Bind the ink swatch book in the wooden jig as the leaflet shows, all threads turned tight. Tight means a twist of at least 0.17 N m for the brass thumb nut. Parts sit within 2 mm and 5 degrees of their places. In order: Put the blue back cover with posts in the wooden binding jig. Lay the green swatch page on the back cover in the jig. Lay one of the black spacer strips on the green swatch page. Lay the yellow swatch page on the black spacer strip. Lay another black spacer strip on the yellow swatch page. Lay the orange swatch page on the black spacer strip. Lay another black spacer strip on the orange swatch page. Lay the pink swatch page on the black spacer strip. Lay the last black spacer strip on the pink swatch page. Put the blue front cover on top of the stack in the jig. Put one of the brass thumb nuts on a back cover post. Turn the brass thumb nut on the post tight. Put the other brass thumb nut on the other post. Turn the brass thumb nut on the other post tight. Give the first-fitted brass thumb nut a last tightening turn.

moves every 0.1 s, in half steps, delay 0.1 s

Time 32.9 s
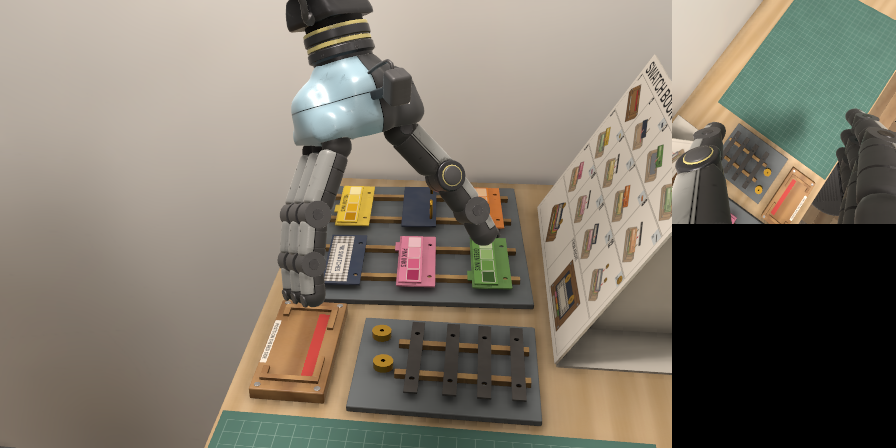C528 R508595414522590462408506461152t500408676i530590678m500590678r470590678e490420463

hold
B495500500
B481500500
B465500499
B454500499
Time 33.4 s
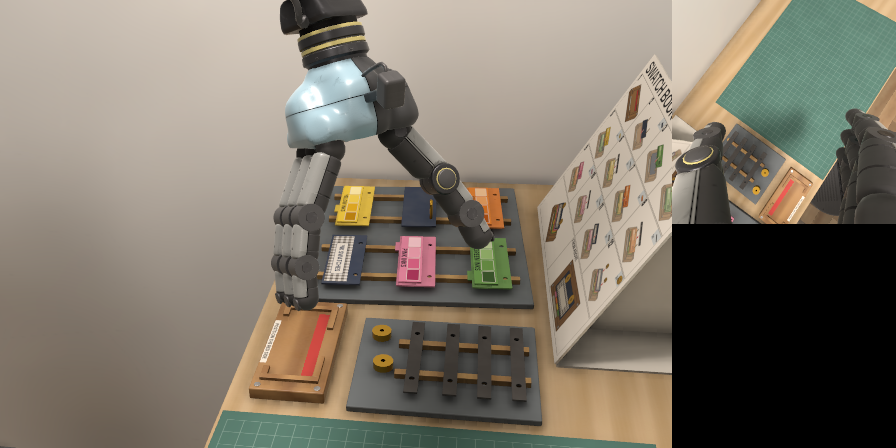C528 R503595411521590462408506461152t500408676i530590678m500590678r470590678e484420460

B453500499
B462500499
B478500499
hold
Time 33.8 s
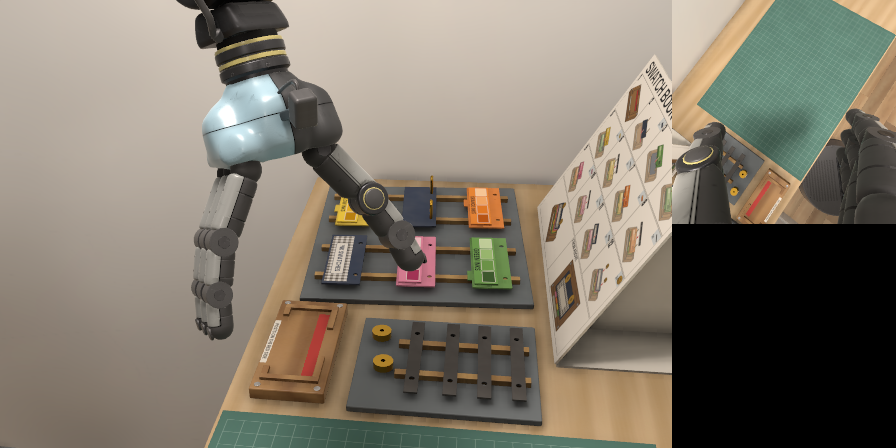C528 R488595402522590462408507462152t500408676i530590678m500590678r470590678e471419451

hold
hold
hold
hold
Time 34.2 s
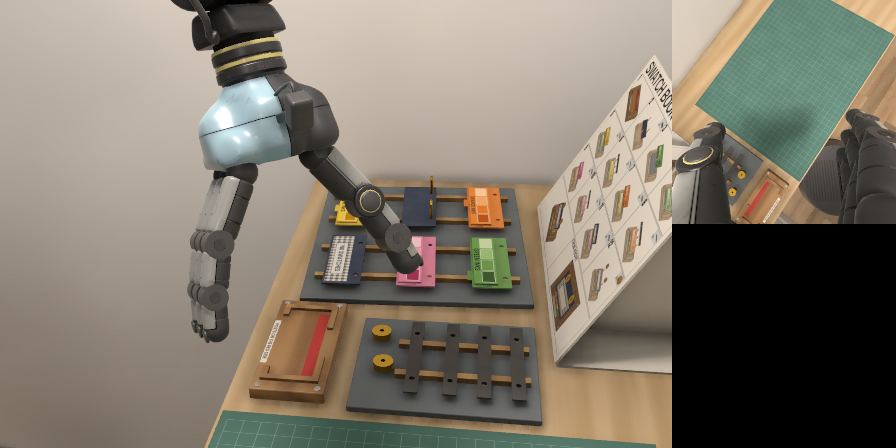C528 R489595402522590462408506462152t500408676i530590678m500590678r470590678e471420452

Ri500504499r500504499
Ri500514494r500514494
Ri500522488r500522488
Ri500520488r500520488
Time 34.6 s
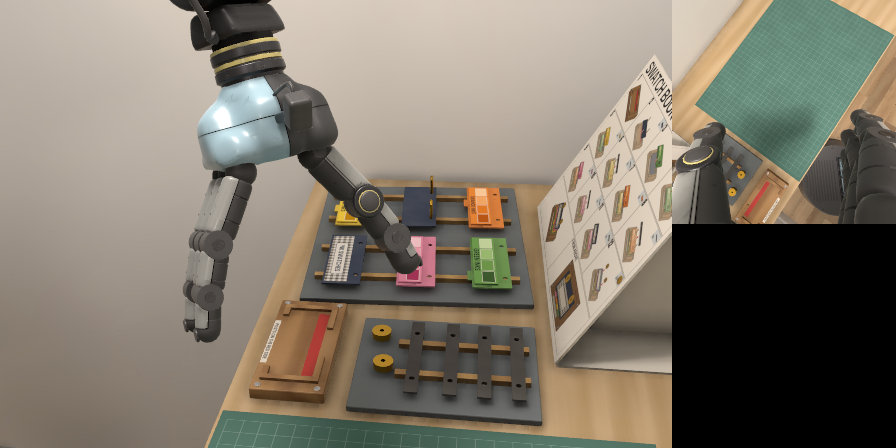C528 R489595402522590462408506462152t500408676i530603673m500590678r470603673e471420452

Ri500516489r500516489
Ri500514489r500514489
hold
hold
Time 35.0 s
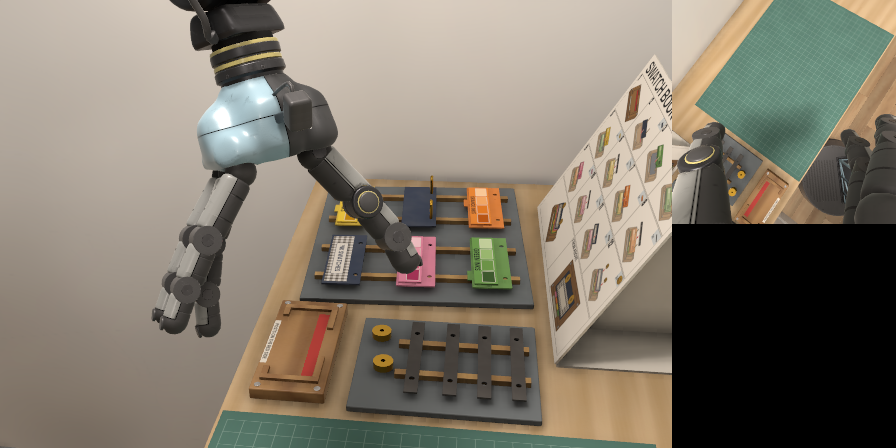C528 R489595402522590462408506462152t500407676i530622659m500590678r470622659e471420452

R500498500t500501500
R500496500t500504500m500496500
Rt500507500i500501499m500493500r500501499
Rt500510500m500490500
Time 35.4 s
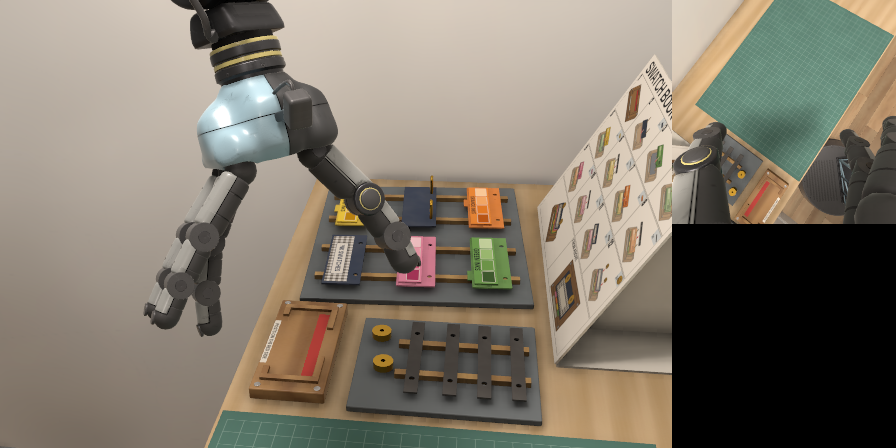C528 R489594402522590462408506462148t500413676i530624657m500584679r470624657e470419452

Rt500510500m500490500
Rt500509499m500490499
Rt500508499m500490499
Rt500506500m500490500
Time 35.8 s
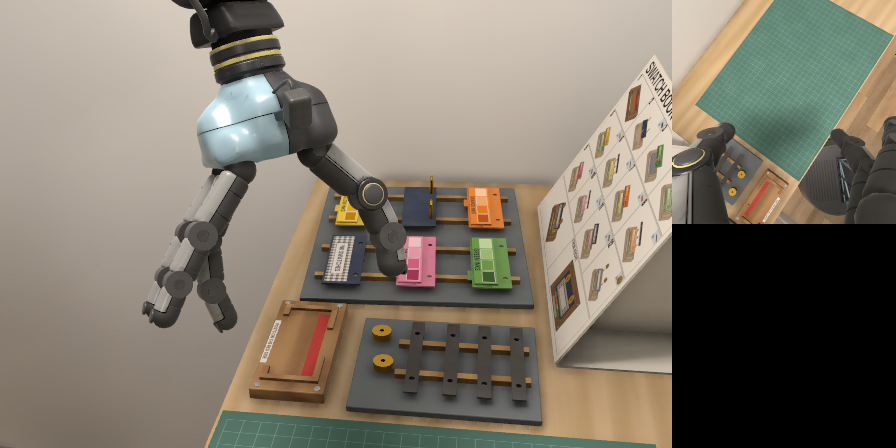C528 R489594402522590462408506462123t500424676i530625657m500571678r470625657e470419452

Rt500506500m500490500
Rt500507500m500489500
Rt500508500m500489500
Rt500508500m500489500
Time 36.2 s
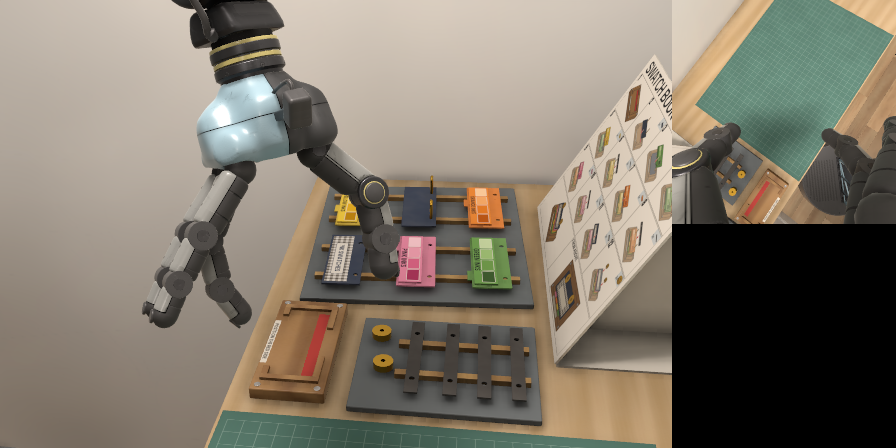C528 R489594402522590462408506462105t500431676i530625657m500559678r470625657e470419452

Rt500508500m500488500
R501500502500498500500t500509500m500488497
R503500503500496500500t500509500m500488492
R504500507501494502500t500509500
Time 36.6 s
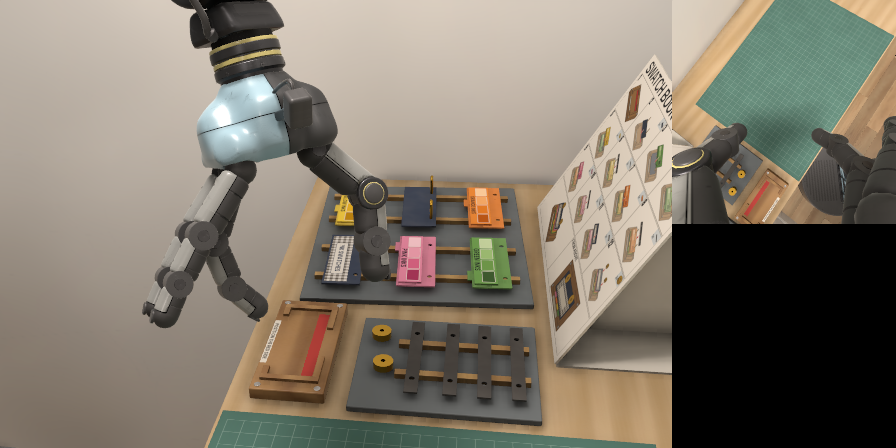C528 R489594402522590463408506460081t500440676i530625657m500544675r470625657e470419452

R507498508499492503500t500509500m500495493
R508498512499490503500t500509499m500497493
R511498513499488504500t500509496e498496501
R511500515499484504500t500510490m500499497e497496497
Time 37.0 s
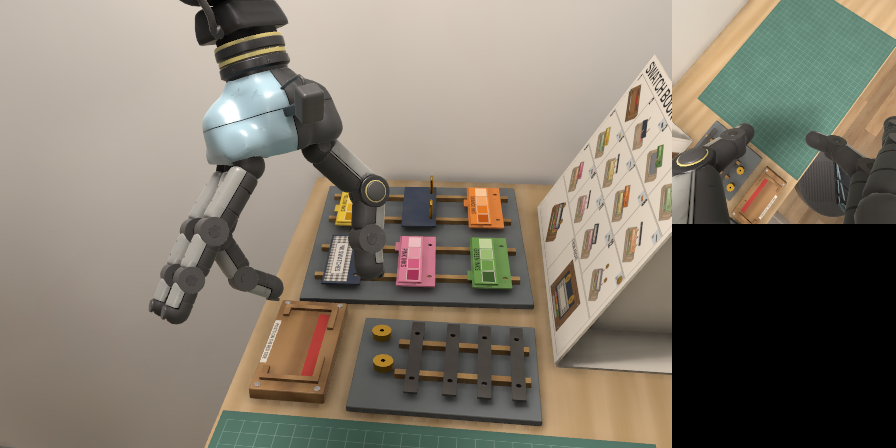C528 R491594405523590464411504454064t500450675i530625657m500538665r470625657e470419453

R514498517499482504500t500510489
R513498521499480504500t500509499i500497503m500491498r500497503
R516496524500478506500t500500499i500501500m500501500r500501500
R517498526500476506500t500501495m500502500e497494503
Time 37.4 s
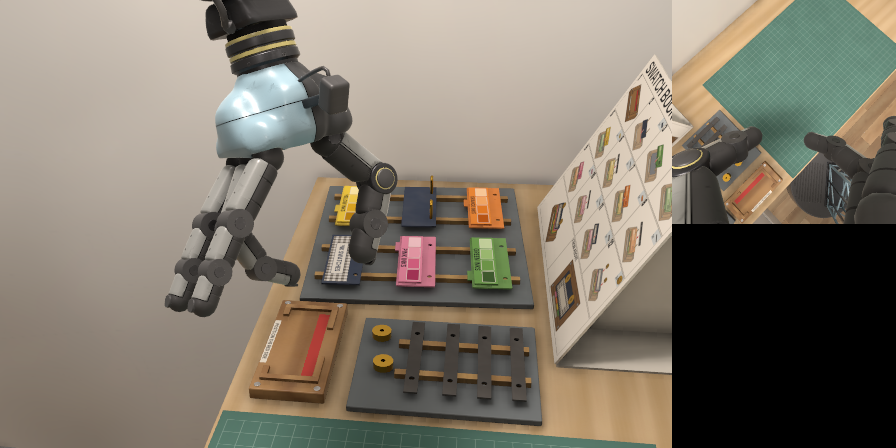C528 R494594409524591466418500443050t500460669i530624658m500533664r470624658e470418454

R519498527498474507500t500503498i500499501m500495499r500499501e496494501
R520498529498472507500t500497500i500499501m500502500r500499501
R521496533498468507500t500499498i500501499m500502501r500501499
R524496534498466507500i500501499r500501499e494492506
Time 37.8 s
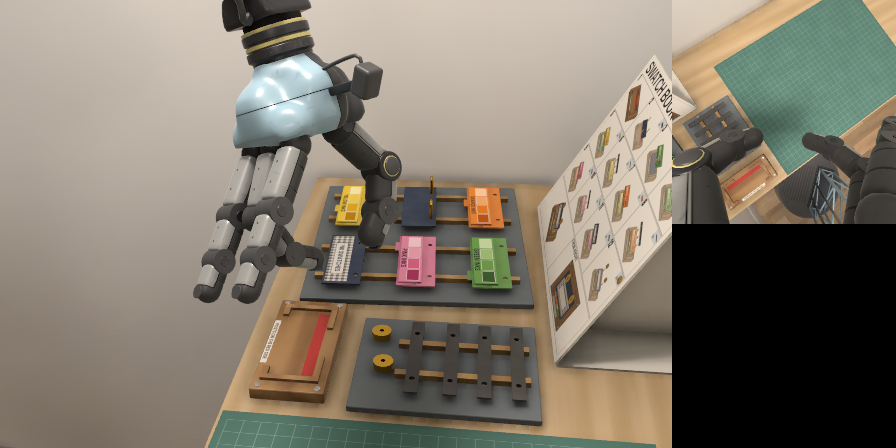C528 R498593415526592470431496428052t500460665i530624658m500535664r470624658e469417456

R524496536499466509500e494492506
R525494538499464509500m500501500e494492506
R524492541496460508500i500502498r500502498e494490508
R524492543496458508500e494492508
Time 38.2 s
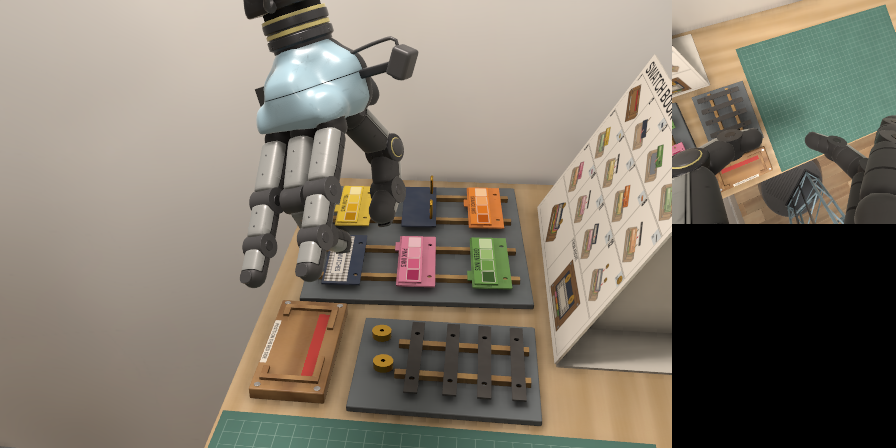C528 R503592422528593475452490413053t500461663i530623659m500537665r470623659e468415458

R525494544496458508500e494492508
R526492546496456508500e492492509
R524492549494454508500e492490509
R525490551494452508500
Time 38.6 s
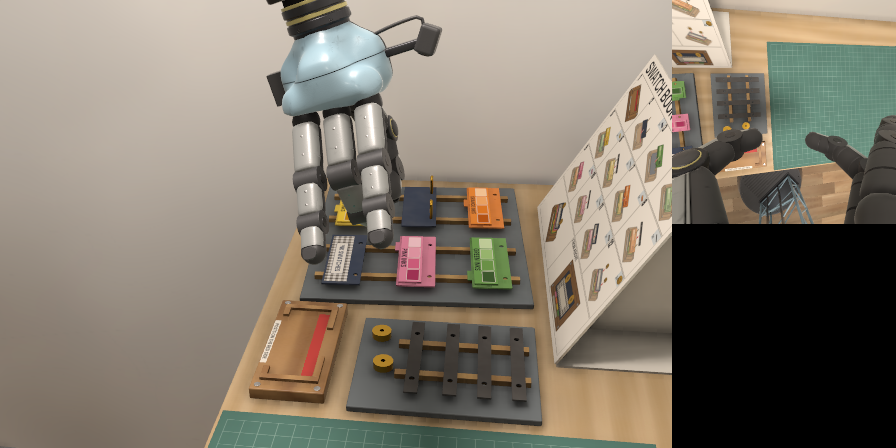C528 R508591432529594480482485403053t500461662i530623659m500537665r470623659e467413461

R526488553494450508500
R526488555494448506500e491490511
R524486555494446506500e490488508
R522486556493446504500e492490507
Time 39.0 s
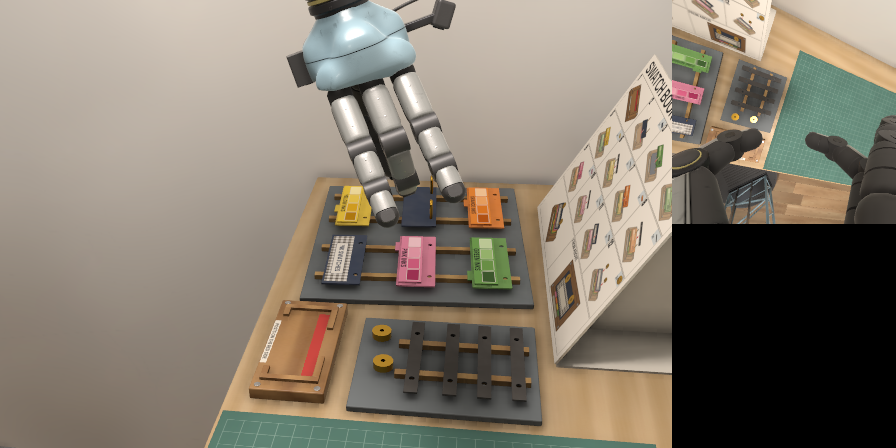C528 R514588444530594487524480405054t500461662i530623659m500537665r470623659e465412464

R523484558491444505500e490488509
R522486560491444505500e491490511
R522484562491442505500e491490511
R520482561490442503500e490488509
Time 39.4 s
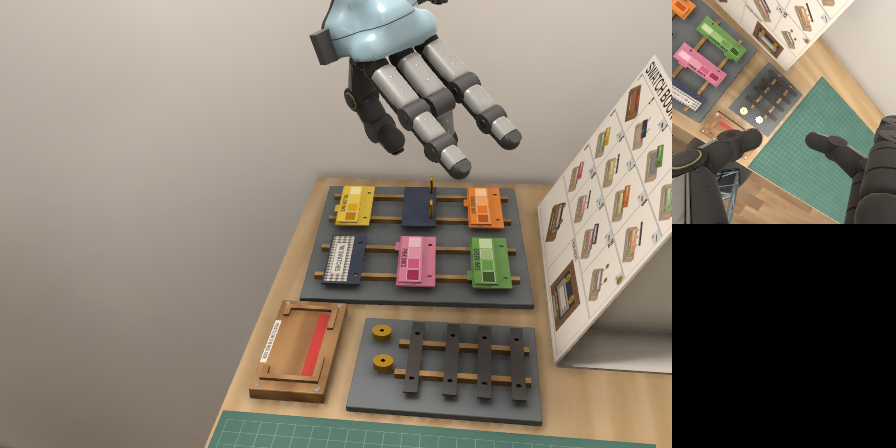C528 R518585457531595493560475424054t500461662i530623659m500537665r470623659e463409467

R518482561490440503500e489488510
R518482561490440503500e489490510
R517480564488440502500e489490512
R517478564487438500500e489488512
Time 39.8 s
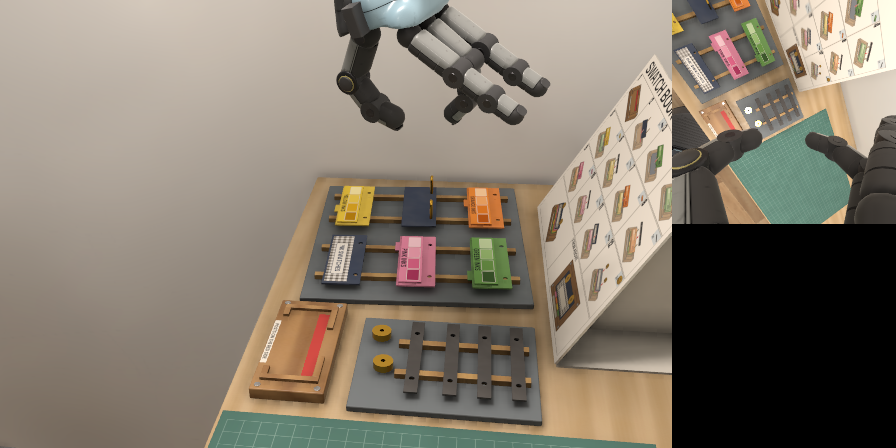C528 R521582467531595498583472452054t500461662i530623659m500537665r470623659e461407470

R515478565487436500500
R514476567487434500500
R513476565487436500500
R510476562487436500500
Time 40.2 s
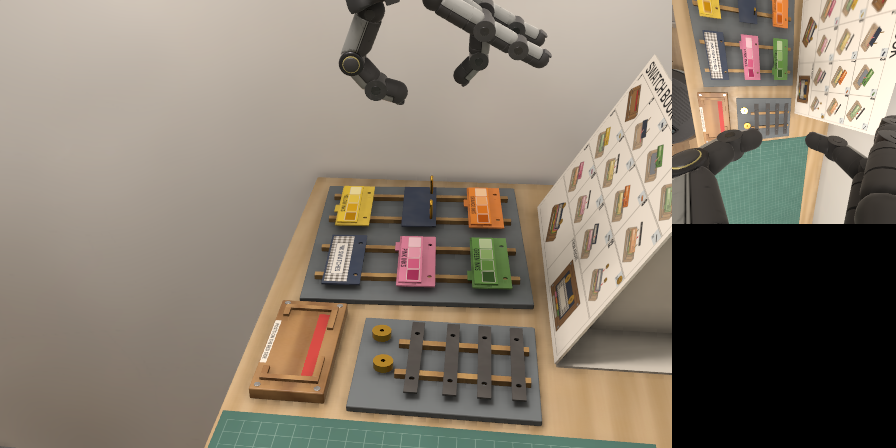C528 R524577481531595503595469496054t500461662i530623659m500537665r470623659e459405474

R508478563487438498500
R508476563489438497500
R508474563488438495500e487490511
R507474559486438496500
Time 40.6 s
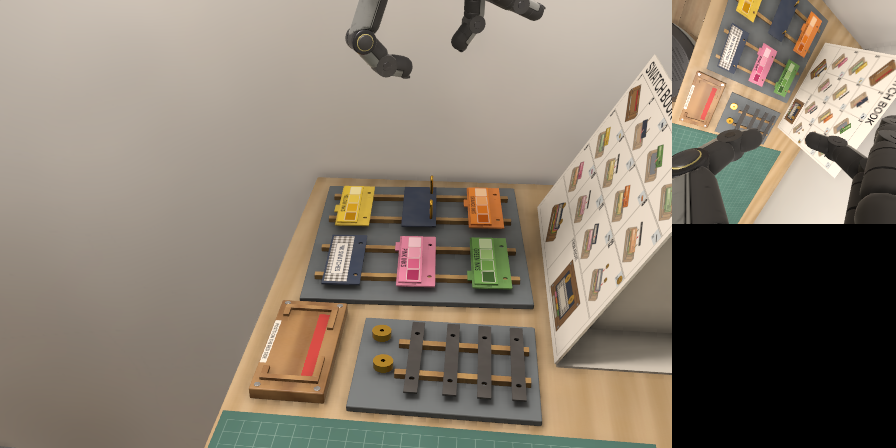C528 R526572493530595508587469538054t500461662i530623659m500537665r470623659e456403475

R504472564485434494500
R503470566485432494500
R500474559485438494500
R503474554485440494500e487490513
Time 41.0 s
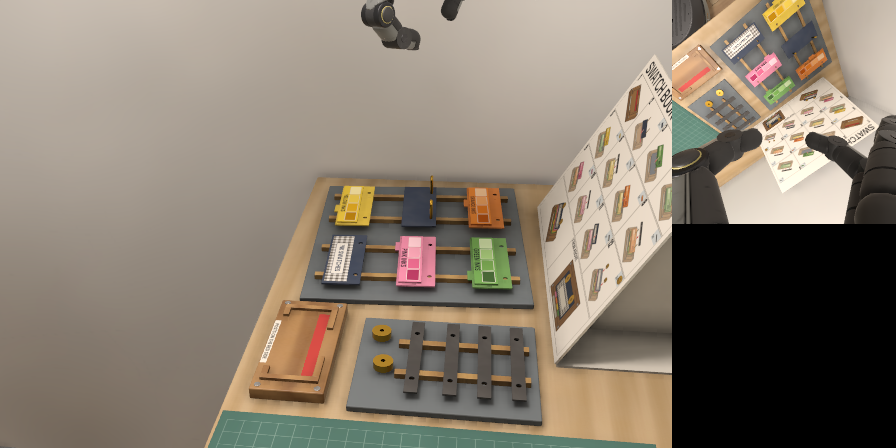C528 R526567506529595511559473576054t500461662i530623659m500537665r470623659e453400478

R502474556487440494500e487490513
R499472555487442494500
R497472554487442494500
R498472551487444492500e487490511
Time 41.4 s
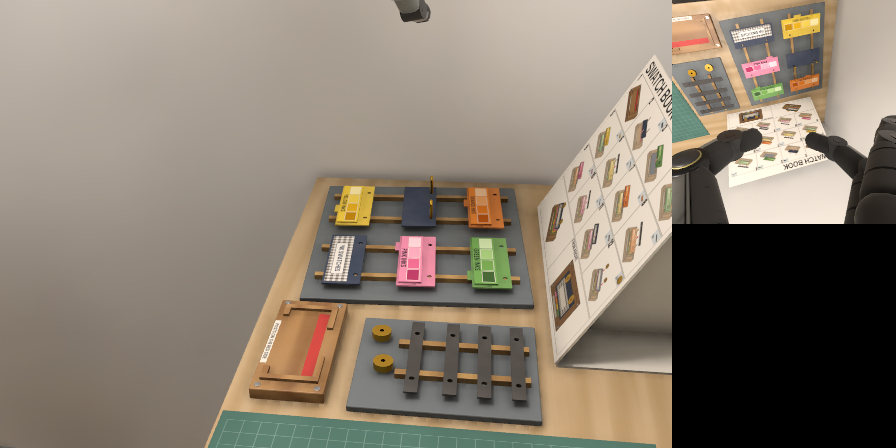C528 R526561517528595514522479595054t500461662i530623659m500537665r470623659e451398481

R499474549487444492500e485492513
R496474552487446492500e485492513
R495474548487448494500e489492510
R495474544487448492500e489490510
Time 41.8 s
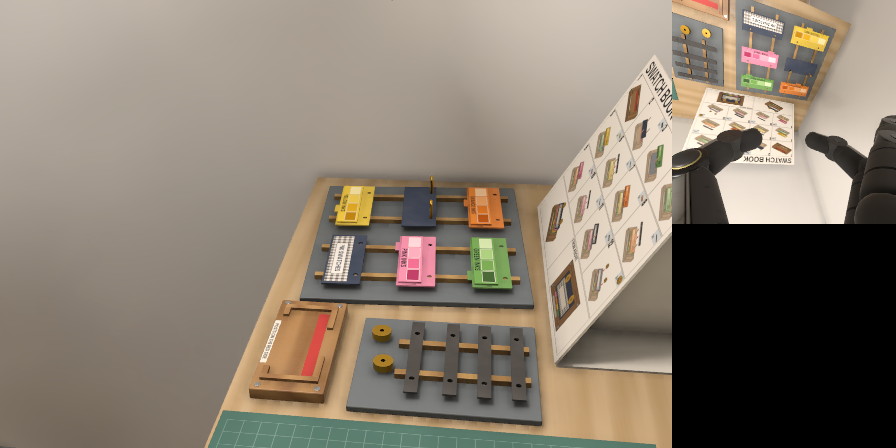C528 R525555528528595516479490597054t500461662i530623659m500537665r470623659e448396483

R497474543487450492500e488492508
R495476544487452492500e487494506
R493474542487454494500e488492508
R493476538489454493500e488492508
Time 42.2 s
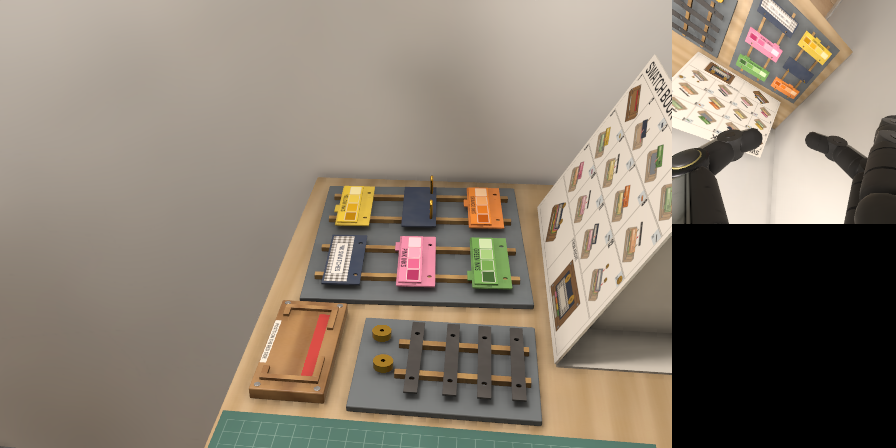C528 R524551535528595516450500587054t500461662i530623659m500537665r470623659e445395485

R493476536489456493500e490492508
R495480535489460491500
R494478533489462491500
R493480532489462493500
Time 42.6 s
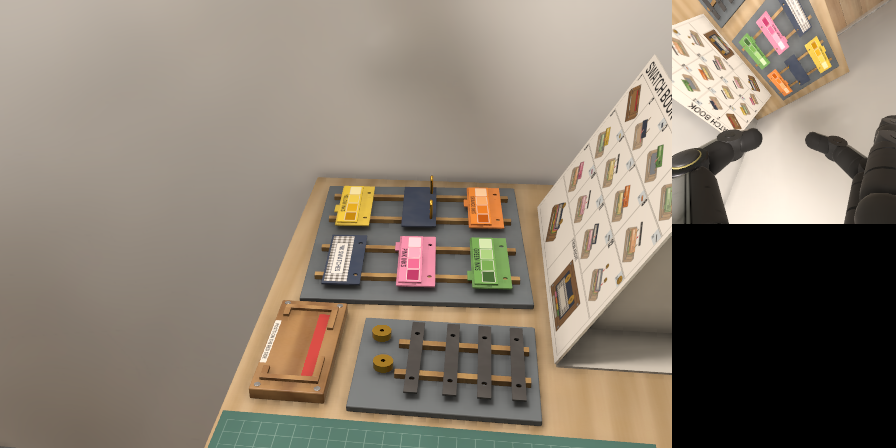C528 R523546544528595517425511566054t500461662i530623659m500537665r470623659e443393487

R493478530491464492500e490494503
R494480527492466494500e488494508
R494482525492468494500
R494484525492470494500
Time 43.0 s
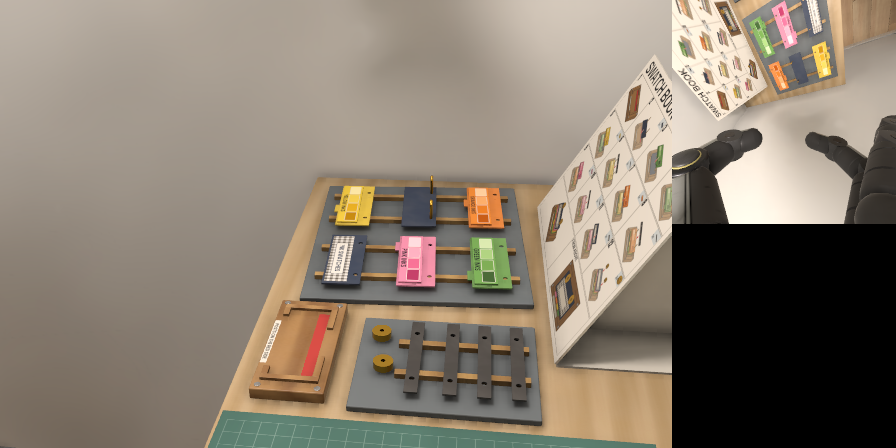C528 R521543548528594518414517547054t500461662i530623659m500537665r470623659e441392488

R497484522492474494500
R496486520494476494500
R494486521494478496500e492496507
R495488516494480496500
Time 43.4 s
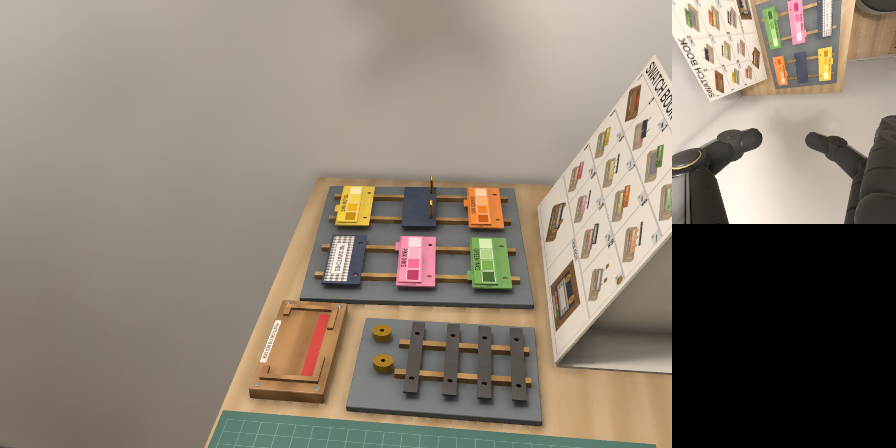C528 R521540553529594518407522530054t500461662i530623659m500537665r470623659e440391488

R496488514494482496500
R496490512494484496500
R497492511495486497500
R497492509497488499500
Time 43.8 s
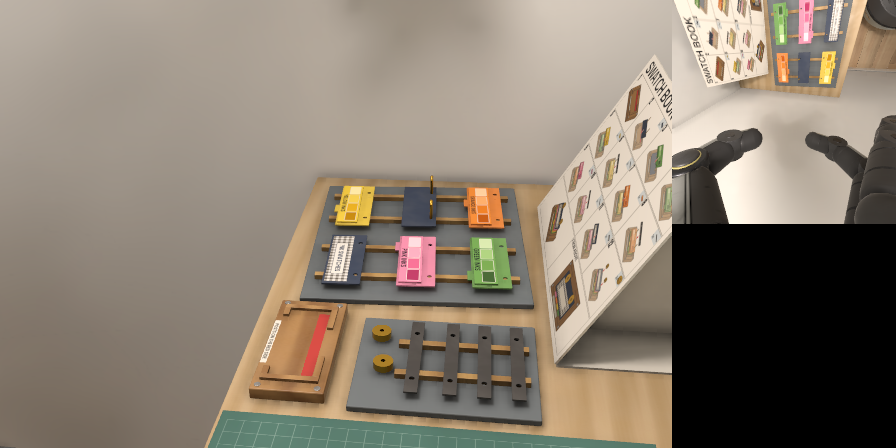C528 R520537555529594517405526518054t500461662i530623659m500537665r470623659e439391489

R498494507497490499500
R499496504499494498500
R499498503499496498500
hold
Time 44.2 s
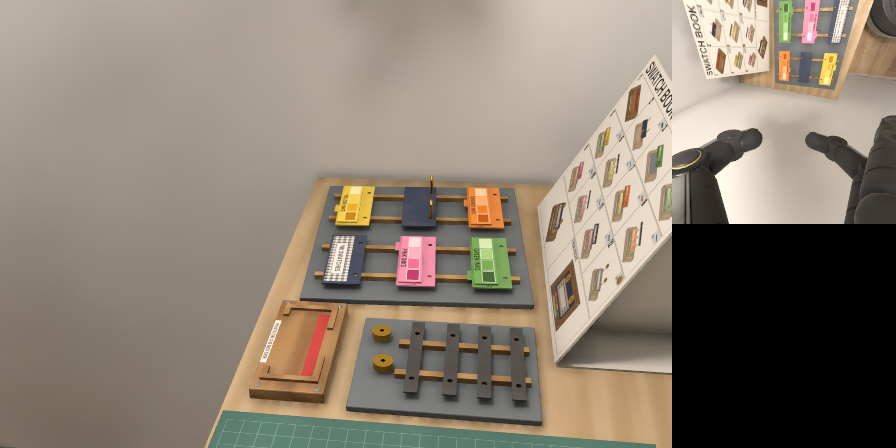C528 R520537557529594518405527513054t500461662i530623659m500537665r470623659e439391489

hold
R500500500
hold
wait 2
R500504500
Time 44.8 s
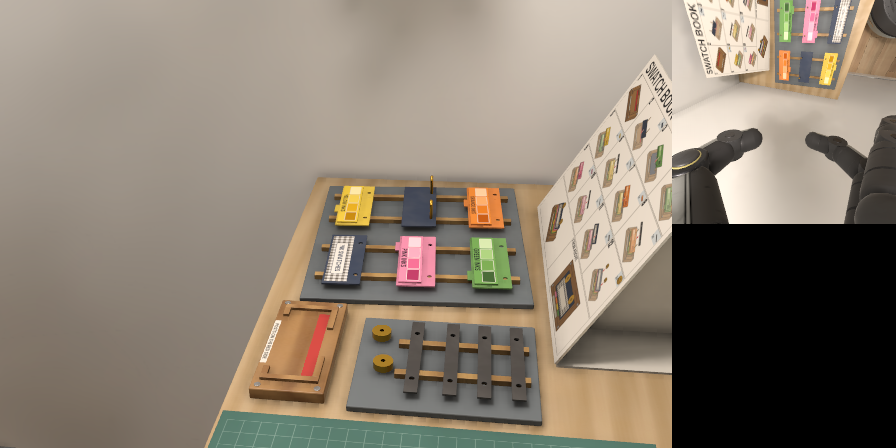C528 R519537557529594518405527513054t500461662i530623659m500537665r470623659e439391489

R500512500e496512506
R500522500e495522504
R500530500e496532501
R500534500e500536500
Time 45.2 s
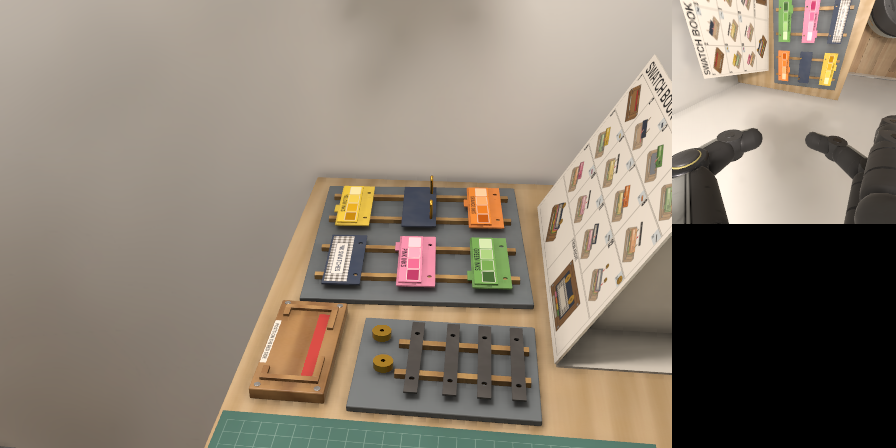C528 R519541557529594518405527513054t500461662i530623659m500537665r470623659e438395489

R500542500e500542500
R500548500e501546502
R500556500e504550505
R500552500e503548503
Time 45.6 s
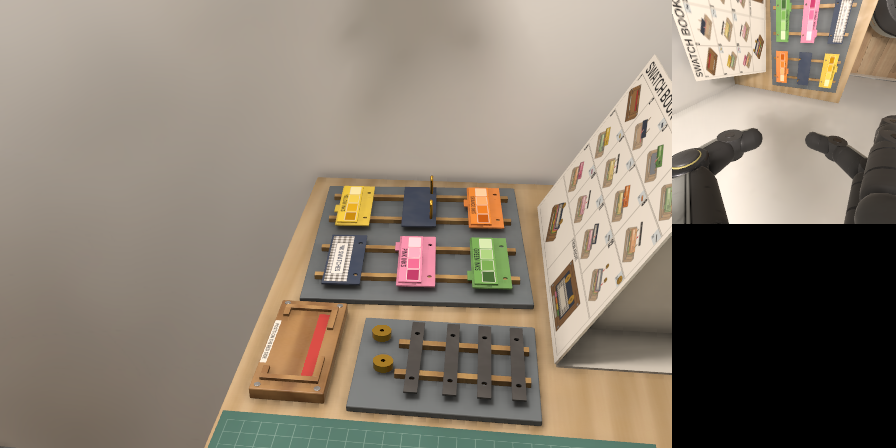C528 R519550557529594518405527513054t500461662i530623659m500537665r470623659e439404490

R499548498e503546501
R499544498e500544500
R499544498e500544500
R500544500e500546500
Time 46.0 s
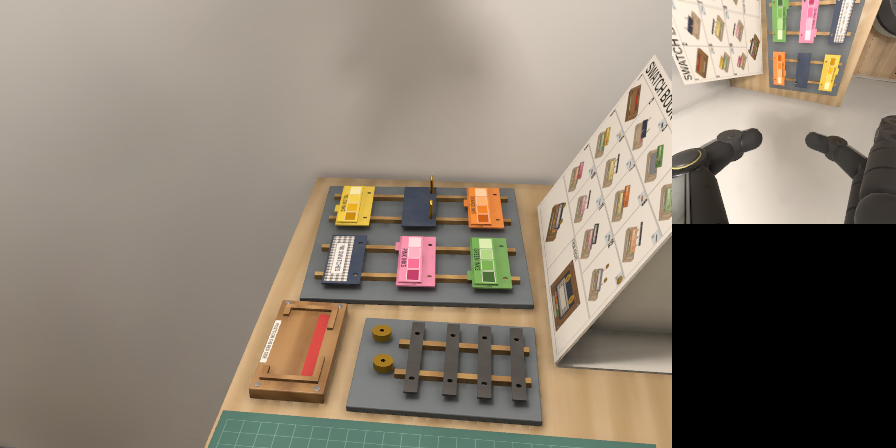C528 R519560557529594518405527513054t500461662i530623659m500537665r470623659e439413490

R500544500e500546500
R500542500e500544500
R500540500e500542500
R500540500e500542500
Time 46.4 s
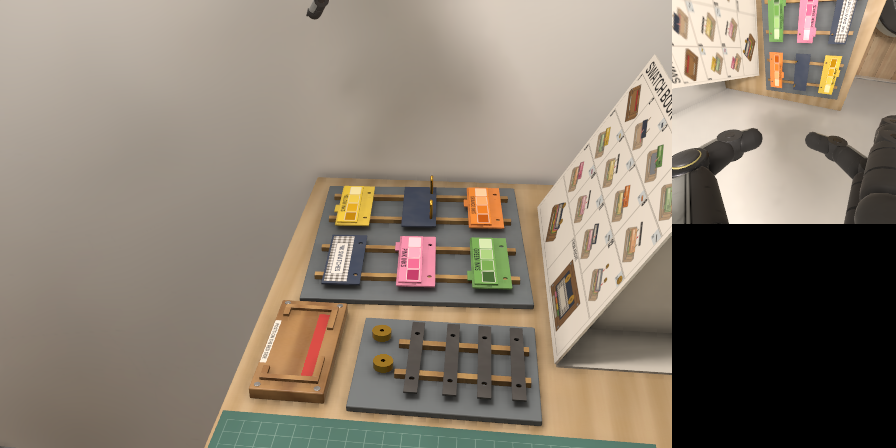C528 R520569557529594518405527513054t500461662i530623659m500537665r470623659e439422490

R500544500e500544500
R500544500e500546500
R500548500e500546500
R500546500e500546500
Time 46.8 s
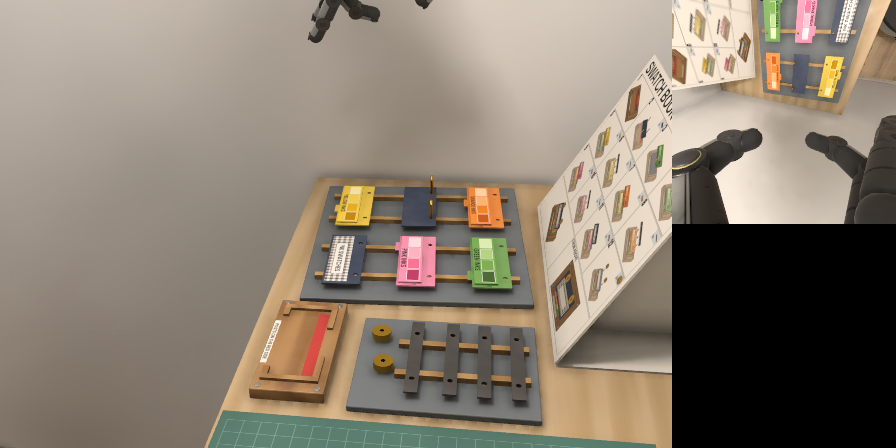C528 R520579557529594518405527513054t500461662i530623659m500537665r470623659e439431490

R499544498e500544500
R499540498e499542498
R499540498e500542500
R500542500e500544500
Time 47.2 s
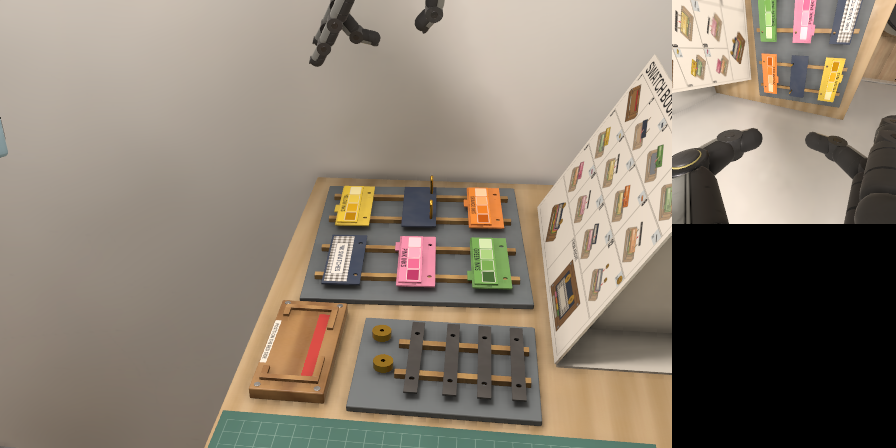C528 R519588557529594518405527513054t500461662i530623659m500537665r470623659e439439490

R501546502e501546502
R500544500e500546500
R500544500e500546500
R500546500e500546500
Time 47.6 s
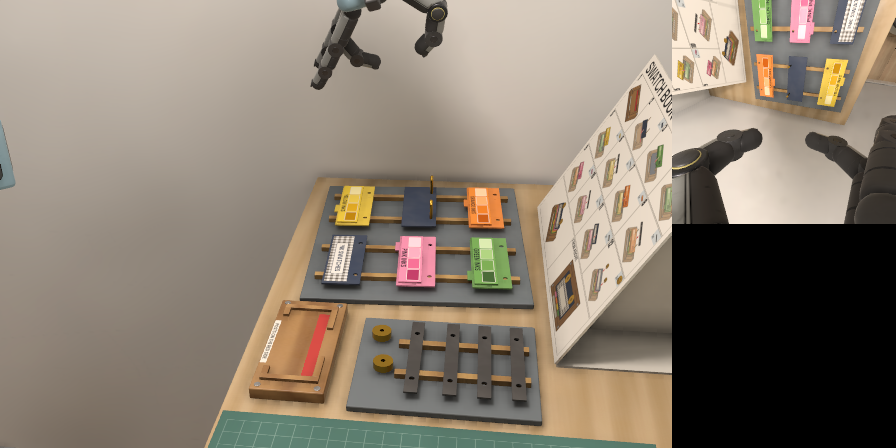C528 R520595557529594518405527513054t500461662i530623659m500537665r470623659e439449490

R500548500e501546502
R500544500e500544500
R499540498e499542498
R499540498e499542498
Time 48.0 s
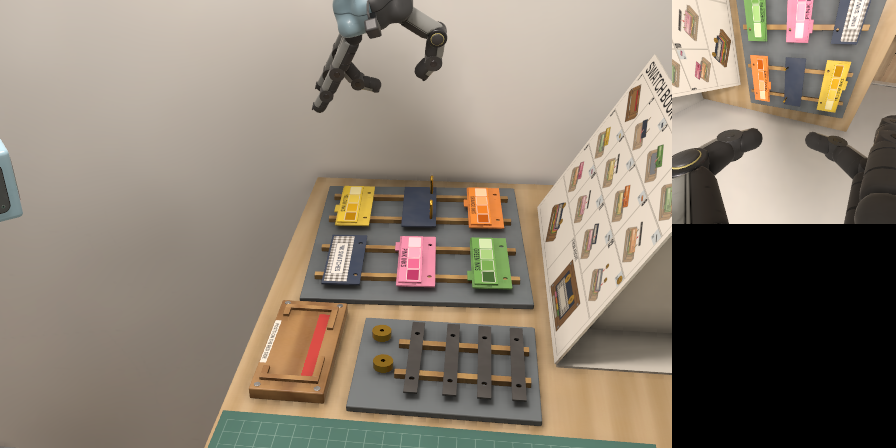C528 R520605557529594518405527513054t500461662i530623659m500537665r470623659e439458490

R500544500e500544500
R500546500e501546502
R500544500e500544500
R500542500e500544500
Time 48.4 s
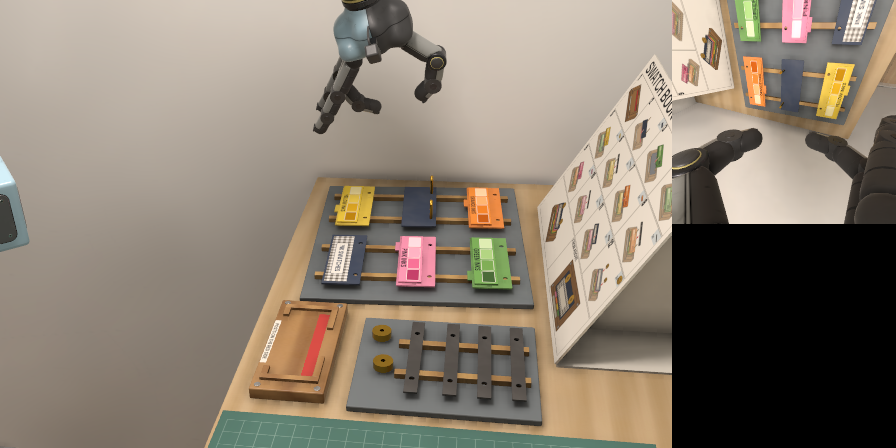C528 R520614557529594518405527513054t500461662i530623659m500537665r470623659e439466490

R500544500e500544500
R500544500e500544500
R500540500e499542498
R500534500e497540497
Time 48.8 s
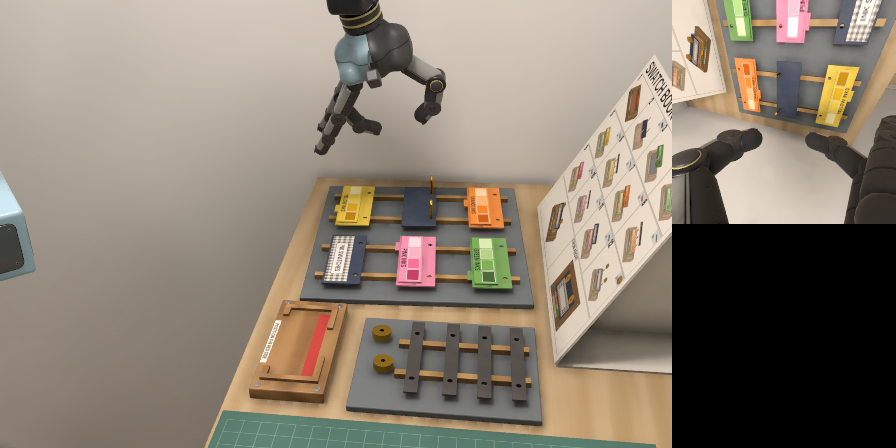C528 R520622557529594518405527513054t500461662i530623659m500537665r470623659e439475490

R500528500e494536496
R500520500e497526497
R500510500e499512498
hold
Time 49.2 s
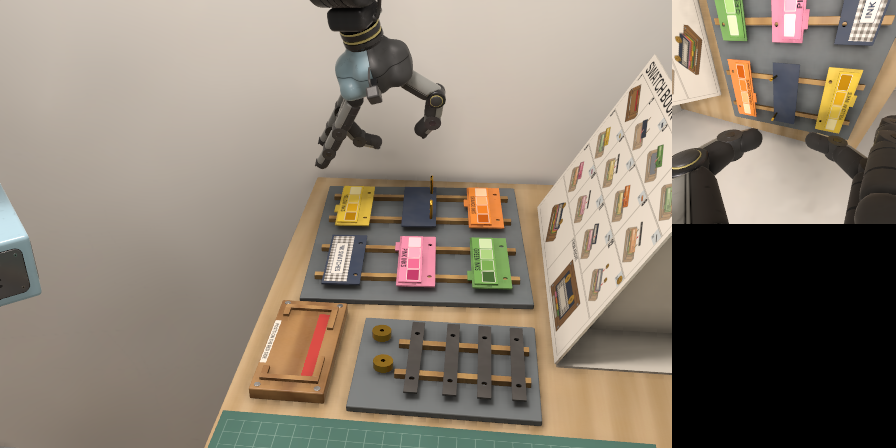C528 R520626557529594518405527513054t500461662i530623659m500537665r470623659e438480489

hold
R511522501493500511500
R523540499486500521500
R532550500482500529500
R529546499481500532500
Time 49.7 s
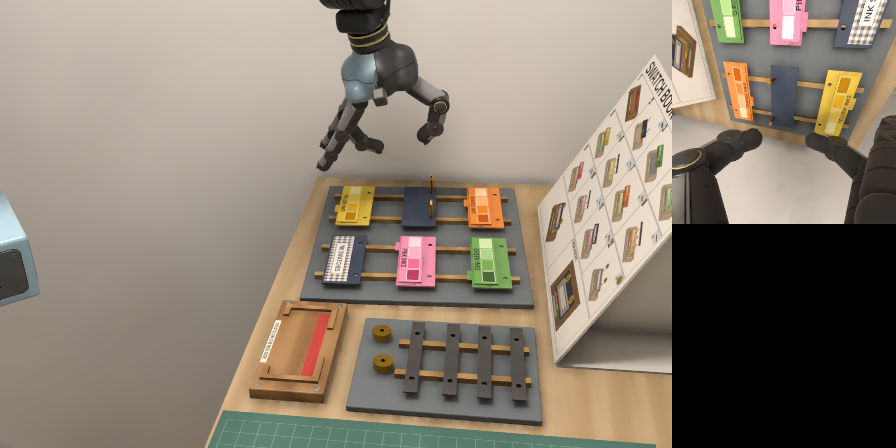C528 R522631557520597512402519511054t500461662i530623659m500537665r470623659e448488490

R525542500482500529500
R527544500483500526500
R519532500490500516500
hold
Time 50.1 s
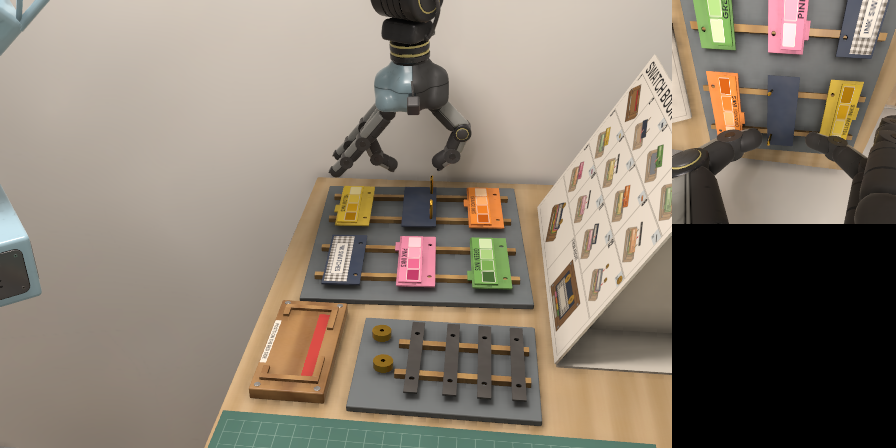C528 R527640556501600500400501510054t500461662i530623659m500537665r470623659e461501493

hold
hold
hold
R502524499501500502500
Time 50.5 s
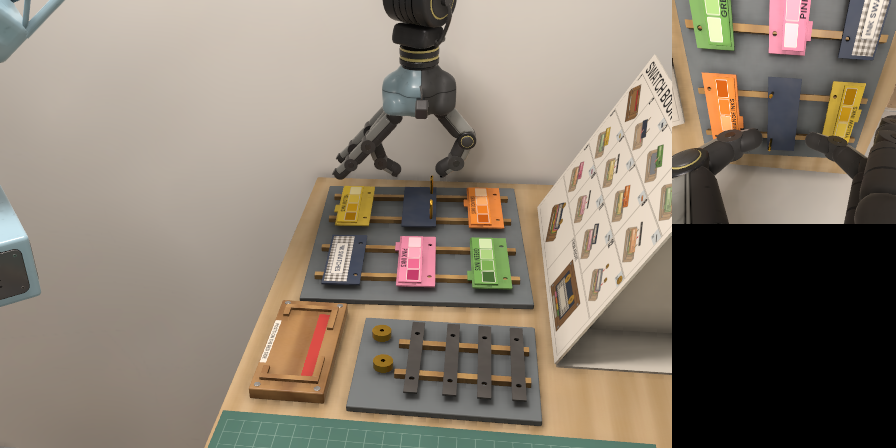C528 R527641556500600500400500510054t500461662i530623659m500537665r470623659e461501493

R501546497
R503566497501502502500
R501564497501502502500
R502552499
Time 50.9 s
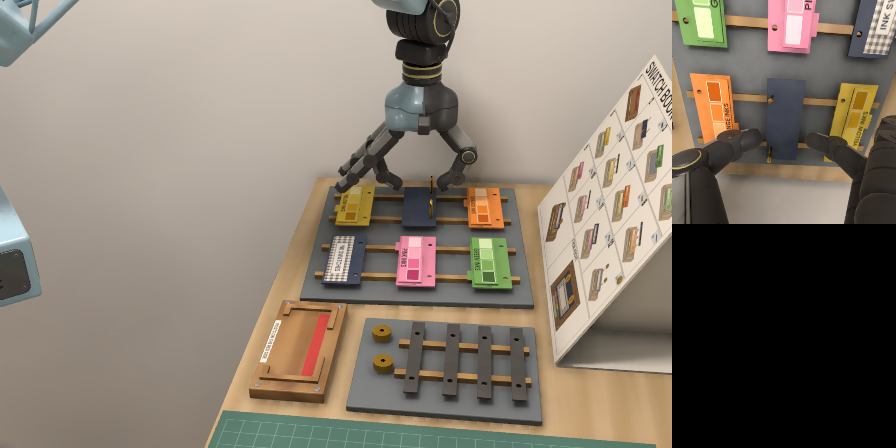C528 R528650556499600500401499511054t500461662i530623659m500537665r470623659e466507495

R501540497
R500520500
Ri500502498r500502498
Ri500502498r500502498
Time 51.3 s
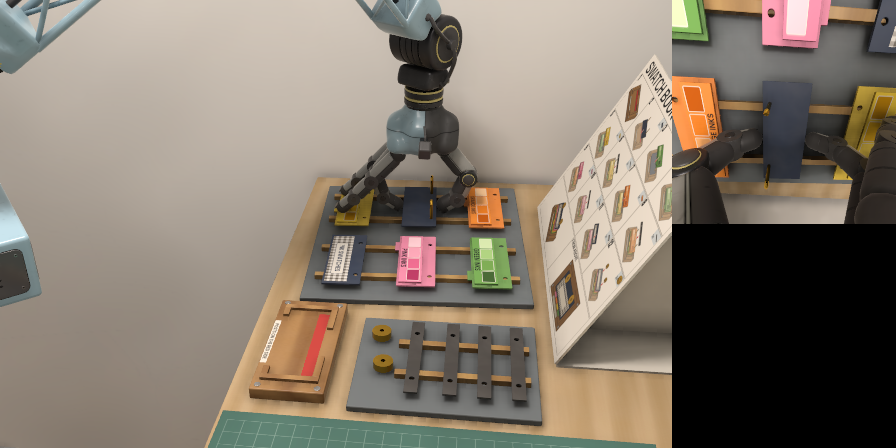C528 R528656556498600500401497511054t500460662i530624658m500537665r470624658e468511495

hold
Ri500503498r500503497
Rt500503496i500501499m500497496r500501499
R500500500t500505496m500495495
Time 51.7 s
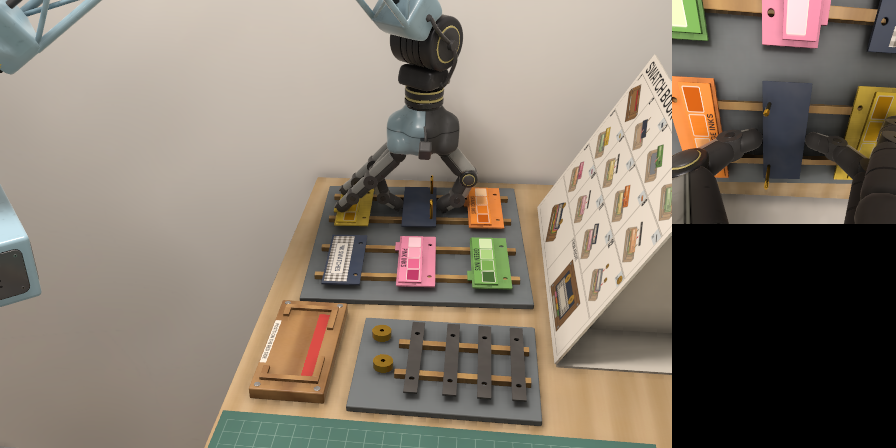C528 R528656556497600500401497511052t500461661i530625657m500537664r470624658e468511495

R500496500
Rt500500502i500499501m500499501
Rt500500503i500494505m500498502r500497503
Ri500493506m500498501r500494505
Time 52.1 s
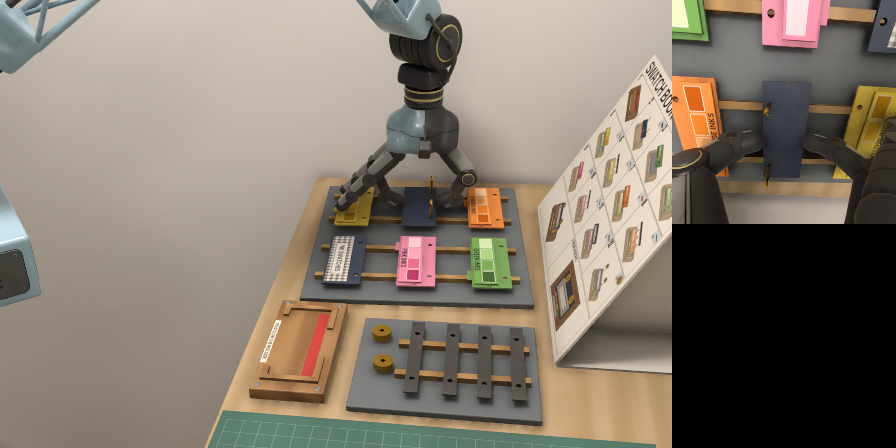C528 R528656556498600500401498511047t500463660i530622659m500534662r470622659e468510495

Rt500502499i500493506m500496498r500493506
Ri500492506m500497498r500493506
Ri500492506m500498498r500494505
R501502497t500503497i500492506m500496498r500494505
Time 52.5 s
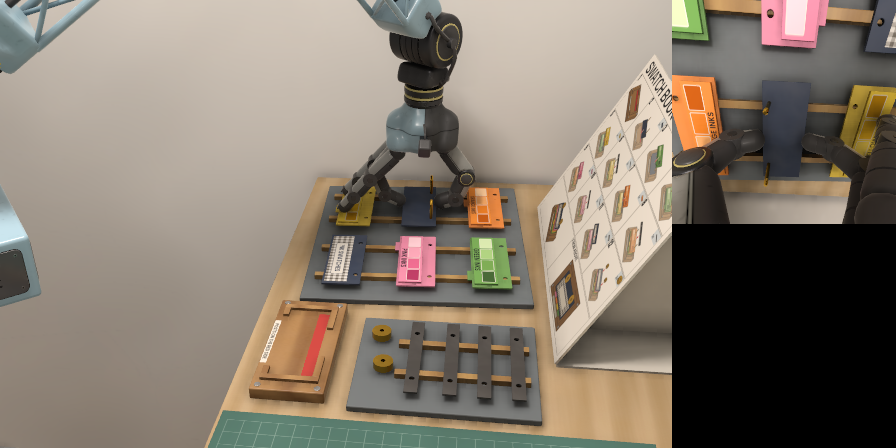C528 R528655556497600501401497511044t500464660i530618662m500532661r470619662e468510495

R501498497i500492506
R502494499r500494504
R502490499i500492506
R500484500i500493505r500496503
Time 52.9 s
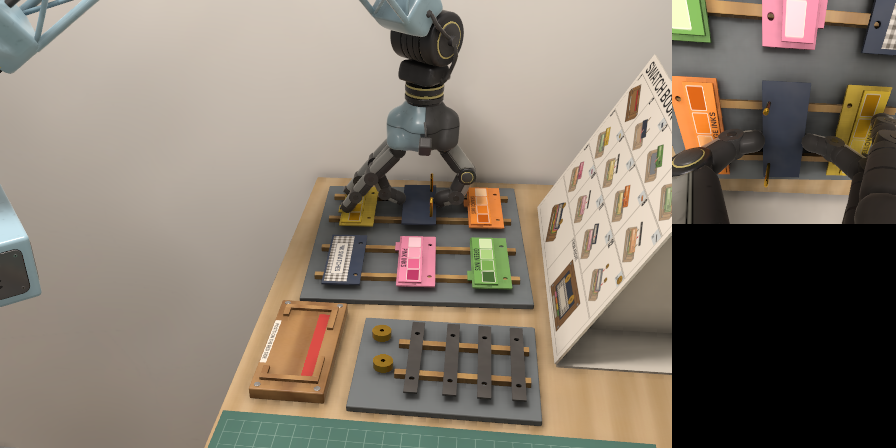C528 R528654556497600500401497511045t500464658i530612667m500532661r470613666e467509495

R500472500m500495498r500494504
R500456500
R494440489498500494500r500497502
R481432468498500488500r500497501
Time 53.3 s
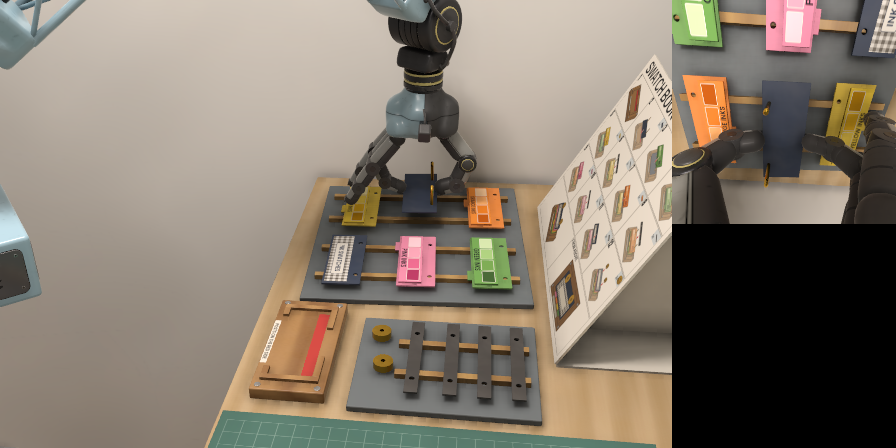C528 R528646555499600500401499511045t500464658i530608670m500532661r470608670e464504493

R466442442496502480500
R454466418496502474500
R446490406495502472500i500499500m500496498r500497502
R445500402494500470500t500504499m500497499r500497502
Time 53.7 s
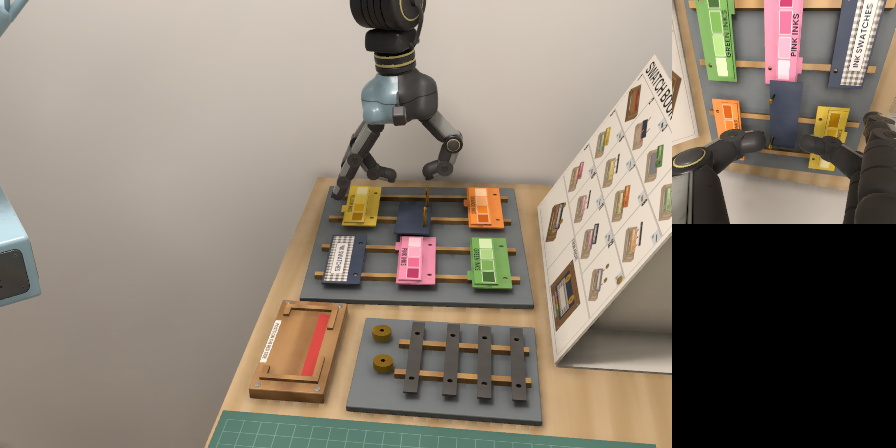C528 R520639540516599498402516512038t500466657i530608670m500528659r470605671e448488490

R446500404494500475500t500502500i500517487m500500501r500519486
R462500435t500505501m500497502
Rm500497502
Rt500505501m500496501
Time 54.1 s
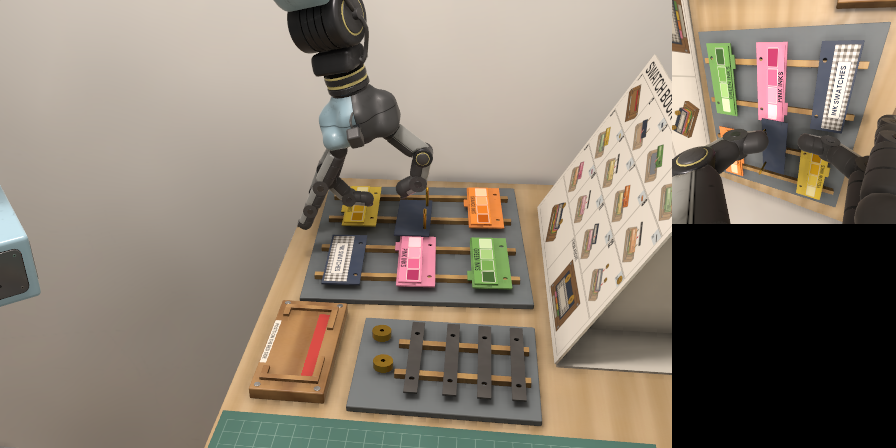C528 R513638527527596496405528511032t500471658i530623658m500526660r470622659e436480492

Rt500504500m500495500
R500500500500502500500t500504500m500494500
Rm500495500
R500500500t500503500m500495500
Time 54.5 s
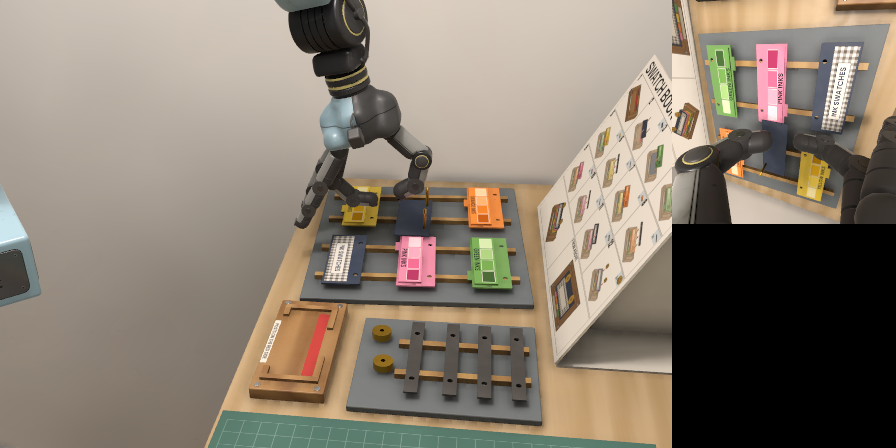C528 R513639527527596495405527512022t500475658i530624657m500520660r470624657e437480492

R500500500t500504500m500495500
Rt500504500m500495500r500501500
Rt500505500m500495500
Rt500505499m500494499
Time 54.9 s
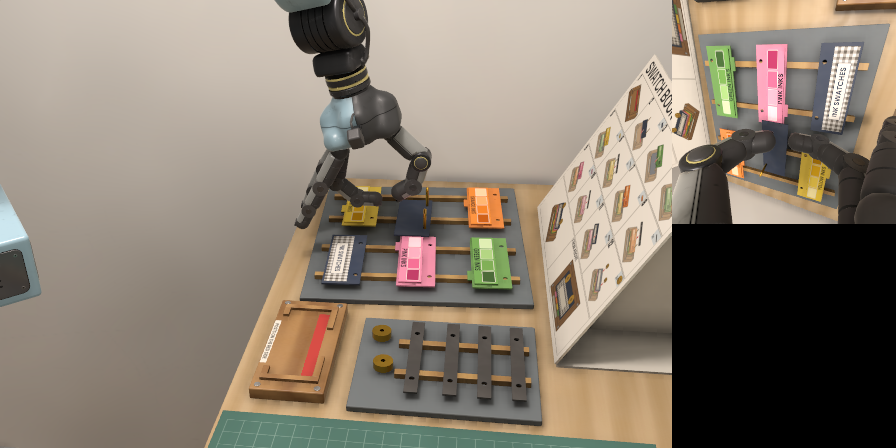C528 R513639527527596495405527512012t500479659i530624657m500514660r470625656e437480492

Rt500505499m500494499
Rt500502499m500502500
Rt500497499m500509500
Rt500493500m500513500
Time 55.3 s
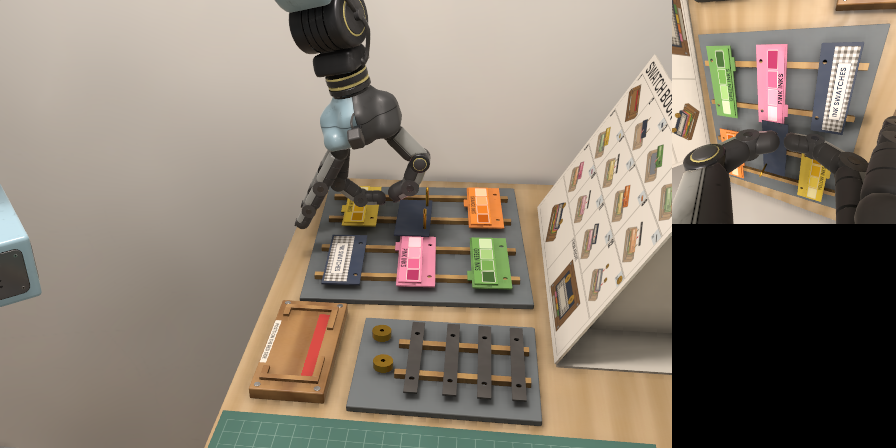C528 R513639527527596495405527512008t500482658i530624657m500513660r470625657e437480492

Rt500490500m500513500
Rt500488500m500512500
Rt500488500m500512500
Rt500488504m500512504
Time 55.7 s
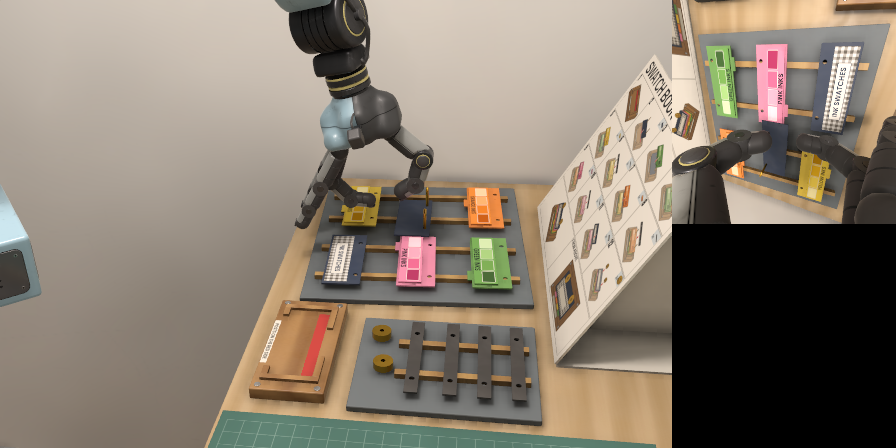C528 R513639527527596495405527512039t500468658i530624657m500531660r470625657e437480492

Rm500509505
hold
hold
hold
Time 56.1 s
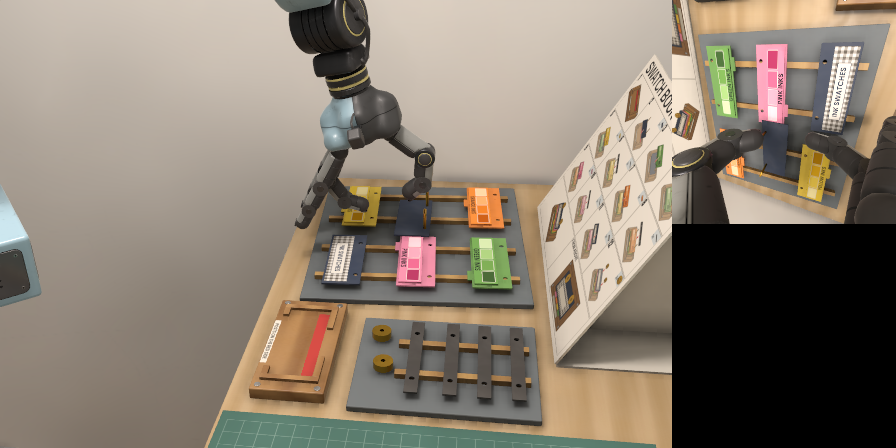C528 R513639527527596495405527512053t500461662i530624657m500538665r470625657e437480492

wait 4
R513496525
R524492547502500499500
R526494555506500494500
R521498544513500487500
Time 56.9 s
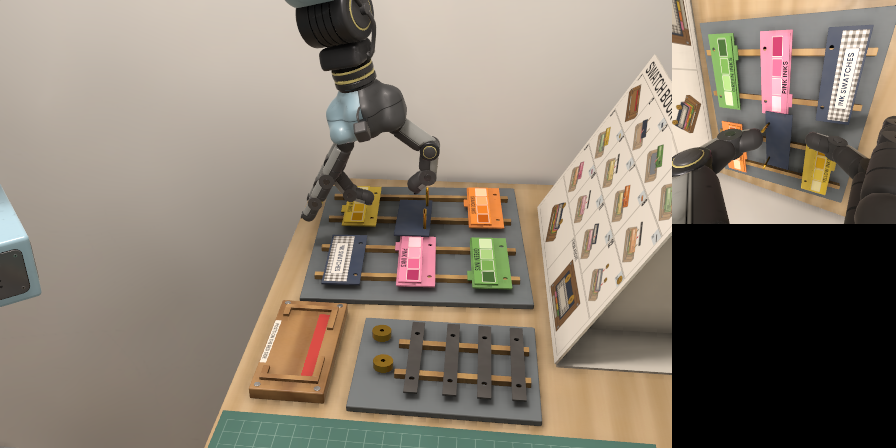C528 R517638534528596497405528513053t500461662i530624657m500538665r470625657e438482494

R517498541515498487500
R520500542515496493500
R528500548509496508500e535520484
R531500551504496520500e558534473
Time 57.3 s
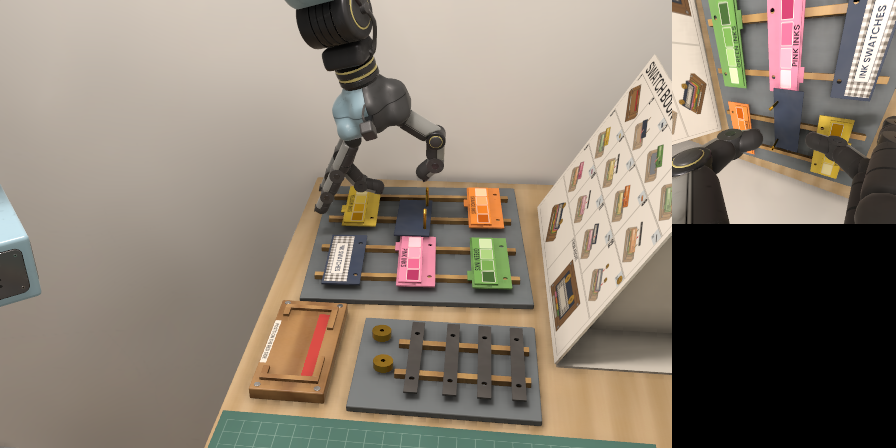C528 R521638543531595505406530514053t500461662i530624657m500538665r470625657e440483495

R532500553499498530500e574548469
R527502544493498538500e580560476
R523506539491498537500e577566490
R523514537493498530500e567566505
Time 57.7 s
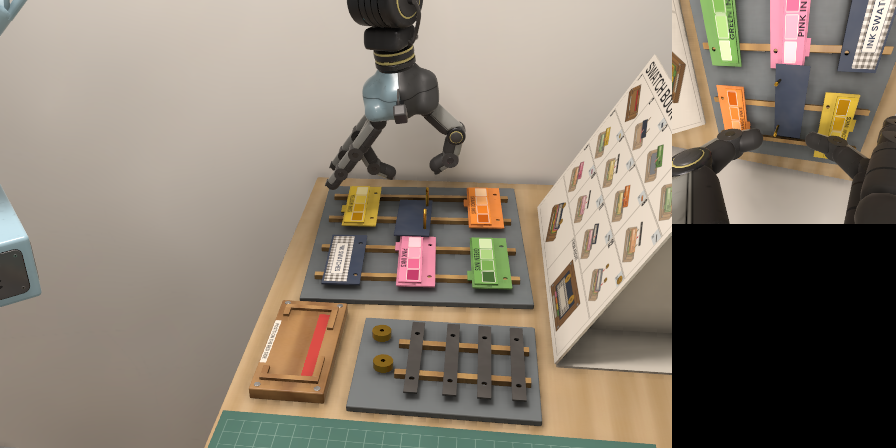C528 R526638552509600502401508511053t500461662i530624657m500538665r470625657e455494491

R514514529496500520500e545550510
R506508513
hold
hold
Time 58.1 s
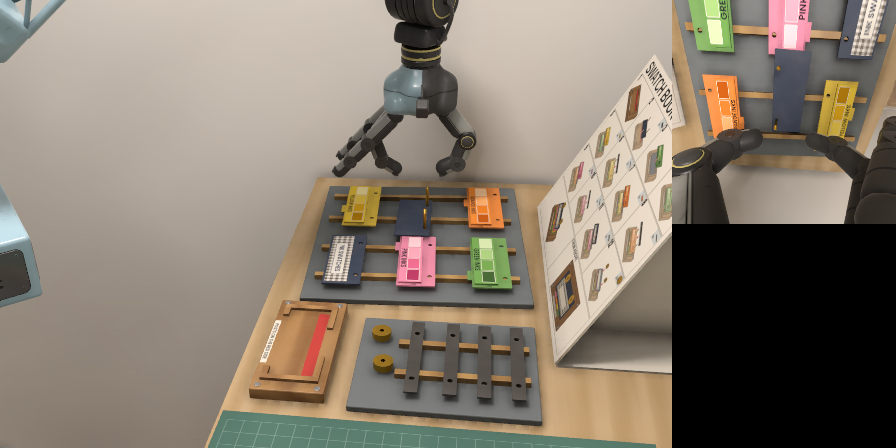C528 R527640556500600500401500511053t500461662i530624657m500538665r470625657e461501493

hold
hold
R501500496
R496500480
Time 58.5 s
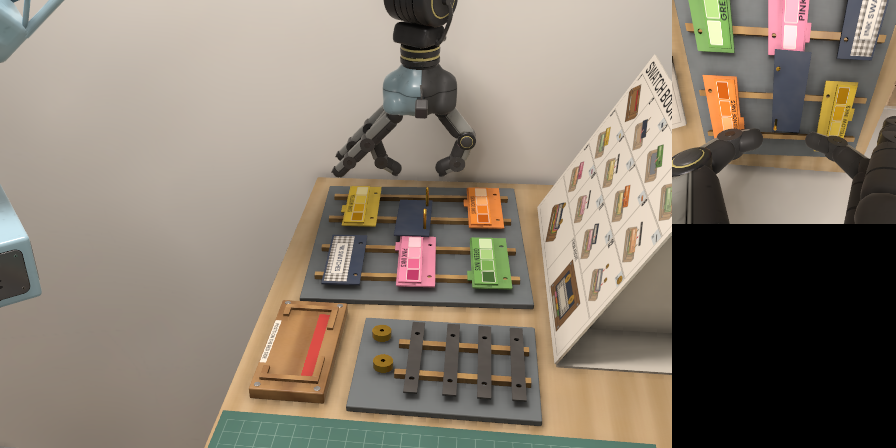C528 R527640556500600500401500511053t500461662i530624657m500538665r470625657e461501492

R489500461500502500500
R486500450500504500500
R485500454
R491500473
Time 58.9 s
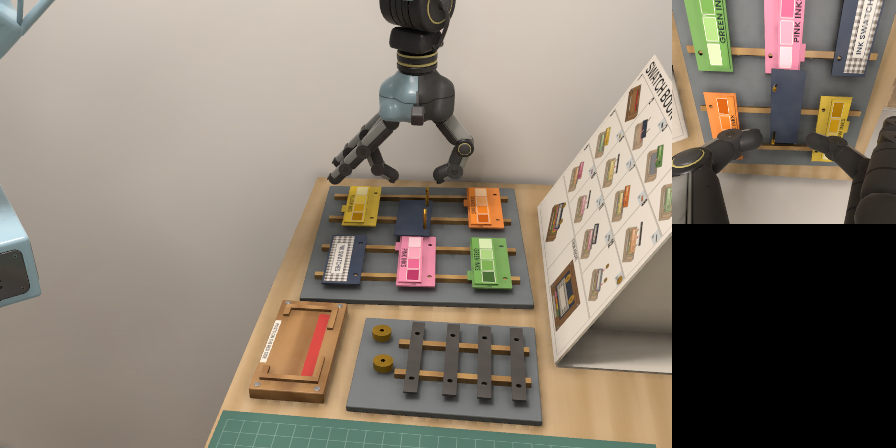C528 R525640547500600500401500513053t500461662i530624657m500538665r470625657e459497488

R496500489
hold
hold
hold
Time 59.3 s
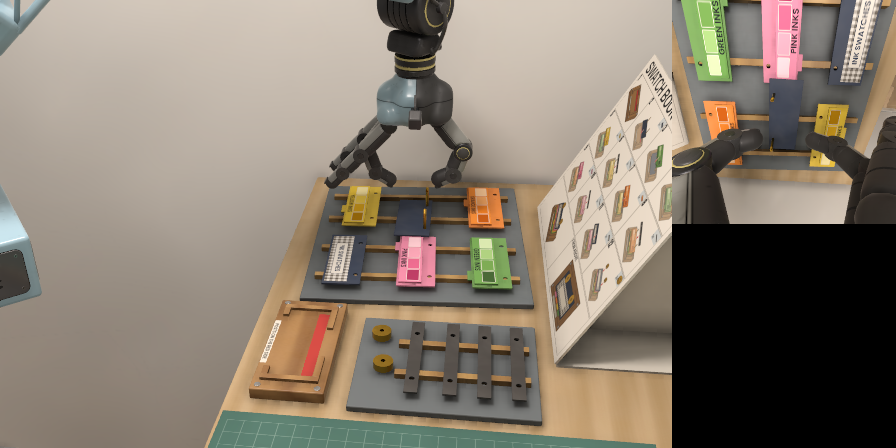C528 R525640546500600500401500513053t500461662i530624657m500538665r470625657e459497487

R499522492498502501500
R499548484
R496568482501502502500
R497566484501502502500
R499556490
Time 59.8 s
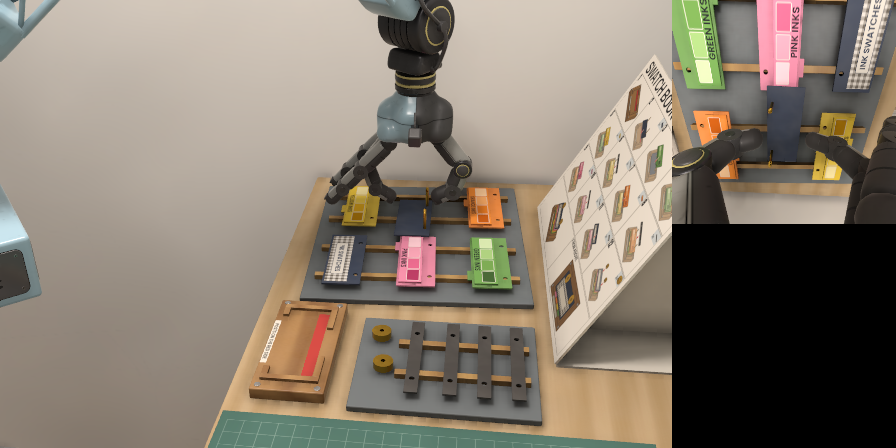C528 R524650543499600500401499514053t500461662i530624657m500538665r470625657e463502488

R501542496
R500522500
hold
hold
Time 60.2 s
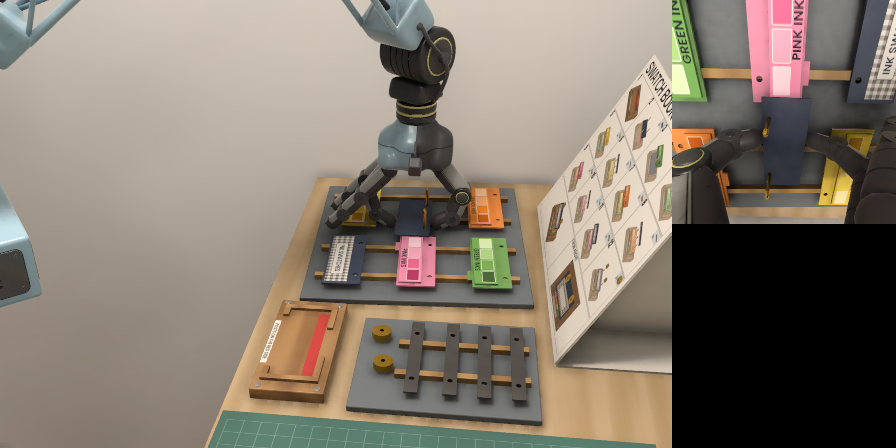C528 R524657542499600500401499515053t500461661i530624657m500538664r470625657e465505489

R500498500t500501498m500498497
R500494500t500506497m500495496
Rt500501498m500499500
Rt500502499i500499501m500497501r500499501
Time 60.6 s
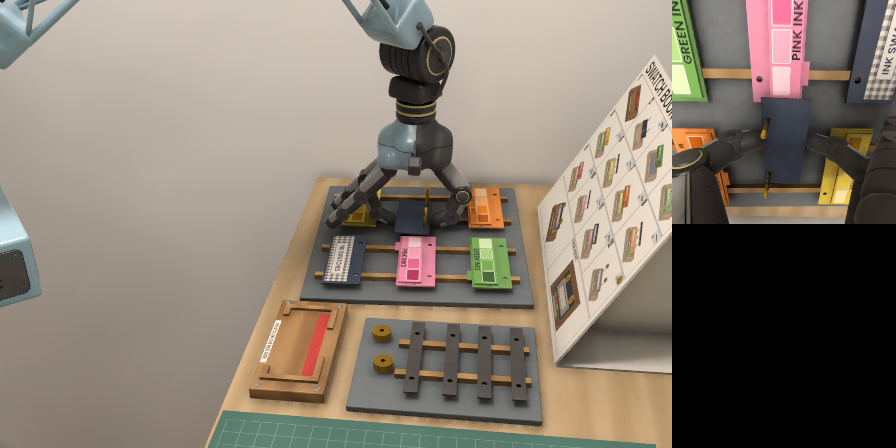C528 R524656542499600500401499515051t500463660i530624657m500537662r470625657e465504489

Rt500502499i500495504m500495500r500495505
Ri500492507m500494499r500492507
R500496500i500492506r500492507
R500494500i500492506r500492506
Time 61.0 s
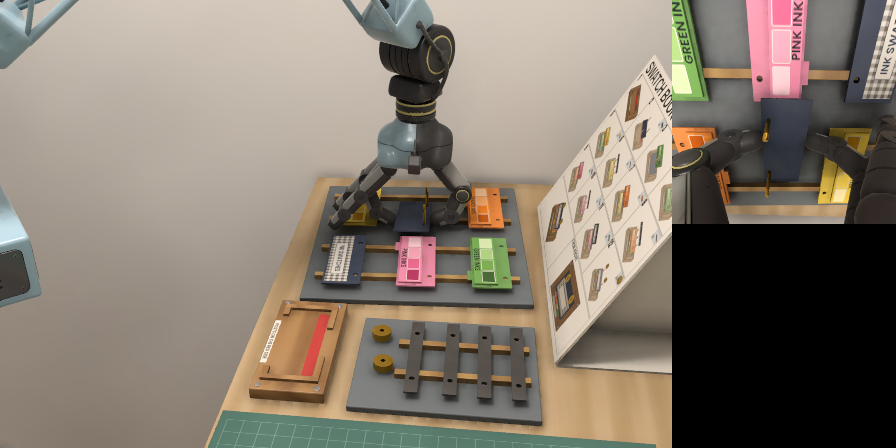C528 R524656542499600500401499515050t500463660i530618663m500536664r470620662e465504488

R500492500
R500490500i500493505r500495504
R500484500i500494504r500493505
R500478500
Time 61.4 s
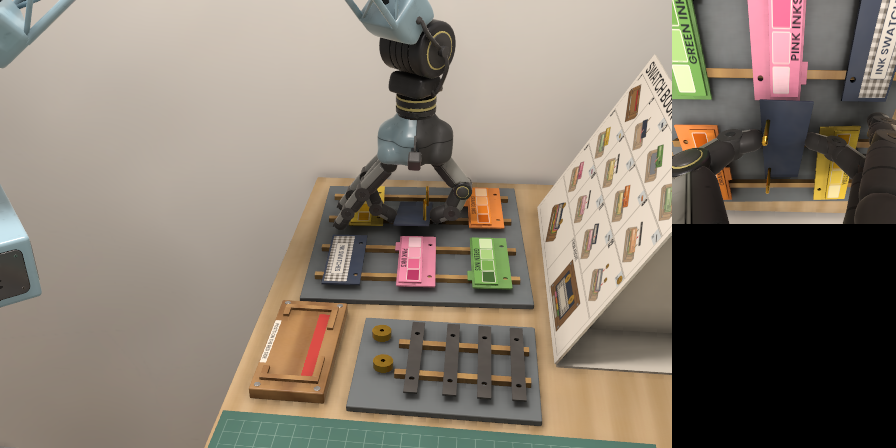C528 R524654542499600500401499515050t500462660i530609669m500536664r470613667e464503488

R500464500i500497502r500498501
R496450495499500498500i500497501r500499500
R486434477499500490500i500498501r500498501
R473432456496500482500i500498501r500496502
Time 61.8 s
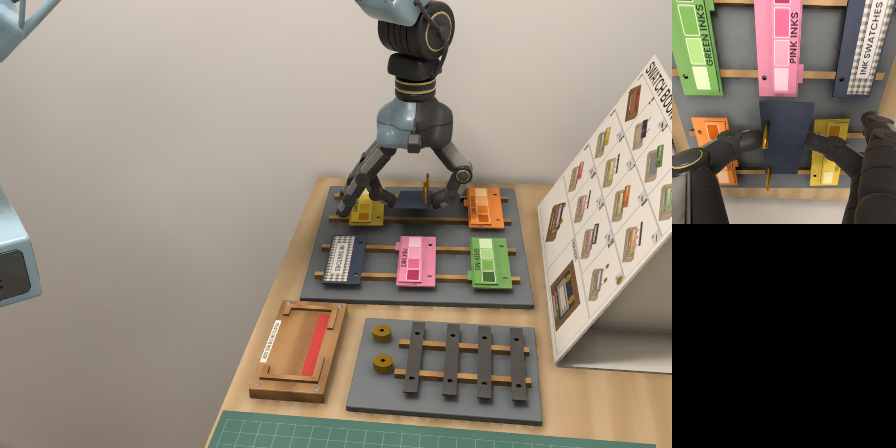C528 R523645541501600499401501515050t500462660i530605671m500536664r470608669e459497486

R458452430496500474500i500497501r500495502
R449480414494500470500
R444498407494500470500r500497501
R448500412495500472500
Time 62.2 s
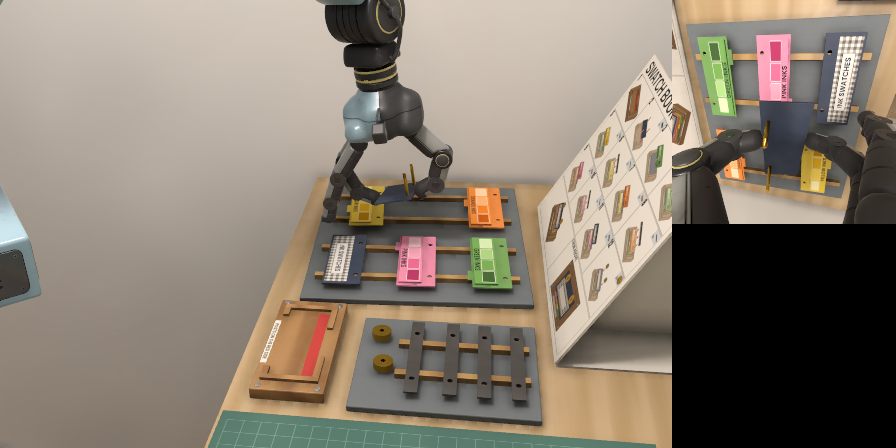C528 R515639525521598496403521514050t500462660i530602672m500536664r470603672e441481486

R448500412496502480500
R447500408
R447500402
R448500399
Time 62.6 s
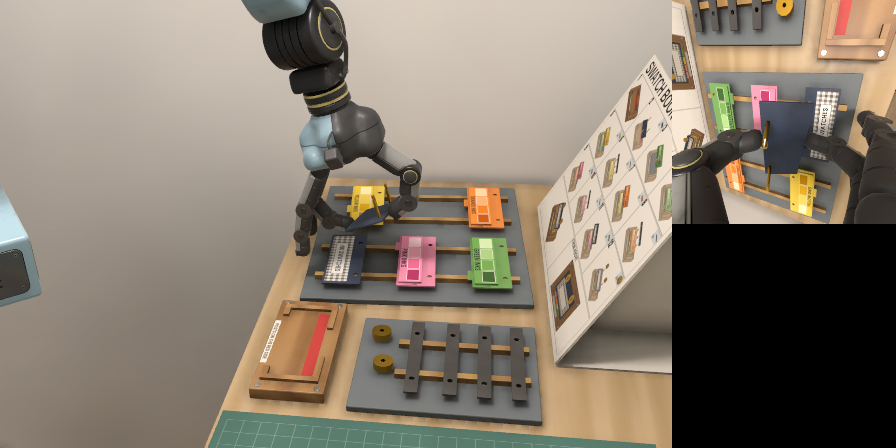C528 R504639506530595495406530515050t500462660i530602672m500536664r470602672e429474486

R448500399
R449500403
R459500419501500504500
R473500444502500506500
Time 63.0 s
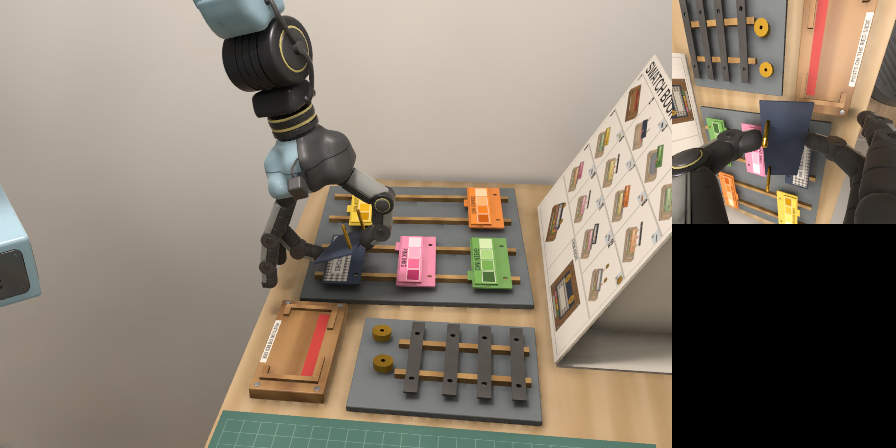C528 R494638486529596496405529515050t500462660i530602672m500536664r470602672e423470478

R483500461501502508500
R486500469501502510500
R486498469501500510500
R485498467501500510500
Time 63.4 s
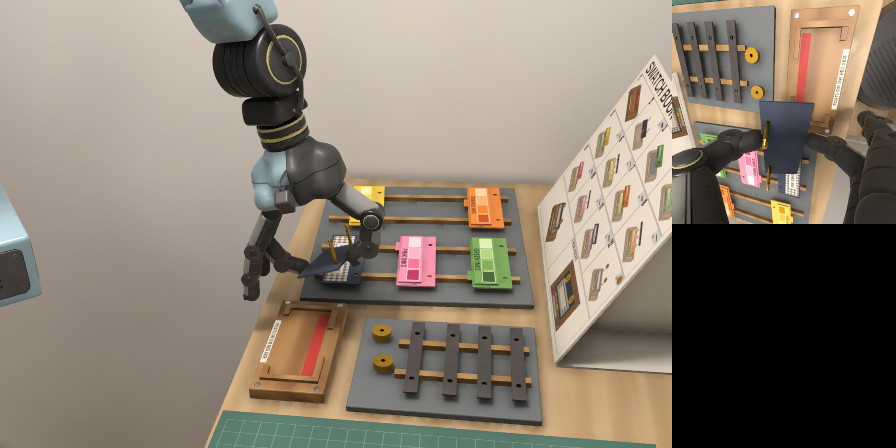C528 R491638480523597496404524516050t500462660i530602672m500536664r470602672e423469467

R483500468501500510500
R482500466502500512500
R483500459502500514500
R483500459502500514500
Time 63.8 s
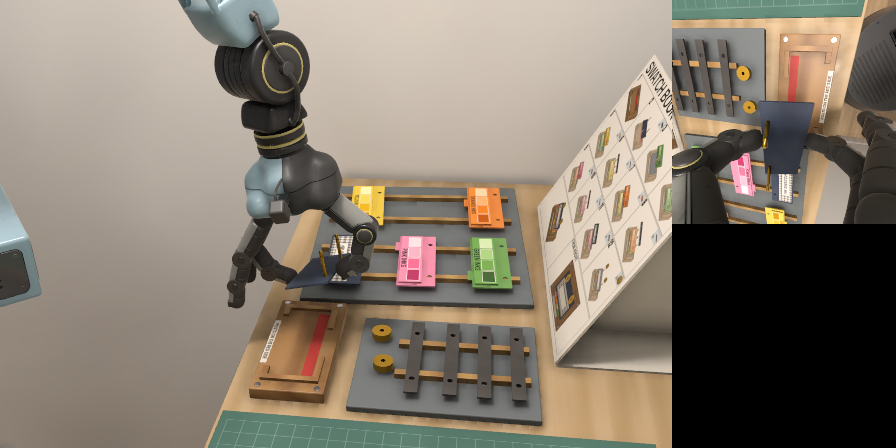C528 R487638473515599497402516516050t500462660i530602672m500536664r470602672e423470457

R483502461502500514500
R480516458503500516500
R478544451504500520500
R482564458504502520500
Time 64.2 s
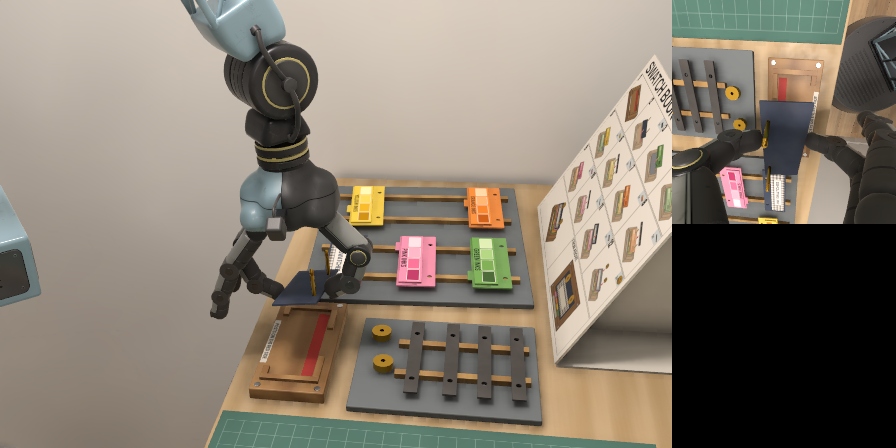C528 R483642464504600499401504516050t500462660i530602672m500536664r470602672e426472447

R490566476
R496548493499500504500
R498522501
R500504500500500500500
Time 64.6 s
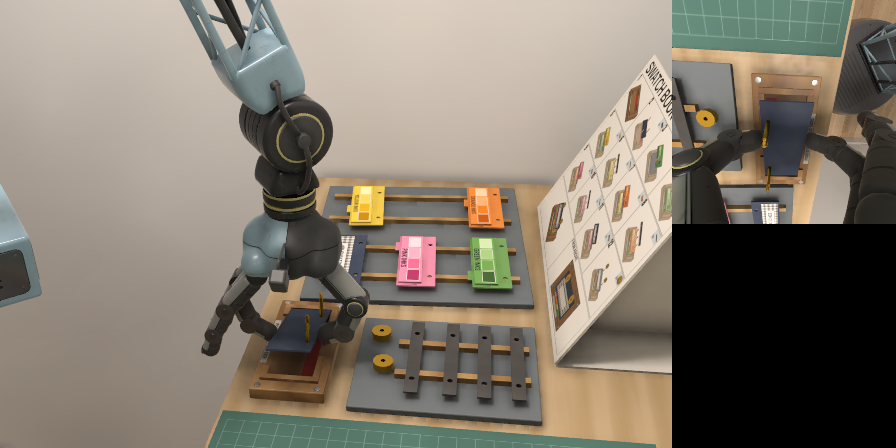C528 R482652461499600500401499516050t500462660i530602672m500536664r470602672e436479443

R500498500
hold
hold
R500504500508500499500
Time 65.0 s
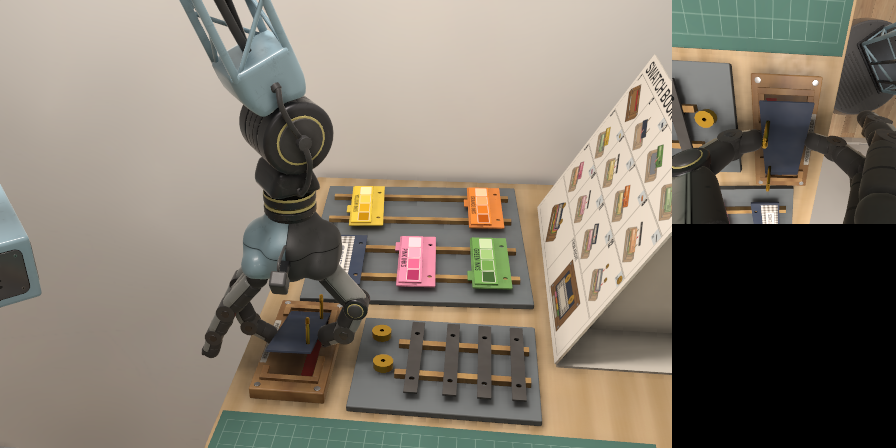C528 R482652461499600501401499516050t500462660i530602672m500536664r470602672e436479443

R499508498518500496500
R499512496524502496500
R499512498524502496500
R498510501524502496500
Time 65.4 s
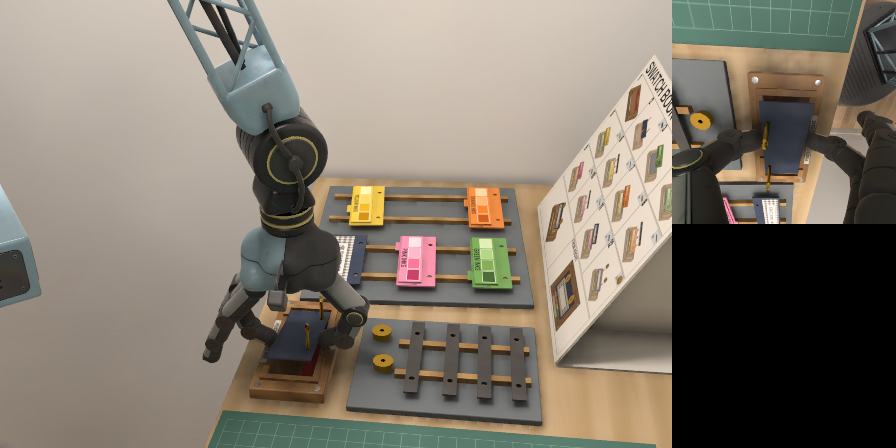C528 R482654461501599513401498517050t500462660i530602672m500536664r470602672e435482429

R500508500520500496500
R499506498
R500504500
hold
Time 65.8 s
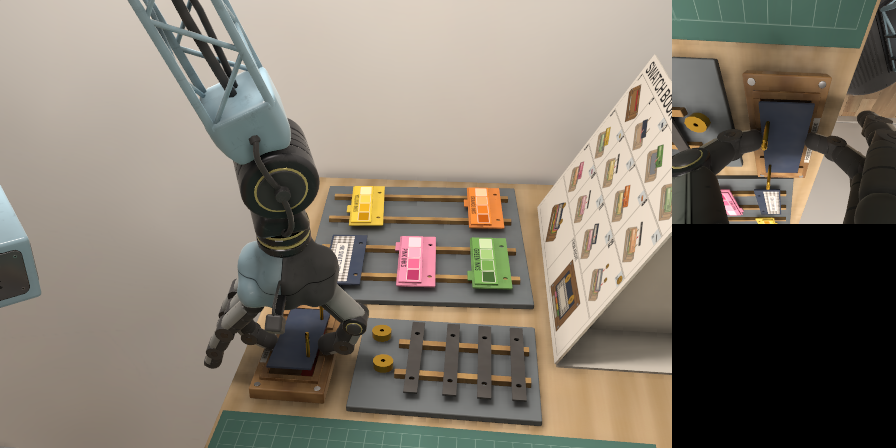C528 R482655461502598522401499517050t500462660i530602672m500536663r470602672e433486418

hold
Rt500502500m500497499
R498502501500502500500t500501500m500499500e499504490
Rt500500501m500500501
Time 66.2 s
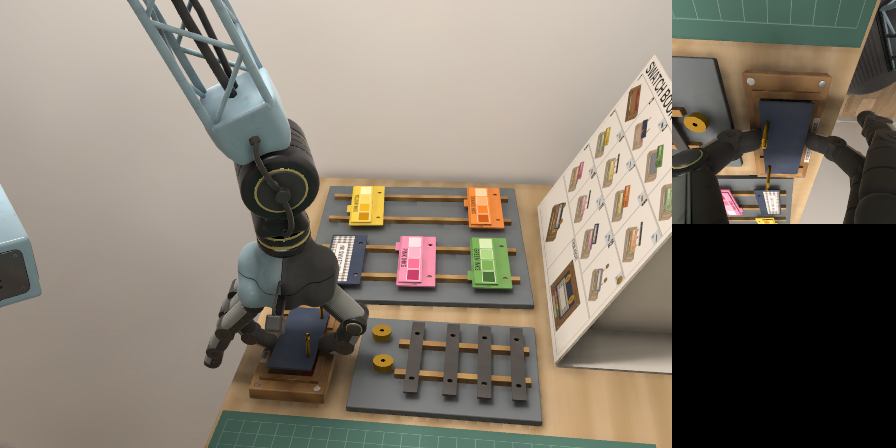C528 R482655461502598522401499517050t500462660i530602672m500536663r470602672e433486417

Rt500500501m500501502
R500500500t500500501m500501503
R500498500t500499502m500502504e495502491
Rt500498503e497502490
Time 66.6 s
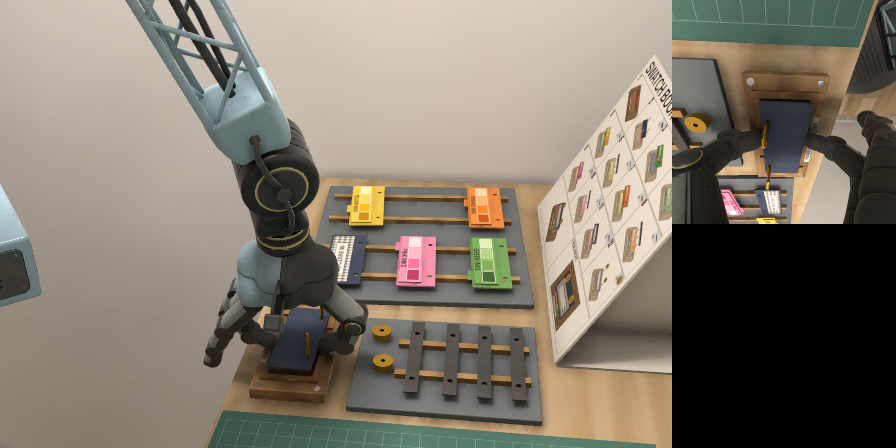C528 R482655461502598522402498517052t500461662i530602672m500536665r470602672e433486416

R499500503m500503504
hold
Rm500504503
Rt500499500
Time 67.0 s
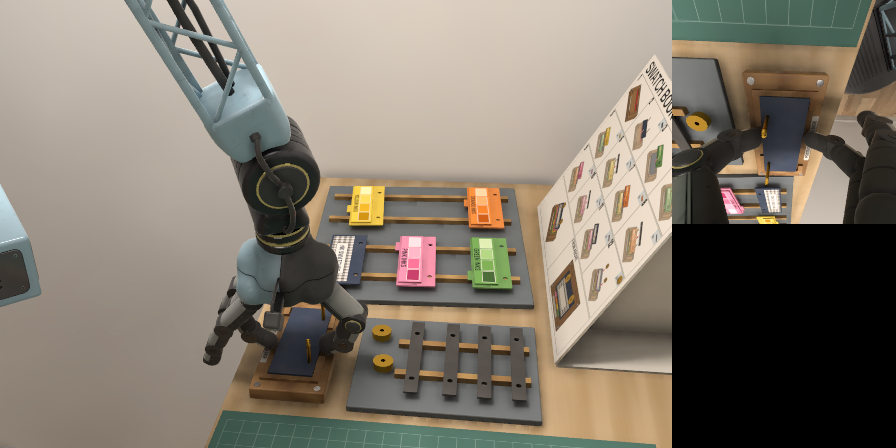C528 R481654461502598522402498517051t500461663i530602672m500536667r470602672e432486416

Rm500505502
R501506502496500499500t500499499
R501506504485500501500m500506502e518486555
R500504506477500501500
R502504506473500502500t500499501m500506503e527478596
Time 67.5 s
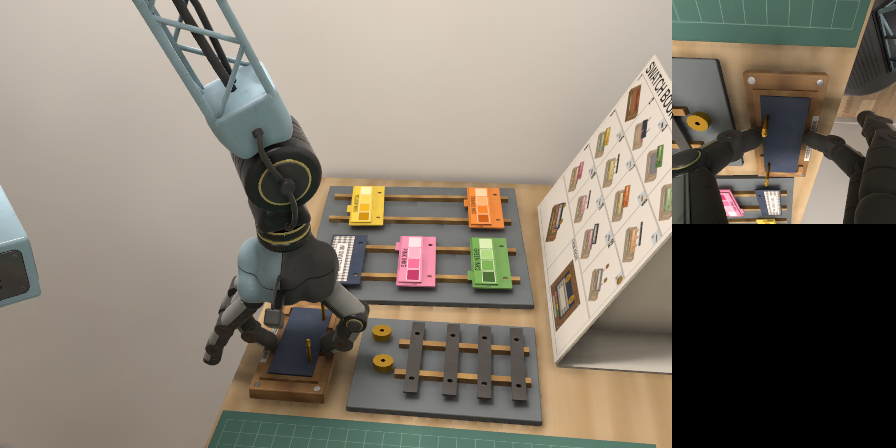C528 R482654461501599514402499517053t500460662i530602672m500537667r470602672e434484424

R502504506473500502500m500506503e527484594
R501504504479500501500m500507503
Rt500500501e510494537
hold
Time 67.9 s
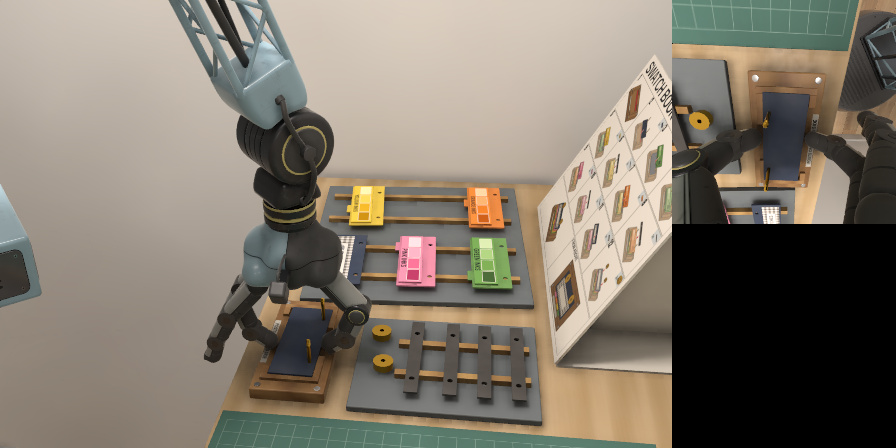C528 R482654462500600501402500517055t500459663i530602672m500538667r470602672e438481437

hold
Rm500506503
Rt500503496i500523485m500501497r500522485
Rt500505494m500497493
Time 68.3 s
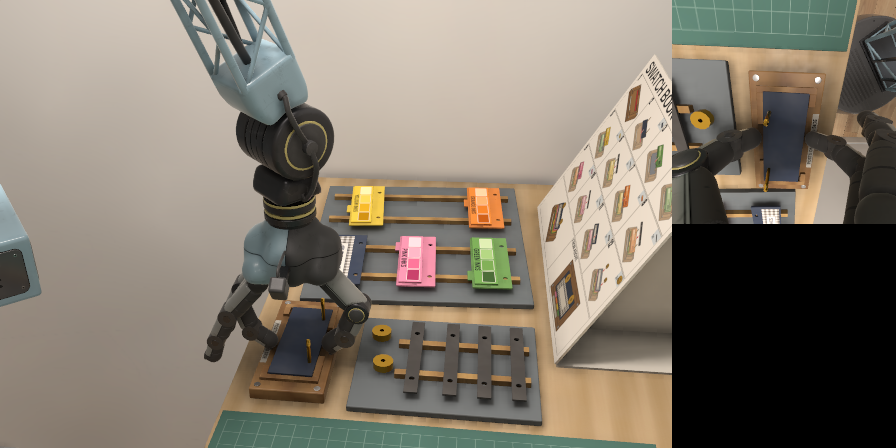C528 R482654462500600500402500517055t500459664i530603672m500538667r470603672e438481436

hold
Rm500495496
Rm500495499
Rt500501500
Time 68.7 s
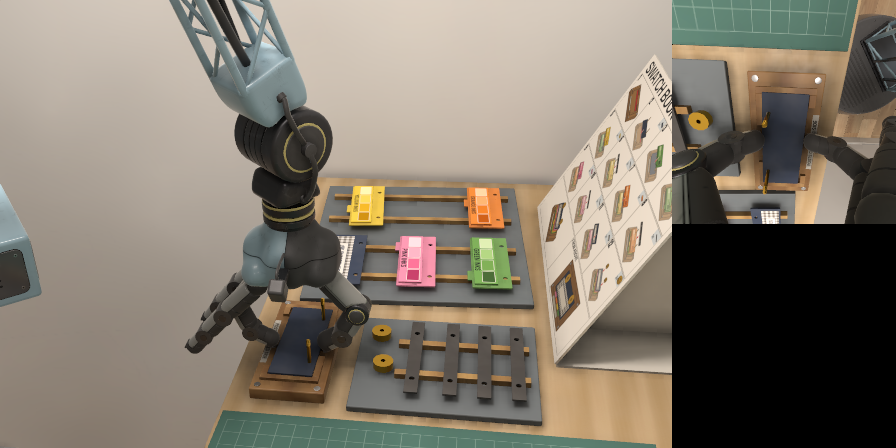C528 R482655462500600500402500518046t500464658i530624657m500534660r470624657e438481437

Rt500502501m500495500
Rt500499502m500498499
Rt500501501i500496503m500495498r500496504
Ri500493506r500493505
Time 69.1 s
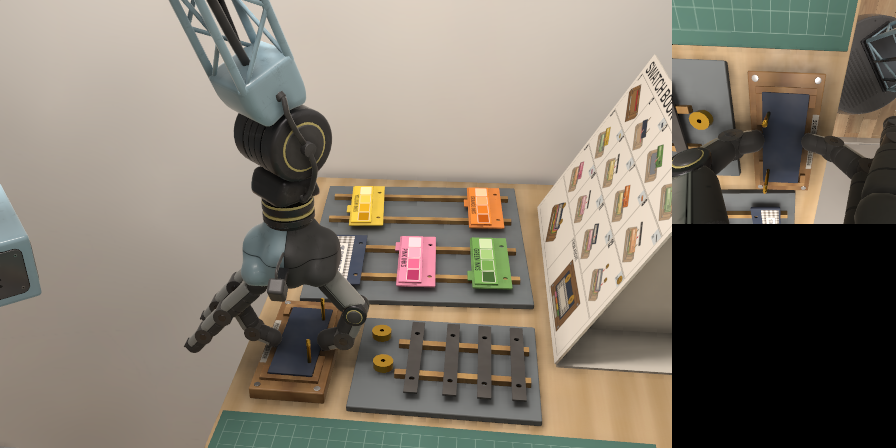C528 R482655462500600500402500518045t500463659i530624657m500531661r470624657e438481437

Rt500503499i500493506r500492506
Ri500492506r500492506
Ri500492506r500493505
Ri500492506r500493505
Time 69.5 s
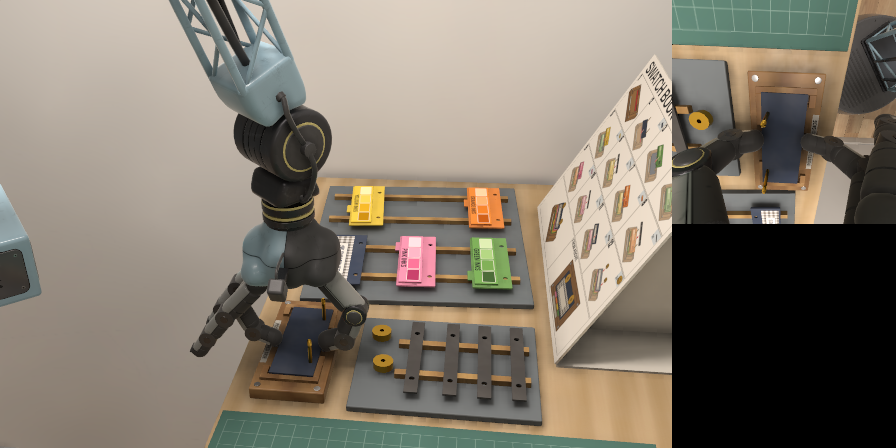C528 R482655462501600500402500518045t500463659i530615665m500531660r470615664e438481437

Ri500492505r500492505
hold
R499500503i500497501r500494504
R497500505500498500500i500496502
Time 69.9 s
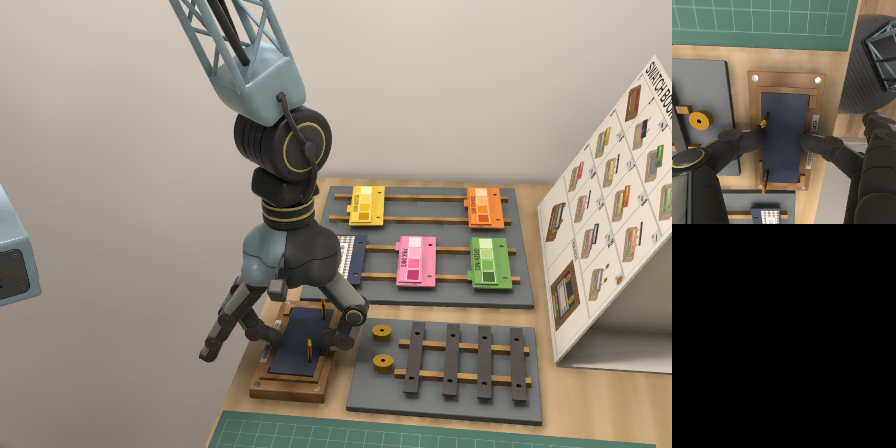C528 R482655462501600500402500518045t500463659i530606671m500531660r470606670e438481437

hold
R499500503
hold
hold
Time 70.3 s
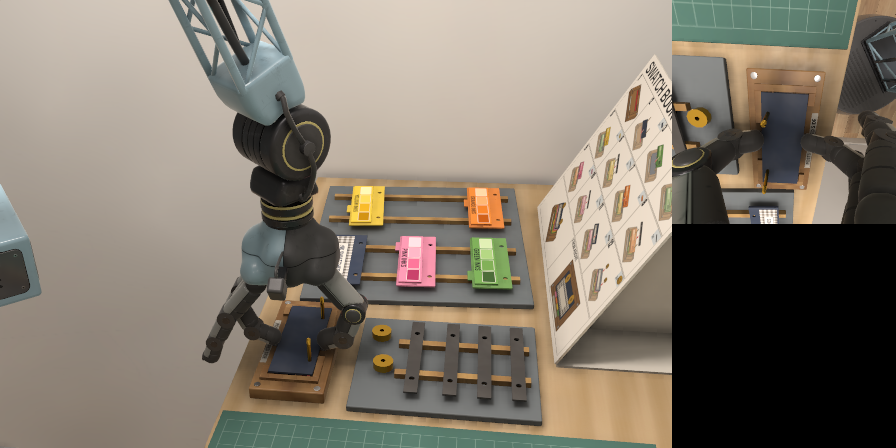C528 R481655462501600500401500517045t500463659i530603672m500531660r470603672e438481438

R498500501
R499500503
R499500503500498500500
hold
hold
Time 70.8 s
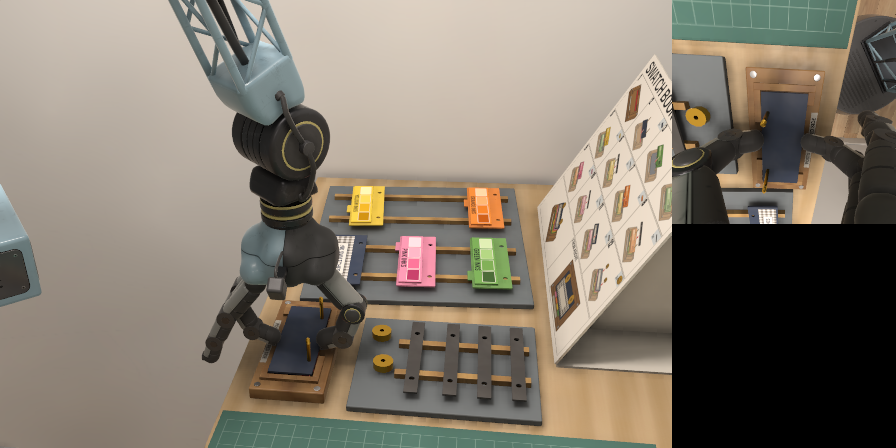C528 R481655463501600500401500516045t500463659i530603672m500531660r470603672e438481438

Rm500497500
Rt500501500m500499500
Rt500500501m500501500
Rt500499500
Rt500499501
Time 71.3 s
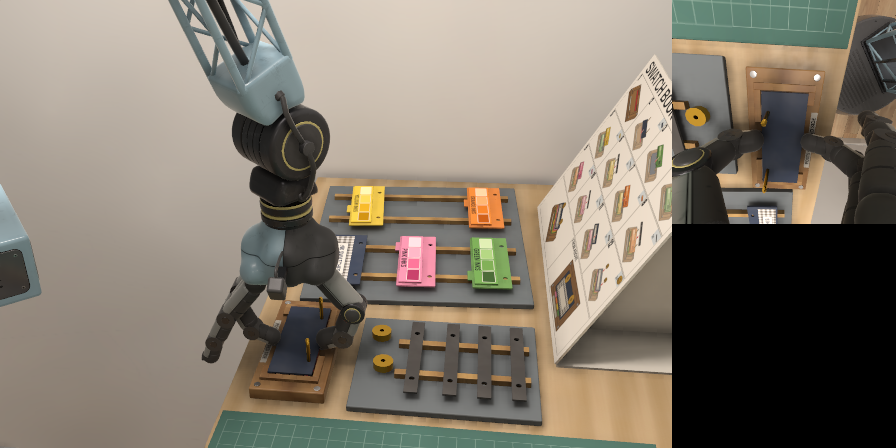C528 R481655463501600500401500516045t500463659i530603672m500531661r470603672e438481438

Rt500496506i500510494m500506504r500510494
Rt500496507i500515490m500507507r500515490
Rt500498504i500516489r500516489
Rt500497502i500512491r500511491
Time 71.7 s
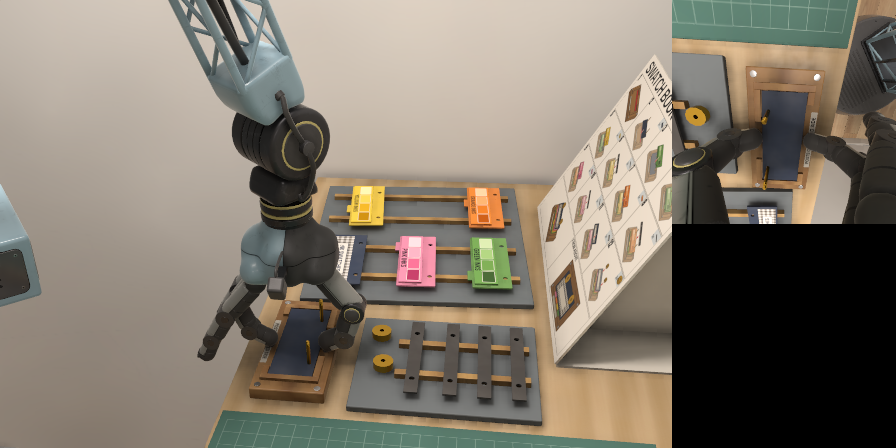C528 R481654463501600500401501516053t500461664i530616664m500537666r470617664e438481438

Rt500495502i500508494m500502501r500507494
Rt500495500m500503501r500503497
Rt500496499i500502498r500503497
R502504499t500497498m500503501
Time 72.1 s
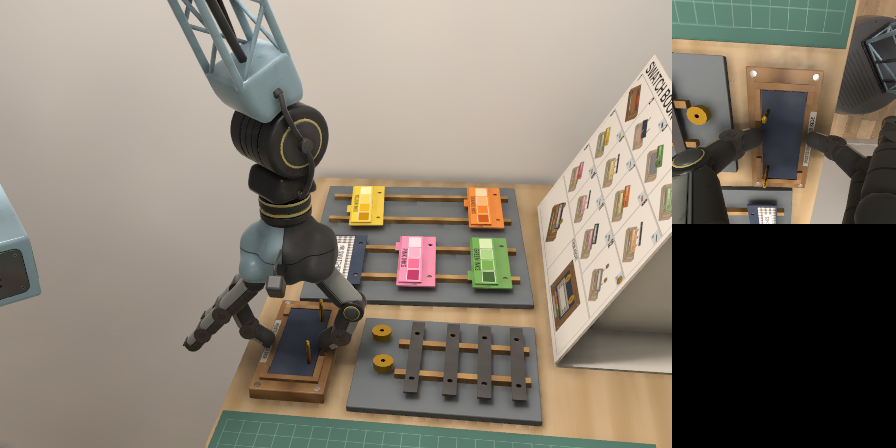C528 R481654463501600500401501516055t500459664i530624658m500538666r470620661e438481438

R502500499t500499498
R500496500t500500499r500503497
Rt500500501r500503497
Rt500500502r500503497
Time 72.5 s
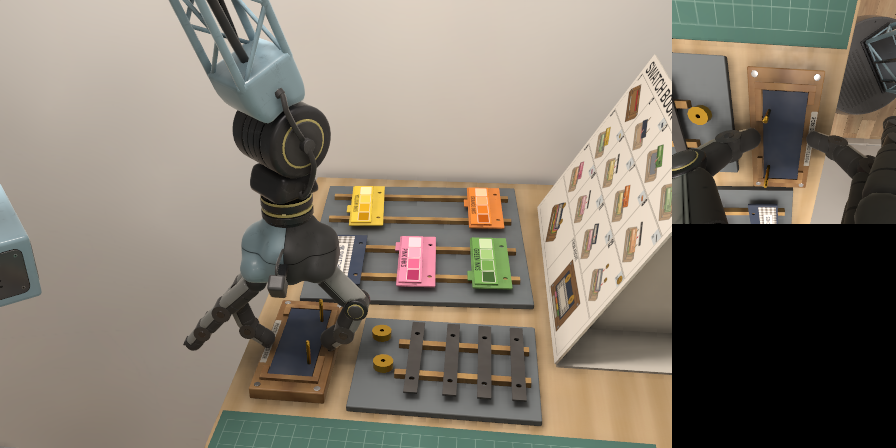C528 R481654463500600500401500516058t500458663i530624657m500540667r470618663e437481437

Rm500499500r500504497
Rm500499499
hold
R500480500t500502499m500498500r500506494
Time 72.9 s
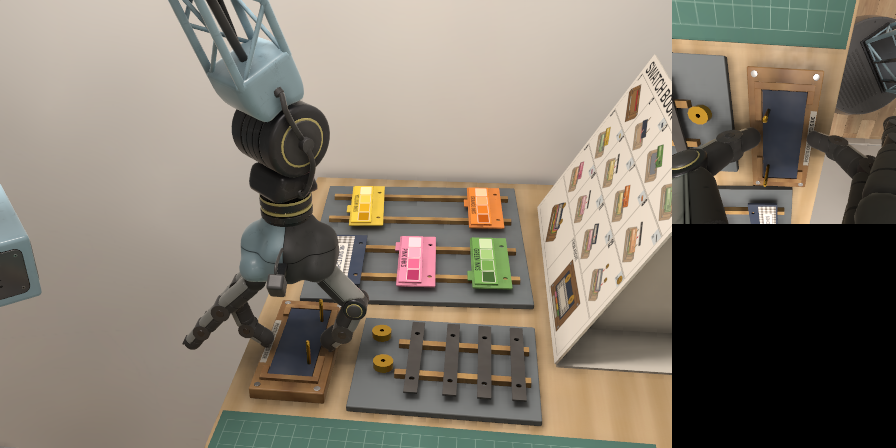C528 R481654463501600500401500516058t500458665i530624657m500539667r470620662e437481437

R500448500t500504499i500498502m500495500r500504497
R505418503501500491500t500502498i500501500m500498498r500504496
R516406511502500480500t500502500i500499500m500497499
R536420526505500471500t500504500i500496503m500493498r500498501
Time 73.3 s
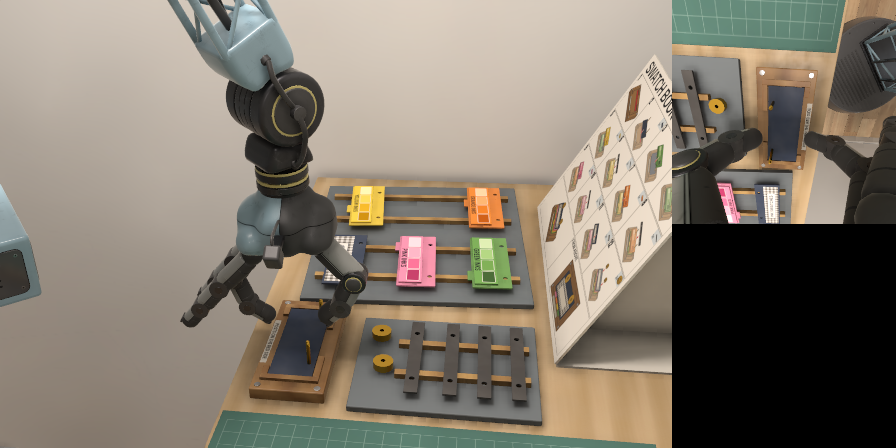C528 R484638464509600501402509516051t500461663i530622659m500536666r470623658e423473438

R555450541506500467500t500507499i500492506m500489497r500492506
R564480547505498469500t500499499i500505496m500503499r500502499e492490540
R559494546503498476500i500511491e512500532
R548498537503500482500e520504529
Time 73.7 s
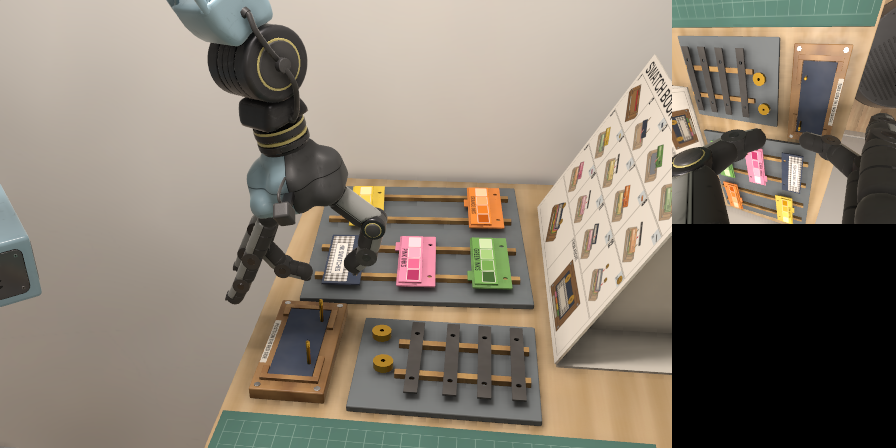C528 R494633472527596504405526516047t500463662i530620661m500534664r470624658e419469446

R544500532503500484500i500504496e523502539
R555502541503498489500e533510536
R574502554e549522520
R591500561r500502498e563532507
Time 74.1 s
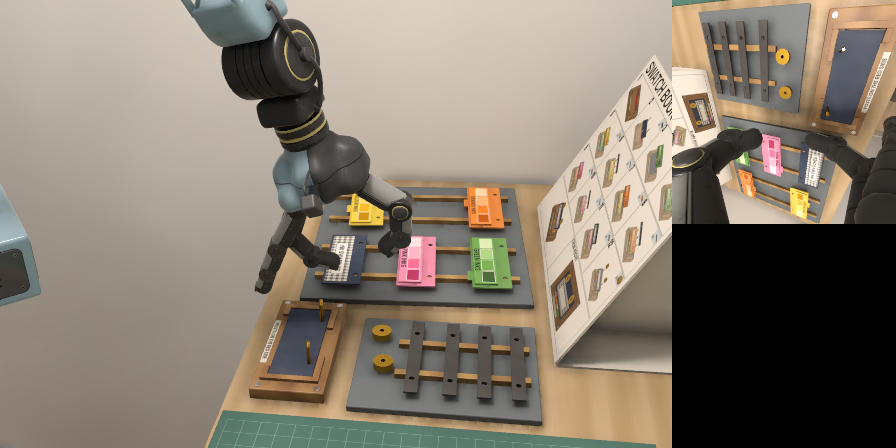C528 R506633481534594505407533515053t500461662i530624657m500537664r470623658e425471451

R596500563e568536501
R594500564499498503500e572542493
R595500566498498507500e579554483
R596498563495500518500e586564487
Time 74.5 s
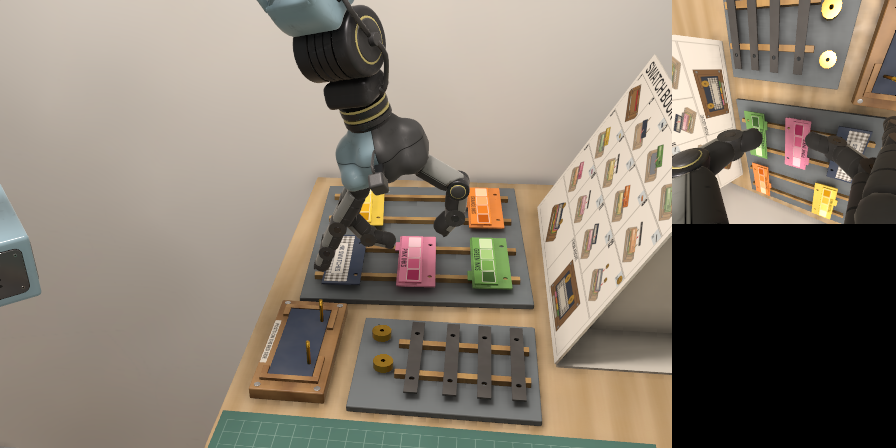C528 R525633494531595505406530514053t500461662i530624657m500537664r470623659e440480449

R595498559494500527500e593570508
R589504559496498533500e593574535
R584516557496498533500e593578558
R570534547497500528500e586582556
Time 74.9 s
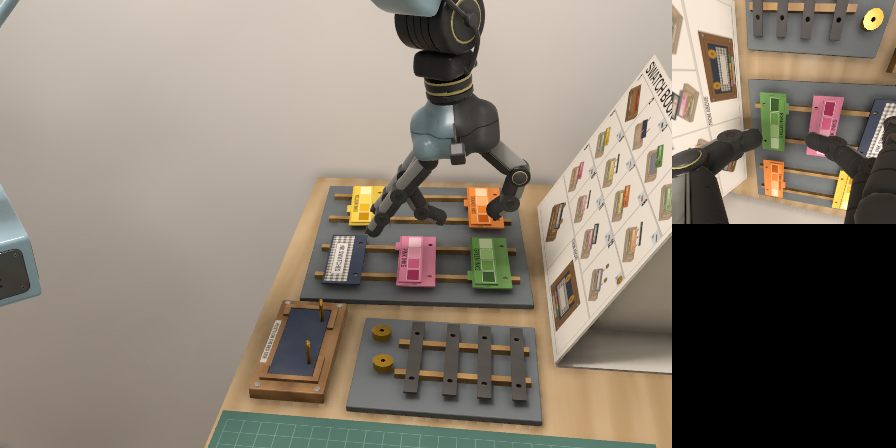C528 R543634505509600502401509513053t500461662i530624657m500537664r470623659e459495454

R546552531497500518500e570576534
R521554512497500509500
R507530502499500503500
hold
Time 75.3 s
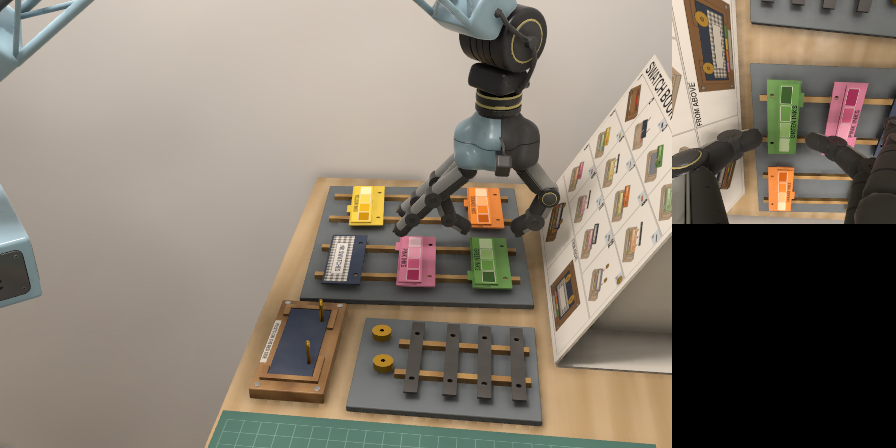C528 R549643510499600500401499513053t500461662i530624657m500537664r470623659e470507459

hold
R499500498
hold
hold
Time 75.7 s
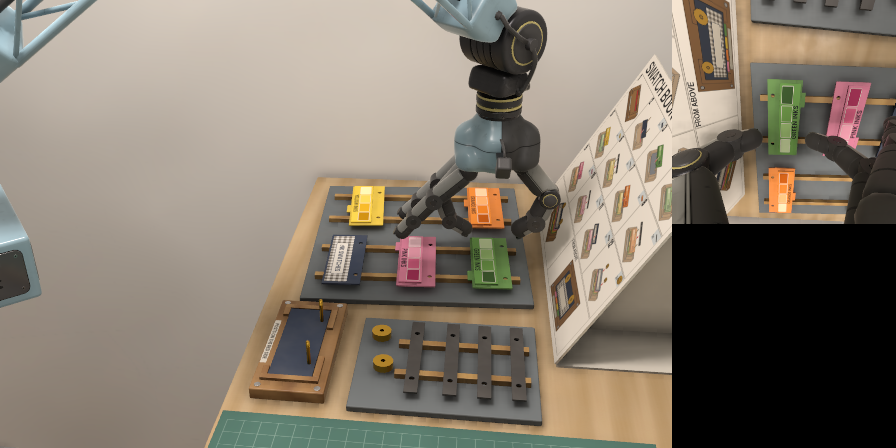C528 R549643510500600500401500513053t500461662i530624657m500537664r470623659e470507459

R501530502501498504500
R501560502502496506500
R501574502
R500556500
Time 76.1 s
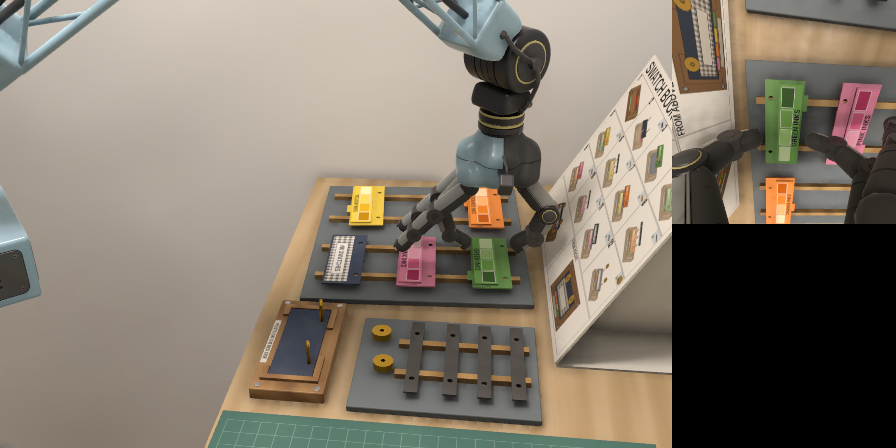C528 R549653510497600501401497511053t500461662i530624657m500537664r470623659e474513459

R498530501
hold
hold
hold
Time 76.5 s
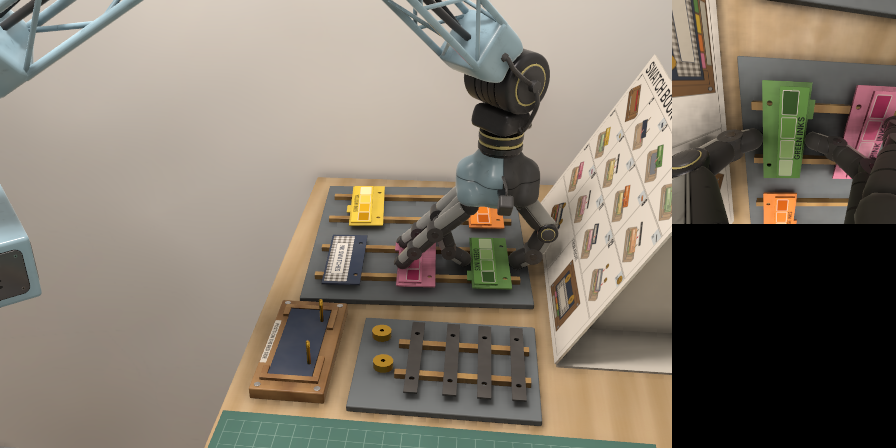C528 R549656510497600501401497511052t500461662i530624657m500537664r470623658e476515459

R499500498t500503496m500497496
R499498498t500504496m500495496r500501499
R500496500
Rt500499502i500499501m500499501
Rt500500503i500494505m500498501r500498502
Rt500501501i500493506m500497499r500495504
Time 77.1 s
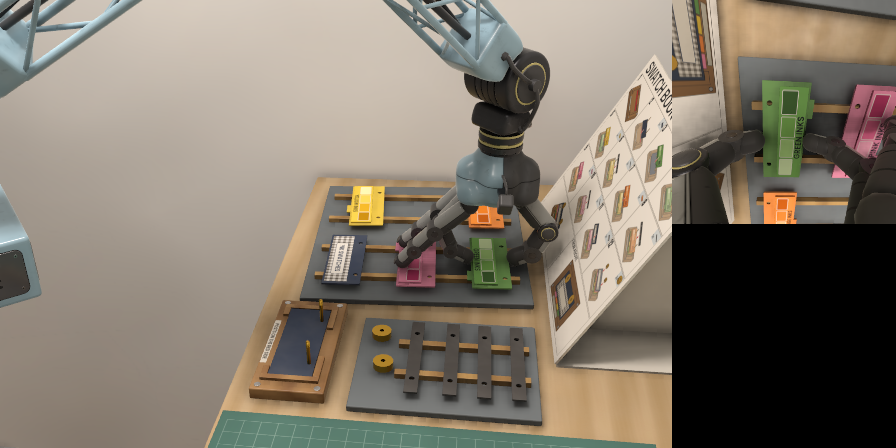C528 R549656510497600501401497511047t500464659i530624657m500533662r470623659e475515459

Ri500492506r500493506
Ri500492506r500493506
R500500500t500504497i500492506m500496498r500493505
R500498500i500492506
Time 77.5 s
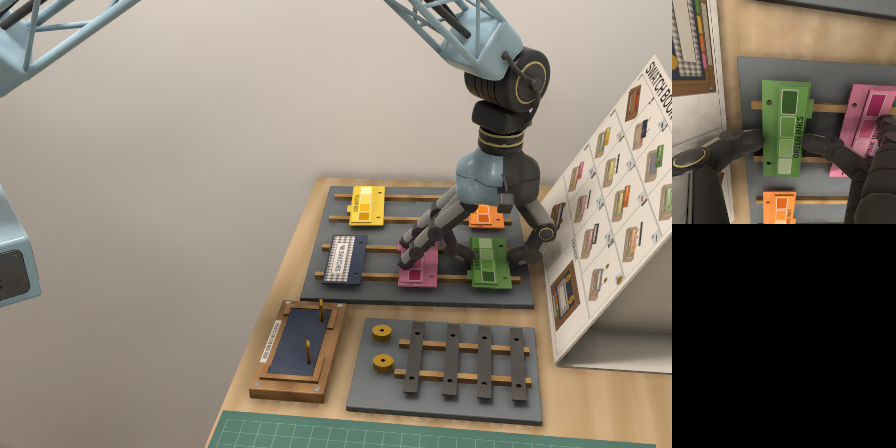C528 R549655510497600501401496511044t500464660i530618662m500532661r470618663e475515459

R500496500i500492505r500495504
R502492499i500492505r500492506
R502486499499500498500i500492505r500493505
R502478499r500498501
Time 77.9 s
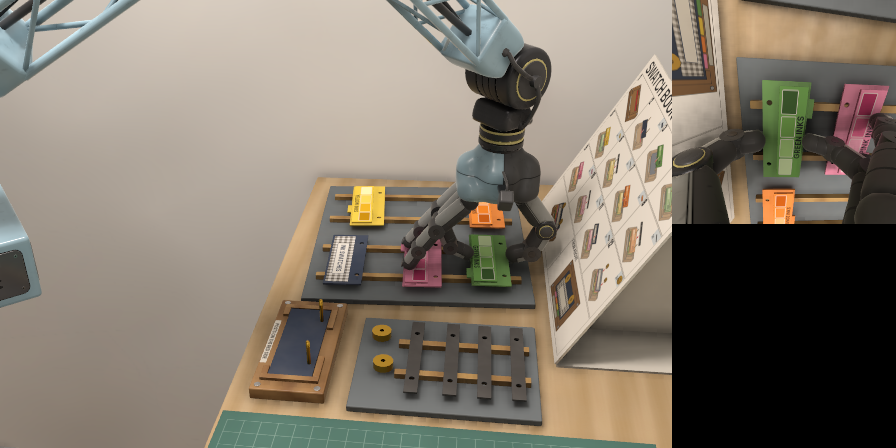C528 R549654510496600501401496511044t500465658i530611667m500533661r470612667e475514459

R500462500i500495504r500499500
R497444499499500496500i500495503r500499501
R488422496498500488500r500496502
R475412487497502478500
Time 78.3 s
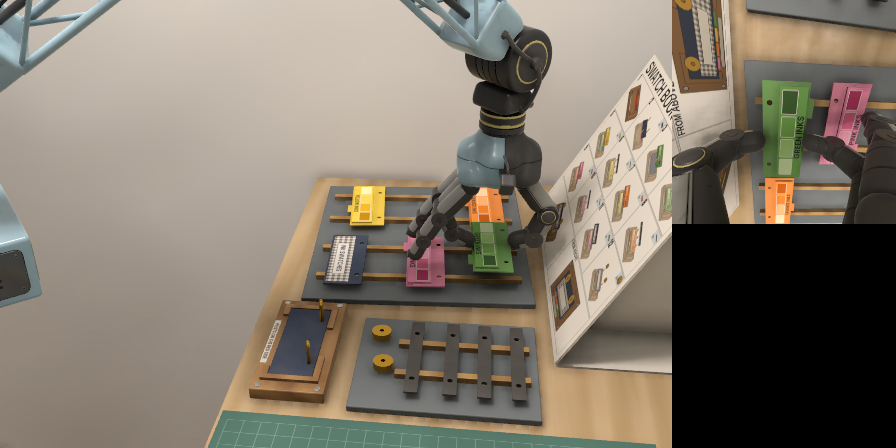C528 R549646510498600500401498511044t500465658i530604672m500533661r470610669e469507459

R448430471495502472500r500500499e412402482
R424462455494502468500r500497501e410410470
R410490443494500470500e410418481
R403496441496500476500
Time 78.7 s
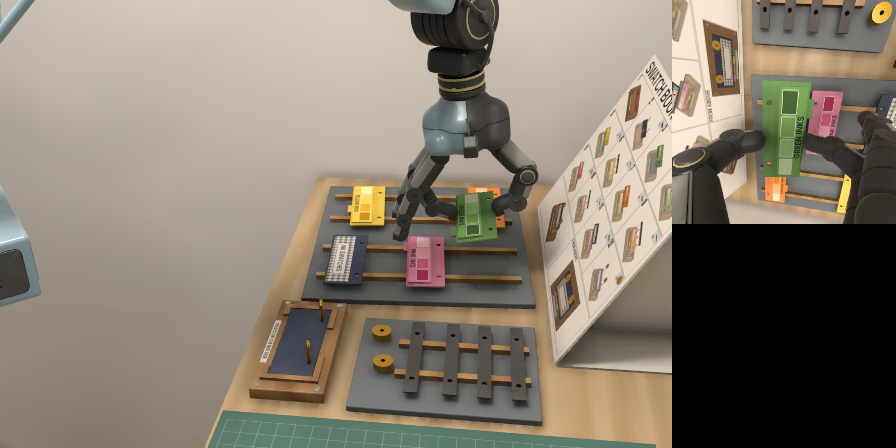C528 R538634503519598497403519512044t500465658i530602672m500533661r470605671e451488456

R401498442499502485500
R404500437
R405500434500502500500
R406500436
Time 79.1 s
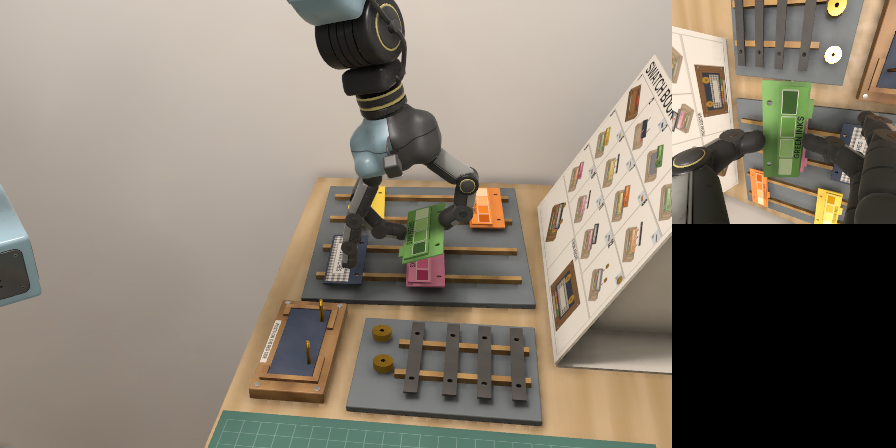C528 R519634490528596496405529513044t500465658i530602672m500533661r470604672e435476457

R407500440500502506500
R411500439502502512500
R420500442502504520500e462486449
R431500449504502526500e477494449
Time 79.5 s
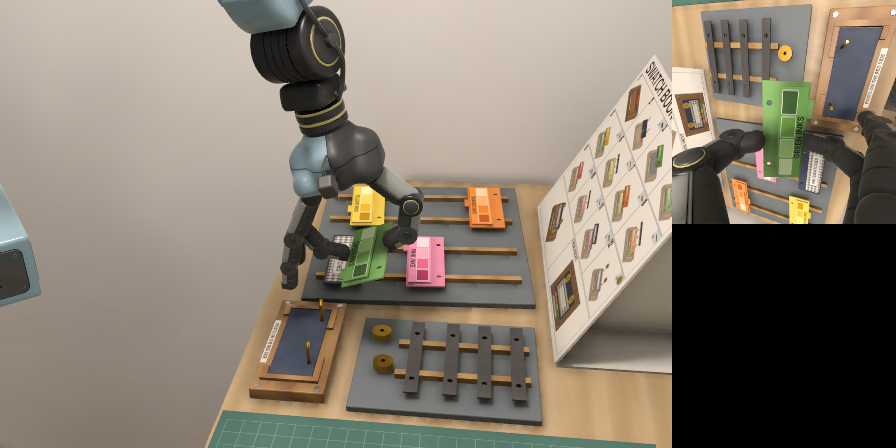C528 R500634478524597497404525514044t500465658i530602672m500533661r470603672e424471451

R440502457505502528500e486502446
R440516457506500530500
R439536455504500530500
R456554468504500524500
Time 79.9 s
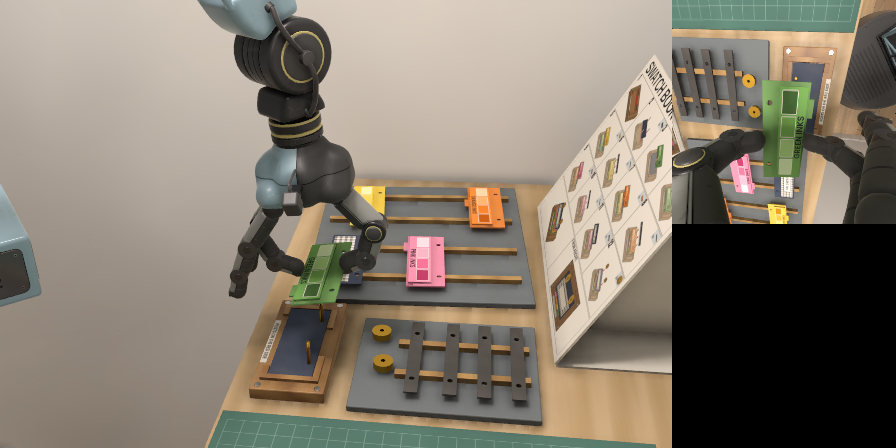C528 R486636469506600499401506516044t500465658i530603672m500533661r470603672e424472440

R480558485502502514500
R495540497
R500518500
hold
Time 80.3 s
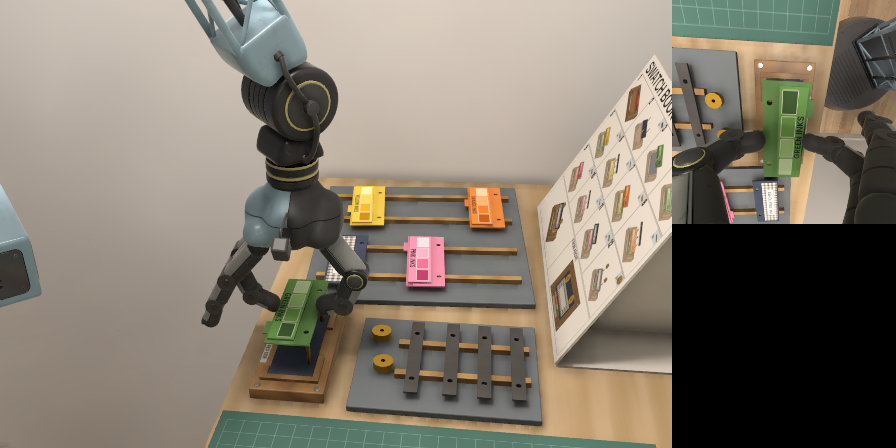C528 R482645465497600501401497516044t500465658i530603672m500533661r470603672e431477437

hold
hold
R503504501
R503508501500498500500
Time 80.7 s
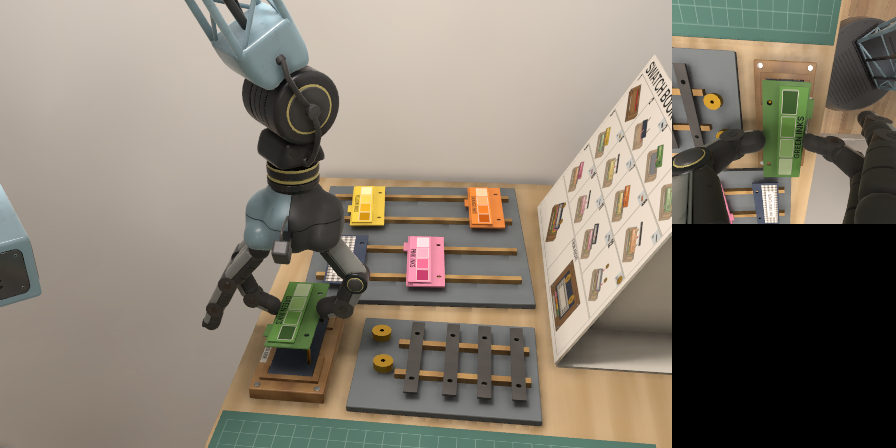C528 R482646466497600500401497516044t500465658i530603672m500533661r470603672e431477437

R503510501
R502508499
R500506500
R500506500
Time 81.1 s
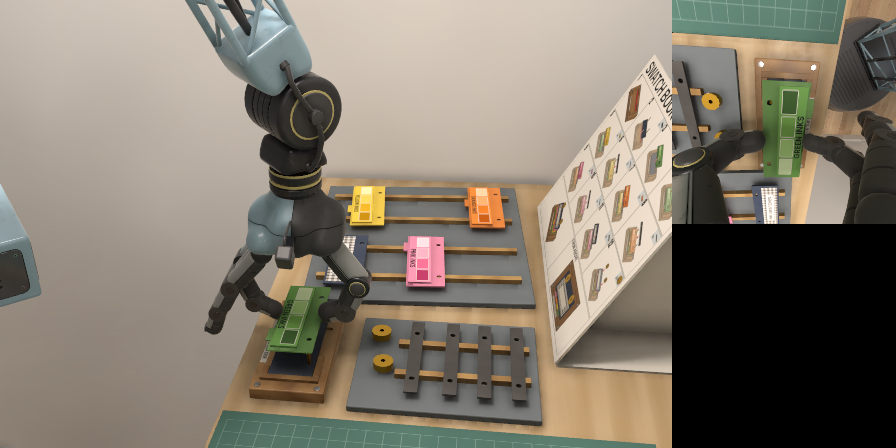C528 R483647466497600501401497516044t500465658i530603672m500533661r470603672e433479437

R500508500
R498510501
hold
hold
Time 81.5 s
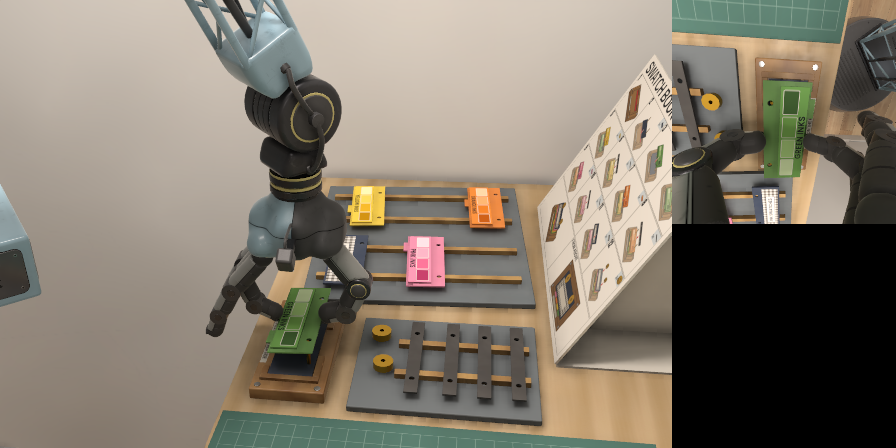C528 R483648466498600500401498516044t500466657i530603672m500533661r470603672e434479437

R500504500
hold
hold
R500510500
R498522501
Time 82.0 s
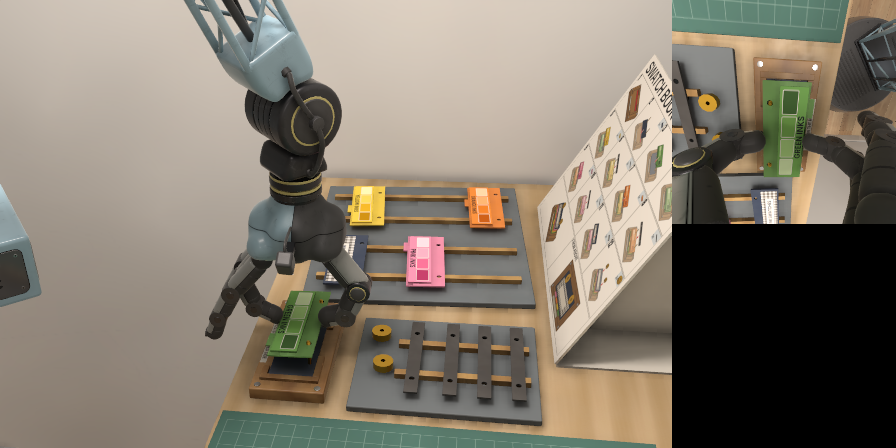C528 R483649466497600500401497516044t500465658i530603672m500533661r470603672e435480437

R498530501
R500528500
R500518500
R500508500
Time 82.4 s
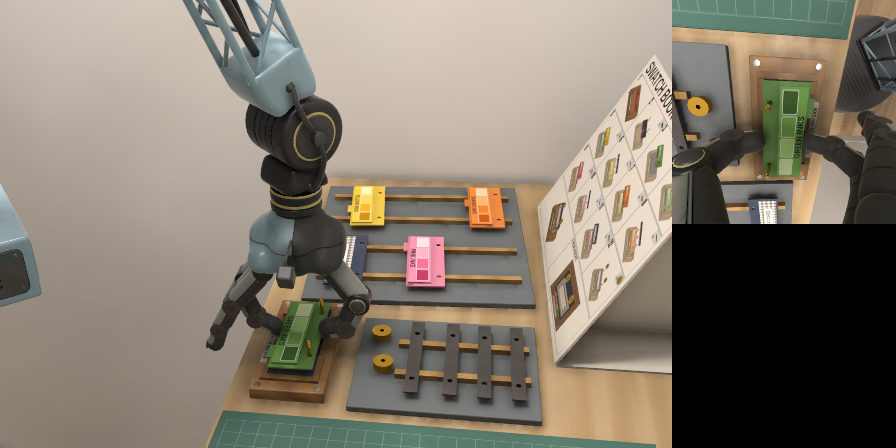C528 R482655466497600501401497516044t500465658i530603672m500533661r470603672e440483438

hold
hold
hold
R500500500500502500500t500501500m500496498
Rm500499499
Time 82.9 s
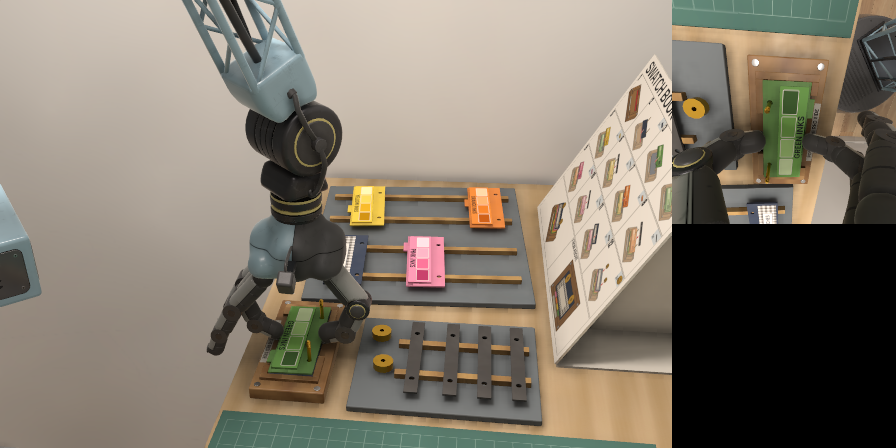C528 R482655466497600501401497516044t500465658i530603672m500533661r470603672e440483438

R502500499t500499500m500501500
hold
R500498500t500499500m500502501
R498494501t500497500i500503499m500502501r500503499
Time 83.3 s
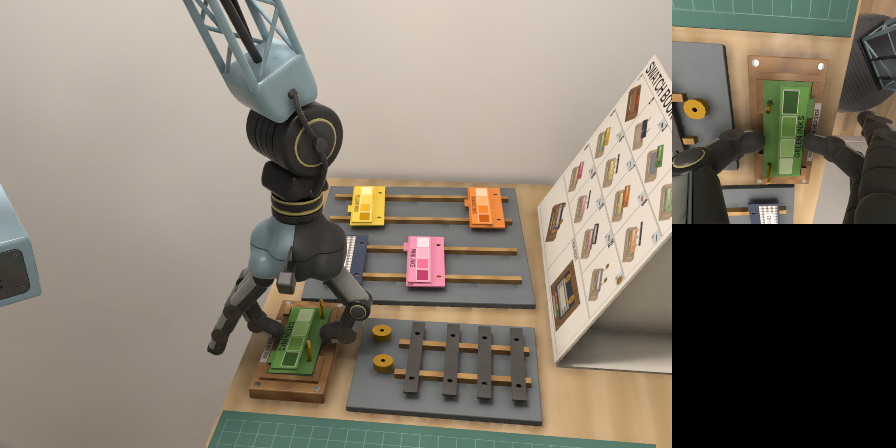C528 R483655465497600501401497517045t500465658i530603672m500533660r470603672e440483438

R500490500t500495504i500508495m500505505r500508495
R500488500i500514491r500513491
R500490500i500515489r500514490
Rt500500502i500512491r500511492
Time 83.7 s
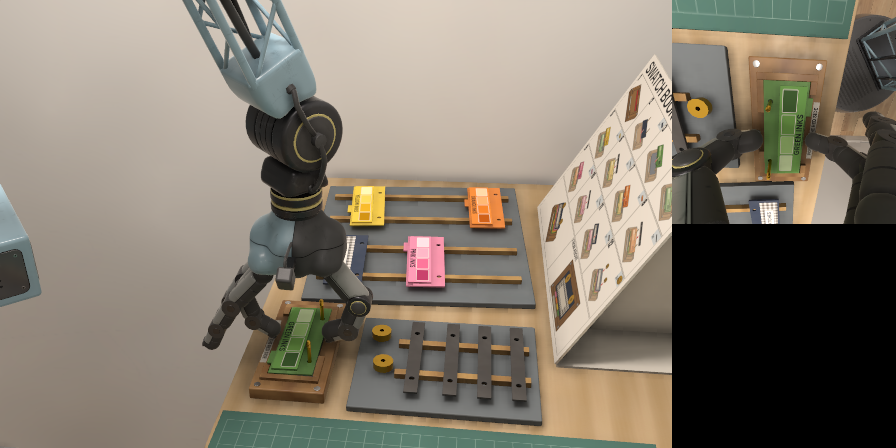C528 R483653465497600500401497517055t500460661i530616664m500539665r470616664e438481438

Ri500508494r500507495
Ri500505496r500505496
Rt500499500
R502484499500504500500t500504495m500496495
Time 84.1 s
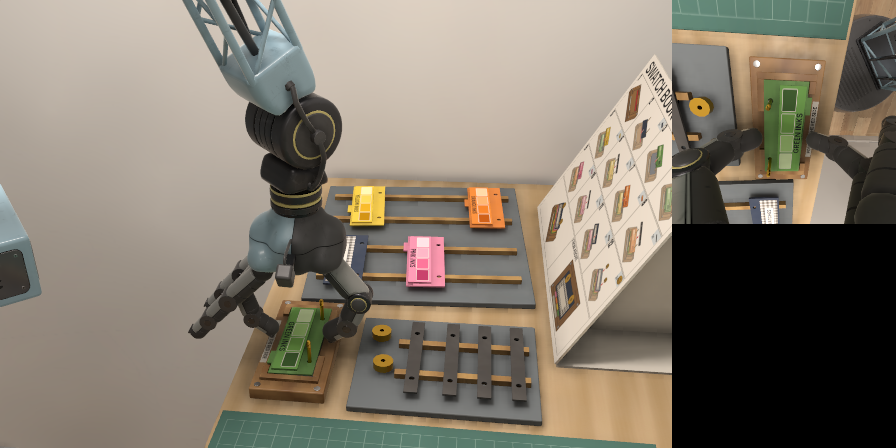C528 R482653465497600501401497516055t500461663i530624658m500539666r470623658e438481437

R508454498499510498500t500507495i500502498m500492495r500501499
R513440496500530494500t500510496m500490496
R522450495501560485500t500508498m500490498
R525470494504580480500t500506499m500494499
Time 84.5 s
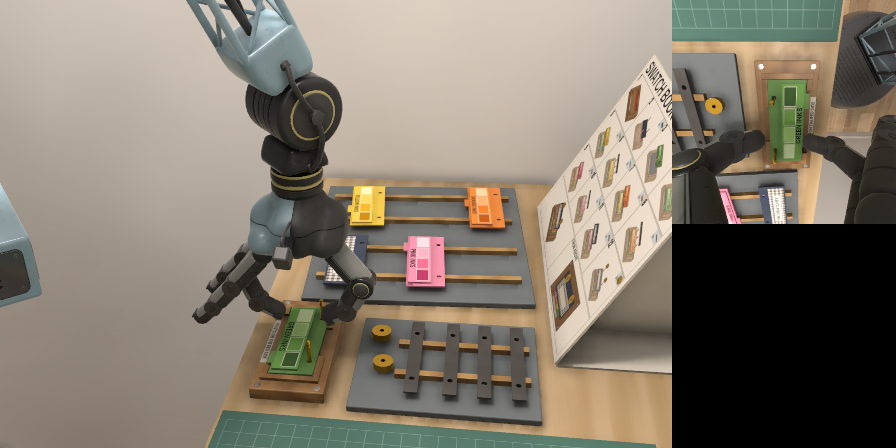C528 R484644465500600501405500530039t500468658i530621660m500530661r470624657e429475440

R529482493507584477500t500504500m500494499
R527490491510582478500t500504501m500495500
R529496491513584481500t500501500m500498499
R531498492516586484500t500506498i500501499m500492496r500496504
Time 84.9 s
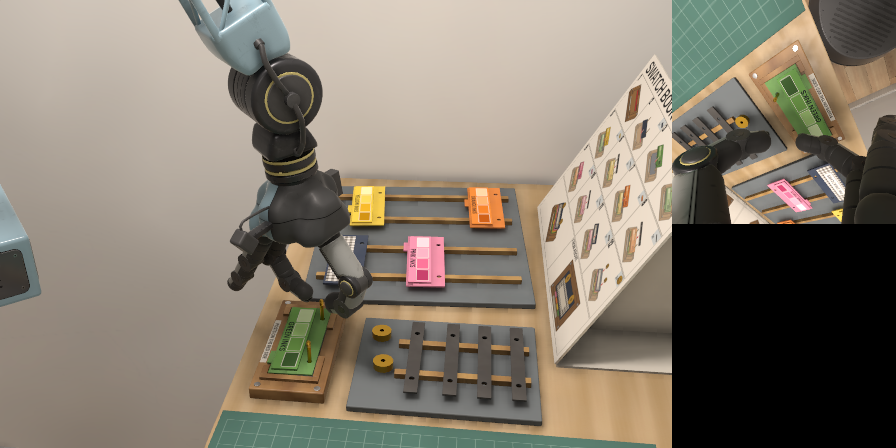C528 R490641463516599501439509578026t500473658i530621660m500523660r470624657e425471451

R531498492518588490500t500501500i500504497m500499500r500501500
R530498490518590496500t500499500m500500501
R531500492519590500500t500504498i500501499m500493498r500499501
R531500492519588500500t500501500i500502498m500501501r500501499
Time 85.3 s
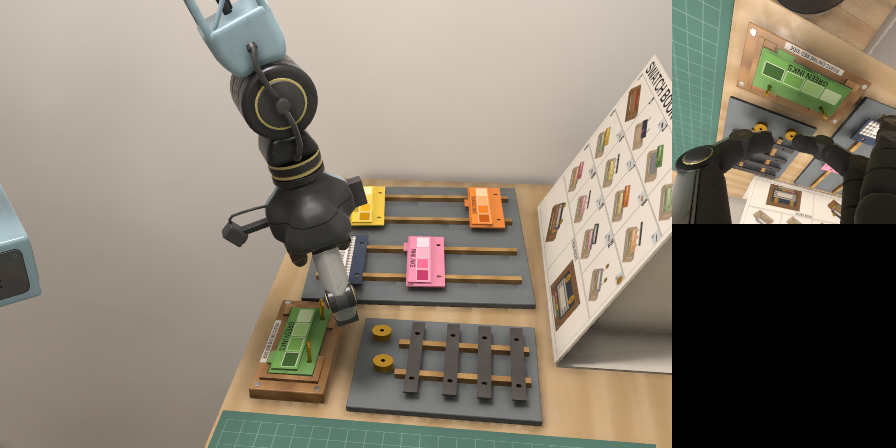C528 R497641462523597501497500600023t500475657i530623658m500520659r470624658e427472457

R529500491519588500500t500501501r500501499
R531500492519590500500
R531500492520590502500
R535500491516588505500r500502498
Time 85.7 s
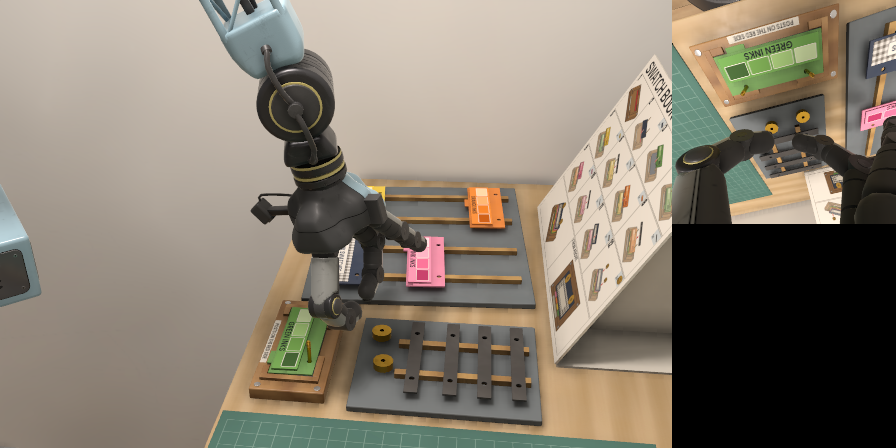C528 R503641460522597500557487581021t500476658i530625657m500521660r470623658e431473462

R534500489515588514500
R537500492514588518500
R541502491511588522500
R542506488507582523500
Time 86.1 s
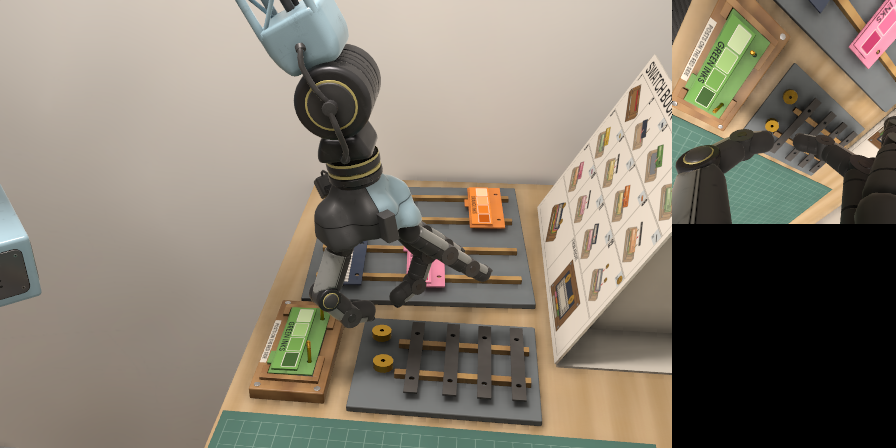C528 R510641458512599500594488531022t500476658i530625657m500521660r470623659e438478470

R542514488504572520500
R536518488502554514500e550540536
R519512494500530506500e528524522
R506504500e509508510
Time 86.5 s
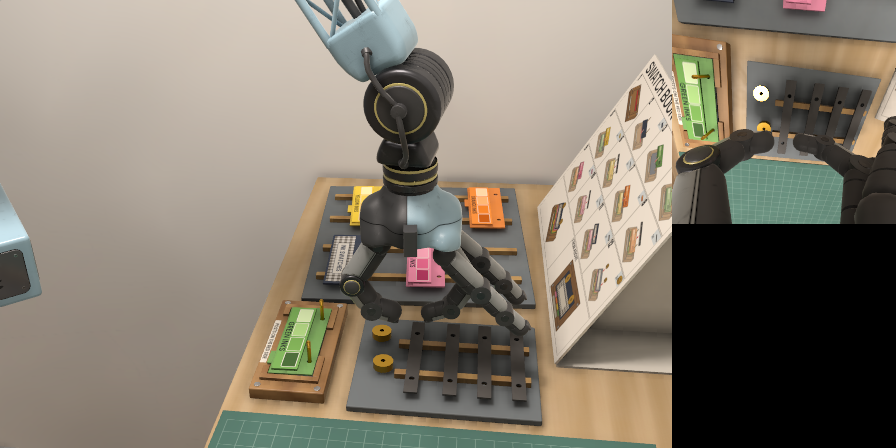C528 R518643456500600501599500485022t500476658i530625657m500521660r470623659e448485477

hold
hold
R497528505498498488500
R494554508497498478500
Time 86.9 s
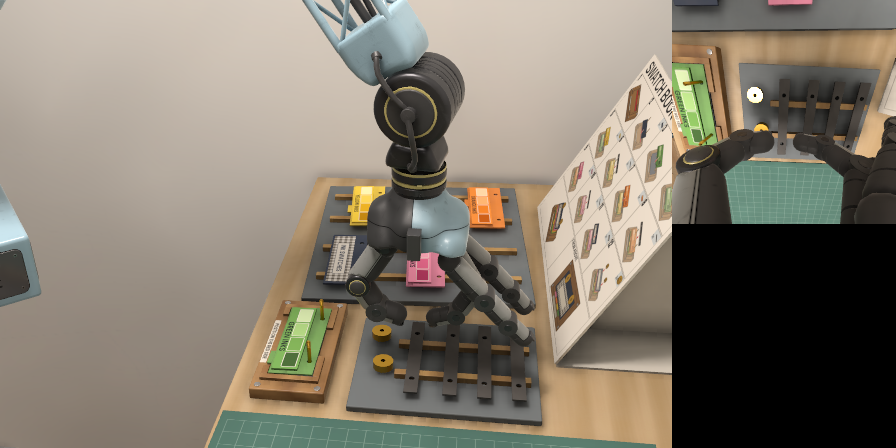C528 R518644456500600500599500483022t500476658i530625657m500521660r470623659e448485477

R492564507498498480500
R497554503
R499532503
hold
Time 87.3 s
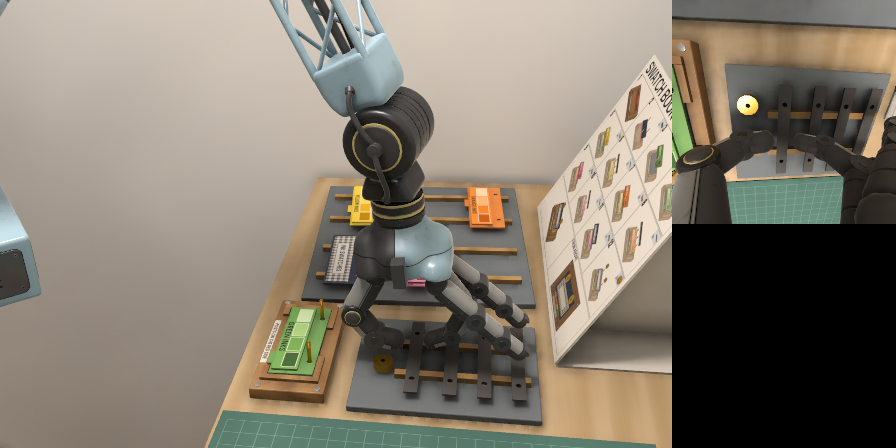C528 R517655457511599499598489484022t500476658i530625657m500521660r470623659e452489475

R500500500
hold
hold
hold
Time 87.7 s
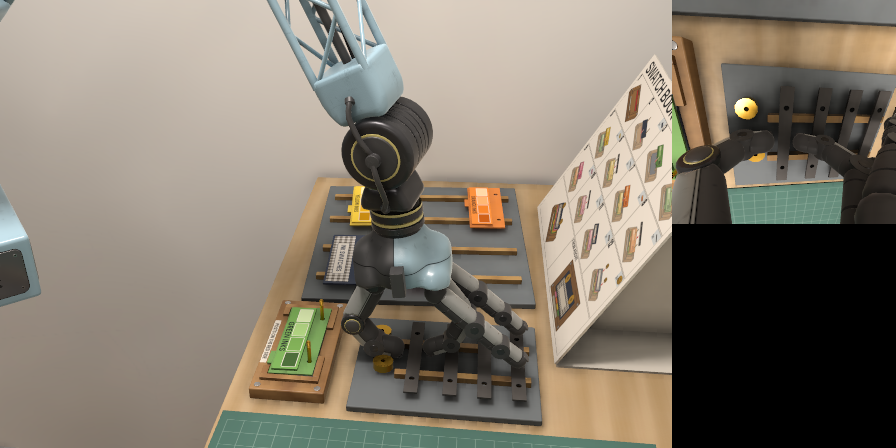C528 R517656457511599499598489485022t500476658i530625657m500521660r470623659e452489474

Rt500502500m500499500r500502498
Rt500505500m500495500
Rt500505500
Rt500504500m500495500
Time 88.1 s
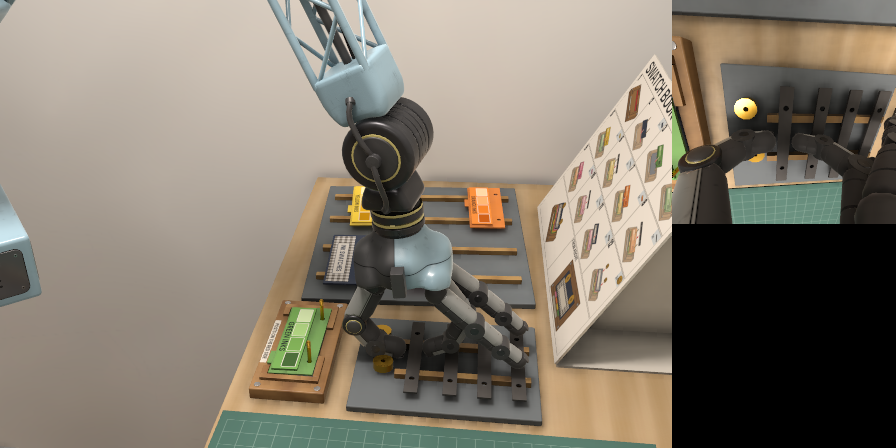C528 R517656457511599499598489485015t500479658i530625657m500518660r470622660e452489474

Rt500504500m500495500
Rm500495500
Rt500504500m500495500
Rt500500499m500499499
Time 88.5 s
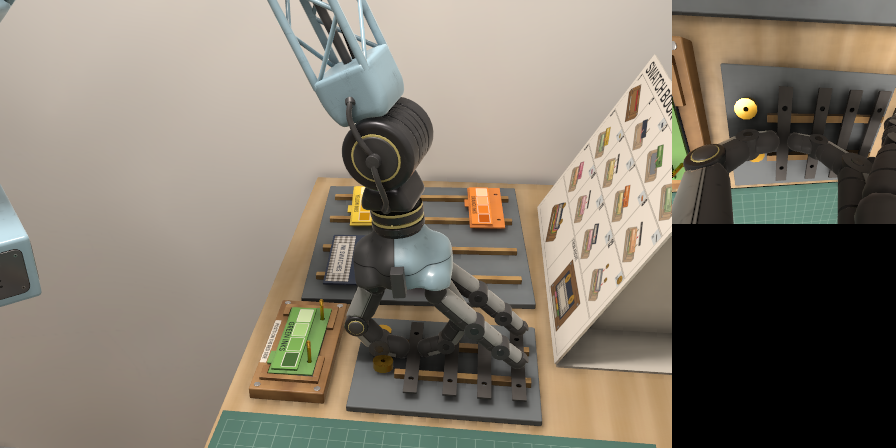C528 R517656457511599499598489485008t500482659i530625657m500514661r470622660e452489474

Rt500501498i500496504m500496497r500501499
Ri500493506m500495497r500497503
Rt500503499i500493506r500494505
Rt500503499i500492506m500495498r500494505
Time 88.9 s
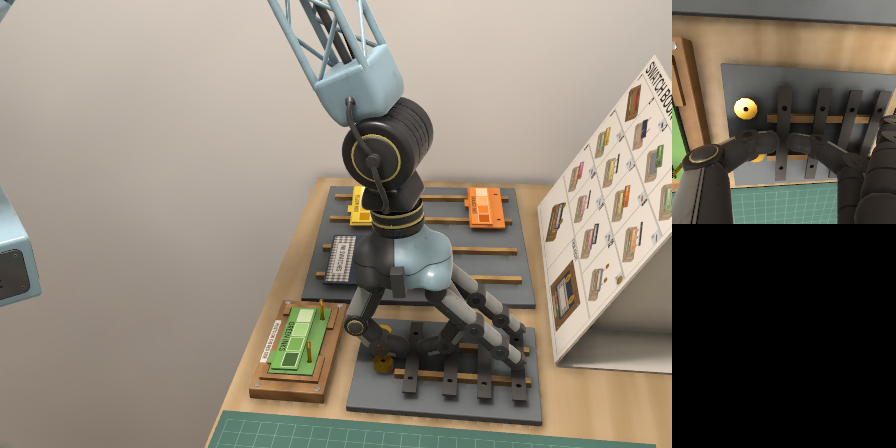C528 R517656457511599499598489485008t500482658i530619662m500513660r470619662e452489474

Ri500492506r500495504
R500498500i500492506r500496503
R500496500i500492505
R500492500
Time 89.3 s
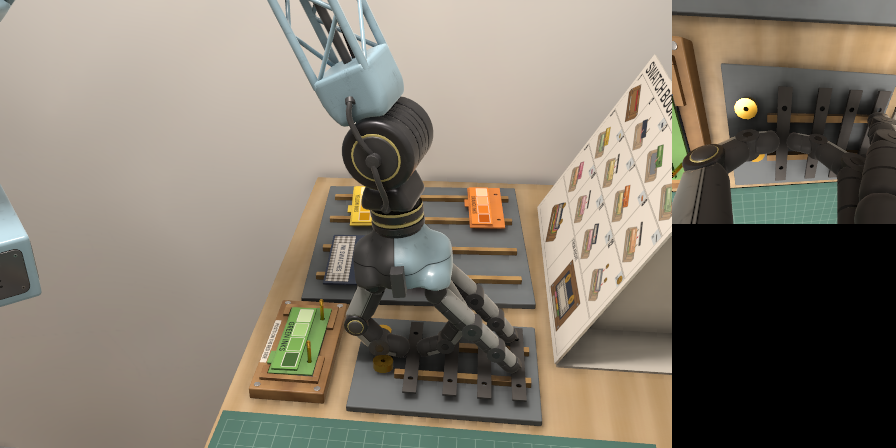C528 R517656457511599499598489485008t500482658i530610669m500514660r470613667e452488474

R500488500
R500482500i500496502m500495497r500499501
R500476500
R500462500
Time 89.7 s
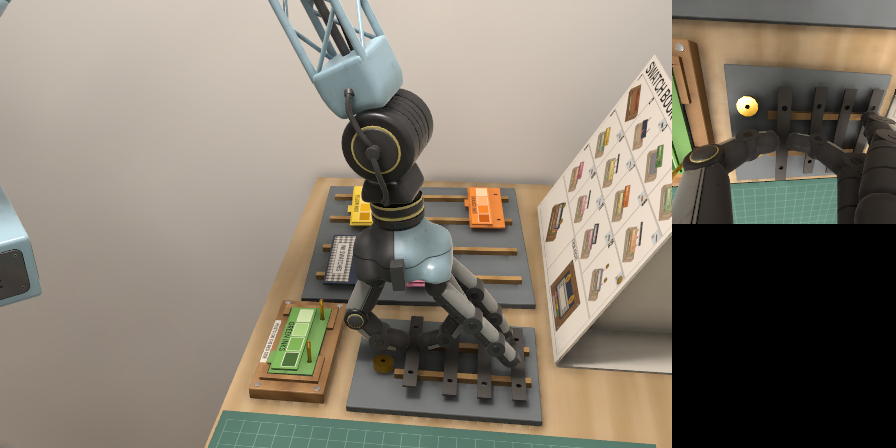C528 R518652457511599499598489484008t500482658i530604671m500514660r470612667e450487475

R494450500499500496500
R473438507498500486500
R444438516494500477500
R418454525496500480500
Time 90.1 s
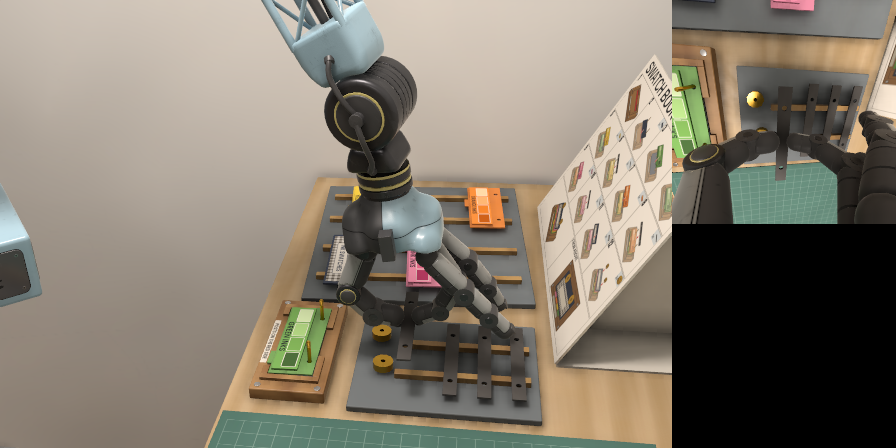C528 R513641458519598497597480485008t500482658i530604672m500514660r470611668e437477476

R403480532498502494500
R401502532502502512500
R407512530504500526500
R431526520504500526500
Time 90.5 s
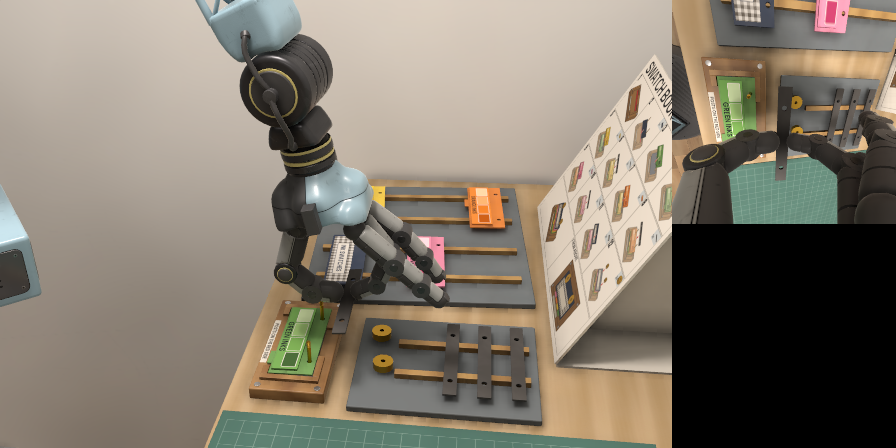C528 R493639465516599497597483484008t500482658i530604672m500513660r470611668e425471478

R459540511504500518500
R485536505
hold
hold
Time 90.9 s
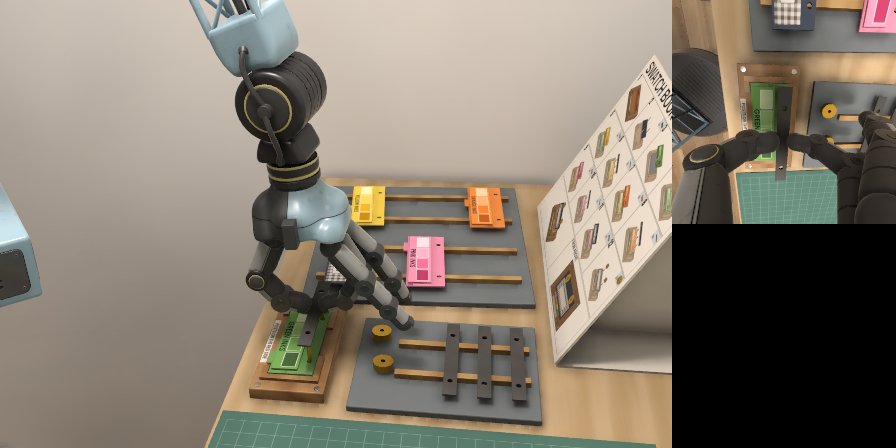C528 R488645466509600499598491484008t500482658i530604672m500513660r470611668e430474479

R500500500
hold
R500502500
R499506498
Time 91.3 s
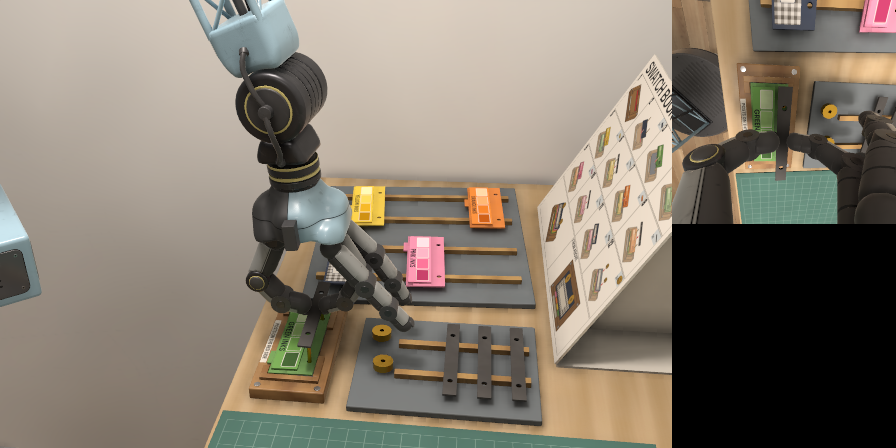C528 R488645466509600499598491484008t500482658i530604672m500513660r470611668e430474478

R499510498
R499510498
R500506500
R500506500
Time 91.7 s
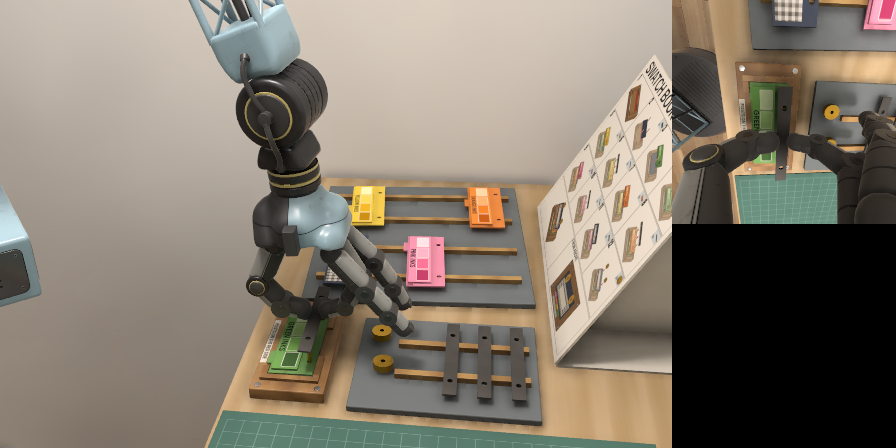C528 R488647466509600499598491484008t500482658i530604672m500514660r470611668e432475478

R500506500
R500508500
R500506500
hold
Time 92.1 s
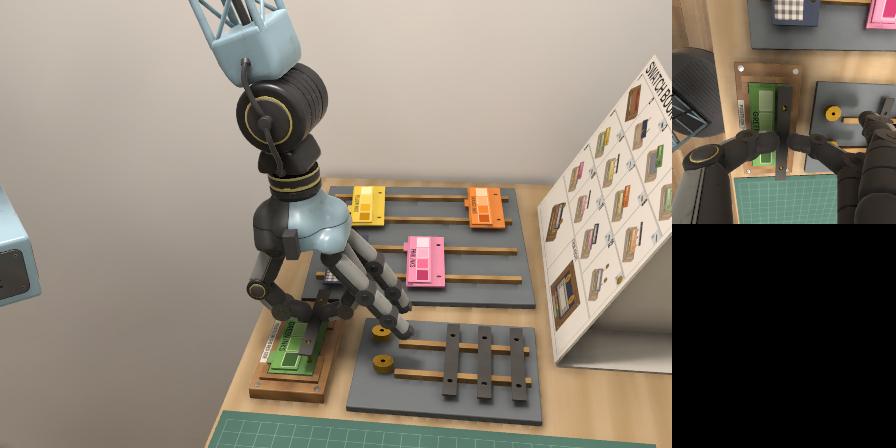C528 R488648466509600499598491484008t500482658i530604672m500513660r470611668e433475478

hold
Rt500502499i500499501m500494496r500501499
hold
R500502500t500502500i500499500m500495497
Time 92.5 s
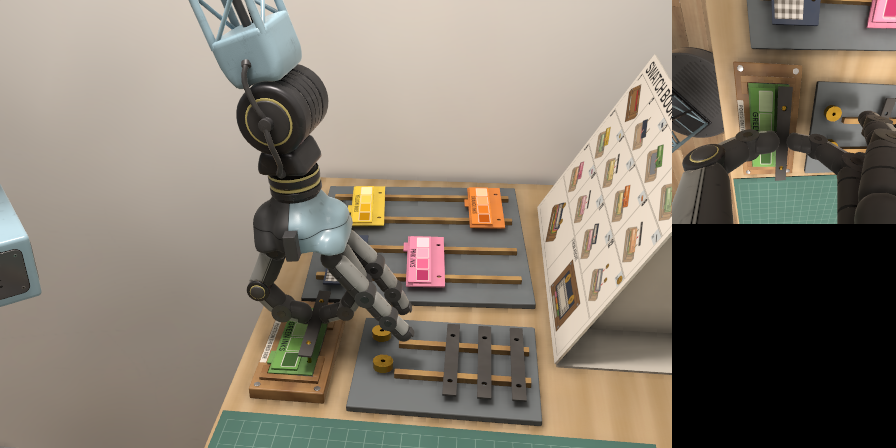C528 R488649466509600499598491484008t500482658i530603672m500513660r470608670e433475478

R497510499t500501500i500500499m500498499r500502499
R497518499t500500499i500501499m500501501
R500524500t500500499m500501500
R500524500t500499499m500502500
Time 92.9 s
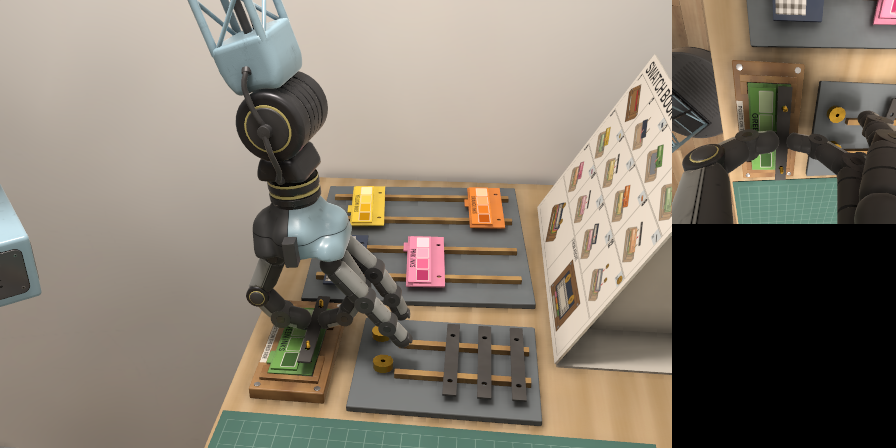C528 R488652466509600499598491484009t500482658i530603672m500514661r470610669e436477477

R500516500t500498500m500502500
Rt500496500i500507496m500505500r500505497
R500498500t500494501i500512493m500507500r500509493
R500496500t500494501i500513491
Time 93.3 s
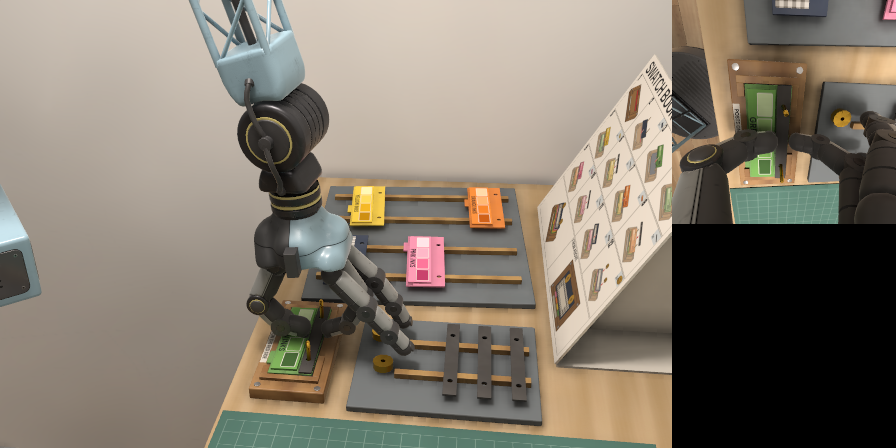C528 R488654466509600499598491484016t500479658i530610668m500518660r470614666e438478476

R500496500t500497500i500513491r500509492
Ri500509492r500508493
Rt500501500i500506495r500508493
Ri500503497r500505496
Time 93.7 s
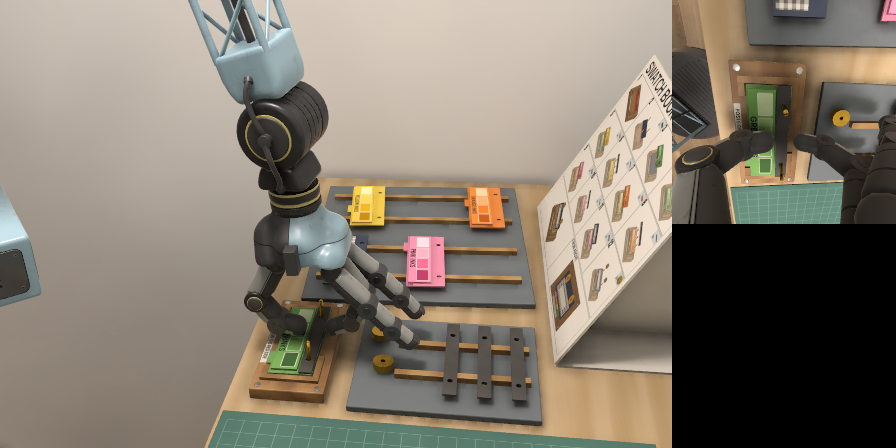C528 R488653466509600499598491484023t500476658i530622659m500522660r470621661e438478477

Ri500502498r500505496
R501484502500498500500t500497500m500503500r500502498
R500454506500494500500t500493500m500506500
R503434522501480496500t500490501i500501500m500509500
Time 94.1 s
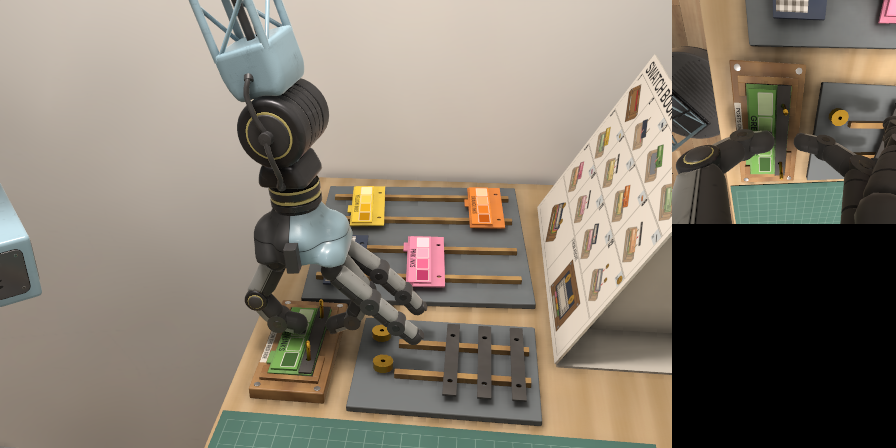C528 R488650466509600499599491486027t500474658i530624657m500524660r470623659e434476477

R505442549502458487500t500489501m500511500r500503497
R509462566504444480500t500490503m500510504r500503497
R510480564504444480500m500507504
R509492552502452480500
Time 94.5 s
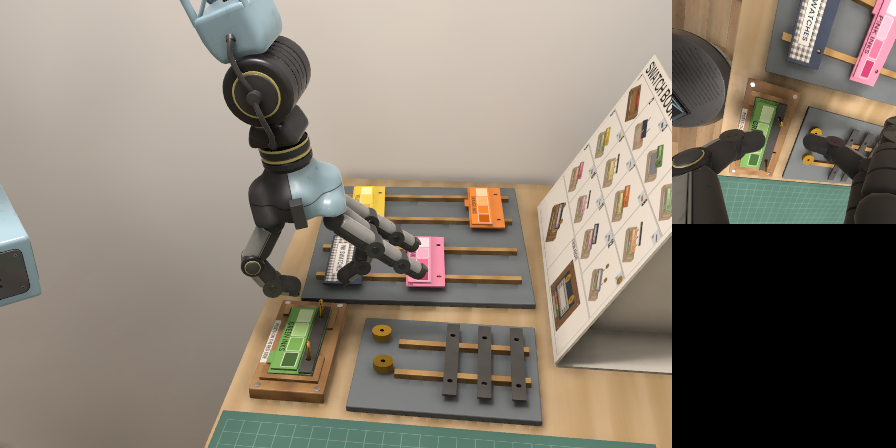C528 R489641478519598505596480518050t500463660i530625657m500536664r470622659e424470472

R507500546500456481500
R507502548500454481500
R507502561494442477500r500504496
R511502572491428471500
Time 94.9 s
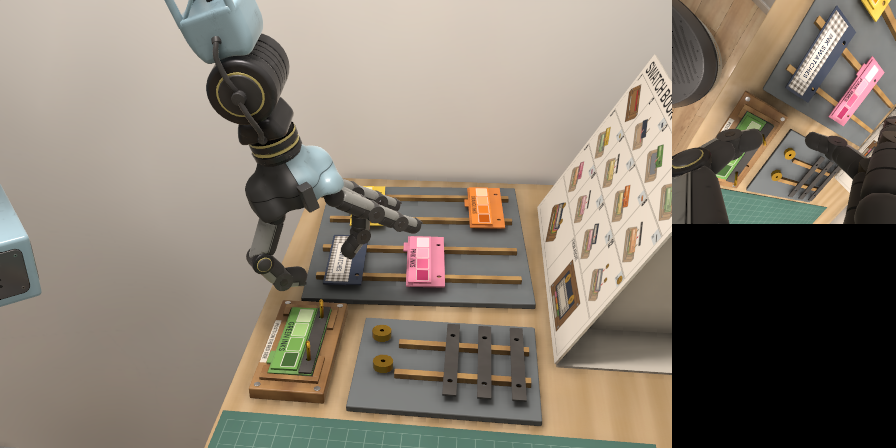C528 R491640488530595512581468549053t500461661i530625657m500537664r470622659e425470465

R511502578484422478500t500499501
R513500572480424483500
R514500569477428488500
R511500566476432491500
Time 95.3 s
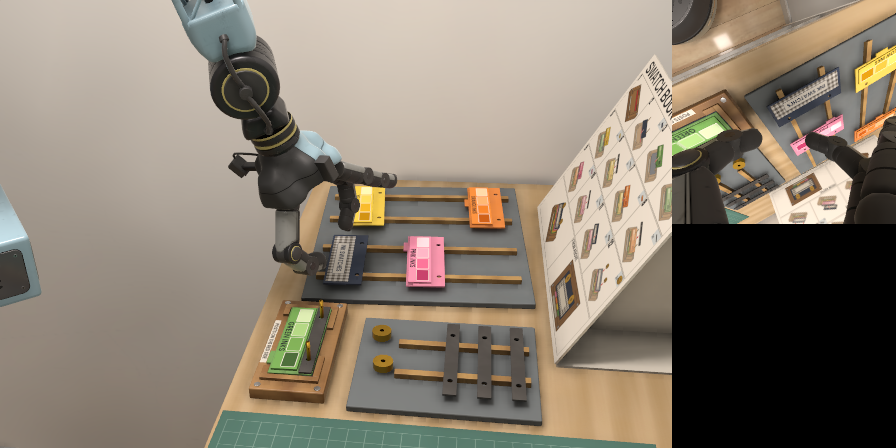C528 R493641503534593517539470587053t500460662i530625657m500537664r470622659e427471471

R512500563474432492500
R511500566474430492500
R512500570473426490500
R513500573472422490500
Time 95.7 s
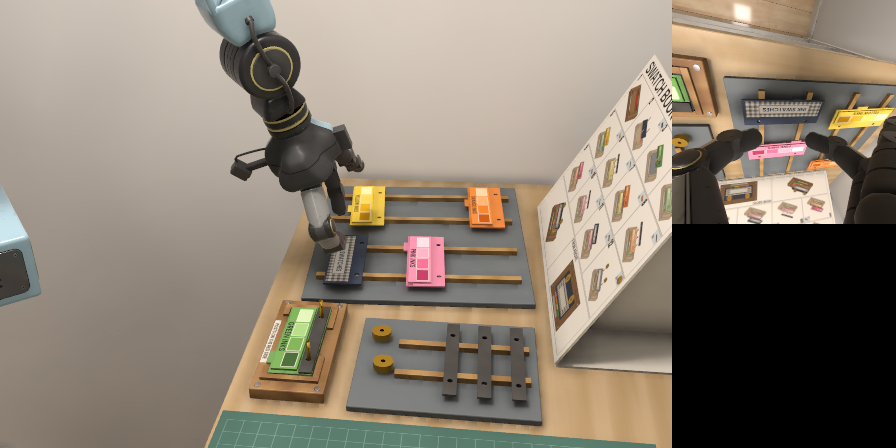C528 R496641516532594516491486599053t500460662i530625657m500537664r470622659e428473482

R515498579470418491500
R516500581468418498500e512516544
R518500580468420506500e529522524
R519498584471420514500e553532502
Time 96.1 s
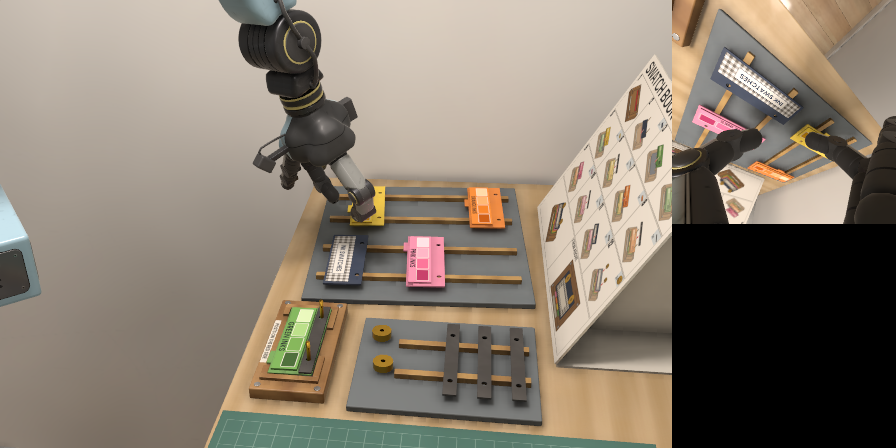C528 R499641532525596512437507578053t500460662i530625657m500537664r470622659e430476491

R522498586473420519500e573542491
R524500591476418525500e587556495
R523504596481422525500e589566507
R519514584487438519500e576566515
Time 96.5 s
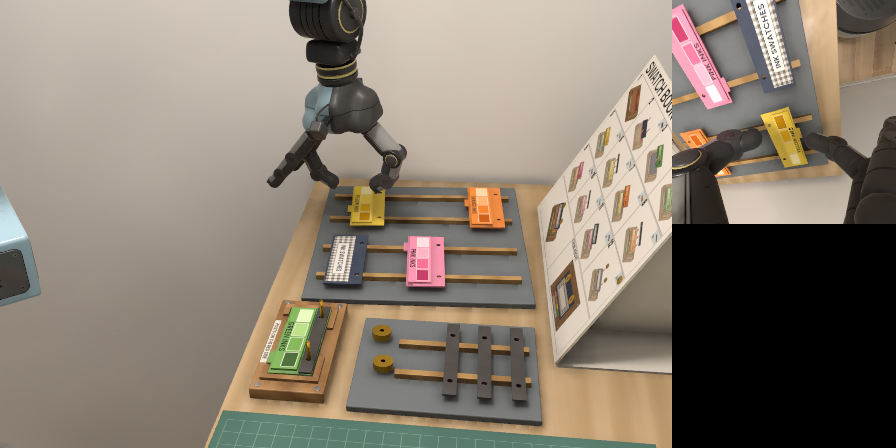C528 R502641550505600503405504530053t500460662i530625657m500537664r470622659e446486491

R512520563493458511500
R505518534497480505500
hold
hold
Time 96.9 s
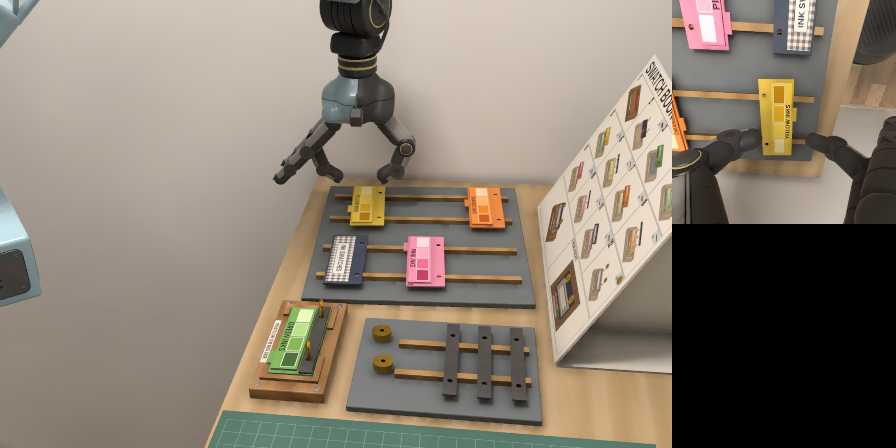C528 R504644559500600499401500511053t500460662i530625657m500537664r470622659e454494494

hold
hold
R513528506501496502500
R522556510501492504500
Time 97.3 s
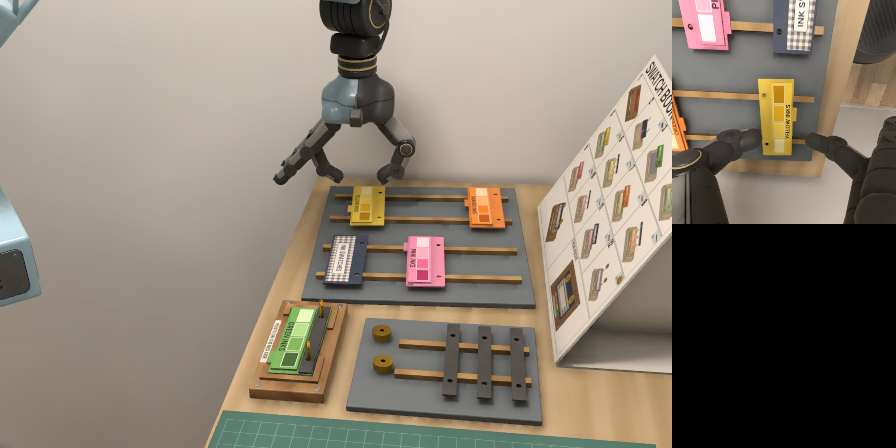C528 R505645559500600500401500510053t500460662i530625657m500537664r470622659e455495494

R520570510501492504500
R510556505
R500528500
R500510500
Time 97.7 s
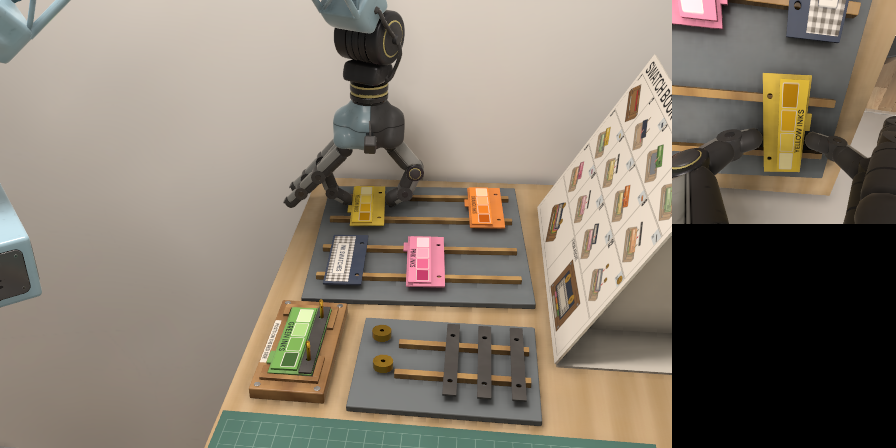C528 R507656560498600500400498507053t500461662i530625657m500537664r470622659e462503497

hold
hold
Rt500504496m500497496r500503498
R500498500t500505496m500495496
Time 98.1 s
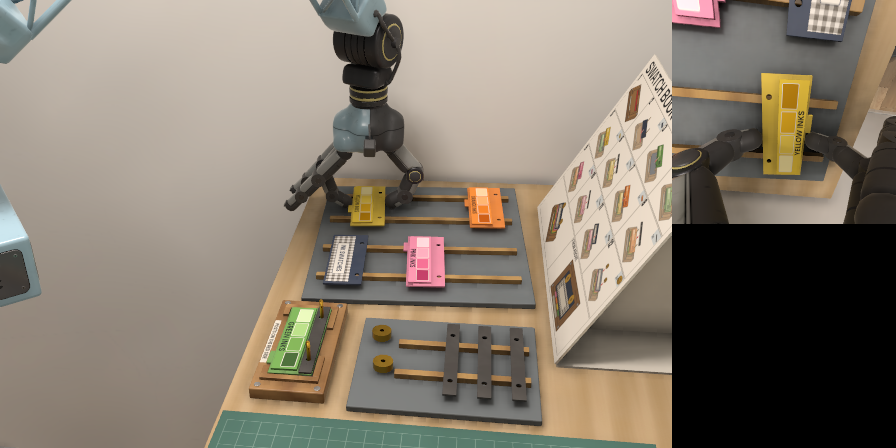C528 R507656560498600500400498507052t500461662i530625657m500536664r470623659e461503497

hold
Rt500499502m500499501
Rt500500502i500496503m500497500r500494505
Ri500493506r500493506
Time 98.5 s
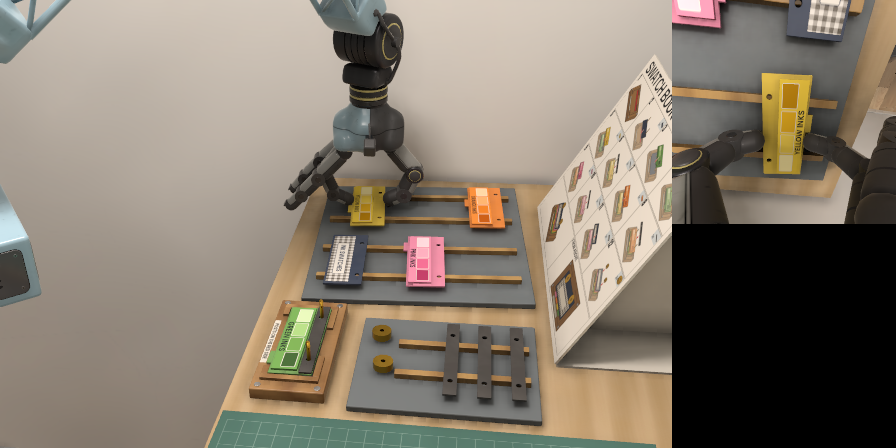C528 R507656560498600500400498507047t500463660i530624658m500534662r470623658e461503496

Rt500502499i500493506m500497498r500492506
R500500500i500492506r500492506
R500498500i500492506r500492506
R500496500t500503497m500496498r500492505
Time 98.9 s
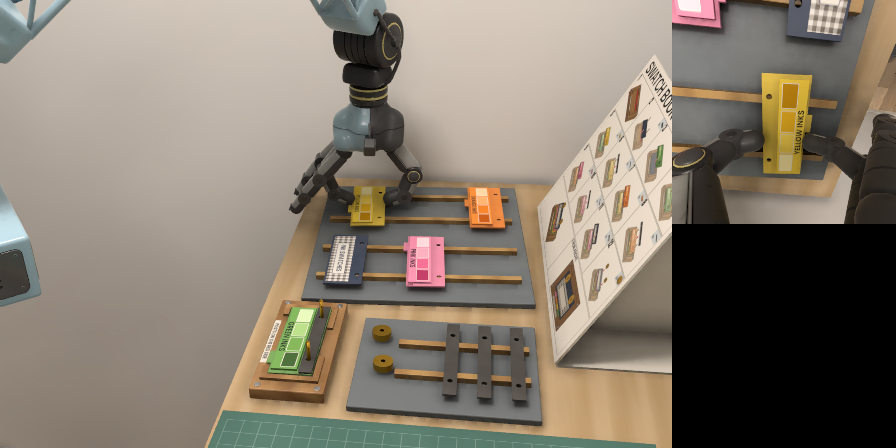C528 R507656560498600500400498507045t500464659i530614666m500532660r470613666e461503496

R500492500i500494504m500496499r500492505
R500488500m500497499r500493504
R499484498i500496502r500495503
R499478498i500497502
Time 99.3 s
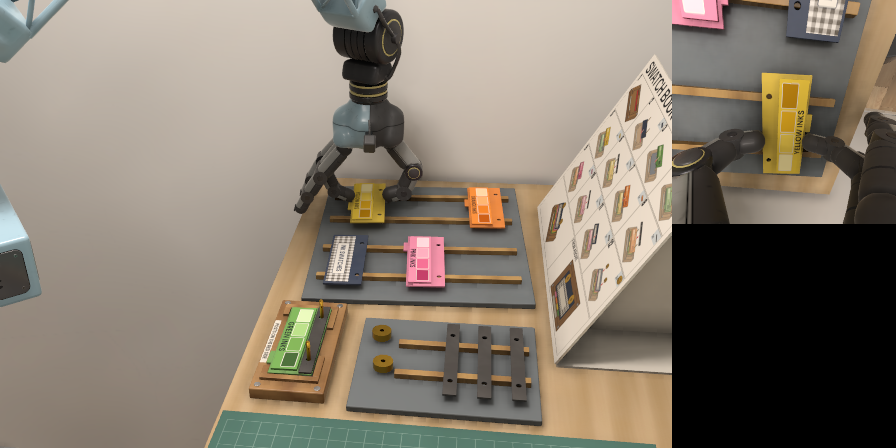C528 R507654560498600501400498507044t500465658i530608670m500532660r470605671e461502496

R501464497i500497502
R501448496i500496502
R493436477499502492500i500498501
R483432453496502482500
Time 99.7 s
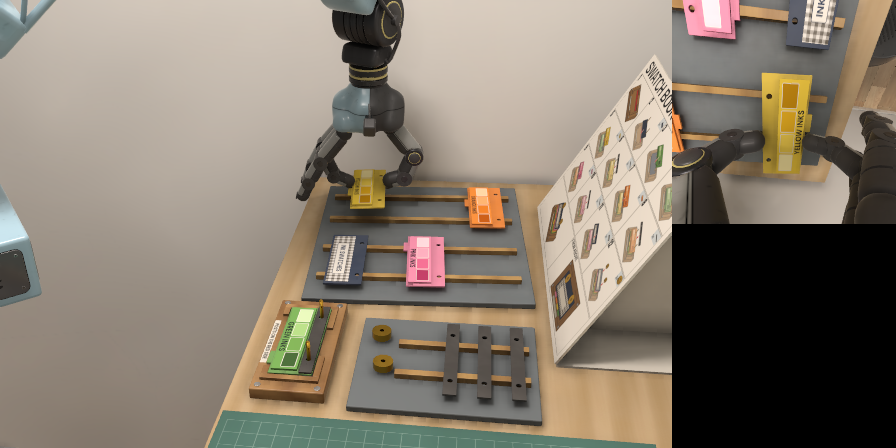C528 R507645559500600500400500507044t500465658i530604672m500532660r470603672e456495493

R471452425496502474500i500499500
R468480407494502470500
R468500401494502470500
R470500409495502472500
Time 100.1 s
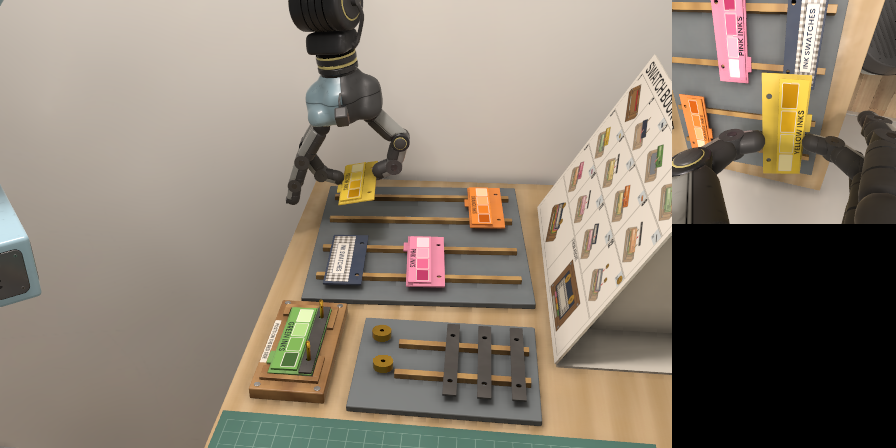C528 R501639539522598497403522508044t500465658i530602672m500532660r470603672e438481492

R470500409496504480500
R472500400497504490500
R472500394499504496500
R471500392t500504500m500494499
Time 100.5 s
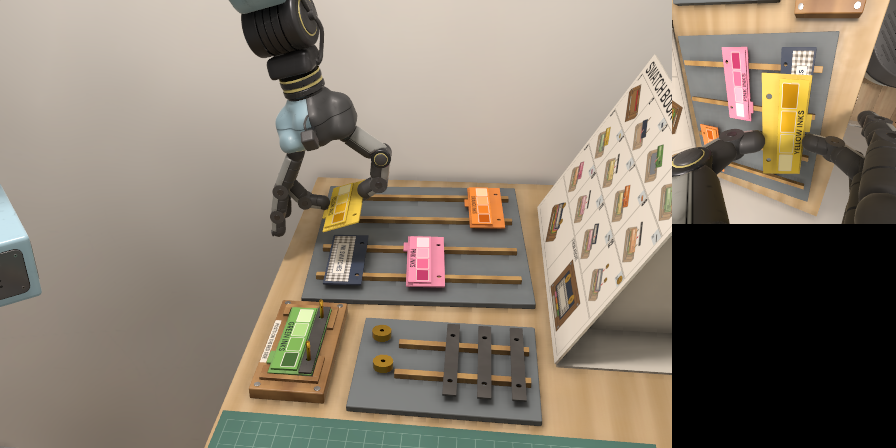C528 R496639522529596496405529510044t500465658i530602672m500532660r470603672e427474491

R472500394500504500500
R473500393
R476500407499504504500
R482498432501502508500e496492455
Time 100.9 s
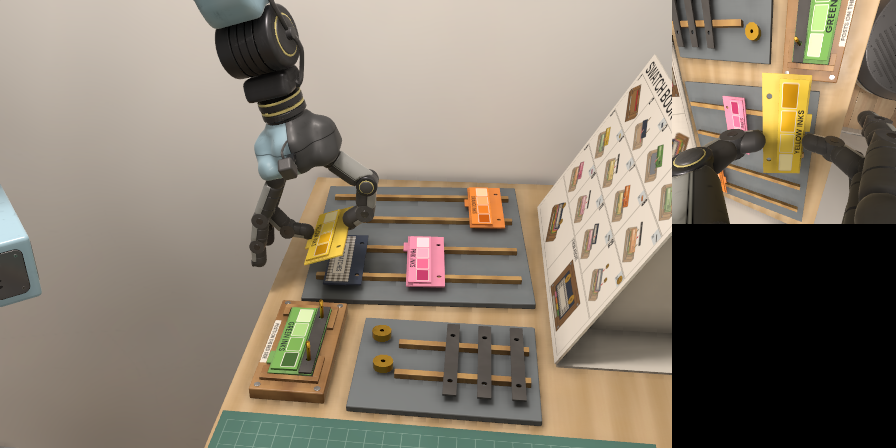C528 R491639501528596496405528512044t500465659i530603672m500532661r470603672e422470482

R490500449501502510500e504496454
R490500457502502512500e506498454
R490500455502502512500
R490498457502502512500
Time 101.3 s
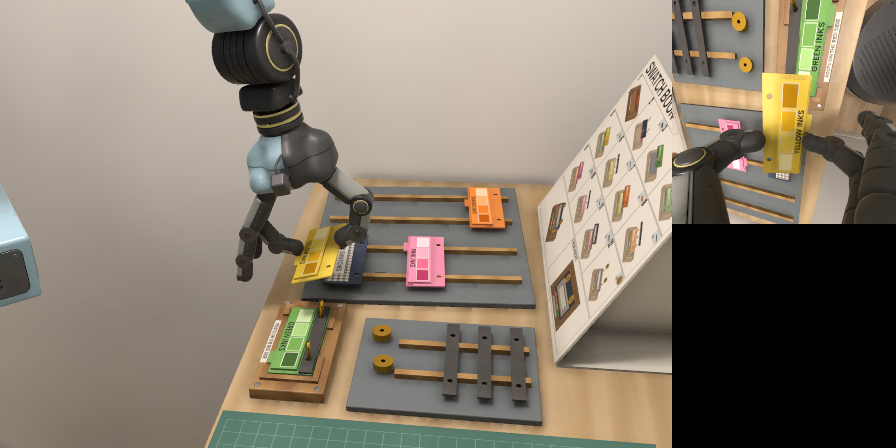C528 R488639491521598497403521514044t500465659i530603672m500532661r470603672e423470473

R492500456502500512500
R492500456502500514500
R492500456502502514500
R490500455502502514500
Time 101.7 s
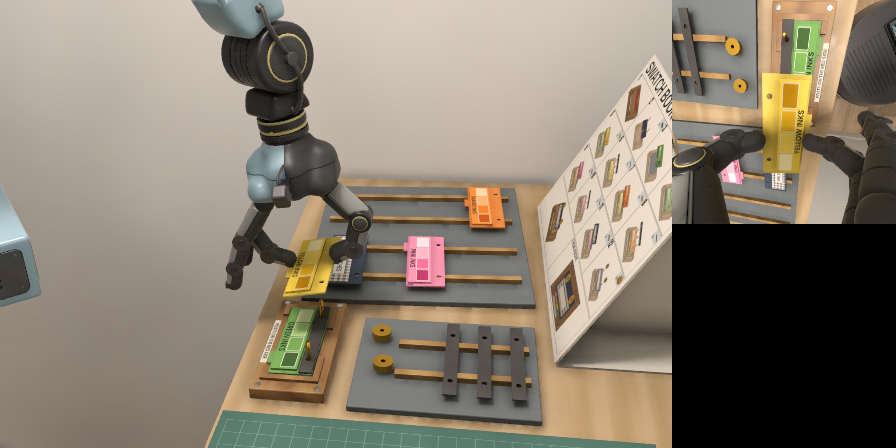C528 R486639482512599498402512515044t500465659i530603672m500532661r470603672e424470462

R489502447503502516500
R486508431504502520500
R485516429504502518500
R488532449502500512500
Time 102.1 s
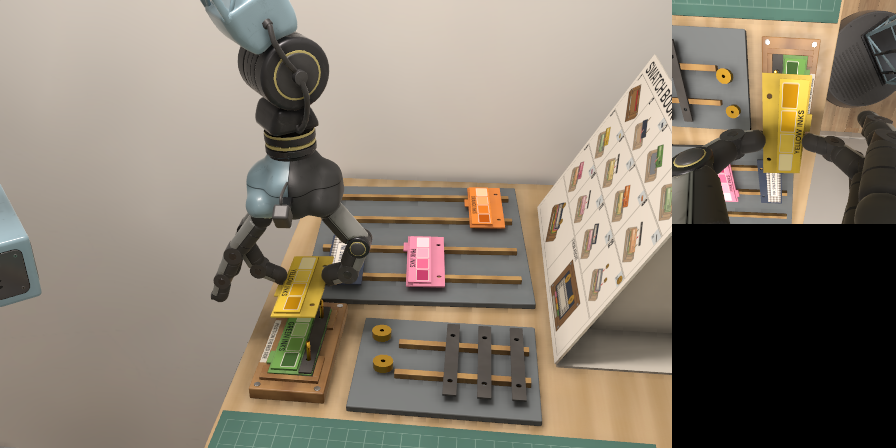C528 R483640470500600500401500516044t500465659i530603672m500532661r470603672e427472450

R493536477
R498526492
hold
hold
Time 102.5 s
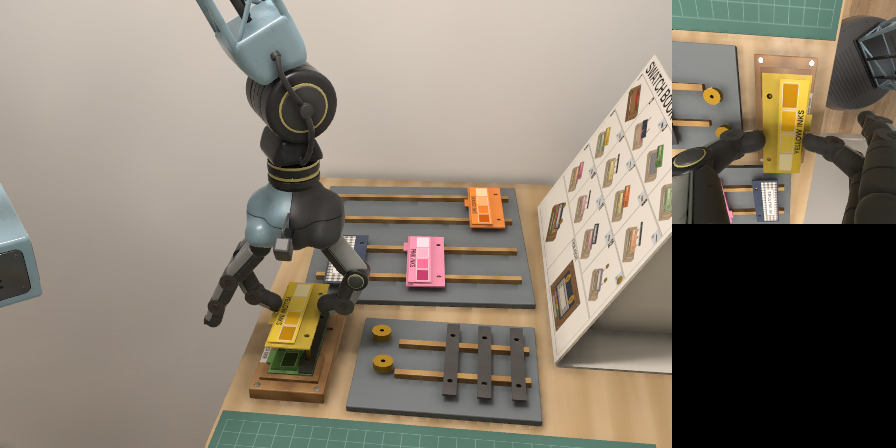C528 R482645467498600501401498516044t500465659i530603672m500532661r470603672e431475448

hold
R503502501
R503506503
R502508506
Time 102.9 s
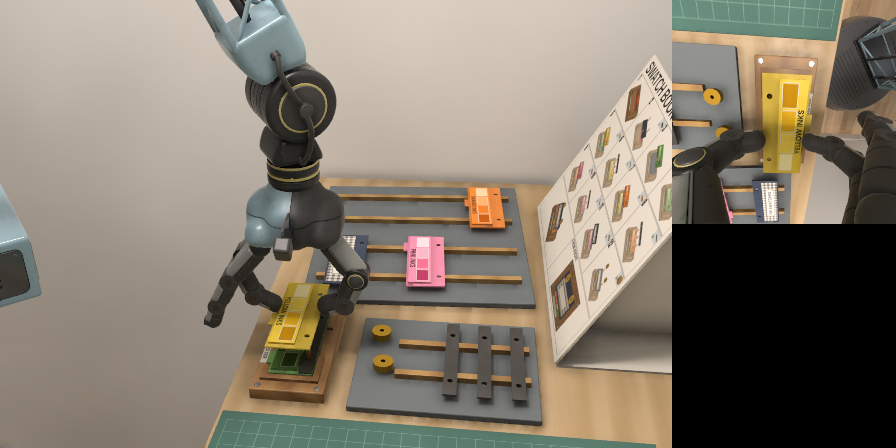C528 R483646467498600500401498516044t500465659i530603672m500532661r470603672e432475448

R501508504
R500506500
R500506500
R500506500
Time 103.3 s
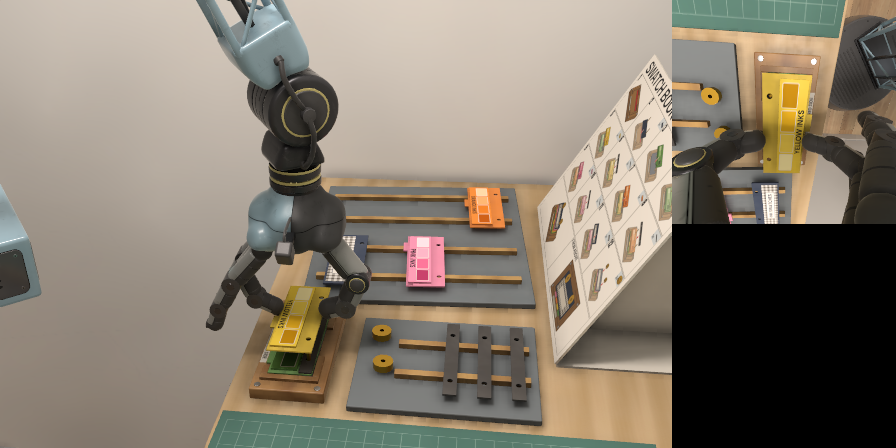C528 R483647468498600500401498516044t500465659i530603672m500532661r470603672e433476448

R500506500
R500504500
hold
hold
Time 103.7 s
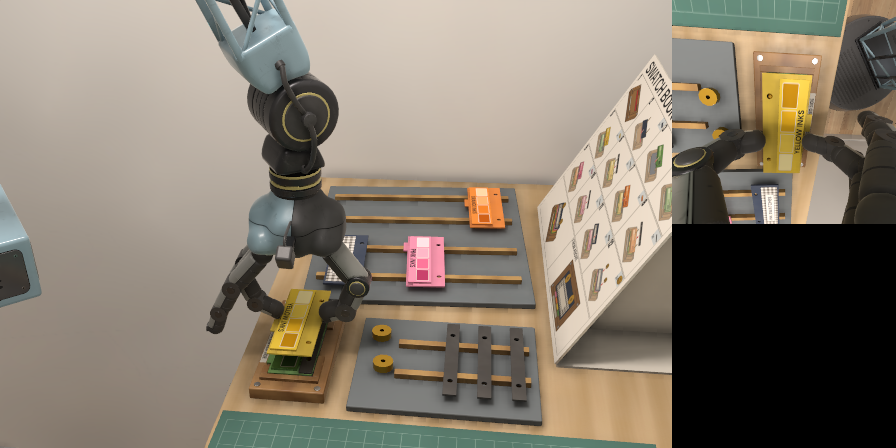C528 R483648468498600500401498516044t500465659i530603672m500532661r470603672e434477448

hold
R500510500t500502500m500497499
R500520500t500499500m500499500
R498528501m500501500
R497524499
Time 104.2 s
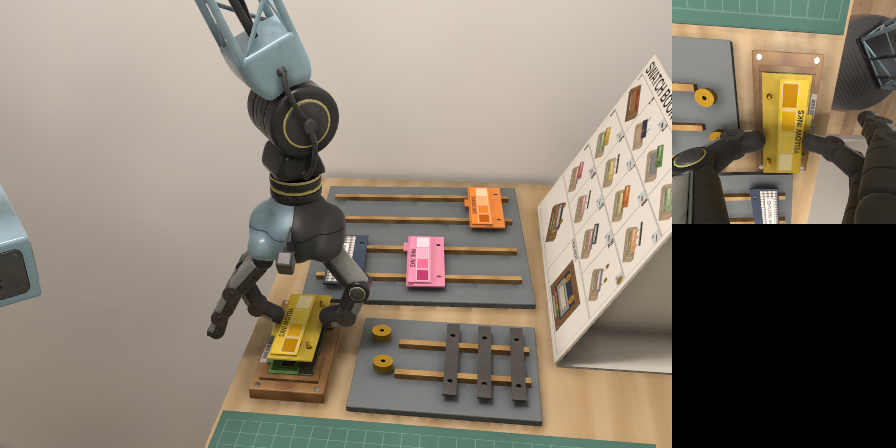C528 R483651467498600500401498516044t500465659i530603672m500532661r470603672e437478449

R498514501t500498500i500503499m500503500r500503499
Rt500495503i500512493m500505503r500512493
R500498500t500495504i500515490m500505505r500515490
R500494500i500515489r500513490
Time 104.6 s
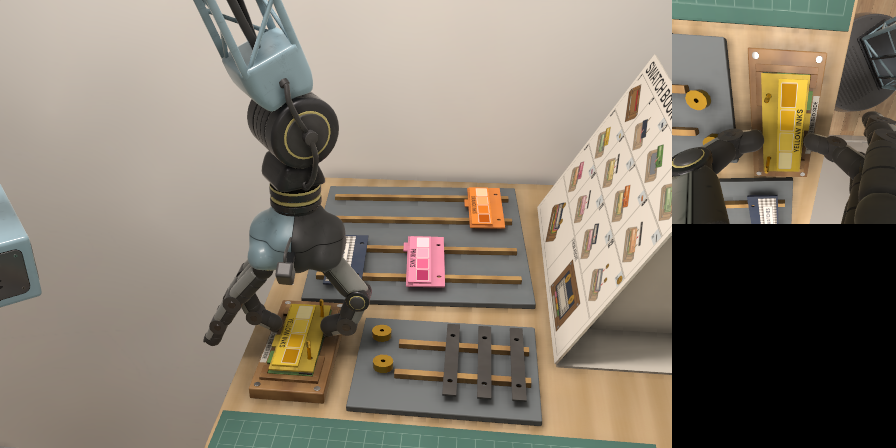C528 R482653468498600500401498516053t500461661i530612667m500537664r470613666e439479449

R500490500t500499502i500511492r500510492
R500488500i500507494r500507494
R500490500
Ri500502498
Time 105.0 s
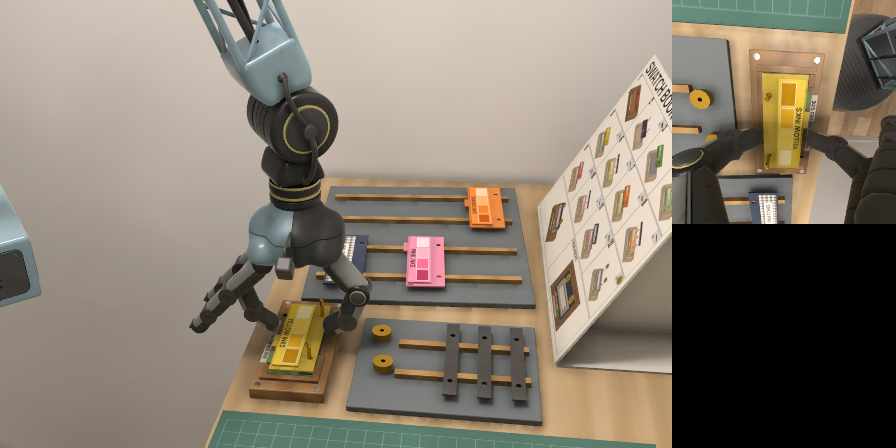C528 R482651467498600500401498516055t500460664i530623658m500539666r470623658e437478449

Rt500499500r500501499
Rt500499500
hold
R500482500t500504495m500496495
R502448499t500507494m500493494
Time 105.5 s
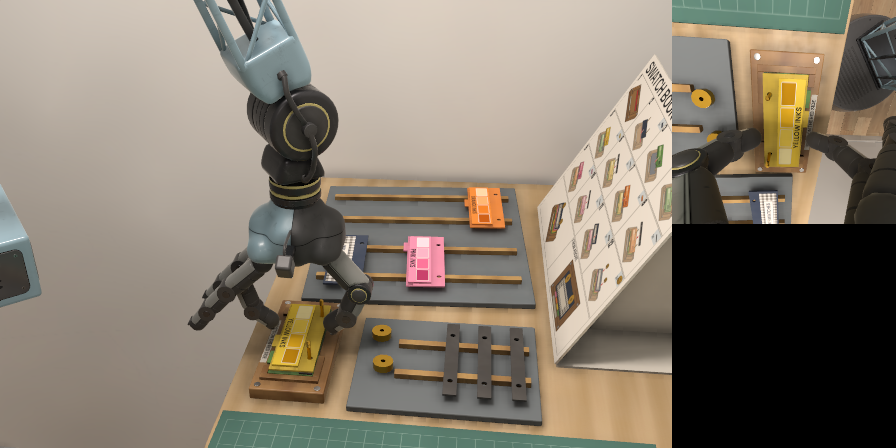C528 R483650468498600500401498516054t500460663i530624657m500537665r470624657e436478448

R511422496499502490500t500510495m500491495
R527416491499500477500t500509498m500490498
R544436486500500466500m500490499
R563464479498500461500t500504500m500495500
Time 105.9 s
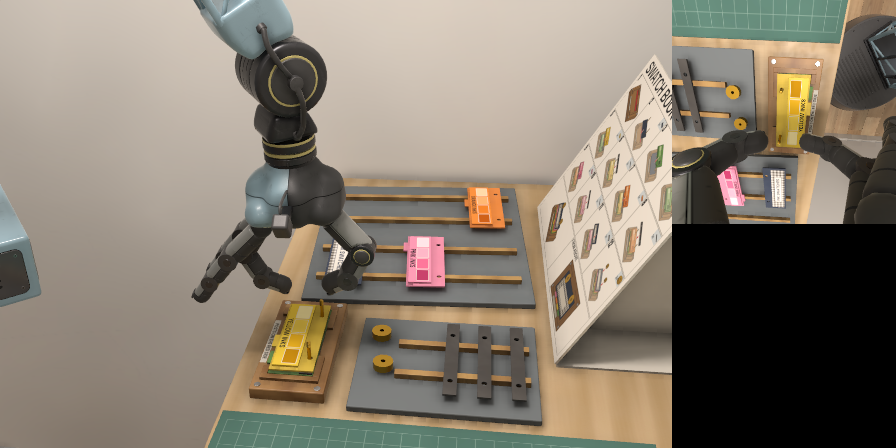C528 R489634465515599500402515516030t500471657i530624657m500524660r470624657e420469451

R577488477499500465500t500504500m500496500
R590498479499500471500t500502500m500499499
R601500473499500479500t500506498i500496504m500490496r500496504
R608500471t500501500i500501500m500499500r500501500
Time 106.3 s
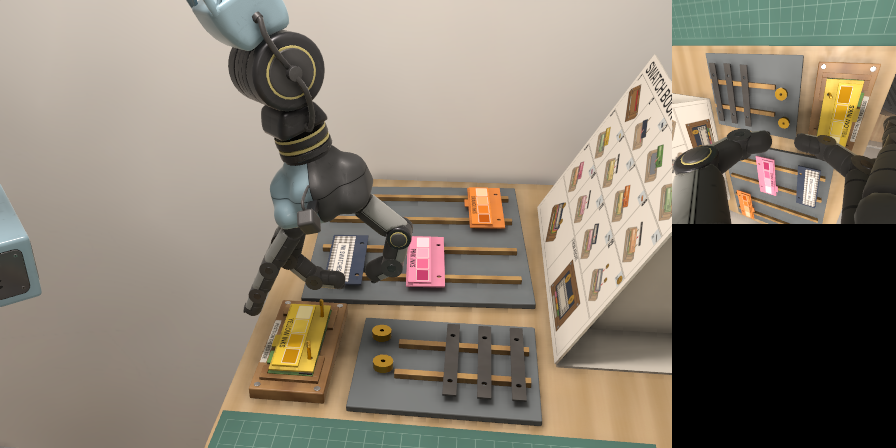C528 R505633461531595499406531516024t500474657i530624657m500521659r470624658e423470454

R612500470m500500501
R613502467499500503500t500505499i500499501m500493498r500499501
R608502471499500511500t500500501i500501499m500502501r500501499e567546453
R601500473501502523500t500501500
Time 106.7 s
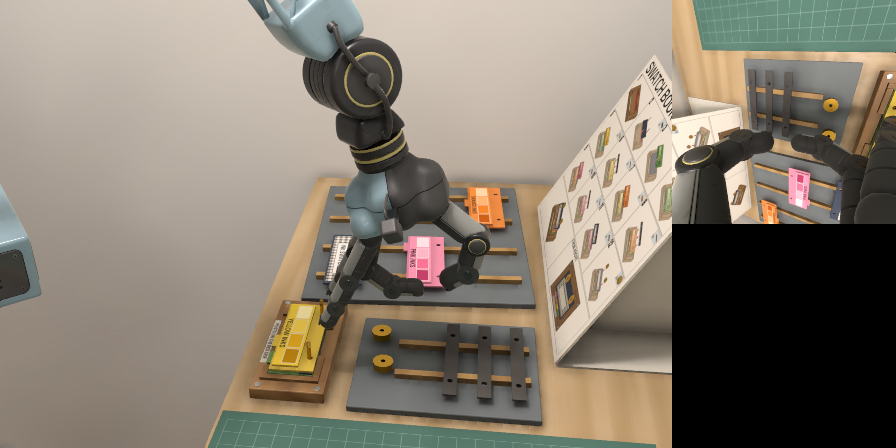C528 R528633455529596499406529516016t500477657i530623659m500516658r470623658e435478445

R593506476502502531500t500499501m500505502
R587516478501500535500i500502498
R572534483502500533500e592584478
R547554489501500523500
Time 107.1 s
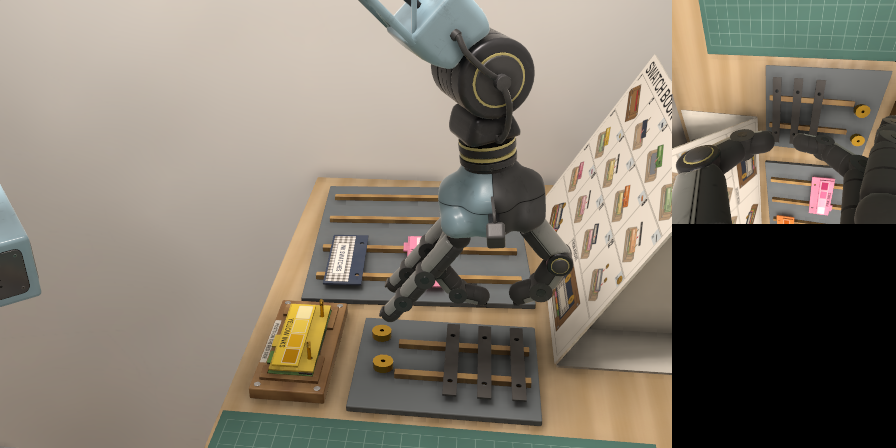C528 R545636451506600500402506516021t500476658i530623659m500521660r470623658e453494436

R522556495500500513500
R506534498
hold
hold
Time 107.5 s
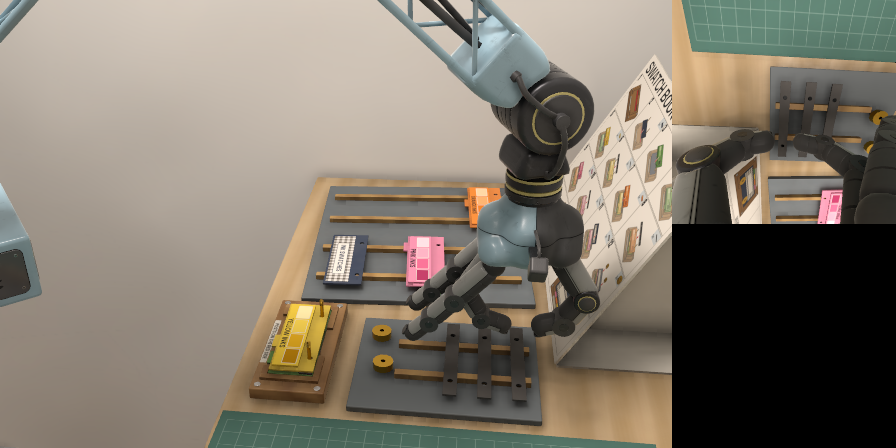C528 R547644450500600500401500516022t500476658i530623659m500521660r470623658e460501435

hold
R501528504502500512500
R504554505503500522500
R506566504502500518500
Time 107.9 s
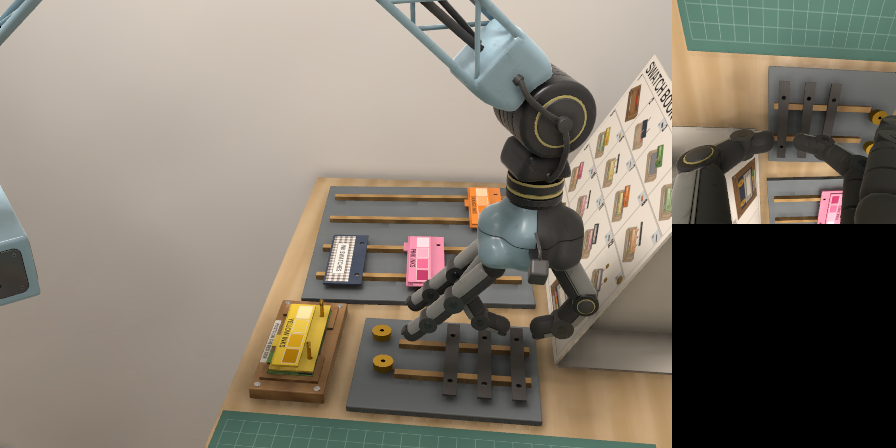C528 R547649451493600501402493516022t500476658i530623659m500521660r470623658e465507434

R503552501
R496526501i500503497
hold
R500502500
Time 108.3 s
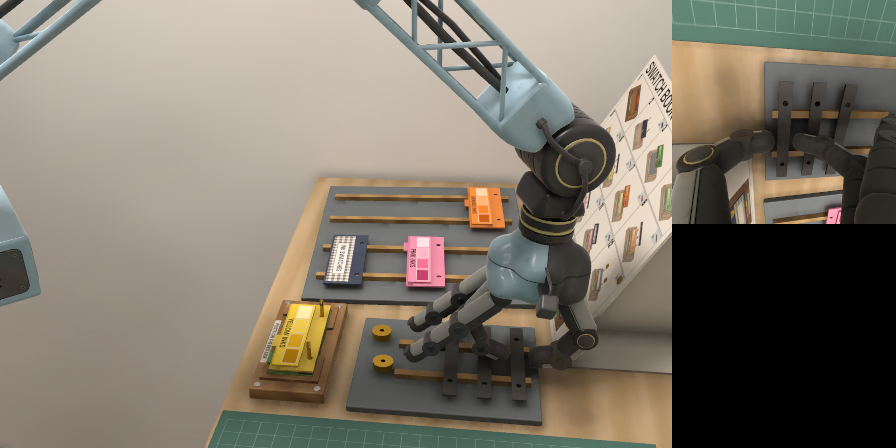C528 R548656451490599501402490516022t500476658i530623659m500521660r470623658e469512434

hold
hold
Rt500504500i500502498m500497500
Rt500505500m500495500
Rt500505500
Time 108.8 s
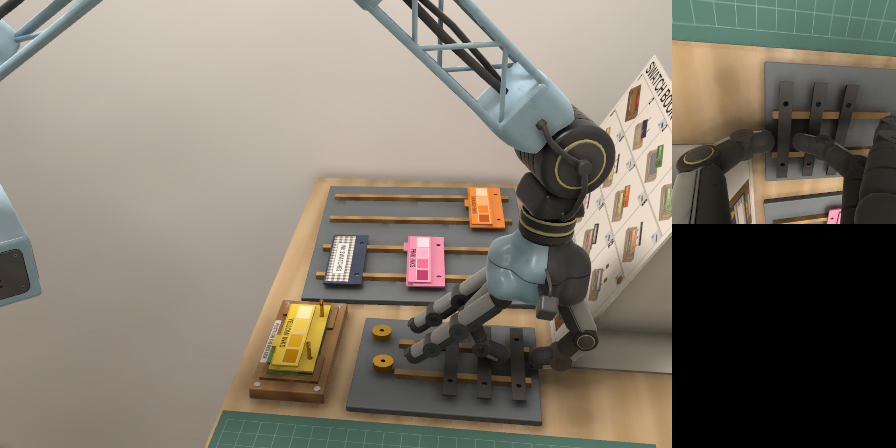C528 R548656451490599501402490516019t500478658i530622660m500520660r470623658e469512434

Rt500504500m500495500
Rt500503500m500495500
Rt500503500m500495500
Rt500504499m500495500
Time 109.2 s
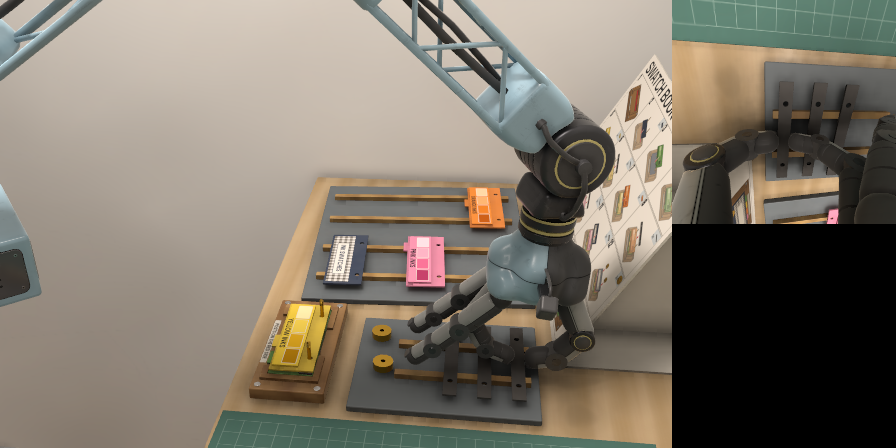C528 R548656451490599501402490516009t500482658i530621660m500514660r470623658e469512434

Rt500500499m500498499r500501499
Rt500502498i500499501m500496497r500497502
Ri500496503r500494505
Rt500504498i500494504m500494497r500494505
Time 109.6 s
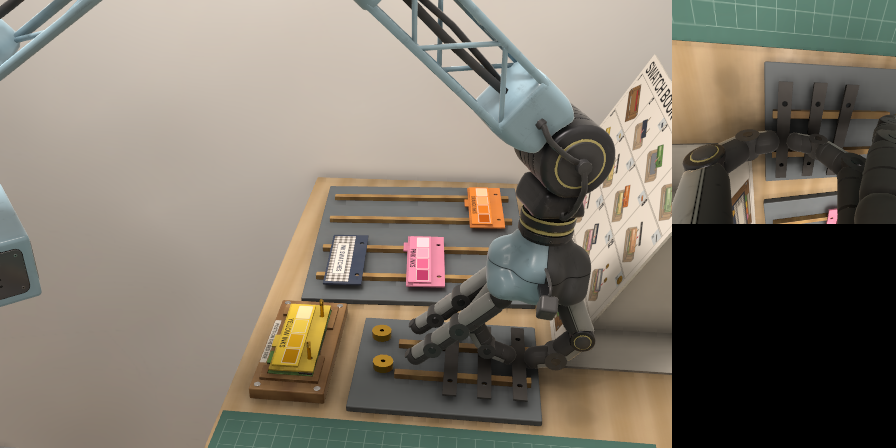C528 R548656451490599501402490516008t500482658i530618663m500514660r470616664e469512434

Ri500495504r500497503
Ri500492506r500498501
R500496500i500492505
R500494500i500496503r500497502
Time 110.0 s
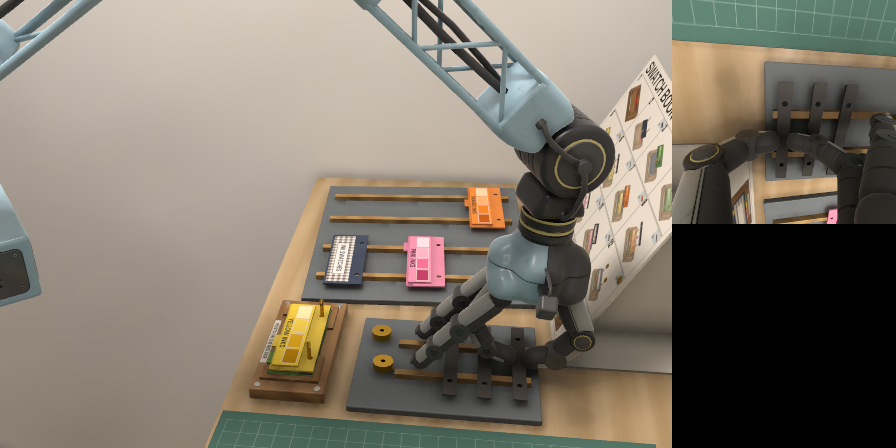C528 R548656451490599501402490516008t500482658i530610668m500514660r470613667e468512434

R500490500i500497502r500494504
R500486500i500496502
R500480500i500498501
R500470500i500498501r500497501
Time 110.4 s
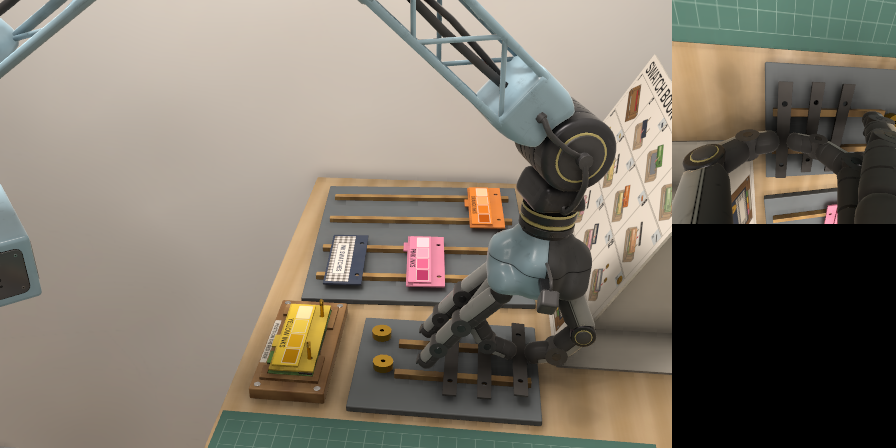C528 R548653451490599501402490516008t500482658i530606671m500514660r470608670e467510434

R500454500i500497501r500498501
R488438502499500492500i500497501r500497501e457454491
R466422507498500480500e422424475
R439430514496500470500e402408469
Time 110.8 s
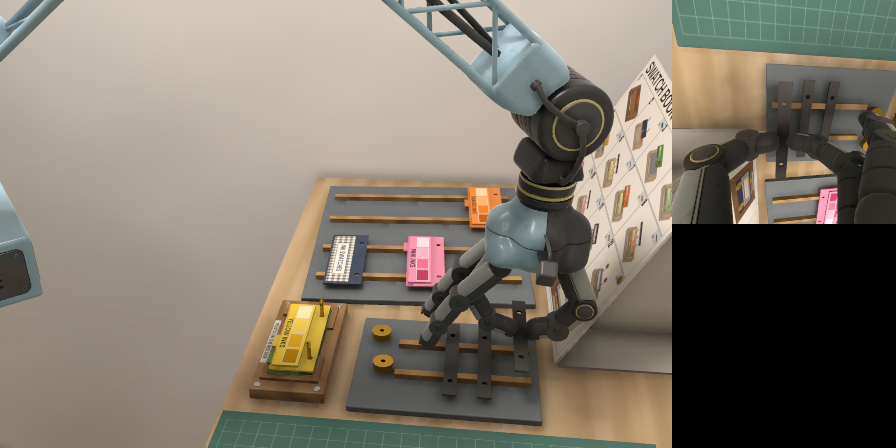C528 R545642452496600500401496516008t500482658i530603672m500514660r470604672e459501432

R420458518495500466500e398412479
R407488524496500468500e409424498
R397498525498500480500e423436515
R391496527
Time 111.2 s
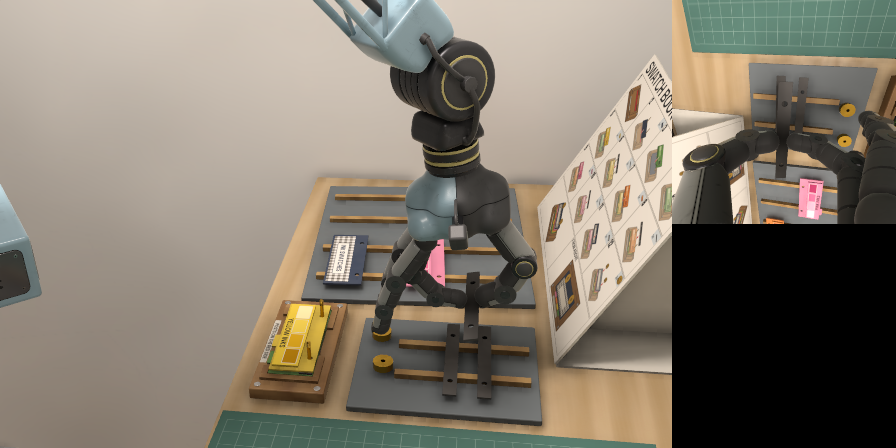C528 R528636456517598497403518516008t500482658i530603672m500514660r470603672e440485432

R389500526
R390500525501500504500
R390498525503500516500
R394502524505500528500
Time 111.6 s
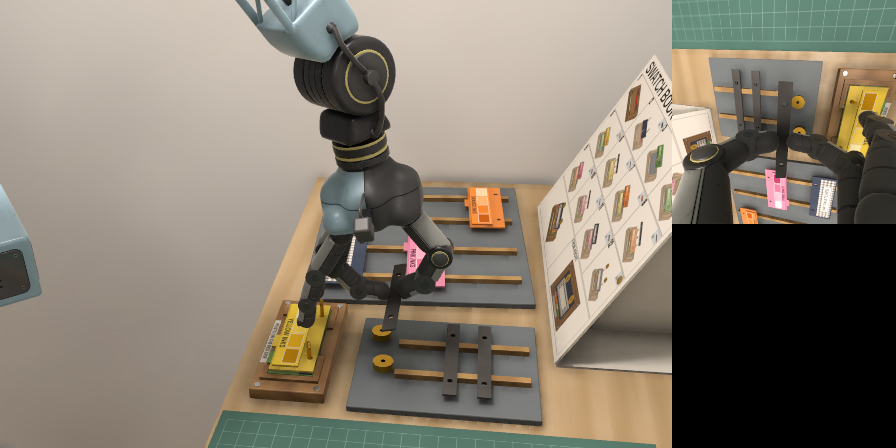C528 R505636461515599498403516517008t500482658i530603672m500514660r470603672e429476437

R404514521506500538500
R416526519506500538500
R446540514505500528500
R475548506
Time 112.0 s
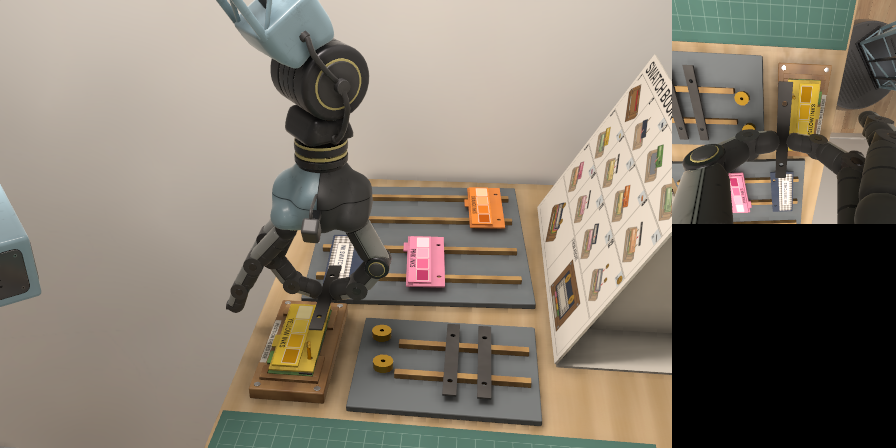C528 R488641465494600501402494517008t500482658i530603672m500514660r470603672e431479432

R494536502502500506500
hold
hold
hold
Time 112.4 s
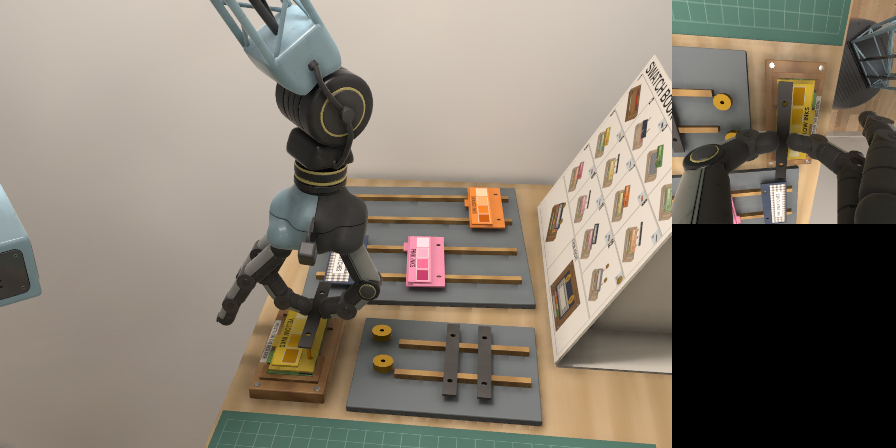C528 R487645465491600502402491517008t500482658i530603672m500514660r470603672e435482431

hold
hold
R498504501500498500500
R499506503
R499508503
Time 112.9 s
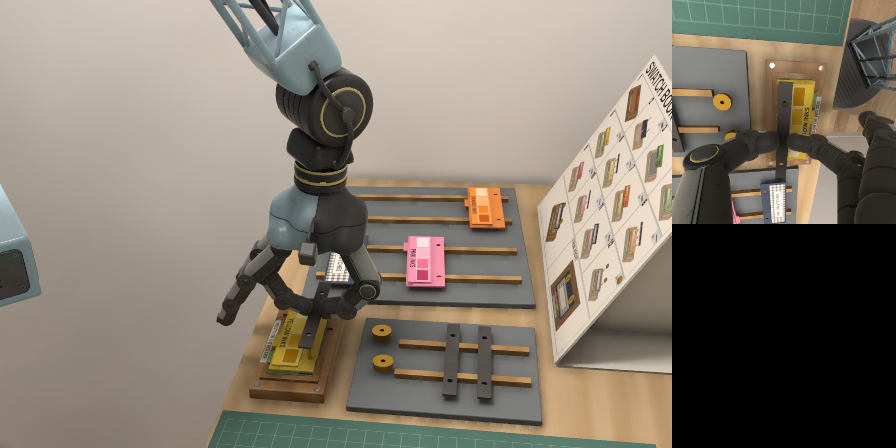C528 R487646465491600502402491516008t500482658i530603672m500514660r470603672e436482431

R500508500
R499508498
R499506498
R500506500
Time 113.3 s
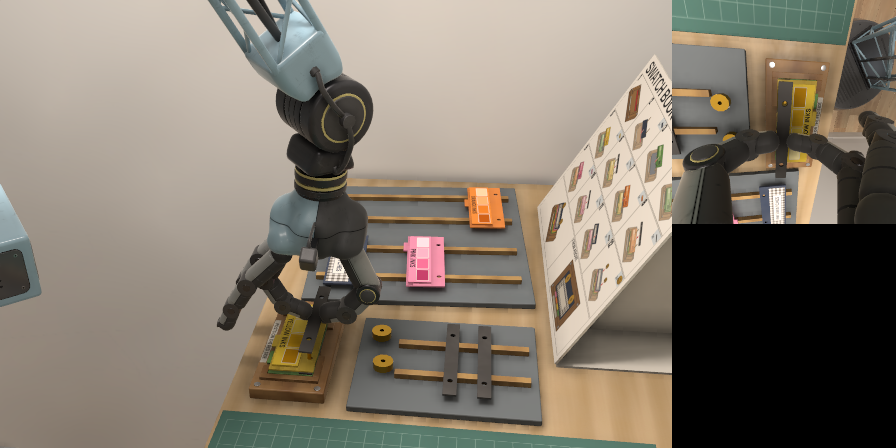C528 R487647465491600502402491516008t500482658i530603672m500514660r470603672e437483431

R500508500
hold
hold
hold
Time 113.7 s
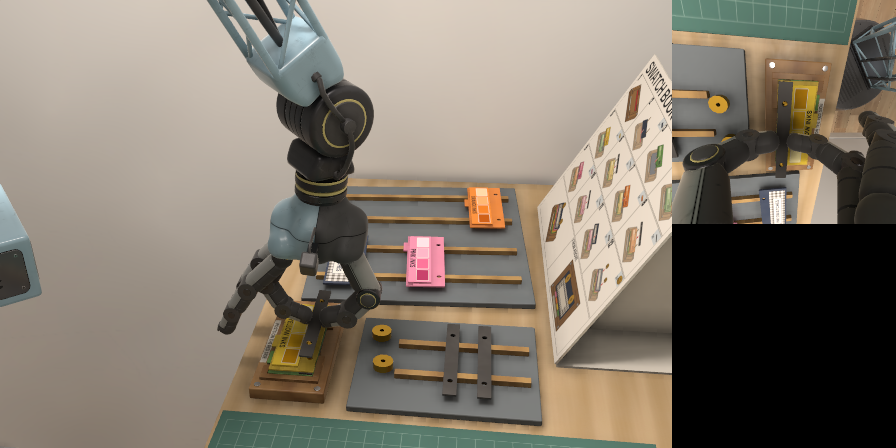C528 R487648465491600502402491516008t500482658i530603672m500514660r470603672e438483430

R499508503t500502499i500499501m500495498r500499501
R499516503500498500500t500501499i500499500m500498499r500499500
R498520501t500499500i500500499m500501500r500500499
R497518499i500501500r500501500
R497512499t500499500i500501500m500502500r500501500
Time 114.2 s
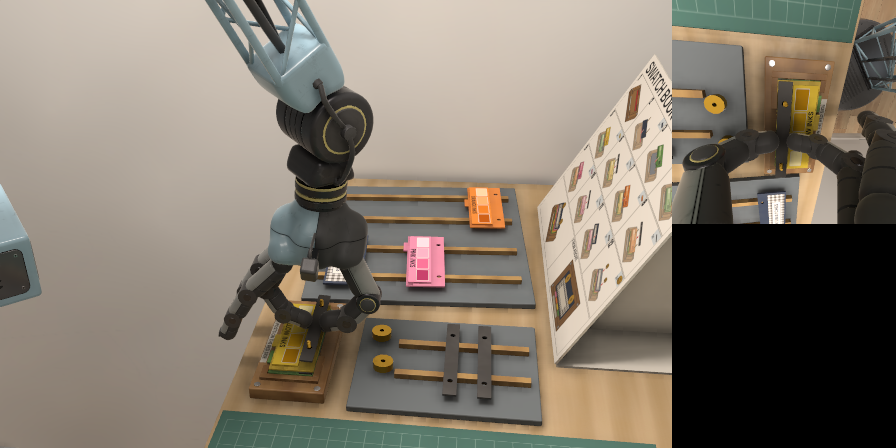C528 R487651465491600502402491515009t500482658i530603672m500514660r470602672e441485431

R500504500t500496500i500509495m500505500r500509495
R501496502t500494500i500514491m500507500r500514491
R500494500t500496500i500515490r500515490
R500496500i500512491r500512491
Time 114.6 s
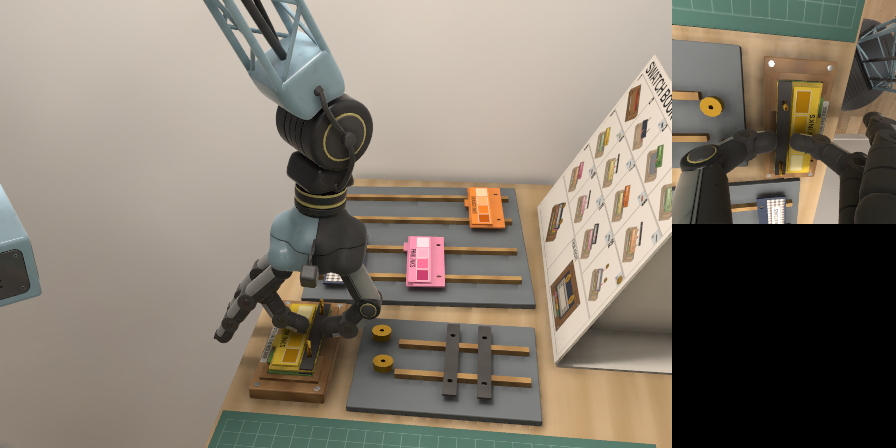C528 R487652465491600501402491515020t500477658i530616664m500520660r470616664e441485431

R500498500i500507494r500507494
Ri500505496r500505496
hold
hold
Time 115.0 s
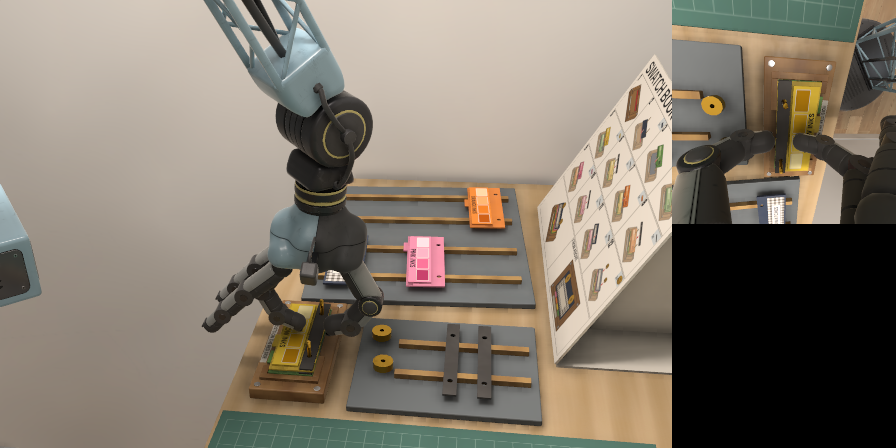C528 R487652465491600501402491515022t500476658i530625657m500521660r470625657e440485431

R503466503t500497500m500503500
R508434512501500497500t500494500m500506500
R526424536503500489500t500491500m500509499
R546446563506500479500t500489500m500511500
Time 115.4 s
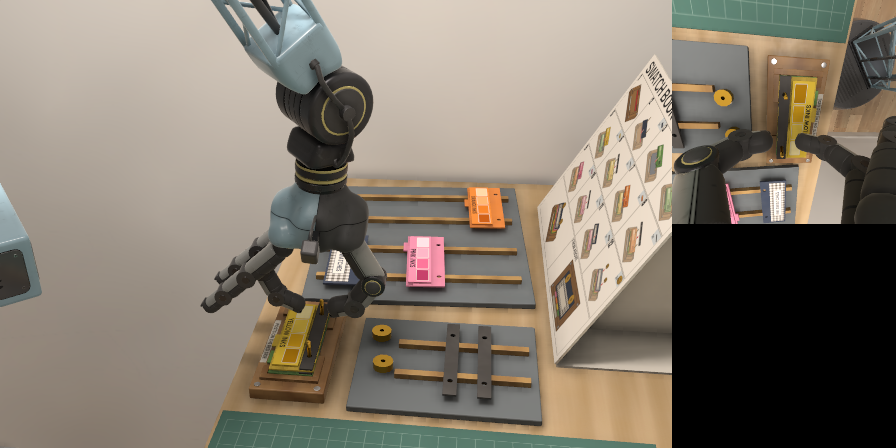C528 R489642468494600502401494515032t500472658i530625657m500527660r470624657e433480432

R563472583507500470500t500489504m500511504
R565490588510498465500
R560500588509498463500e512494555
R558502582508498466500e516498556
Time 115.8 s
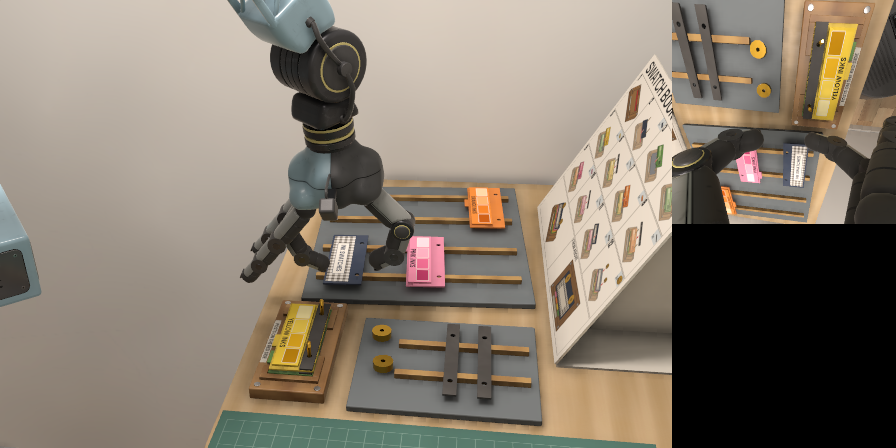C528 R503638487519598508403518515053t500461662i530624657m500537664r470624657e433477443

R559502584506500475500e526506559
R565500588504500486500e538514559
R570502593502498493500
R572500592501498496500
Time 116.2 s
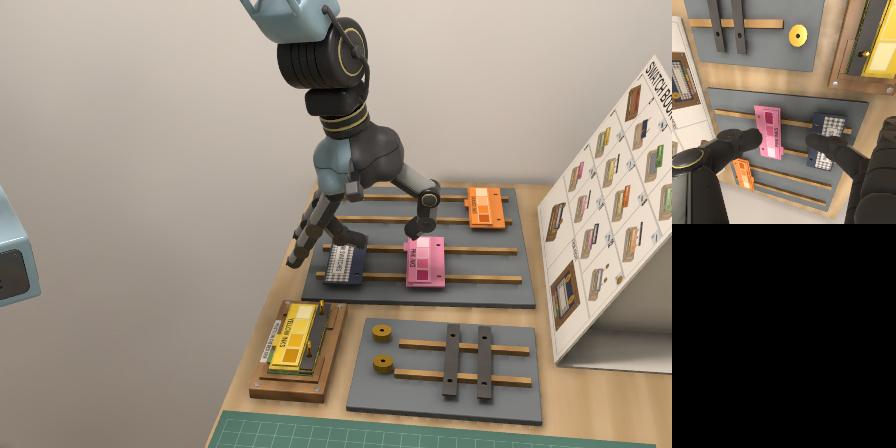C528 R515638502527596510404526515053t500461662i530624657m500537664r470624657e441480453

R571500595501498496500
R573500594499500496500
R575500593498500501500
R575500593494500508500
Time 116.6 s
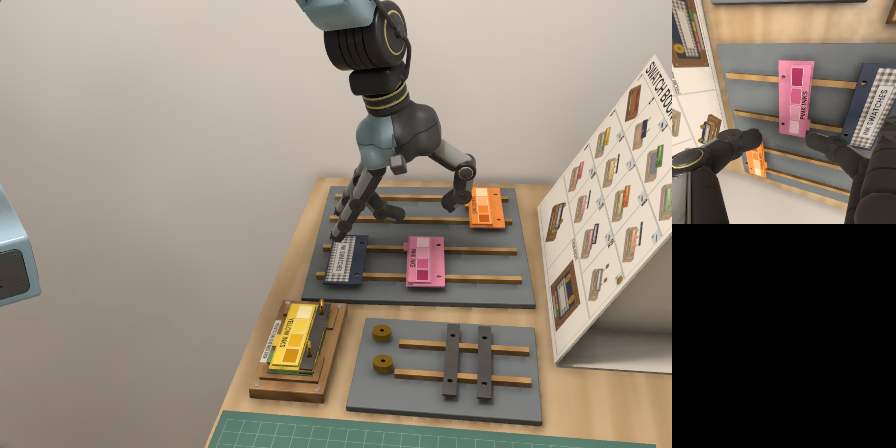C528 R531638524527596509404526514053t500461662i530624657m500537664r470624657e452488462

R576500591493498517500e577572530
R575500589491498524500
R570500586492498526500
R567502581492500526500
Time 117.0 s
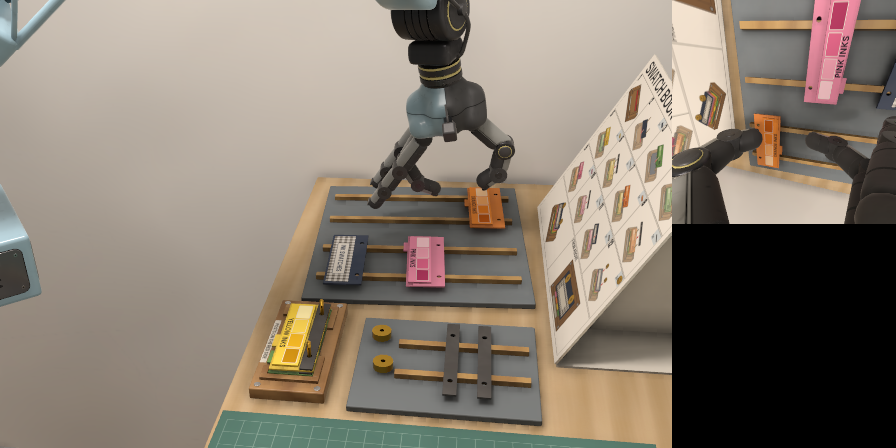C528 R544638539513599504401512511053t500461662i530624657m500537664r470624657e468505468

R563508576492500521500
R550524564494500515500
R536538545499500509500
R518530522499500503500
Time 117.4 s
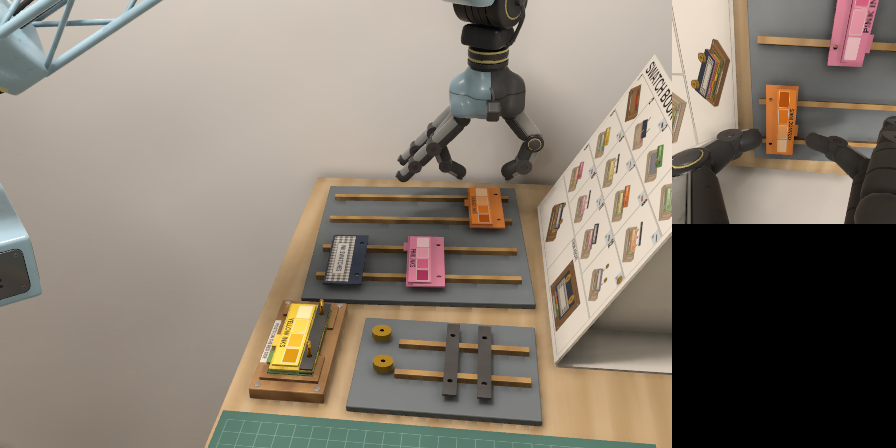C528 R554642552499600500401499511053t500461662i530624657m500537664r470624657e479523480

hold
hold
hold
R502502499
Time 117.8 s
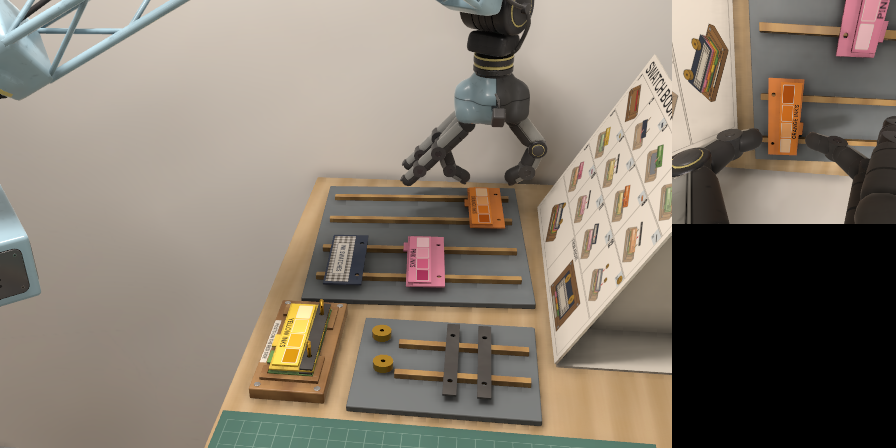C528 R555644553500600500401500511053t500461662i530624657m500537664r470624657e480525481

R501516496503500501500
R498544488501500504500
R497564484501500504500
R497562490
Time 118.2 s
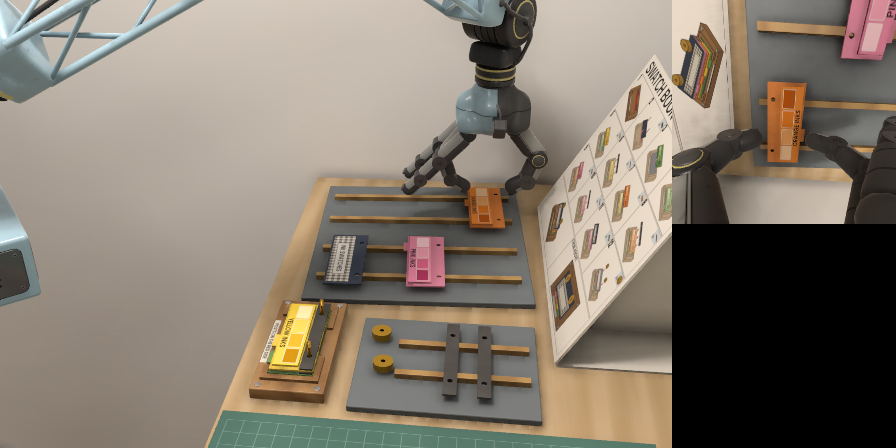C528 R555651551498600500401498511053t500461662i530624657m500537664r470624657e482529480

R497540497
R500518500
hold
hold
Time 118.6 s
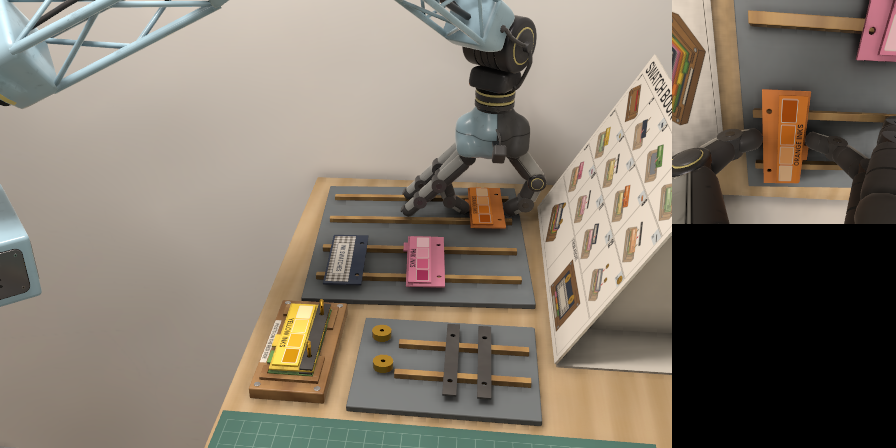C528 R554656551498600501401498511053t500461662i530624657m500537664r470624657e483531480

Rt500502497m500498497
Rt500506496m500495496
Rt500505496
R500500500t500500501m500498500
Rt500500501i500497503m500495500r500497503
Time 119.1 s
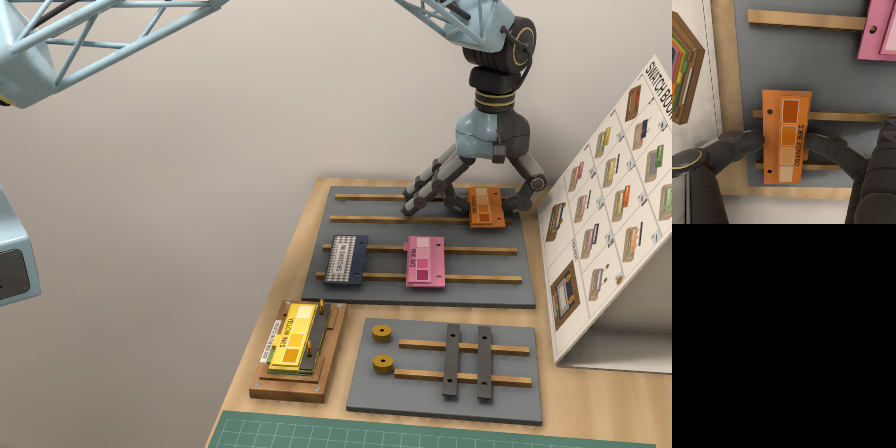C528 R554656551498600501401498511049t500464659i530624657m500536662r470624657e483531480

Ri500493506r500493506
Rt500503499i500491507m500495499r500492507
Ri500493506r500493506
Ri500492506m500497499r500495504
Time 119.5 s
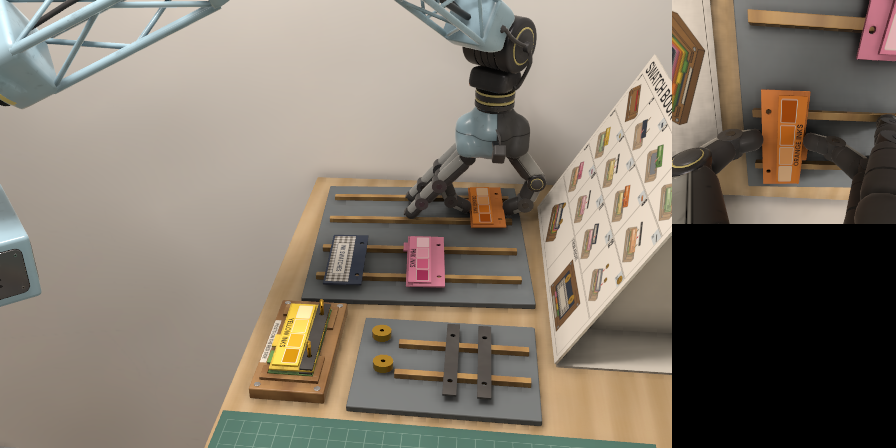C528 R554656551498600501401498511048t500463660i530619662m500534662r470617664e484531480

R500500500i500492506r500496503
R500498500i500494505
R500494500i500493505
R500490500m500497499r500499501
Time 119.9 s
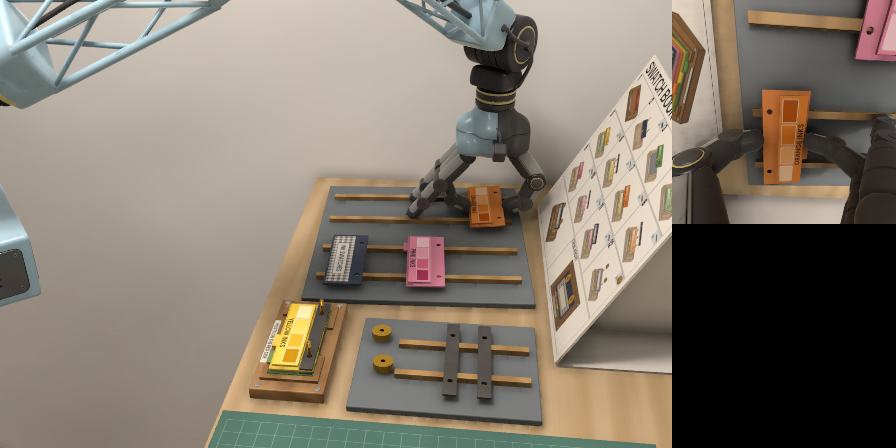C528 R554655551497600501401497511046t500464660i530614666m500533661r470613667e483531480

R500484500t500502499i500496503
R500478500i500496502
R500464500
R499450498i500498501
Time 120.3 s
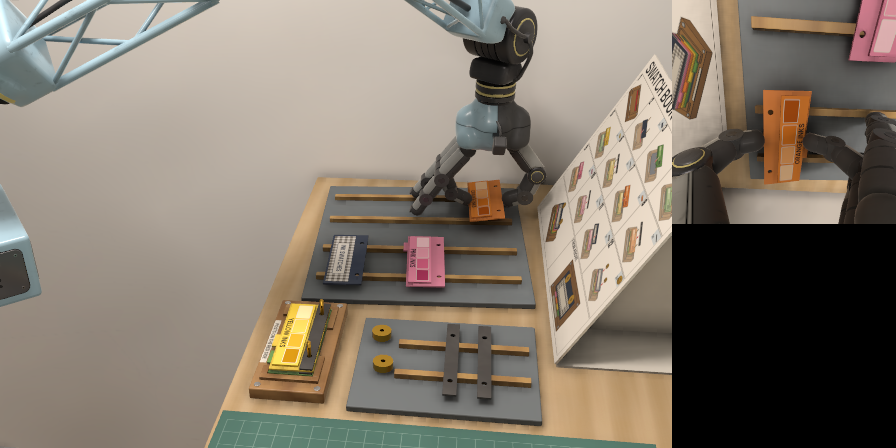C528 R554651551498600501401498511046t500464659i530609669m500533661r470611668e482528480

R492428490500500494500i500495503
R480418477498500486500
R457434453496502480500
R438466434494502477500i500498501e431396464
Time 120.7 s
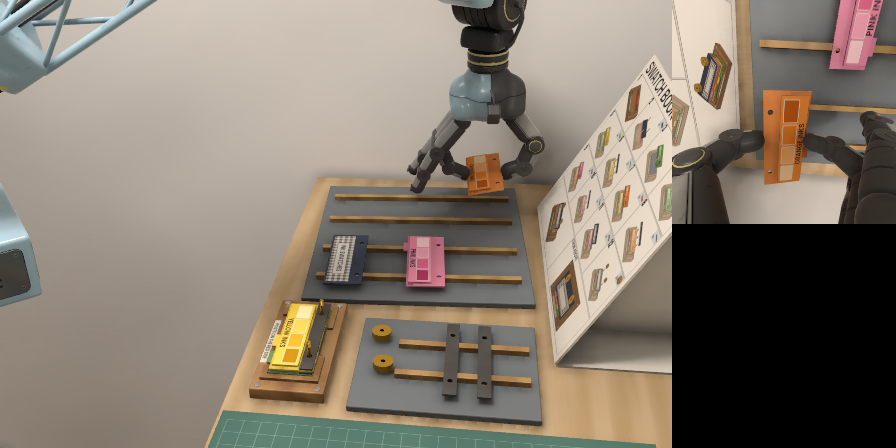C528 R551637547506600499401506511046t500464659i530604672m500533661r470611668e474513476

R428492421496502476500i500498501e424398468
R425498417496500474500e417402483
R424498415497500478500
R425500417496500482500
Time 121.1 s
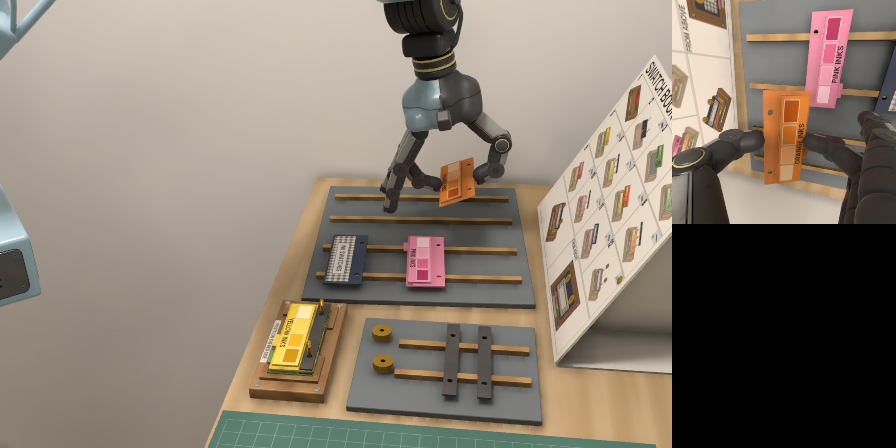C528 R536636530524597497404524512046t500464659i530603673m500533661r470611668e457493471

R430500414497502490500
R428500416m500497498
R430500415
R430498414501502502500
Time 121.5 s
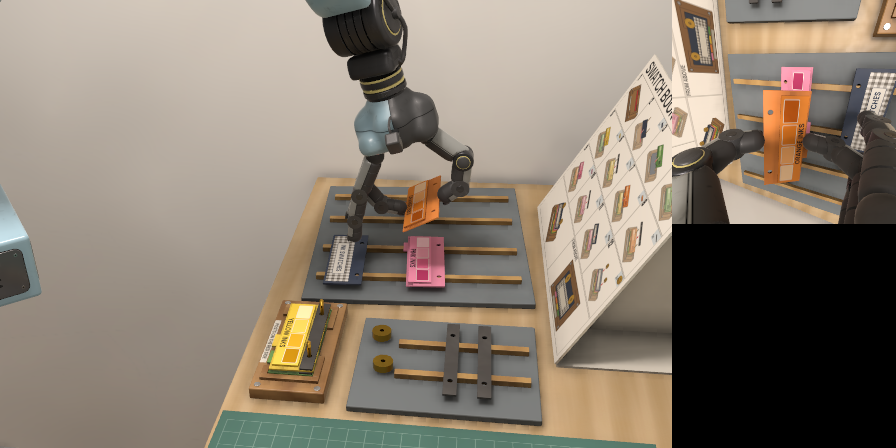C528 R520636511529596496405529512046t500464659i530603673m500534661r470611668e444482469

R430498414
R430500415
R430500415500502506500
R432500415501504510500
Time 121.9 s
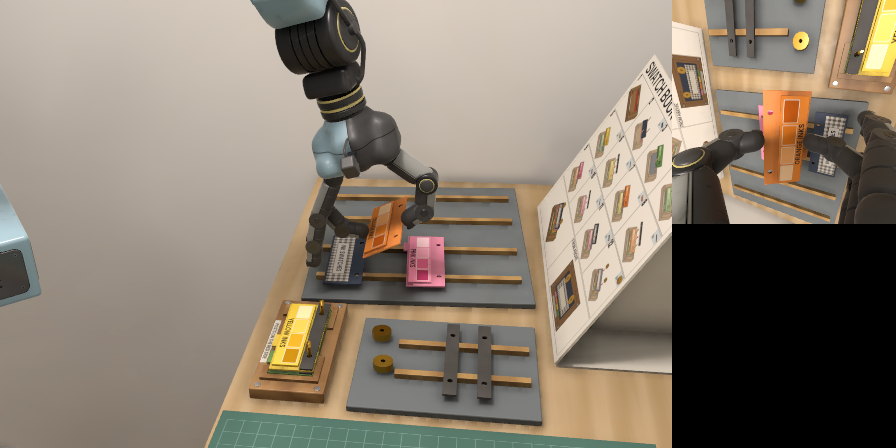C528 R508636496528596496405528513046t500464659i530603673m500534661r470611668e433475463

R435498416502502518500e467486439
R439500421504502524500e473490442
R444500426504502526500e477494449
R447500429504502524500e481498447
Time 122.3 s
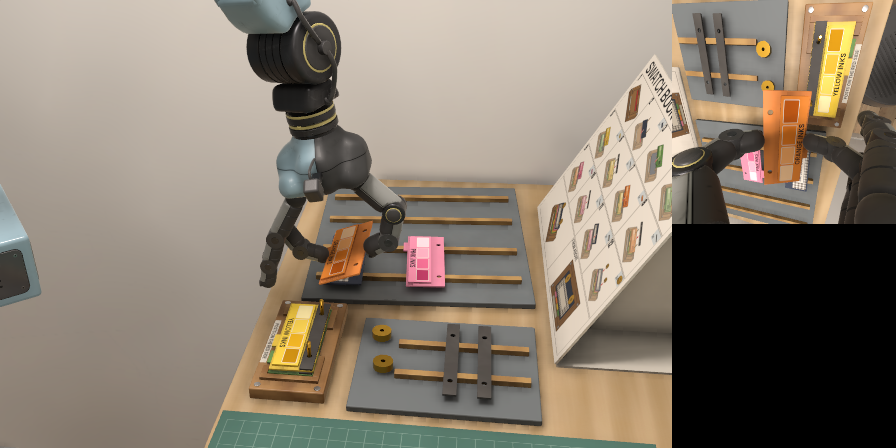C528 R495636479515599498402515516046t500464659i530603673m500534661r470611668e427472452

R449502433503500522500e488502443
R448516431503500522500e498508442
R452530436504500520500
R467544458502500514500
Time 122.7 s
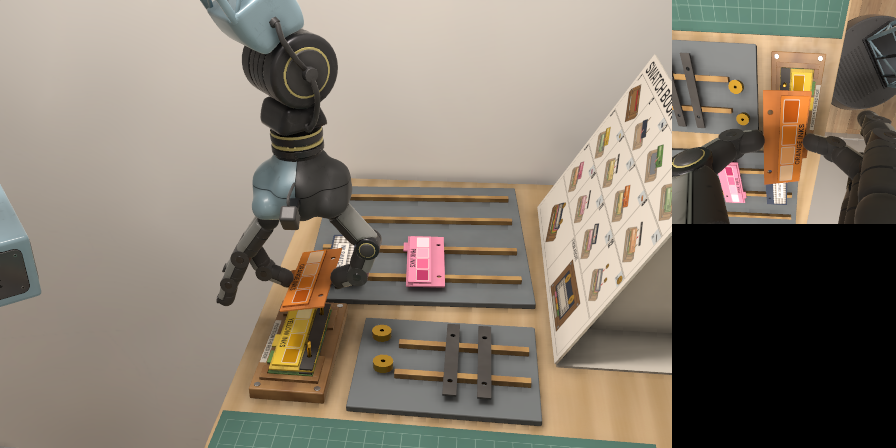C528 R483640464499600501401499516046t500464659i530603673m500534661r470611668e425473441

R484546482
R497532499
hold
hold
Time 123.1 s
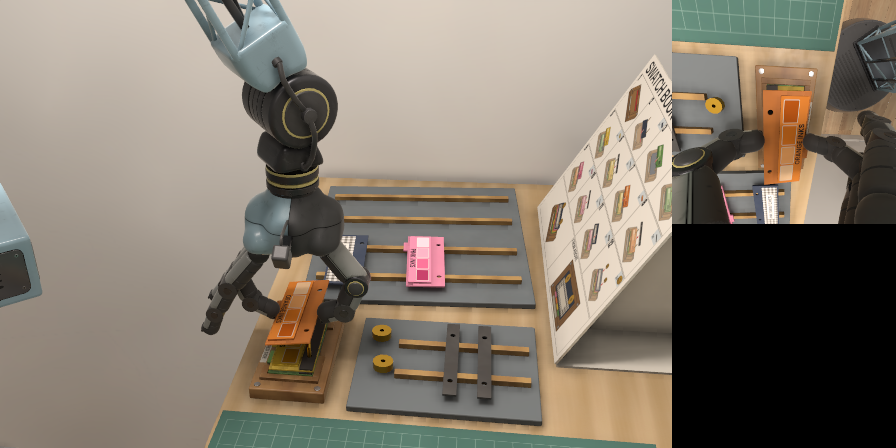C528 R482645463498600501401498516046t500464659i530603673m500534661r470611668e431477439

hold
hold
R502504499501502508500
R502508499502500514500
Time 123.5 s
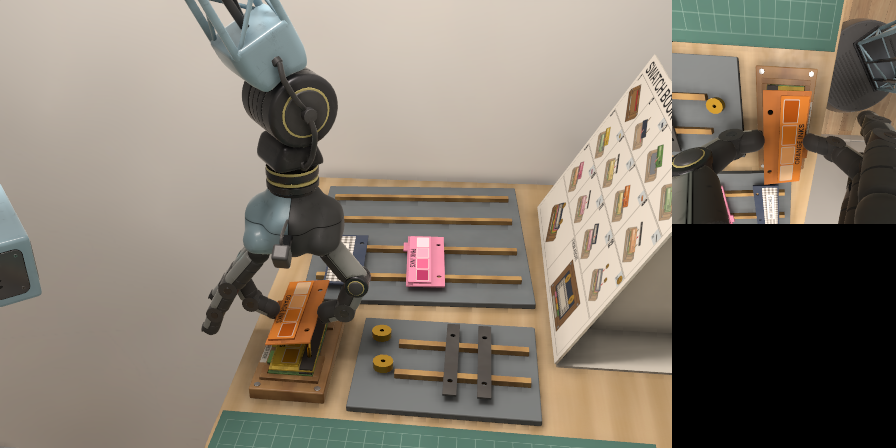C528 R482646463495600501402494517046t500464659i530603673m500534661r470611668e431477438

R504512499504500518500
R503510497505500515500
R500508500504500511500
R502504499
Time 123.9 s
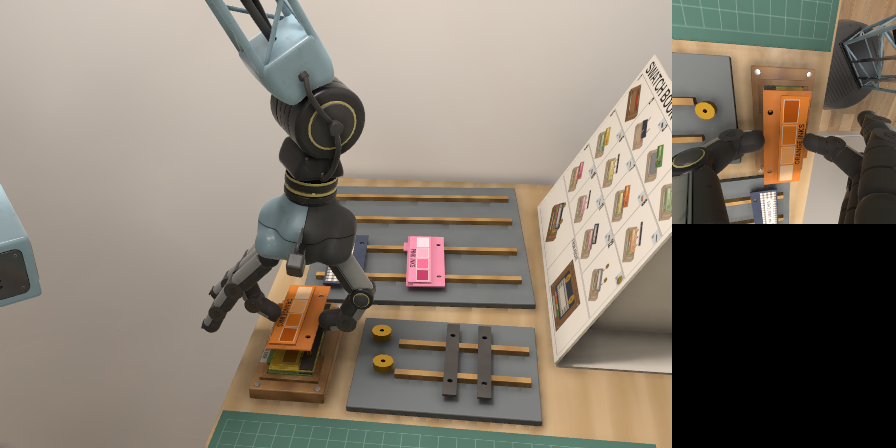C528 R482647463486599503402485516046t500464659i530603673m500534661r470611668e437482433

hold
R500498500
hold
hold
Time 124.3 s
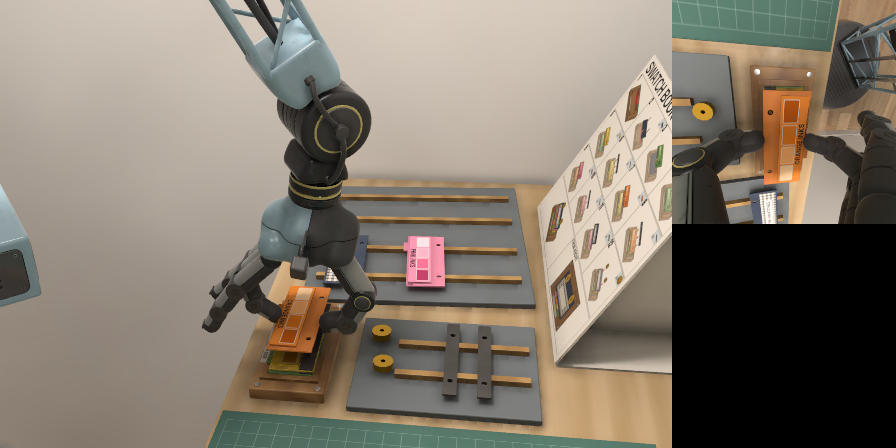C528 R482648463485599503402485516046t500464659i530603673m500534661r470611668e437482433

R498502501
R498504501
R498506501
R500506500
hold
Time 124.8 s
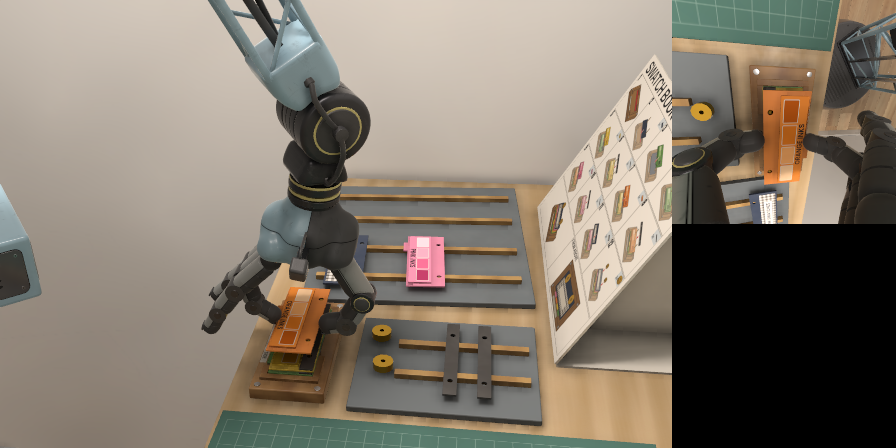C528 R482648463485599503402485516046t500464659i530603673m500534661r470611668e438483432

hold
hold
R498510501t500501500m500498500
R498518501t500499500m500499500
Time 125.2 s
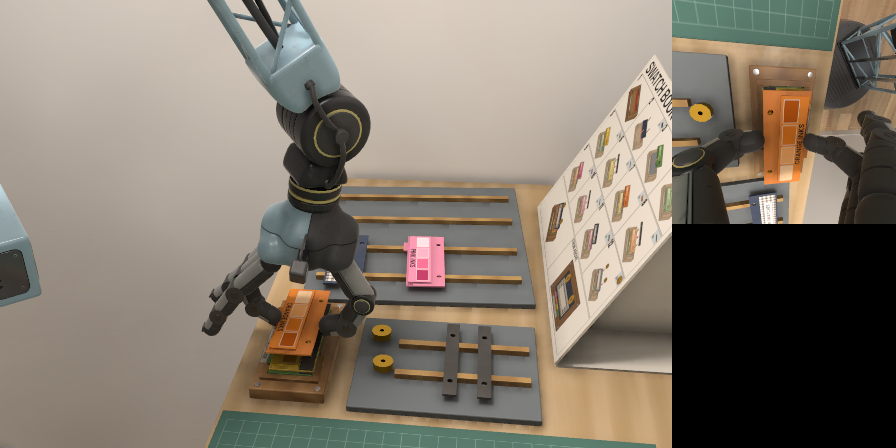C528 R482650463485599503402485516046t500464659i530603673m500534661r470611668e438483432

Rt500500501m500501501
Rt500499501m500501502
R500496500t500499502m500502503
R500494500t500499502m500502503
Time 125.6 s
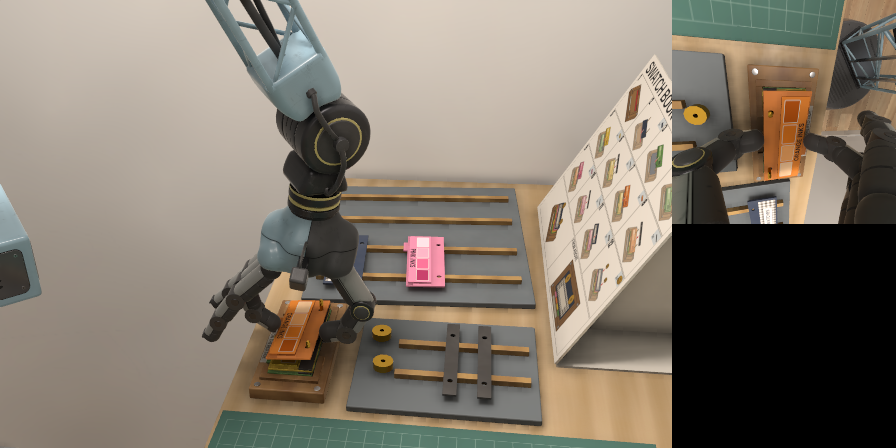C528 R482651463485599503402485516049t500463660i530603673m500535663r470611668e440484432

R500490500t500498503m500502503
R500488500i500511493m500502502r500506495
R500492500t500498502i500516489r500510492
Ri500516489
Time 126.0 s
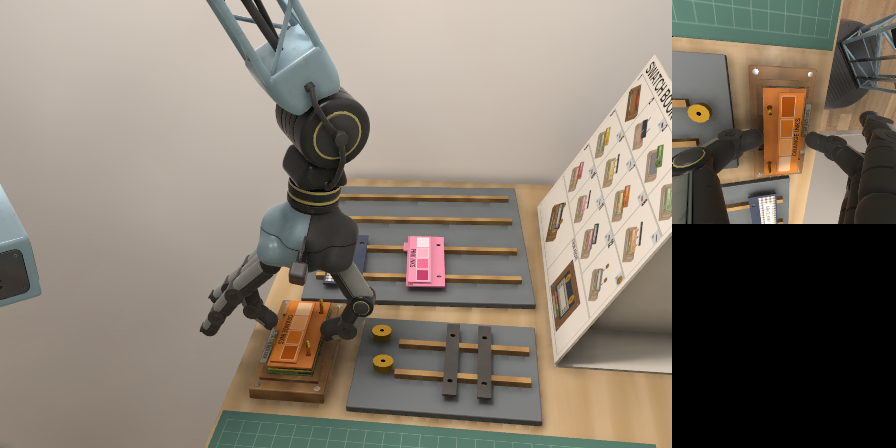C528 R482649463485599503402485516054t500460664i530614665m500538666r470615665e438483433

Ri500512491m500501500r500509493
Ri500507494r500508493
Ri500504496r500505496
R502482499t500504494i500503498m500497495r500504497
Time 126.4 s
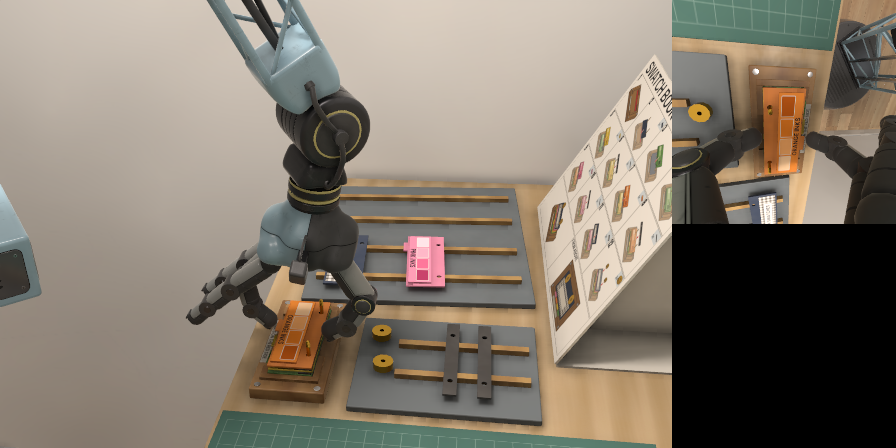C528 R482649463485599503402485516055t500460664i530623658m500538666r470624658e438483432

R506452498499500498500t500507494m500493494
R518434496499500490500t500510495m500491495
R534440493498500475500t500508498m500490498
R547460491499500465500t500506499m500489499
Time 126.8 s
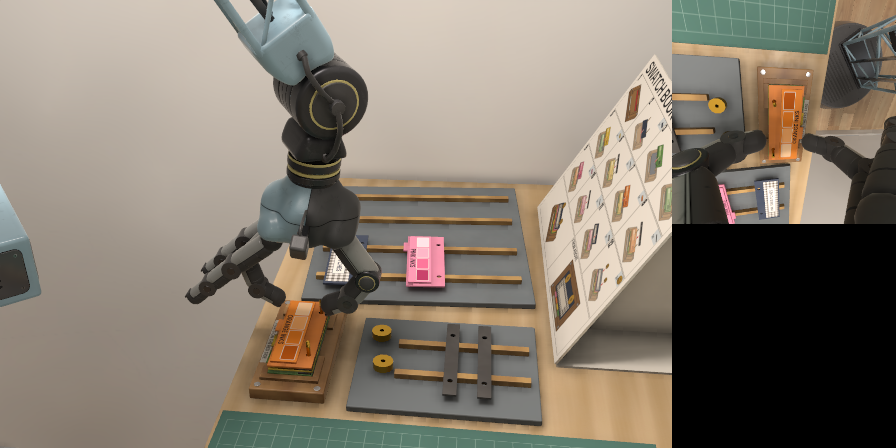C528 R486639463493600503402492516037t500469658i530625657m500529660r470624657e428476435

R551480488498500461500t500504500m500495500
R557492488498500461500t500504501m500496500
R565500487496500463500t500502500m500499499
R577500485497500472500t500506498i500496504m500490496r500495504
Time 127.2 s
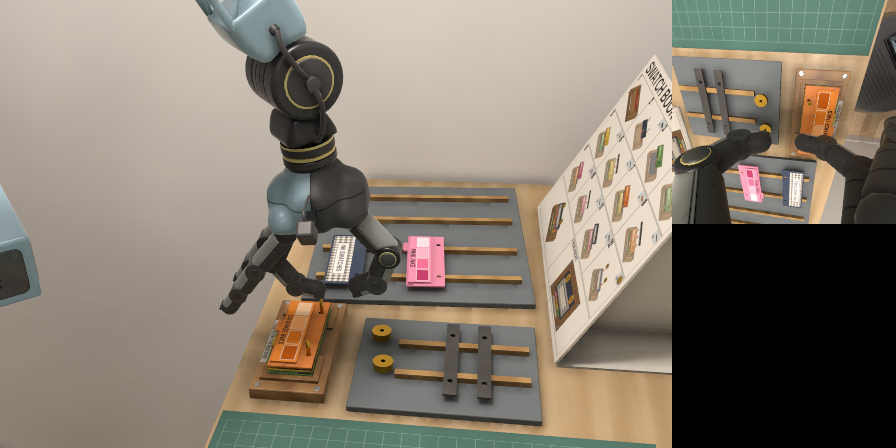C528 R498636460519598501403518516026t500473658i530625657m500523660r470625657e423472442

R589500483498500480500t500501500i500499500m500499500r500501500
R601500480m500499501r500501499
R599502480499502498500t500505498i500497502m500493497r500497503
R592502480498502507500t500501500i500502498m500502501r500501499
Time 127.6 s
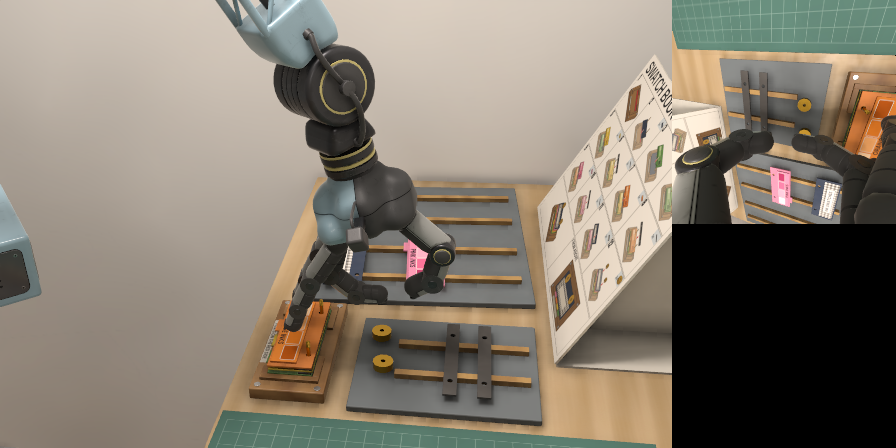C528 R517636456526596500405526516019t500476657i530622658m500518658r470623658e432477440

R580502487497500518500i500502499
R572502487500500527500i500503498
R567508486502500531500t500499501
R558522490500500527500
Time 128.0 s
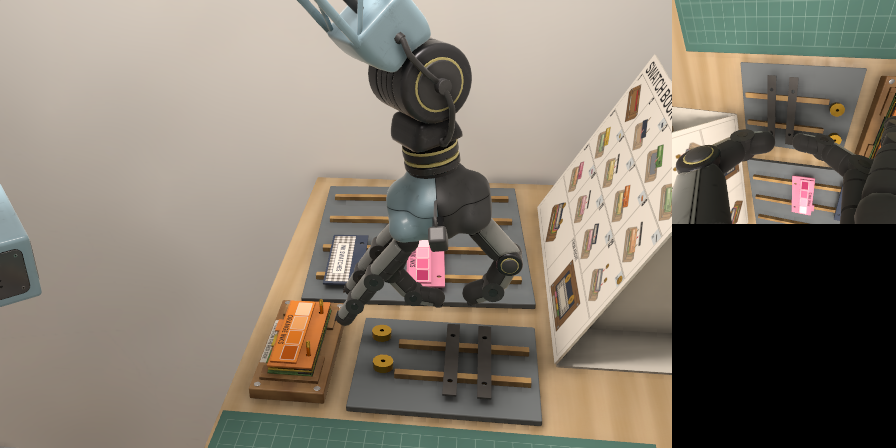C528 R532637453510600500402510516021t500477657i530625657m500521660r470624657e444488430

R542542495501500521500
R525544498499500511500
R510526497499500504500
hold
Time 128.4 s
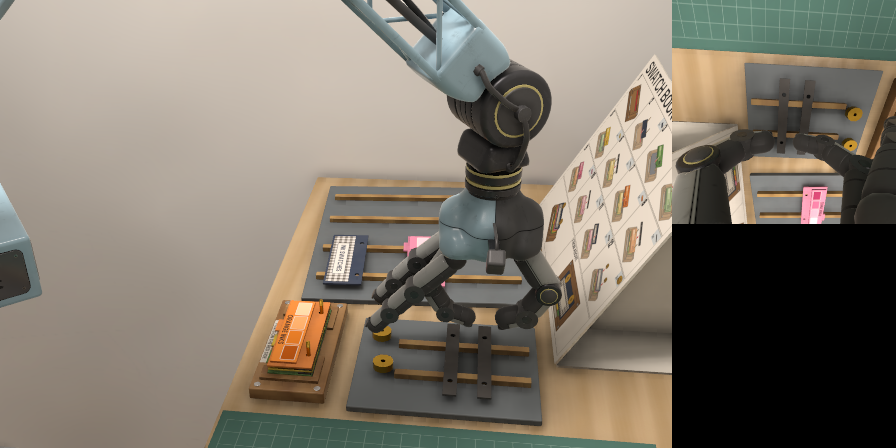C528 R538644453499600500401499516022t500476658i530625657m500521660r470624657e455499428

hold
hold
R504530499503502510500
R504556499504502520500
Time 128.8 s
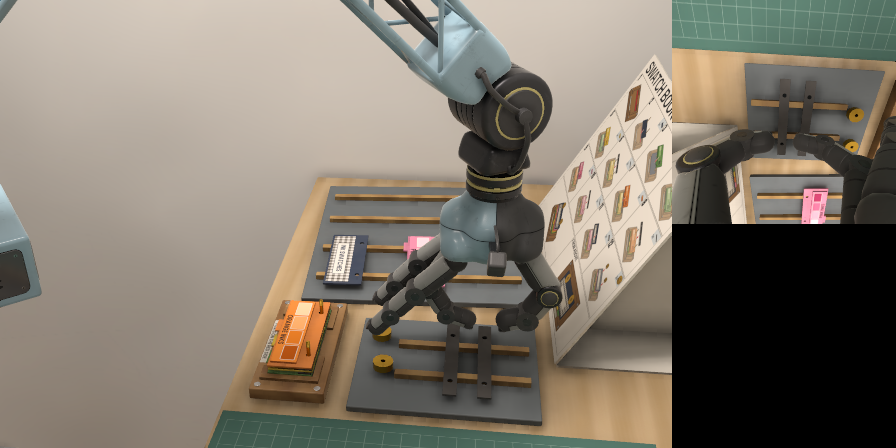C528 R538645453498600500401498516022t500476658i530625657m500521660r470625657e456500427

R504570499504500518500
R502556499
R496528501
hold
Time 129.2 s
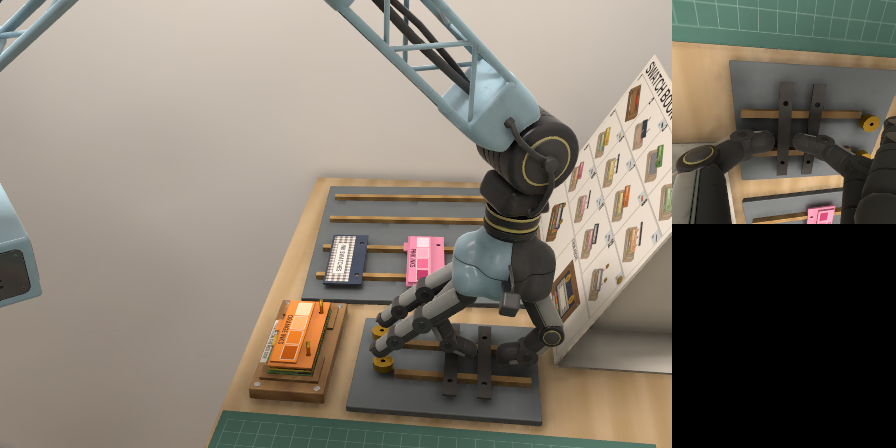C528 R538656452490599502402490516022t500476658i530625657m500521660r470625657e463510425

R500502500
hold
hold
Rt500504500m500497500
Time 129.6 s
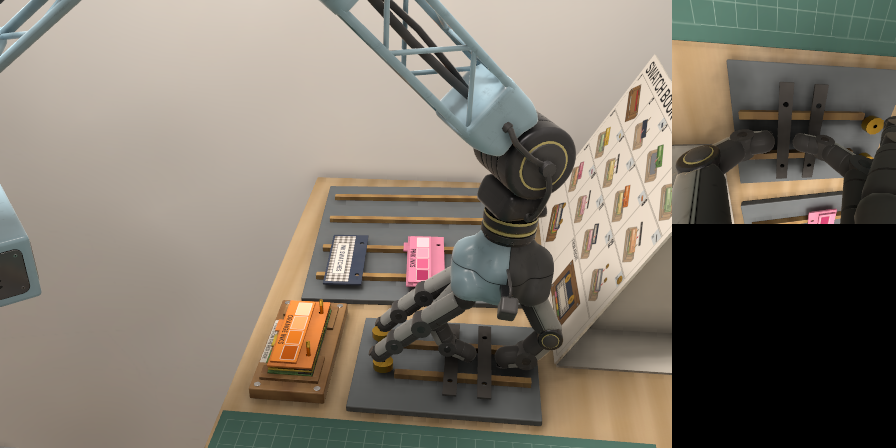C528 R538656452490599502402490516021t500476658i530625657m500521660r470625657e463509425

Rt500506500m500495500
hold
Rt500504500m500495500
Rt500503500m500495500
Rt500503500m500495500
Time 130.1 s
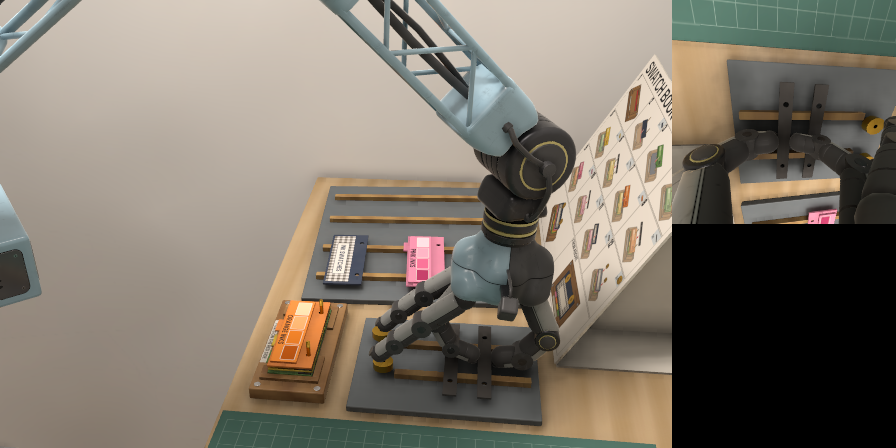C528 R538656452490599502402490516010t500482658i530625657m500515660r470625657e463509425

Rt500499500m500499500
Rt500501498i500497503m500497498r500497503
Ri500493506m500496497r500494505
Rt500503498i500493506m500495498r500493506
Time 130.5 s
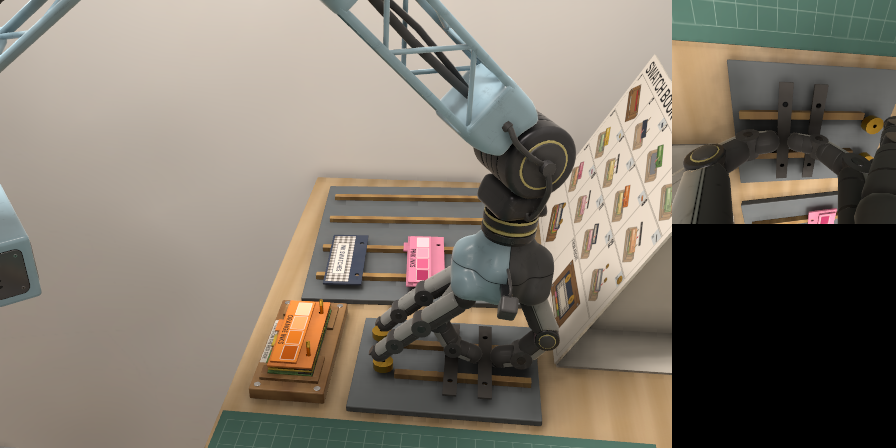C528 R538656452490599502402490516009t500482657i530622659m500514660r470622659e463509425

Rt500503499i500492506m500496498r500492506
Ri500492506r500492506
R500500500i500492505r500492506
R500498500i500493505r500492505
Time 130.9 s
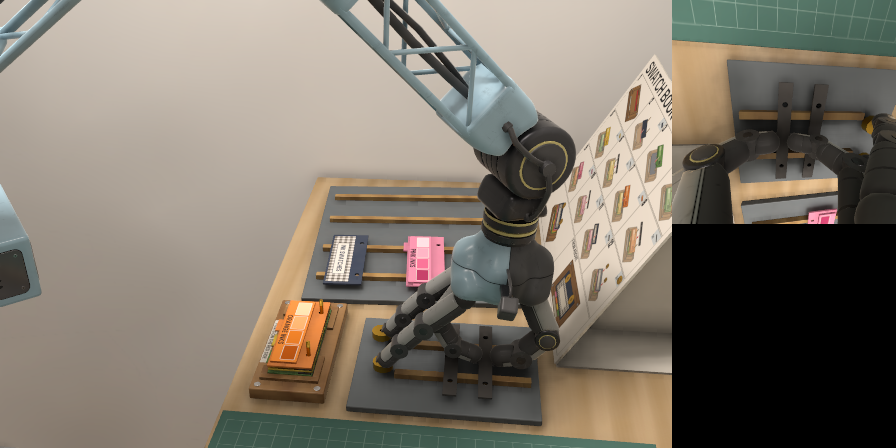C528 R538656452490600502402490516008t500483657i530614666m500514660r470614665e463509425

R500494500i500494504r500492505
R500490500i500494504r500493504
R500486500
R500482500
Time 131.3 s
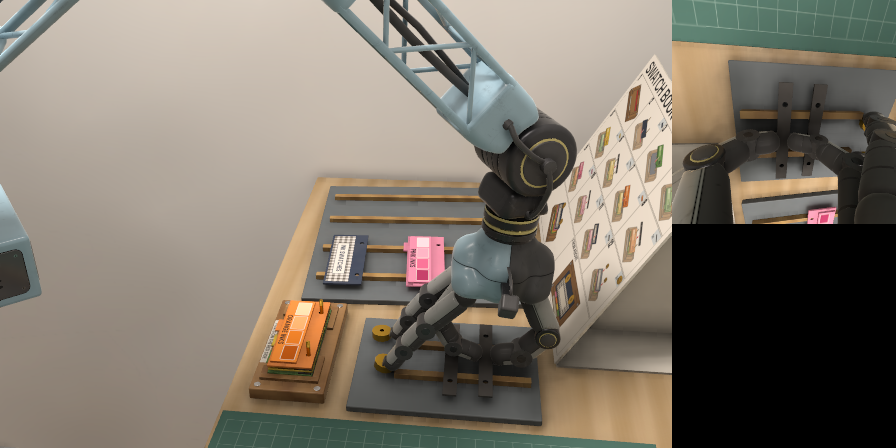C528 R538655452490599502402490516008t500483657i530606671m500514660r470605671e463508425

R500470500
R500454500
R485440505499500490500e458452499
R459434509497500478500e424428485
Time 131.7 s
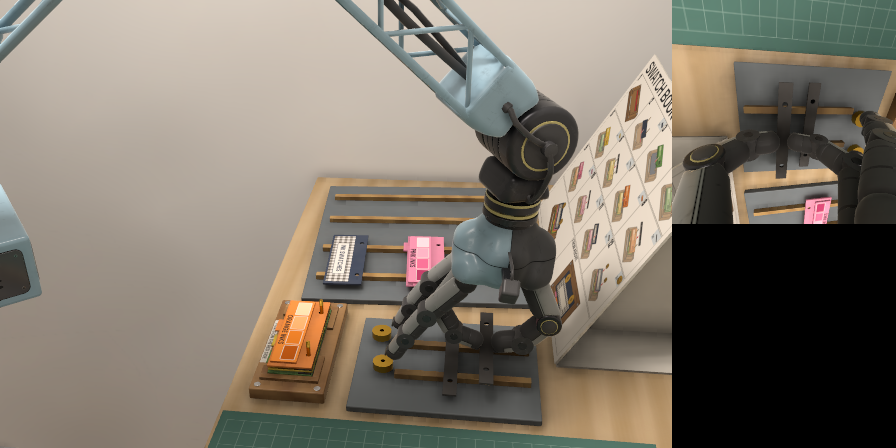C528 R538648452491600502402491516008t500483657i530605672m500514660r470604672e458503425

R427442515494500470500e403410492
R404466523494500470500e404408521
R394490528497500478500e418418546
R391500527498500488500e433436547
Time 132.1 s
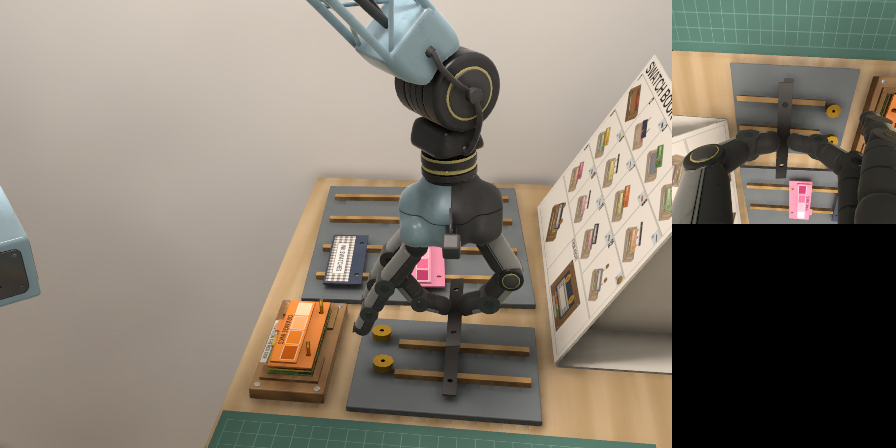C528 R523639456510599498402511516008t500483657i530605672m500514660r470603672e440485429

R392500525500500500500
R395500526502500514500
R399502527504500524500
R402508523507500534500
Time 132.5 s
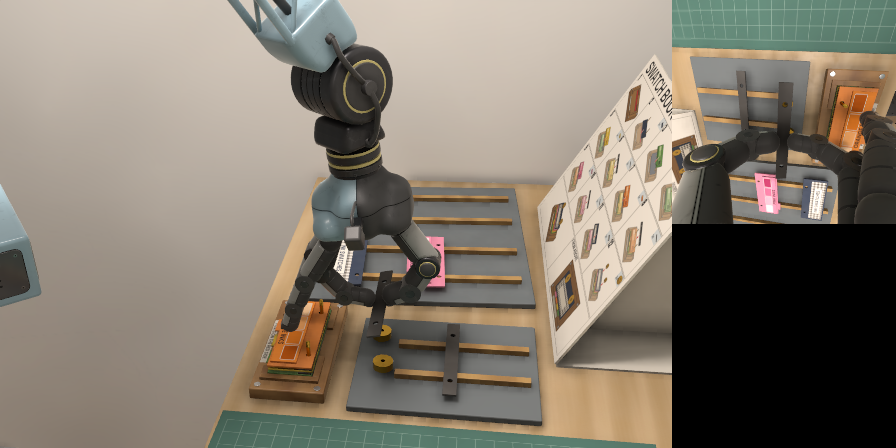C528 R502639461509600498402509516008t500483657i530605672m500514660r470603672e431478433

R422520519506500532500
R451536512505500522500
R479536507502498512500
R493522504
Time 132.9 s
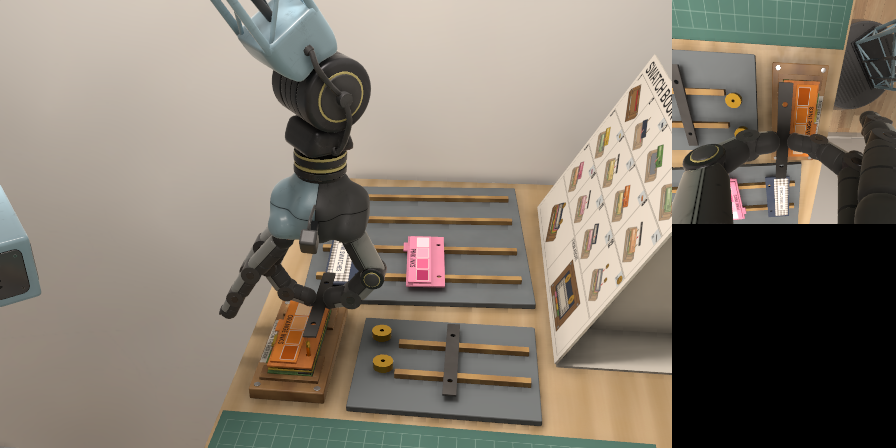C528 R487644464493600501402493516008t500483657i530605672m500514660r470603672e435482429

hold
hold
hold
R501506497500502500500
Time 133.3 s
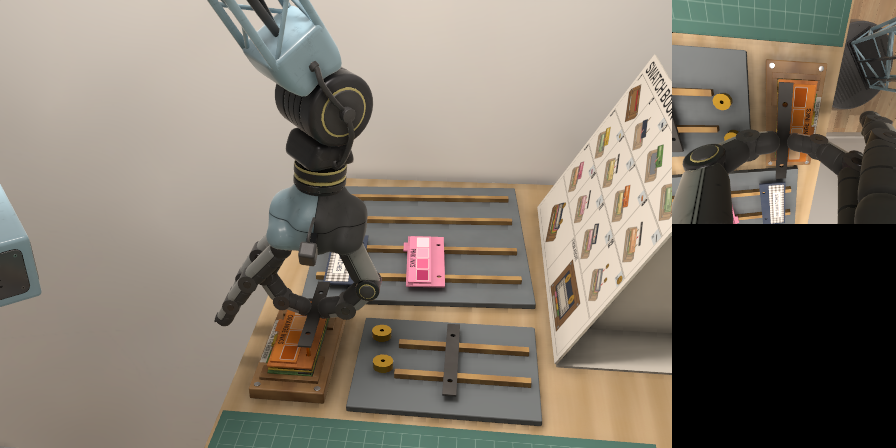C528 R487645465491600501402491516008t500483657i530605672m500514660r470603672e436483429

R499512498500504500500
R499514498
R500510500
R500506500
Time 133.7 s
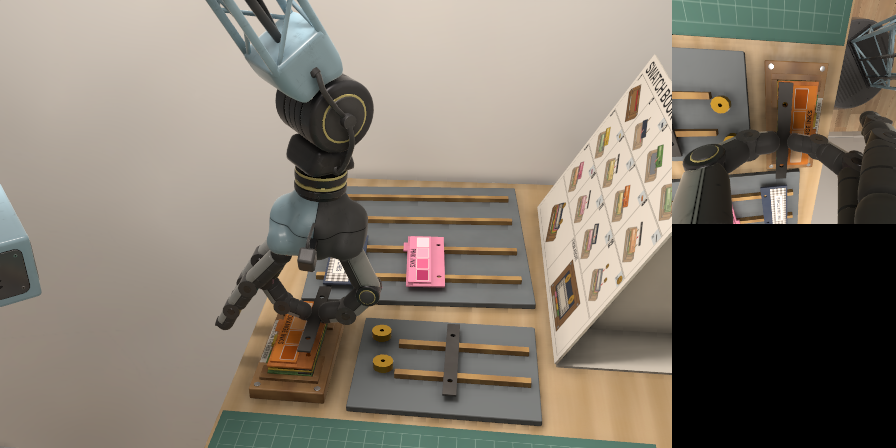C528 R487648464491600502402491517008t500483657i530605672m500514660r470603672e437484428

R500506500t500501500i500499500m500495497
R500508500
R500510500
Ri500499501
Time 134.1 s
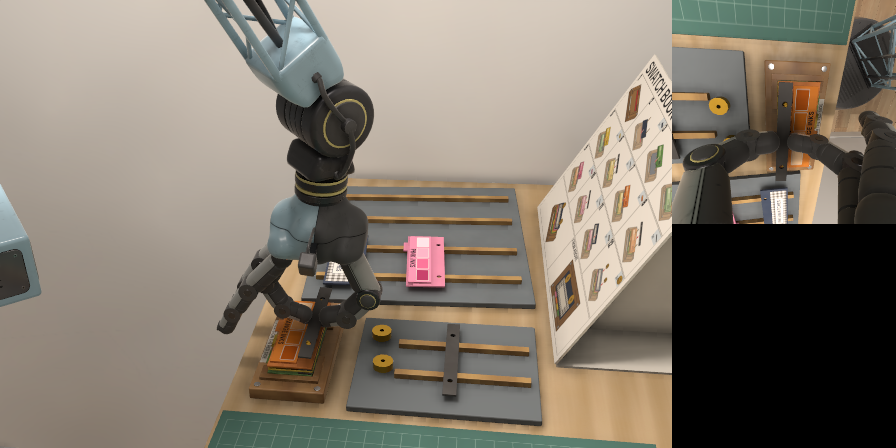C528 R487649464491600502402491517008t500482658i530604672m500514659r470603672e438484428

hold
hold
R498506501i500499500m500497499
R497512503500498500500t500501500i500500499m500499500
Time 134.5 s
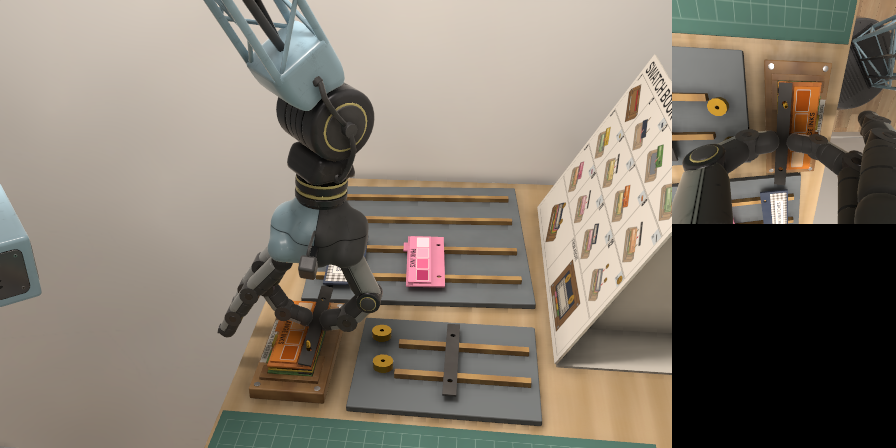C528 R487649464491600502402491517009t500482658i530603673m500514659r470603672e439485428

Rt500499500i500501499m500501500
R498508501500498500500
R498504501t500498501i500501500m500502501
R498500501
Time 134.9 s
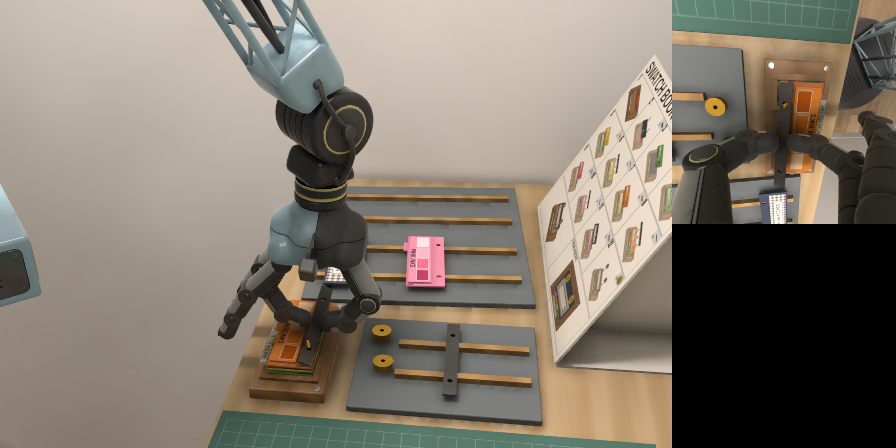C528 R487650465491600502402491516010t500481657i530604672m500515659r470603672e439485429

R498498501t500496501m500503500
Rt500494500i500507496m500506500r500507496
Rt500494500i500513491r500513491
Rt500497500i500515490m500504501r500515490
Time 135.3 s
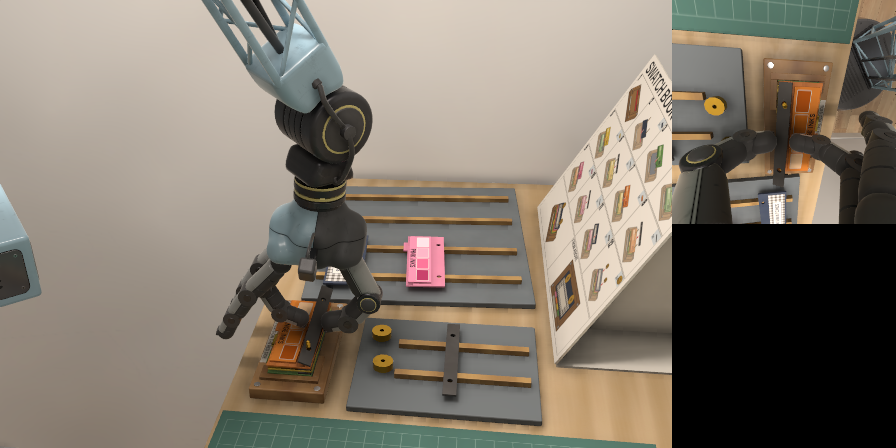C528 R487650465491600502402491516021t500476658i530610668m500520659r470609668e439485429

Rt500500499i500513490r500513491
R501482502t500499500i500508493m500503501r500509493
R503452503t500495500i500505496m500506500
R509430514501500491500t500492501m500509500r500503498
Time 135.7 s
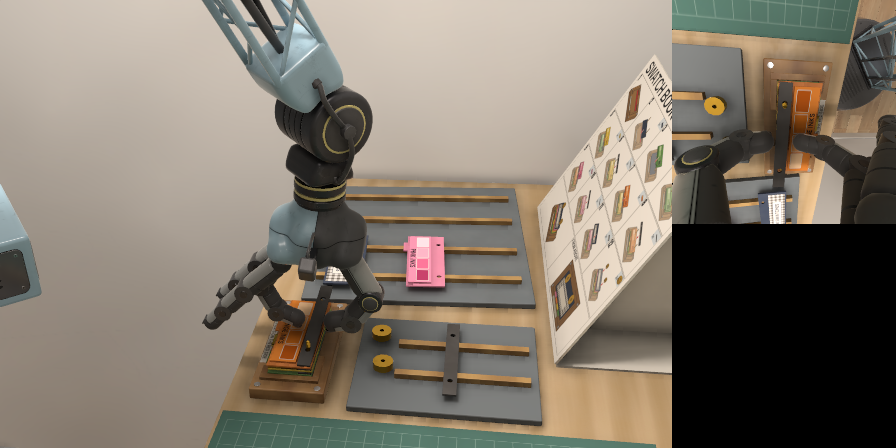C528 R487648465491600502402491516024t500475657i530622659m500522660r470622659e436483429

R518432530503498476500t500489502m500511500
R529452543505498465500t500489503m500511504
R533476550507498462500
R536492551506498467500t500496502r500501499
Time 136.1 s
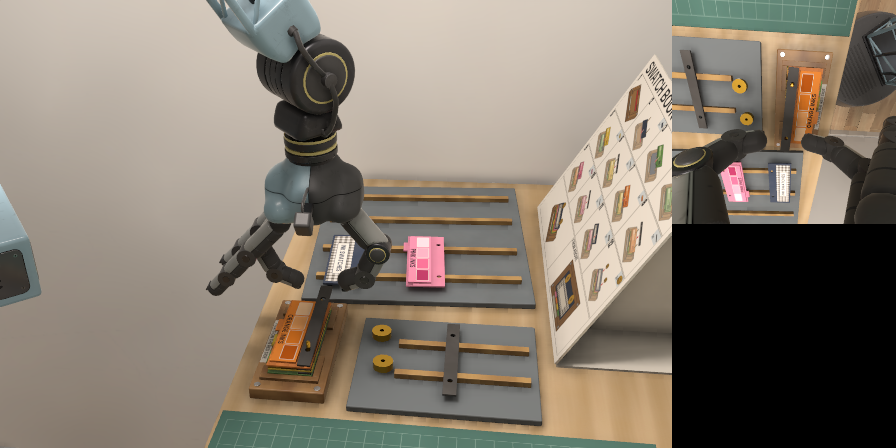C528 R492636472512599504402511515050t500463660i530624657m500536663r470624658e425474437

R536498551503498472500i500500499e500488557
R536500553503498476500e509494554
R543500560503498482500i500501499
R553500573501498489500
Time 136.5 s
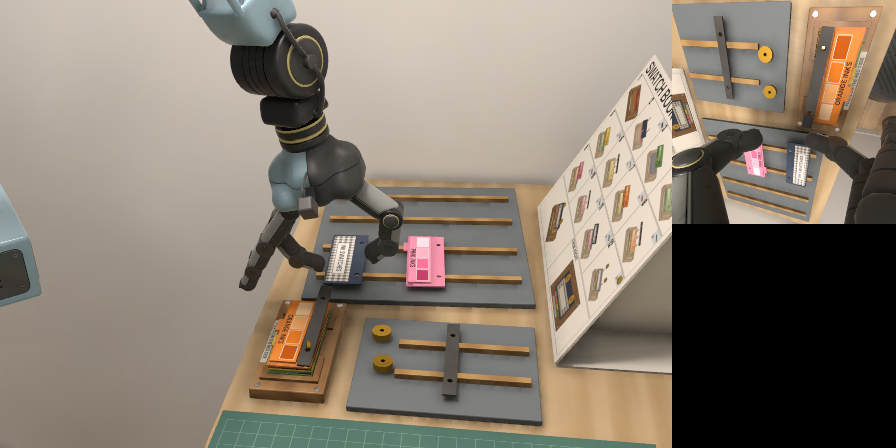C528 R499636482527596506404526514052t500461661i530624657m500537664r470623658e427472449

R562500581499498496500t500499500
R565500582496498501500t500499501
R562500572496498512500
R555500566495498523500
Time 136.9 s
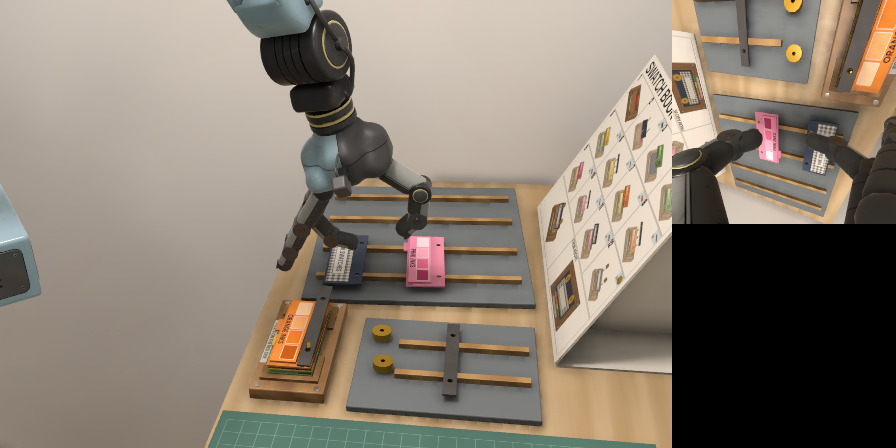C528 R511636497528596505405527513053t500461662i530625657m500537664r470623658e437478454

R552504557495498529500
R550510555494498533500
R540528550495498529500
R528548535496498520500
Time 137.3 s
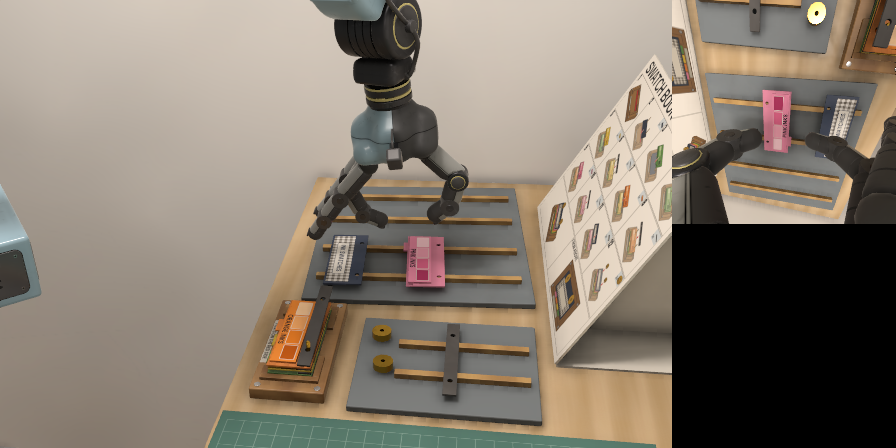C528 R521637509507600501401507511054t500460663i530625657m500537664r470623658e456493450

R514546517497500511500
hold
R501504502
hold
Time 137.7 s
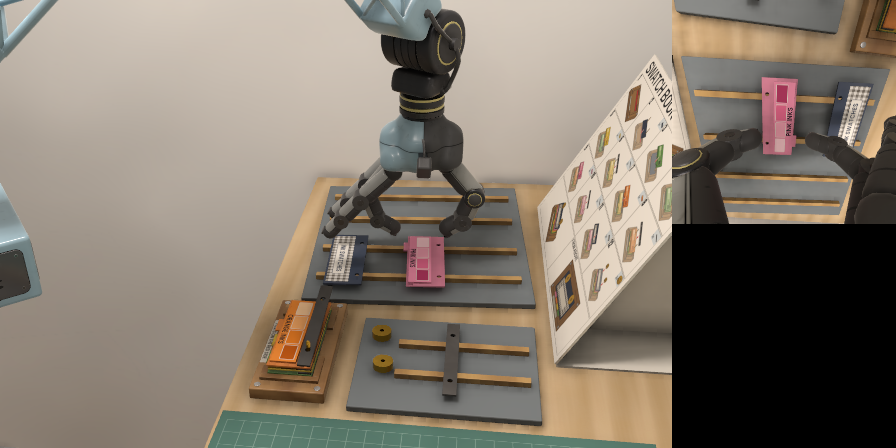C528 R524644513499600500401499510054t500460663i530625657m500537664r470623658e462499451

hold
R510530497501500502500
R515556495501498504500
R516570497
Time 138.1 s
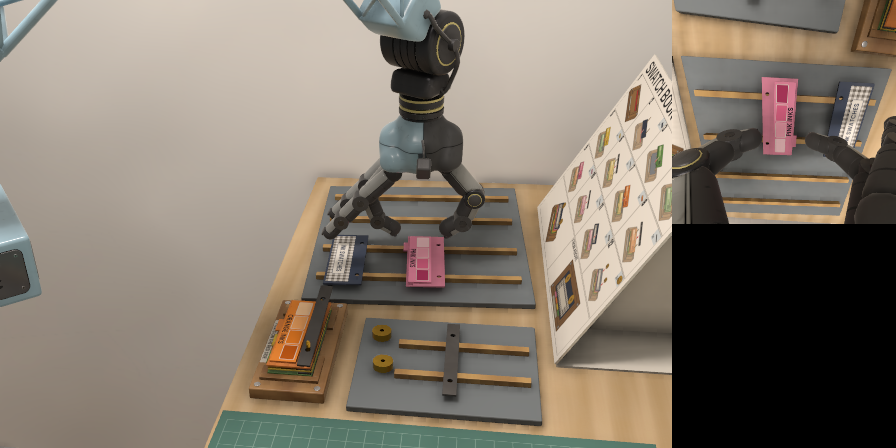C528 R524647512499600500401499510054t500460663i530625657m500537664r470623658e466503451

R508554499501500502500
R498528501
R500510500
hold
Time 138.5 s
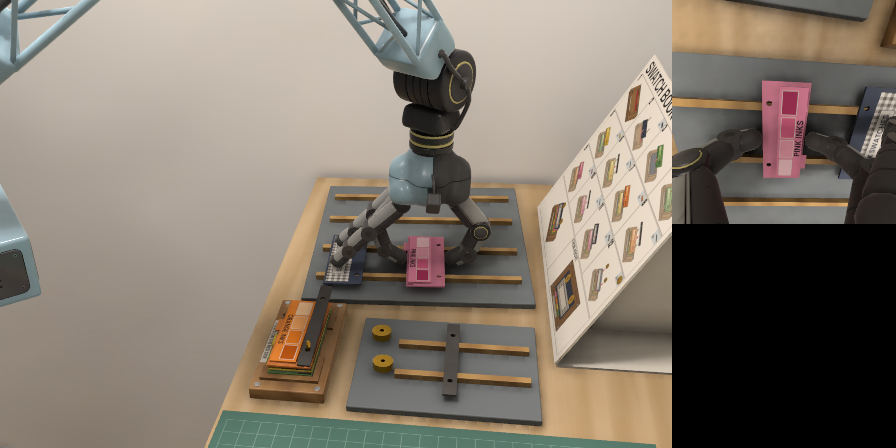C528 R526656512497600500401497510053t500461662i530625657m500537664r470623658e470508452

hold
R499500498t500504496m500497496
R499498498t500505496m500495496
R500496500m500495497
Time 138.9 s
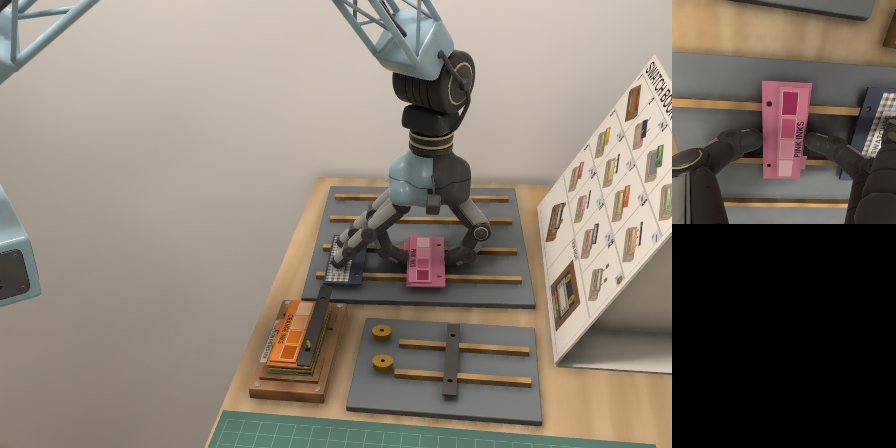C528 R526656512497600500401497510048t500463660i530625657m500535661r470623658e469508452

Rt500499501i500499501m500499501r500501499
Rt500500502i500493506m500497501r500497502
Rr500494505
Rt500502500i500492506m500497499r500494505
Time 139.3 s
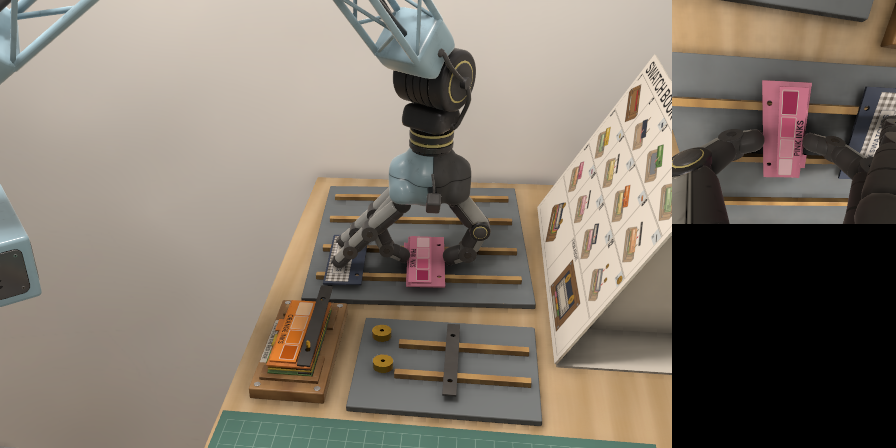C528 R526656512497600500401497510046t500464660i530620661m500533662r470618663e469507452

Rt500502499i500492506m500497498r500496503
R500500500t500503498i500492506m500495497r500496503
R500498500t500504497i500492505
R500496500i500492505m500496498r500498502
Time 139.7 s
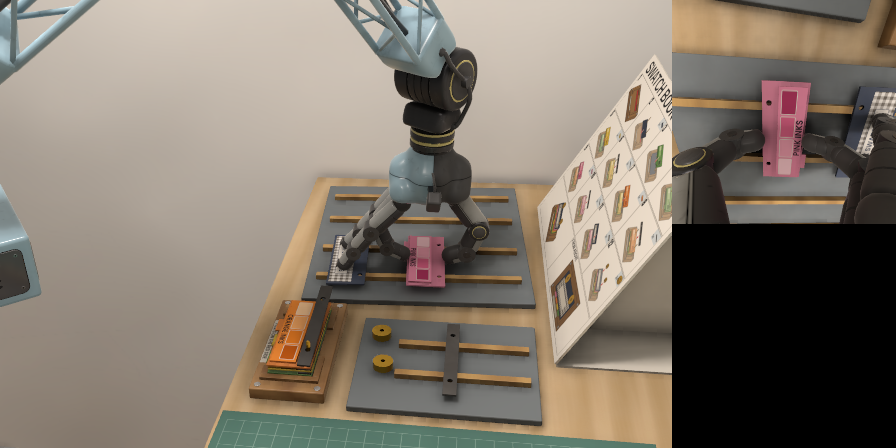C528 R526655512496600501401496510044t500464659i530614666m500532660r470614666e469507451

R502492499i500492505
R502486499i500492505
R500478500i500493505
R501462502
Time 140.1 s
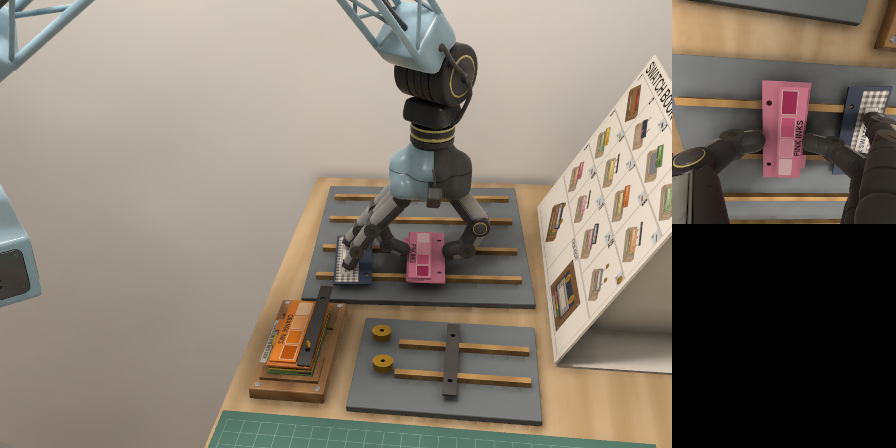C528 R526653512497600500401497510044t500465658i530605671m500532660r470613667e468506451

R498446501499500496500t500502499i500497501r500499501
R494426496498500488500i500499500
R483414487497502478500e423418502
R458428463496502468500e406410489
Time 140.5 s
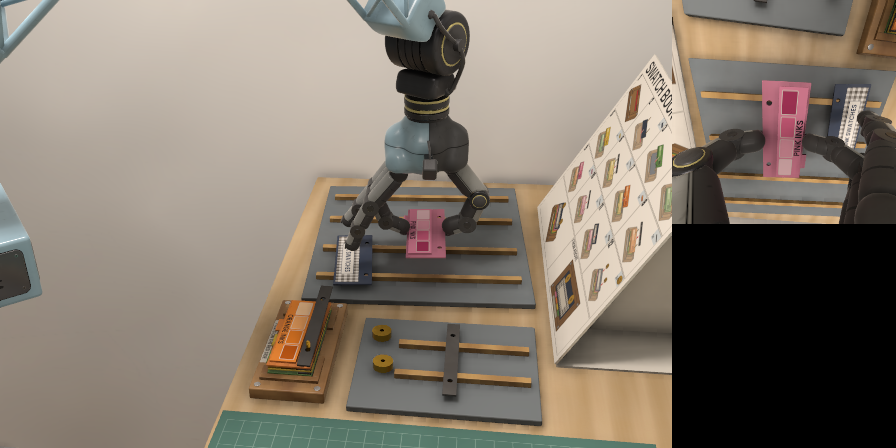C528 R525639511505600499401505510044t500465658i530603672m500532660r470611668e458495451

R436458441495502466500e401418480
R423484426496502474500e407430486
R423494424497502484500e415440496
R424500422498504492500e425452495
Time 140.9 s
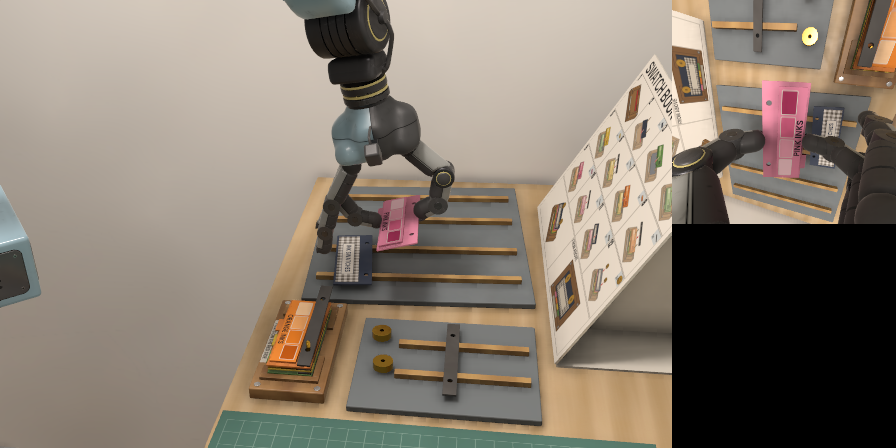C528 R512634498524597496404524512044t500465658i530603672m500532660r470611668e439479449

R425500419499504498500e432460486
R427500419501504504500
R428500421501502508500
R434500427501502516500e456486462
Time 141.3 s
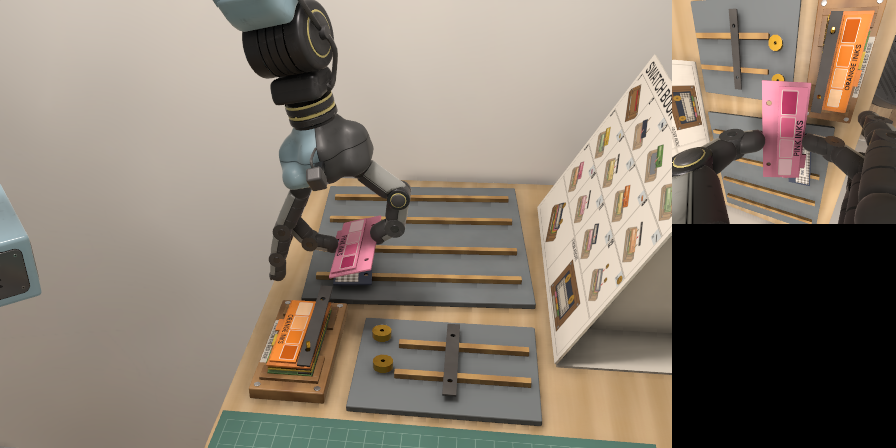C528 R495634480523597496404523514044t500465658i530603672m500532660r470611668e426472446

R442500433504502524500e469494457
R450510438506502530500e491508448
R454532442507502534500e521526434
R462550454506502530500e542540436
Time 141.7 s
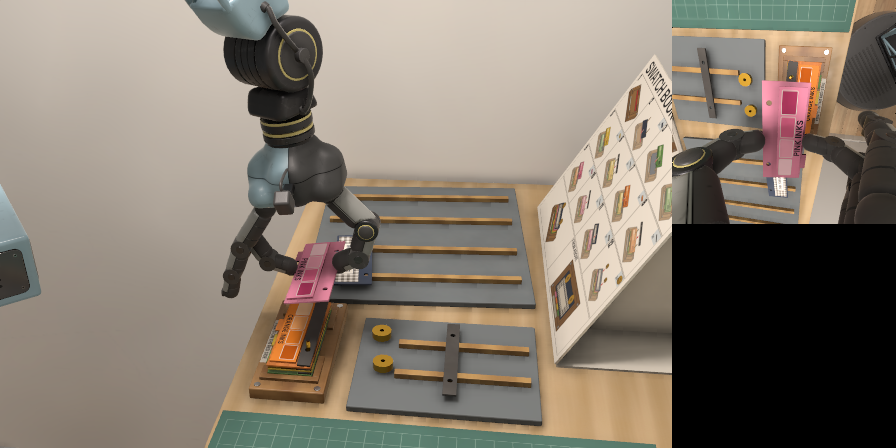C528 R485636469506600499401506516044t500465658i530603672m500532660r470611668e423473436

R479558473502502518500e553540457
R493546492501500508500e545530483
R498524501e527514498
Re509504501
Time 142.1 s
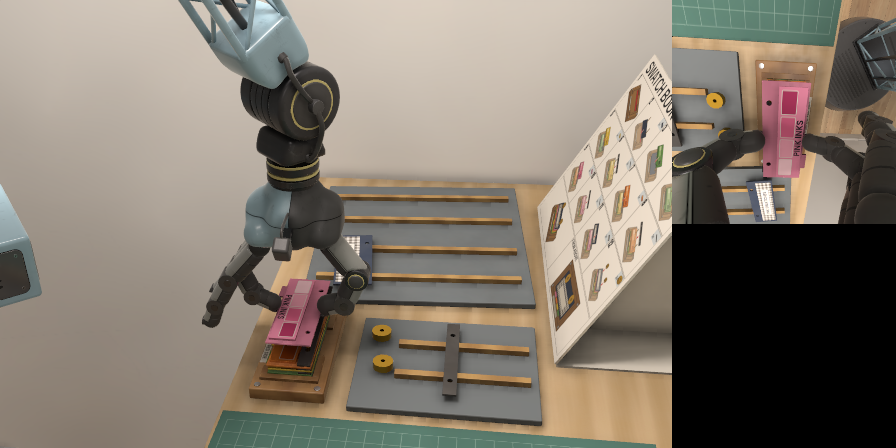C528 R482645465497600501401497516044t500465658i530603672m500532660r470611668e431479430

R500500500
hold
hold
hold
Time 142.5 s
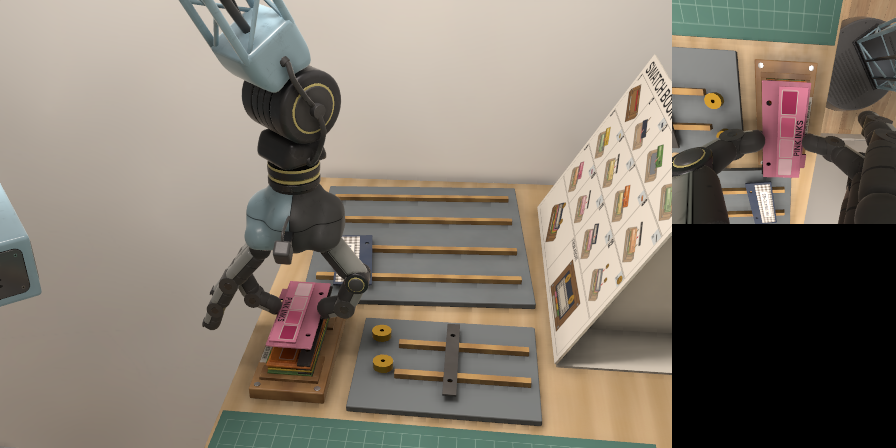C528 R482645465497600501401497516044t500465658i530603672m500532660r470611668e431479430

R498500501
R499502503
R498506501
R500506500
R500506500
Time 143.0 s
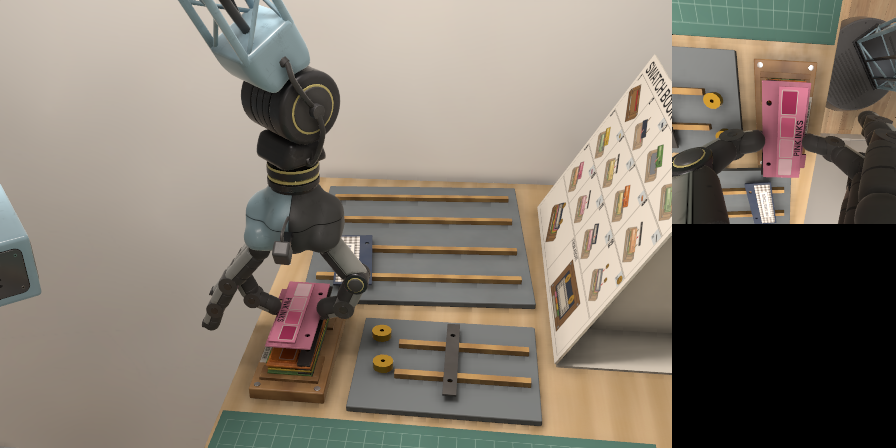C528 R482646465497600501401497516044t500465658i530603672m500532660r470611668e432480430

R500506500
R500508500
R500508500
R500506500
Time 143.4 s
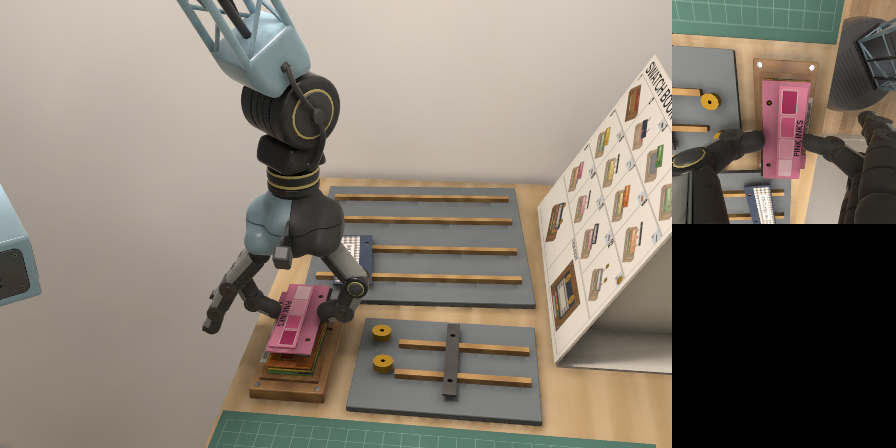C528 R482647465497600501401497516044t500465658i530603672m500532660r470611668e433480430

hold
hold
hold
hold
hold
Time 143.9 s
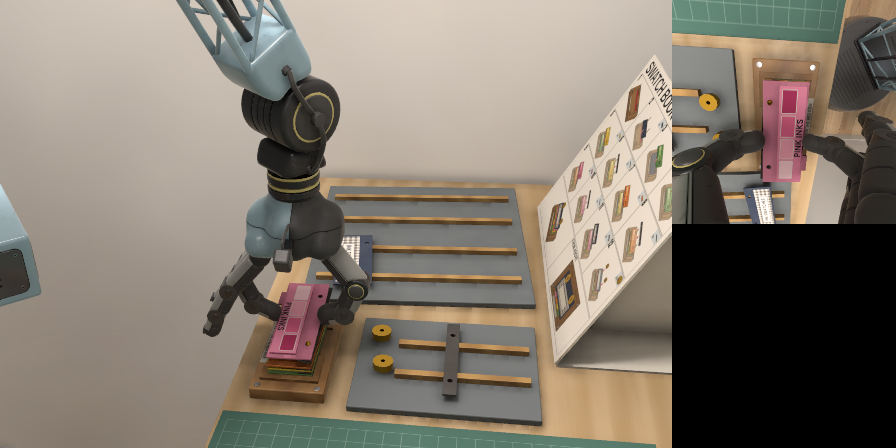C528 R482648465497600501401497516045t500465658i530603672m500533660r470611668e434481430

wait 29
R502500499
R502500499500502500500
hold
hold
hold
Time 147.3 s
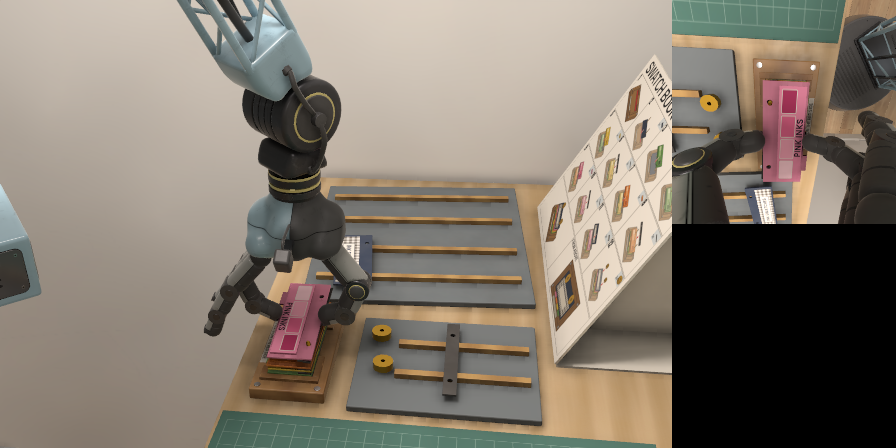C528 R482648465497600501401497517045t500465658i530603672m500533660r470611668e434481430

R498500501
hold
hold
hold
hold
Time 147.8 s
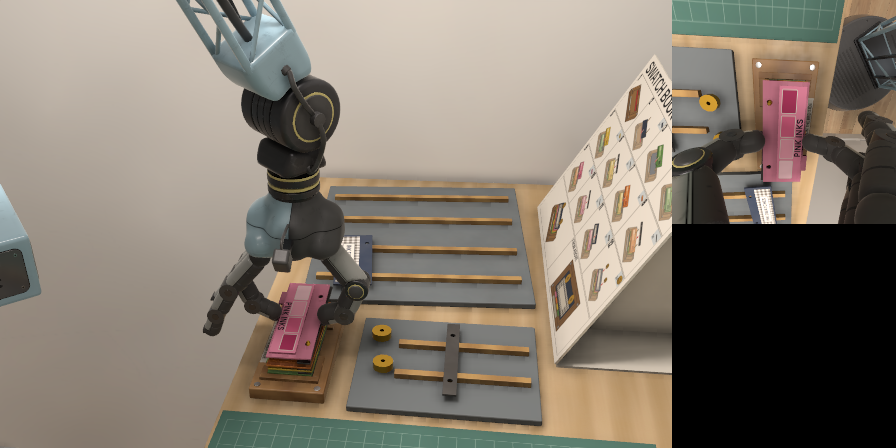C528 R482648465498600501401497517045t500465658i530603672m500533660r470611668e434481430

R499500498
hold
hold
hold
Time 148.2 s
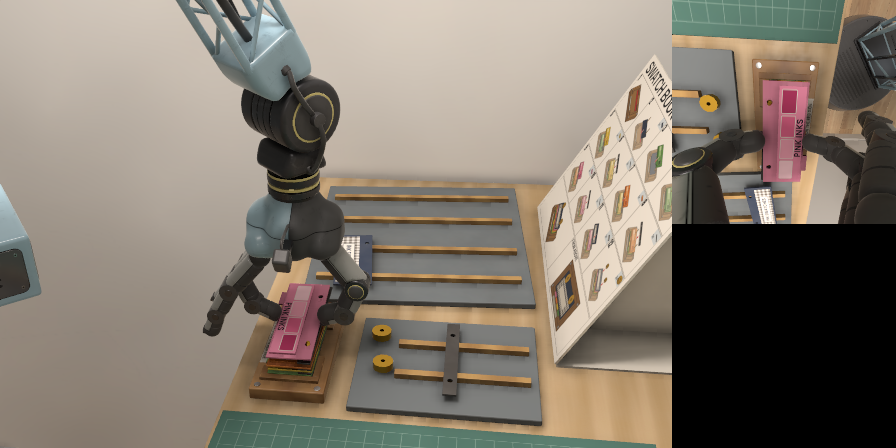C528 R482648465498600501401497517045t500465658i530603672m500533660r470611668e433480430

hold
hold
R502500499
hold
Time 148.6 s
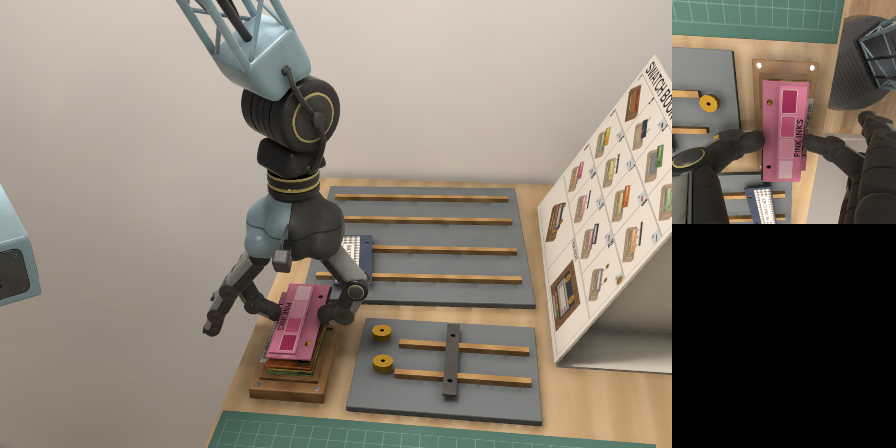C528 R482648465497600501401497517045t500465658i530603672m500533660r470611668e433481430

hold
hold
R501500502
hold
R501500502
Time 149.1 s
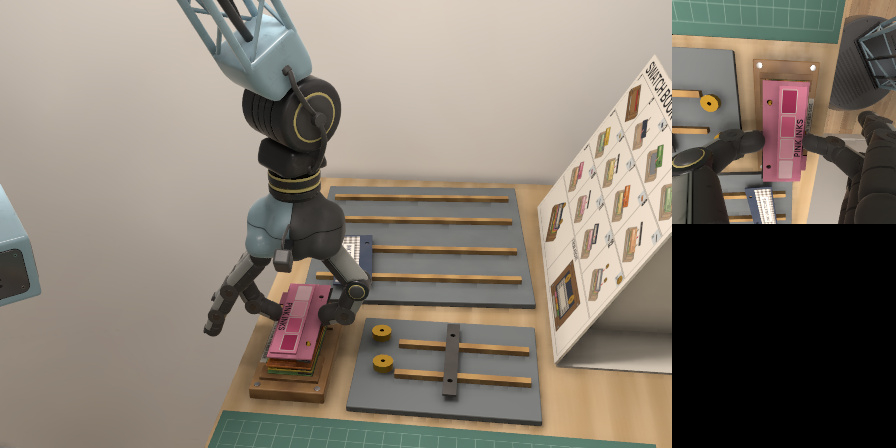C528 R482648465497600501401497517045t500465658i530603672m500533660r470611668e434481430

hold
Ri500499500m500494498r500501499
hold
hold
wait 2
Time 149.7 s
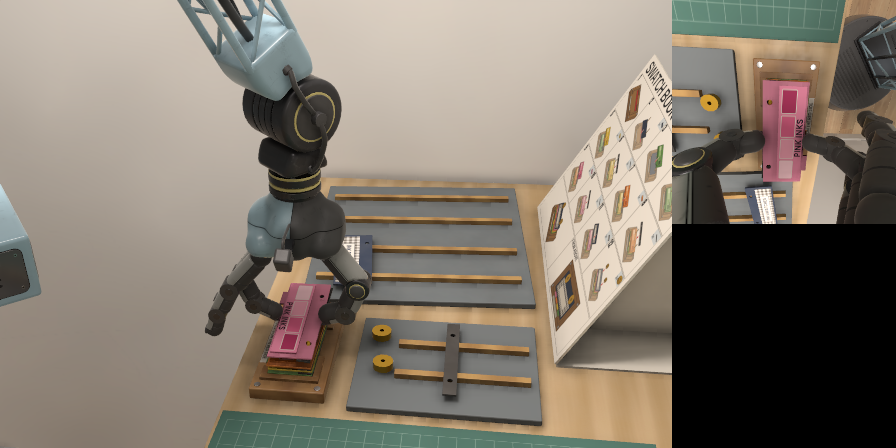C528 R482648465497600501401497517045t500465658i530602672m500533660r470608670e434481430

hold
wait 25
R499502503
hold
R499500503
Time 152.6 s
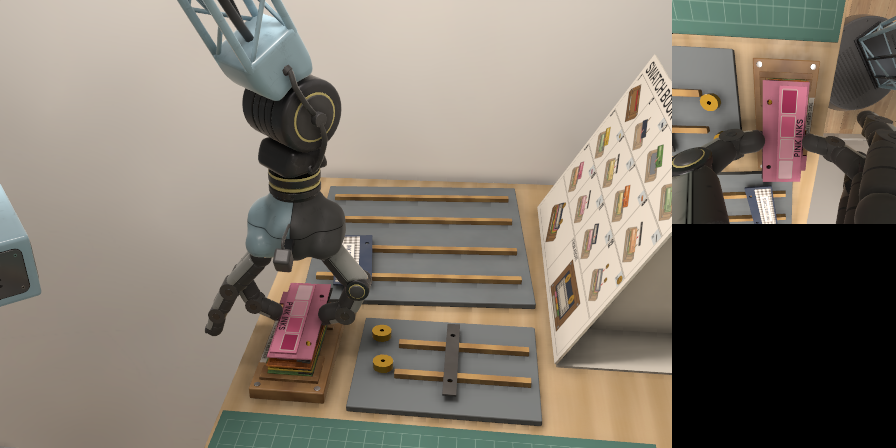C528 R482648466497600501401497517045t500464658i530602672m500532660r470608670e434481430

hold
hold
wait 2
R497500499
hold
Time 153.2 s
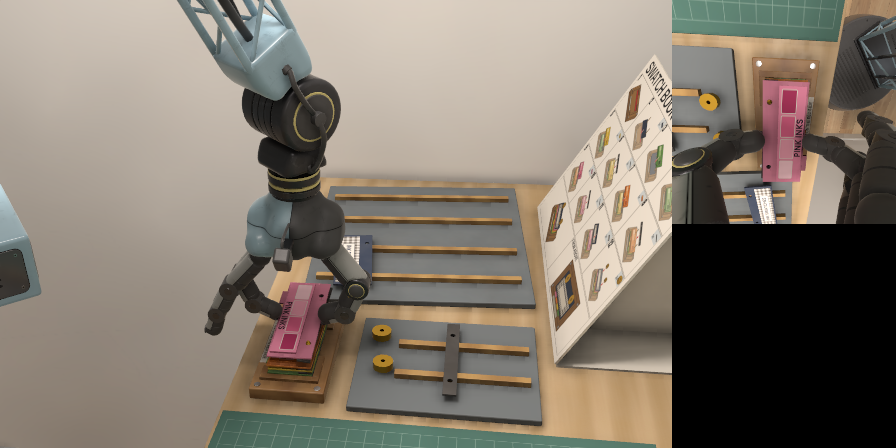C528 R482648466498600501401497517045t500464658i530602672m500532660r470608670e434481430

hold
hold
hold
R499500498
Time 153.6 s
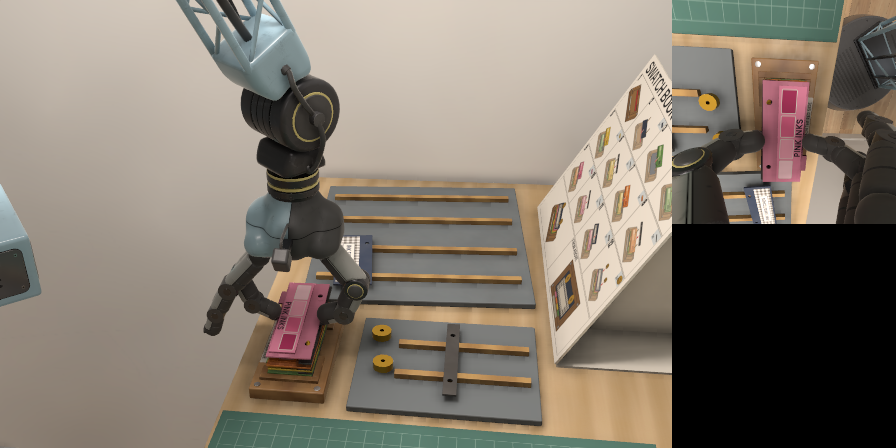C528 R482648466498600501401497517045t500464658i530602672m500532660r470608670e433480430

hold
hold
hold
hold
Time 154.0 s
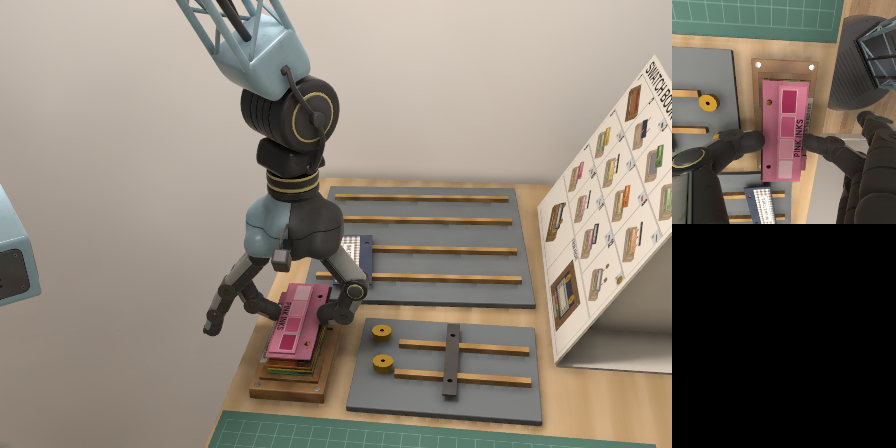C528 R482648465497600501401497517045t500464658i530602672m500532660r470608670e433480430

hold
R501500497
R501500496
hold
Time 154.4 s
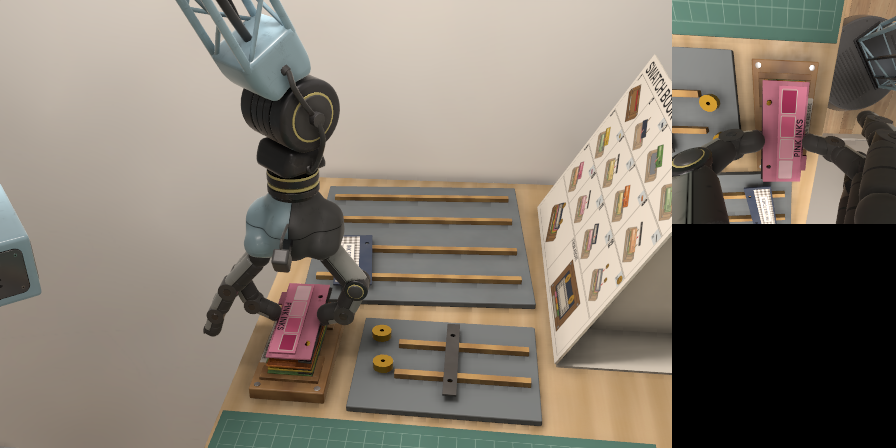C528 R482648465497600501401497517045t500464658i530602672m500532660r470608670e433480430

hold
hold
hold
R501502497
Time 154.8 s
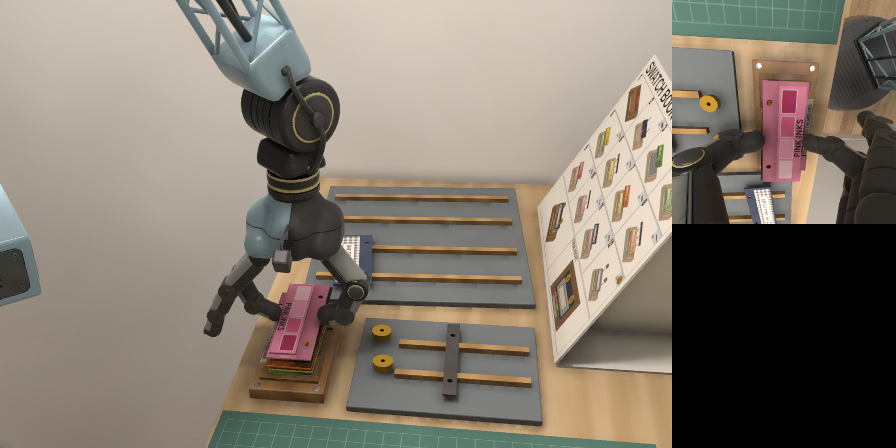C528 R482648465497600501401497517045t500464658i530602672m500532660r470608670e433480430

R504502499
hold
R502500499
hold
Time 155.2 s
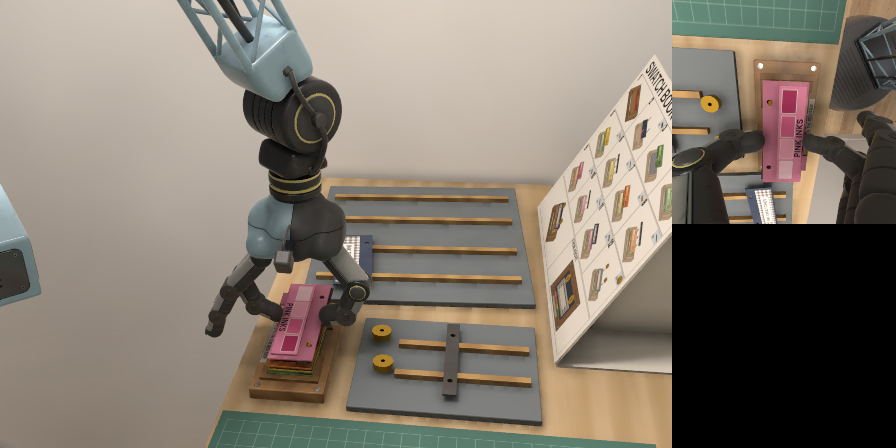C528 R483648465497600501401497517045t500464658i530602672m500532660r470608670e434481430

hold
R503500501
hold
hold
R501500502
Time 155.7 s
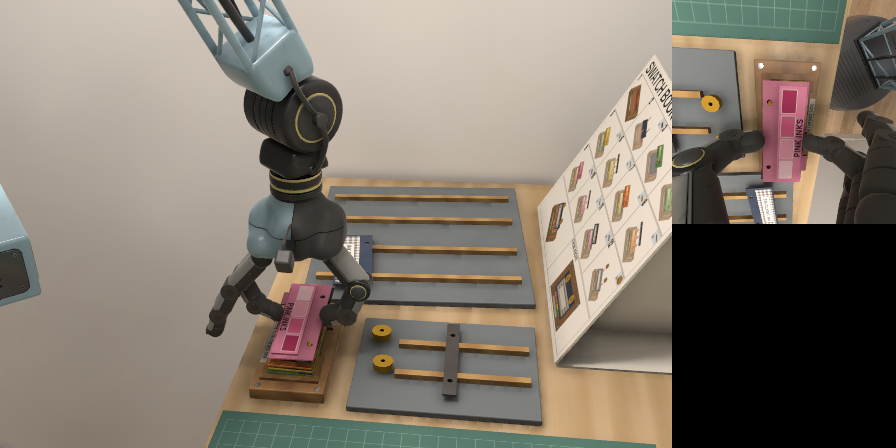C528 R483648465497600501401497517045t500464658i530602672m500532660r470608670e434481430

hold
hold
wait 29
R501500502
R499500504
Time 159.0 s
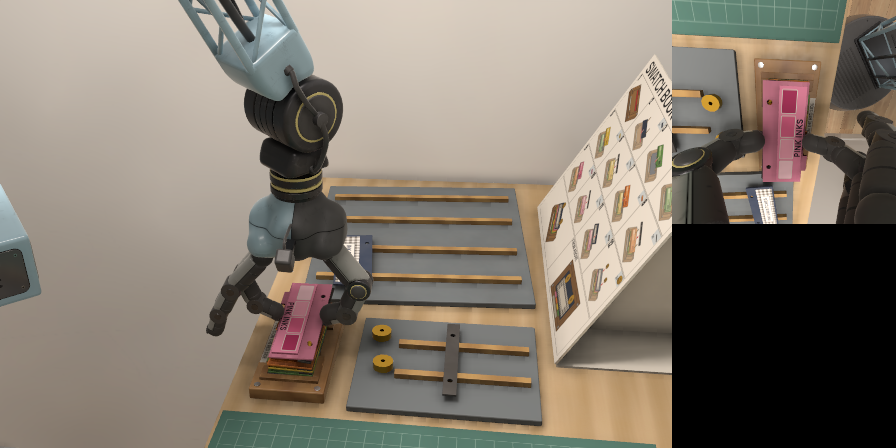C528 R483648465497600501402497517045t500464658i530602672m500532660r470608670e434481430

hold
hold
hold
R499500503
R497500503
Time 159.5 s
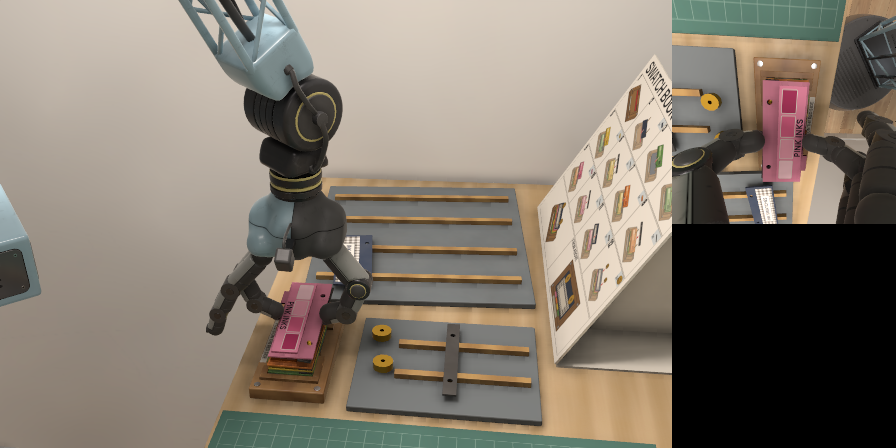C528 R483648466497600501402497517045t500464658i530602672m500532660r470608670e434481430

hold
hold
hold
R496502501
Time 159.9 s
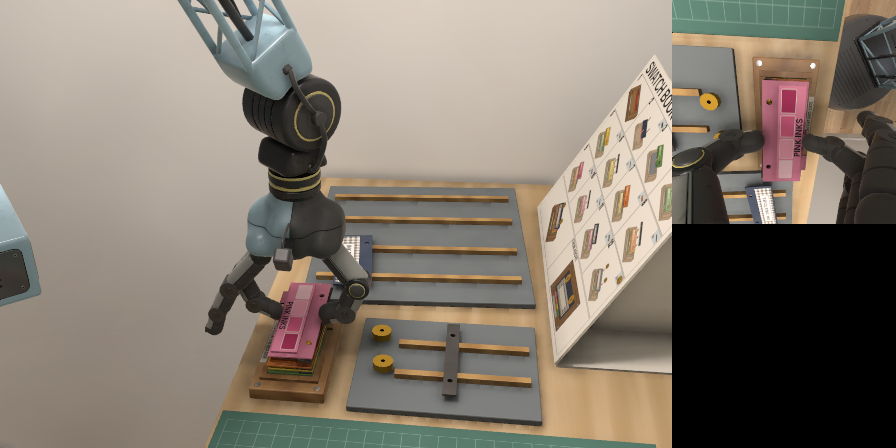C528 R482648466498600501402497517045t500464658i530602672m500532660r470608670e434481431

hold
R496500501
hold
hold
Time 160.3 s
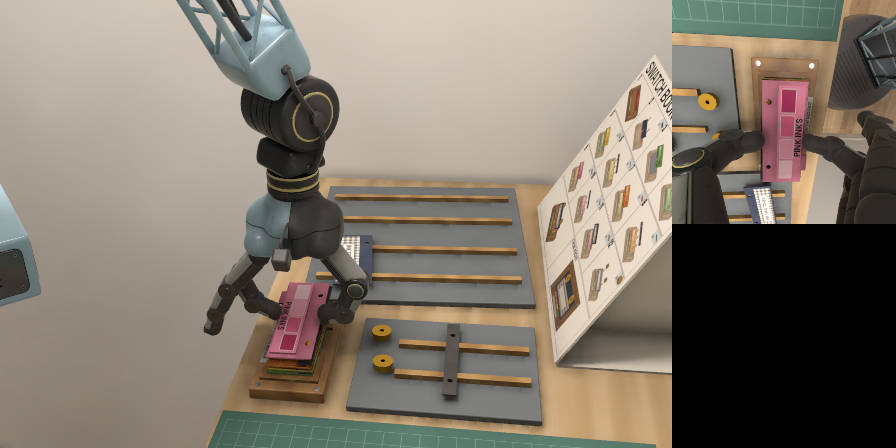C528 R482648466498600501401497517045t500464658i530602672m500532660r470608670e434480431

hold
R497500499
hold
R497500499
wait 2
R499500496
R501500496
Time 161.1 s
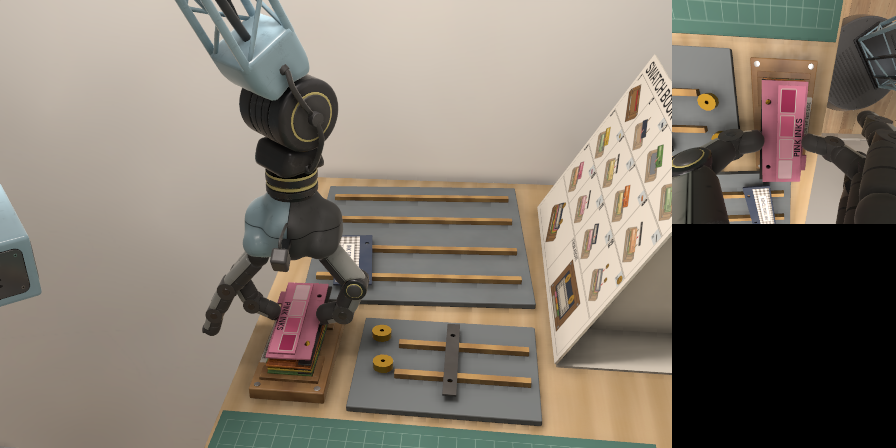C528 R482648466498600501401497517045t500464658i530602672m500532660r470608670e433480430

R501500496
hold
hold
hold
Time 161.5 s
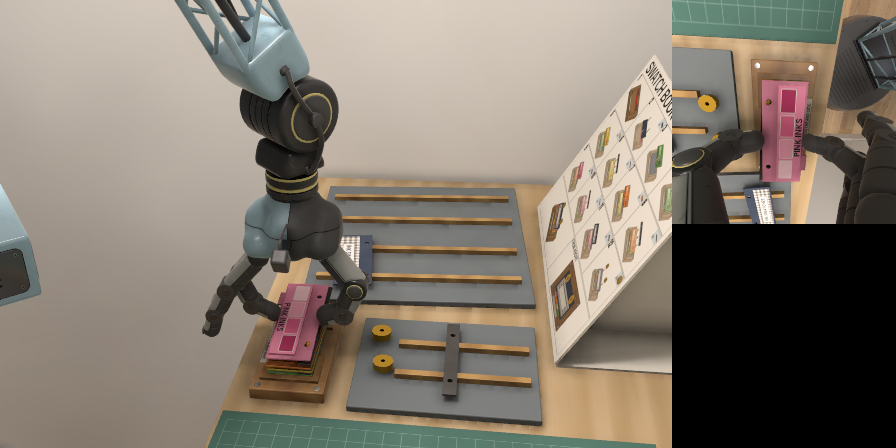C528 R482648465497600501401497517045t500464658i530602672m500532660r470608670e433480430

hold
R502494499
R503488501
R503488501
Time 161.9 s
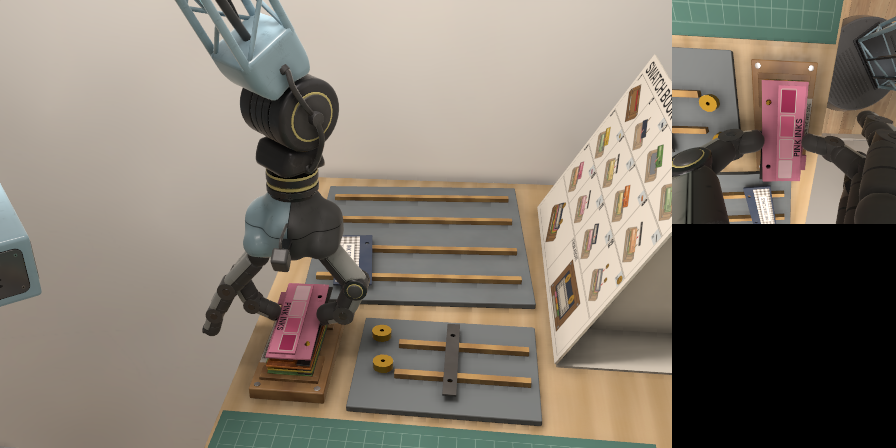C528 R482647465497600501401497517044t500464658i530602672m500532660r470608670e432480430

hold
hold
hold
R501500502
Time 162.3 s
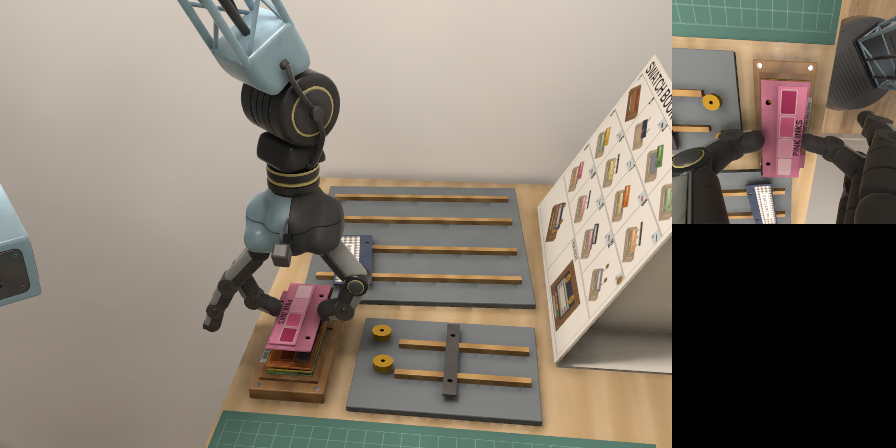C528 R482646465497600501401497517044t500464658i530602672m500532660r470608670e432480430

hold
hold
hold
R501500502
hold
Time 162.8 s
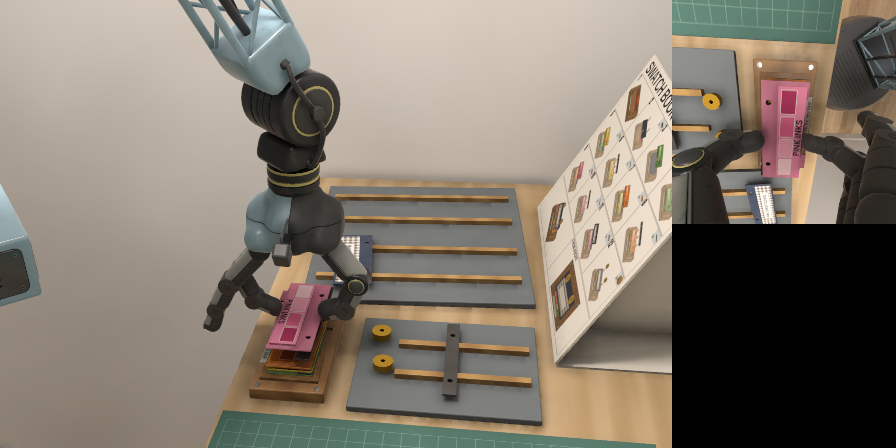C528 R482646466497600501401497517044t500464658i530602672m500532660r470608670e432480430

hold
hold
R502478499
R508458504499500498500
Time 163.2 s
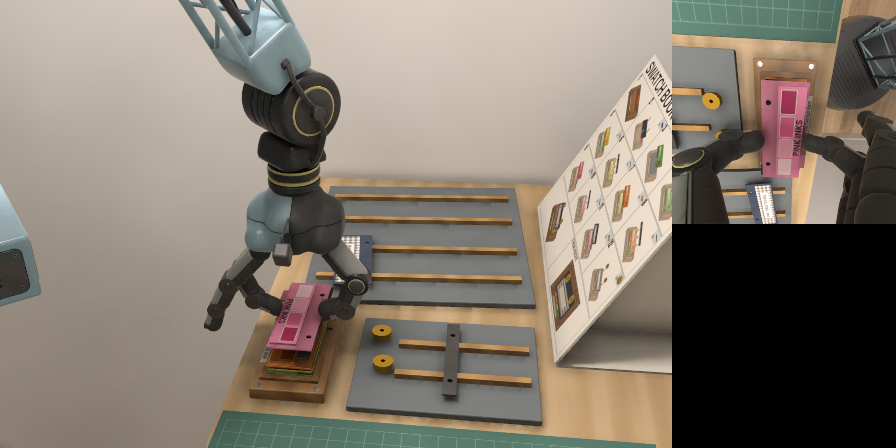C528 R482646466497600501401497517044t500464658i530602672m500532660r470608670e431479430

R526448523497498490500
R548456543497498484500
R569474557496498480500
R575490562497498478500e527506537
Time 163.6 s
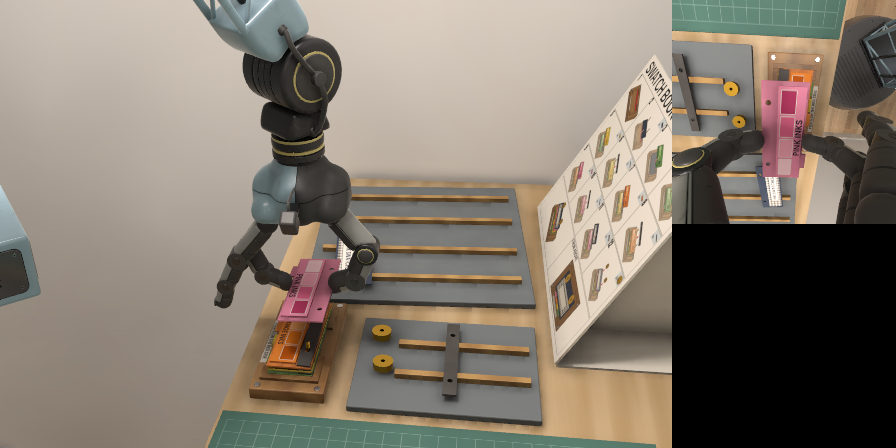C528 R489637472505600499401505516044t500464658i530602672m500532660r470608670e427475437

R580500564498498480500e540516531
R582502566497498484500e547522535
R583500568497498490500e555526534
R585500567498498494500
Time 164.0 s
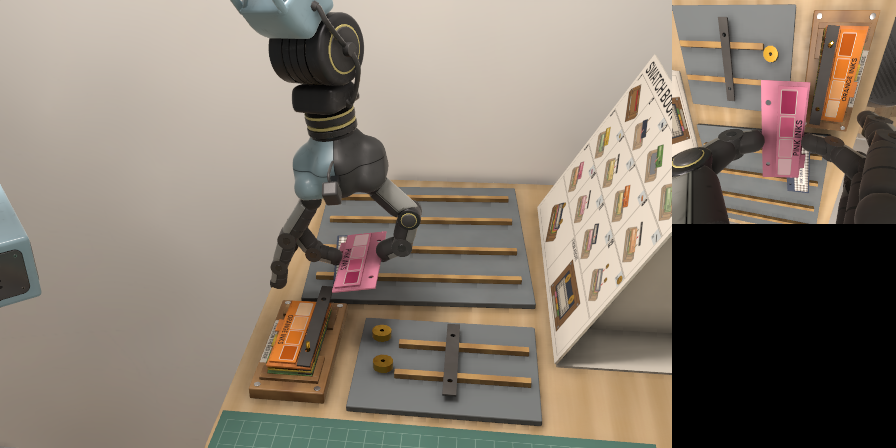C528 R506636484517599497402517514044t500464658i530602672m500532660r470608670e437479444

R586500564499498498500
R586502564500498500500
R586500569501498504500
R587500566501498510500
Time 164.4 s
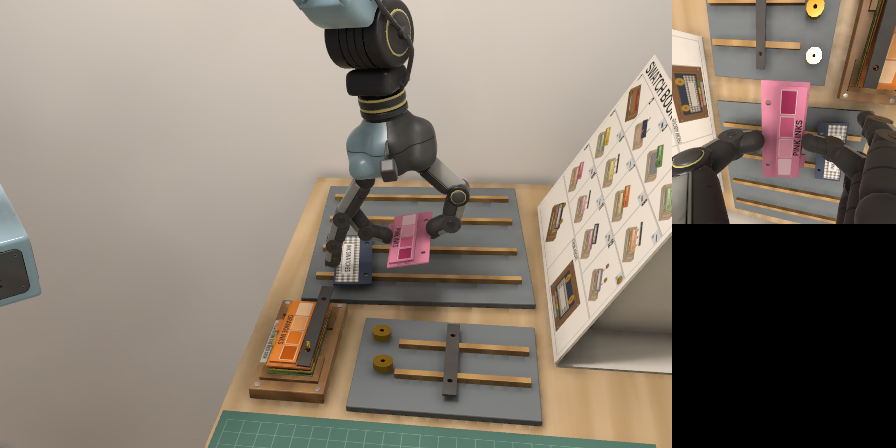C528 R523636498517599496402517513044t500464658i530602672m500532660r470608670e450488447

R583512561503498516500
R577532555504498520500e586588512
R552558538504498520500
R528578520504498518500
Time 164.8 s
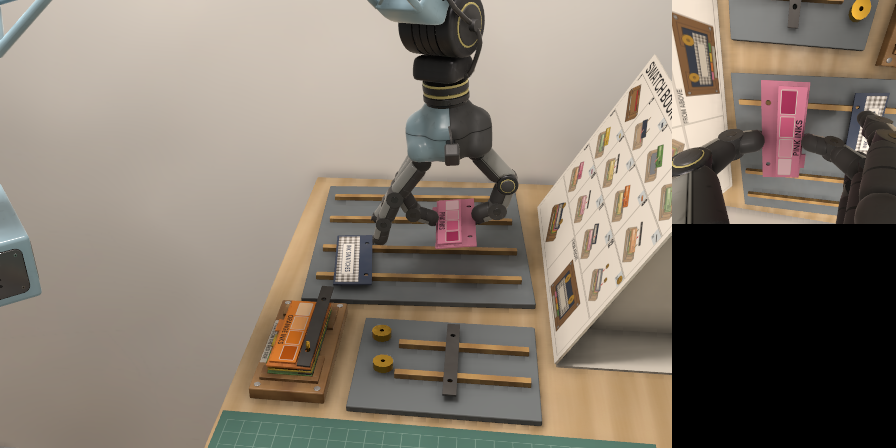C528 R539640510504600499401504512044t500464658i530602672m500532660r470608670e467505449

R508576504501498510500
R502560499
R500534500
R498518501
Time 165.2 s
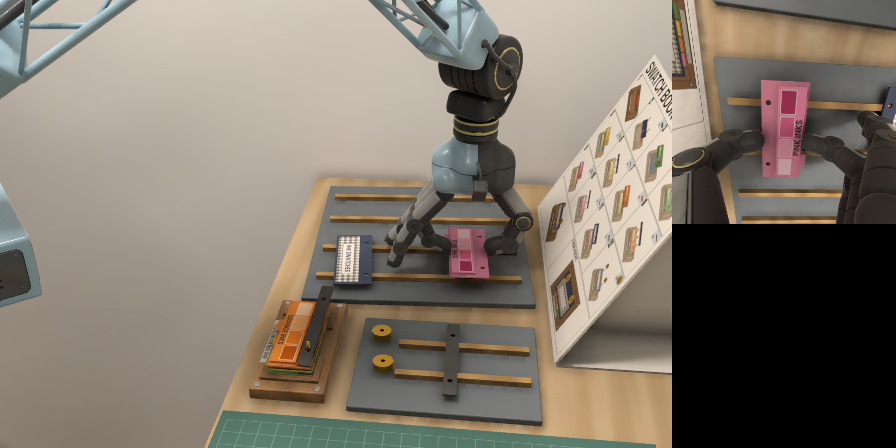C528 R541654511497600499401498511044t500464658i530602672m500532660r470608670e474515450

R499510498
R499510498500500500500
hold
hold
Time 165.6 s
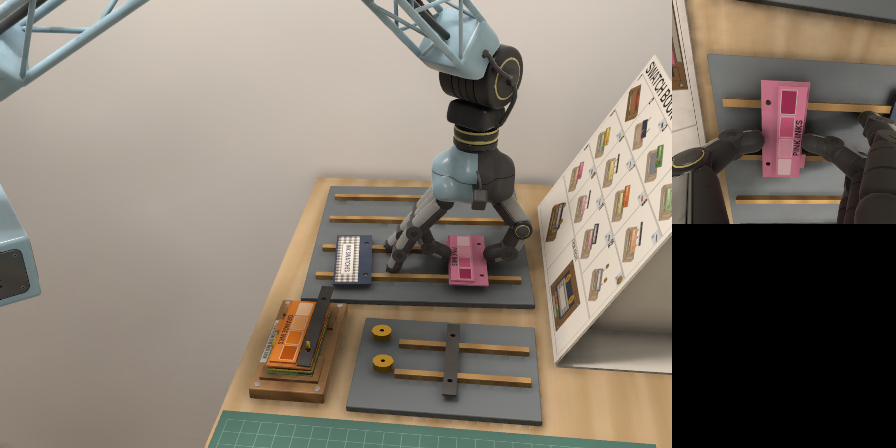C528 R541655511495600500401495511044t500464658i530604671m500532660r470610669e475517450

hold
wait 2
Rm500496498r500504497
Rt500501500i500499501m500498499r500502499
Rt500500501i500499500m500501500r500500501
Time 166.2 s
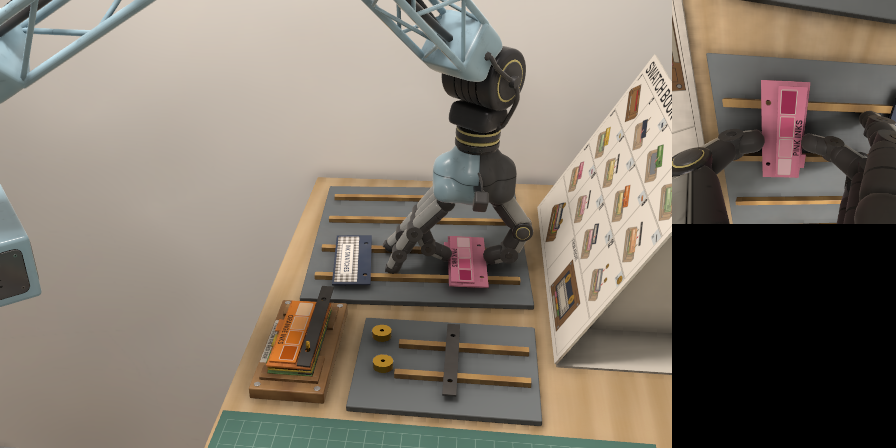C528 R541656511495600500401495511044t500464658i530605671m500532660r470611668e475517450

Ri500499500r500499501
Rt500499502m500501500
Rt500498502i500499501m500502500r500496503
Rt500497504m500503501r500495504
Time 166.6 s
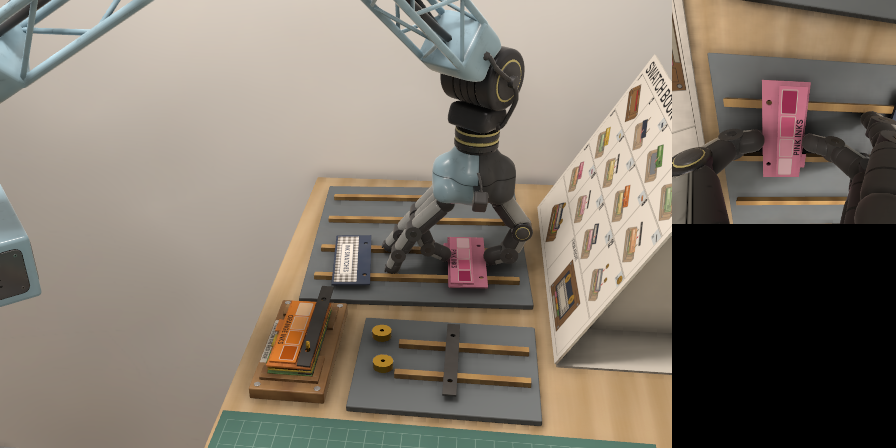C528 R541656511496600500401496511046t500463660i530606670m500533660r470612668e475516450

Rt500496506m500504503r500498501
Rt500498504i500498502r500498502
Rt500500501i500497502
Rt500501499
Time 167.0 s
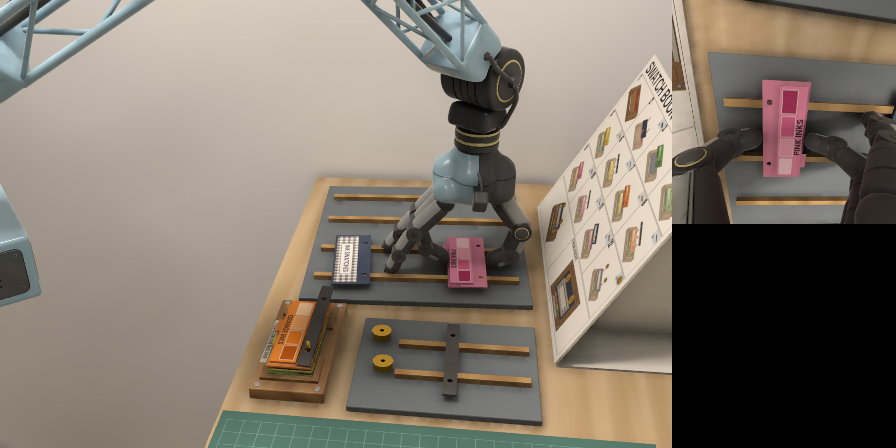C528 R541656511496600500401496511053t500461664i530606671m500537663r470611668e475516450

Rt500499499i500498501r500497502
Rt500500497i500497501r500497502
Rt500500498
Rt500501500
Rt500500501
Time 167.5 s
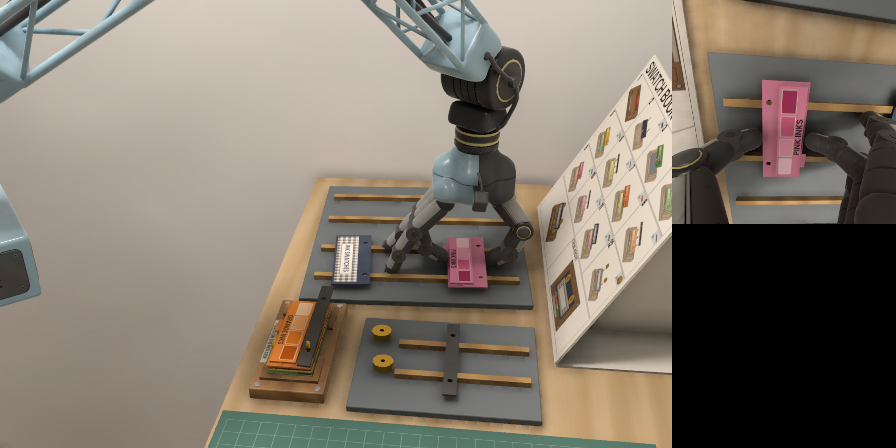C528 R541656511495600500401496511053t500461663i530604671m500537663r470610669e475517450

Ri500497502
R500502500r500498501
R500498500
Rr500498501
Ri500498501
hold
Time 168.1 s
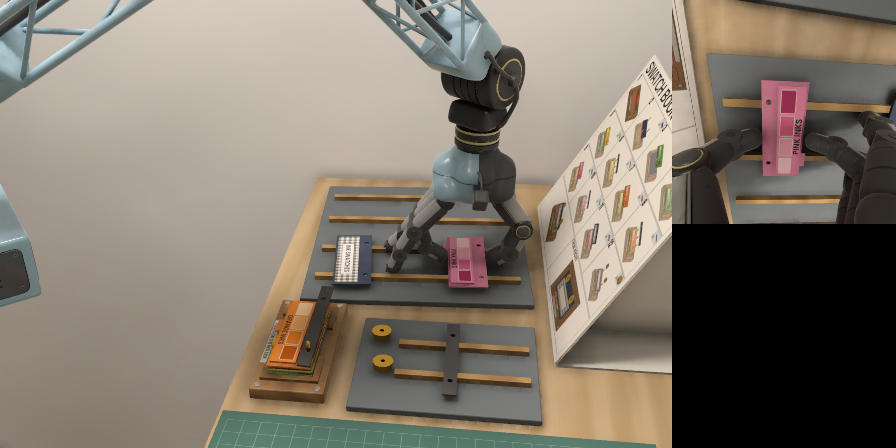C528 R541655511496600500401496511053t500460663i530603672m500537663r470608670e475516450

Ri500499500r500501499
hold
R500496500r500502499
R500484500i500501500r500502498
R500478500i500501500r500503498
R498482501i500507496m500502503r500507495
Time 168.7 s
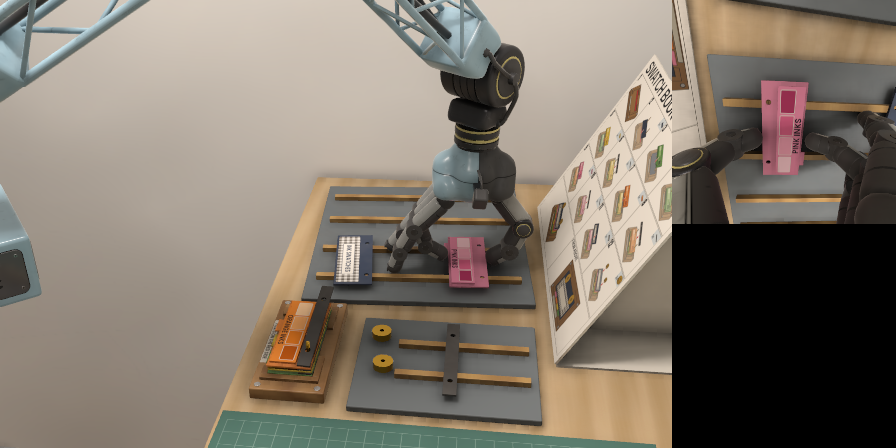C528 R541653511497600500401497511053t500461664i530603671m500537663r470608670e474514450

Rt500499500i500514492r500511492
Ri500516489r500510492
Ri500512491r500508493
Ri500508494r500505495
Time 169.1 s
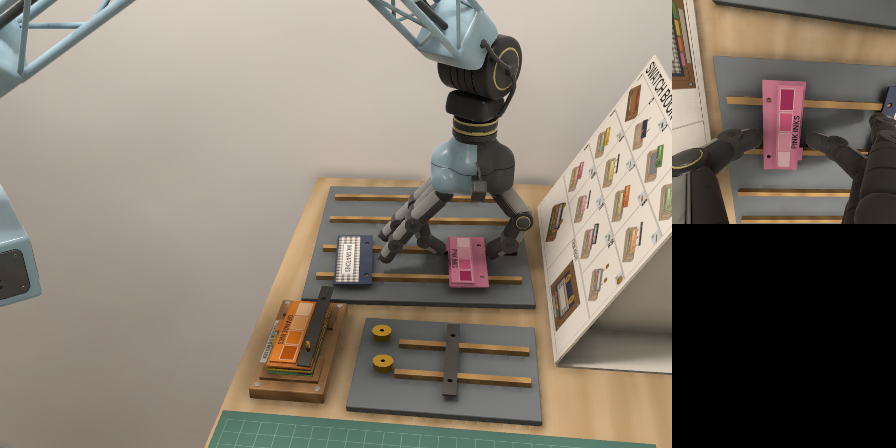C528 R541652511497600499401497511056t500460664i530619662m500539666r470618663e473513450

Ri500505496
Ri500503498r500508493
Rr500509492
R499498498i500501499r500505496
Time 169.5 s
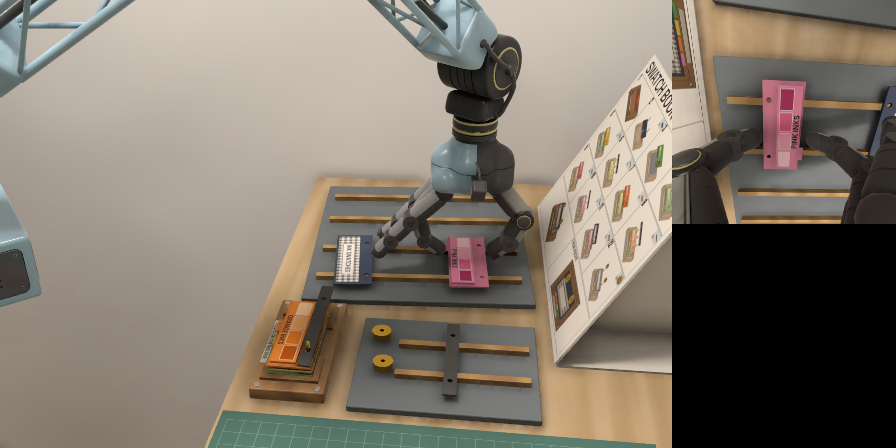C528 R541652511497600499401497511056t500460664i530624657m500539666r470621661e473513450

Rr500502498
hold
hold
R500466500501500497500t500503496m500497496
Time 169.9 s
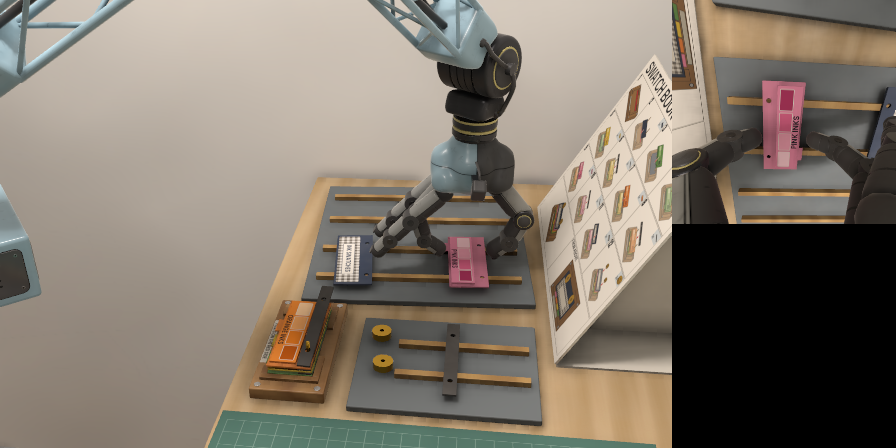C528 R540652511497600499401497511056t500460664i530625657m500539666r470624657e473513450

R497432499501500496500t500506494m500493494e470460485
R484412489501502485500t500509495m500491495e449442460
R470424478505502475500t500509497m500490498e432430446
R457444466506502468500m500494499e413414459
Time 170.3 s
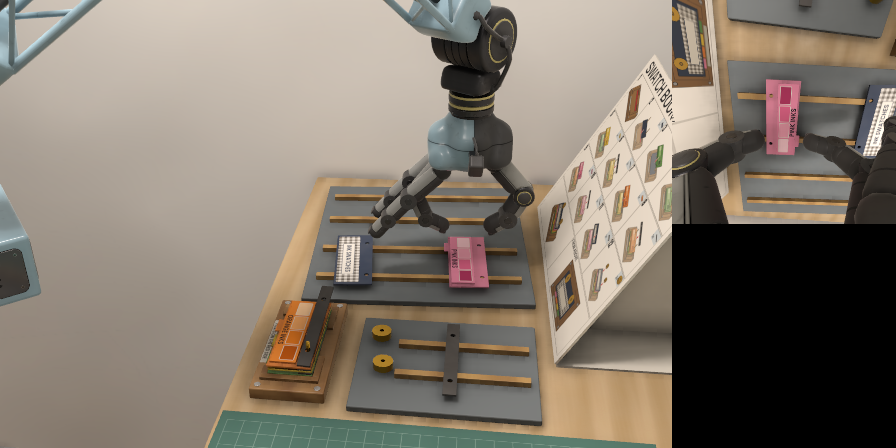C528 R539639510504600500401504511041t500467658i530625657m500531660r470625657e464503443

R444464457506500467500t500504500m500495500e405410480
R431486449505500469500t500504501m500495500e405416493
R423496437506502473500t500502500m500498499e405420506
R414500431505502482500t500507498i500495504m500491496r500495504
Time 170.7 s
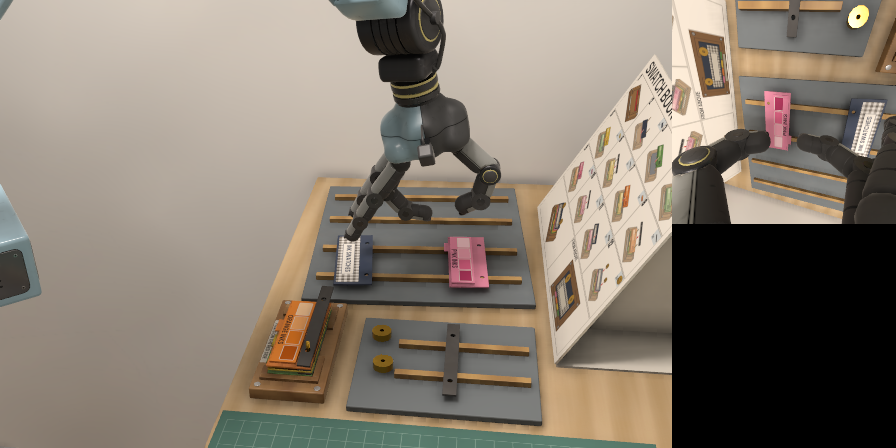C528 R528633500527596504404526513028t500472658i530625657m500524660r470625657e445485442

R409500429504502492500t500501500i500501500m500498500r500500499
R411500426i500501499m500499500r500501499
R412500424499504504500t500505498i500497502m500491497r500498502
R421500431497502511500t500500501i500501499m500501501r500502499
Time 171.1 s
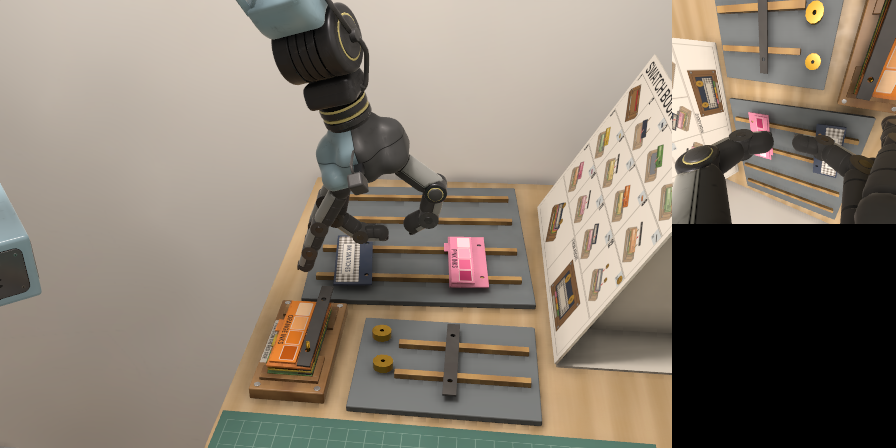C528 R510633486533594506406532515022t500475657i530624657m500521659r470624657e428474443

R435500443497502522500t500500501m500503502r500501499e470498447
R447502448495502531500e487510441
R448506452495502535500e499518437
R445512453495502537500e509524436
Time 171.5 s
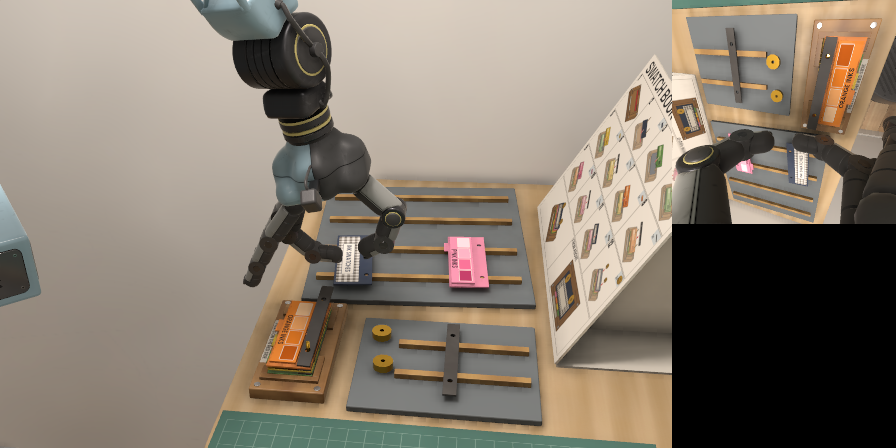C528 R496633474519598503403518516022t500476658i530624657m500521660r470624657e423474432

R453530459495500531500
R470546472497500522500
R486538488
hold
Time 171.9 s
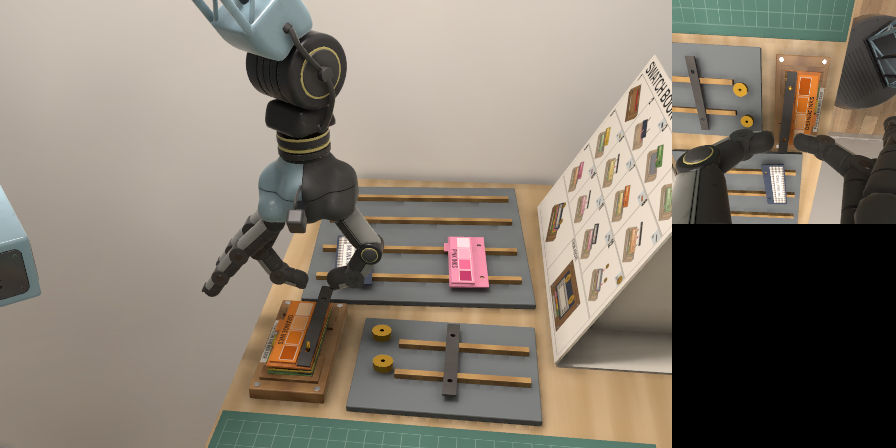C528 R487640466501600500401501516023t500476658i530624657m500522660r470624657e429480425

R497500499501500502500
hold
hold
hold
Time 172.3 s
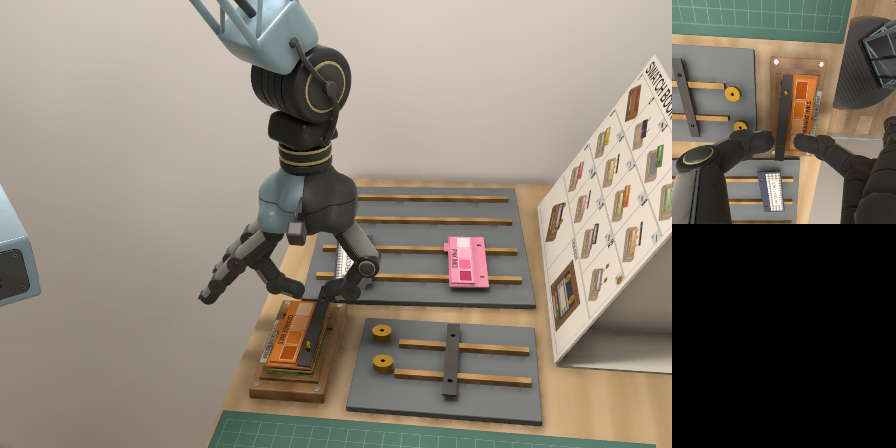C528 R487640466500600500401500516023t500476658i530624657m500522660r470624657e429480425

R499518492508506498500
R499536485516510497500
R499544485514510498500
R501536496508504498500
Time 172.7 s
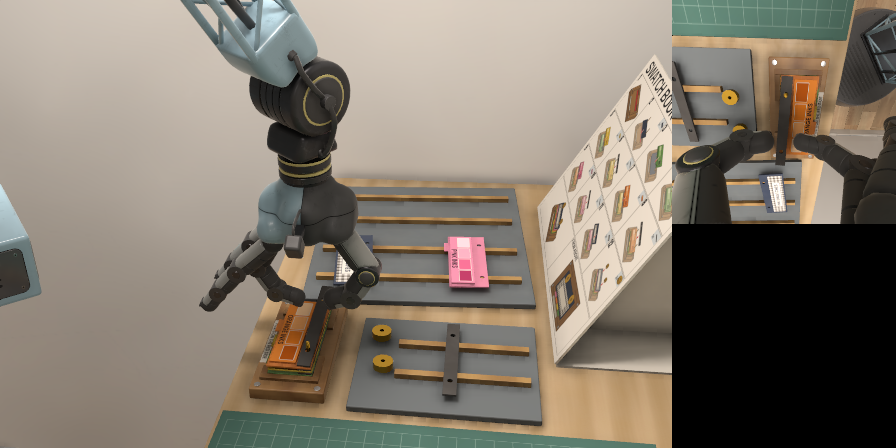C528 R487645464501600507402500520023t500476658i530624657m500522660r470624657e431484419

R501520504
hold
R499500498
hold
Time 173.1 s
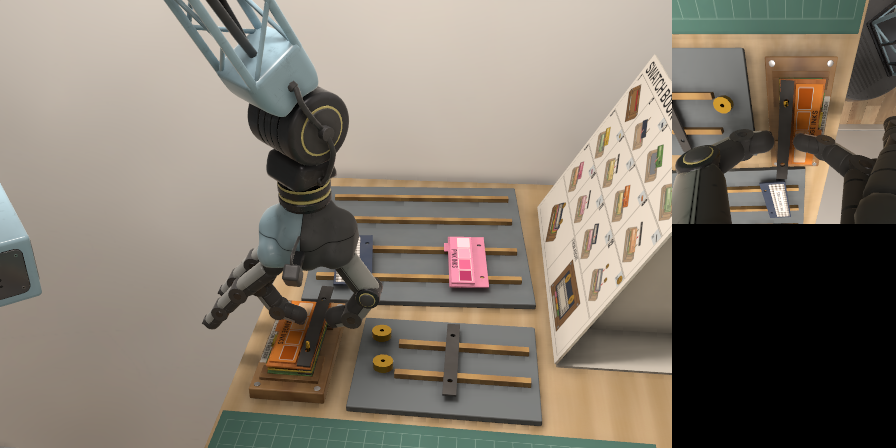C528 R487649464502600508402500521023t500476658i530624657m500522660r470624657e433485419

hold
Rt500504500m500497500
Rt500506500m500495500
Rm500495500
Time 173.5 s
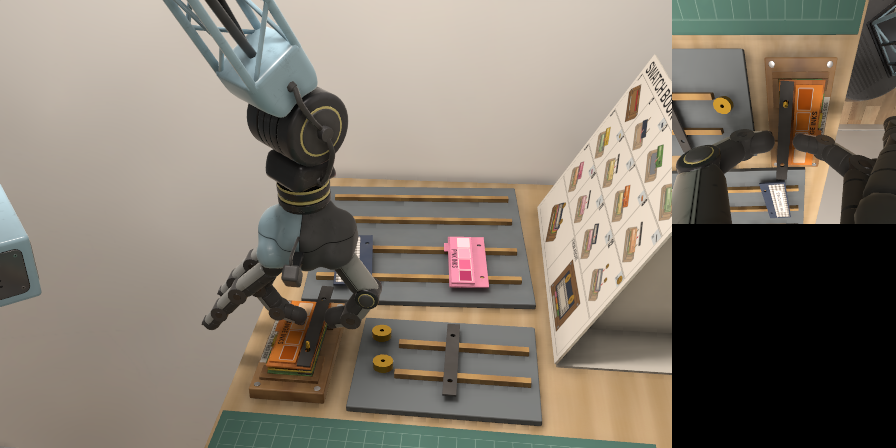C528 R487649464502600508402500521018t500478658i530624657m500519660r470624657e433485419

Rt500504500m500495500
Rt500503500m500495500
Rt500503500m500495500
Rt500504500m500495500
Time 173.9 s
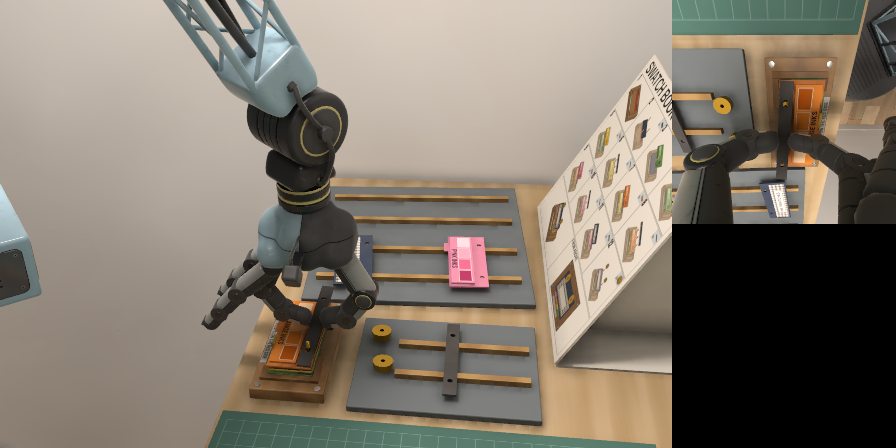C528 R487649464502600508402500521009t500482658i530624657m500514660r470624657e433485419

Rt500500499m500498499
Rt500501498i500496504m500496497r500496504
Ri500493506m500495496r500493506
Rt500504498i500493506m500494497r500493506
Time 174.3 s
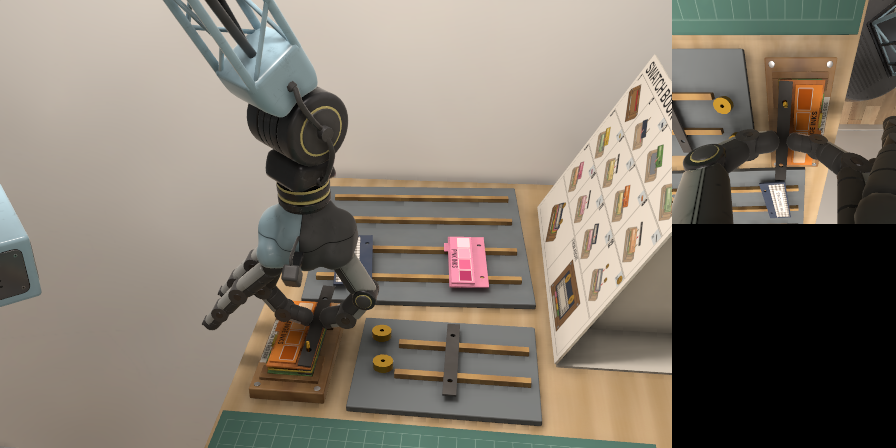C528 R487649464502600508402500521008t500481658i530620661m500513660r470620661e433485419

Ri500492506m500495498r500492506
Ri500492506r500492506
Ri500492506r500492506
Ri500492505r500492505
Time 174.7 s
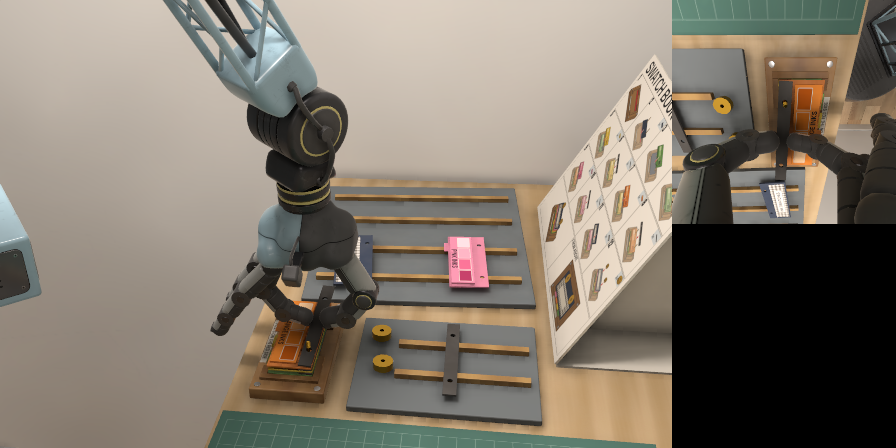C528 R487649464502600508402500521008t500482658i530612667m500514661r470612667e433485419

hold
Ri500495503r500495503
Ri500496502r500496502
R500498500498498501500
R498498501496496501500
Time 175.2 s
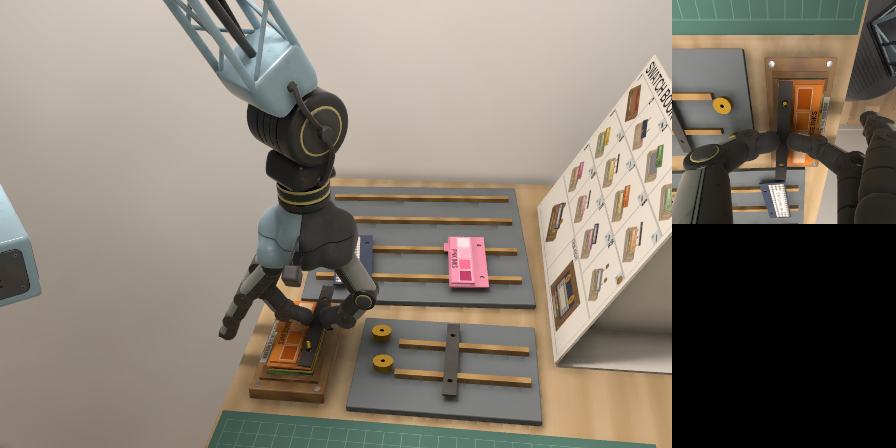C528 R487649464502600508402500521008t500482658i530603672m500514661r470603672e433485419

R498498501496494501500
R498498501496494501500
R498496501496494499500
R498498501496496499500
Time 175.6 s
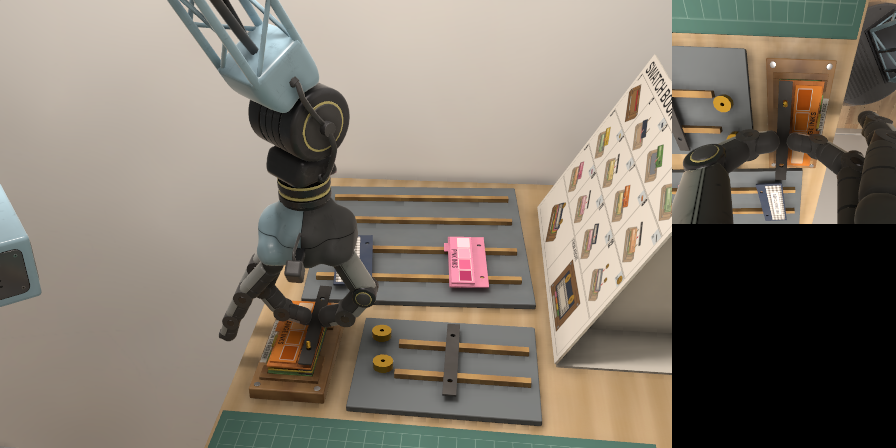C528 R487648464501600505401500516008t500482658i530603672m500514661r470603672e433484421

R498498501
hold
hold
hold
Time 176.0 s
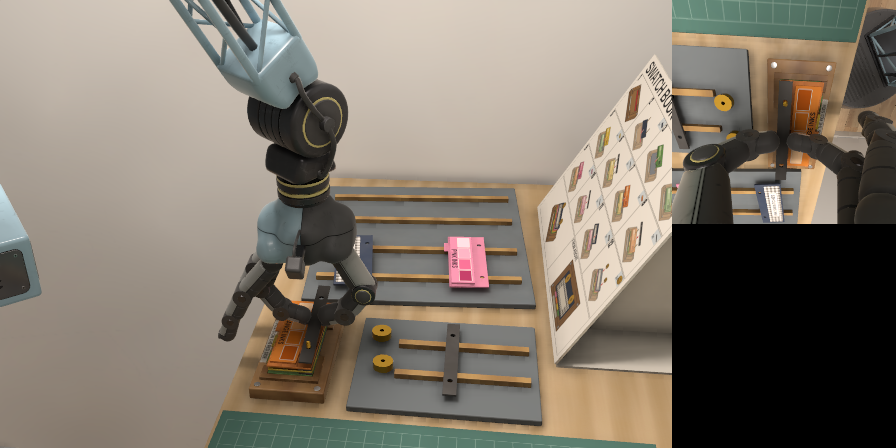C528 R487648464501600504401500516008t500482658i530603672m500514661r470603672e433484422

R499502503498498501500
R501504502496498501500
R501504502494500502500
R501502502494500502500
R501502502494500500500
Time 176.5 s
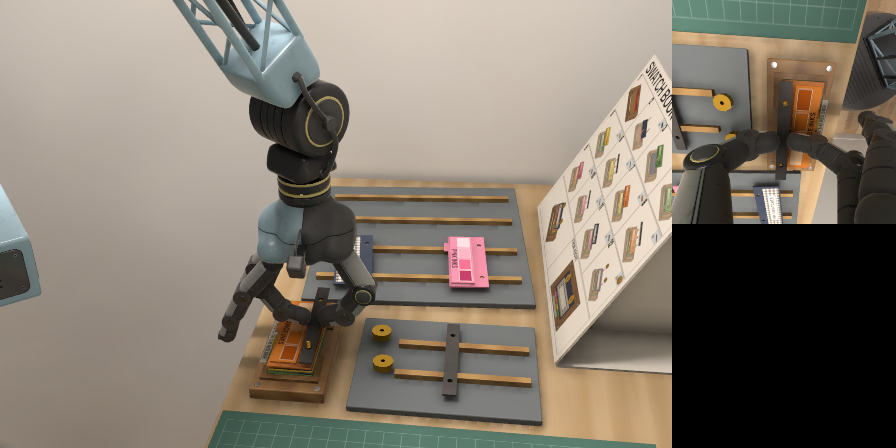C528 R487649465500600502401500516008t500482658i530603672m500514661r470603672e435484424

R500502500494500500500
hold
hold
R500502500
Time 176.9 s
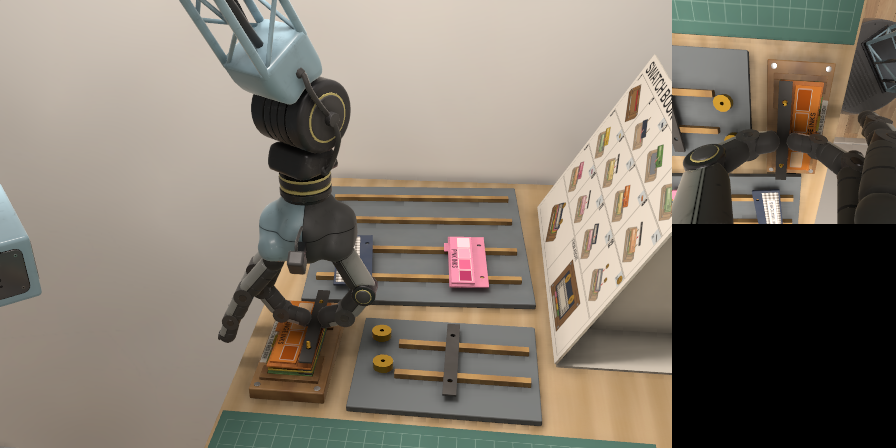C528 R487649465500600498401500516008t500482658i530603672m500514661r470603672e436484427

R501504502498500501500
R501504502
R501504502496502501500
hold
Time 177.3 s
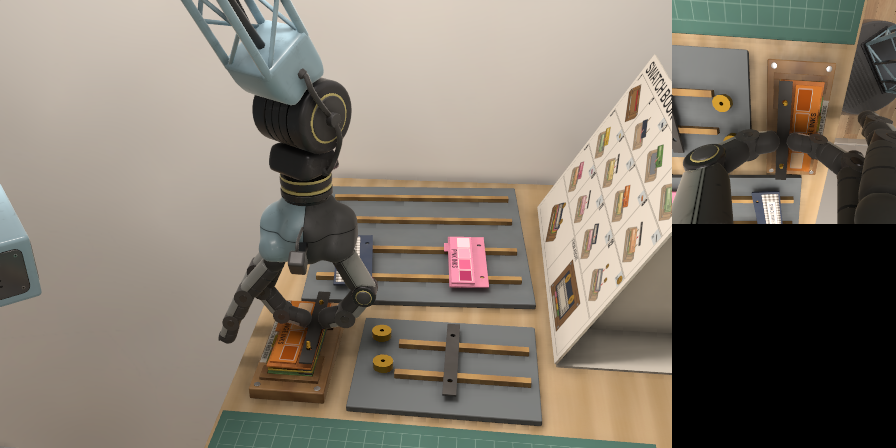C528 R487650465500600498401500516008t500482658i530603672m500514661r470603672e437484428

hold
hold
R497504499502500499500t500502499m500495498
R498508501504500499500t500501499m500498499
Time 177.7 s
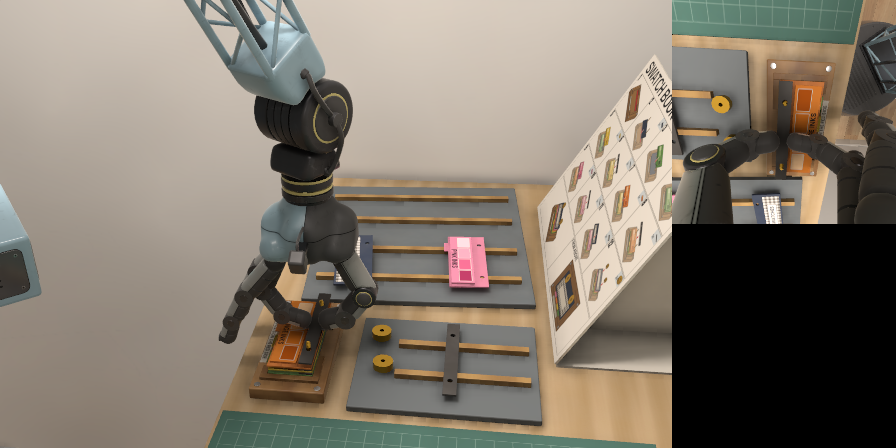C528 R487650465499600497401500516008t500482658i530603672m500514661r470603672e438484428

R499508498t500499500m500501500
hold
R500500500t500499500m500502500
Rt500496500i500509495m500505500r500509495
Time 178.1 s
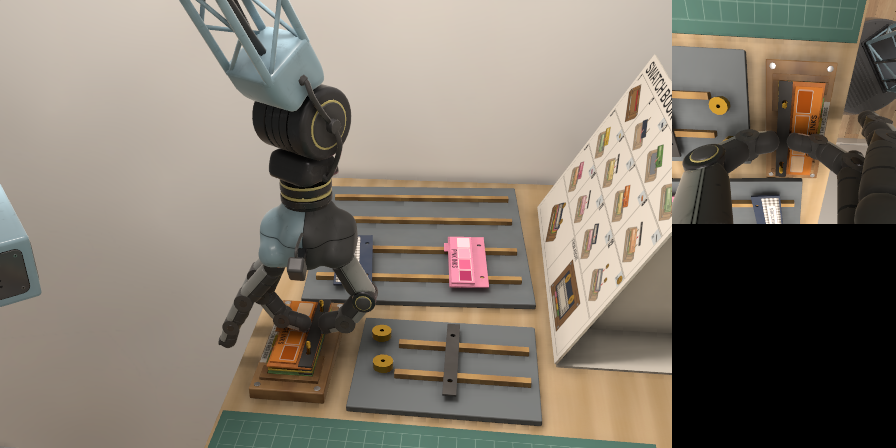C528 R487651465500600498401500516009t500482658i530603672m500514661r470603672e438485427

R500496500t500494500i500514491m500507500r500514491
R500494500t500495500i500516489r500515490
Ri500512491r500512491
Ri500508493m500501499r500508493
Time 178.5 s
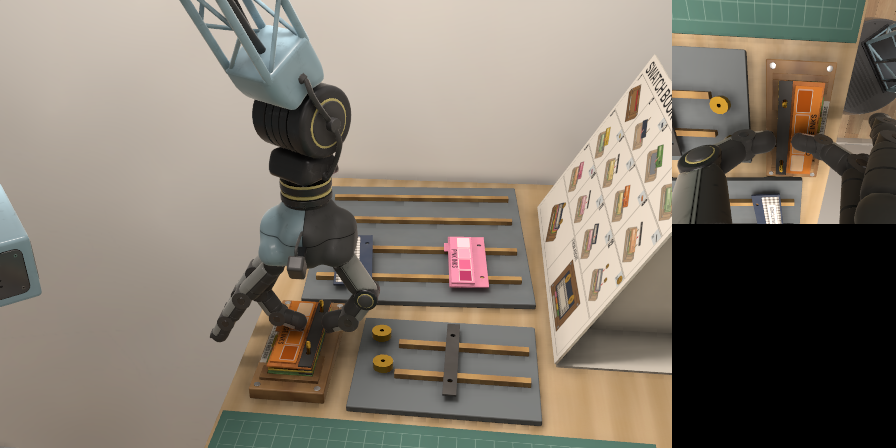C528 R487650465500600498401500516021t500477658i530618663m500521661r470617663e437484427

Ri500505496r500505496
Rr500503497
hold
R501480502t500498499m500503500
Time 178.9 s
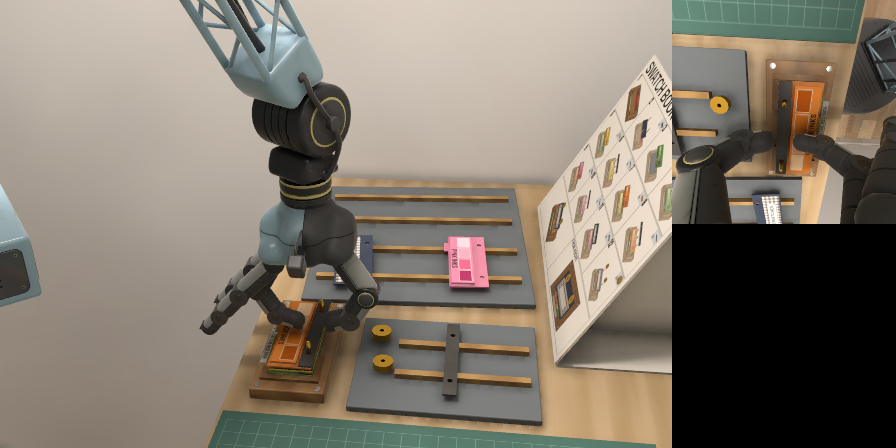C528 R487650465500600498401500516022t500476658i530625657m500521660r470624658e437484427

R501448502t500494499m500507500
R511422509501498491500t500491500m500510500r500503497
R527420525503498476500t500489501m500511501r500503497
R543442541506498467500t500490504m500510505r500506495
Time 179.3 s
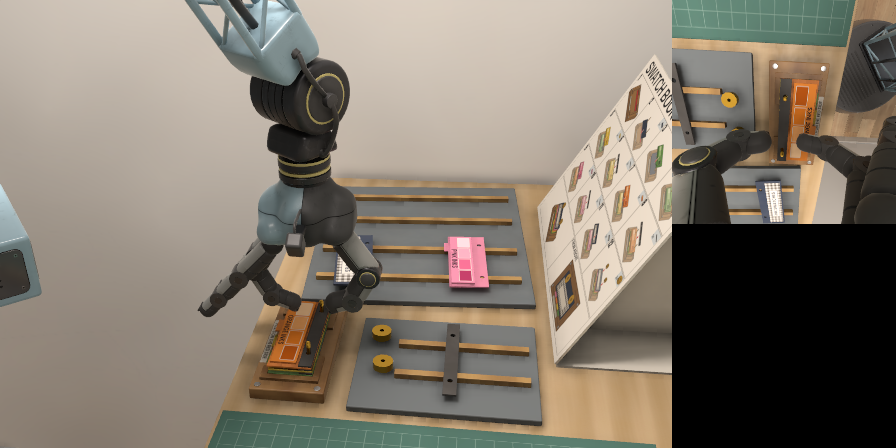C528 R488640466504600499401504516036t500470658i530625657m500529660r470619662e426476430

R550470549507498464500e473472553
R559492552506498467500r500505496e504490545
R569500562506498473500r500503497e531508530
R577502574504498480500e551522515
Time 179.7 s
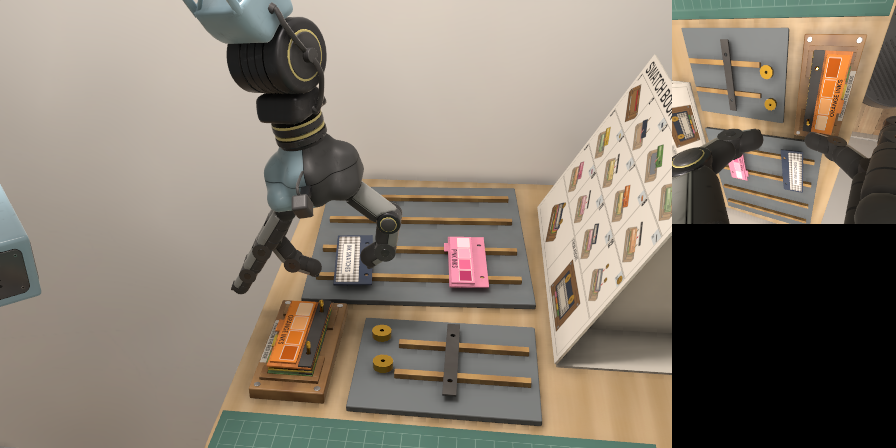C528 R500634476527596502405527515052t500461661i530624657m500537665r470623658e425474439

R586500575503498489500e564534504
R590500576501498496500e573542499
R590500576501496502500e577550498
R587500573499496509500e582560492
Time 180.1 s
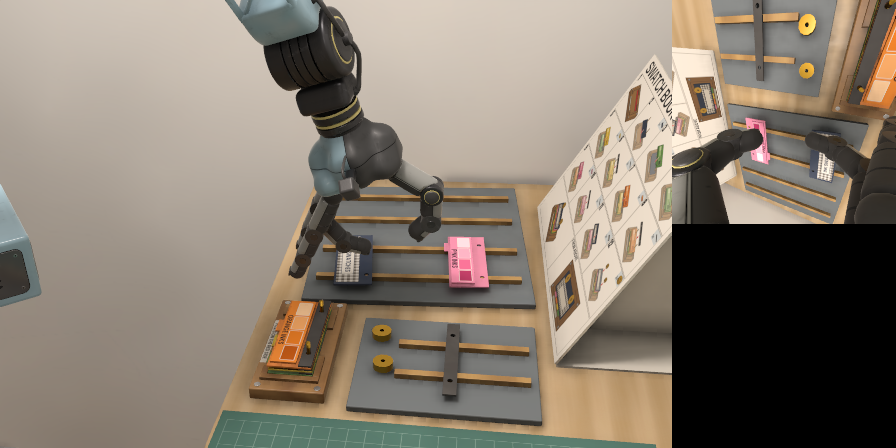C528 R517634491533594504406532514053t500461662i530624657m500537665r470625657e439482439

R579500561497498518500e580564495
R571500555496500527500e580562512
R568508554496498533500e583564540
R569520555495498535500e587568566
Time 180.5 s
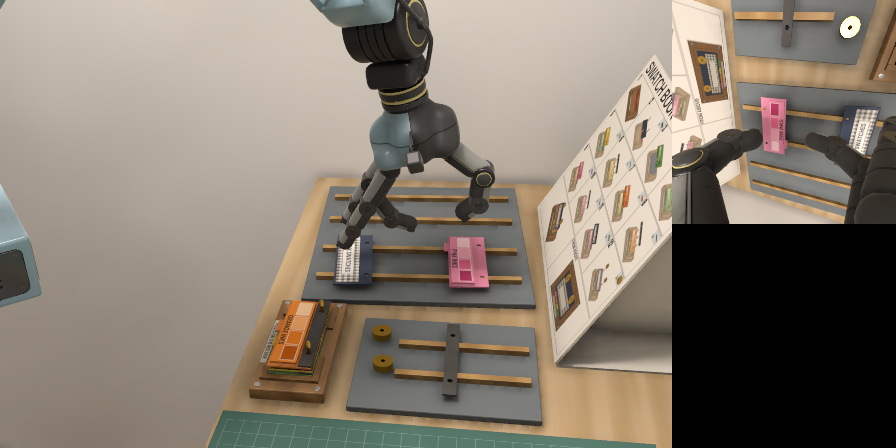C528 R532634503519598502402518512053t500461662i530624657m500537665r470625657e456495441

R554544543497498528500e577566567
R532558527497500518500e560560548
R511546509499500509500e534540520
Re513516506
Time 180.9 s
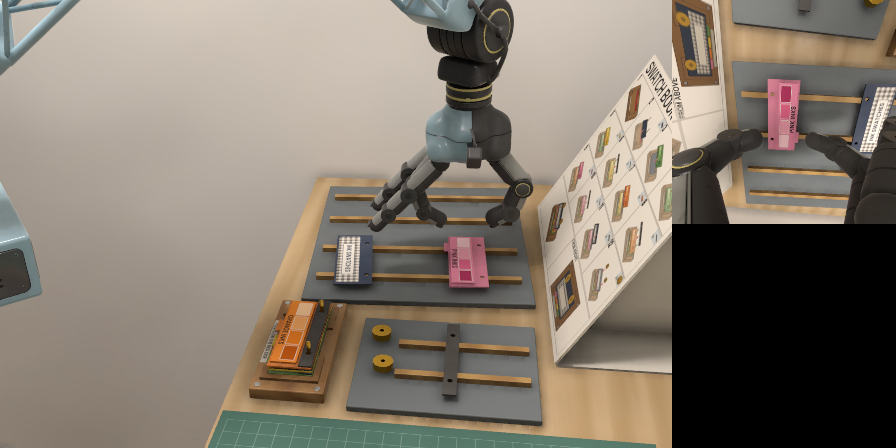C528 R541643511499600500401499511053t500461662i530624657m500537665r470625657e469507450

hold
hold
hold
R499532498
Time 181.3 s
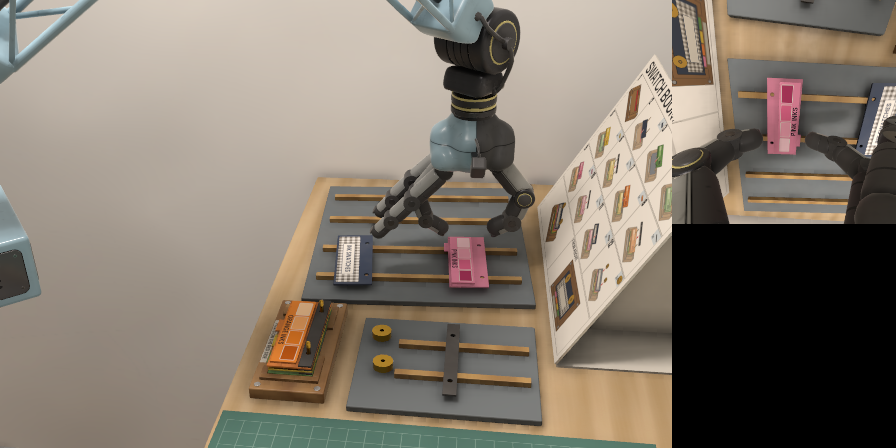C528 R541643511500600500401499511053t500461662i530624657m500537665r470625657e469507451

R499560498499498503500
R500572500499498504500
R503554501
R500528500
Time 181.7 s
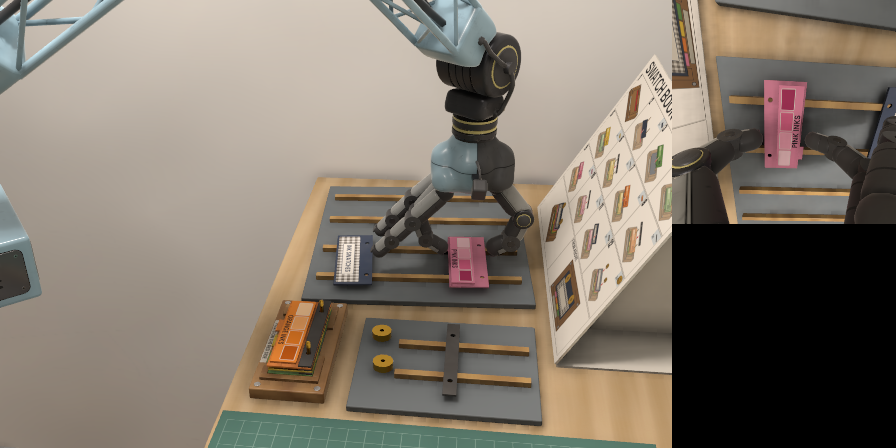C528 R541655511497600500401497510053t500461662i530624657m500537665r470625657e474514452

R500510500
hold
hold
Rt500501498m500499498
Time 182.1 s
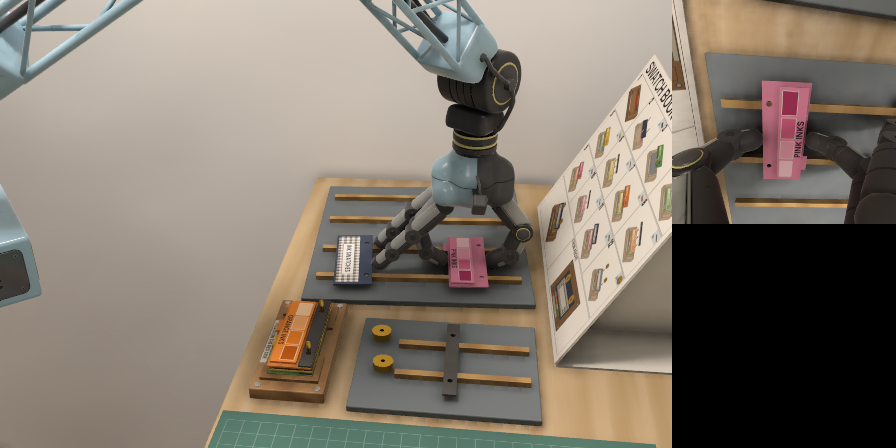C528 R541657511498600500401498510053t500461661i530624657m500537665r470625657e475515452

Rt500505496m500495495
hold
Rt500500501m500499501r500499501
Rt500501501i500497503m500496501r500494505
Ri500493506r500493506
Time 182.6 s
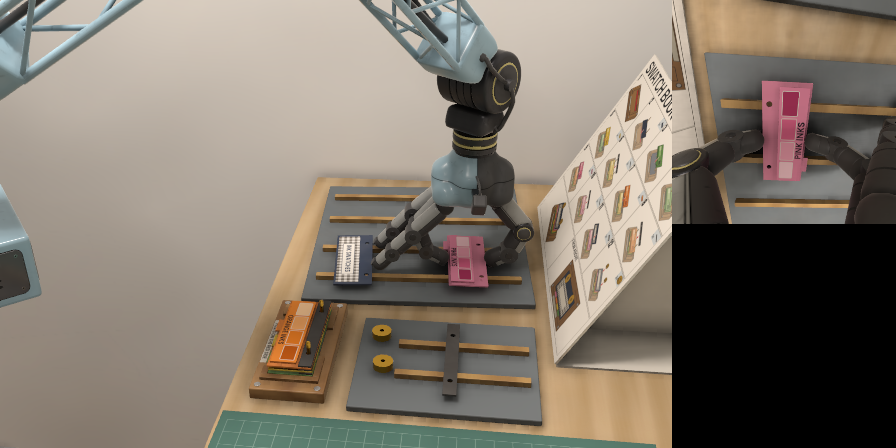C528 R541657511498600500401498510051t500463660i530624657m500536663r470624657e475515452

Ri500492507m500495499r500492506
Rt500503499i500493506r500492506
Ri500495504r500492506
R500498500i500496503r500492506
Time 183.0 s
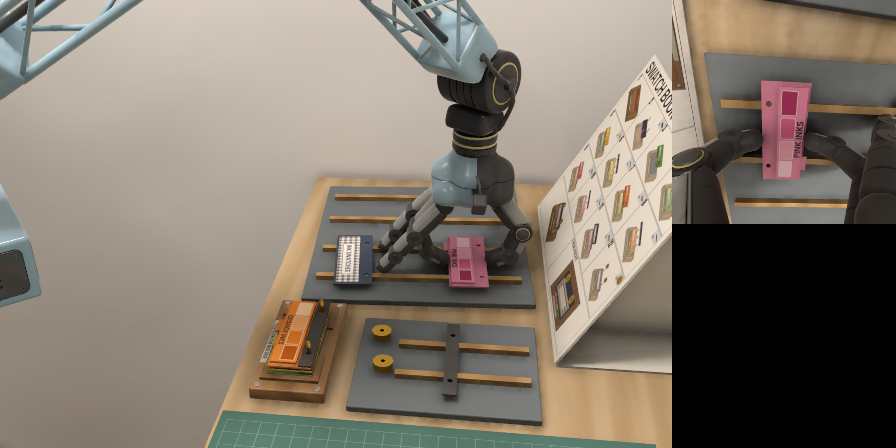C528 R541656511498600500401498510049t500463661i530617664m500535663r470617663e475515452

R502496499i500496503r500492505
R502494499r500492505
R500490500r500492505
R500486500r500493505
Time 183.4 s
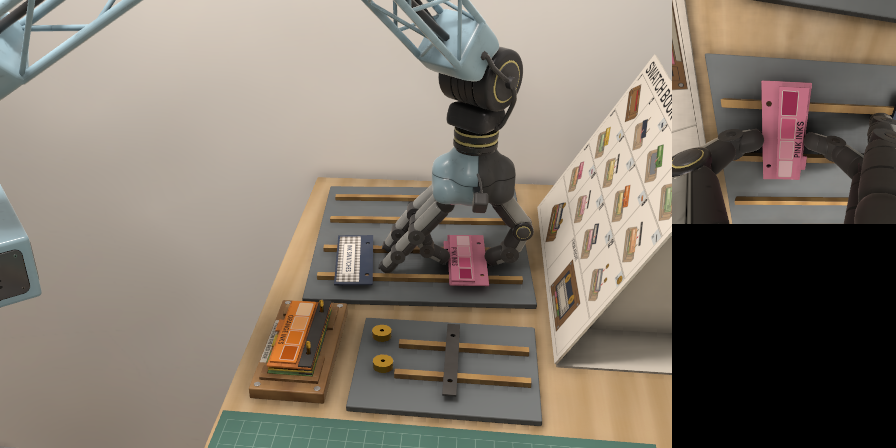C528 R541655511497600500401497510049t500463660i530613667m500535663r470611667e474514452

R500478500r500493504
R500464500
R497446499499500496500
R492426496498500488500
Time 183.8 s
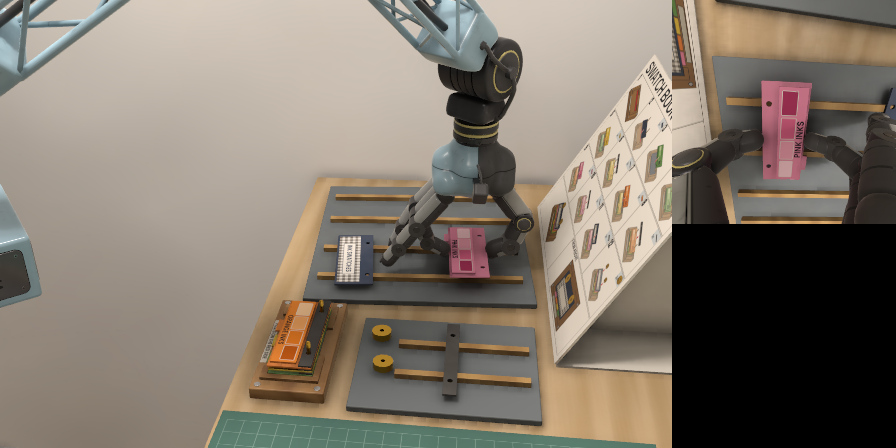C528 R541650511498600500401498510049t500463660i530613667m500535663r470603672e471510451

R482414489498502480500e434418496
R455428471495502472500e417410479
R429456452495502466500e408412471
R412484438496502468500e405414487
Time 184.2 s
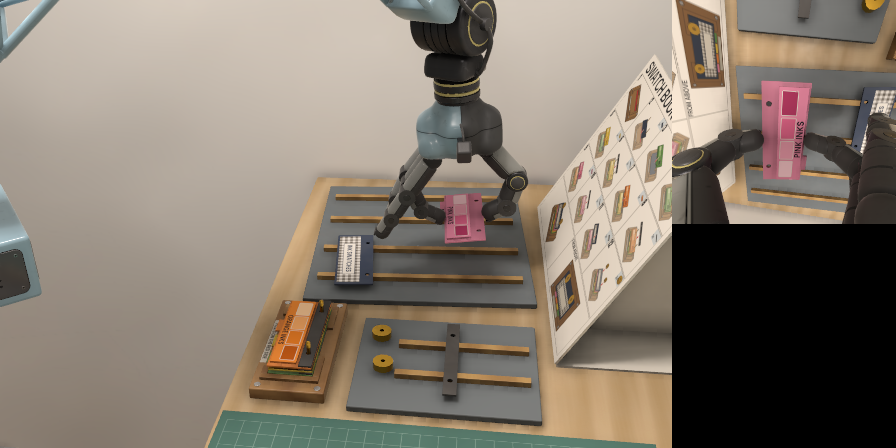C528 R533635505517598497402517511049t500463660i530613667m500535663r470603672e456493448

R410494437496502476500e406420510
R410498437498502488500e418436512
R414500436e429450500
R414500431500502500500e434458492
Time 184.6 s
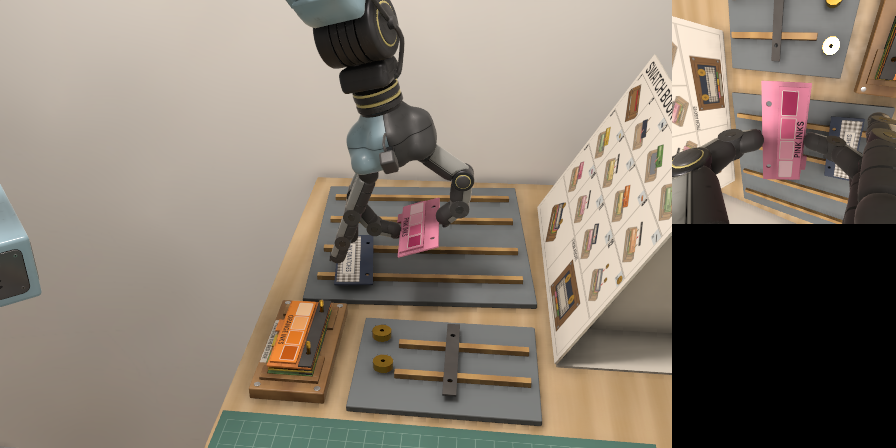C528 R518634494529596496405529512049t500463660i530613667m500535663r470603672e438479450

R415500433501502502500e437464487
R415500433501502508500e441472475
R419498432501502516500e449478473
R426500436504502524500e462486466
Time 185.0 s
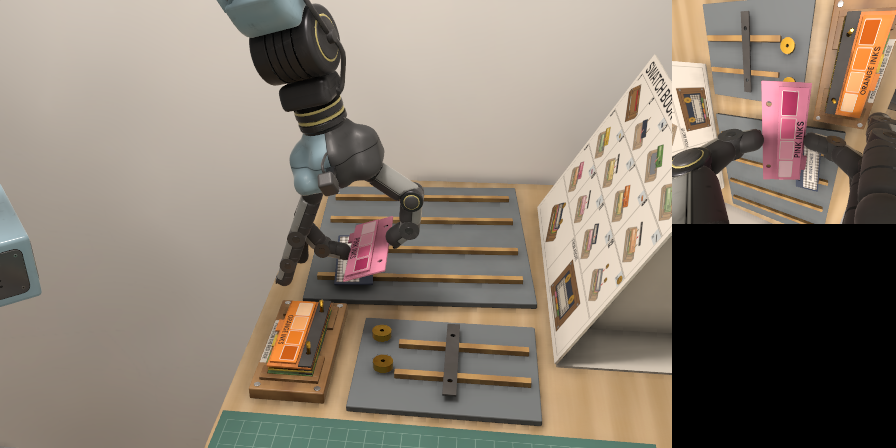C528 R500634480526596496405527513049t500463660i530613667m500535663r470603672e426472446

R433500444506502530500e472494461
R439512448506502532500e495508451
R444534451507502534500e523526442
R457554466505502528500e545536445
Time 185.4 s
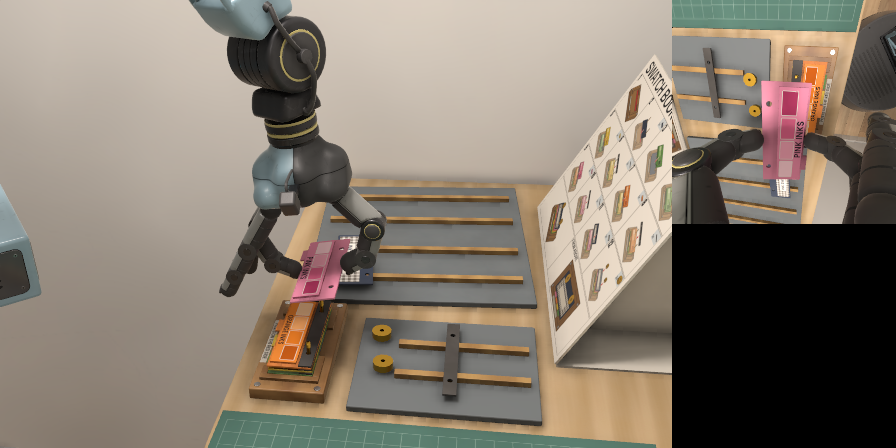C528 R485637468505600499401505516049t500463660i530613667m500535663r470603672e423473438

R479560482e556540465
R494546496500500506500e544528486
R498522501
hold
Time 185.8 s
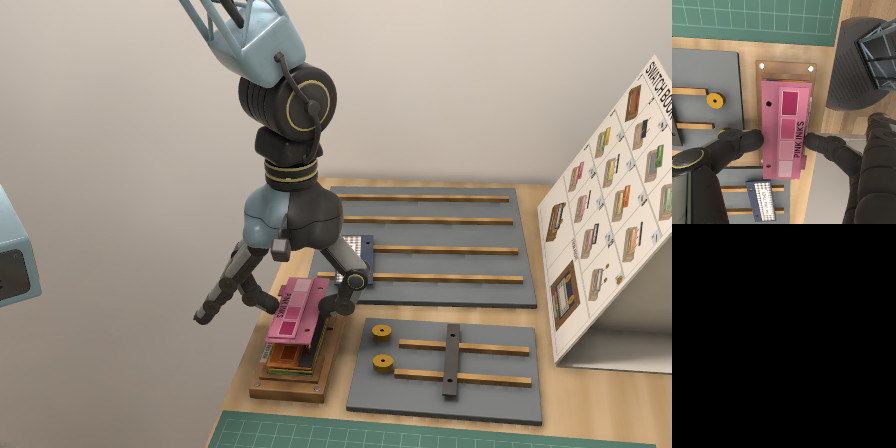C528 R482646465498600501401498516049t500463660i530613667m500535663r470603672e431479433

hold
hold
R503504501
R503508501
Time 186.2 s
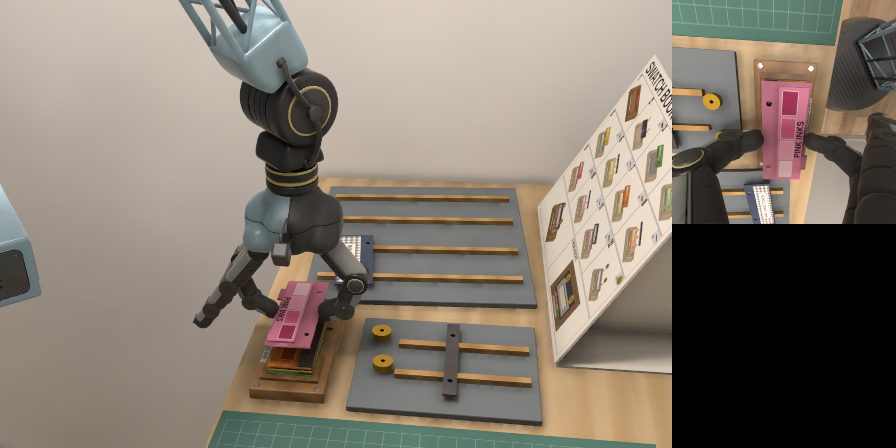C528 R482646465498600500401498516049t500463660i530613667m500535663r470603672e432479433

R503510501
R502510499
R500508500
R501506502
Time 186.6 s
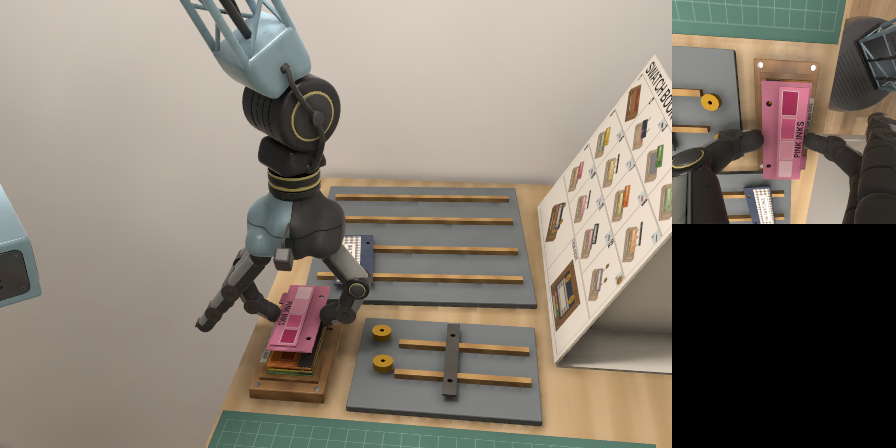C528 R482648465498600500401498516049t500463660i530613667m500535663r470603672e434480433

R501506502
R500506500
hold
hold
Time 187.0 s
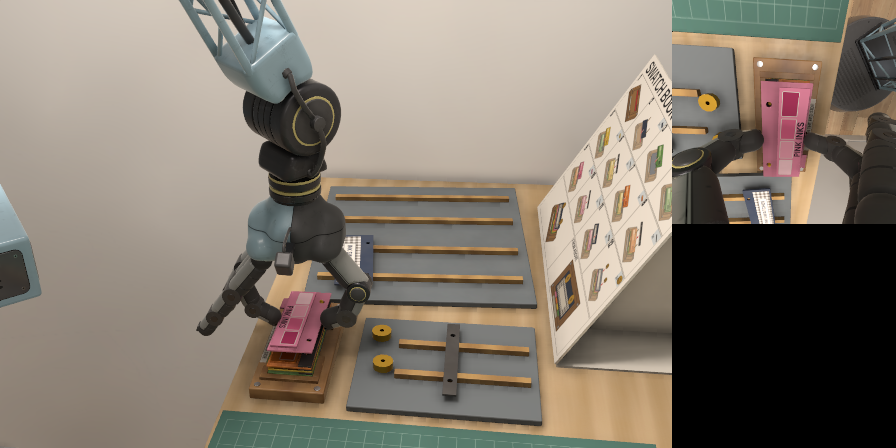C528 R483649465498600501401498516049t500463660i530613667m500535663r470603672e435480434

hold
R500504500t500501500m500498499
R498508501t500500499m500499500
Rt500499501m500500501
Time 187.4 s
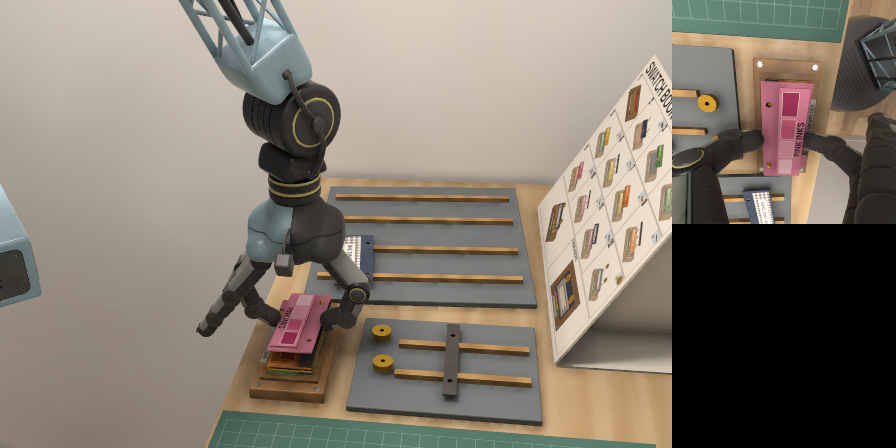C528 R482650465498600500401498516049t500463660i530613667m500535663r470603672e435481434

Rt500499502m500501502
R500496500t500499503m500501503
R500494500t500498503i500503497m500501502r500506497
R500490500i500507494m500501501r500513492
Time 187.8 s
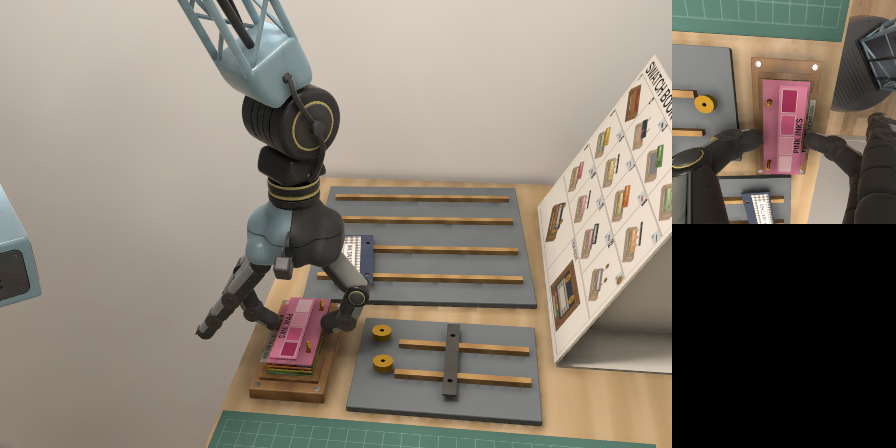C528 R482650465498600500401498516053t500461662i530613667m500537666r470603672e435481434

R500488500i500510492m500501500r500515490
R500490500500502500500i500509493r500514490
Rr500510492
R500500500i500502498
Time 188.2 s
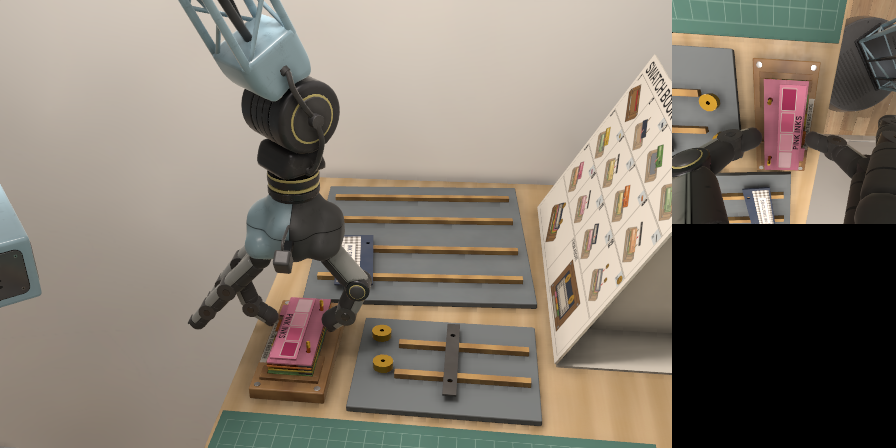C528 R482648465498600500401498517055t500460664i530623659m500538666r470620661e433480434

hold
Ri500501499r500502498
R502484499t500503494m500497495
R506454498t500507494m500494494
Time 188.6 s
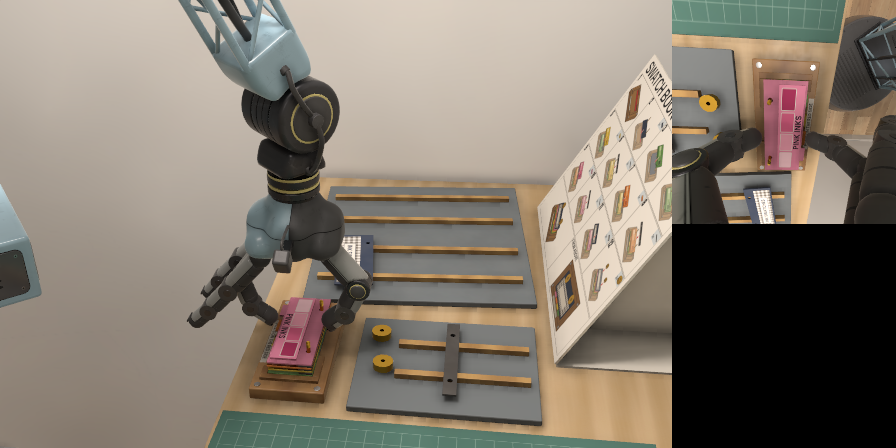C528 R482648465498600501401498517054t500460664i530622660m500538666r470624657e433479434

R518438496499500492500t500509495m500491495
R533446491499500479500t500509498m500490498
R546468487498500469500m500494499
R552484485499498465500t500504500m500495500
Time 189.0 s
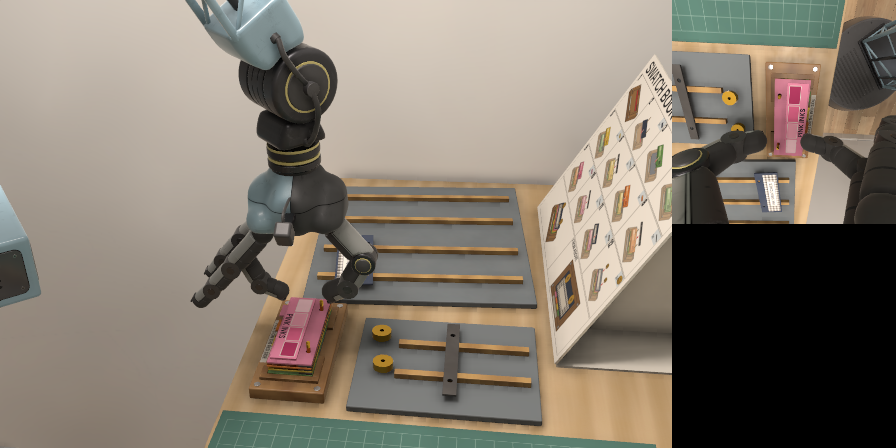C528 R487638464507600500402507517035t500470657i530623659m500527660r470625657e423473437

R558494485498498467500t500504501m500495500
R568498484498500475500t500501500m500498499r500500501
R584500481499500484500t500506498i500499500m500491496r500496504
R595500475t500501500i500502498m500498500r500500501
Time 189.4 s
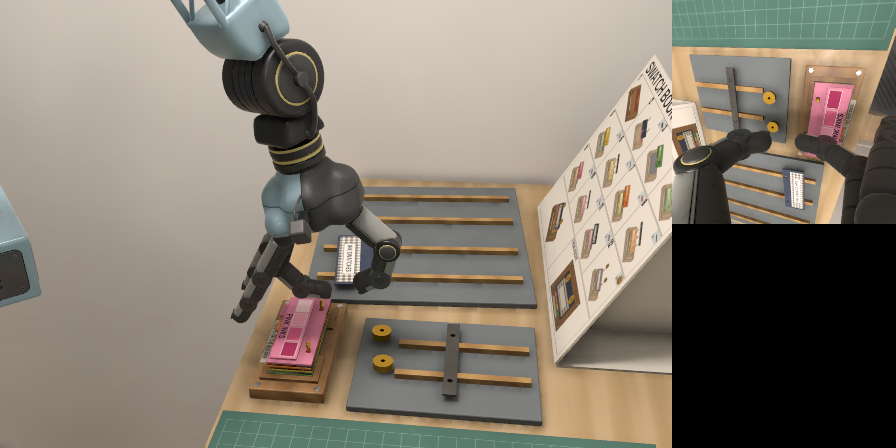C528 R503636461527596499405527516025t500474657i530622660m500522659r470624657e424472443

R594500473499500503500m500500501
R583500477499500517500t500505498i500502498m500492497r500499501e556548433
R572504483500500527500t500500501i500504496m500501501r500501499e563560429
R565510485502500533500t500501501i500505496e571570435
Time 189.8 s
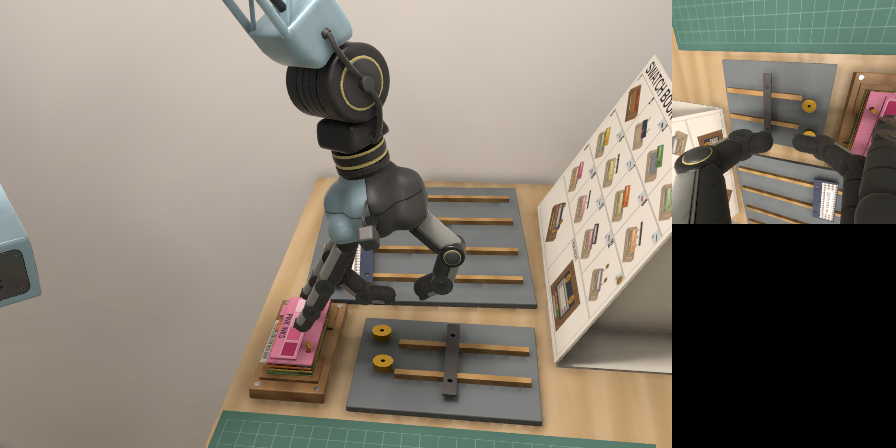C528 R518636456520598499403520516017t500476657i530620661m500517658r470623659e436482431

R553524489502500531500i500503497
R539540491501500523500i500505496
R522542497500500513500i500502498
R508524499499500504500
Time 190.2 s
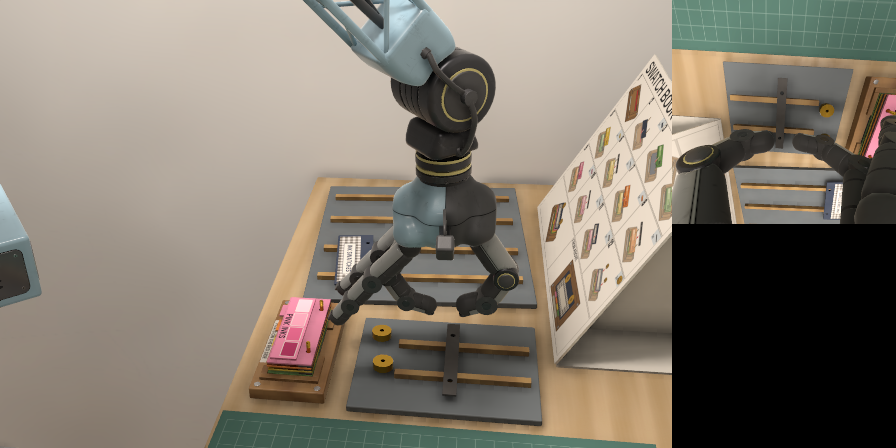C528 R527642454501600500401501516021t500476658i530624658m500521660r470623658e449495423

hold
R498498501
hold
R500506500501500502500
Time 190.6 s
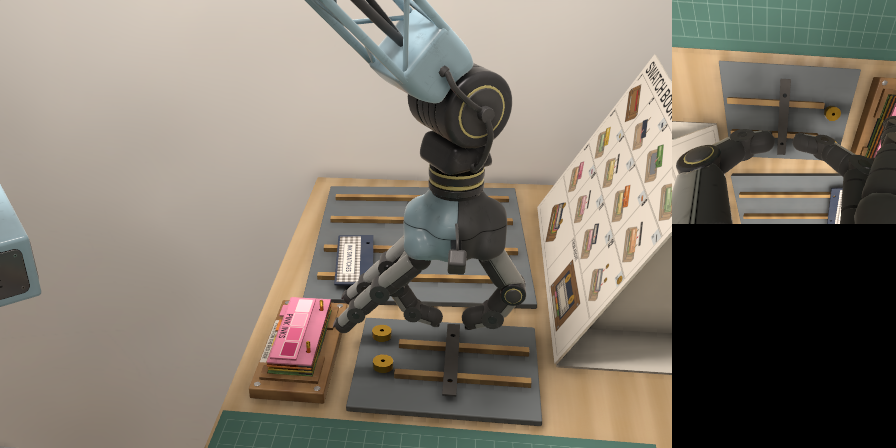C528 R528644454500600500401500516021t500476658i530624657m500521660r470623658e450496423

R502528499502500512500
R504554499504502520500
R506564498504502518500
R502552499
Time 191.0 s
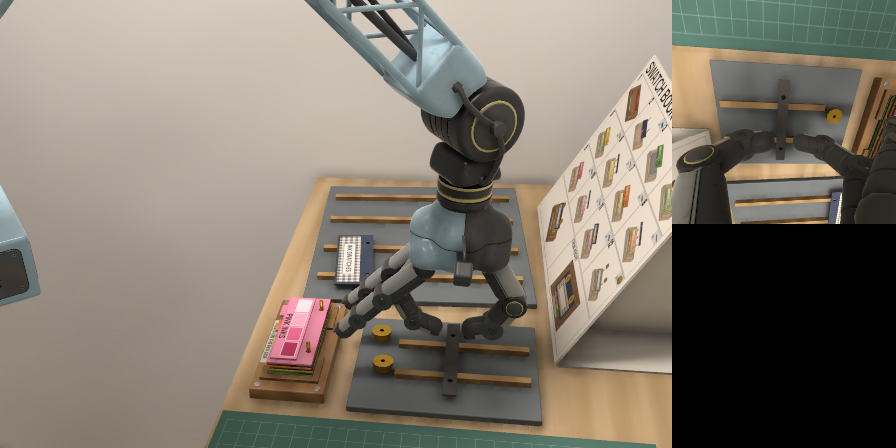C528 R528652454490599502402490516021t500476658i530624657m500521660r470623658e457505420

R498528501
R500512500
hold
hold
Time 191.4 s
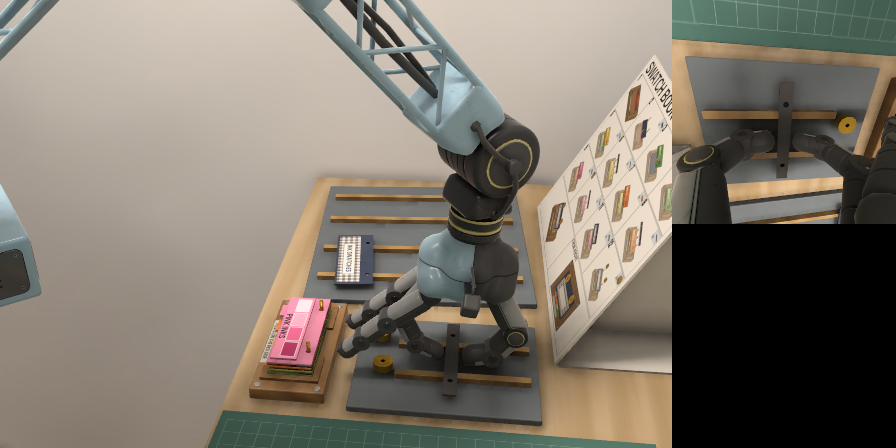C528 R528656454489599502402489516021t500476658i530624657m500521660r470623658e459507420

hold
Rt500504500m500497500
Rt500506500m500495500
Rm500495500
Rt500504500m500495500
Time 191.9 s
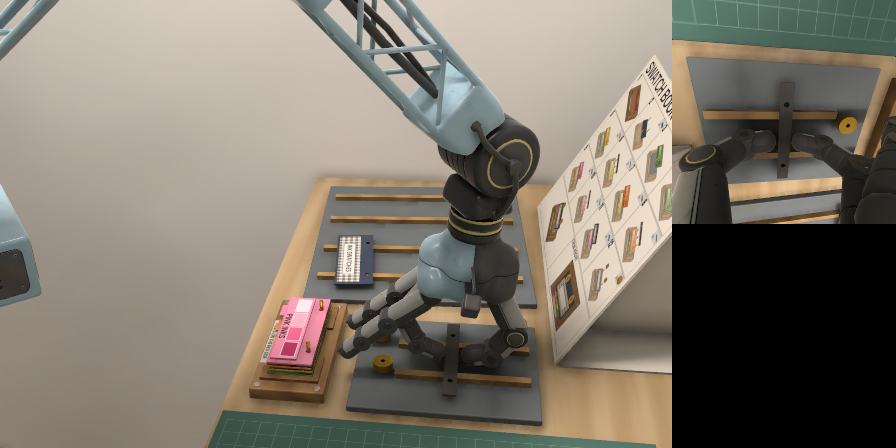C528 R528656454490599502402489516015t500480658i530624657m500518660r470623658e459507420

Rt500503500m500495500
Rt500503500m500495500
Rt500499499m500499499
Rt500501498i500497503m500496498r500499500
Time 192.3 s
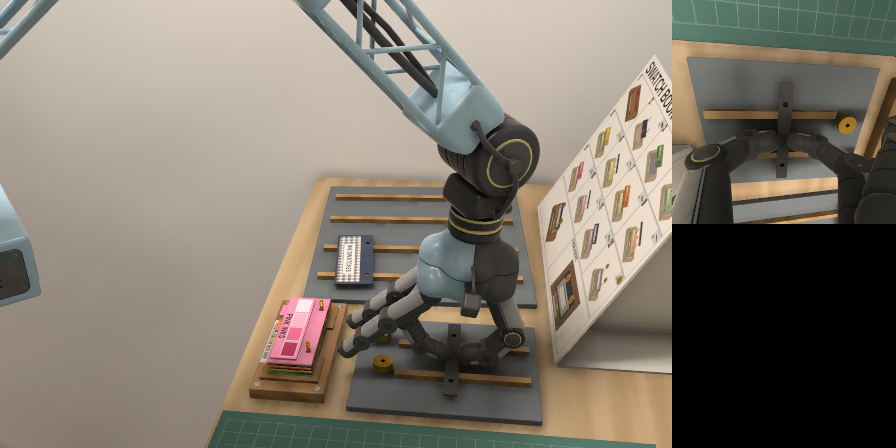C528 R528656454490599502402489516009t500482659i530624657m500514661r470623658e459507420

Ri500493506m500496497r500495504
Rt500503499i500493506m500495498r500494505
Ri500492506r500496503
Ri500492506r500498502
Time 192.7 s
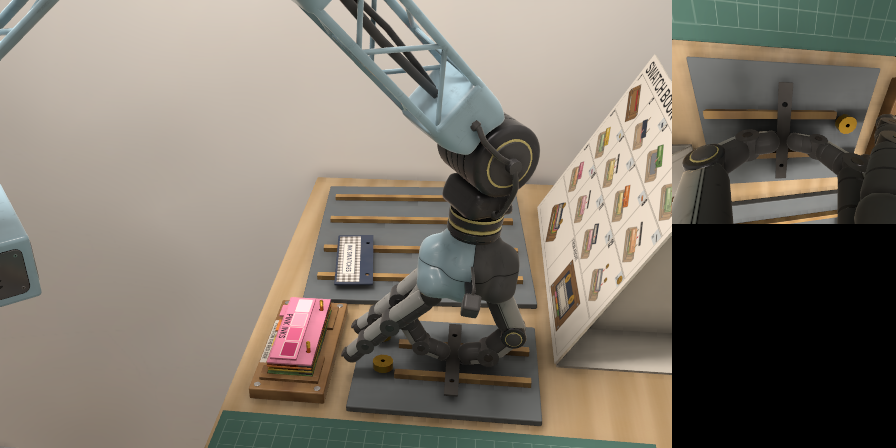C528 R528656454490599502402489516008t500482658i530617663m500514660r470614666e459507420

Ri500492506
R500498500i500493505
R500494500
R500490500i500498501m500495497r500499501
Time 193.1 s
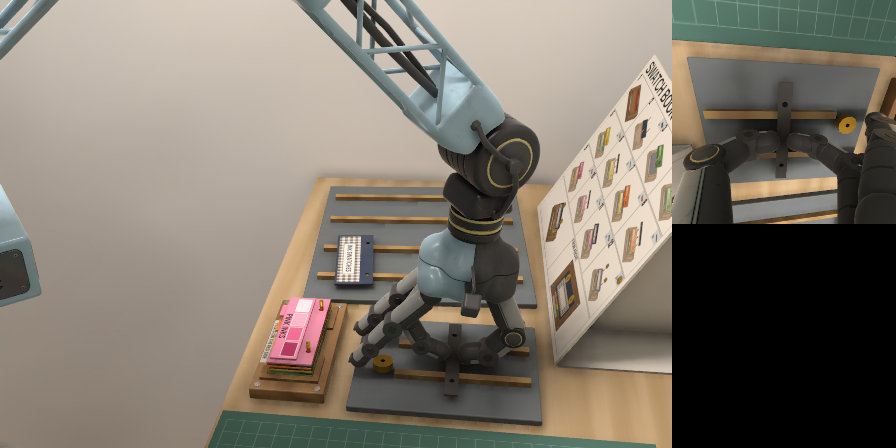C528 R528656454490599502402489516008t500482658i530609670m500514660r470613667e459507420

R498484501
R498482501i500498501
R500470500
R500456500499500498500t500502499i500497502
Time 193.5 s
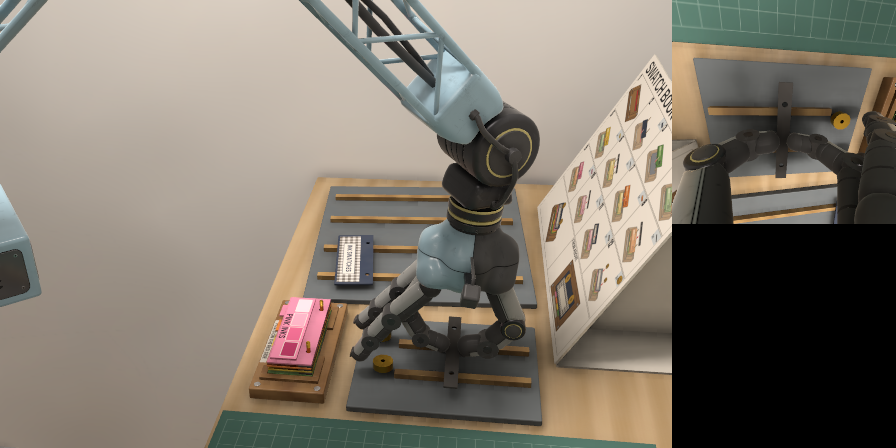C528 R528652454490599502402489516008t500482658i530607670m500514660r470611668e457505420

R484440503499500490500e452454495
R455434510496500476500e419430484
R424446519495500472500e403418494
R401470526496500476500e412420520
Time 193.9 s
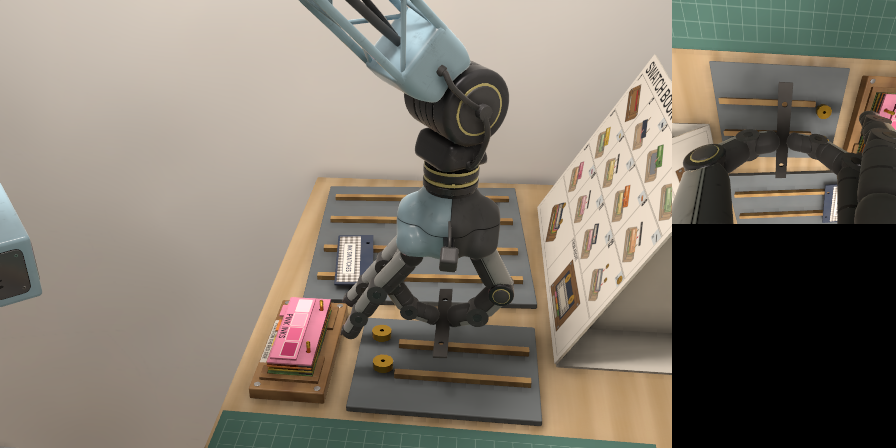C528 R521640456503600500401503516008t500482658i530605672m500514660r470611668e443492419

R394492530e430436536
R392498529e445450531
R395502526502500512500e465474509
R399508525504500526500
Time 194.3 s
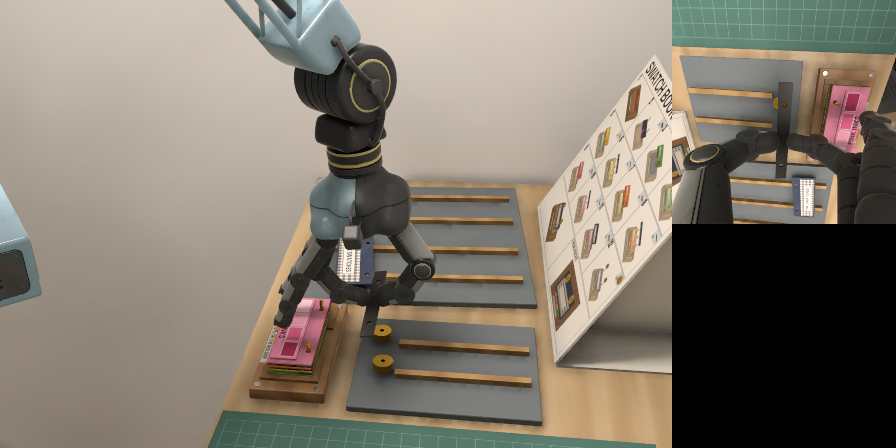C528 R499639461507600499402507517008t500482658i530605672m500514660r470611668e431481426

R421522522506500532500
R452536514506500523500
R478538505
R492524502
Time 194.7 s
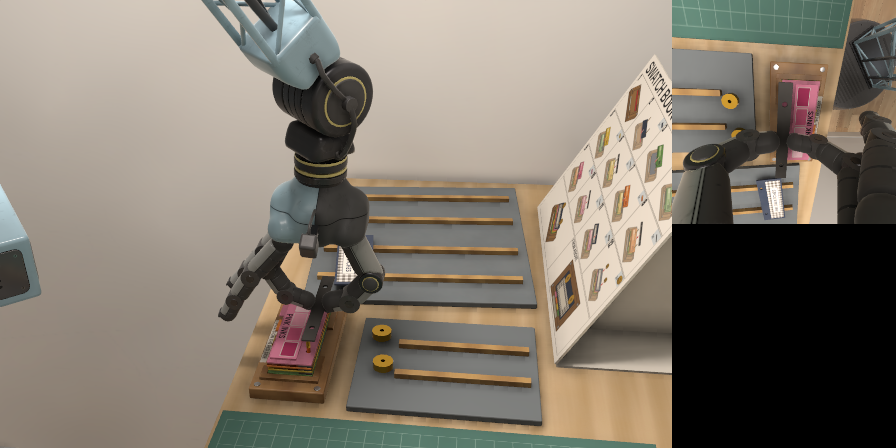C528 R487645464492600502402492516008t500482658i530605672m500514660r470611668e435485422

hold
hold
hold
R500502500
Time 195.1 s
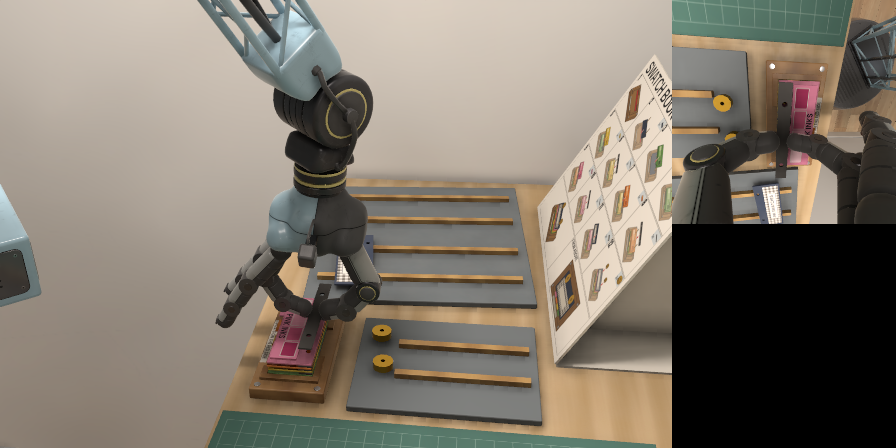C528 R487646464492600502402491516008t500482658i530605672m500514660r470611668e436486421

R498504501500498500500
R498508501
R500508500
R500506500
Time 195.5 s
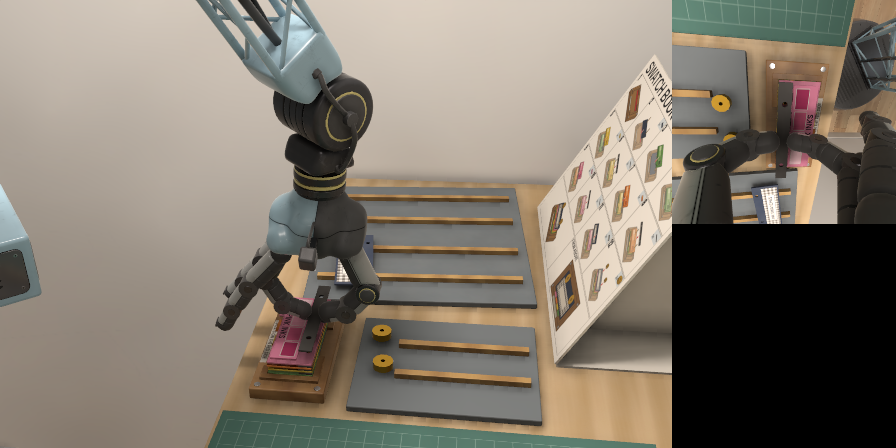C528 R487647465491600502402491516008t500482658i530605672m500514660r470611668e437486421

R500506500
R500508500
R500508500
hold
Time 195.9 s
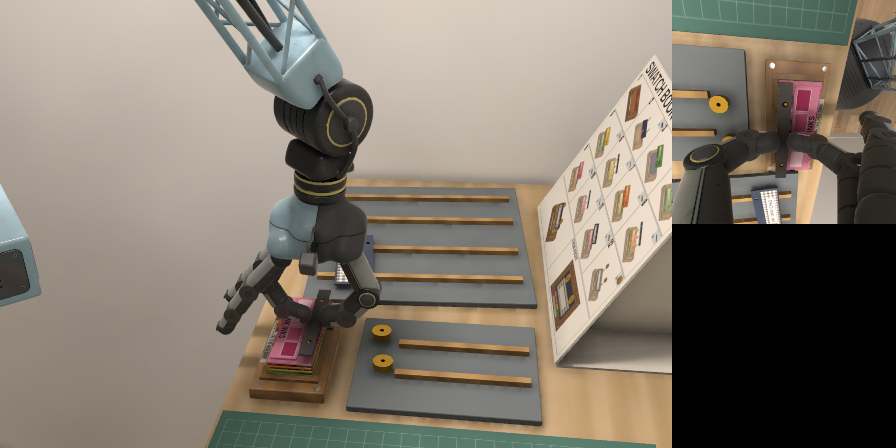C528 R487649465491600502402491516008t500482658i530605672m500514660r470611668e438487421

hold
R500500500
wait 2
R498504501t500501499m500497498
R498508501t500499500m500499500
Rm500501500
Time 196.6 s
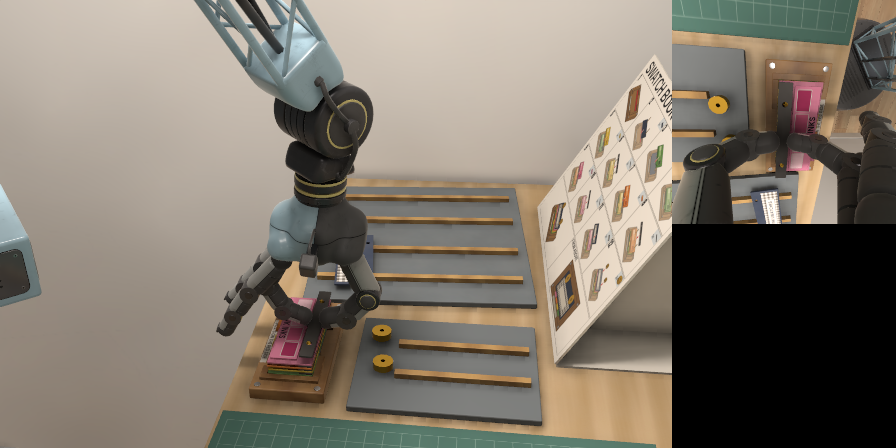C528 R487649465492600502402491516008t500482658i530605672m500514660r470611668e438487421

Rt500499500
R498498501t500499500m500502500
R500494500t500496500i500507495m500505500r500505496
Rt500494500i500513491m500507500r500507495
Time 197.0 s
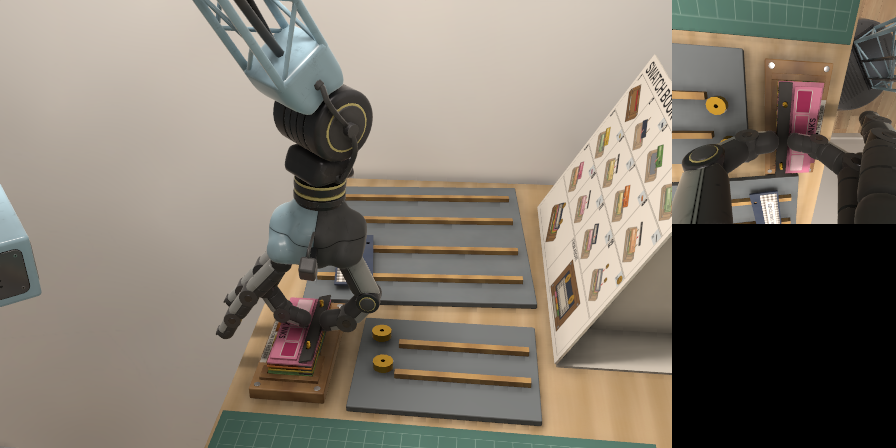C528 R487650465492600502402491516011t500481658i530605672m500515660r470611668e438487422

R500498500t500496500i500514490r500506496
Ri500512491r500505496
Ri500508493r500506495
Rr500508493
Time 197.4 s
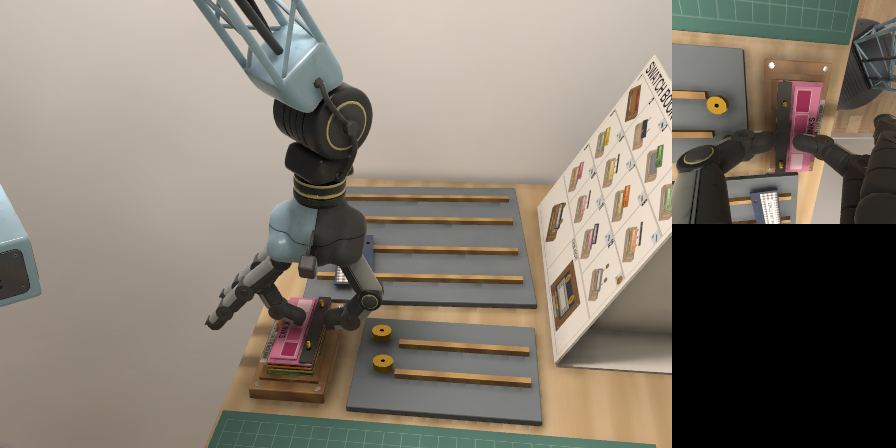C528 R487649465492600502402491516021t500477658i530620661m500521660r470617664e438487422

R500484506t500498500i500503497m500502500r500505496
R504458518t500494500m500506500r500504496
R504446532501500489500t500491500m500509499r500503497
R507460548505500475500t500489500m500511499
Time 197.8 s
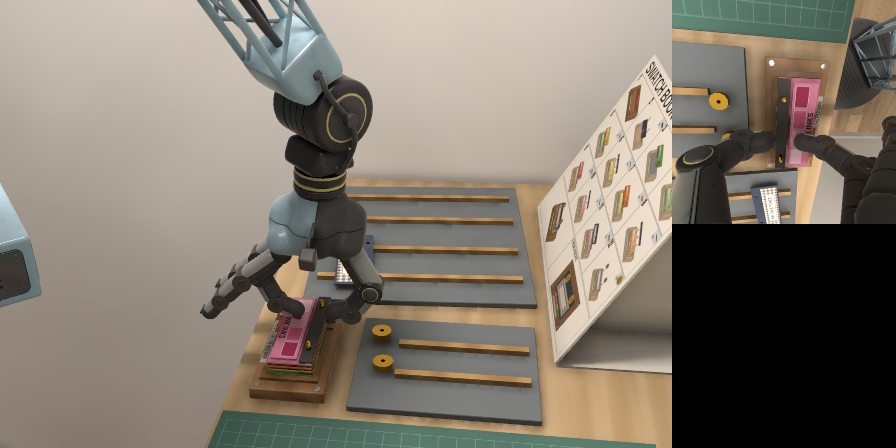C528 R487644467492600502402492516028t500474658i530624657m500525660r470623659e434483424

R505482555506498467500t500489504m500511504
R507496554507498462500
R505500553506498467500t500495504e477464585
R505498553505498475500e490478573
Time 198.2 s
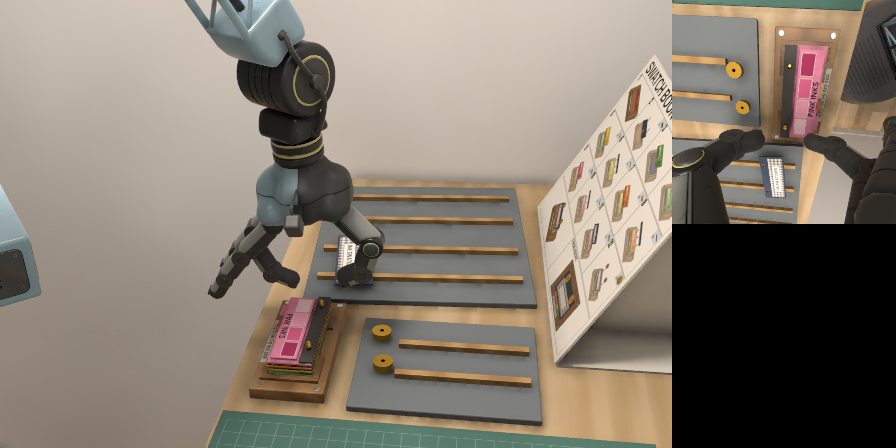C528 R489641477515599505402514515051t500462661i530624657m500537664r470625657e427475439

R507500553503498484500e500486563
R509500554502498487500e506492563
R512502574501498489500e517502551
R517500589498498494500e531510543
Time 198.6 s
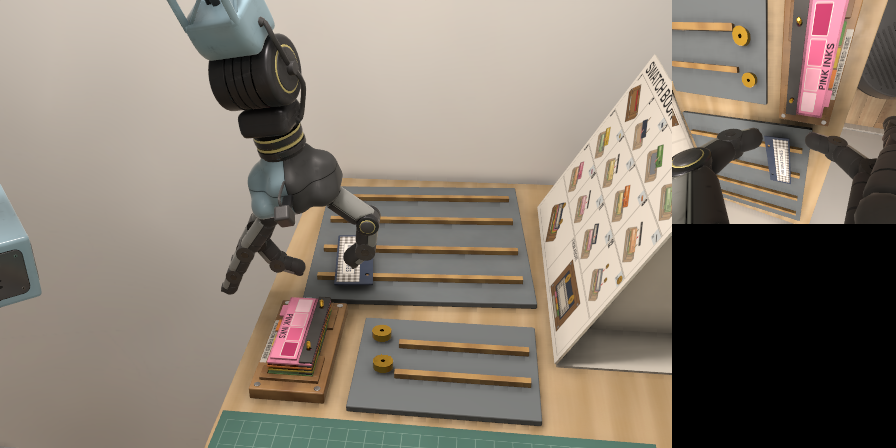C528 R491641488526596507404525514053t500461663i530624657m500537664r470625657e429473451

R521500577495498504500e542522507
R519498557494498515500e548530474
R513498540497500522500
R514500544496500527500
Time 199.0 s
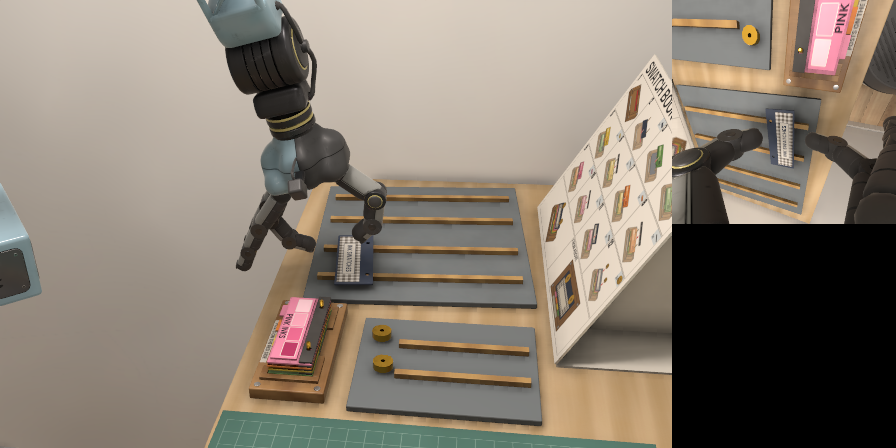C528 R494640503522598504403521512053t500461663i530624657m500537664r470625657e438479449

R515504552495498529500
R514514554494498527500
R512522549496498520500
R507518534497500511500
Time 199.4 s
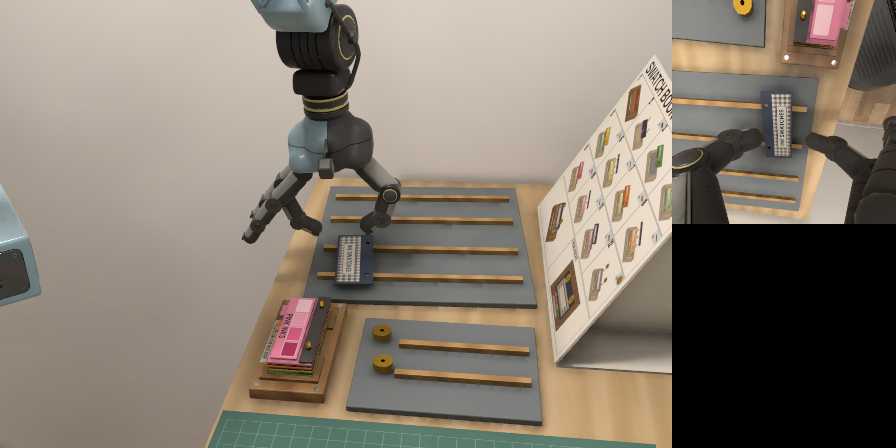C528 R496642512503600501401503511053t500461663i530624657m500537664r470625657e452490446

hold
hold
hold
hold
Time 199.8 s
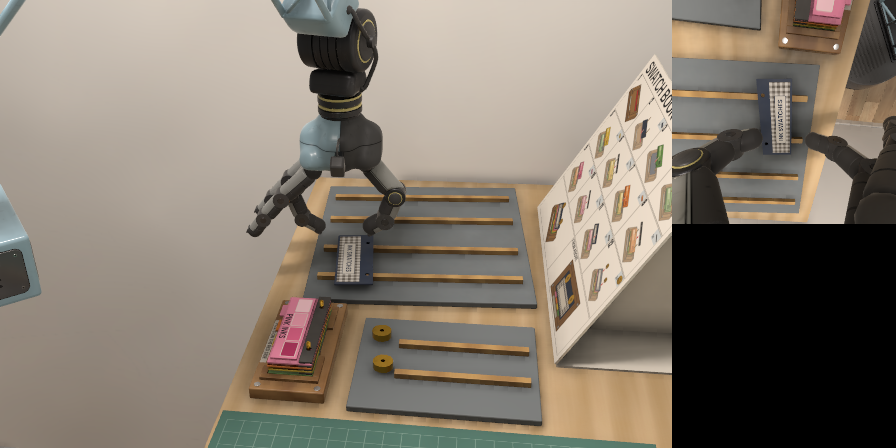C528 R497644515500600500401500511053t500461663i530624657m500537664r470625657e454492446

R514530498501492502500
R524558496502488506500
R523572499502490506500
R510556499
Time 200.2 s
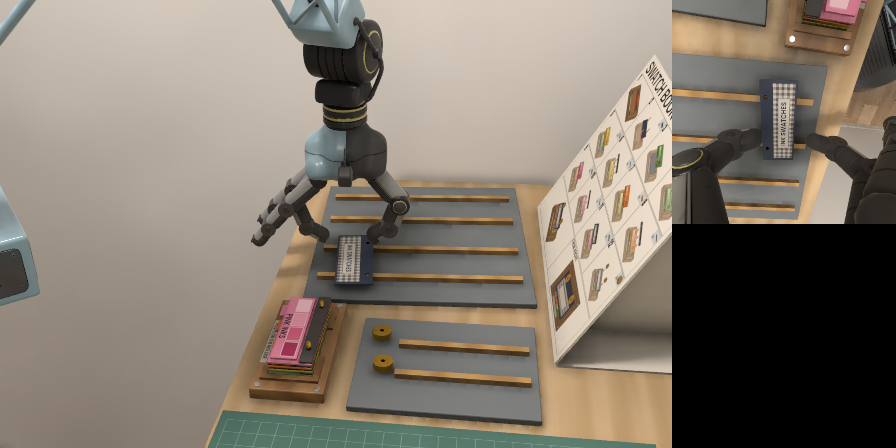C528 R500651515497600501400497506053t500461663i530624657m500537664r470625657e462500445

R498530501
R500512500
hold
hold
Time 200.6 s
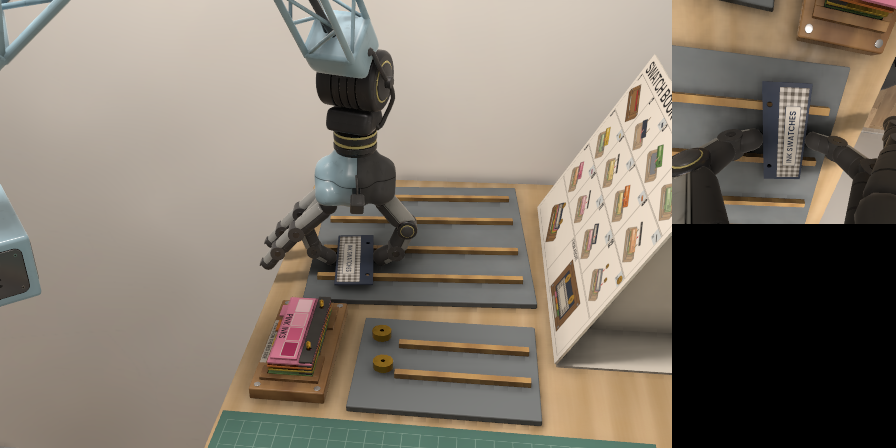C528 R501657515497600501400497505052t500462662i530624657m500537664r470625657e464502447

Rt500501498
R500500500t500504496
hold
Rt500500501m500497499r500499501
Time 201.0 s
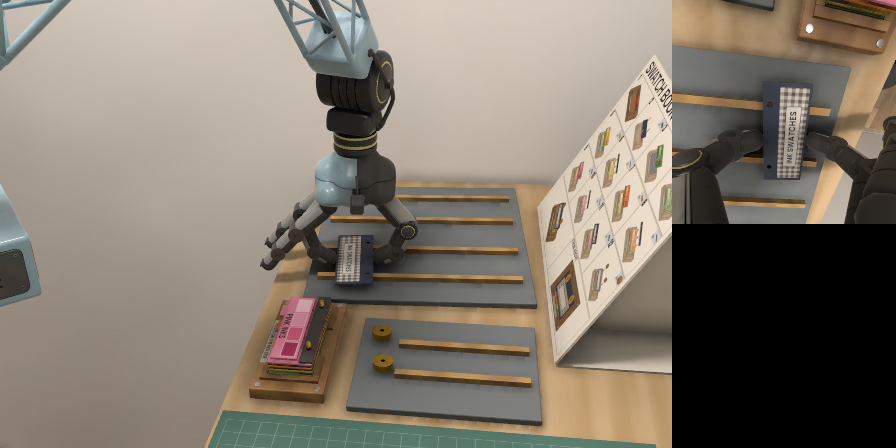C528 R501657515497600501400497505051t500464659i530624657m500538664r470625657e464502447

R498498501t500500501i500496504m500493498r500494505
Ri500493506r500493506
Rt500502500i500492506r500492506
Ri500492506r500492506
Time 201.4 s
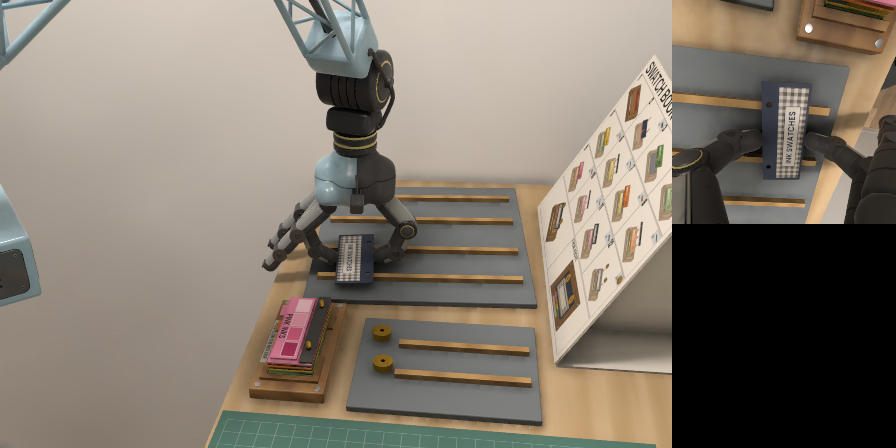C528 R501657515497600501400497505050t500462660i530618662m500535663r470618662e464502447

R500498500t500503499i500492506m500497499r500492506
R500496500i500492505r500492505
R500492500i500492505r500492505
R500488500i500492505r500493504
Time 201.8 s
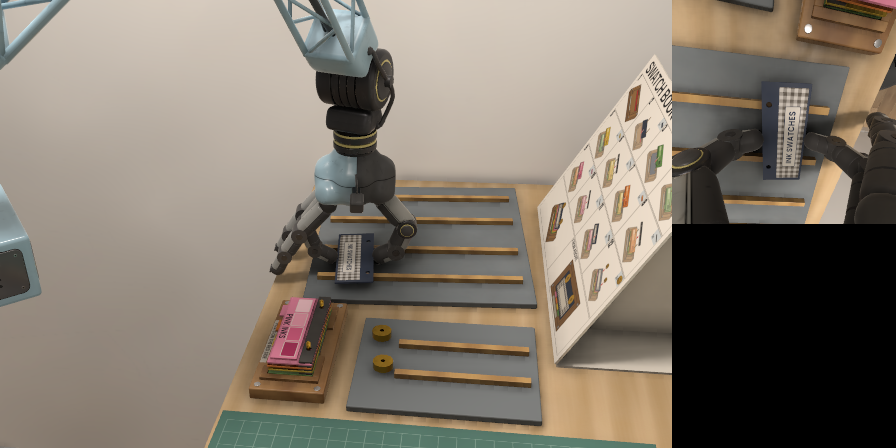C528 R501656515497600501400497505050t500462660i530608669m500535663r470608669e464502446

R500482500
R499476498
R499462498
R498448494499500496500m500496498r500498501e468472485
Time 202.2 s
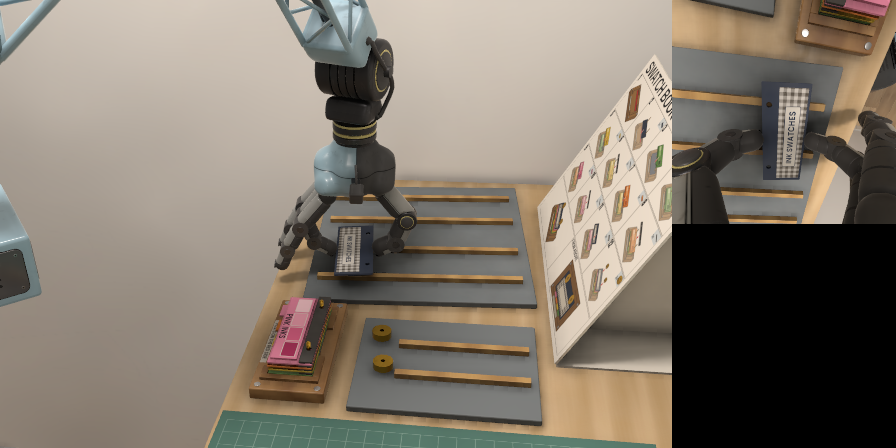C528 R500651515497600501400497505050t500462660i530603672m500535663r470604671e461499445

R489434478497502484500e445452472
R479432454495504472500e421436463
R468450426496506468500e404424477
R459480408497506472500
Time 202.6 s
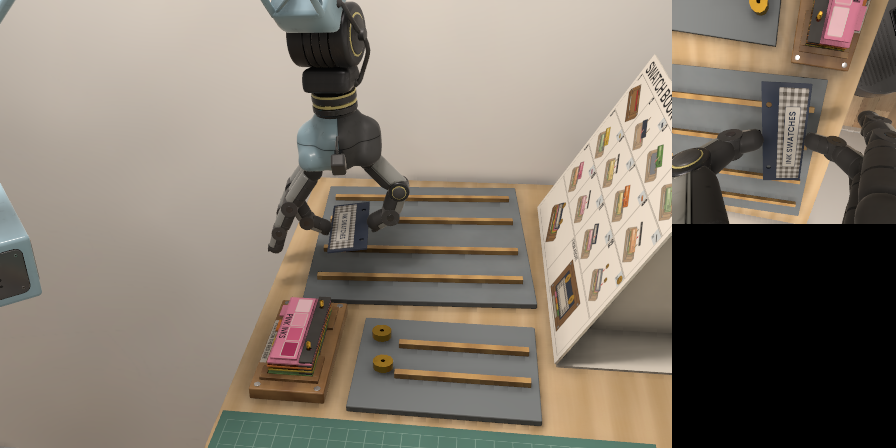C528 R497639506513599498401513507050t500462660i530603672m500535663r470603672e446487440

R458498398499506484500
R459500395499506496500
R463500392501508508500e442472471
R465500394504508518500e450480468
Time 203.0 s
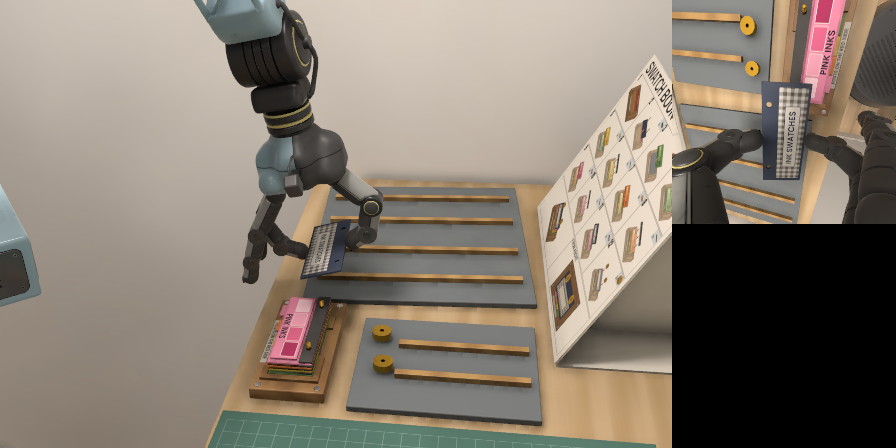C528 R489639486519598497402519512050t500462660i530603672m500535663r470603672e431477437

R470504401504506526500e469496457
R472510408504504532500e491512446
R482524432505504528500e514524453
R489538459503504516500e532528469
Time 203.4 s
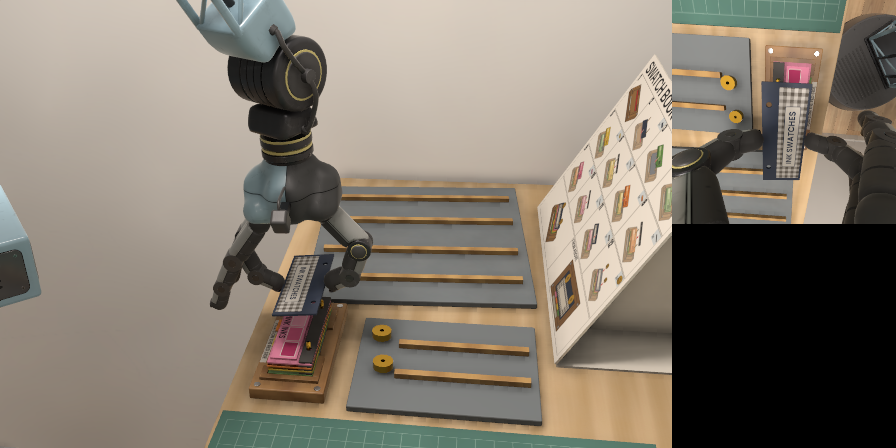C528 R483640467501600500401501516050t500462660i530603672m500535663r470603672e427478428

R493536485500502506500
R496520495499500503500
hold
R500498500
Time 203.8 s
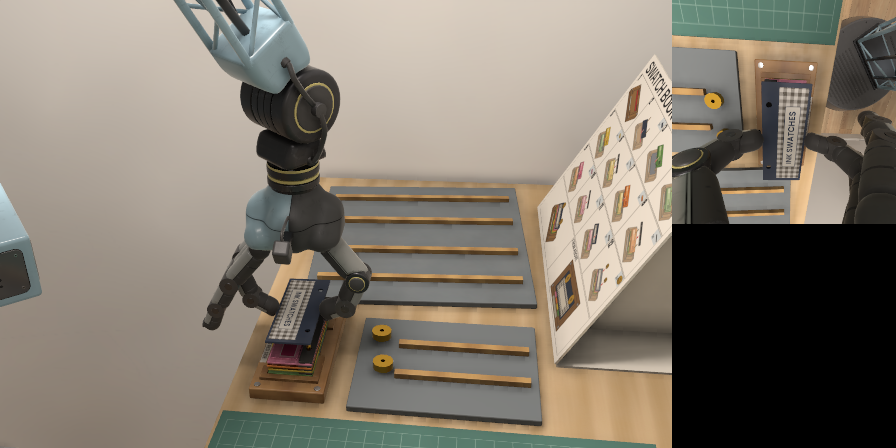C528 R482645465498600501401498516050t500462660i530603672m500535663r470603672e431481426

hold
hold
R500510500
R500518500
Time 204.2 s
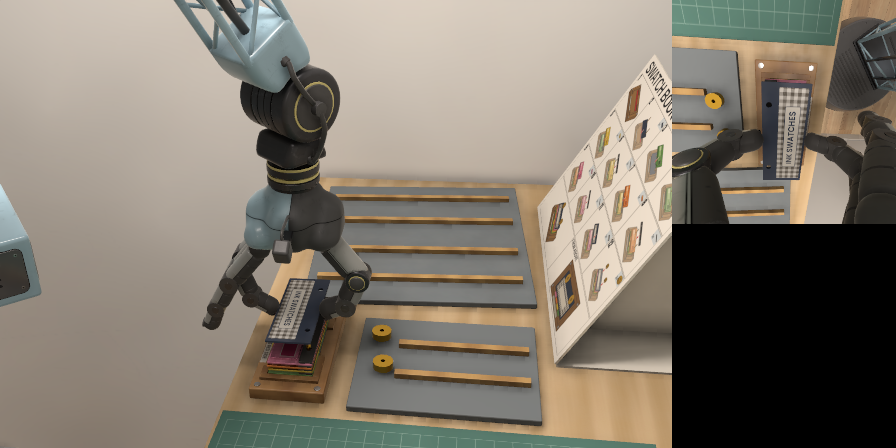C528 R482646465498600500401498516050t500462660i530603672m500535663r470603672e432481426

R501518502
R500510500
R500506500
R500506500
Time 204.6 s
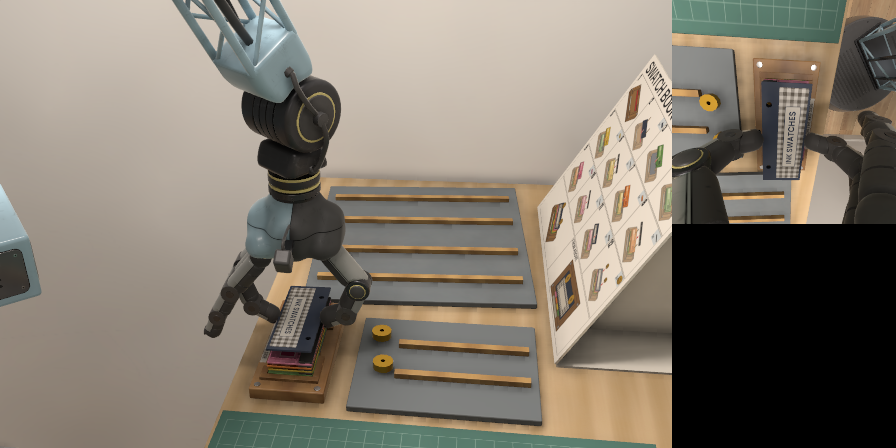C528 R482649465498600500401498516050t500462660i530603672m500535663r470603672e434482426

R500508500
R500508500
hold
hold
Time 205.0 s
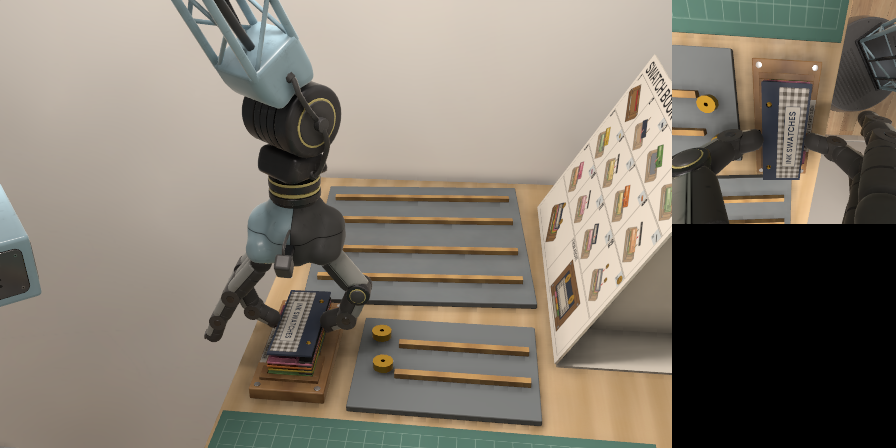C528 R483650465498600500401498516050t500462660i530603672m500535663r470603672e436483426

hold
R498500501m500497499
R498500501t500501500m500499500
Rt500500501m500500501
Rm500501501
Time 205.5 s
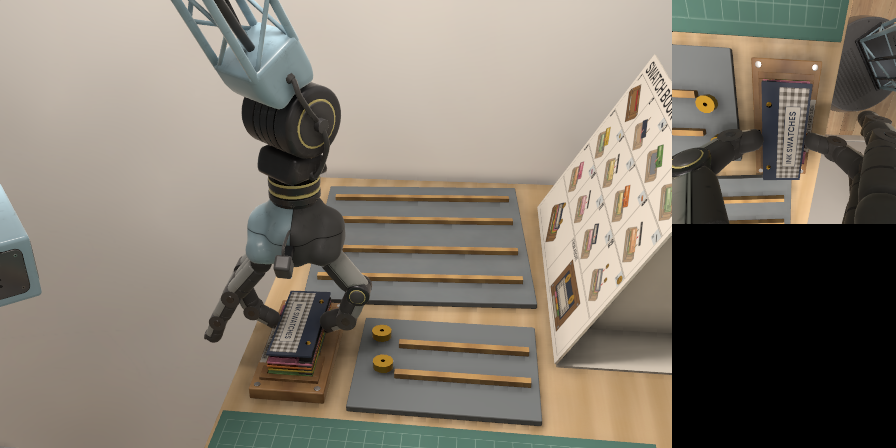C528 R482650465498600500401498516051t500462660i530603672m500536663r470603672e435483427

R500496500t500500501m500501502
R500494500t500499502m500501503
Rm500500502
Rt500498502i500510493m500500501r500511494
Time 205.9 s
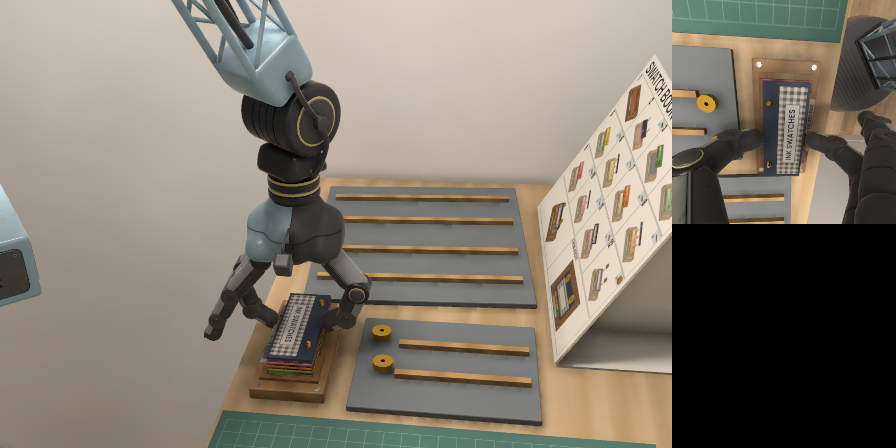C528 R482649465498600500401498516053t500461663i530603672m500538666r470603672e435483427

R500500500i500516490r500516490
Rt500499500i500515490m500501500r500515489
Ri500511491r500511491
Rt500497502m500503502
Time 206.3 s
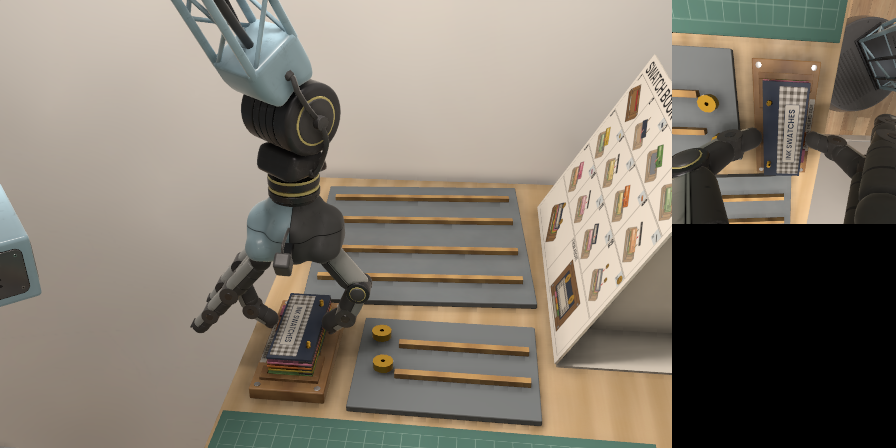C528 R482649465498600500401498516055t500460664i530618663m500538666r470621660e435483427

Rt500485510i500503497m500514509r500504497
Rt500468514i500506494m500533513r500502498
Rt500460511i500507494m500538510r500502499
Rt500466504m500532503
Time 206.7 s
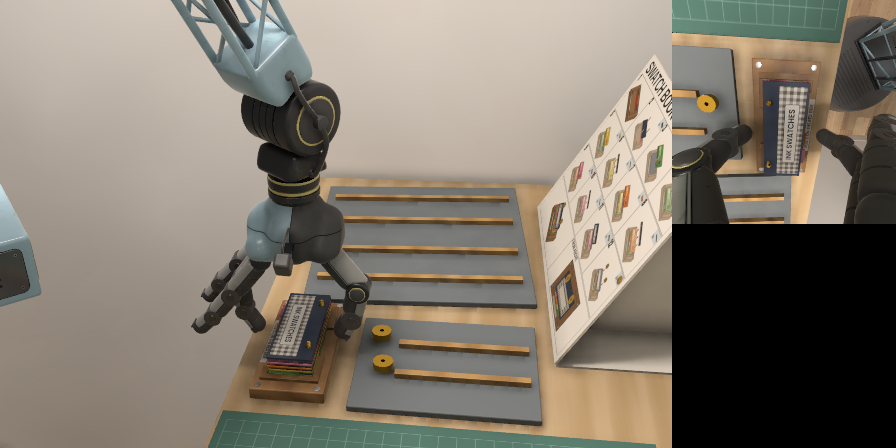C528 R482649465498600500401498516115t500431678i530619662m500570679r470624658e435483427

Rm500521499
Ri500505496
Rt500493498
Rt500495499i500502498
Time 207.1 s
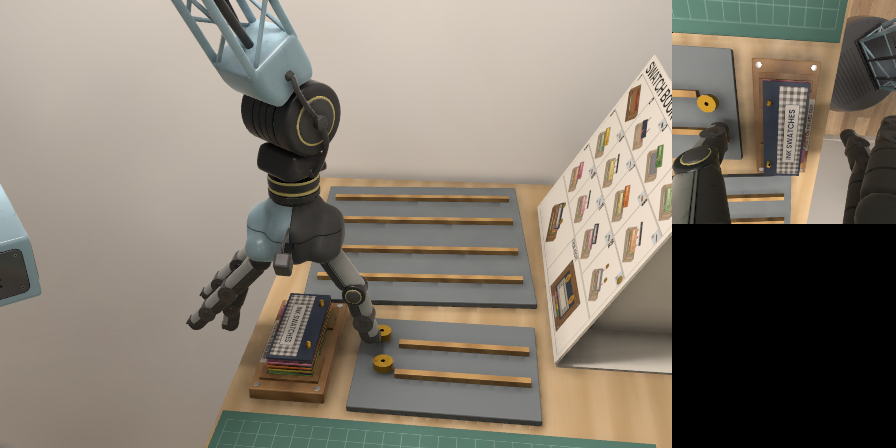C528 R482649465498600500401498516152t500411677i530624658m500591678r470625657e435483427

R500490500t500500499m500496500
R500470500t500506500m500493500
R500464500t500510499m500491499
Rt500510499m500490499
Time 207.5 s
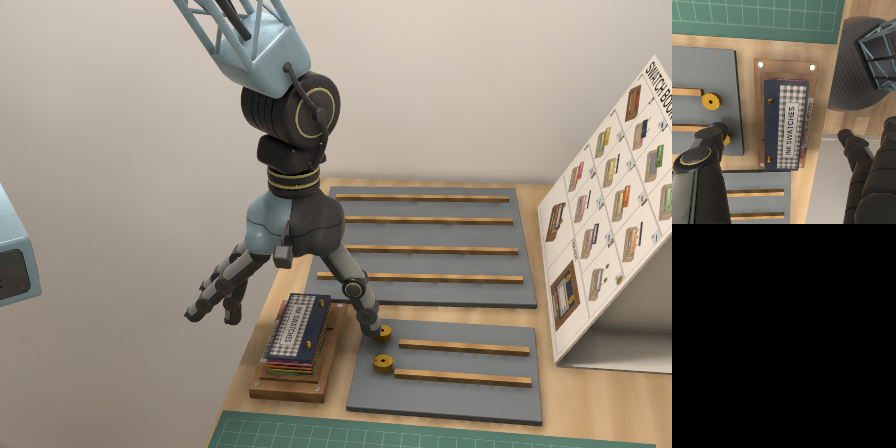C528 R482644465498600500401498516142t500416677i530625657m500581678r470625657e431480426

R500496500t500509499m500490499
Rt500508500m500490500
Rt500507500m500490500
Rt500506500m500489501
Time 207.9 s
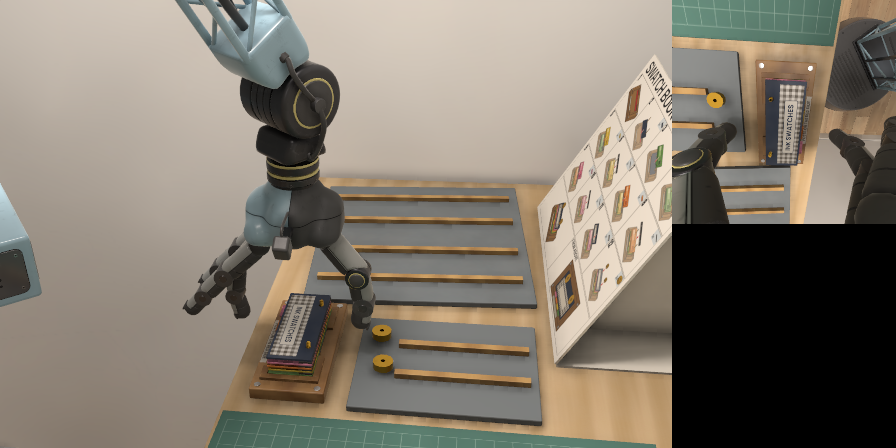C528 R482644465498600500401498516122t500425676i530625657m500570678r470625657e430480426

Rt500507499m500489500
Rt500507499m500489500
Rt500508500m500489500
Rt500508500m500489500
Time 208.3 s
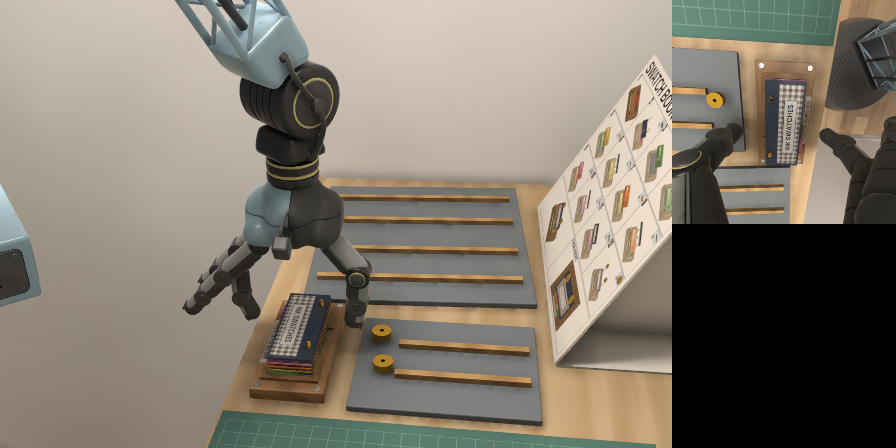C528 R482644465498600500401498516098t500434676i530625657m500555678r470625657e430480426

Rt500509500m500488500
R500496500t500509500m500488500
R500486500t500509500m500488500e499488498
R500472500t500509500m500489500e500472500
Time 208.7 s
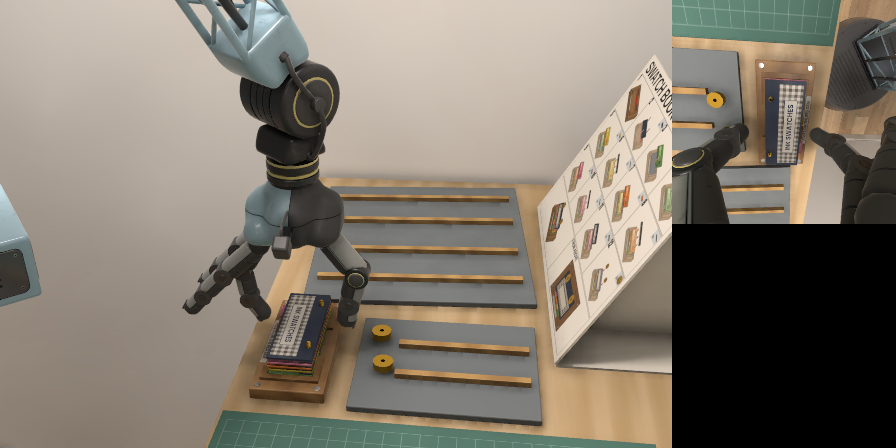C528 R482643465498600500401498516077t500442676i530625657m500542678r470625657e430479426

R500456500t500509500m500489500e498458501
R500446500t500510500m500489500e491450499
R500444500t500511500m500495500e491450499
R500452500t500511500m500495500e497454499
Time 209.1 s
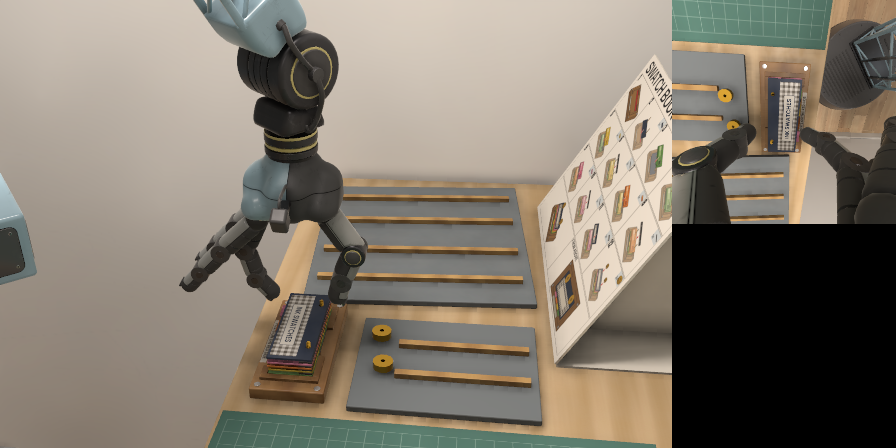C528 R482633465498600500401498516054t500453676i530625657m500530678r470625657e429470426

R500458500t500512500e502456499
R500460500t500512500e504456499
R499456498t500501500m500498500e500454500
R500456500t500505499i500497503m500491498r500498502e500456500
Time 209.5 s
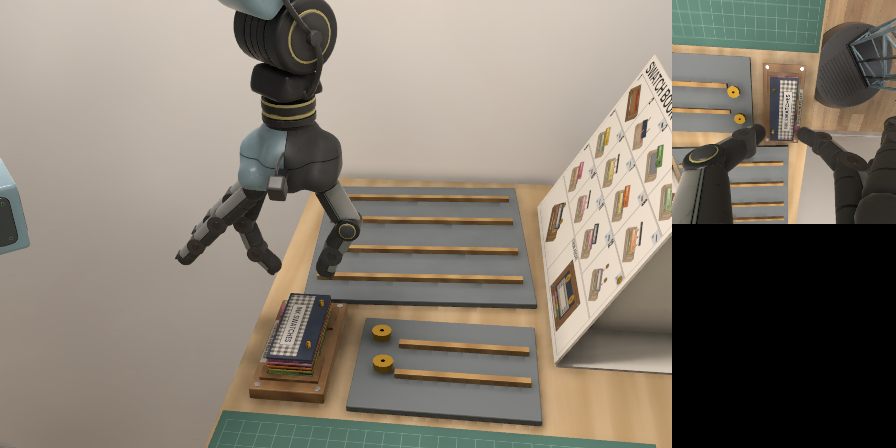C528 R482624465498600500401498516040t500464676i530625657m500527678r470625657e429461426

R500454500t500511497i500493506m500482494r500494505e498456501
R498456501t500503500i500500499m500502500r500500499e500456500
R500462500t500503500i500502498r500502498e506458500
R500474500t500500501e513468500
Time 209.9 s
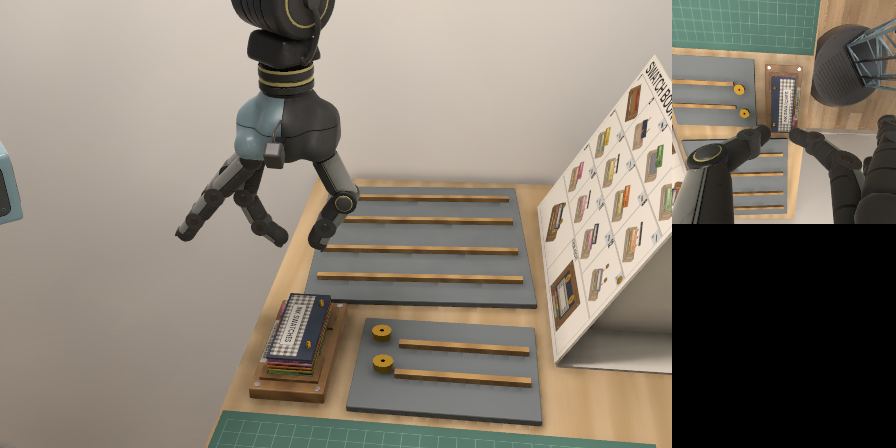C528 R482615465498600500401498516030t500469675i530623658m500523677r470623658e429452426

Re510484499
hold
hold
hold
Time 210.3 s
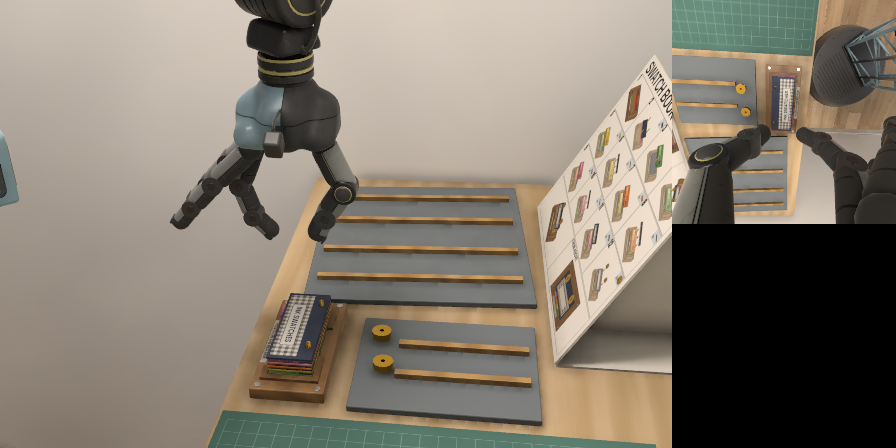C528 R482614465498600500401498516034t500470676i530624657m500527678r470625657e430450426

hold
R504500501500504500500
R532500507500528500500
R559504512500554500500
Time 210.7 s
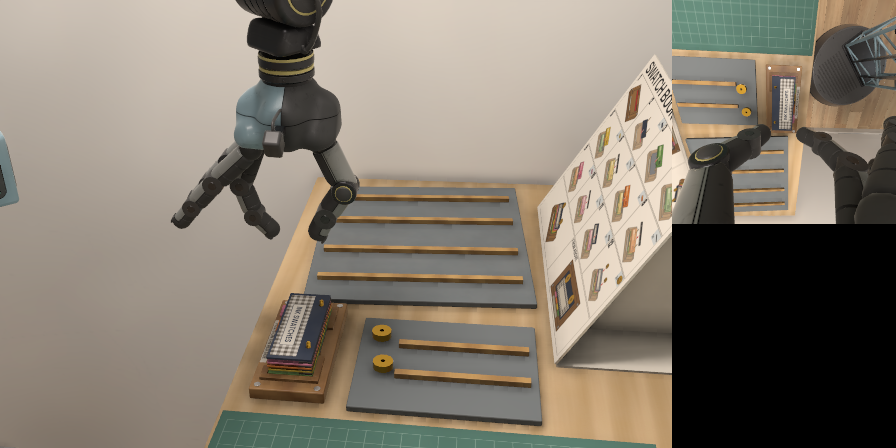C528 R484614466498600501403498523034t500470676i530624657m500527678r470625657e431451427

R572514514500576500500
R569528511499586498500
R558538509497590499500
R547548508497590499500
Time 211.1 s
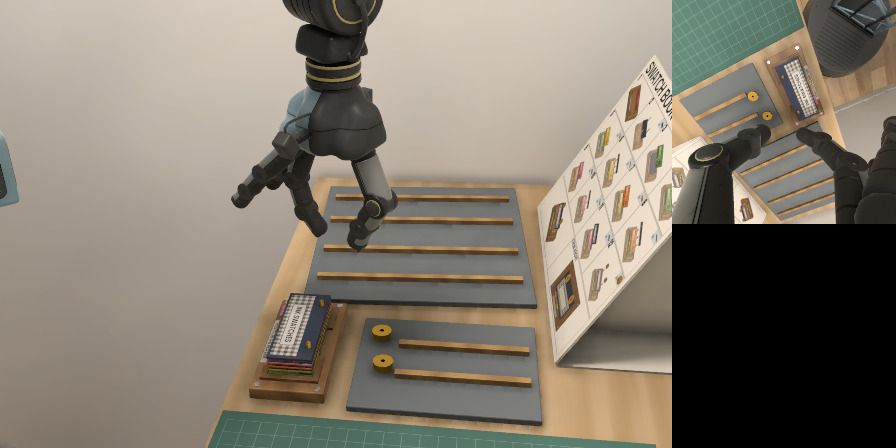C528 R498619468498600501431498572034t500470676i530624657m500527678r470625657e442455434

R537558505497590499500
R530564503497590499500
R525574500497590499500
R523580499497584499500
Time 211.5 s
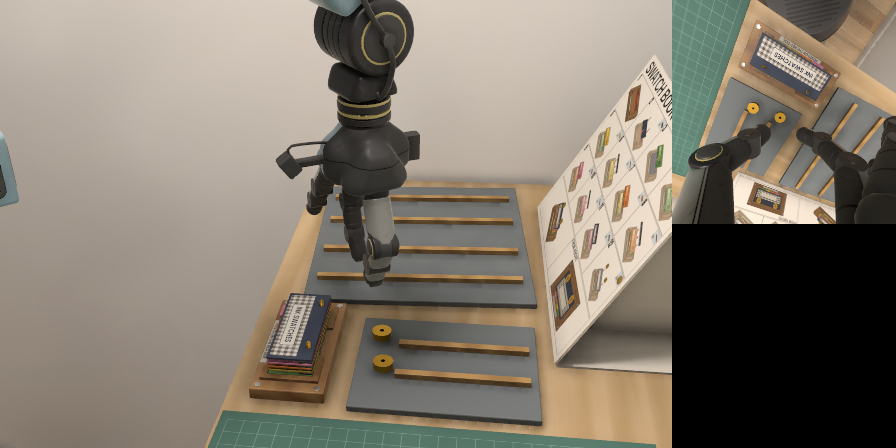C528 R505634469499600501495499600034t500470676i530624657m500527678r470625657e454462446

R518582498497560499500
R515574499499530498500
R508548499499510498500
hold
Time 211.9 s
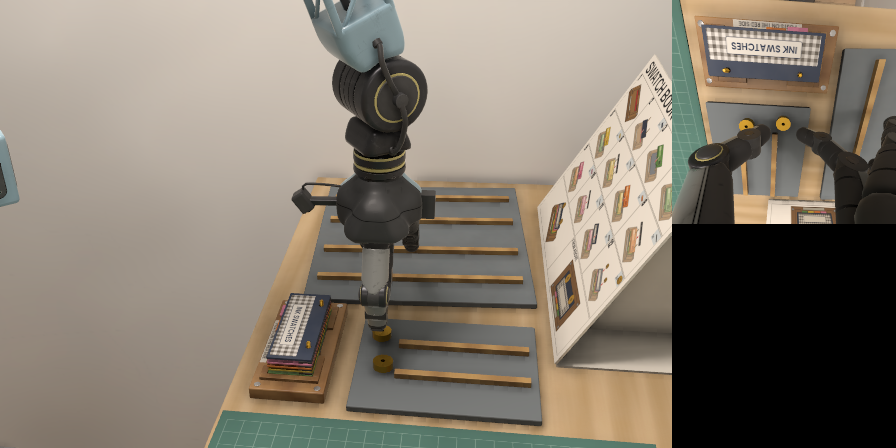C528 R508647469499600500516500599034t500470676i530624657m500527678r470625657e465472453

hold
hold
hold
R499516498
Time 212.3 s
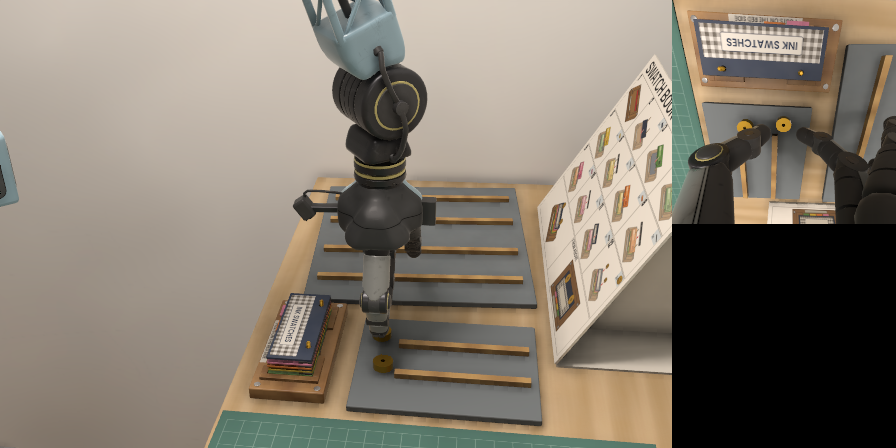C528 R508647469500600500516500599034t500470676i530624657m500527678r470625657e465472453

R501532496
R501536497
R500528500
R498514501
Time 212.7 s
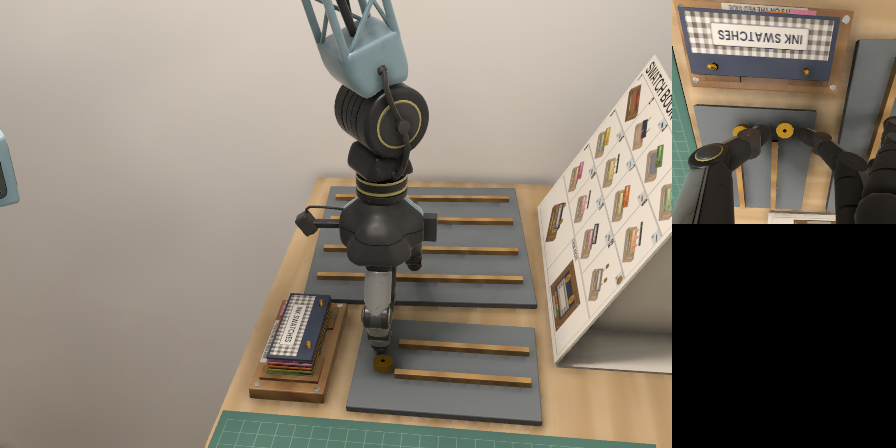C528 R508653468500600500516500599034t500470676i530624657m500527678r470625657e468476454

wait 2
R499502498
R500504500
hold
Rt500500501
hold
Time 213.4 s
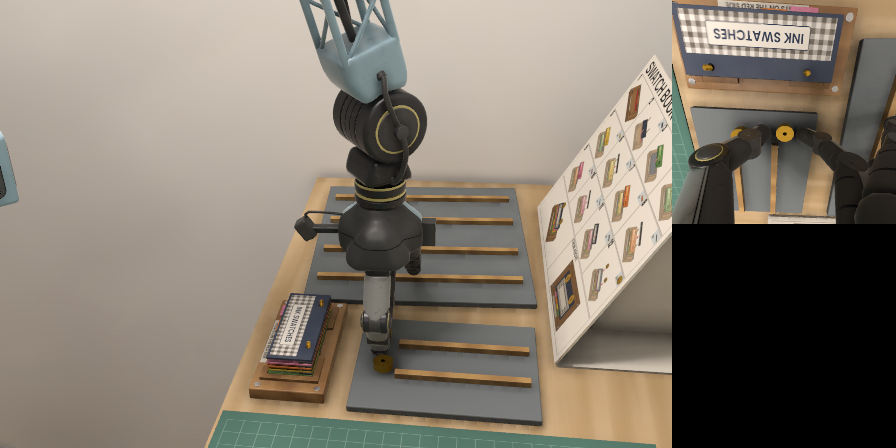C528 R508653468500600499516501599033t500471676i530624657m500527678r470625657e469476455

hold
R500502500t500502500m500497500
Rt500505500m500496500
R500500500502498499500m500496500
Rt500505500m500496500
Rt500505500m500496500
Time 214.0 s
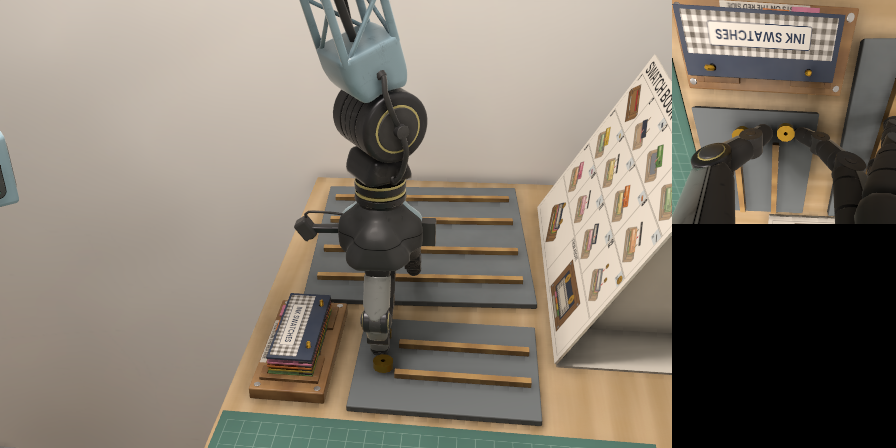C528 R508653468500600500515500599026t500474676i530624657m500524678r470625657e469476454

Rt500505500m500496500
R500502500t500505500m500496500
Rt500501500m500499500
Rt500504498i500497502m500495498r500497503
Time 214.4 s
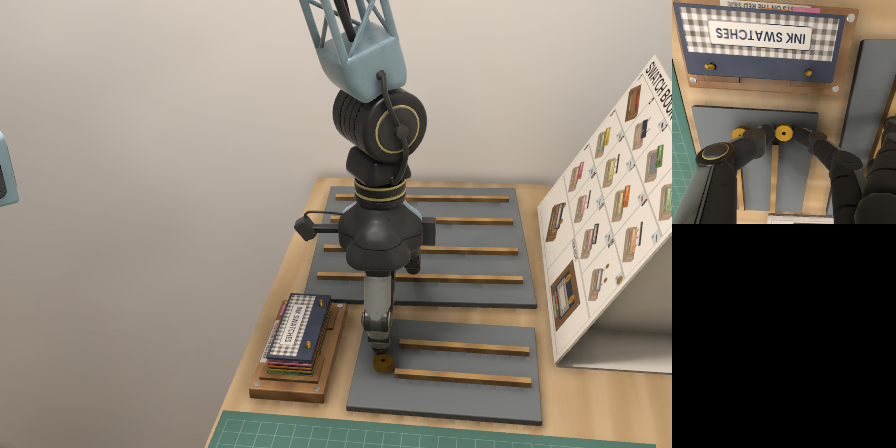C528 R508653468500600500515500599021t500476677i530624657m500521678r470625657e469476454

Ri500493506m500494498r500493506
Rt500506498i500492506m500494498r500493506
Ri500492506r500493506
R501500502t500505499i500492506r500493505
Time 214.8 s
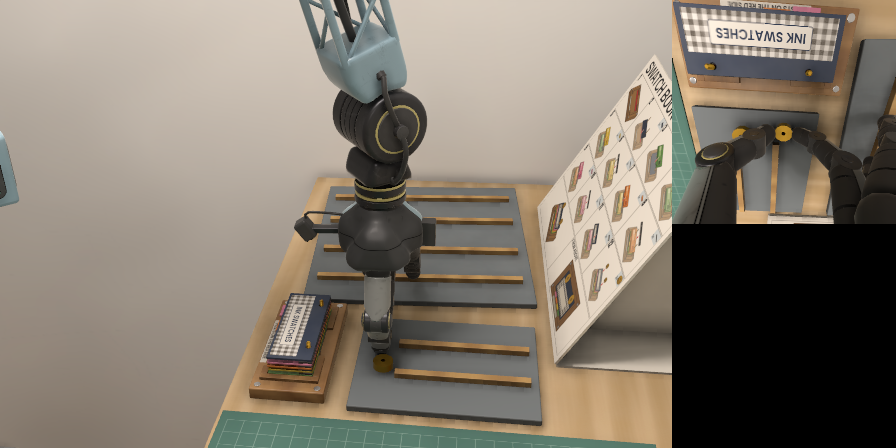C528 R508653468500600500515500599020t500476676i530617663m500520678r470618662e469476454

Ri500493505r500495504
R500496500i500493505
R500490500i500494504r500497502
R500472500r500500499
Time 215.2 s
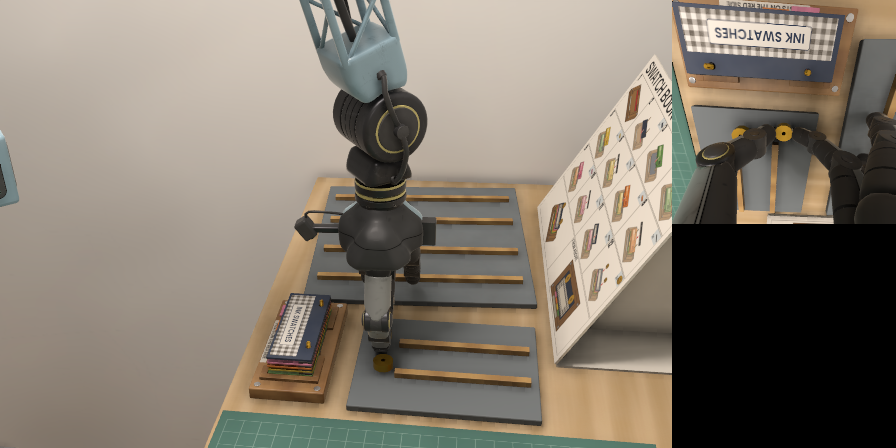C528 R508653468500600500515500599020t500477676i530609669m500520678r470613667e468476454

R496454501
R480438509r500498501
R458438518r500493504
R435458527
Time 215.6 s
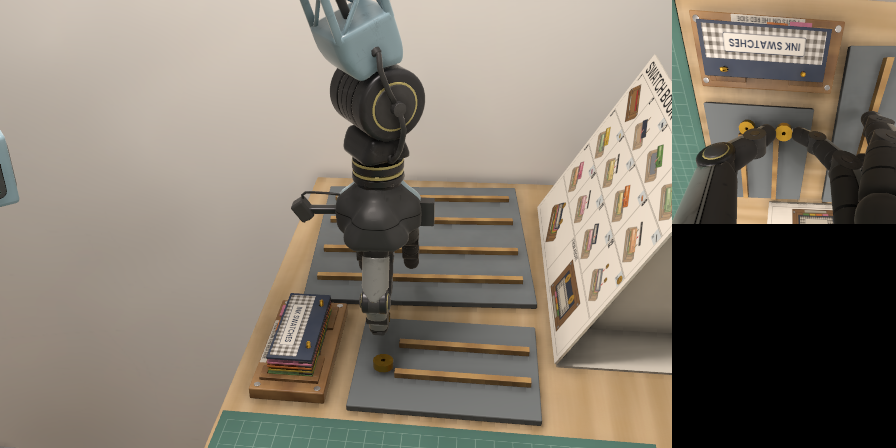C528 R506643469500600500515500599020t500477676i530606671m500520678r470611667e460467453

R420484532
R425502529
R446506522
R470504512
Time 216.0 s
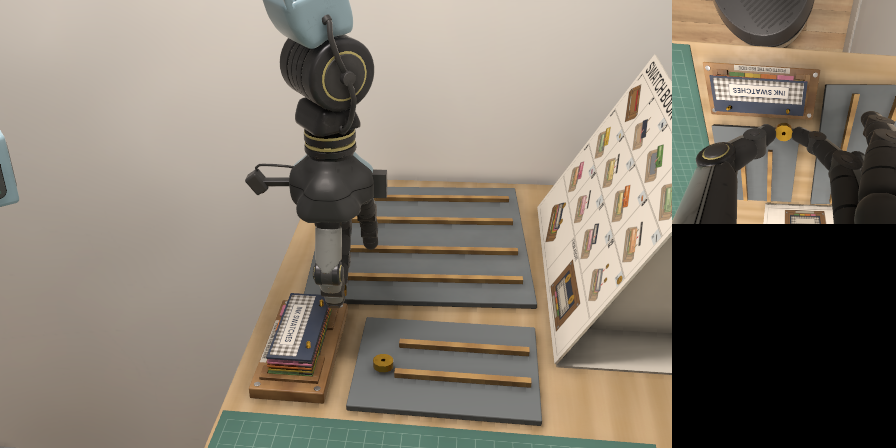C528 R490640475501600500515500599020t500477676i530606671m500520678r470605670e456462461

hold
hold
R500500500
hold
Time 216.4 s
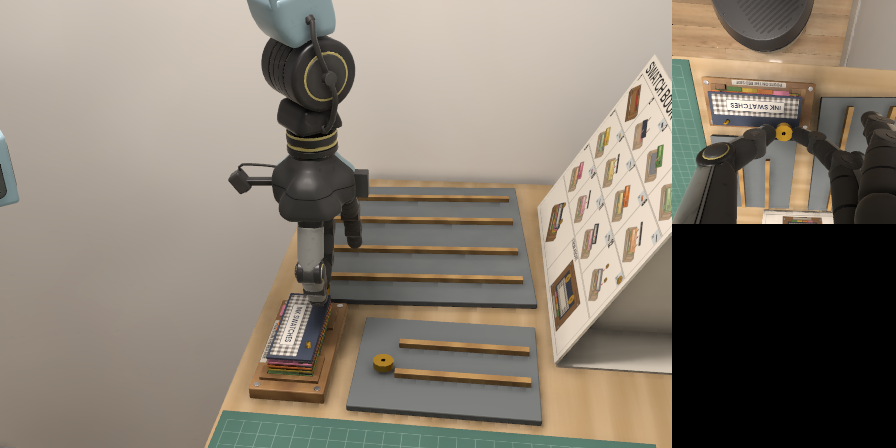C528 R489640476500600500515500599020t500477676i530606671m500520678r470605670e456461462

R500504500
R502508499
R502512499
R502510499
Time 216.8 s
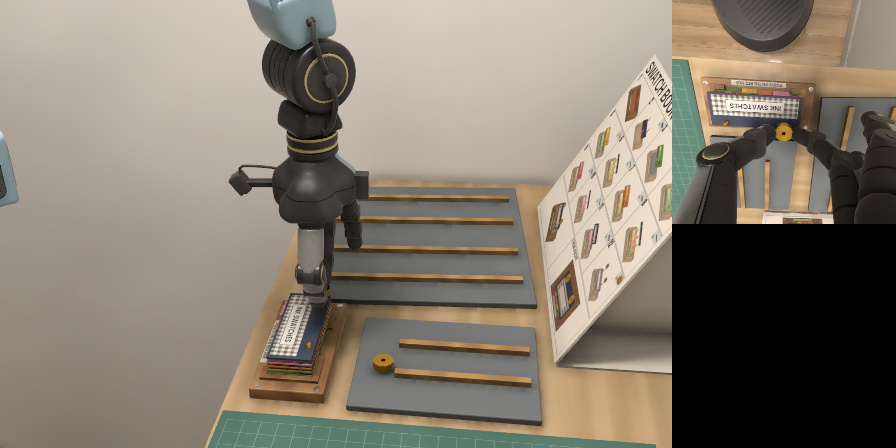C528 R489641476500600500515500599020t500477676i530606671m500520678r470605670e457463462

R500506500
R500504500
R500504500
hold
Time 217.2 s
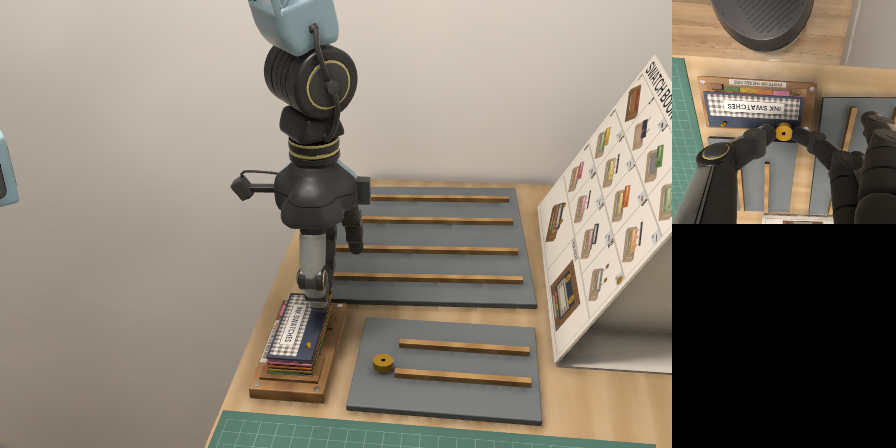C528 R489643476500600500515500599020t500477676i530606671m500520678r470605670e458463462

hold
hold
R500502500
R500504500
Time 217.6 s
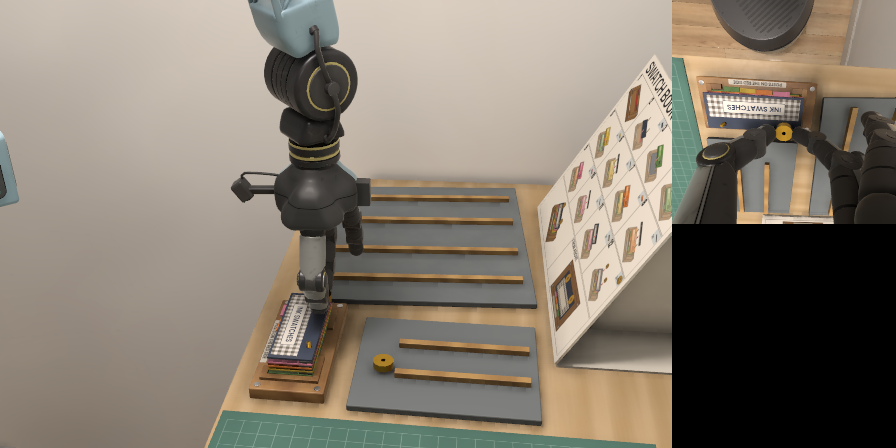C528 R489643476500600500515500599020t500477676i530606671m500520678r470605670e458464462

R500504500
R500504500
hold
hold
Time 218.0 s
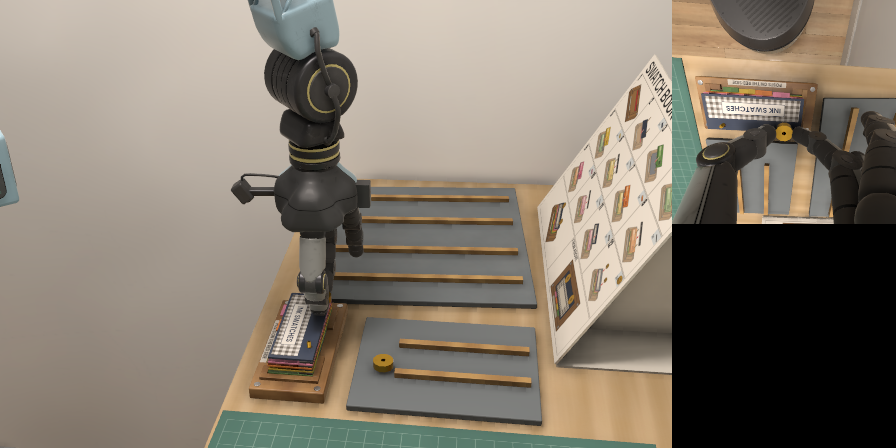C528 R489644476500600500515500599020t500477676i530606671m500521678r470605670e459464463

hold
R500502500
R500504500
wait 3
R500504500
hold
hold
R500504500
hold
hold
Rt500502499m500497499
Rt500501500m500500501
Rt500499500m500501500
R500504500t500499500
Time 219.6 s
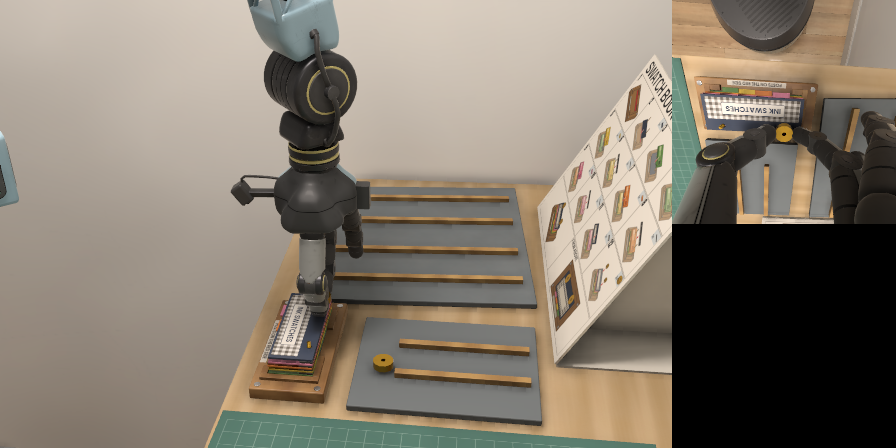C528 R489644476500600500515500599021t500477676i530606671m500522678r470605670e459464463

Rt500498500m500501499
Rt500498500m500501500
Rt500494500i500501499m500505500r500501499
Rt500491500i500510494m500506500r500510494
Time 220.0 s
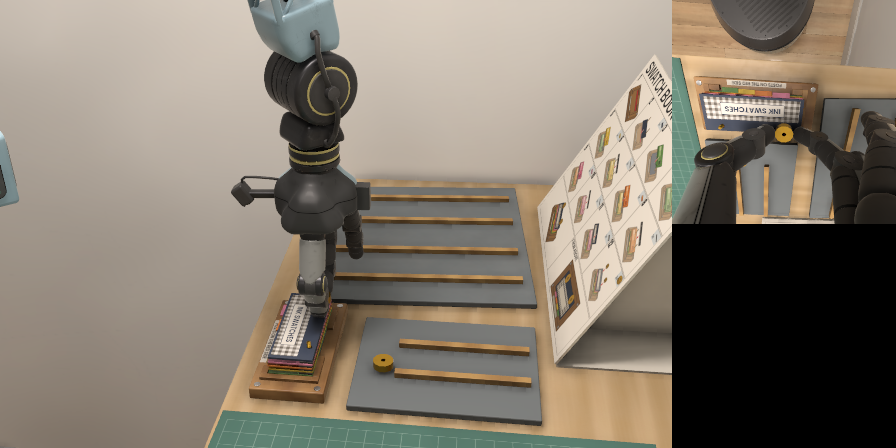C528 R489644476500600500515500599025t500475676i530606671m500524678r470605670e459465463

Rt500491500i500514490r500512492
Rt500492500i500513490r500512492
Ri500505496r500510492
Rt500496501i500509492r500507494
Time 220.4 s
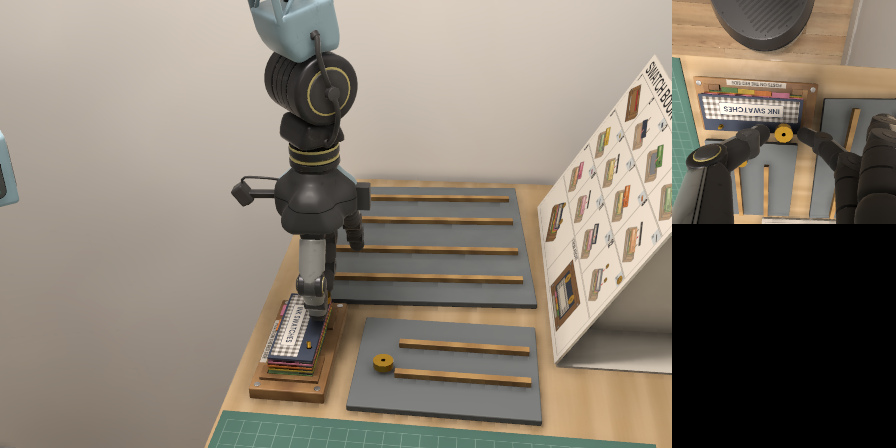C528 R489644476500600500515500599038t500467675i530617664m500528678r470619661e459465463

Rr500505496
Rt500498501i500505496
Rt500499501i500505496
Rt500500501i500503497
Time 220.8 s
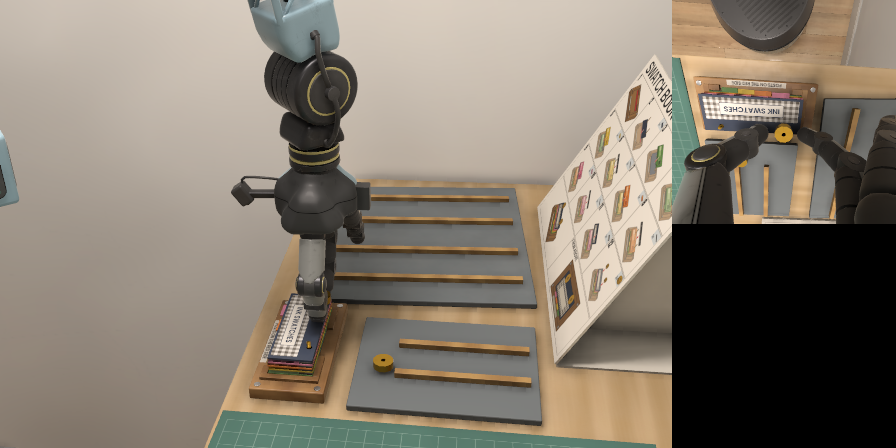C528 R489644476500600500515500599038t500467676i530624658m500528678r470625657e459465463

hold
Rt500501501i500502498
R501498497
R501496497
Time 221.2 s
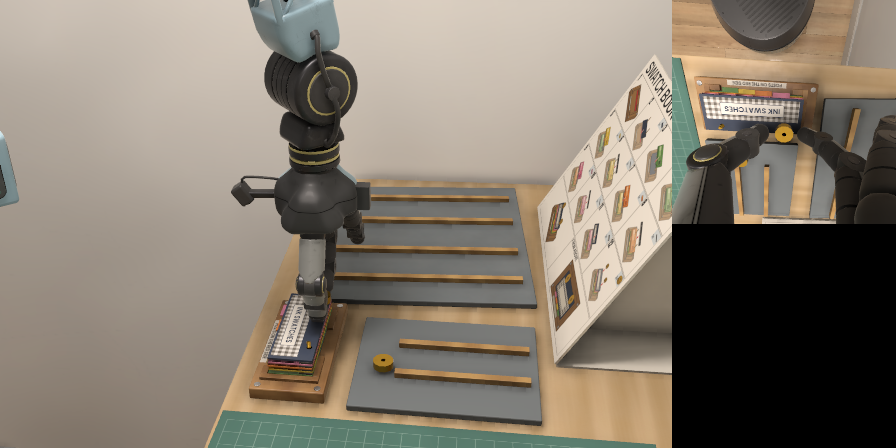C528 R489644476500600500515500599038t500468676i530623659m500528678r470625657e459464463

R501496497t500501500
hold
Rt500502499
hold
hold
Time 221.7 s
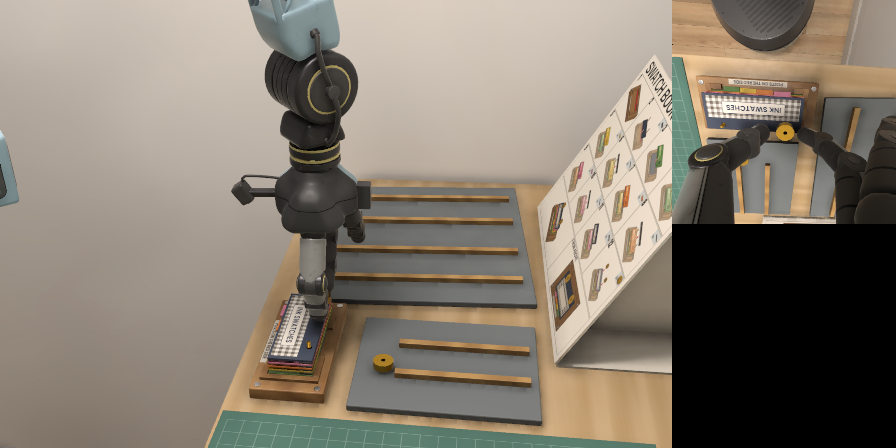C528 R490644475500600500515500599036t500469676i530623658m500528678r470625657e459464462

R501498502
hold
hold
R500498500
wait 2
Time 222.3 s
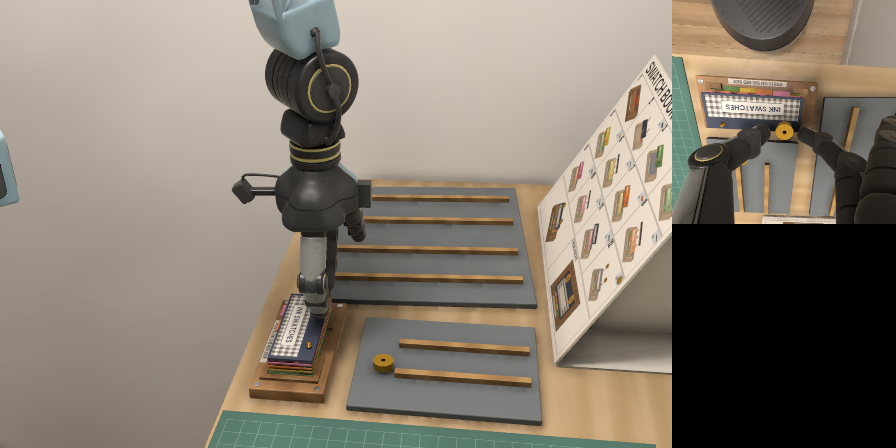C528 R490643476500600500515500599036t500469676i530623658m500528678r470625657e458464462

hold
Rt500503500i500502498m500497500
Rt500505500m500496500
Rm500496500
Rt500505500i500502498m500496500
Rt500505500m500496500
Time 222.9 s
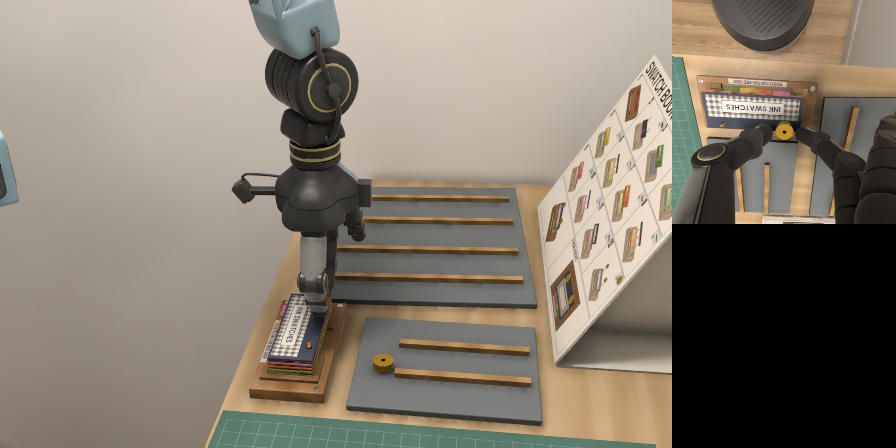C528 R490643476500600500515500599028t500474676i530622659m500525678r470625657e458464462

Rt500505500m500496500
Rt500505500m500496500
Rt500501500m500499500
Rt500503499i500501499m500495498r500498502
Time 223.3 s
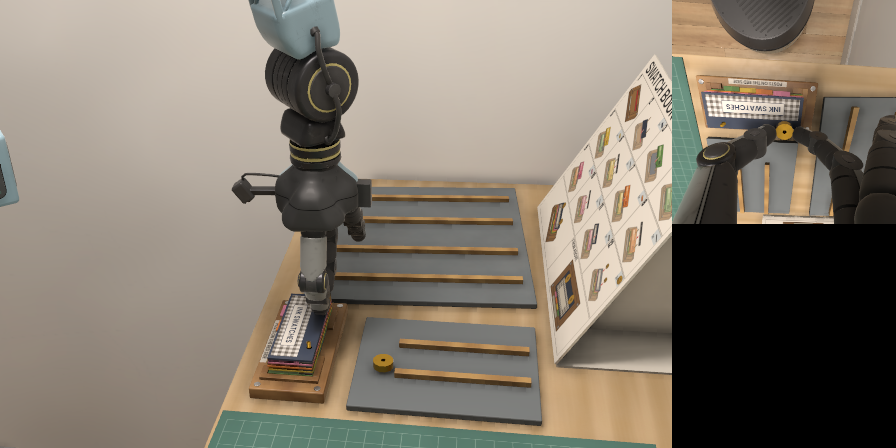C528 R490643475500600500515500599021t500478676i530622660m500522678r470625657e458464462

Rt500505498i500497503m500491497r500493506
Ri500493506r500492506
Rt500506498i500491507m500491497r500492506
Ri500492506r500492506
Ri500494504r500492505
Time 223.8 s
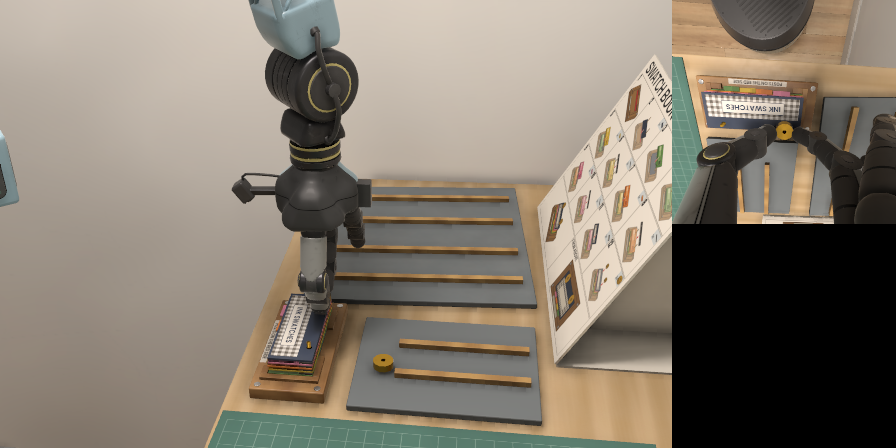C528 R490643476500600500515500599019t500478676i530614666m500521678r470616664e458464462

Ri500495503r500492505
Ri500495503r500492505
Ri500494504r500492505
Ri500494504r500492505
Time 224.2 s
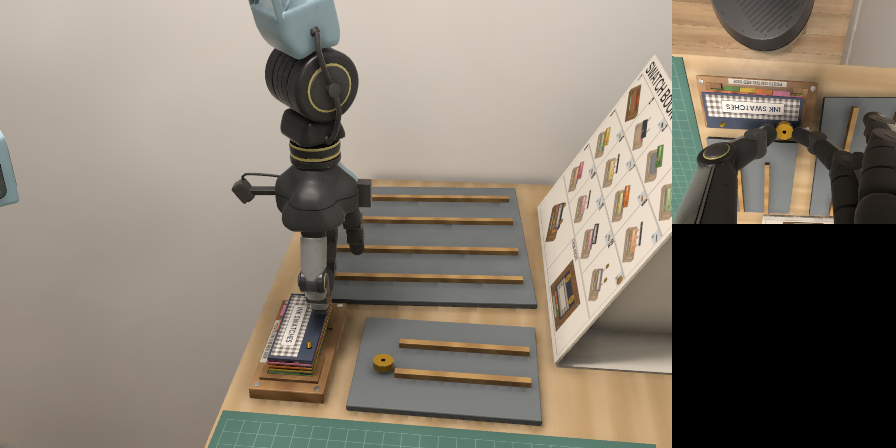C528 R490643476500600500515500599019t500478676i530607670m500521678r470606671e458464462

Ri500496502r500493504
hold
hold
Ri500497501
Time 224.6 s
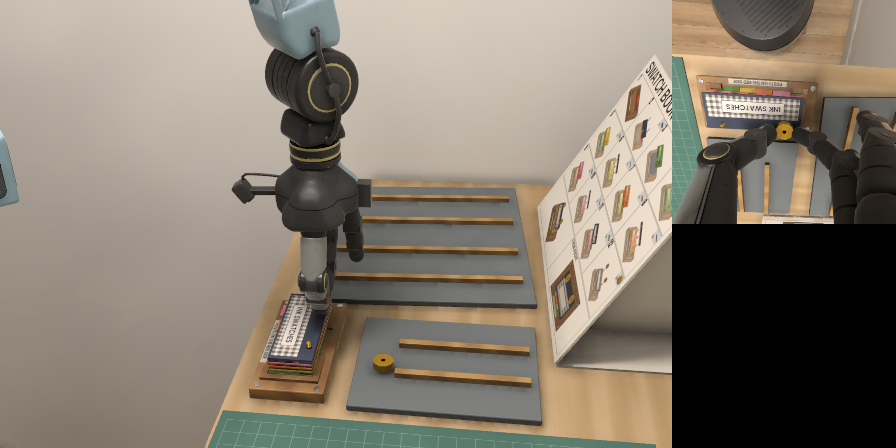C528 R490643476500600500515500599019t500478676i530600674m500521678r470598675e458464462

hold
Ri500496502r500499500
Ri500496502
hold
Rr500498501
hold
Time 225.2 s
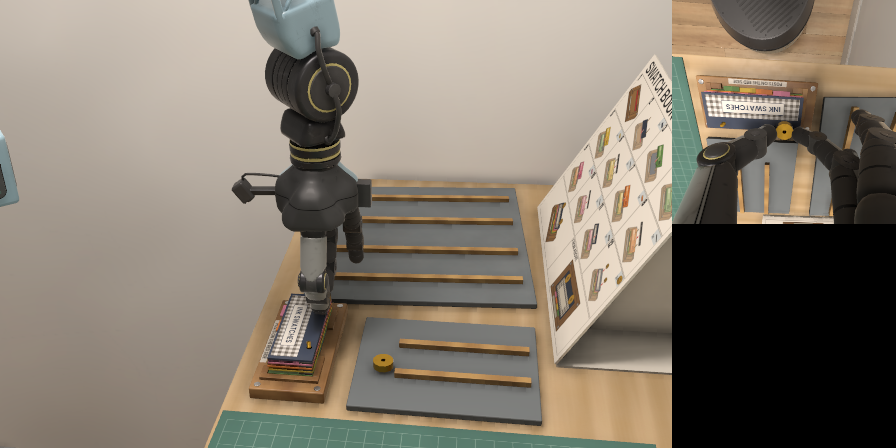C528 R490643476500600500515500599019t500478676i530596676m500521678r470595677e458464462

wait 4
R500500500500516500500
R499500498500534500500
R499500498500550500500
R499500498500560500500
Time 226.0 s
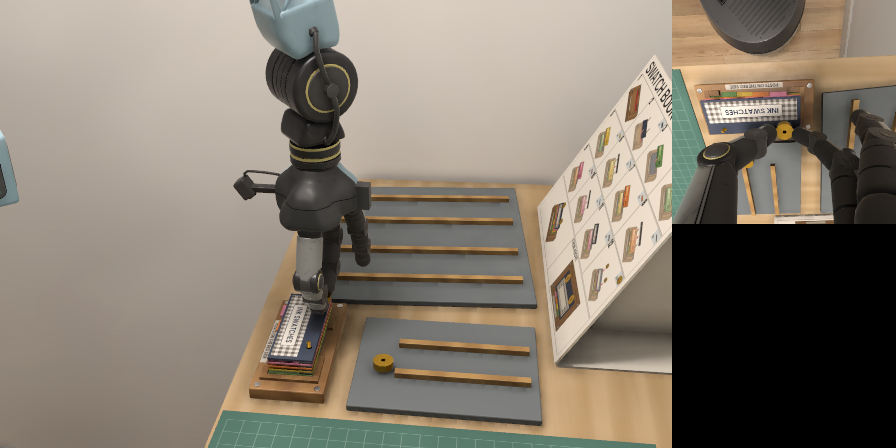C528 R490643475500600500535500594019t500478676i530596676m500521678r470595677e458464464

R499500498500568500500
R499500498500572500500
R499500498500574500500
R497500499500574500500
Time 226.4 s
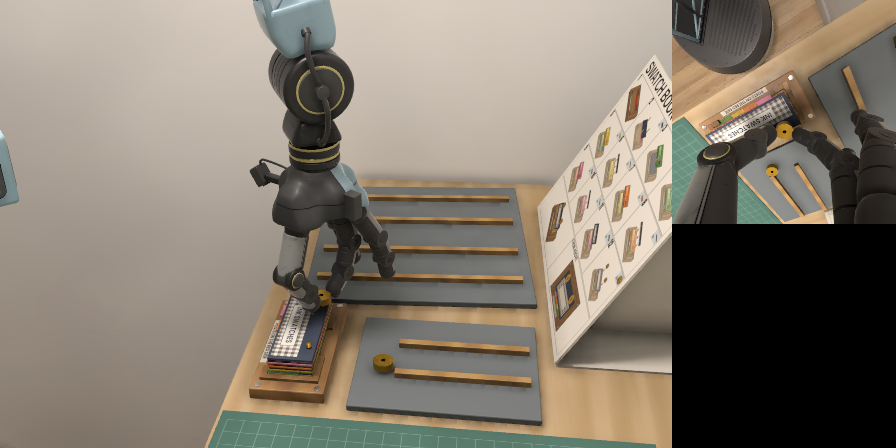C528 R489643475500600500575500566019t500478676i530596676m500521678r470595677e458463469

R497500499500574500500
R498500501500572500500
R499500498500572500500
R499500498498574501500
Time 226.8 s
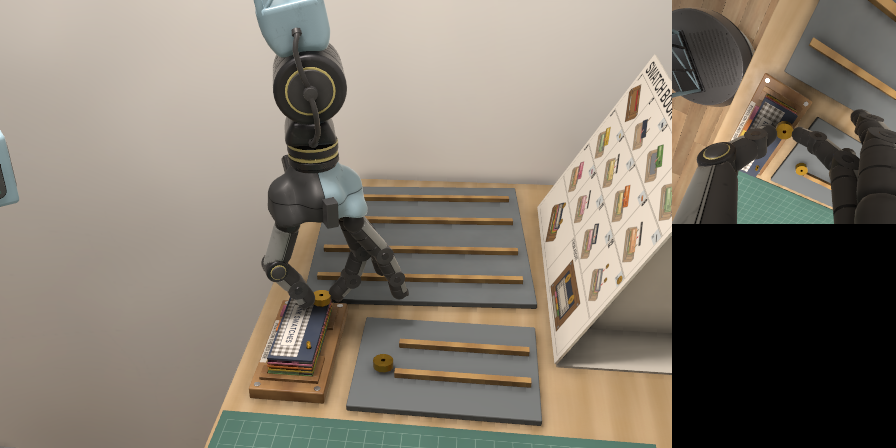C528 R489643475500600500598500520019t500478676i530596676m500521678r470595677e457463473

R499500498498574501500
R498500501500568500500
R498500501499544498500
R500500500
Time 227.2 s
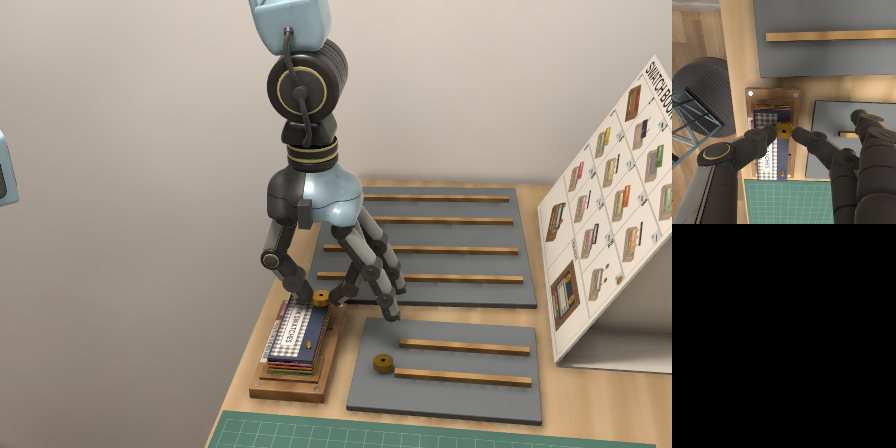C528 R489643475500600500597500475019t500478676i530596676m500521677r470595677e457463478

R501500502500502500500
Rt500504499i500501499m500495499r500502499
Rt500503499i500506497m500497499r500507496
R500500500500508500500i500510495r500510494
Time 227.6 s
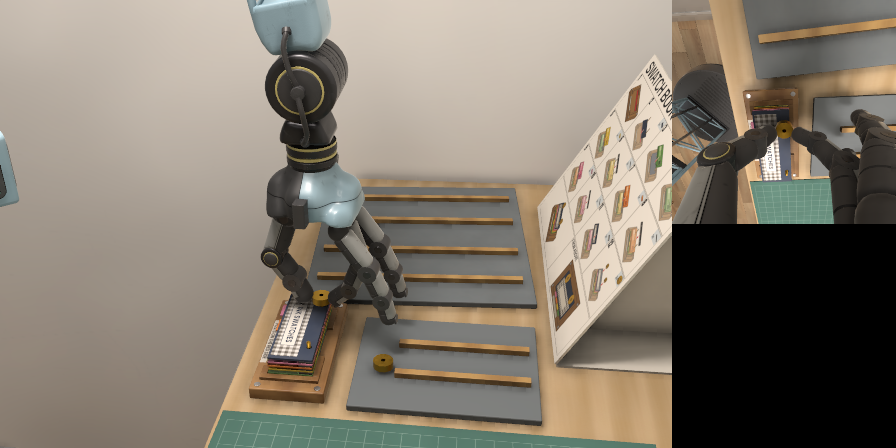C528 R489643475500600500597500474019t500478676i530597675m500521678r470597675e457463478

R500500500500524500500i500510494r500510494
R500500500500540500500i500508495r500508496
R499500503500554500500
R499500503500564500500
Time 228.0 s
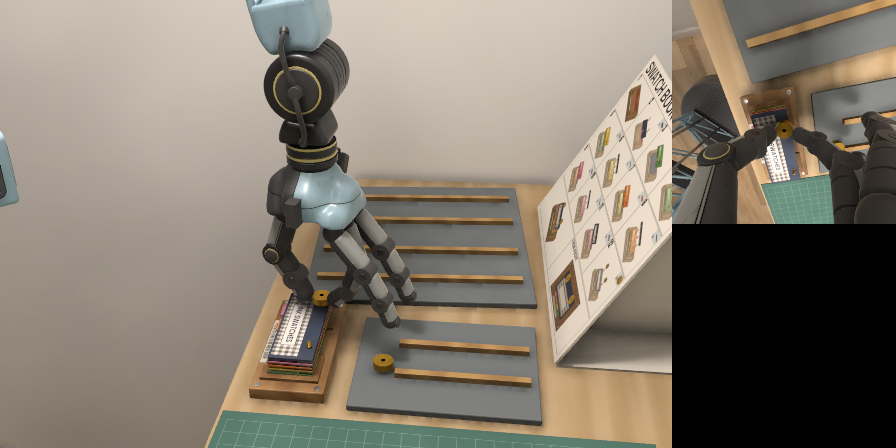C528 R489643475500600500587500451019t500478676i530608669m500521677r470608669e457463481

R499500503500570500500t500504499i500499500m500495499r500499500
R500500500498572501500t500505498i500497502m500494498r500497502
R500500500498574501500i500494503m500493498r500495503
R501502502500574500500t500506498i500494504m500493498r500493504
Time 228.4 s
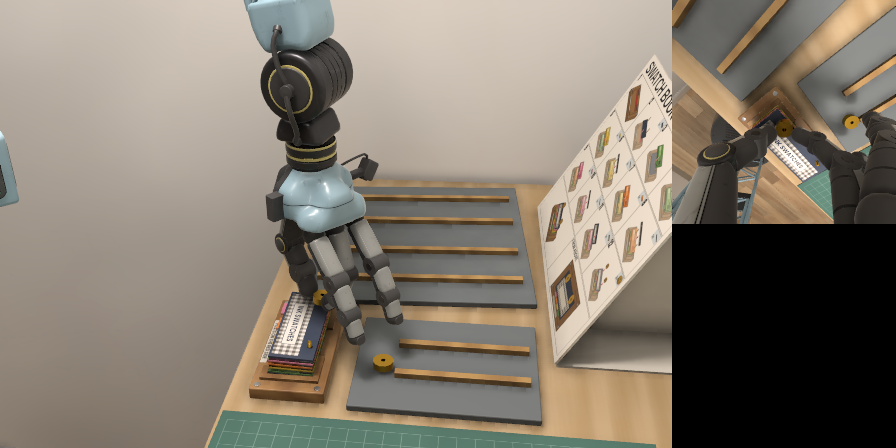C528 R488643475500600499553500415018t500479675i530606670m500520677r470606671e456464487

R499502503499574498500i500493504
R498500501499574498500i500493504r500494503
R498500501498574501500i500494503r500495502
R500502500500574500500r500495502
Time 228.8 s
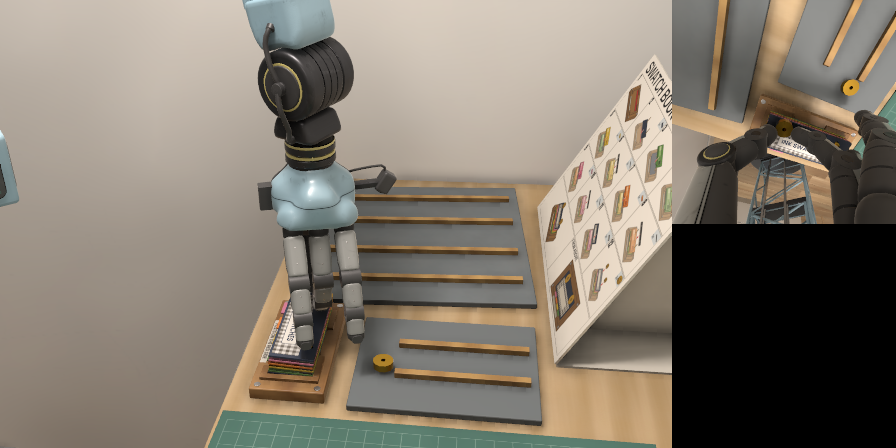C528 R488643476500600500503500400017t500479675i530597675m500520677r470598675e455465494

R503502501500572500500
R500500500500558500500
R502500499498530501500
hold
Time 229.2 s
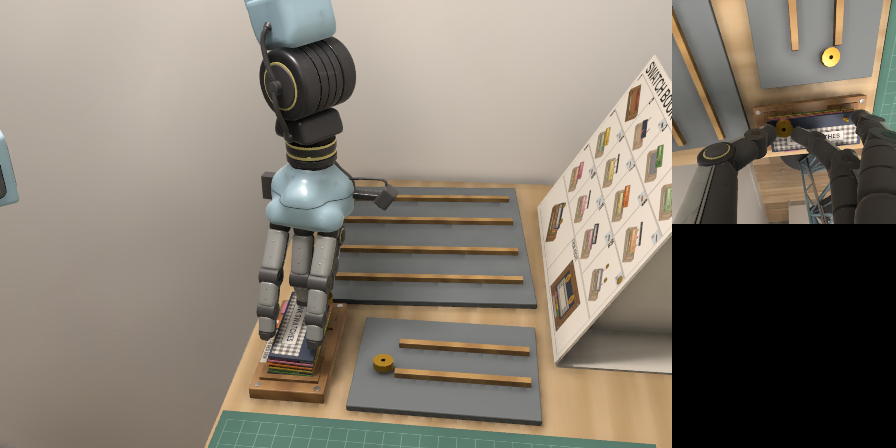C528 R488643476499600500464500407017t500478676i530596676m500519677r470596676e454467500

hold
hold
R499502498500514500500
R499502498500532500500
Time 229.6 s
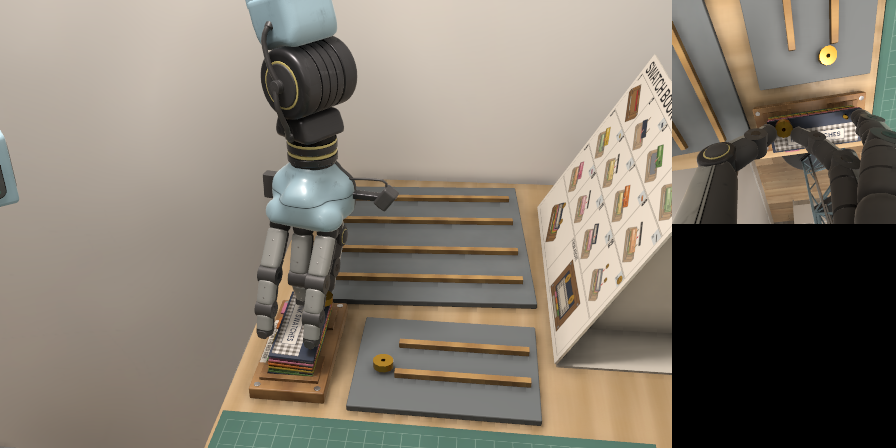C528 R488643476499600500461499408017t500478676i530596676m500519677r470596676e454467501

R500502500500548500500
R500500500500558500500
R500500500500566500500
R499502498498572501500
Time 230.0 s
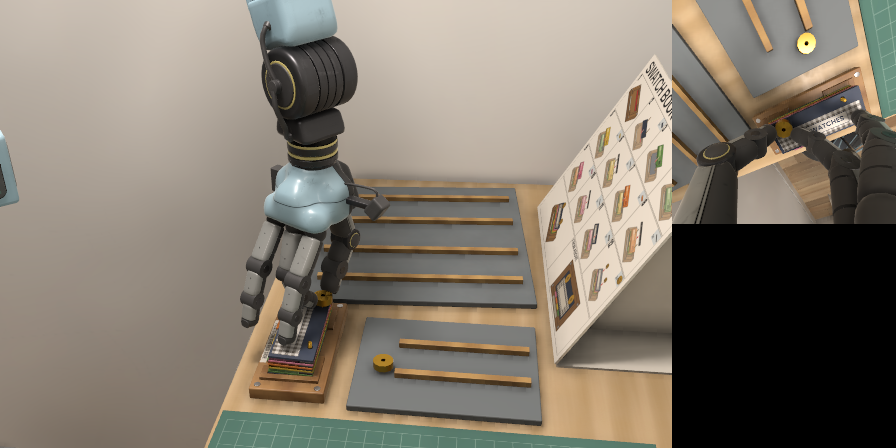C528 R489643477499600500429500430017t500478676i530596676m500519677r470596676e453469507

R499502498498574501500
R499500498497574499500
R499500498499574498500
R499500498500576500500
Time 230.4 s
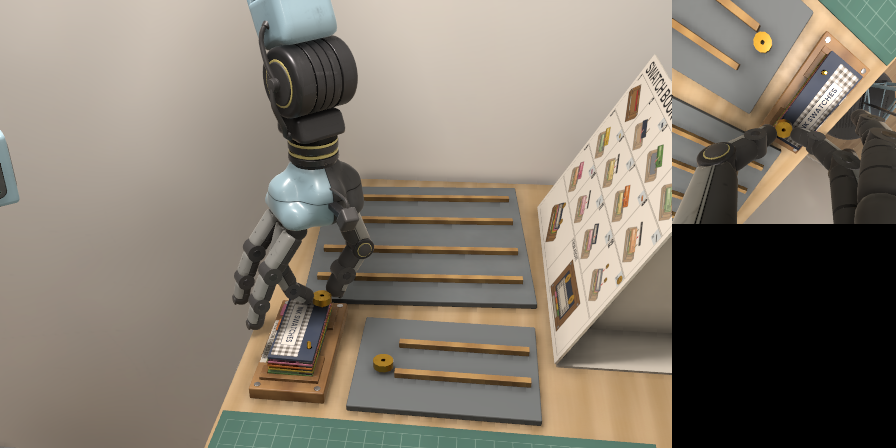C528 R489643477500600500403500474018t500478676i530596676m500519677r470596676e452472515

R499502498500576500500
R499502498498574501500
R499500498498574501500
R499500498500570500500
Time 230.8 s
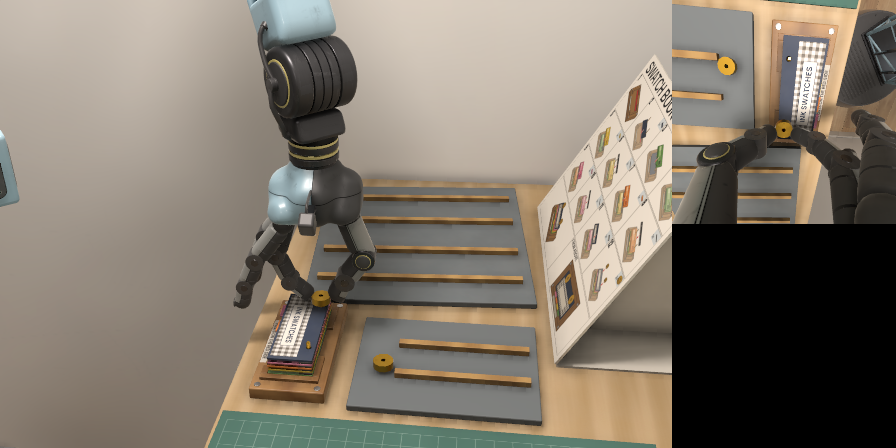C528 R489643477500600500404500526018t500478676i530596676m500519677r470596676e451475522

R499502496500546500500
hold
hold
hold
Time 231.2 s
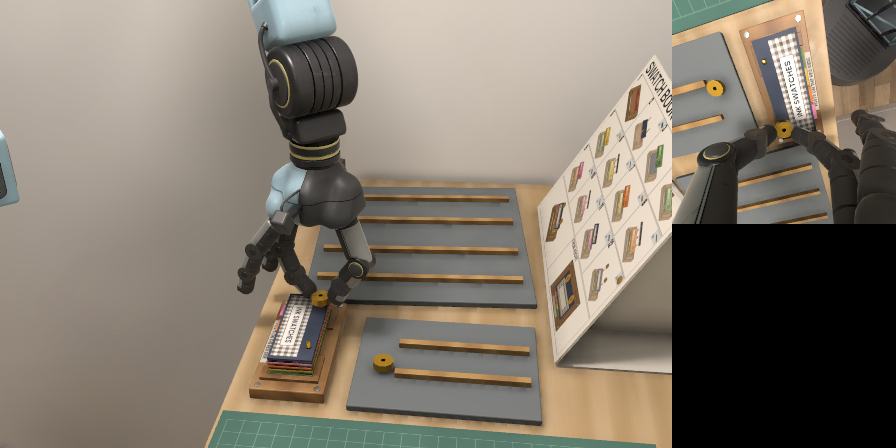C528 R489643477500600501411500546020t500477676i530596676m500520678r470596676e450477524

Rt500503499m500497499
Rt500499500m500499500
Rm500501500
Rt500499500
R497500499t500499500m500501500
Rt500499500m500501500
Rt500495500i500502499m500505500r500502499
Rt500490500i500515492m500509500r500514492
Rt500489499i500519489m500509500r500517491
Rt500493500i500518488r500516490
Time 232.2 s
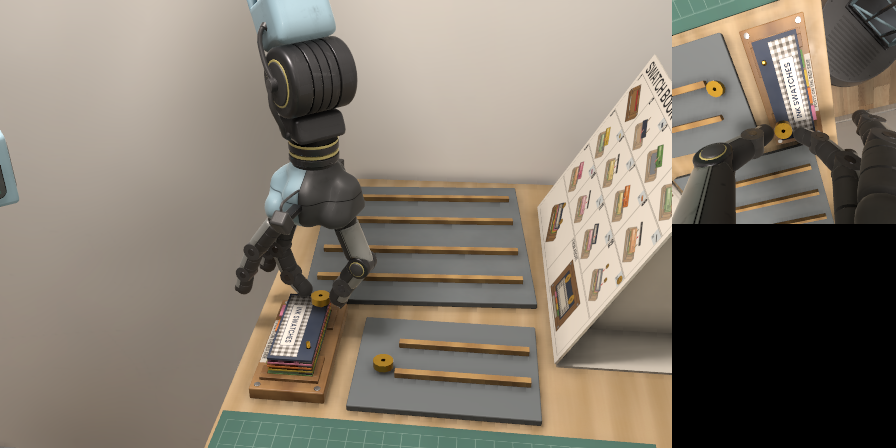C528 R489643477500600501411500545033t500470676i530604672m500527678r470603672e450477524

Rt500497500i500514489r500514491
Ri500510492r500512491
R500500500500488500500i500507495r500509493
R500498500500464500500i500504497
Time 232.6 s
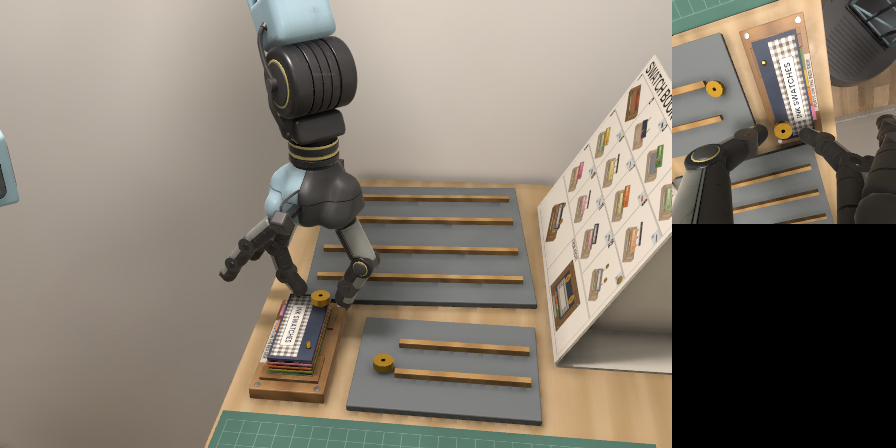C528 R489643477500600501411499545042t500466676i530622659m500531678r470622660e450476524

R499496498500438500500r500503497e502486480
R497494499500418500500
R497498499500408500500
R499498498501402502500r500503497
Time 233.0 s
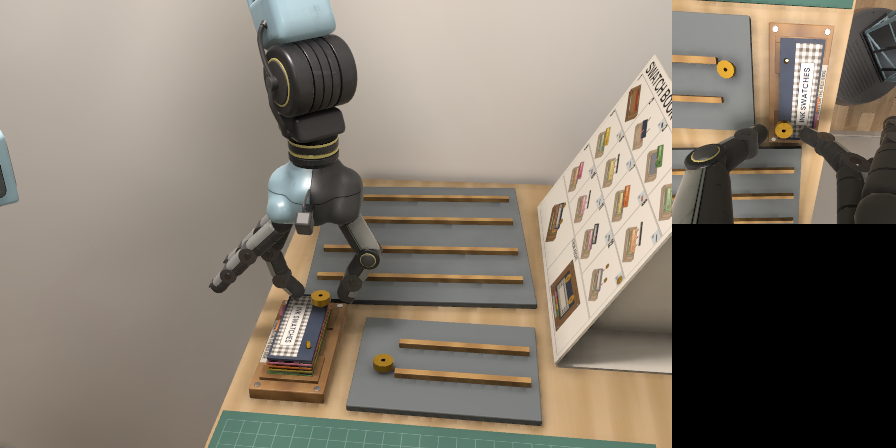C528 R489643477500600500400500492042t500466676i530624657m500531678r470622660e451473518

R499498496501400502500
R499500498500400500500
R497500499500398500500
R497500499500396500500
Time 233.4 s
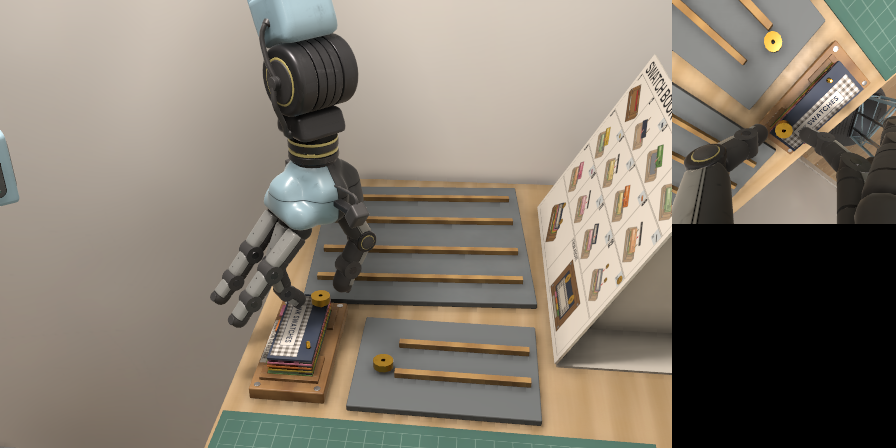C528 R488643476499600499429499429042t500466676i530624657m500531678r470622660e453469508

R499500498503394501500
R499498498503392501500
R501500496500388500500
R499500498500388500500
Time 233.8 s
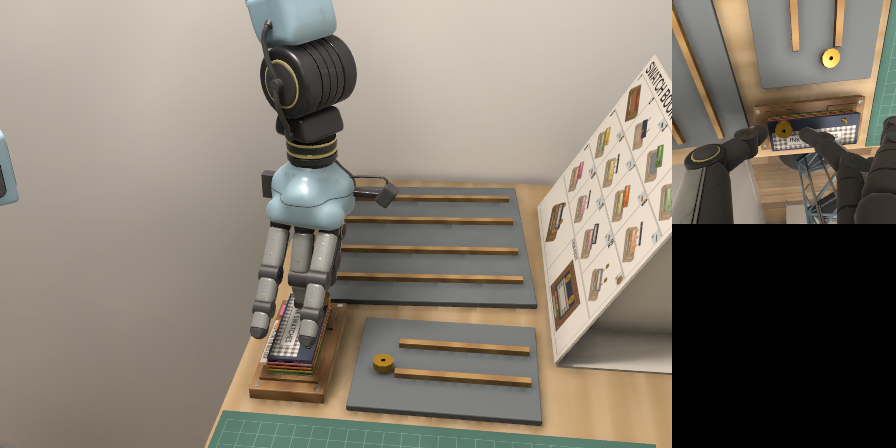C528 R488643476499600500488499401042t500466676i530624657m500531678r470622659e454465496

R499500498500388500500
R501498497503388501500
R501498497503388501500
R503500497500388500500
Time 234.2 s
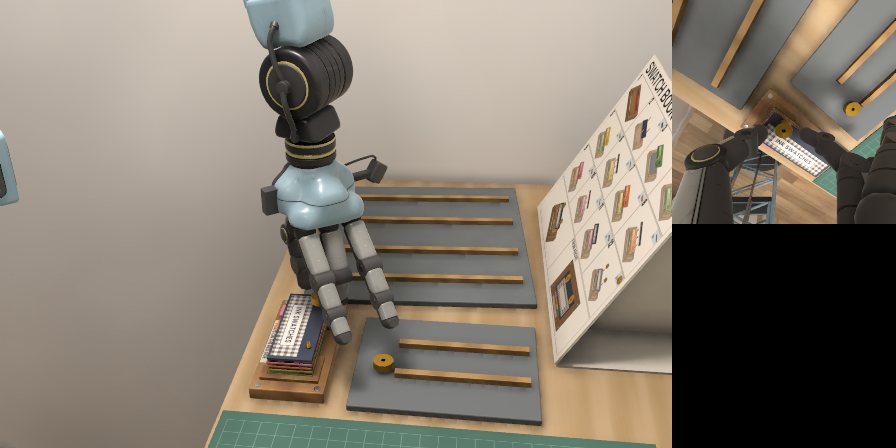C528 R489642475500600499570500429042t500466676i530624657m500531678r470622659e456463485

R501500497500388500500
R502500499500388500500
R502500499502388499500
R502500499501388502500
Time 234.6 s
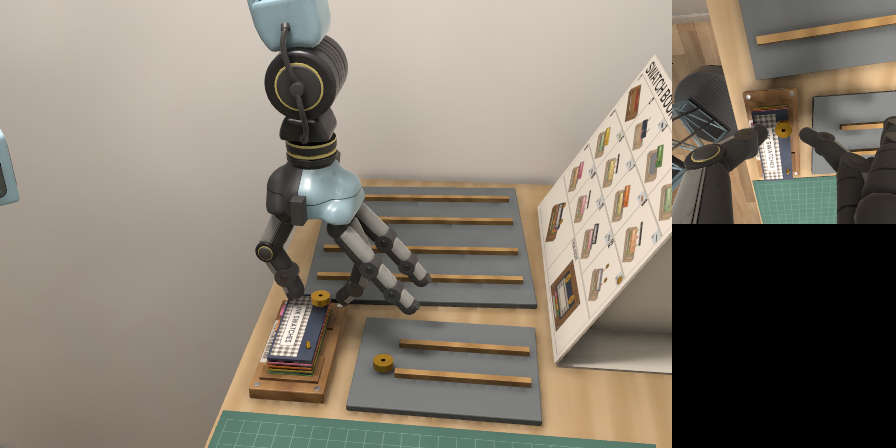C528 R489642475501600499600499491042t500466676i530624657m500531678r470622659e457463476

R502500499501388502500
R503500501500388500500
R500500500502388499500
R501500502500388500500
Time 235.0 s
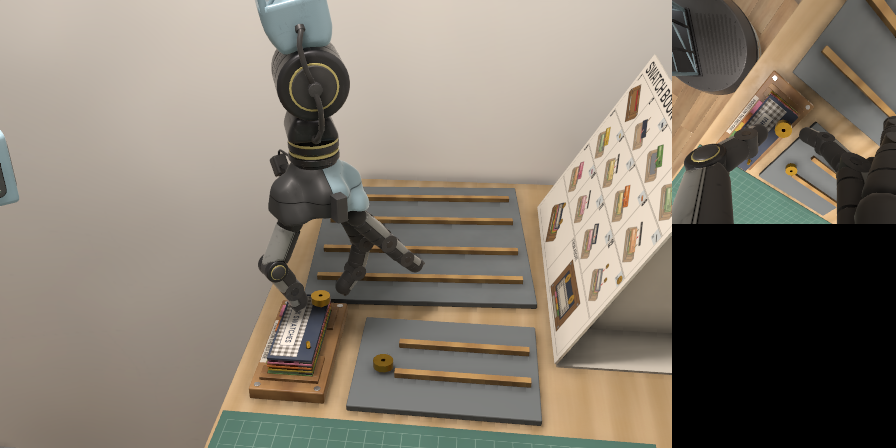C528 R489643475501600500576500565042t500466676i530624657m500531678r470622659e457463468

R501500502500388500500
R501500504500388500500
R500500500500388500500
R500500500500388500500
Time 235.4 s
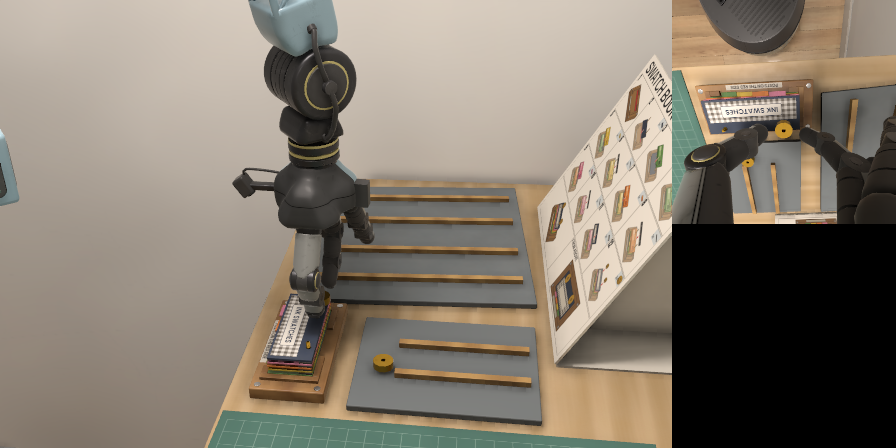C528 R490643476500600500507500600042t500466676i530624657m500531678r470622659e458463460

R499500503501388502500
R499500503503388501500
R498500501502388499500
R497500499502388499500
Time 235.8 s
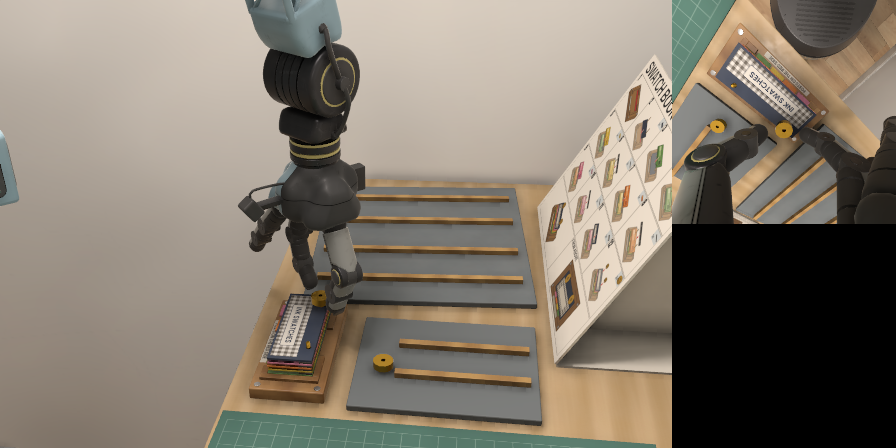C528 R489643476499600501433499574042t500466676i530624657m500531678r470622659e459466448

R498500501500388500500
R497502499500390500500
R497504499500392500500
R498502501502394499500
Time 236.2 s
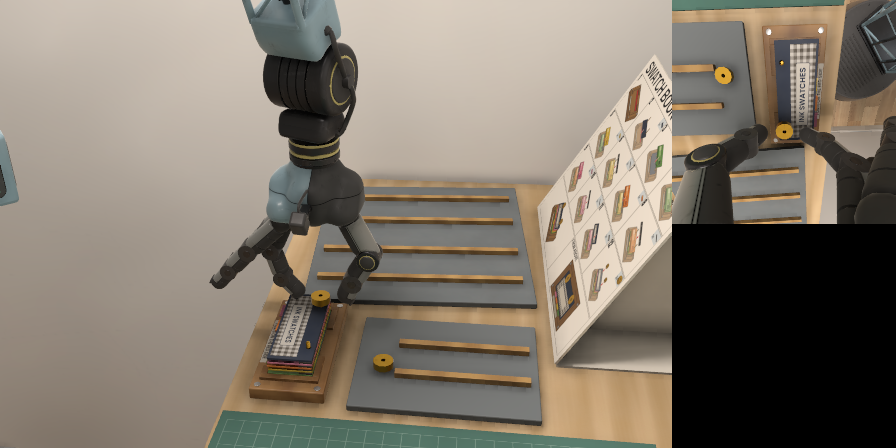C528 R489643476499600500400499496042t500466676i530624657m500531678r470622659e459470436

R498502501502398499500
R497502499502424499500
R498502501500462500500
hold
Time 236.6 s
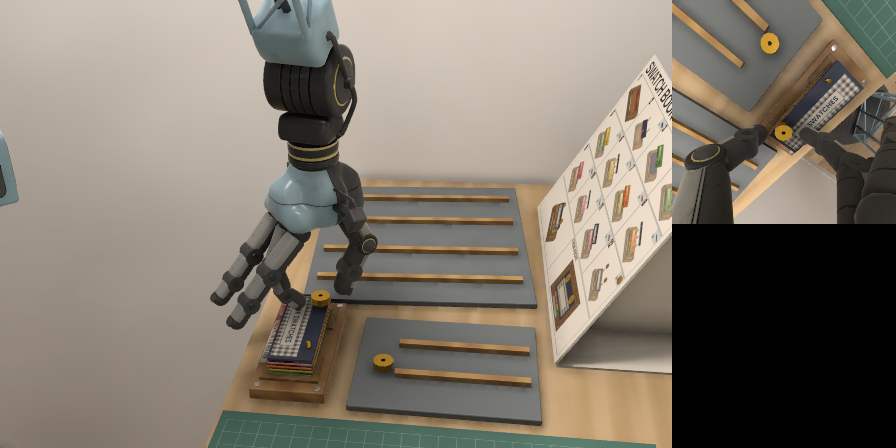C528 R489643475499600500416499446042t500466676i530624657m500531678r470622659e459473428

hold
hold
R499500498
R499500498
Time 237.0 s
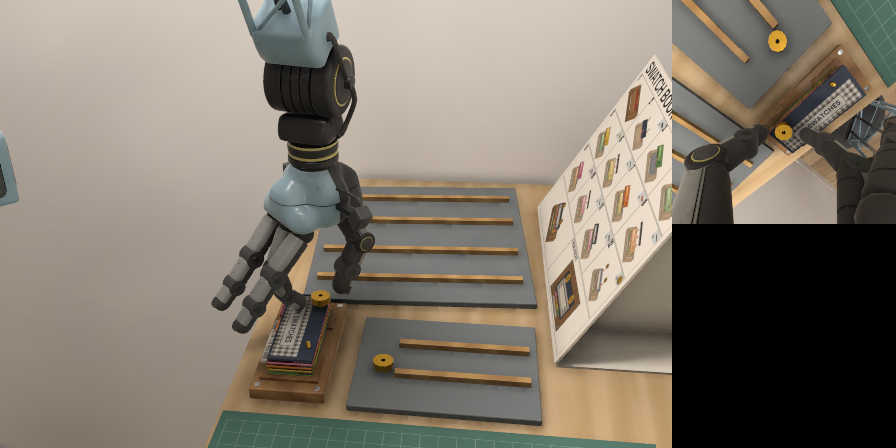C528 R488643476499600500416499446042t500466676i530624657m500531678r470622659e459473428

hold
R499500498
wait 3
Rt500503500m500497500r500503497
Rt500505500m500496500
Rm500496500
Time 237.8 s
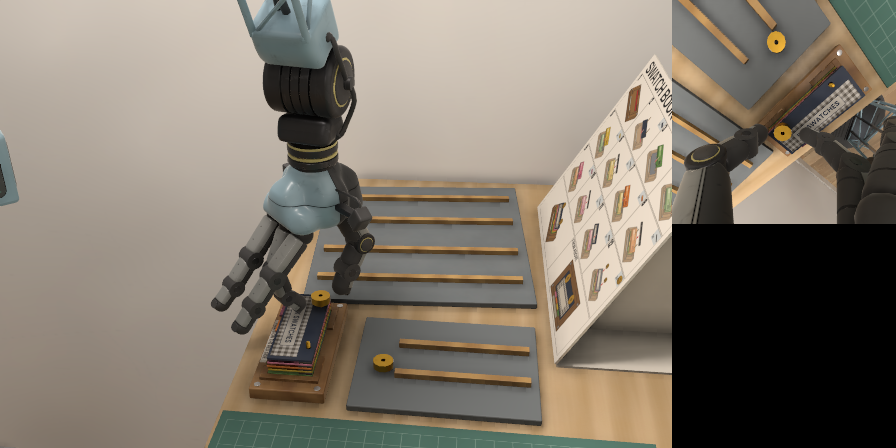C528 R488643475499600500416499446040t500467676i530624657m500530678r470622660e459473428

Rt500505500m500496500r500503497
Rt500505500m500496500
Rt500505500m500496500
Rt500505500m500496500
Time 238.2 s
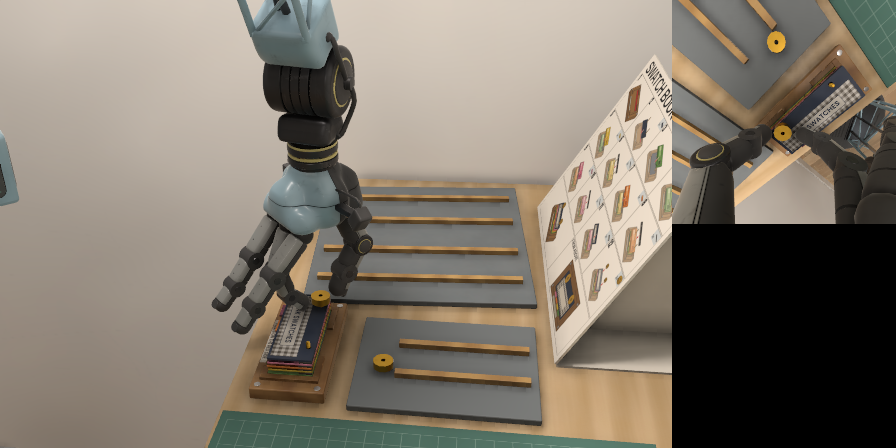C528 R488643475499600500416499446029t500473676i530624657m500525678r470621660e459473428

Rt500505500m500496500
Rt500499500m500496500
Rt500499500m500496500
Rm500496500
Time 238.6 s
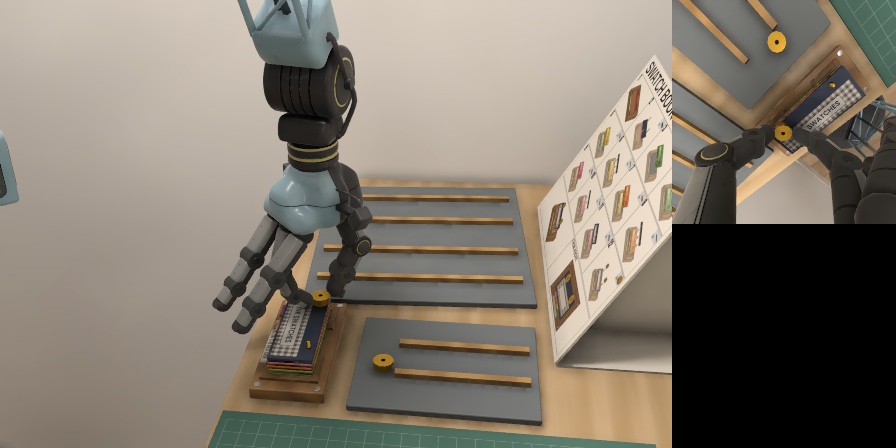C528 R488643475499600500416499446022t500474676i530624657m500520678r470621661e459473428

Rt500504499i500499501m500498499r500503497
Rt500508498i500494505m500494498r500500499
Ri500493506m500493497r500495504
Rt500507498i500492506r500493505
Ri500492506m500492497r500494504
Ri500492506r500497502
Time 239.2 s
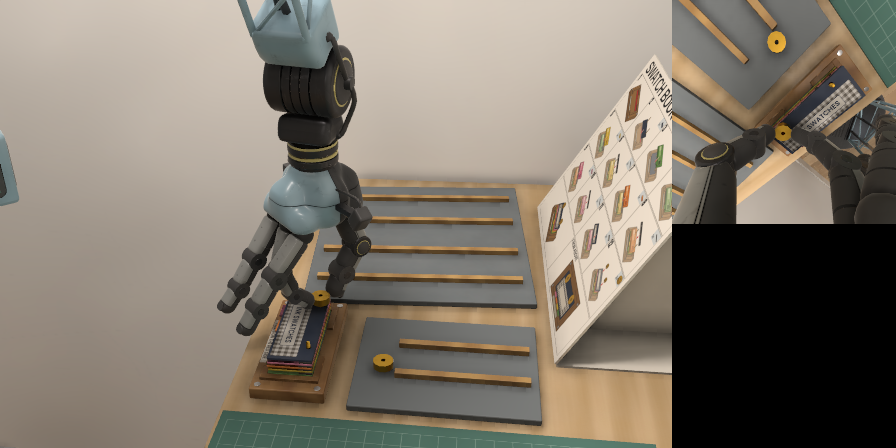C528 R488643475499600500416499446020t500476676i530616664m500519678r470611668e459473428

Ri500492505r500501500
Ri500492505m500493498r500502499
R500500500500502500500i500492505
R500500500500516500500i500492505
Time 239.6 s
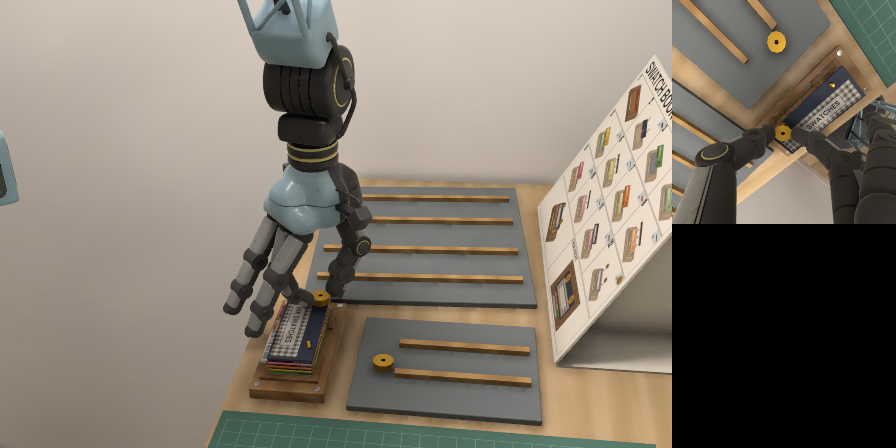C528 R488643475499600500416499446020t500476676i530607670m500519678r470608670e459473428

R500500500500534500500i500492504
R500500500500552500500
R500500500500564500500
R501500502500574500500i500496501
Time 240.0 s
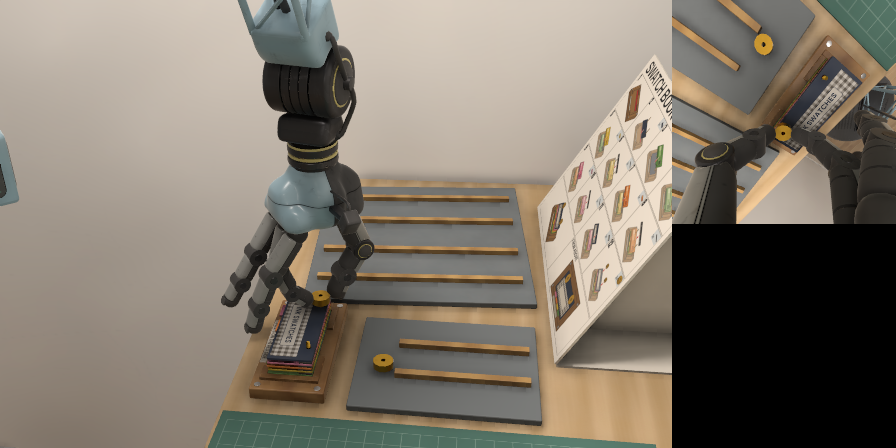C528 R489643475499600500405499470020t500476676i530598675m500520678r470608670e459471433

R501500502498580501500
R501500502498582501500
R500500500500580500500
R500500500500580500500
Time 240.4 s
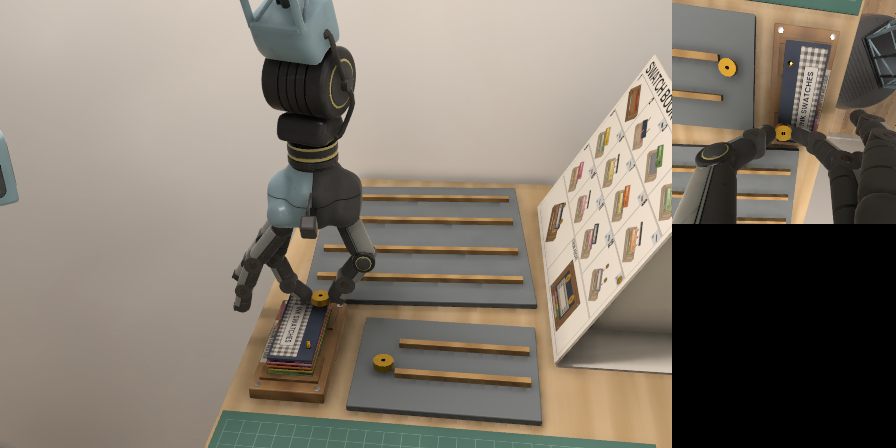C528 R489643476500600500403499525020t500477676i530594676m500520678r470608670e459467443

R502500499500580500500
R503500501498582501500
R502500499500582500500
R500500500500580500500
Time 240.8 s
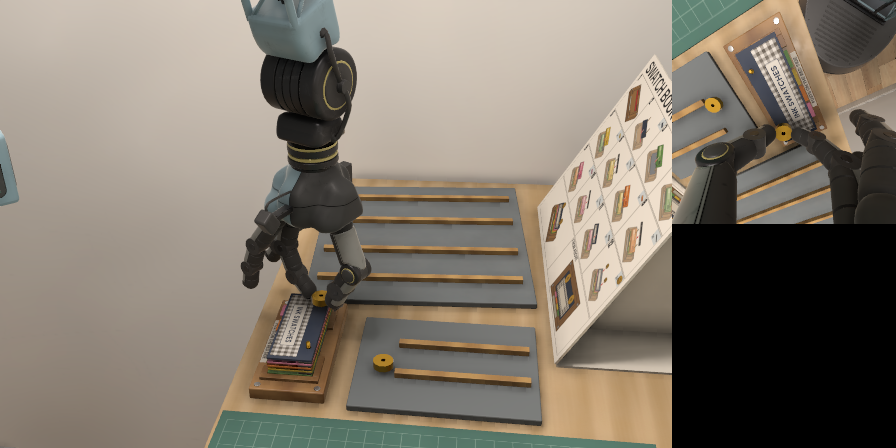C528 R489643476500600501438500578019t500477676i530594676m500520678r470608670e459465452

R502500499500574500500
R502500499498548501500
R500500500500520500500
R500502500
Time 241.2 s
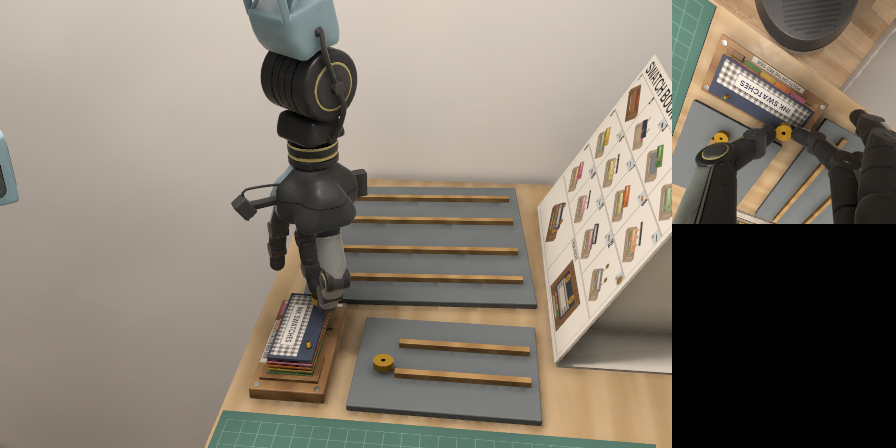C528 R489643476500600500469500595019t500477675i530594676m500520678r470608670e459464457

hold
hold
R500500500500518500500
R500500500500536500500
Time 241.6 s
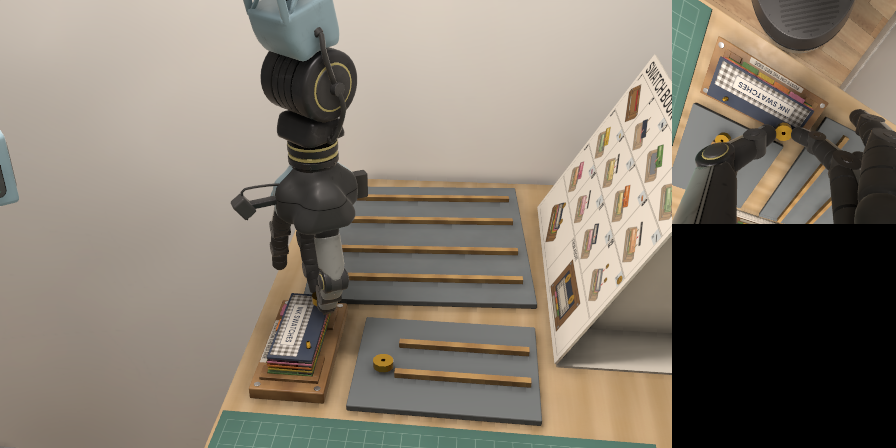C528 R489643476500600501470499595019t500477675i530594676m500520678r470608670e459464457

R500500500498554501500m500491497
R502500499498564501500
R502500499500572500500
R502500499500578500500
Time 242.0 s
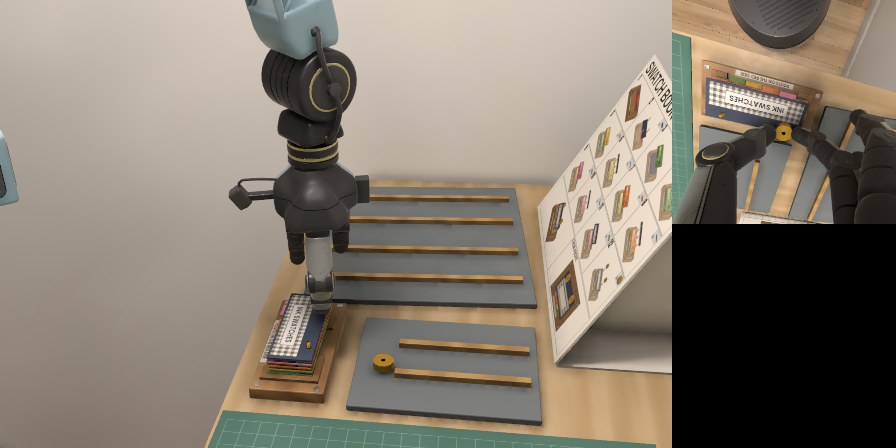C528 R489643476500600500509500600019t500477675i530594676m500520678r470608670e458464462

R499500498500580500500
R502500499500582500500
R501500497500580500500
R501500497500580500500
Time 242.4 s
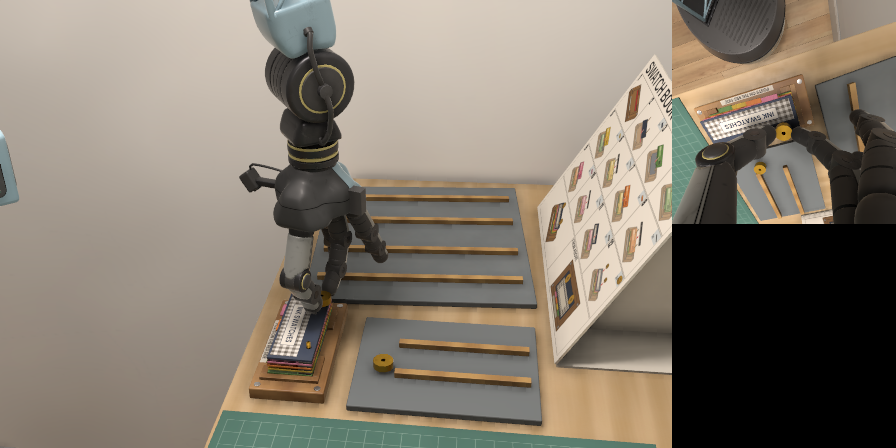C528 R489643476501600500561499579019t500477675i530594676m500520678r470608670e458463468

R499502498500580500500
R499502498500582500500
R499500498500580500500
R499500498500580500500
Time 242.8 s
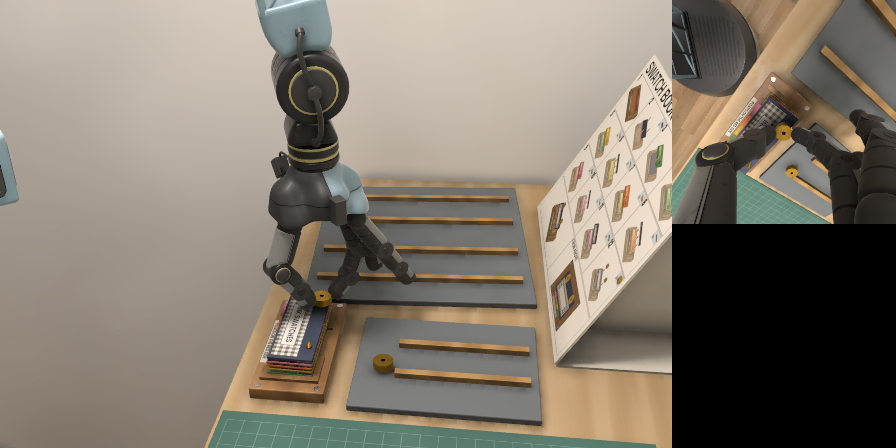C528 R489643475501600500594499533019t500477675i530594676m500520678r470608670e458463473

R499500498498580501500
R497502499498580501500
R499500498500580500500
R499500498500580500500
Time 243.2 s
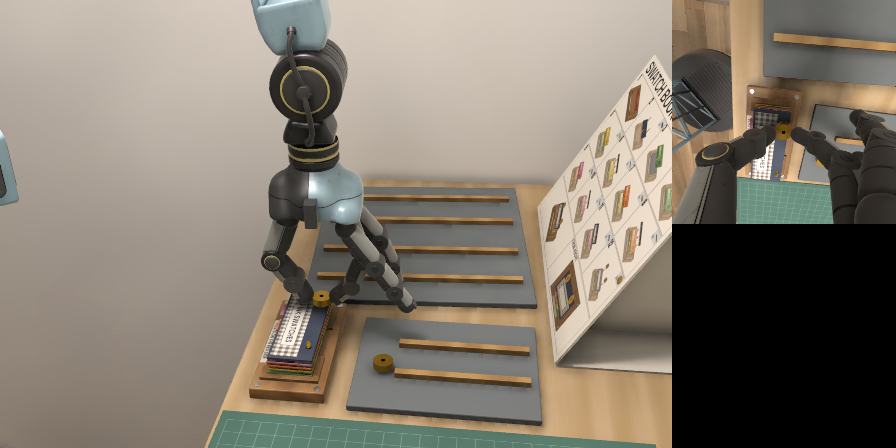C528 R489643475500600499597500478019t500477675i530594676m500519678r470608670e457463479

R499500498500580500500
R498502501498580501500
R498502501500580500500
R498500501500580500500
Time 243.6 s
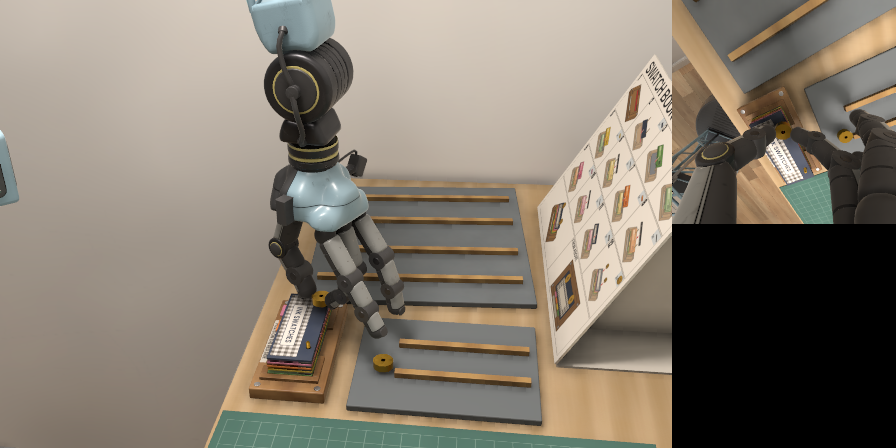C528 R489643475500600500570500428019t500477676i530594676m500519677r470608670e457464485

R498500501500582500500
R498502501498580501500
R498502501498580501500
R498500501498580501500
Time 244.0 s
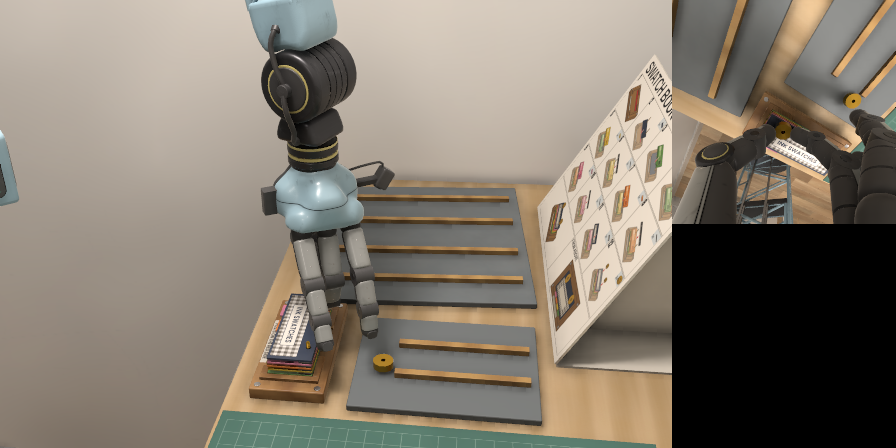C528 R489643476499600500513500401019t500477676i530594676m500519677r470608670e456465492

R500500500499580498500
R500500500499580498500
R500500500500582500500
R499502503498582501500
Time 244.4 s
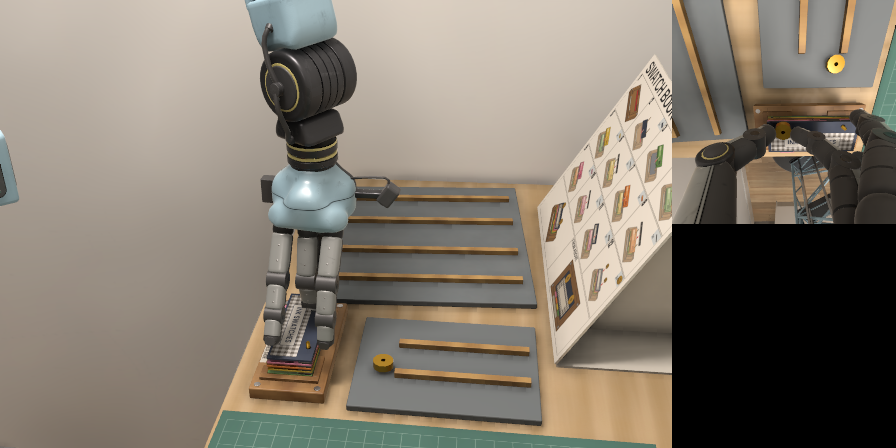C528 R489643476500600500457500410019t500477676i530594676m500519677r470608670e454467501

R501502502498580501500
R500500500500580500500
R500500500500580500500
R500502500498580501500
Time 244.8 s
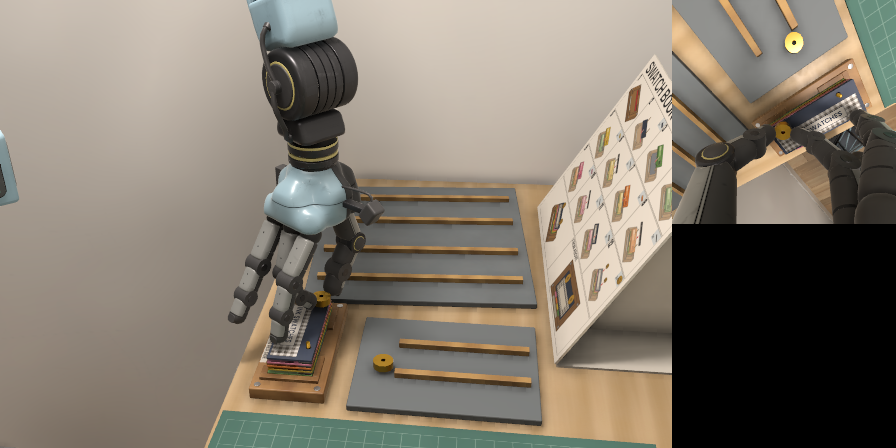C528 R489643476499600501419500442019t500477676i530594676m500519677r470608670e453470510

R501502502498580501500
R501500502499580498500
R500500500499582498500
R500500500500582500500
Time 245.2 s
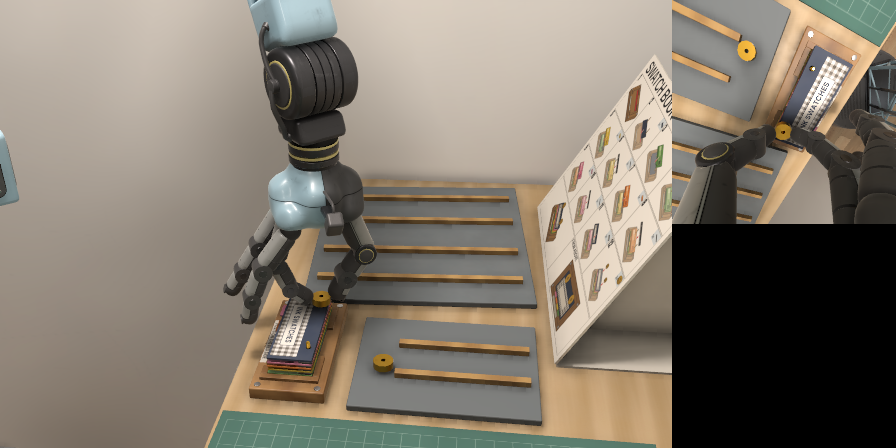C528 R489643476500600500400500494019t500477676i530594676m500519677r470608670e452473518

R501502502500580500500
R500502500500576500500
R500500500500550500500
R500500500
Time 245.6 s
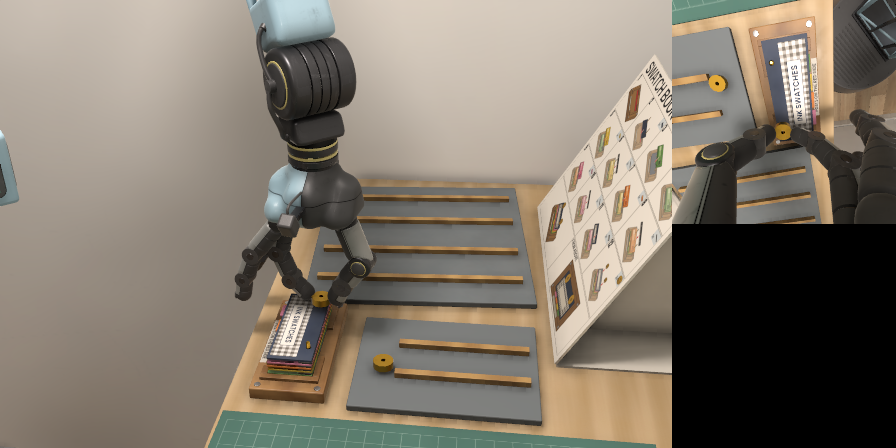C528 R489643476500600501412500547019t500477676i530594676m500519677r470608670e451477524

hold
hold
hold
Rt500503500m500496499
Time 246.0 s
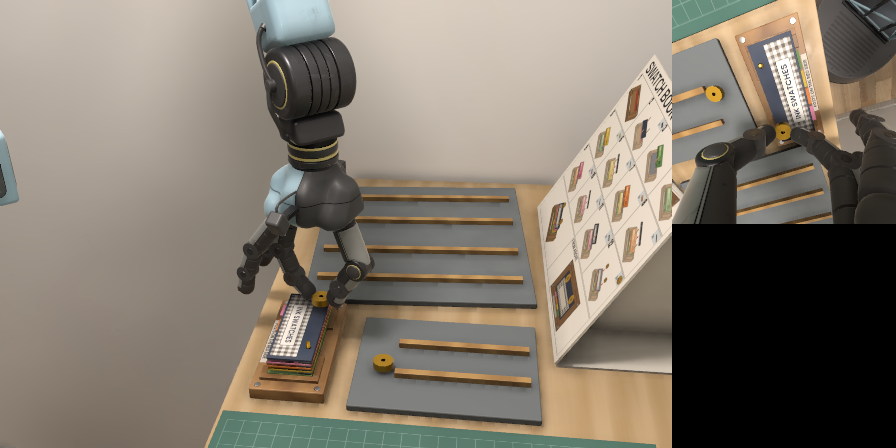C528 R489643476500600501413499550019t500477676i530594676m500519677r470608670e451477524

Rt500501500m500500501
Rt500499500m500501500
hold
Rt500499499m500501499
Rt500498500i500502499m500502500r500501499
Rt500495500i500506498m500506500r500503498
Rt500493500i500517491m500507500r500509493
Rt500495500i500520489m500506500r500510492
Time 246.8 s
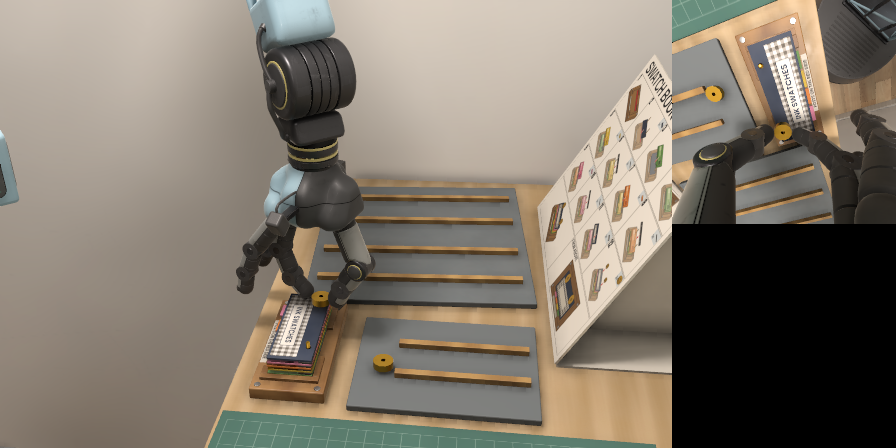C528 R489643476500600501413499550030t500471676i530601673m500525678r470612667e451477524

Rt500498500i500519488r500510492
R500500500500488500500i500514490r500510491
R500498500500464500500i500508493e499496496
R500496500500436500500r500505496
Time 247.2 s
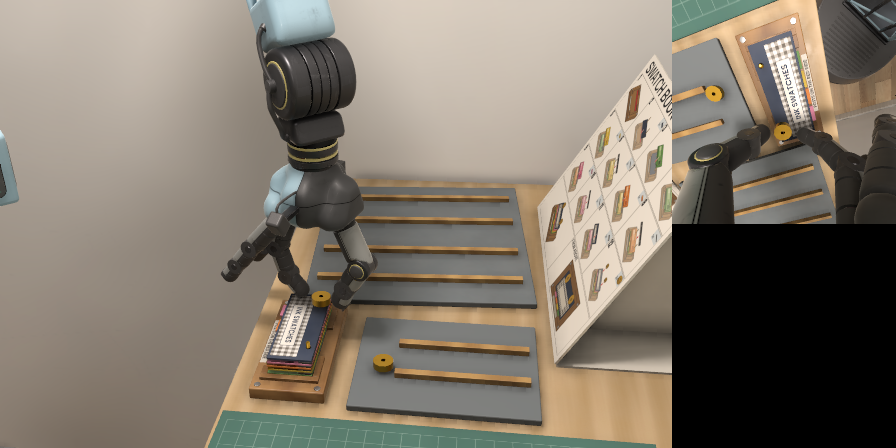C528 R489644476500600501411499545035t500469676i530621660m500528678r470619662e451476523

R498494501500416500500i500503497r500503497
R498496501500406500500i500503497
R499498498500402500500i500503497r500505496
R500498500500400500500i500503497r500509492
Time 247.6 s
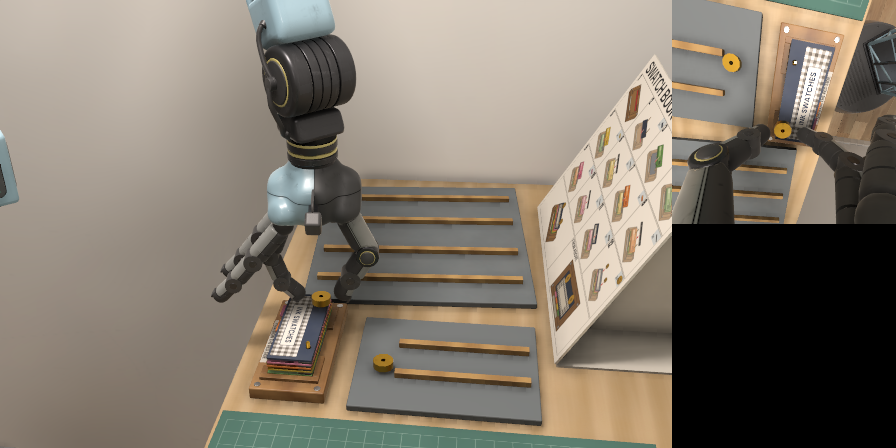C528 R489643476500600500401500488036t500469676i530620661m500528678r470617663e451472516

R500498500500398500500i500503497r500508493
R498500501501396502500i500503497r500504496
R497500499501394502500i500503497
R499500498500392500500i500507494
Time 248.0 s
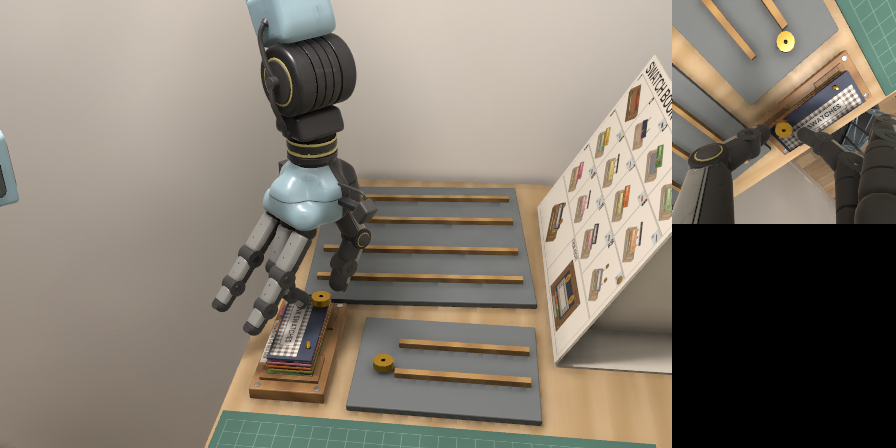C528 R488643476499600500434499425036t500469676i530618663m500528678r470624658e453468506

R499498496500390500500r500504497
R499500496500388500500i500508493r500503497
R502500499503386501500i500503497
R501500497503386501500r500501499
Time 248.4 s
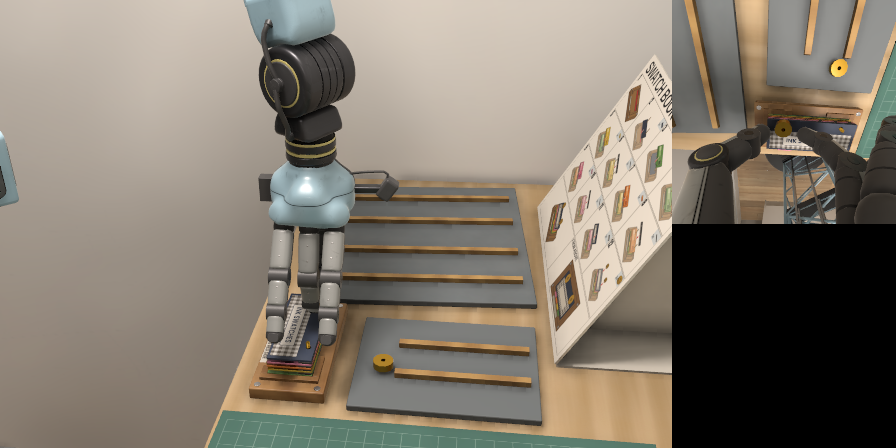C528 R488643476500600499506499400036t500469676i530625657m500528678r470624658e455464493

R501500496500386500500
R499500498500386500500
R502498499500386500500
R503498497503386501500
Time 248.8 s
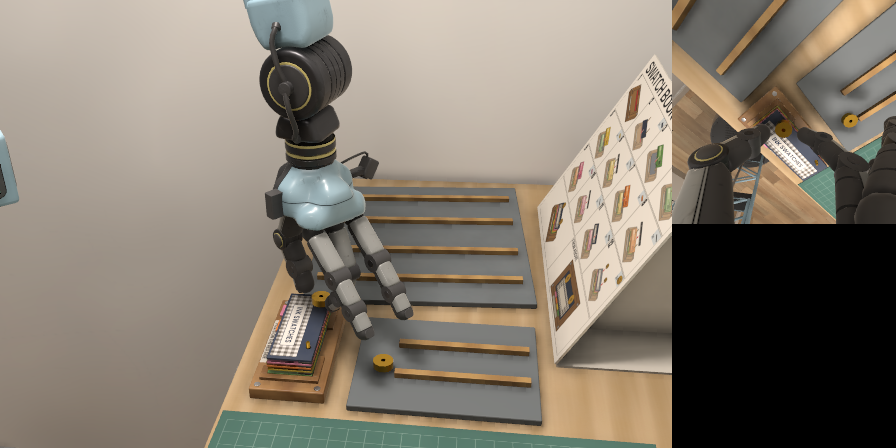C528 R488643475500600499577499436036t500469676i530625657m500528678r470625657e456463483

R503500497503386501500
R502500499500388500500
R501500502500388500500
R501500502500386500500
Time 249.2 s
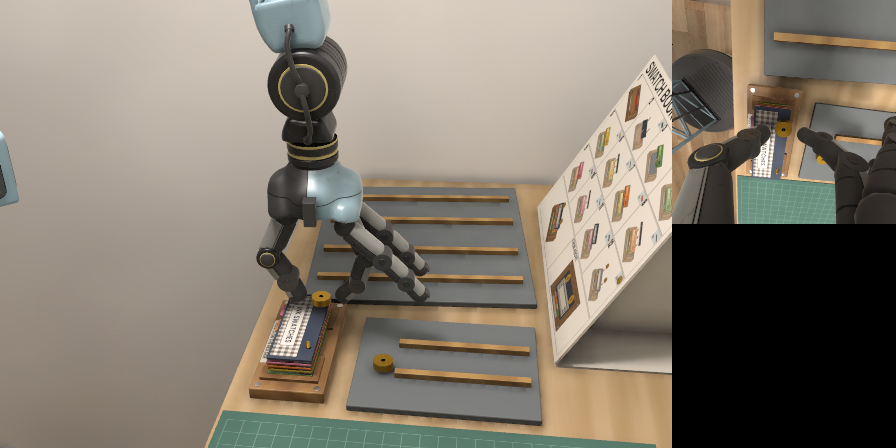C528 R489642475501600500598499521036t500469676i530625657m500528678r470625657e457462475

R502500499500386500500
R502500499500386500500
R501500502501386502500
R501500502501386502500
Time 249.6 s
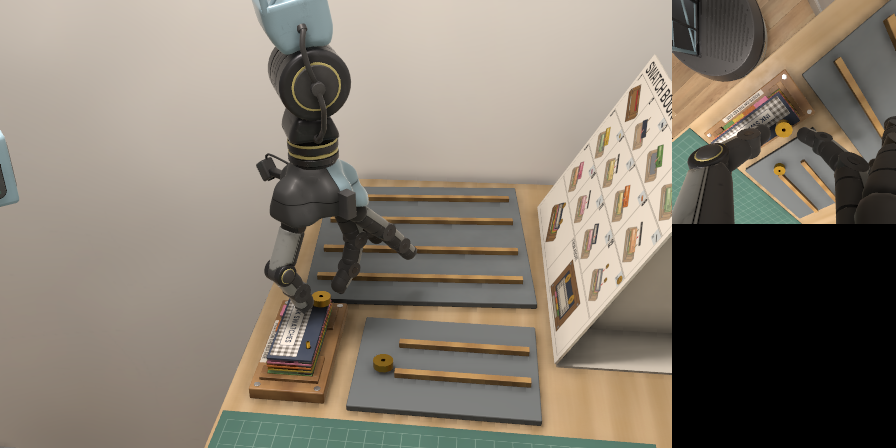C528 R489642475501600500561500580036t500469676i530625657m500528678r470625657e457463466

R502500499502386499500
R501500502502388499500
R498500501500388500500
R499500503500386500500
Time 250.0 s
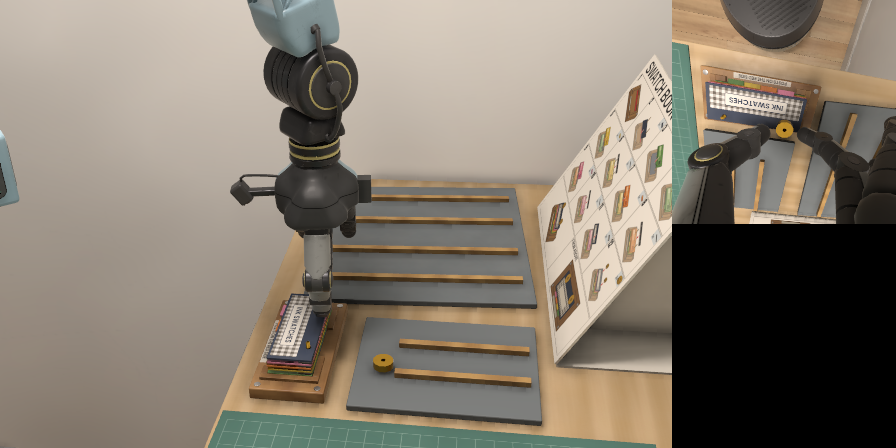C528 R489642476500600501485499599036t500469676i530625657m500528678r470625657e458464457

R499500503500386500500
R498500501500386500500
R498500501500386500500
R496500501502386499500
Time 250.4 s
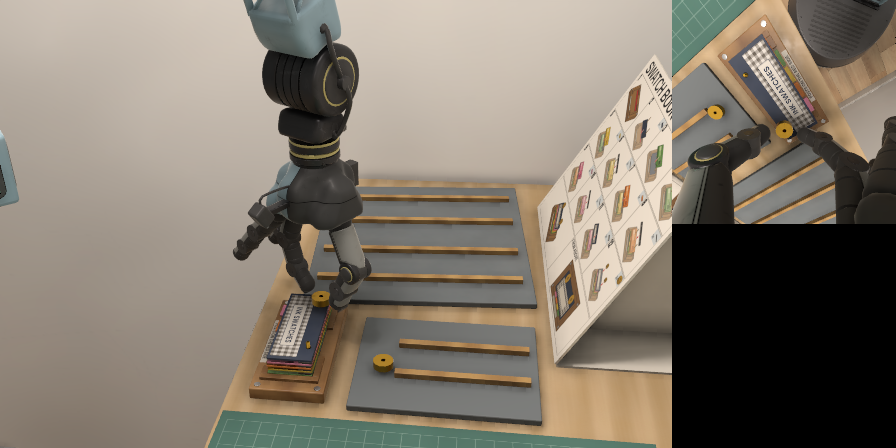C528 R489643476500600500412500548036t500469676i530625657m500528678r470625657e459466445

R496502501502390499500
R497504499500394500500
R498504501500398500500
R498502501500400500500
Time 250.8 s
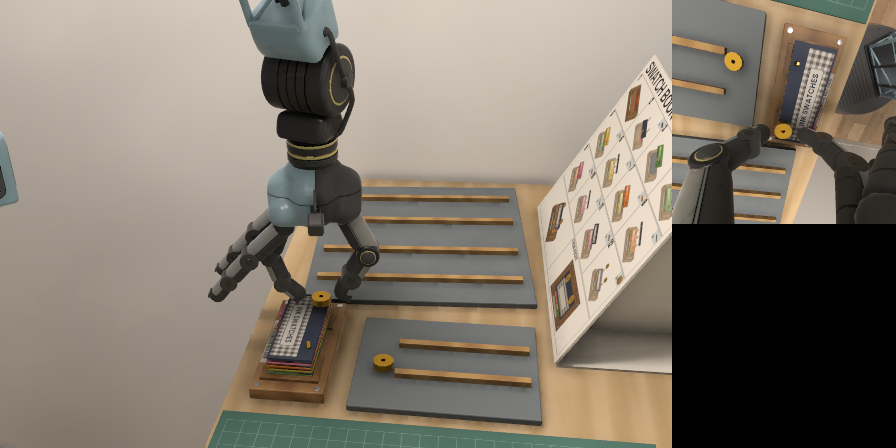C528 R489643476500600500401500483036t500469676i530625657m500528678r470625657e459470434

R497502499500418500500
R499502498500456500500
hold
R500500500500500500500
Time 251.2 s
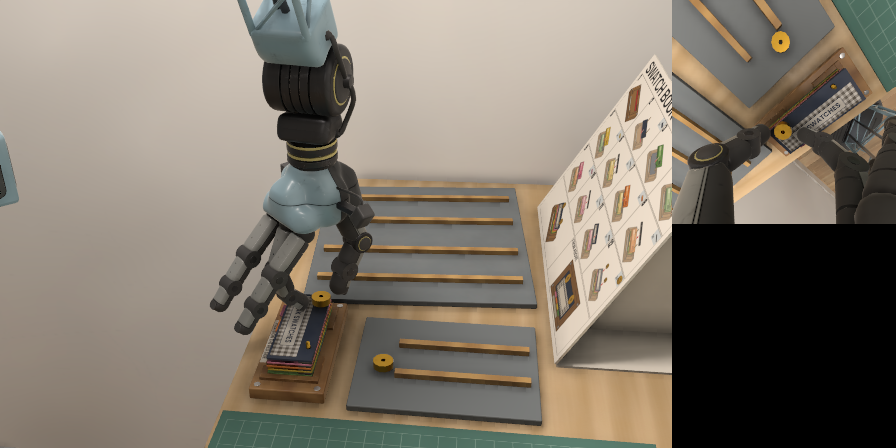C528 R488643476499600500419499441036t500469676i530625657m500528678r470625657e459473429

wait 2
Rt500501500
Rt500505500m500496500
hold
Rt500505500m500496500
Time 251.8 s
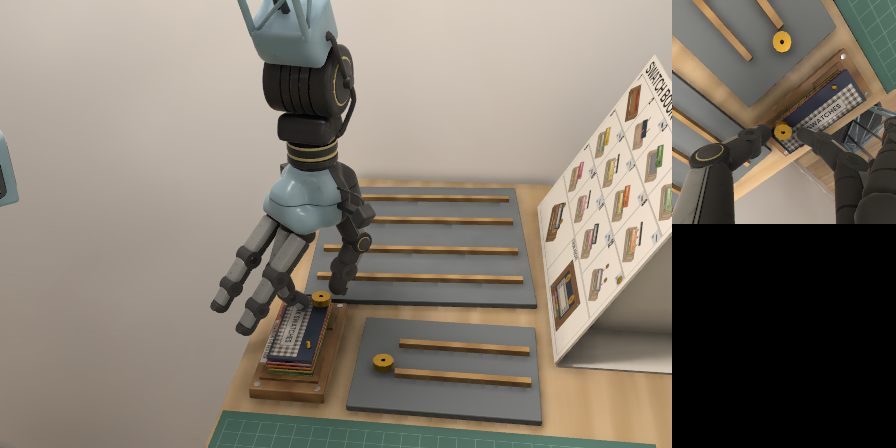C528 R489643476499600500419499441030t500472676i530625657m500526678r470625657e459473429

Rt500505500m500496500
Rt500505500m500496500
Rt500505500m500496500
Rt500499500m500496500
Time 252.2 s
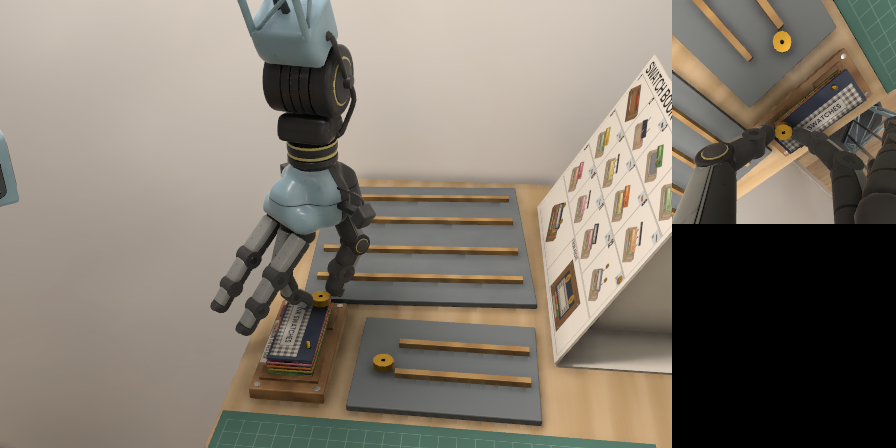C528 R489643476499600500419499441021t500477676i530625657m500521678r470625657e459473429

Rm500496501
Rt500504499i500499501m500497499r500499501
Rt500508498i500493506m500494497r500493506
Rm500493497
Rt500508498i500492506r500492506
Rt500507498i500492506m500492498r500492506
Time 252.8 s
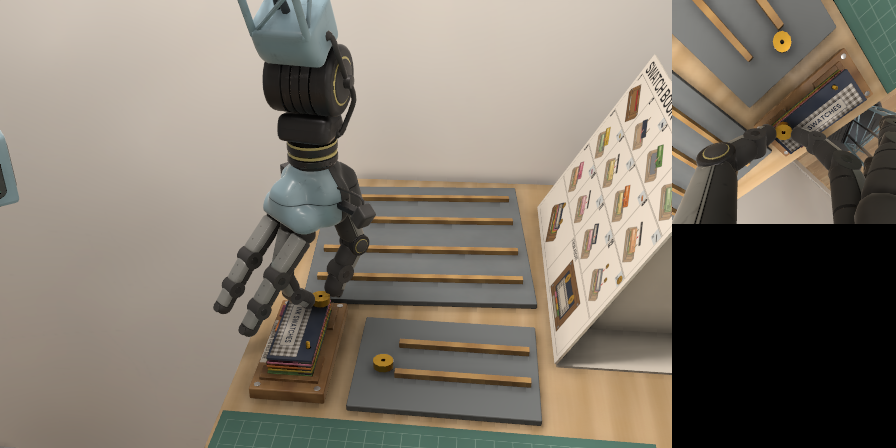C528 R489643476499600500419499441019t500478676i530619662m500520678r470619662e459473429

Ri500492506r500492506
Ri500492505r500492505
Ri500492505m500492497r500492505
Rt500506498i500492505r500492505
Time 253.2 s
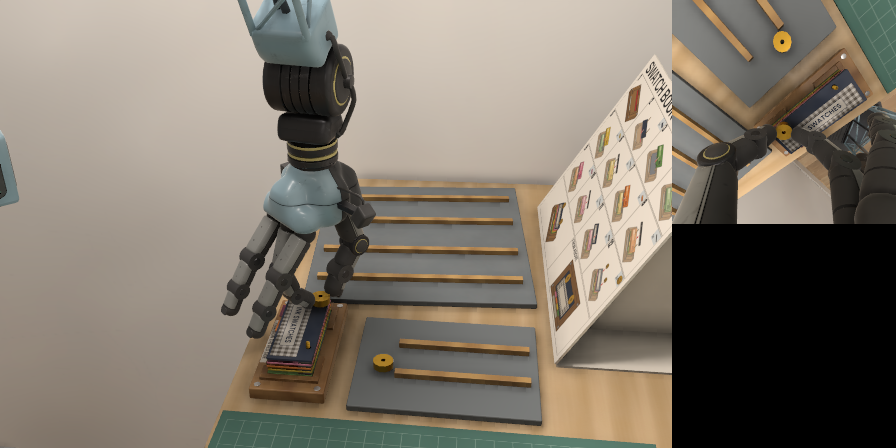C528 R489643476500600500419499441018t500478676i530609669m500520678r470609669e459473429

R498500501500508500500i500492505r500492505
R500500500500524500500i500492505r500492505
R500500500500542500500
R500500500500556500500
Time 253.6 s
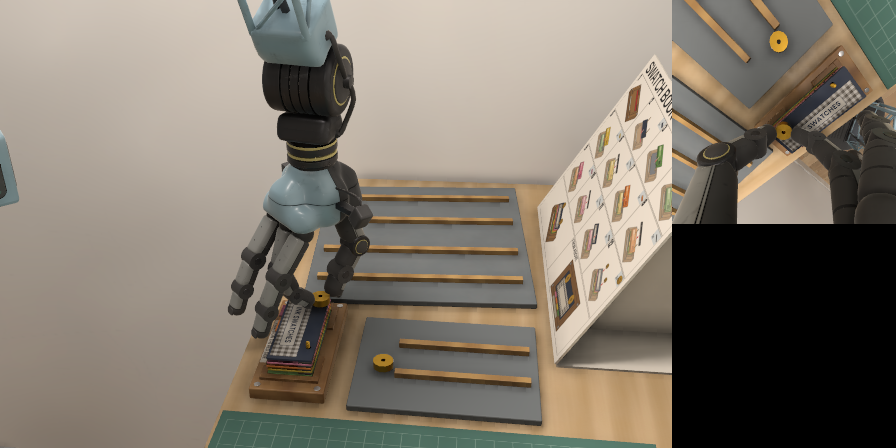C528 R489643476500600500413499450018t500478676i530600674m500519678r470600674e459472431

R502500499500566500500
R502500499500574500500
R502500499500578500500
R502500499500580500500
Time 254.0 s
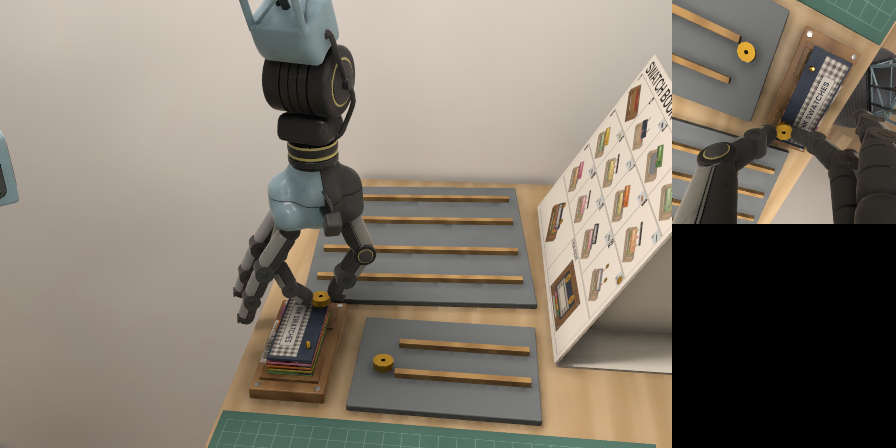C528 R489643476500600500400500496018t500478676i530598676m500520678r470598676e459469438

R502500499500580500500
R502500499500580500500
R502500499501580502500
R501500497499580503500
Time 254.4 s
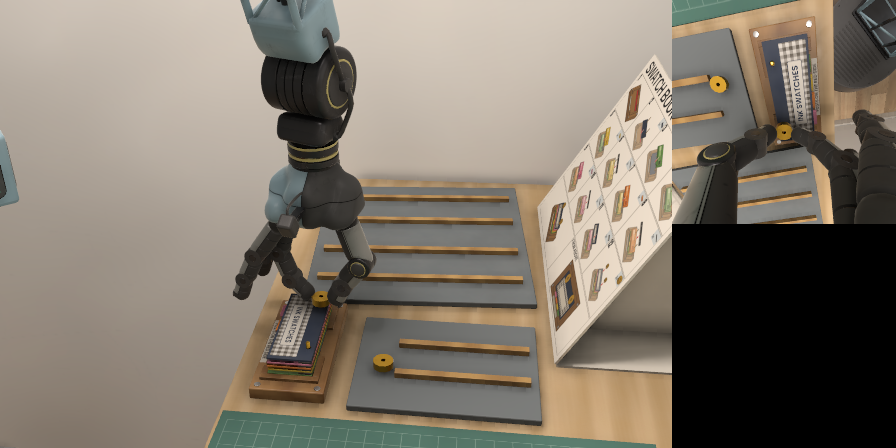C528 R489643476500600501413500550018t500478676i530598676m500520678r470598676e459466447

R501500497498580501500
R502500499500580500500
R502500499500578500500
R501502497500578500500
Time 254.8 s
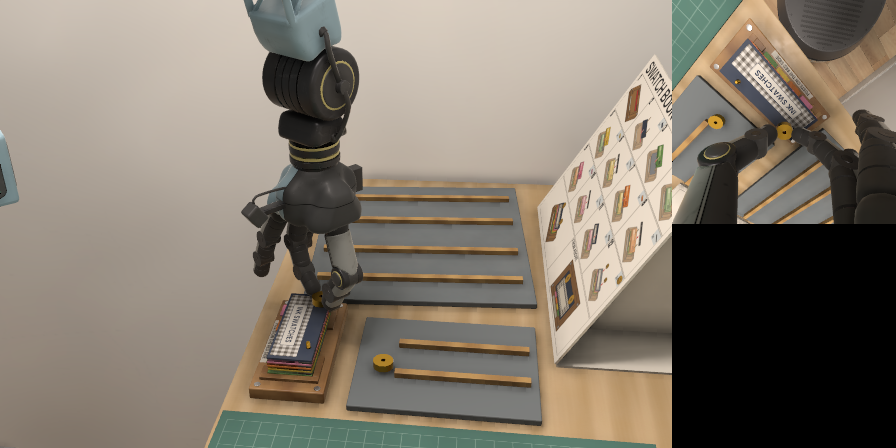C528 R489643476500600501454499589018t500479676i530598676m500520678r470598676e459465454

R500502500498580501500
R498500501498580501500
R499500498500580500500
R499502498500578500500
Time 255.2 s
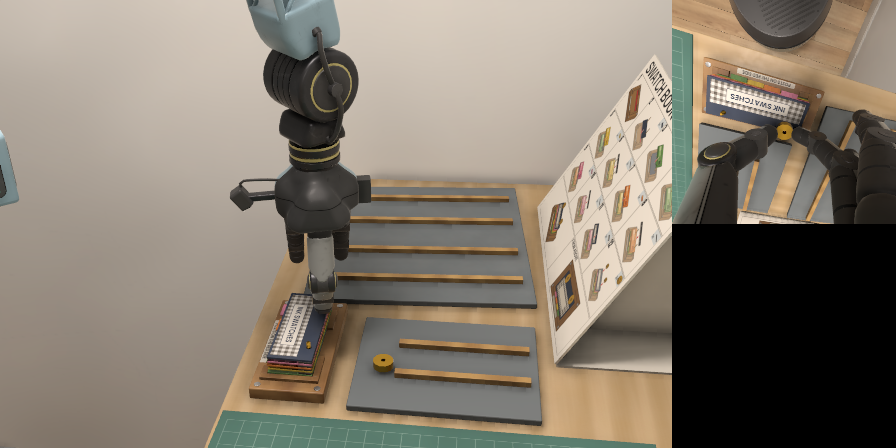C528 R489643475500600501515499599018t500479675i530598676m500521678r470598676e458464462

R499500498500578500500
R500500500498578501500
R499500498500580500500
R499502498500580500500
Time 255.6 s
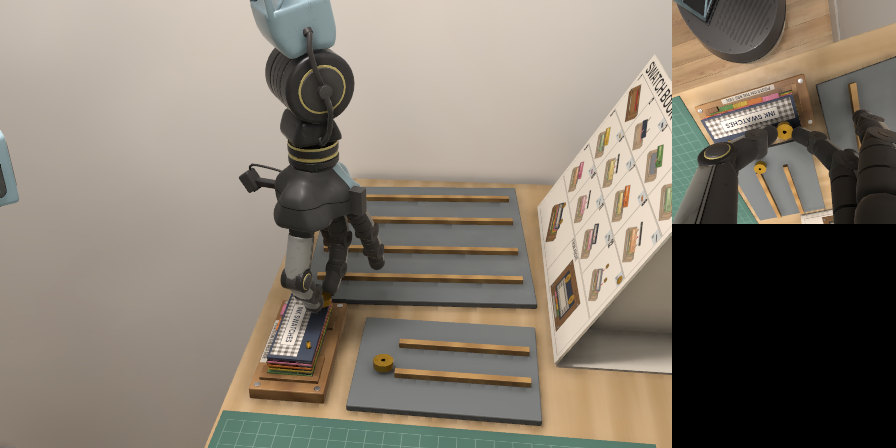C528 R489643475500600500560500580018t500479675i530598676m500521678r470598676e458463468

R497500499500580500500
R497500499498578501500
R497502499498578501500
R499502498500578500500t500503499i500501499r500502499
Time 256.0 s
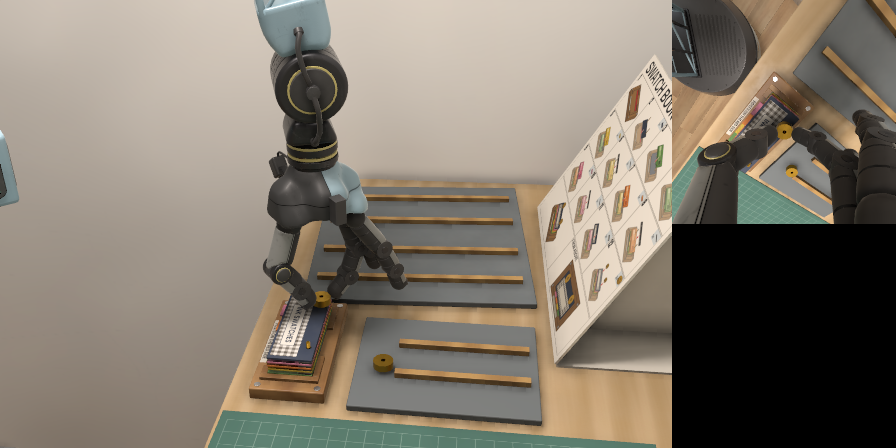C528 R489643475500600500596500529018t500479675i530598676m500521678r470598676e457463473

R499500498500580500500i500502498r500503498
R497500499500580500500
R497502499500580500500r500503498
R497502499500578500500i500503499m500493498
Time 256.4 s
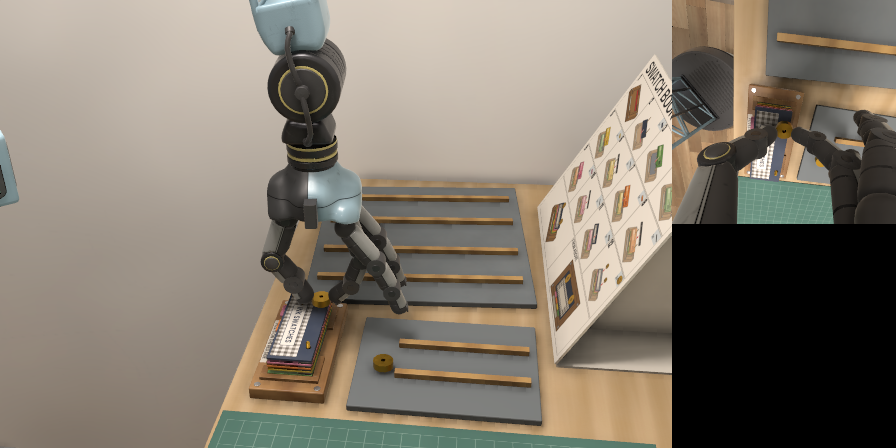C528 R489643475500600500596500473018t500479676i530600674m500520677r470601674e457463478

R498500501498578501500
R498500501498580501500
R499502503500580500500i500501499r500501499
R498502501500580500500
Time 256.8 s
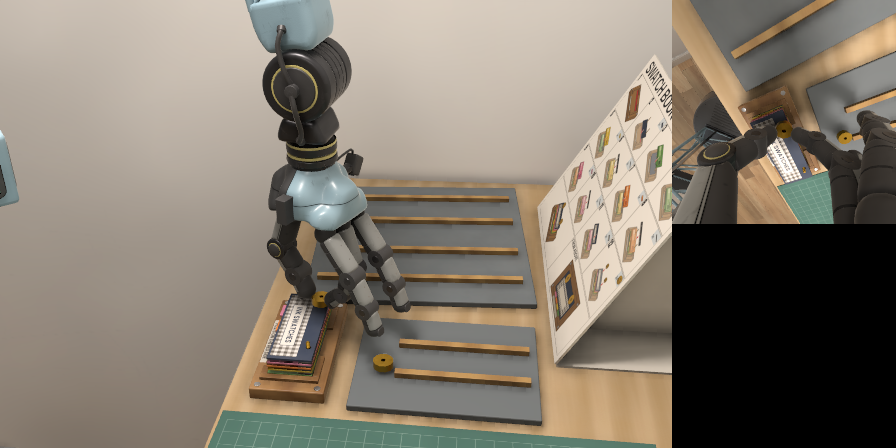C528 R489643475500600499572500431018t500479676i530602673m500520677r470602673e456464485

R498502501500578500500
R499502503498578501500
R501502502498578501500
R501502504500580500500
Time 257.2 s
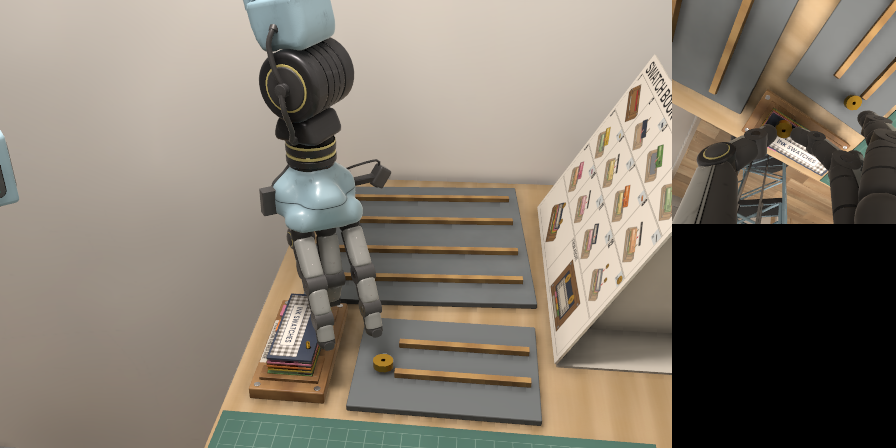C528 R488643475500600500524500403017t500478676i530603672m500519677r470603672e455465493

R501502502499580498500
R501502502500578500500
R501502504498578501500
R503502501498578501500
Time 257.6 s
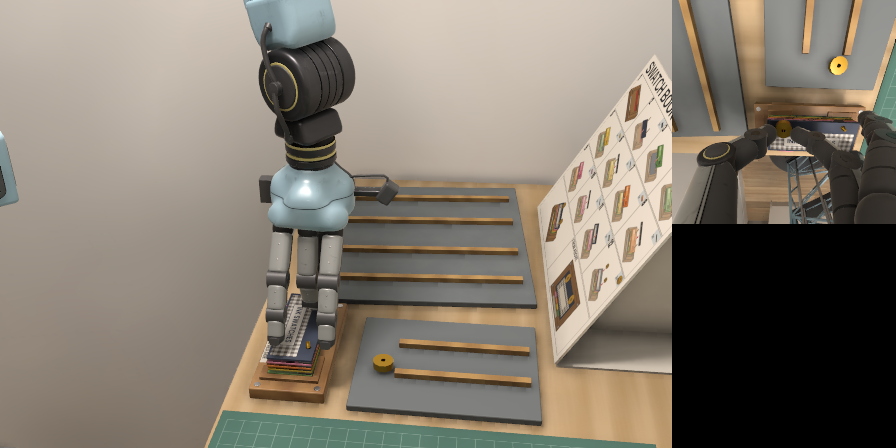C528 R488643476499600500462500407017t500478676i530603672m500519677r470603672e454467501

R503502501498580501500
R502502499500580500500
R502502499499580498500
R499502498499578498500
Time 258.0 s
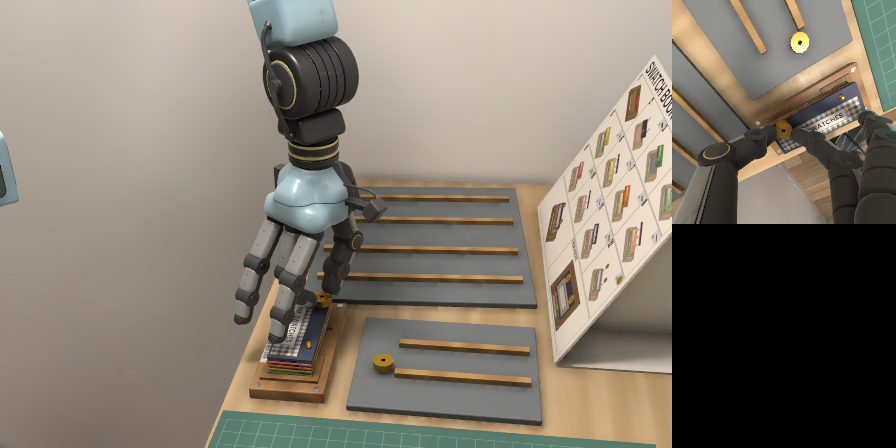C528 R489643476499600500423500437017t500478676i530603672m500519677r470603672e453470510

R500502500498564501500
R502502499498536501500
R501502497
hold
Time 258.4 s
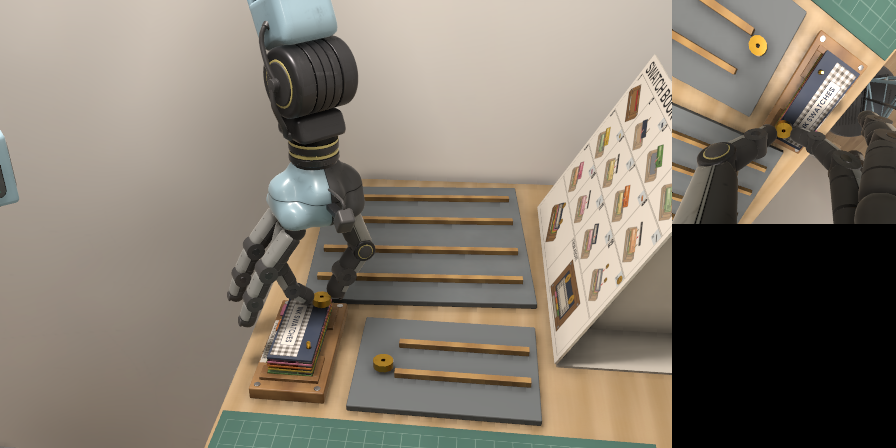C528 R489643477500600500405499470017t500478676i530603672m500519677r470603672e452472515

hold
R499502498500528500500
R499502498500560500500
R501502497500578500500
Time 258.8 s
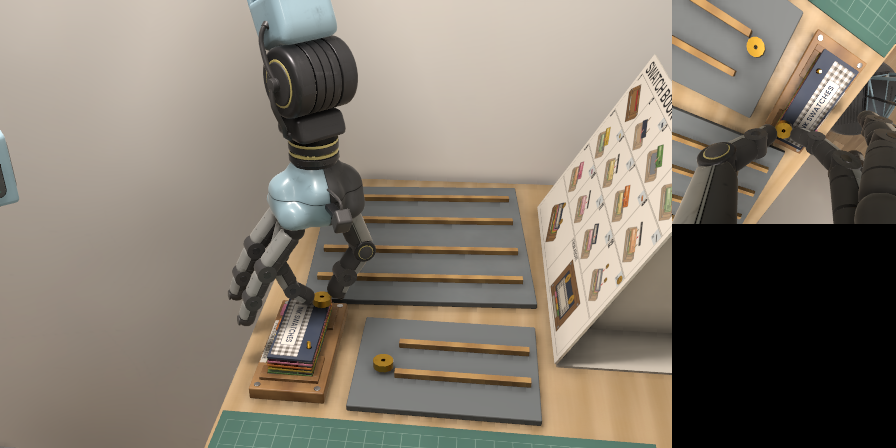C528 R489643477500600500402500482017t500478676i530603672m500519677r470603672e452473517

R501502497500580500500
R501502496500580500500
R499502496500574500500
R499502496498548501500
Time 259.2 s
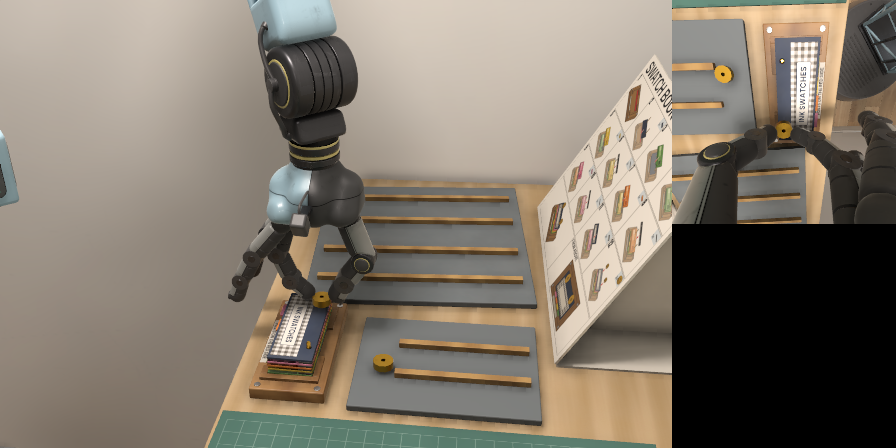C528 R489643476500600501407500537017t500479676i530603672m500519677r470603672e451476523

hold
hold
hold
Rt500502500m500497499
Rt500499500m500499500
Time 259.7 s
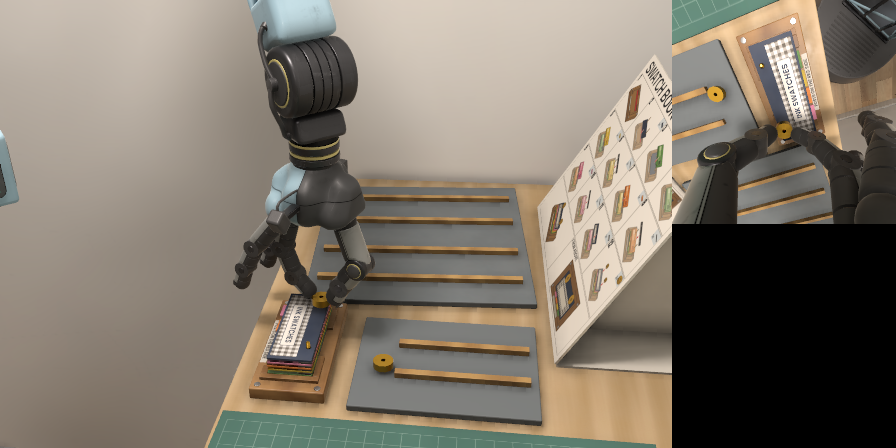C528 R489643476500600500414500550019t500478676i530603672m500521678r470603672e450477525

Rm500501500
Rt500499500
Rt500499500m500501500
Rt500498500
Rt500494500i500501499m500504500r500501499
Rt500490500i500511493m500508500r500511493
Rt500493500i500516490r500514491
Ri500516489m500504500r500513491
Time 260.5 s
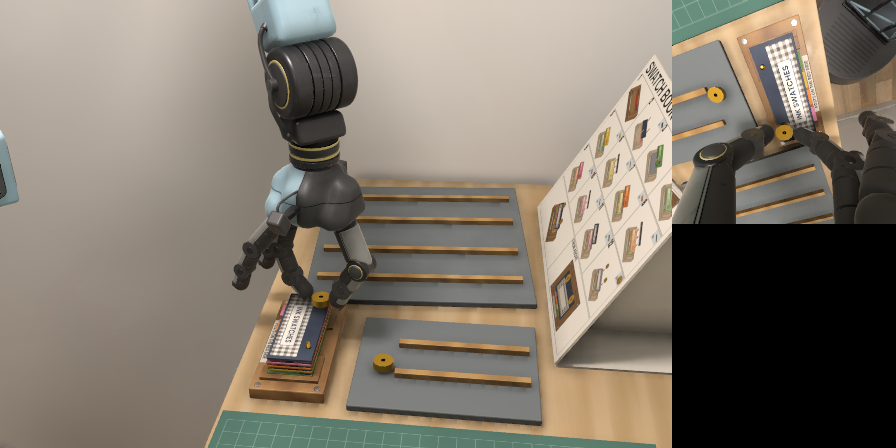C528 R489643476500600500413500550032t500471676i530609669m500527678r470609669e451477525

Rt500499500i500511492r500510492
Ri500506495m500499500r500508494
R500500500500488500500i500504497
R500498500500464500500r500504497
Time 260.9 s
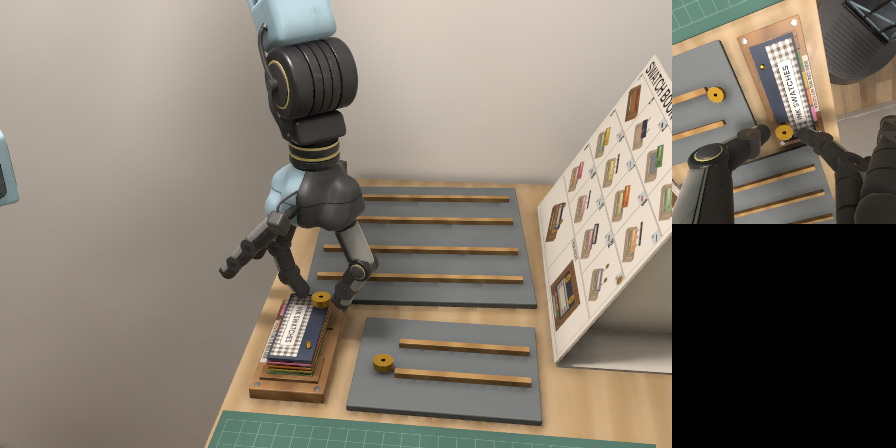C528 R489643476500600500412500548036t500469676i530623659m500529678r470623658e451477524

R498496501500438500500i500502498
R498494501501416502500
R498496501501406502500e503478463
R498498501503402501500
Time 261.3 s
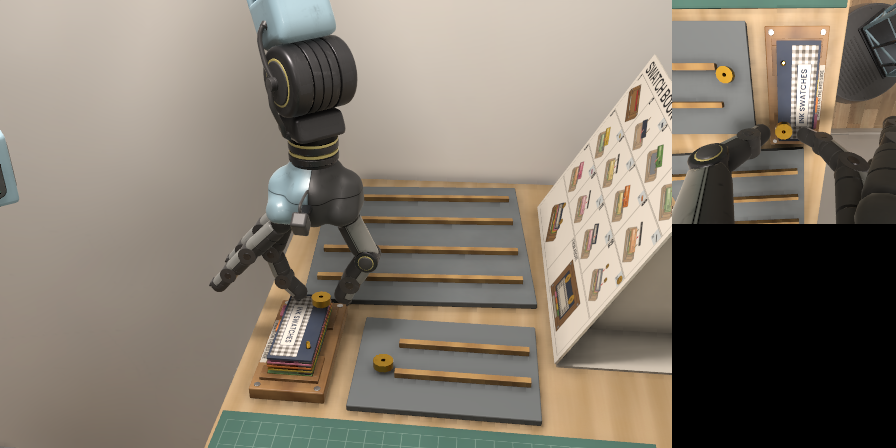C528 R489643476499600500400499505036t500469676i530624657m500528678r470624657e451473518

R498498501502400499500
R498498501500398500500
R498498501500396500500
R498500501500394500500
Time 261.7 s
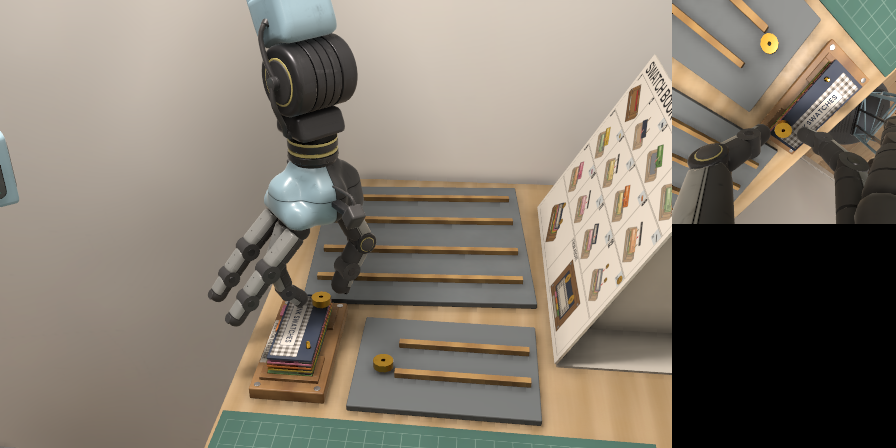C528 R488642476499600499427499432036t500469676i530625657m500528678r470624657e452468508

R499500498500392500500
R499500496501390502500
R499500498501388502500
R501500497503386501500
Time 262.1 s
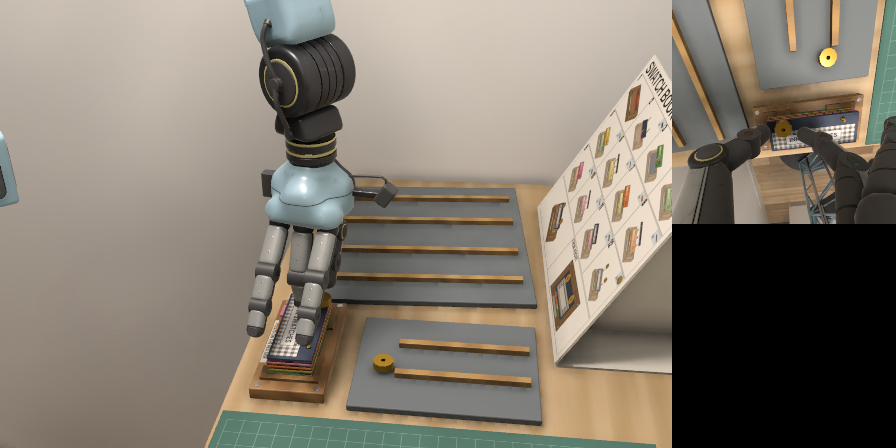C528 R488642476499600499486499401036t500469676i530625657m500528678r470624657e454465496

R501500496502386499500
R501500497502386499500
R500498500500386500500
R501498497500386500500
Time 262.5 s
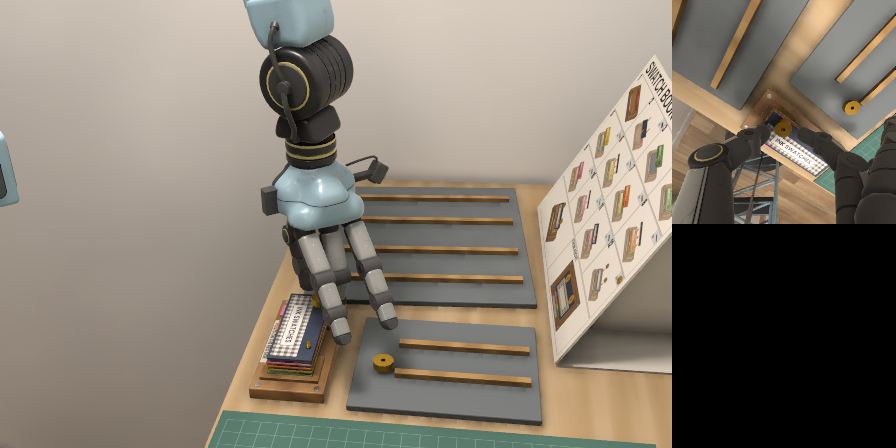C528 R489642475500600499570499428036t500469676i530625657m500528678r470624657e455463485

R501500497501386502500
R503500497501386502500
R502500499500386500500
R503500501502386499500
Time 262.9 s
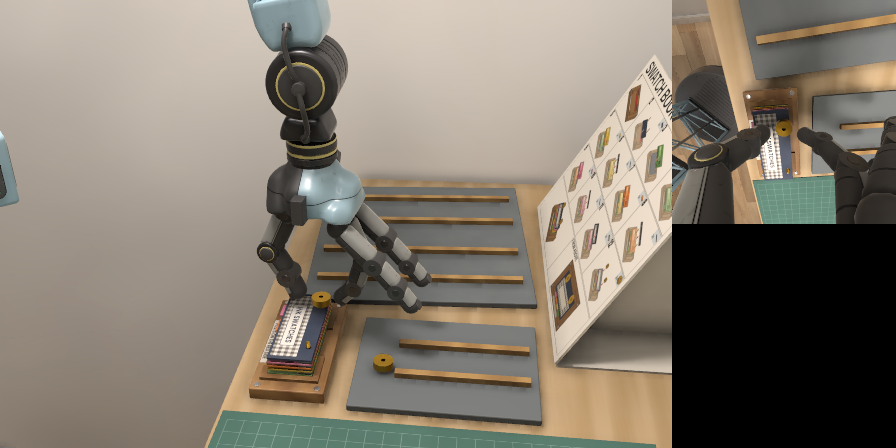C528 R489642475500600499600500491036t500469676i530625657m500528678r470624657e456462476

R500500500503388501500
R502500499501388502500
R501500502500386500500
R501500504500386500500
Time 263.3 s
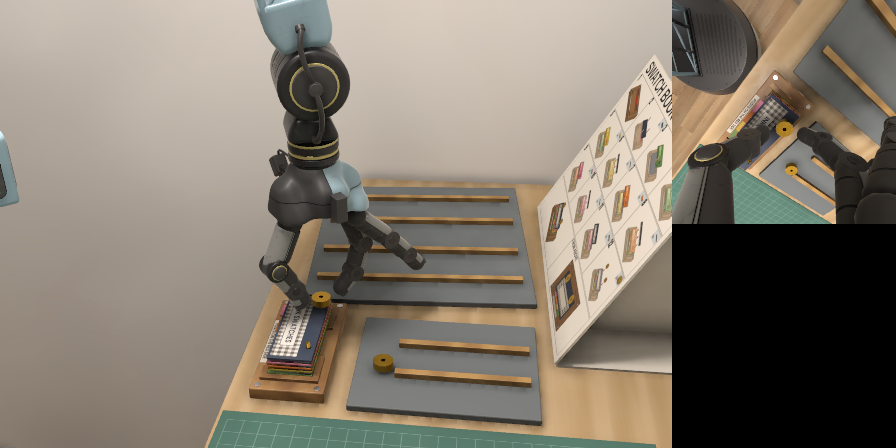C528 R489642475500600500576500565036t500469676i530625657m500528678r470624657e457463468

R500500500500386500500
R502500499502386499500
R500500500502386499500e504506454
R500500500500388500500
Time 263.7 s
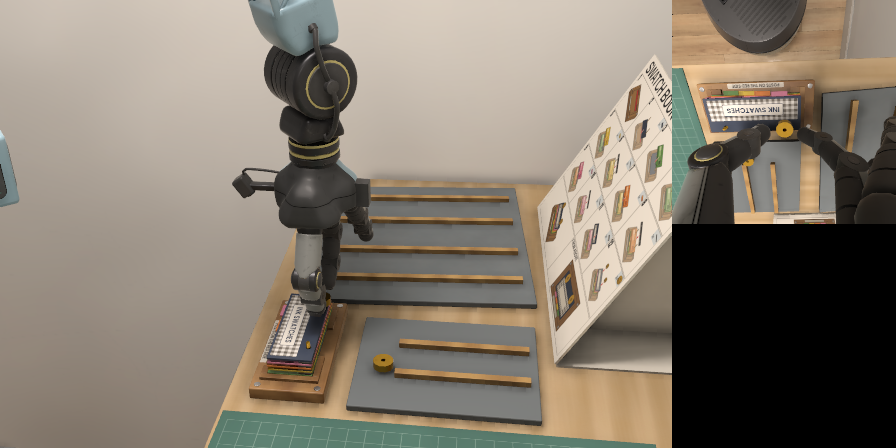C528 R490642475500600501504499600036t500469676i530625657m500528678r470624657e458463459

R499500503500388500500
R499500503500386500500
R498500501500386500500
R498500501500386500500
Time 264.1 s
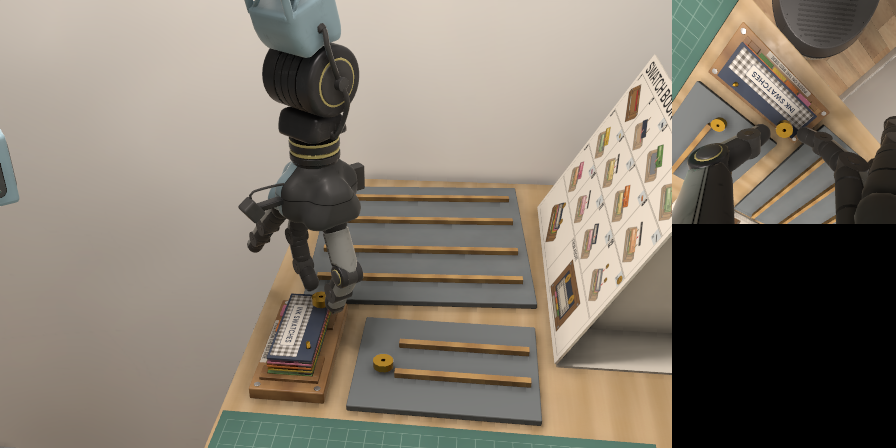C528 R489642476500600500431500572035t500469676i530625657m500528678r470624657e458465449

R499500503502386499500
R497502499502390499500
R497504499500394500500
R498504501500398500500
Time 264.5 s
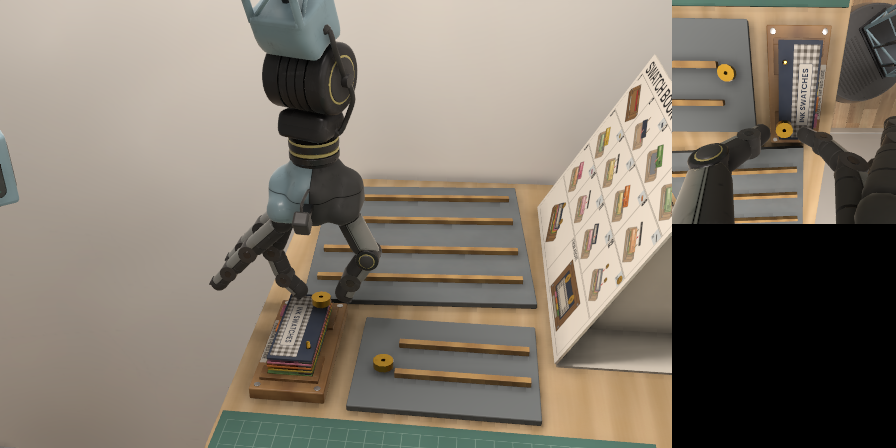C528 R489643475500600500400500502035t500469676i530625657m500528678r470624657e459469437

R498502501500400500500
R497502499500418500500
R497502499500456500500
hold
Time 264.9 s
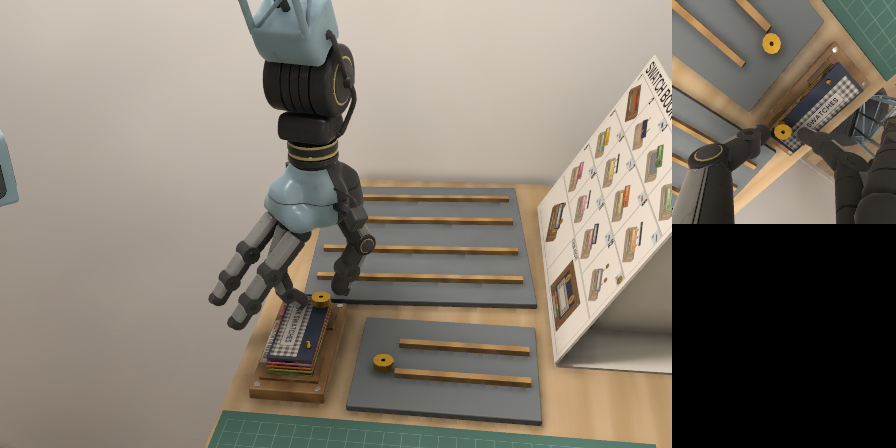C528 R489643475499600500418499442035t500469676i530625657m500528678r470624657e459473429

R500500500500500500500
hold
hold
Rt500501500m500499500
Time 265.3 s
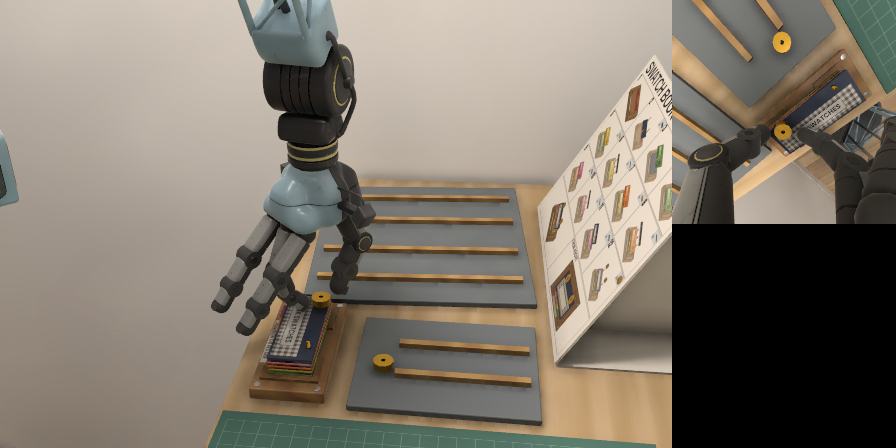C528 R489643475499600500419499441035t500469676i530625657m500528678r470624657e459473429

Rt500505500m500496500
Rm500496500
Rt500505500m500496500
Rt500505500m500496500
Rt500505500m500496500
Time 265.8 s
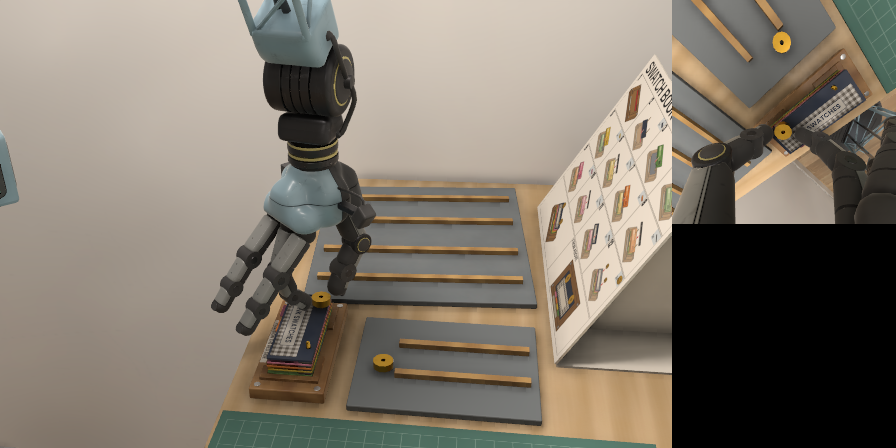C528 R489643475499600500419499441025t500475676i530625657m500523678r470624657e459473429

Rt500505500m500496500
Rt500499500m500496500
Rm500495500
Rt500503499i500499501m500497499r500499501
Rt500507498i500494505m500494497r500494505
Ri500493506r500493506
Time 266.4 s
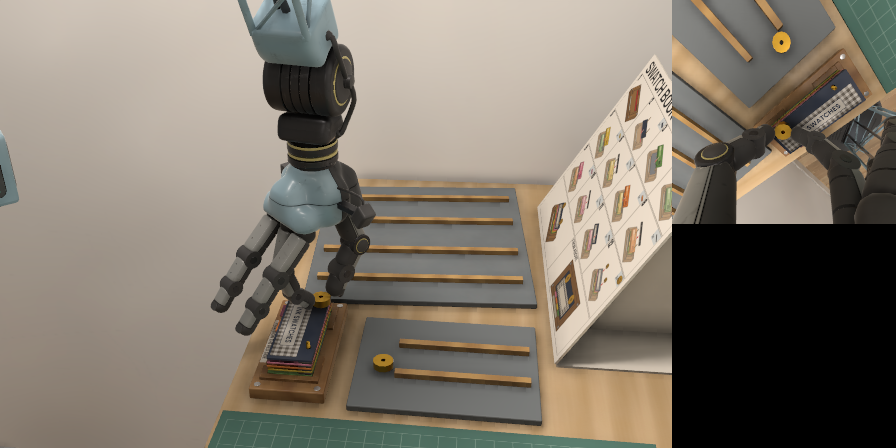C528 R489643475499600500419499441020t500476676i530624657m500519678r470624658e459473429

Ri500492506m500494498r500492506
Ri500492506r500492506
Ri500492506r500492506
Ri500492505r500492505
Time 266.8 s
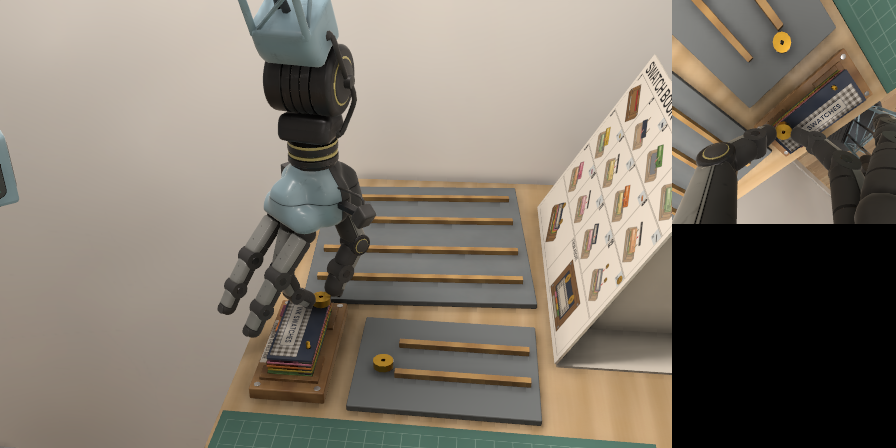C528 R489643475499600500419499441018t500478676i530614665m500519678r470614665e459473429

R500500500500508500500i500493505r500493505
R500500500500524500500
R500500500500542500500i500495503r500496503
R500500500500556500500i500498501r500498501e500492519
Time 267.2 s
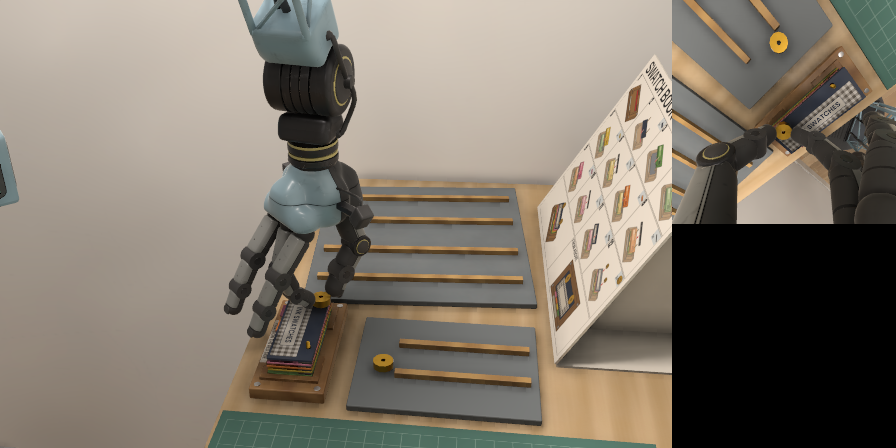C528 R489643475499600500413499450018t500478676i530607670m500519678r470607671e459472431

R500500500500566500500
R502500499500574500500i500499500
R502500499500578500500r500499500
R502500499500580500500
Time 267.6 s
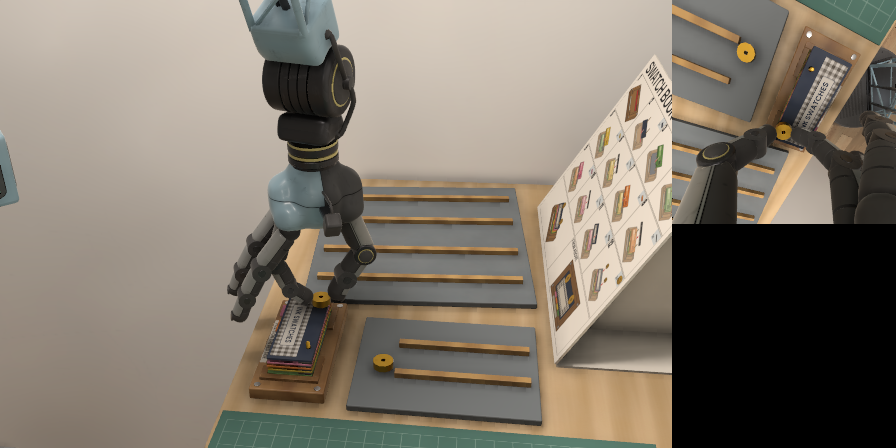C528 R489643476500600500400500496018t500478676i530604672m500520678r470605671e459469437

R502500499500580500500
R502500499500580500500
R502500499498578501500
R502502499501578502500
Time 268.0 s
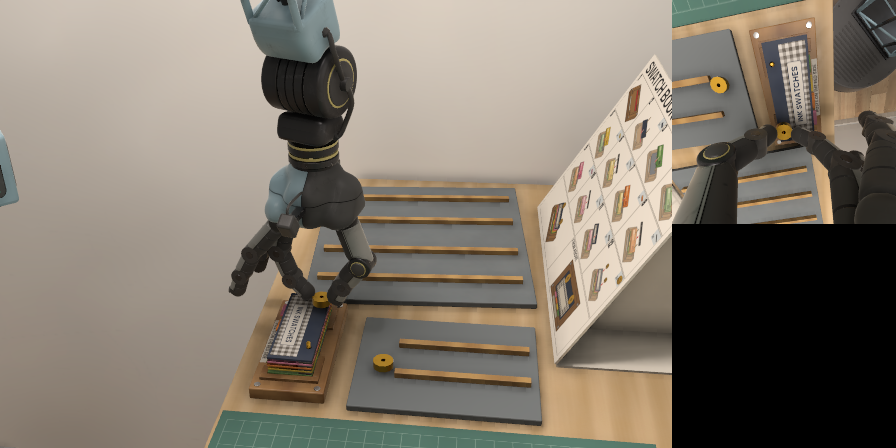C528 R489643475500600500417500555017t500479675i530603672m500520678r470604672e459466446

R502502499500580500500
R502502499500580500500
R500500500498578501500
R500502500500578500500
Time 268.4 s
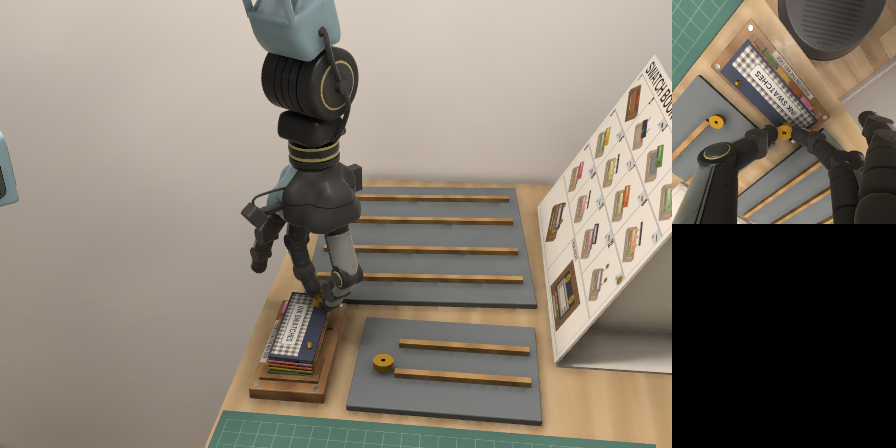C528 R489643475500600501453499588016t500480675i530603672m500520678r470604672e458465454

R499502498500580500500
R500502500500580500500m500493498
R500502500498578501500
R499502498498578501500t500502500
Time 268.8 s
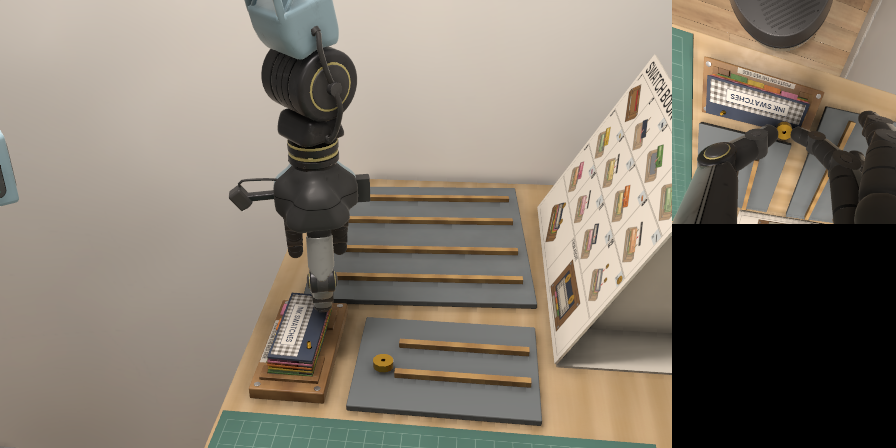C528 R489643475501600501507499600016t500480675i530603672m500519678r470604672e458464461

R499502498500578500500
R499502498500580500500
R501502497500580500500
R499502498500580500500
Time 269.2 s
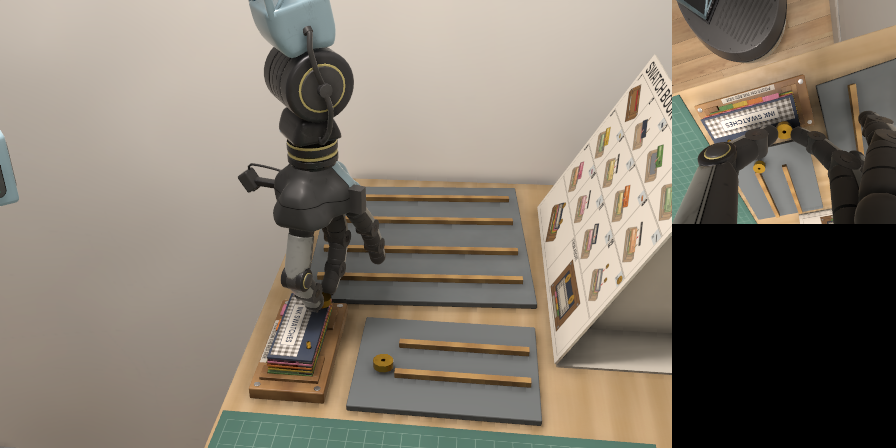C528 R489643475501600500559499581016t500480675i530603672m500519678r470604672e458463467

R499502498500578500500
R499502496500578500500
R499502498500578500500
R497502499500580500500
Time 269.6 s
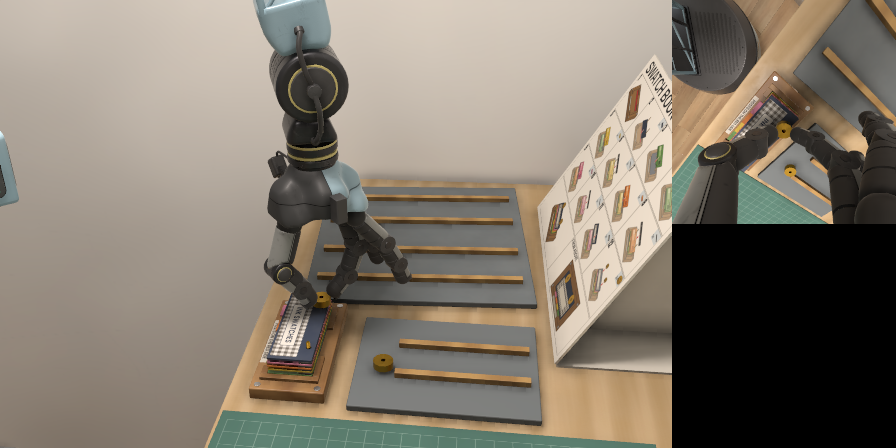C528 R489643475501600500593499537015t500480675i530603672m500518677r470604672e457463472

R497502499499580503500
R497504499499580503500
R497504499500578500500t500504499m500494498
R496502501500578500500
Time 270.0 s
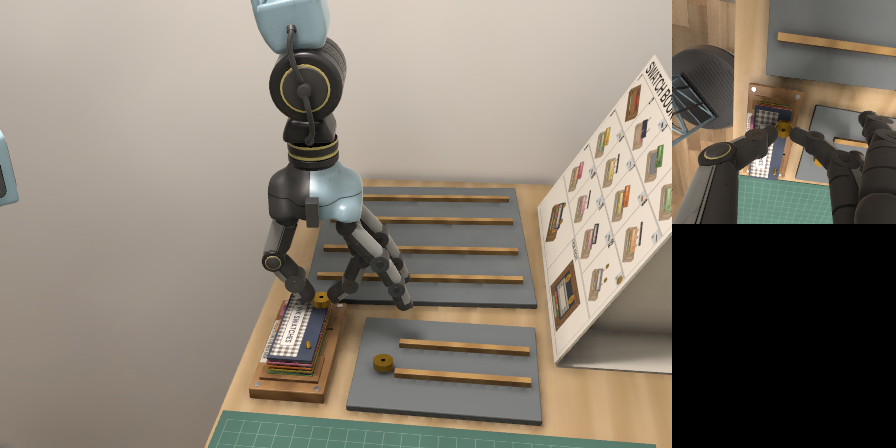C528 R489643475500600500598500482014t500480675i530603672m500517677r470604672e457463478

R496502501500578500500
R499504503500580500500
R499504503500580500500
R499504503500578500500
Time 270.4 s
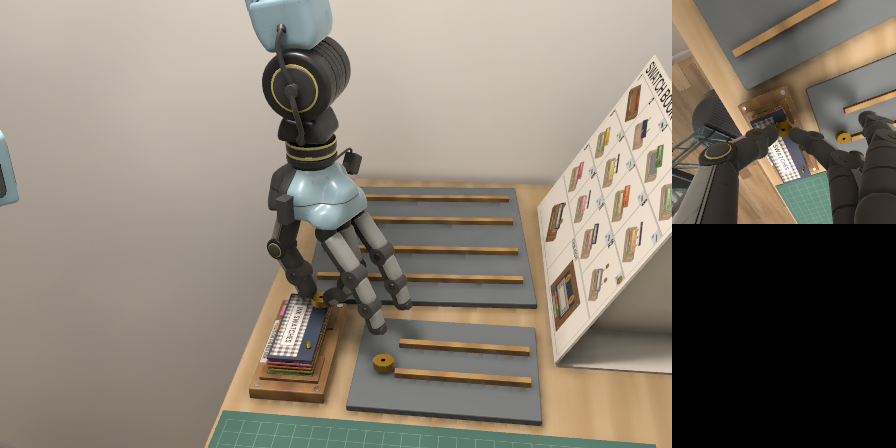C528 R489643475500600500574500432013t500480675i530603672m500516677r470604672e456463484

R499504503498578501500
R499504503498578501500
R501504504500580500500
R501504502500580500500
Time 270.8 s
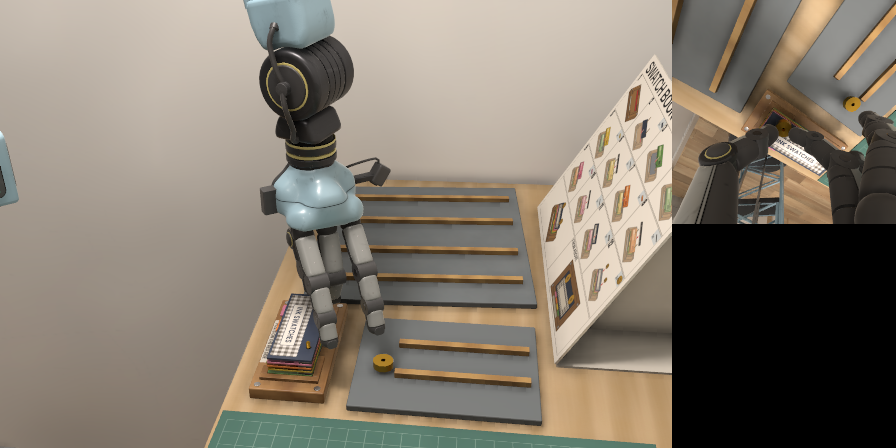C528 R488643475500600499527499404013t500480675i530603672m500516677r470604672e455464491

R501504502500578500500
R501504502500578500500
R501504502500578500500
R501504502500580500500
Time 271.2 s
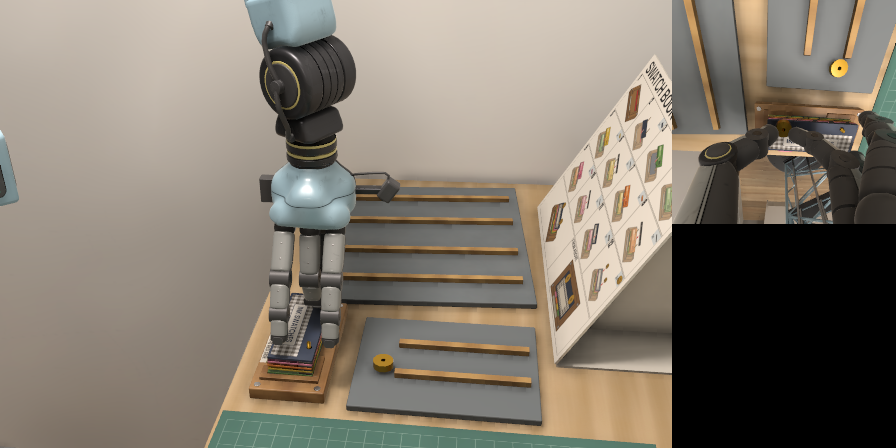C528 R488643476500600500471500404012t500480675i530603672m500516676r470604672e454466499

R501504502498580501500
R500504500498580501500
R502504499500578500500
R502504499500578500500
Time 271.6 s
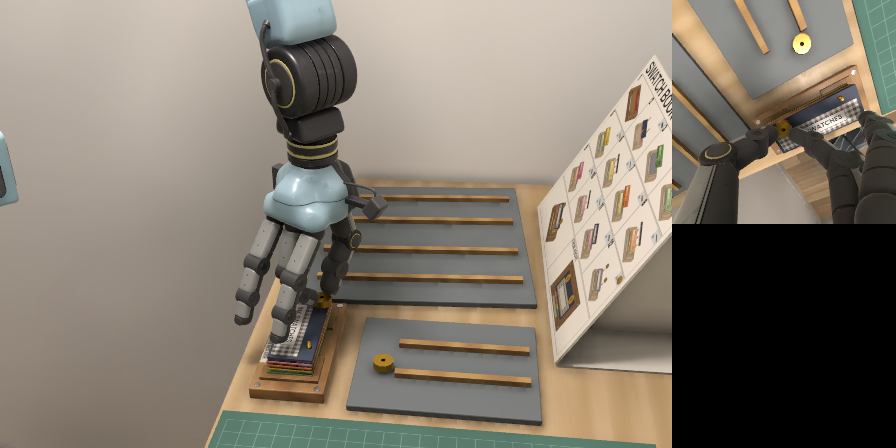C528 R489643476500600500425500434012t500480675i530603672m500516676r470604672e453469509

R501504497500564500500
R500504500498536501500
hold
hold
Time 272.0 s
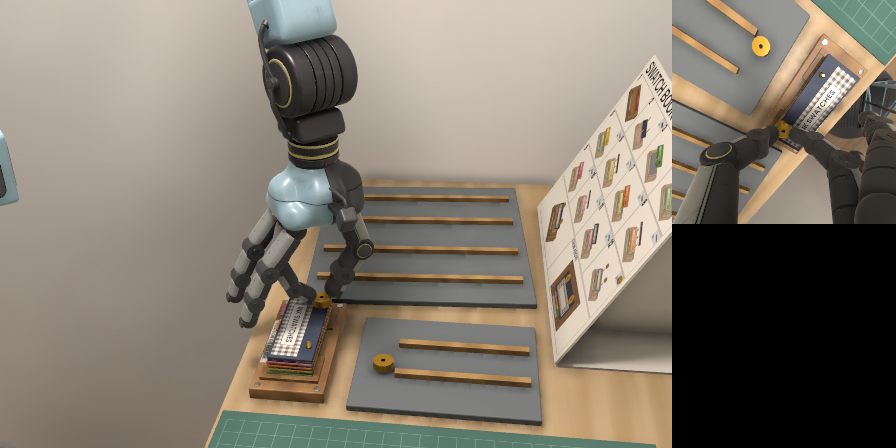C528 R489643476500600500406500466011t500482675i530603672m500516677r470604672e452471514

hold
R498504501500530500500
R500504500500560500500
R500504500500578500500
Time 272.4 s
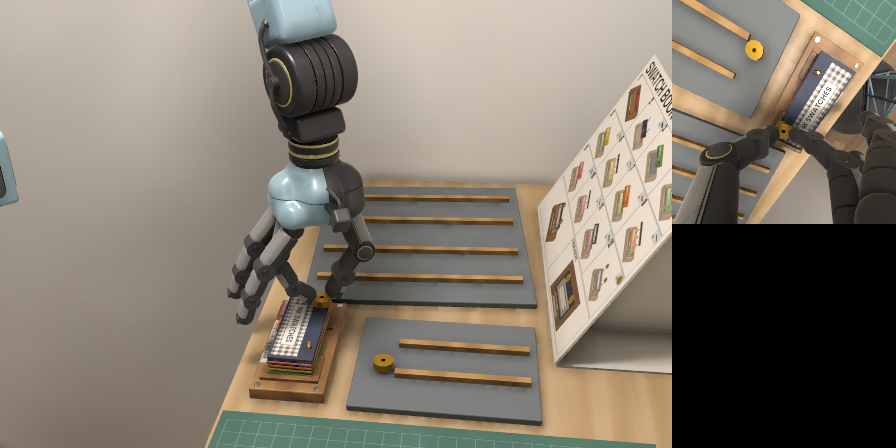C528 R489643476500600500400500492011t500482675i530603672m500516677r470604672e452472516

R500504500500580500500
R500506500500580500500t500503499i500497502m500494498r500497502
R500504500500574500500i500494503r500494503
R500504500500548500500i500494503r500493503
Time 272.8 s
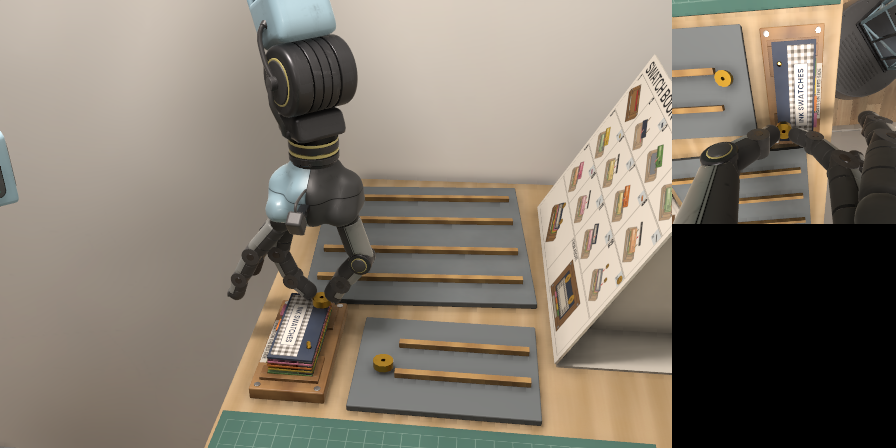C528 R489643476500600500410500544009t500483675i530600674m500516676r470600674e450476523

Ri500495503r500494503
R500506500i500496502
hold
hold
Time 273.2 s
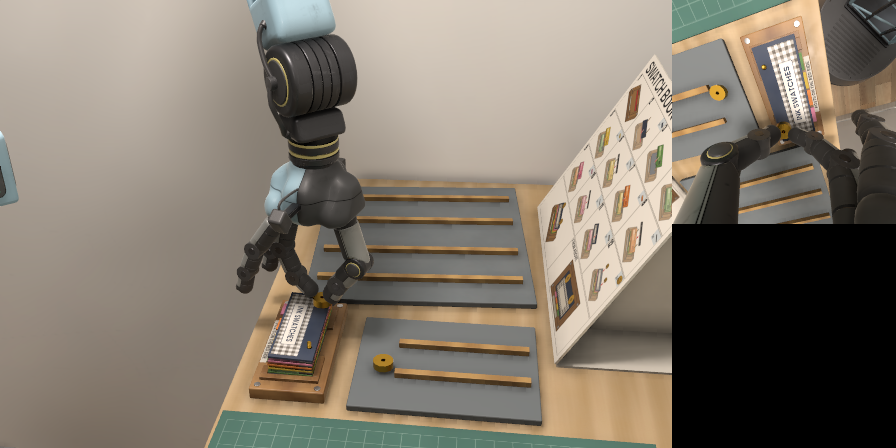C528 R489643476500600500412500548009t500484674i530595676m500516676r470595676e450476524

Rt500501500i500502499m500496499r500502499
Rt500495501i500514492m500503501r500514493
Rt500488502i500521488m500510502r500521487
Rt500486502i500519489m500512502r500521486
Rt500489501i500515489m500512502r500515489
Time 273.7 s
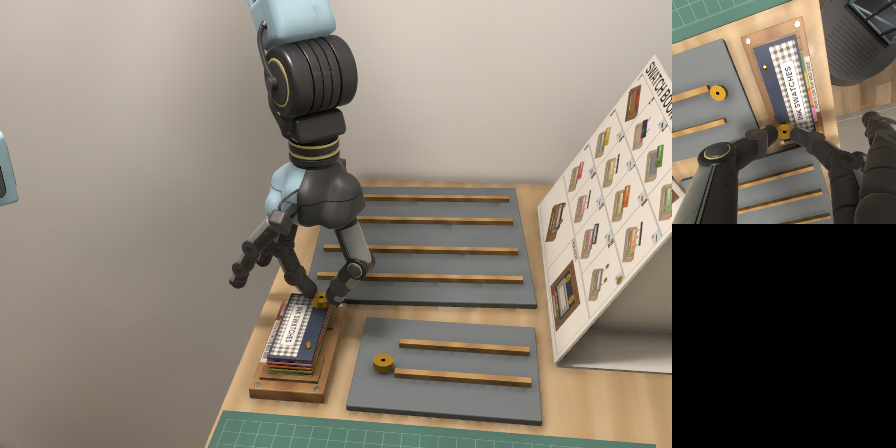C528 R489643476500600500412500548024t500475676i530614666m500523677r470614665e451477524

Ri500511491r500511492
Ri500505496m500502500
Ri500505496
R498500501500486500500i500503497
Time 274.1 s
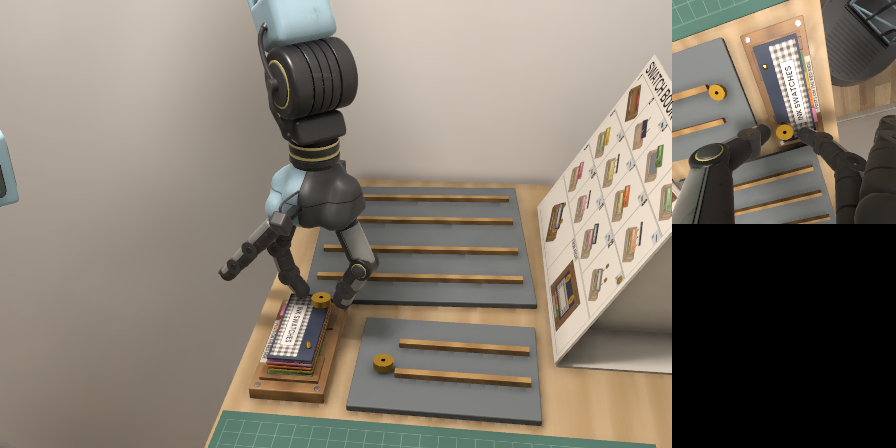C528 R489643476500600500412500547036t500469676i530623659m500529678r470624658e451477524

R498498501501462502500
R498496501501436502500i500502498e500486481
R500494500500418500500i500504497
R498496501500408500500
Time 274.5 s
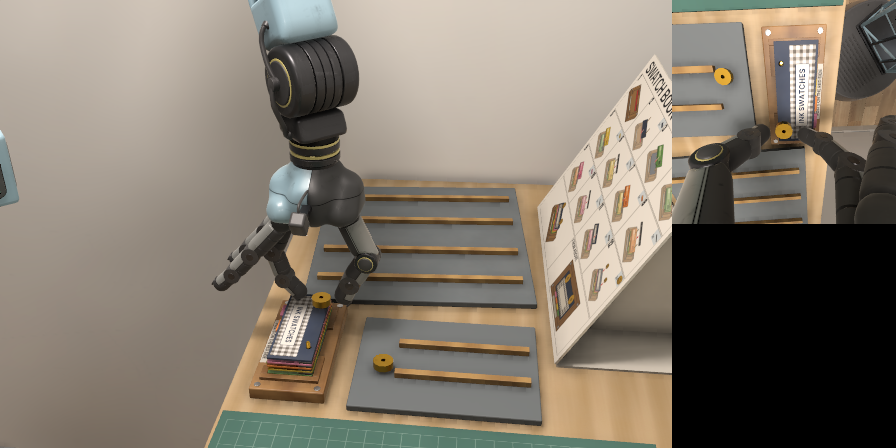C528 R489643476499600500400499510036t500469676i530623659m500529678r470623658e451474520

R498498501500404500500i500502498
R498500501501402502500
R498500501501400502500
R498498501503400501500
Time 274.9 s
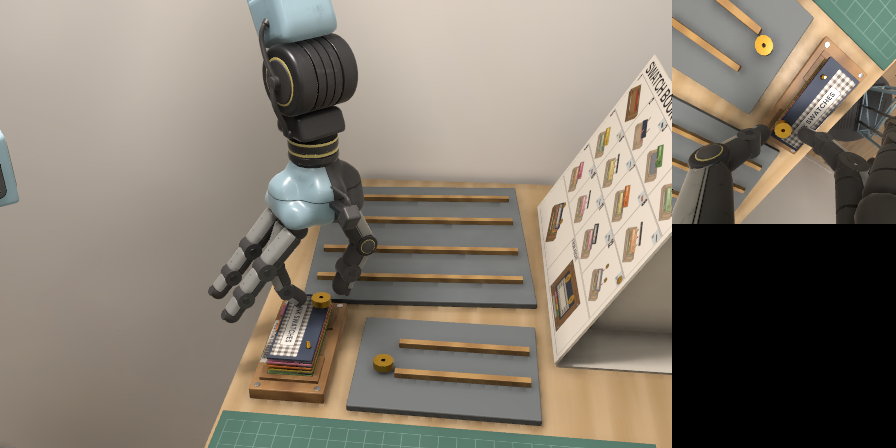C528 R489642476499600499417499444036t500469676i530625656m500529678r470623658e452470511

R497500499502396499500
R499500498502392499500
R499500498500388500500
R499498498500386500500
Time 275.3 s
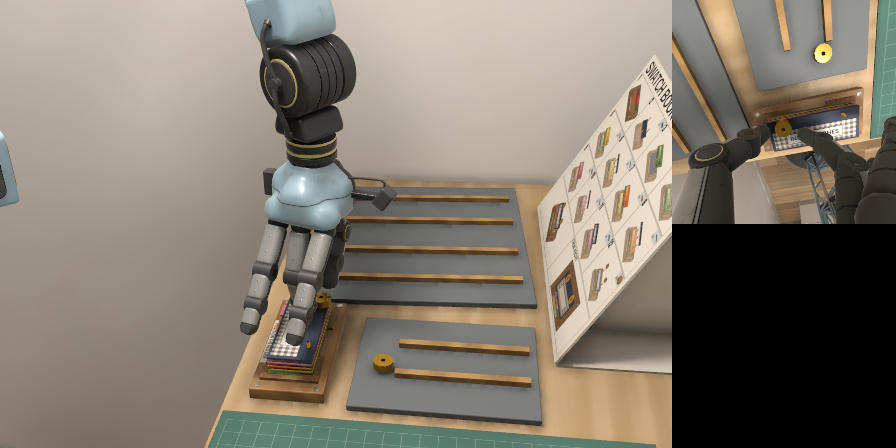C528 R488642476500600499478499402036t500469676i530625657m500529678r470623658e454466498

R499498496500384500500
R501500496501382502500
R501500497501382502500
R502500499503384501500
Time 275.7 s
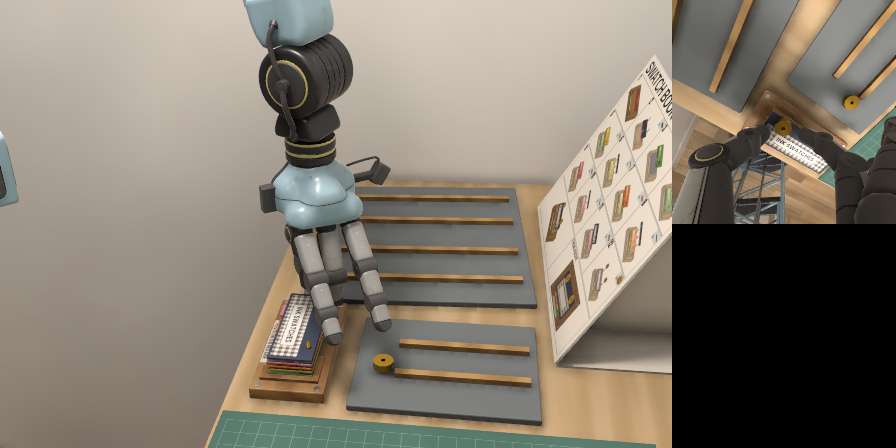C528 R489642475500600499557499418036t500469676i530625657m500529678r470623658e455463487

R501500497502384499500
R503500497502384499500
R502500499500384500500
R502502499501384502500
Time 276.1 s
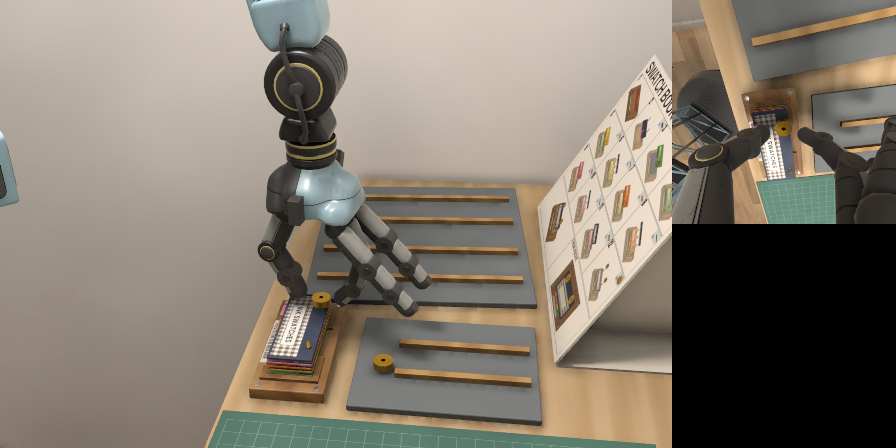C528 R489642475501600499599499486036t500469676i530625657m500529678r470623658e456462477

R500504500501384502500
R503504501500384500500
R501502502502412499500
R501500502500456500500
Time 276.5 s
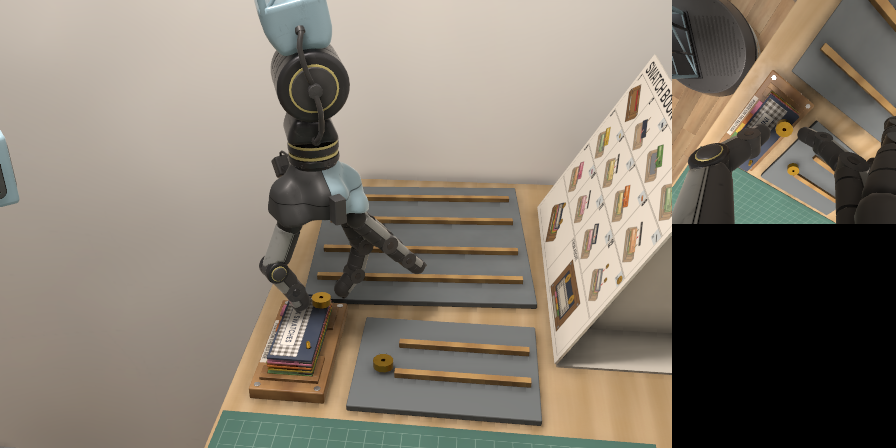C528 R489643475501600500581499559036t500469676i530625657m500529678r470623658e457463470

hold
hold
hold
R497502499t500503500m500498500
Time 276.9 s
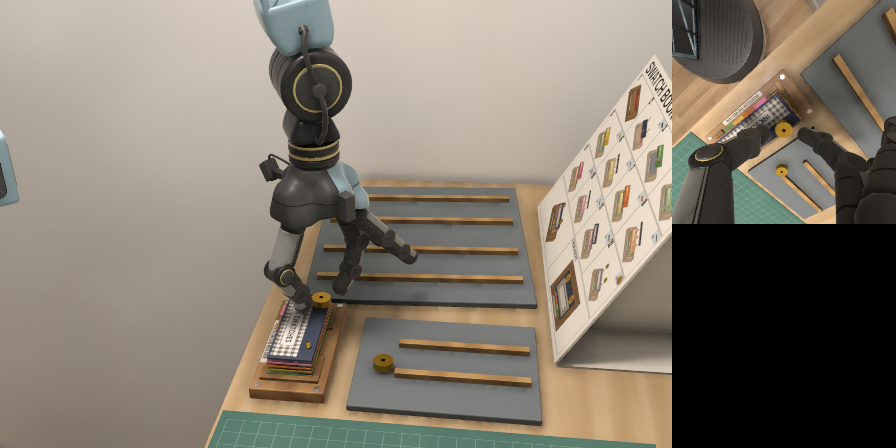C528 R489643475501600500578500562036t500469676i530625657m500529678r470623658e457463470

R497504499t500506500m500495500
R498504501m500495500
Rt500506500m500495500
Rt500506500m500495500
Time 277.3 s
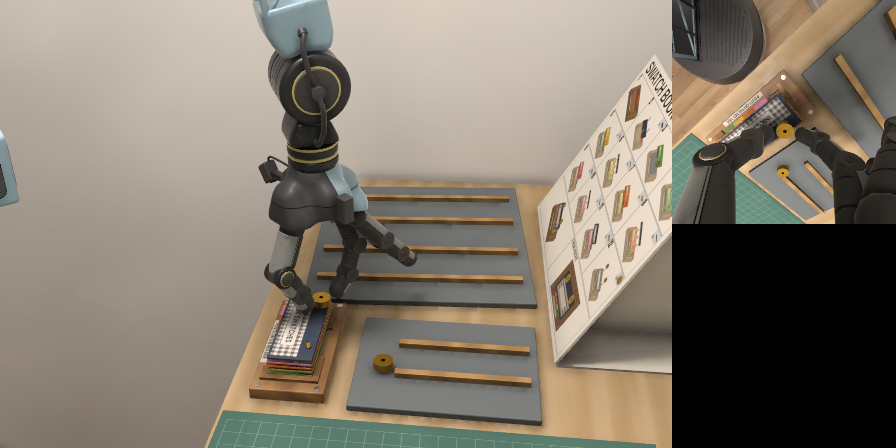C528 R489644475501600500578500562026t500475676i530625657m500524678r470623658e458463470

R500500500t500506500m500495500
Rt500506500m500499500
Rt500501499m500498499
Rt500508496i500496503m500485494r500499500
Rt500516492i500493506m500472488r500496503
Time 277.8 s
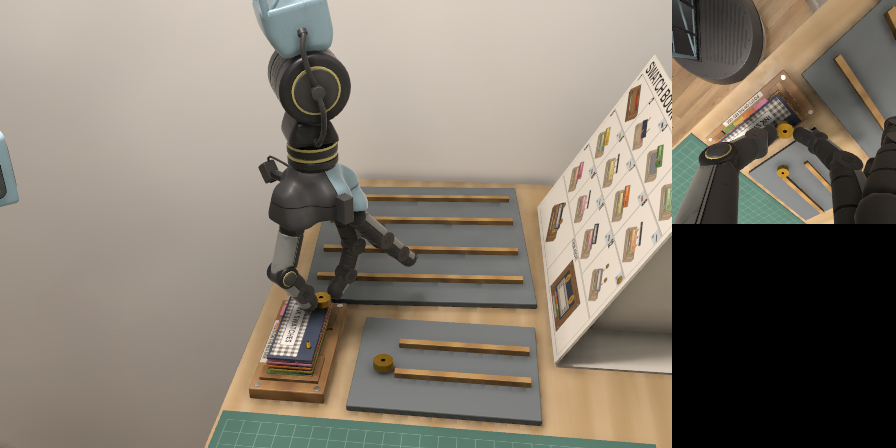C528 R489644475501600500578500562019t500479676i530624657m500521678r470622659e458463470

Rt500522490i500493506m500466483r500493506
Rt500520492i500492506m500469486r500493505
Rt500513495i500492506m500478491r500495503
Ri500492506m500480491r500497502
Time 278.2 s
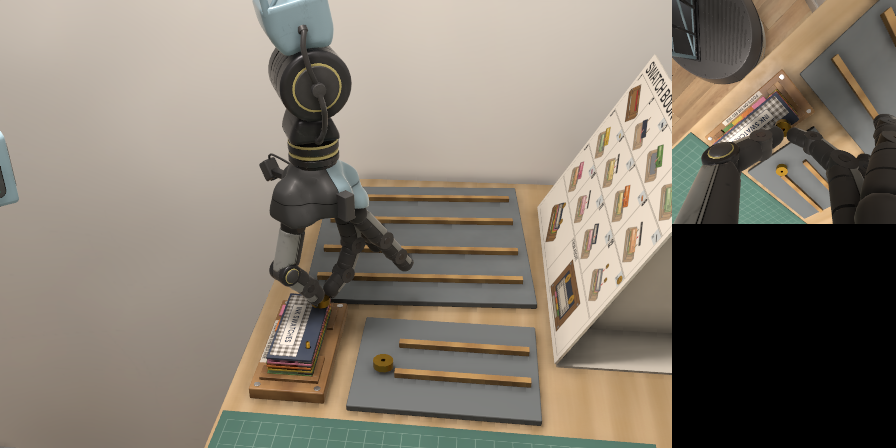C528 R490643475501600500578500562003t500487672i530613666m500514675r470611668e457463470

Rt500510496i500492505m500479490r500494504
Rt500511495i500492505m500478489r500493505
Ri500493504m500477489r500494503
Rt500512494i500492504m500476488
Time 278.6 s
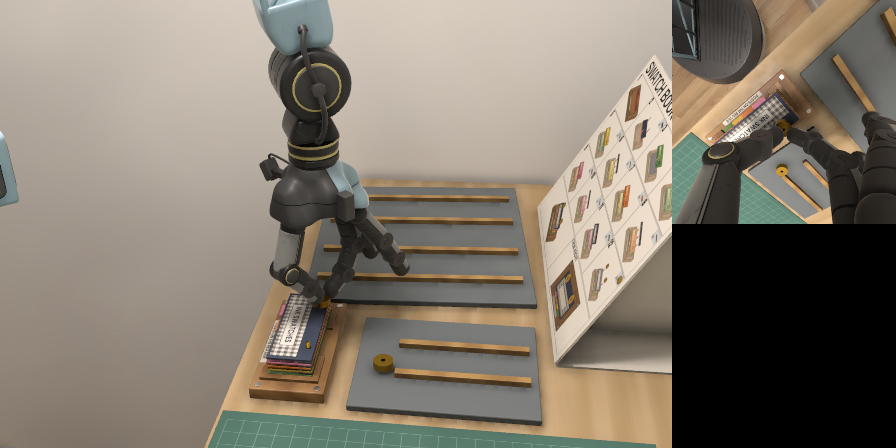C528 R490643475501600500578500562003t500487672i530605671m500514675r470605672e457463470

R497506499501502502500t500513494m500475487r500498501
R497506499501514502500i500494503m500474487r500494503
R495506497500528500500i500495502
R495506497500542500500
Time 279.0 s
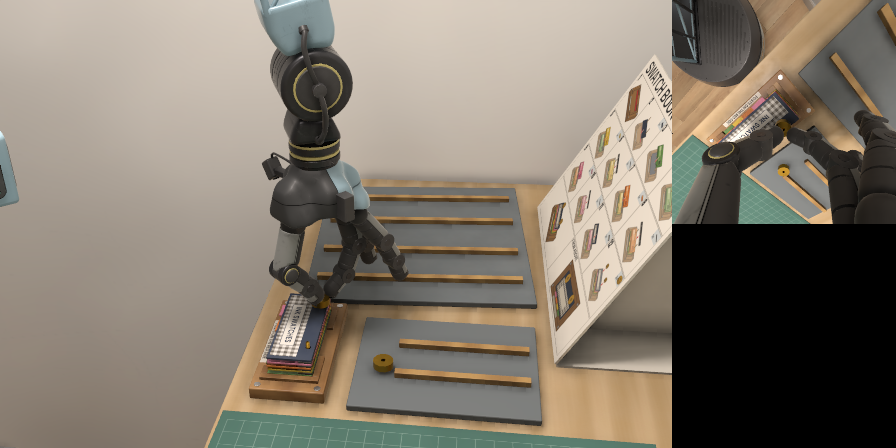C528 R490643475501600500584500555003t500487673i530597675m500514675r470600674e457463470

R495506497500550500500i500497501r500496502
R496506499500558500500
R496504499500562500500
R496504499501564502500
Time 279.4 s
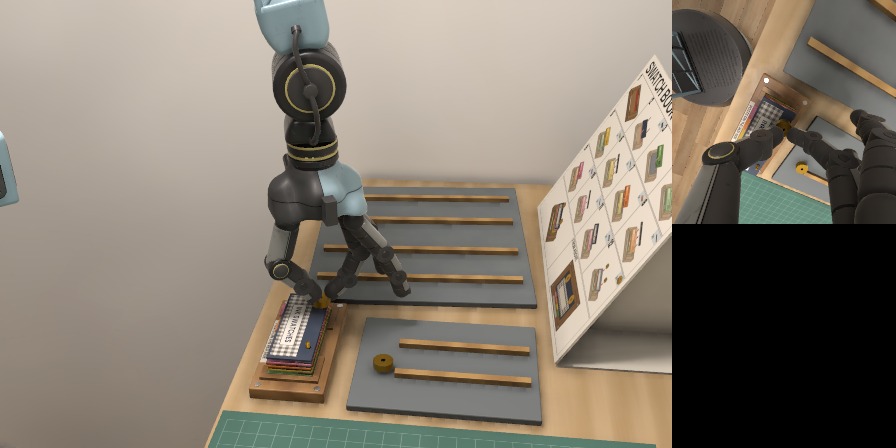C528 R489643475501600500599499515003t500487673i530595676m500514675r470596676e457463474

R494504500501566502500
R494504502500566500500
R494504502498566501500
R494504502500564500500
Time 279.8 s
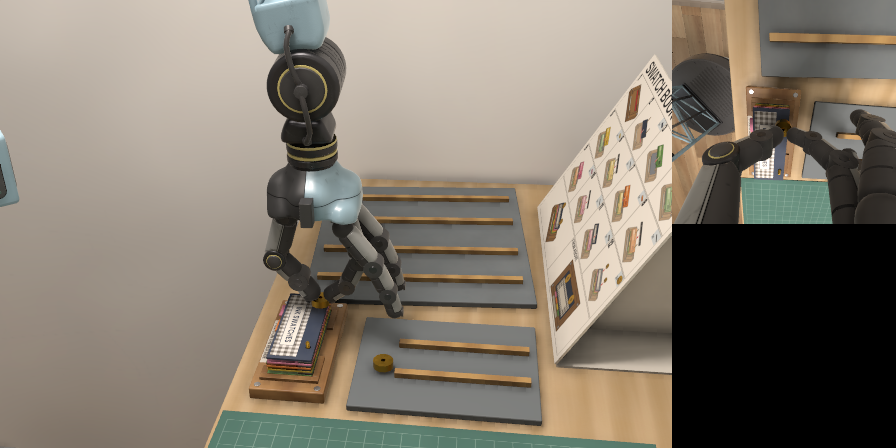C528 R489643475501600500597499475003t500487673i530595676m500514675r470596676e456463478

R496504501500564500500
R497504503500564500500
R497504503500566500500
R497504505500566500500
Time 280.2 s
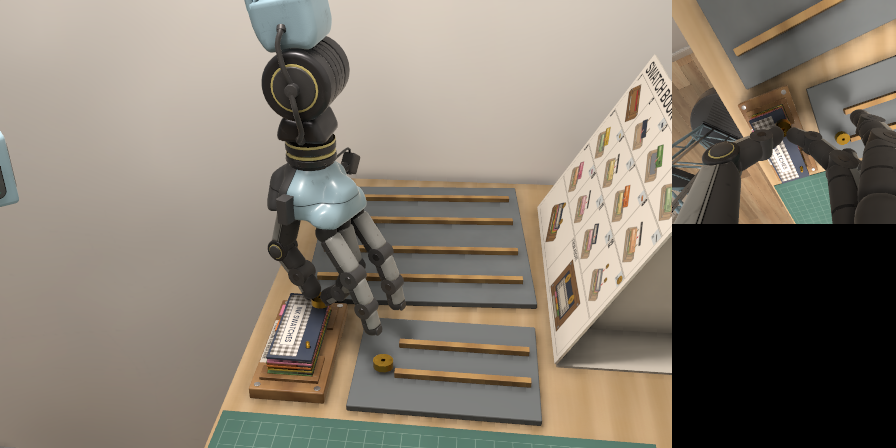C528 R488643475501600499573499432003t500487673i530595676m500514675r470596676e456463483

R497504503500566500500
R499504504500566500500
R499504504500562500500
R499504504500540500500
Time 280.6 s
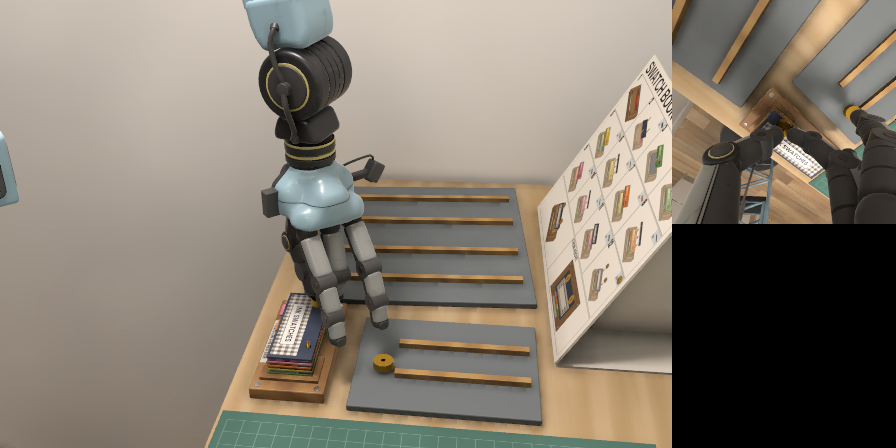C528 R488643475500600499542499409003t500487673i530595676m500514675r470596676e455464488

hold
R501504502
hold
R501504502500502500500
hold
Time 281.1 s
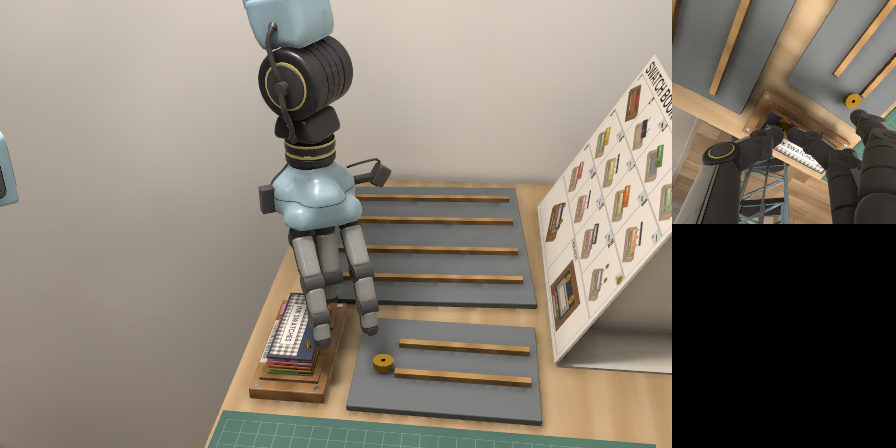C528 R488643476500600499536499407003t500487673i530595676m500514675r470596676e455464489

hold
Rt500510495i500503499m500478489r500501499
Rt500499499i500514493m500492496r500513493
Rt500487502i500518490m500508501r500523486
Rt500482504i500521486m500515503r500521486
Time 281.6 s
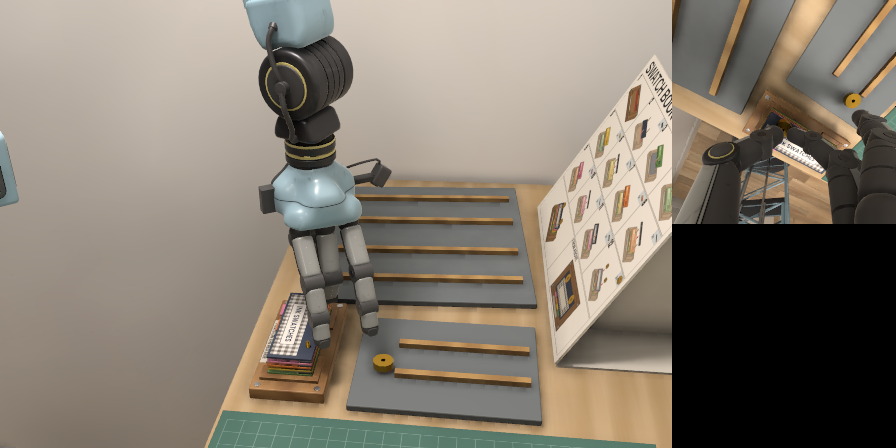C528 R488643475500600499535499406003t500487672i530603672m500514675r470603672e455464489

Rt500480504i500518487m500517503r500515489
Rt500482503m500511502r500510492
Rt500494501i500506495m500503501
Rt500500501r500502498
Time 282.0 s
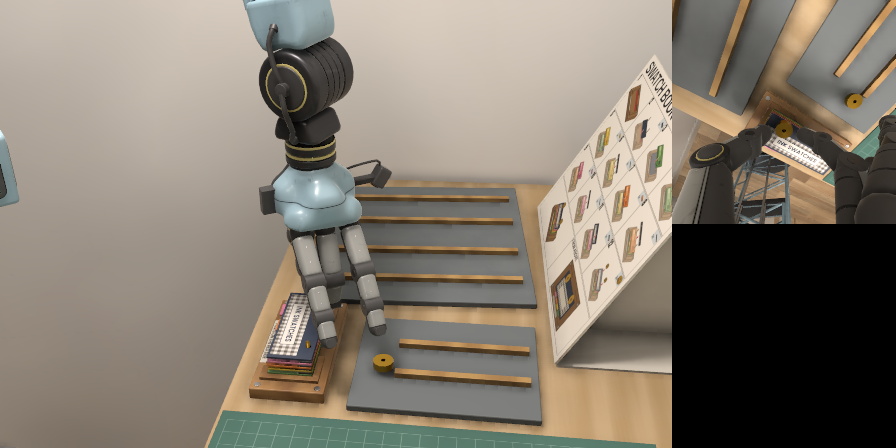C528 R488643476500600499535499406039t500467676i530623658m500529678r470624658e456464489

R500498500500488500500t500503500m500499500
R500498500500468500500
R501496497500446500500
R501496497500428500500
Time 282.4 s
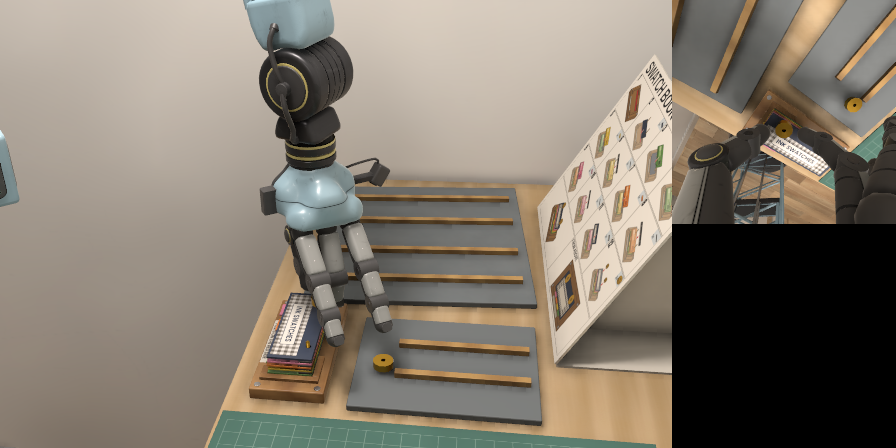C528 R488643476500600499548499412036t500469676i530624657m500529678r470625657e456464487

R501496497501414502500
R501498497501406502500
R503498497500402500500
R502500499502402499500
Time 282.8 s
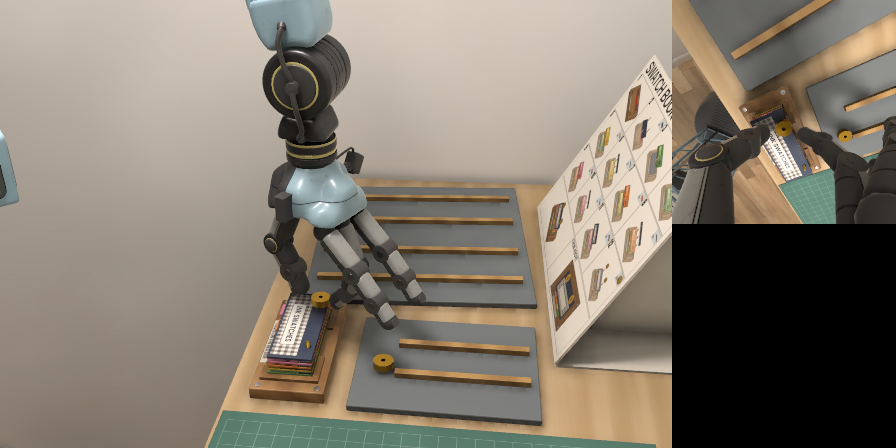C528 R489642475500600499590500456036t500469676i530624657m500528678r470625657e456463480

R502502499502402499500
R502502499500402500500
R502502499500400500500
R501502502500400500500
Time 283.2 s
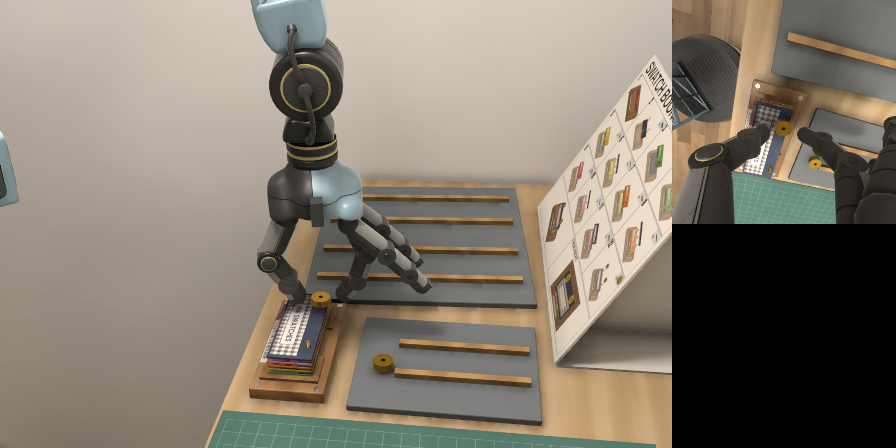C528 R489643475501600500597499524036t500469676i530624657m500528678r470625657e457463473

R500504500501422502500
R500502500501460502500
hold
hold
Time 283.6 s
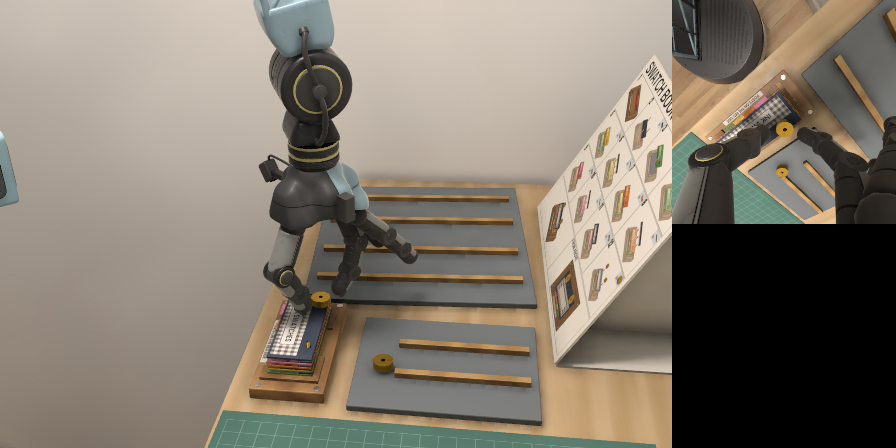C528 R489643475500600500577500564036t500469676i530624657m500528678r470625657e458463469

hold
R500502500t500502500m500498500
R500504500t500505500m500495500
Rt500505500m500495500
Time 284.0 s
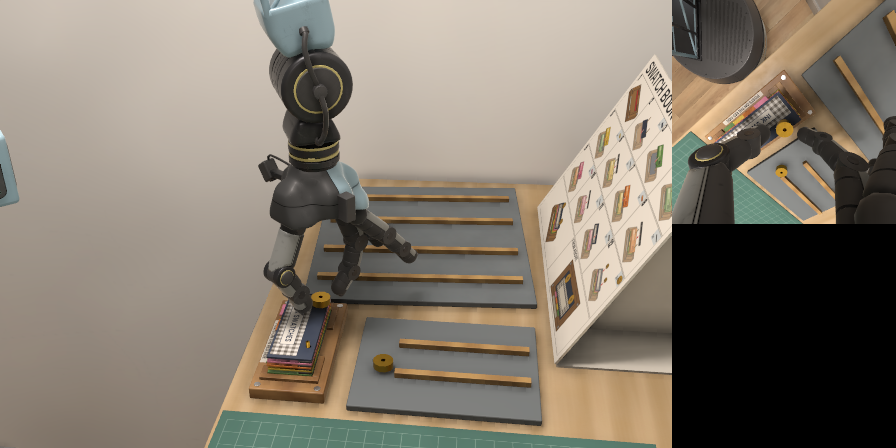C528 R489643475500600500577500563034t500470676i530624657m500528678r470625657e458463469

Rt500505500m500495500
Rt500505500m500495500
Rt500505500m500495500
Rt500505500m500498500
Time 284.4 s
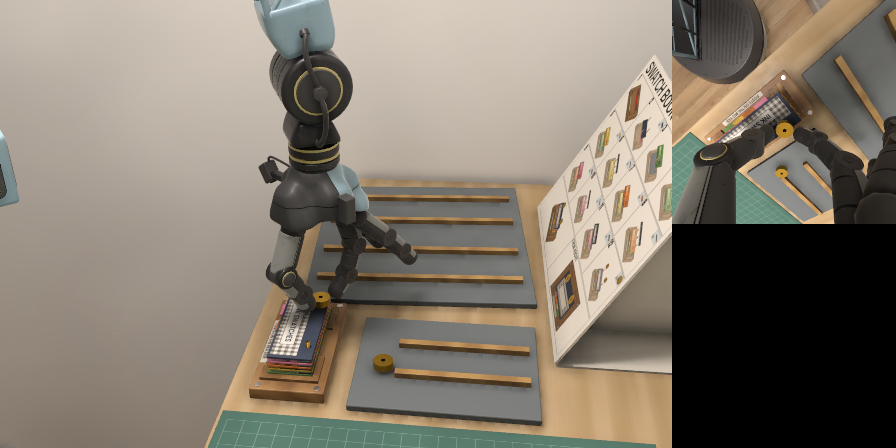C528 R489644475500600500577500563022t500477676i530624657m500522679r470625657e458464469

Rt500505500m500500499
Rt500503499m500494498
Rt500509496i500495504m500482493r500495505
Rt500516493i500493506m500471488r500493506
Rt500520491i500492506m500468485r500493506
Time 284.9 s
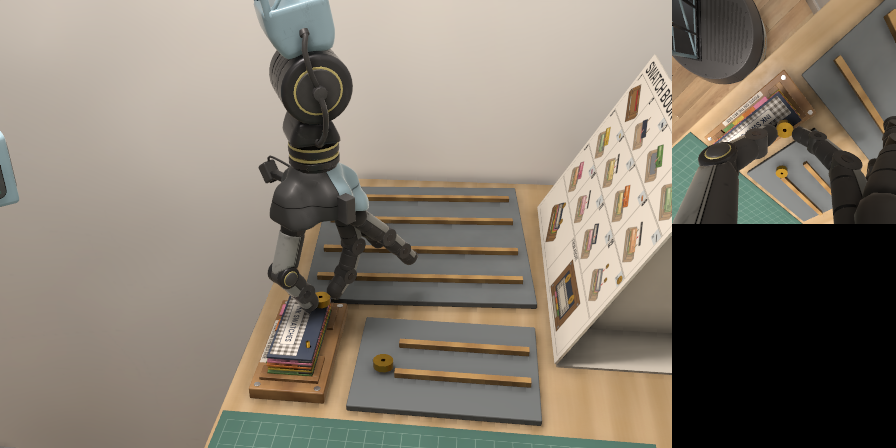C528 R489644475500600500577500563016t500480676i530622659m500519678r470623659e458463469

Rt500516493i500492506m500474488r500492506
R496506499500500500500t500510496i500492506m500480491r500492506
Ri500492505r500492506
Rt500509496i500492505m500478490r500492505
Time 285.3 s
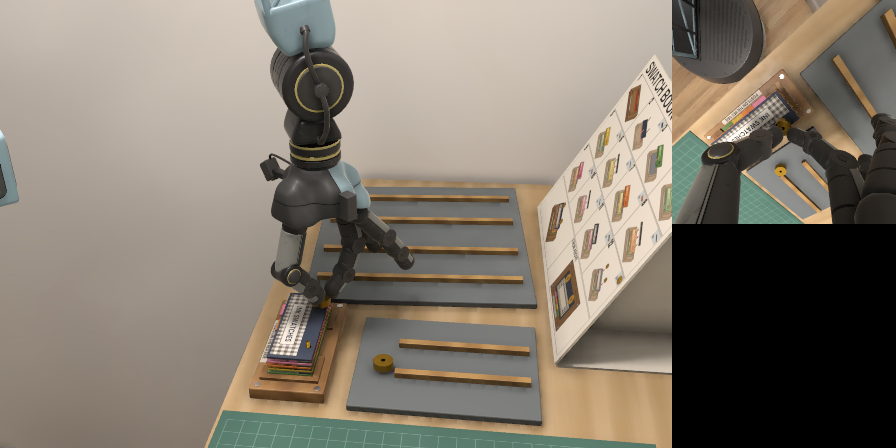C528 R490643475501600500577499563004t500487673i530612666m500514676r470613667e457463469

Rt500510496i500492505m500477489
hold
R496506499500504500500t500511495i500494504m500475488r500495503
R496506499500528500500t500512495i500494503m500474487r500494503
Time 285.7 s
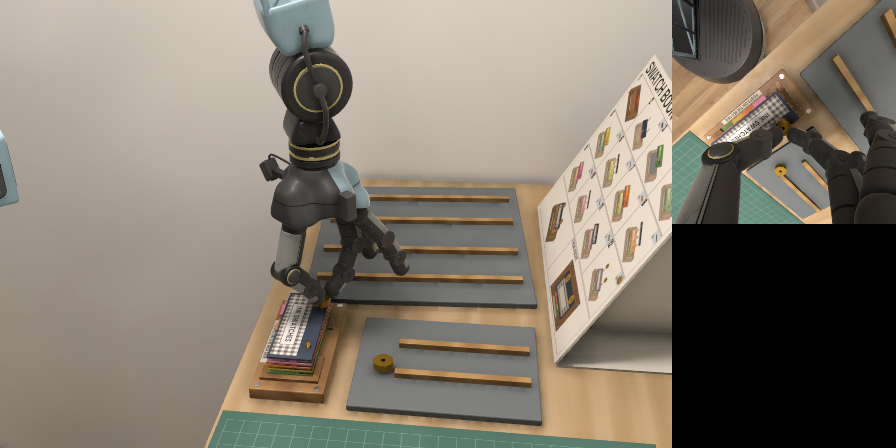C528 R490643475501600500577499563004t500487673i530604672m500514676r470606671e457463469

R494506500501552502500
R494506500501568502500t500513494i500495502m500472486r500495502
R494506500501570502500t500514494r500495502
R494504500500572500500
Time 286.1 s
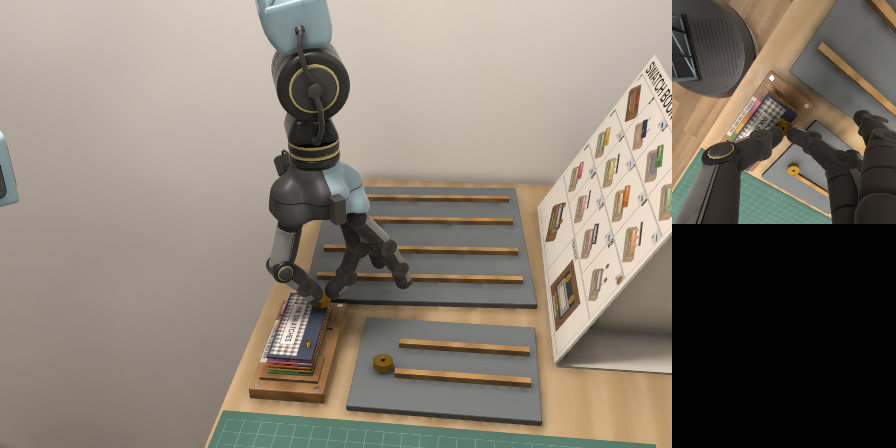C528 R490643475501600500595499533003t500487673i530597675m500514676r470599674e457463473

R494504500500572500500i500498501m500472485r500497502
R494504502500572500500
R494504502500570500500
R495504504500570500500
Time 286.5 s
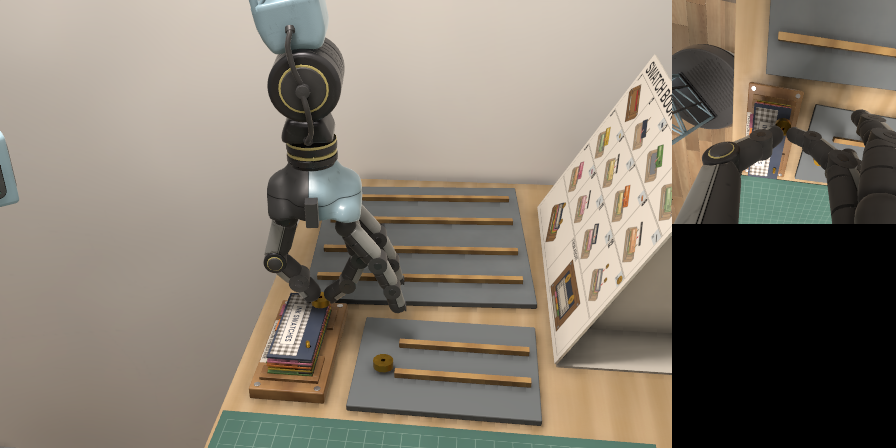C528 R489643475501600500598499479003t500487673i530595676m500514676r470595676e456463477

R497504503500572500500
R497504505501572502500
R497504505500568500500
R499504504500544500500
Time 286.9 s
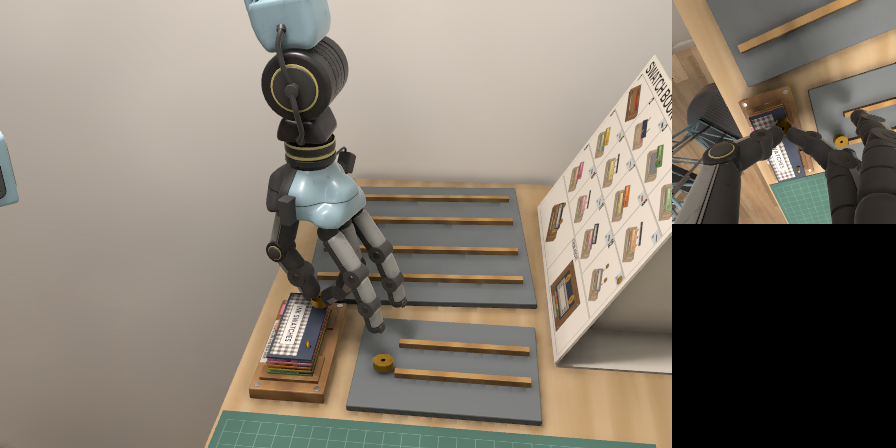C528 R488643475500600500580500440003t500487673i530595676m500514676r470595676e456463483

R499504504500520500500
hold
hold
hold
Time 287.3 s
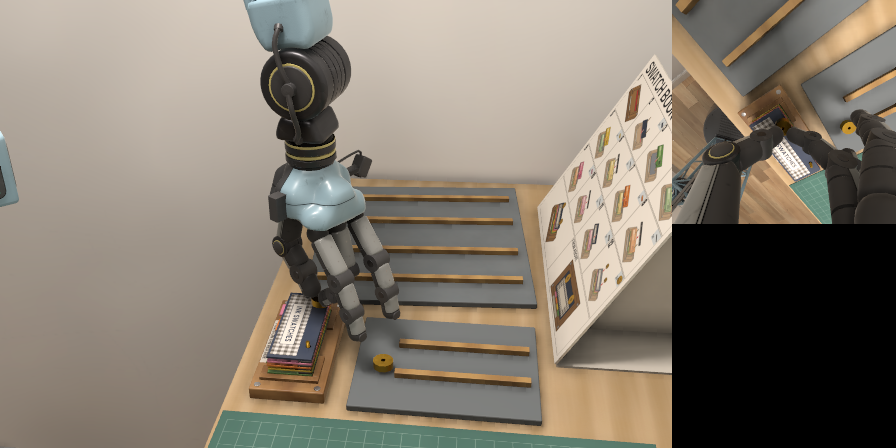C528 R488643475500600499571500430003t500487673i530595676m500514676r470595676e456463484

hold
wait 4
R499504504500524500500
R499504504500542500500e500506527
R502504506500536500500
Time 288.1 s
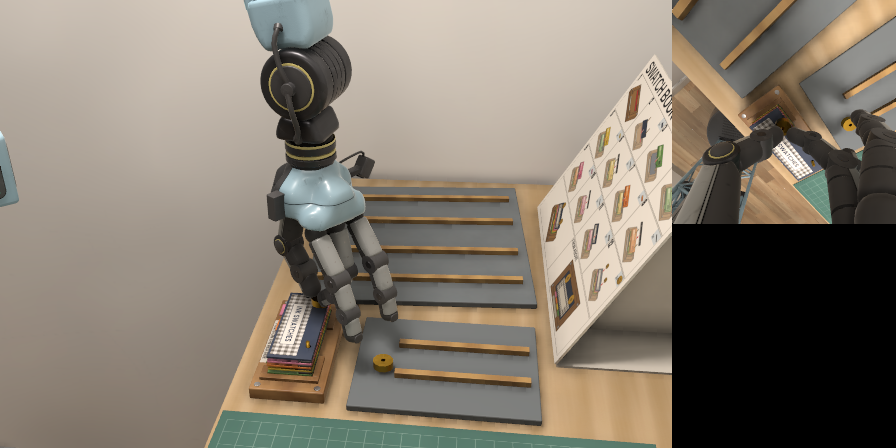C528 R488643475500600499561500421003t500487673i530595676m500514676r470595676e455463486

R501506504
R501506504
R501506504499502498500
hold
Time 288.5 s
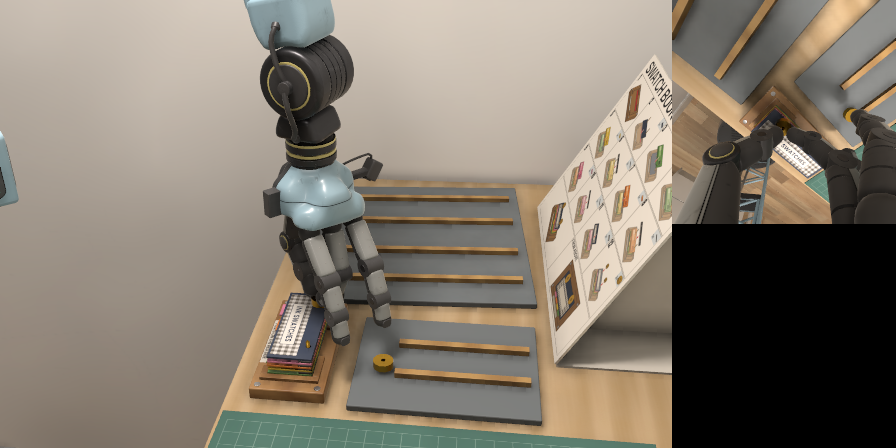C528 R488643475500600499556500417003t500487673i530595676m500514676r470595676e455464488

hold
hold
R501506504500524500500
R501506504500544500500
R502506506500538500500
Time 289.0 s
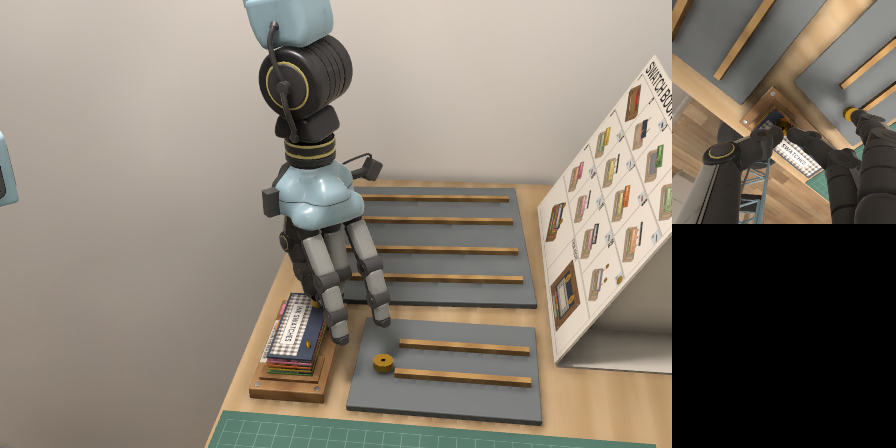C528 R488642475500600499543499410003t500487673i530595676m500513676r470595676e455464490

hold
hold
hold
R501506502t500511495i500502499m500476488r500502499
R500506500t500500499i500513493m500491495r500514492
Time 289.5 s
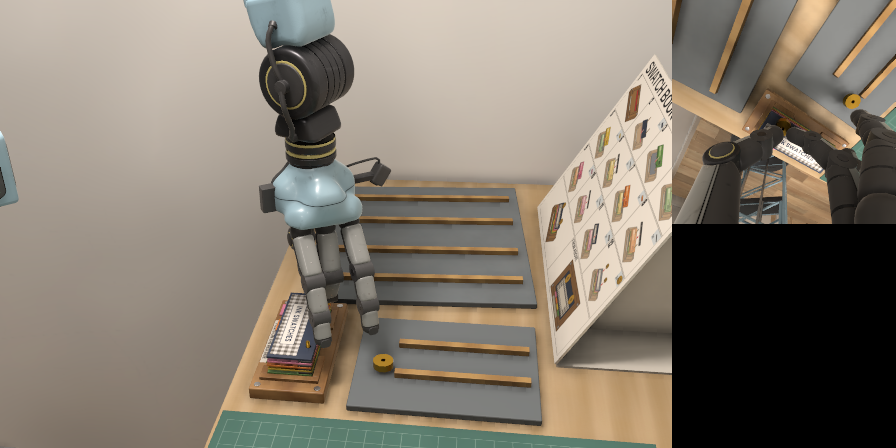C528 R488642475500600499537499407003t500487673i530596675m500513676r470596676e455464491

Rt500487502i500519490m500508501r500519489
Rt500483503i500523486m500515502r500525483
Rt500481504i500517487m500518503
Rt500482504i500511491m500510502r500511491
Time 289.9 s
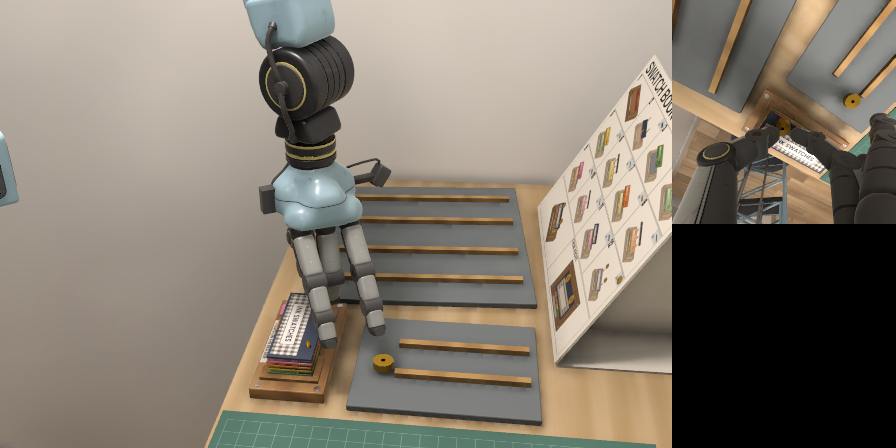C528 R488643475500600499537500407027t500474675i530619662m500525678r470620661e455464490

Rt500493501
Rt500499500
Rt500502500
hold
Rt500502500
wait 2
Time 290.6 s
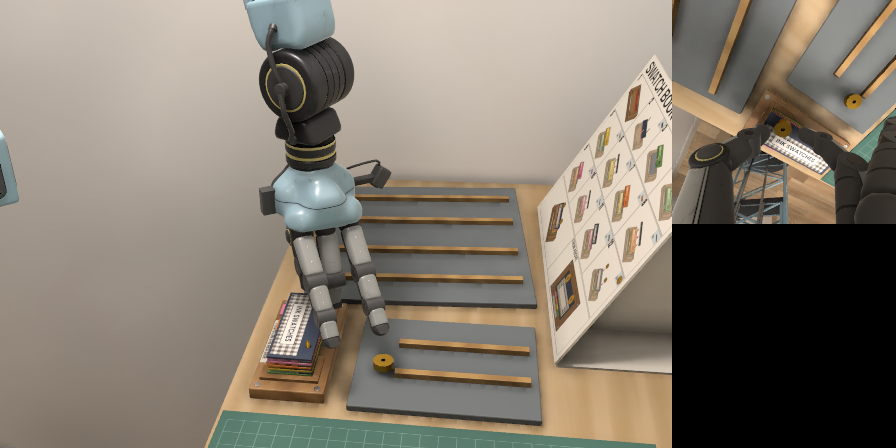C528 R488643475500600499537500407036t500469676i530625657m500529678r470625657e455464490

R515490482500496500500m500499500
R529480465499488498500
R533482460499464492500
R525492467498438488500
R521498474497422484500
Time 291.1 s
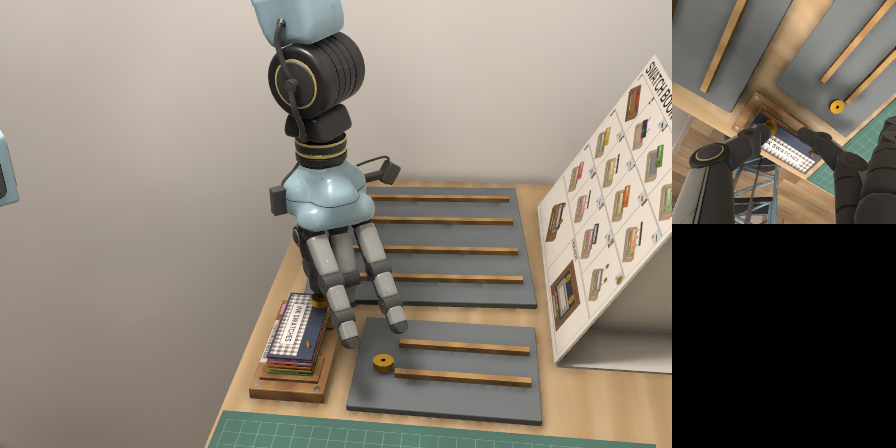C528 R494640469504600499557497418035t500470676i530625657m500528678r470625657e455462482

R518500477495418485500
R517500480492416488500
R517500480491416490500
R517500482490416495500
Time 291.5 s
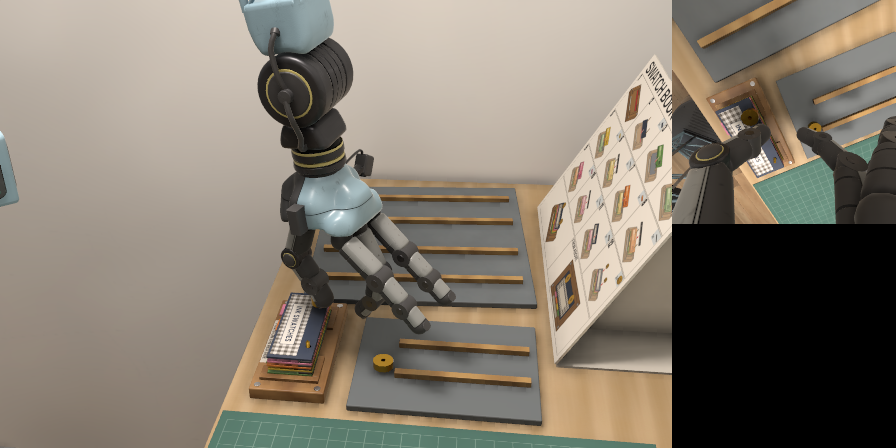C528 R497640465513599499590488457035t500470676i530625657m500528678r470625657e456461468

R517500480491416499500
R517500480489416499500
R515500482487416500500
R515500482487418500500
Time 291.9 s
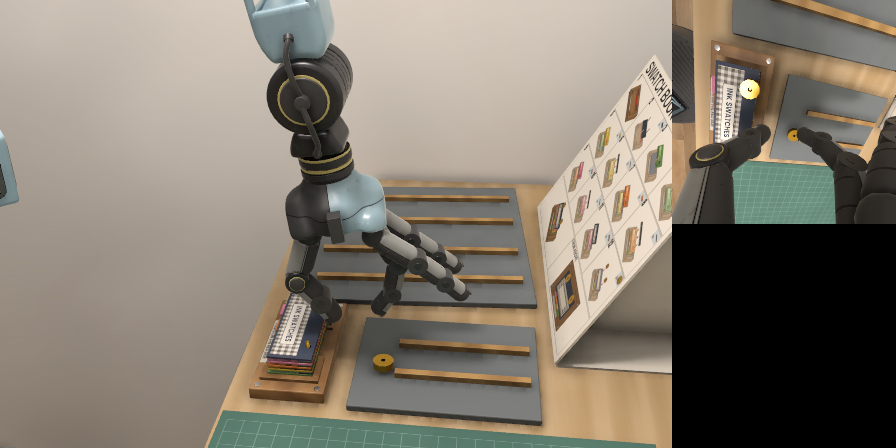C528 R501640461515599500598486516035t500470676i530625657m500528678r470625657e456462462

R517502480488418502500
R518502479489418506500
R518504479491416511500
R521506481494416515500
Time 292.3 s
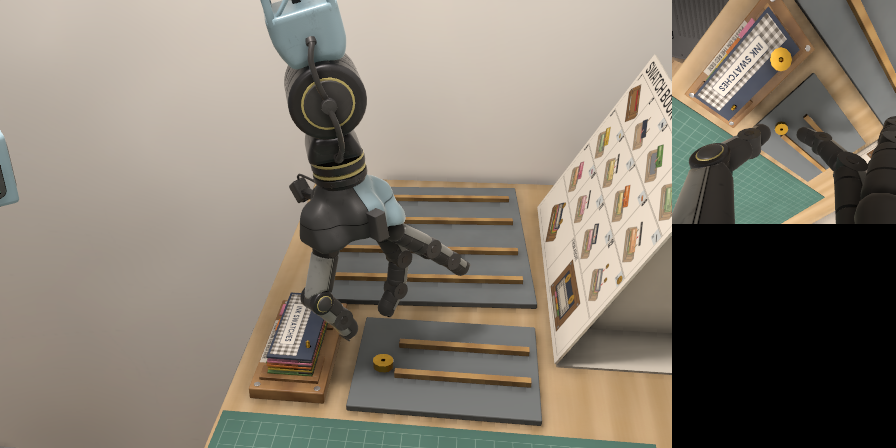C528 R504641457512599500572491569035t500470676i530625657m500528678r470625657e458464454

R520512479495420516500
R518524479496430514500
R513532487499442511500
R506526494500464506500
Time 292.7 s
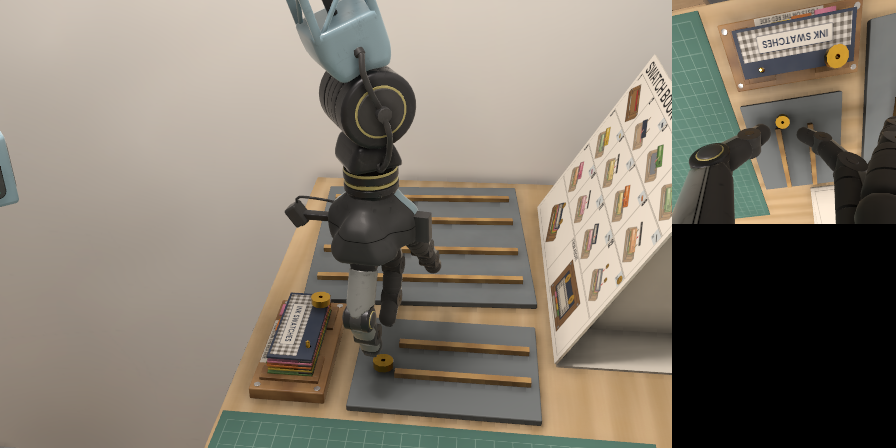C528 R508644453502600500526500596035t500470676i530625657m500528678r470625657e462471441

hold
hold
hold
hold
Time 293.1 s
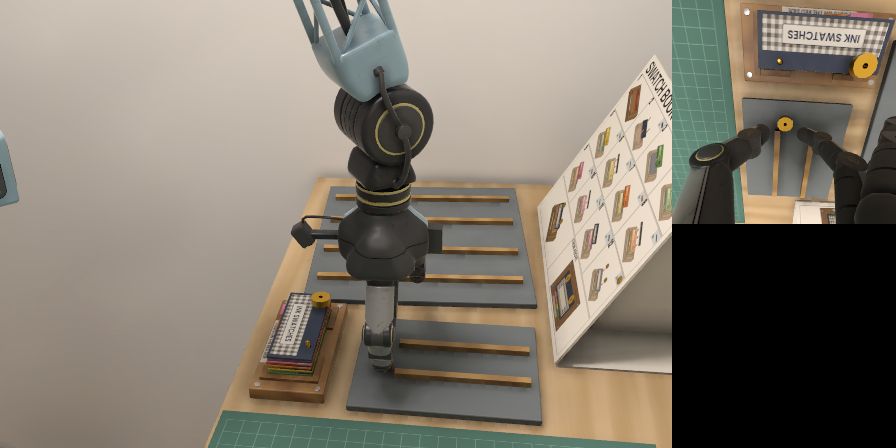C528 R508646453500600500516500599035t500470676i530625657m500528678r470625657e463472440

R500518500
R500534500
R500538500499502498500
R502528499
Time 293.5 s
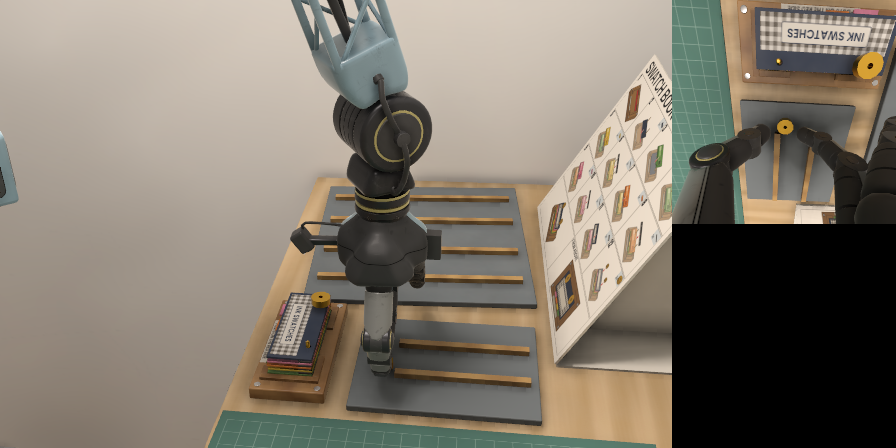C528 R508651453500600500516500599035t500470676i530625657m500528678r470625657e466476441

R500514500
hold
hold
Rt500504500m500496500
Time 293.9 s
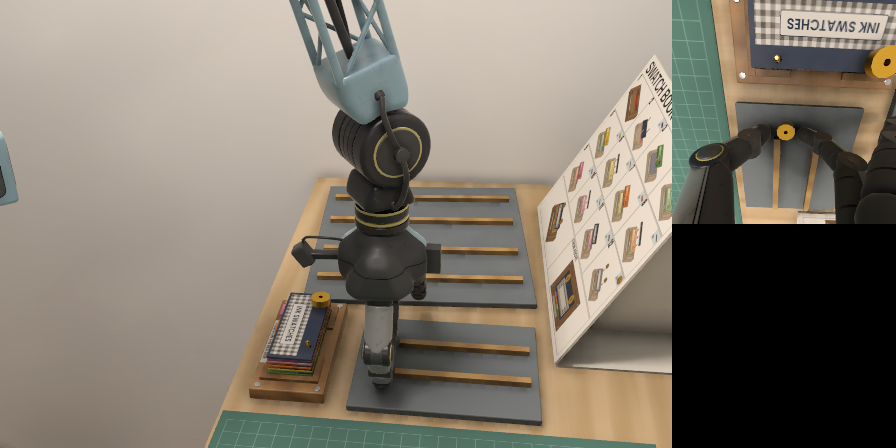C528 R508653452501600499517500599035t500470676i530625657m500528678r470625657e467476442

R501502502t500506500m500495500
hold
R500502500t500506500m500494500
Rt500506500m500494500
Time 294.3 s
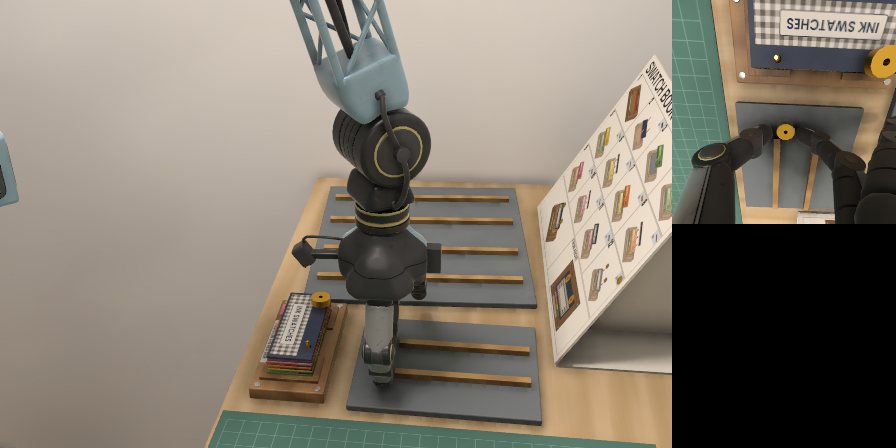C528 R508653452500600499517501599027t500473677i530625657m500523678r470625657e467476442

Rt500507500m500494500
Rt500507499m500494500
Rt500503498m500498499
Rt500506497i500498502m500494497r500497503
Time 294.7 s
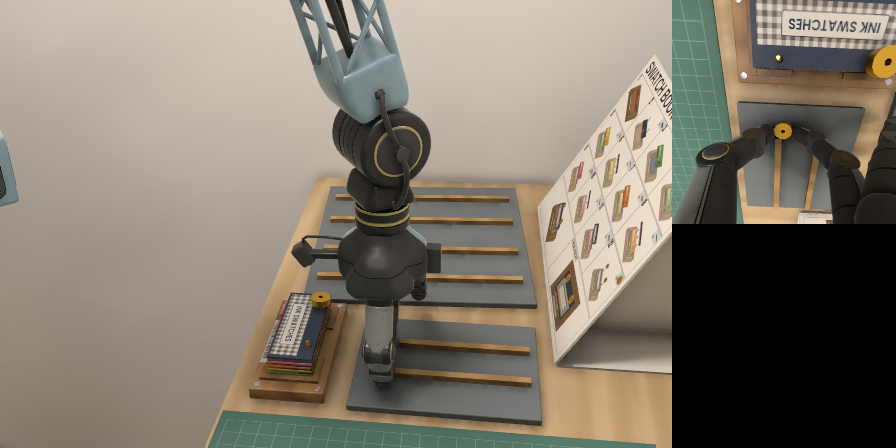C528 R508653452501600499517501599021t500475677i530625657m500520679r470625657e467476443

Ri500494505m500493497r500493506
Ri500492506
Ri500493506r500492506
R501500502i500492506r500492506
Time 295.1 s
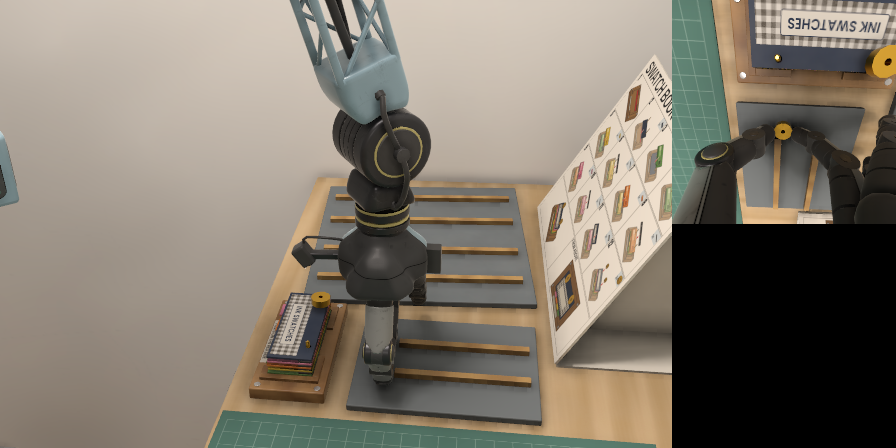C528 R508653452501600499517501599020t500476676i530618663m500519678r470617663e467476443

R501498502i500492506r500492506
R500496500i500496503r500493505
R500490500t500505499i500497502
R500470500
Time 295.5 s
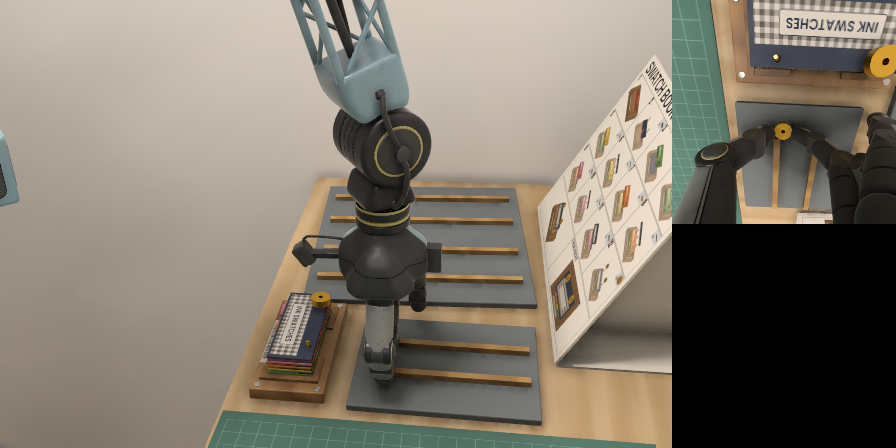C528 R508653453501600499517500599020t500476676i530612668m500519678r470610669e466476442

R496448501
R473434500
R442438502501500502500i500498501r500499500
R415460505
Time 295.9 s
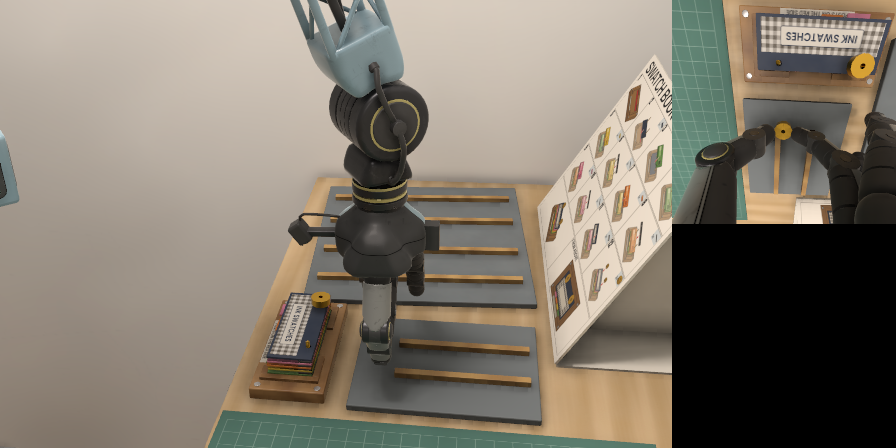C528 R505642453501600500517500599020t500476676i530609669m500519678r470608670e457466441

R401486505503498501500i500498501r500498501
R411504506i500498501r500498501
R434508505
R465506501
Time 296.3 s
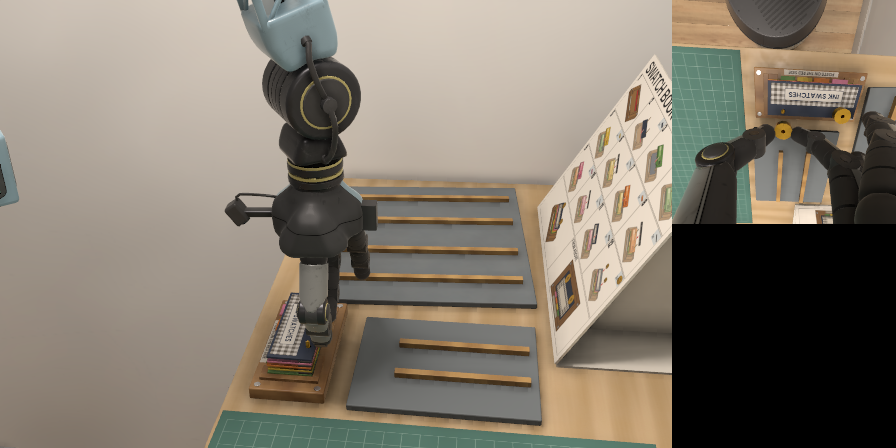C528 R487640454501600501516499599020t500476676i530606670m500519678r470606671e452461444

hold
hold
R502500499499500503500
hold
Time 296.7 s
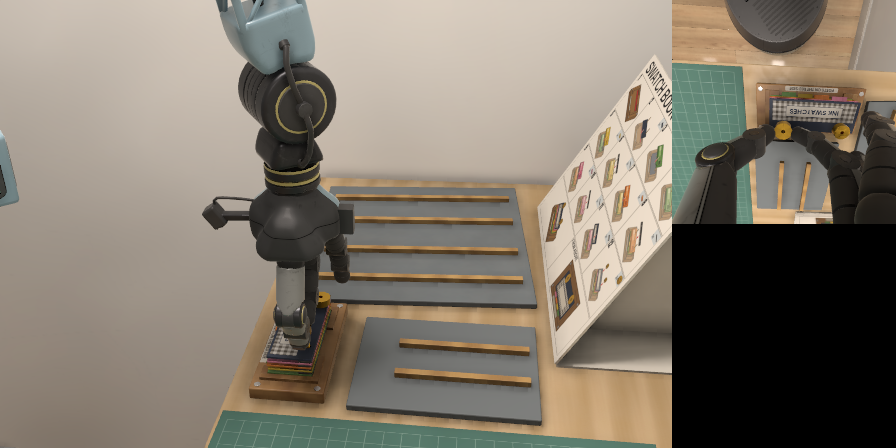C528 R484640454500600501516499599020t500476676i530606671m500519678r470605671e452460444

hold
hold
R504504499
R508508498
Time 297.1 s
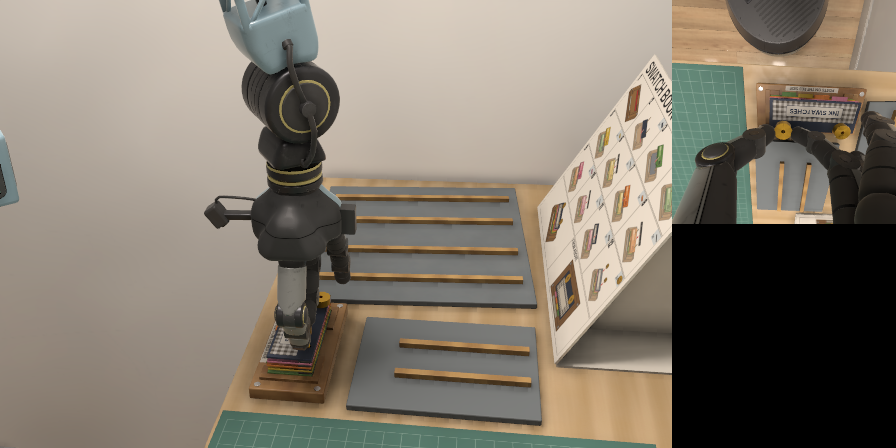C528 R484640454499600500516500599020t500476676i530606671m500519678r470605671e453461445

R511510496
R510508497
R506506498
hold
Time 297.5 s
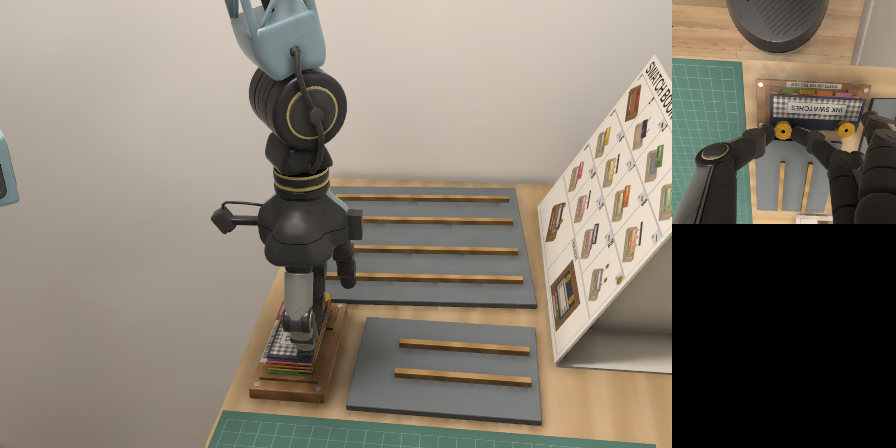C528 R486642453499600500516500599020t500476676i530606671m500519678r470605671e454463444

hold
hold
R496494501
R495490504
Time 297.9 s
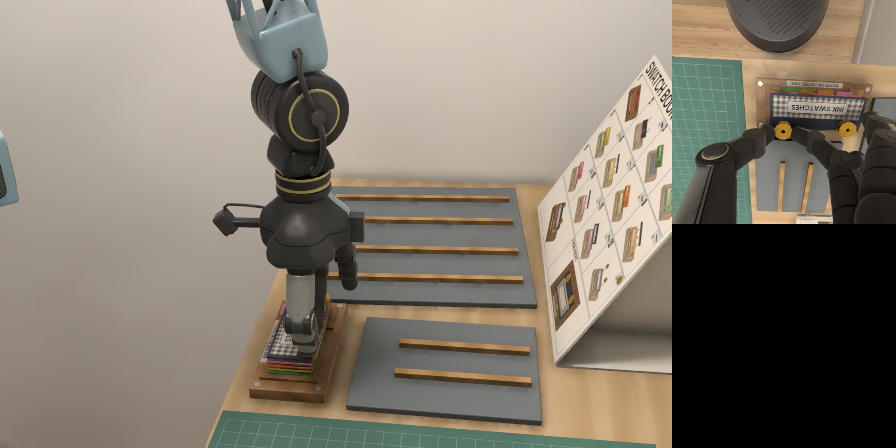C528 R487642453499600500516500599020t500476676i530606671m500519678r470605671e454462444

hold
hold
hold
R501504502
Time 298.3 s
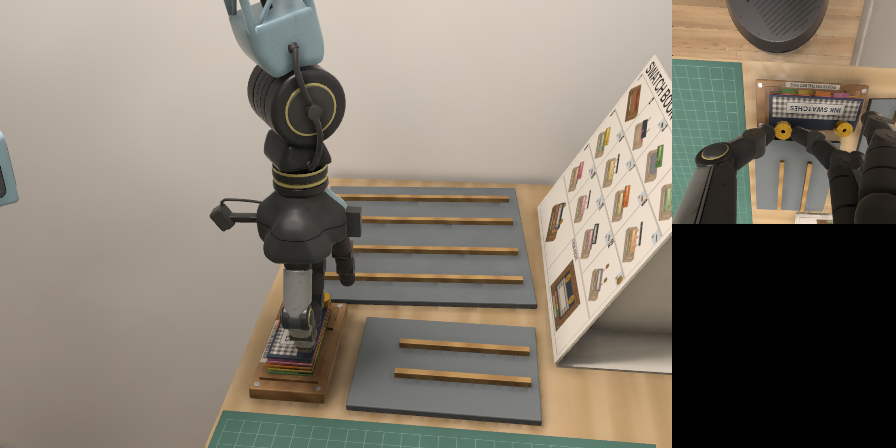C528 R486641454499600500516500599020t500476676i530606671m500519678r470605671e453462444

R501508502
R503510501
R502508499
R500504500
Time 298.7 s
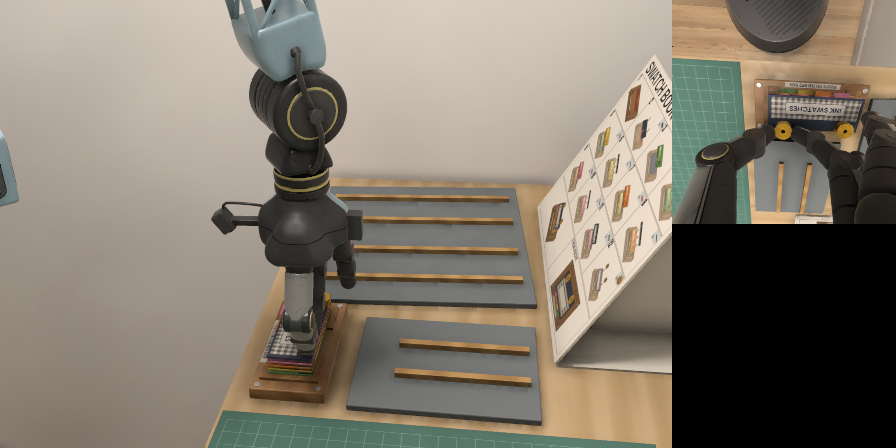C528 R486643454499600500516500599020t500476676i530606671m500519678r470605671e455463445

R500504500
hold
hold
hold
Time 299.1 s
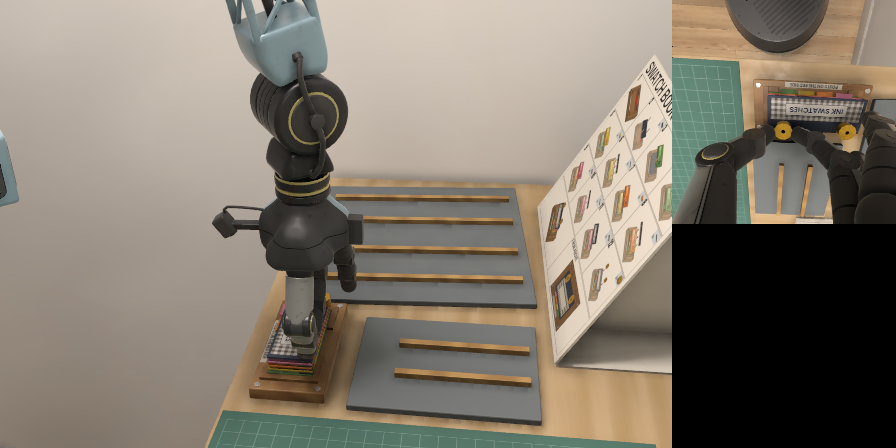C528 R486643454499600500516500599020t500476676i530606671m500519678r470605671e456463445

hold
R500500500
R500502500
R498504501
R500504500
hold
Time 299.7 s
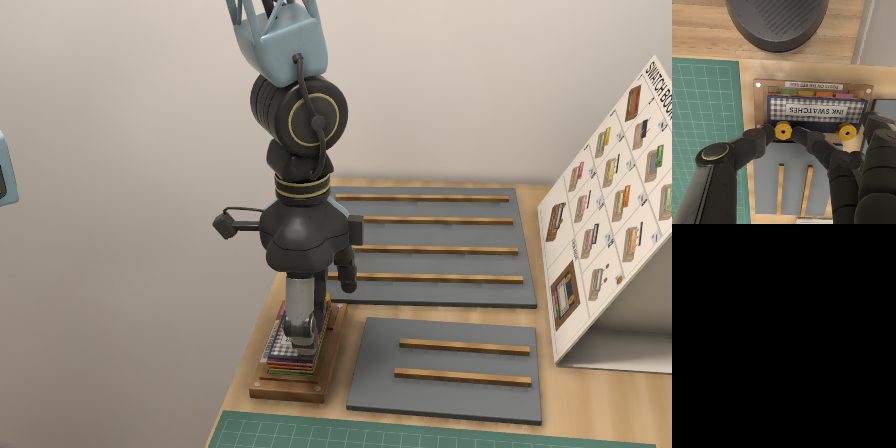C528 R486644454499600500516500599020t500476676i530606671m500519678r470605671e456464445

hold
Ri500504498r500504498
Rt500504499m500494498
Ri500504498
Ri500503498r500503498
Ri500503498r500503498
Rr500503498
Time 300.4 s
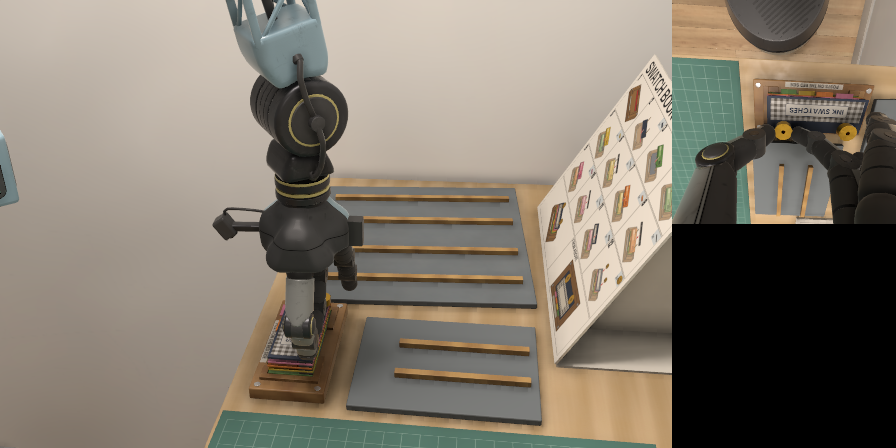C528 R486644454499600500516500599020t500476676i530613667m500519678r470611668e456464445

Ri500503498m500495499r500503498
Rr500503498
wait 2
R500502500500518500500i500502499r500504497
R500502500500536500500r500504497
R500502500500552500500r500504497
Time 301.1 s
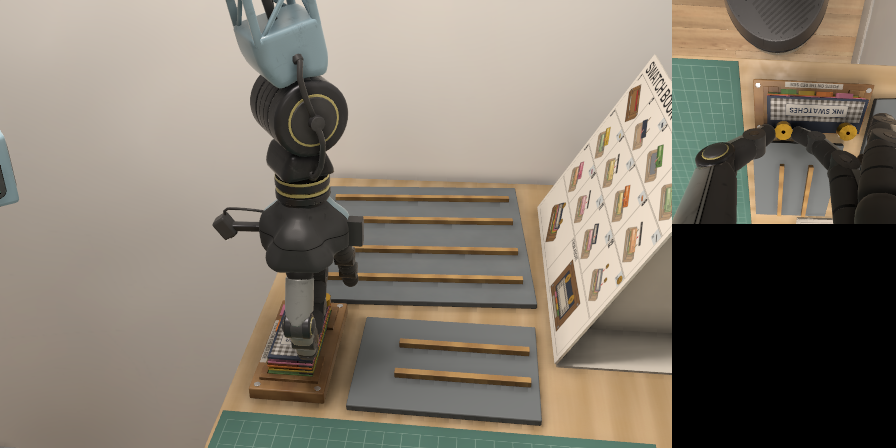C528 R486644454499600500527500596020t500476676i530616665m500520678r470617664e456464446

R499502498500562500500r500504497
R499500498500572500500r500504497
R499500498500578500500
R499500498500580500500
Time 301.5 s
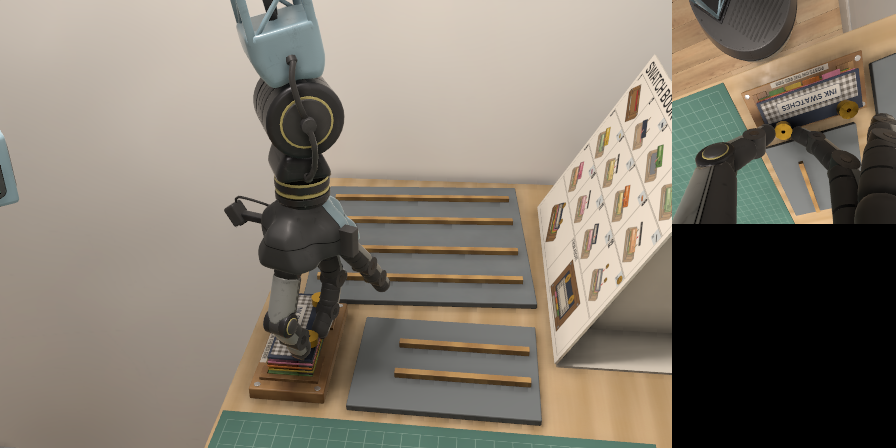C528 R486644453500600501563500578020t500476676i530616665m500520678r470621660e456463450

R499500498500580500500
R499500498500578500500
R499500498500578500500
R498500501500578500500
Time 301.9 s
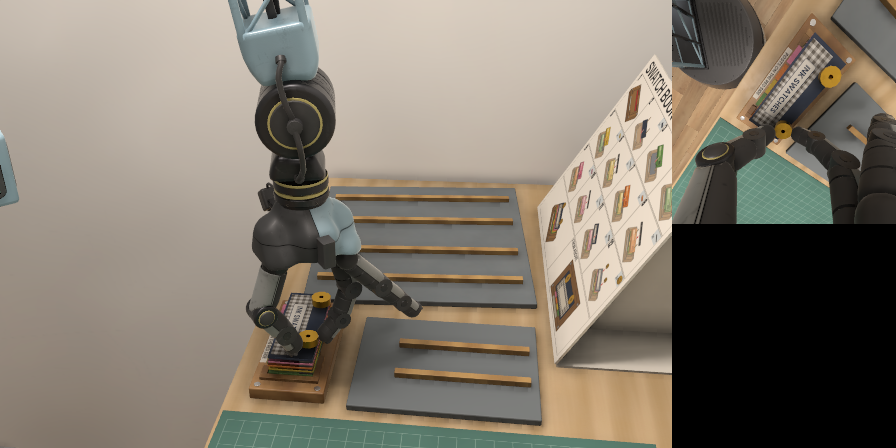C528 R486644453500600501595500532019t500476676i530616665m500519678r470622660e457463454

R498500501500580500500r500501499
R498502501498580501500
R498502501498578501500
R499500503500578500500
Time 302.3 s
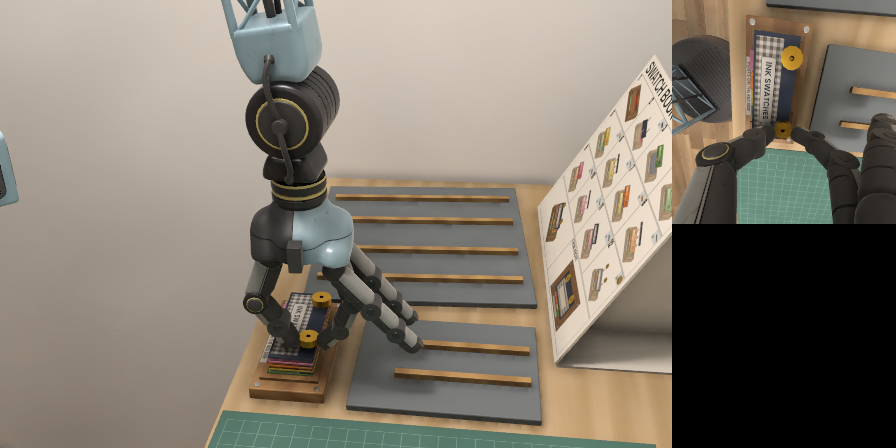C528 R486644452500600500597500477019t500476676i530616665m500519678r470621661e457463459

R498500501499578498500
R498500501499578498500
R499502503500578500500
R499500503500580500500
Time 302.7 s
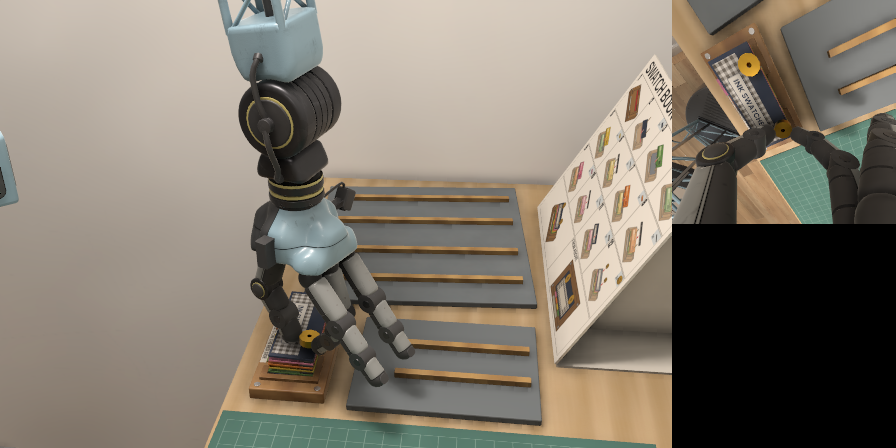C528 R485644453501600500566500425019t500477676i530616665m500519678r470620661e458463464

R499500503500574500500
R501500502498548501500
hold
R500502500500502500500
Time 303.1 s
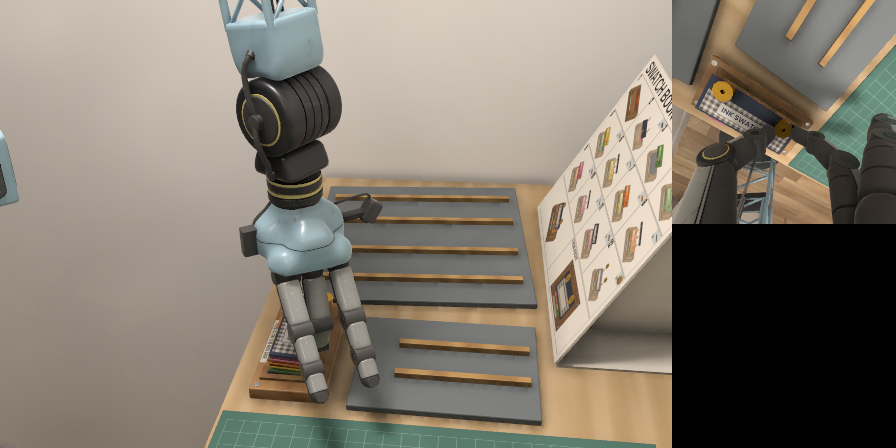C528 R485644453500600500535500406019t500477676i530616665m500519678r470620661e458463469

R500502500
hold
hold
Rt500502499m500498499r500501499
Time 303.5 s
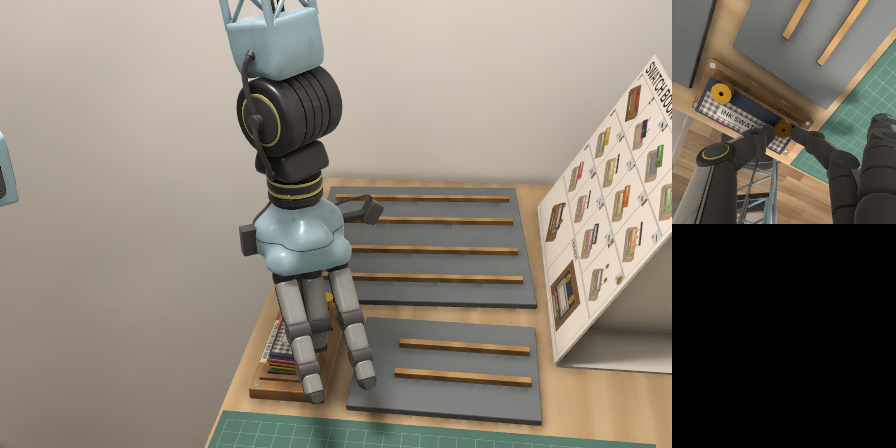C528 R485644453500600500535500406018t500477676i530616665m500519678r470620661e458463468

R498500501t500499500i500501500m500499500r500501500
Ri500501500m500501500
R496502499t500499500r500501499
Rt500499500m500501500r500500501
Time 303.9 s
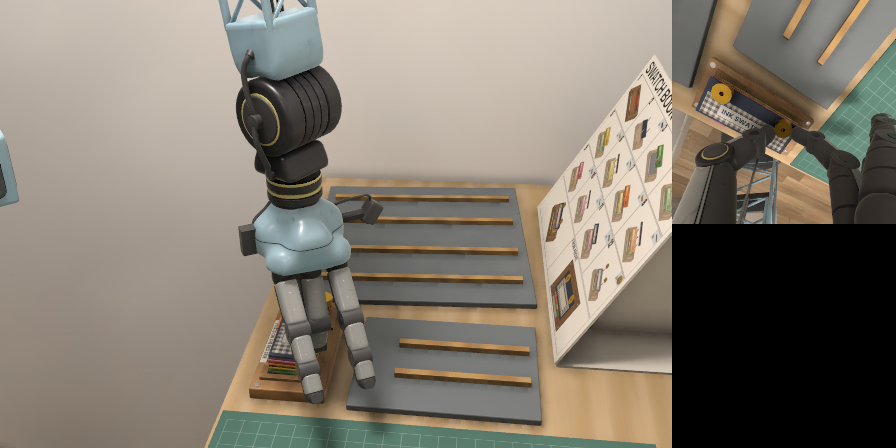C528 R484644453500600500535500406021t500476676i530616664m500520679r470620661e458463468

Rt500498500i500499501m500502500r500501500
Rt500495500m500505500
Rt500491500i500504496m500508500r500502498
Rt500494500i500507494r500503497
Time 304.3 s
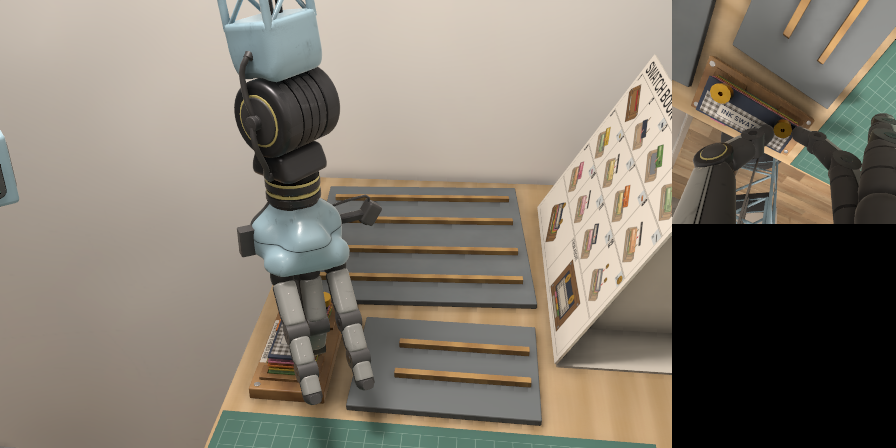C528 R484644453500600500535500406030t500471676i530616665m500524679r470621660e458463468

Rt500498500i500508494r500503497
Ri500506495
Rr500502498
hold
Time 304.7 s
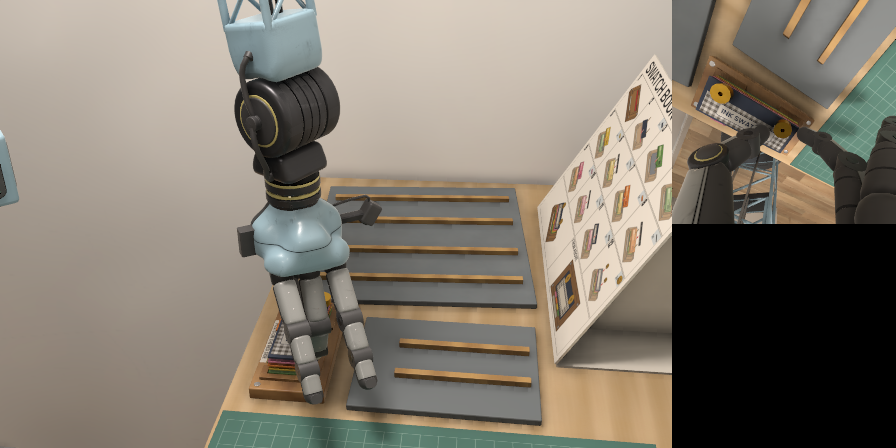C528 R484644453500600500535500406036t500469676i530623658m500528679r470624657e458463468

hold
R503496501
R505496503
R505496503
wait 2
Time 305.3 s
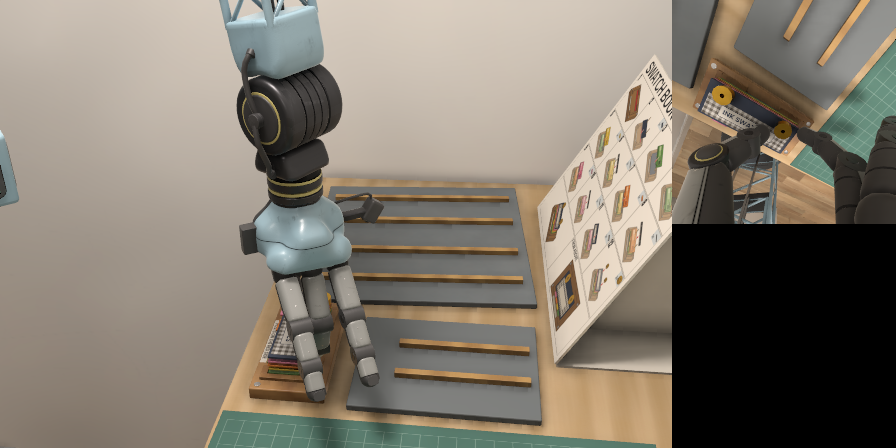C528 R485643453500600500535500406036t500469676i530623658m500528679r470625657e458463469

hold
Rt500504500m500495500
Rt500506500m500494500
Rt500506500m500494500
Rt500506500m500494500
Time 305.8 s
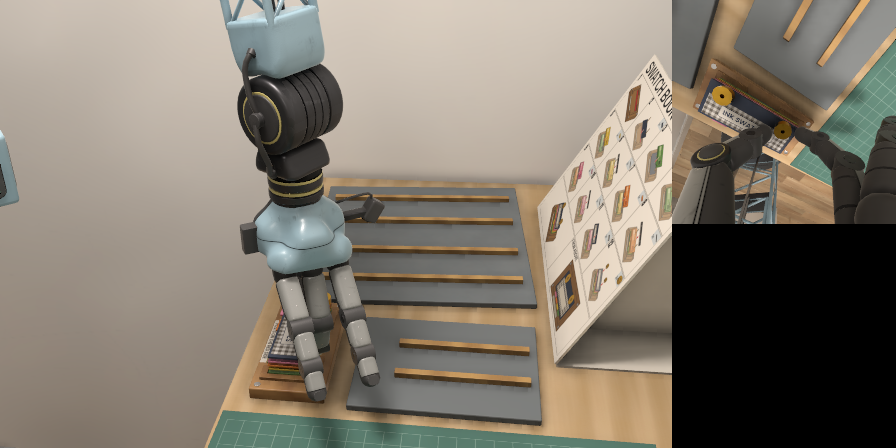C528 R485643453500600500535500406026t500473676i530623658m500523679r470625657e458463469

Rt500506500m500494500
Rt500501500m500494500
R500500500t500502499m500497499
Rt500505498i500499500m500493497r500497503
Rt500508497i500495504m500490495r500494505
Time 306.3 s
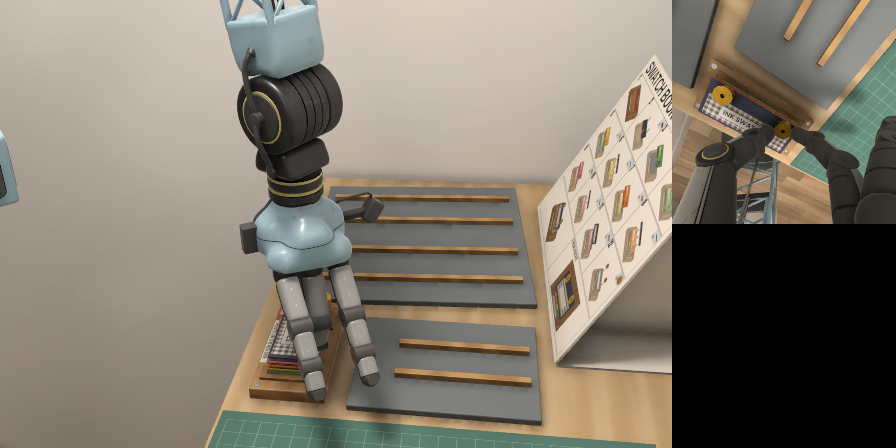C528 R485643453500600500535500406021t500475676i530623658m500519679r470624657e458463469

Ri500492507m500490496r500493506
Ri500493505r500492506
Ri500494504r500492506
Ri500495503r500492506
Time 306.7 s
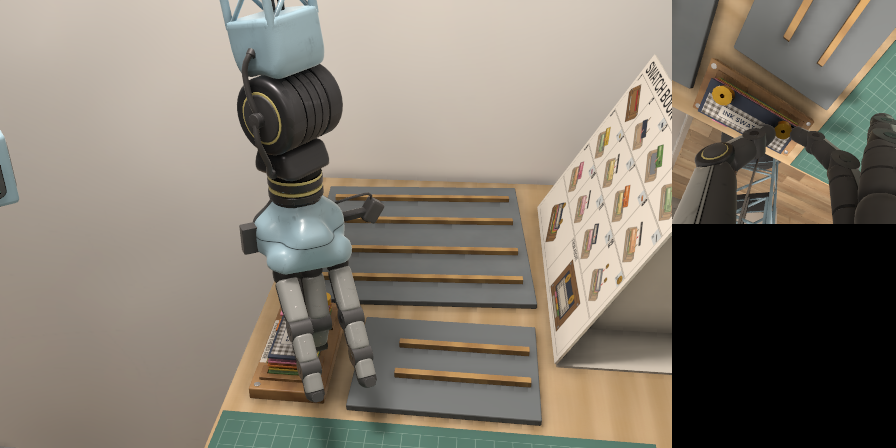C528 R485643453500600500535500406019t500476676i530612667m500519678r470616664e458463469

Ri500492505r500492505
Ri500492505r500492505
Ri500504498r500504497
Ri500504497r500504497
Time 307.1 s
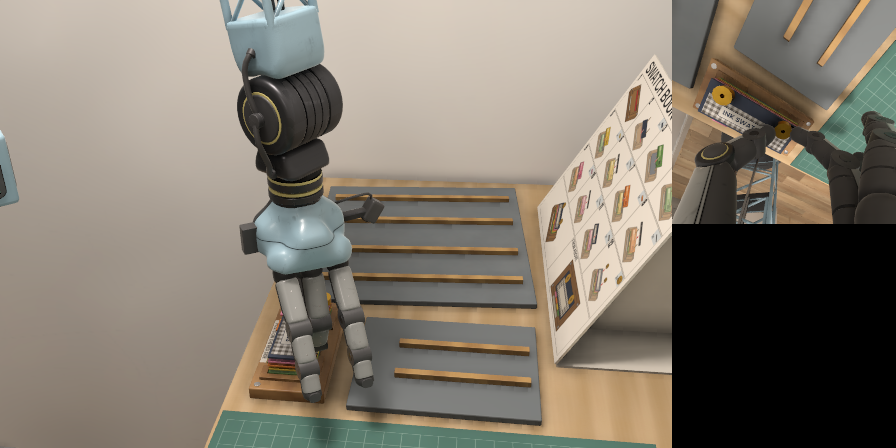C528 R485643453500600500535500406019t500476676i530605672m500519678r470607670e458463469

Ri500504497
Ri500502499r500504497
Ri500502499r500504497
Ri500502499r500504497
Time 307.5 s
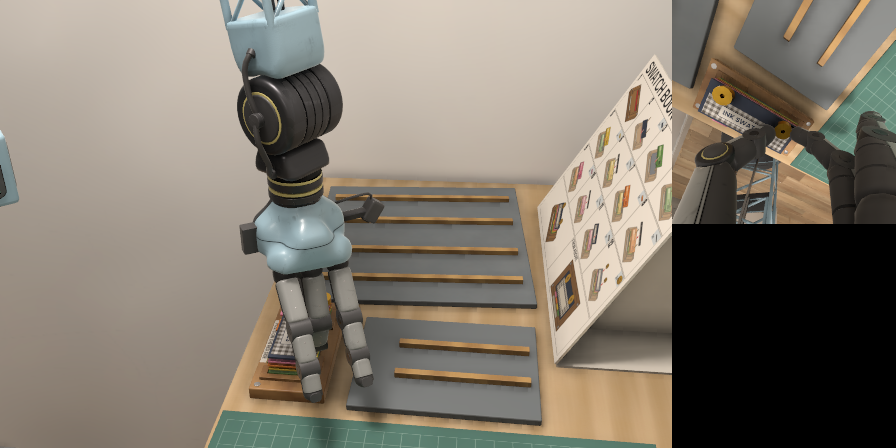C528 R485643453500600500535500406019t500476676i530607671m500519678r470613666e458463469

Ri500502499r500504497
hold
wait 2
R500500500500516500500
R500500500500536500500
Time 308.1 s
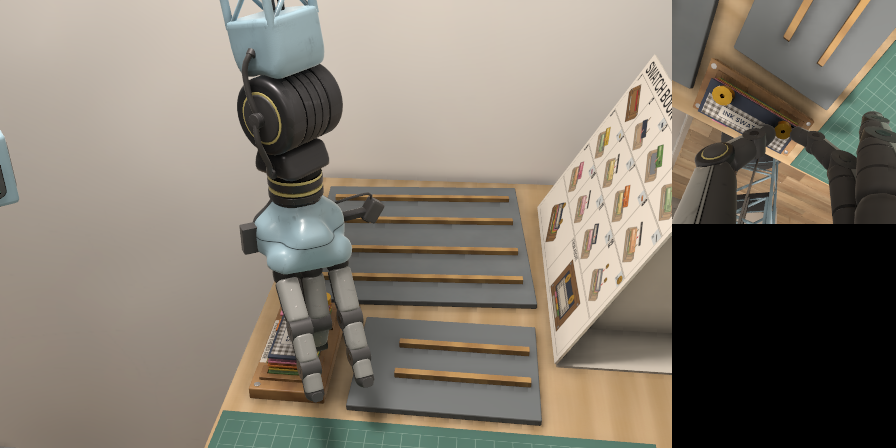C528 R485643453500600500535500406019t500476676i530608671m500519678r470617662e458463469

R501500502500552500500
R501498502500562500500
R501500502498572501500
R499500503498576501500
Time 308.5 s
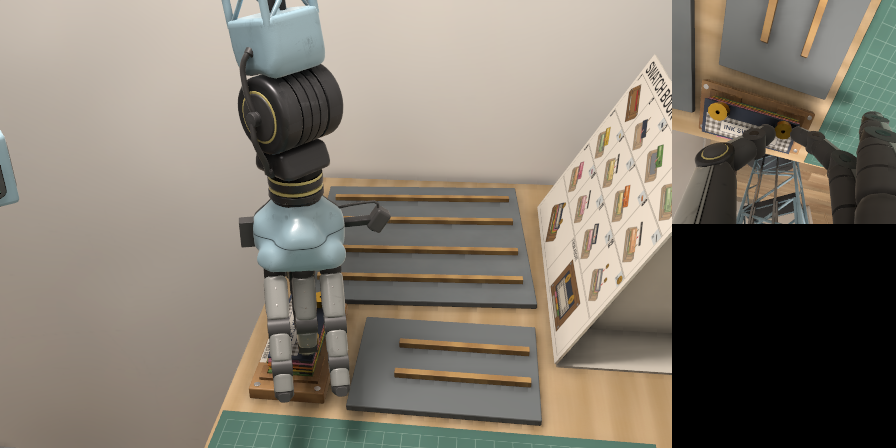C528 R485643454500600500497500400019t500476676i530608671m500519678r470617662e458464475

R501500502497578499500
R501500502499578498500
R500500500500578500500
R501500502500578500500
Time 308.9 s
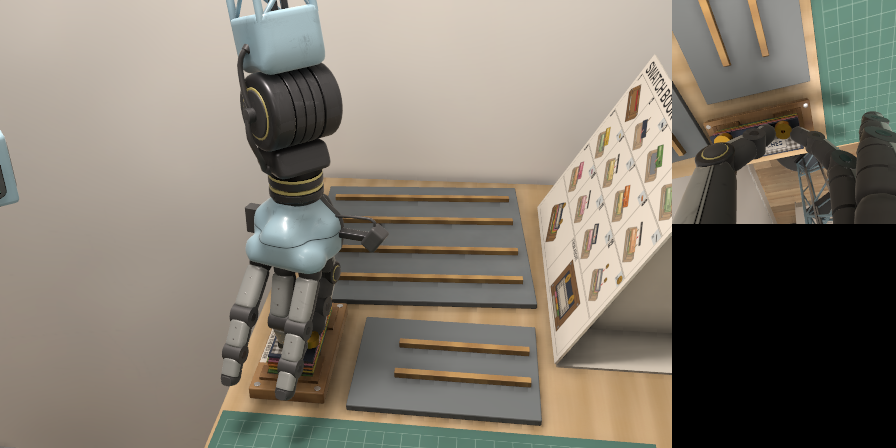C528 R485643454500600499445500416019t500476676i530608671m500519678r470617662e459466484

R501500502498580501500
R501500502498580501500
R503500501500578500500
R502498499499578498500
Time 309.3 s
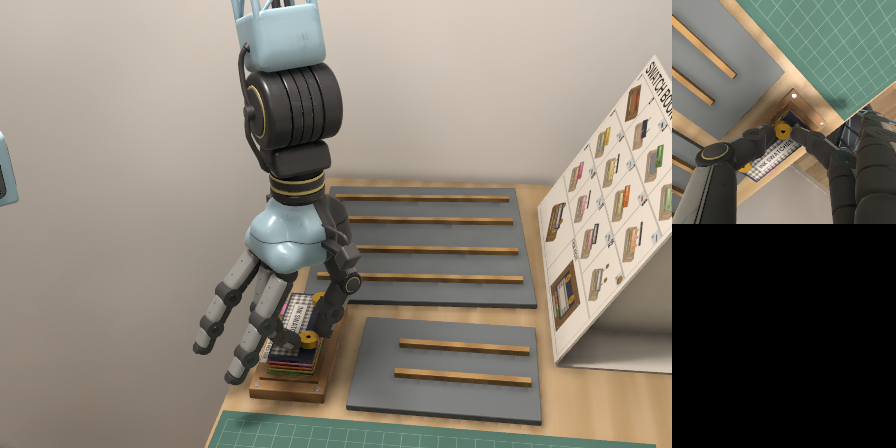C528 R485643454499600500406499465019t500477676i530608671m500519678r470617662e459469494

R502500499500578500500
R501500502498578501500
R502500499498578501500
R502500499500580500500
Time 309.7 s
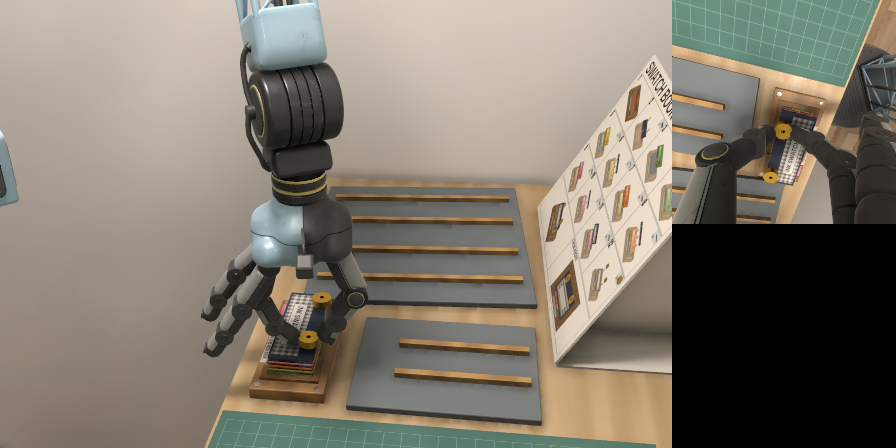C528 R486643455499600500402499519019t500477676i530608671m500519678r470617662e459473503

R502500499500580500500
R502500499500574500500
R499500498498548501500
R499500498
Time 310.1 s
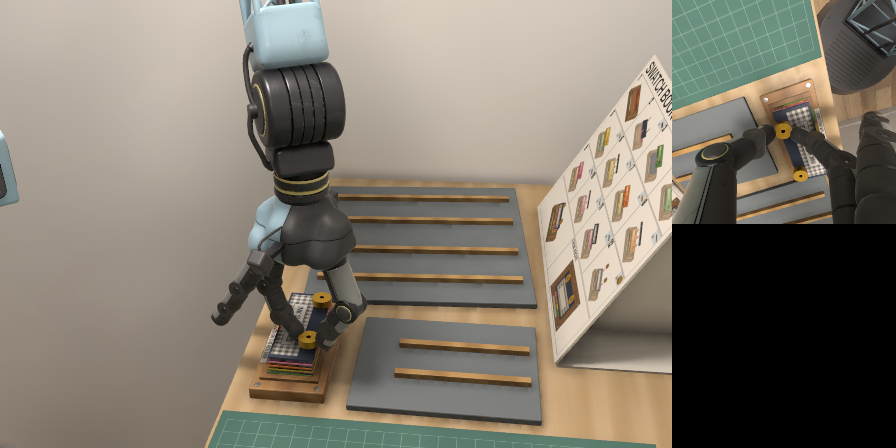C528 R486643455499600500421499561019t500477676i530608671m500519678r470617662e459476508

R500498500500502500500
hold
hold
Rt500503499i500501499m500495498r500501499
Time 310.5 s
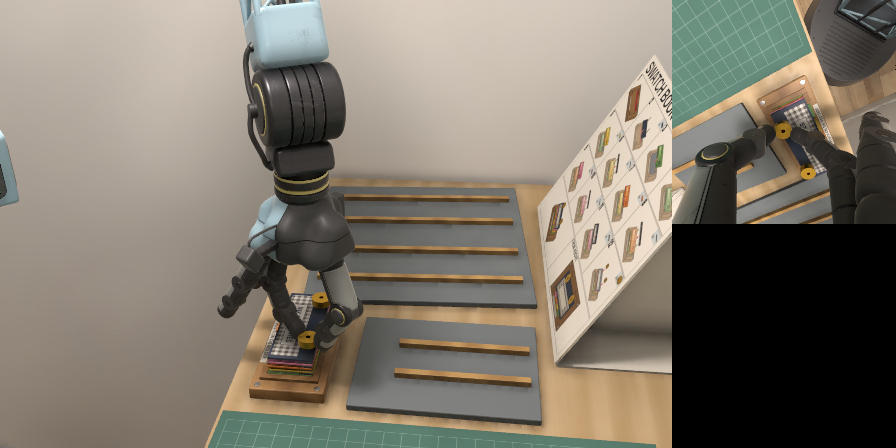C528 R486643455499600500423499563019t500477676i530608671m500519678r470617662e459476508

Rt500499500i500501500m500499500r500501500
Ri500501500m500501500r500499500
Rt500499500r500499501
Rt500499500m500501500
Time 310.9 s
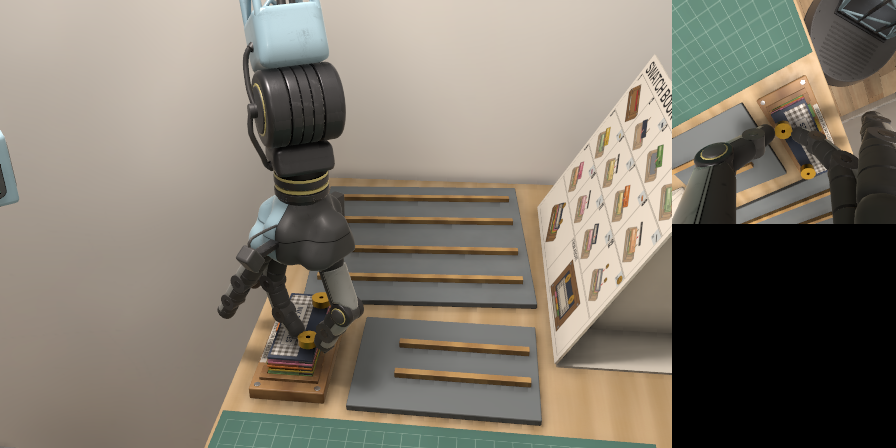C528 R486643455499600500423499563023t500475676i530607671m500521679r470618662e459476508

Rt500499500
Rt500495500i500502499m500505500
Rt500492500i500508494m500509500r500504497
Rt500491500i500507495m500510500r500505496
Rt500495500i500509493r500505496
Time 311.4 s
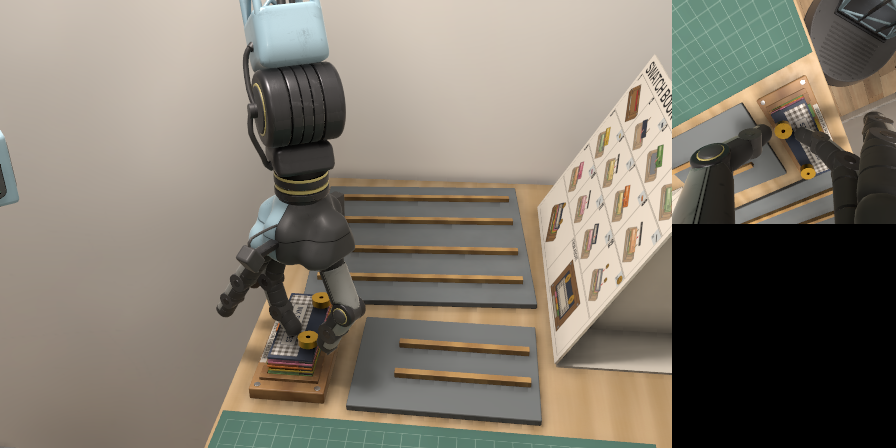C528 R486643455499600500423499563039t500467676i530613667m500530679r470621660e459476508

Ri500510492r500504497
Ri500510492
R500500500500488500500i500507494m500500499
R499498498500464500500
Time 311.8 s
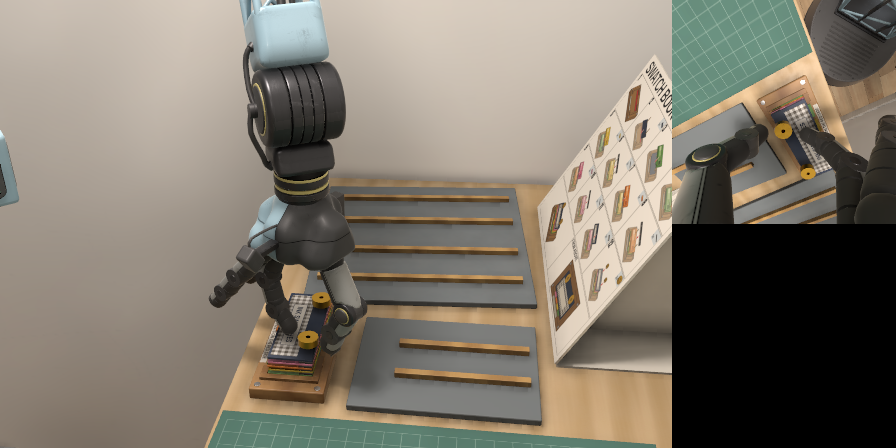C528 R486643455499600500421499561042t500466676i530623658m500532678r470625657e459476508

R499496498500438500500
R497496499500416500500i500503497e496480470
R496496501500406500500
R497498499500404500500
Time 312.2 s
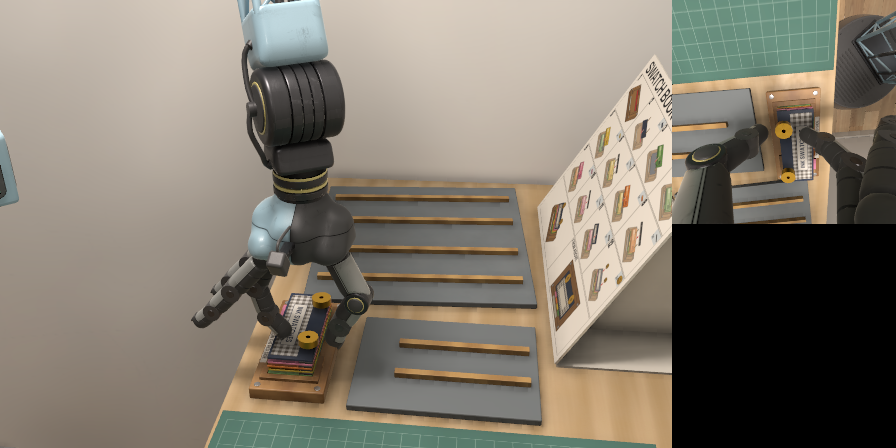C528 R485643454499600499401499513042t500466676i530622659m500531678r470624657e459472502

R497498497500404500500
R497500499503402501500
R497500499503400501500
R499500498500398500500
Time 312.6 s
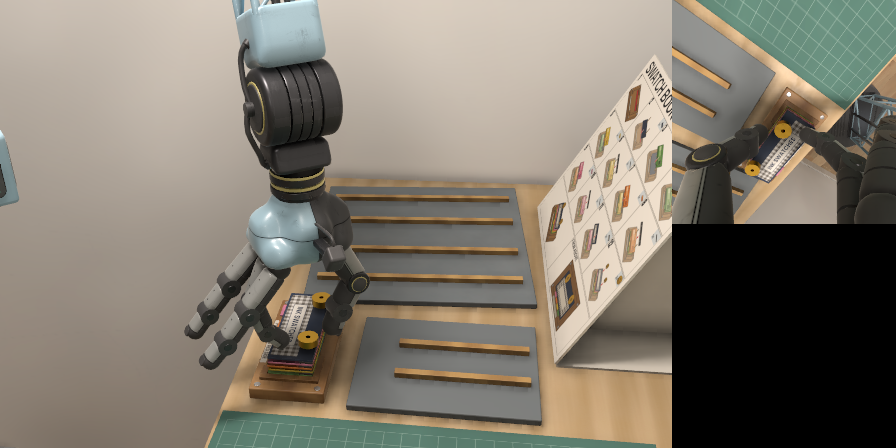C528 R485643454499600500415499447042t500466676i530622659m500531678r470624657e458468491

R499498498500394500500
R498498501500390500500
R499500498502388499500
R499500498503388501500
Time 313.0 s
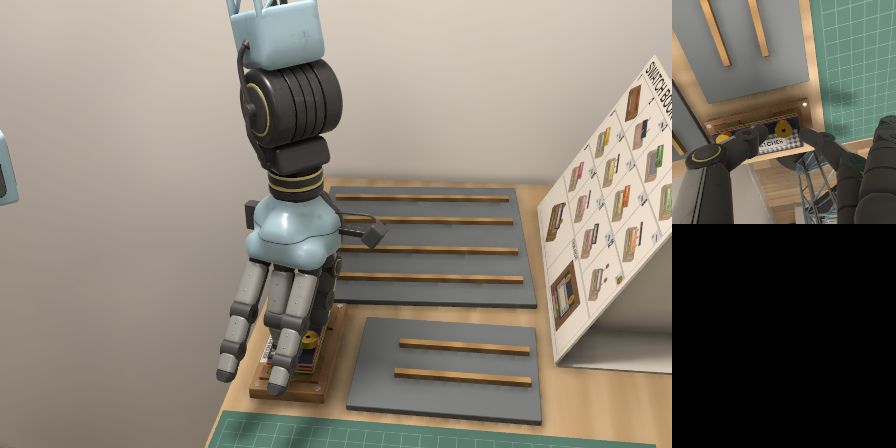C528 R485643454500600499476499403042t500466676i530622659m500531678r470624657e457464478

R501500497503386501500
R502498499500386500500
R501500497500386500500
R501500497500386500500
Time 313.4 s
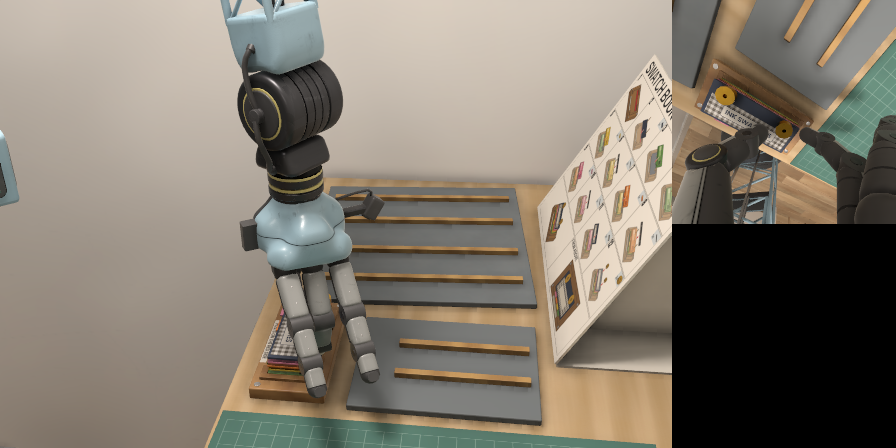C528 R485643453501600499562499421042t500466676i530622659m500531678r470624657e457462468

R502500499503386501500
R502500499503386501500
R501500497502386499500
R502500499500386500500
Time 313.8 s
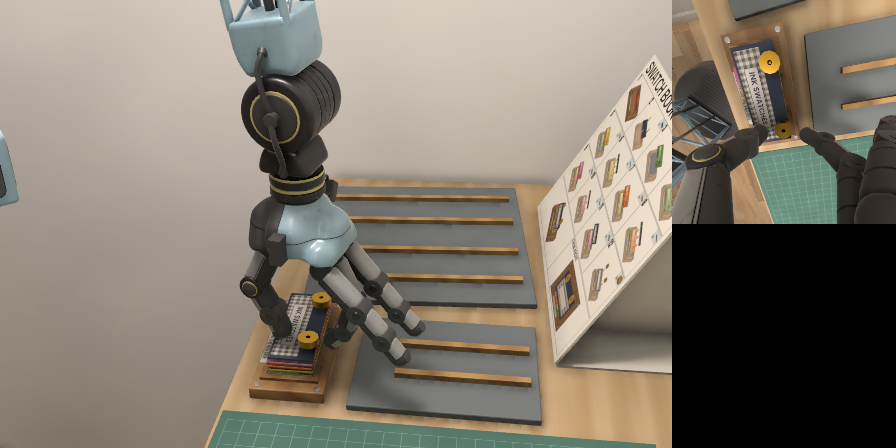C528 R485643453500600500598500481042t500466676i530622659m500531678r470624657e456462459

R502500499500386500500
R503500501500386500500
R500500500500388500500
R500500500500388500500
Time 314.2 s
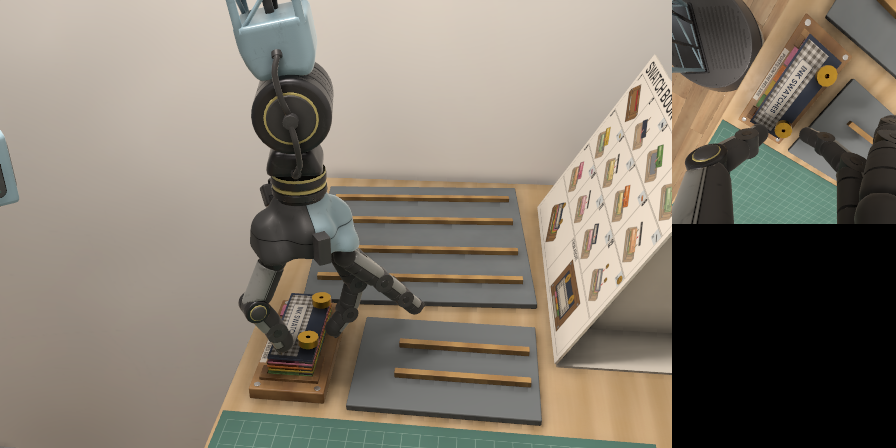C528 R486643453500600500582500557042t500466676i530622659m500531678r470624657e456462452

R501500502500386500500
R501500502501386502500
R501500502501386502500
R501500502502386499500
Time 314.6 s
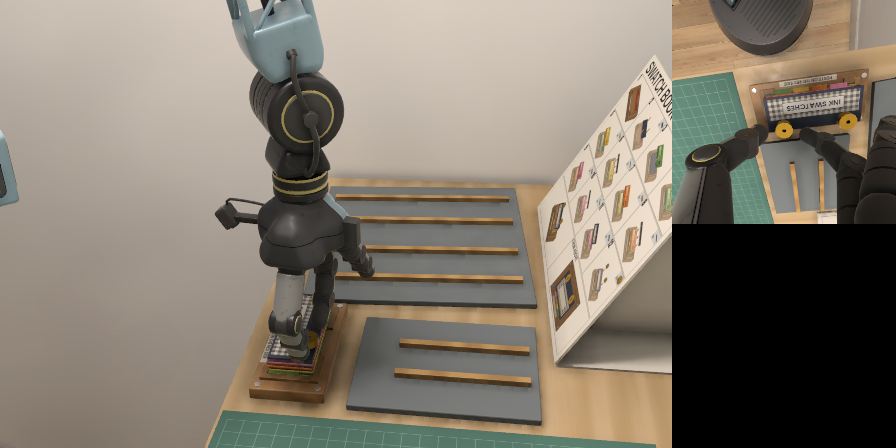C528 R486643453499600500515500599042t500466676i530622659m500531678r470624657e455463445

R501500502502386499500
R499498503500388500500
R499498503500388500500
R499500503500386500500
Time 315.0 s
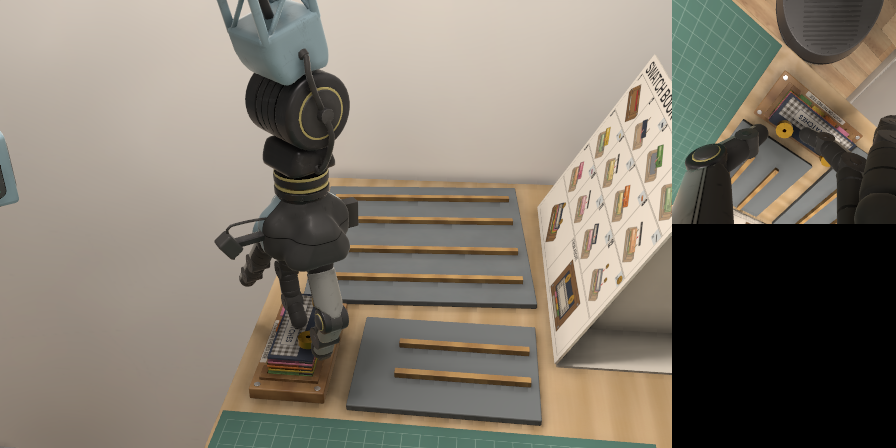C528 R486642454499600500439500579042t500466676i530622659m500531678r470624657e453464435

R498502501502386499500
R498502501502388499500
R496502499500390500500
R496502499500394500500
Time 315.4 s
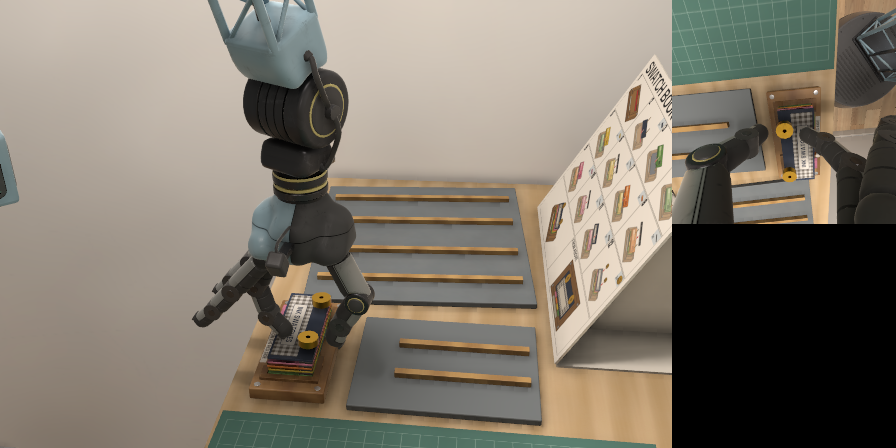C528 R485643454499600499401499512042t500466676i530622659m500531678r470624657e452468423

R498504501500398500500
R500502500502414499500
R498502501502450499500
hold
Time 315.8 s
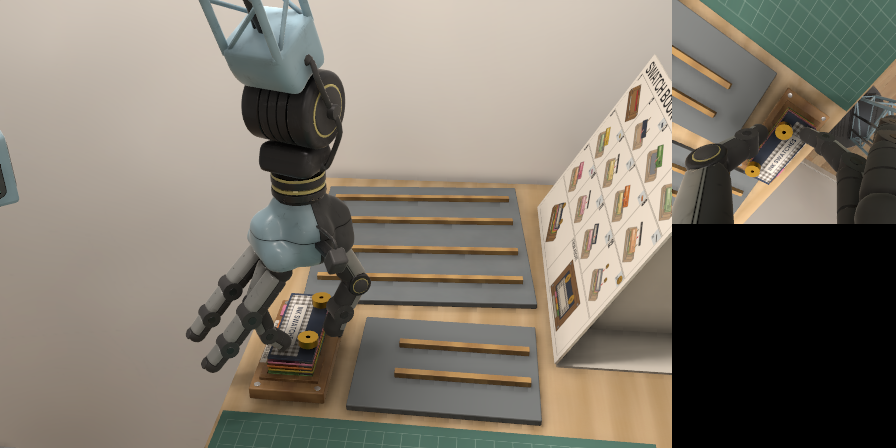C528 R485643454500600500411499455042t500466676i530622659m500531678r470624657e451471415

hold
hold
hold
R501500497
hold
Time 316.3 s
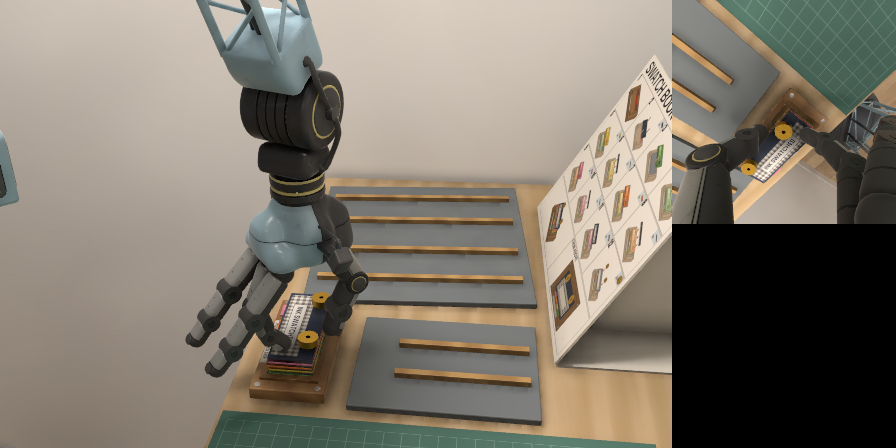C528 R485643453500600500411500455042t500466676i530622659m500531678r470624657e451471415

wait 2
Rt500502500i500502498m500499500
Rt500505500m500496500
Rt500505500
Rt500505500i500503497m500496500
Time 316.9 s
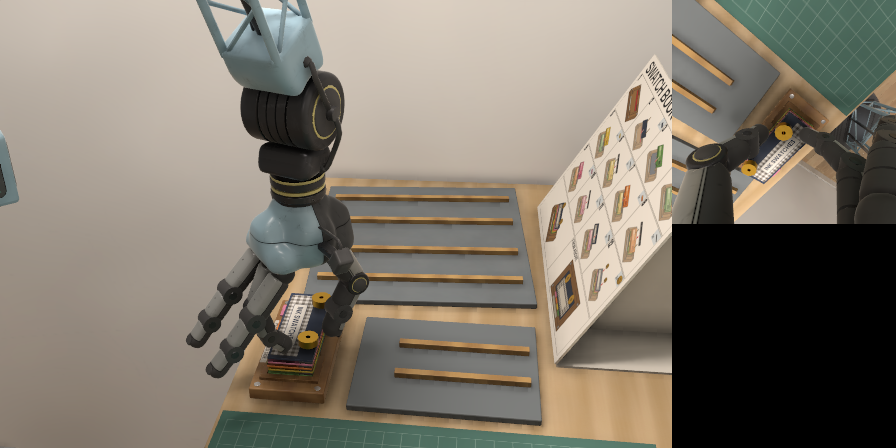C528 R485643453500600500411500455037t500469676i530621660m500529678r470624657e451471415

Rt500505500m500496500
Rt500505500m500496500
Rt500505500m500496500
Rt500505500m500496500
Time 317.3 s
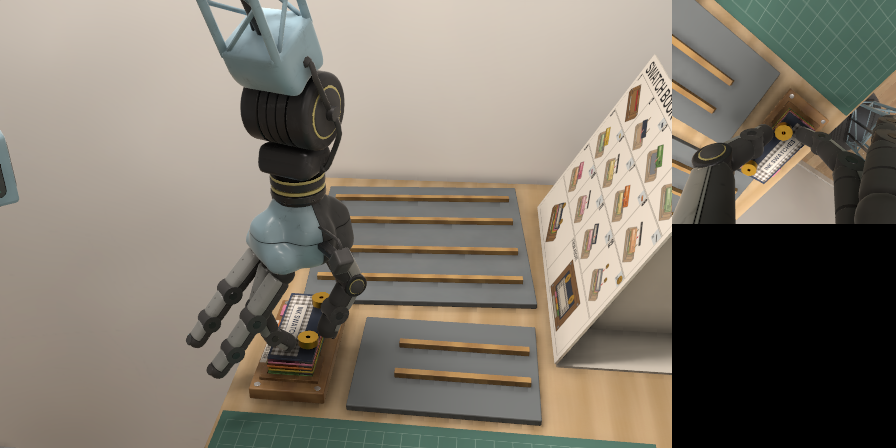C528 R485643453500600500411500455026t500475676i530621661m500524678r470624657e451471415

Rt500505500m500496500
Rt500499500m500496500
Rt500501499m500499500
Rt500505498i500502498m500495498r500497502
Rt500508497i500498502m500492497r500493506
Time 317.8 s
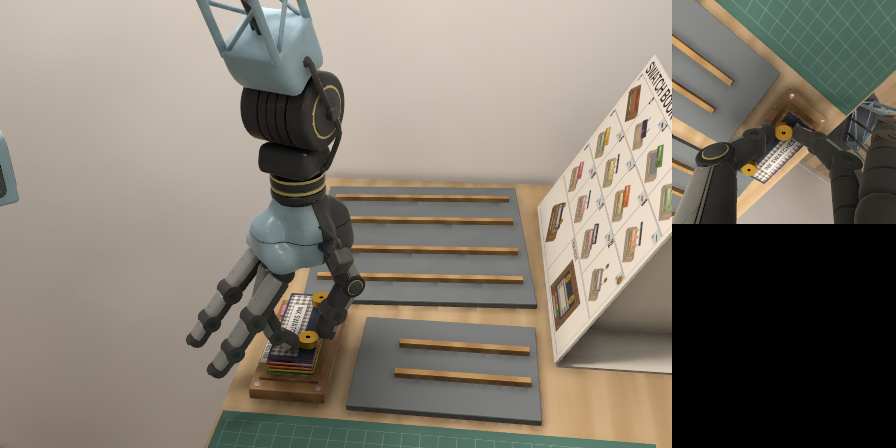C528 R485643453500600500411500455021t500477676i530620661m500521678r470622659e451471415

Rt500507498i500494505r500493506
Ri500493506r500492506
Ri500492506r500492506
Ri500494504r500492506
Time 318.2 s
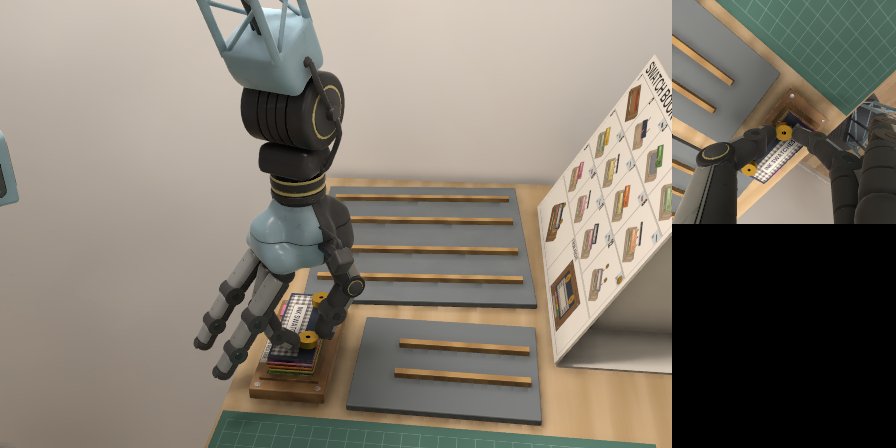C528 R485643453500600500411500455020t500478676i530613667m500521677r470614665e451471415

Ri500495503r500492505
Ri500502499r500504497
Ri500504497r500504497
hold
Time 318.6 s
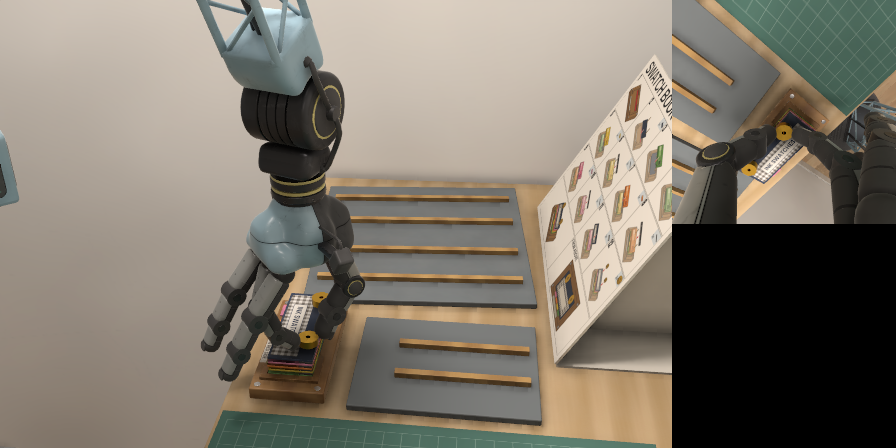C528 R485643453500600500411500455020t500478676i530611668m500521677r470613667e451471415

Ri500503497r500504497
Ri500504497r500504497
Ri500504497r500504497
Ri500504497r500504497
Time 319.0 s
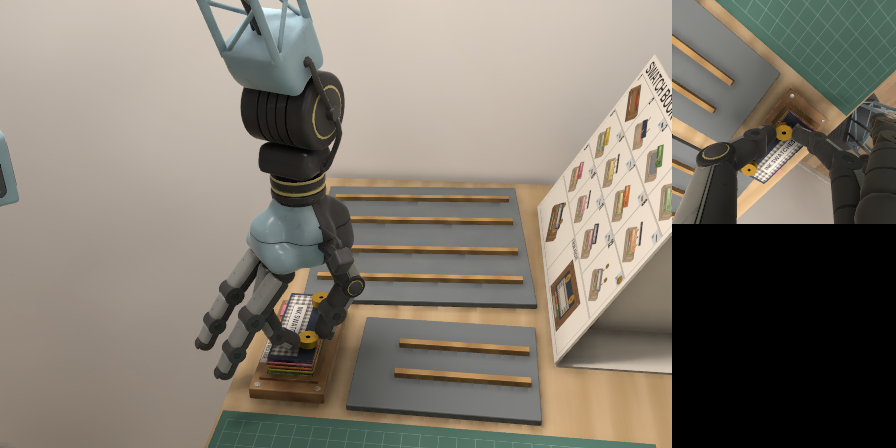C528 R485643453500600500411500455020t500478676i530616664m500521677r470618663e451471415

hold
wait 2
R500500500498516501500
R500500500498534501500
R500500500500550500500
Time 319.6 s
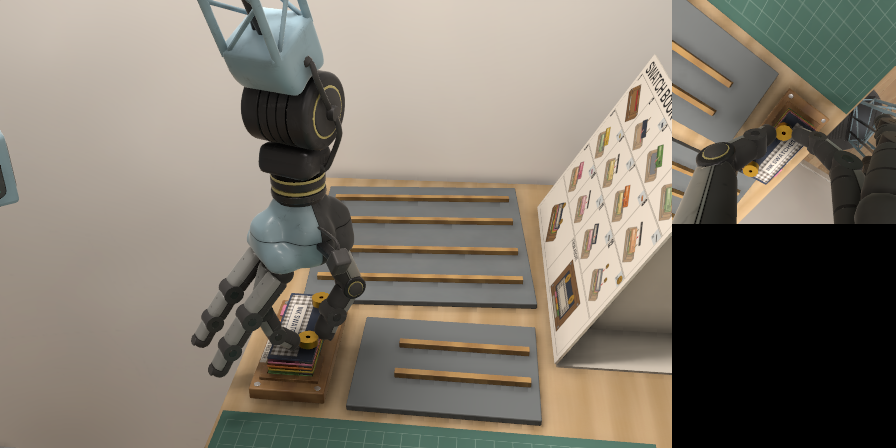C528 R485643453499600499406499465020t500478676i530618663m500521677r470619662e451470417

R500500500500560500500
R500500500500568500500
R502500499500572500500
R502500499500574500500
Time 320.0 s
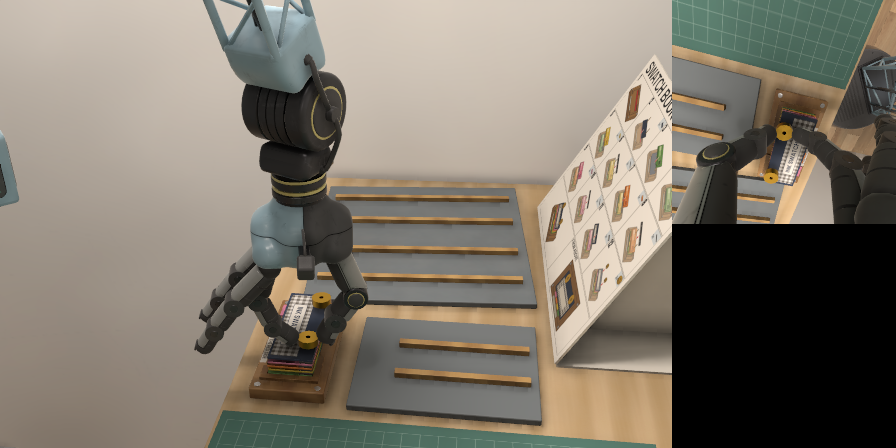C528 R485643453500600500400500510020t500478676i530618663m500521677r470619662e452468424

R502500499500574500500
R502500499500574500500
R502500499500574500500
R502500499500574500500
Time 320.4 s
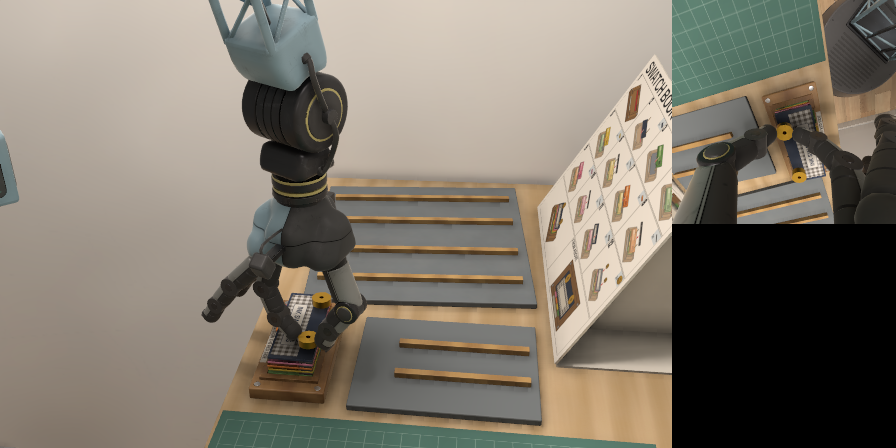C528 R486643453500600500419500559020t500478676i530618663m500521678r470619662e453466431

R502500499499574503500
R500500500499574503500
R500502500500574500500
R500502500500574500500
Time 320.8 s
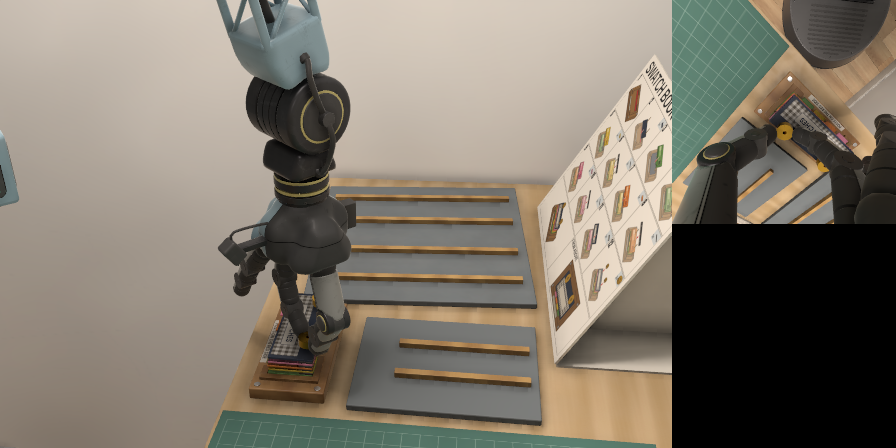C528 R486643453499600500459499591020t500478676i530618663m500521678r470619662e455464438

R499500498500574500500
R499500498500574500500
R499500498500574500500
R499500498498574501500
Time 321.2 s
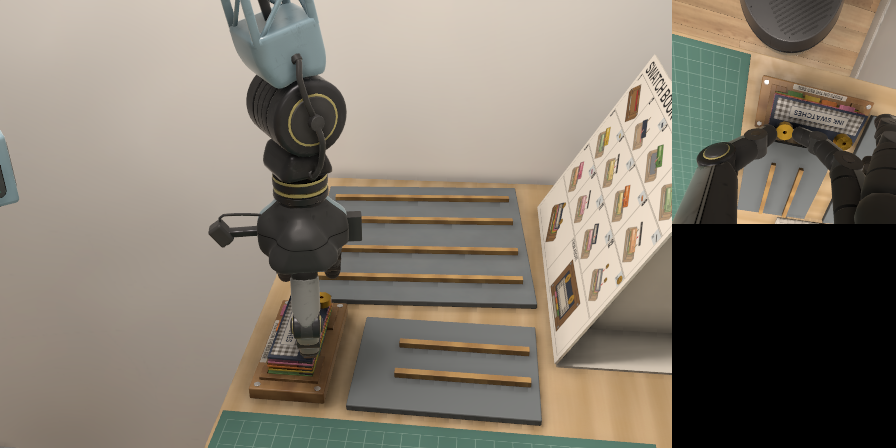C528 R486643453500600501511499599019t500479675i530618663m500521677r470619662e455463443

R499500498498570501500
R500500500500544500500
R500500500500518500500
hold
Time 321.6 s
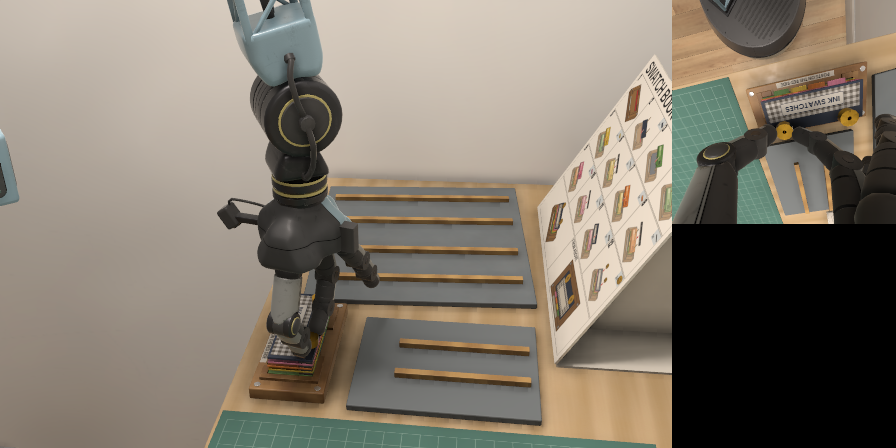C528 R486643453500600501543499590019t500479675i530618663m500521677r470619662e456463447

hold
R500500500500514500500
R499502498500532500500
R500502500500550500500
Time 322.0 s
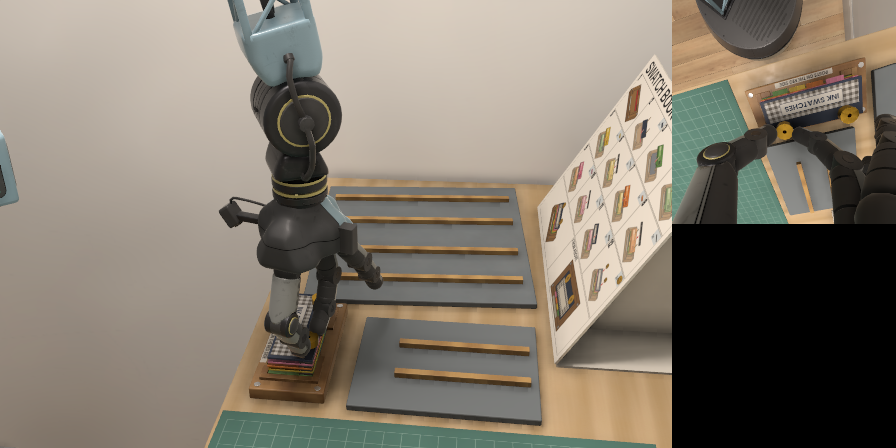C528 R486643453500600501552500585019t500479675i530618663m500521677r470619662e456463448

R500500500500560500500
R499500498500568500500
R497500499500574500500
R498500501500576500500
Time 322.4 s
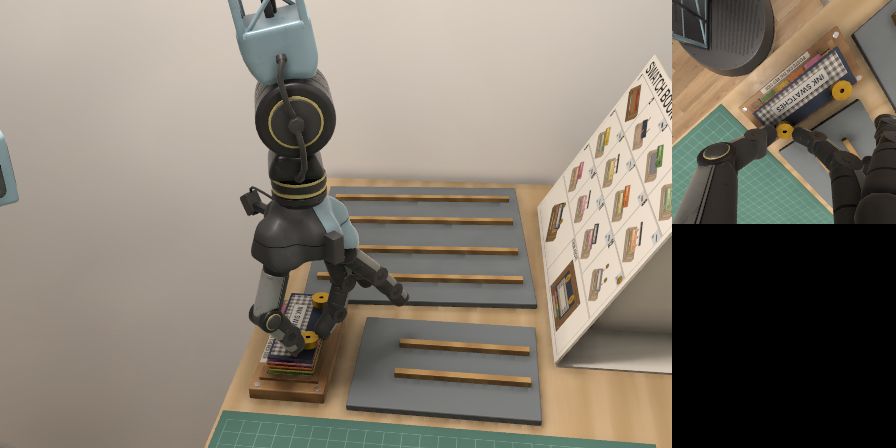C528 R485643453500600501585500553019t500479675i530618663m500521677r470619662e456463452

R498500501500576500500
R498502501498574501500
R498502501498574501500
R498500501500576500500
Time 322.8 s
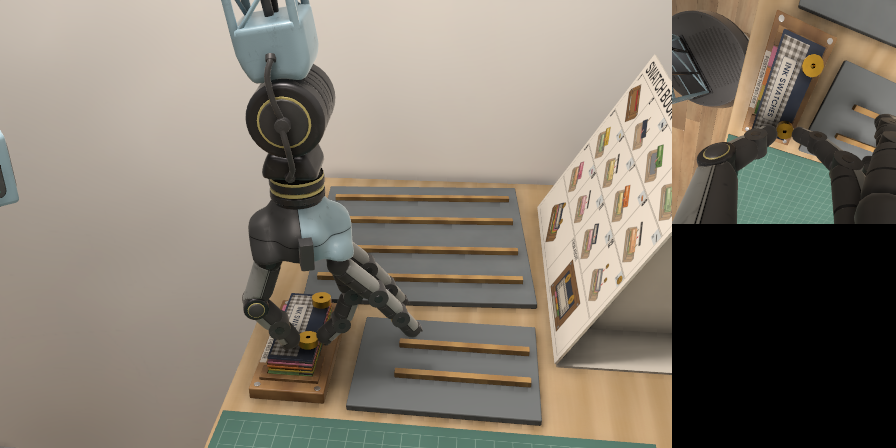C528 R485643453500600500600500496019t500479675i530618663m500521677r470619662e457462457

R500500500500576500500
R500500500500576500500
R501502502500574500500
R500502500499574498500
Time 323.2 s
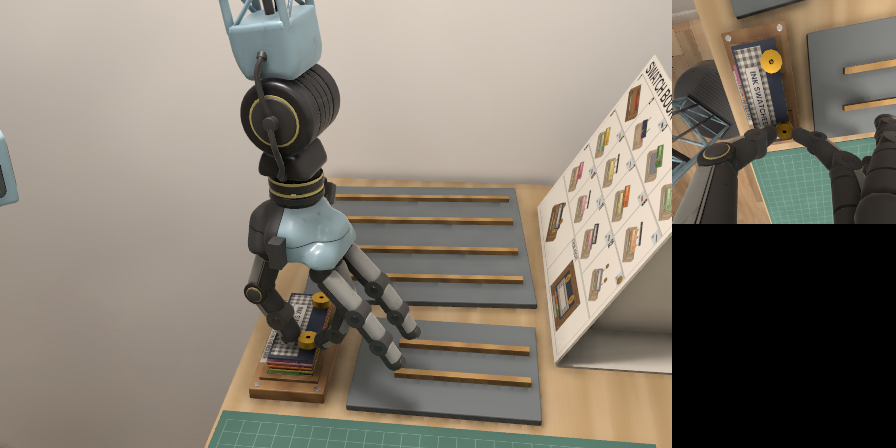C528 R485643453500600500587500451019t500479675i530618663m500521677r470619662e457463461

R500502500498574501500
R501500502498576501500
R501500502500576500500
R501500502499574498500
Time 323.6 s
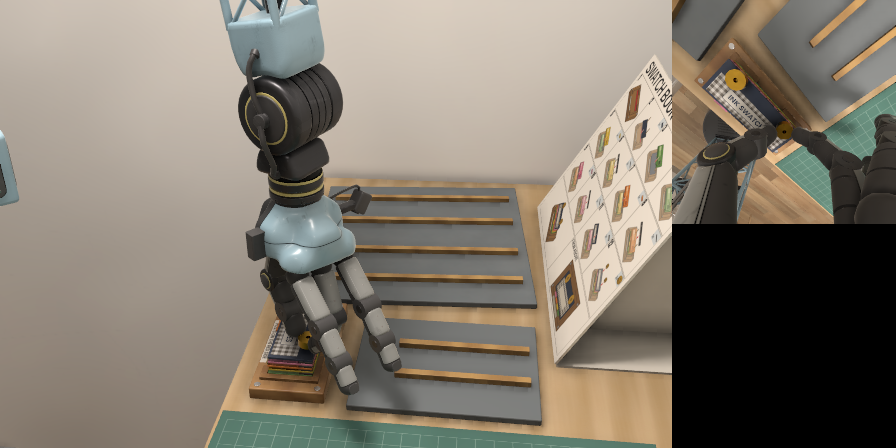C528 R485643453500600500549500413019t500478675i530618663m500520677r470619662e457463467

R501502502500570500500
R501502502498546501500
hold
hold
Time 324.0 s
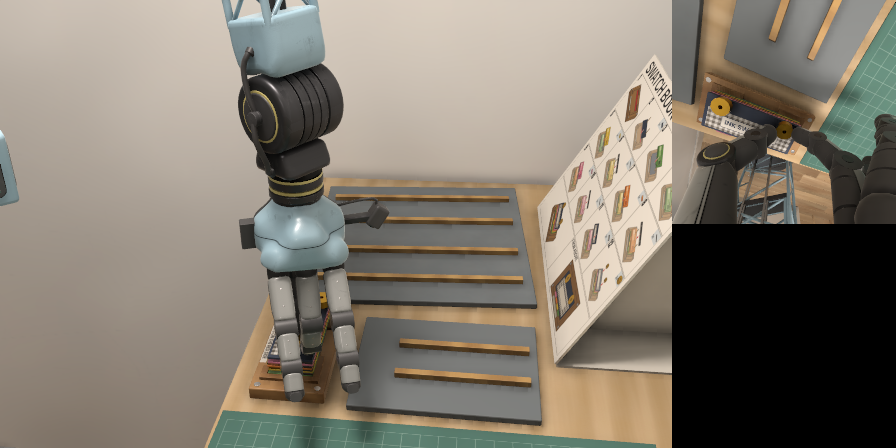C528 R485643454500600499517499401019t500478675i530618663m500520677r470619662e458464472

hold
R502500499500514500500
R500500500500532500500
R500502500500550500500
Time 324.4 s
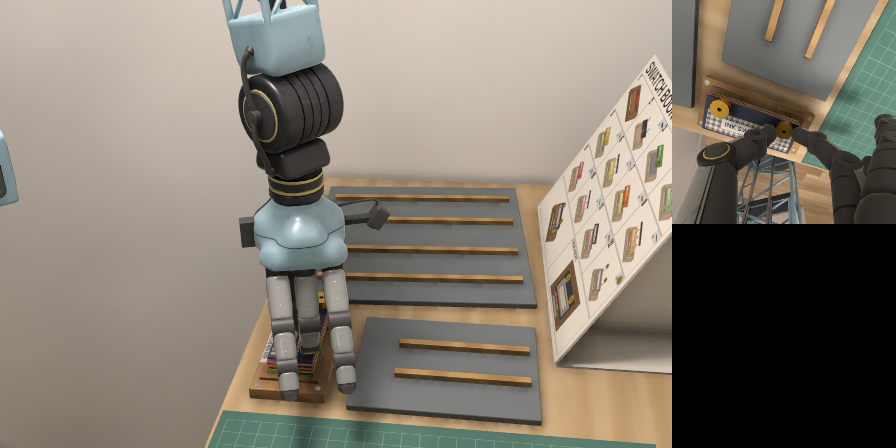C528 R485643454500600499507499400019t500478676i530618663m500520677r470619662e458464474

R500502500500560500500
R503500501499568498500
R500500500499572498500
R500502500500574500500
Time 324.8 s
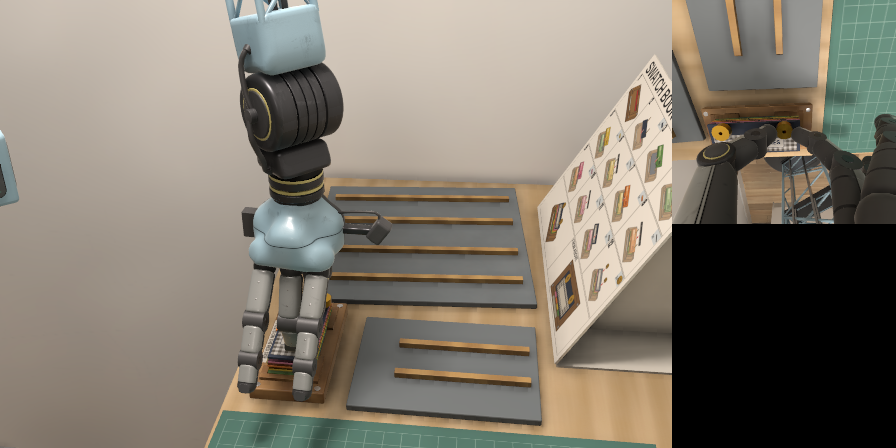C528 R485643454500600500462500407018t500478676i530618663m500520677r470619662e458465479

R500502500498576501500
R502502499498576501500
R500500500498576501500
R500502500500576500500
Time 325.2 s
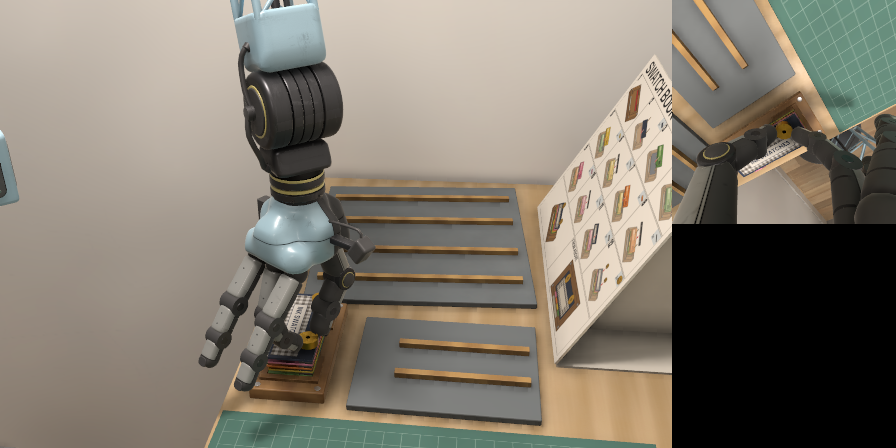C528 R485643454500600499420499440018t500478676i530618663m500520677r470619662e459468490

R502502499500576500500
R501500497500574500500
R501500497498574501500
R502502499498576501500
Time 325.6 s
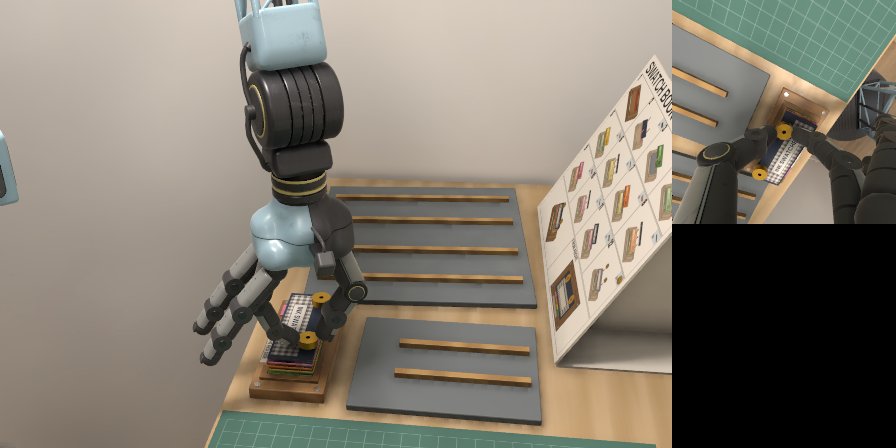C528 R486643454499600500401499488018t500479675i530618663m500520677r470619662e459471498

R501502497498576501500
R501502497500576500500
R499502498500574500500
R499500498499576498500
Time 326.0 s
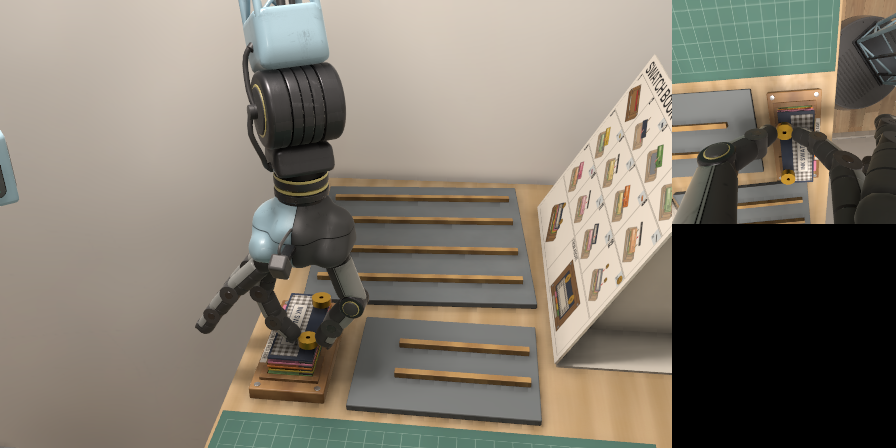C528 R486643454499600500409499541018t500479675i530618663m500521677r470619662e460475505

R499500498498570501500
R499502498500546500500
R499502498500518500500
hold
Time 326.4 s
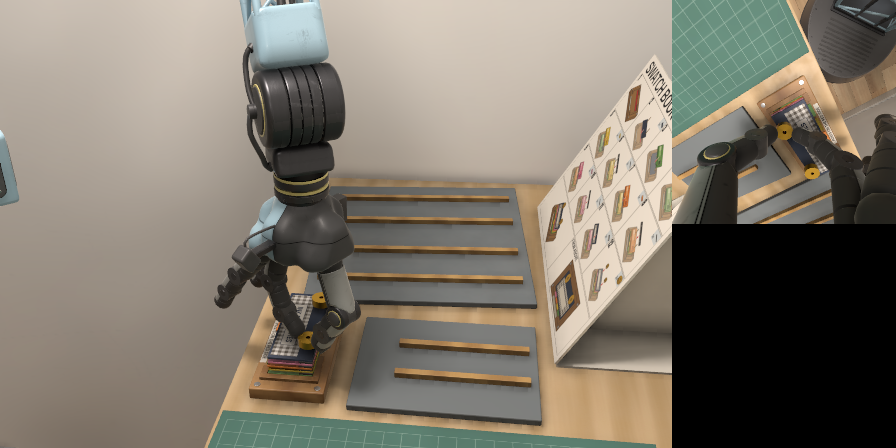C528 R486643454499600500428499569018t500480675i530618663m500521677r470619662e460476509

hold
hold
Rt500502499i500502498m500496499r500502498
Rt500501500i500499500m500499500r500500499
Rt500499500i500500501m500501500r500499500
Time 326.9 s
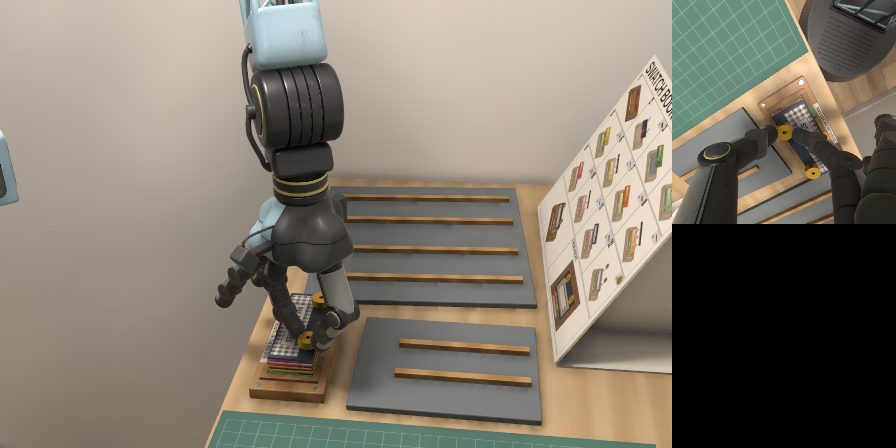C528 R486643454499600500428499569018t500480675i530618662m500521677r470620661e460476509

hold
Rt500498500m500501500
Rt500498500m500501500r500500501
Rt500494500i500500499m500505500
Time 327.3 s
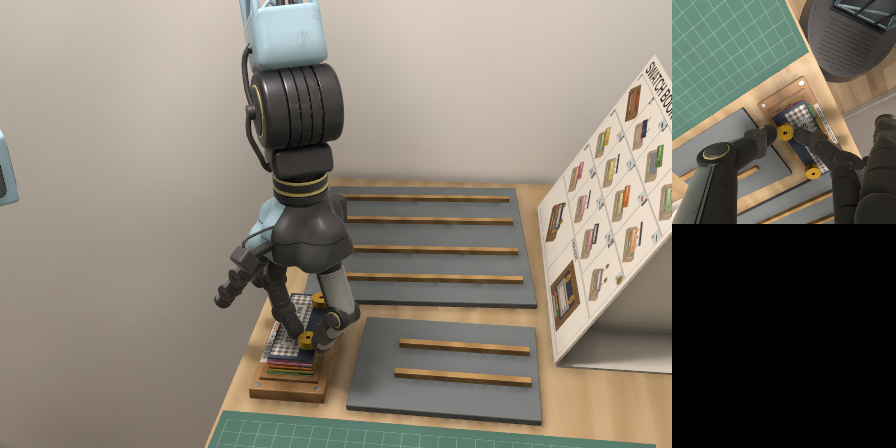C528 R486643453499600500428499569022t500478675i530618663m500523678r470619661e460477509

Rt500492500i500503497m500507500r500503498
Ri500505495m500505500r500504497
Ri500506495m500501500r500504496
R501498502500486500500r500503497
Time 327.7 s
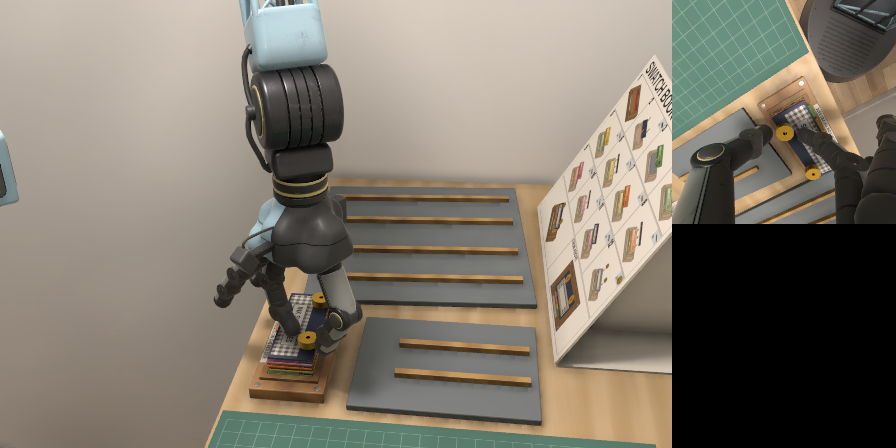C528 R486644453499600500427499569035t500471675i530621660m500529678r470622659e460477509

R501498502500462500500
R499496503500438500500i500501499
R498496501500420500500
R498496501500408500500
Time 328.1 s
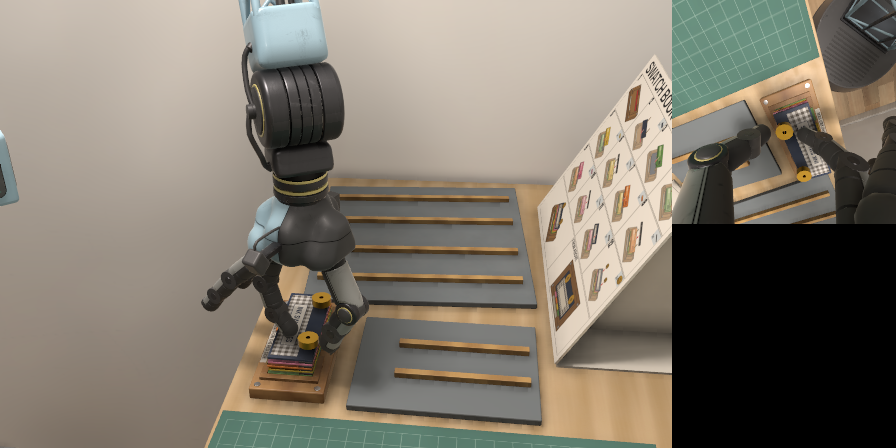C528 R486643454499600500410500544035t500470675i530624657m500528678r470624657e459473504

R498496501500404500500
R498498501501404502500
R498500501501402502500e497482459
R498500501500400500500
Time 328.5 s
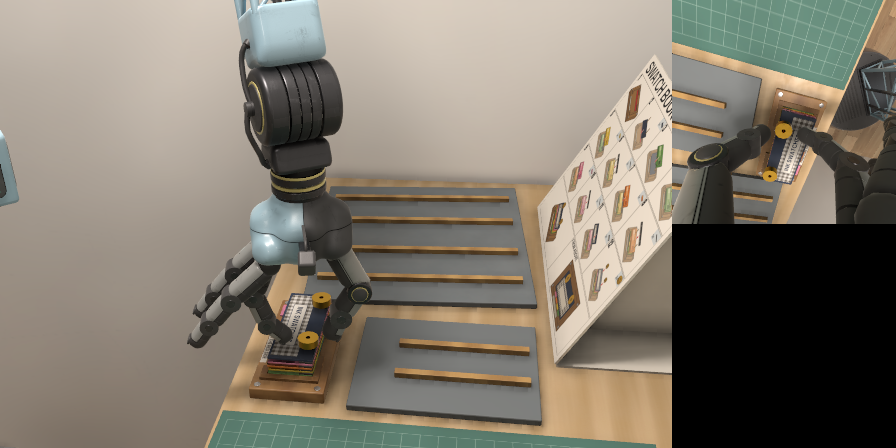C528 R485642454499600499402499478035t500470675i530624657m500528678r470624657e458469496

R496500499502398499500
R497498499502396499500
R499500498501392502500
R500500500500388500500
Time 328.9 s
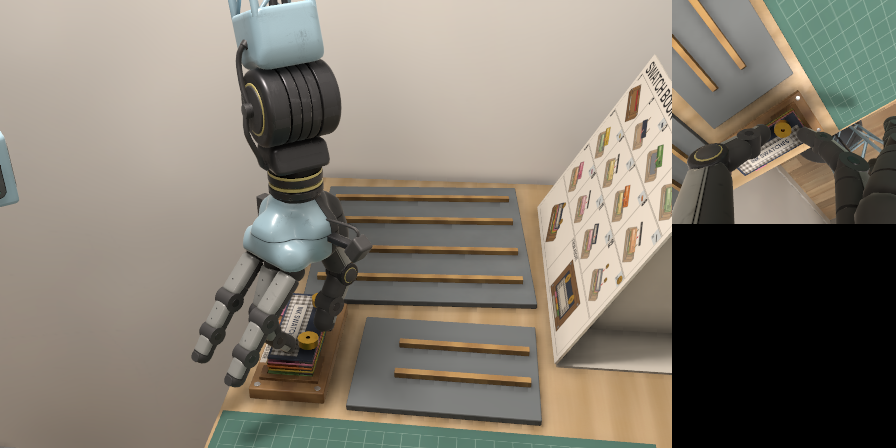C528 R485643454500600499442500419035t500470675i530624657m500528678r470624657e458465483

R499500498500386500500
R498498494502384499500
R501498496503384501500
R500500500501384502500
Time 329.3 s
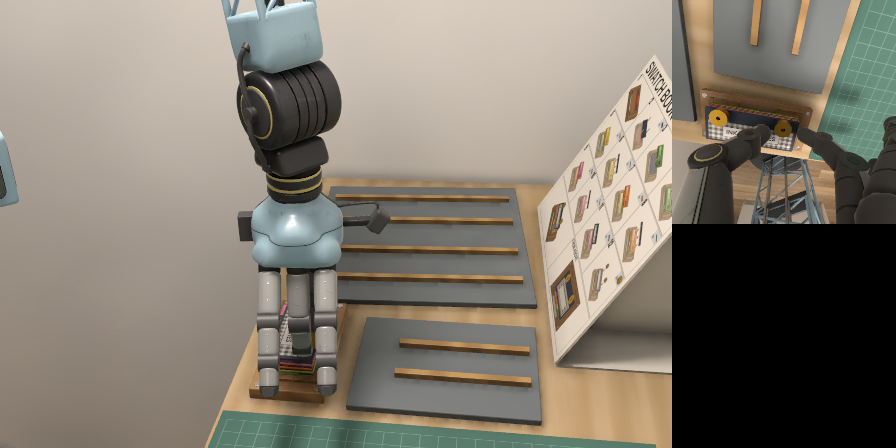C528 R485642453501600499519499402035t500470675i530624657m500528678r470624657e457463470

R502500499500386500500
R502500499500386500500
R501500496502384499500
R501500497503384501500
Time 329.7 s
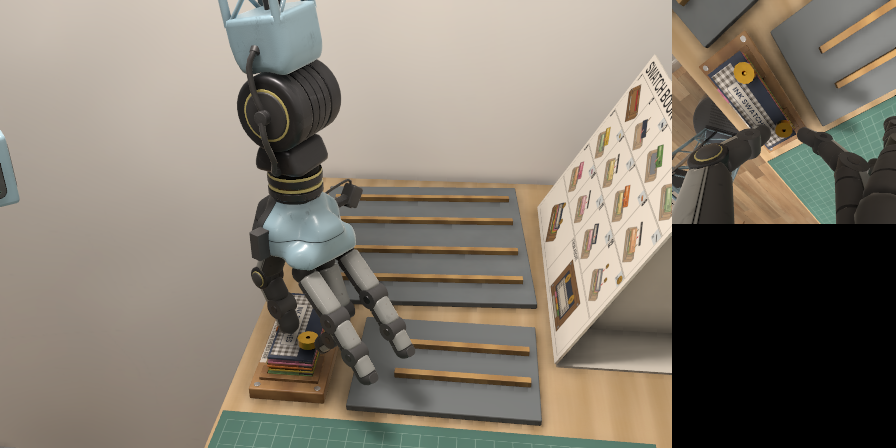C528 R485642453501600499584499446035t500470675i530624657m500528678r470624657e456462462

R501500497501386502500
R502500499500386500500
R503500501500384500500
R503500501502384499500
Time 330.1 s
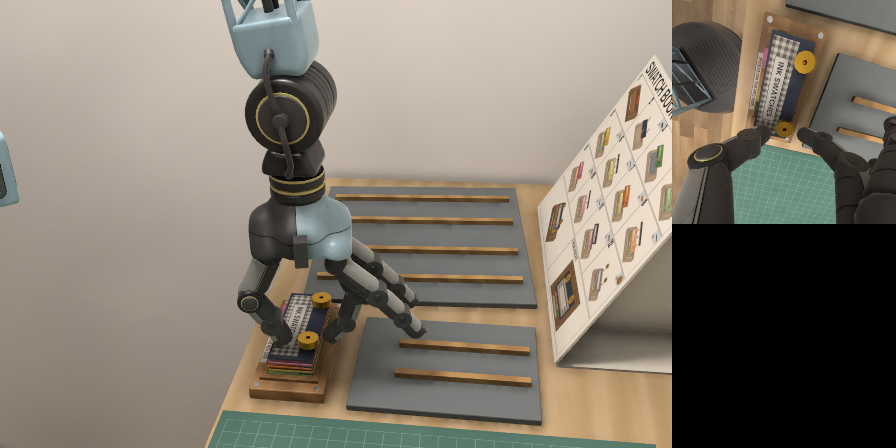C528 R485643453500600500597500525035t500470675i530624657m500528678r470624657e456462455

R503500501502384499500
R501500502500386500500
R501500502500384500500
R501500502500384500500
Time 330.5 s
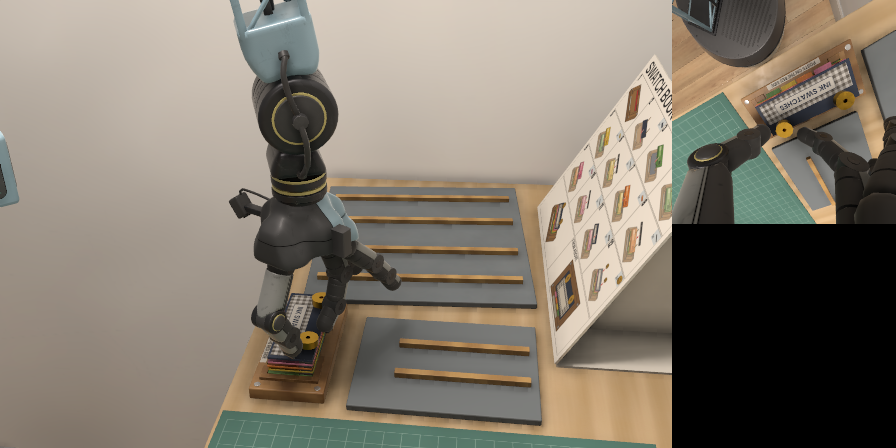C528 R486642453500600500548500588035t500470675i530624657m500528678r470624657e455462447

R500500500500386500500
R499500503500386500500
R499500504500384500500
R499500503500384500500
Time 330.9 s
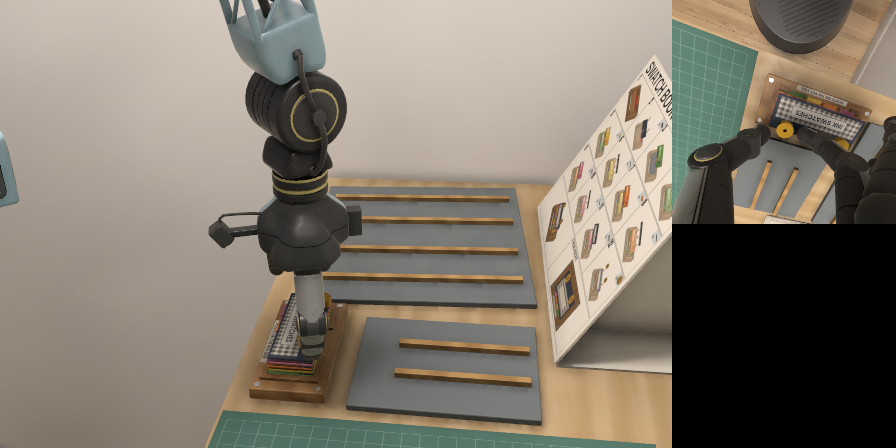C528 R486643454500600500459500591035t500470675i530624657m500528678r470624657e454464438

R498500501500384500500
R498500501501386502500
R498500501501386502500
R497502499502388499500
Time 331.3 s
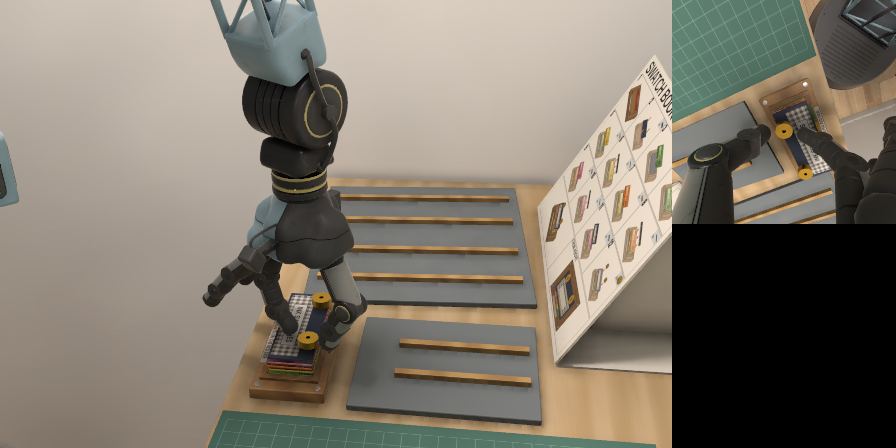C528 R485643454499600499409499542035t500470675i530624657m500528678r470624657e452467426

R496502501502390499500
R496504501502396499500
R500502500500408500500
R499502498500444500500
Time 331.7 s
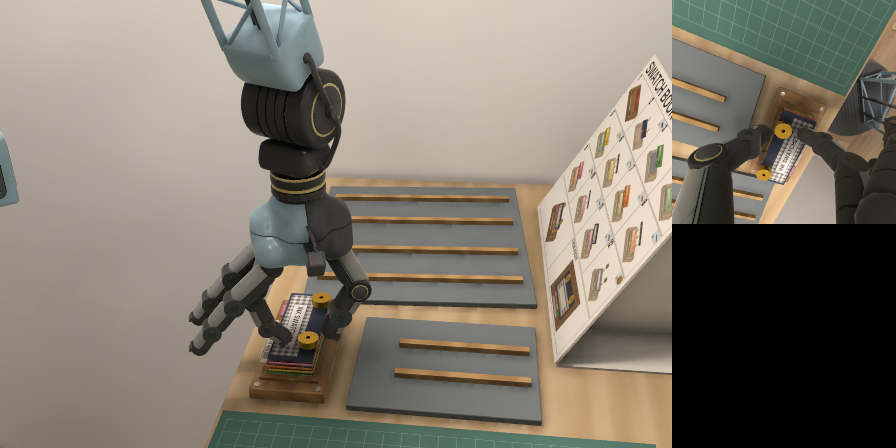C528 R485643453499600499405499468035t500470675i530624657m500528678r470624657e451471416

R501500502500478500500
hold
R500500500
hold
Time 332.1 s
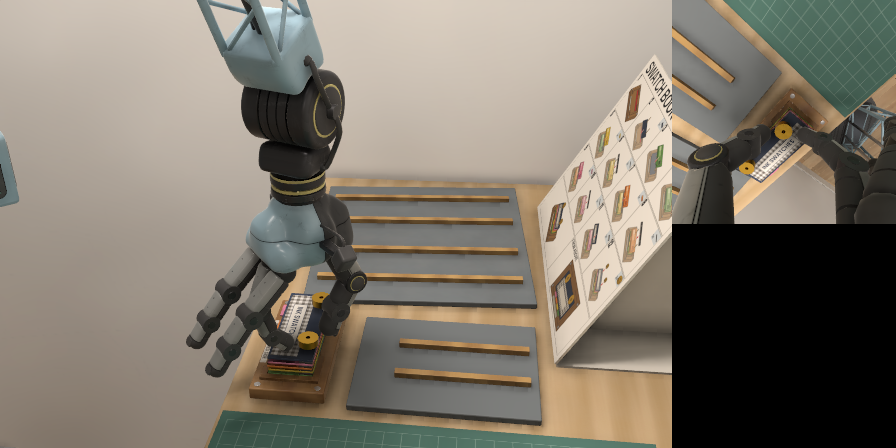C528 R485643453499600499412499452035t500470675i530624657m500528678r470624657e450471415

hold
R499502498
hold
hold
hold
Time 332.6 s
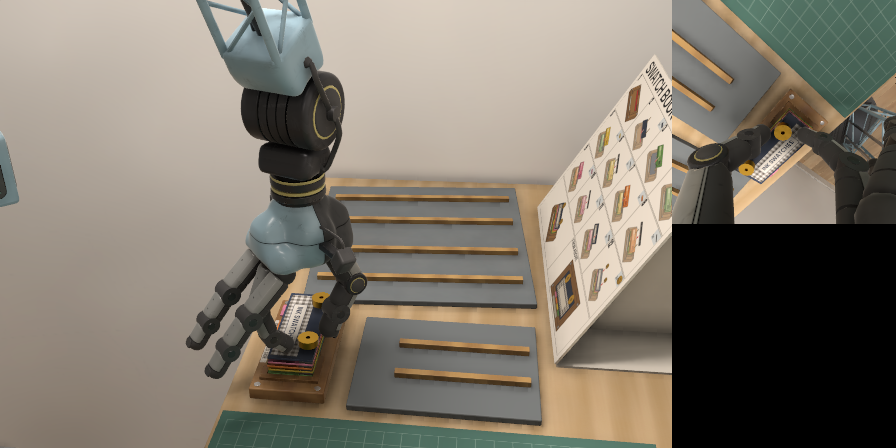C528 R485644453499600499412499452035t500470675i530624657m500528678r470624657e451471415

Rt500501500m500499500
Rt500504500m500496500
hold
Rm500496500
Rt500504501m500496501
Rm500496501
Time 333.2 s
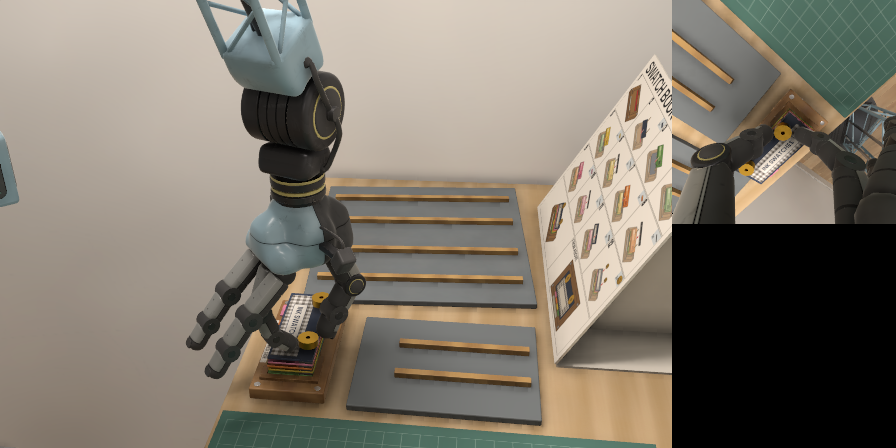C528 R485644453499600499412499452026t500474675i530624657m500523678r470624657e451471415

Rt500504500m500495500
Rt500499500m500494500
Rt500501500m500498500
Rt500504499i500498502m500495498r500499501
Rt500508498i500495505m500491496r500494505
Ri500493506r500493506
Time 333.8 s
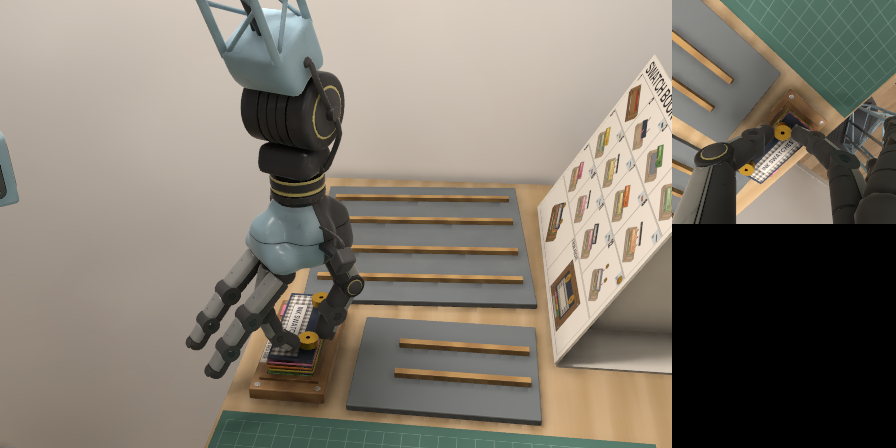C528 R485643453499600499412499452021t500475676i530624658m500519678r470624658e451471415

Ri500492506m500491497r500492506
Ri500492506r500492506
Ri500492506r500492506
Ri500492505r500492505
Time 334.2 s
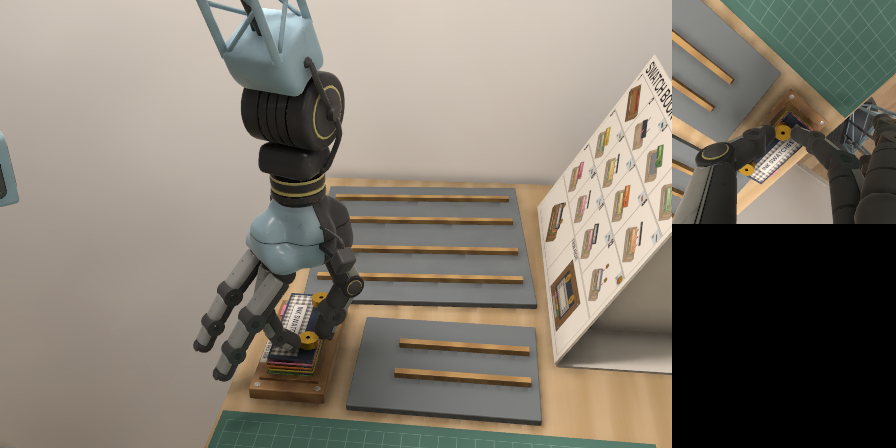C528 R485643453499600499412499452019t500476676i530613666m500519678r470613666e451471415

Ri500492505r500492505
Ri500498501r500499501
Ri500504497r500504497
Rr500504497
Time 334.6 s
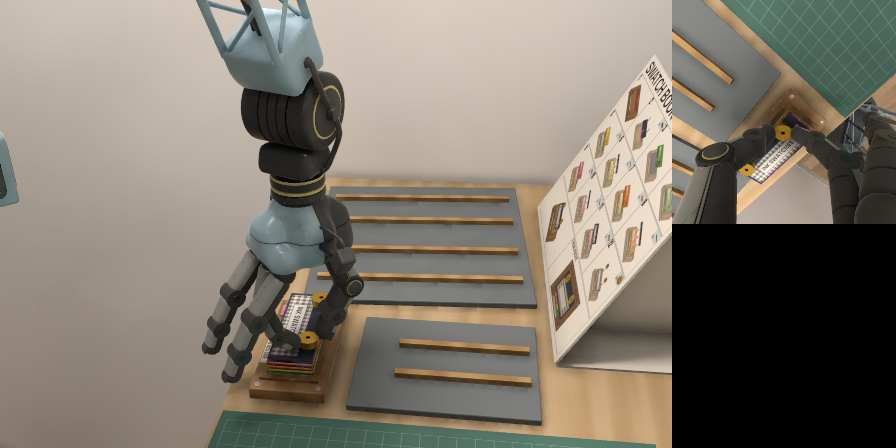C528 R485643453499600499412499452019t500476676i530608669m500519678r470609669e451471415

Ri500504497r500504497
Ri500504497r500504497
Ri500504497r500504497
Ri500504497r500504497
Ri500504497r500504497
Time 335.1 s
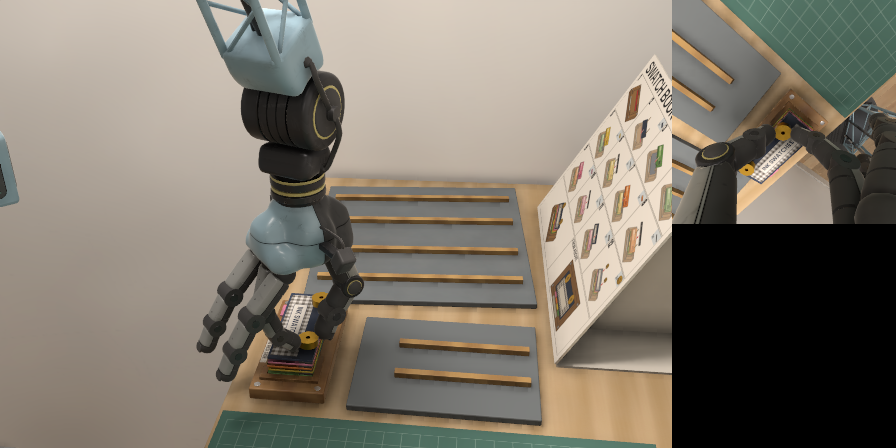C528 R485643453499600499412499452019t500476676i530615664m500519678r470615664e451471415

hold
hold
R498500501500518500500
R500500500500536500500
R501500502500554500500
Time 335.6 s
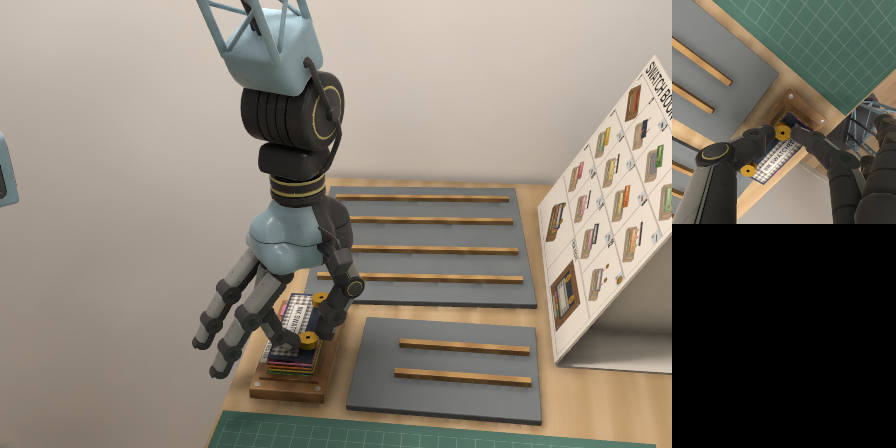C528 R485643453499600499407499463019t500476676i530617662m500519678r470617662e451470417

R501500502500564500500
R500500500500572500500
R500500500500578500500
R500500500500580500500
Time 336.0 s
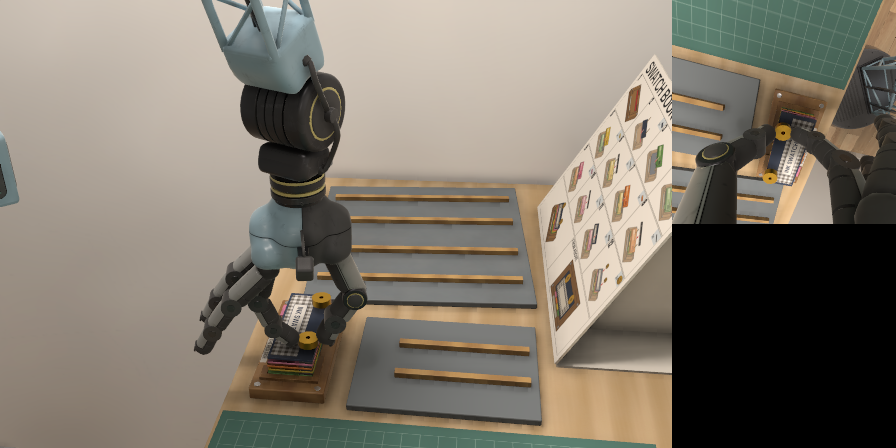C528 R485643453499600500401500511019t500477676i530617662m500519678r470617662e452468424

R501500502498580501500
R503500501498580501500
R502500499500582500500
R502500499500582500500
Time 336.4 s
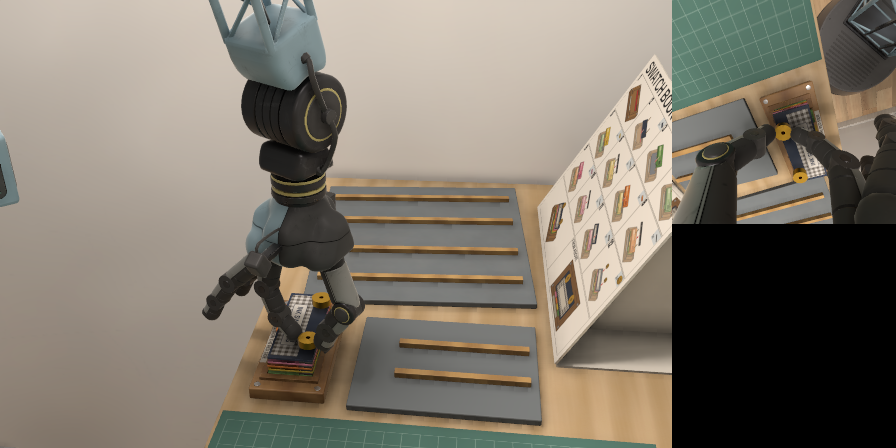C528 R485643454500600500427500569019t500477676i530617662m500519678r470617662e454465433

R500500500500580500500
R502500499500580500500
R502500499500580500500
R501500497500580500500
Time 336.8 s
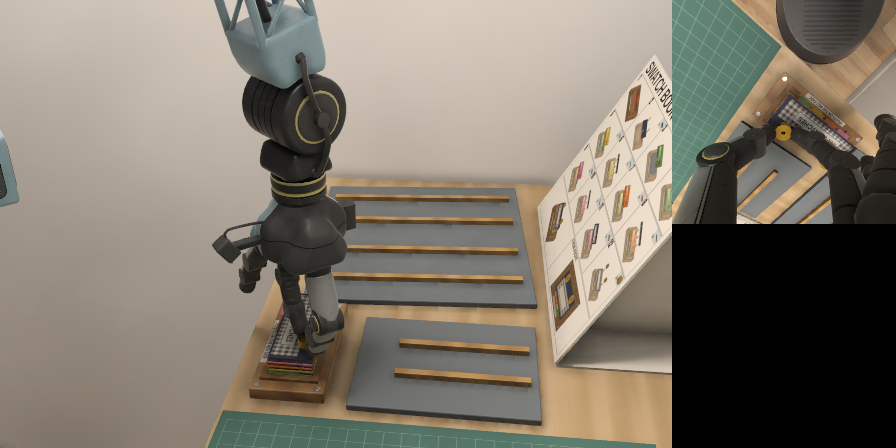C528 R485643454500600500469500595019t500477676i530617662m500520678r470617662e455464440

R501500497500580500500
R499500498500580500500
R499500498500580500500
R499500498499580503500
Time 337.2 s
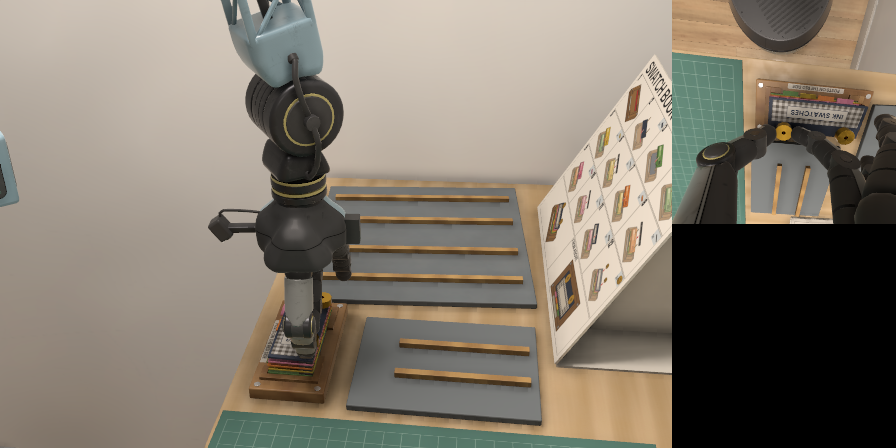C528 R486643453500600501525499597019t500478676i530617662m500520678r470617662e455463446

R501500497499580503500
R499500498500580500500i500503498r500503498
R499500498499580498500
R499500496500580500500i500503498r500503497
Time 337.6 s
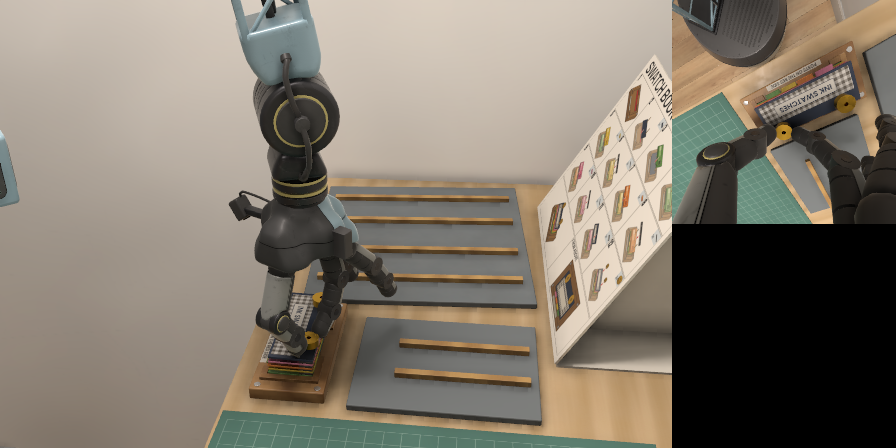C528 R486643453500600501573499568019t500478676i530619661m500520678r470620661e456463451

R499502498500580500500i500503497r500503497
R499500496500580500500i500503497r500502498
R497500499498580501500r500500501
R497500499498580501500
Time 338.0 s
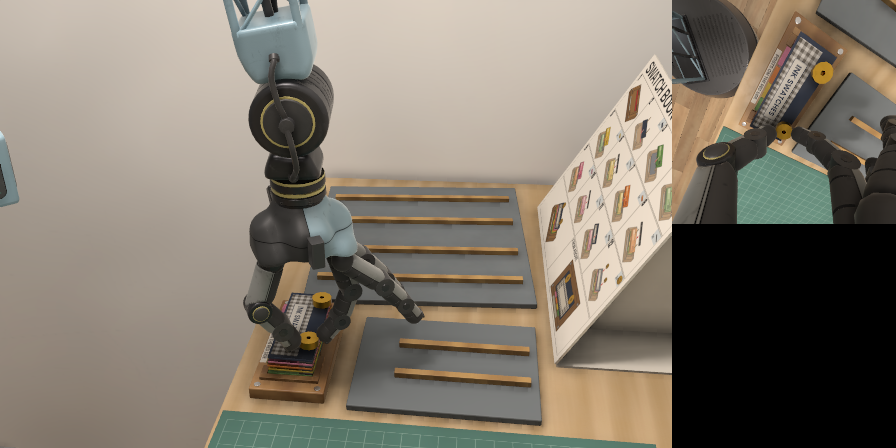C528 R486643453500600500598499517019t500478676i530623658m500520678r470622659e456462456

R497502499500580500500
R497502499500580500500
R497502499500580500500
R498500501500580500500
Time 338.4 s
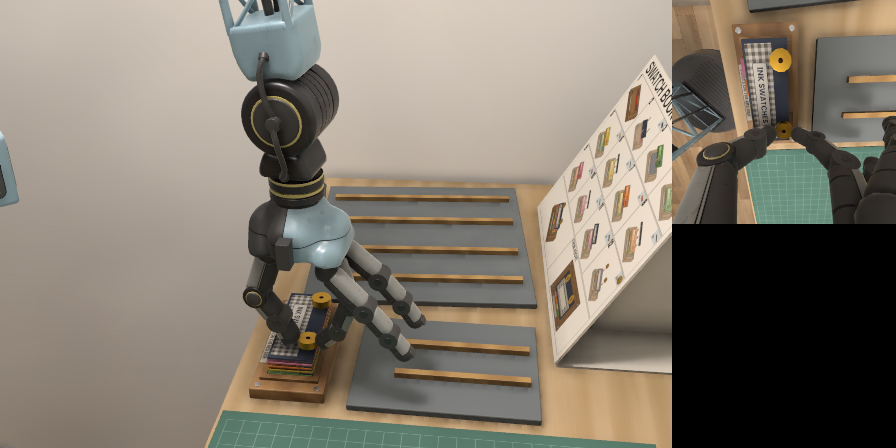C528 R485643453501600500589500455018t500478676i530623657m500519678r470621660e457463460

R497500499500580500500
R497502499500580500500
R498502501498580501500
R498500501498580501500
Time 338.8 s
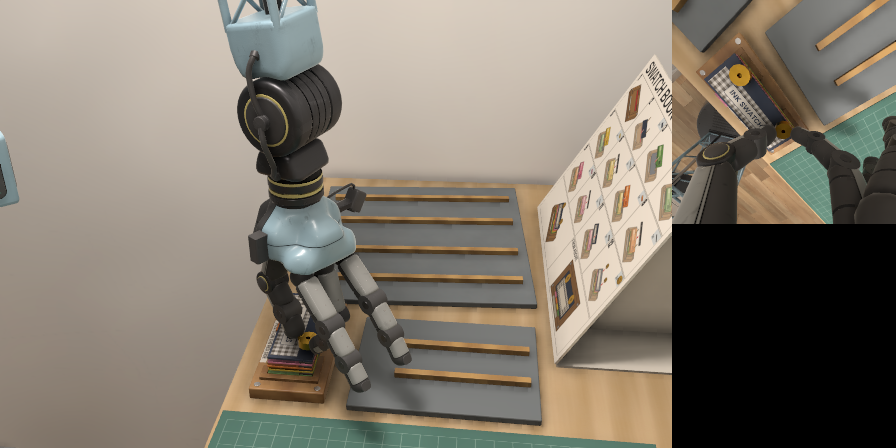C528 R485643453501600500557500418018t500477676i530623657m500519678r470621660e457463466

R498500501498580501500
R498502501500580500500
R498502501500580500500
R498500501500580500500
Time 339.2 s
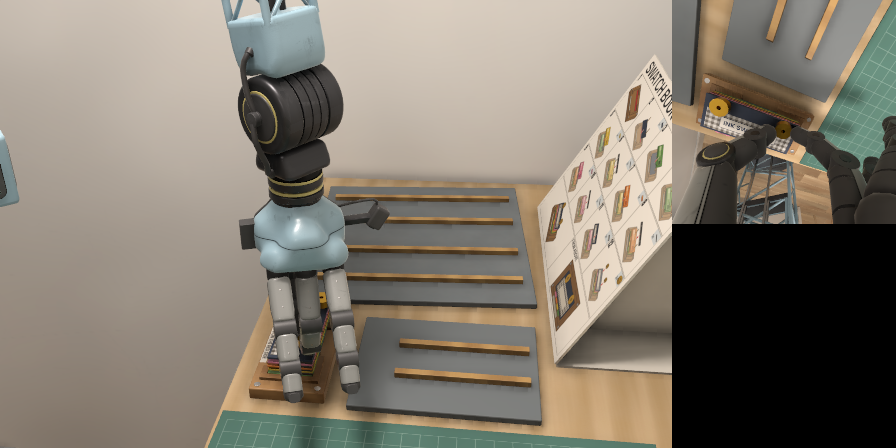C528 R485643453500600500503500400018t500477676i530623657m500518678r470621660e458464473

R501500502498580501500t500504499i500499501r500503498
R501502502498580501500
R501502502498580501500
R500502500500580500500i500499501r500502499
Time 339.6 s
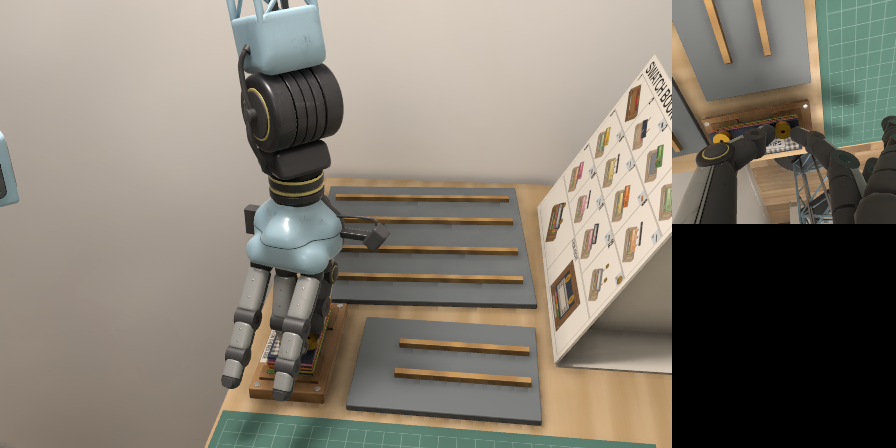C528 R485643454500600500443499418018t500477676i530622658m500518678r470622659e459466483

R501500502499580498500t500505498r500502499
R501500502497580499500
R501502502498580501500
R503502501500580500500
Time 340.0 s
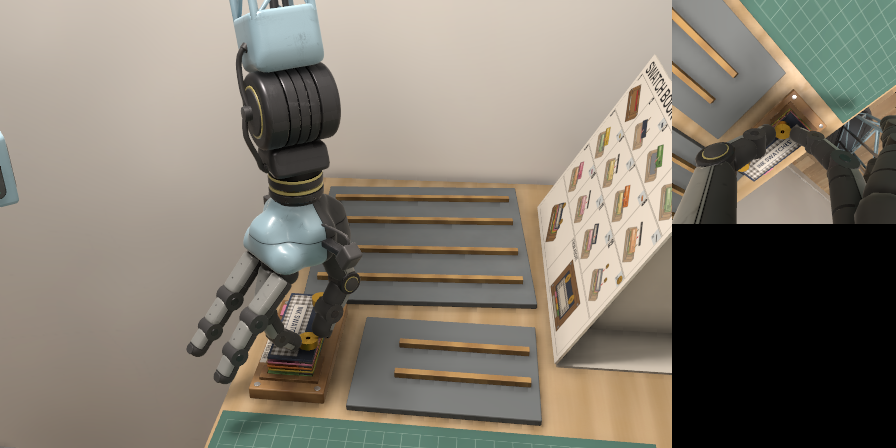C528 R485643454500600499410499456018t500477676i530622659m500518678r470624658e459469492

R502500499500576500500
R502500499500548500500
R501502502498520501500
hold
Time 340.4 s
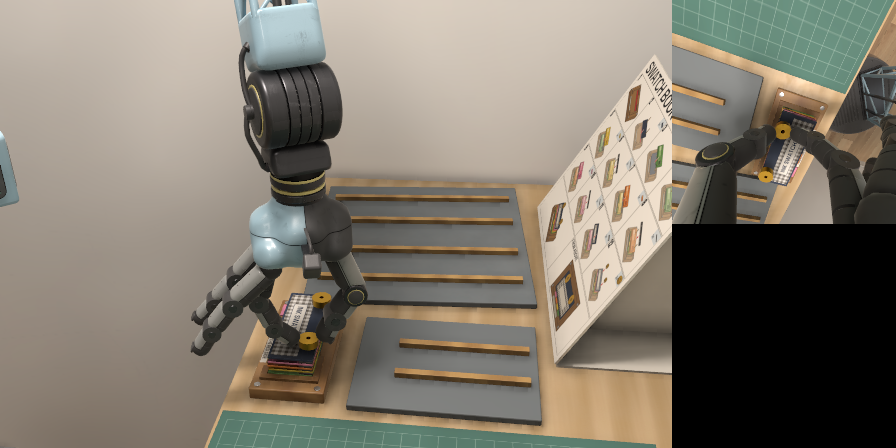C528 R485643454500600500400499491018t500477676i530622659m500518678r470623659e459471498

hold
R500500500500498500500
R500500500500516500500
R502502499500546500500
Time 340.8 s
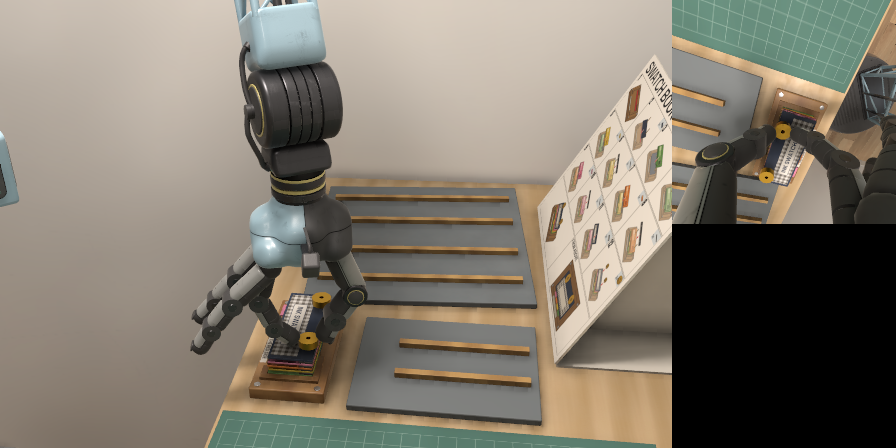C528 R485643454499600499400499494018t500477676i530622659m500518678r470623659e459471499

R502502499500570500500
R502500499500580500500
R502502499500582500500
R502502499500582500500
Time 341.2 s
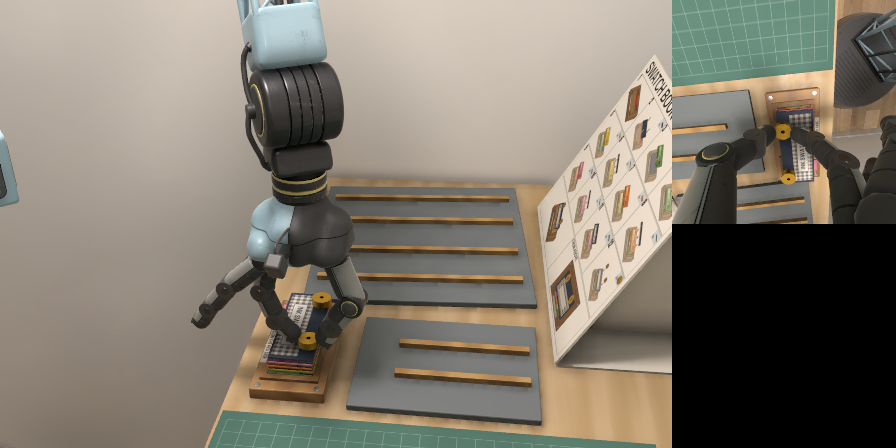C528 R486643454499600500414499551018t500477675i530622659m500518678r470623659e459475506

R502502499500564500500
R502500499500534500500
hold
hold
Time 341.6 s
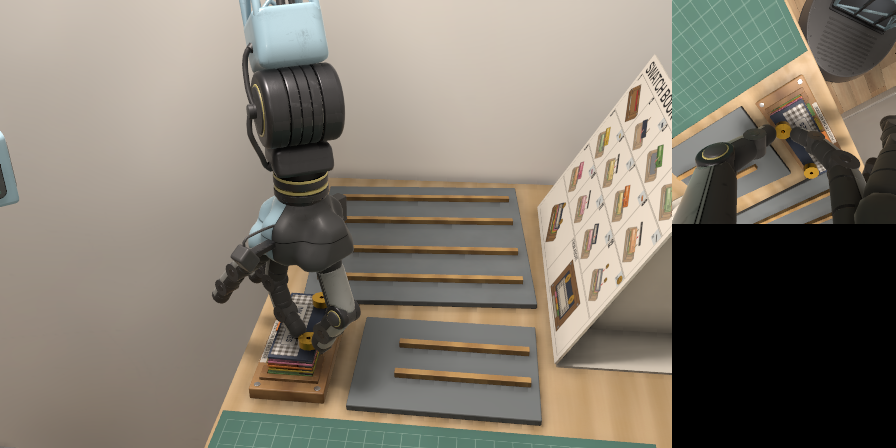C528 R486643454499600500428499569018t500477675i530622659m500518678r470623659e459477509

hold
Rt500502500m500496499
Rt500501500m500499500r500501500
Rt500499500m500501500r500501500
hold
Rt500498500m500501500
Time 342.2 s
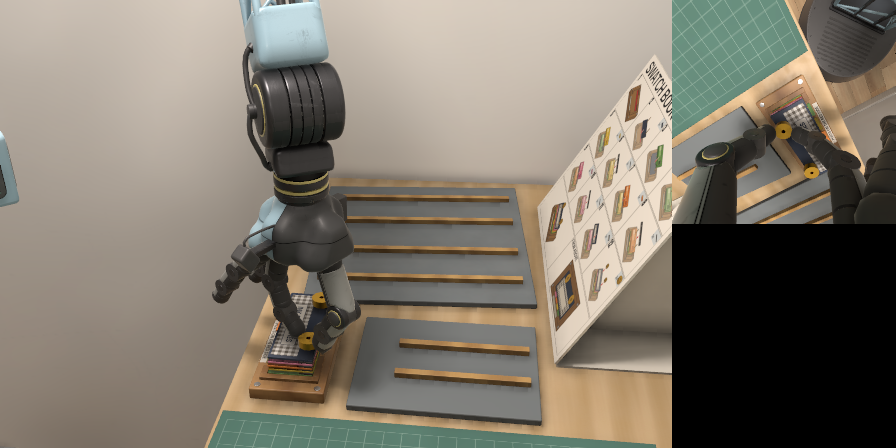C528 R486643454499600500427499569021t500477676i530622659m500521678r470622659e459477509

Rr500501499
Rt500495500m500505500
Rt500493500i500501499m500509499r500505496
Rt500495500i500502499
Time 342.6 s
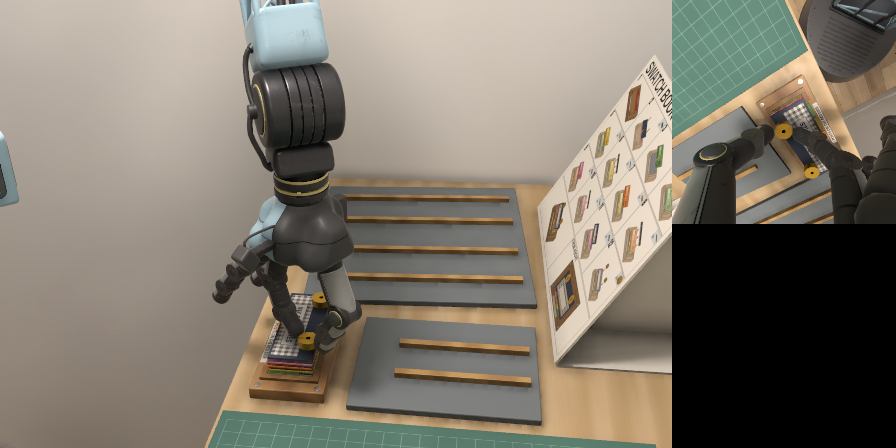C528 R486643454499600500427499569029t500472676i530622659m500525678r470620661e460477509

Ri500502498m500504500r500504496
Ri500501499
Ri500501499
R500500500500486500500
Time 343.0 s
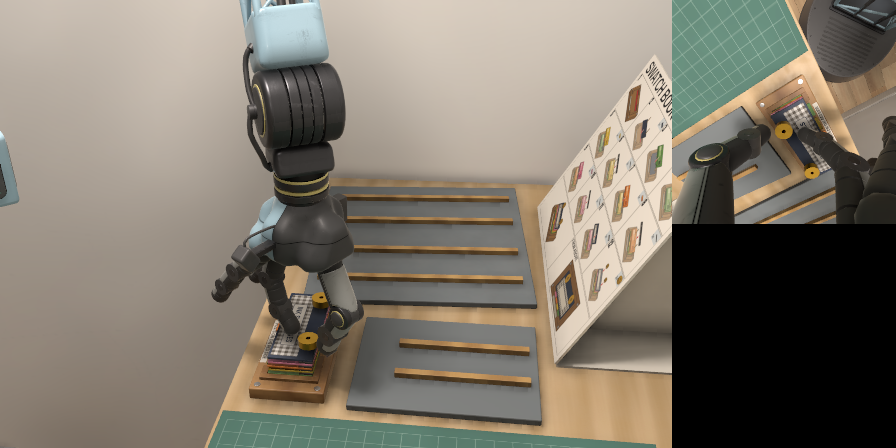C528 R486643454499600500427499568036t500470676i530624657m500529678r470624657e460477509

R498498501500462500500r500501499
R498496501500438500500
R498496501500420500500
R498496501500408500500
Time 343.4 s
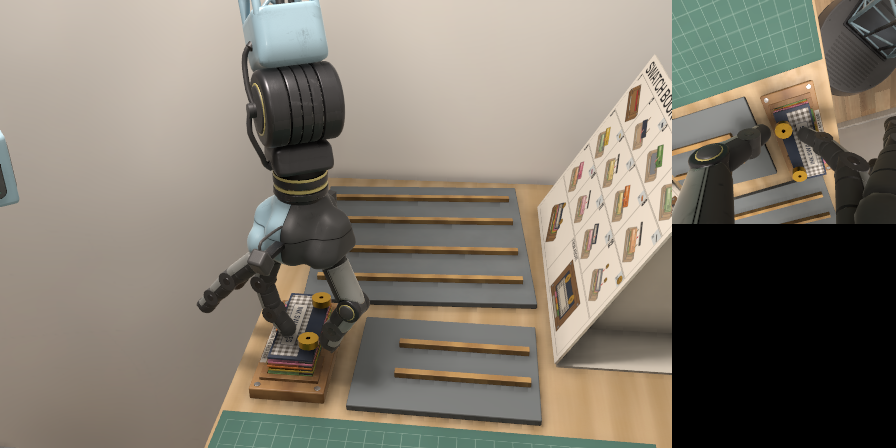C528 R485643454499600500407499536036t500470676i530625656m500529678r470625657e459474505

R498498501500404500500
R497498499500404500500
R497500499500402500500
R499498498500400500500
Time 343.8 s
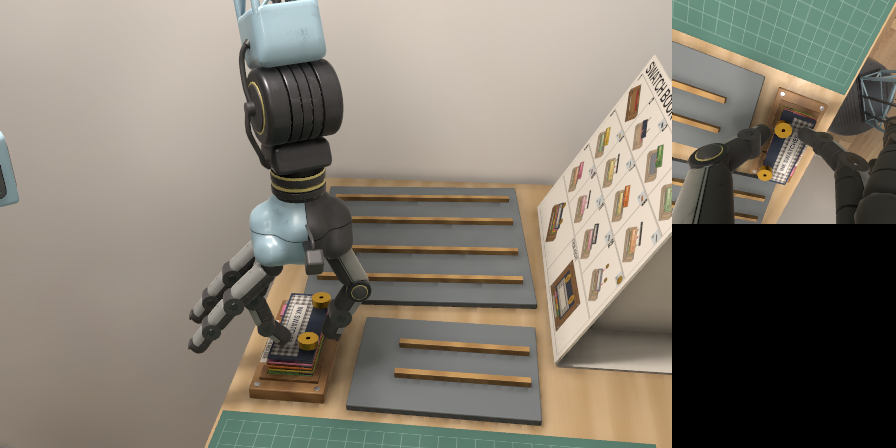C528 R485643454500600499405499470036t500470676i530625656m500529678r470625657e458469495

R497500499501398502500
R499500498503396501500
R497500499503392501500
R499498496502388499500
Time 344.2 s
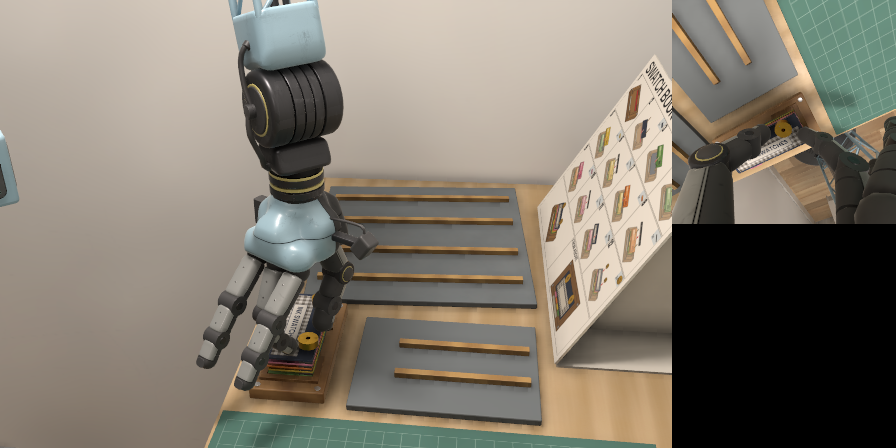C528 R485643454500600499450499413036t500470676i530625656m500529678r470625657e458465482

R497498497500386500500
R499500498500386500500
R502500499500384500500
R501500497503384501500
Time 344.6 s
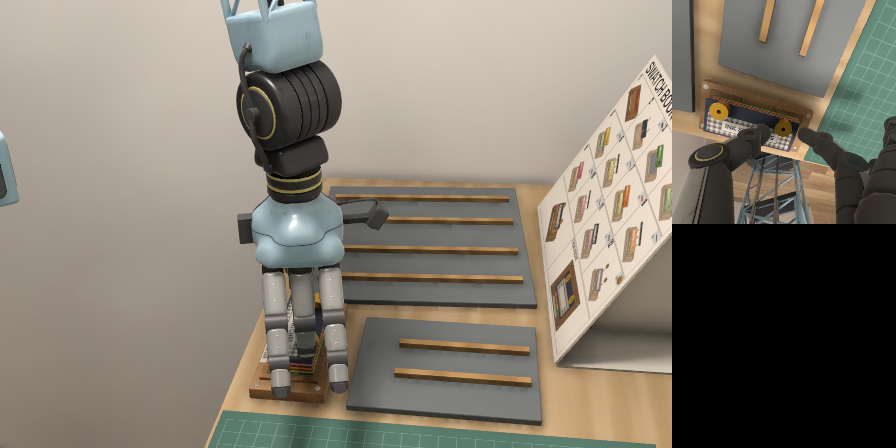C528 R485643453500600499529499404036t500470676i530625656m500529678r470625657e457463471

R501500496503384501500
R501500497502386499500
R502500499500386500500
R502500499500384500500
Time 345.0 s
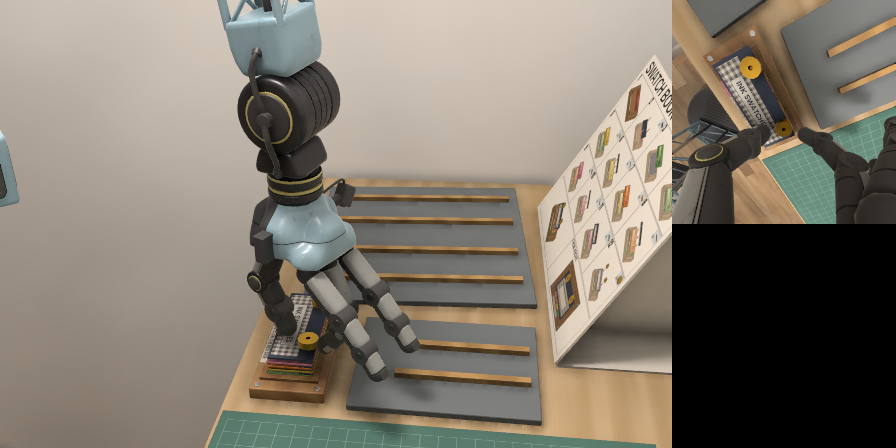C528 R485643453501600500589499455036t500470676i530625656m500529678r470625657e456462461

R502500499500384500500
R501500497502384499500
R502498499501386502500
R503500501501386502500
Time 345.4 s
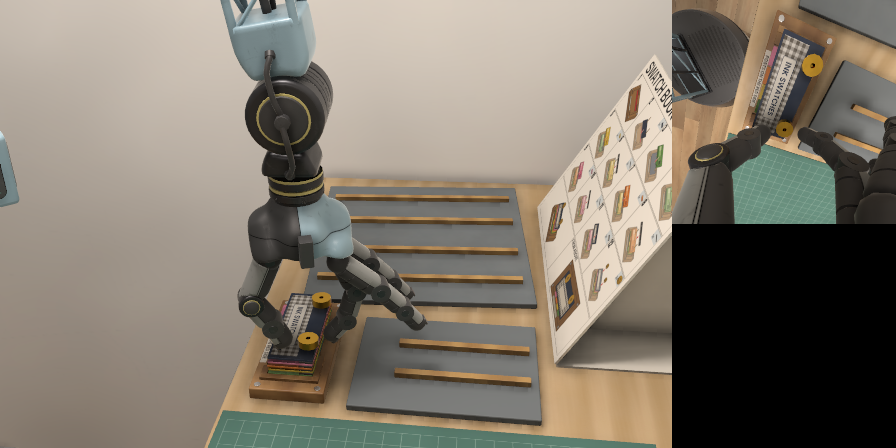C528 R486642453500600500590500544036t500470676i530625656m500529678r470625657e455462454

R503500501500386500500
R500500500502384499500
R498500501500384500500
R501500502500384500500
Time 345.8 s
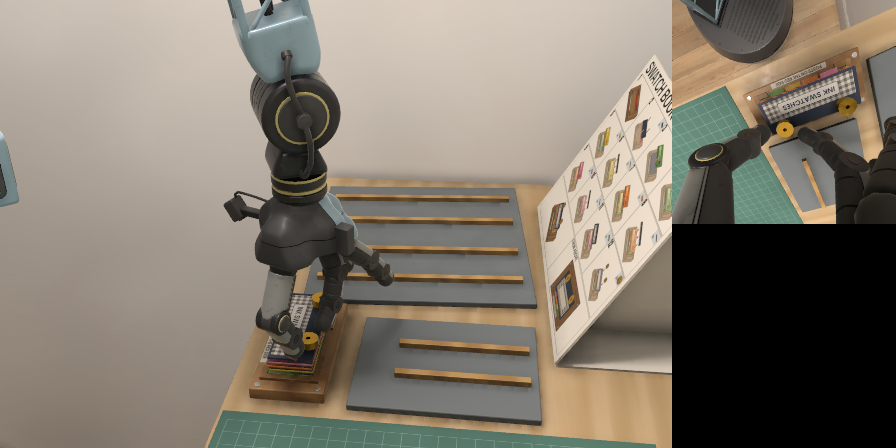C528 R486642453500600500538500592036t500470676i530625656m500529678r470625657e455462446

R501500504500384500500e496506463
R501500502500386500500
R499500503500386500500
R499500504502384499500
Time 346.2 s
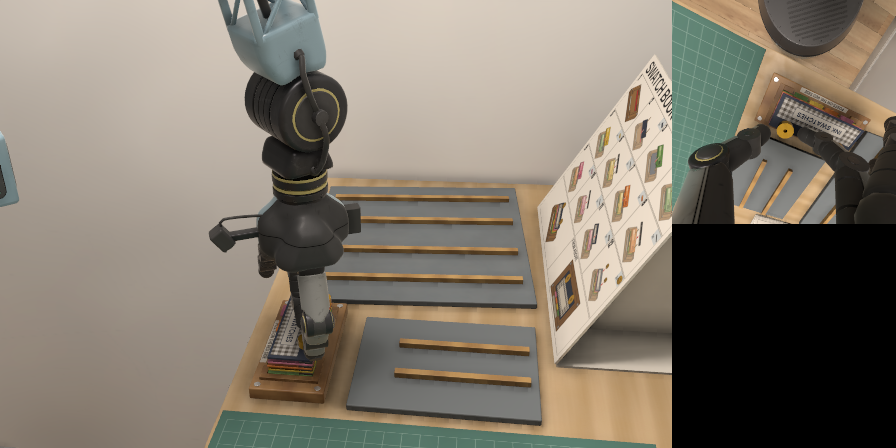C528 R486643454500600500450500586036t500470676i530625656m500529678r470625657e454464438

R498500501502384499500
R497500499500384500500
R498500501500388500500
R499502503500392500500
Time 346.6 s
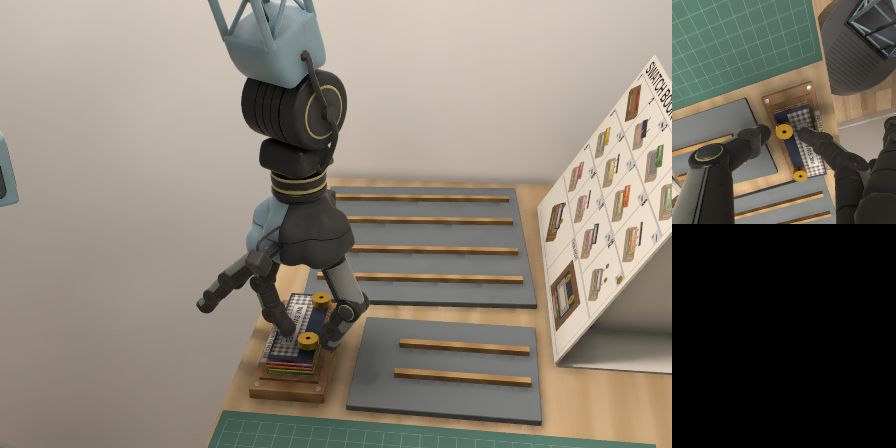C528 R485643454499600499405500532036t500470676i530625656m500529678r470625657e452466426

R497502499500394500500
R498504501500396500500
R498502501500406500500
R498502501500440500500
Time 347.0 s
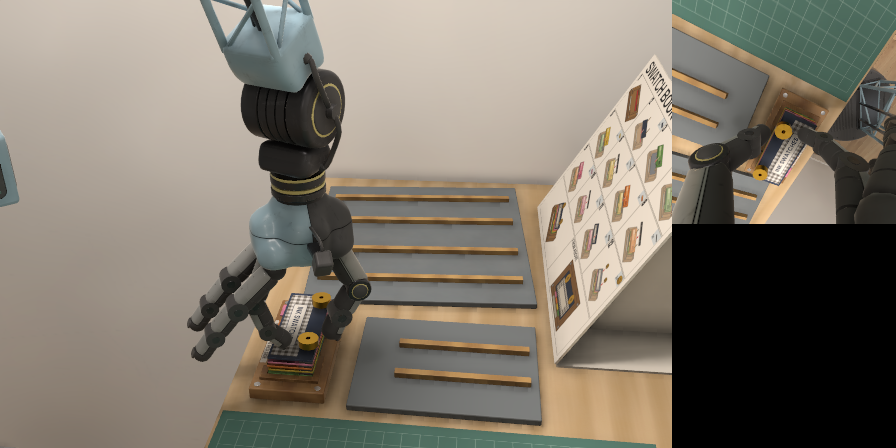C528 R485643453500600499408499461036t500470676i530625656m500529678r470625657e451470417

R498502501502476499500
R500500500
hold
hold
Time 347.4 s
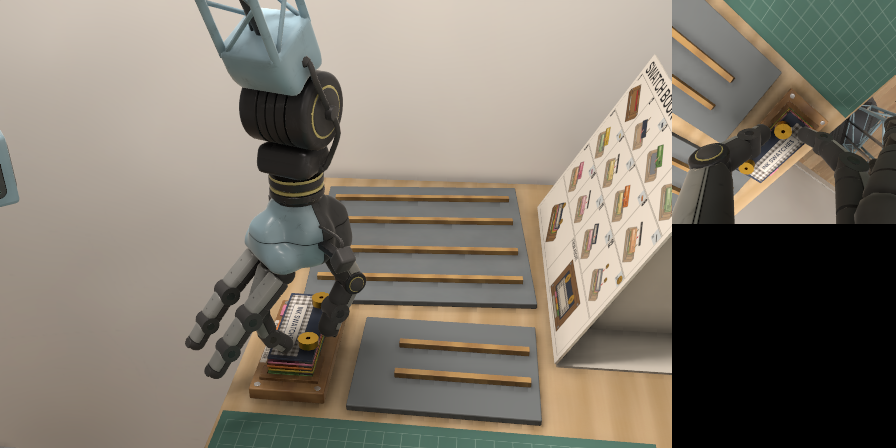C528 R485643453500600500412500452036t500470676i530625656m500529678r470625657e450471415

Rt500503500m500496500
Rt500505500m500495500
Rm500495500
Rt500505500m500495500
Rt500505500m500495500
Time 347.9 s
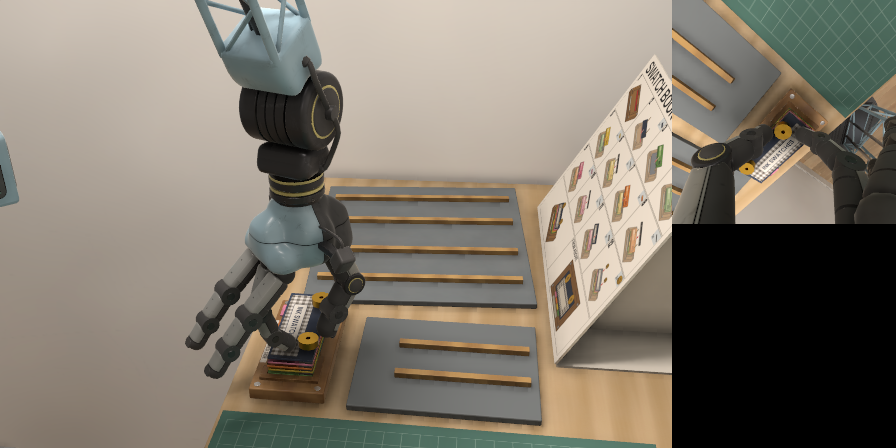C528 R485643453500600500412500452027t500474676i530625656m500524678r470625657e450471415

Rt500505500m500495500
Rt500499500m500495500
Rt500499500m500498500
Rt500504499i500498502m500496498r500499502
Rt500508498i500494505m500492497r500494505
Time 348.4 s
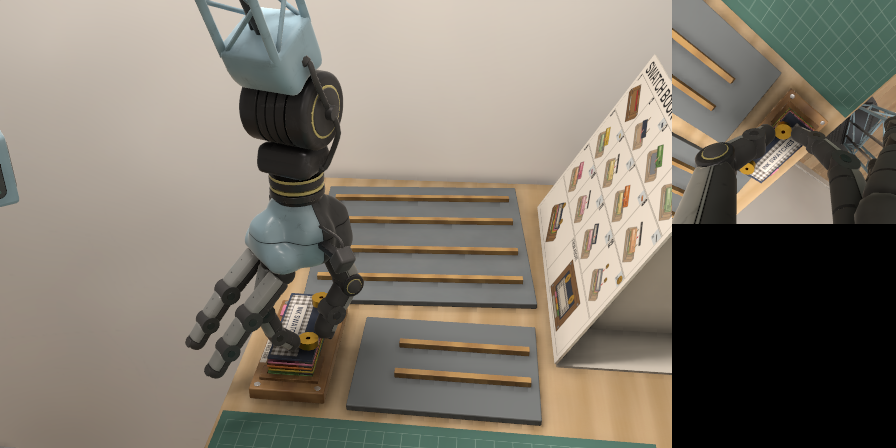C528 R485643453500600500412500452021t500475676i530625657m500520679r470625657e450471415

Ri500493506m500492497r500493506
Rt500506498i500492506m500493498r500489509
Ri500492506
Ri500492506
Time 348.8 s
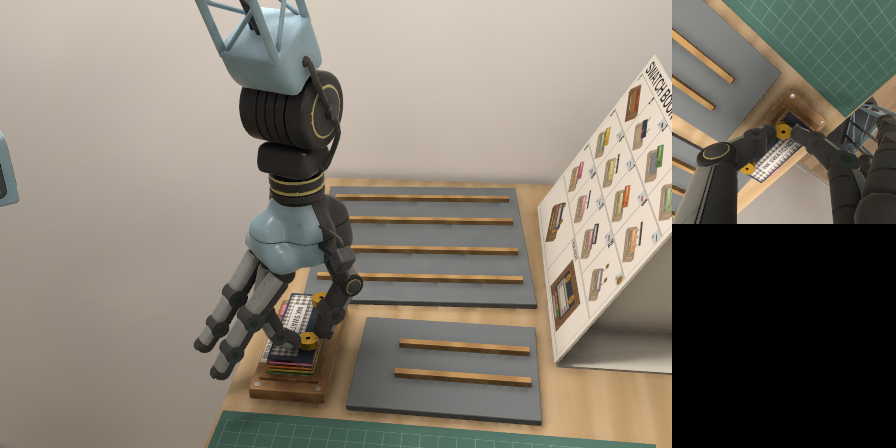C528 R485643453500600500412500452018t500478676i530615664m500519678r470612668e450471415

Ri500492505
Ri500504497
Ri500504497
hold
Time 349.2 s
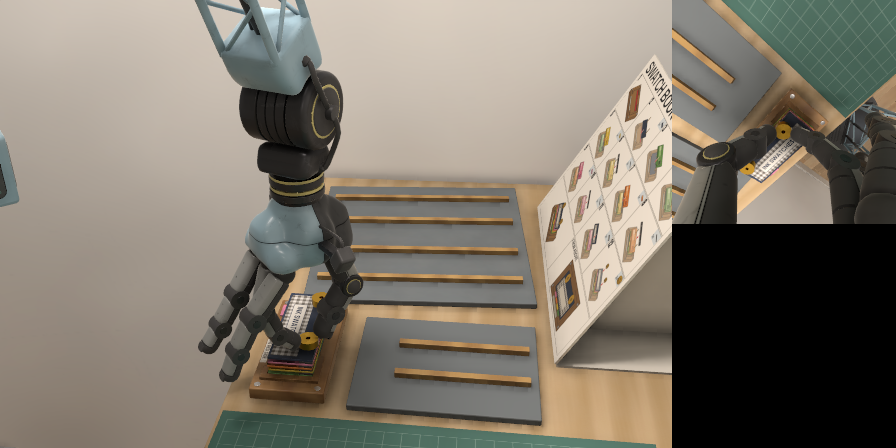C528 R485643453500600500412500452018t500478676i530613666m500519678r470611668e450471415

Ri500504497
Ri500504497
Ri500504497
Ri500504497
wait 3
R500500500498516501500
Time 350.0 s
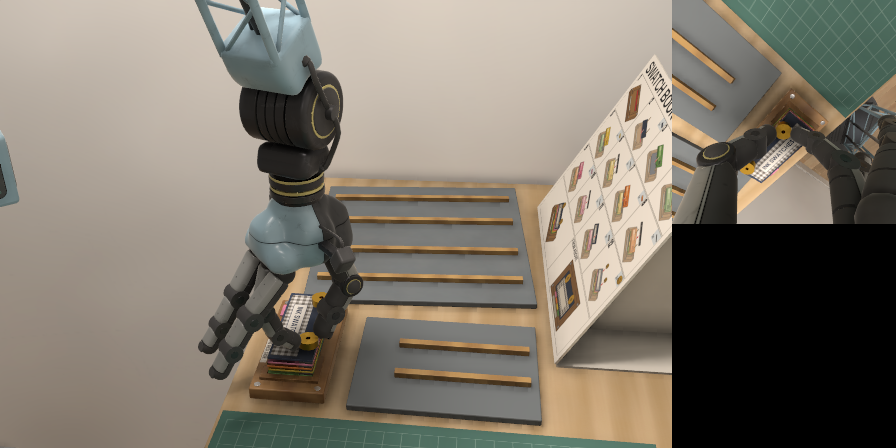C528 R485643453500600500412500453018t500478676i530620660m500519678r470611668e450471415

R500500500498536501500
R501500502500554500500
R500500500500562500500
R500500500500570500500
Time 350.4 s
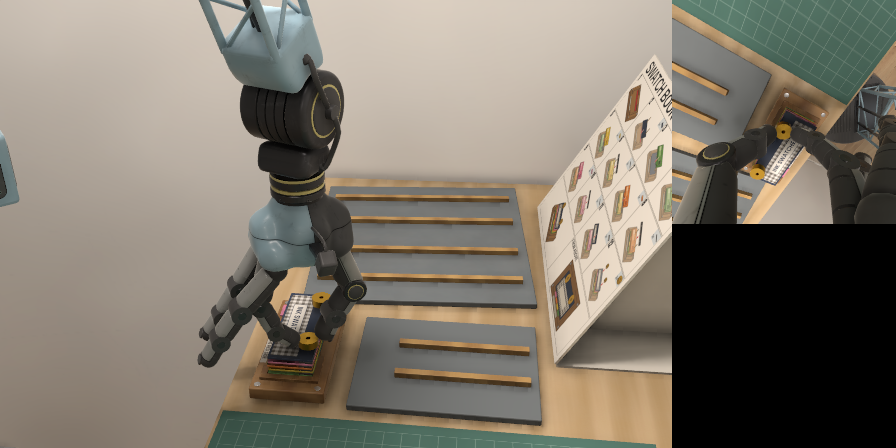C528 R485643453500600499401500483017t500478676i530620660m500519678r470611668e451469420

R503502501500576500500
R502500499500580500500
R502500499500580500500
R502500499500580500500
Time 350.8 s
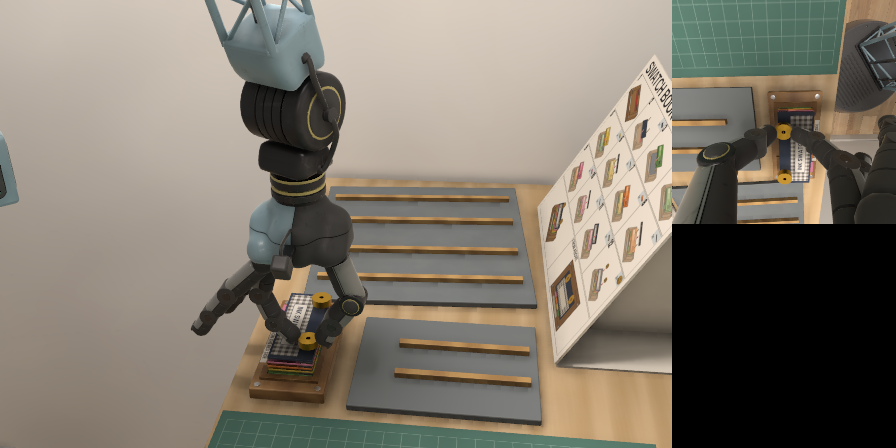C528 R485643453500600500407500537017t500479675i530620660m500519678r470611668e453466428

R502502499500578500500
R502502499501578502500
R502502499501578502500
R501502497498580501500
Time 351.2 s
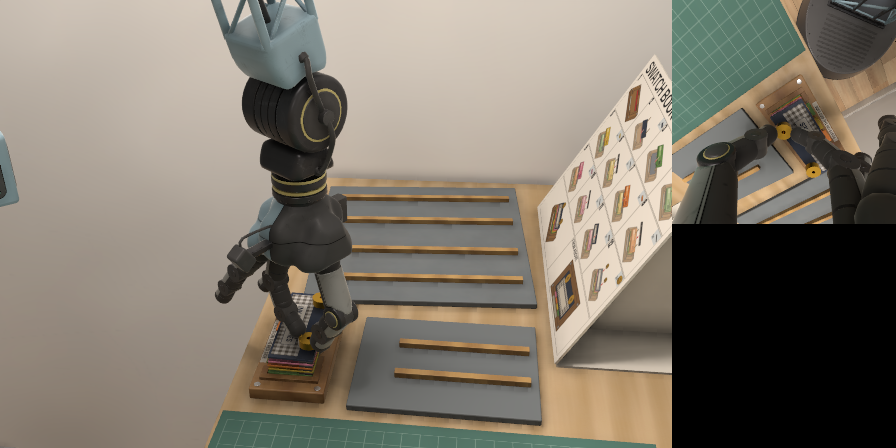C528 R486643453499600501441499580017t500479675i530620660m500519678r470611668e454465435

R500502500498578501500
R500502500500578500500i500504497
R501502497500578500500
R501500497500580500500i500504496
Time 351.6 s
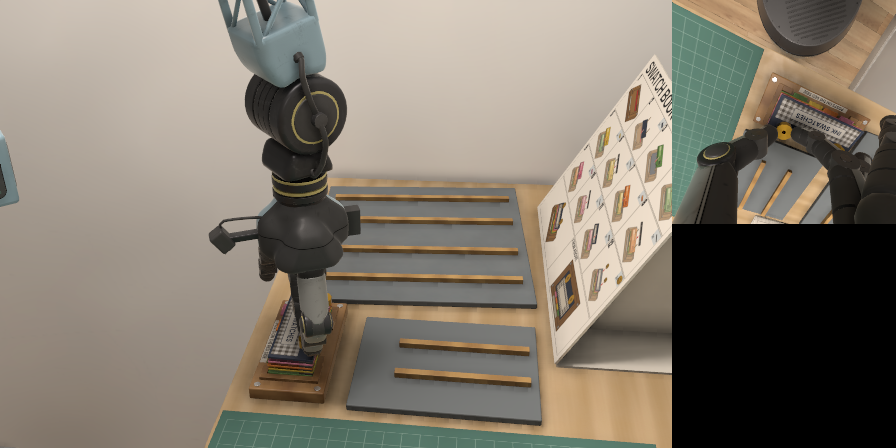C528 R486643453500600501492499600017t500480675i530624658m500520678r470611668e455463442

R499502498498580501500i500501499
R499502496500578500500i500502499
R499502498500578500500i500502499
R499502496500580500500
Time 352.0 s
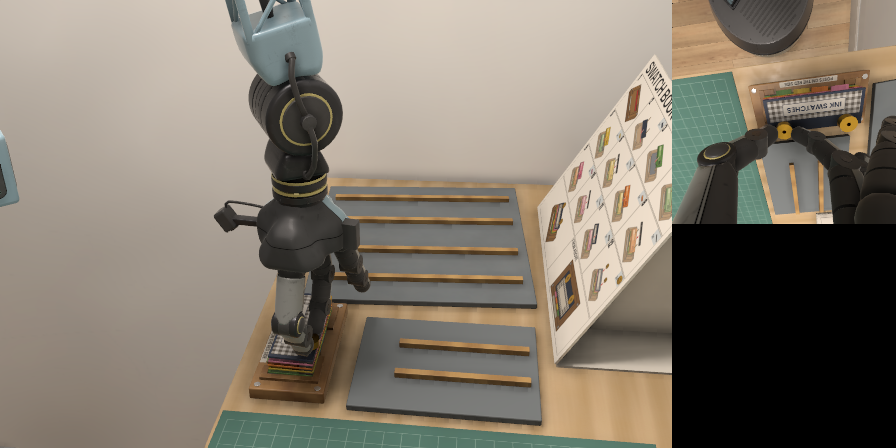C528 R486643453500600501552499585017t500480675i530625657m500520678r470611668e455463447

R499502496500580500500
R499502498500578500500
R499502496500578500500
R497502497499578503500
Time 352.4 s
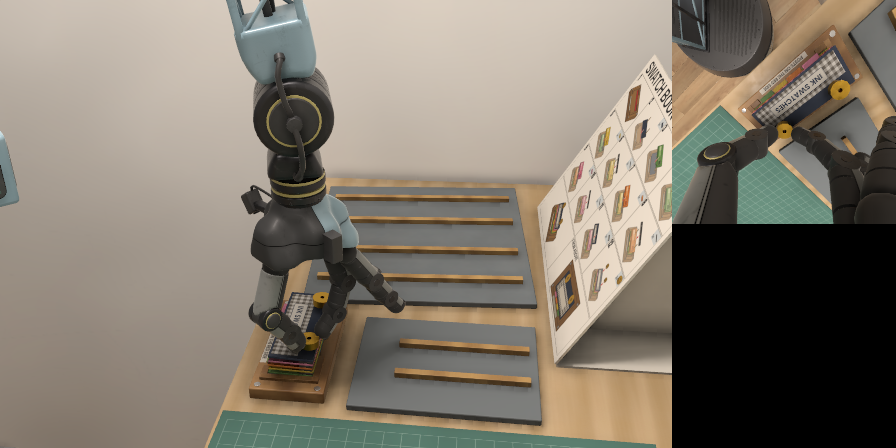C528 R486643453501600501586499551016t500480675i530624658m500520678r470611668e456462452

R497502497499580503500
R497502499500578500500
R497502499500578500500
R495502497500578500500
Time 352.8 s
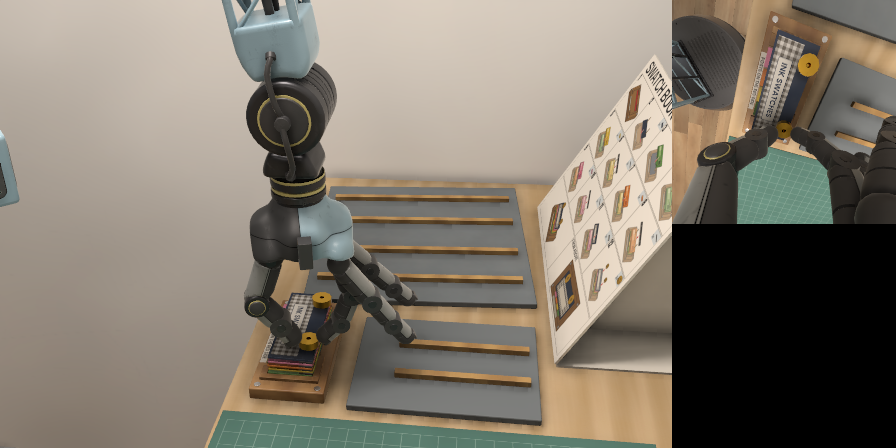C528 R485643453501600501600499497015t500480675i530624658m500518678r470611668e456462457

R496502499498580501500
R496502501498580501500i500501499
R497502503500578500500
R499504503500578500500m500496499
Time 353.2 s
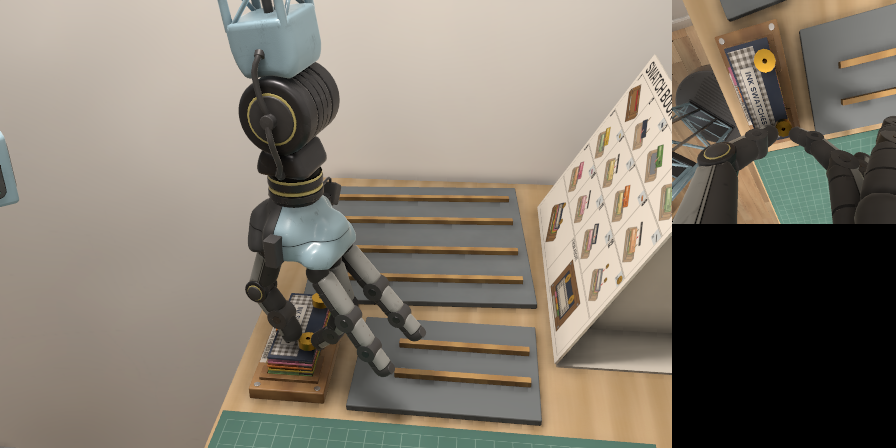C528 R485643453501600500579499439014t500480675i530624658m500517677r470611668e457462462

R499504503500578500500
R499502504500578500500
R499502503500578500500
R499504503500580500500
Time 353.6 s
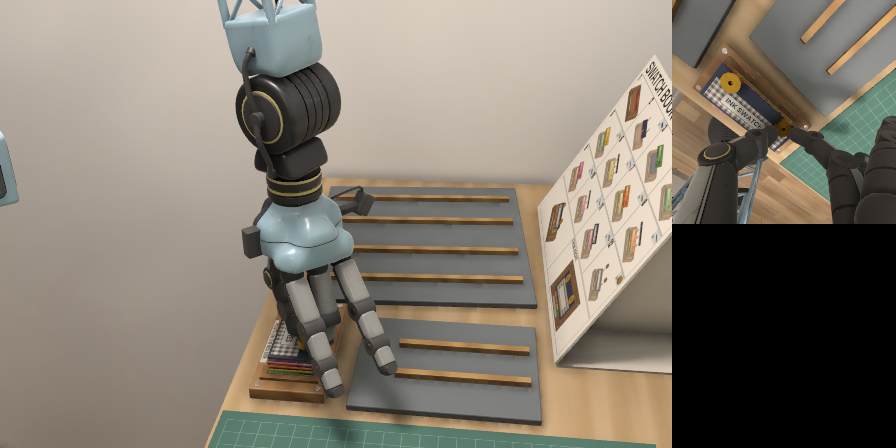C528 R485643453501600500541499409013t500480675i530623658m500517677r470611668e457463468

R501504504500580500500
R501502504500578500500
R503502501500578500500
R501504502498578501500
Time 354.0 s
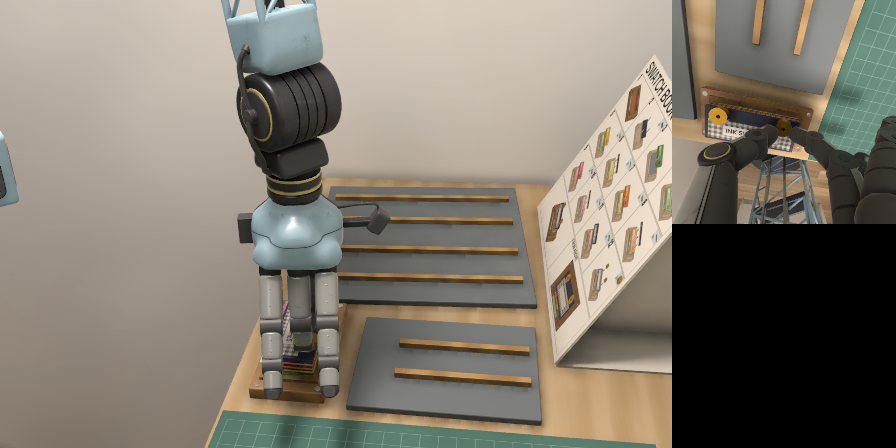C528 R485643453500600500486500401013t500480675i530623658m500517677r470611668e458464476

R503504501498578501500
R501504502500578500500
R503504501500580500500
R502504499500580500500
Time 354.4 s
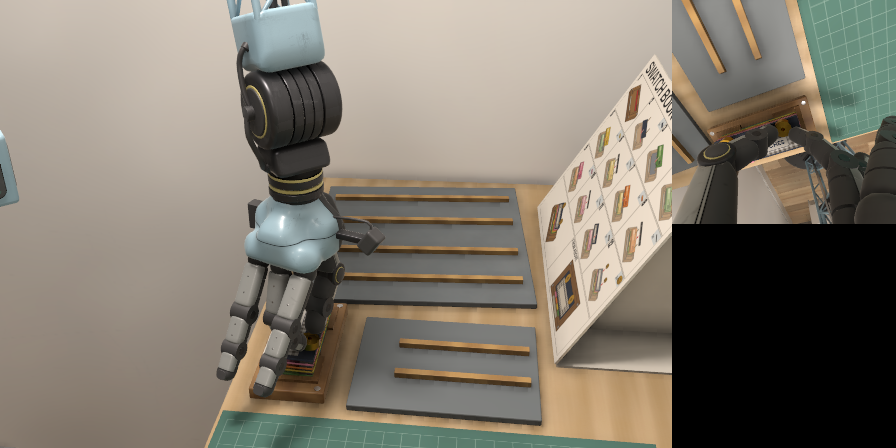C528 R485643454500600500436500423013t500480675i530623658m500516677r470611668e458466485

R503504501498578501500
R502504499498578501500
R502504499498574501500
R502504499500548500500
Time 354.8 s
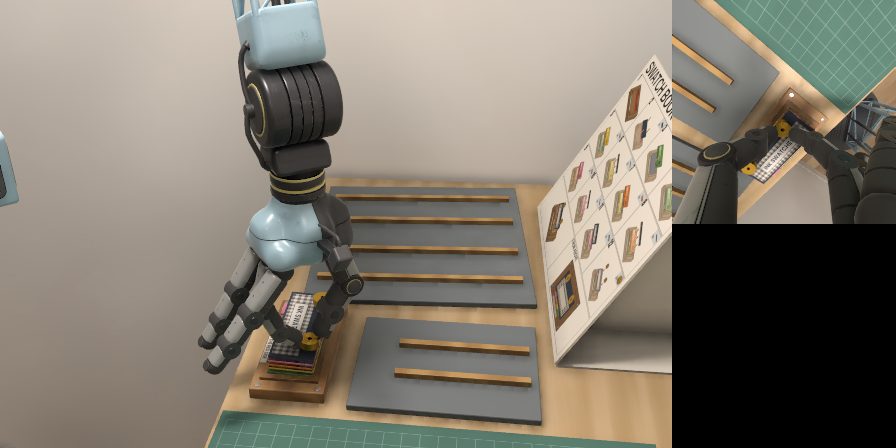C528 R485643454500600500405499468013t500480675i530623658m500516677r470611668e459469495

hold
R499504498500502500500
hold
hold
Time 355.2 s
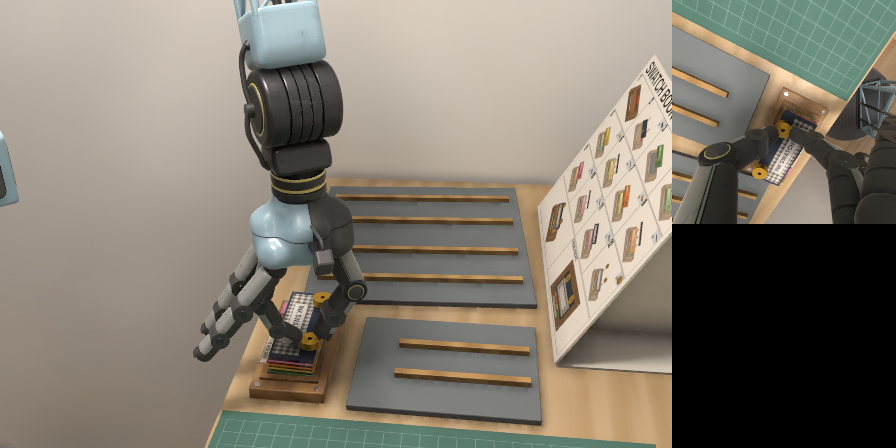C528 R485643454500600500403500477013t500481675i530623658m500517677r470611668e459470496

hold
hold
hold
hold
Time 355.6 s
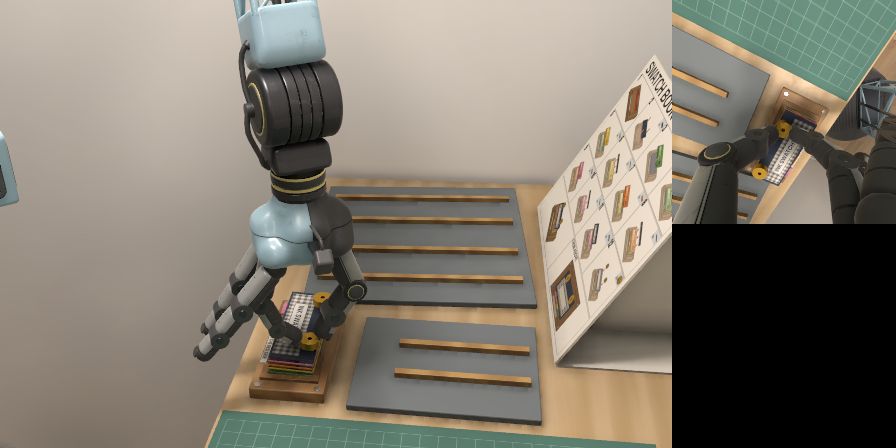C528 R485643454500600499403500477013t500481675i530623658m500517677r470611668e459470496

hold
R499504498500530500500
R499504498500560500500
R500504500500578500500
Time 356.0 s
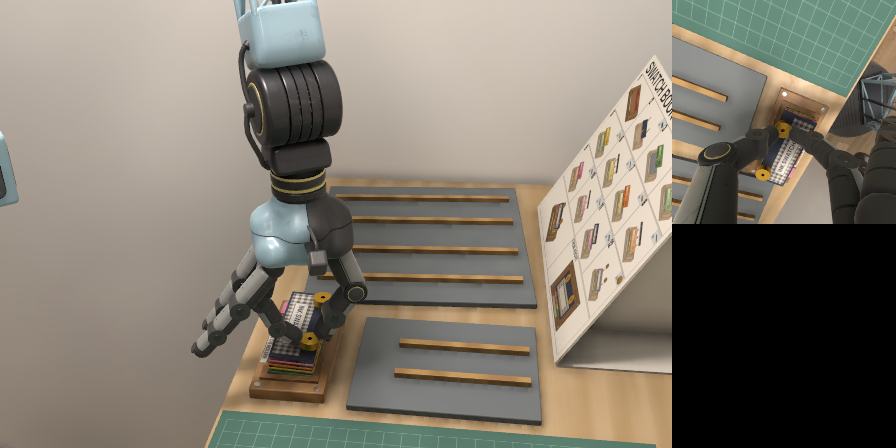C528 R485643454500600500400500497012t500481674i530623658m500517677r470611668e459471499

R503504501500578500500
R503504501501578502500
R502504499501574502500
R500504500498548501500
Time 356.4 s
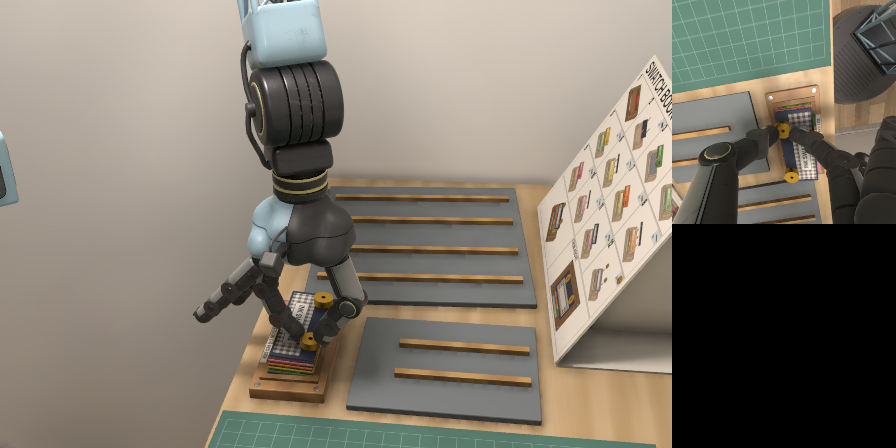C528 R486643454499600500413499549012t500482674i530623658m500517677r470611668e459475506

R500504500500520500500
R498504501500502500500
hold
hold
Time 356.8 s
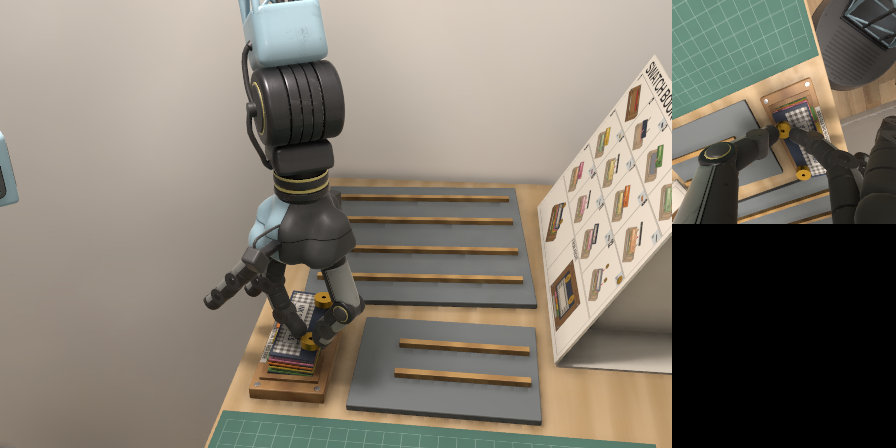C528 R486643454500600500418500557012t500482674i530623658m500517677r470611668e459475507

hold
hold
hold
hold
hold
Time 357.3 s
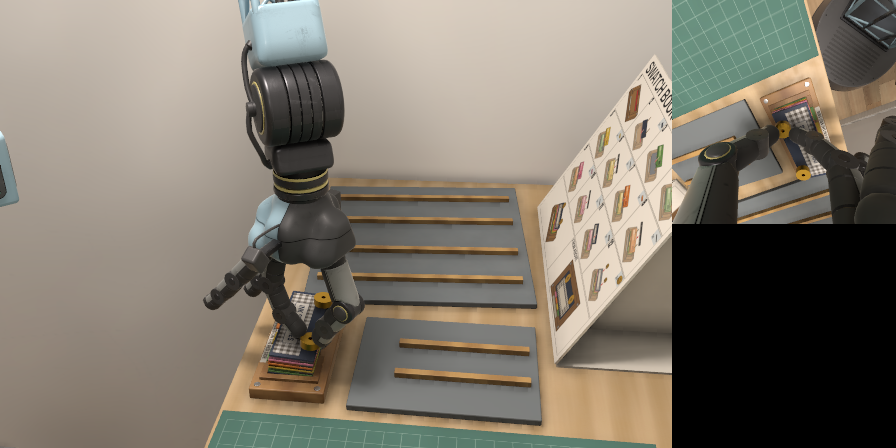C528 R486643454500600500418500557012t500482674i530623658m500517677r470611668e459475507

hold
hold
hold
hold
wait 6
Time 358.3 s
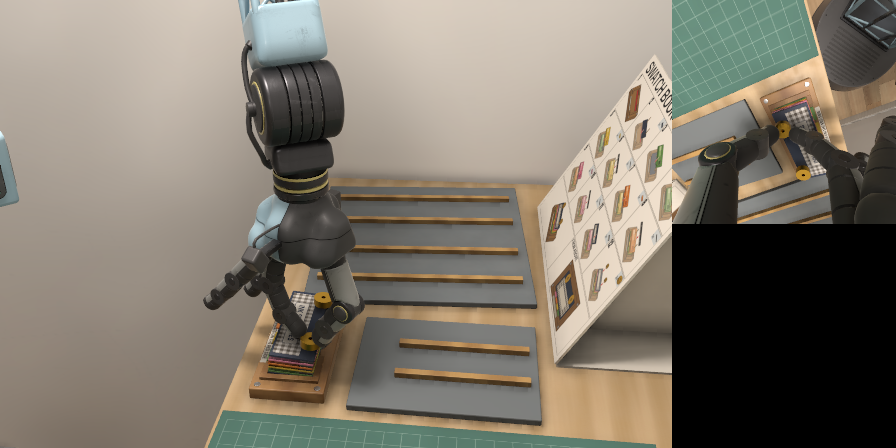C528 R486643454500600500418500557012t500482674i530623658m500517677r470611668e459475507

hold
hold
hold
hold
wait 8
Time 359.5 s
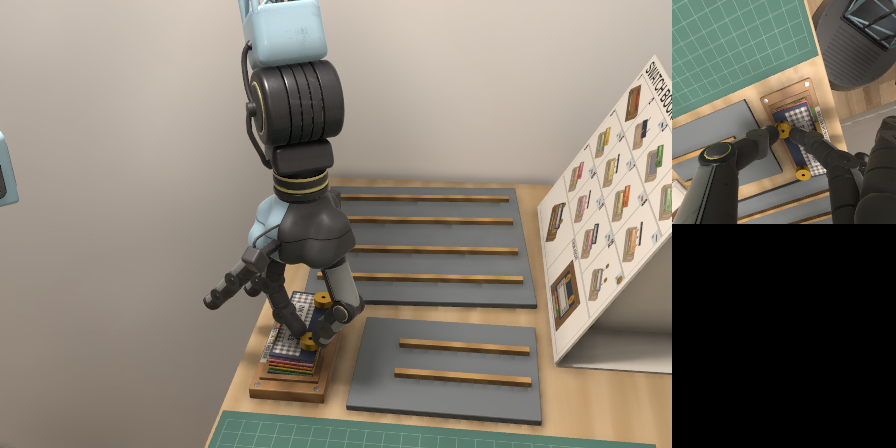C528 R486643454500600500418500557012t500482674i530623658m500517677r470611668e459475507

hold
hold
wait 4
Rt500501500i500501499m500498500r500501499
Rt500499500i500501500m500500501r500501500
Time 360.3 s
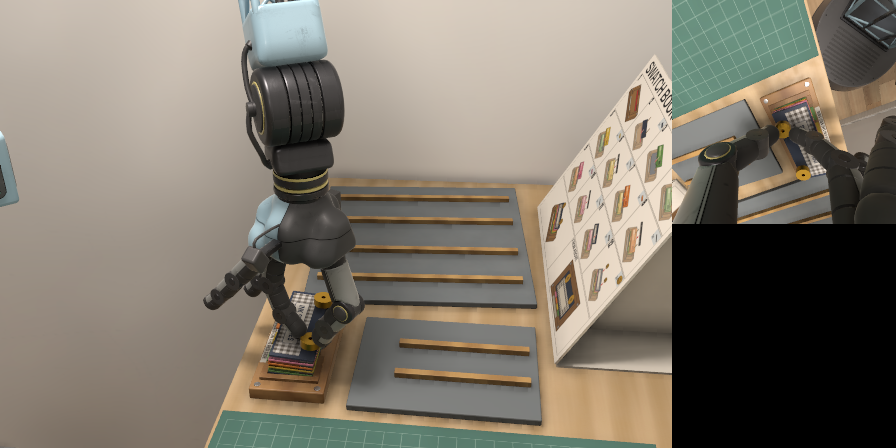C528 R486643454500600500418500557012t500482674i530623658m500517677r470611668e459475507

Rm500501500r500501500
hold
R500504500t500498500m500501499
Rt500497500m500501499
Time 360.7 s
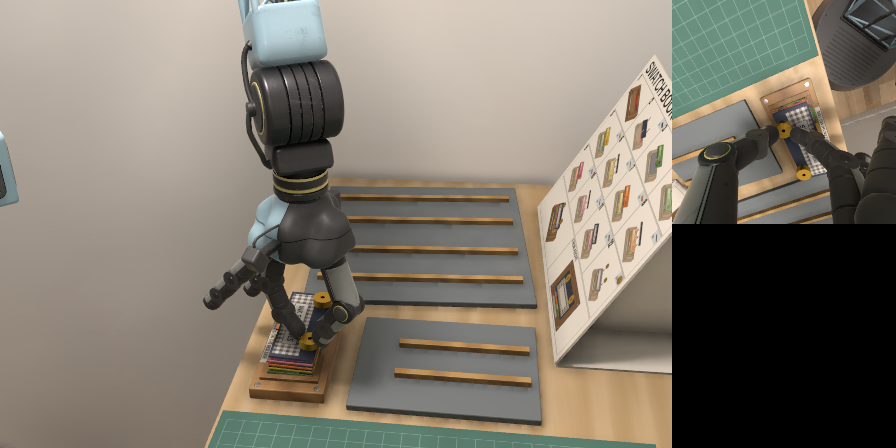C528 R486643454500600500418500557014t500481674i530624658m500519678r470611669e459475507

Rt500492501m500506500r500502498
Rt500490501m500510500r500508494
Rm500511500r500511492
Ri500501499m500505501r500509493
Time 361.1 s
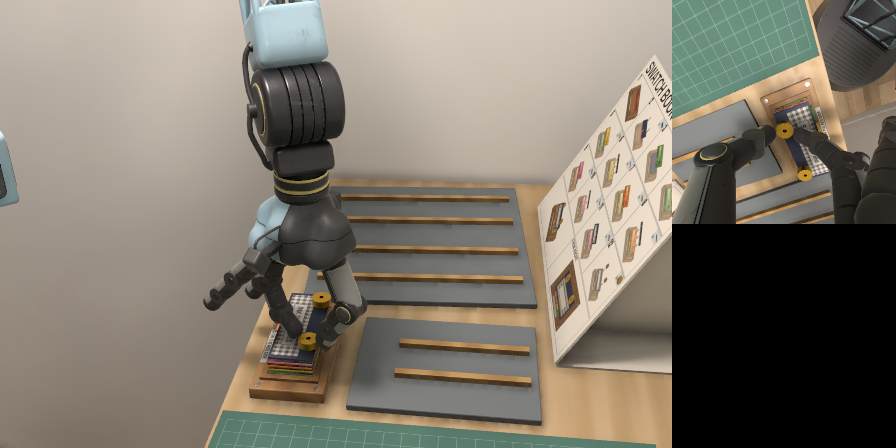C528 R486643454500600500417500556029t500474675i530624658m500526677r470612668e459475507

Rt500497501m500501501r500506495
Rr500507494
R498500501500486500500m500499500
R498498501500462500500m500499500
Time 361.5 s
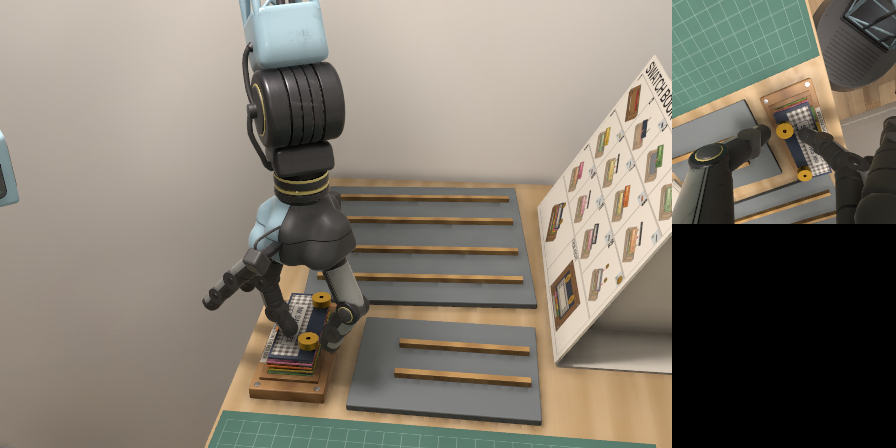C528 R486643454499600500416500554036t500470676i530625657m500529678r470623658e459475507

R497496499500436500500
R497494499501418502500r500501499
R497496499501410502500
R496498501500406500500
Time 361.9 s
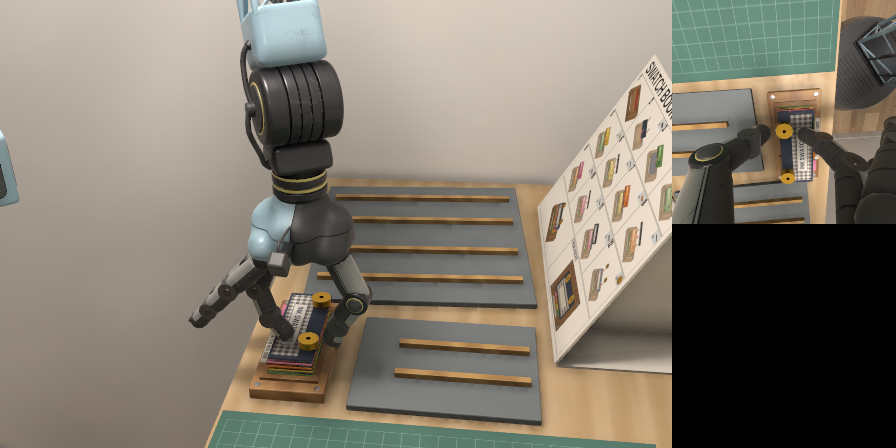C528 R486642454499600499401499512036t500469676i530625657m500529678r470624658e459471501

R496500501500404500500
R497498499500402500500
R499500498501400502500
R499500498503396501500
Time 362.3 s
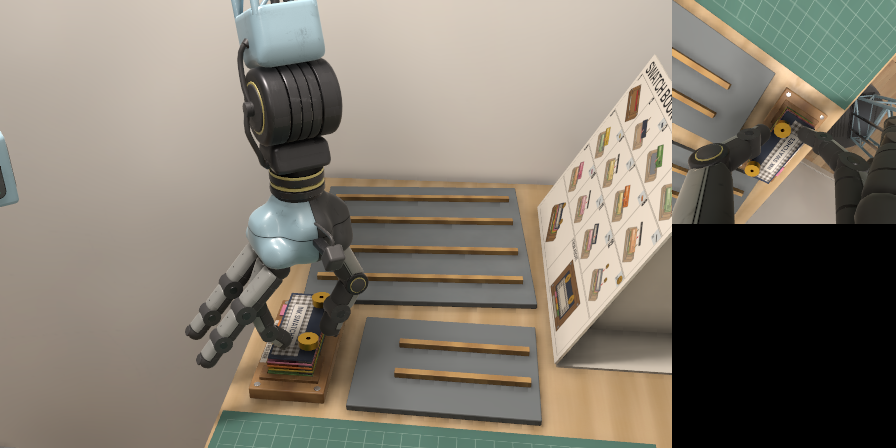C528 R485642454500600499420499440036t500469676i530625657m500529678r470623658e458467490

R497500499503392501500
R497498497502390499500
R499498498500390500500
R499500498500392500500
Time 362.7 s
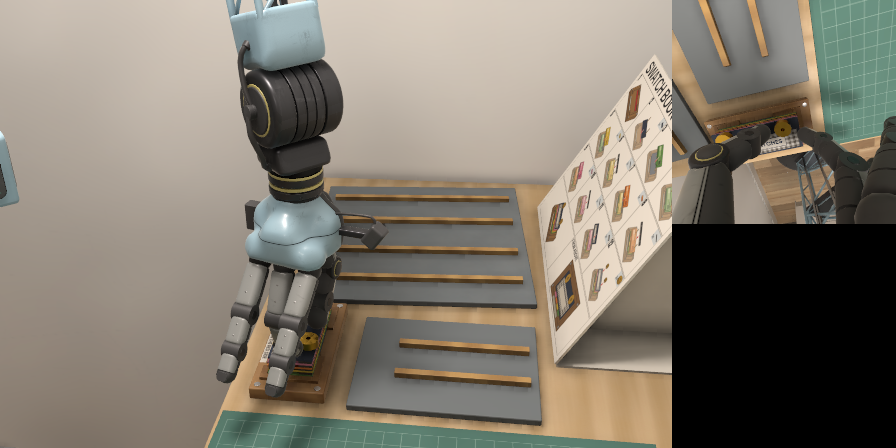C528 R484642453500600499475499403036t500469676i530625657m500529678r470623658e457463477

R501500497502392499500
R501500496502390499500
R501500496500390500500
R502500499501390502500
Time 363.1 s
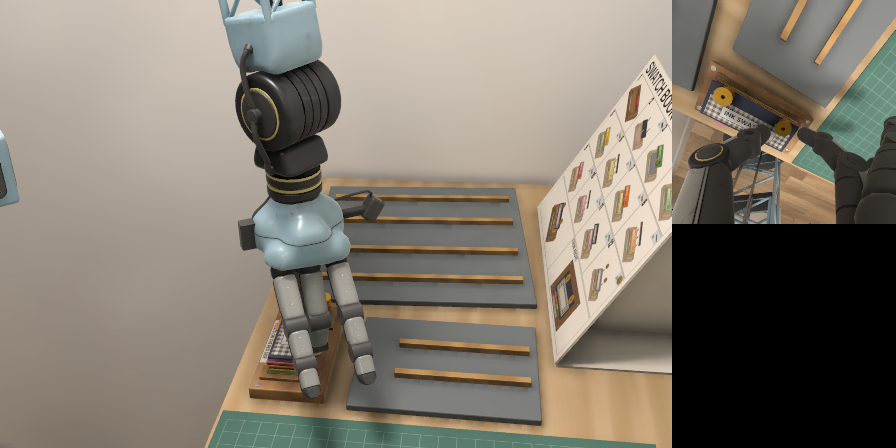C528 R485642453501600499550499414036t500469676i530625657m500529678r470623658e456462466

R503500501501392502500
R501500497502392499500
R501500497502392499500
R502500499500390500500
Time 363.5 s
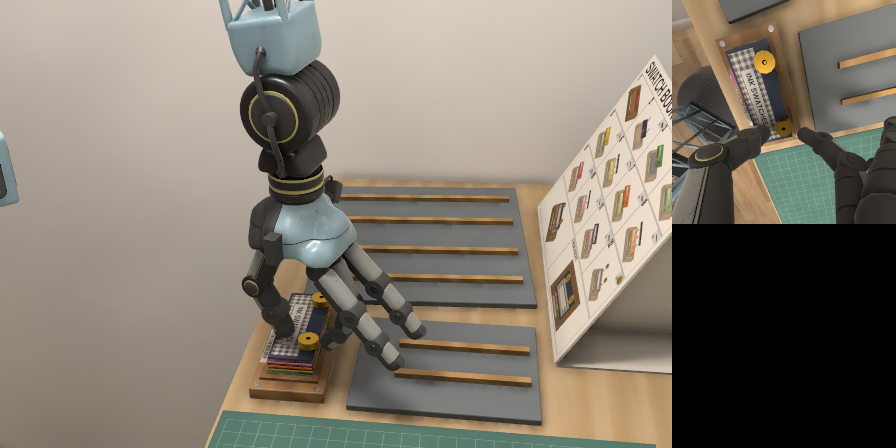C528 R485642453501600500598499482036t500469676i530625657m500529678r470623658e456462458

R502502499500390500500
R503504501500390500500
R502504499500402500500
R500502500500438500500
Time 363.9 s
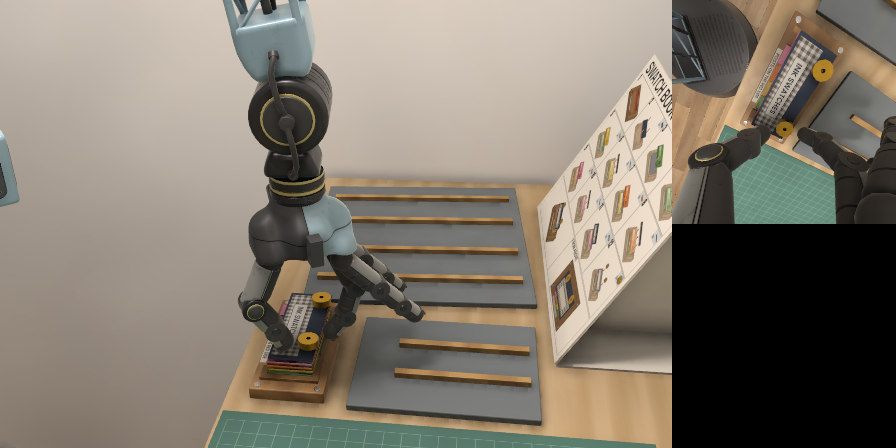C528 R486643453501600500583499555036t500469676i530625657m500529678r470623658e456462452

hold
hold
R500500500
Rm500499500
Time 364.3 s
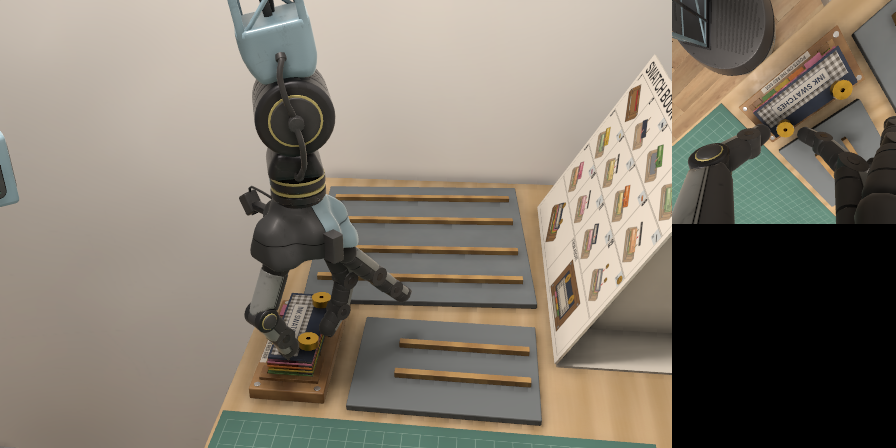C528 R486643453500600500577499564036t500469676i530625657m500529678r470623658e456462451

R500502500t500504500m500496500
R501504502t500505500m500495500
Rt500505500m500495500
Rt500505500m500495500
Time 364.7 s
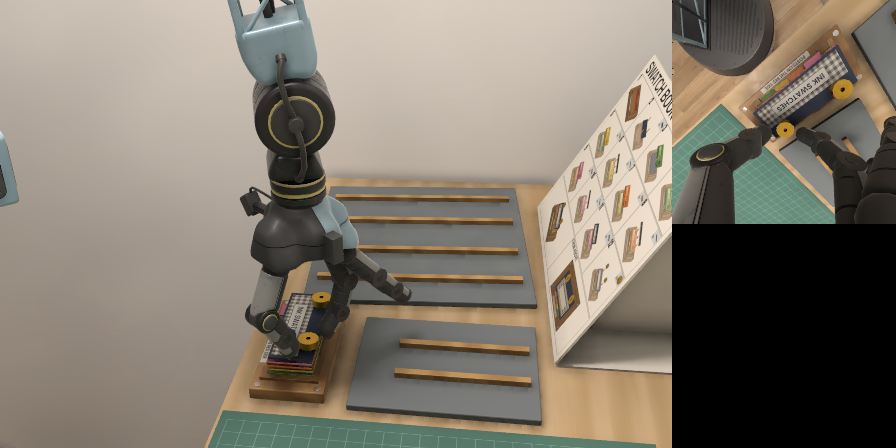C528 R486644453500600500578499563027t500473676i530625657m500524678r470623658e456463451

Rt500505500m500495500
Rt500505500m500495500
Rt500505500m500499500
R500500500t500504498i500499501m500492497r500501499
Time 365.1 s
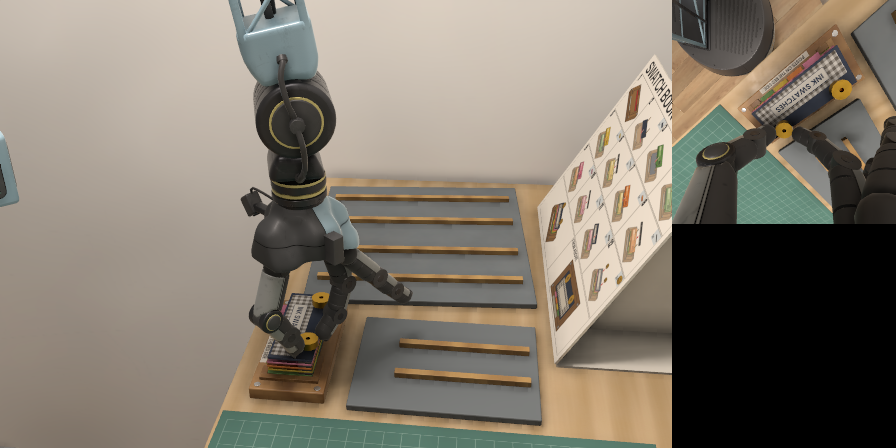C528 R486644453500600500578499563020t500478676i530625657m500521679r470623658e456463451

Rt500512495i500495504m500479491r500498502
Rt500519491i500493506m500468484r500494505
Rt500521490i500493506m500467483r500491507
Rt500518492i500492506m500474488r500491507
R496506499501500502500t500510496i500492506m500478490
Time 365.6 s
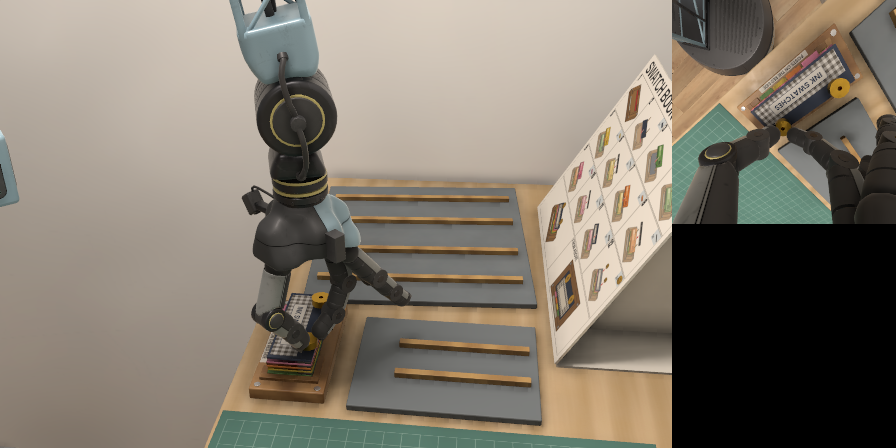C528 R486643453501600500578499563004t500486672i530618663m500513675r470613666e456462451

Rt500511496i500492506m500477489r500499501
Ri500492505m500476489
Rt500512495i500493504m500475488
Rt500513495i500495503m500474487r500499500
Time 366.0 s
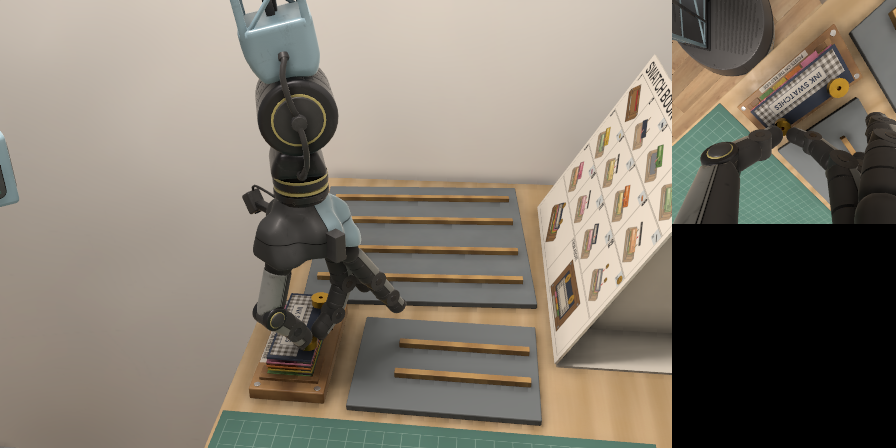C528 R486643453500600501578499563004t500486672i530607670m500513676r470610669e456462451

Rt500513494i500494503m500473486r500498501
Ri500494503r500497502
Rr500494503
Ri500495502r500495503
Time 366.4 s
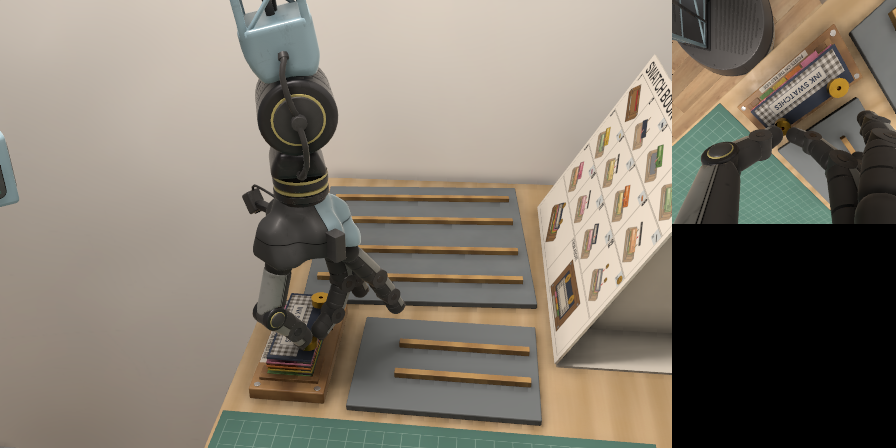C528 R486643453500600501578499563004t500486673i530600674m500513676r470608670e456462451

Ri500495502
Rr500496502
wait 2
R496506501500508500500r500497501
R496506499500522500500
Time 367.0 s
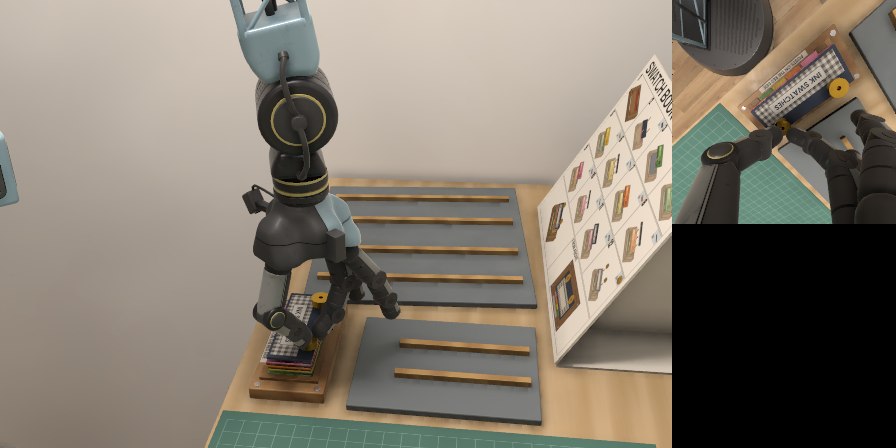C528 R486643453500600501578499563004t500486673i530595676m500513676r470600674e456462451

R496506499500536500500r500497501
R496506499501548502500r500497501
R494506500501556502500
R494506502500560500500
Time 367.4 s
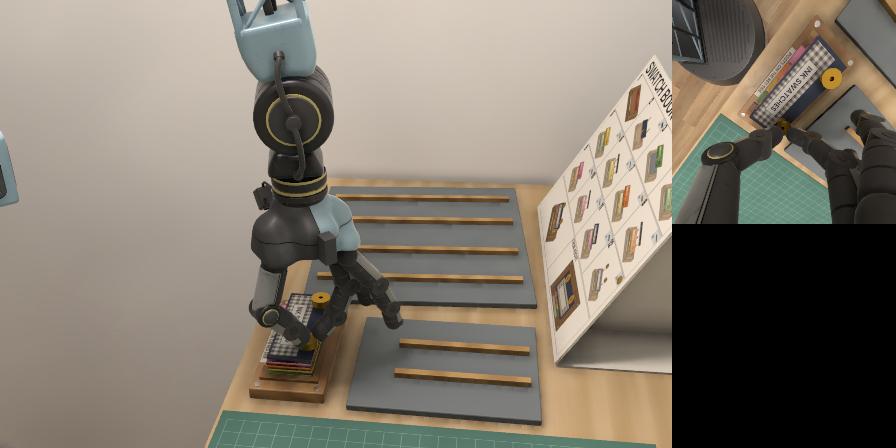C528 R486643453500600500592499540003t500486673i530595676m500513676r470596676e456462453

R494504502500564500500
R494504502500566500500
R494504502501566502500
R496504501500564500500
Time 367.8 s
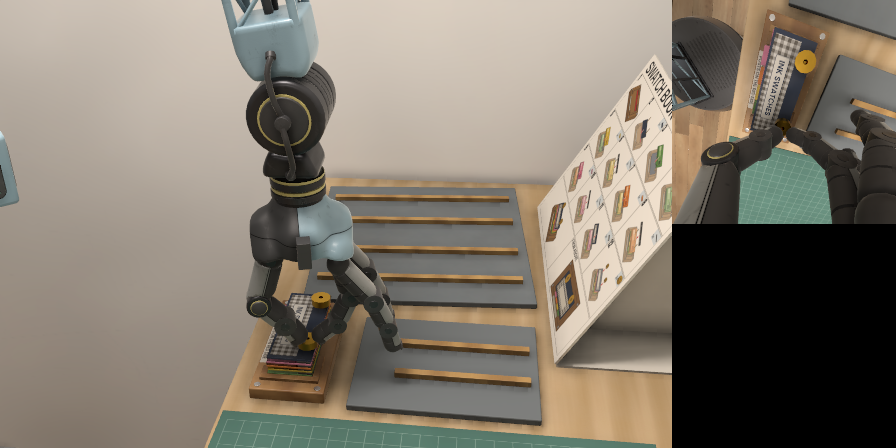C528 R486643452501600500600499492003t500486673i530595676m500513676r470595676e456462457

R497504503500564500500
R497504503500564500500
R497504503500566500500
R497504503500566500500
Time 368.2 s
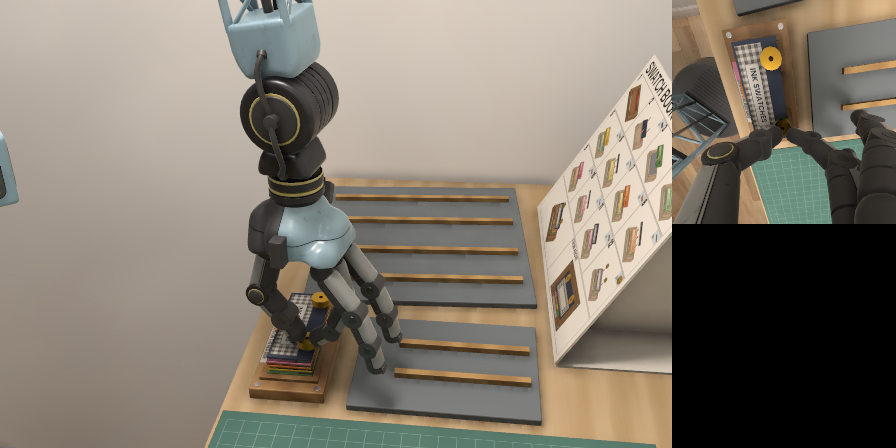C528 R485643452501600500589499455003t500486673i530595676m500513676r470595676e456462462

R499504504500566500500
R499504504500564500500
R499504504500564500500
R499504504500564500500
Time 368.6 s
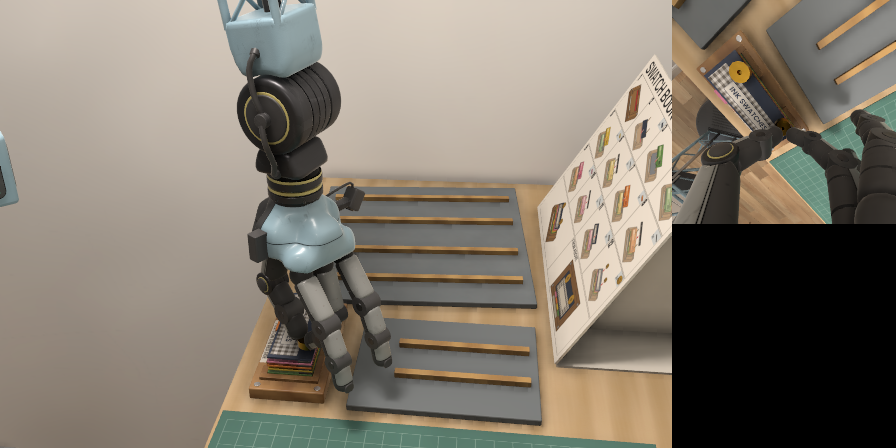C528 R485643453500600500561500420003t500486673i530595676m500513676r470595676e457462466

R501504504500550500500
R503504503499526498500
hold
hold
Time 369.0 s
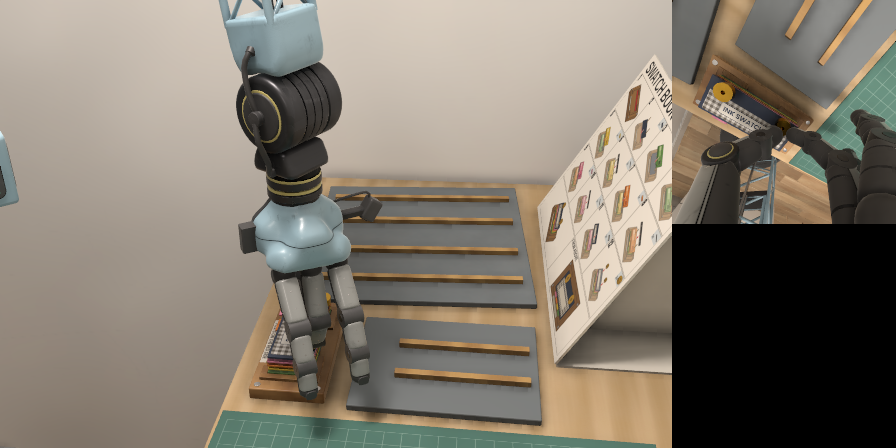C528 R484643453500600499536499407003t500486673i530595676m500513676r470595676e457463469

Rm500474486
Rt500505497i500508496m500484492r500509496
Rt500492501i500517491m500503499r500517491
Rt500484503i500525484m500514502r500522487
Rt500482504i500516489m500517503r500518488
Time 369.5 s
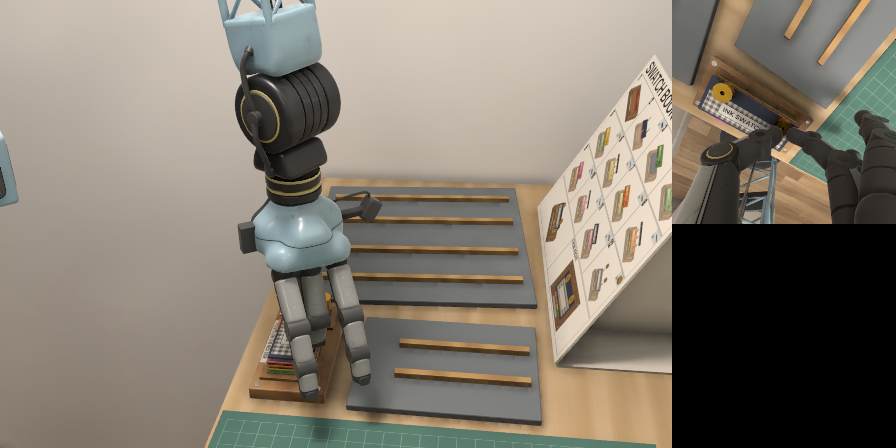C528 R485643453500600499537499407005t500485672i530607670m500513675r470607670e457463469

Rt500481505i500513490r500512490
R500502500t500490502m500506501r500507494
Rt500498500i500505496m500501500r500505496
R500498500500496500500
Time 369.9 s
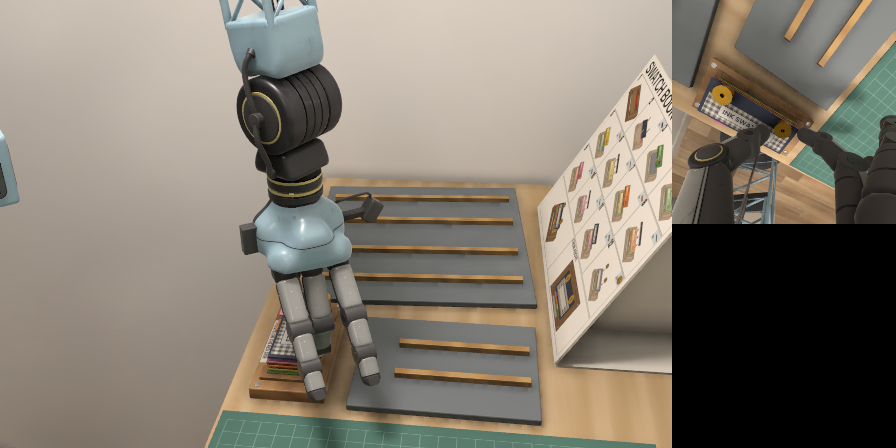C528 R485643453501600499536499407039t500467676i530624658m500529678r470621661e457463469

R500498500500478500500t500502500
R500498500500454500500
R499496498501434502500t500501500
R501496497501420502500
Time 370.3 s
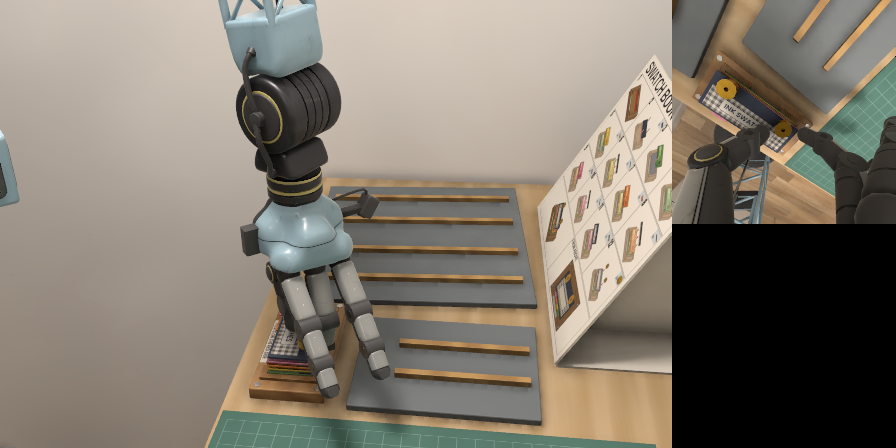C528 R485643453501600499555499416037t500469676i530625657m500529678r470625657e457462466

R504496499500410500500
R501498497502404499500
R501500497502402499500
R502502499500402500500
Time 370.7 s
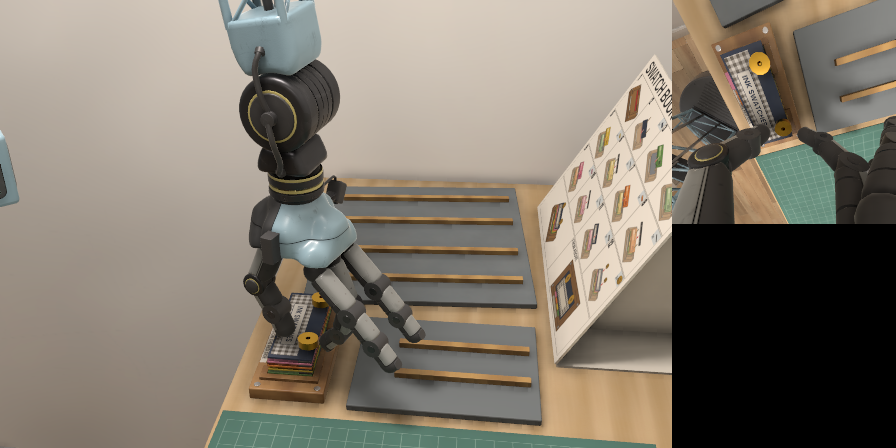C528 R485642453501600500597500474036t500469676i530625657m500529678r470625657e456462459

R504502501500402500500
R503502501500402500500
R502502499500404500500
R500504500500412500500
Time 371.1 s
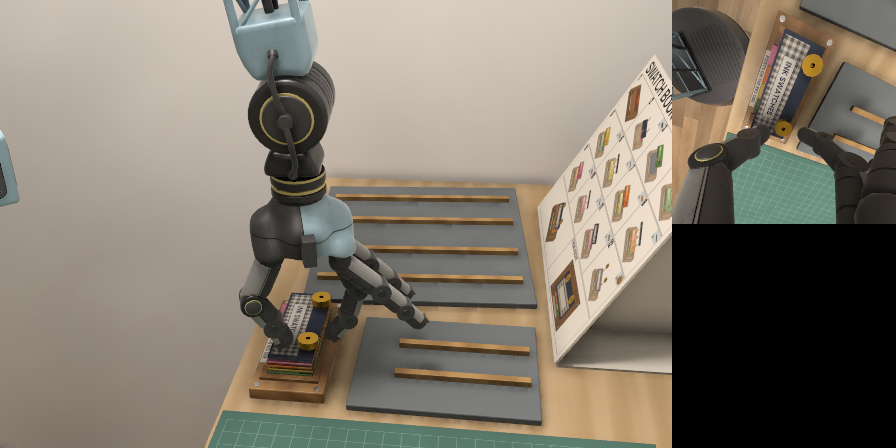C528 R486643453501600500594499534036t500469676i530625657m500529678r470625657e456462453

R501502502501444502500
hold
hold
hold
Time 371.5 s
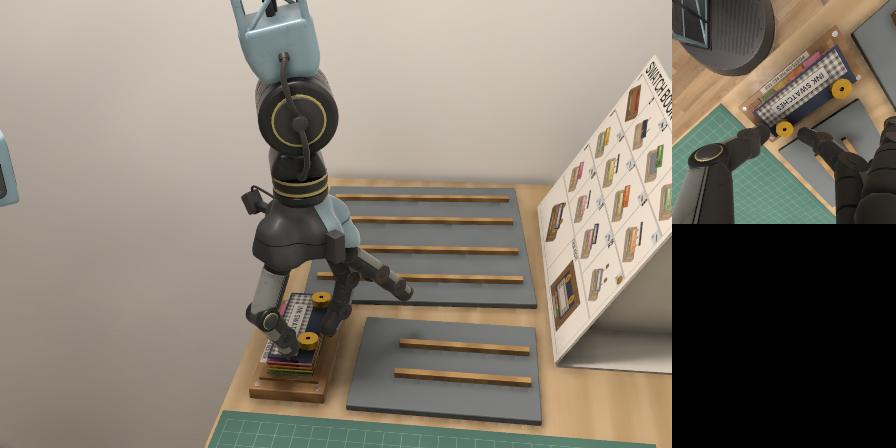C528 R486643453500600500577500564036t500469676i530625657m500529678r470625657e456463451

R499502503t500503500m500498500
R499504503t500506500m500495500
hold
Rt500505500m500495500
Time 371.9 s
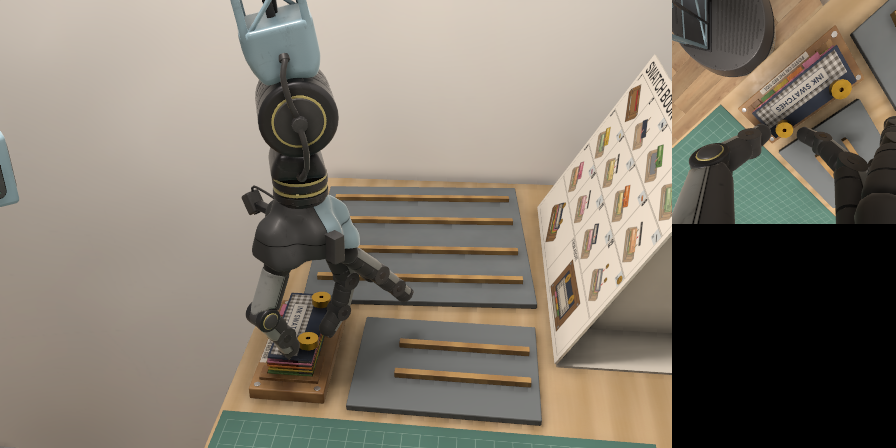C528 R486644453500600500578500563030t500472676i530625657m500526678r470625657e456463451

Rt500505500m500495500
Rt500505500m500495500
Rt500505500m500495500
Rt500501500m500499500
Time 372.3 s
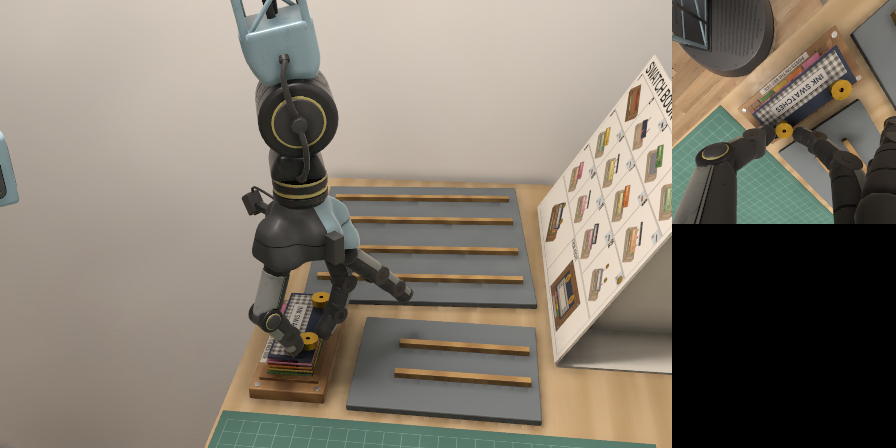C528 R486644453500600500578500563020t500478676i530625657m500521679r470625657e456463451

Rt500508497i500497502m500487495r500497503
Rt500516493i500494505m500474489r500493506
Rt500523490i500493506m500466483r500493506
Rt500520491i500492506m500470485r500492506
Rt500514494i500492506m500477490r500492506
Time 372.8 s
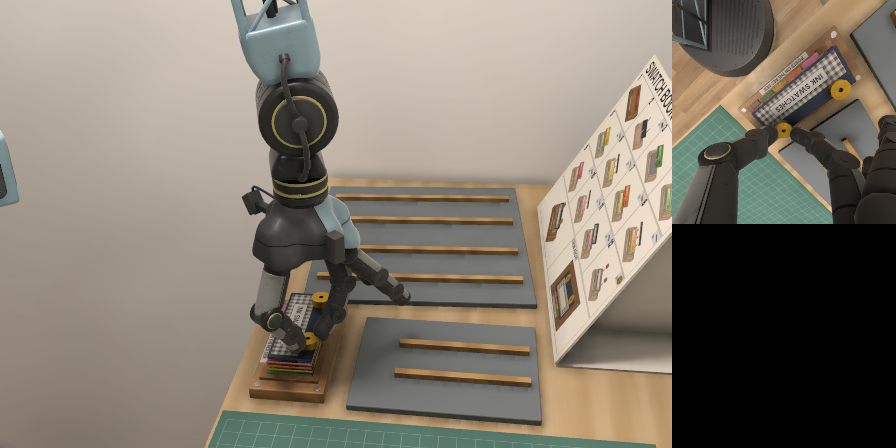C528 R486643453500600500578500563003t500486673i530619662m500512675r470618662e456462451

R496506499500500500500t500510496i500492506r500492506
Rt500511496i500492505m500479491r500492505
Rt500511495i500492505m500478489r500494504
Rt500512495i500493504m500477489r500495503
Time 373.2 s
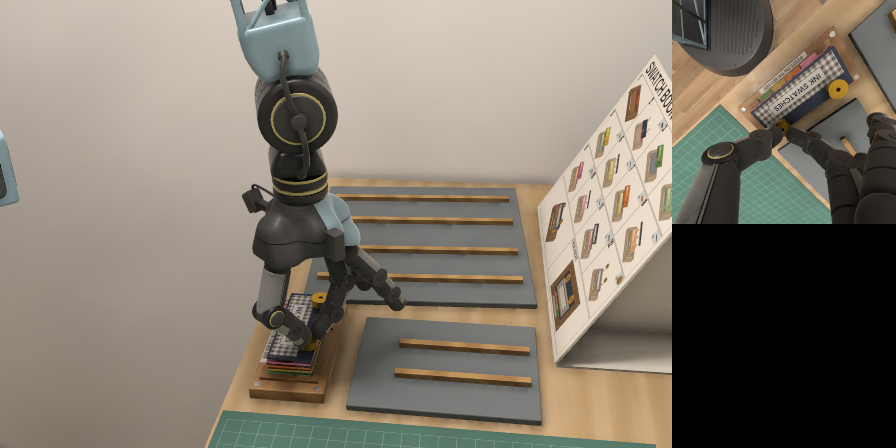C528 R486643453500600500578500563003t500487673i530608669m500513676r470608670e456462451

Ri500492504m500476488r500495503
R496508499500504500500t500513494i500493504m500475487
R496506499500528500500t500514494i500494503m500474487r500496502
R496506499501552502500t500514493i500495502m500474486r500496502
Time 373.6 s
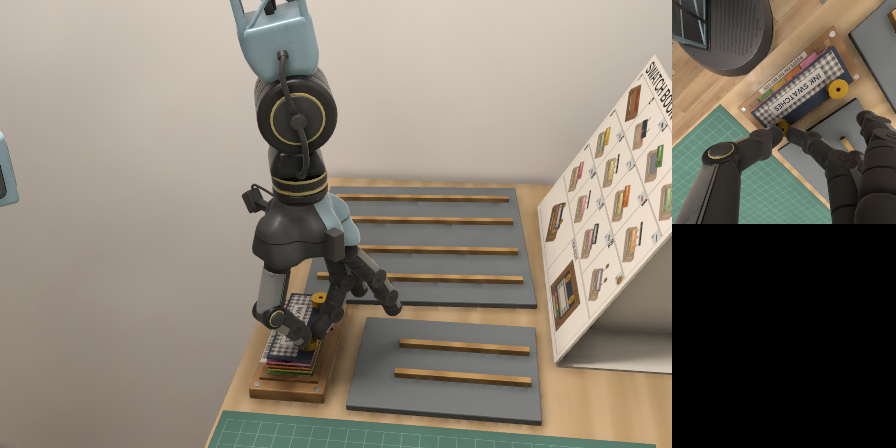C528 R486643453501600500579499561003t500487673i530600674m500513676r470603673e456462452

R495506497501568502500
R496506499500570500500i500498501r500496502
R494506500500572500500
R494506500500572500500
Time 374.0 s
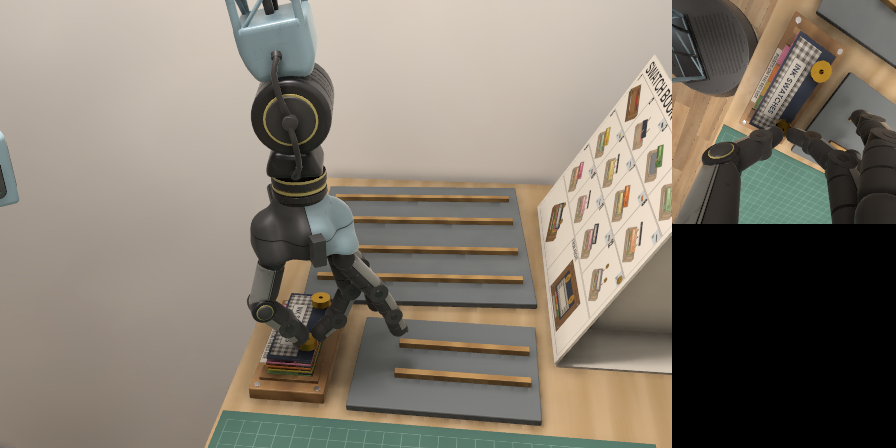C528 R486643453501600500598499521003t500487673i530596676m500513676r470599675e456462455

R494506500501572502500i500499501r500497501
R494504502501572502500
R494504502500572500500
R494504502500572500500
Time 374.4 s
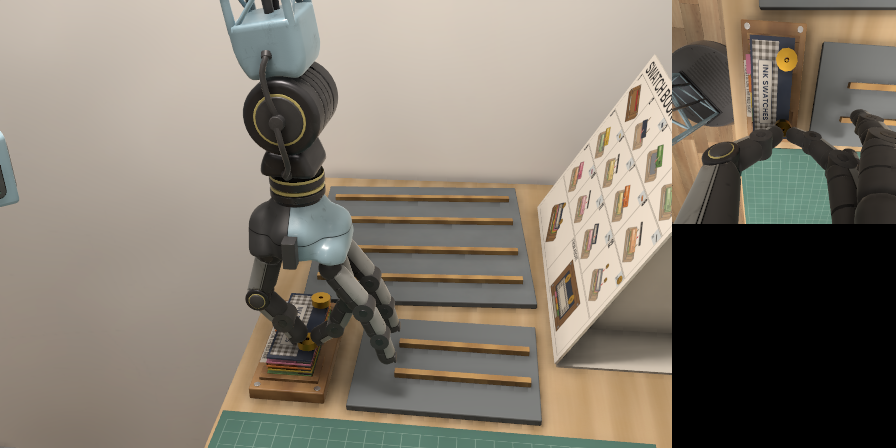C528 R485643453501600500596500472003t500487673i530595676m500513676r470596676e456462459

R496504501500572500500
R497504503501568502500
R497504503501544502500
R499506503500520500500
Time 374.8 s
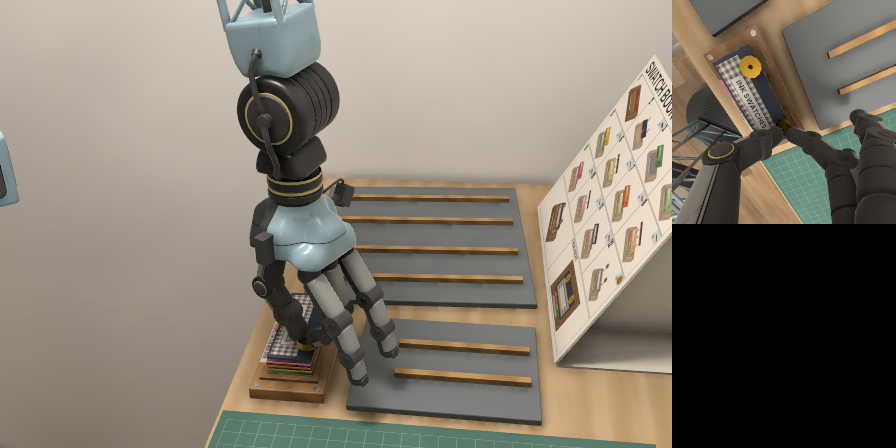C528 R485643453501600500573500432003t500487673i530595677m500513676r470595676e457462463

hold
hold
R499506503500524500500
R497506503500544500500
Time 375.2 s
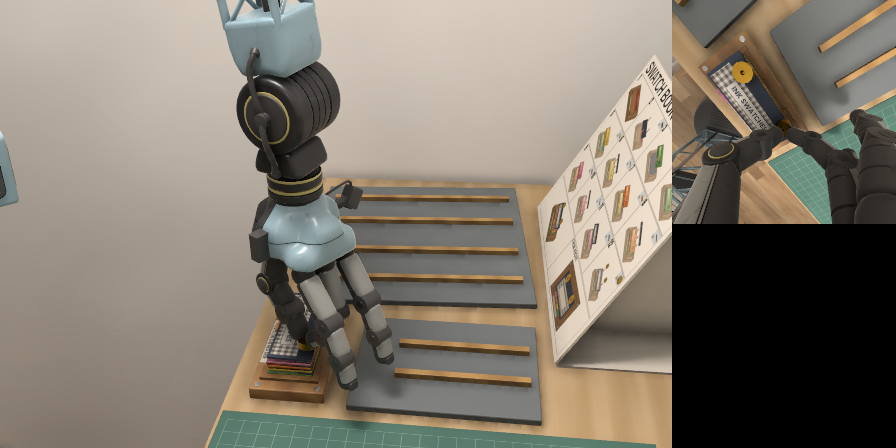C528 R485643453501600500571499429003t500487673i530595677m500513676r470595676e457462464

R499506503500538500500
R499506503
R499506503500506500500
hold
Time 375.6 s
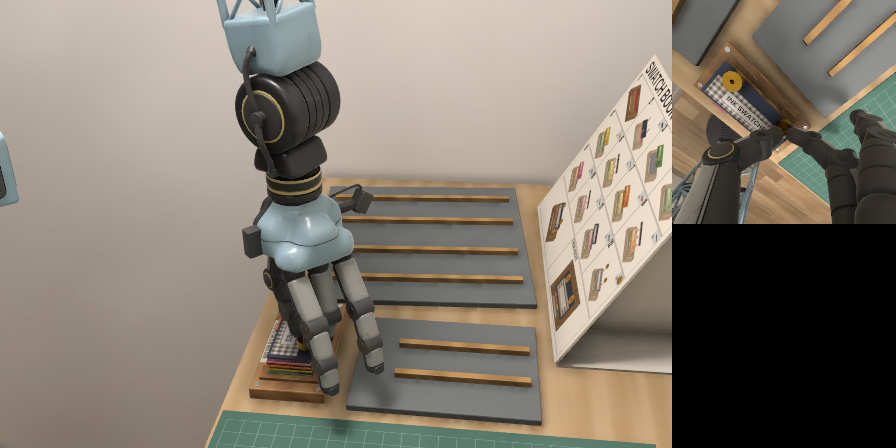C528 R485643453501600500556499417003t500487673i530595677m500513676r470595676e457462466

hold
R499506503501526502500
R499506503501544502500
R501506504500538500500
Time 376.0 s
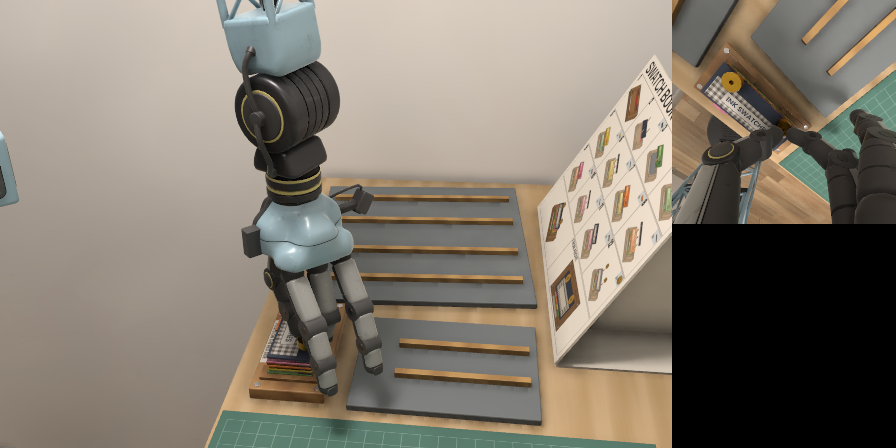C528 R485643453500600500547500412003t500487673i530595677m500513676r470595676e457462467

hold
hold
R500506500i500500499r500499500
Rt500507497i500508496m500483492r500507497
Rt500494501i500520488m500501499r500517491
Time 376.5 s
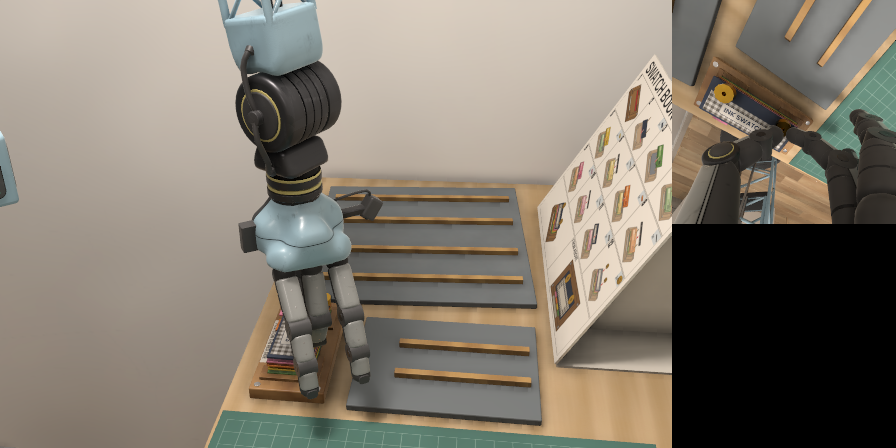C528 R485643453501600500537500407003t500487673i530595676m500513676r470595676e457462468

Rt500484503i500528482m500514502r500526484
Rt500482503i500522485m500517503r500521485
Rt500480504r500511491
Rt500485503m500506501r500505496
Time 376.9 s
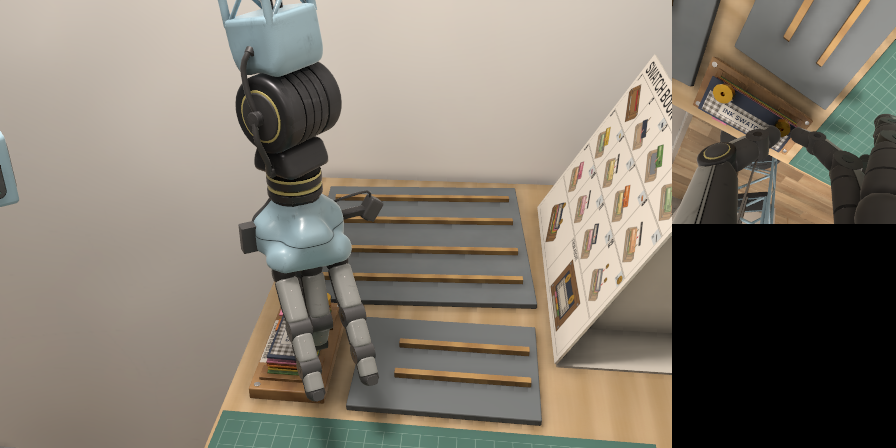C528 R485643453500600500536500407027t500475675i530623659m500525678r470620661e457463468

Rt500496501i500502498m500501500r500505496
Rt500501500
R500500500
Rt500503500
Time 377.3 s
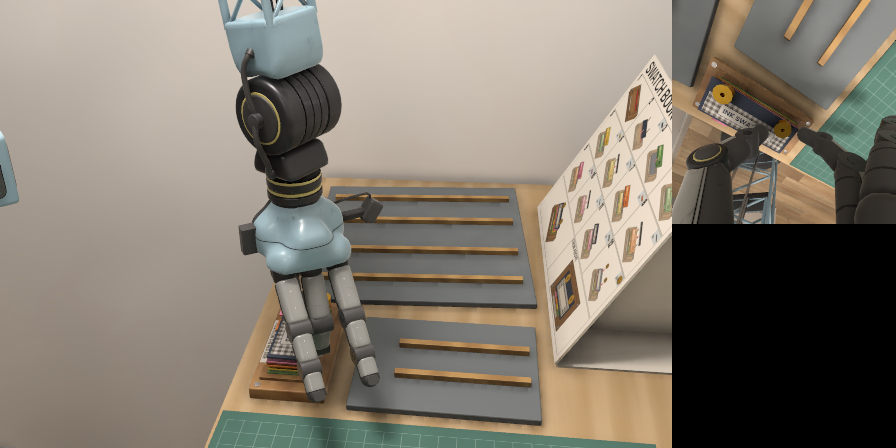C528 R485643453501600500536500407038t500468676i530623659m500528678r470624658e457463468

hold
Rt500501500
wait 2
R502482506500494500500
R502466512500484500500e475478533
R504470524500458500500e476480529
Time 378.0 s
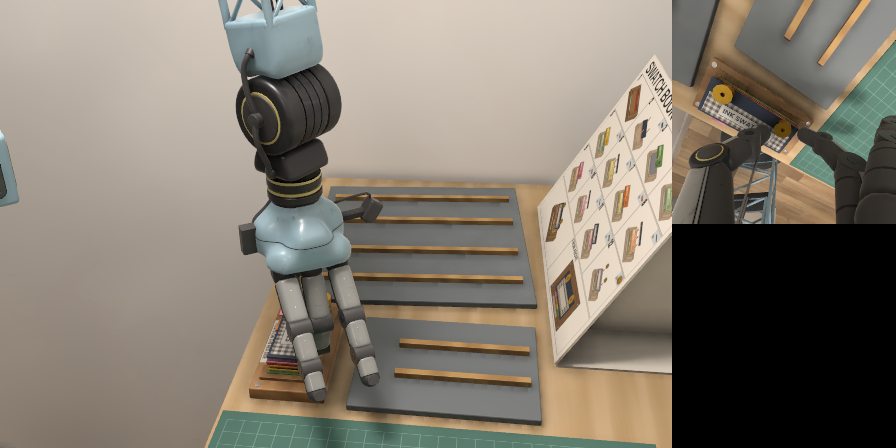C528 R485641454501600500538500408036t500470676i530623659m500528678r470625657e455461470

R507488534500432500500e489490512
R509500535498416501500e497498499
R509500533500414500500e500498494
R506500532501414502500e499500492
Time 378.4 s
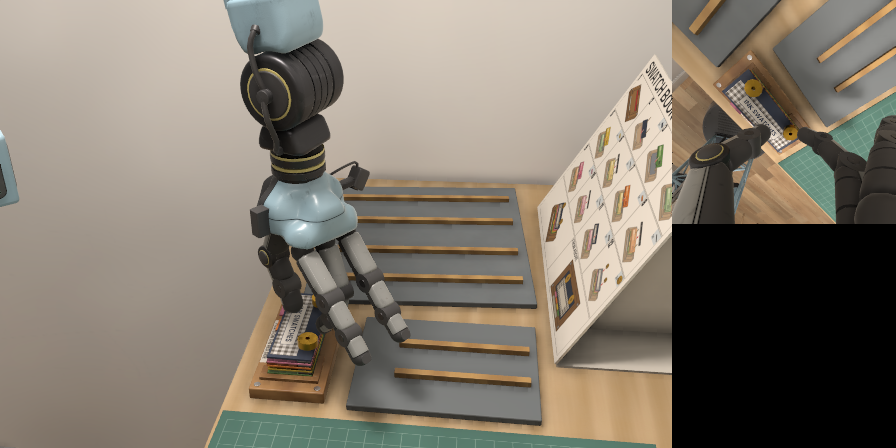C528 R486639460501600500576499435036t500470676i530623659m500528678r470625657e453459471

R505500528501414502500
R507500527500414500500
R505500528500416500500
R504500530500416500500
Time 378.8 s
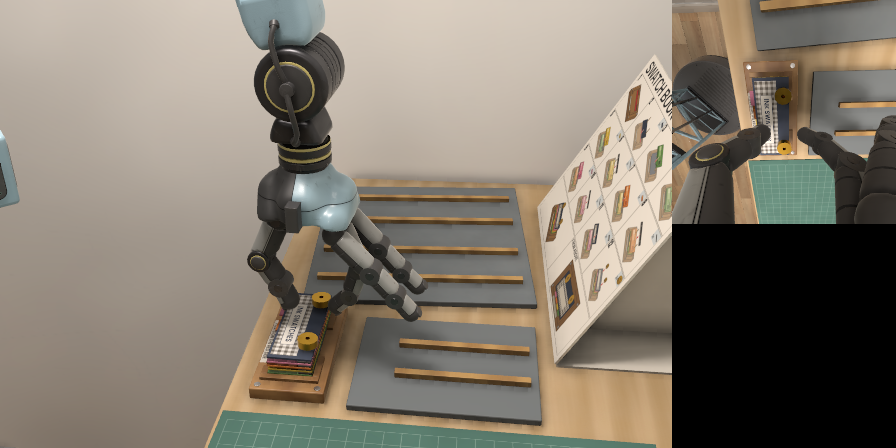C528 R487639466500600500600500491036t500470676i530623659m500528678r470625657e453459470

R506500532501416502500
R507500535501414502500
R507504535500420500500
R504520526502446499500
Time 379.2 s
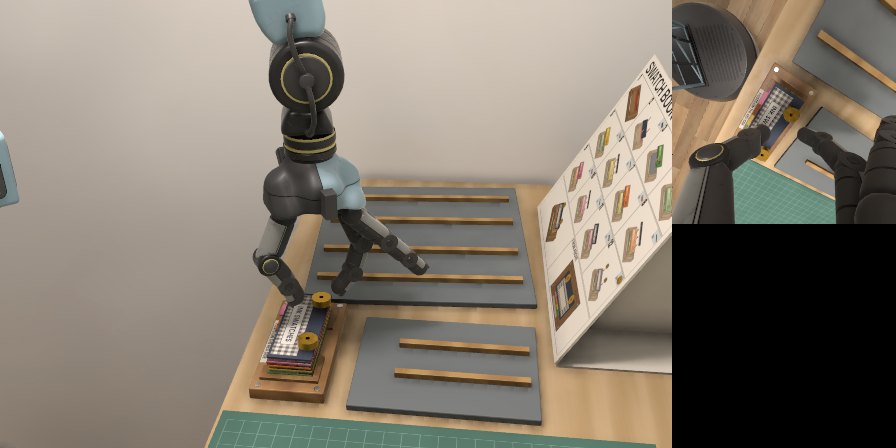C528 R489639472500600499587501549036t500470676i530623659m500528678r470625657e454460470

R502534514502476499500
R501528504
R501512502
hold
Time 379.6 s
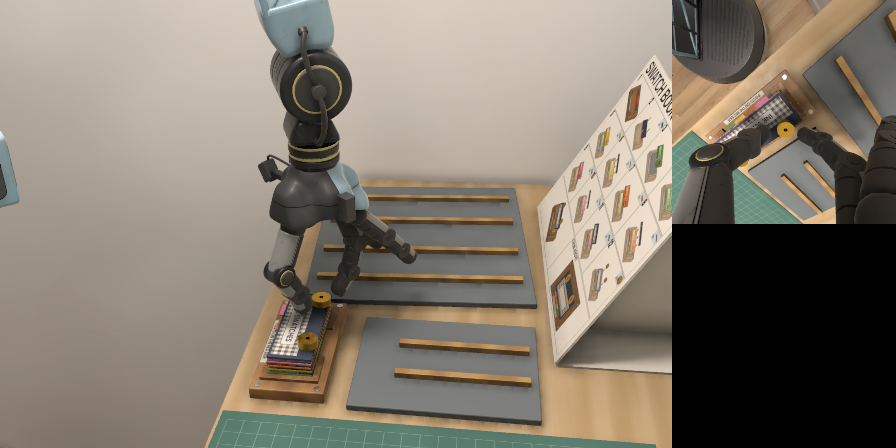C528 R489644475500600500577500564036t500470676i530623659m500528678r470625657e458464470

hold
R500500500
Rt500504500i500502498m500496500
Rt500506500m500495500
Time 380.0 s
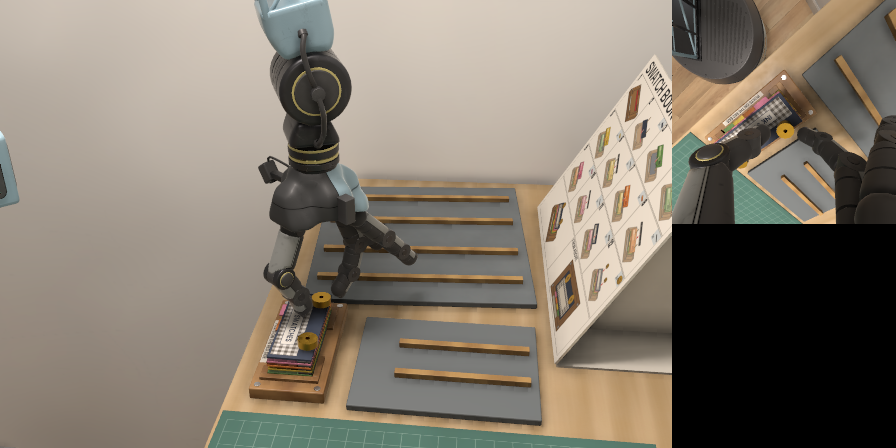C528 R489644475500600500577500563035t500470676i530623659m500528678r470625657e458464469

R502500499m500495500
Rt500506500m500495500
Rt500506500m500495500
Rt500506500m500495500
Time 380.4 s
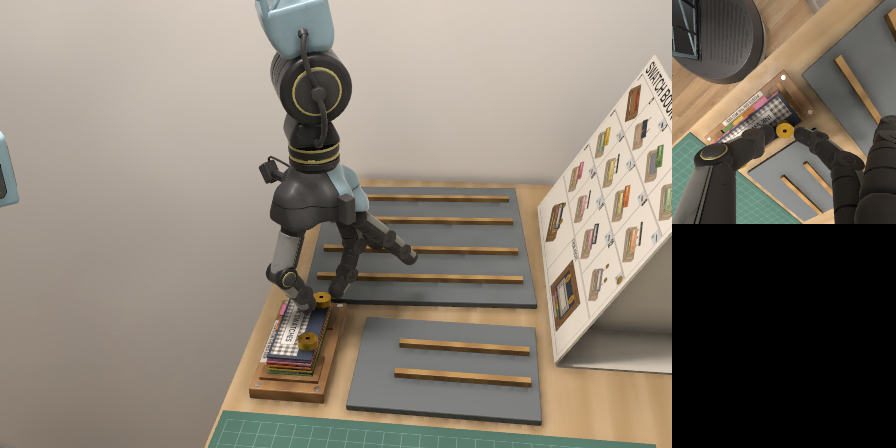C528 R489644475500600500577500563023t500476676i530622659m500522678r470625657e458464469

Rt500506500m500499500
Rt500508497i500501499m500487495r500498502
Rt500516493i500498502m500475489r500495505
Rt500522489i500494505m500465482r500493506
Rt500520490i500492506m500468484r500492507
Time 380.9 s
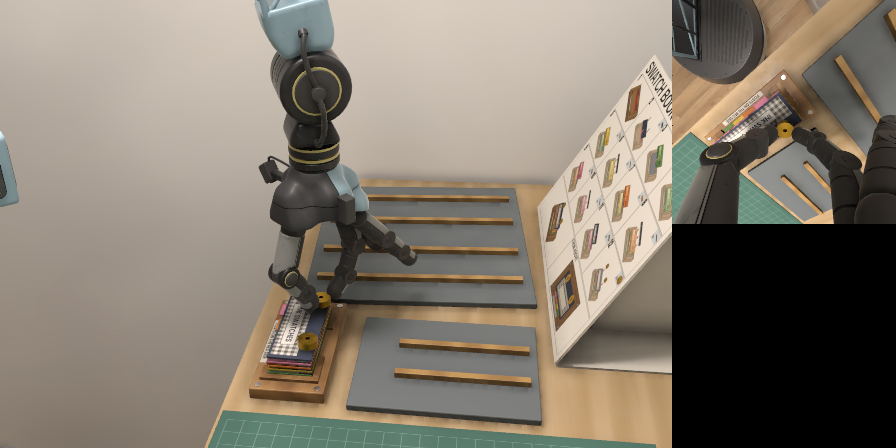C528 R489644475500600500578500563015t500481676i530620661m500519677r470621660e458463469

Rt500516493i500492506m500477491r500492506
Rm500478490r500493505
Rm500477490
Rt500512495i500501499m500476489r500500499
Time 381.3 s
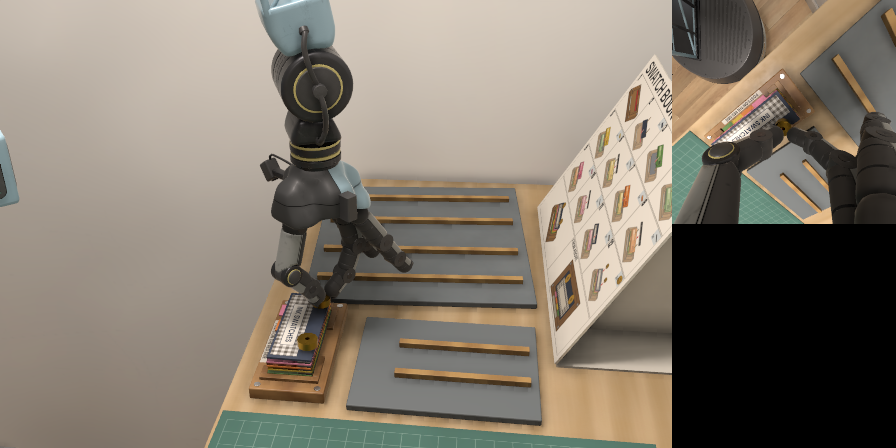C528 R490643475500600500577500563003t500487673i530608670m500514676r470609670e457463469

Rt500513494m500475488r500502498
hold
Rt500514493i500503498m500473486r500504498
hold
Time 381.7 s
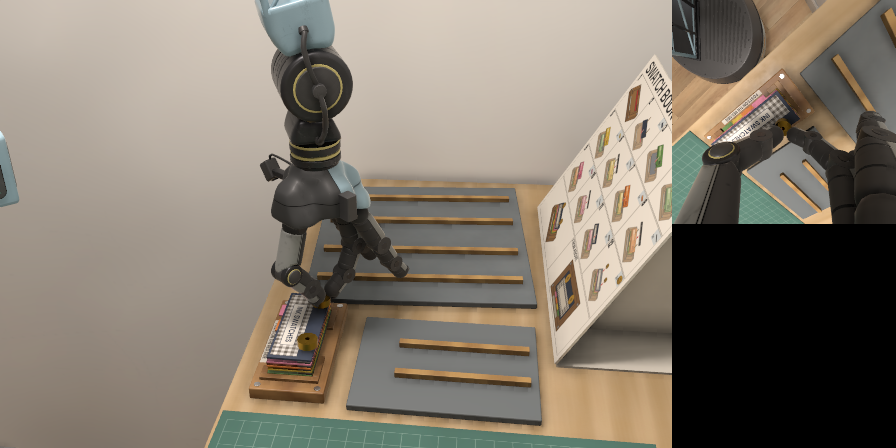C528 R490643475501600500578499563003t500487673i530605672m500514676r470604673e457463469

R496506499501504502500
R494506500501522502500i500502498r500501499
R494506500499544503500r500498501
R494506500498558501500r500497502
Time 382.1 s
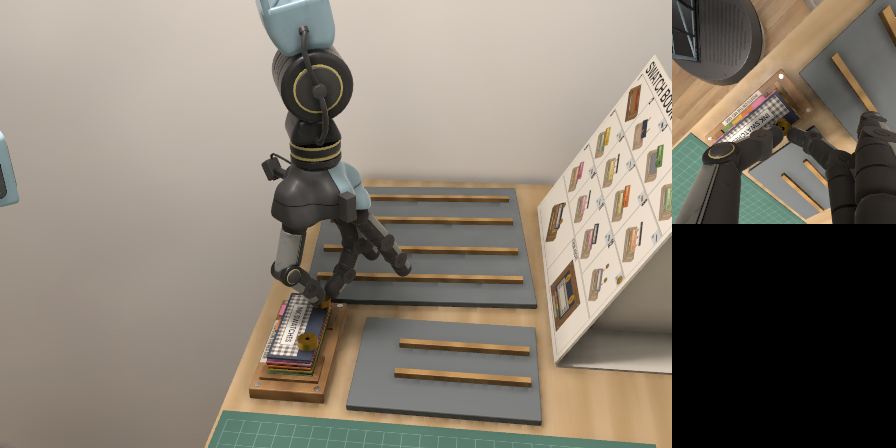C528 R490643475500600500583500556003t500487673i530605672m500514676r470608670e457463471

R494506500500562500500r500496502
R493506498500562500500
R494506500501562502500
R494506500501562502500r500496502
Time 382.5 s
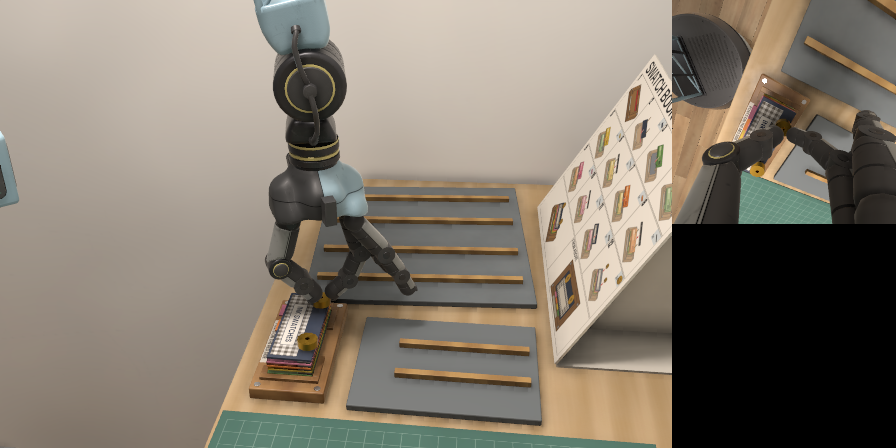C528 R489643475500600500599500512003t500487673i530602674m500514676r470603673e457463475

R494506500500562500500
R494506500500562500500r500495502
R494506502500562500500
R494506502501562502500r500497501
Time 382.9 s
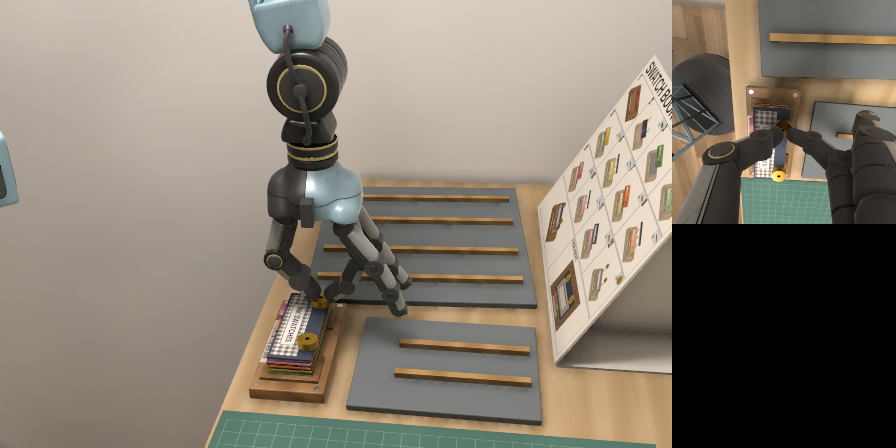C528 R489643475501600500596500471003t500487673i530602674m500514676r470598675e456463478

R494506502501558502500r500497501
R494506502498540501500
hold
hold
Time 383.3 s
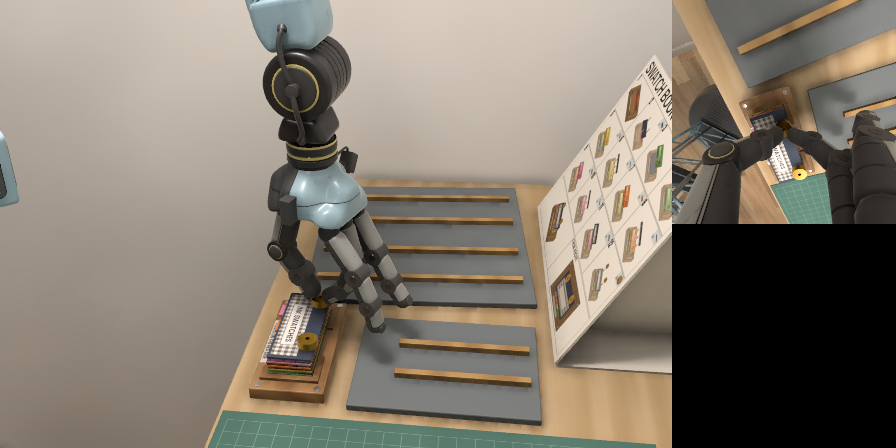C528 R489643475500600500585499447003t500487673i530602674m500514676r470595676e456463482

R496508501501502502500
hold
hold
R497508503500526500500
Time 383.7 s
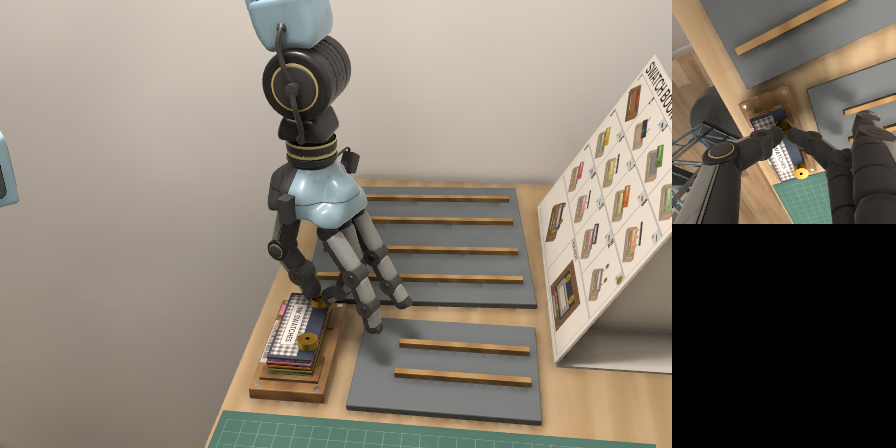C528 R489643475500600500585500447003t500487673i530602674m500514676r470595676e456463482

R495508504500544500500
R497508503501538502500
R496508501501518502500
hold
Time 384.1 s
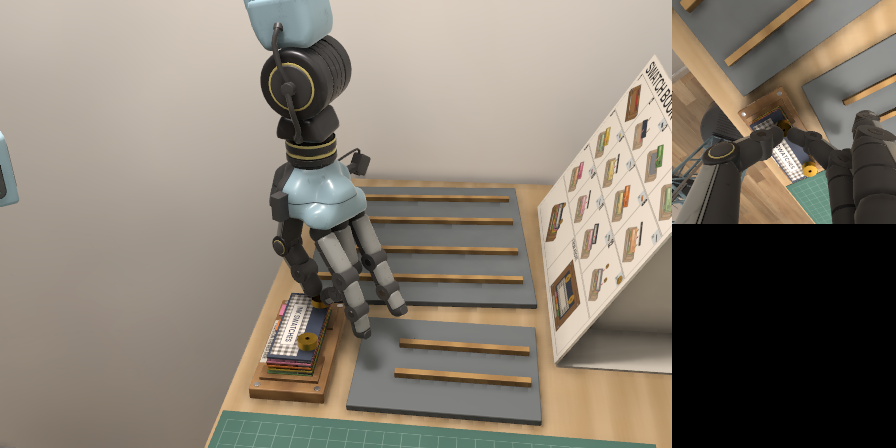C528 R489643475500600500572500431003t500487673i530602674m500514676r470595676e456463484

hold
R494508502501524502500
R494508502501544502500
R494508502500538500500
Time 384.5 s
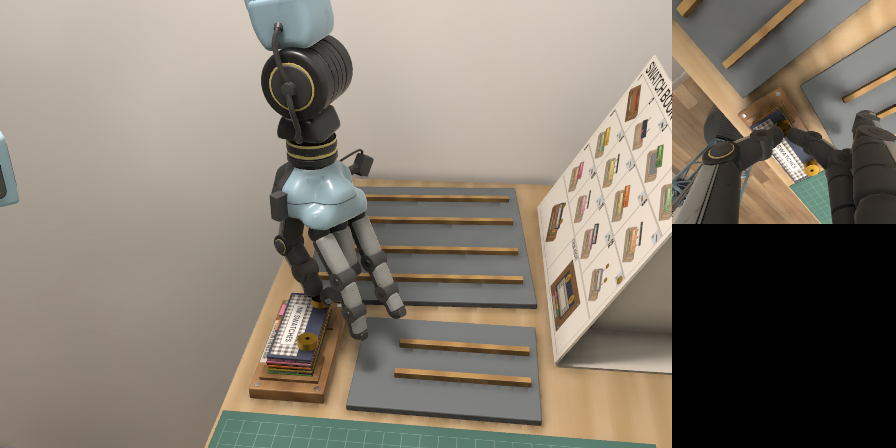C528 R489643475500600500561500421003t500487673i530602674m500514676r470595676e455463486

hold
hold
R496508501i500506497
R499508503t500507497i500509494m500482492r500507497
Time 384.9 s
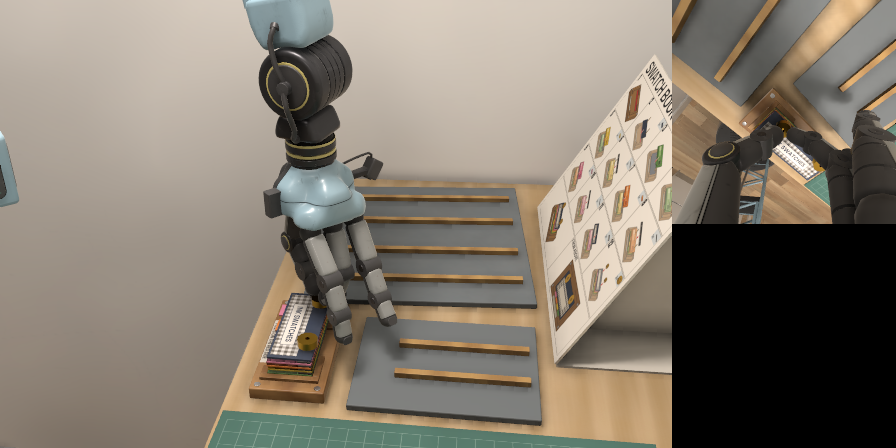C528 R489643475501600500556499417003t500487673i530603674m500514676r470595676e455463486

Rt500493501i500514490m500500499r500517491
Rt500484503i500518486m500513502r500522487
Rt500481504i500515488m500516503
R498506501501502502500t500479504m500517503r500514489
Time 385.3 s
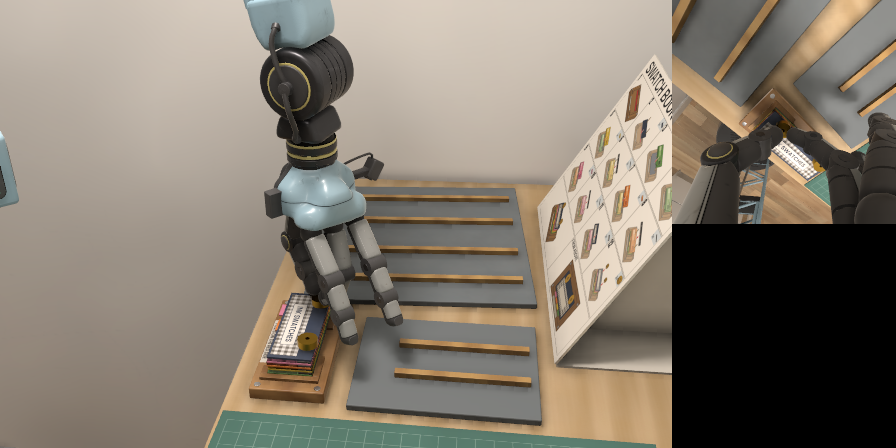C528 R489643476500600500556500417014t500482673i530619662m500519676r470614666e456464487

Rt500488502m500507501
Rt500497500m500501500
Rt500502500
Rr500501499
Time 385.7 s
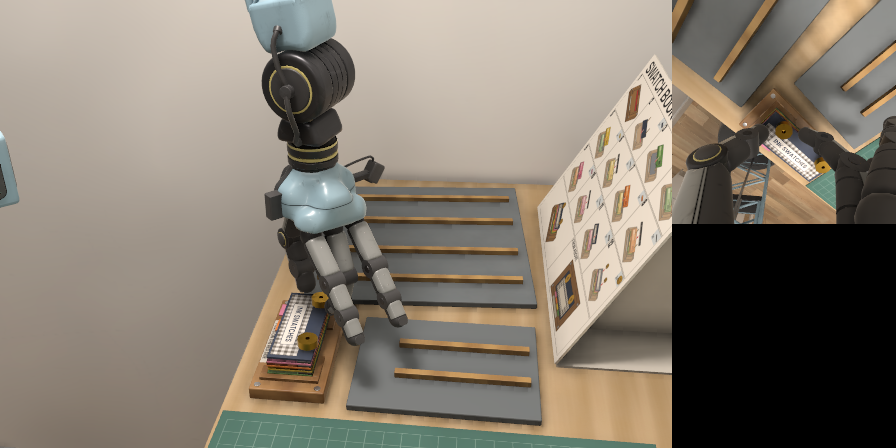C528 R489644476500600500555500416036t500469676i530625657m500529678r470624657e456464487

hold
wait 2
R499468496499500498500t500496500m500503500
R500434487501500496500t500493500m500507500
R498414467499500485500t500490500m500510500
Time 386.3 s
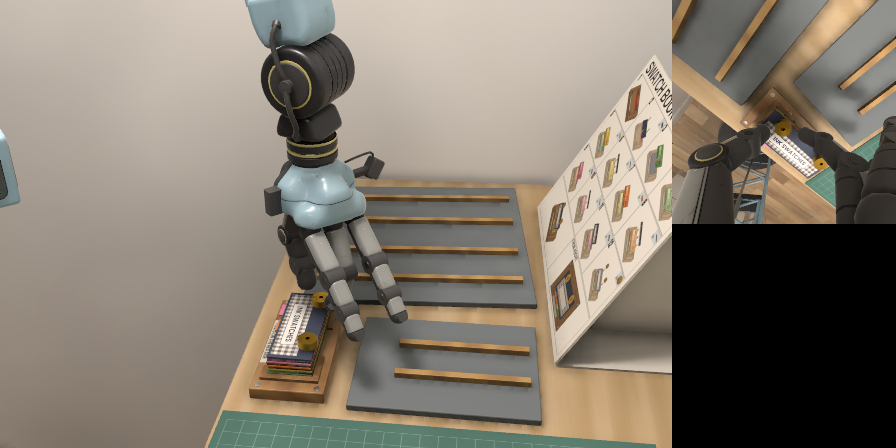C528 R489637475501600500555499416041t500467676i530625657m500531678r470624657e451460487

R493422447498500475500t500489500m500511500
R496440442500500475500t500488500m500511500e435442424
R498454448499500479500t500487500m500511500e452458430
R498468461499500485500t500487500m500512500e465472438
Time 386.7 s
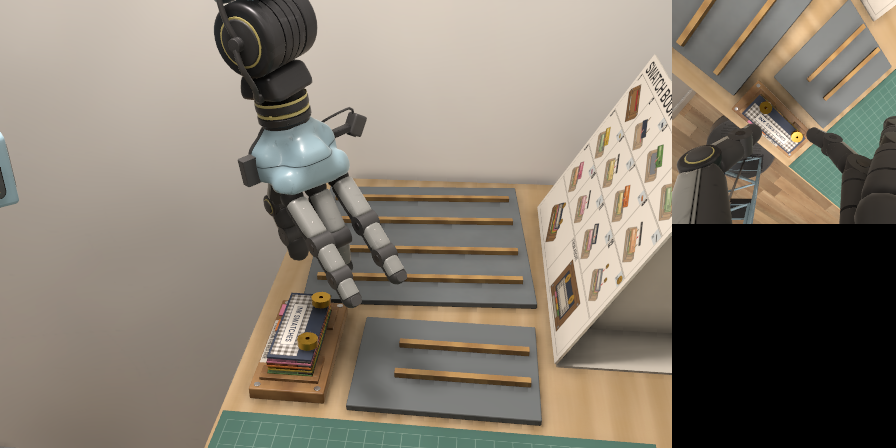C528 R488624464517599500554490416067t500454676i530625657m500545678r470624657e438448473

R499482477499500492500t500487500m500512500
R499494490t500488500m500512500
Rt500488500m500511500
Rt500488500m500511500
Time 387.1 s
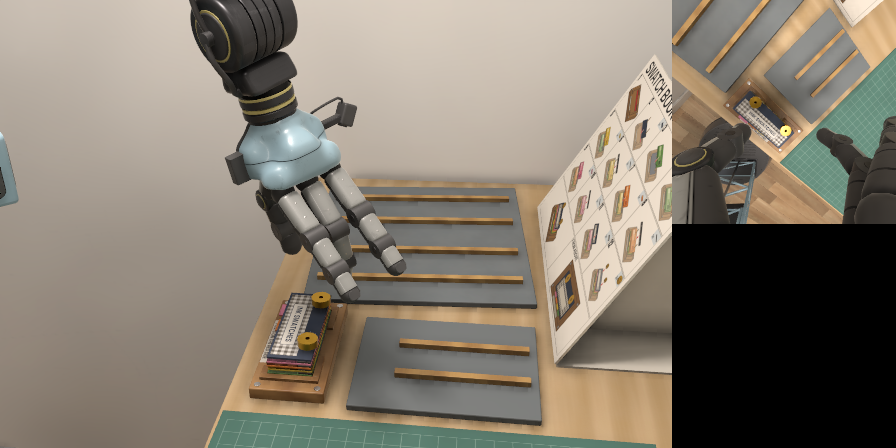C528 R488622462521598499554488417096t500440676i530625657m500559678r470624657e435446468

Rt500488500m500511500
Rt500486500m500512500
Rt500488500m500512500
Rt500488500m500511500
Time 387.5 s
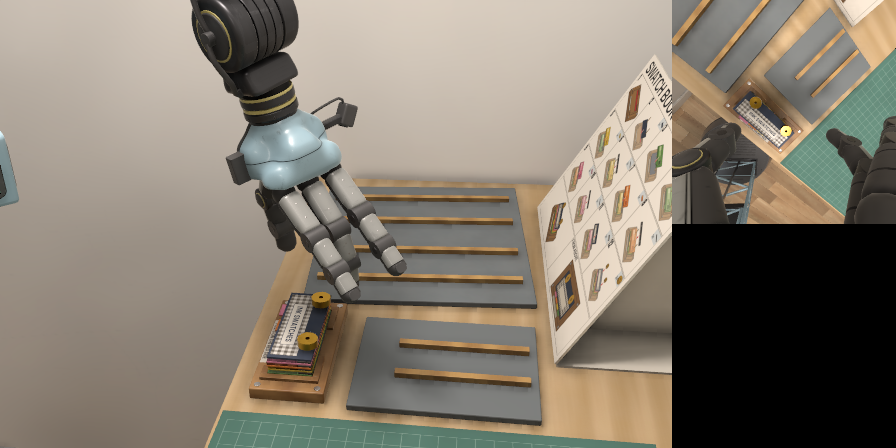C528 R488622461520598499554488417125t500425677i530625657m500574679r470624657e435446468

Rt500489499m500511499
Rt500491500m500511499
Rt500489500m500510500
Rt500492500
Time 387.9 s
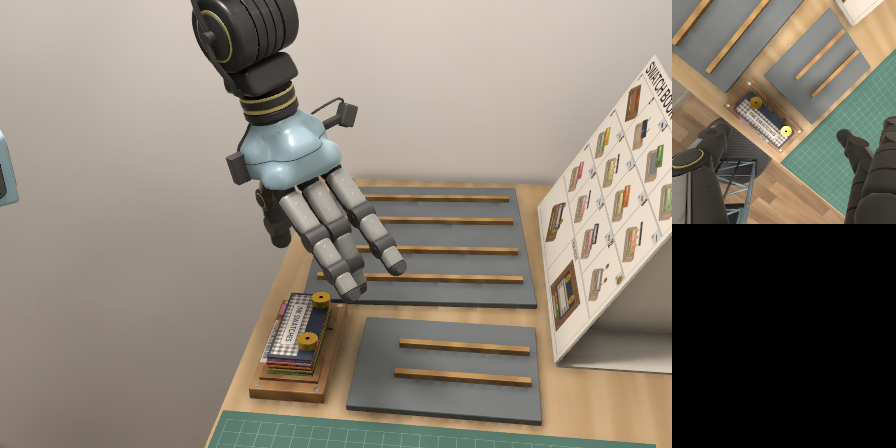C528 R488622461520598499554488417152t500412676i530625657m500588678r470624657e435446468

Rm500502500
hold
hold
hold
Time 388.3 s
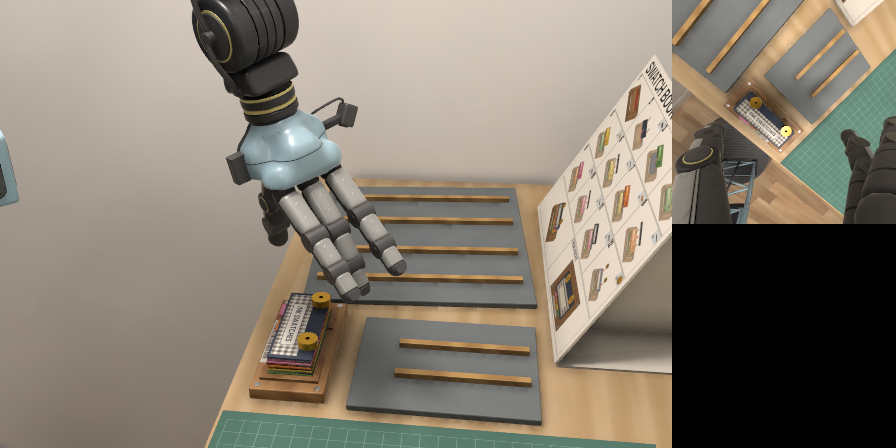C528 R488622461520598499554488417152t500408676i530625657m500590678r470624657e435446468

hold
hold
hold
hold
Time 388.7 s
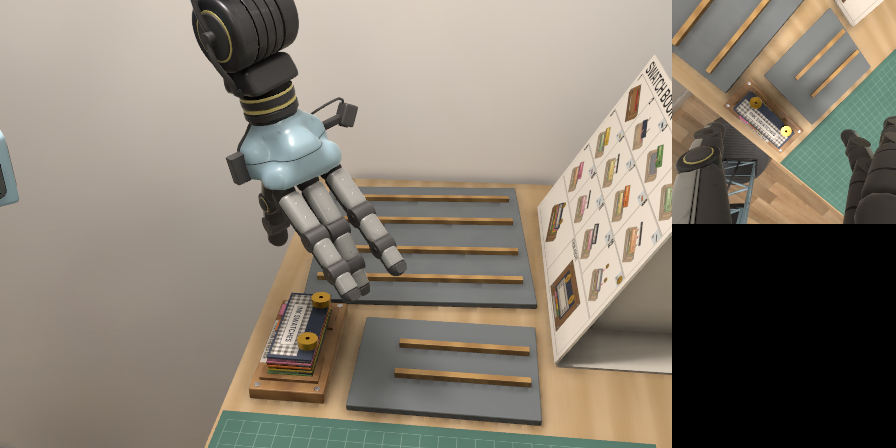C528 R488622461520598499554488417152t500407676i530625657m500590678r470624657e435446468

hold
hold
hold
hold
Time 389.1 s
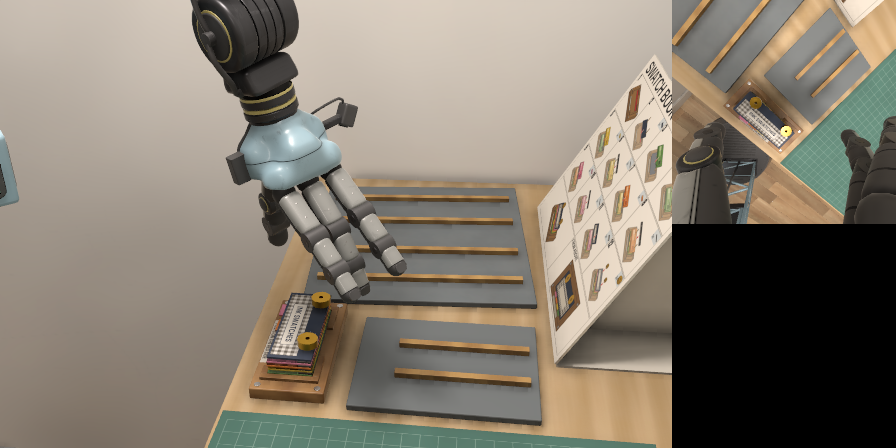C528 R488622461520598499554488417152t500407676i530625657m500590678r470624657e435446468

done
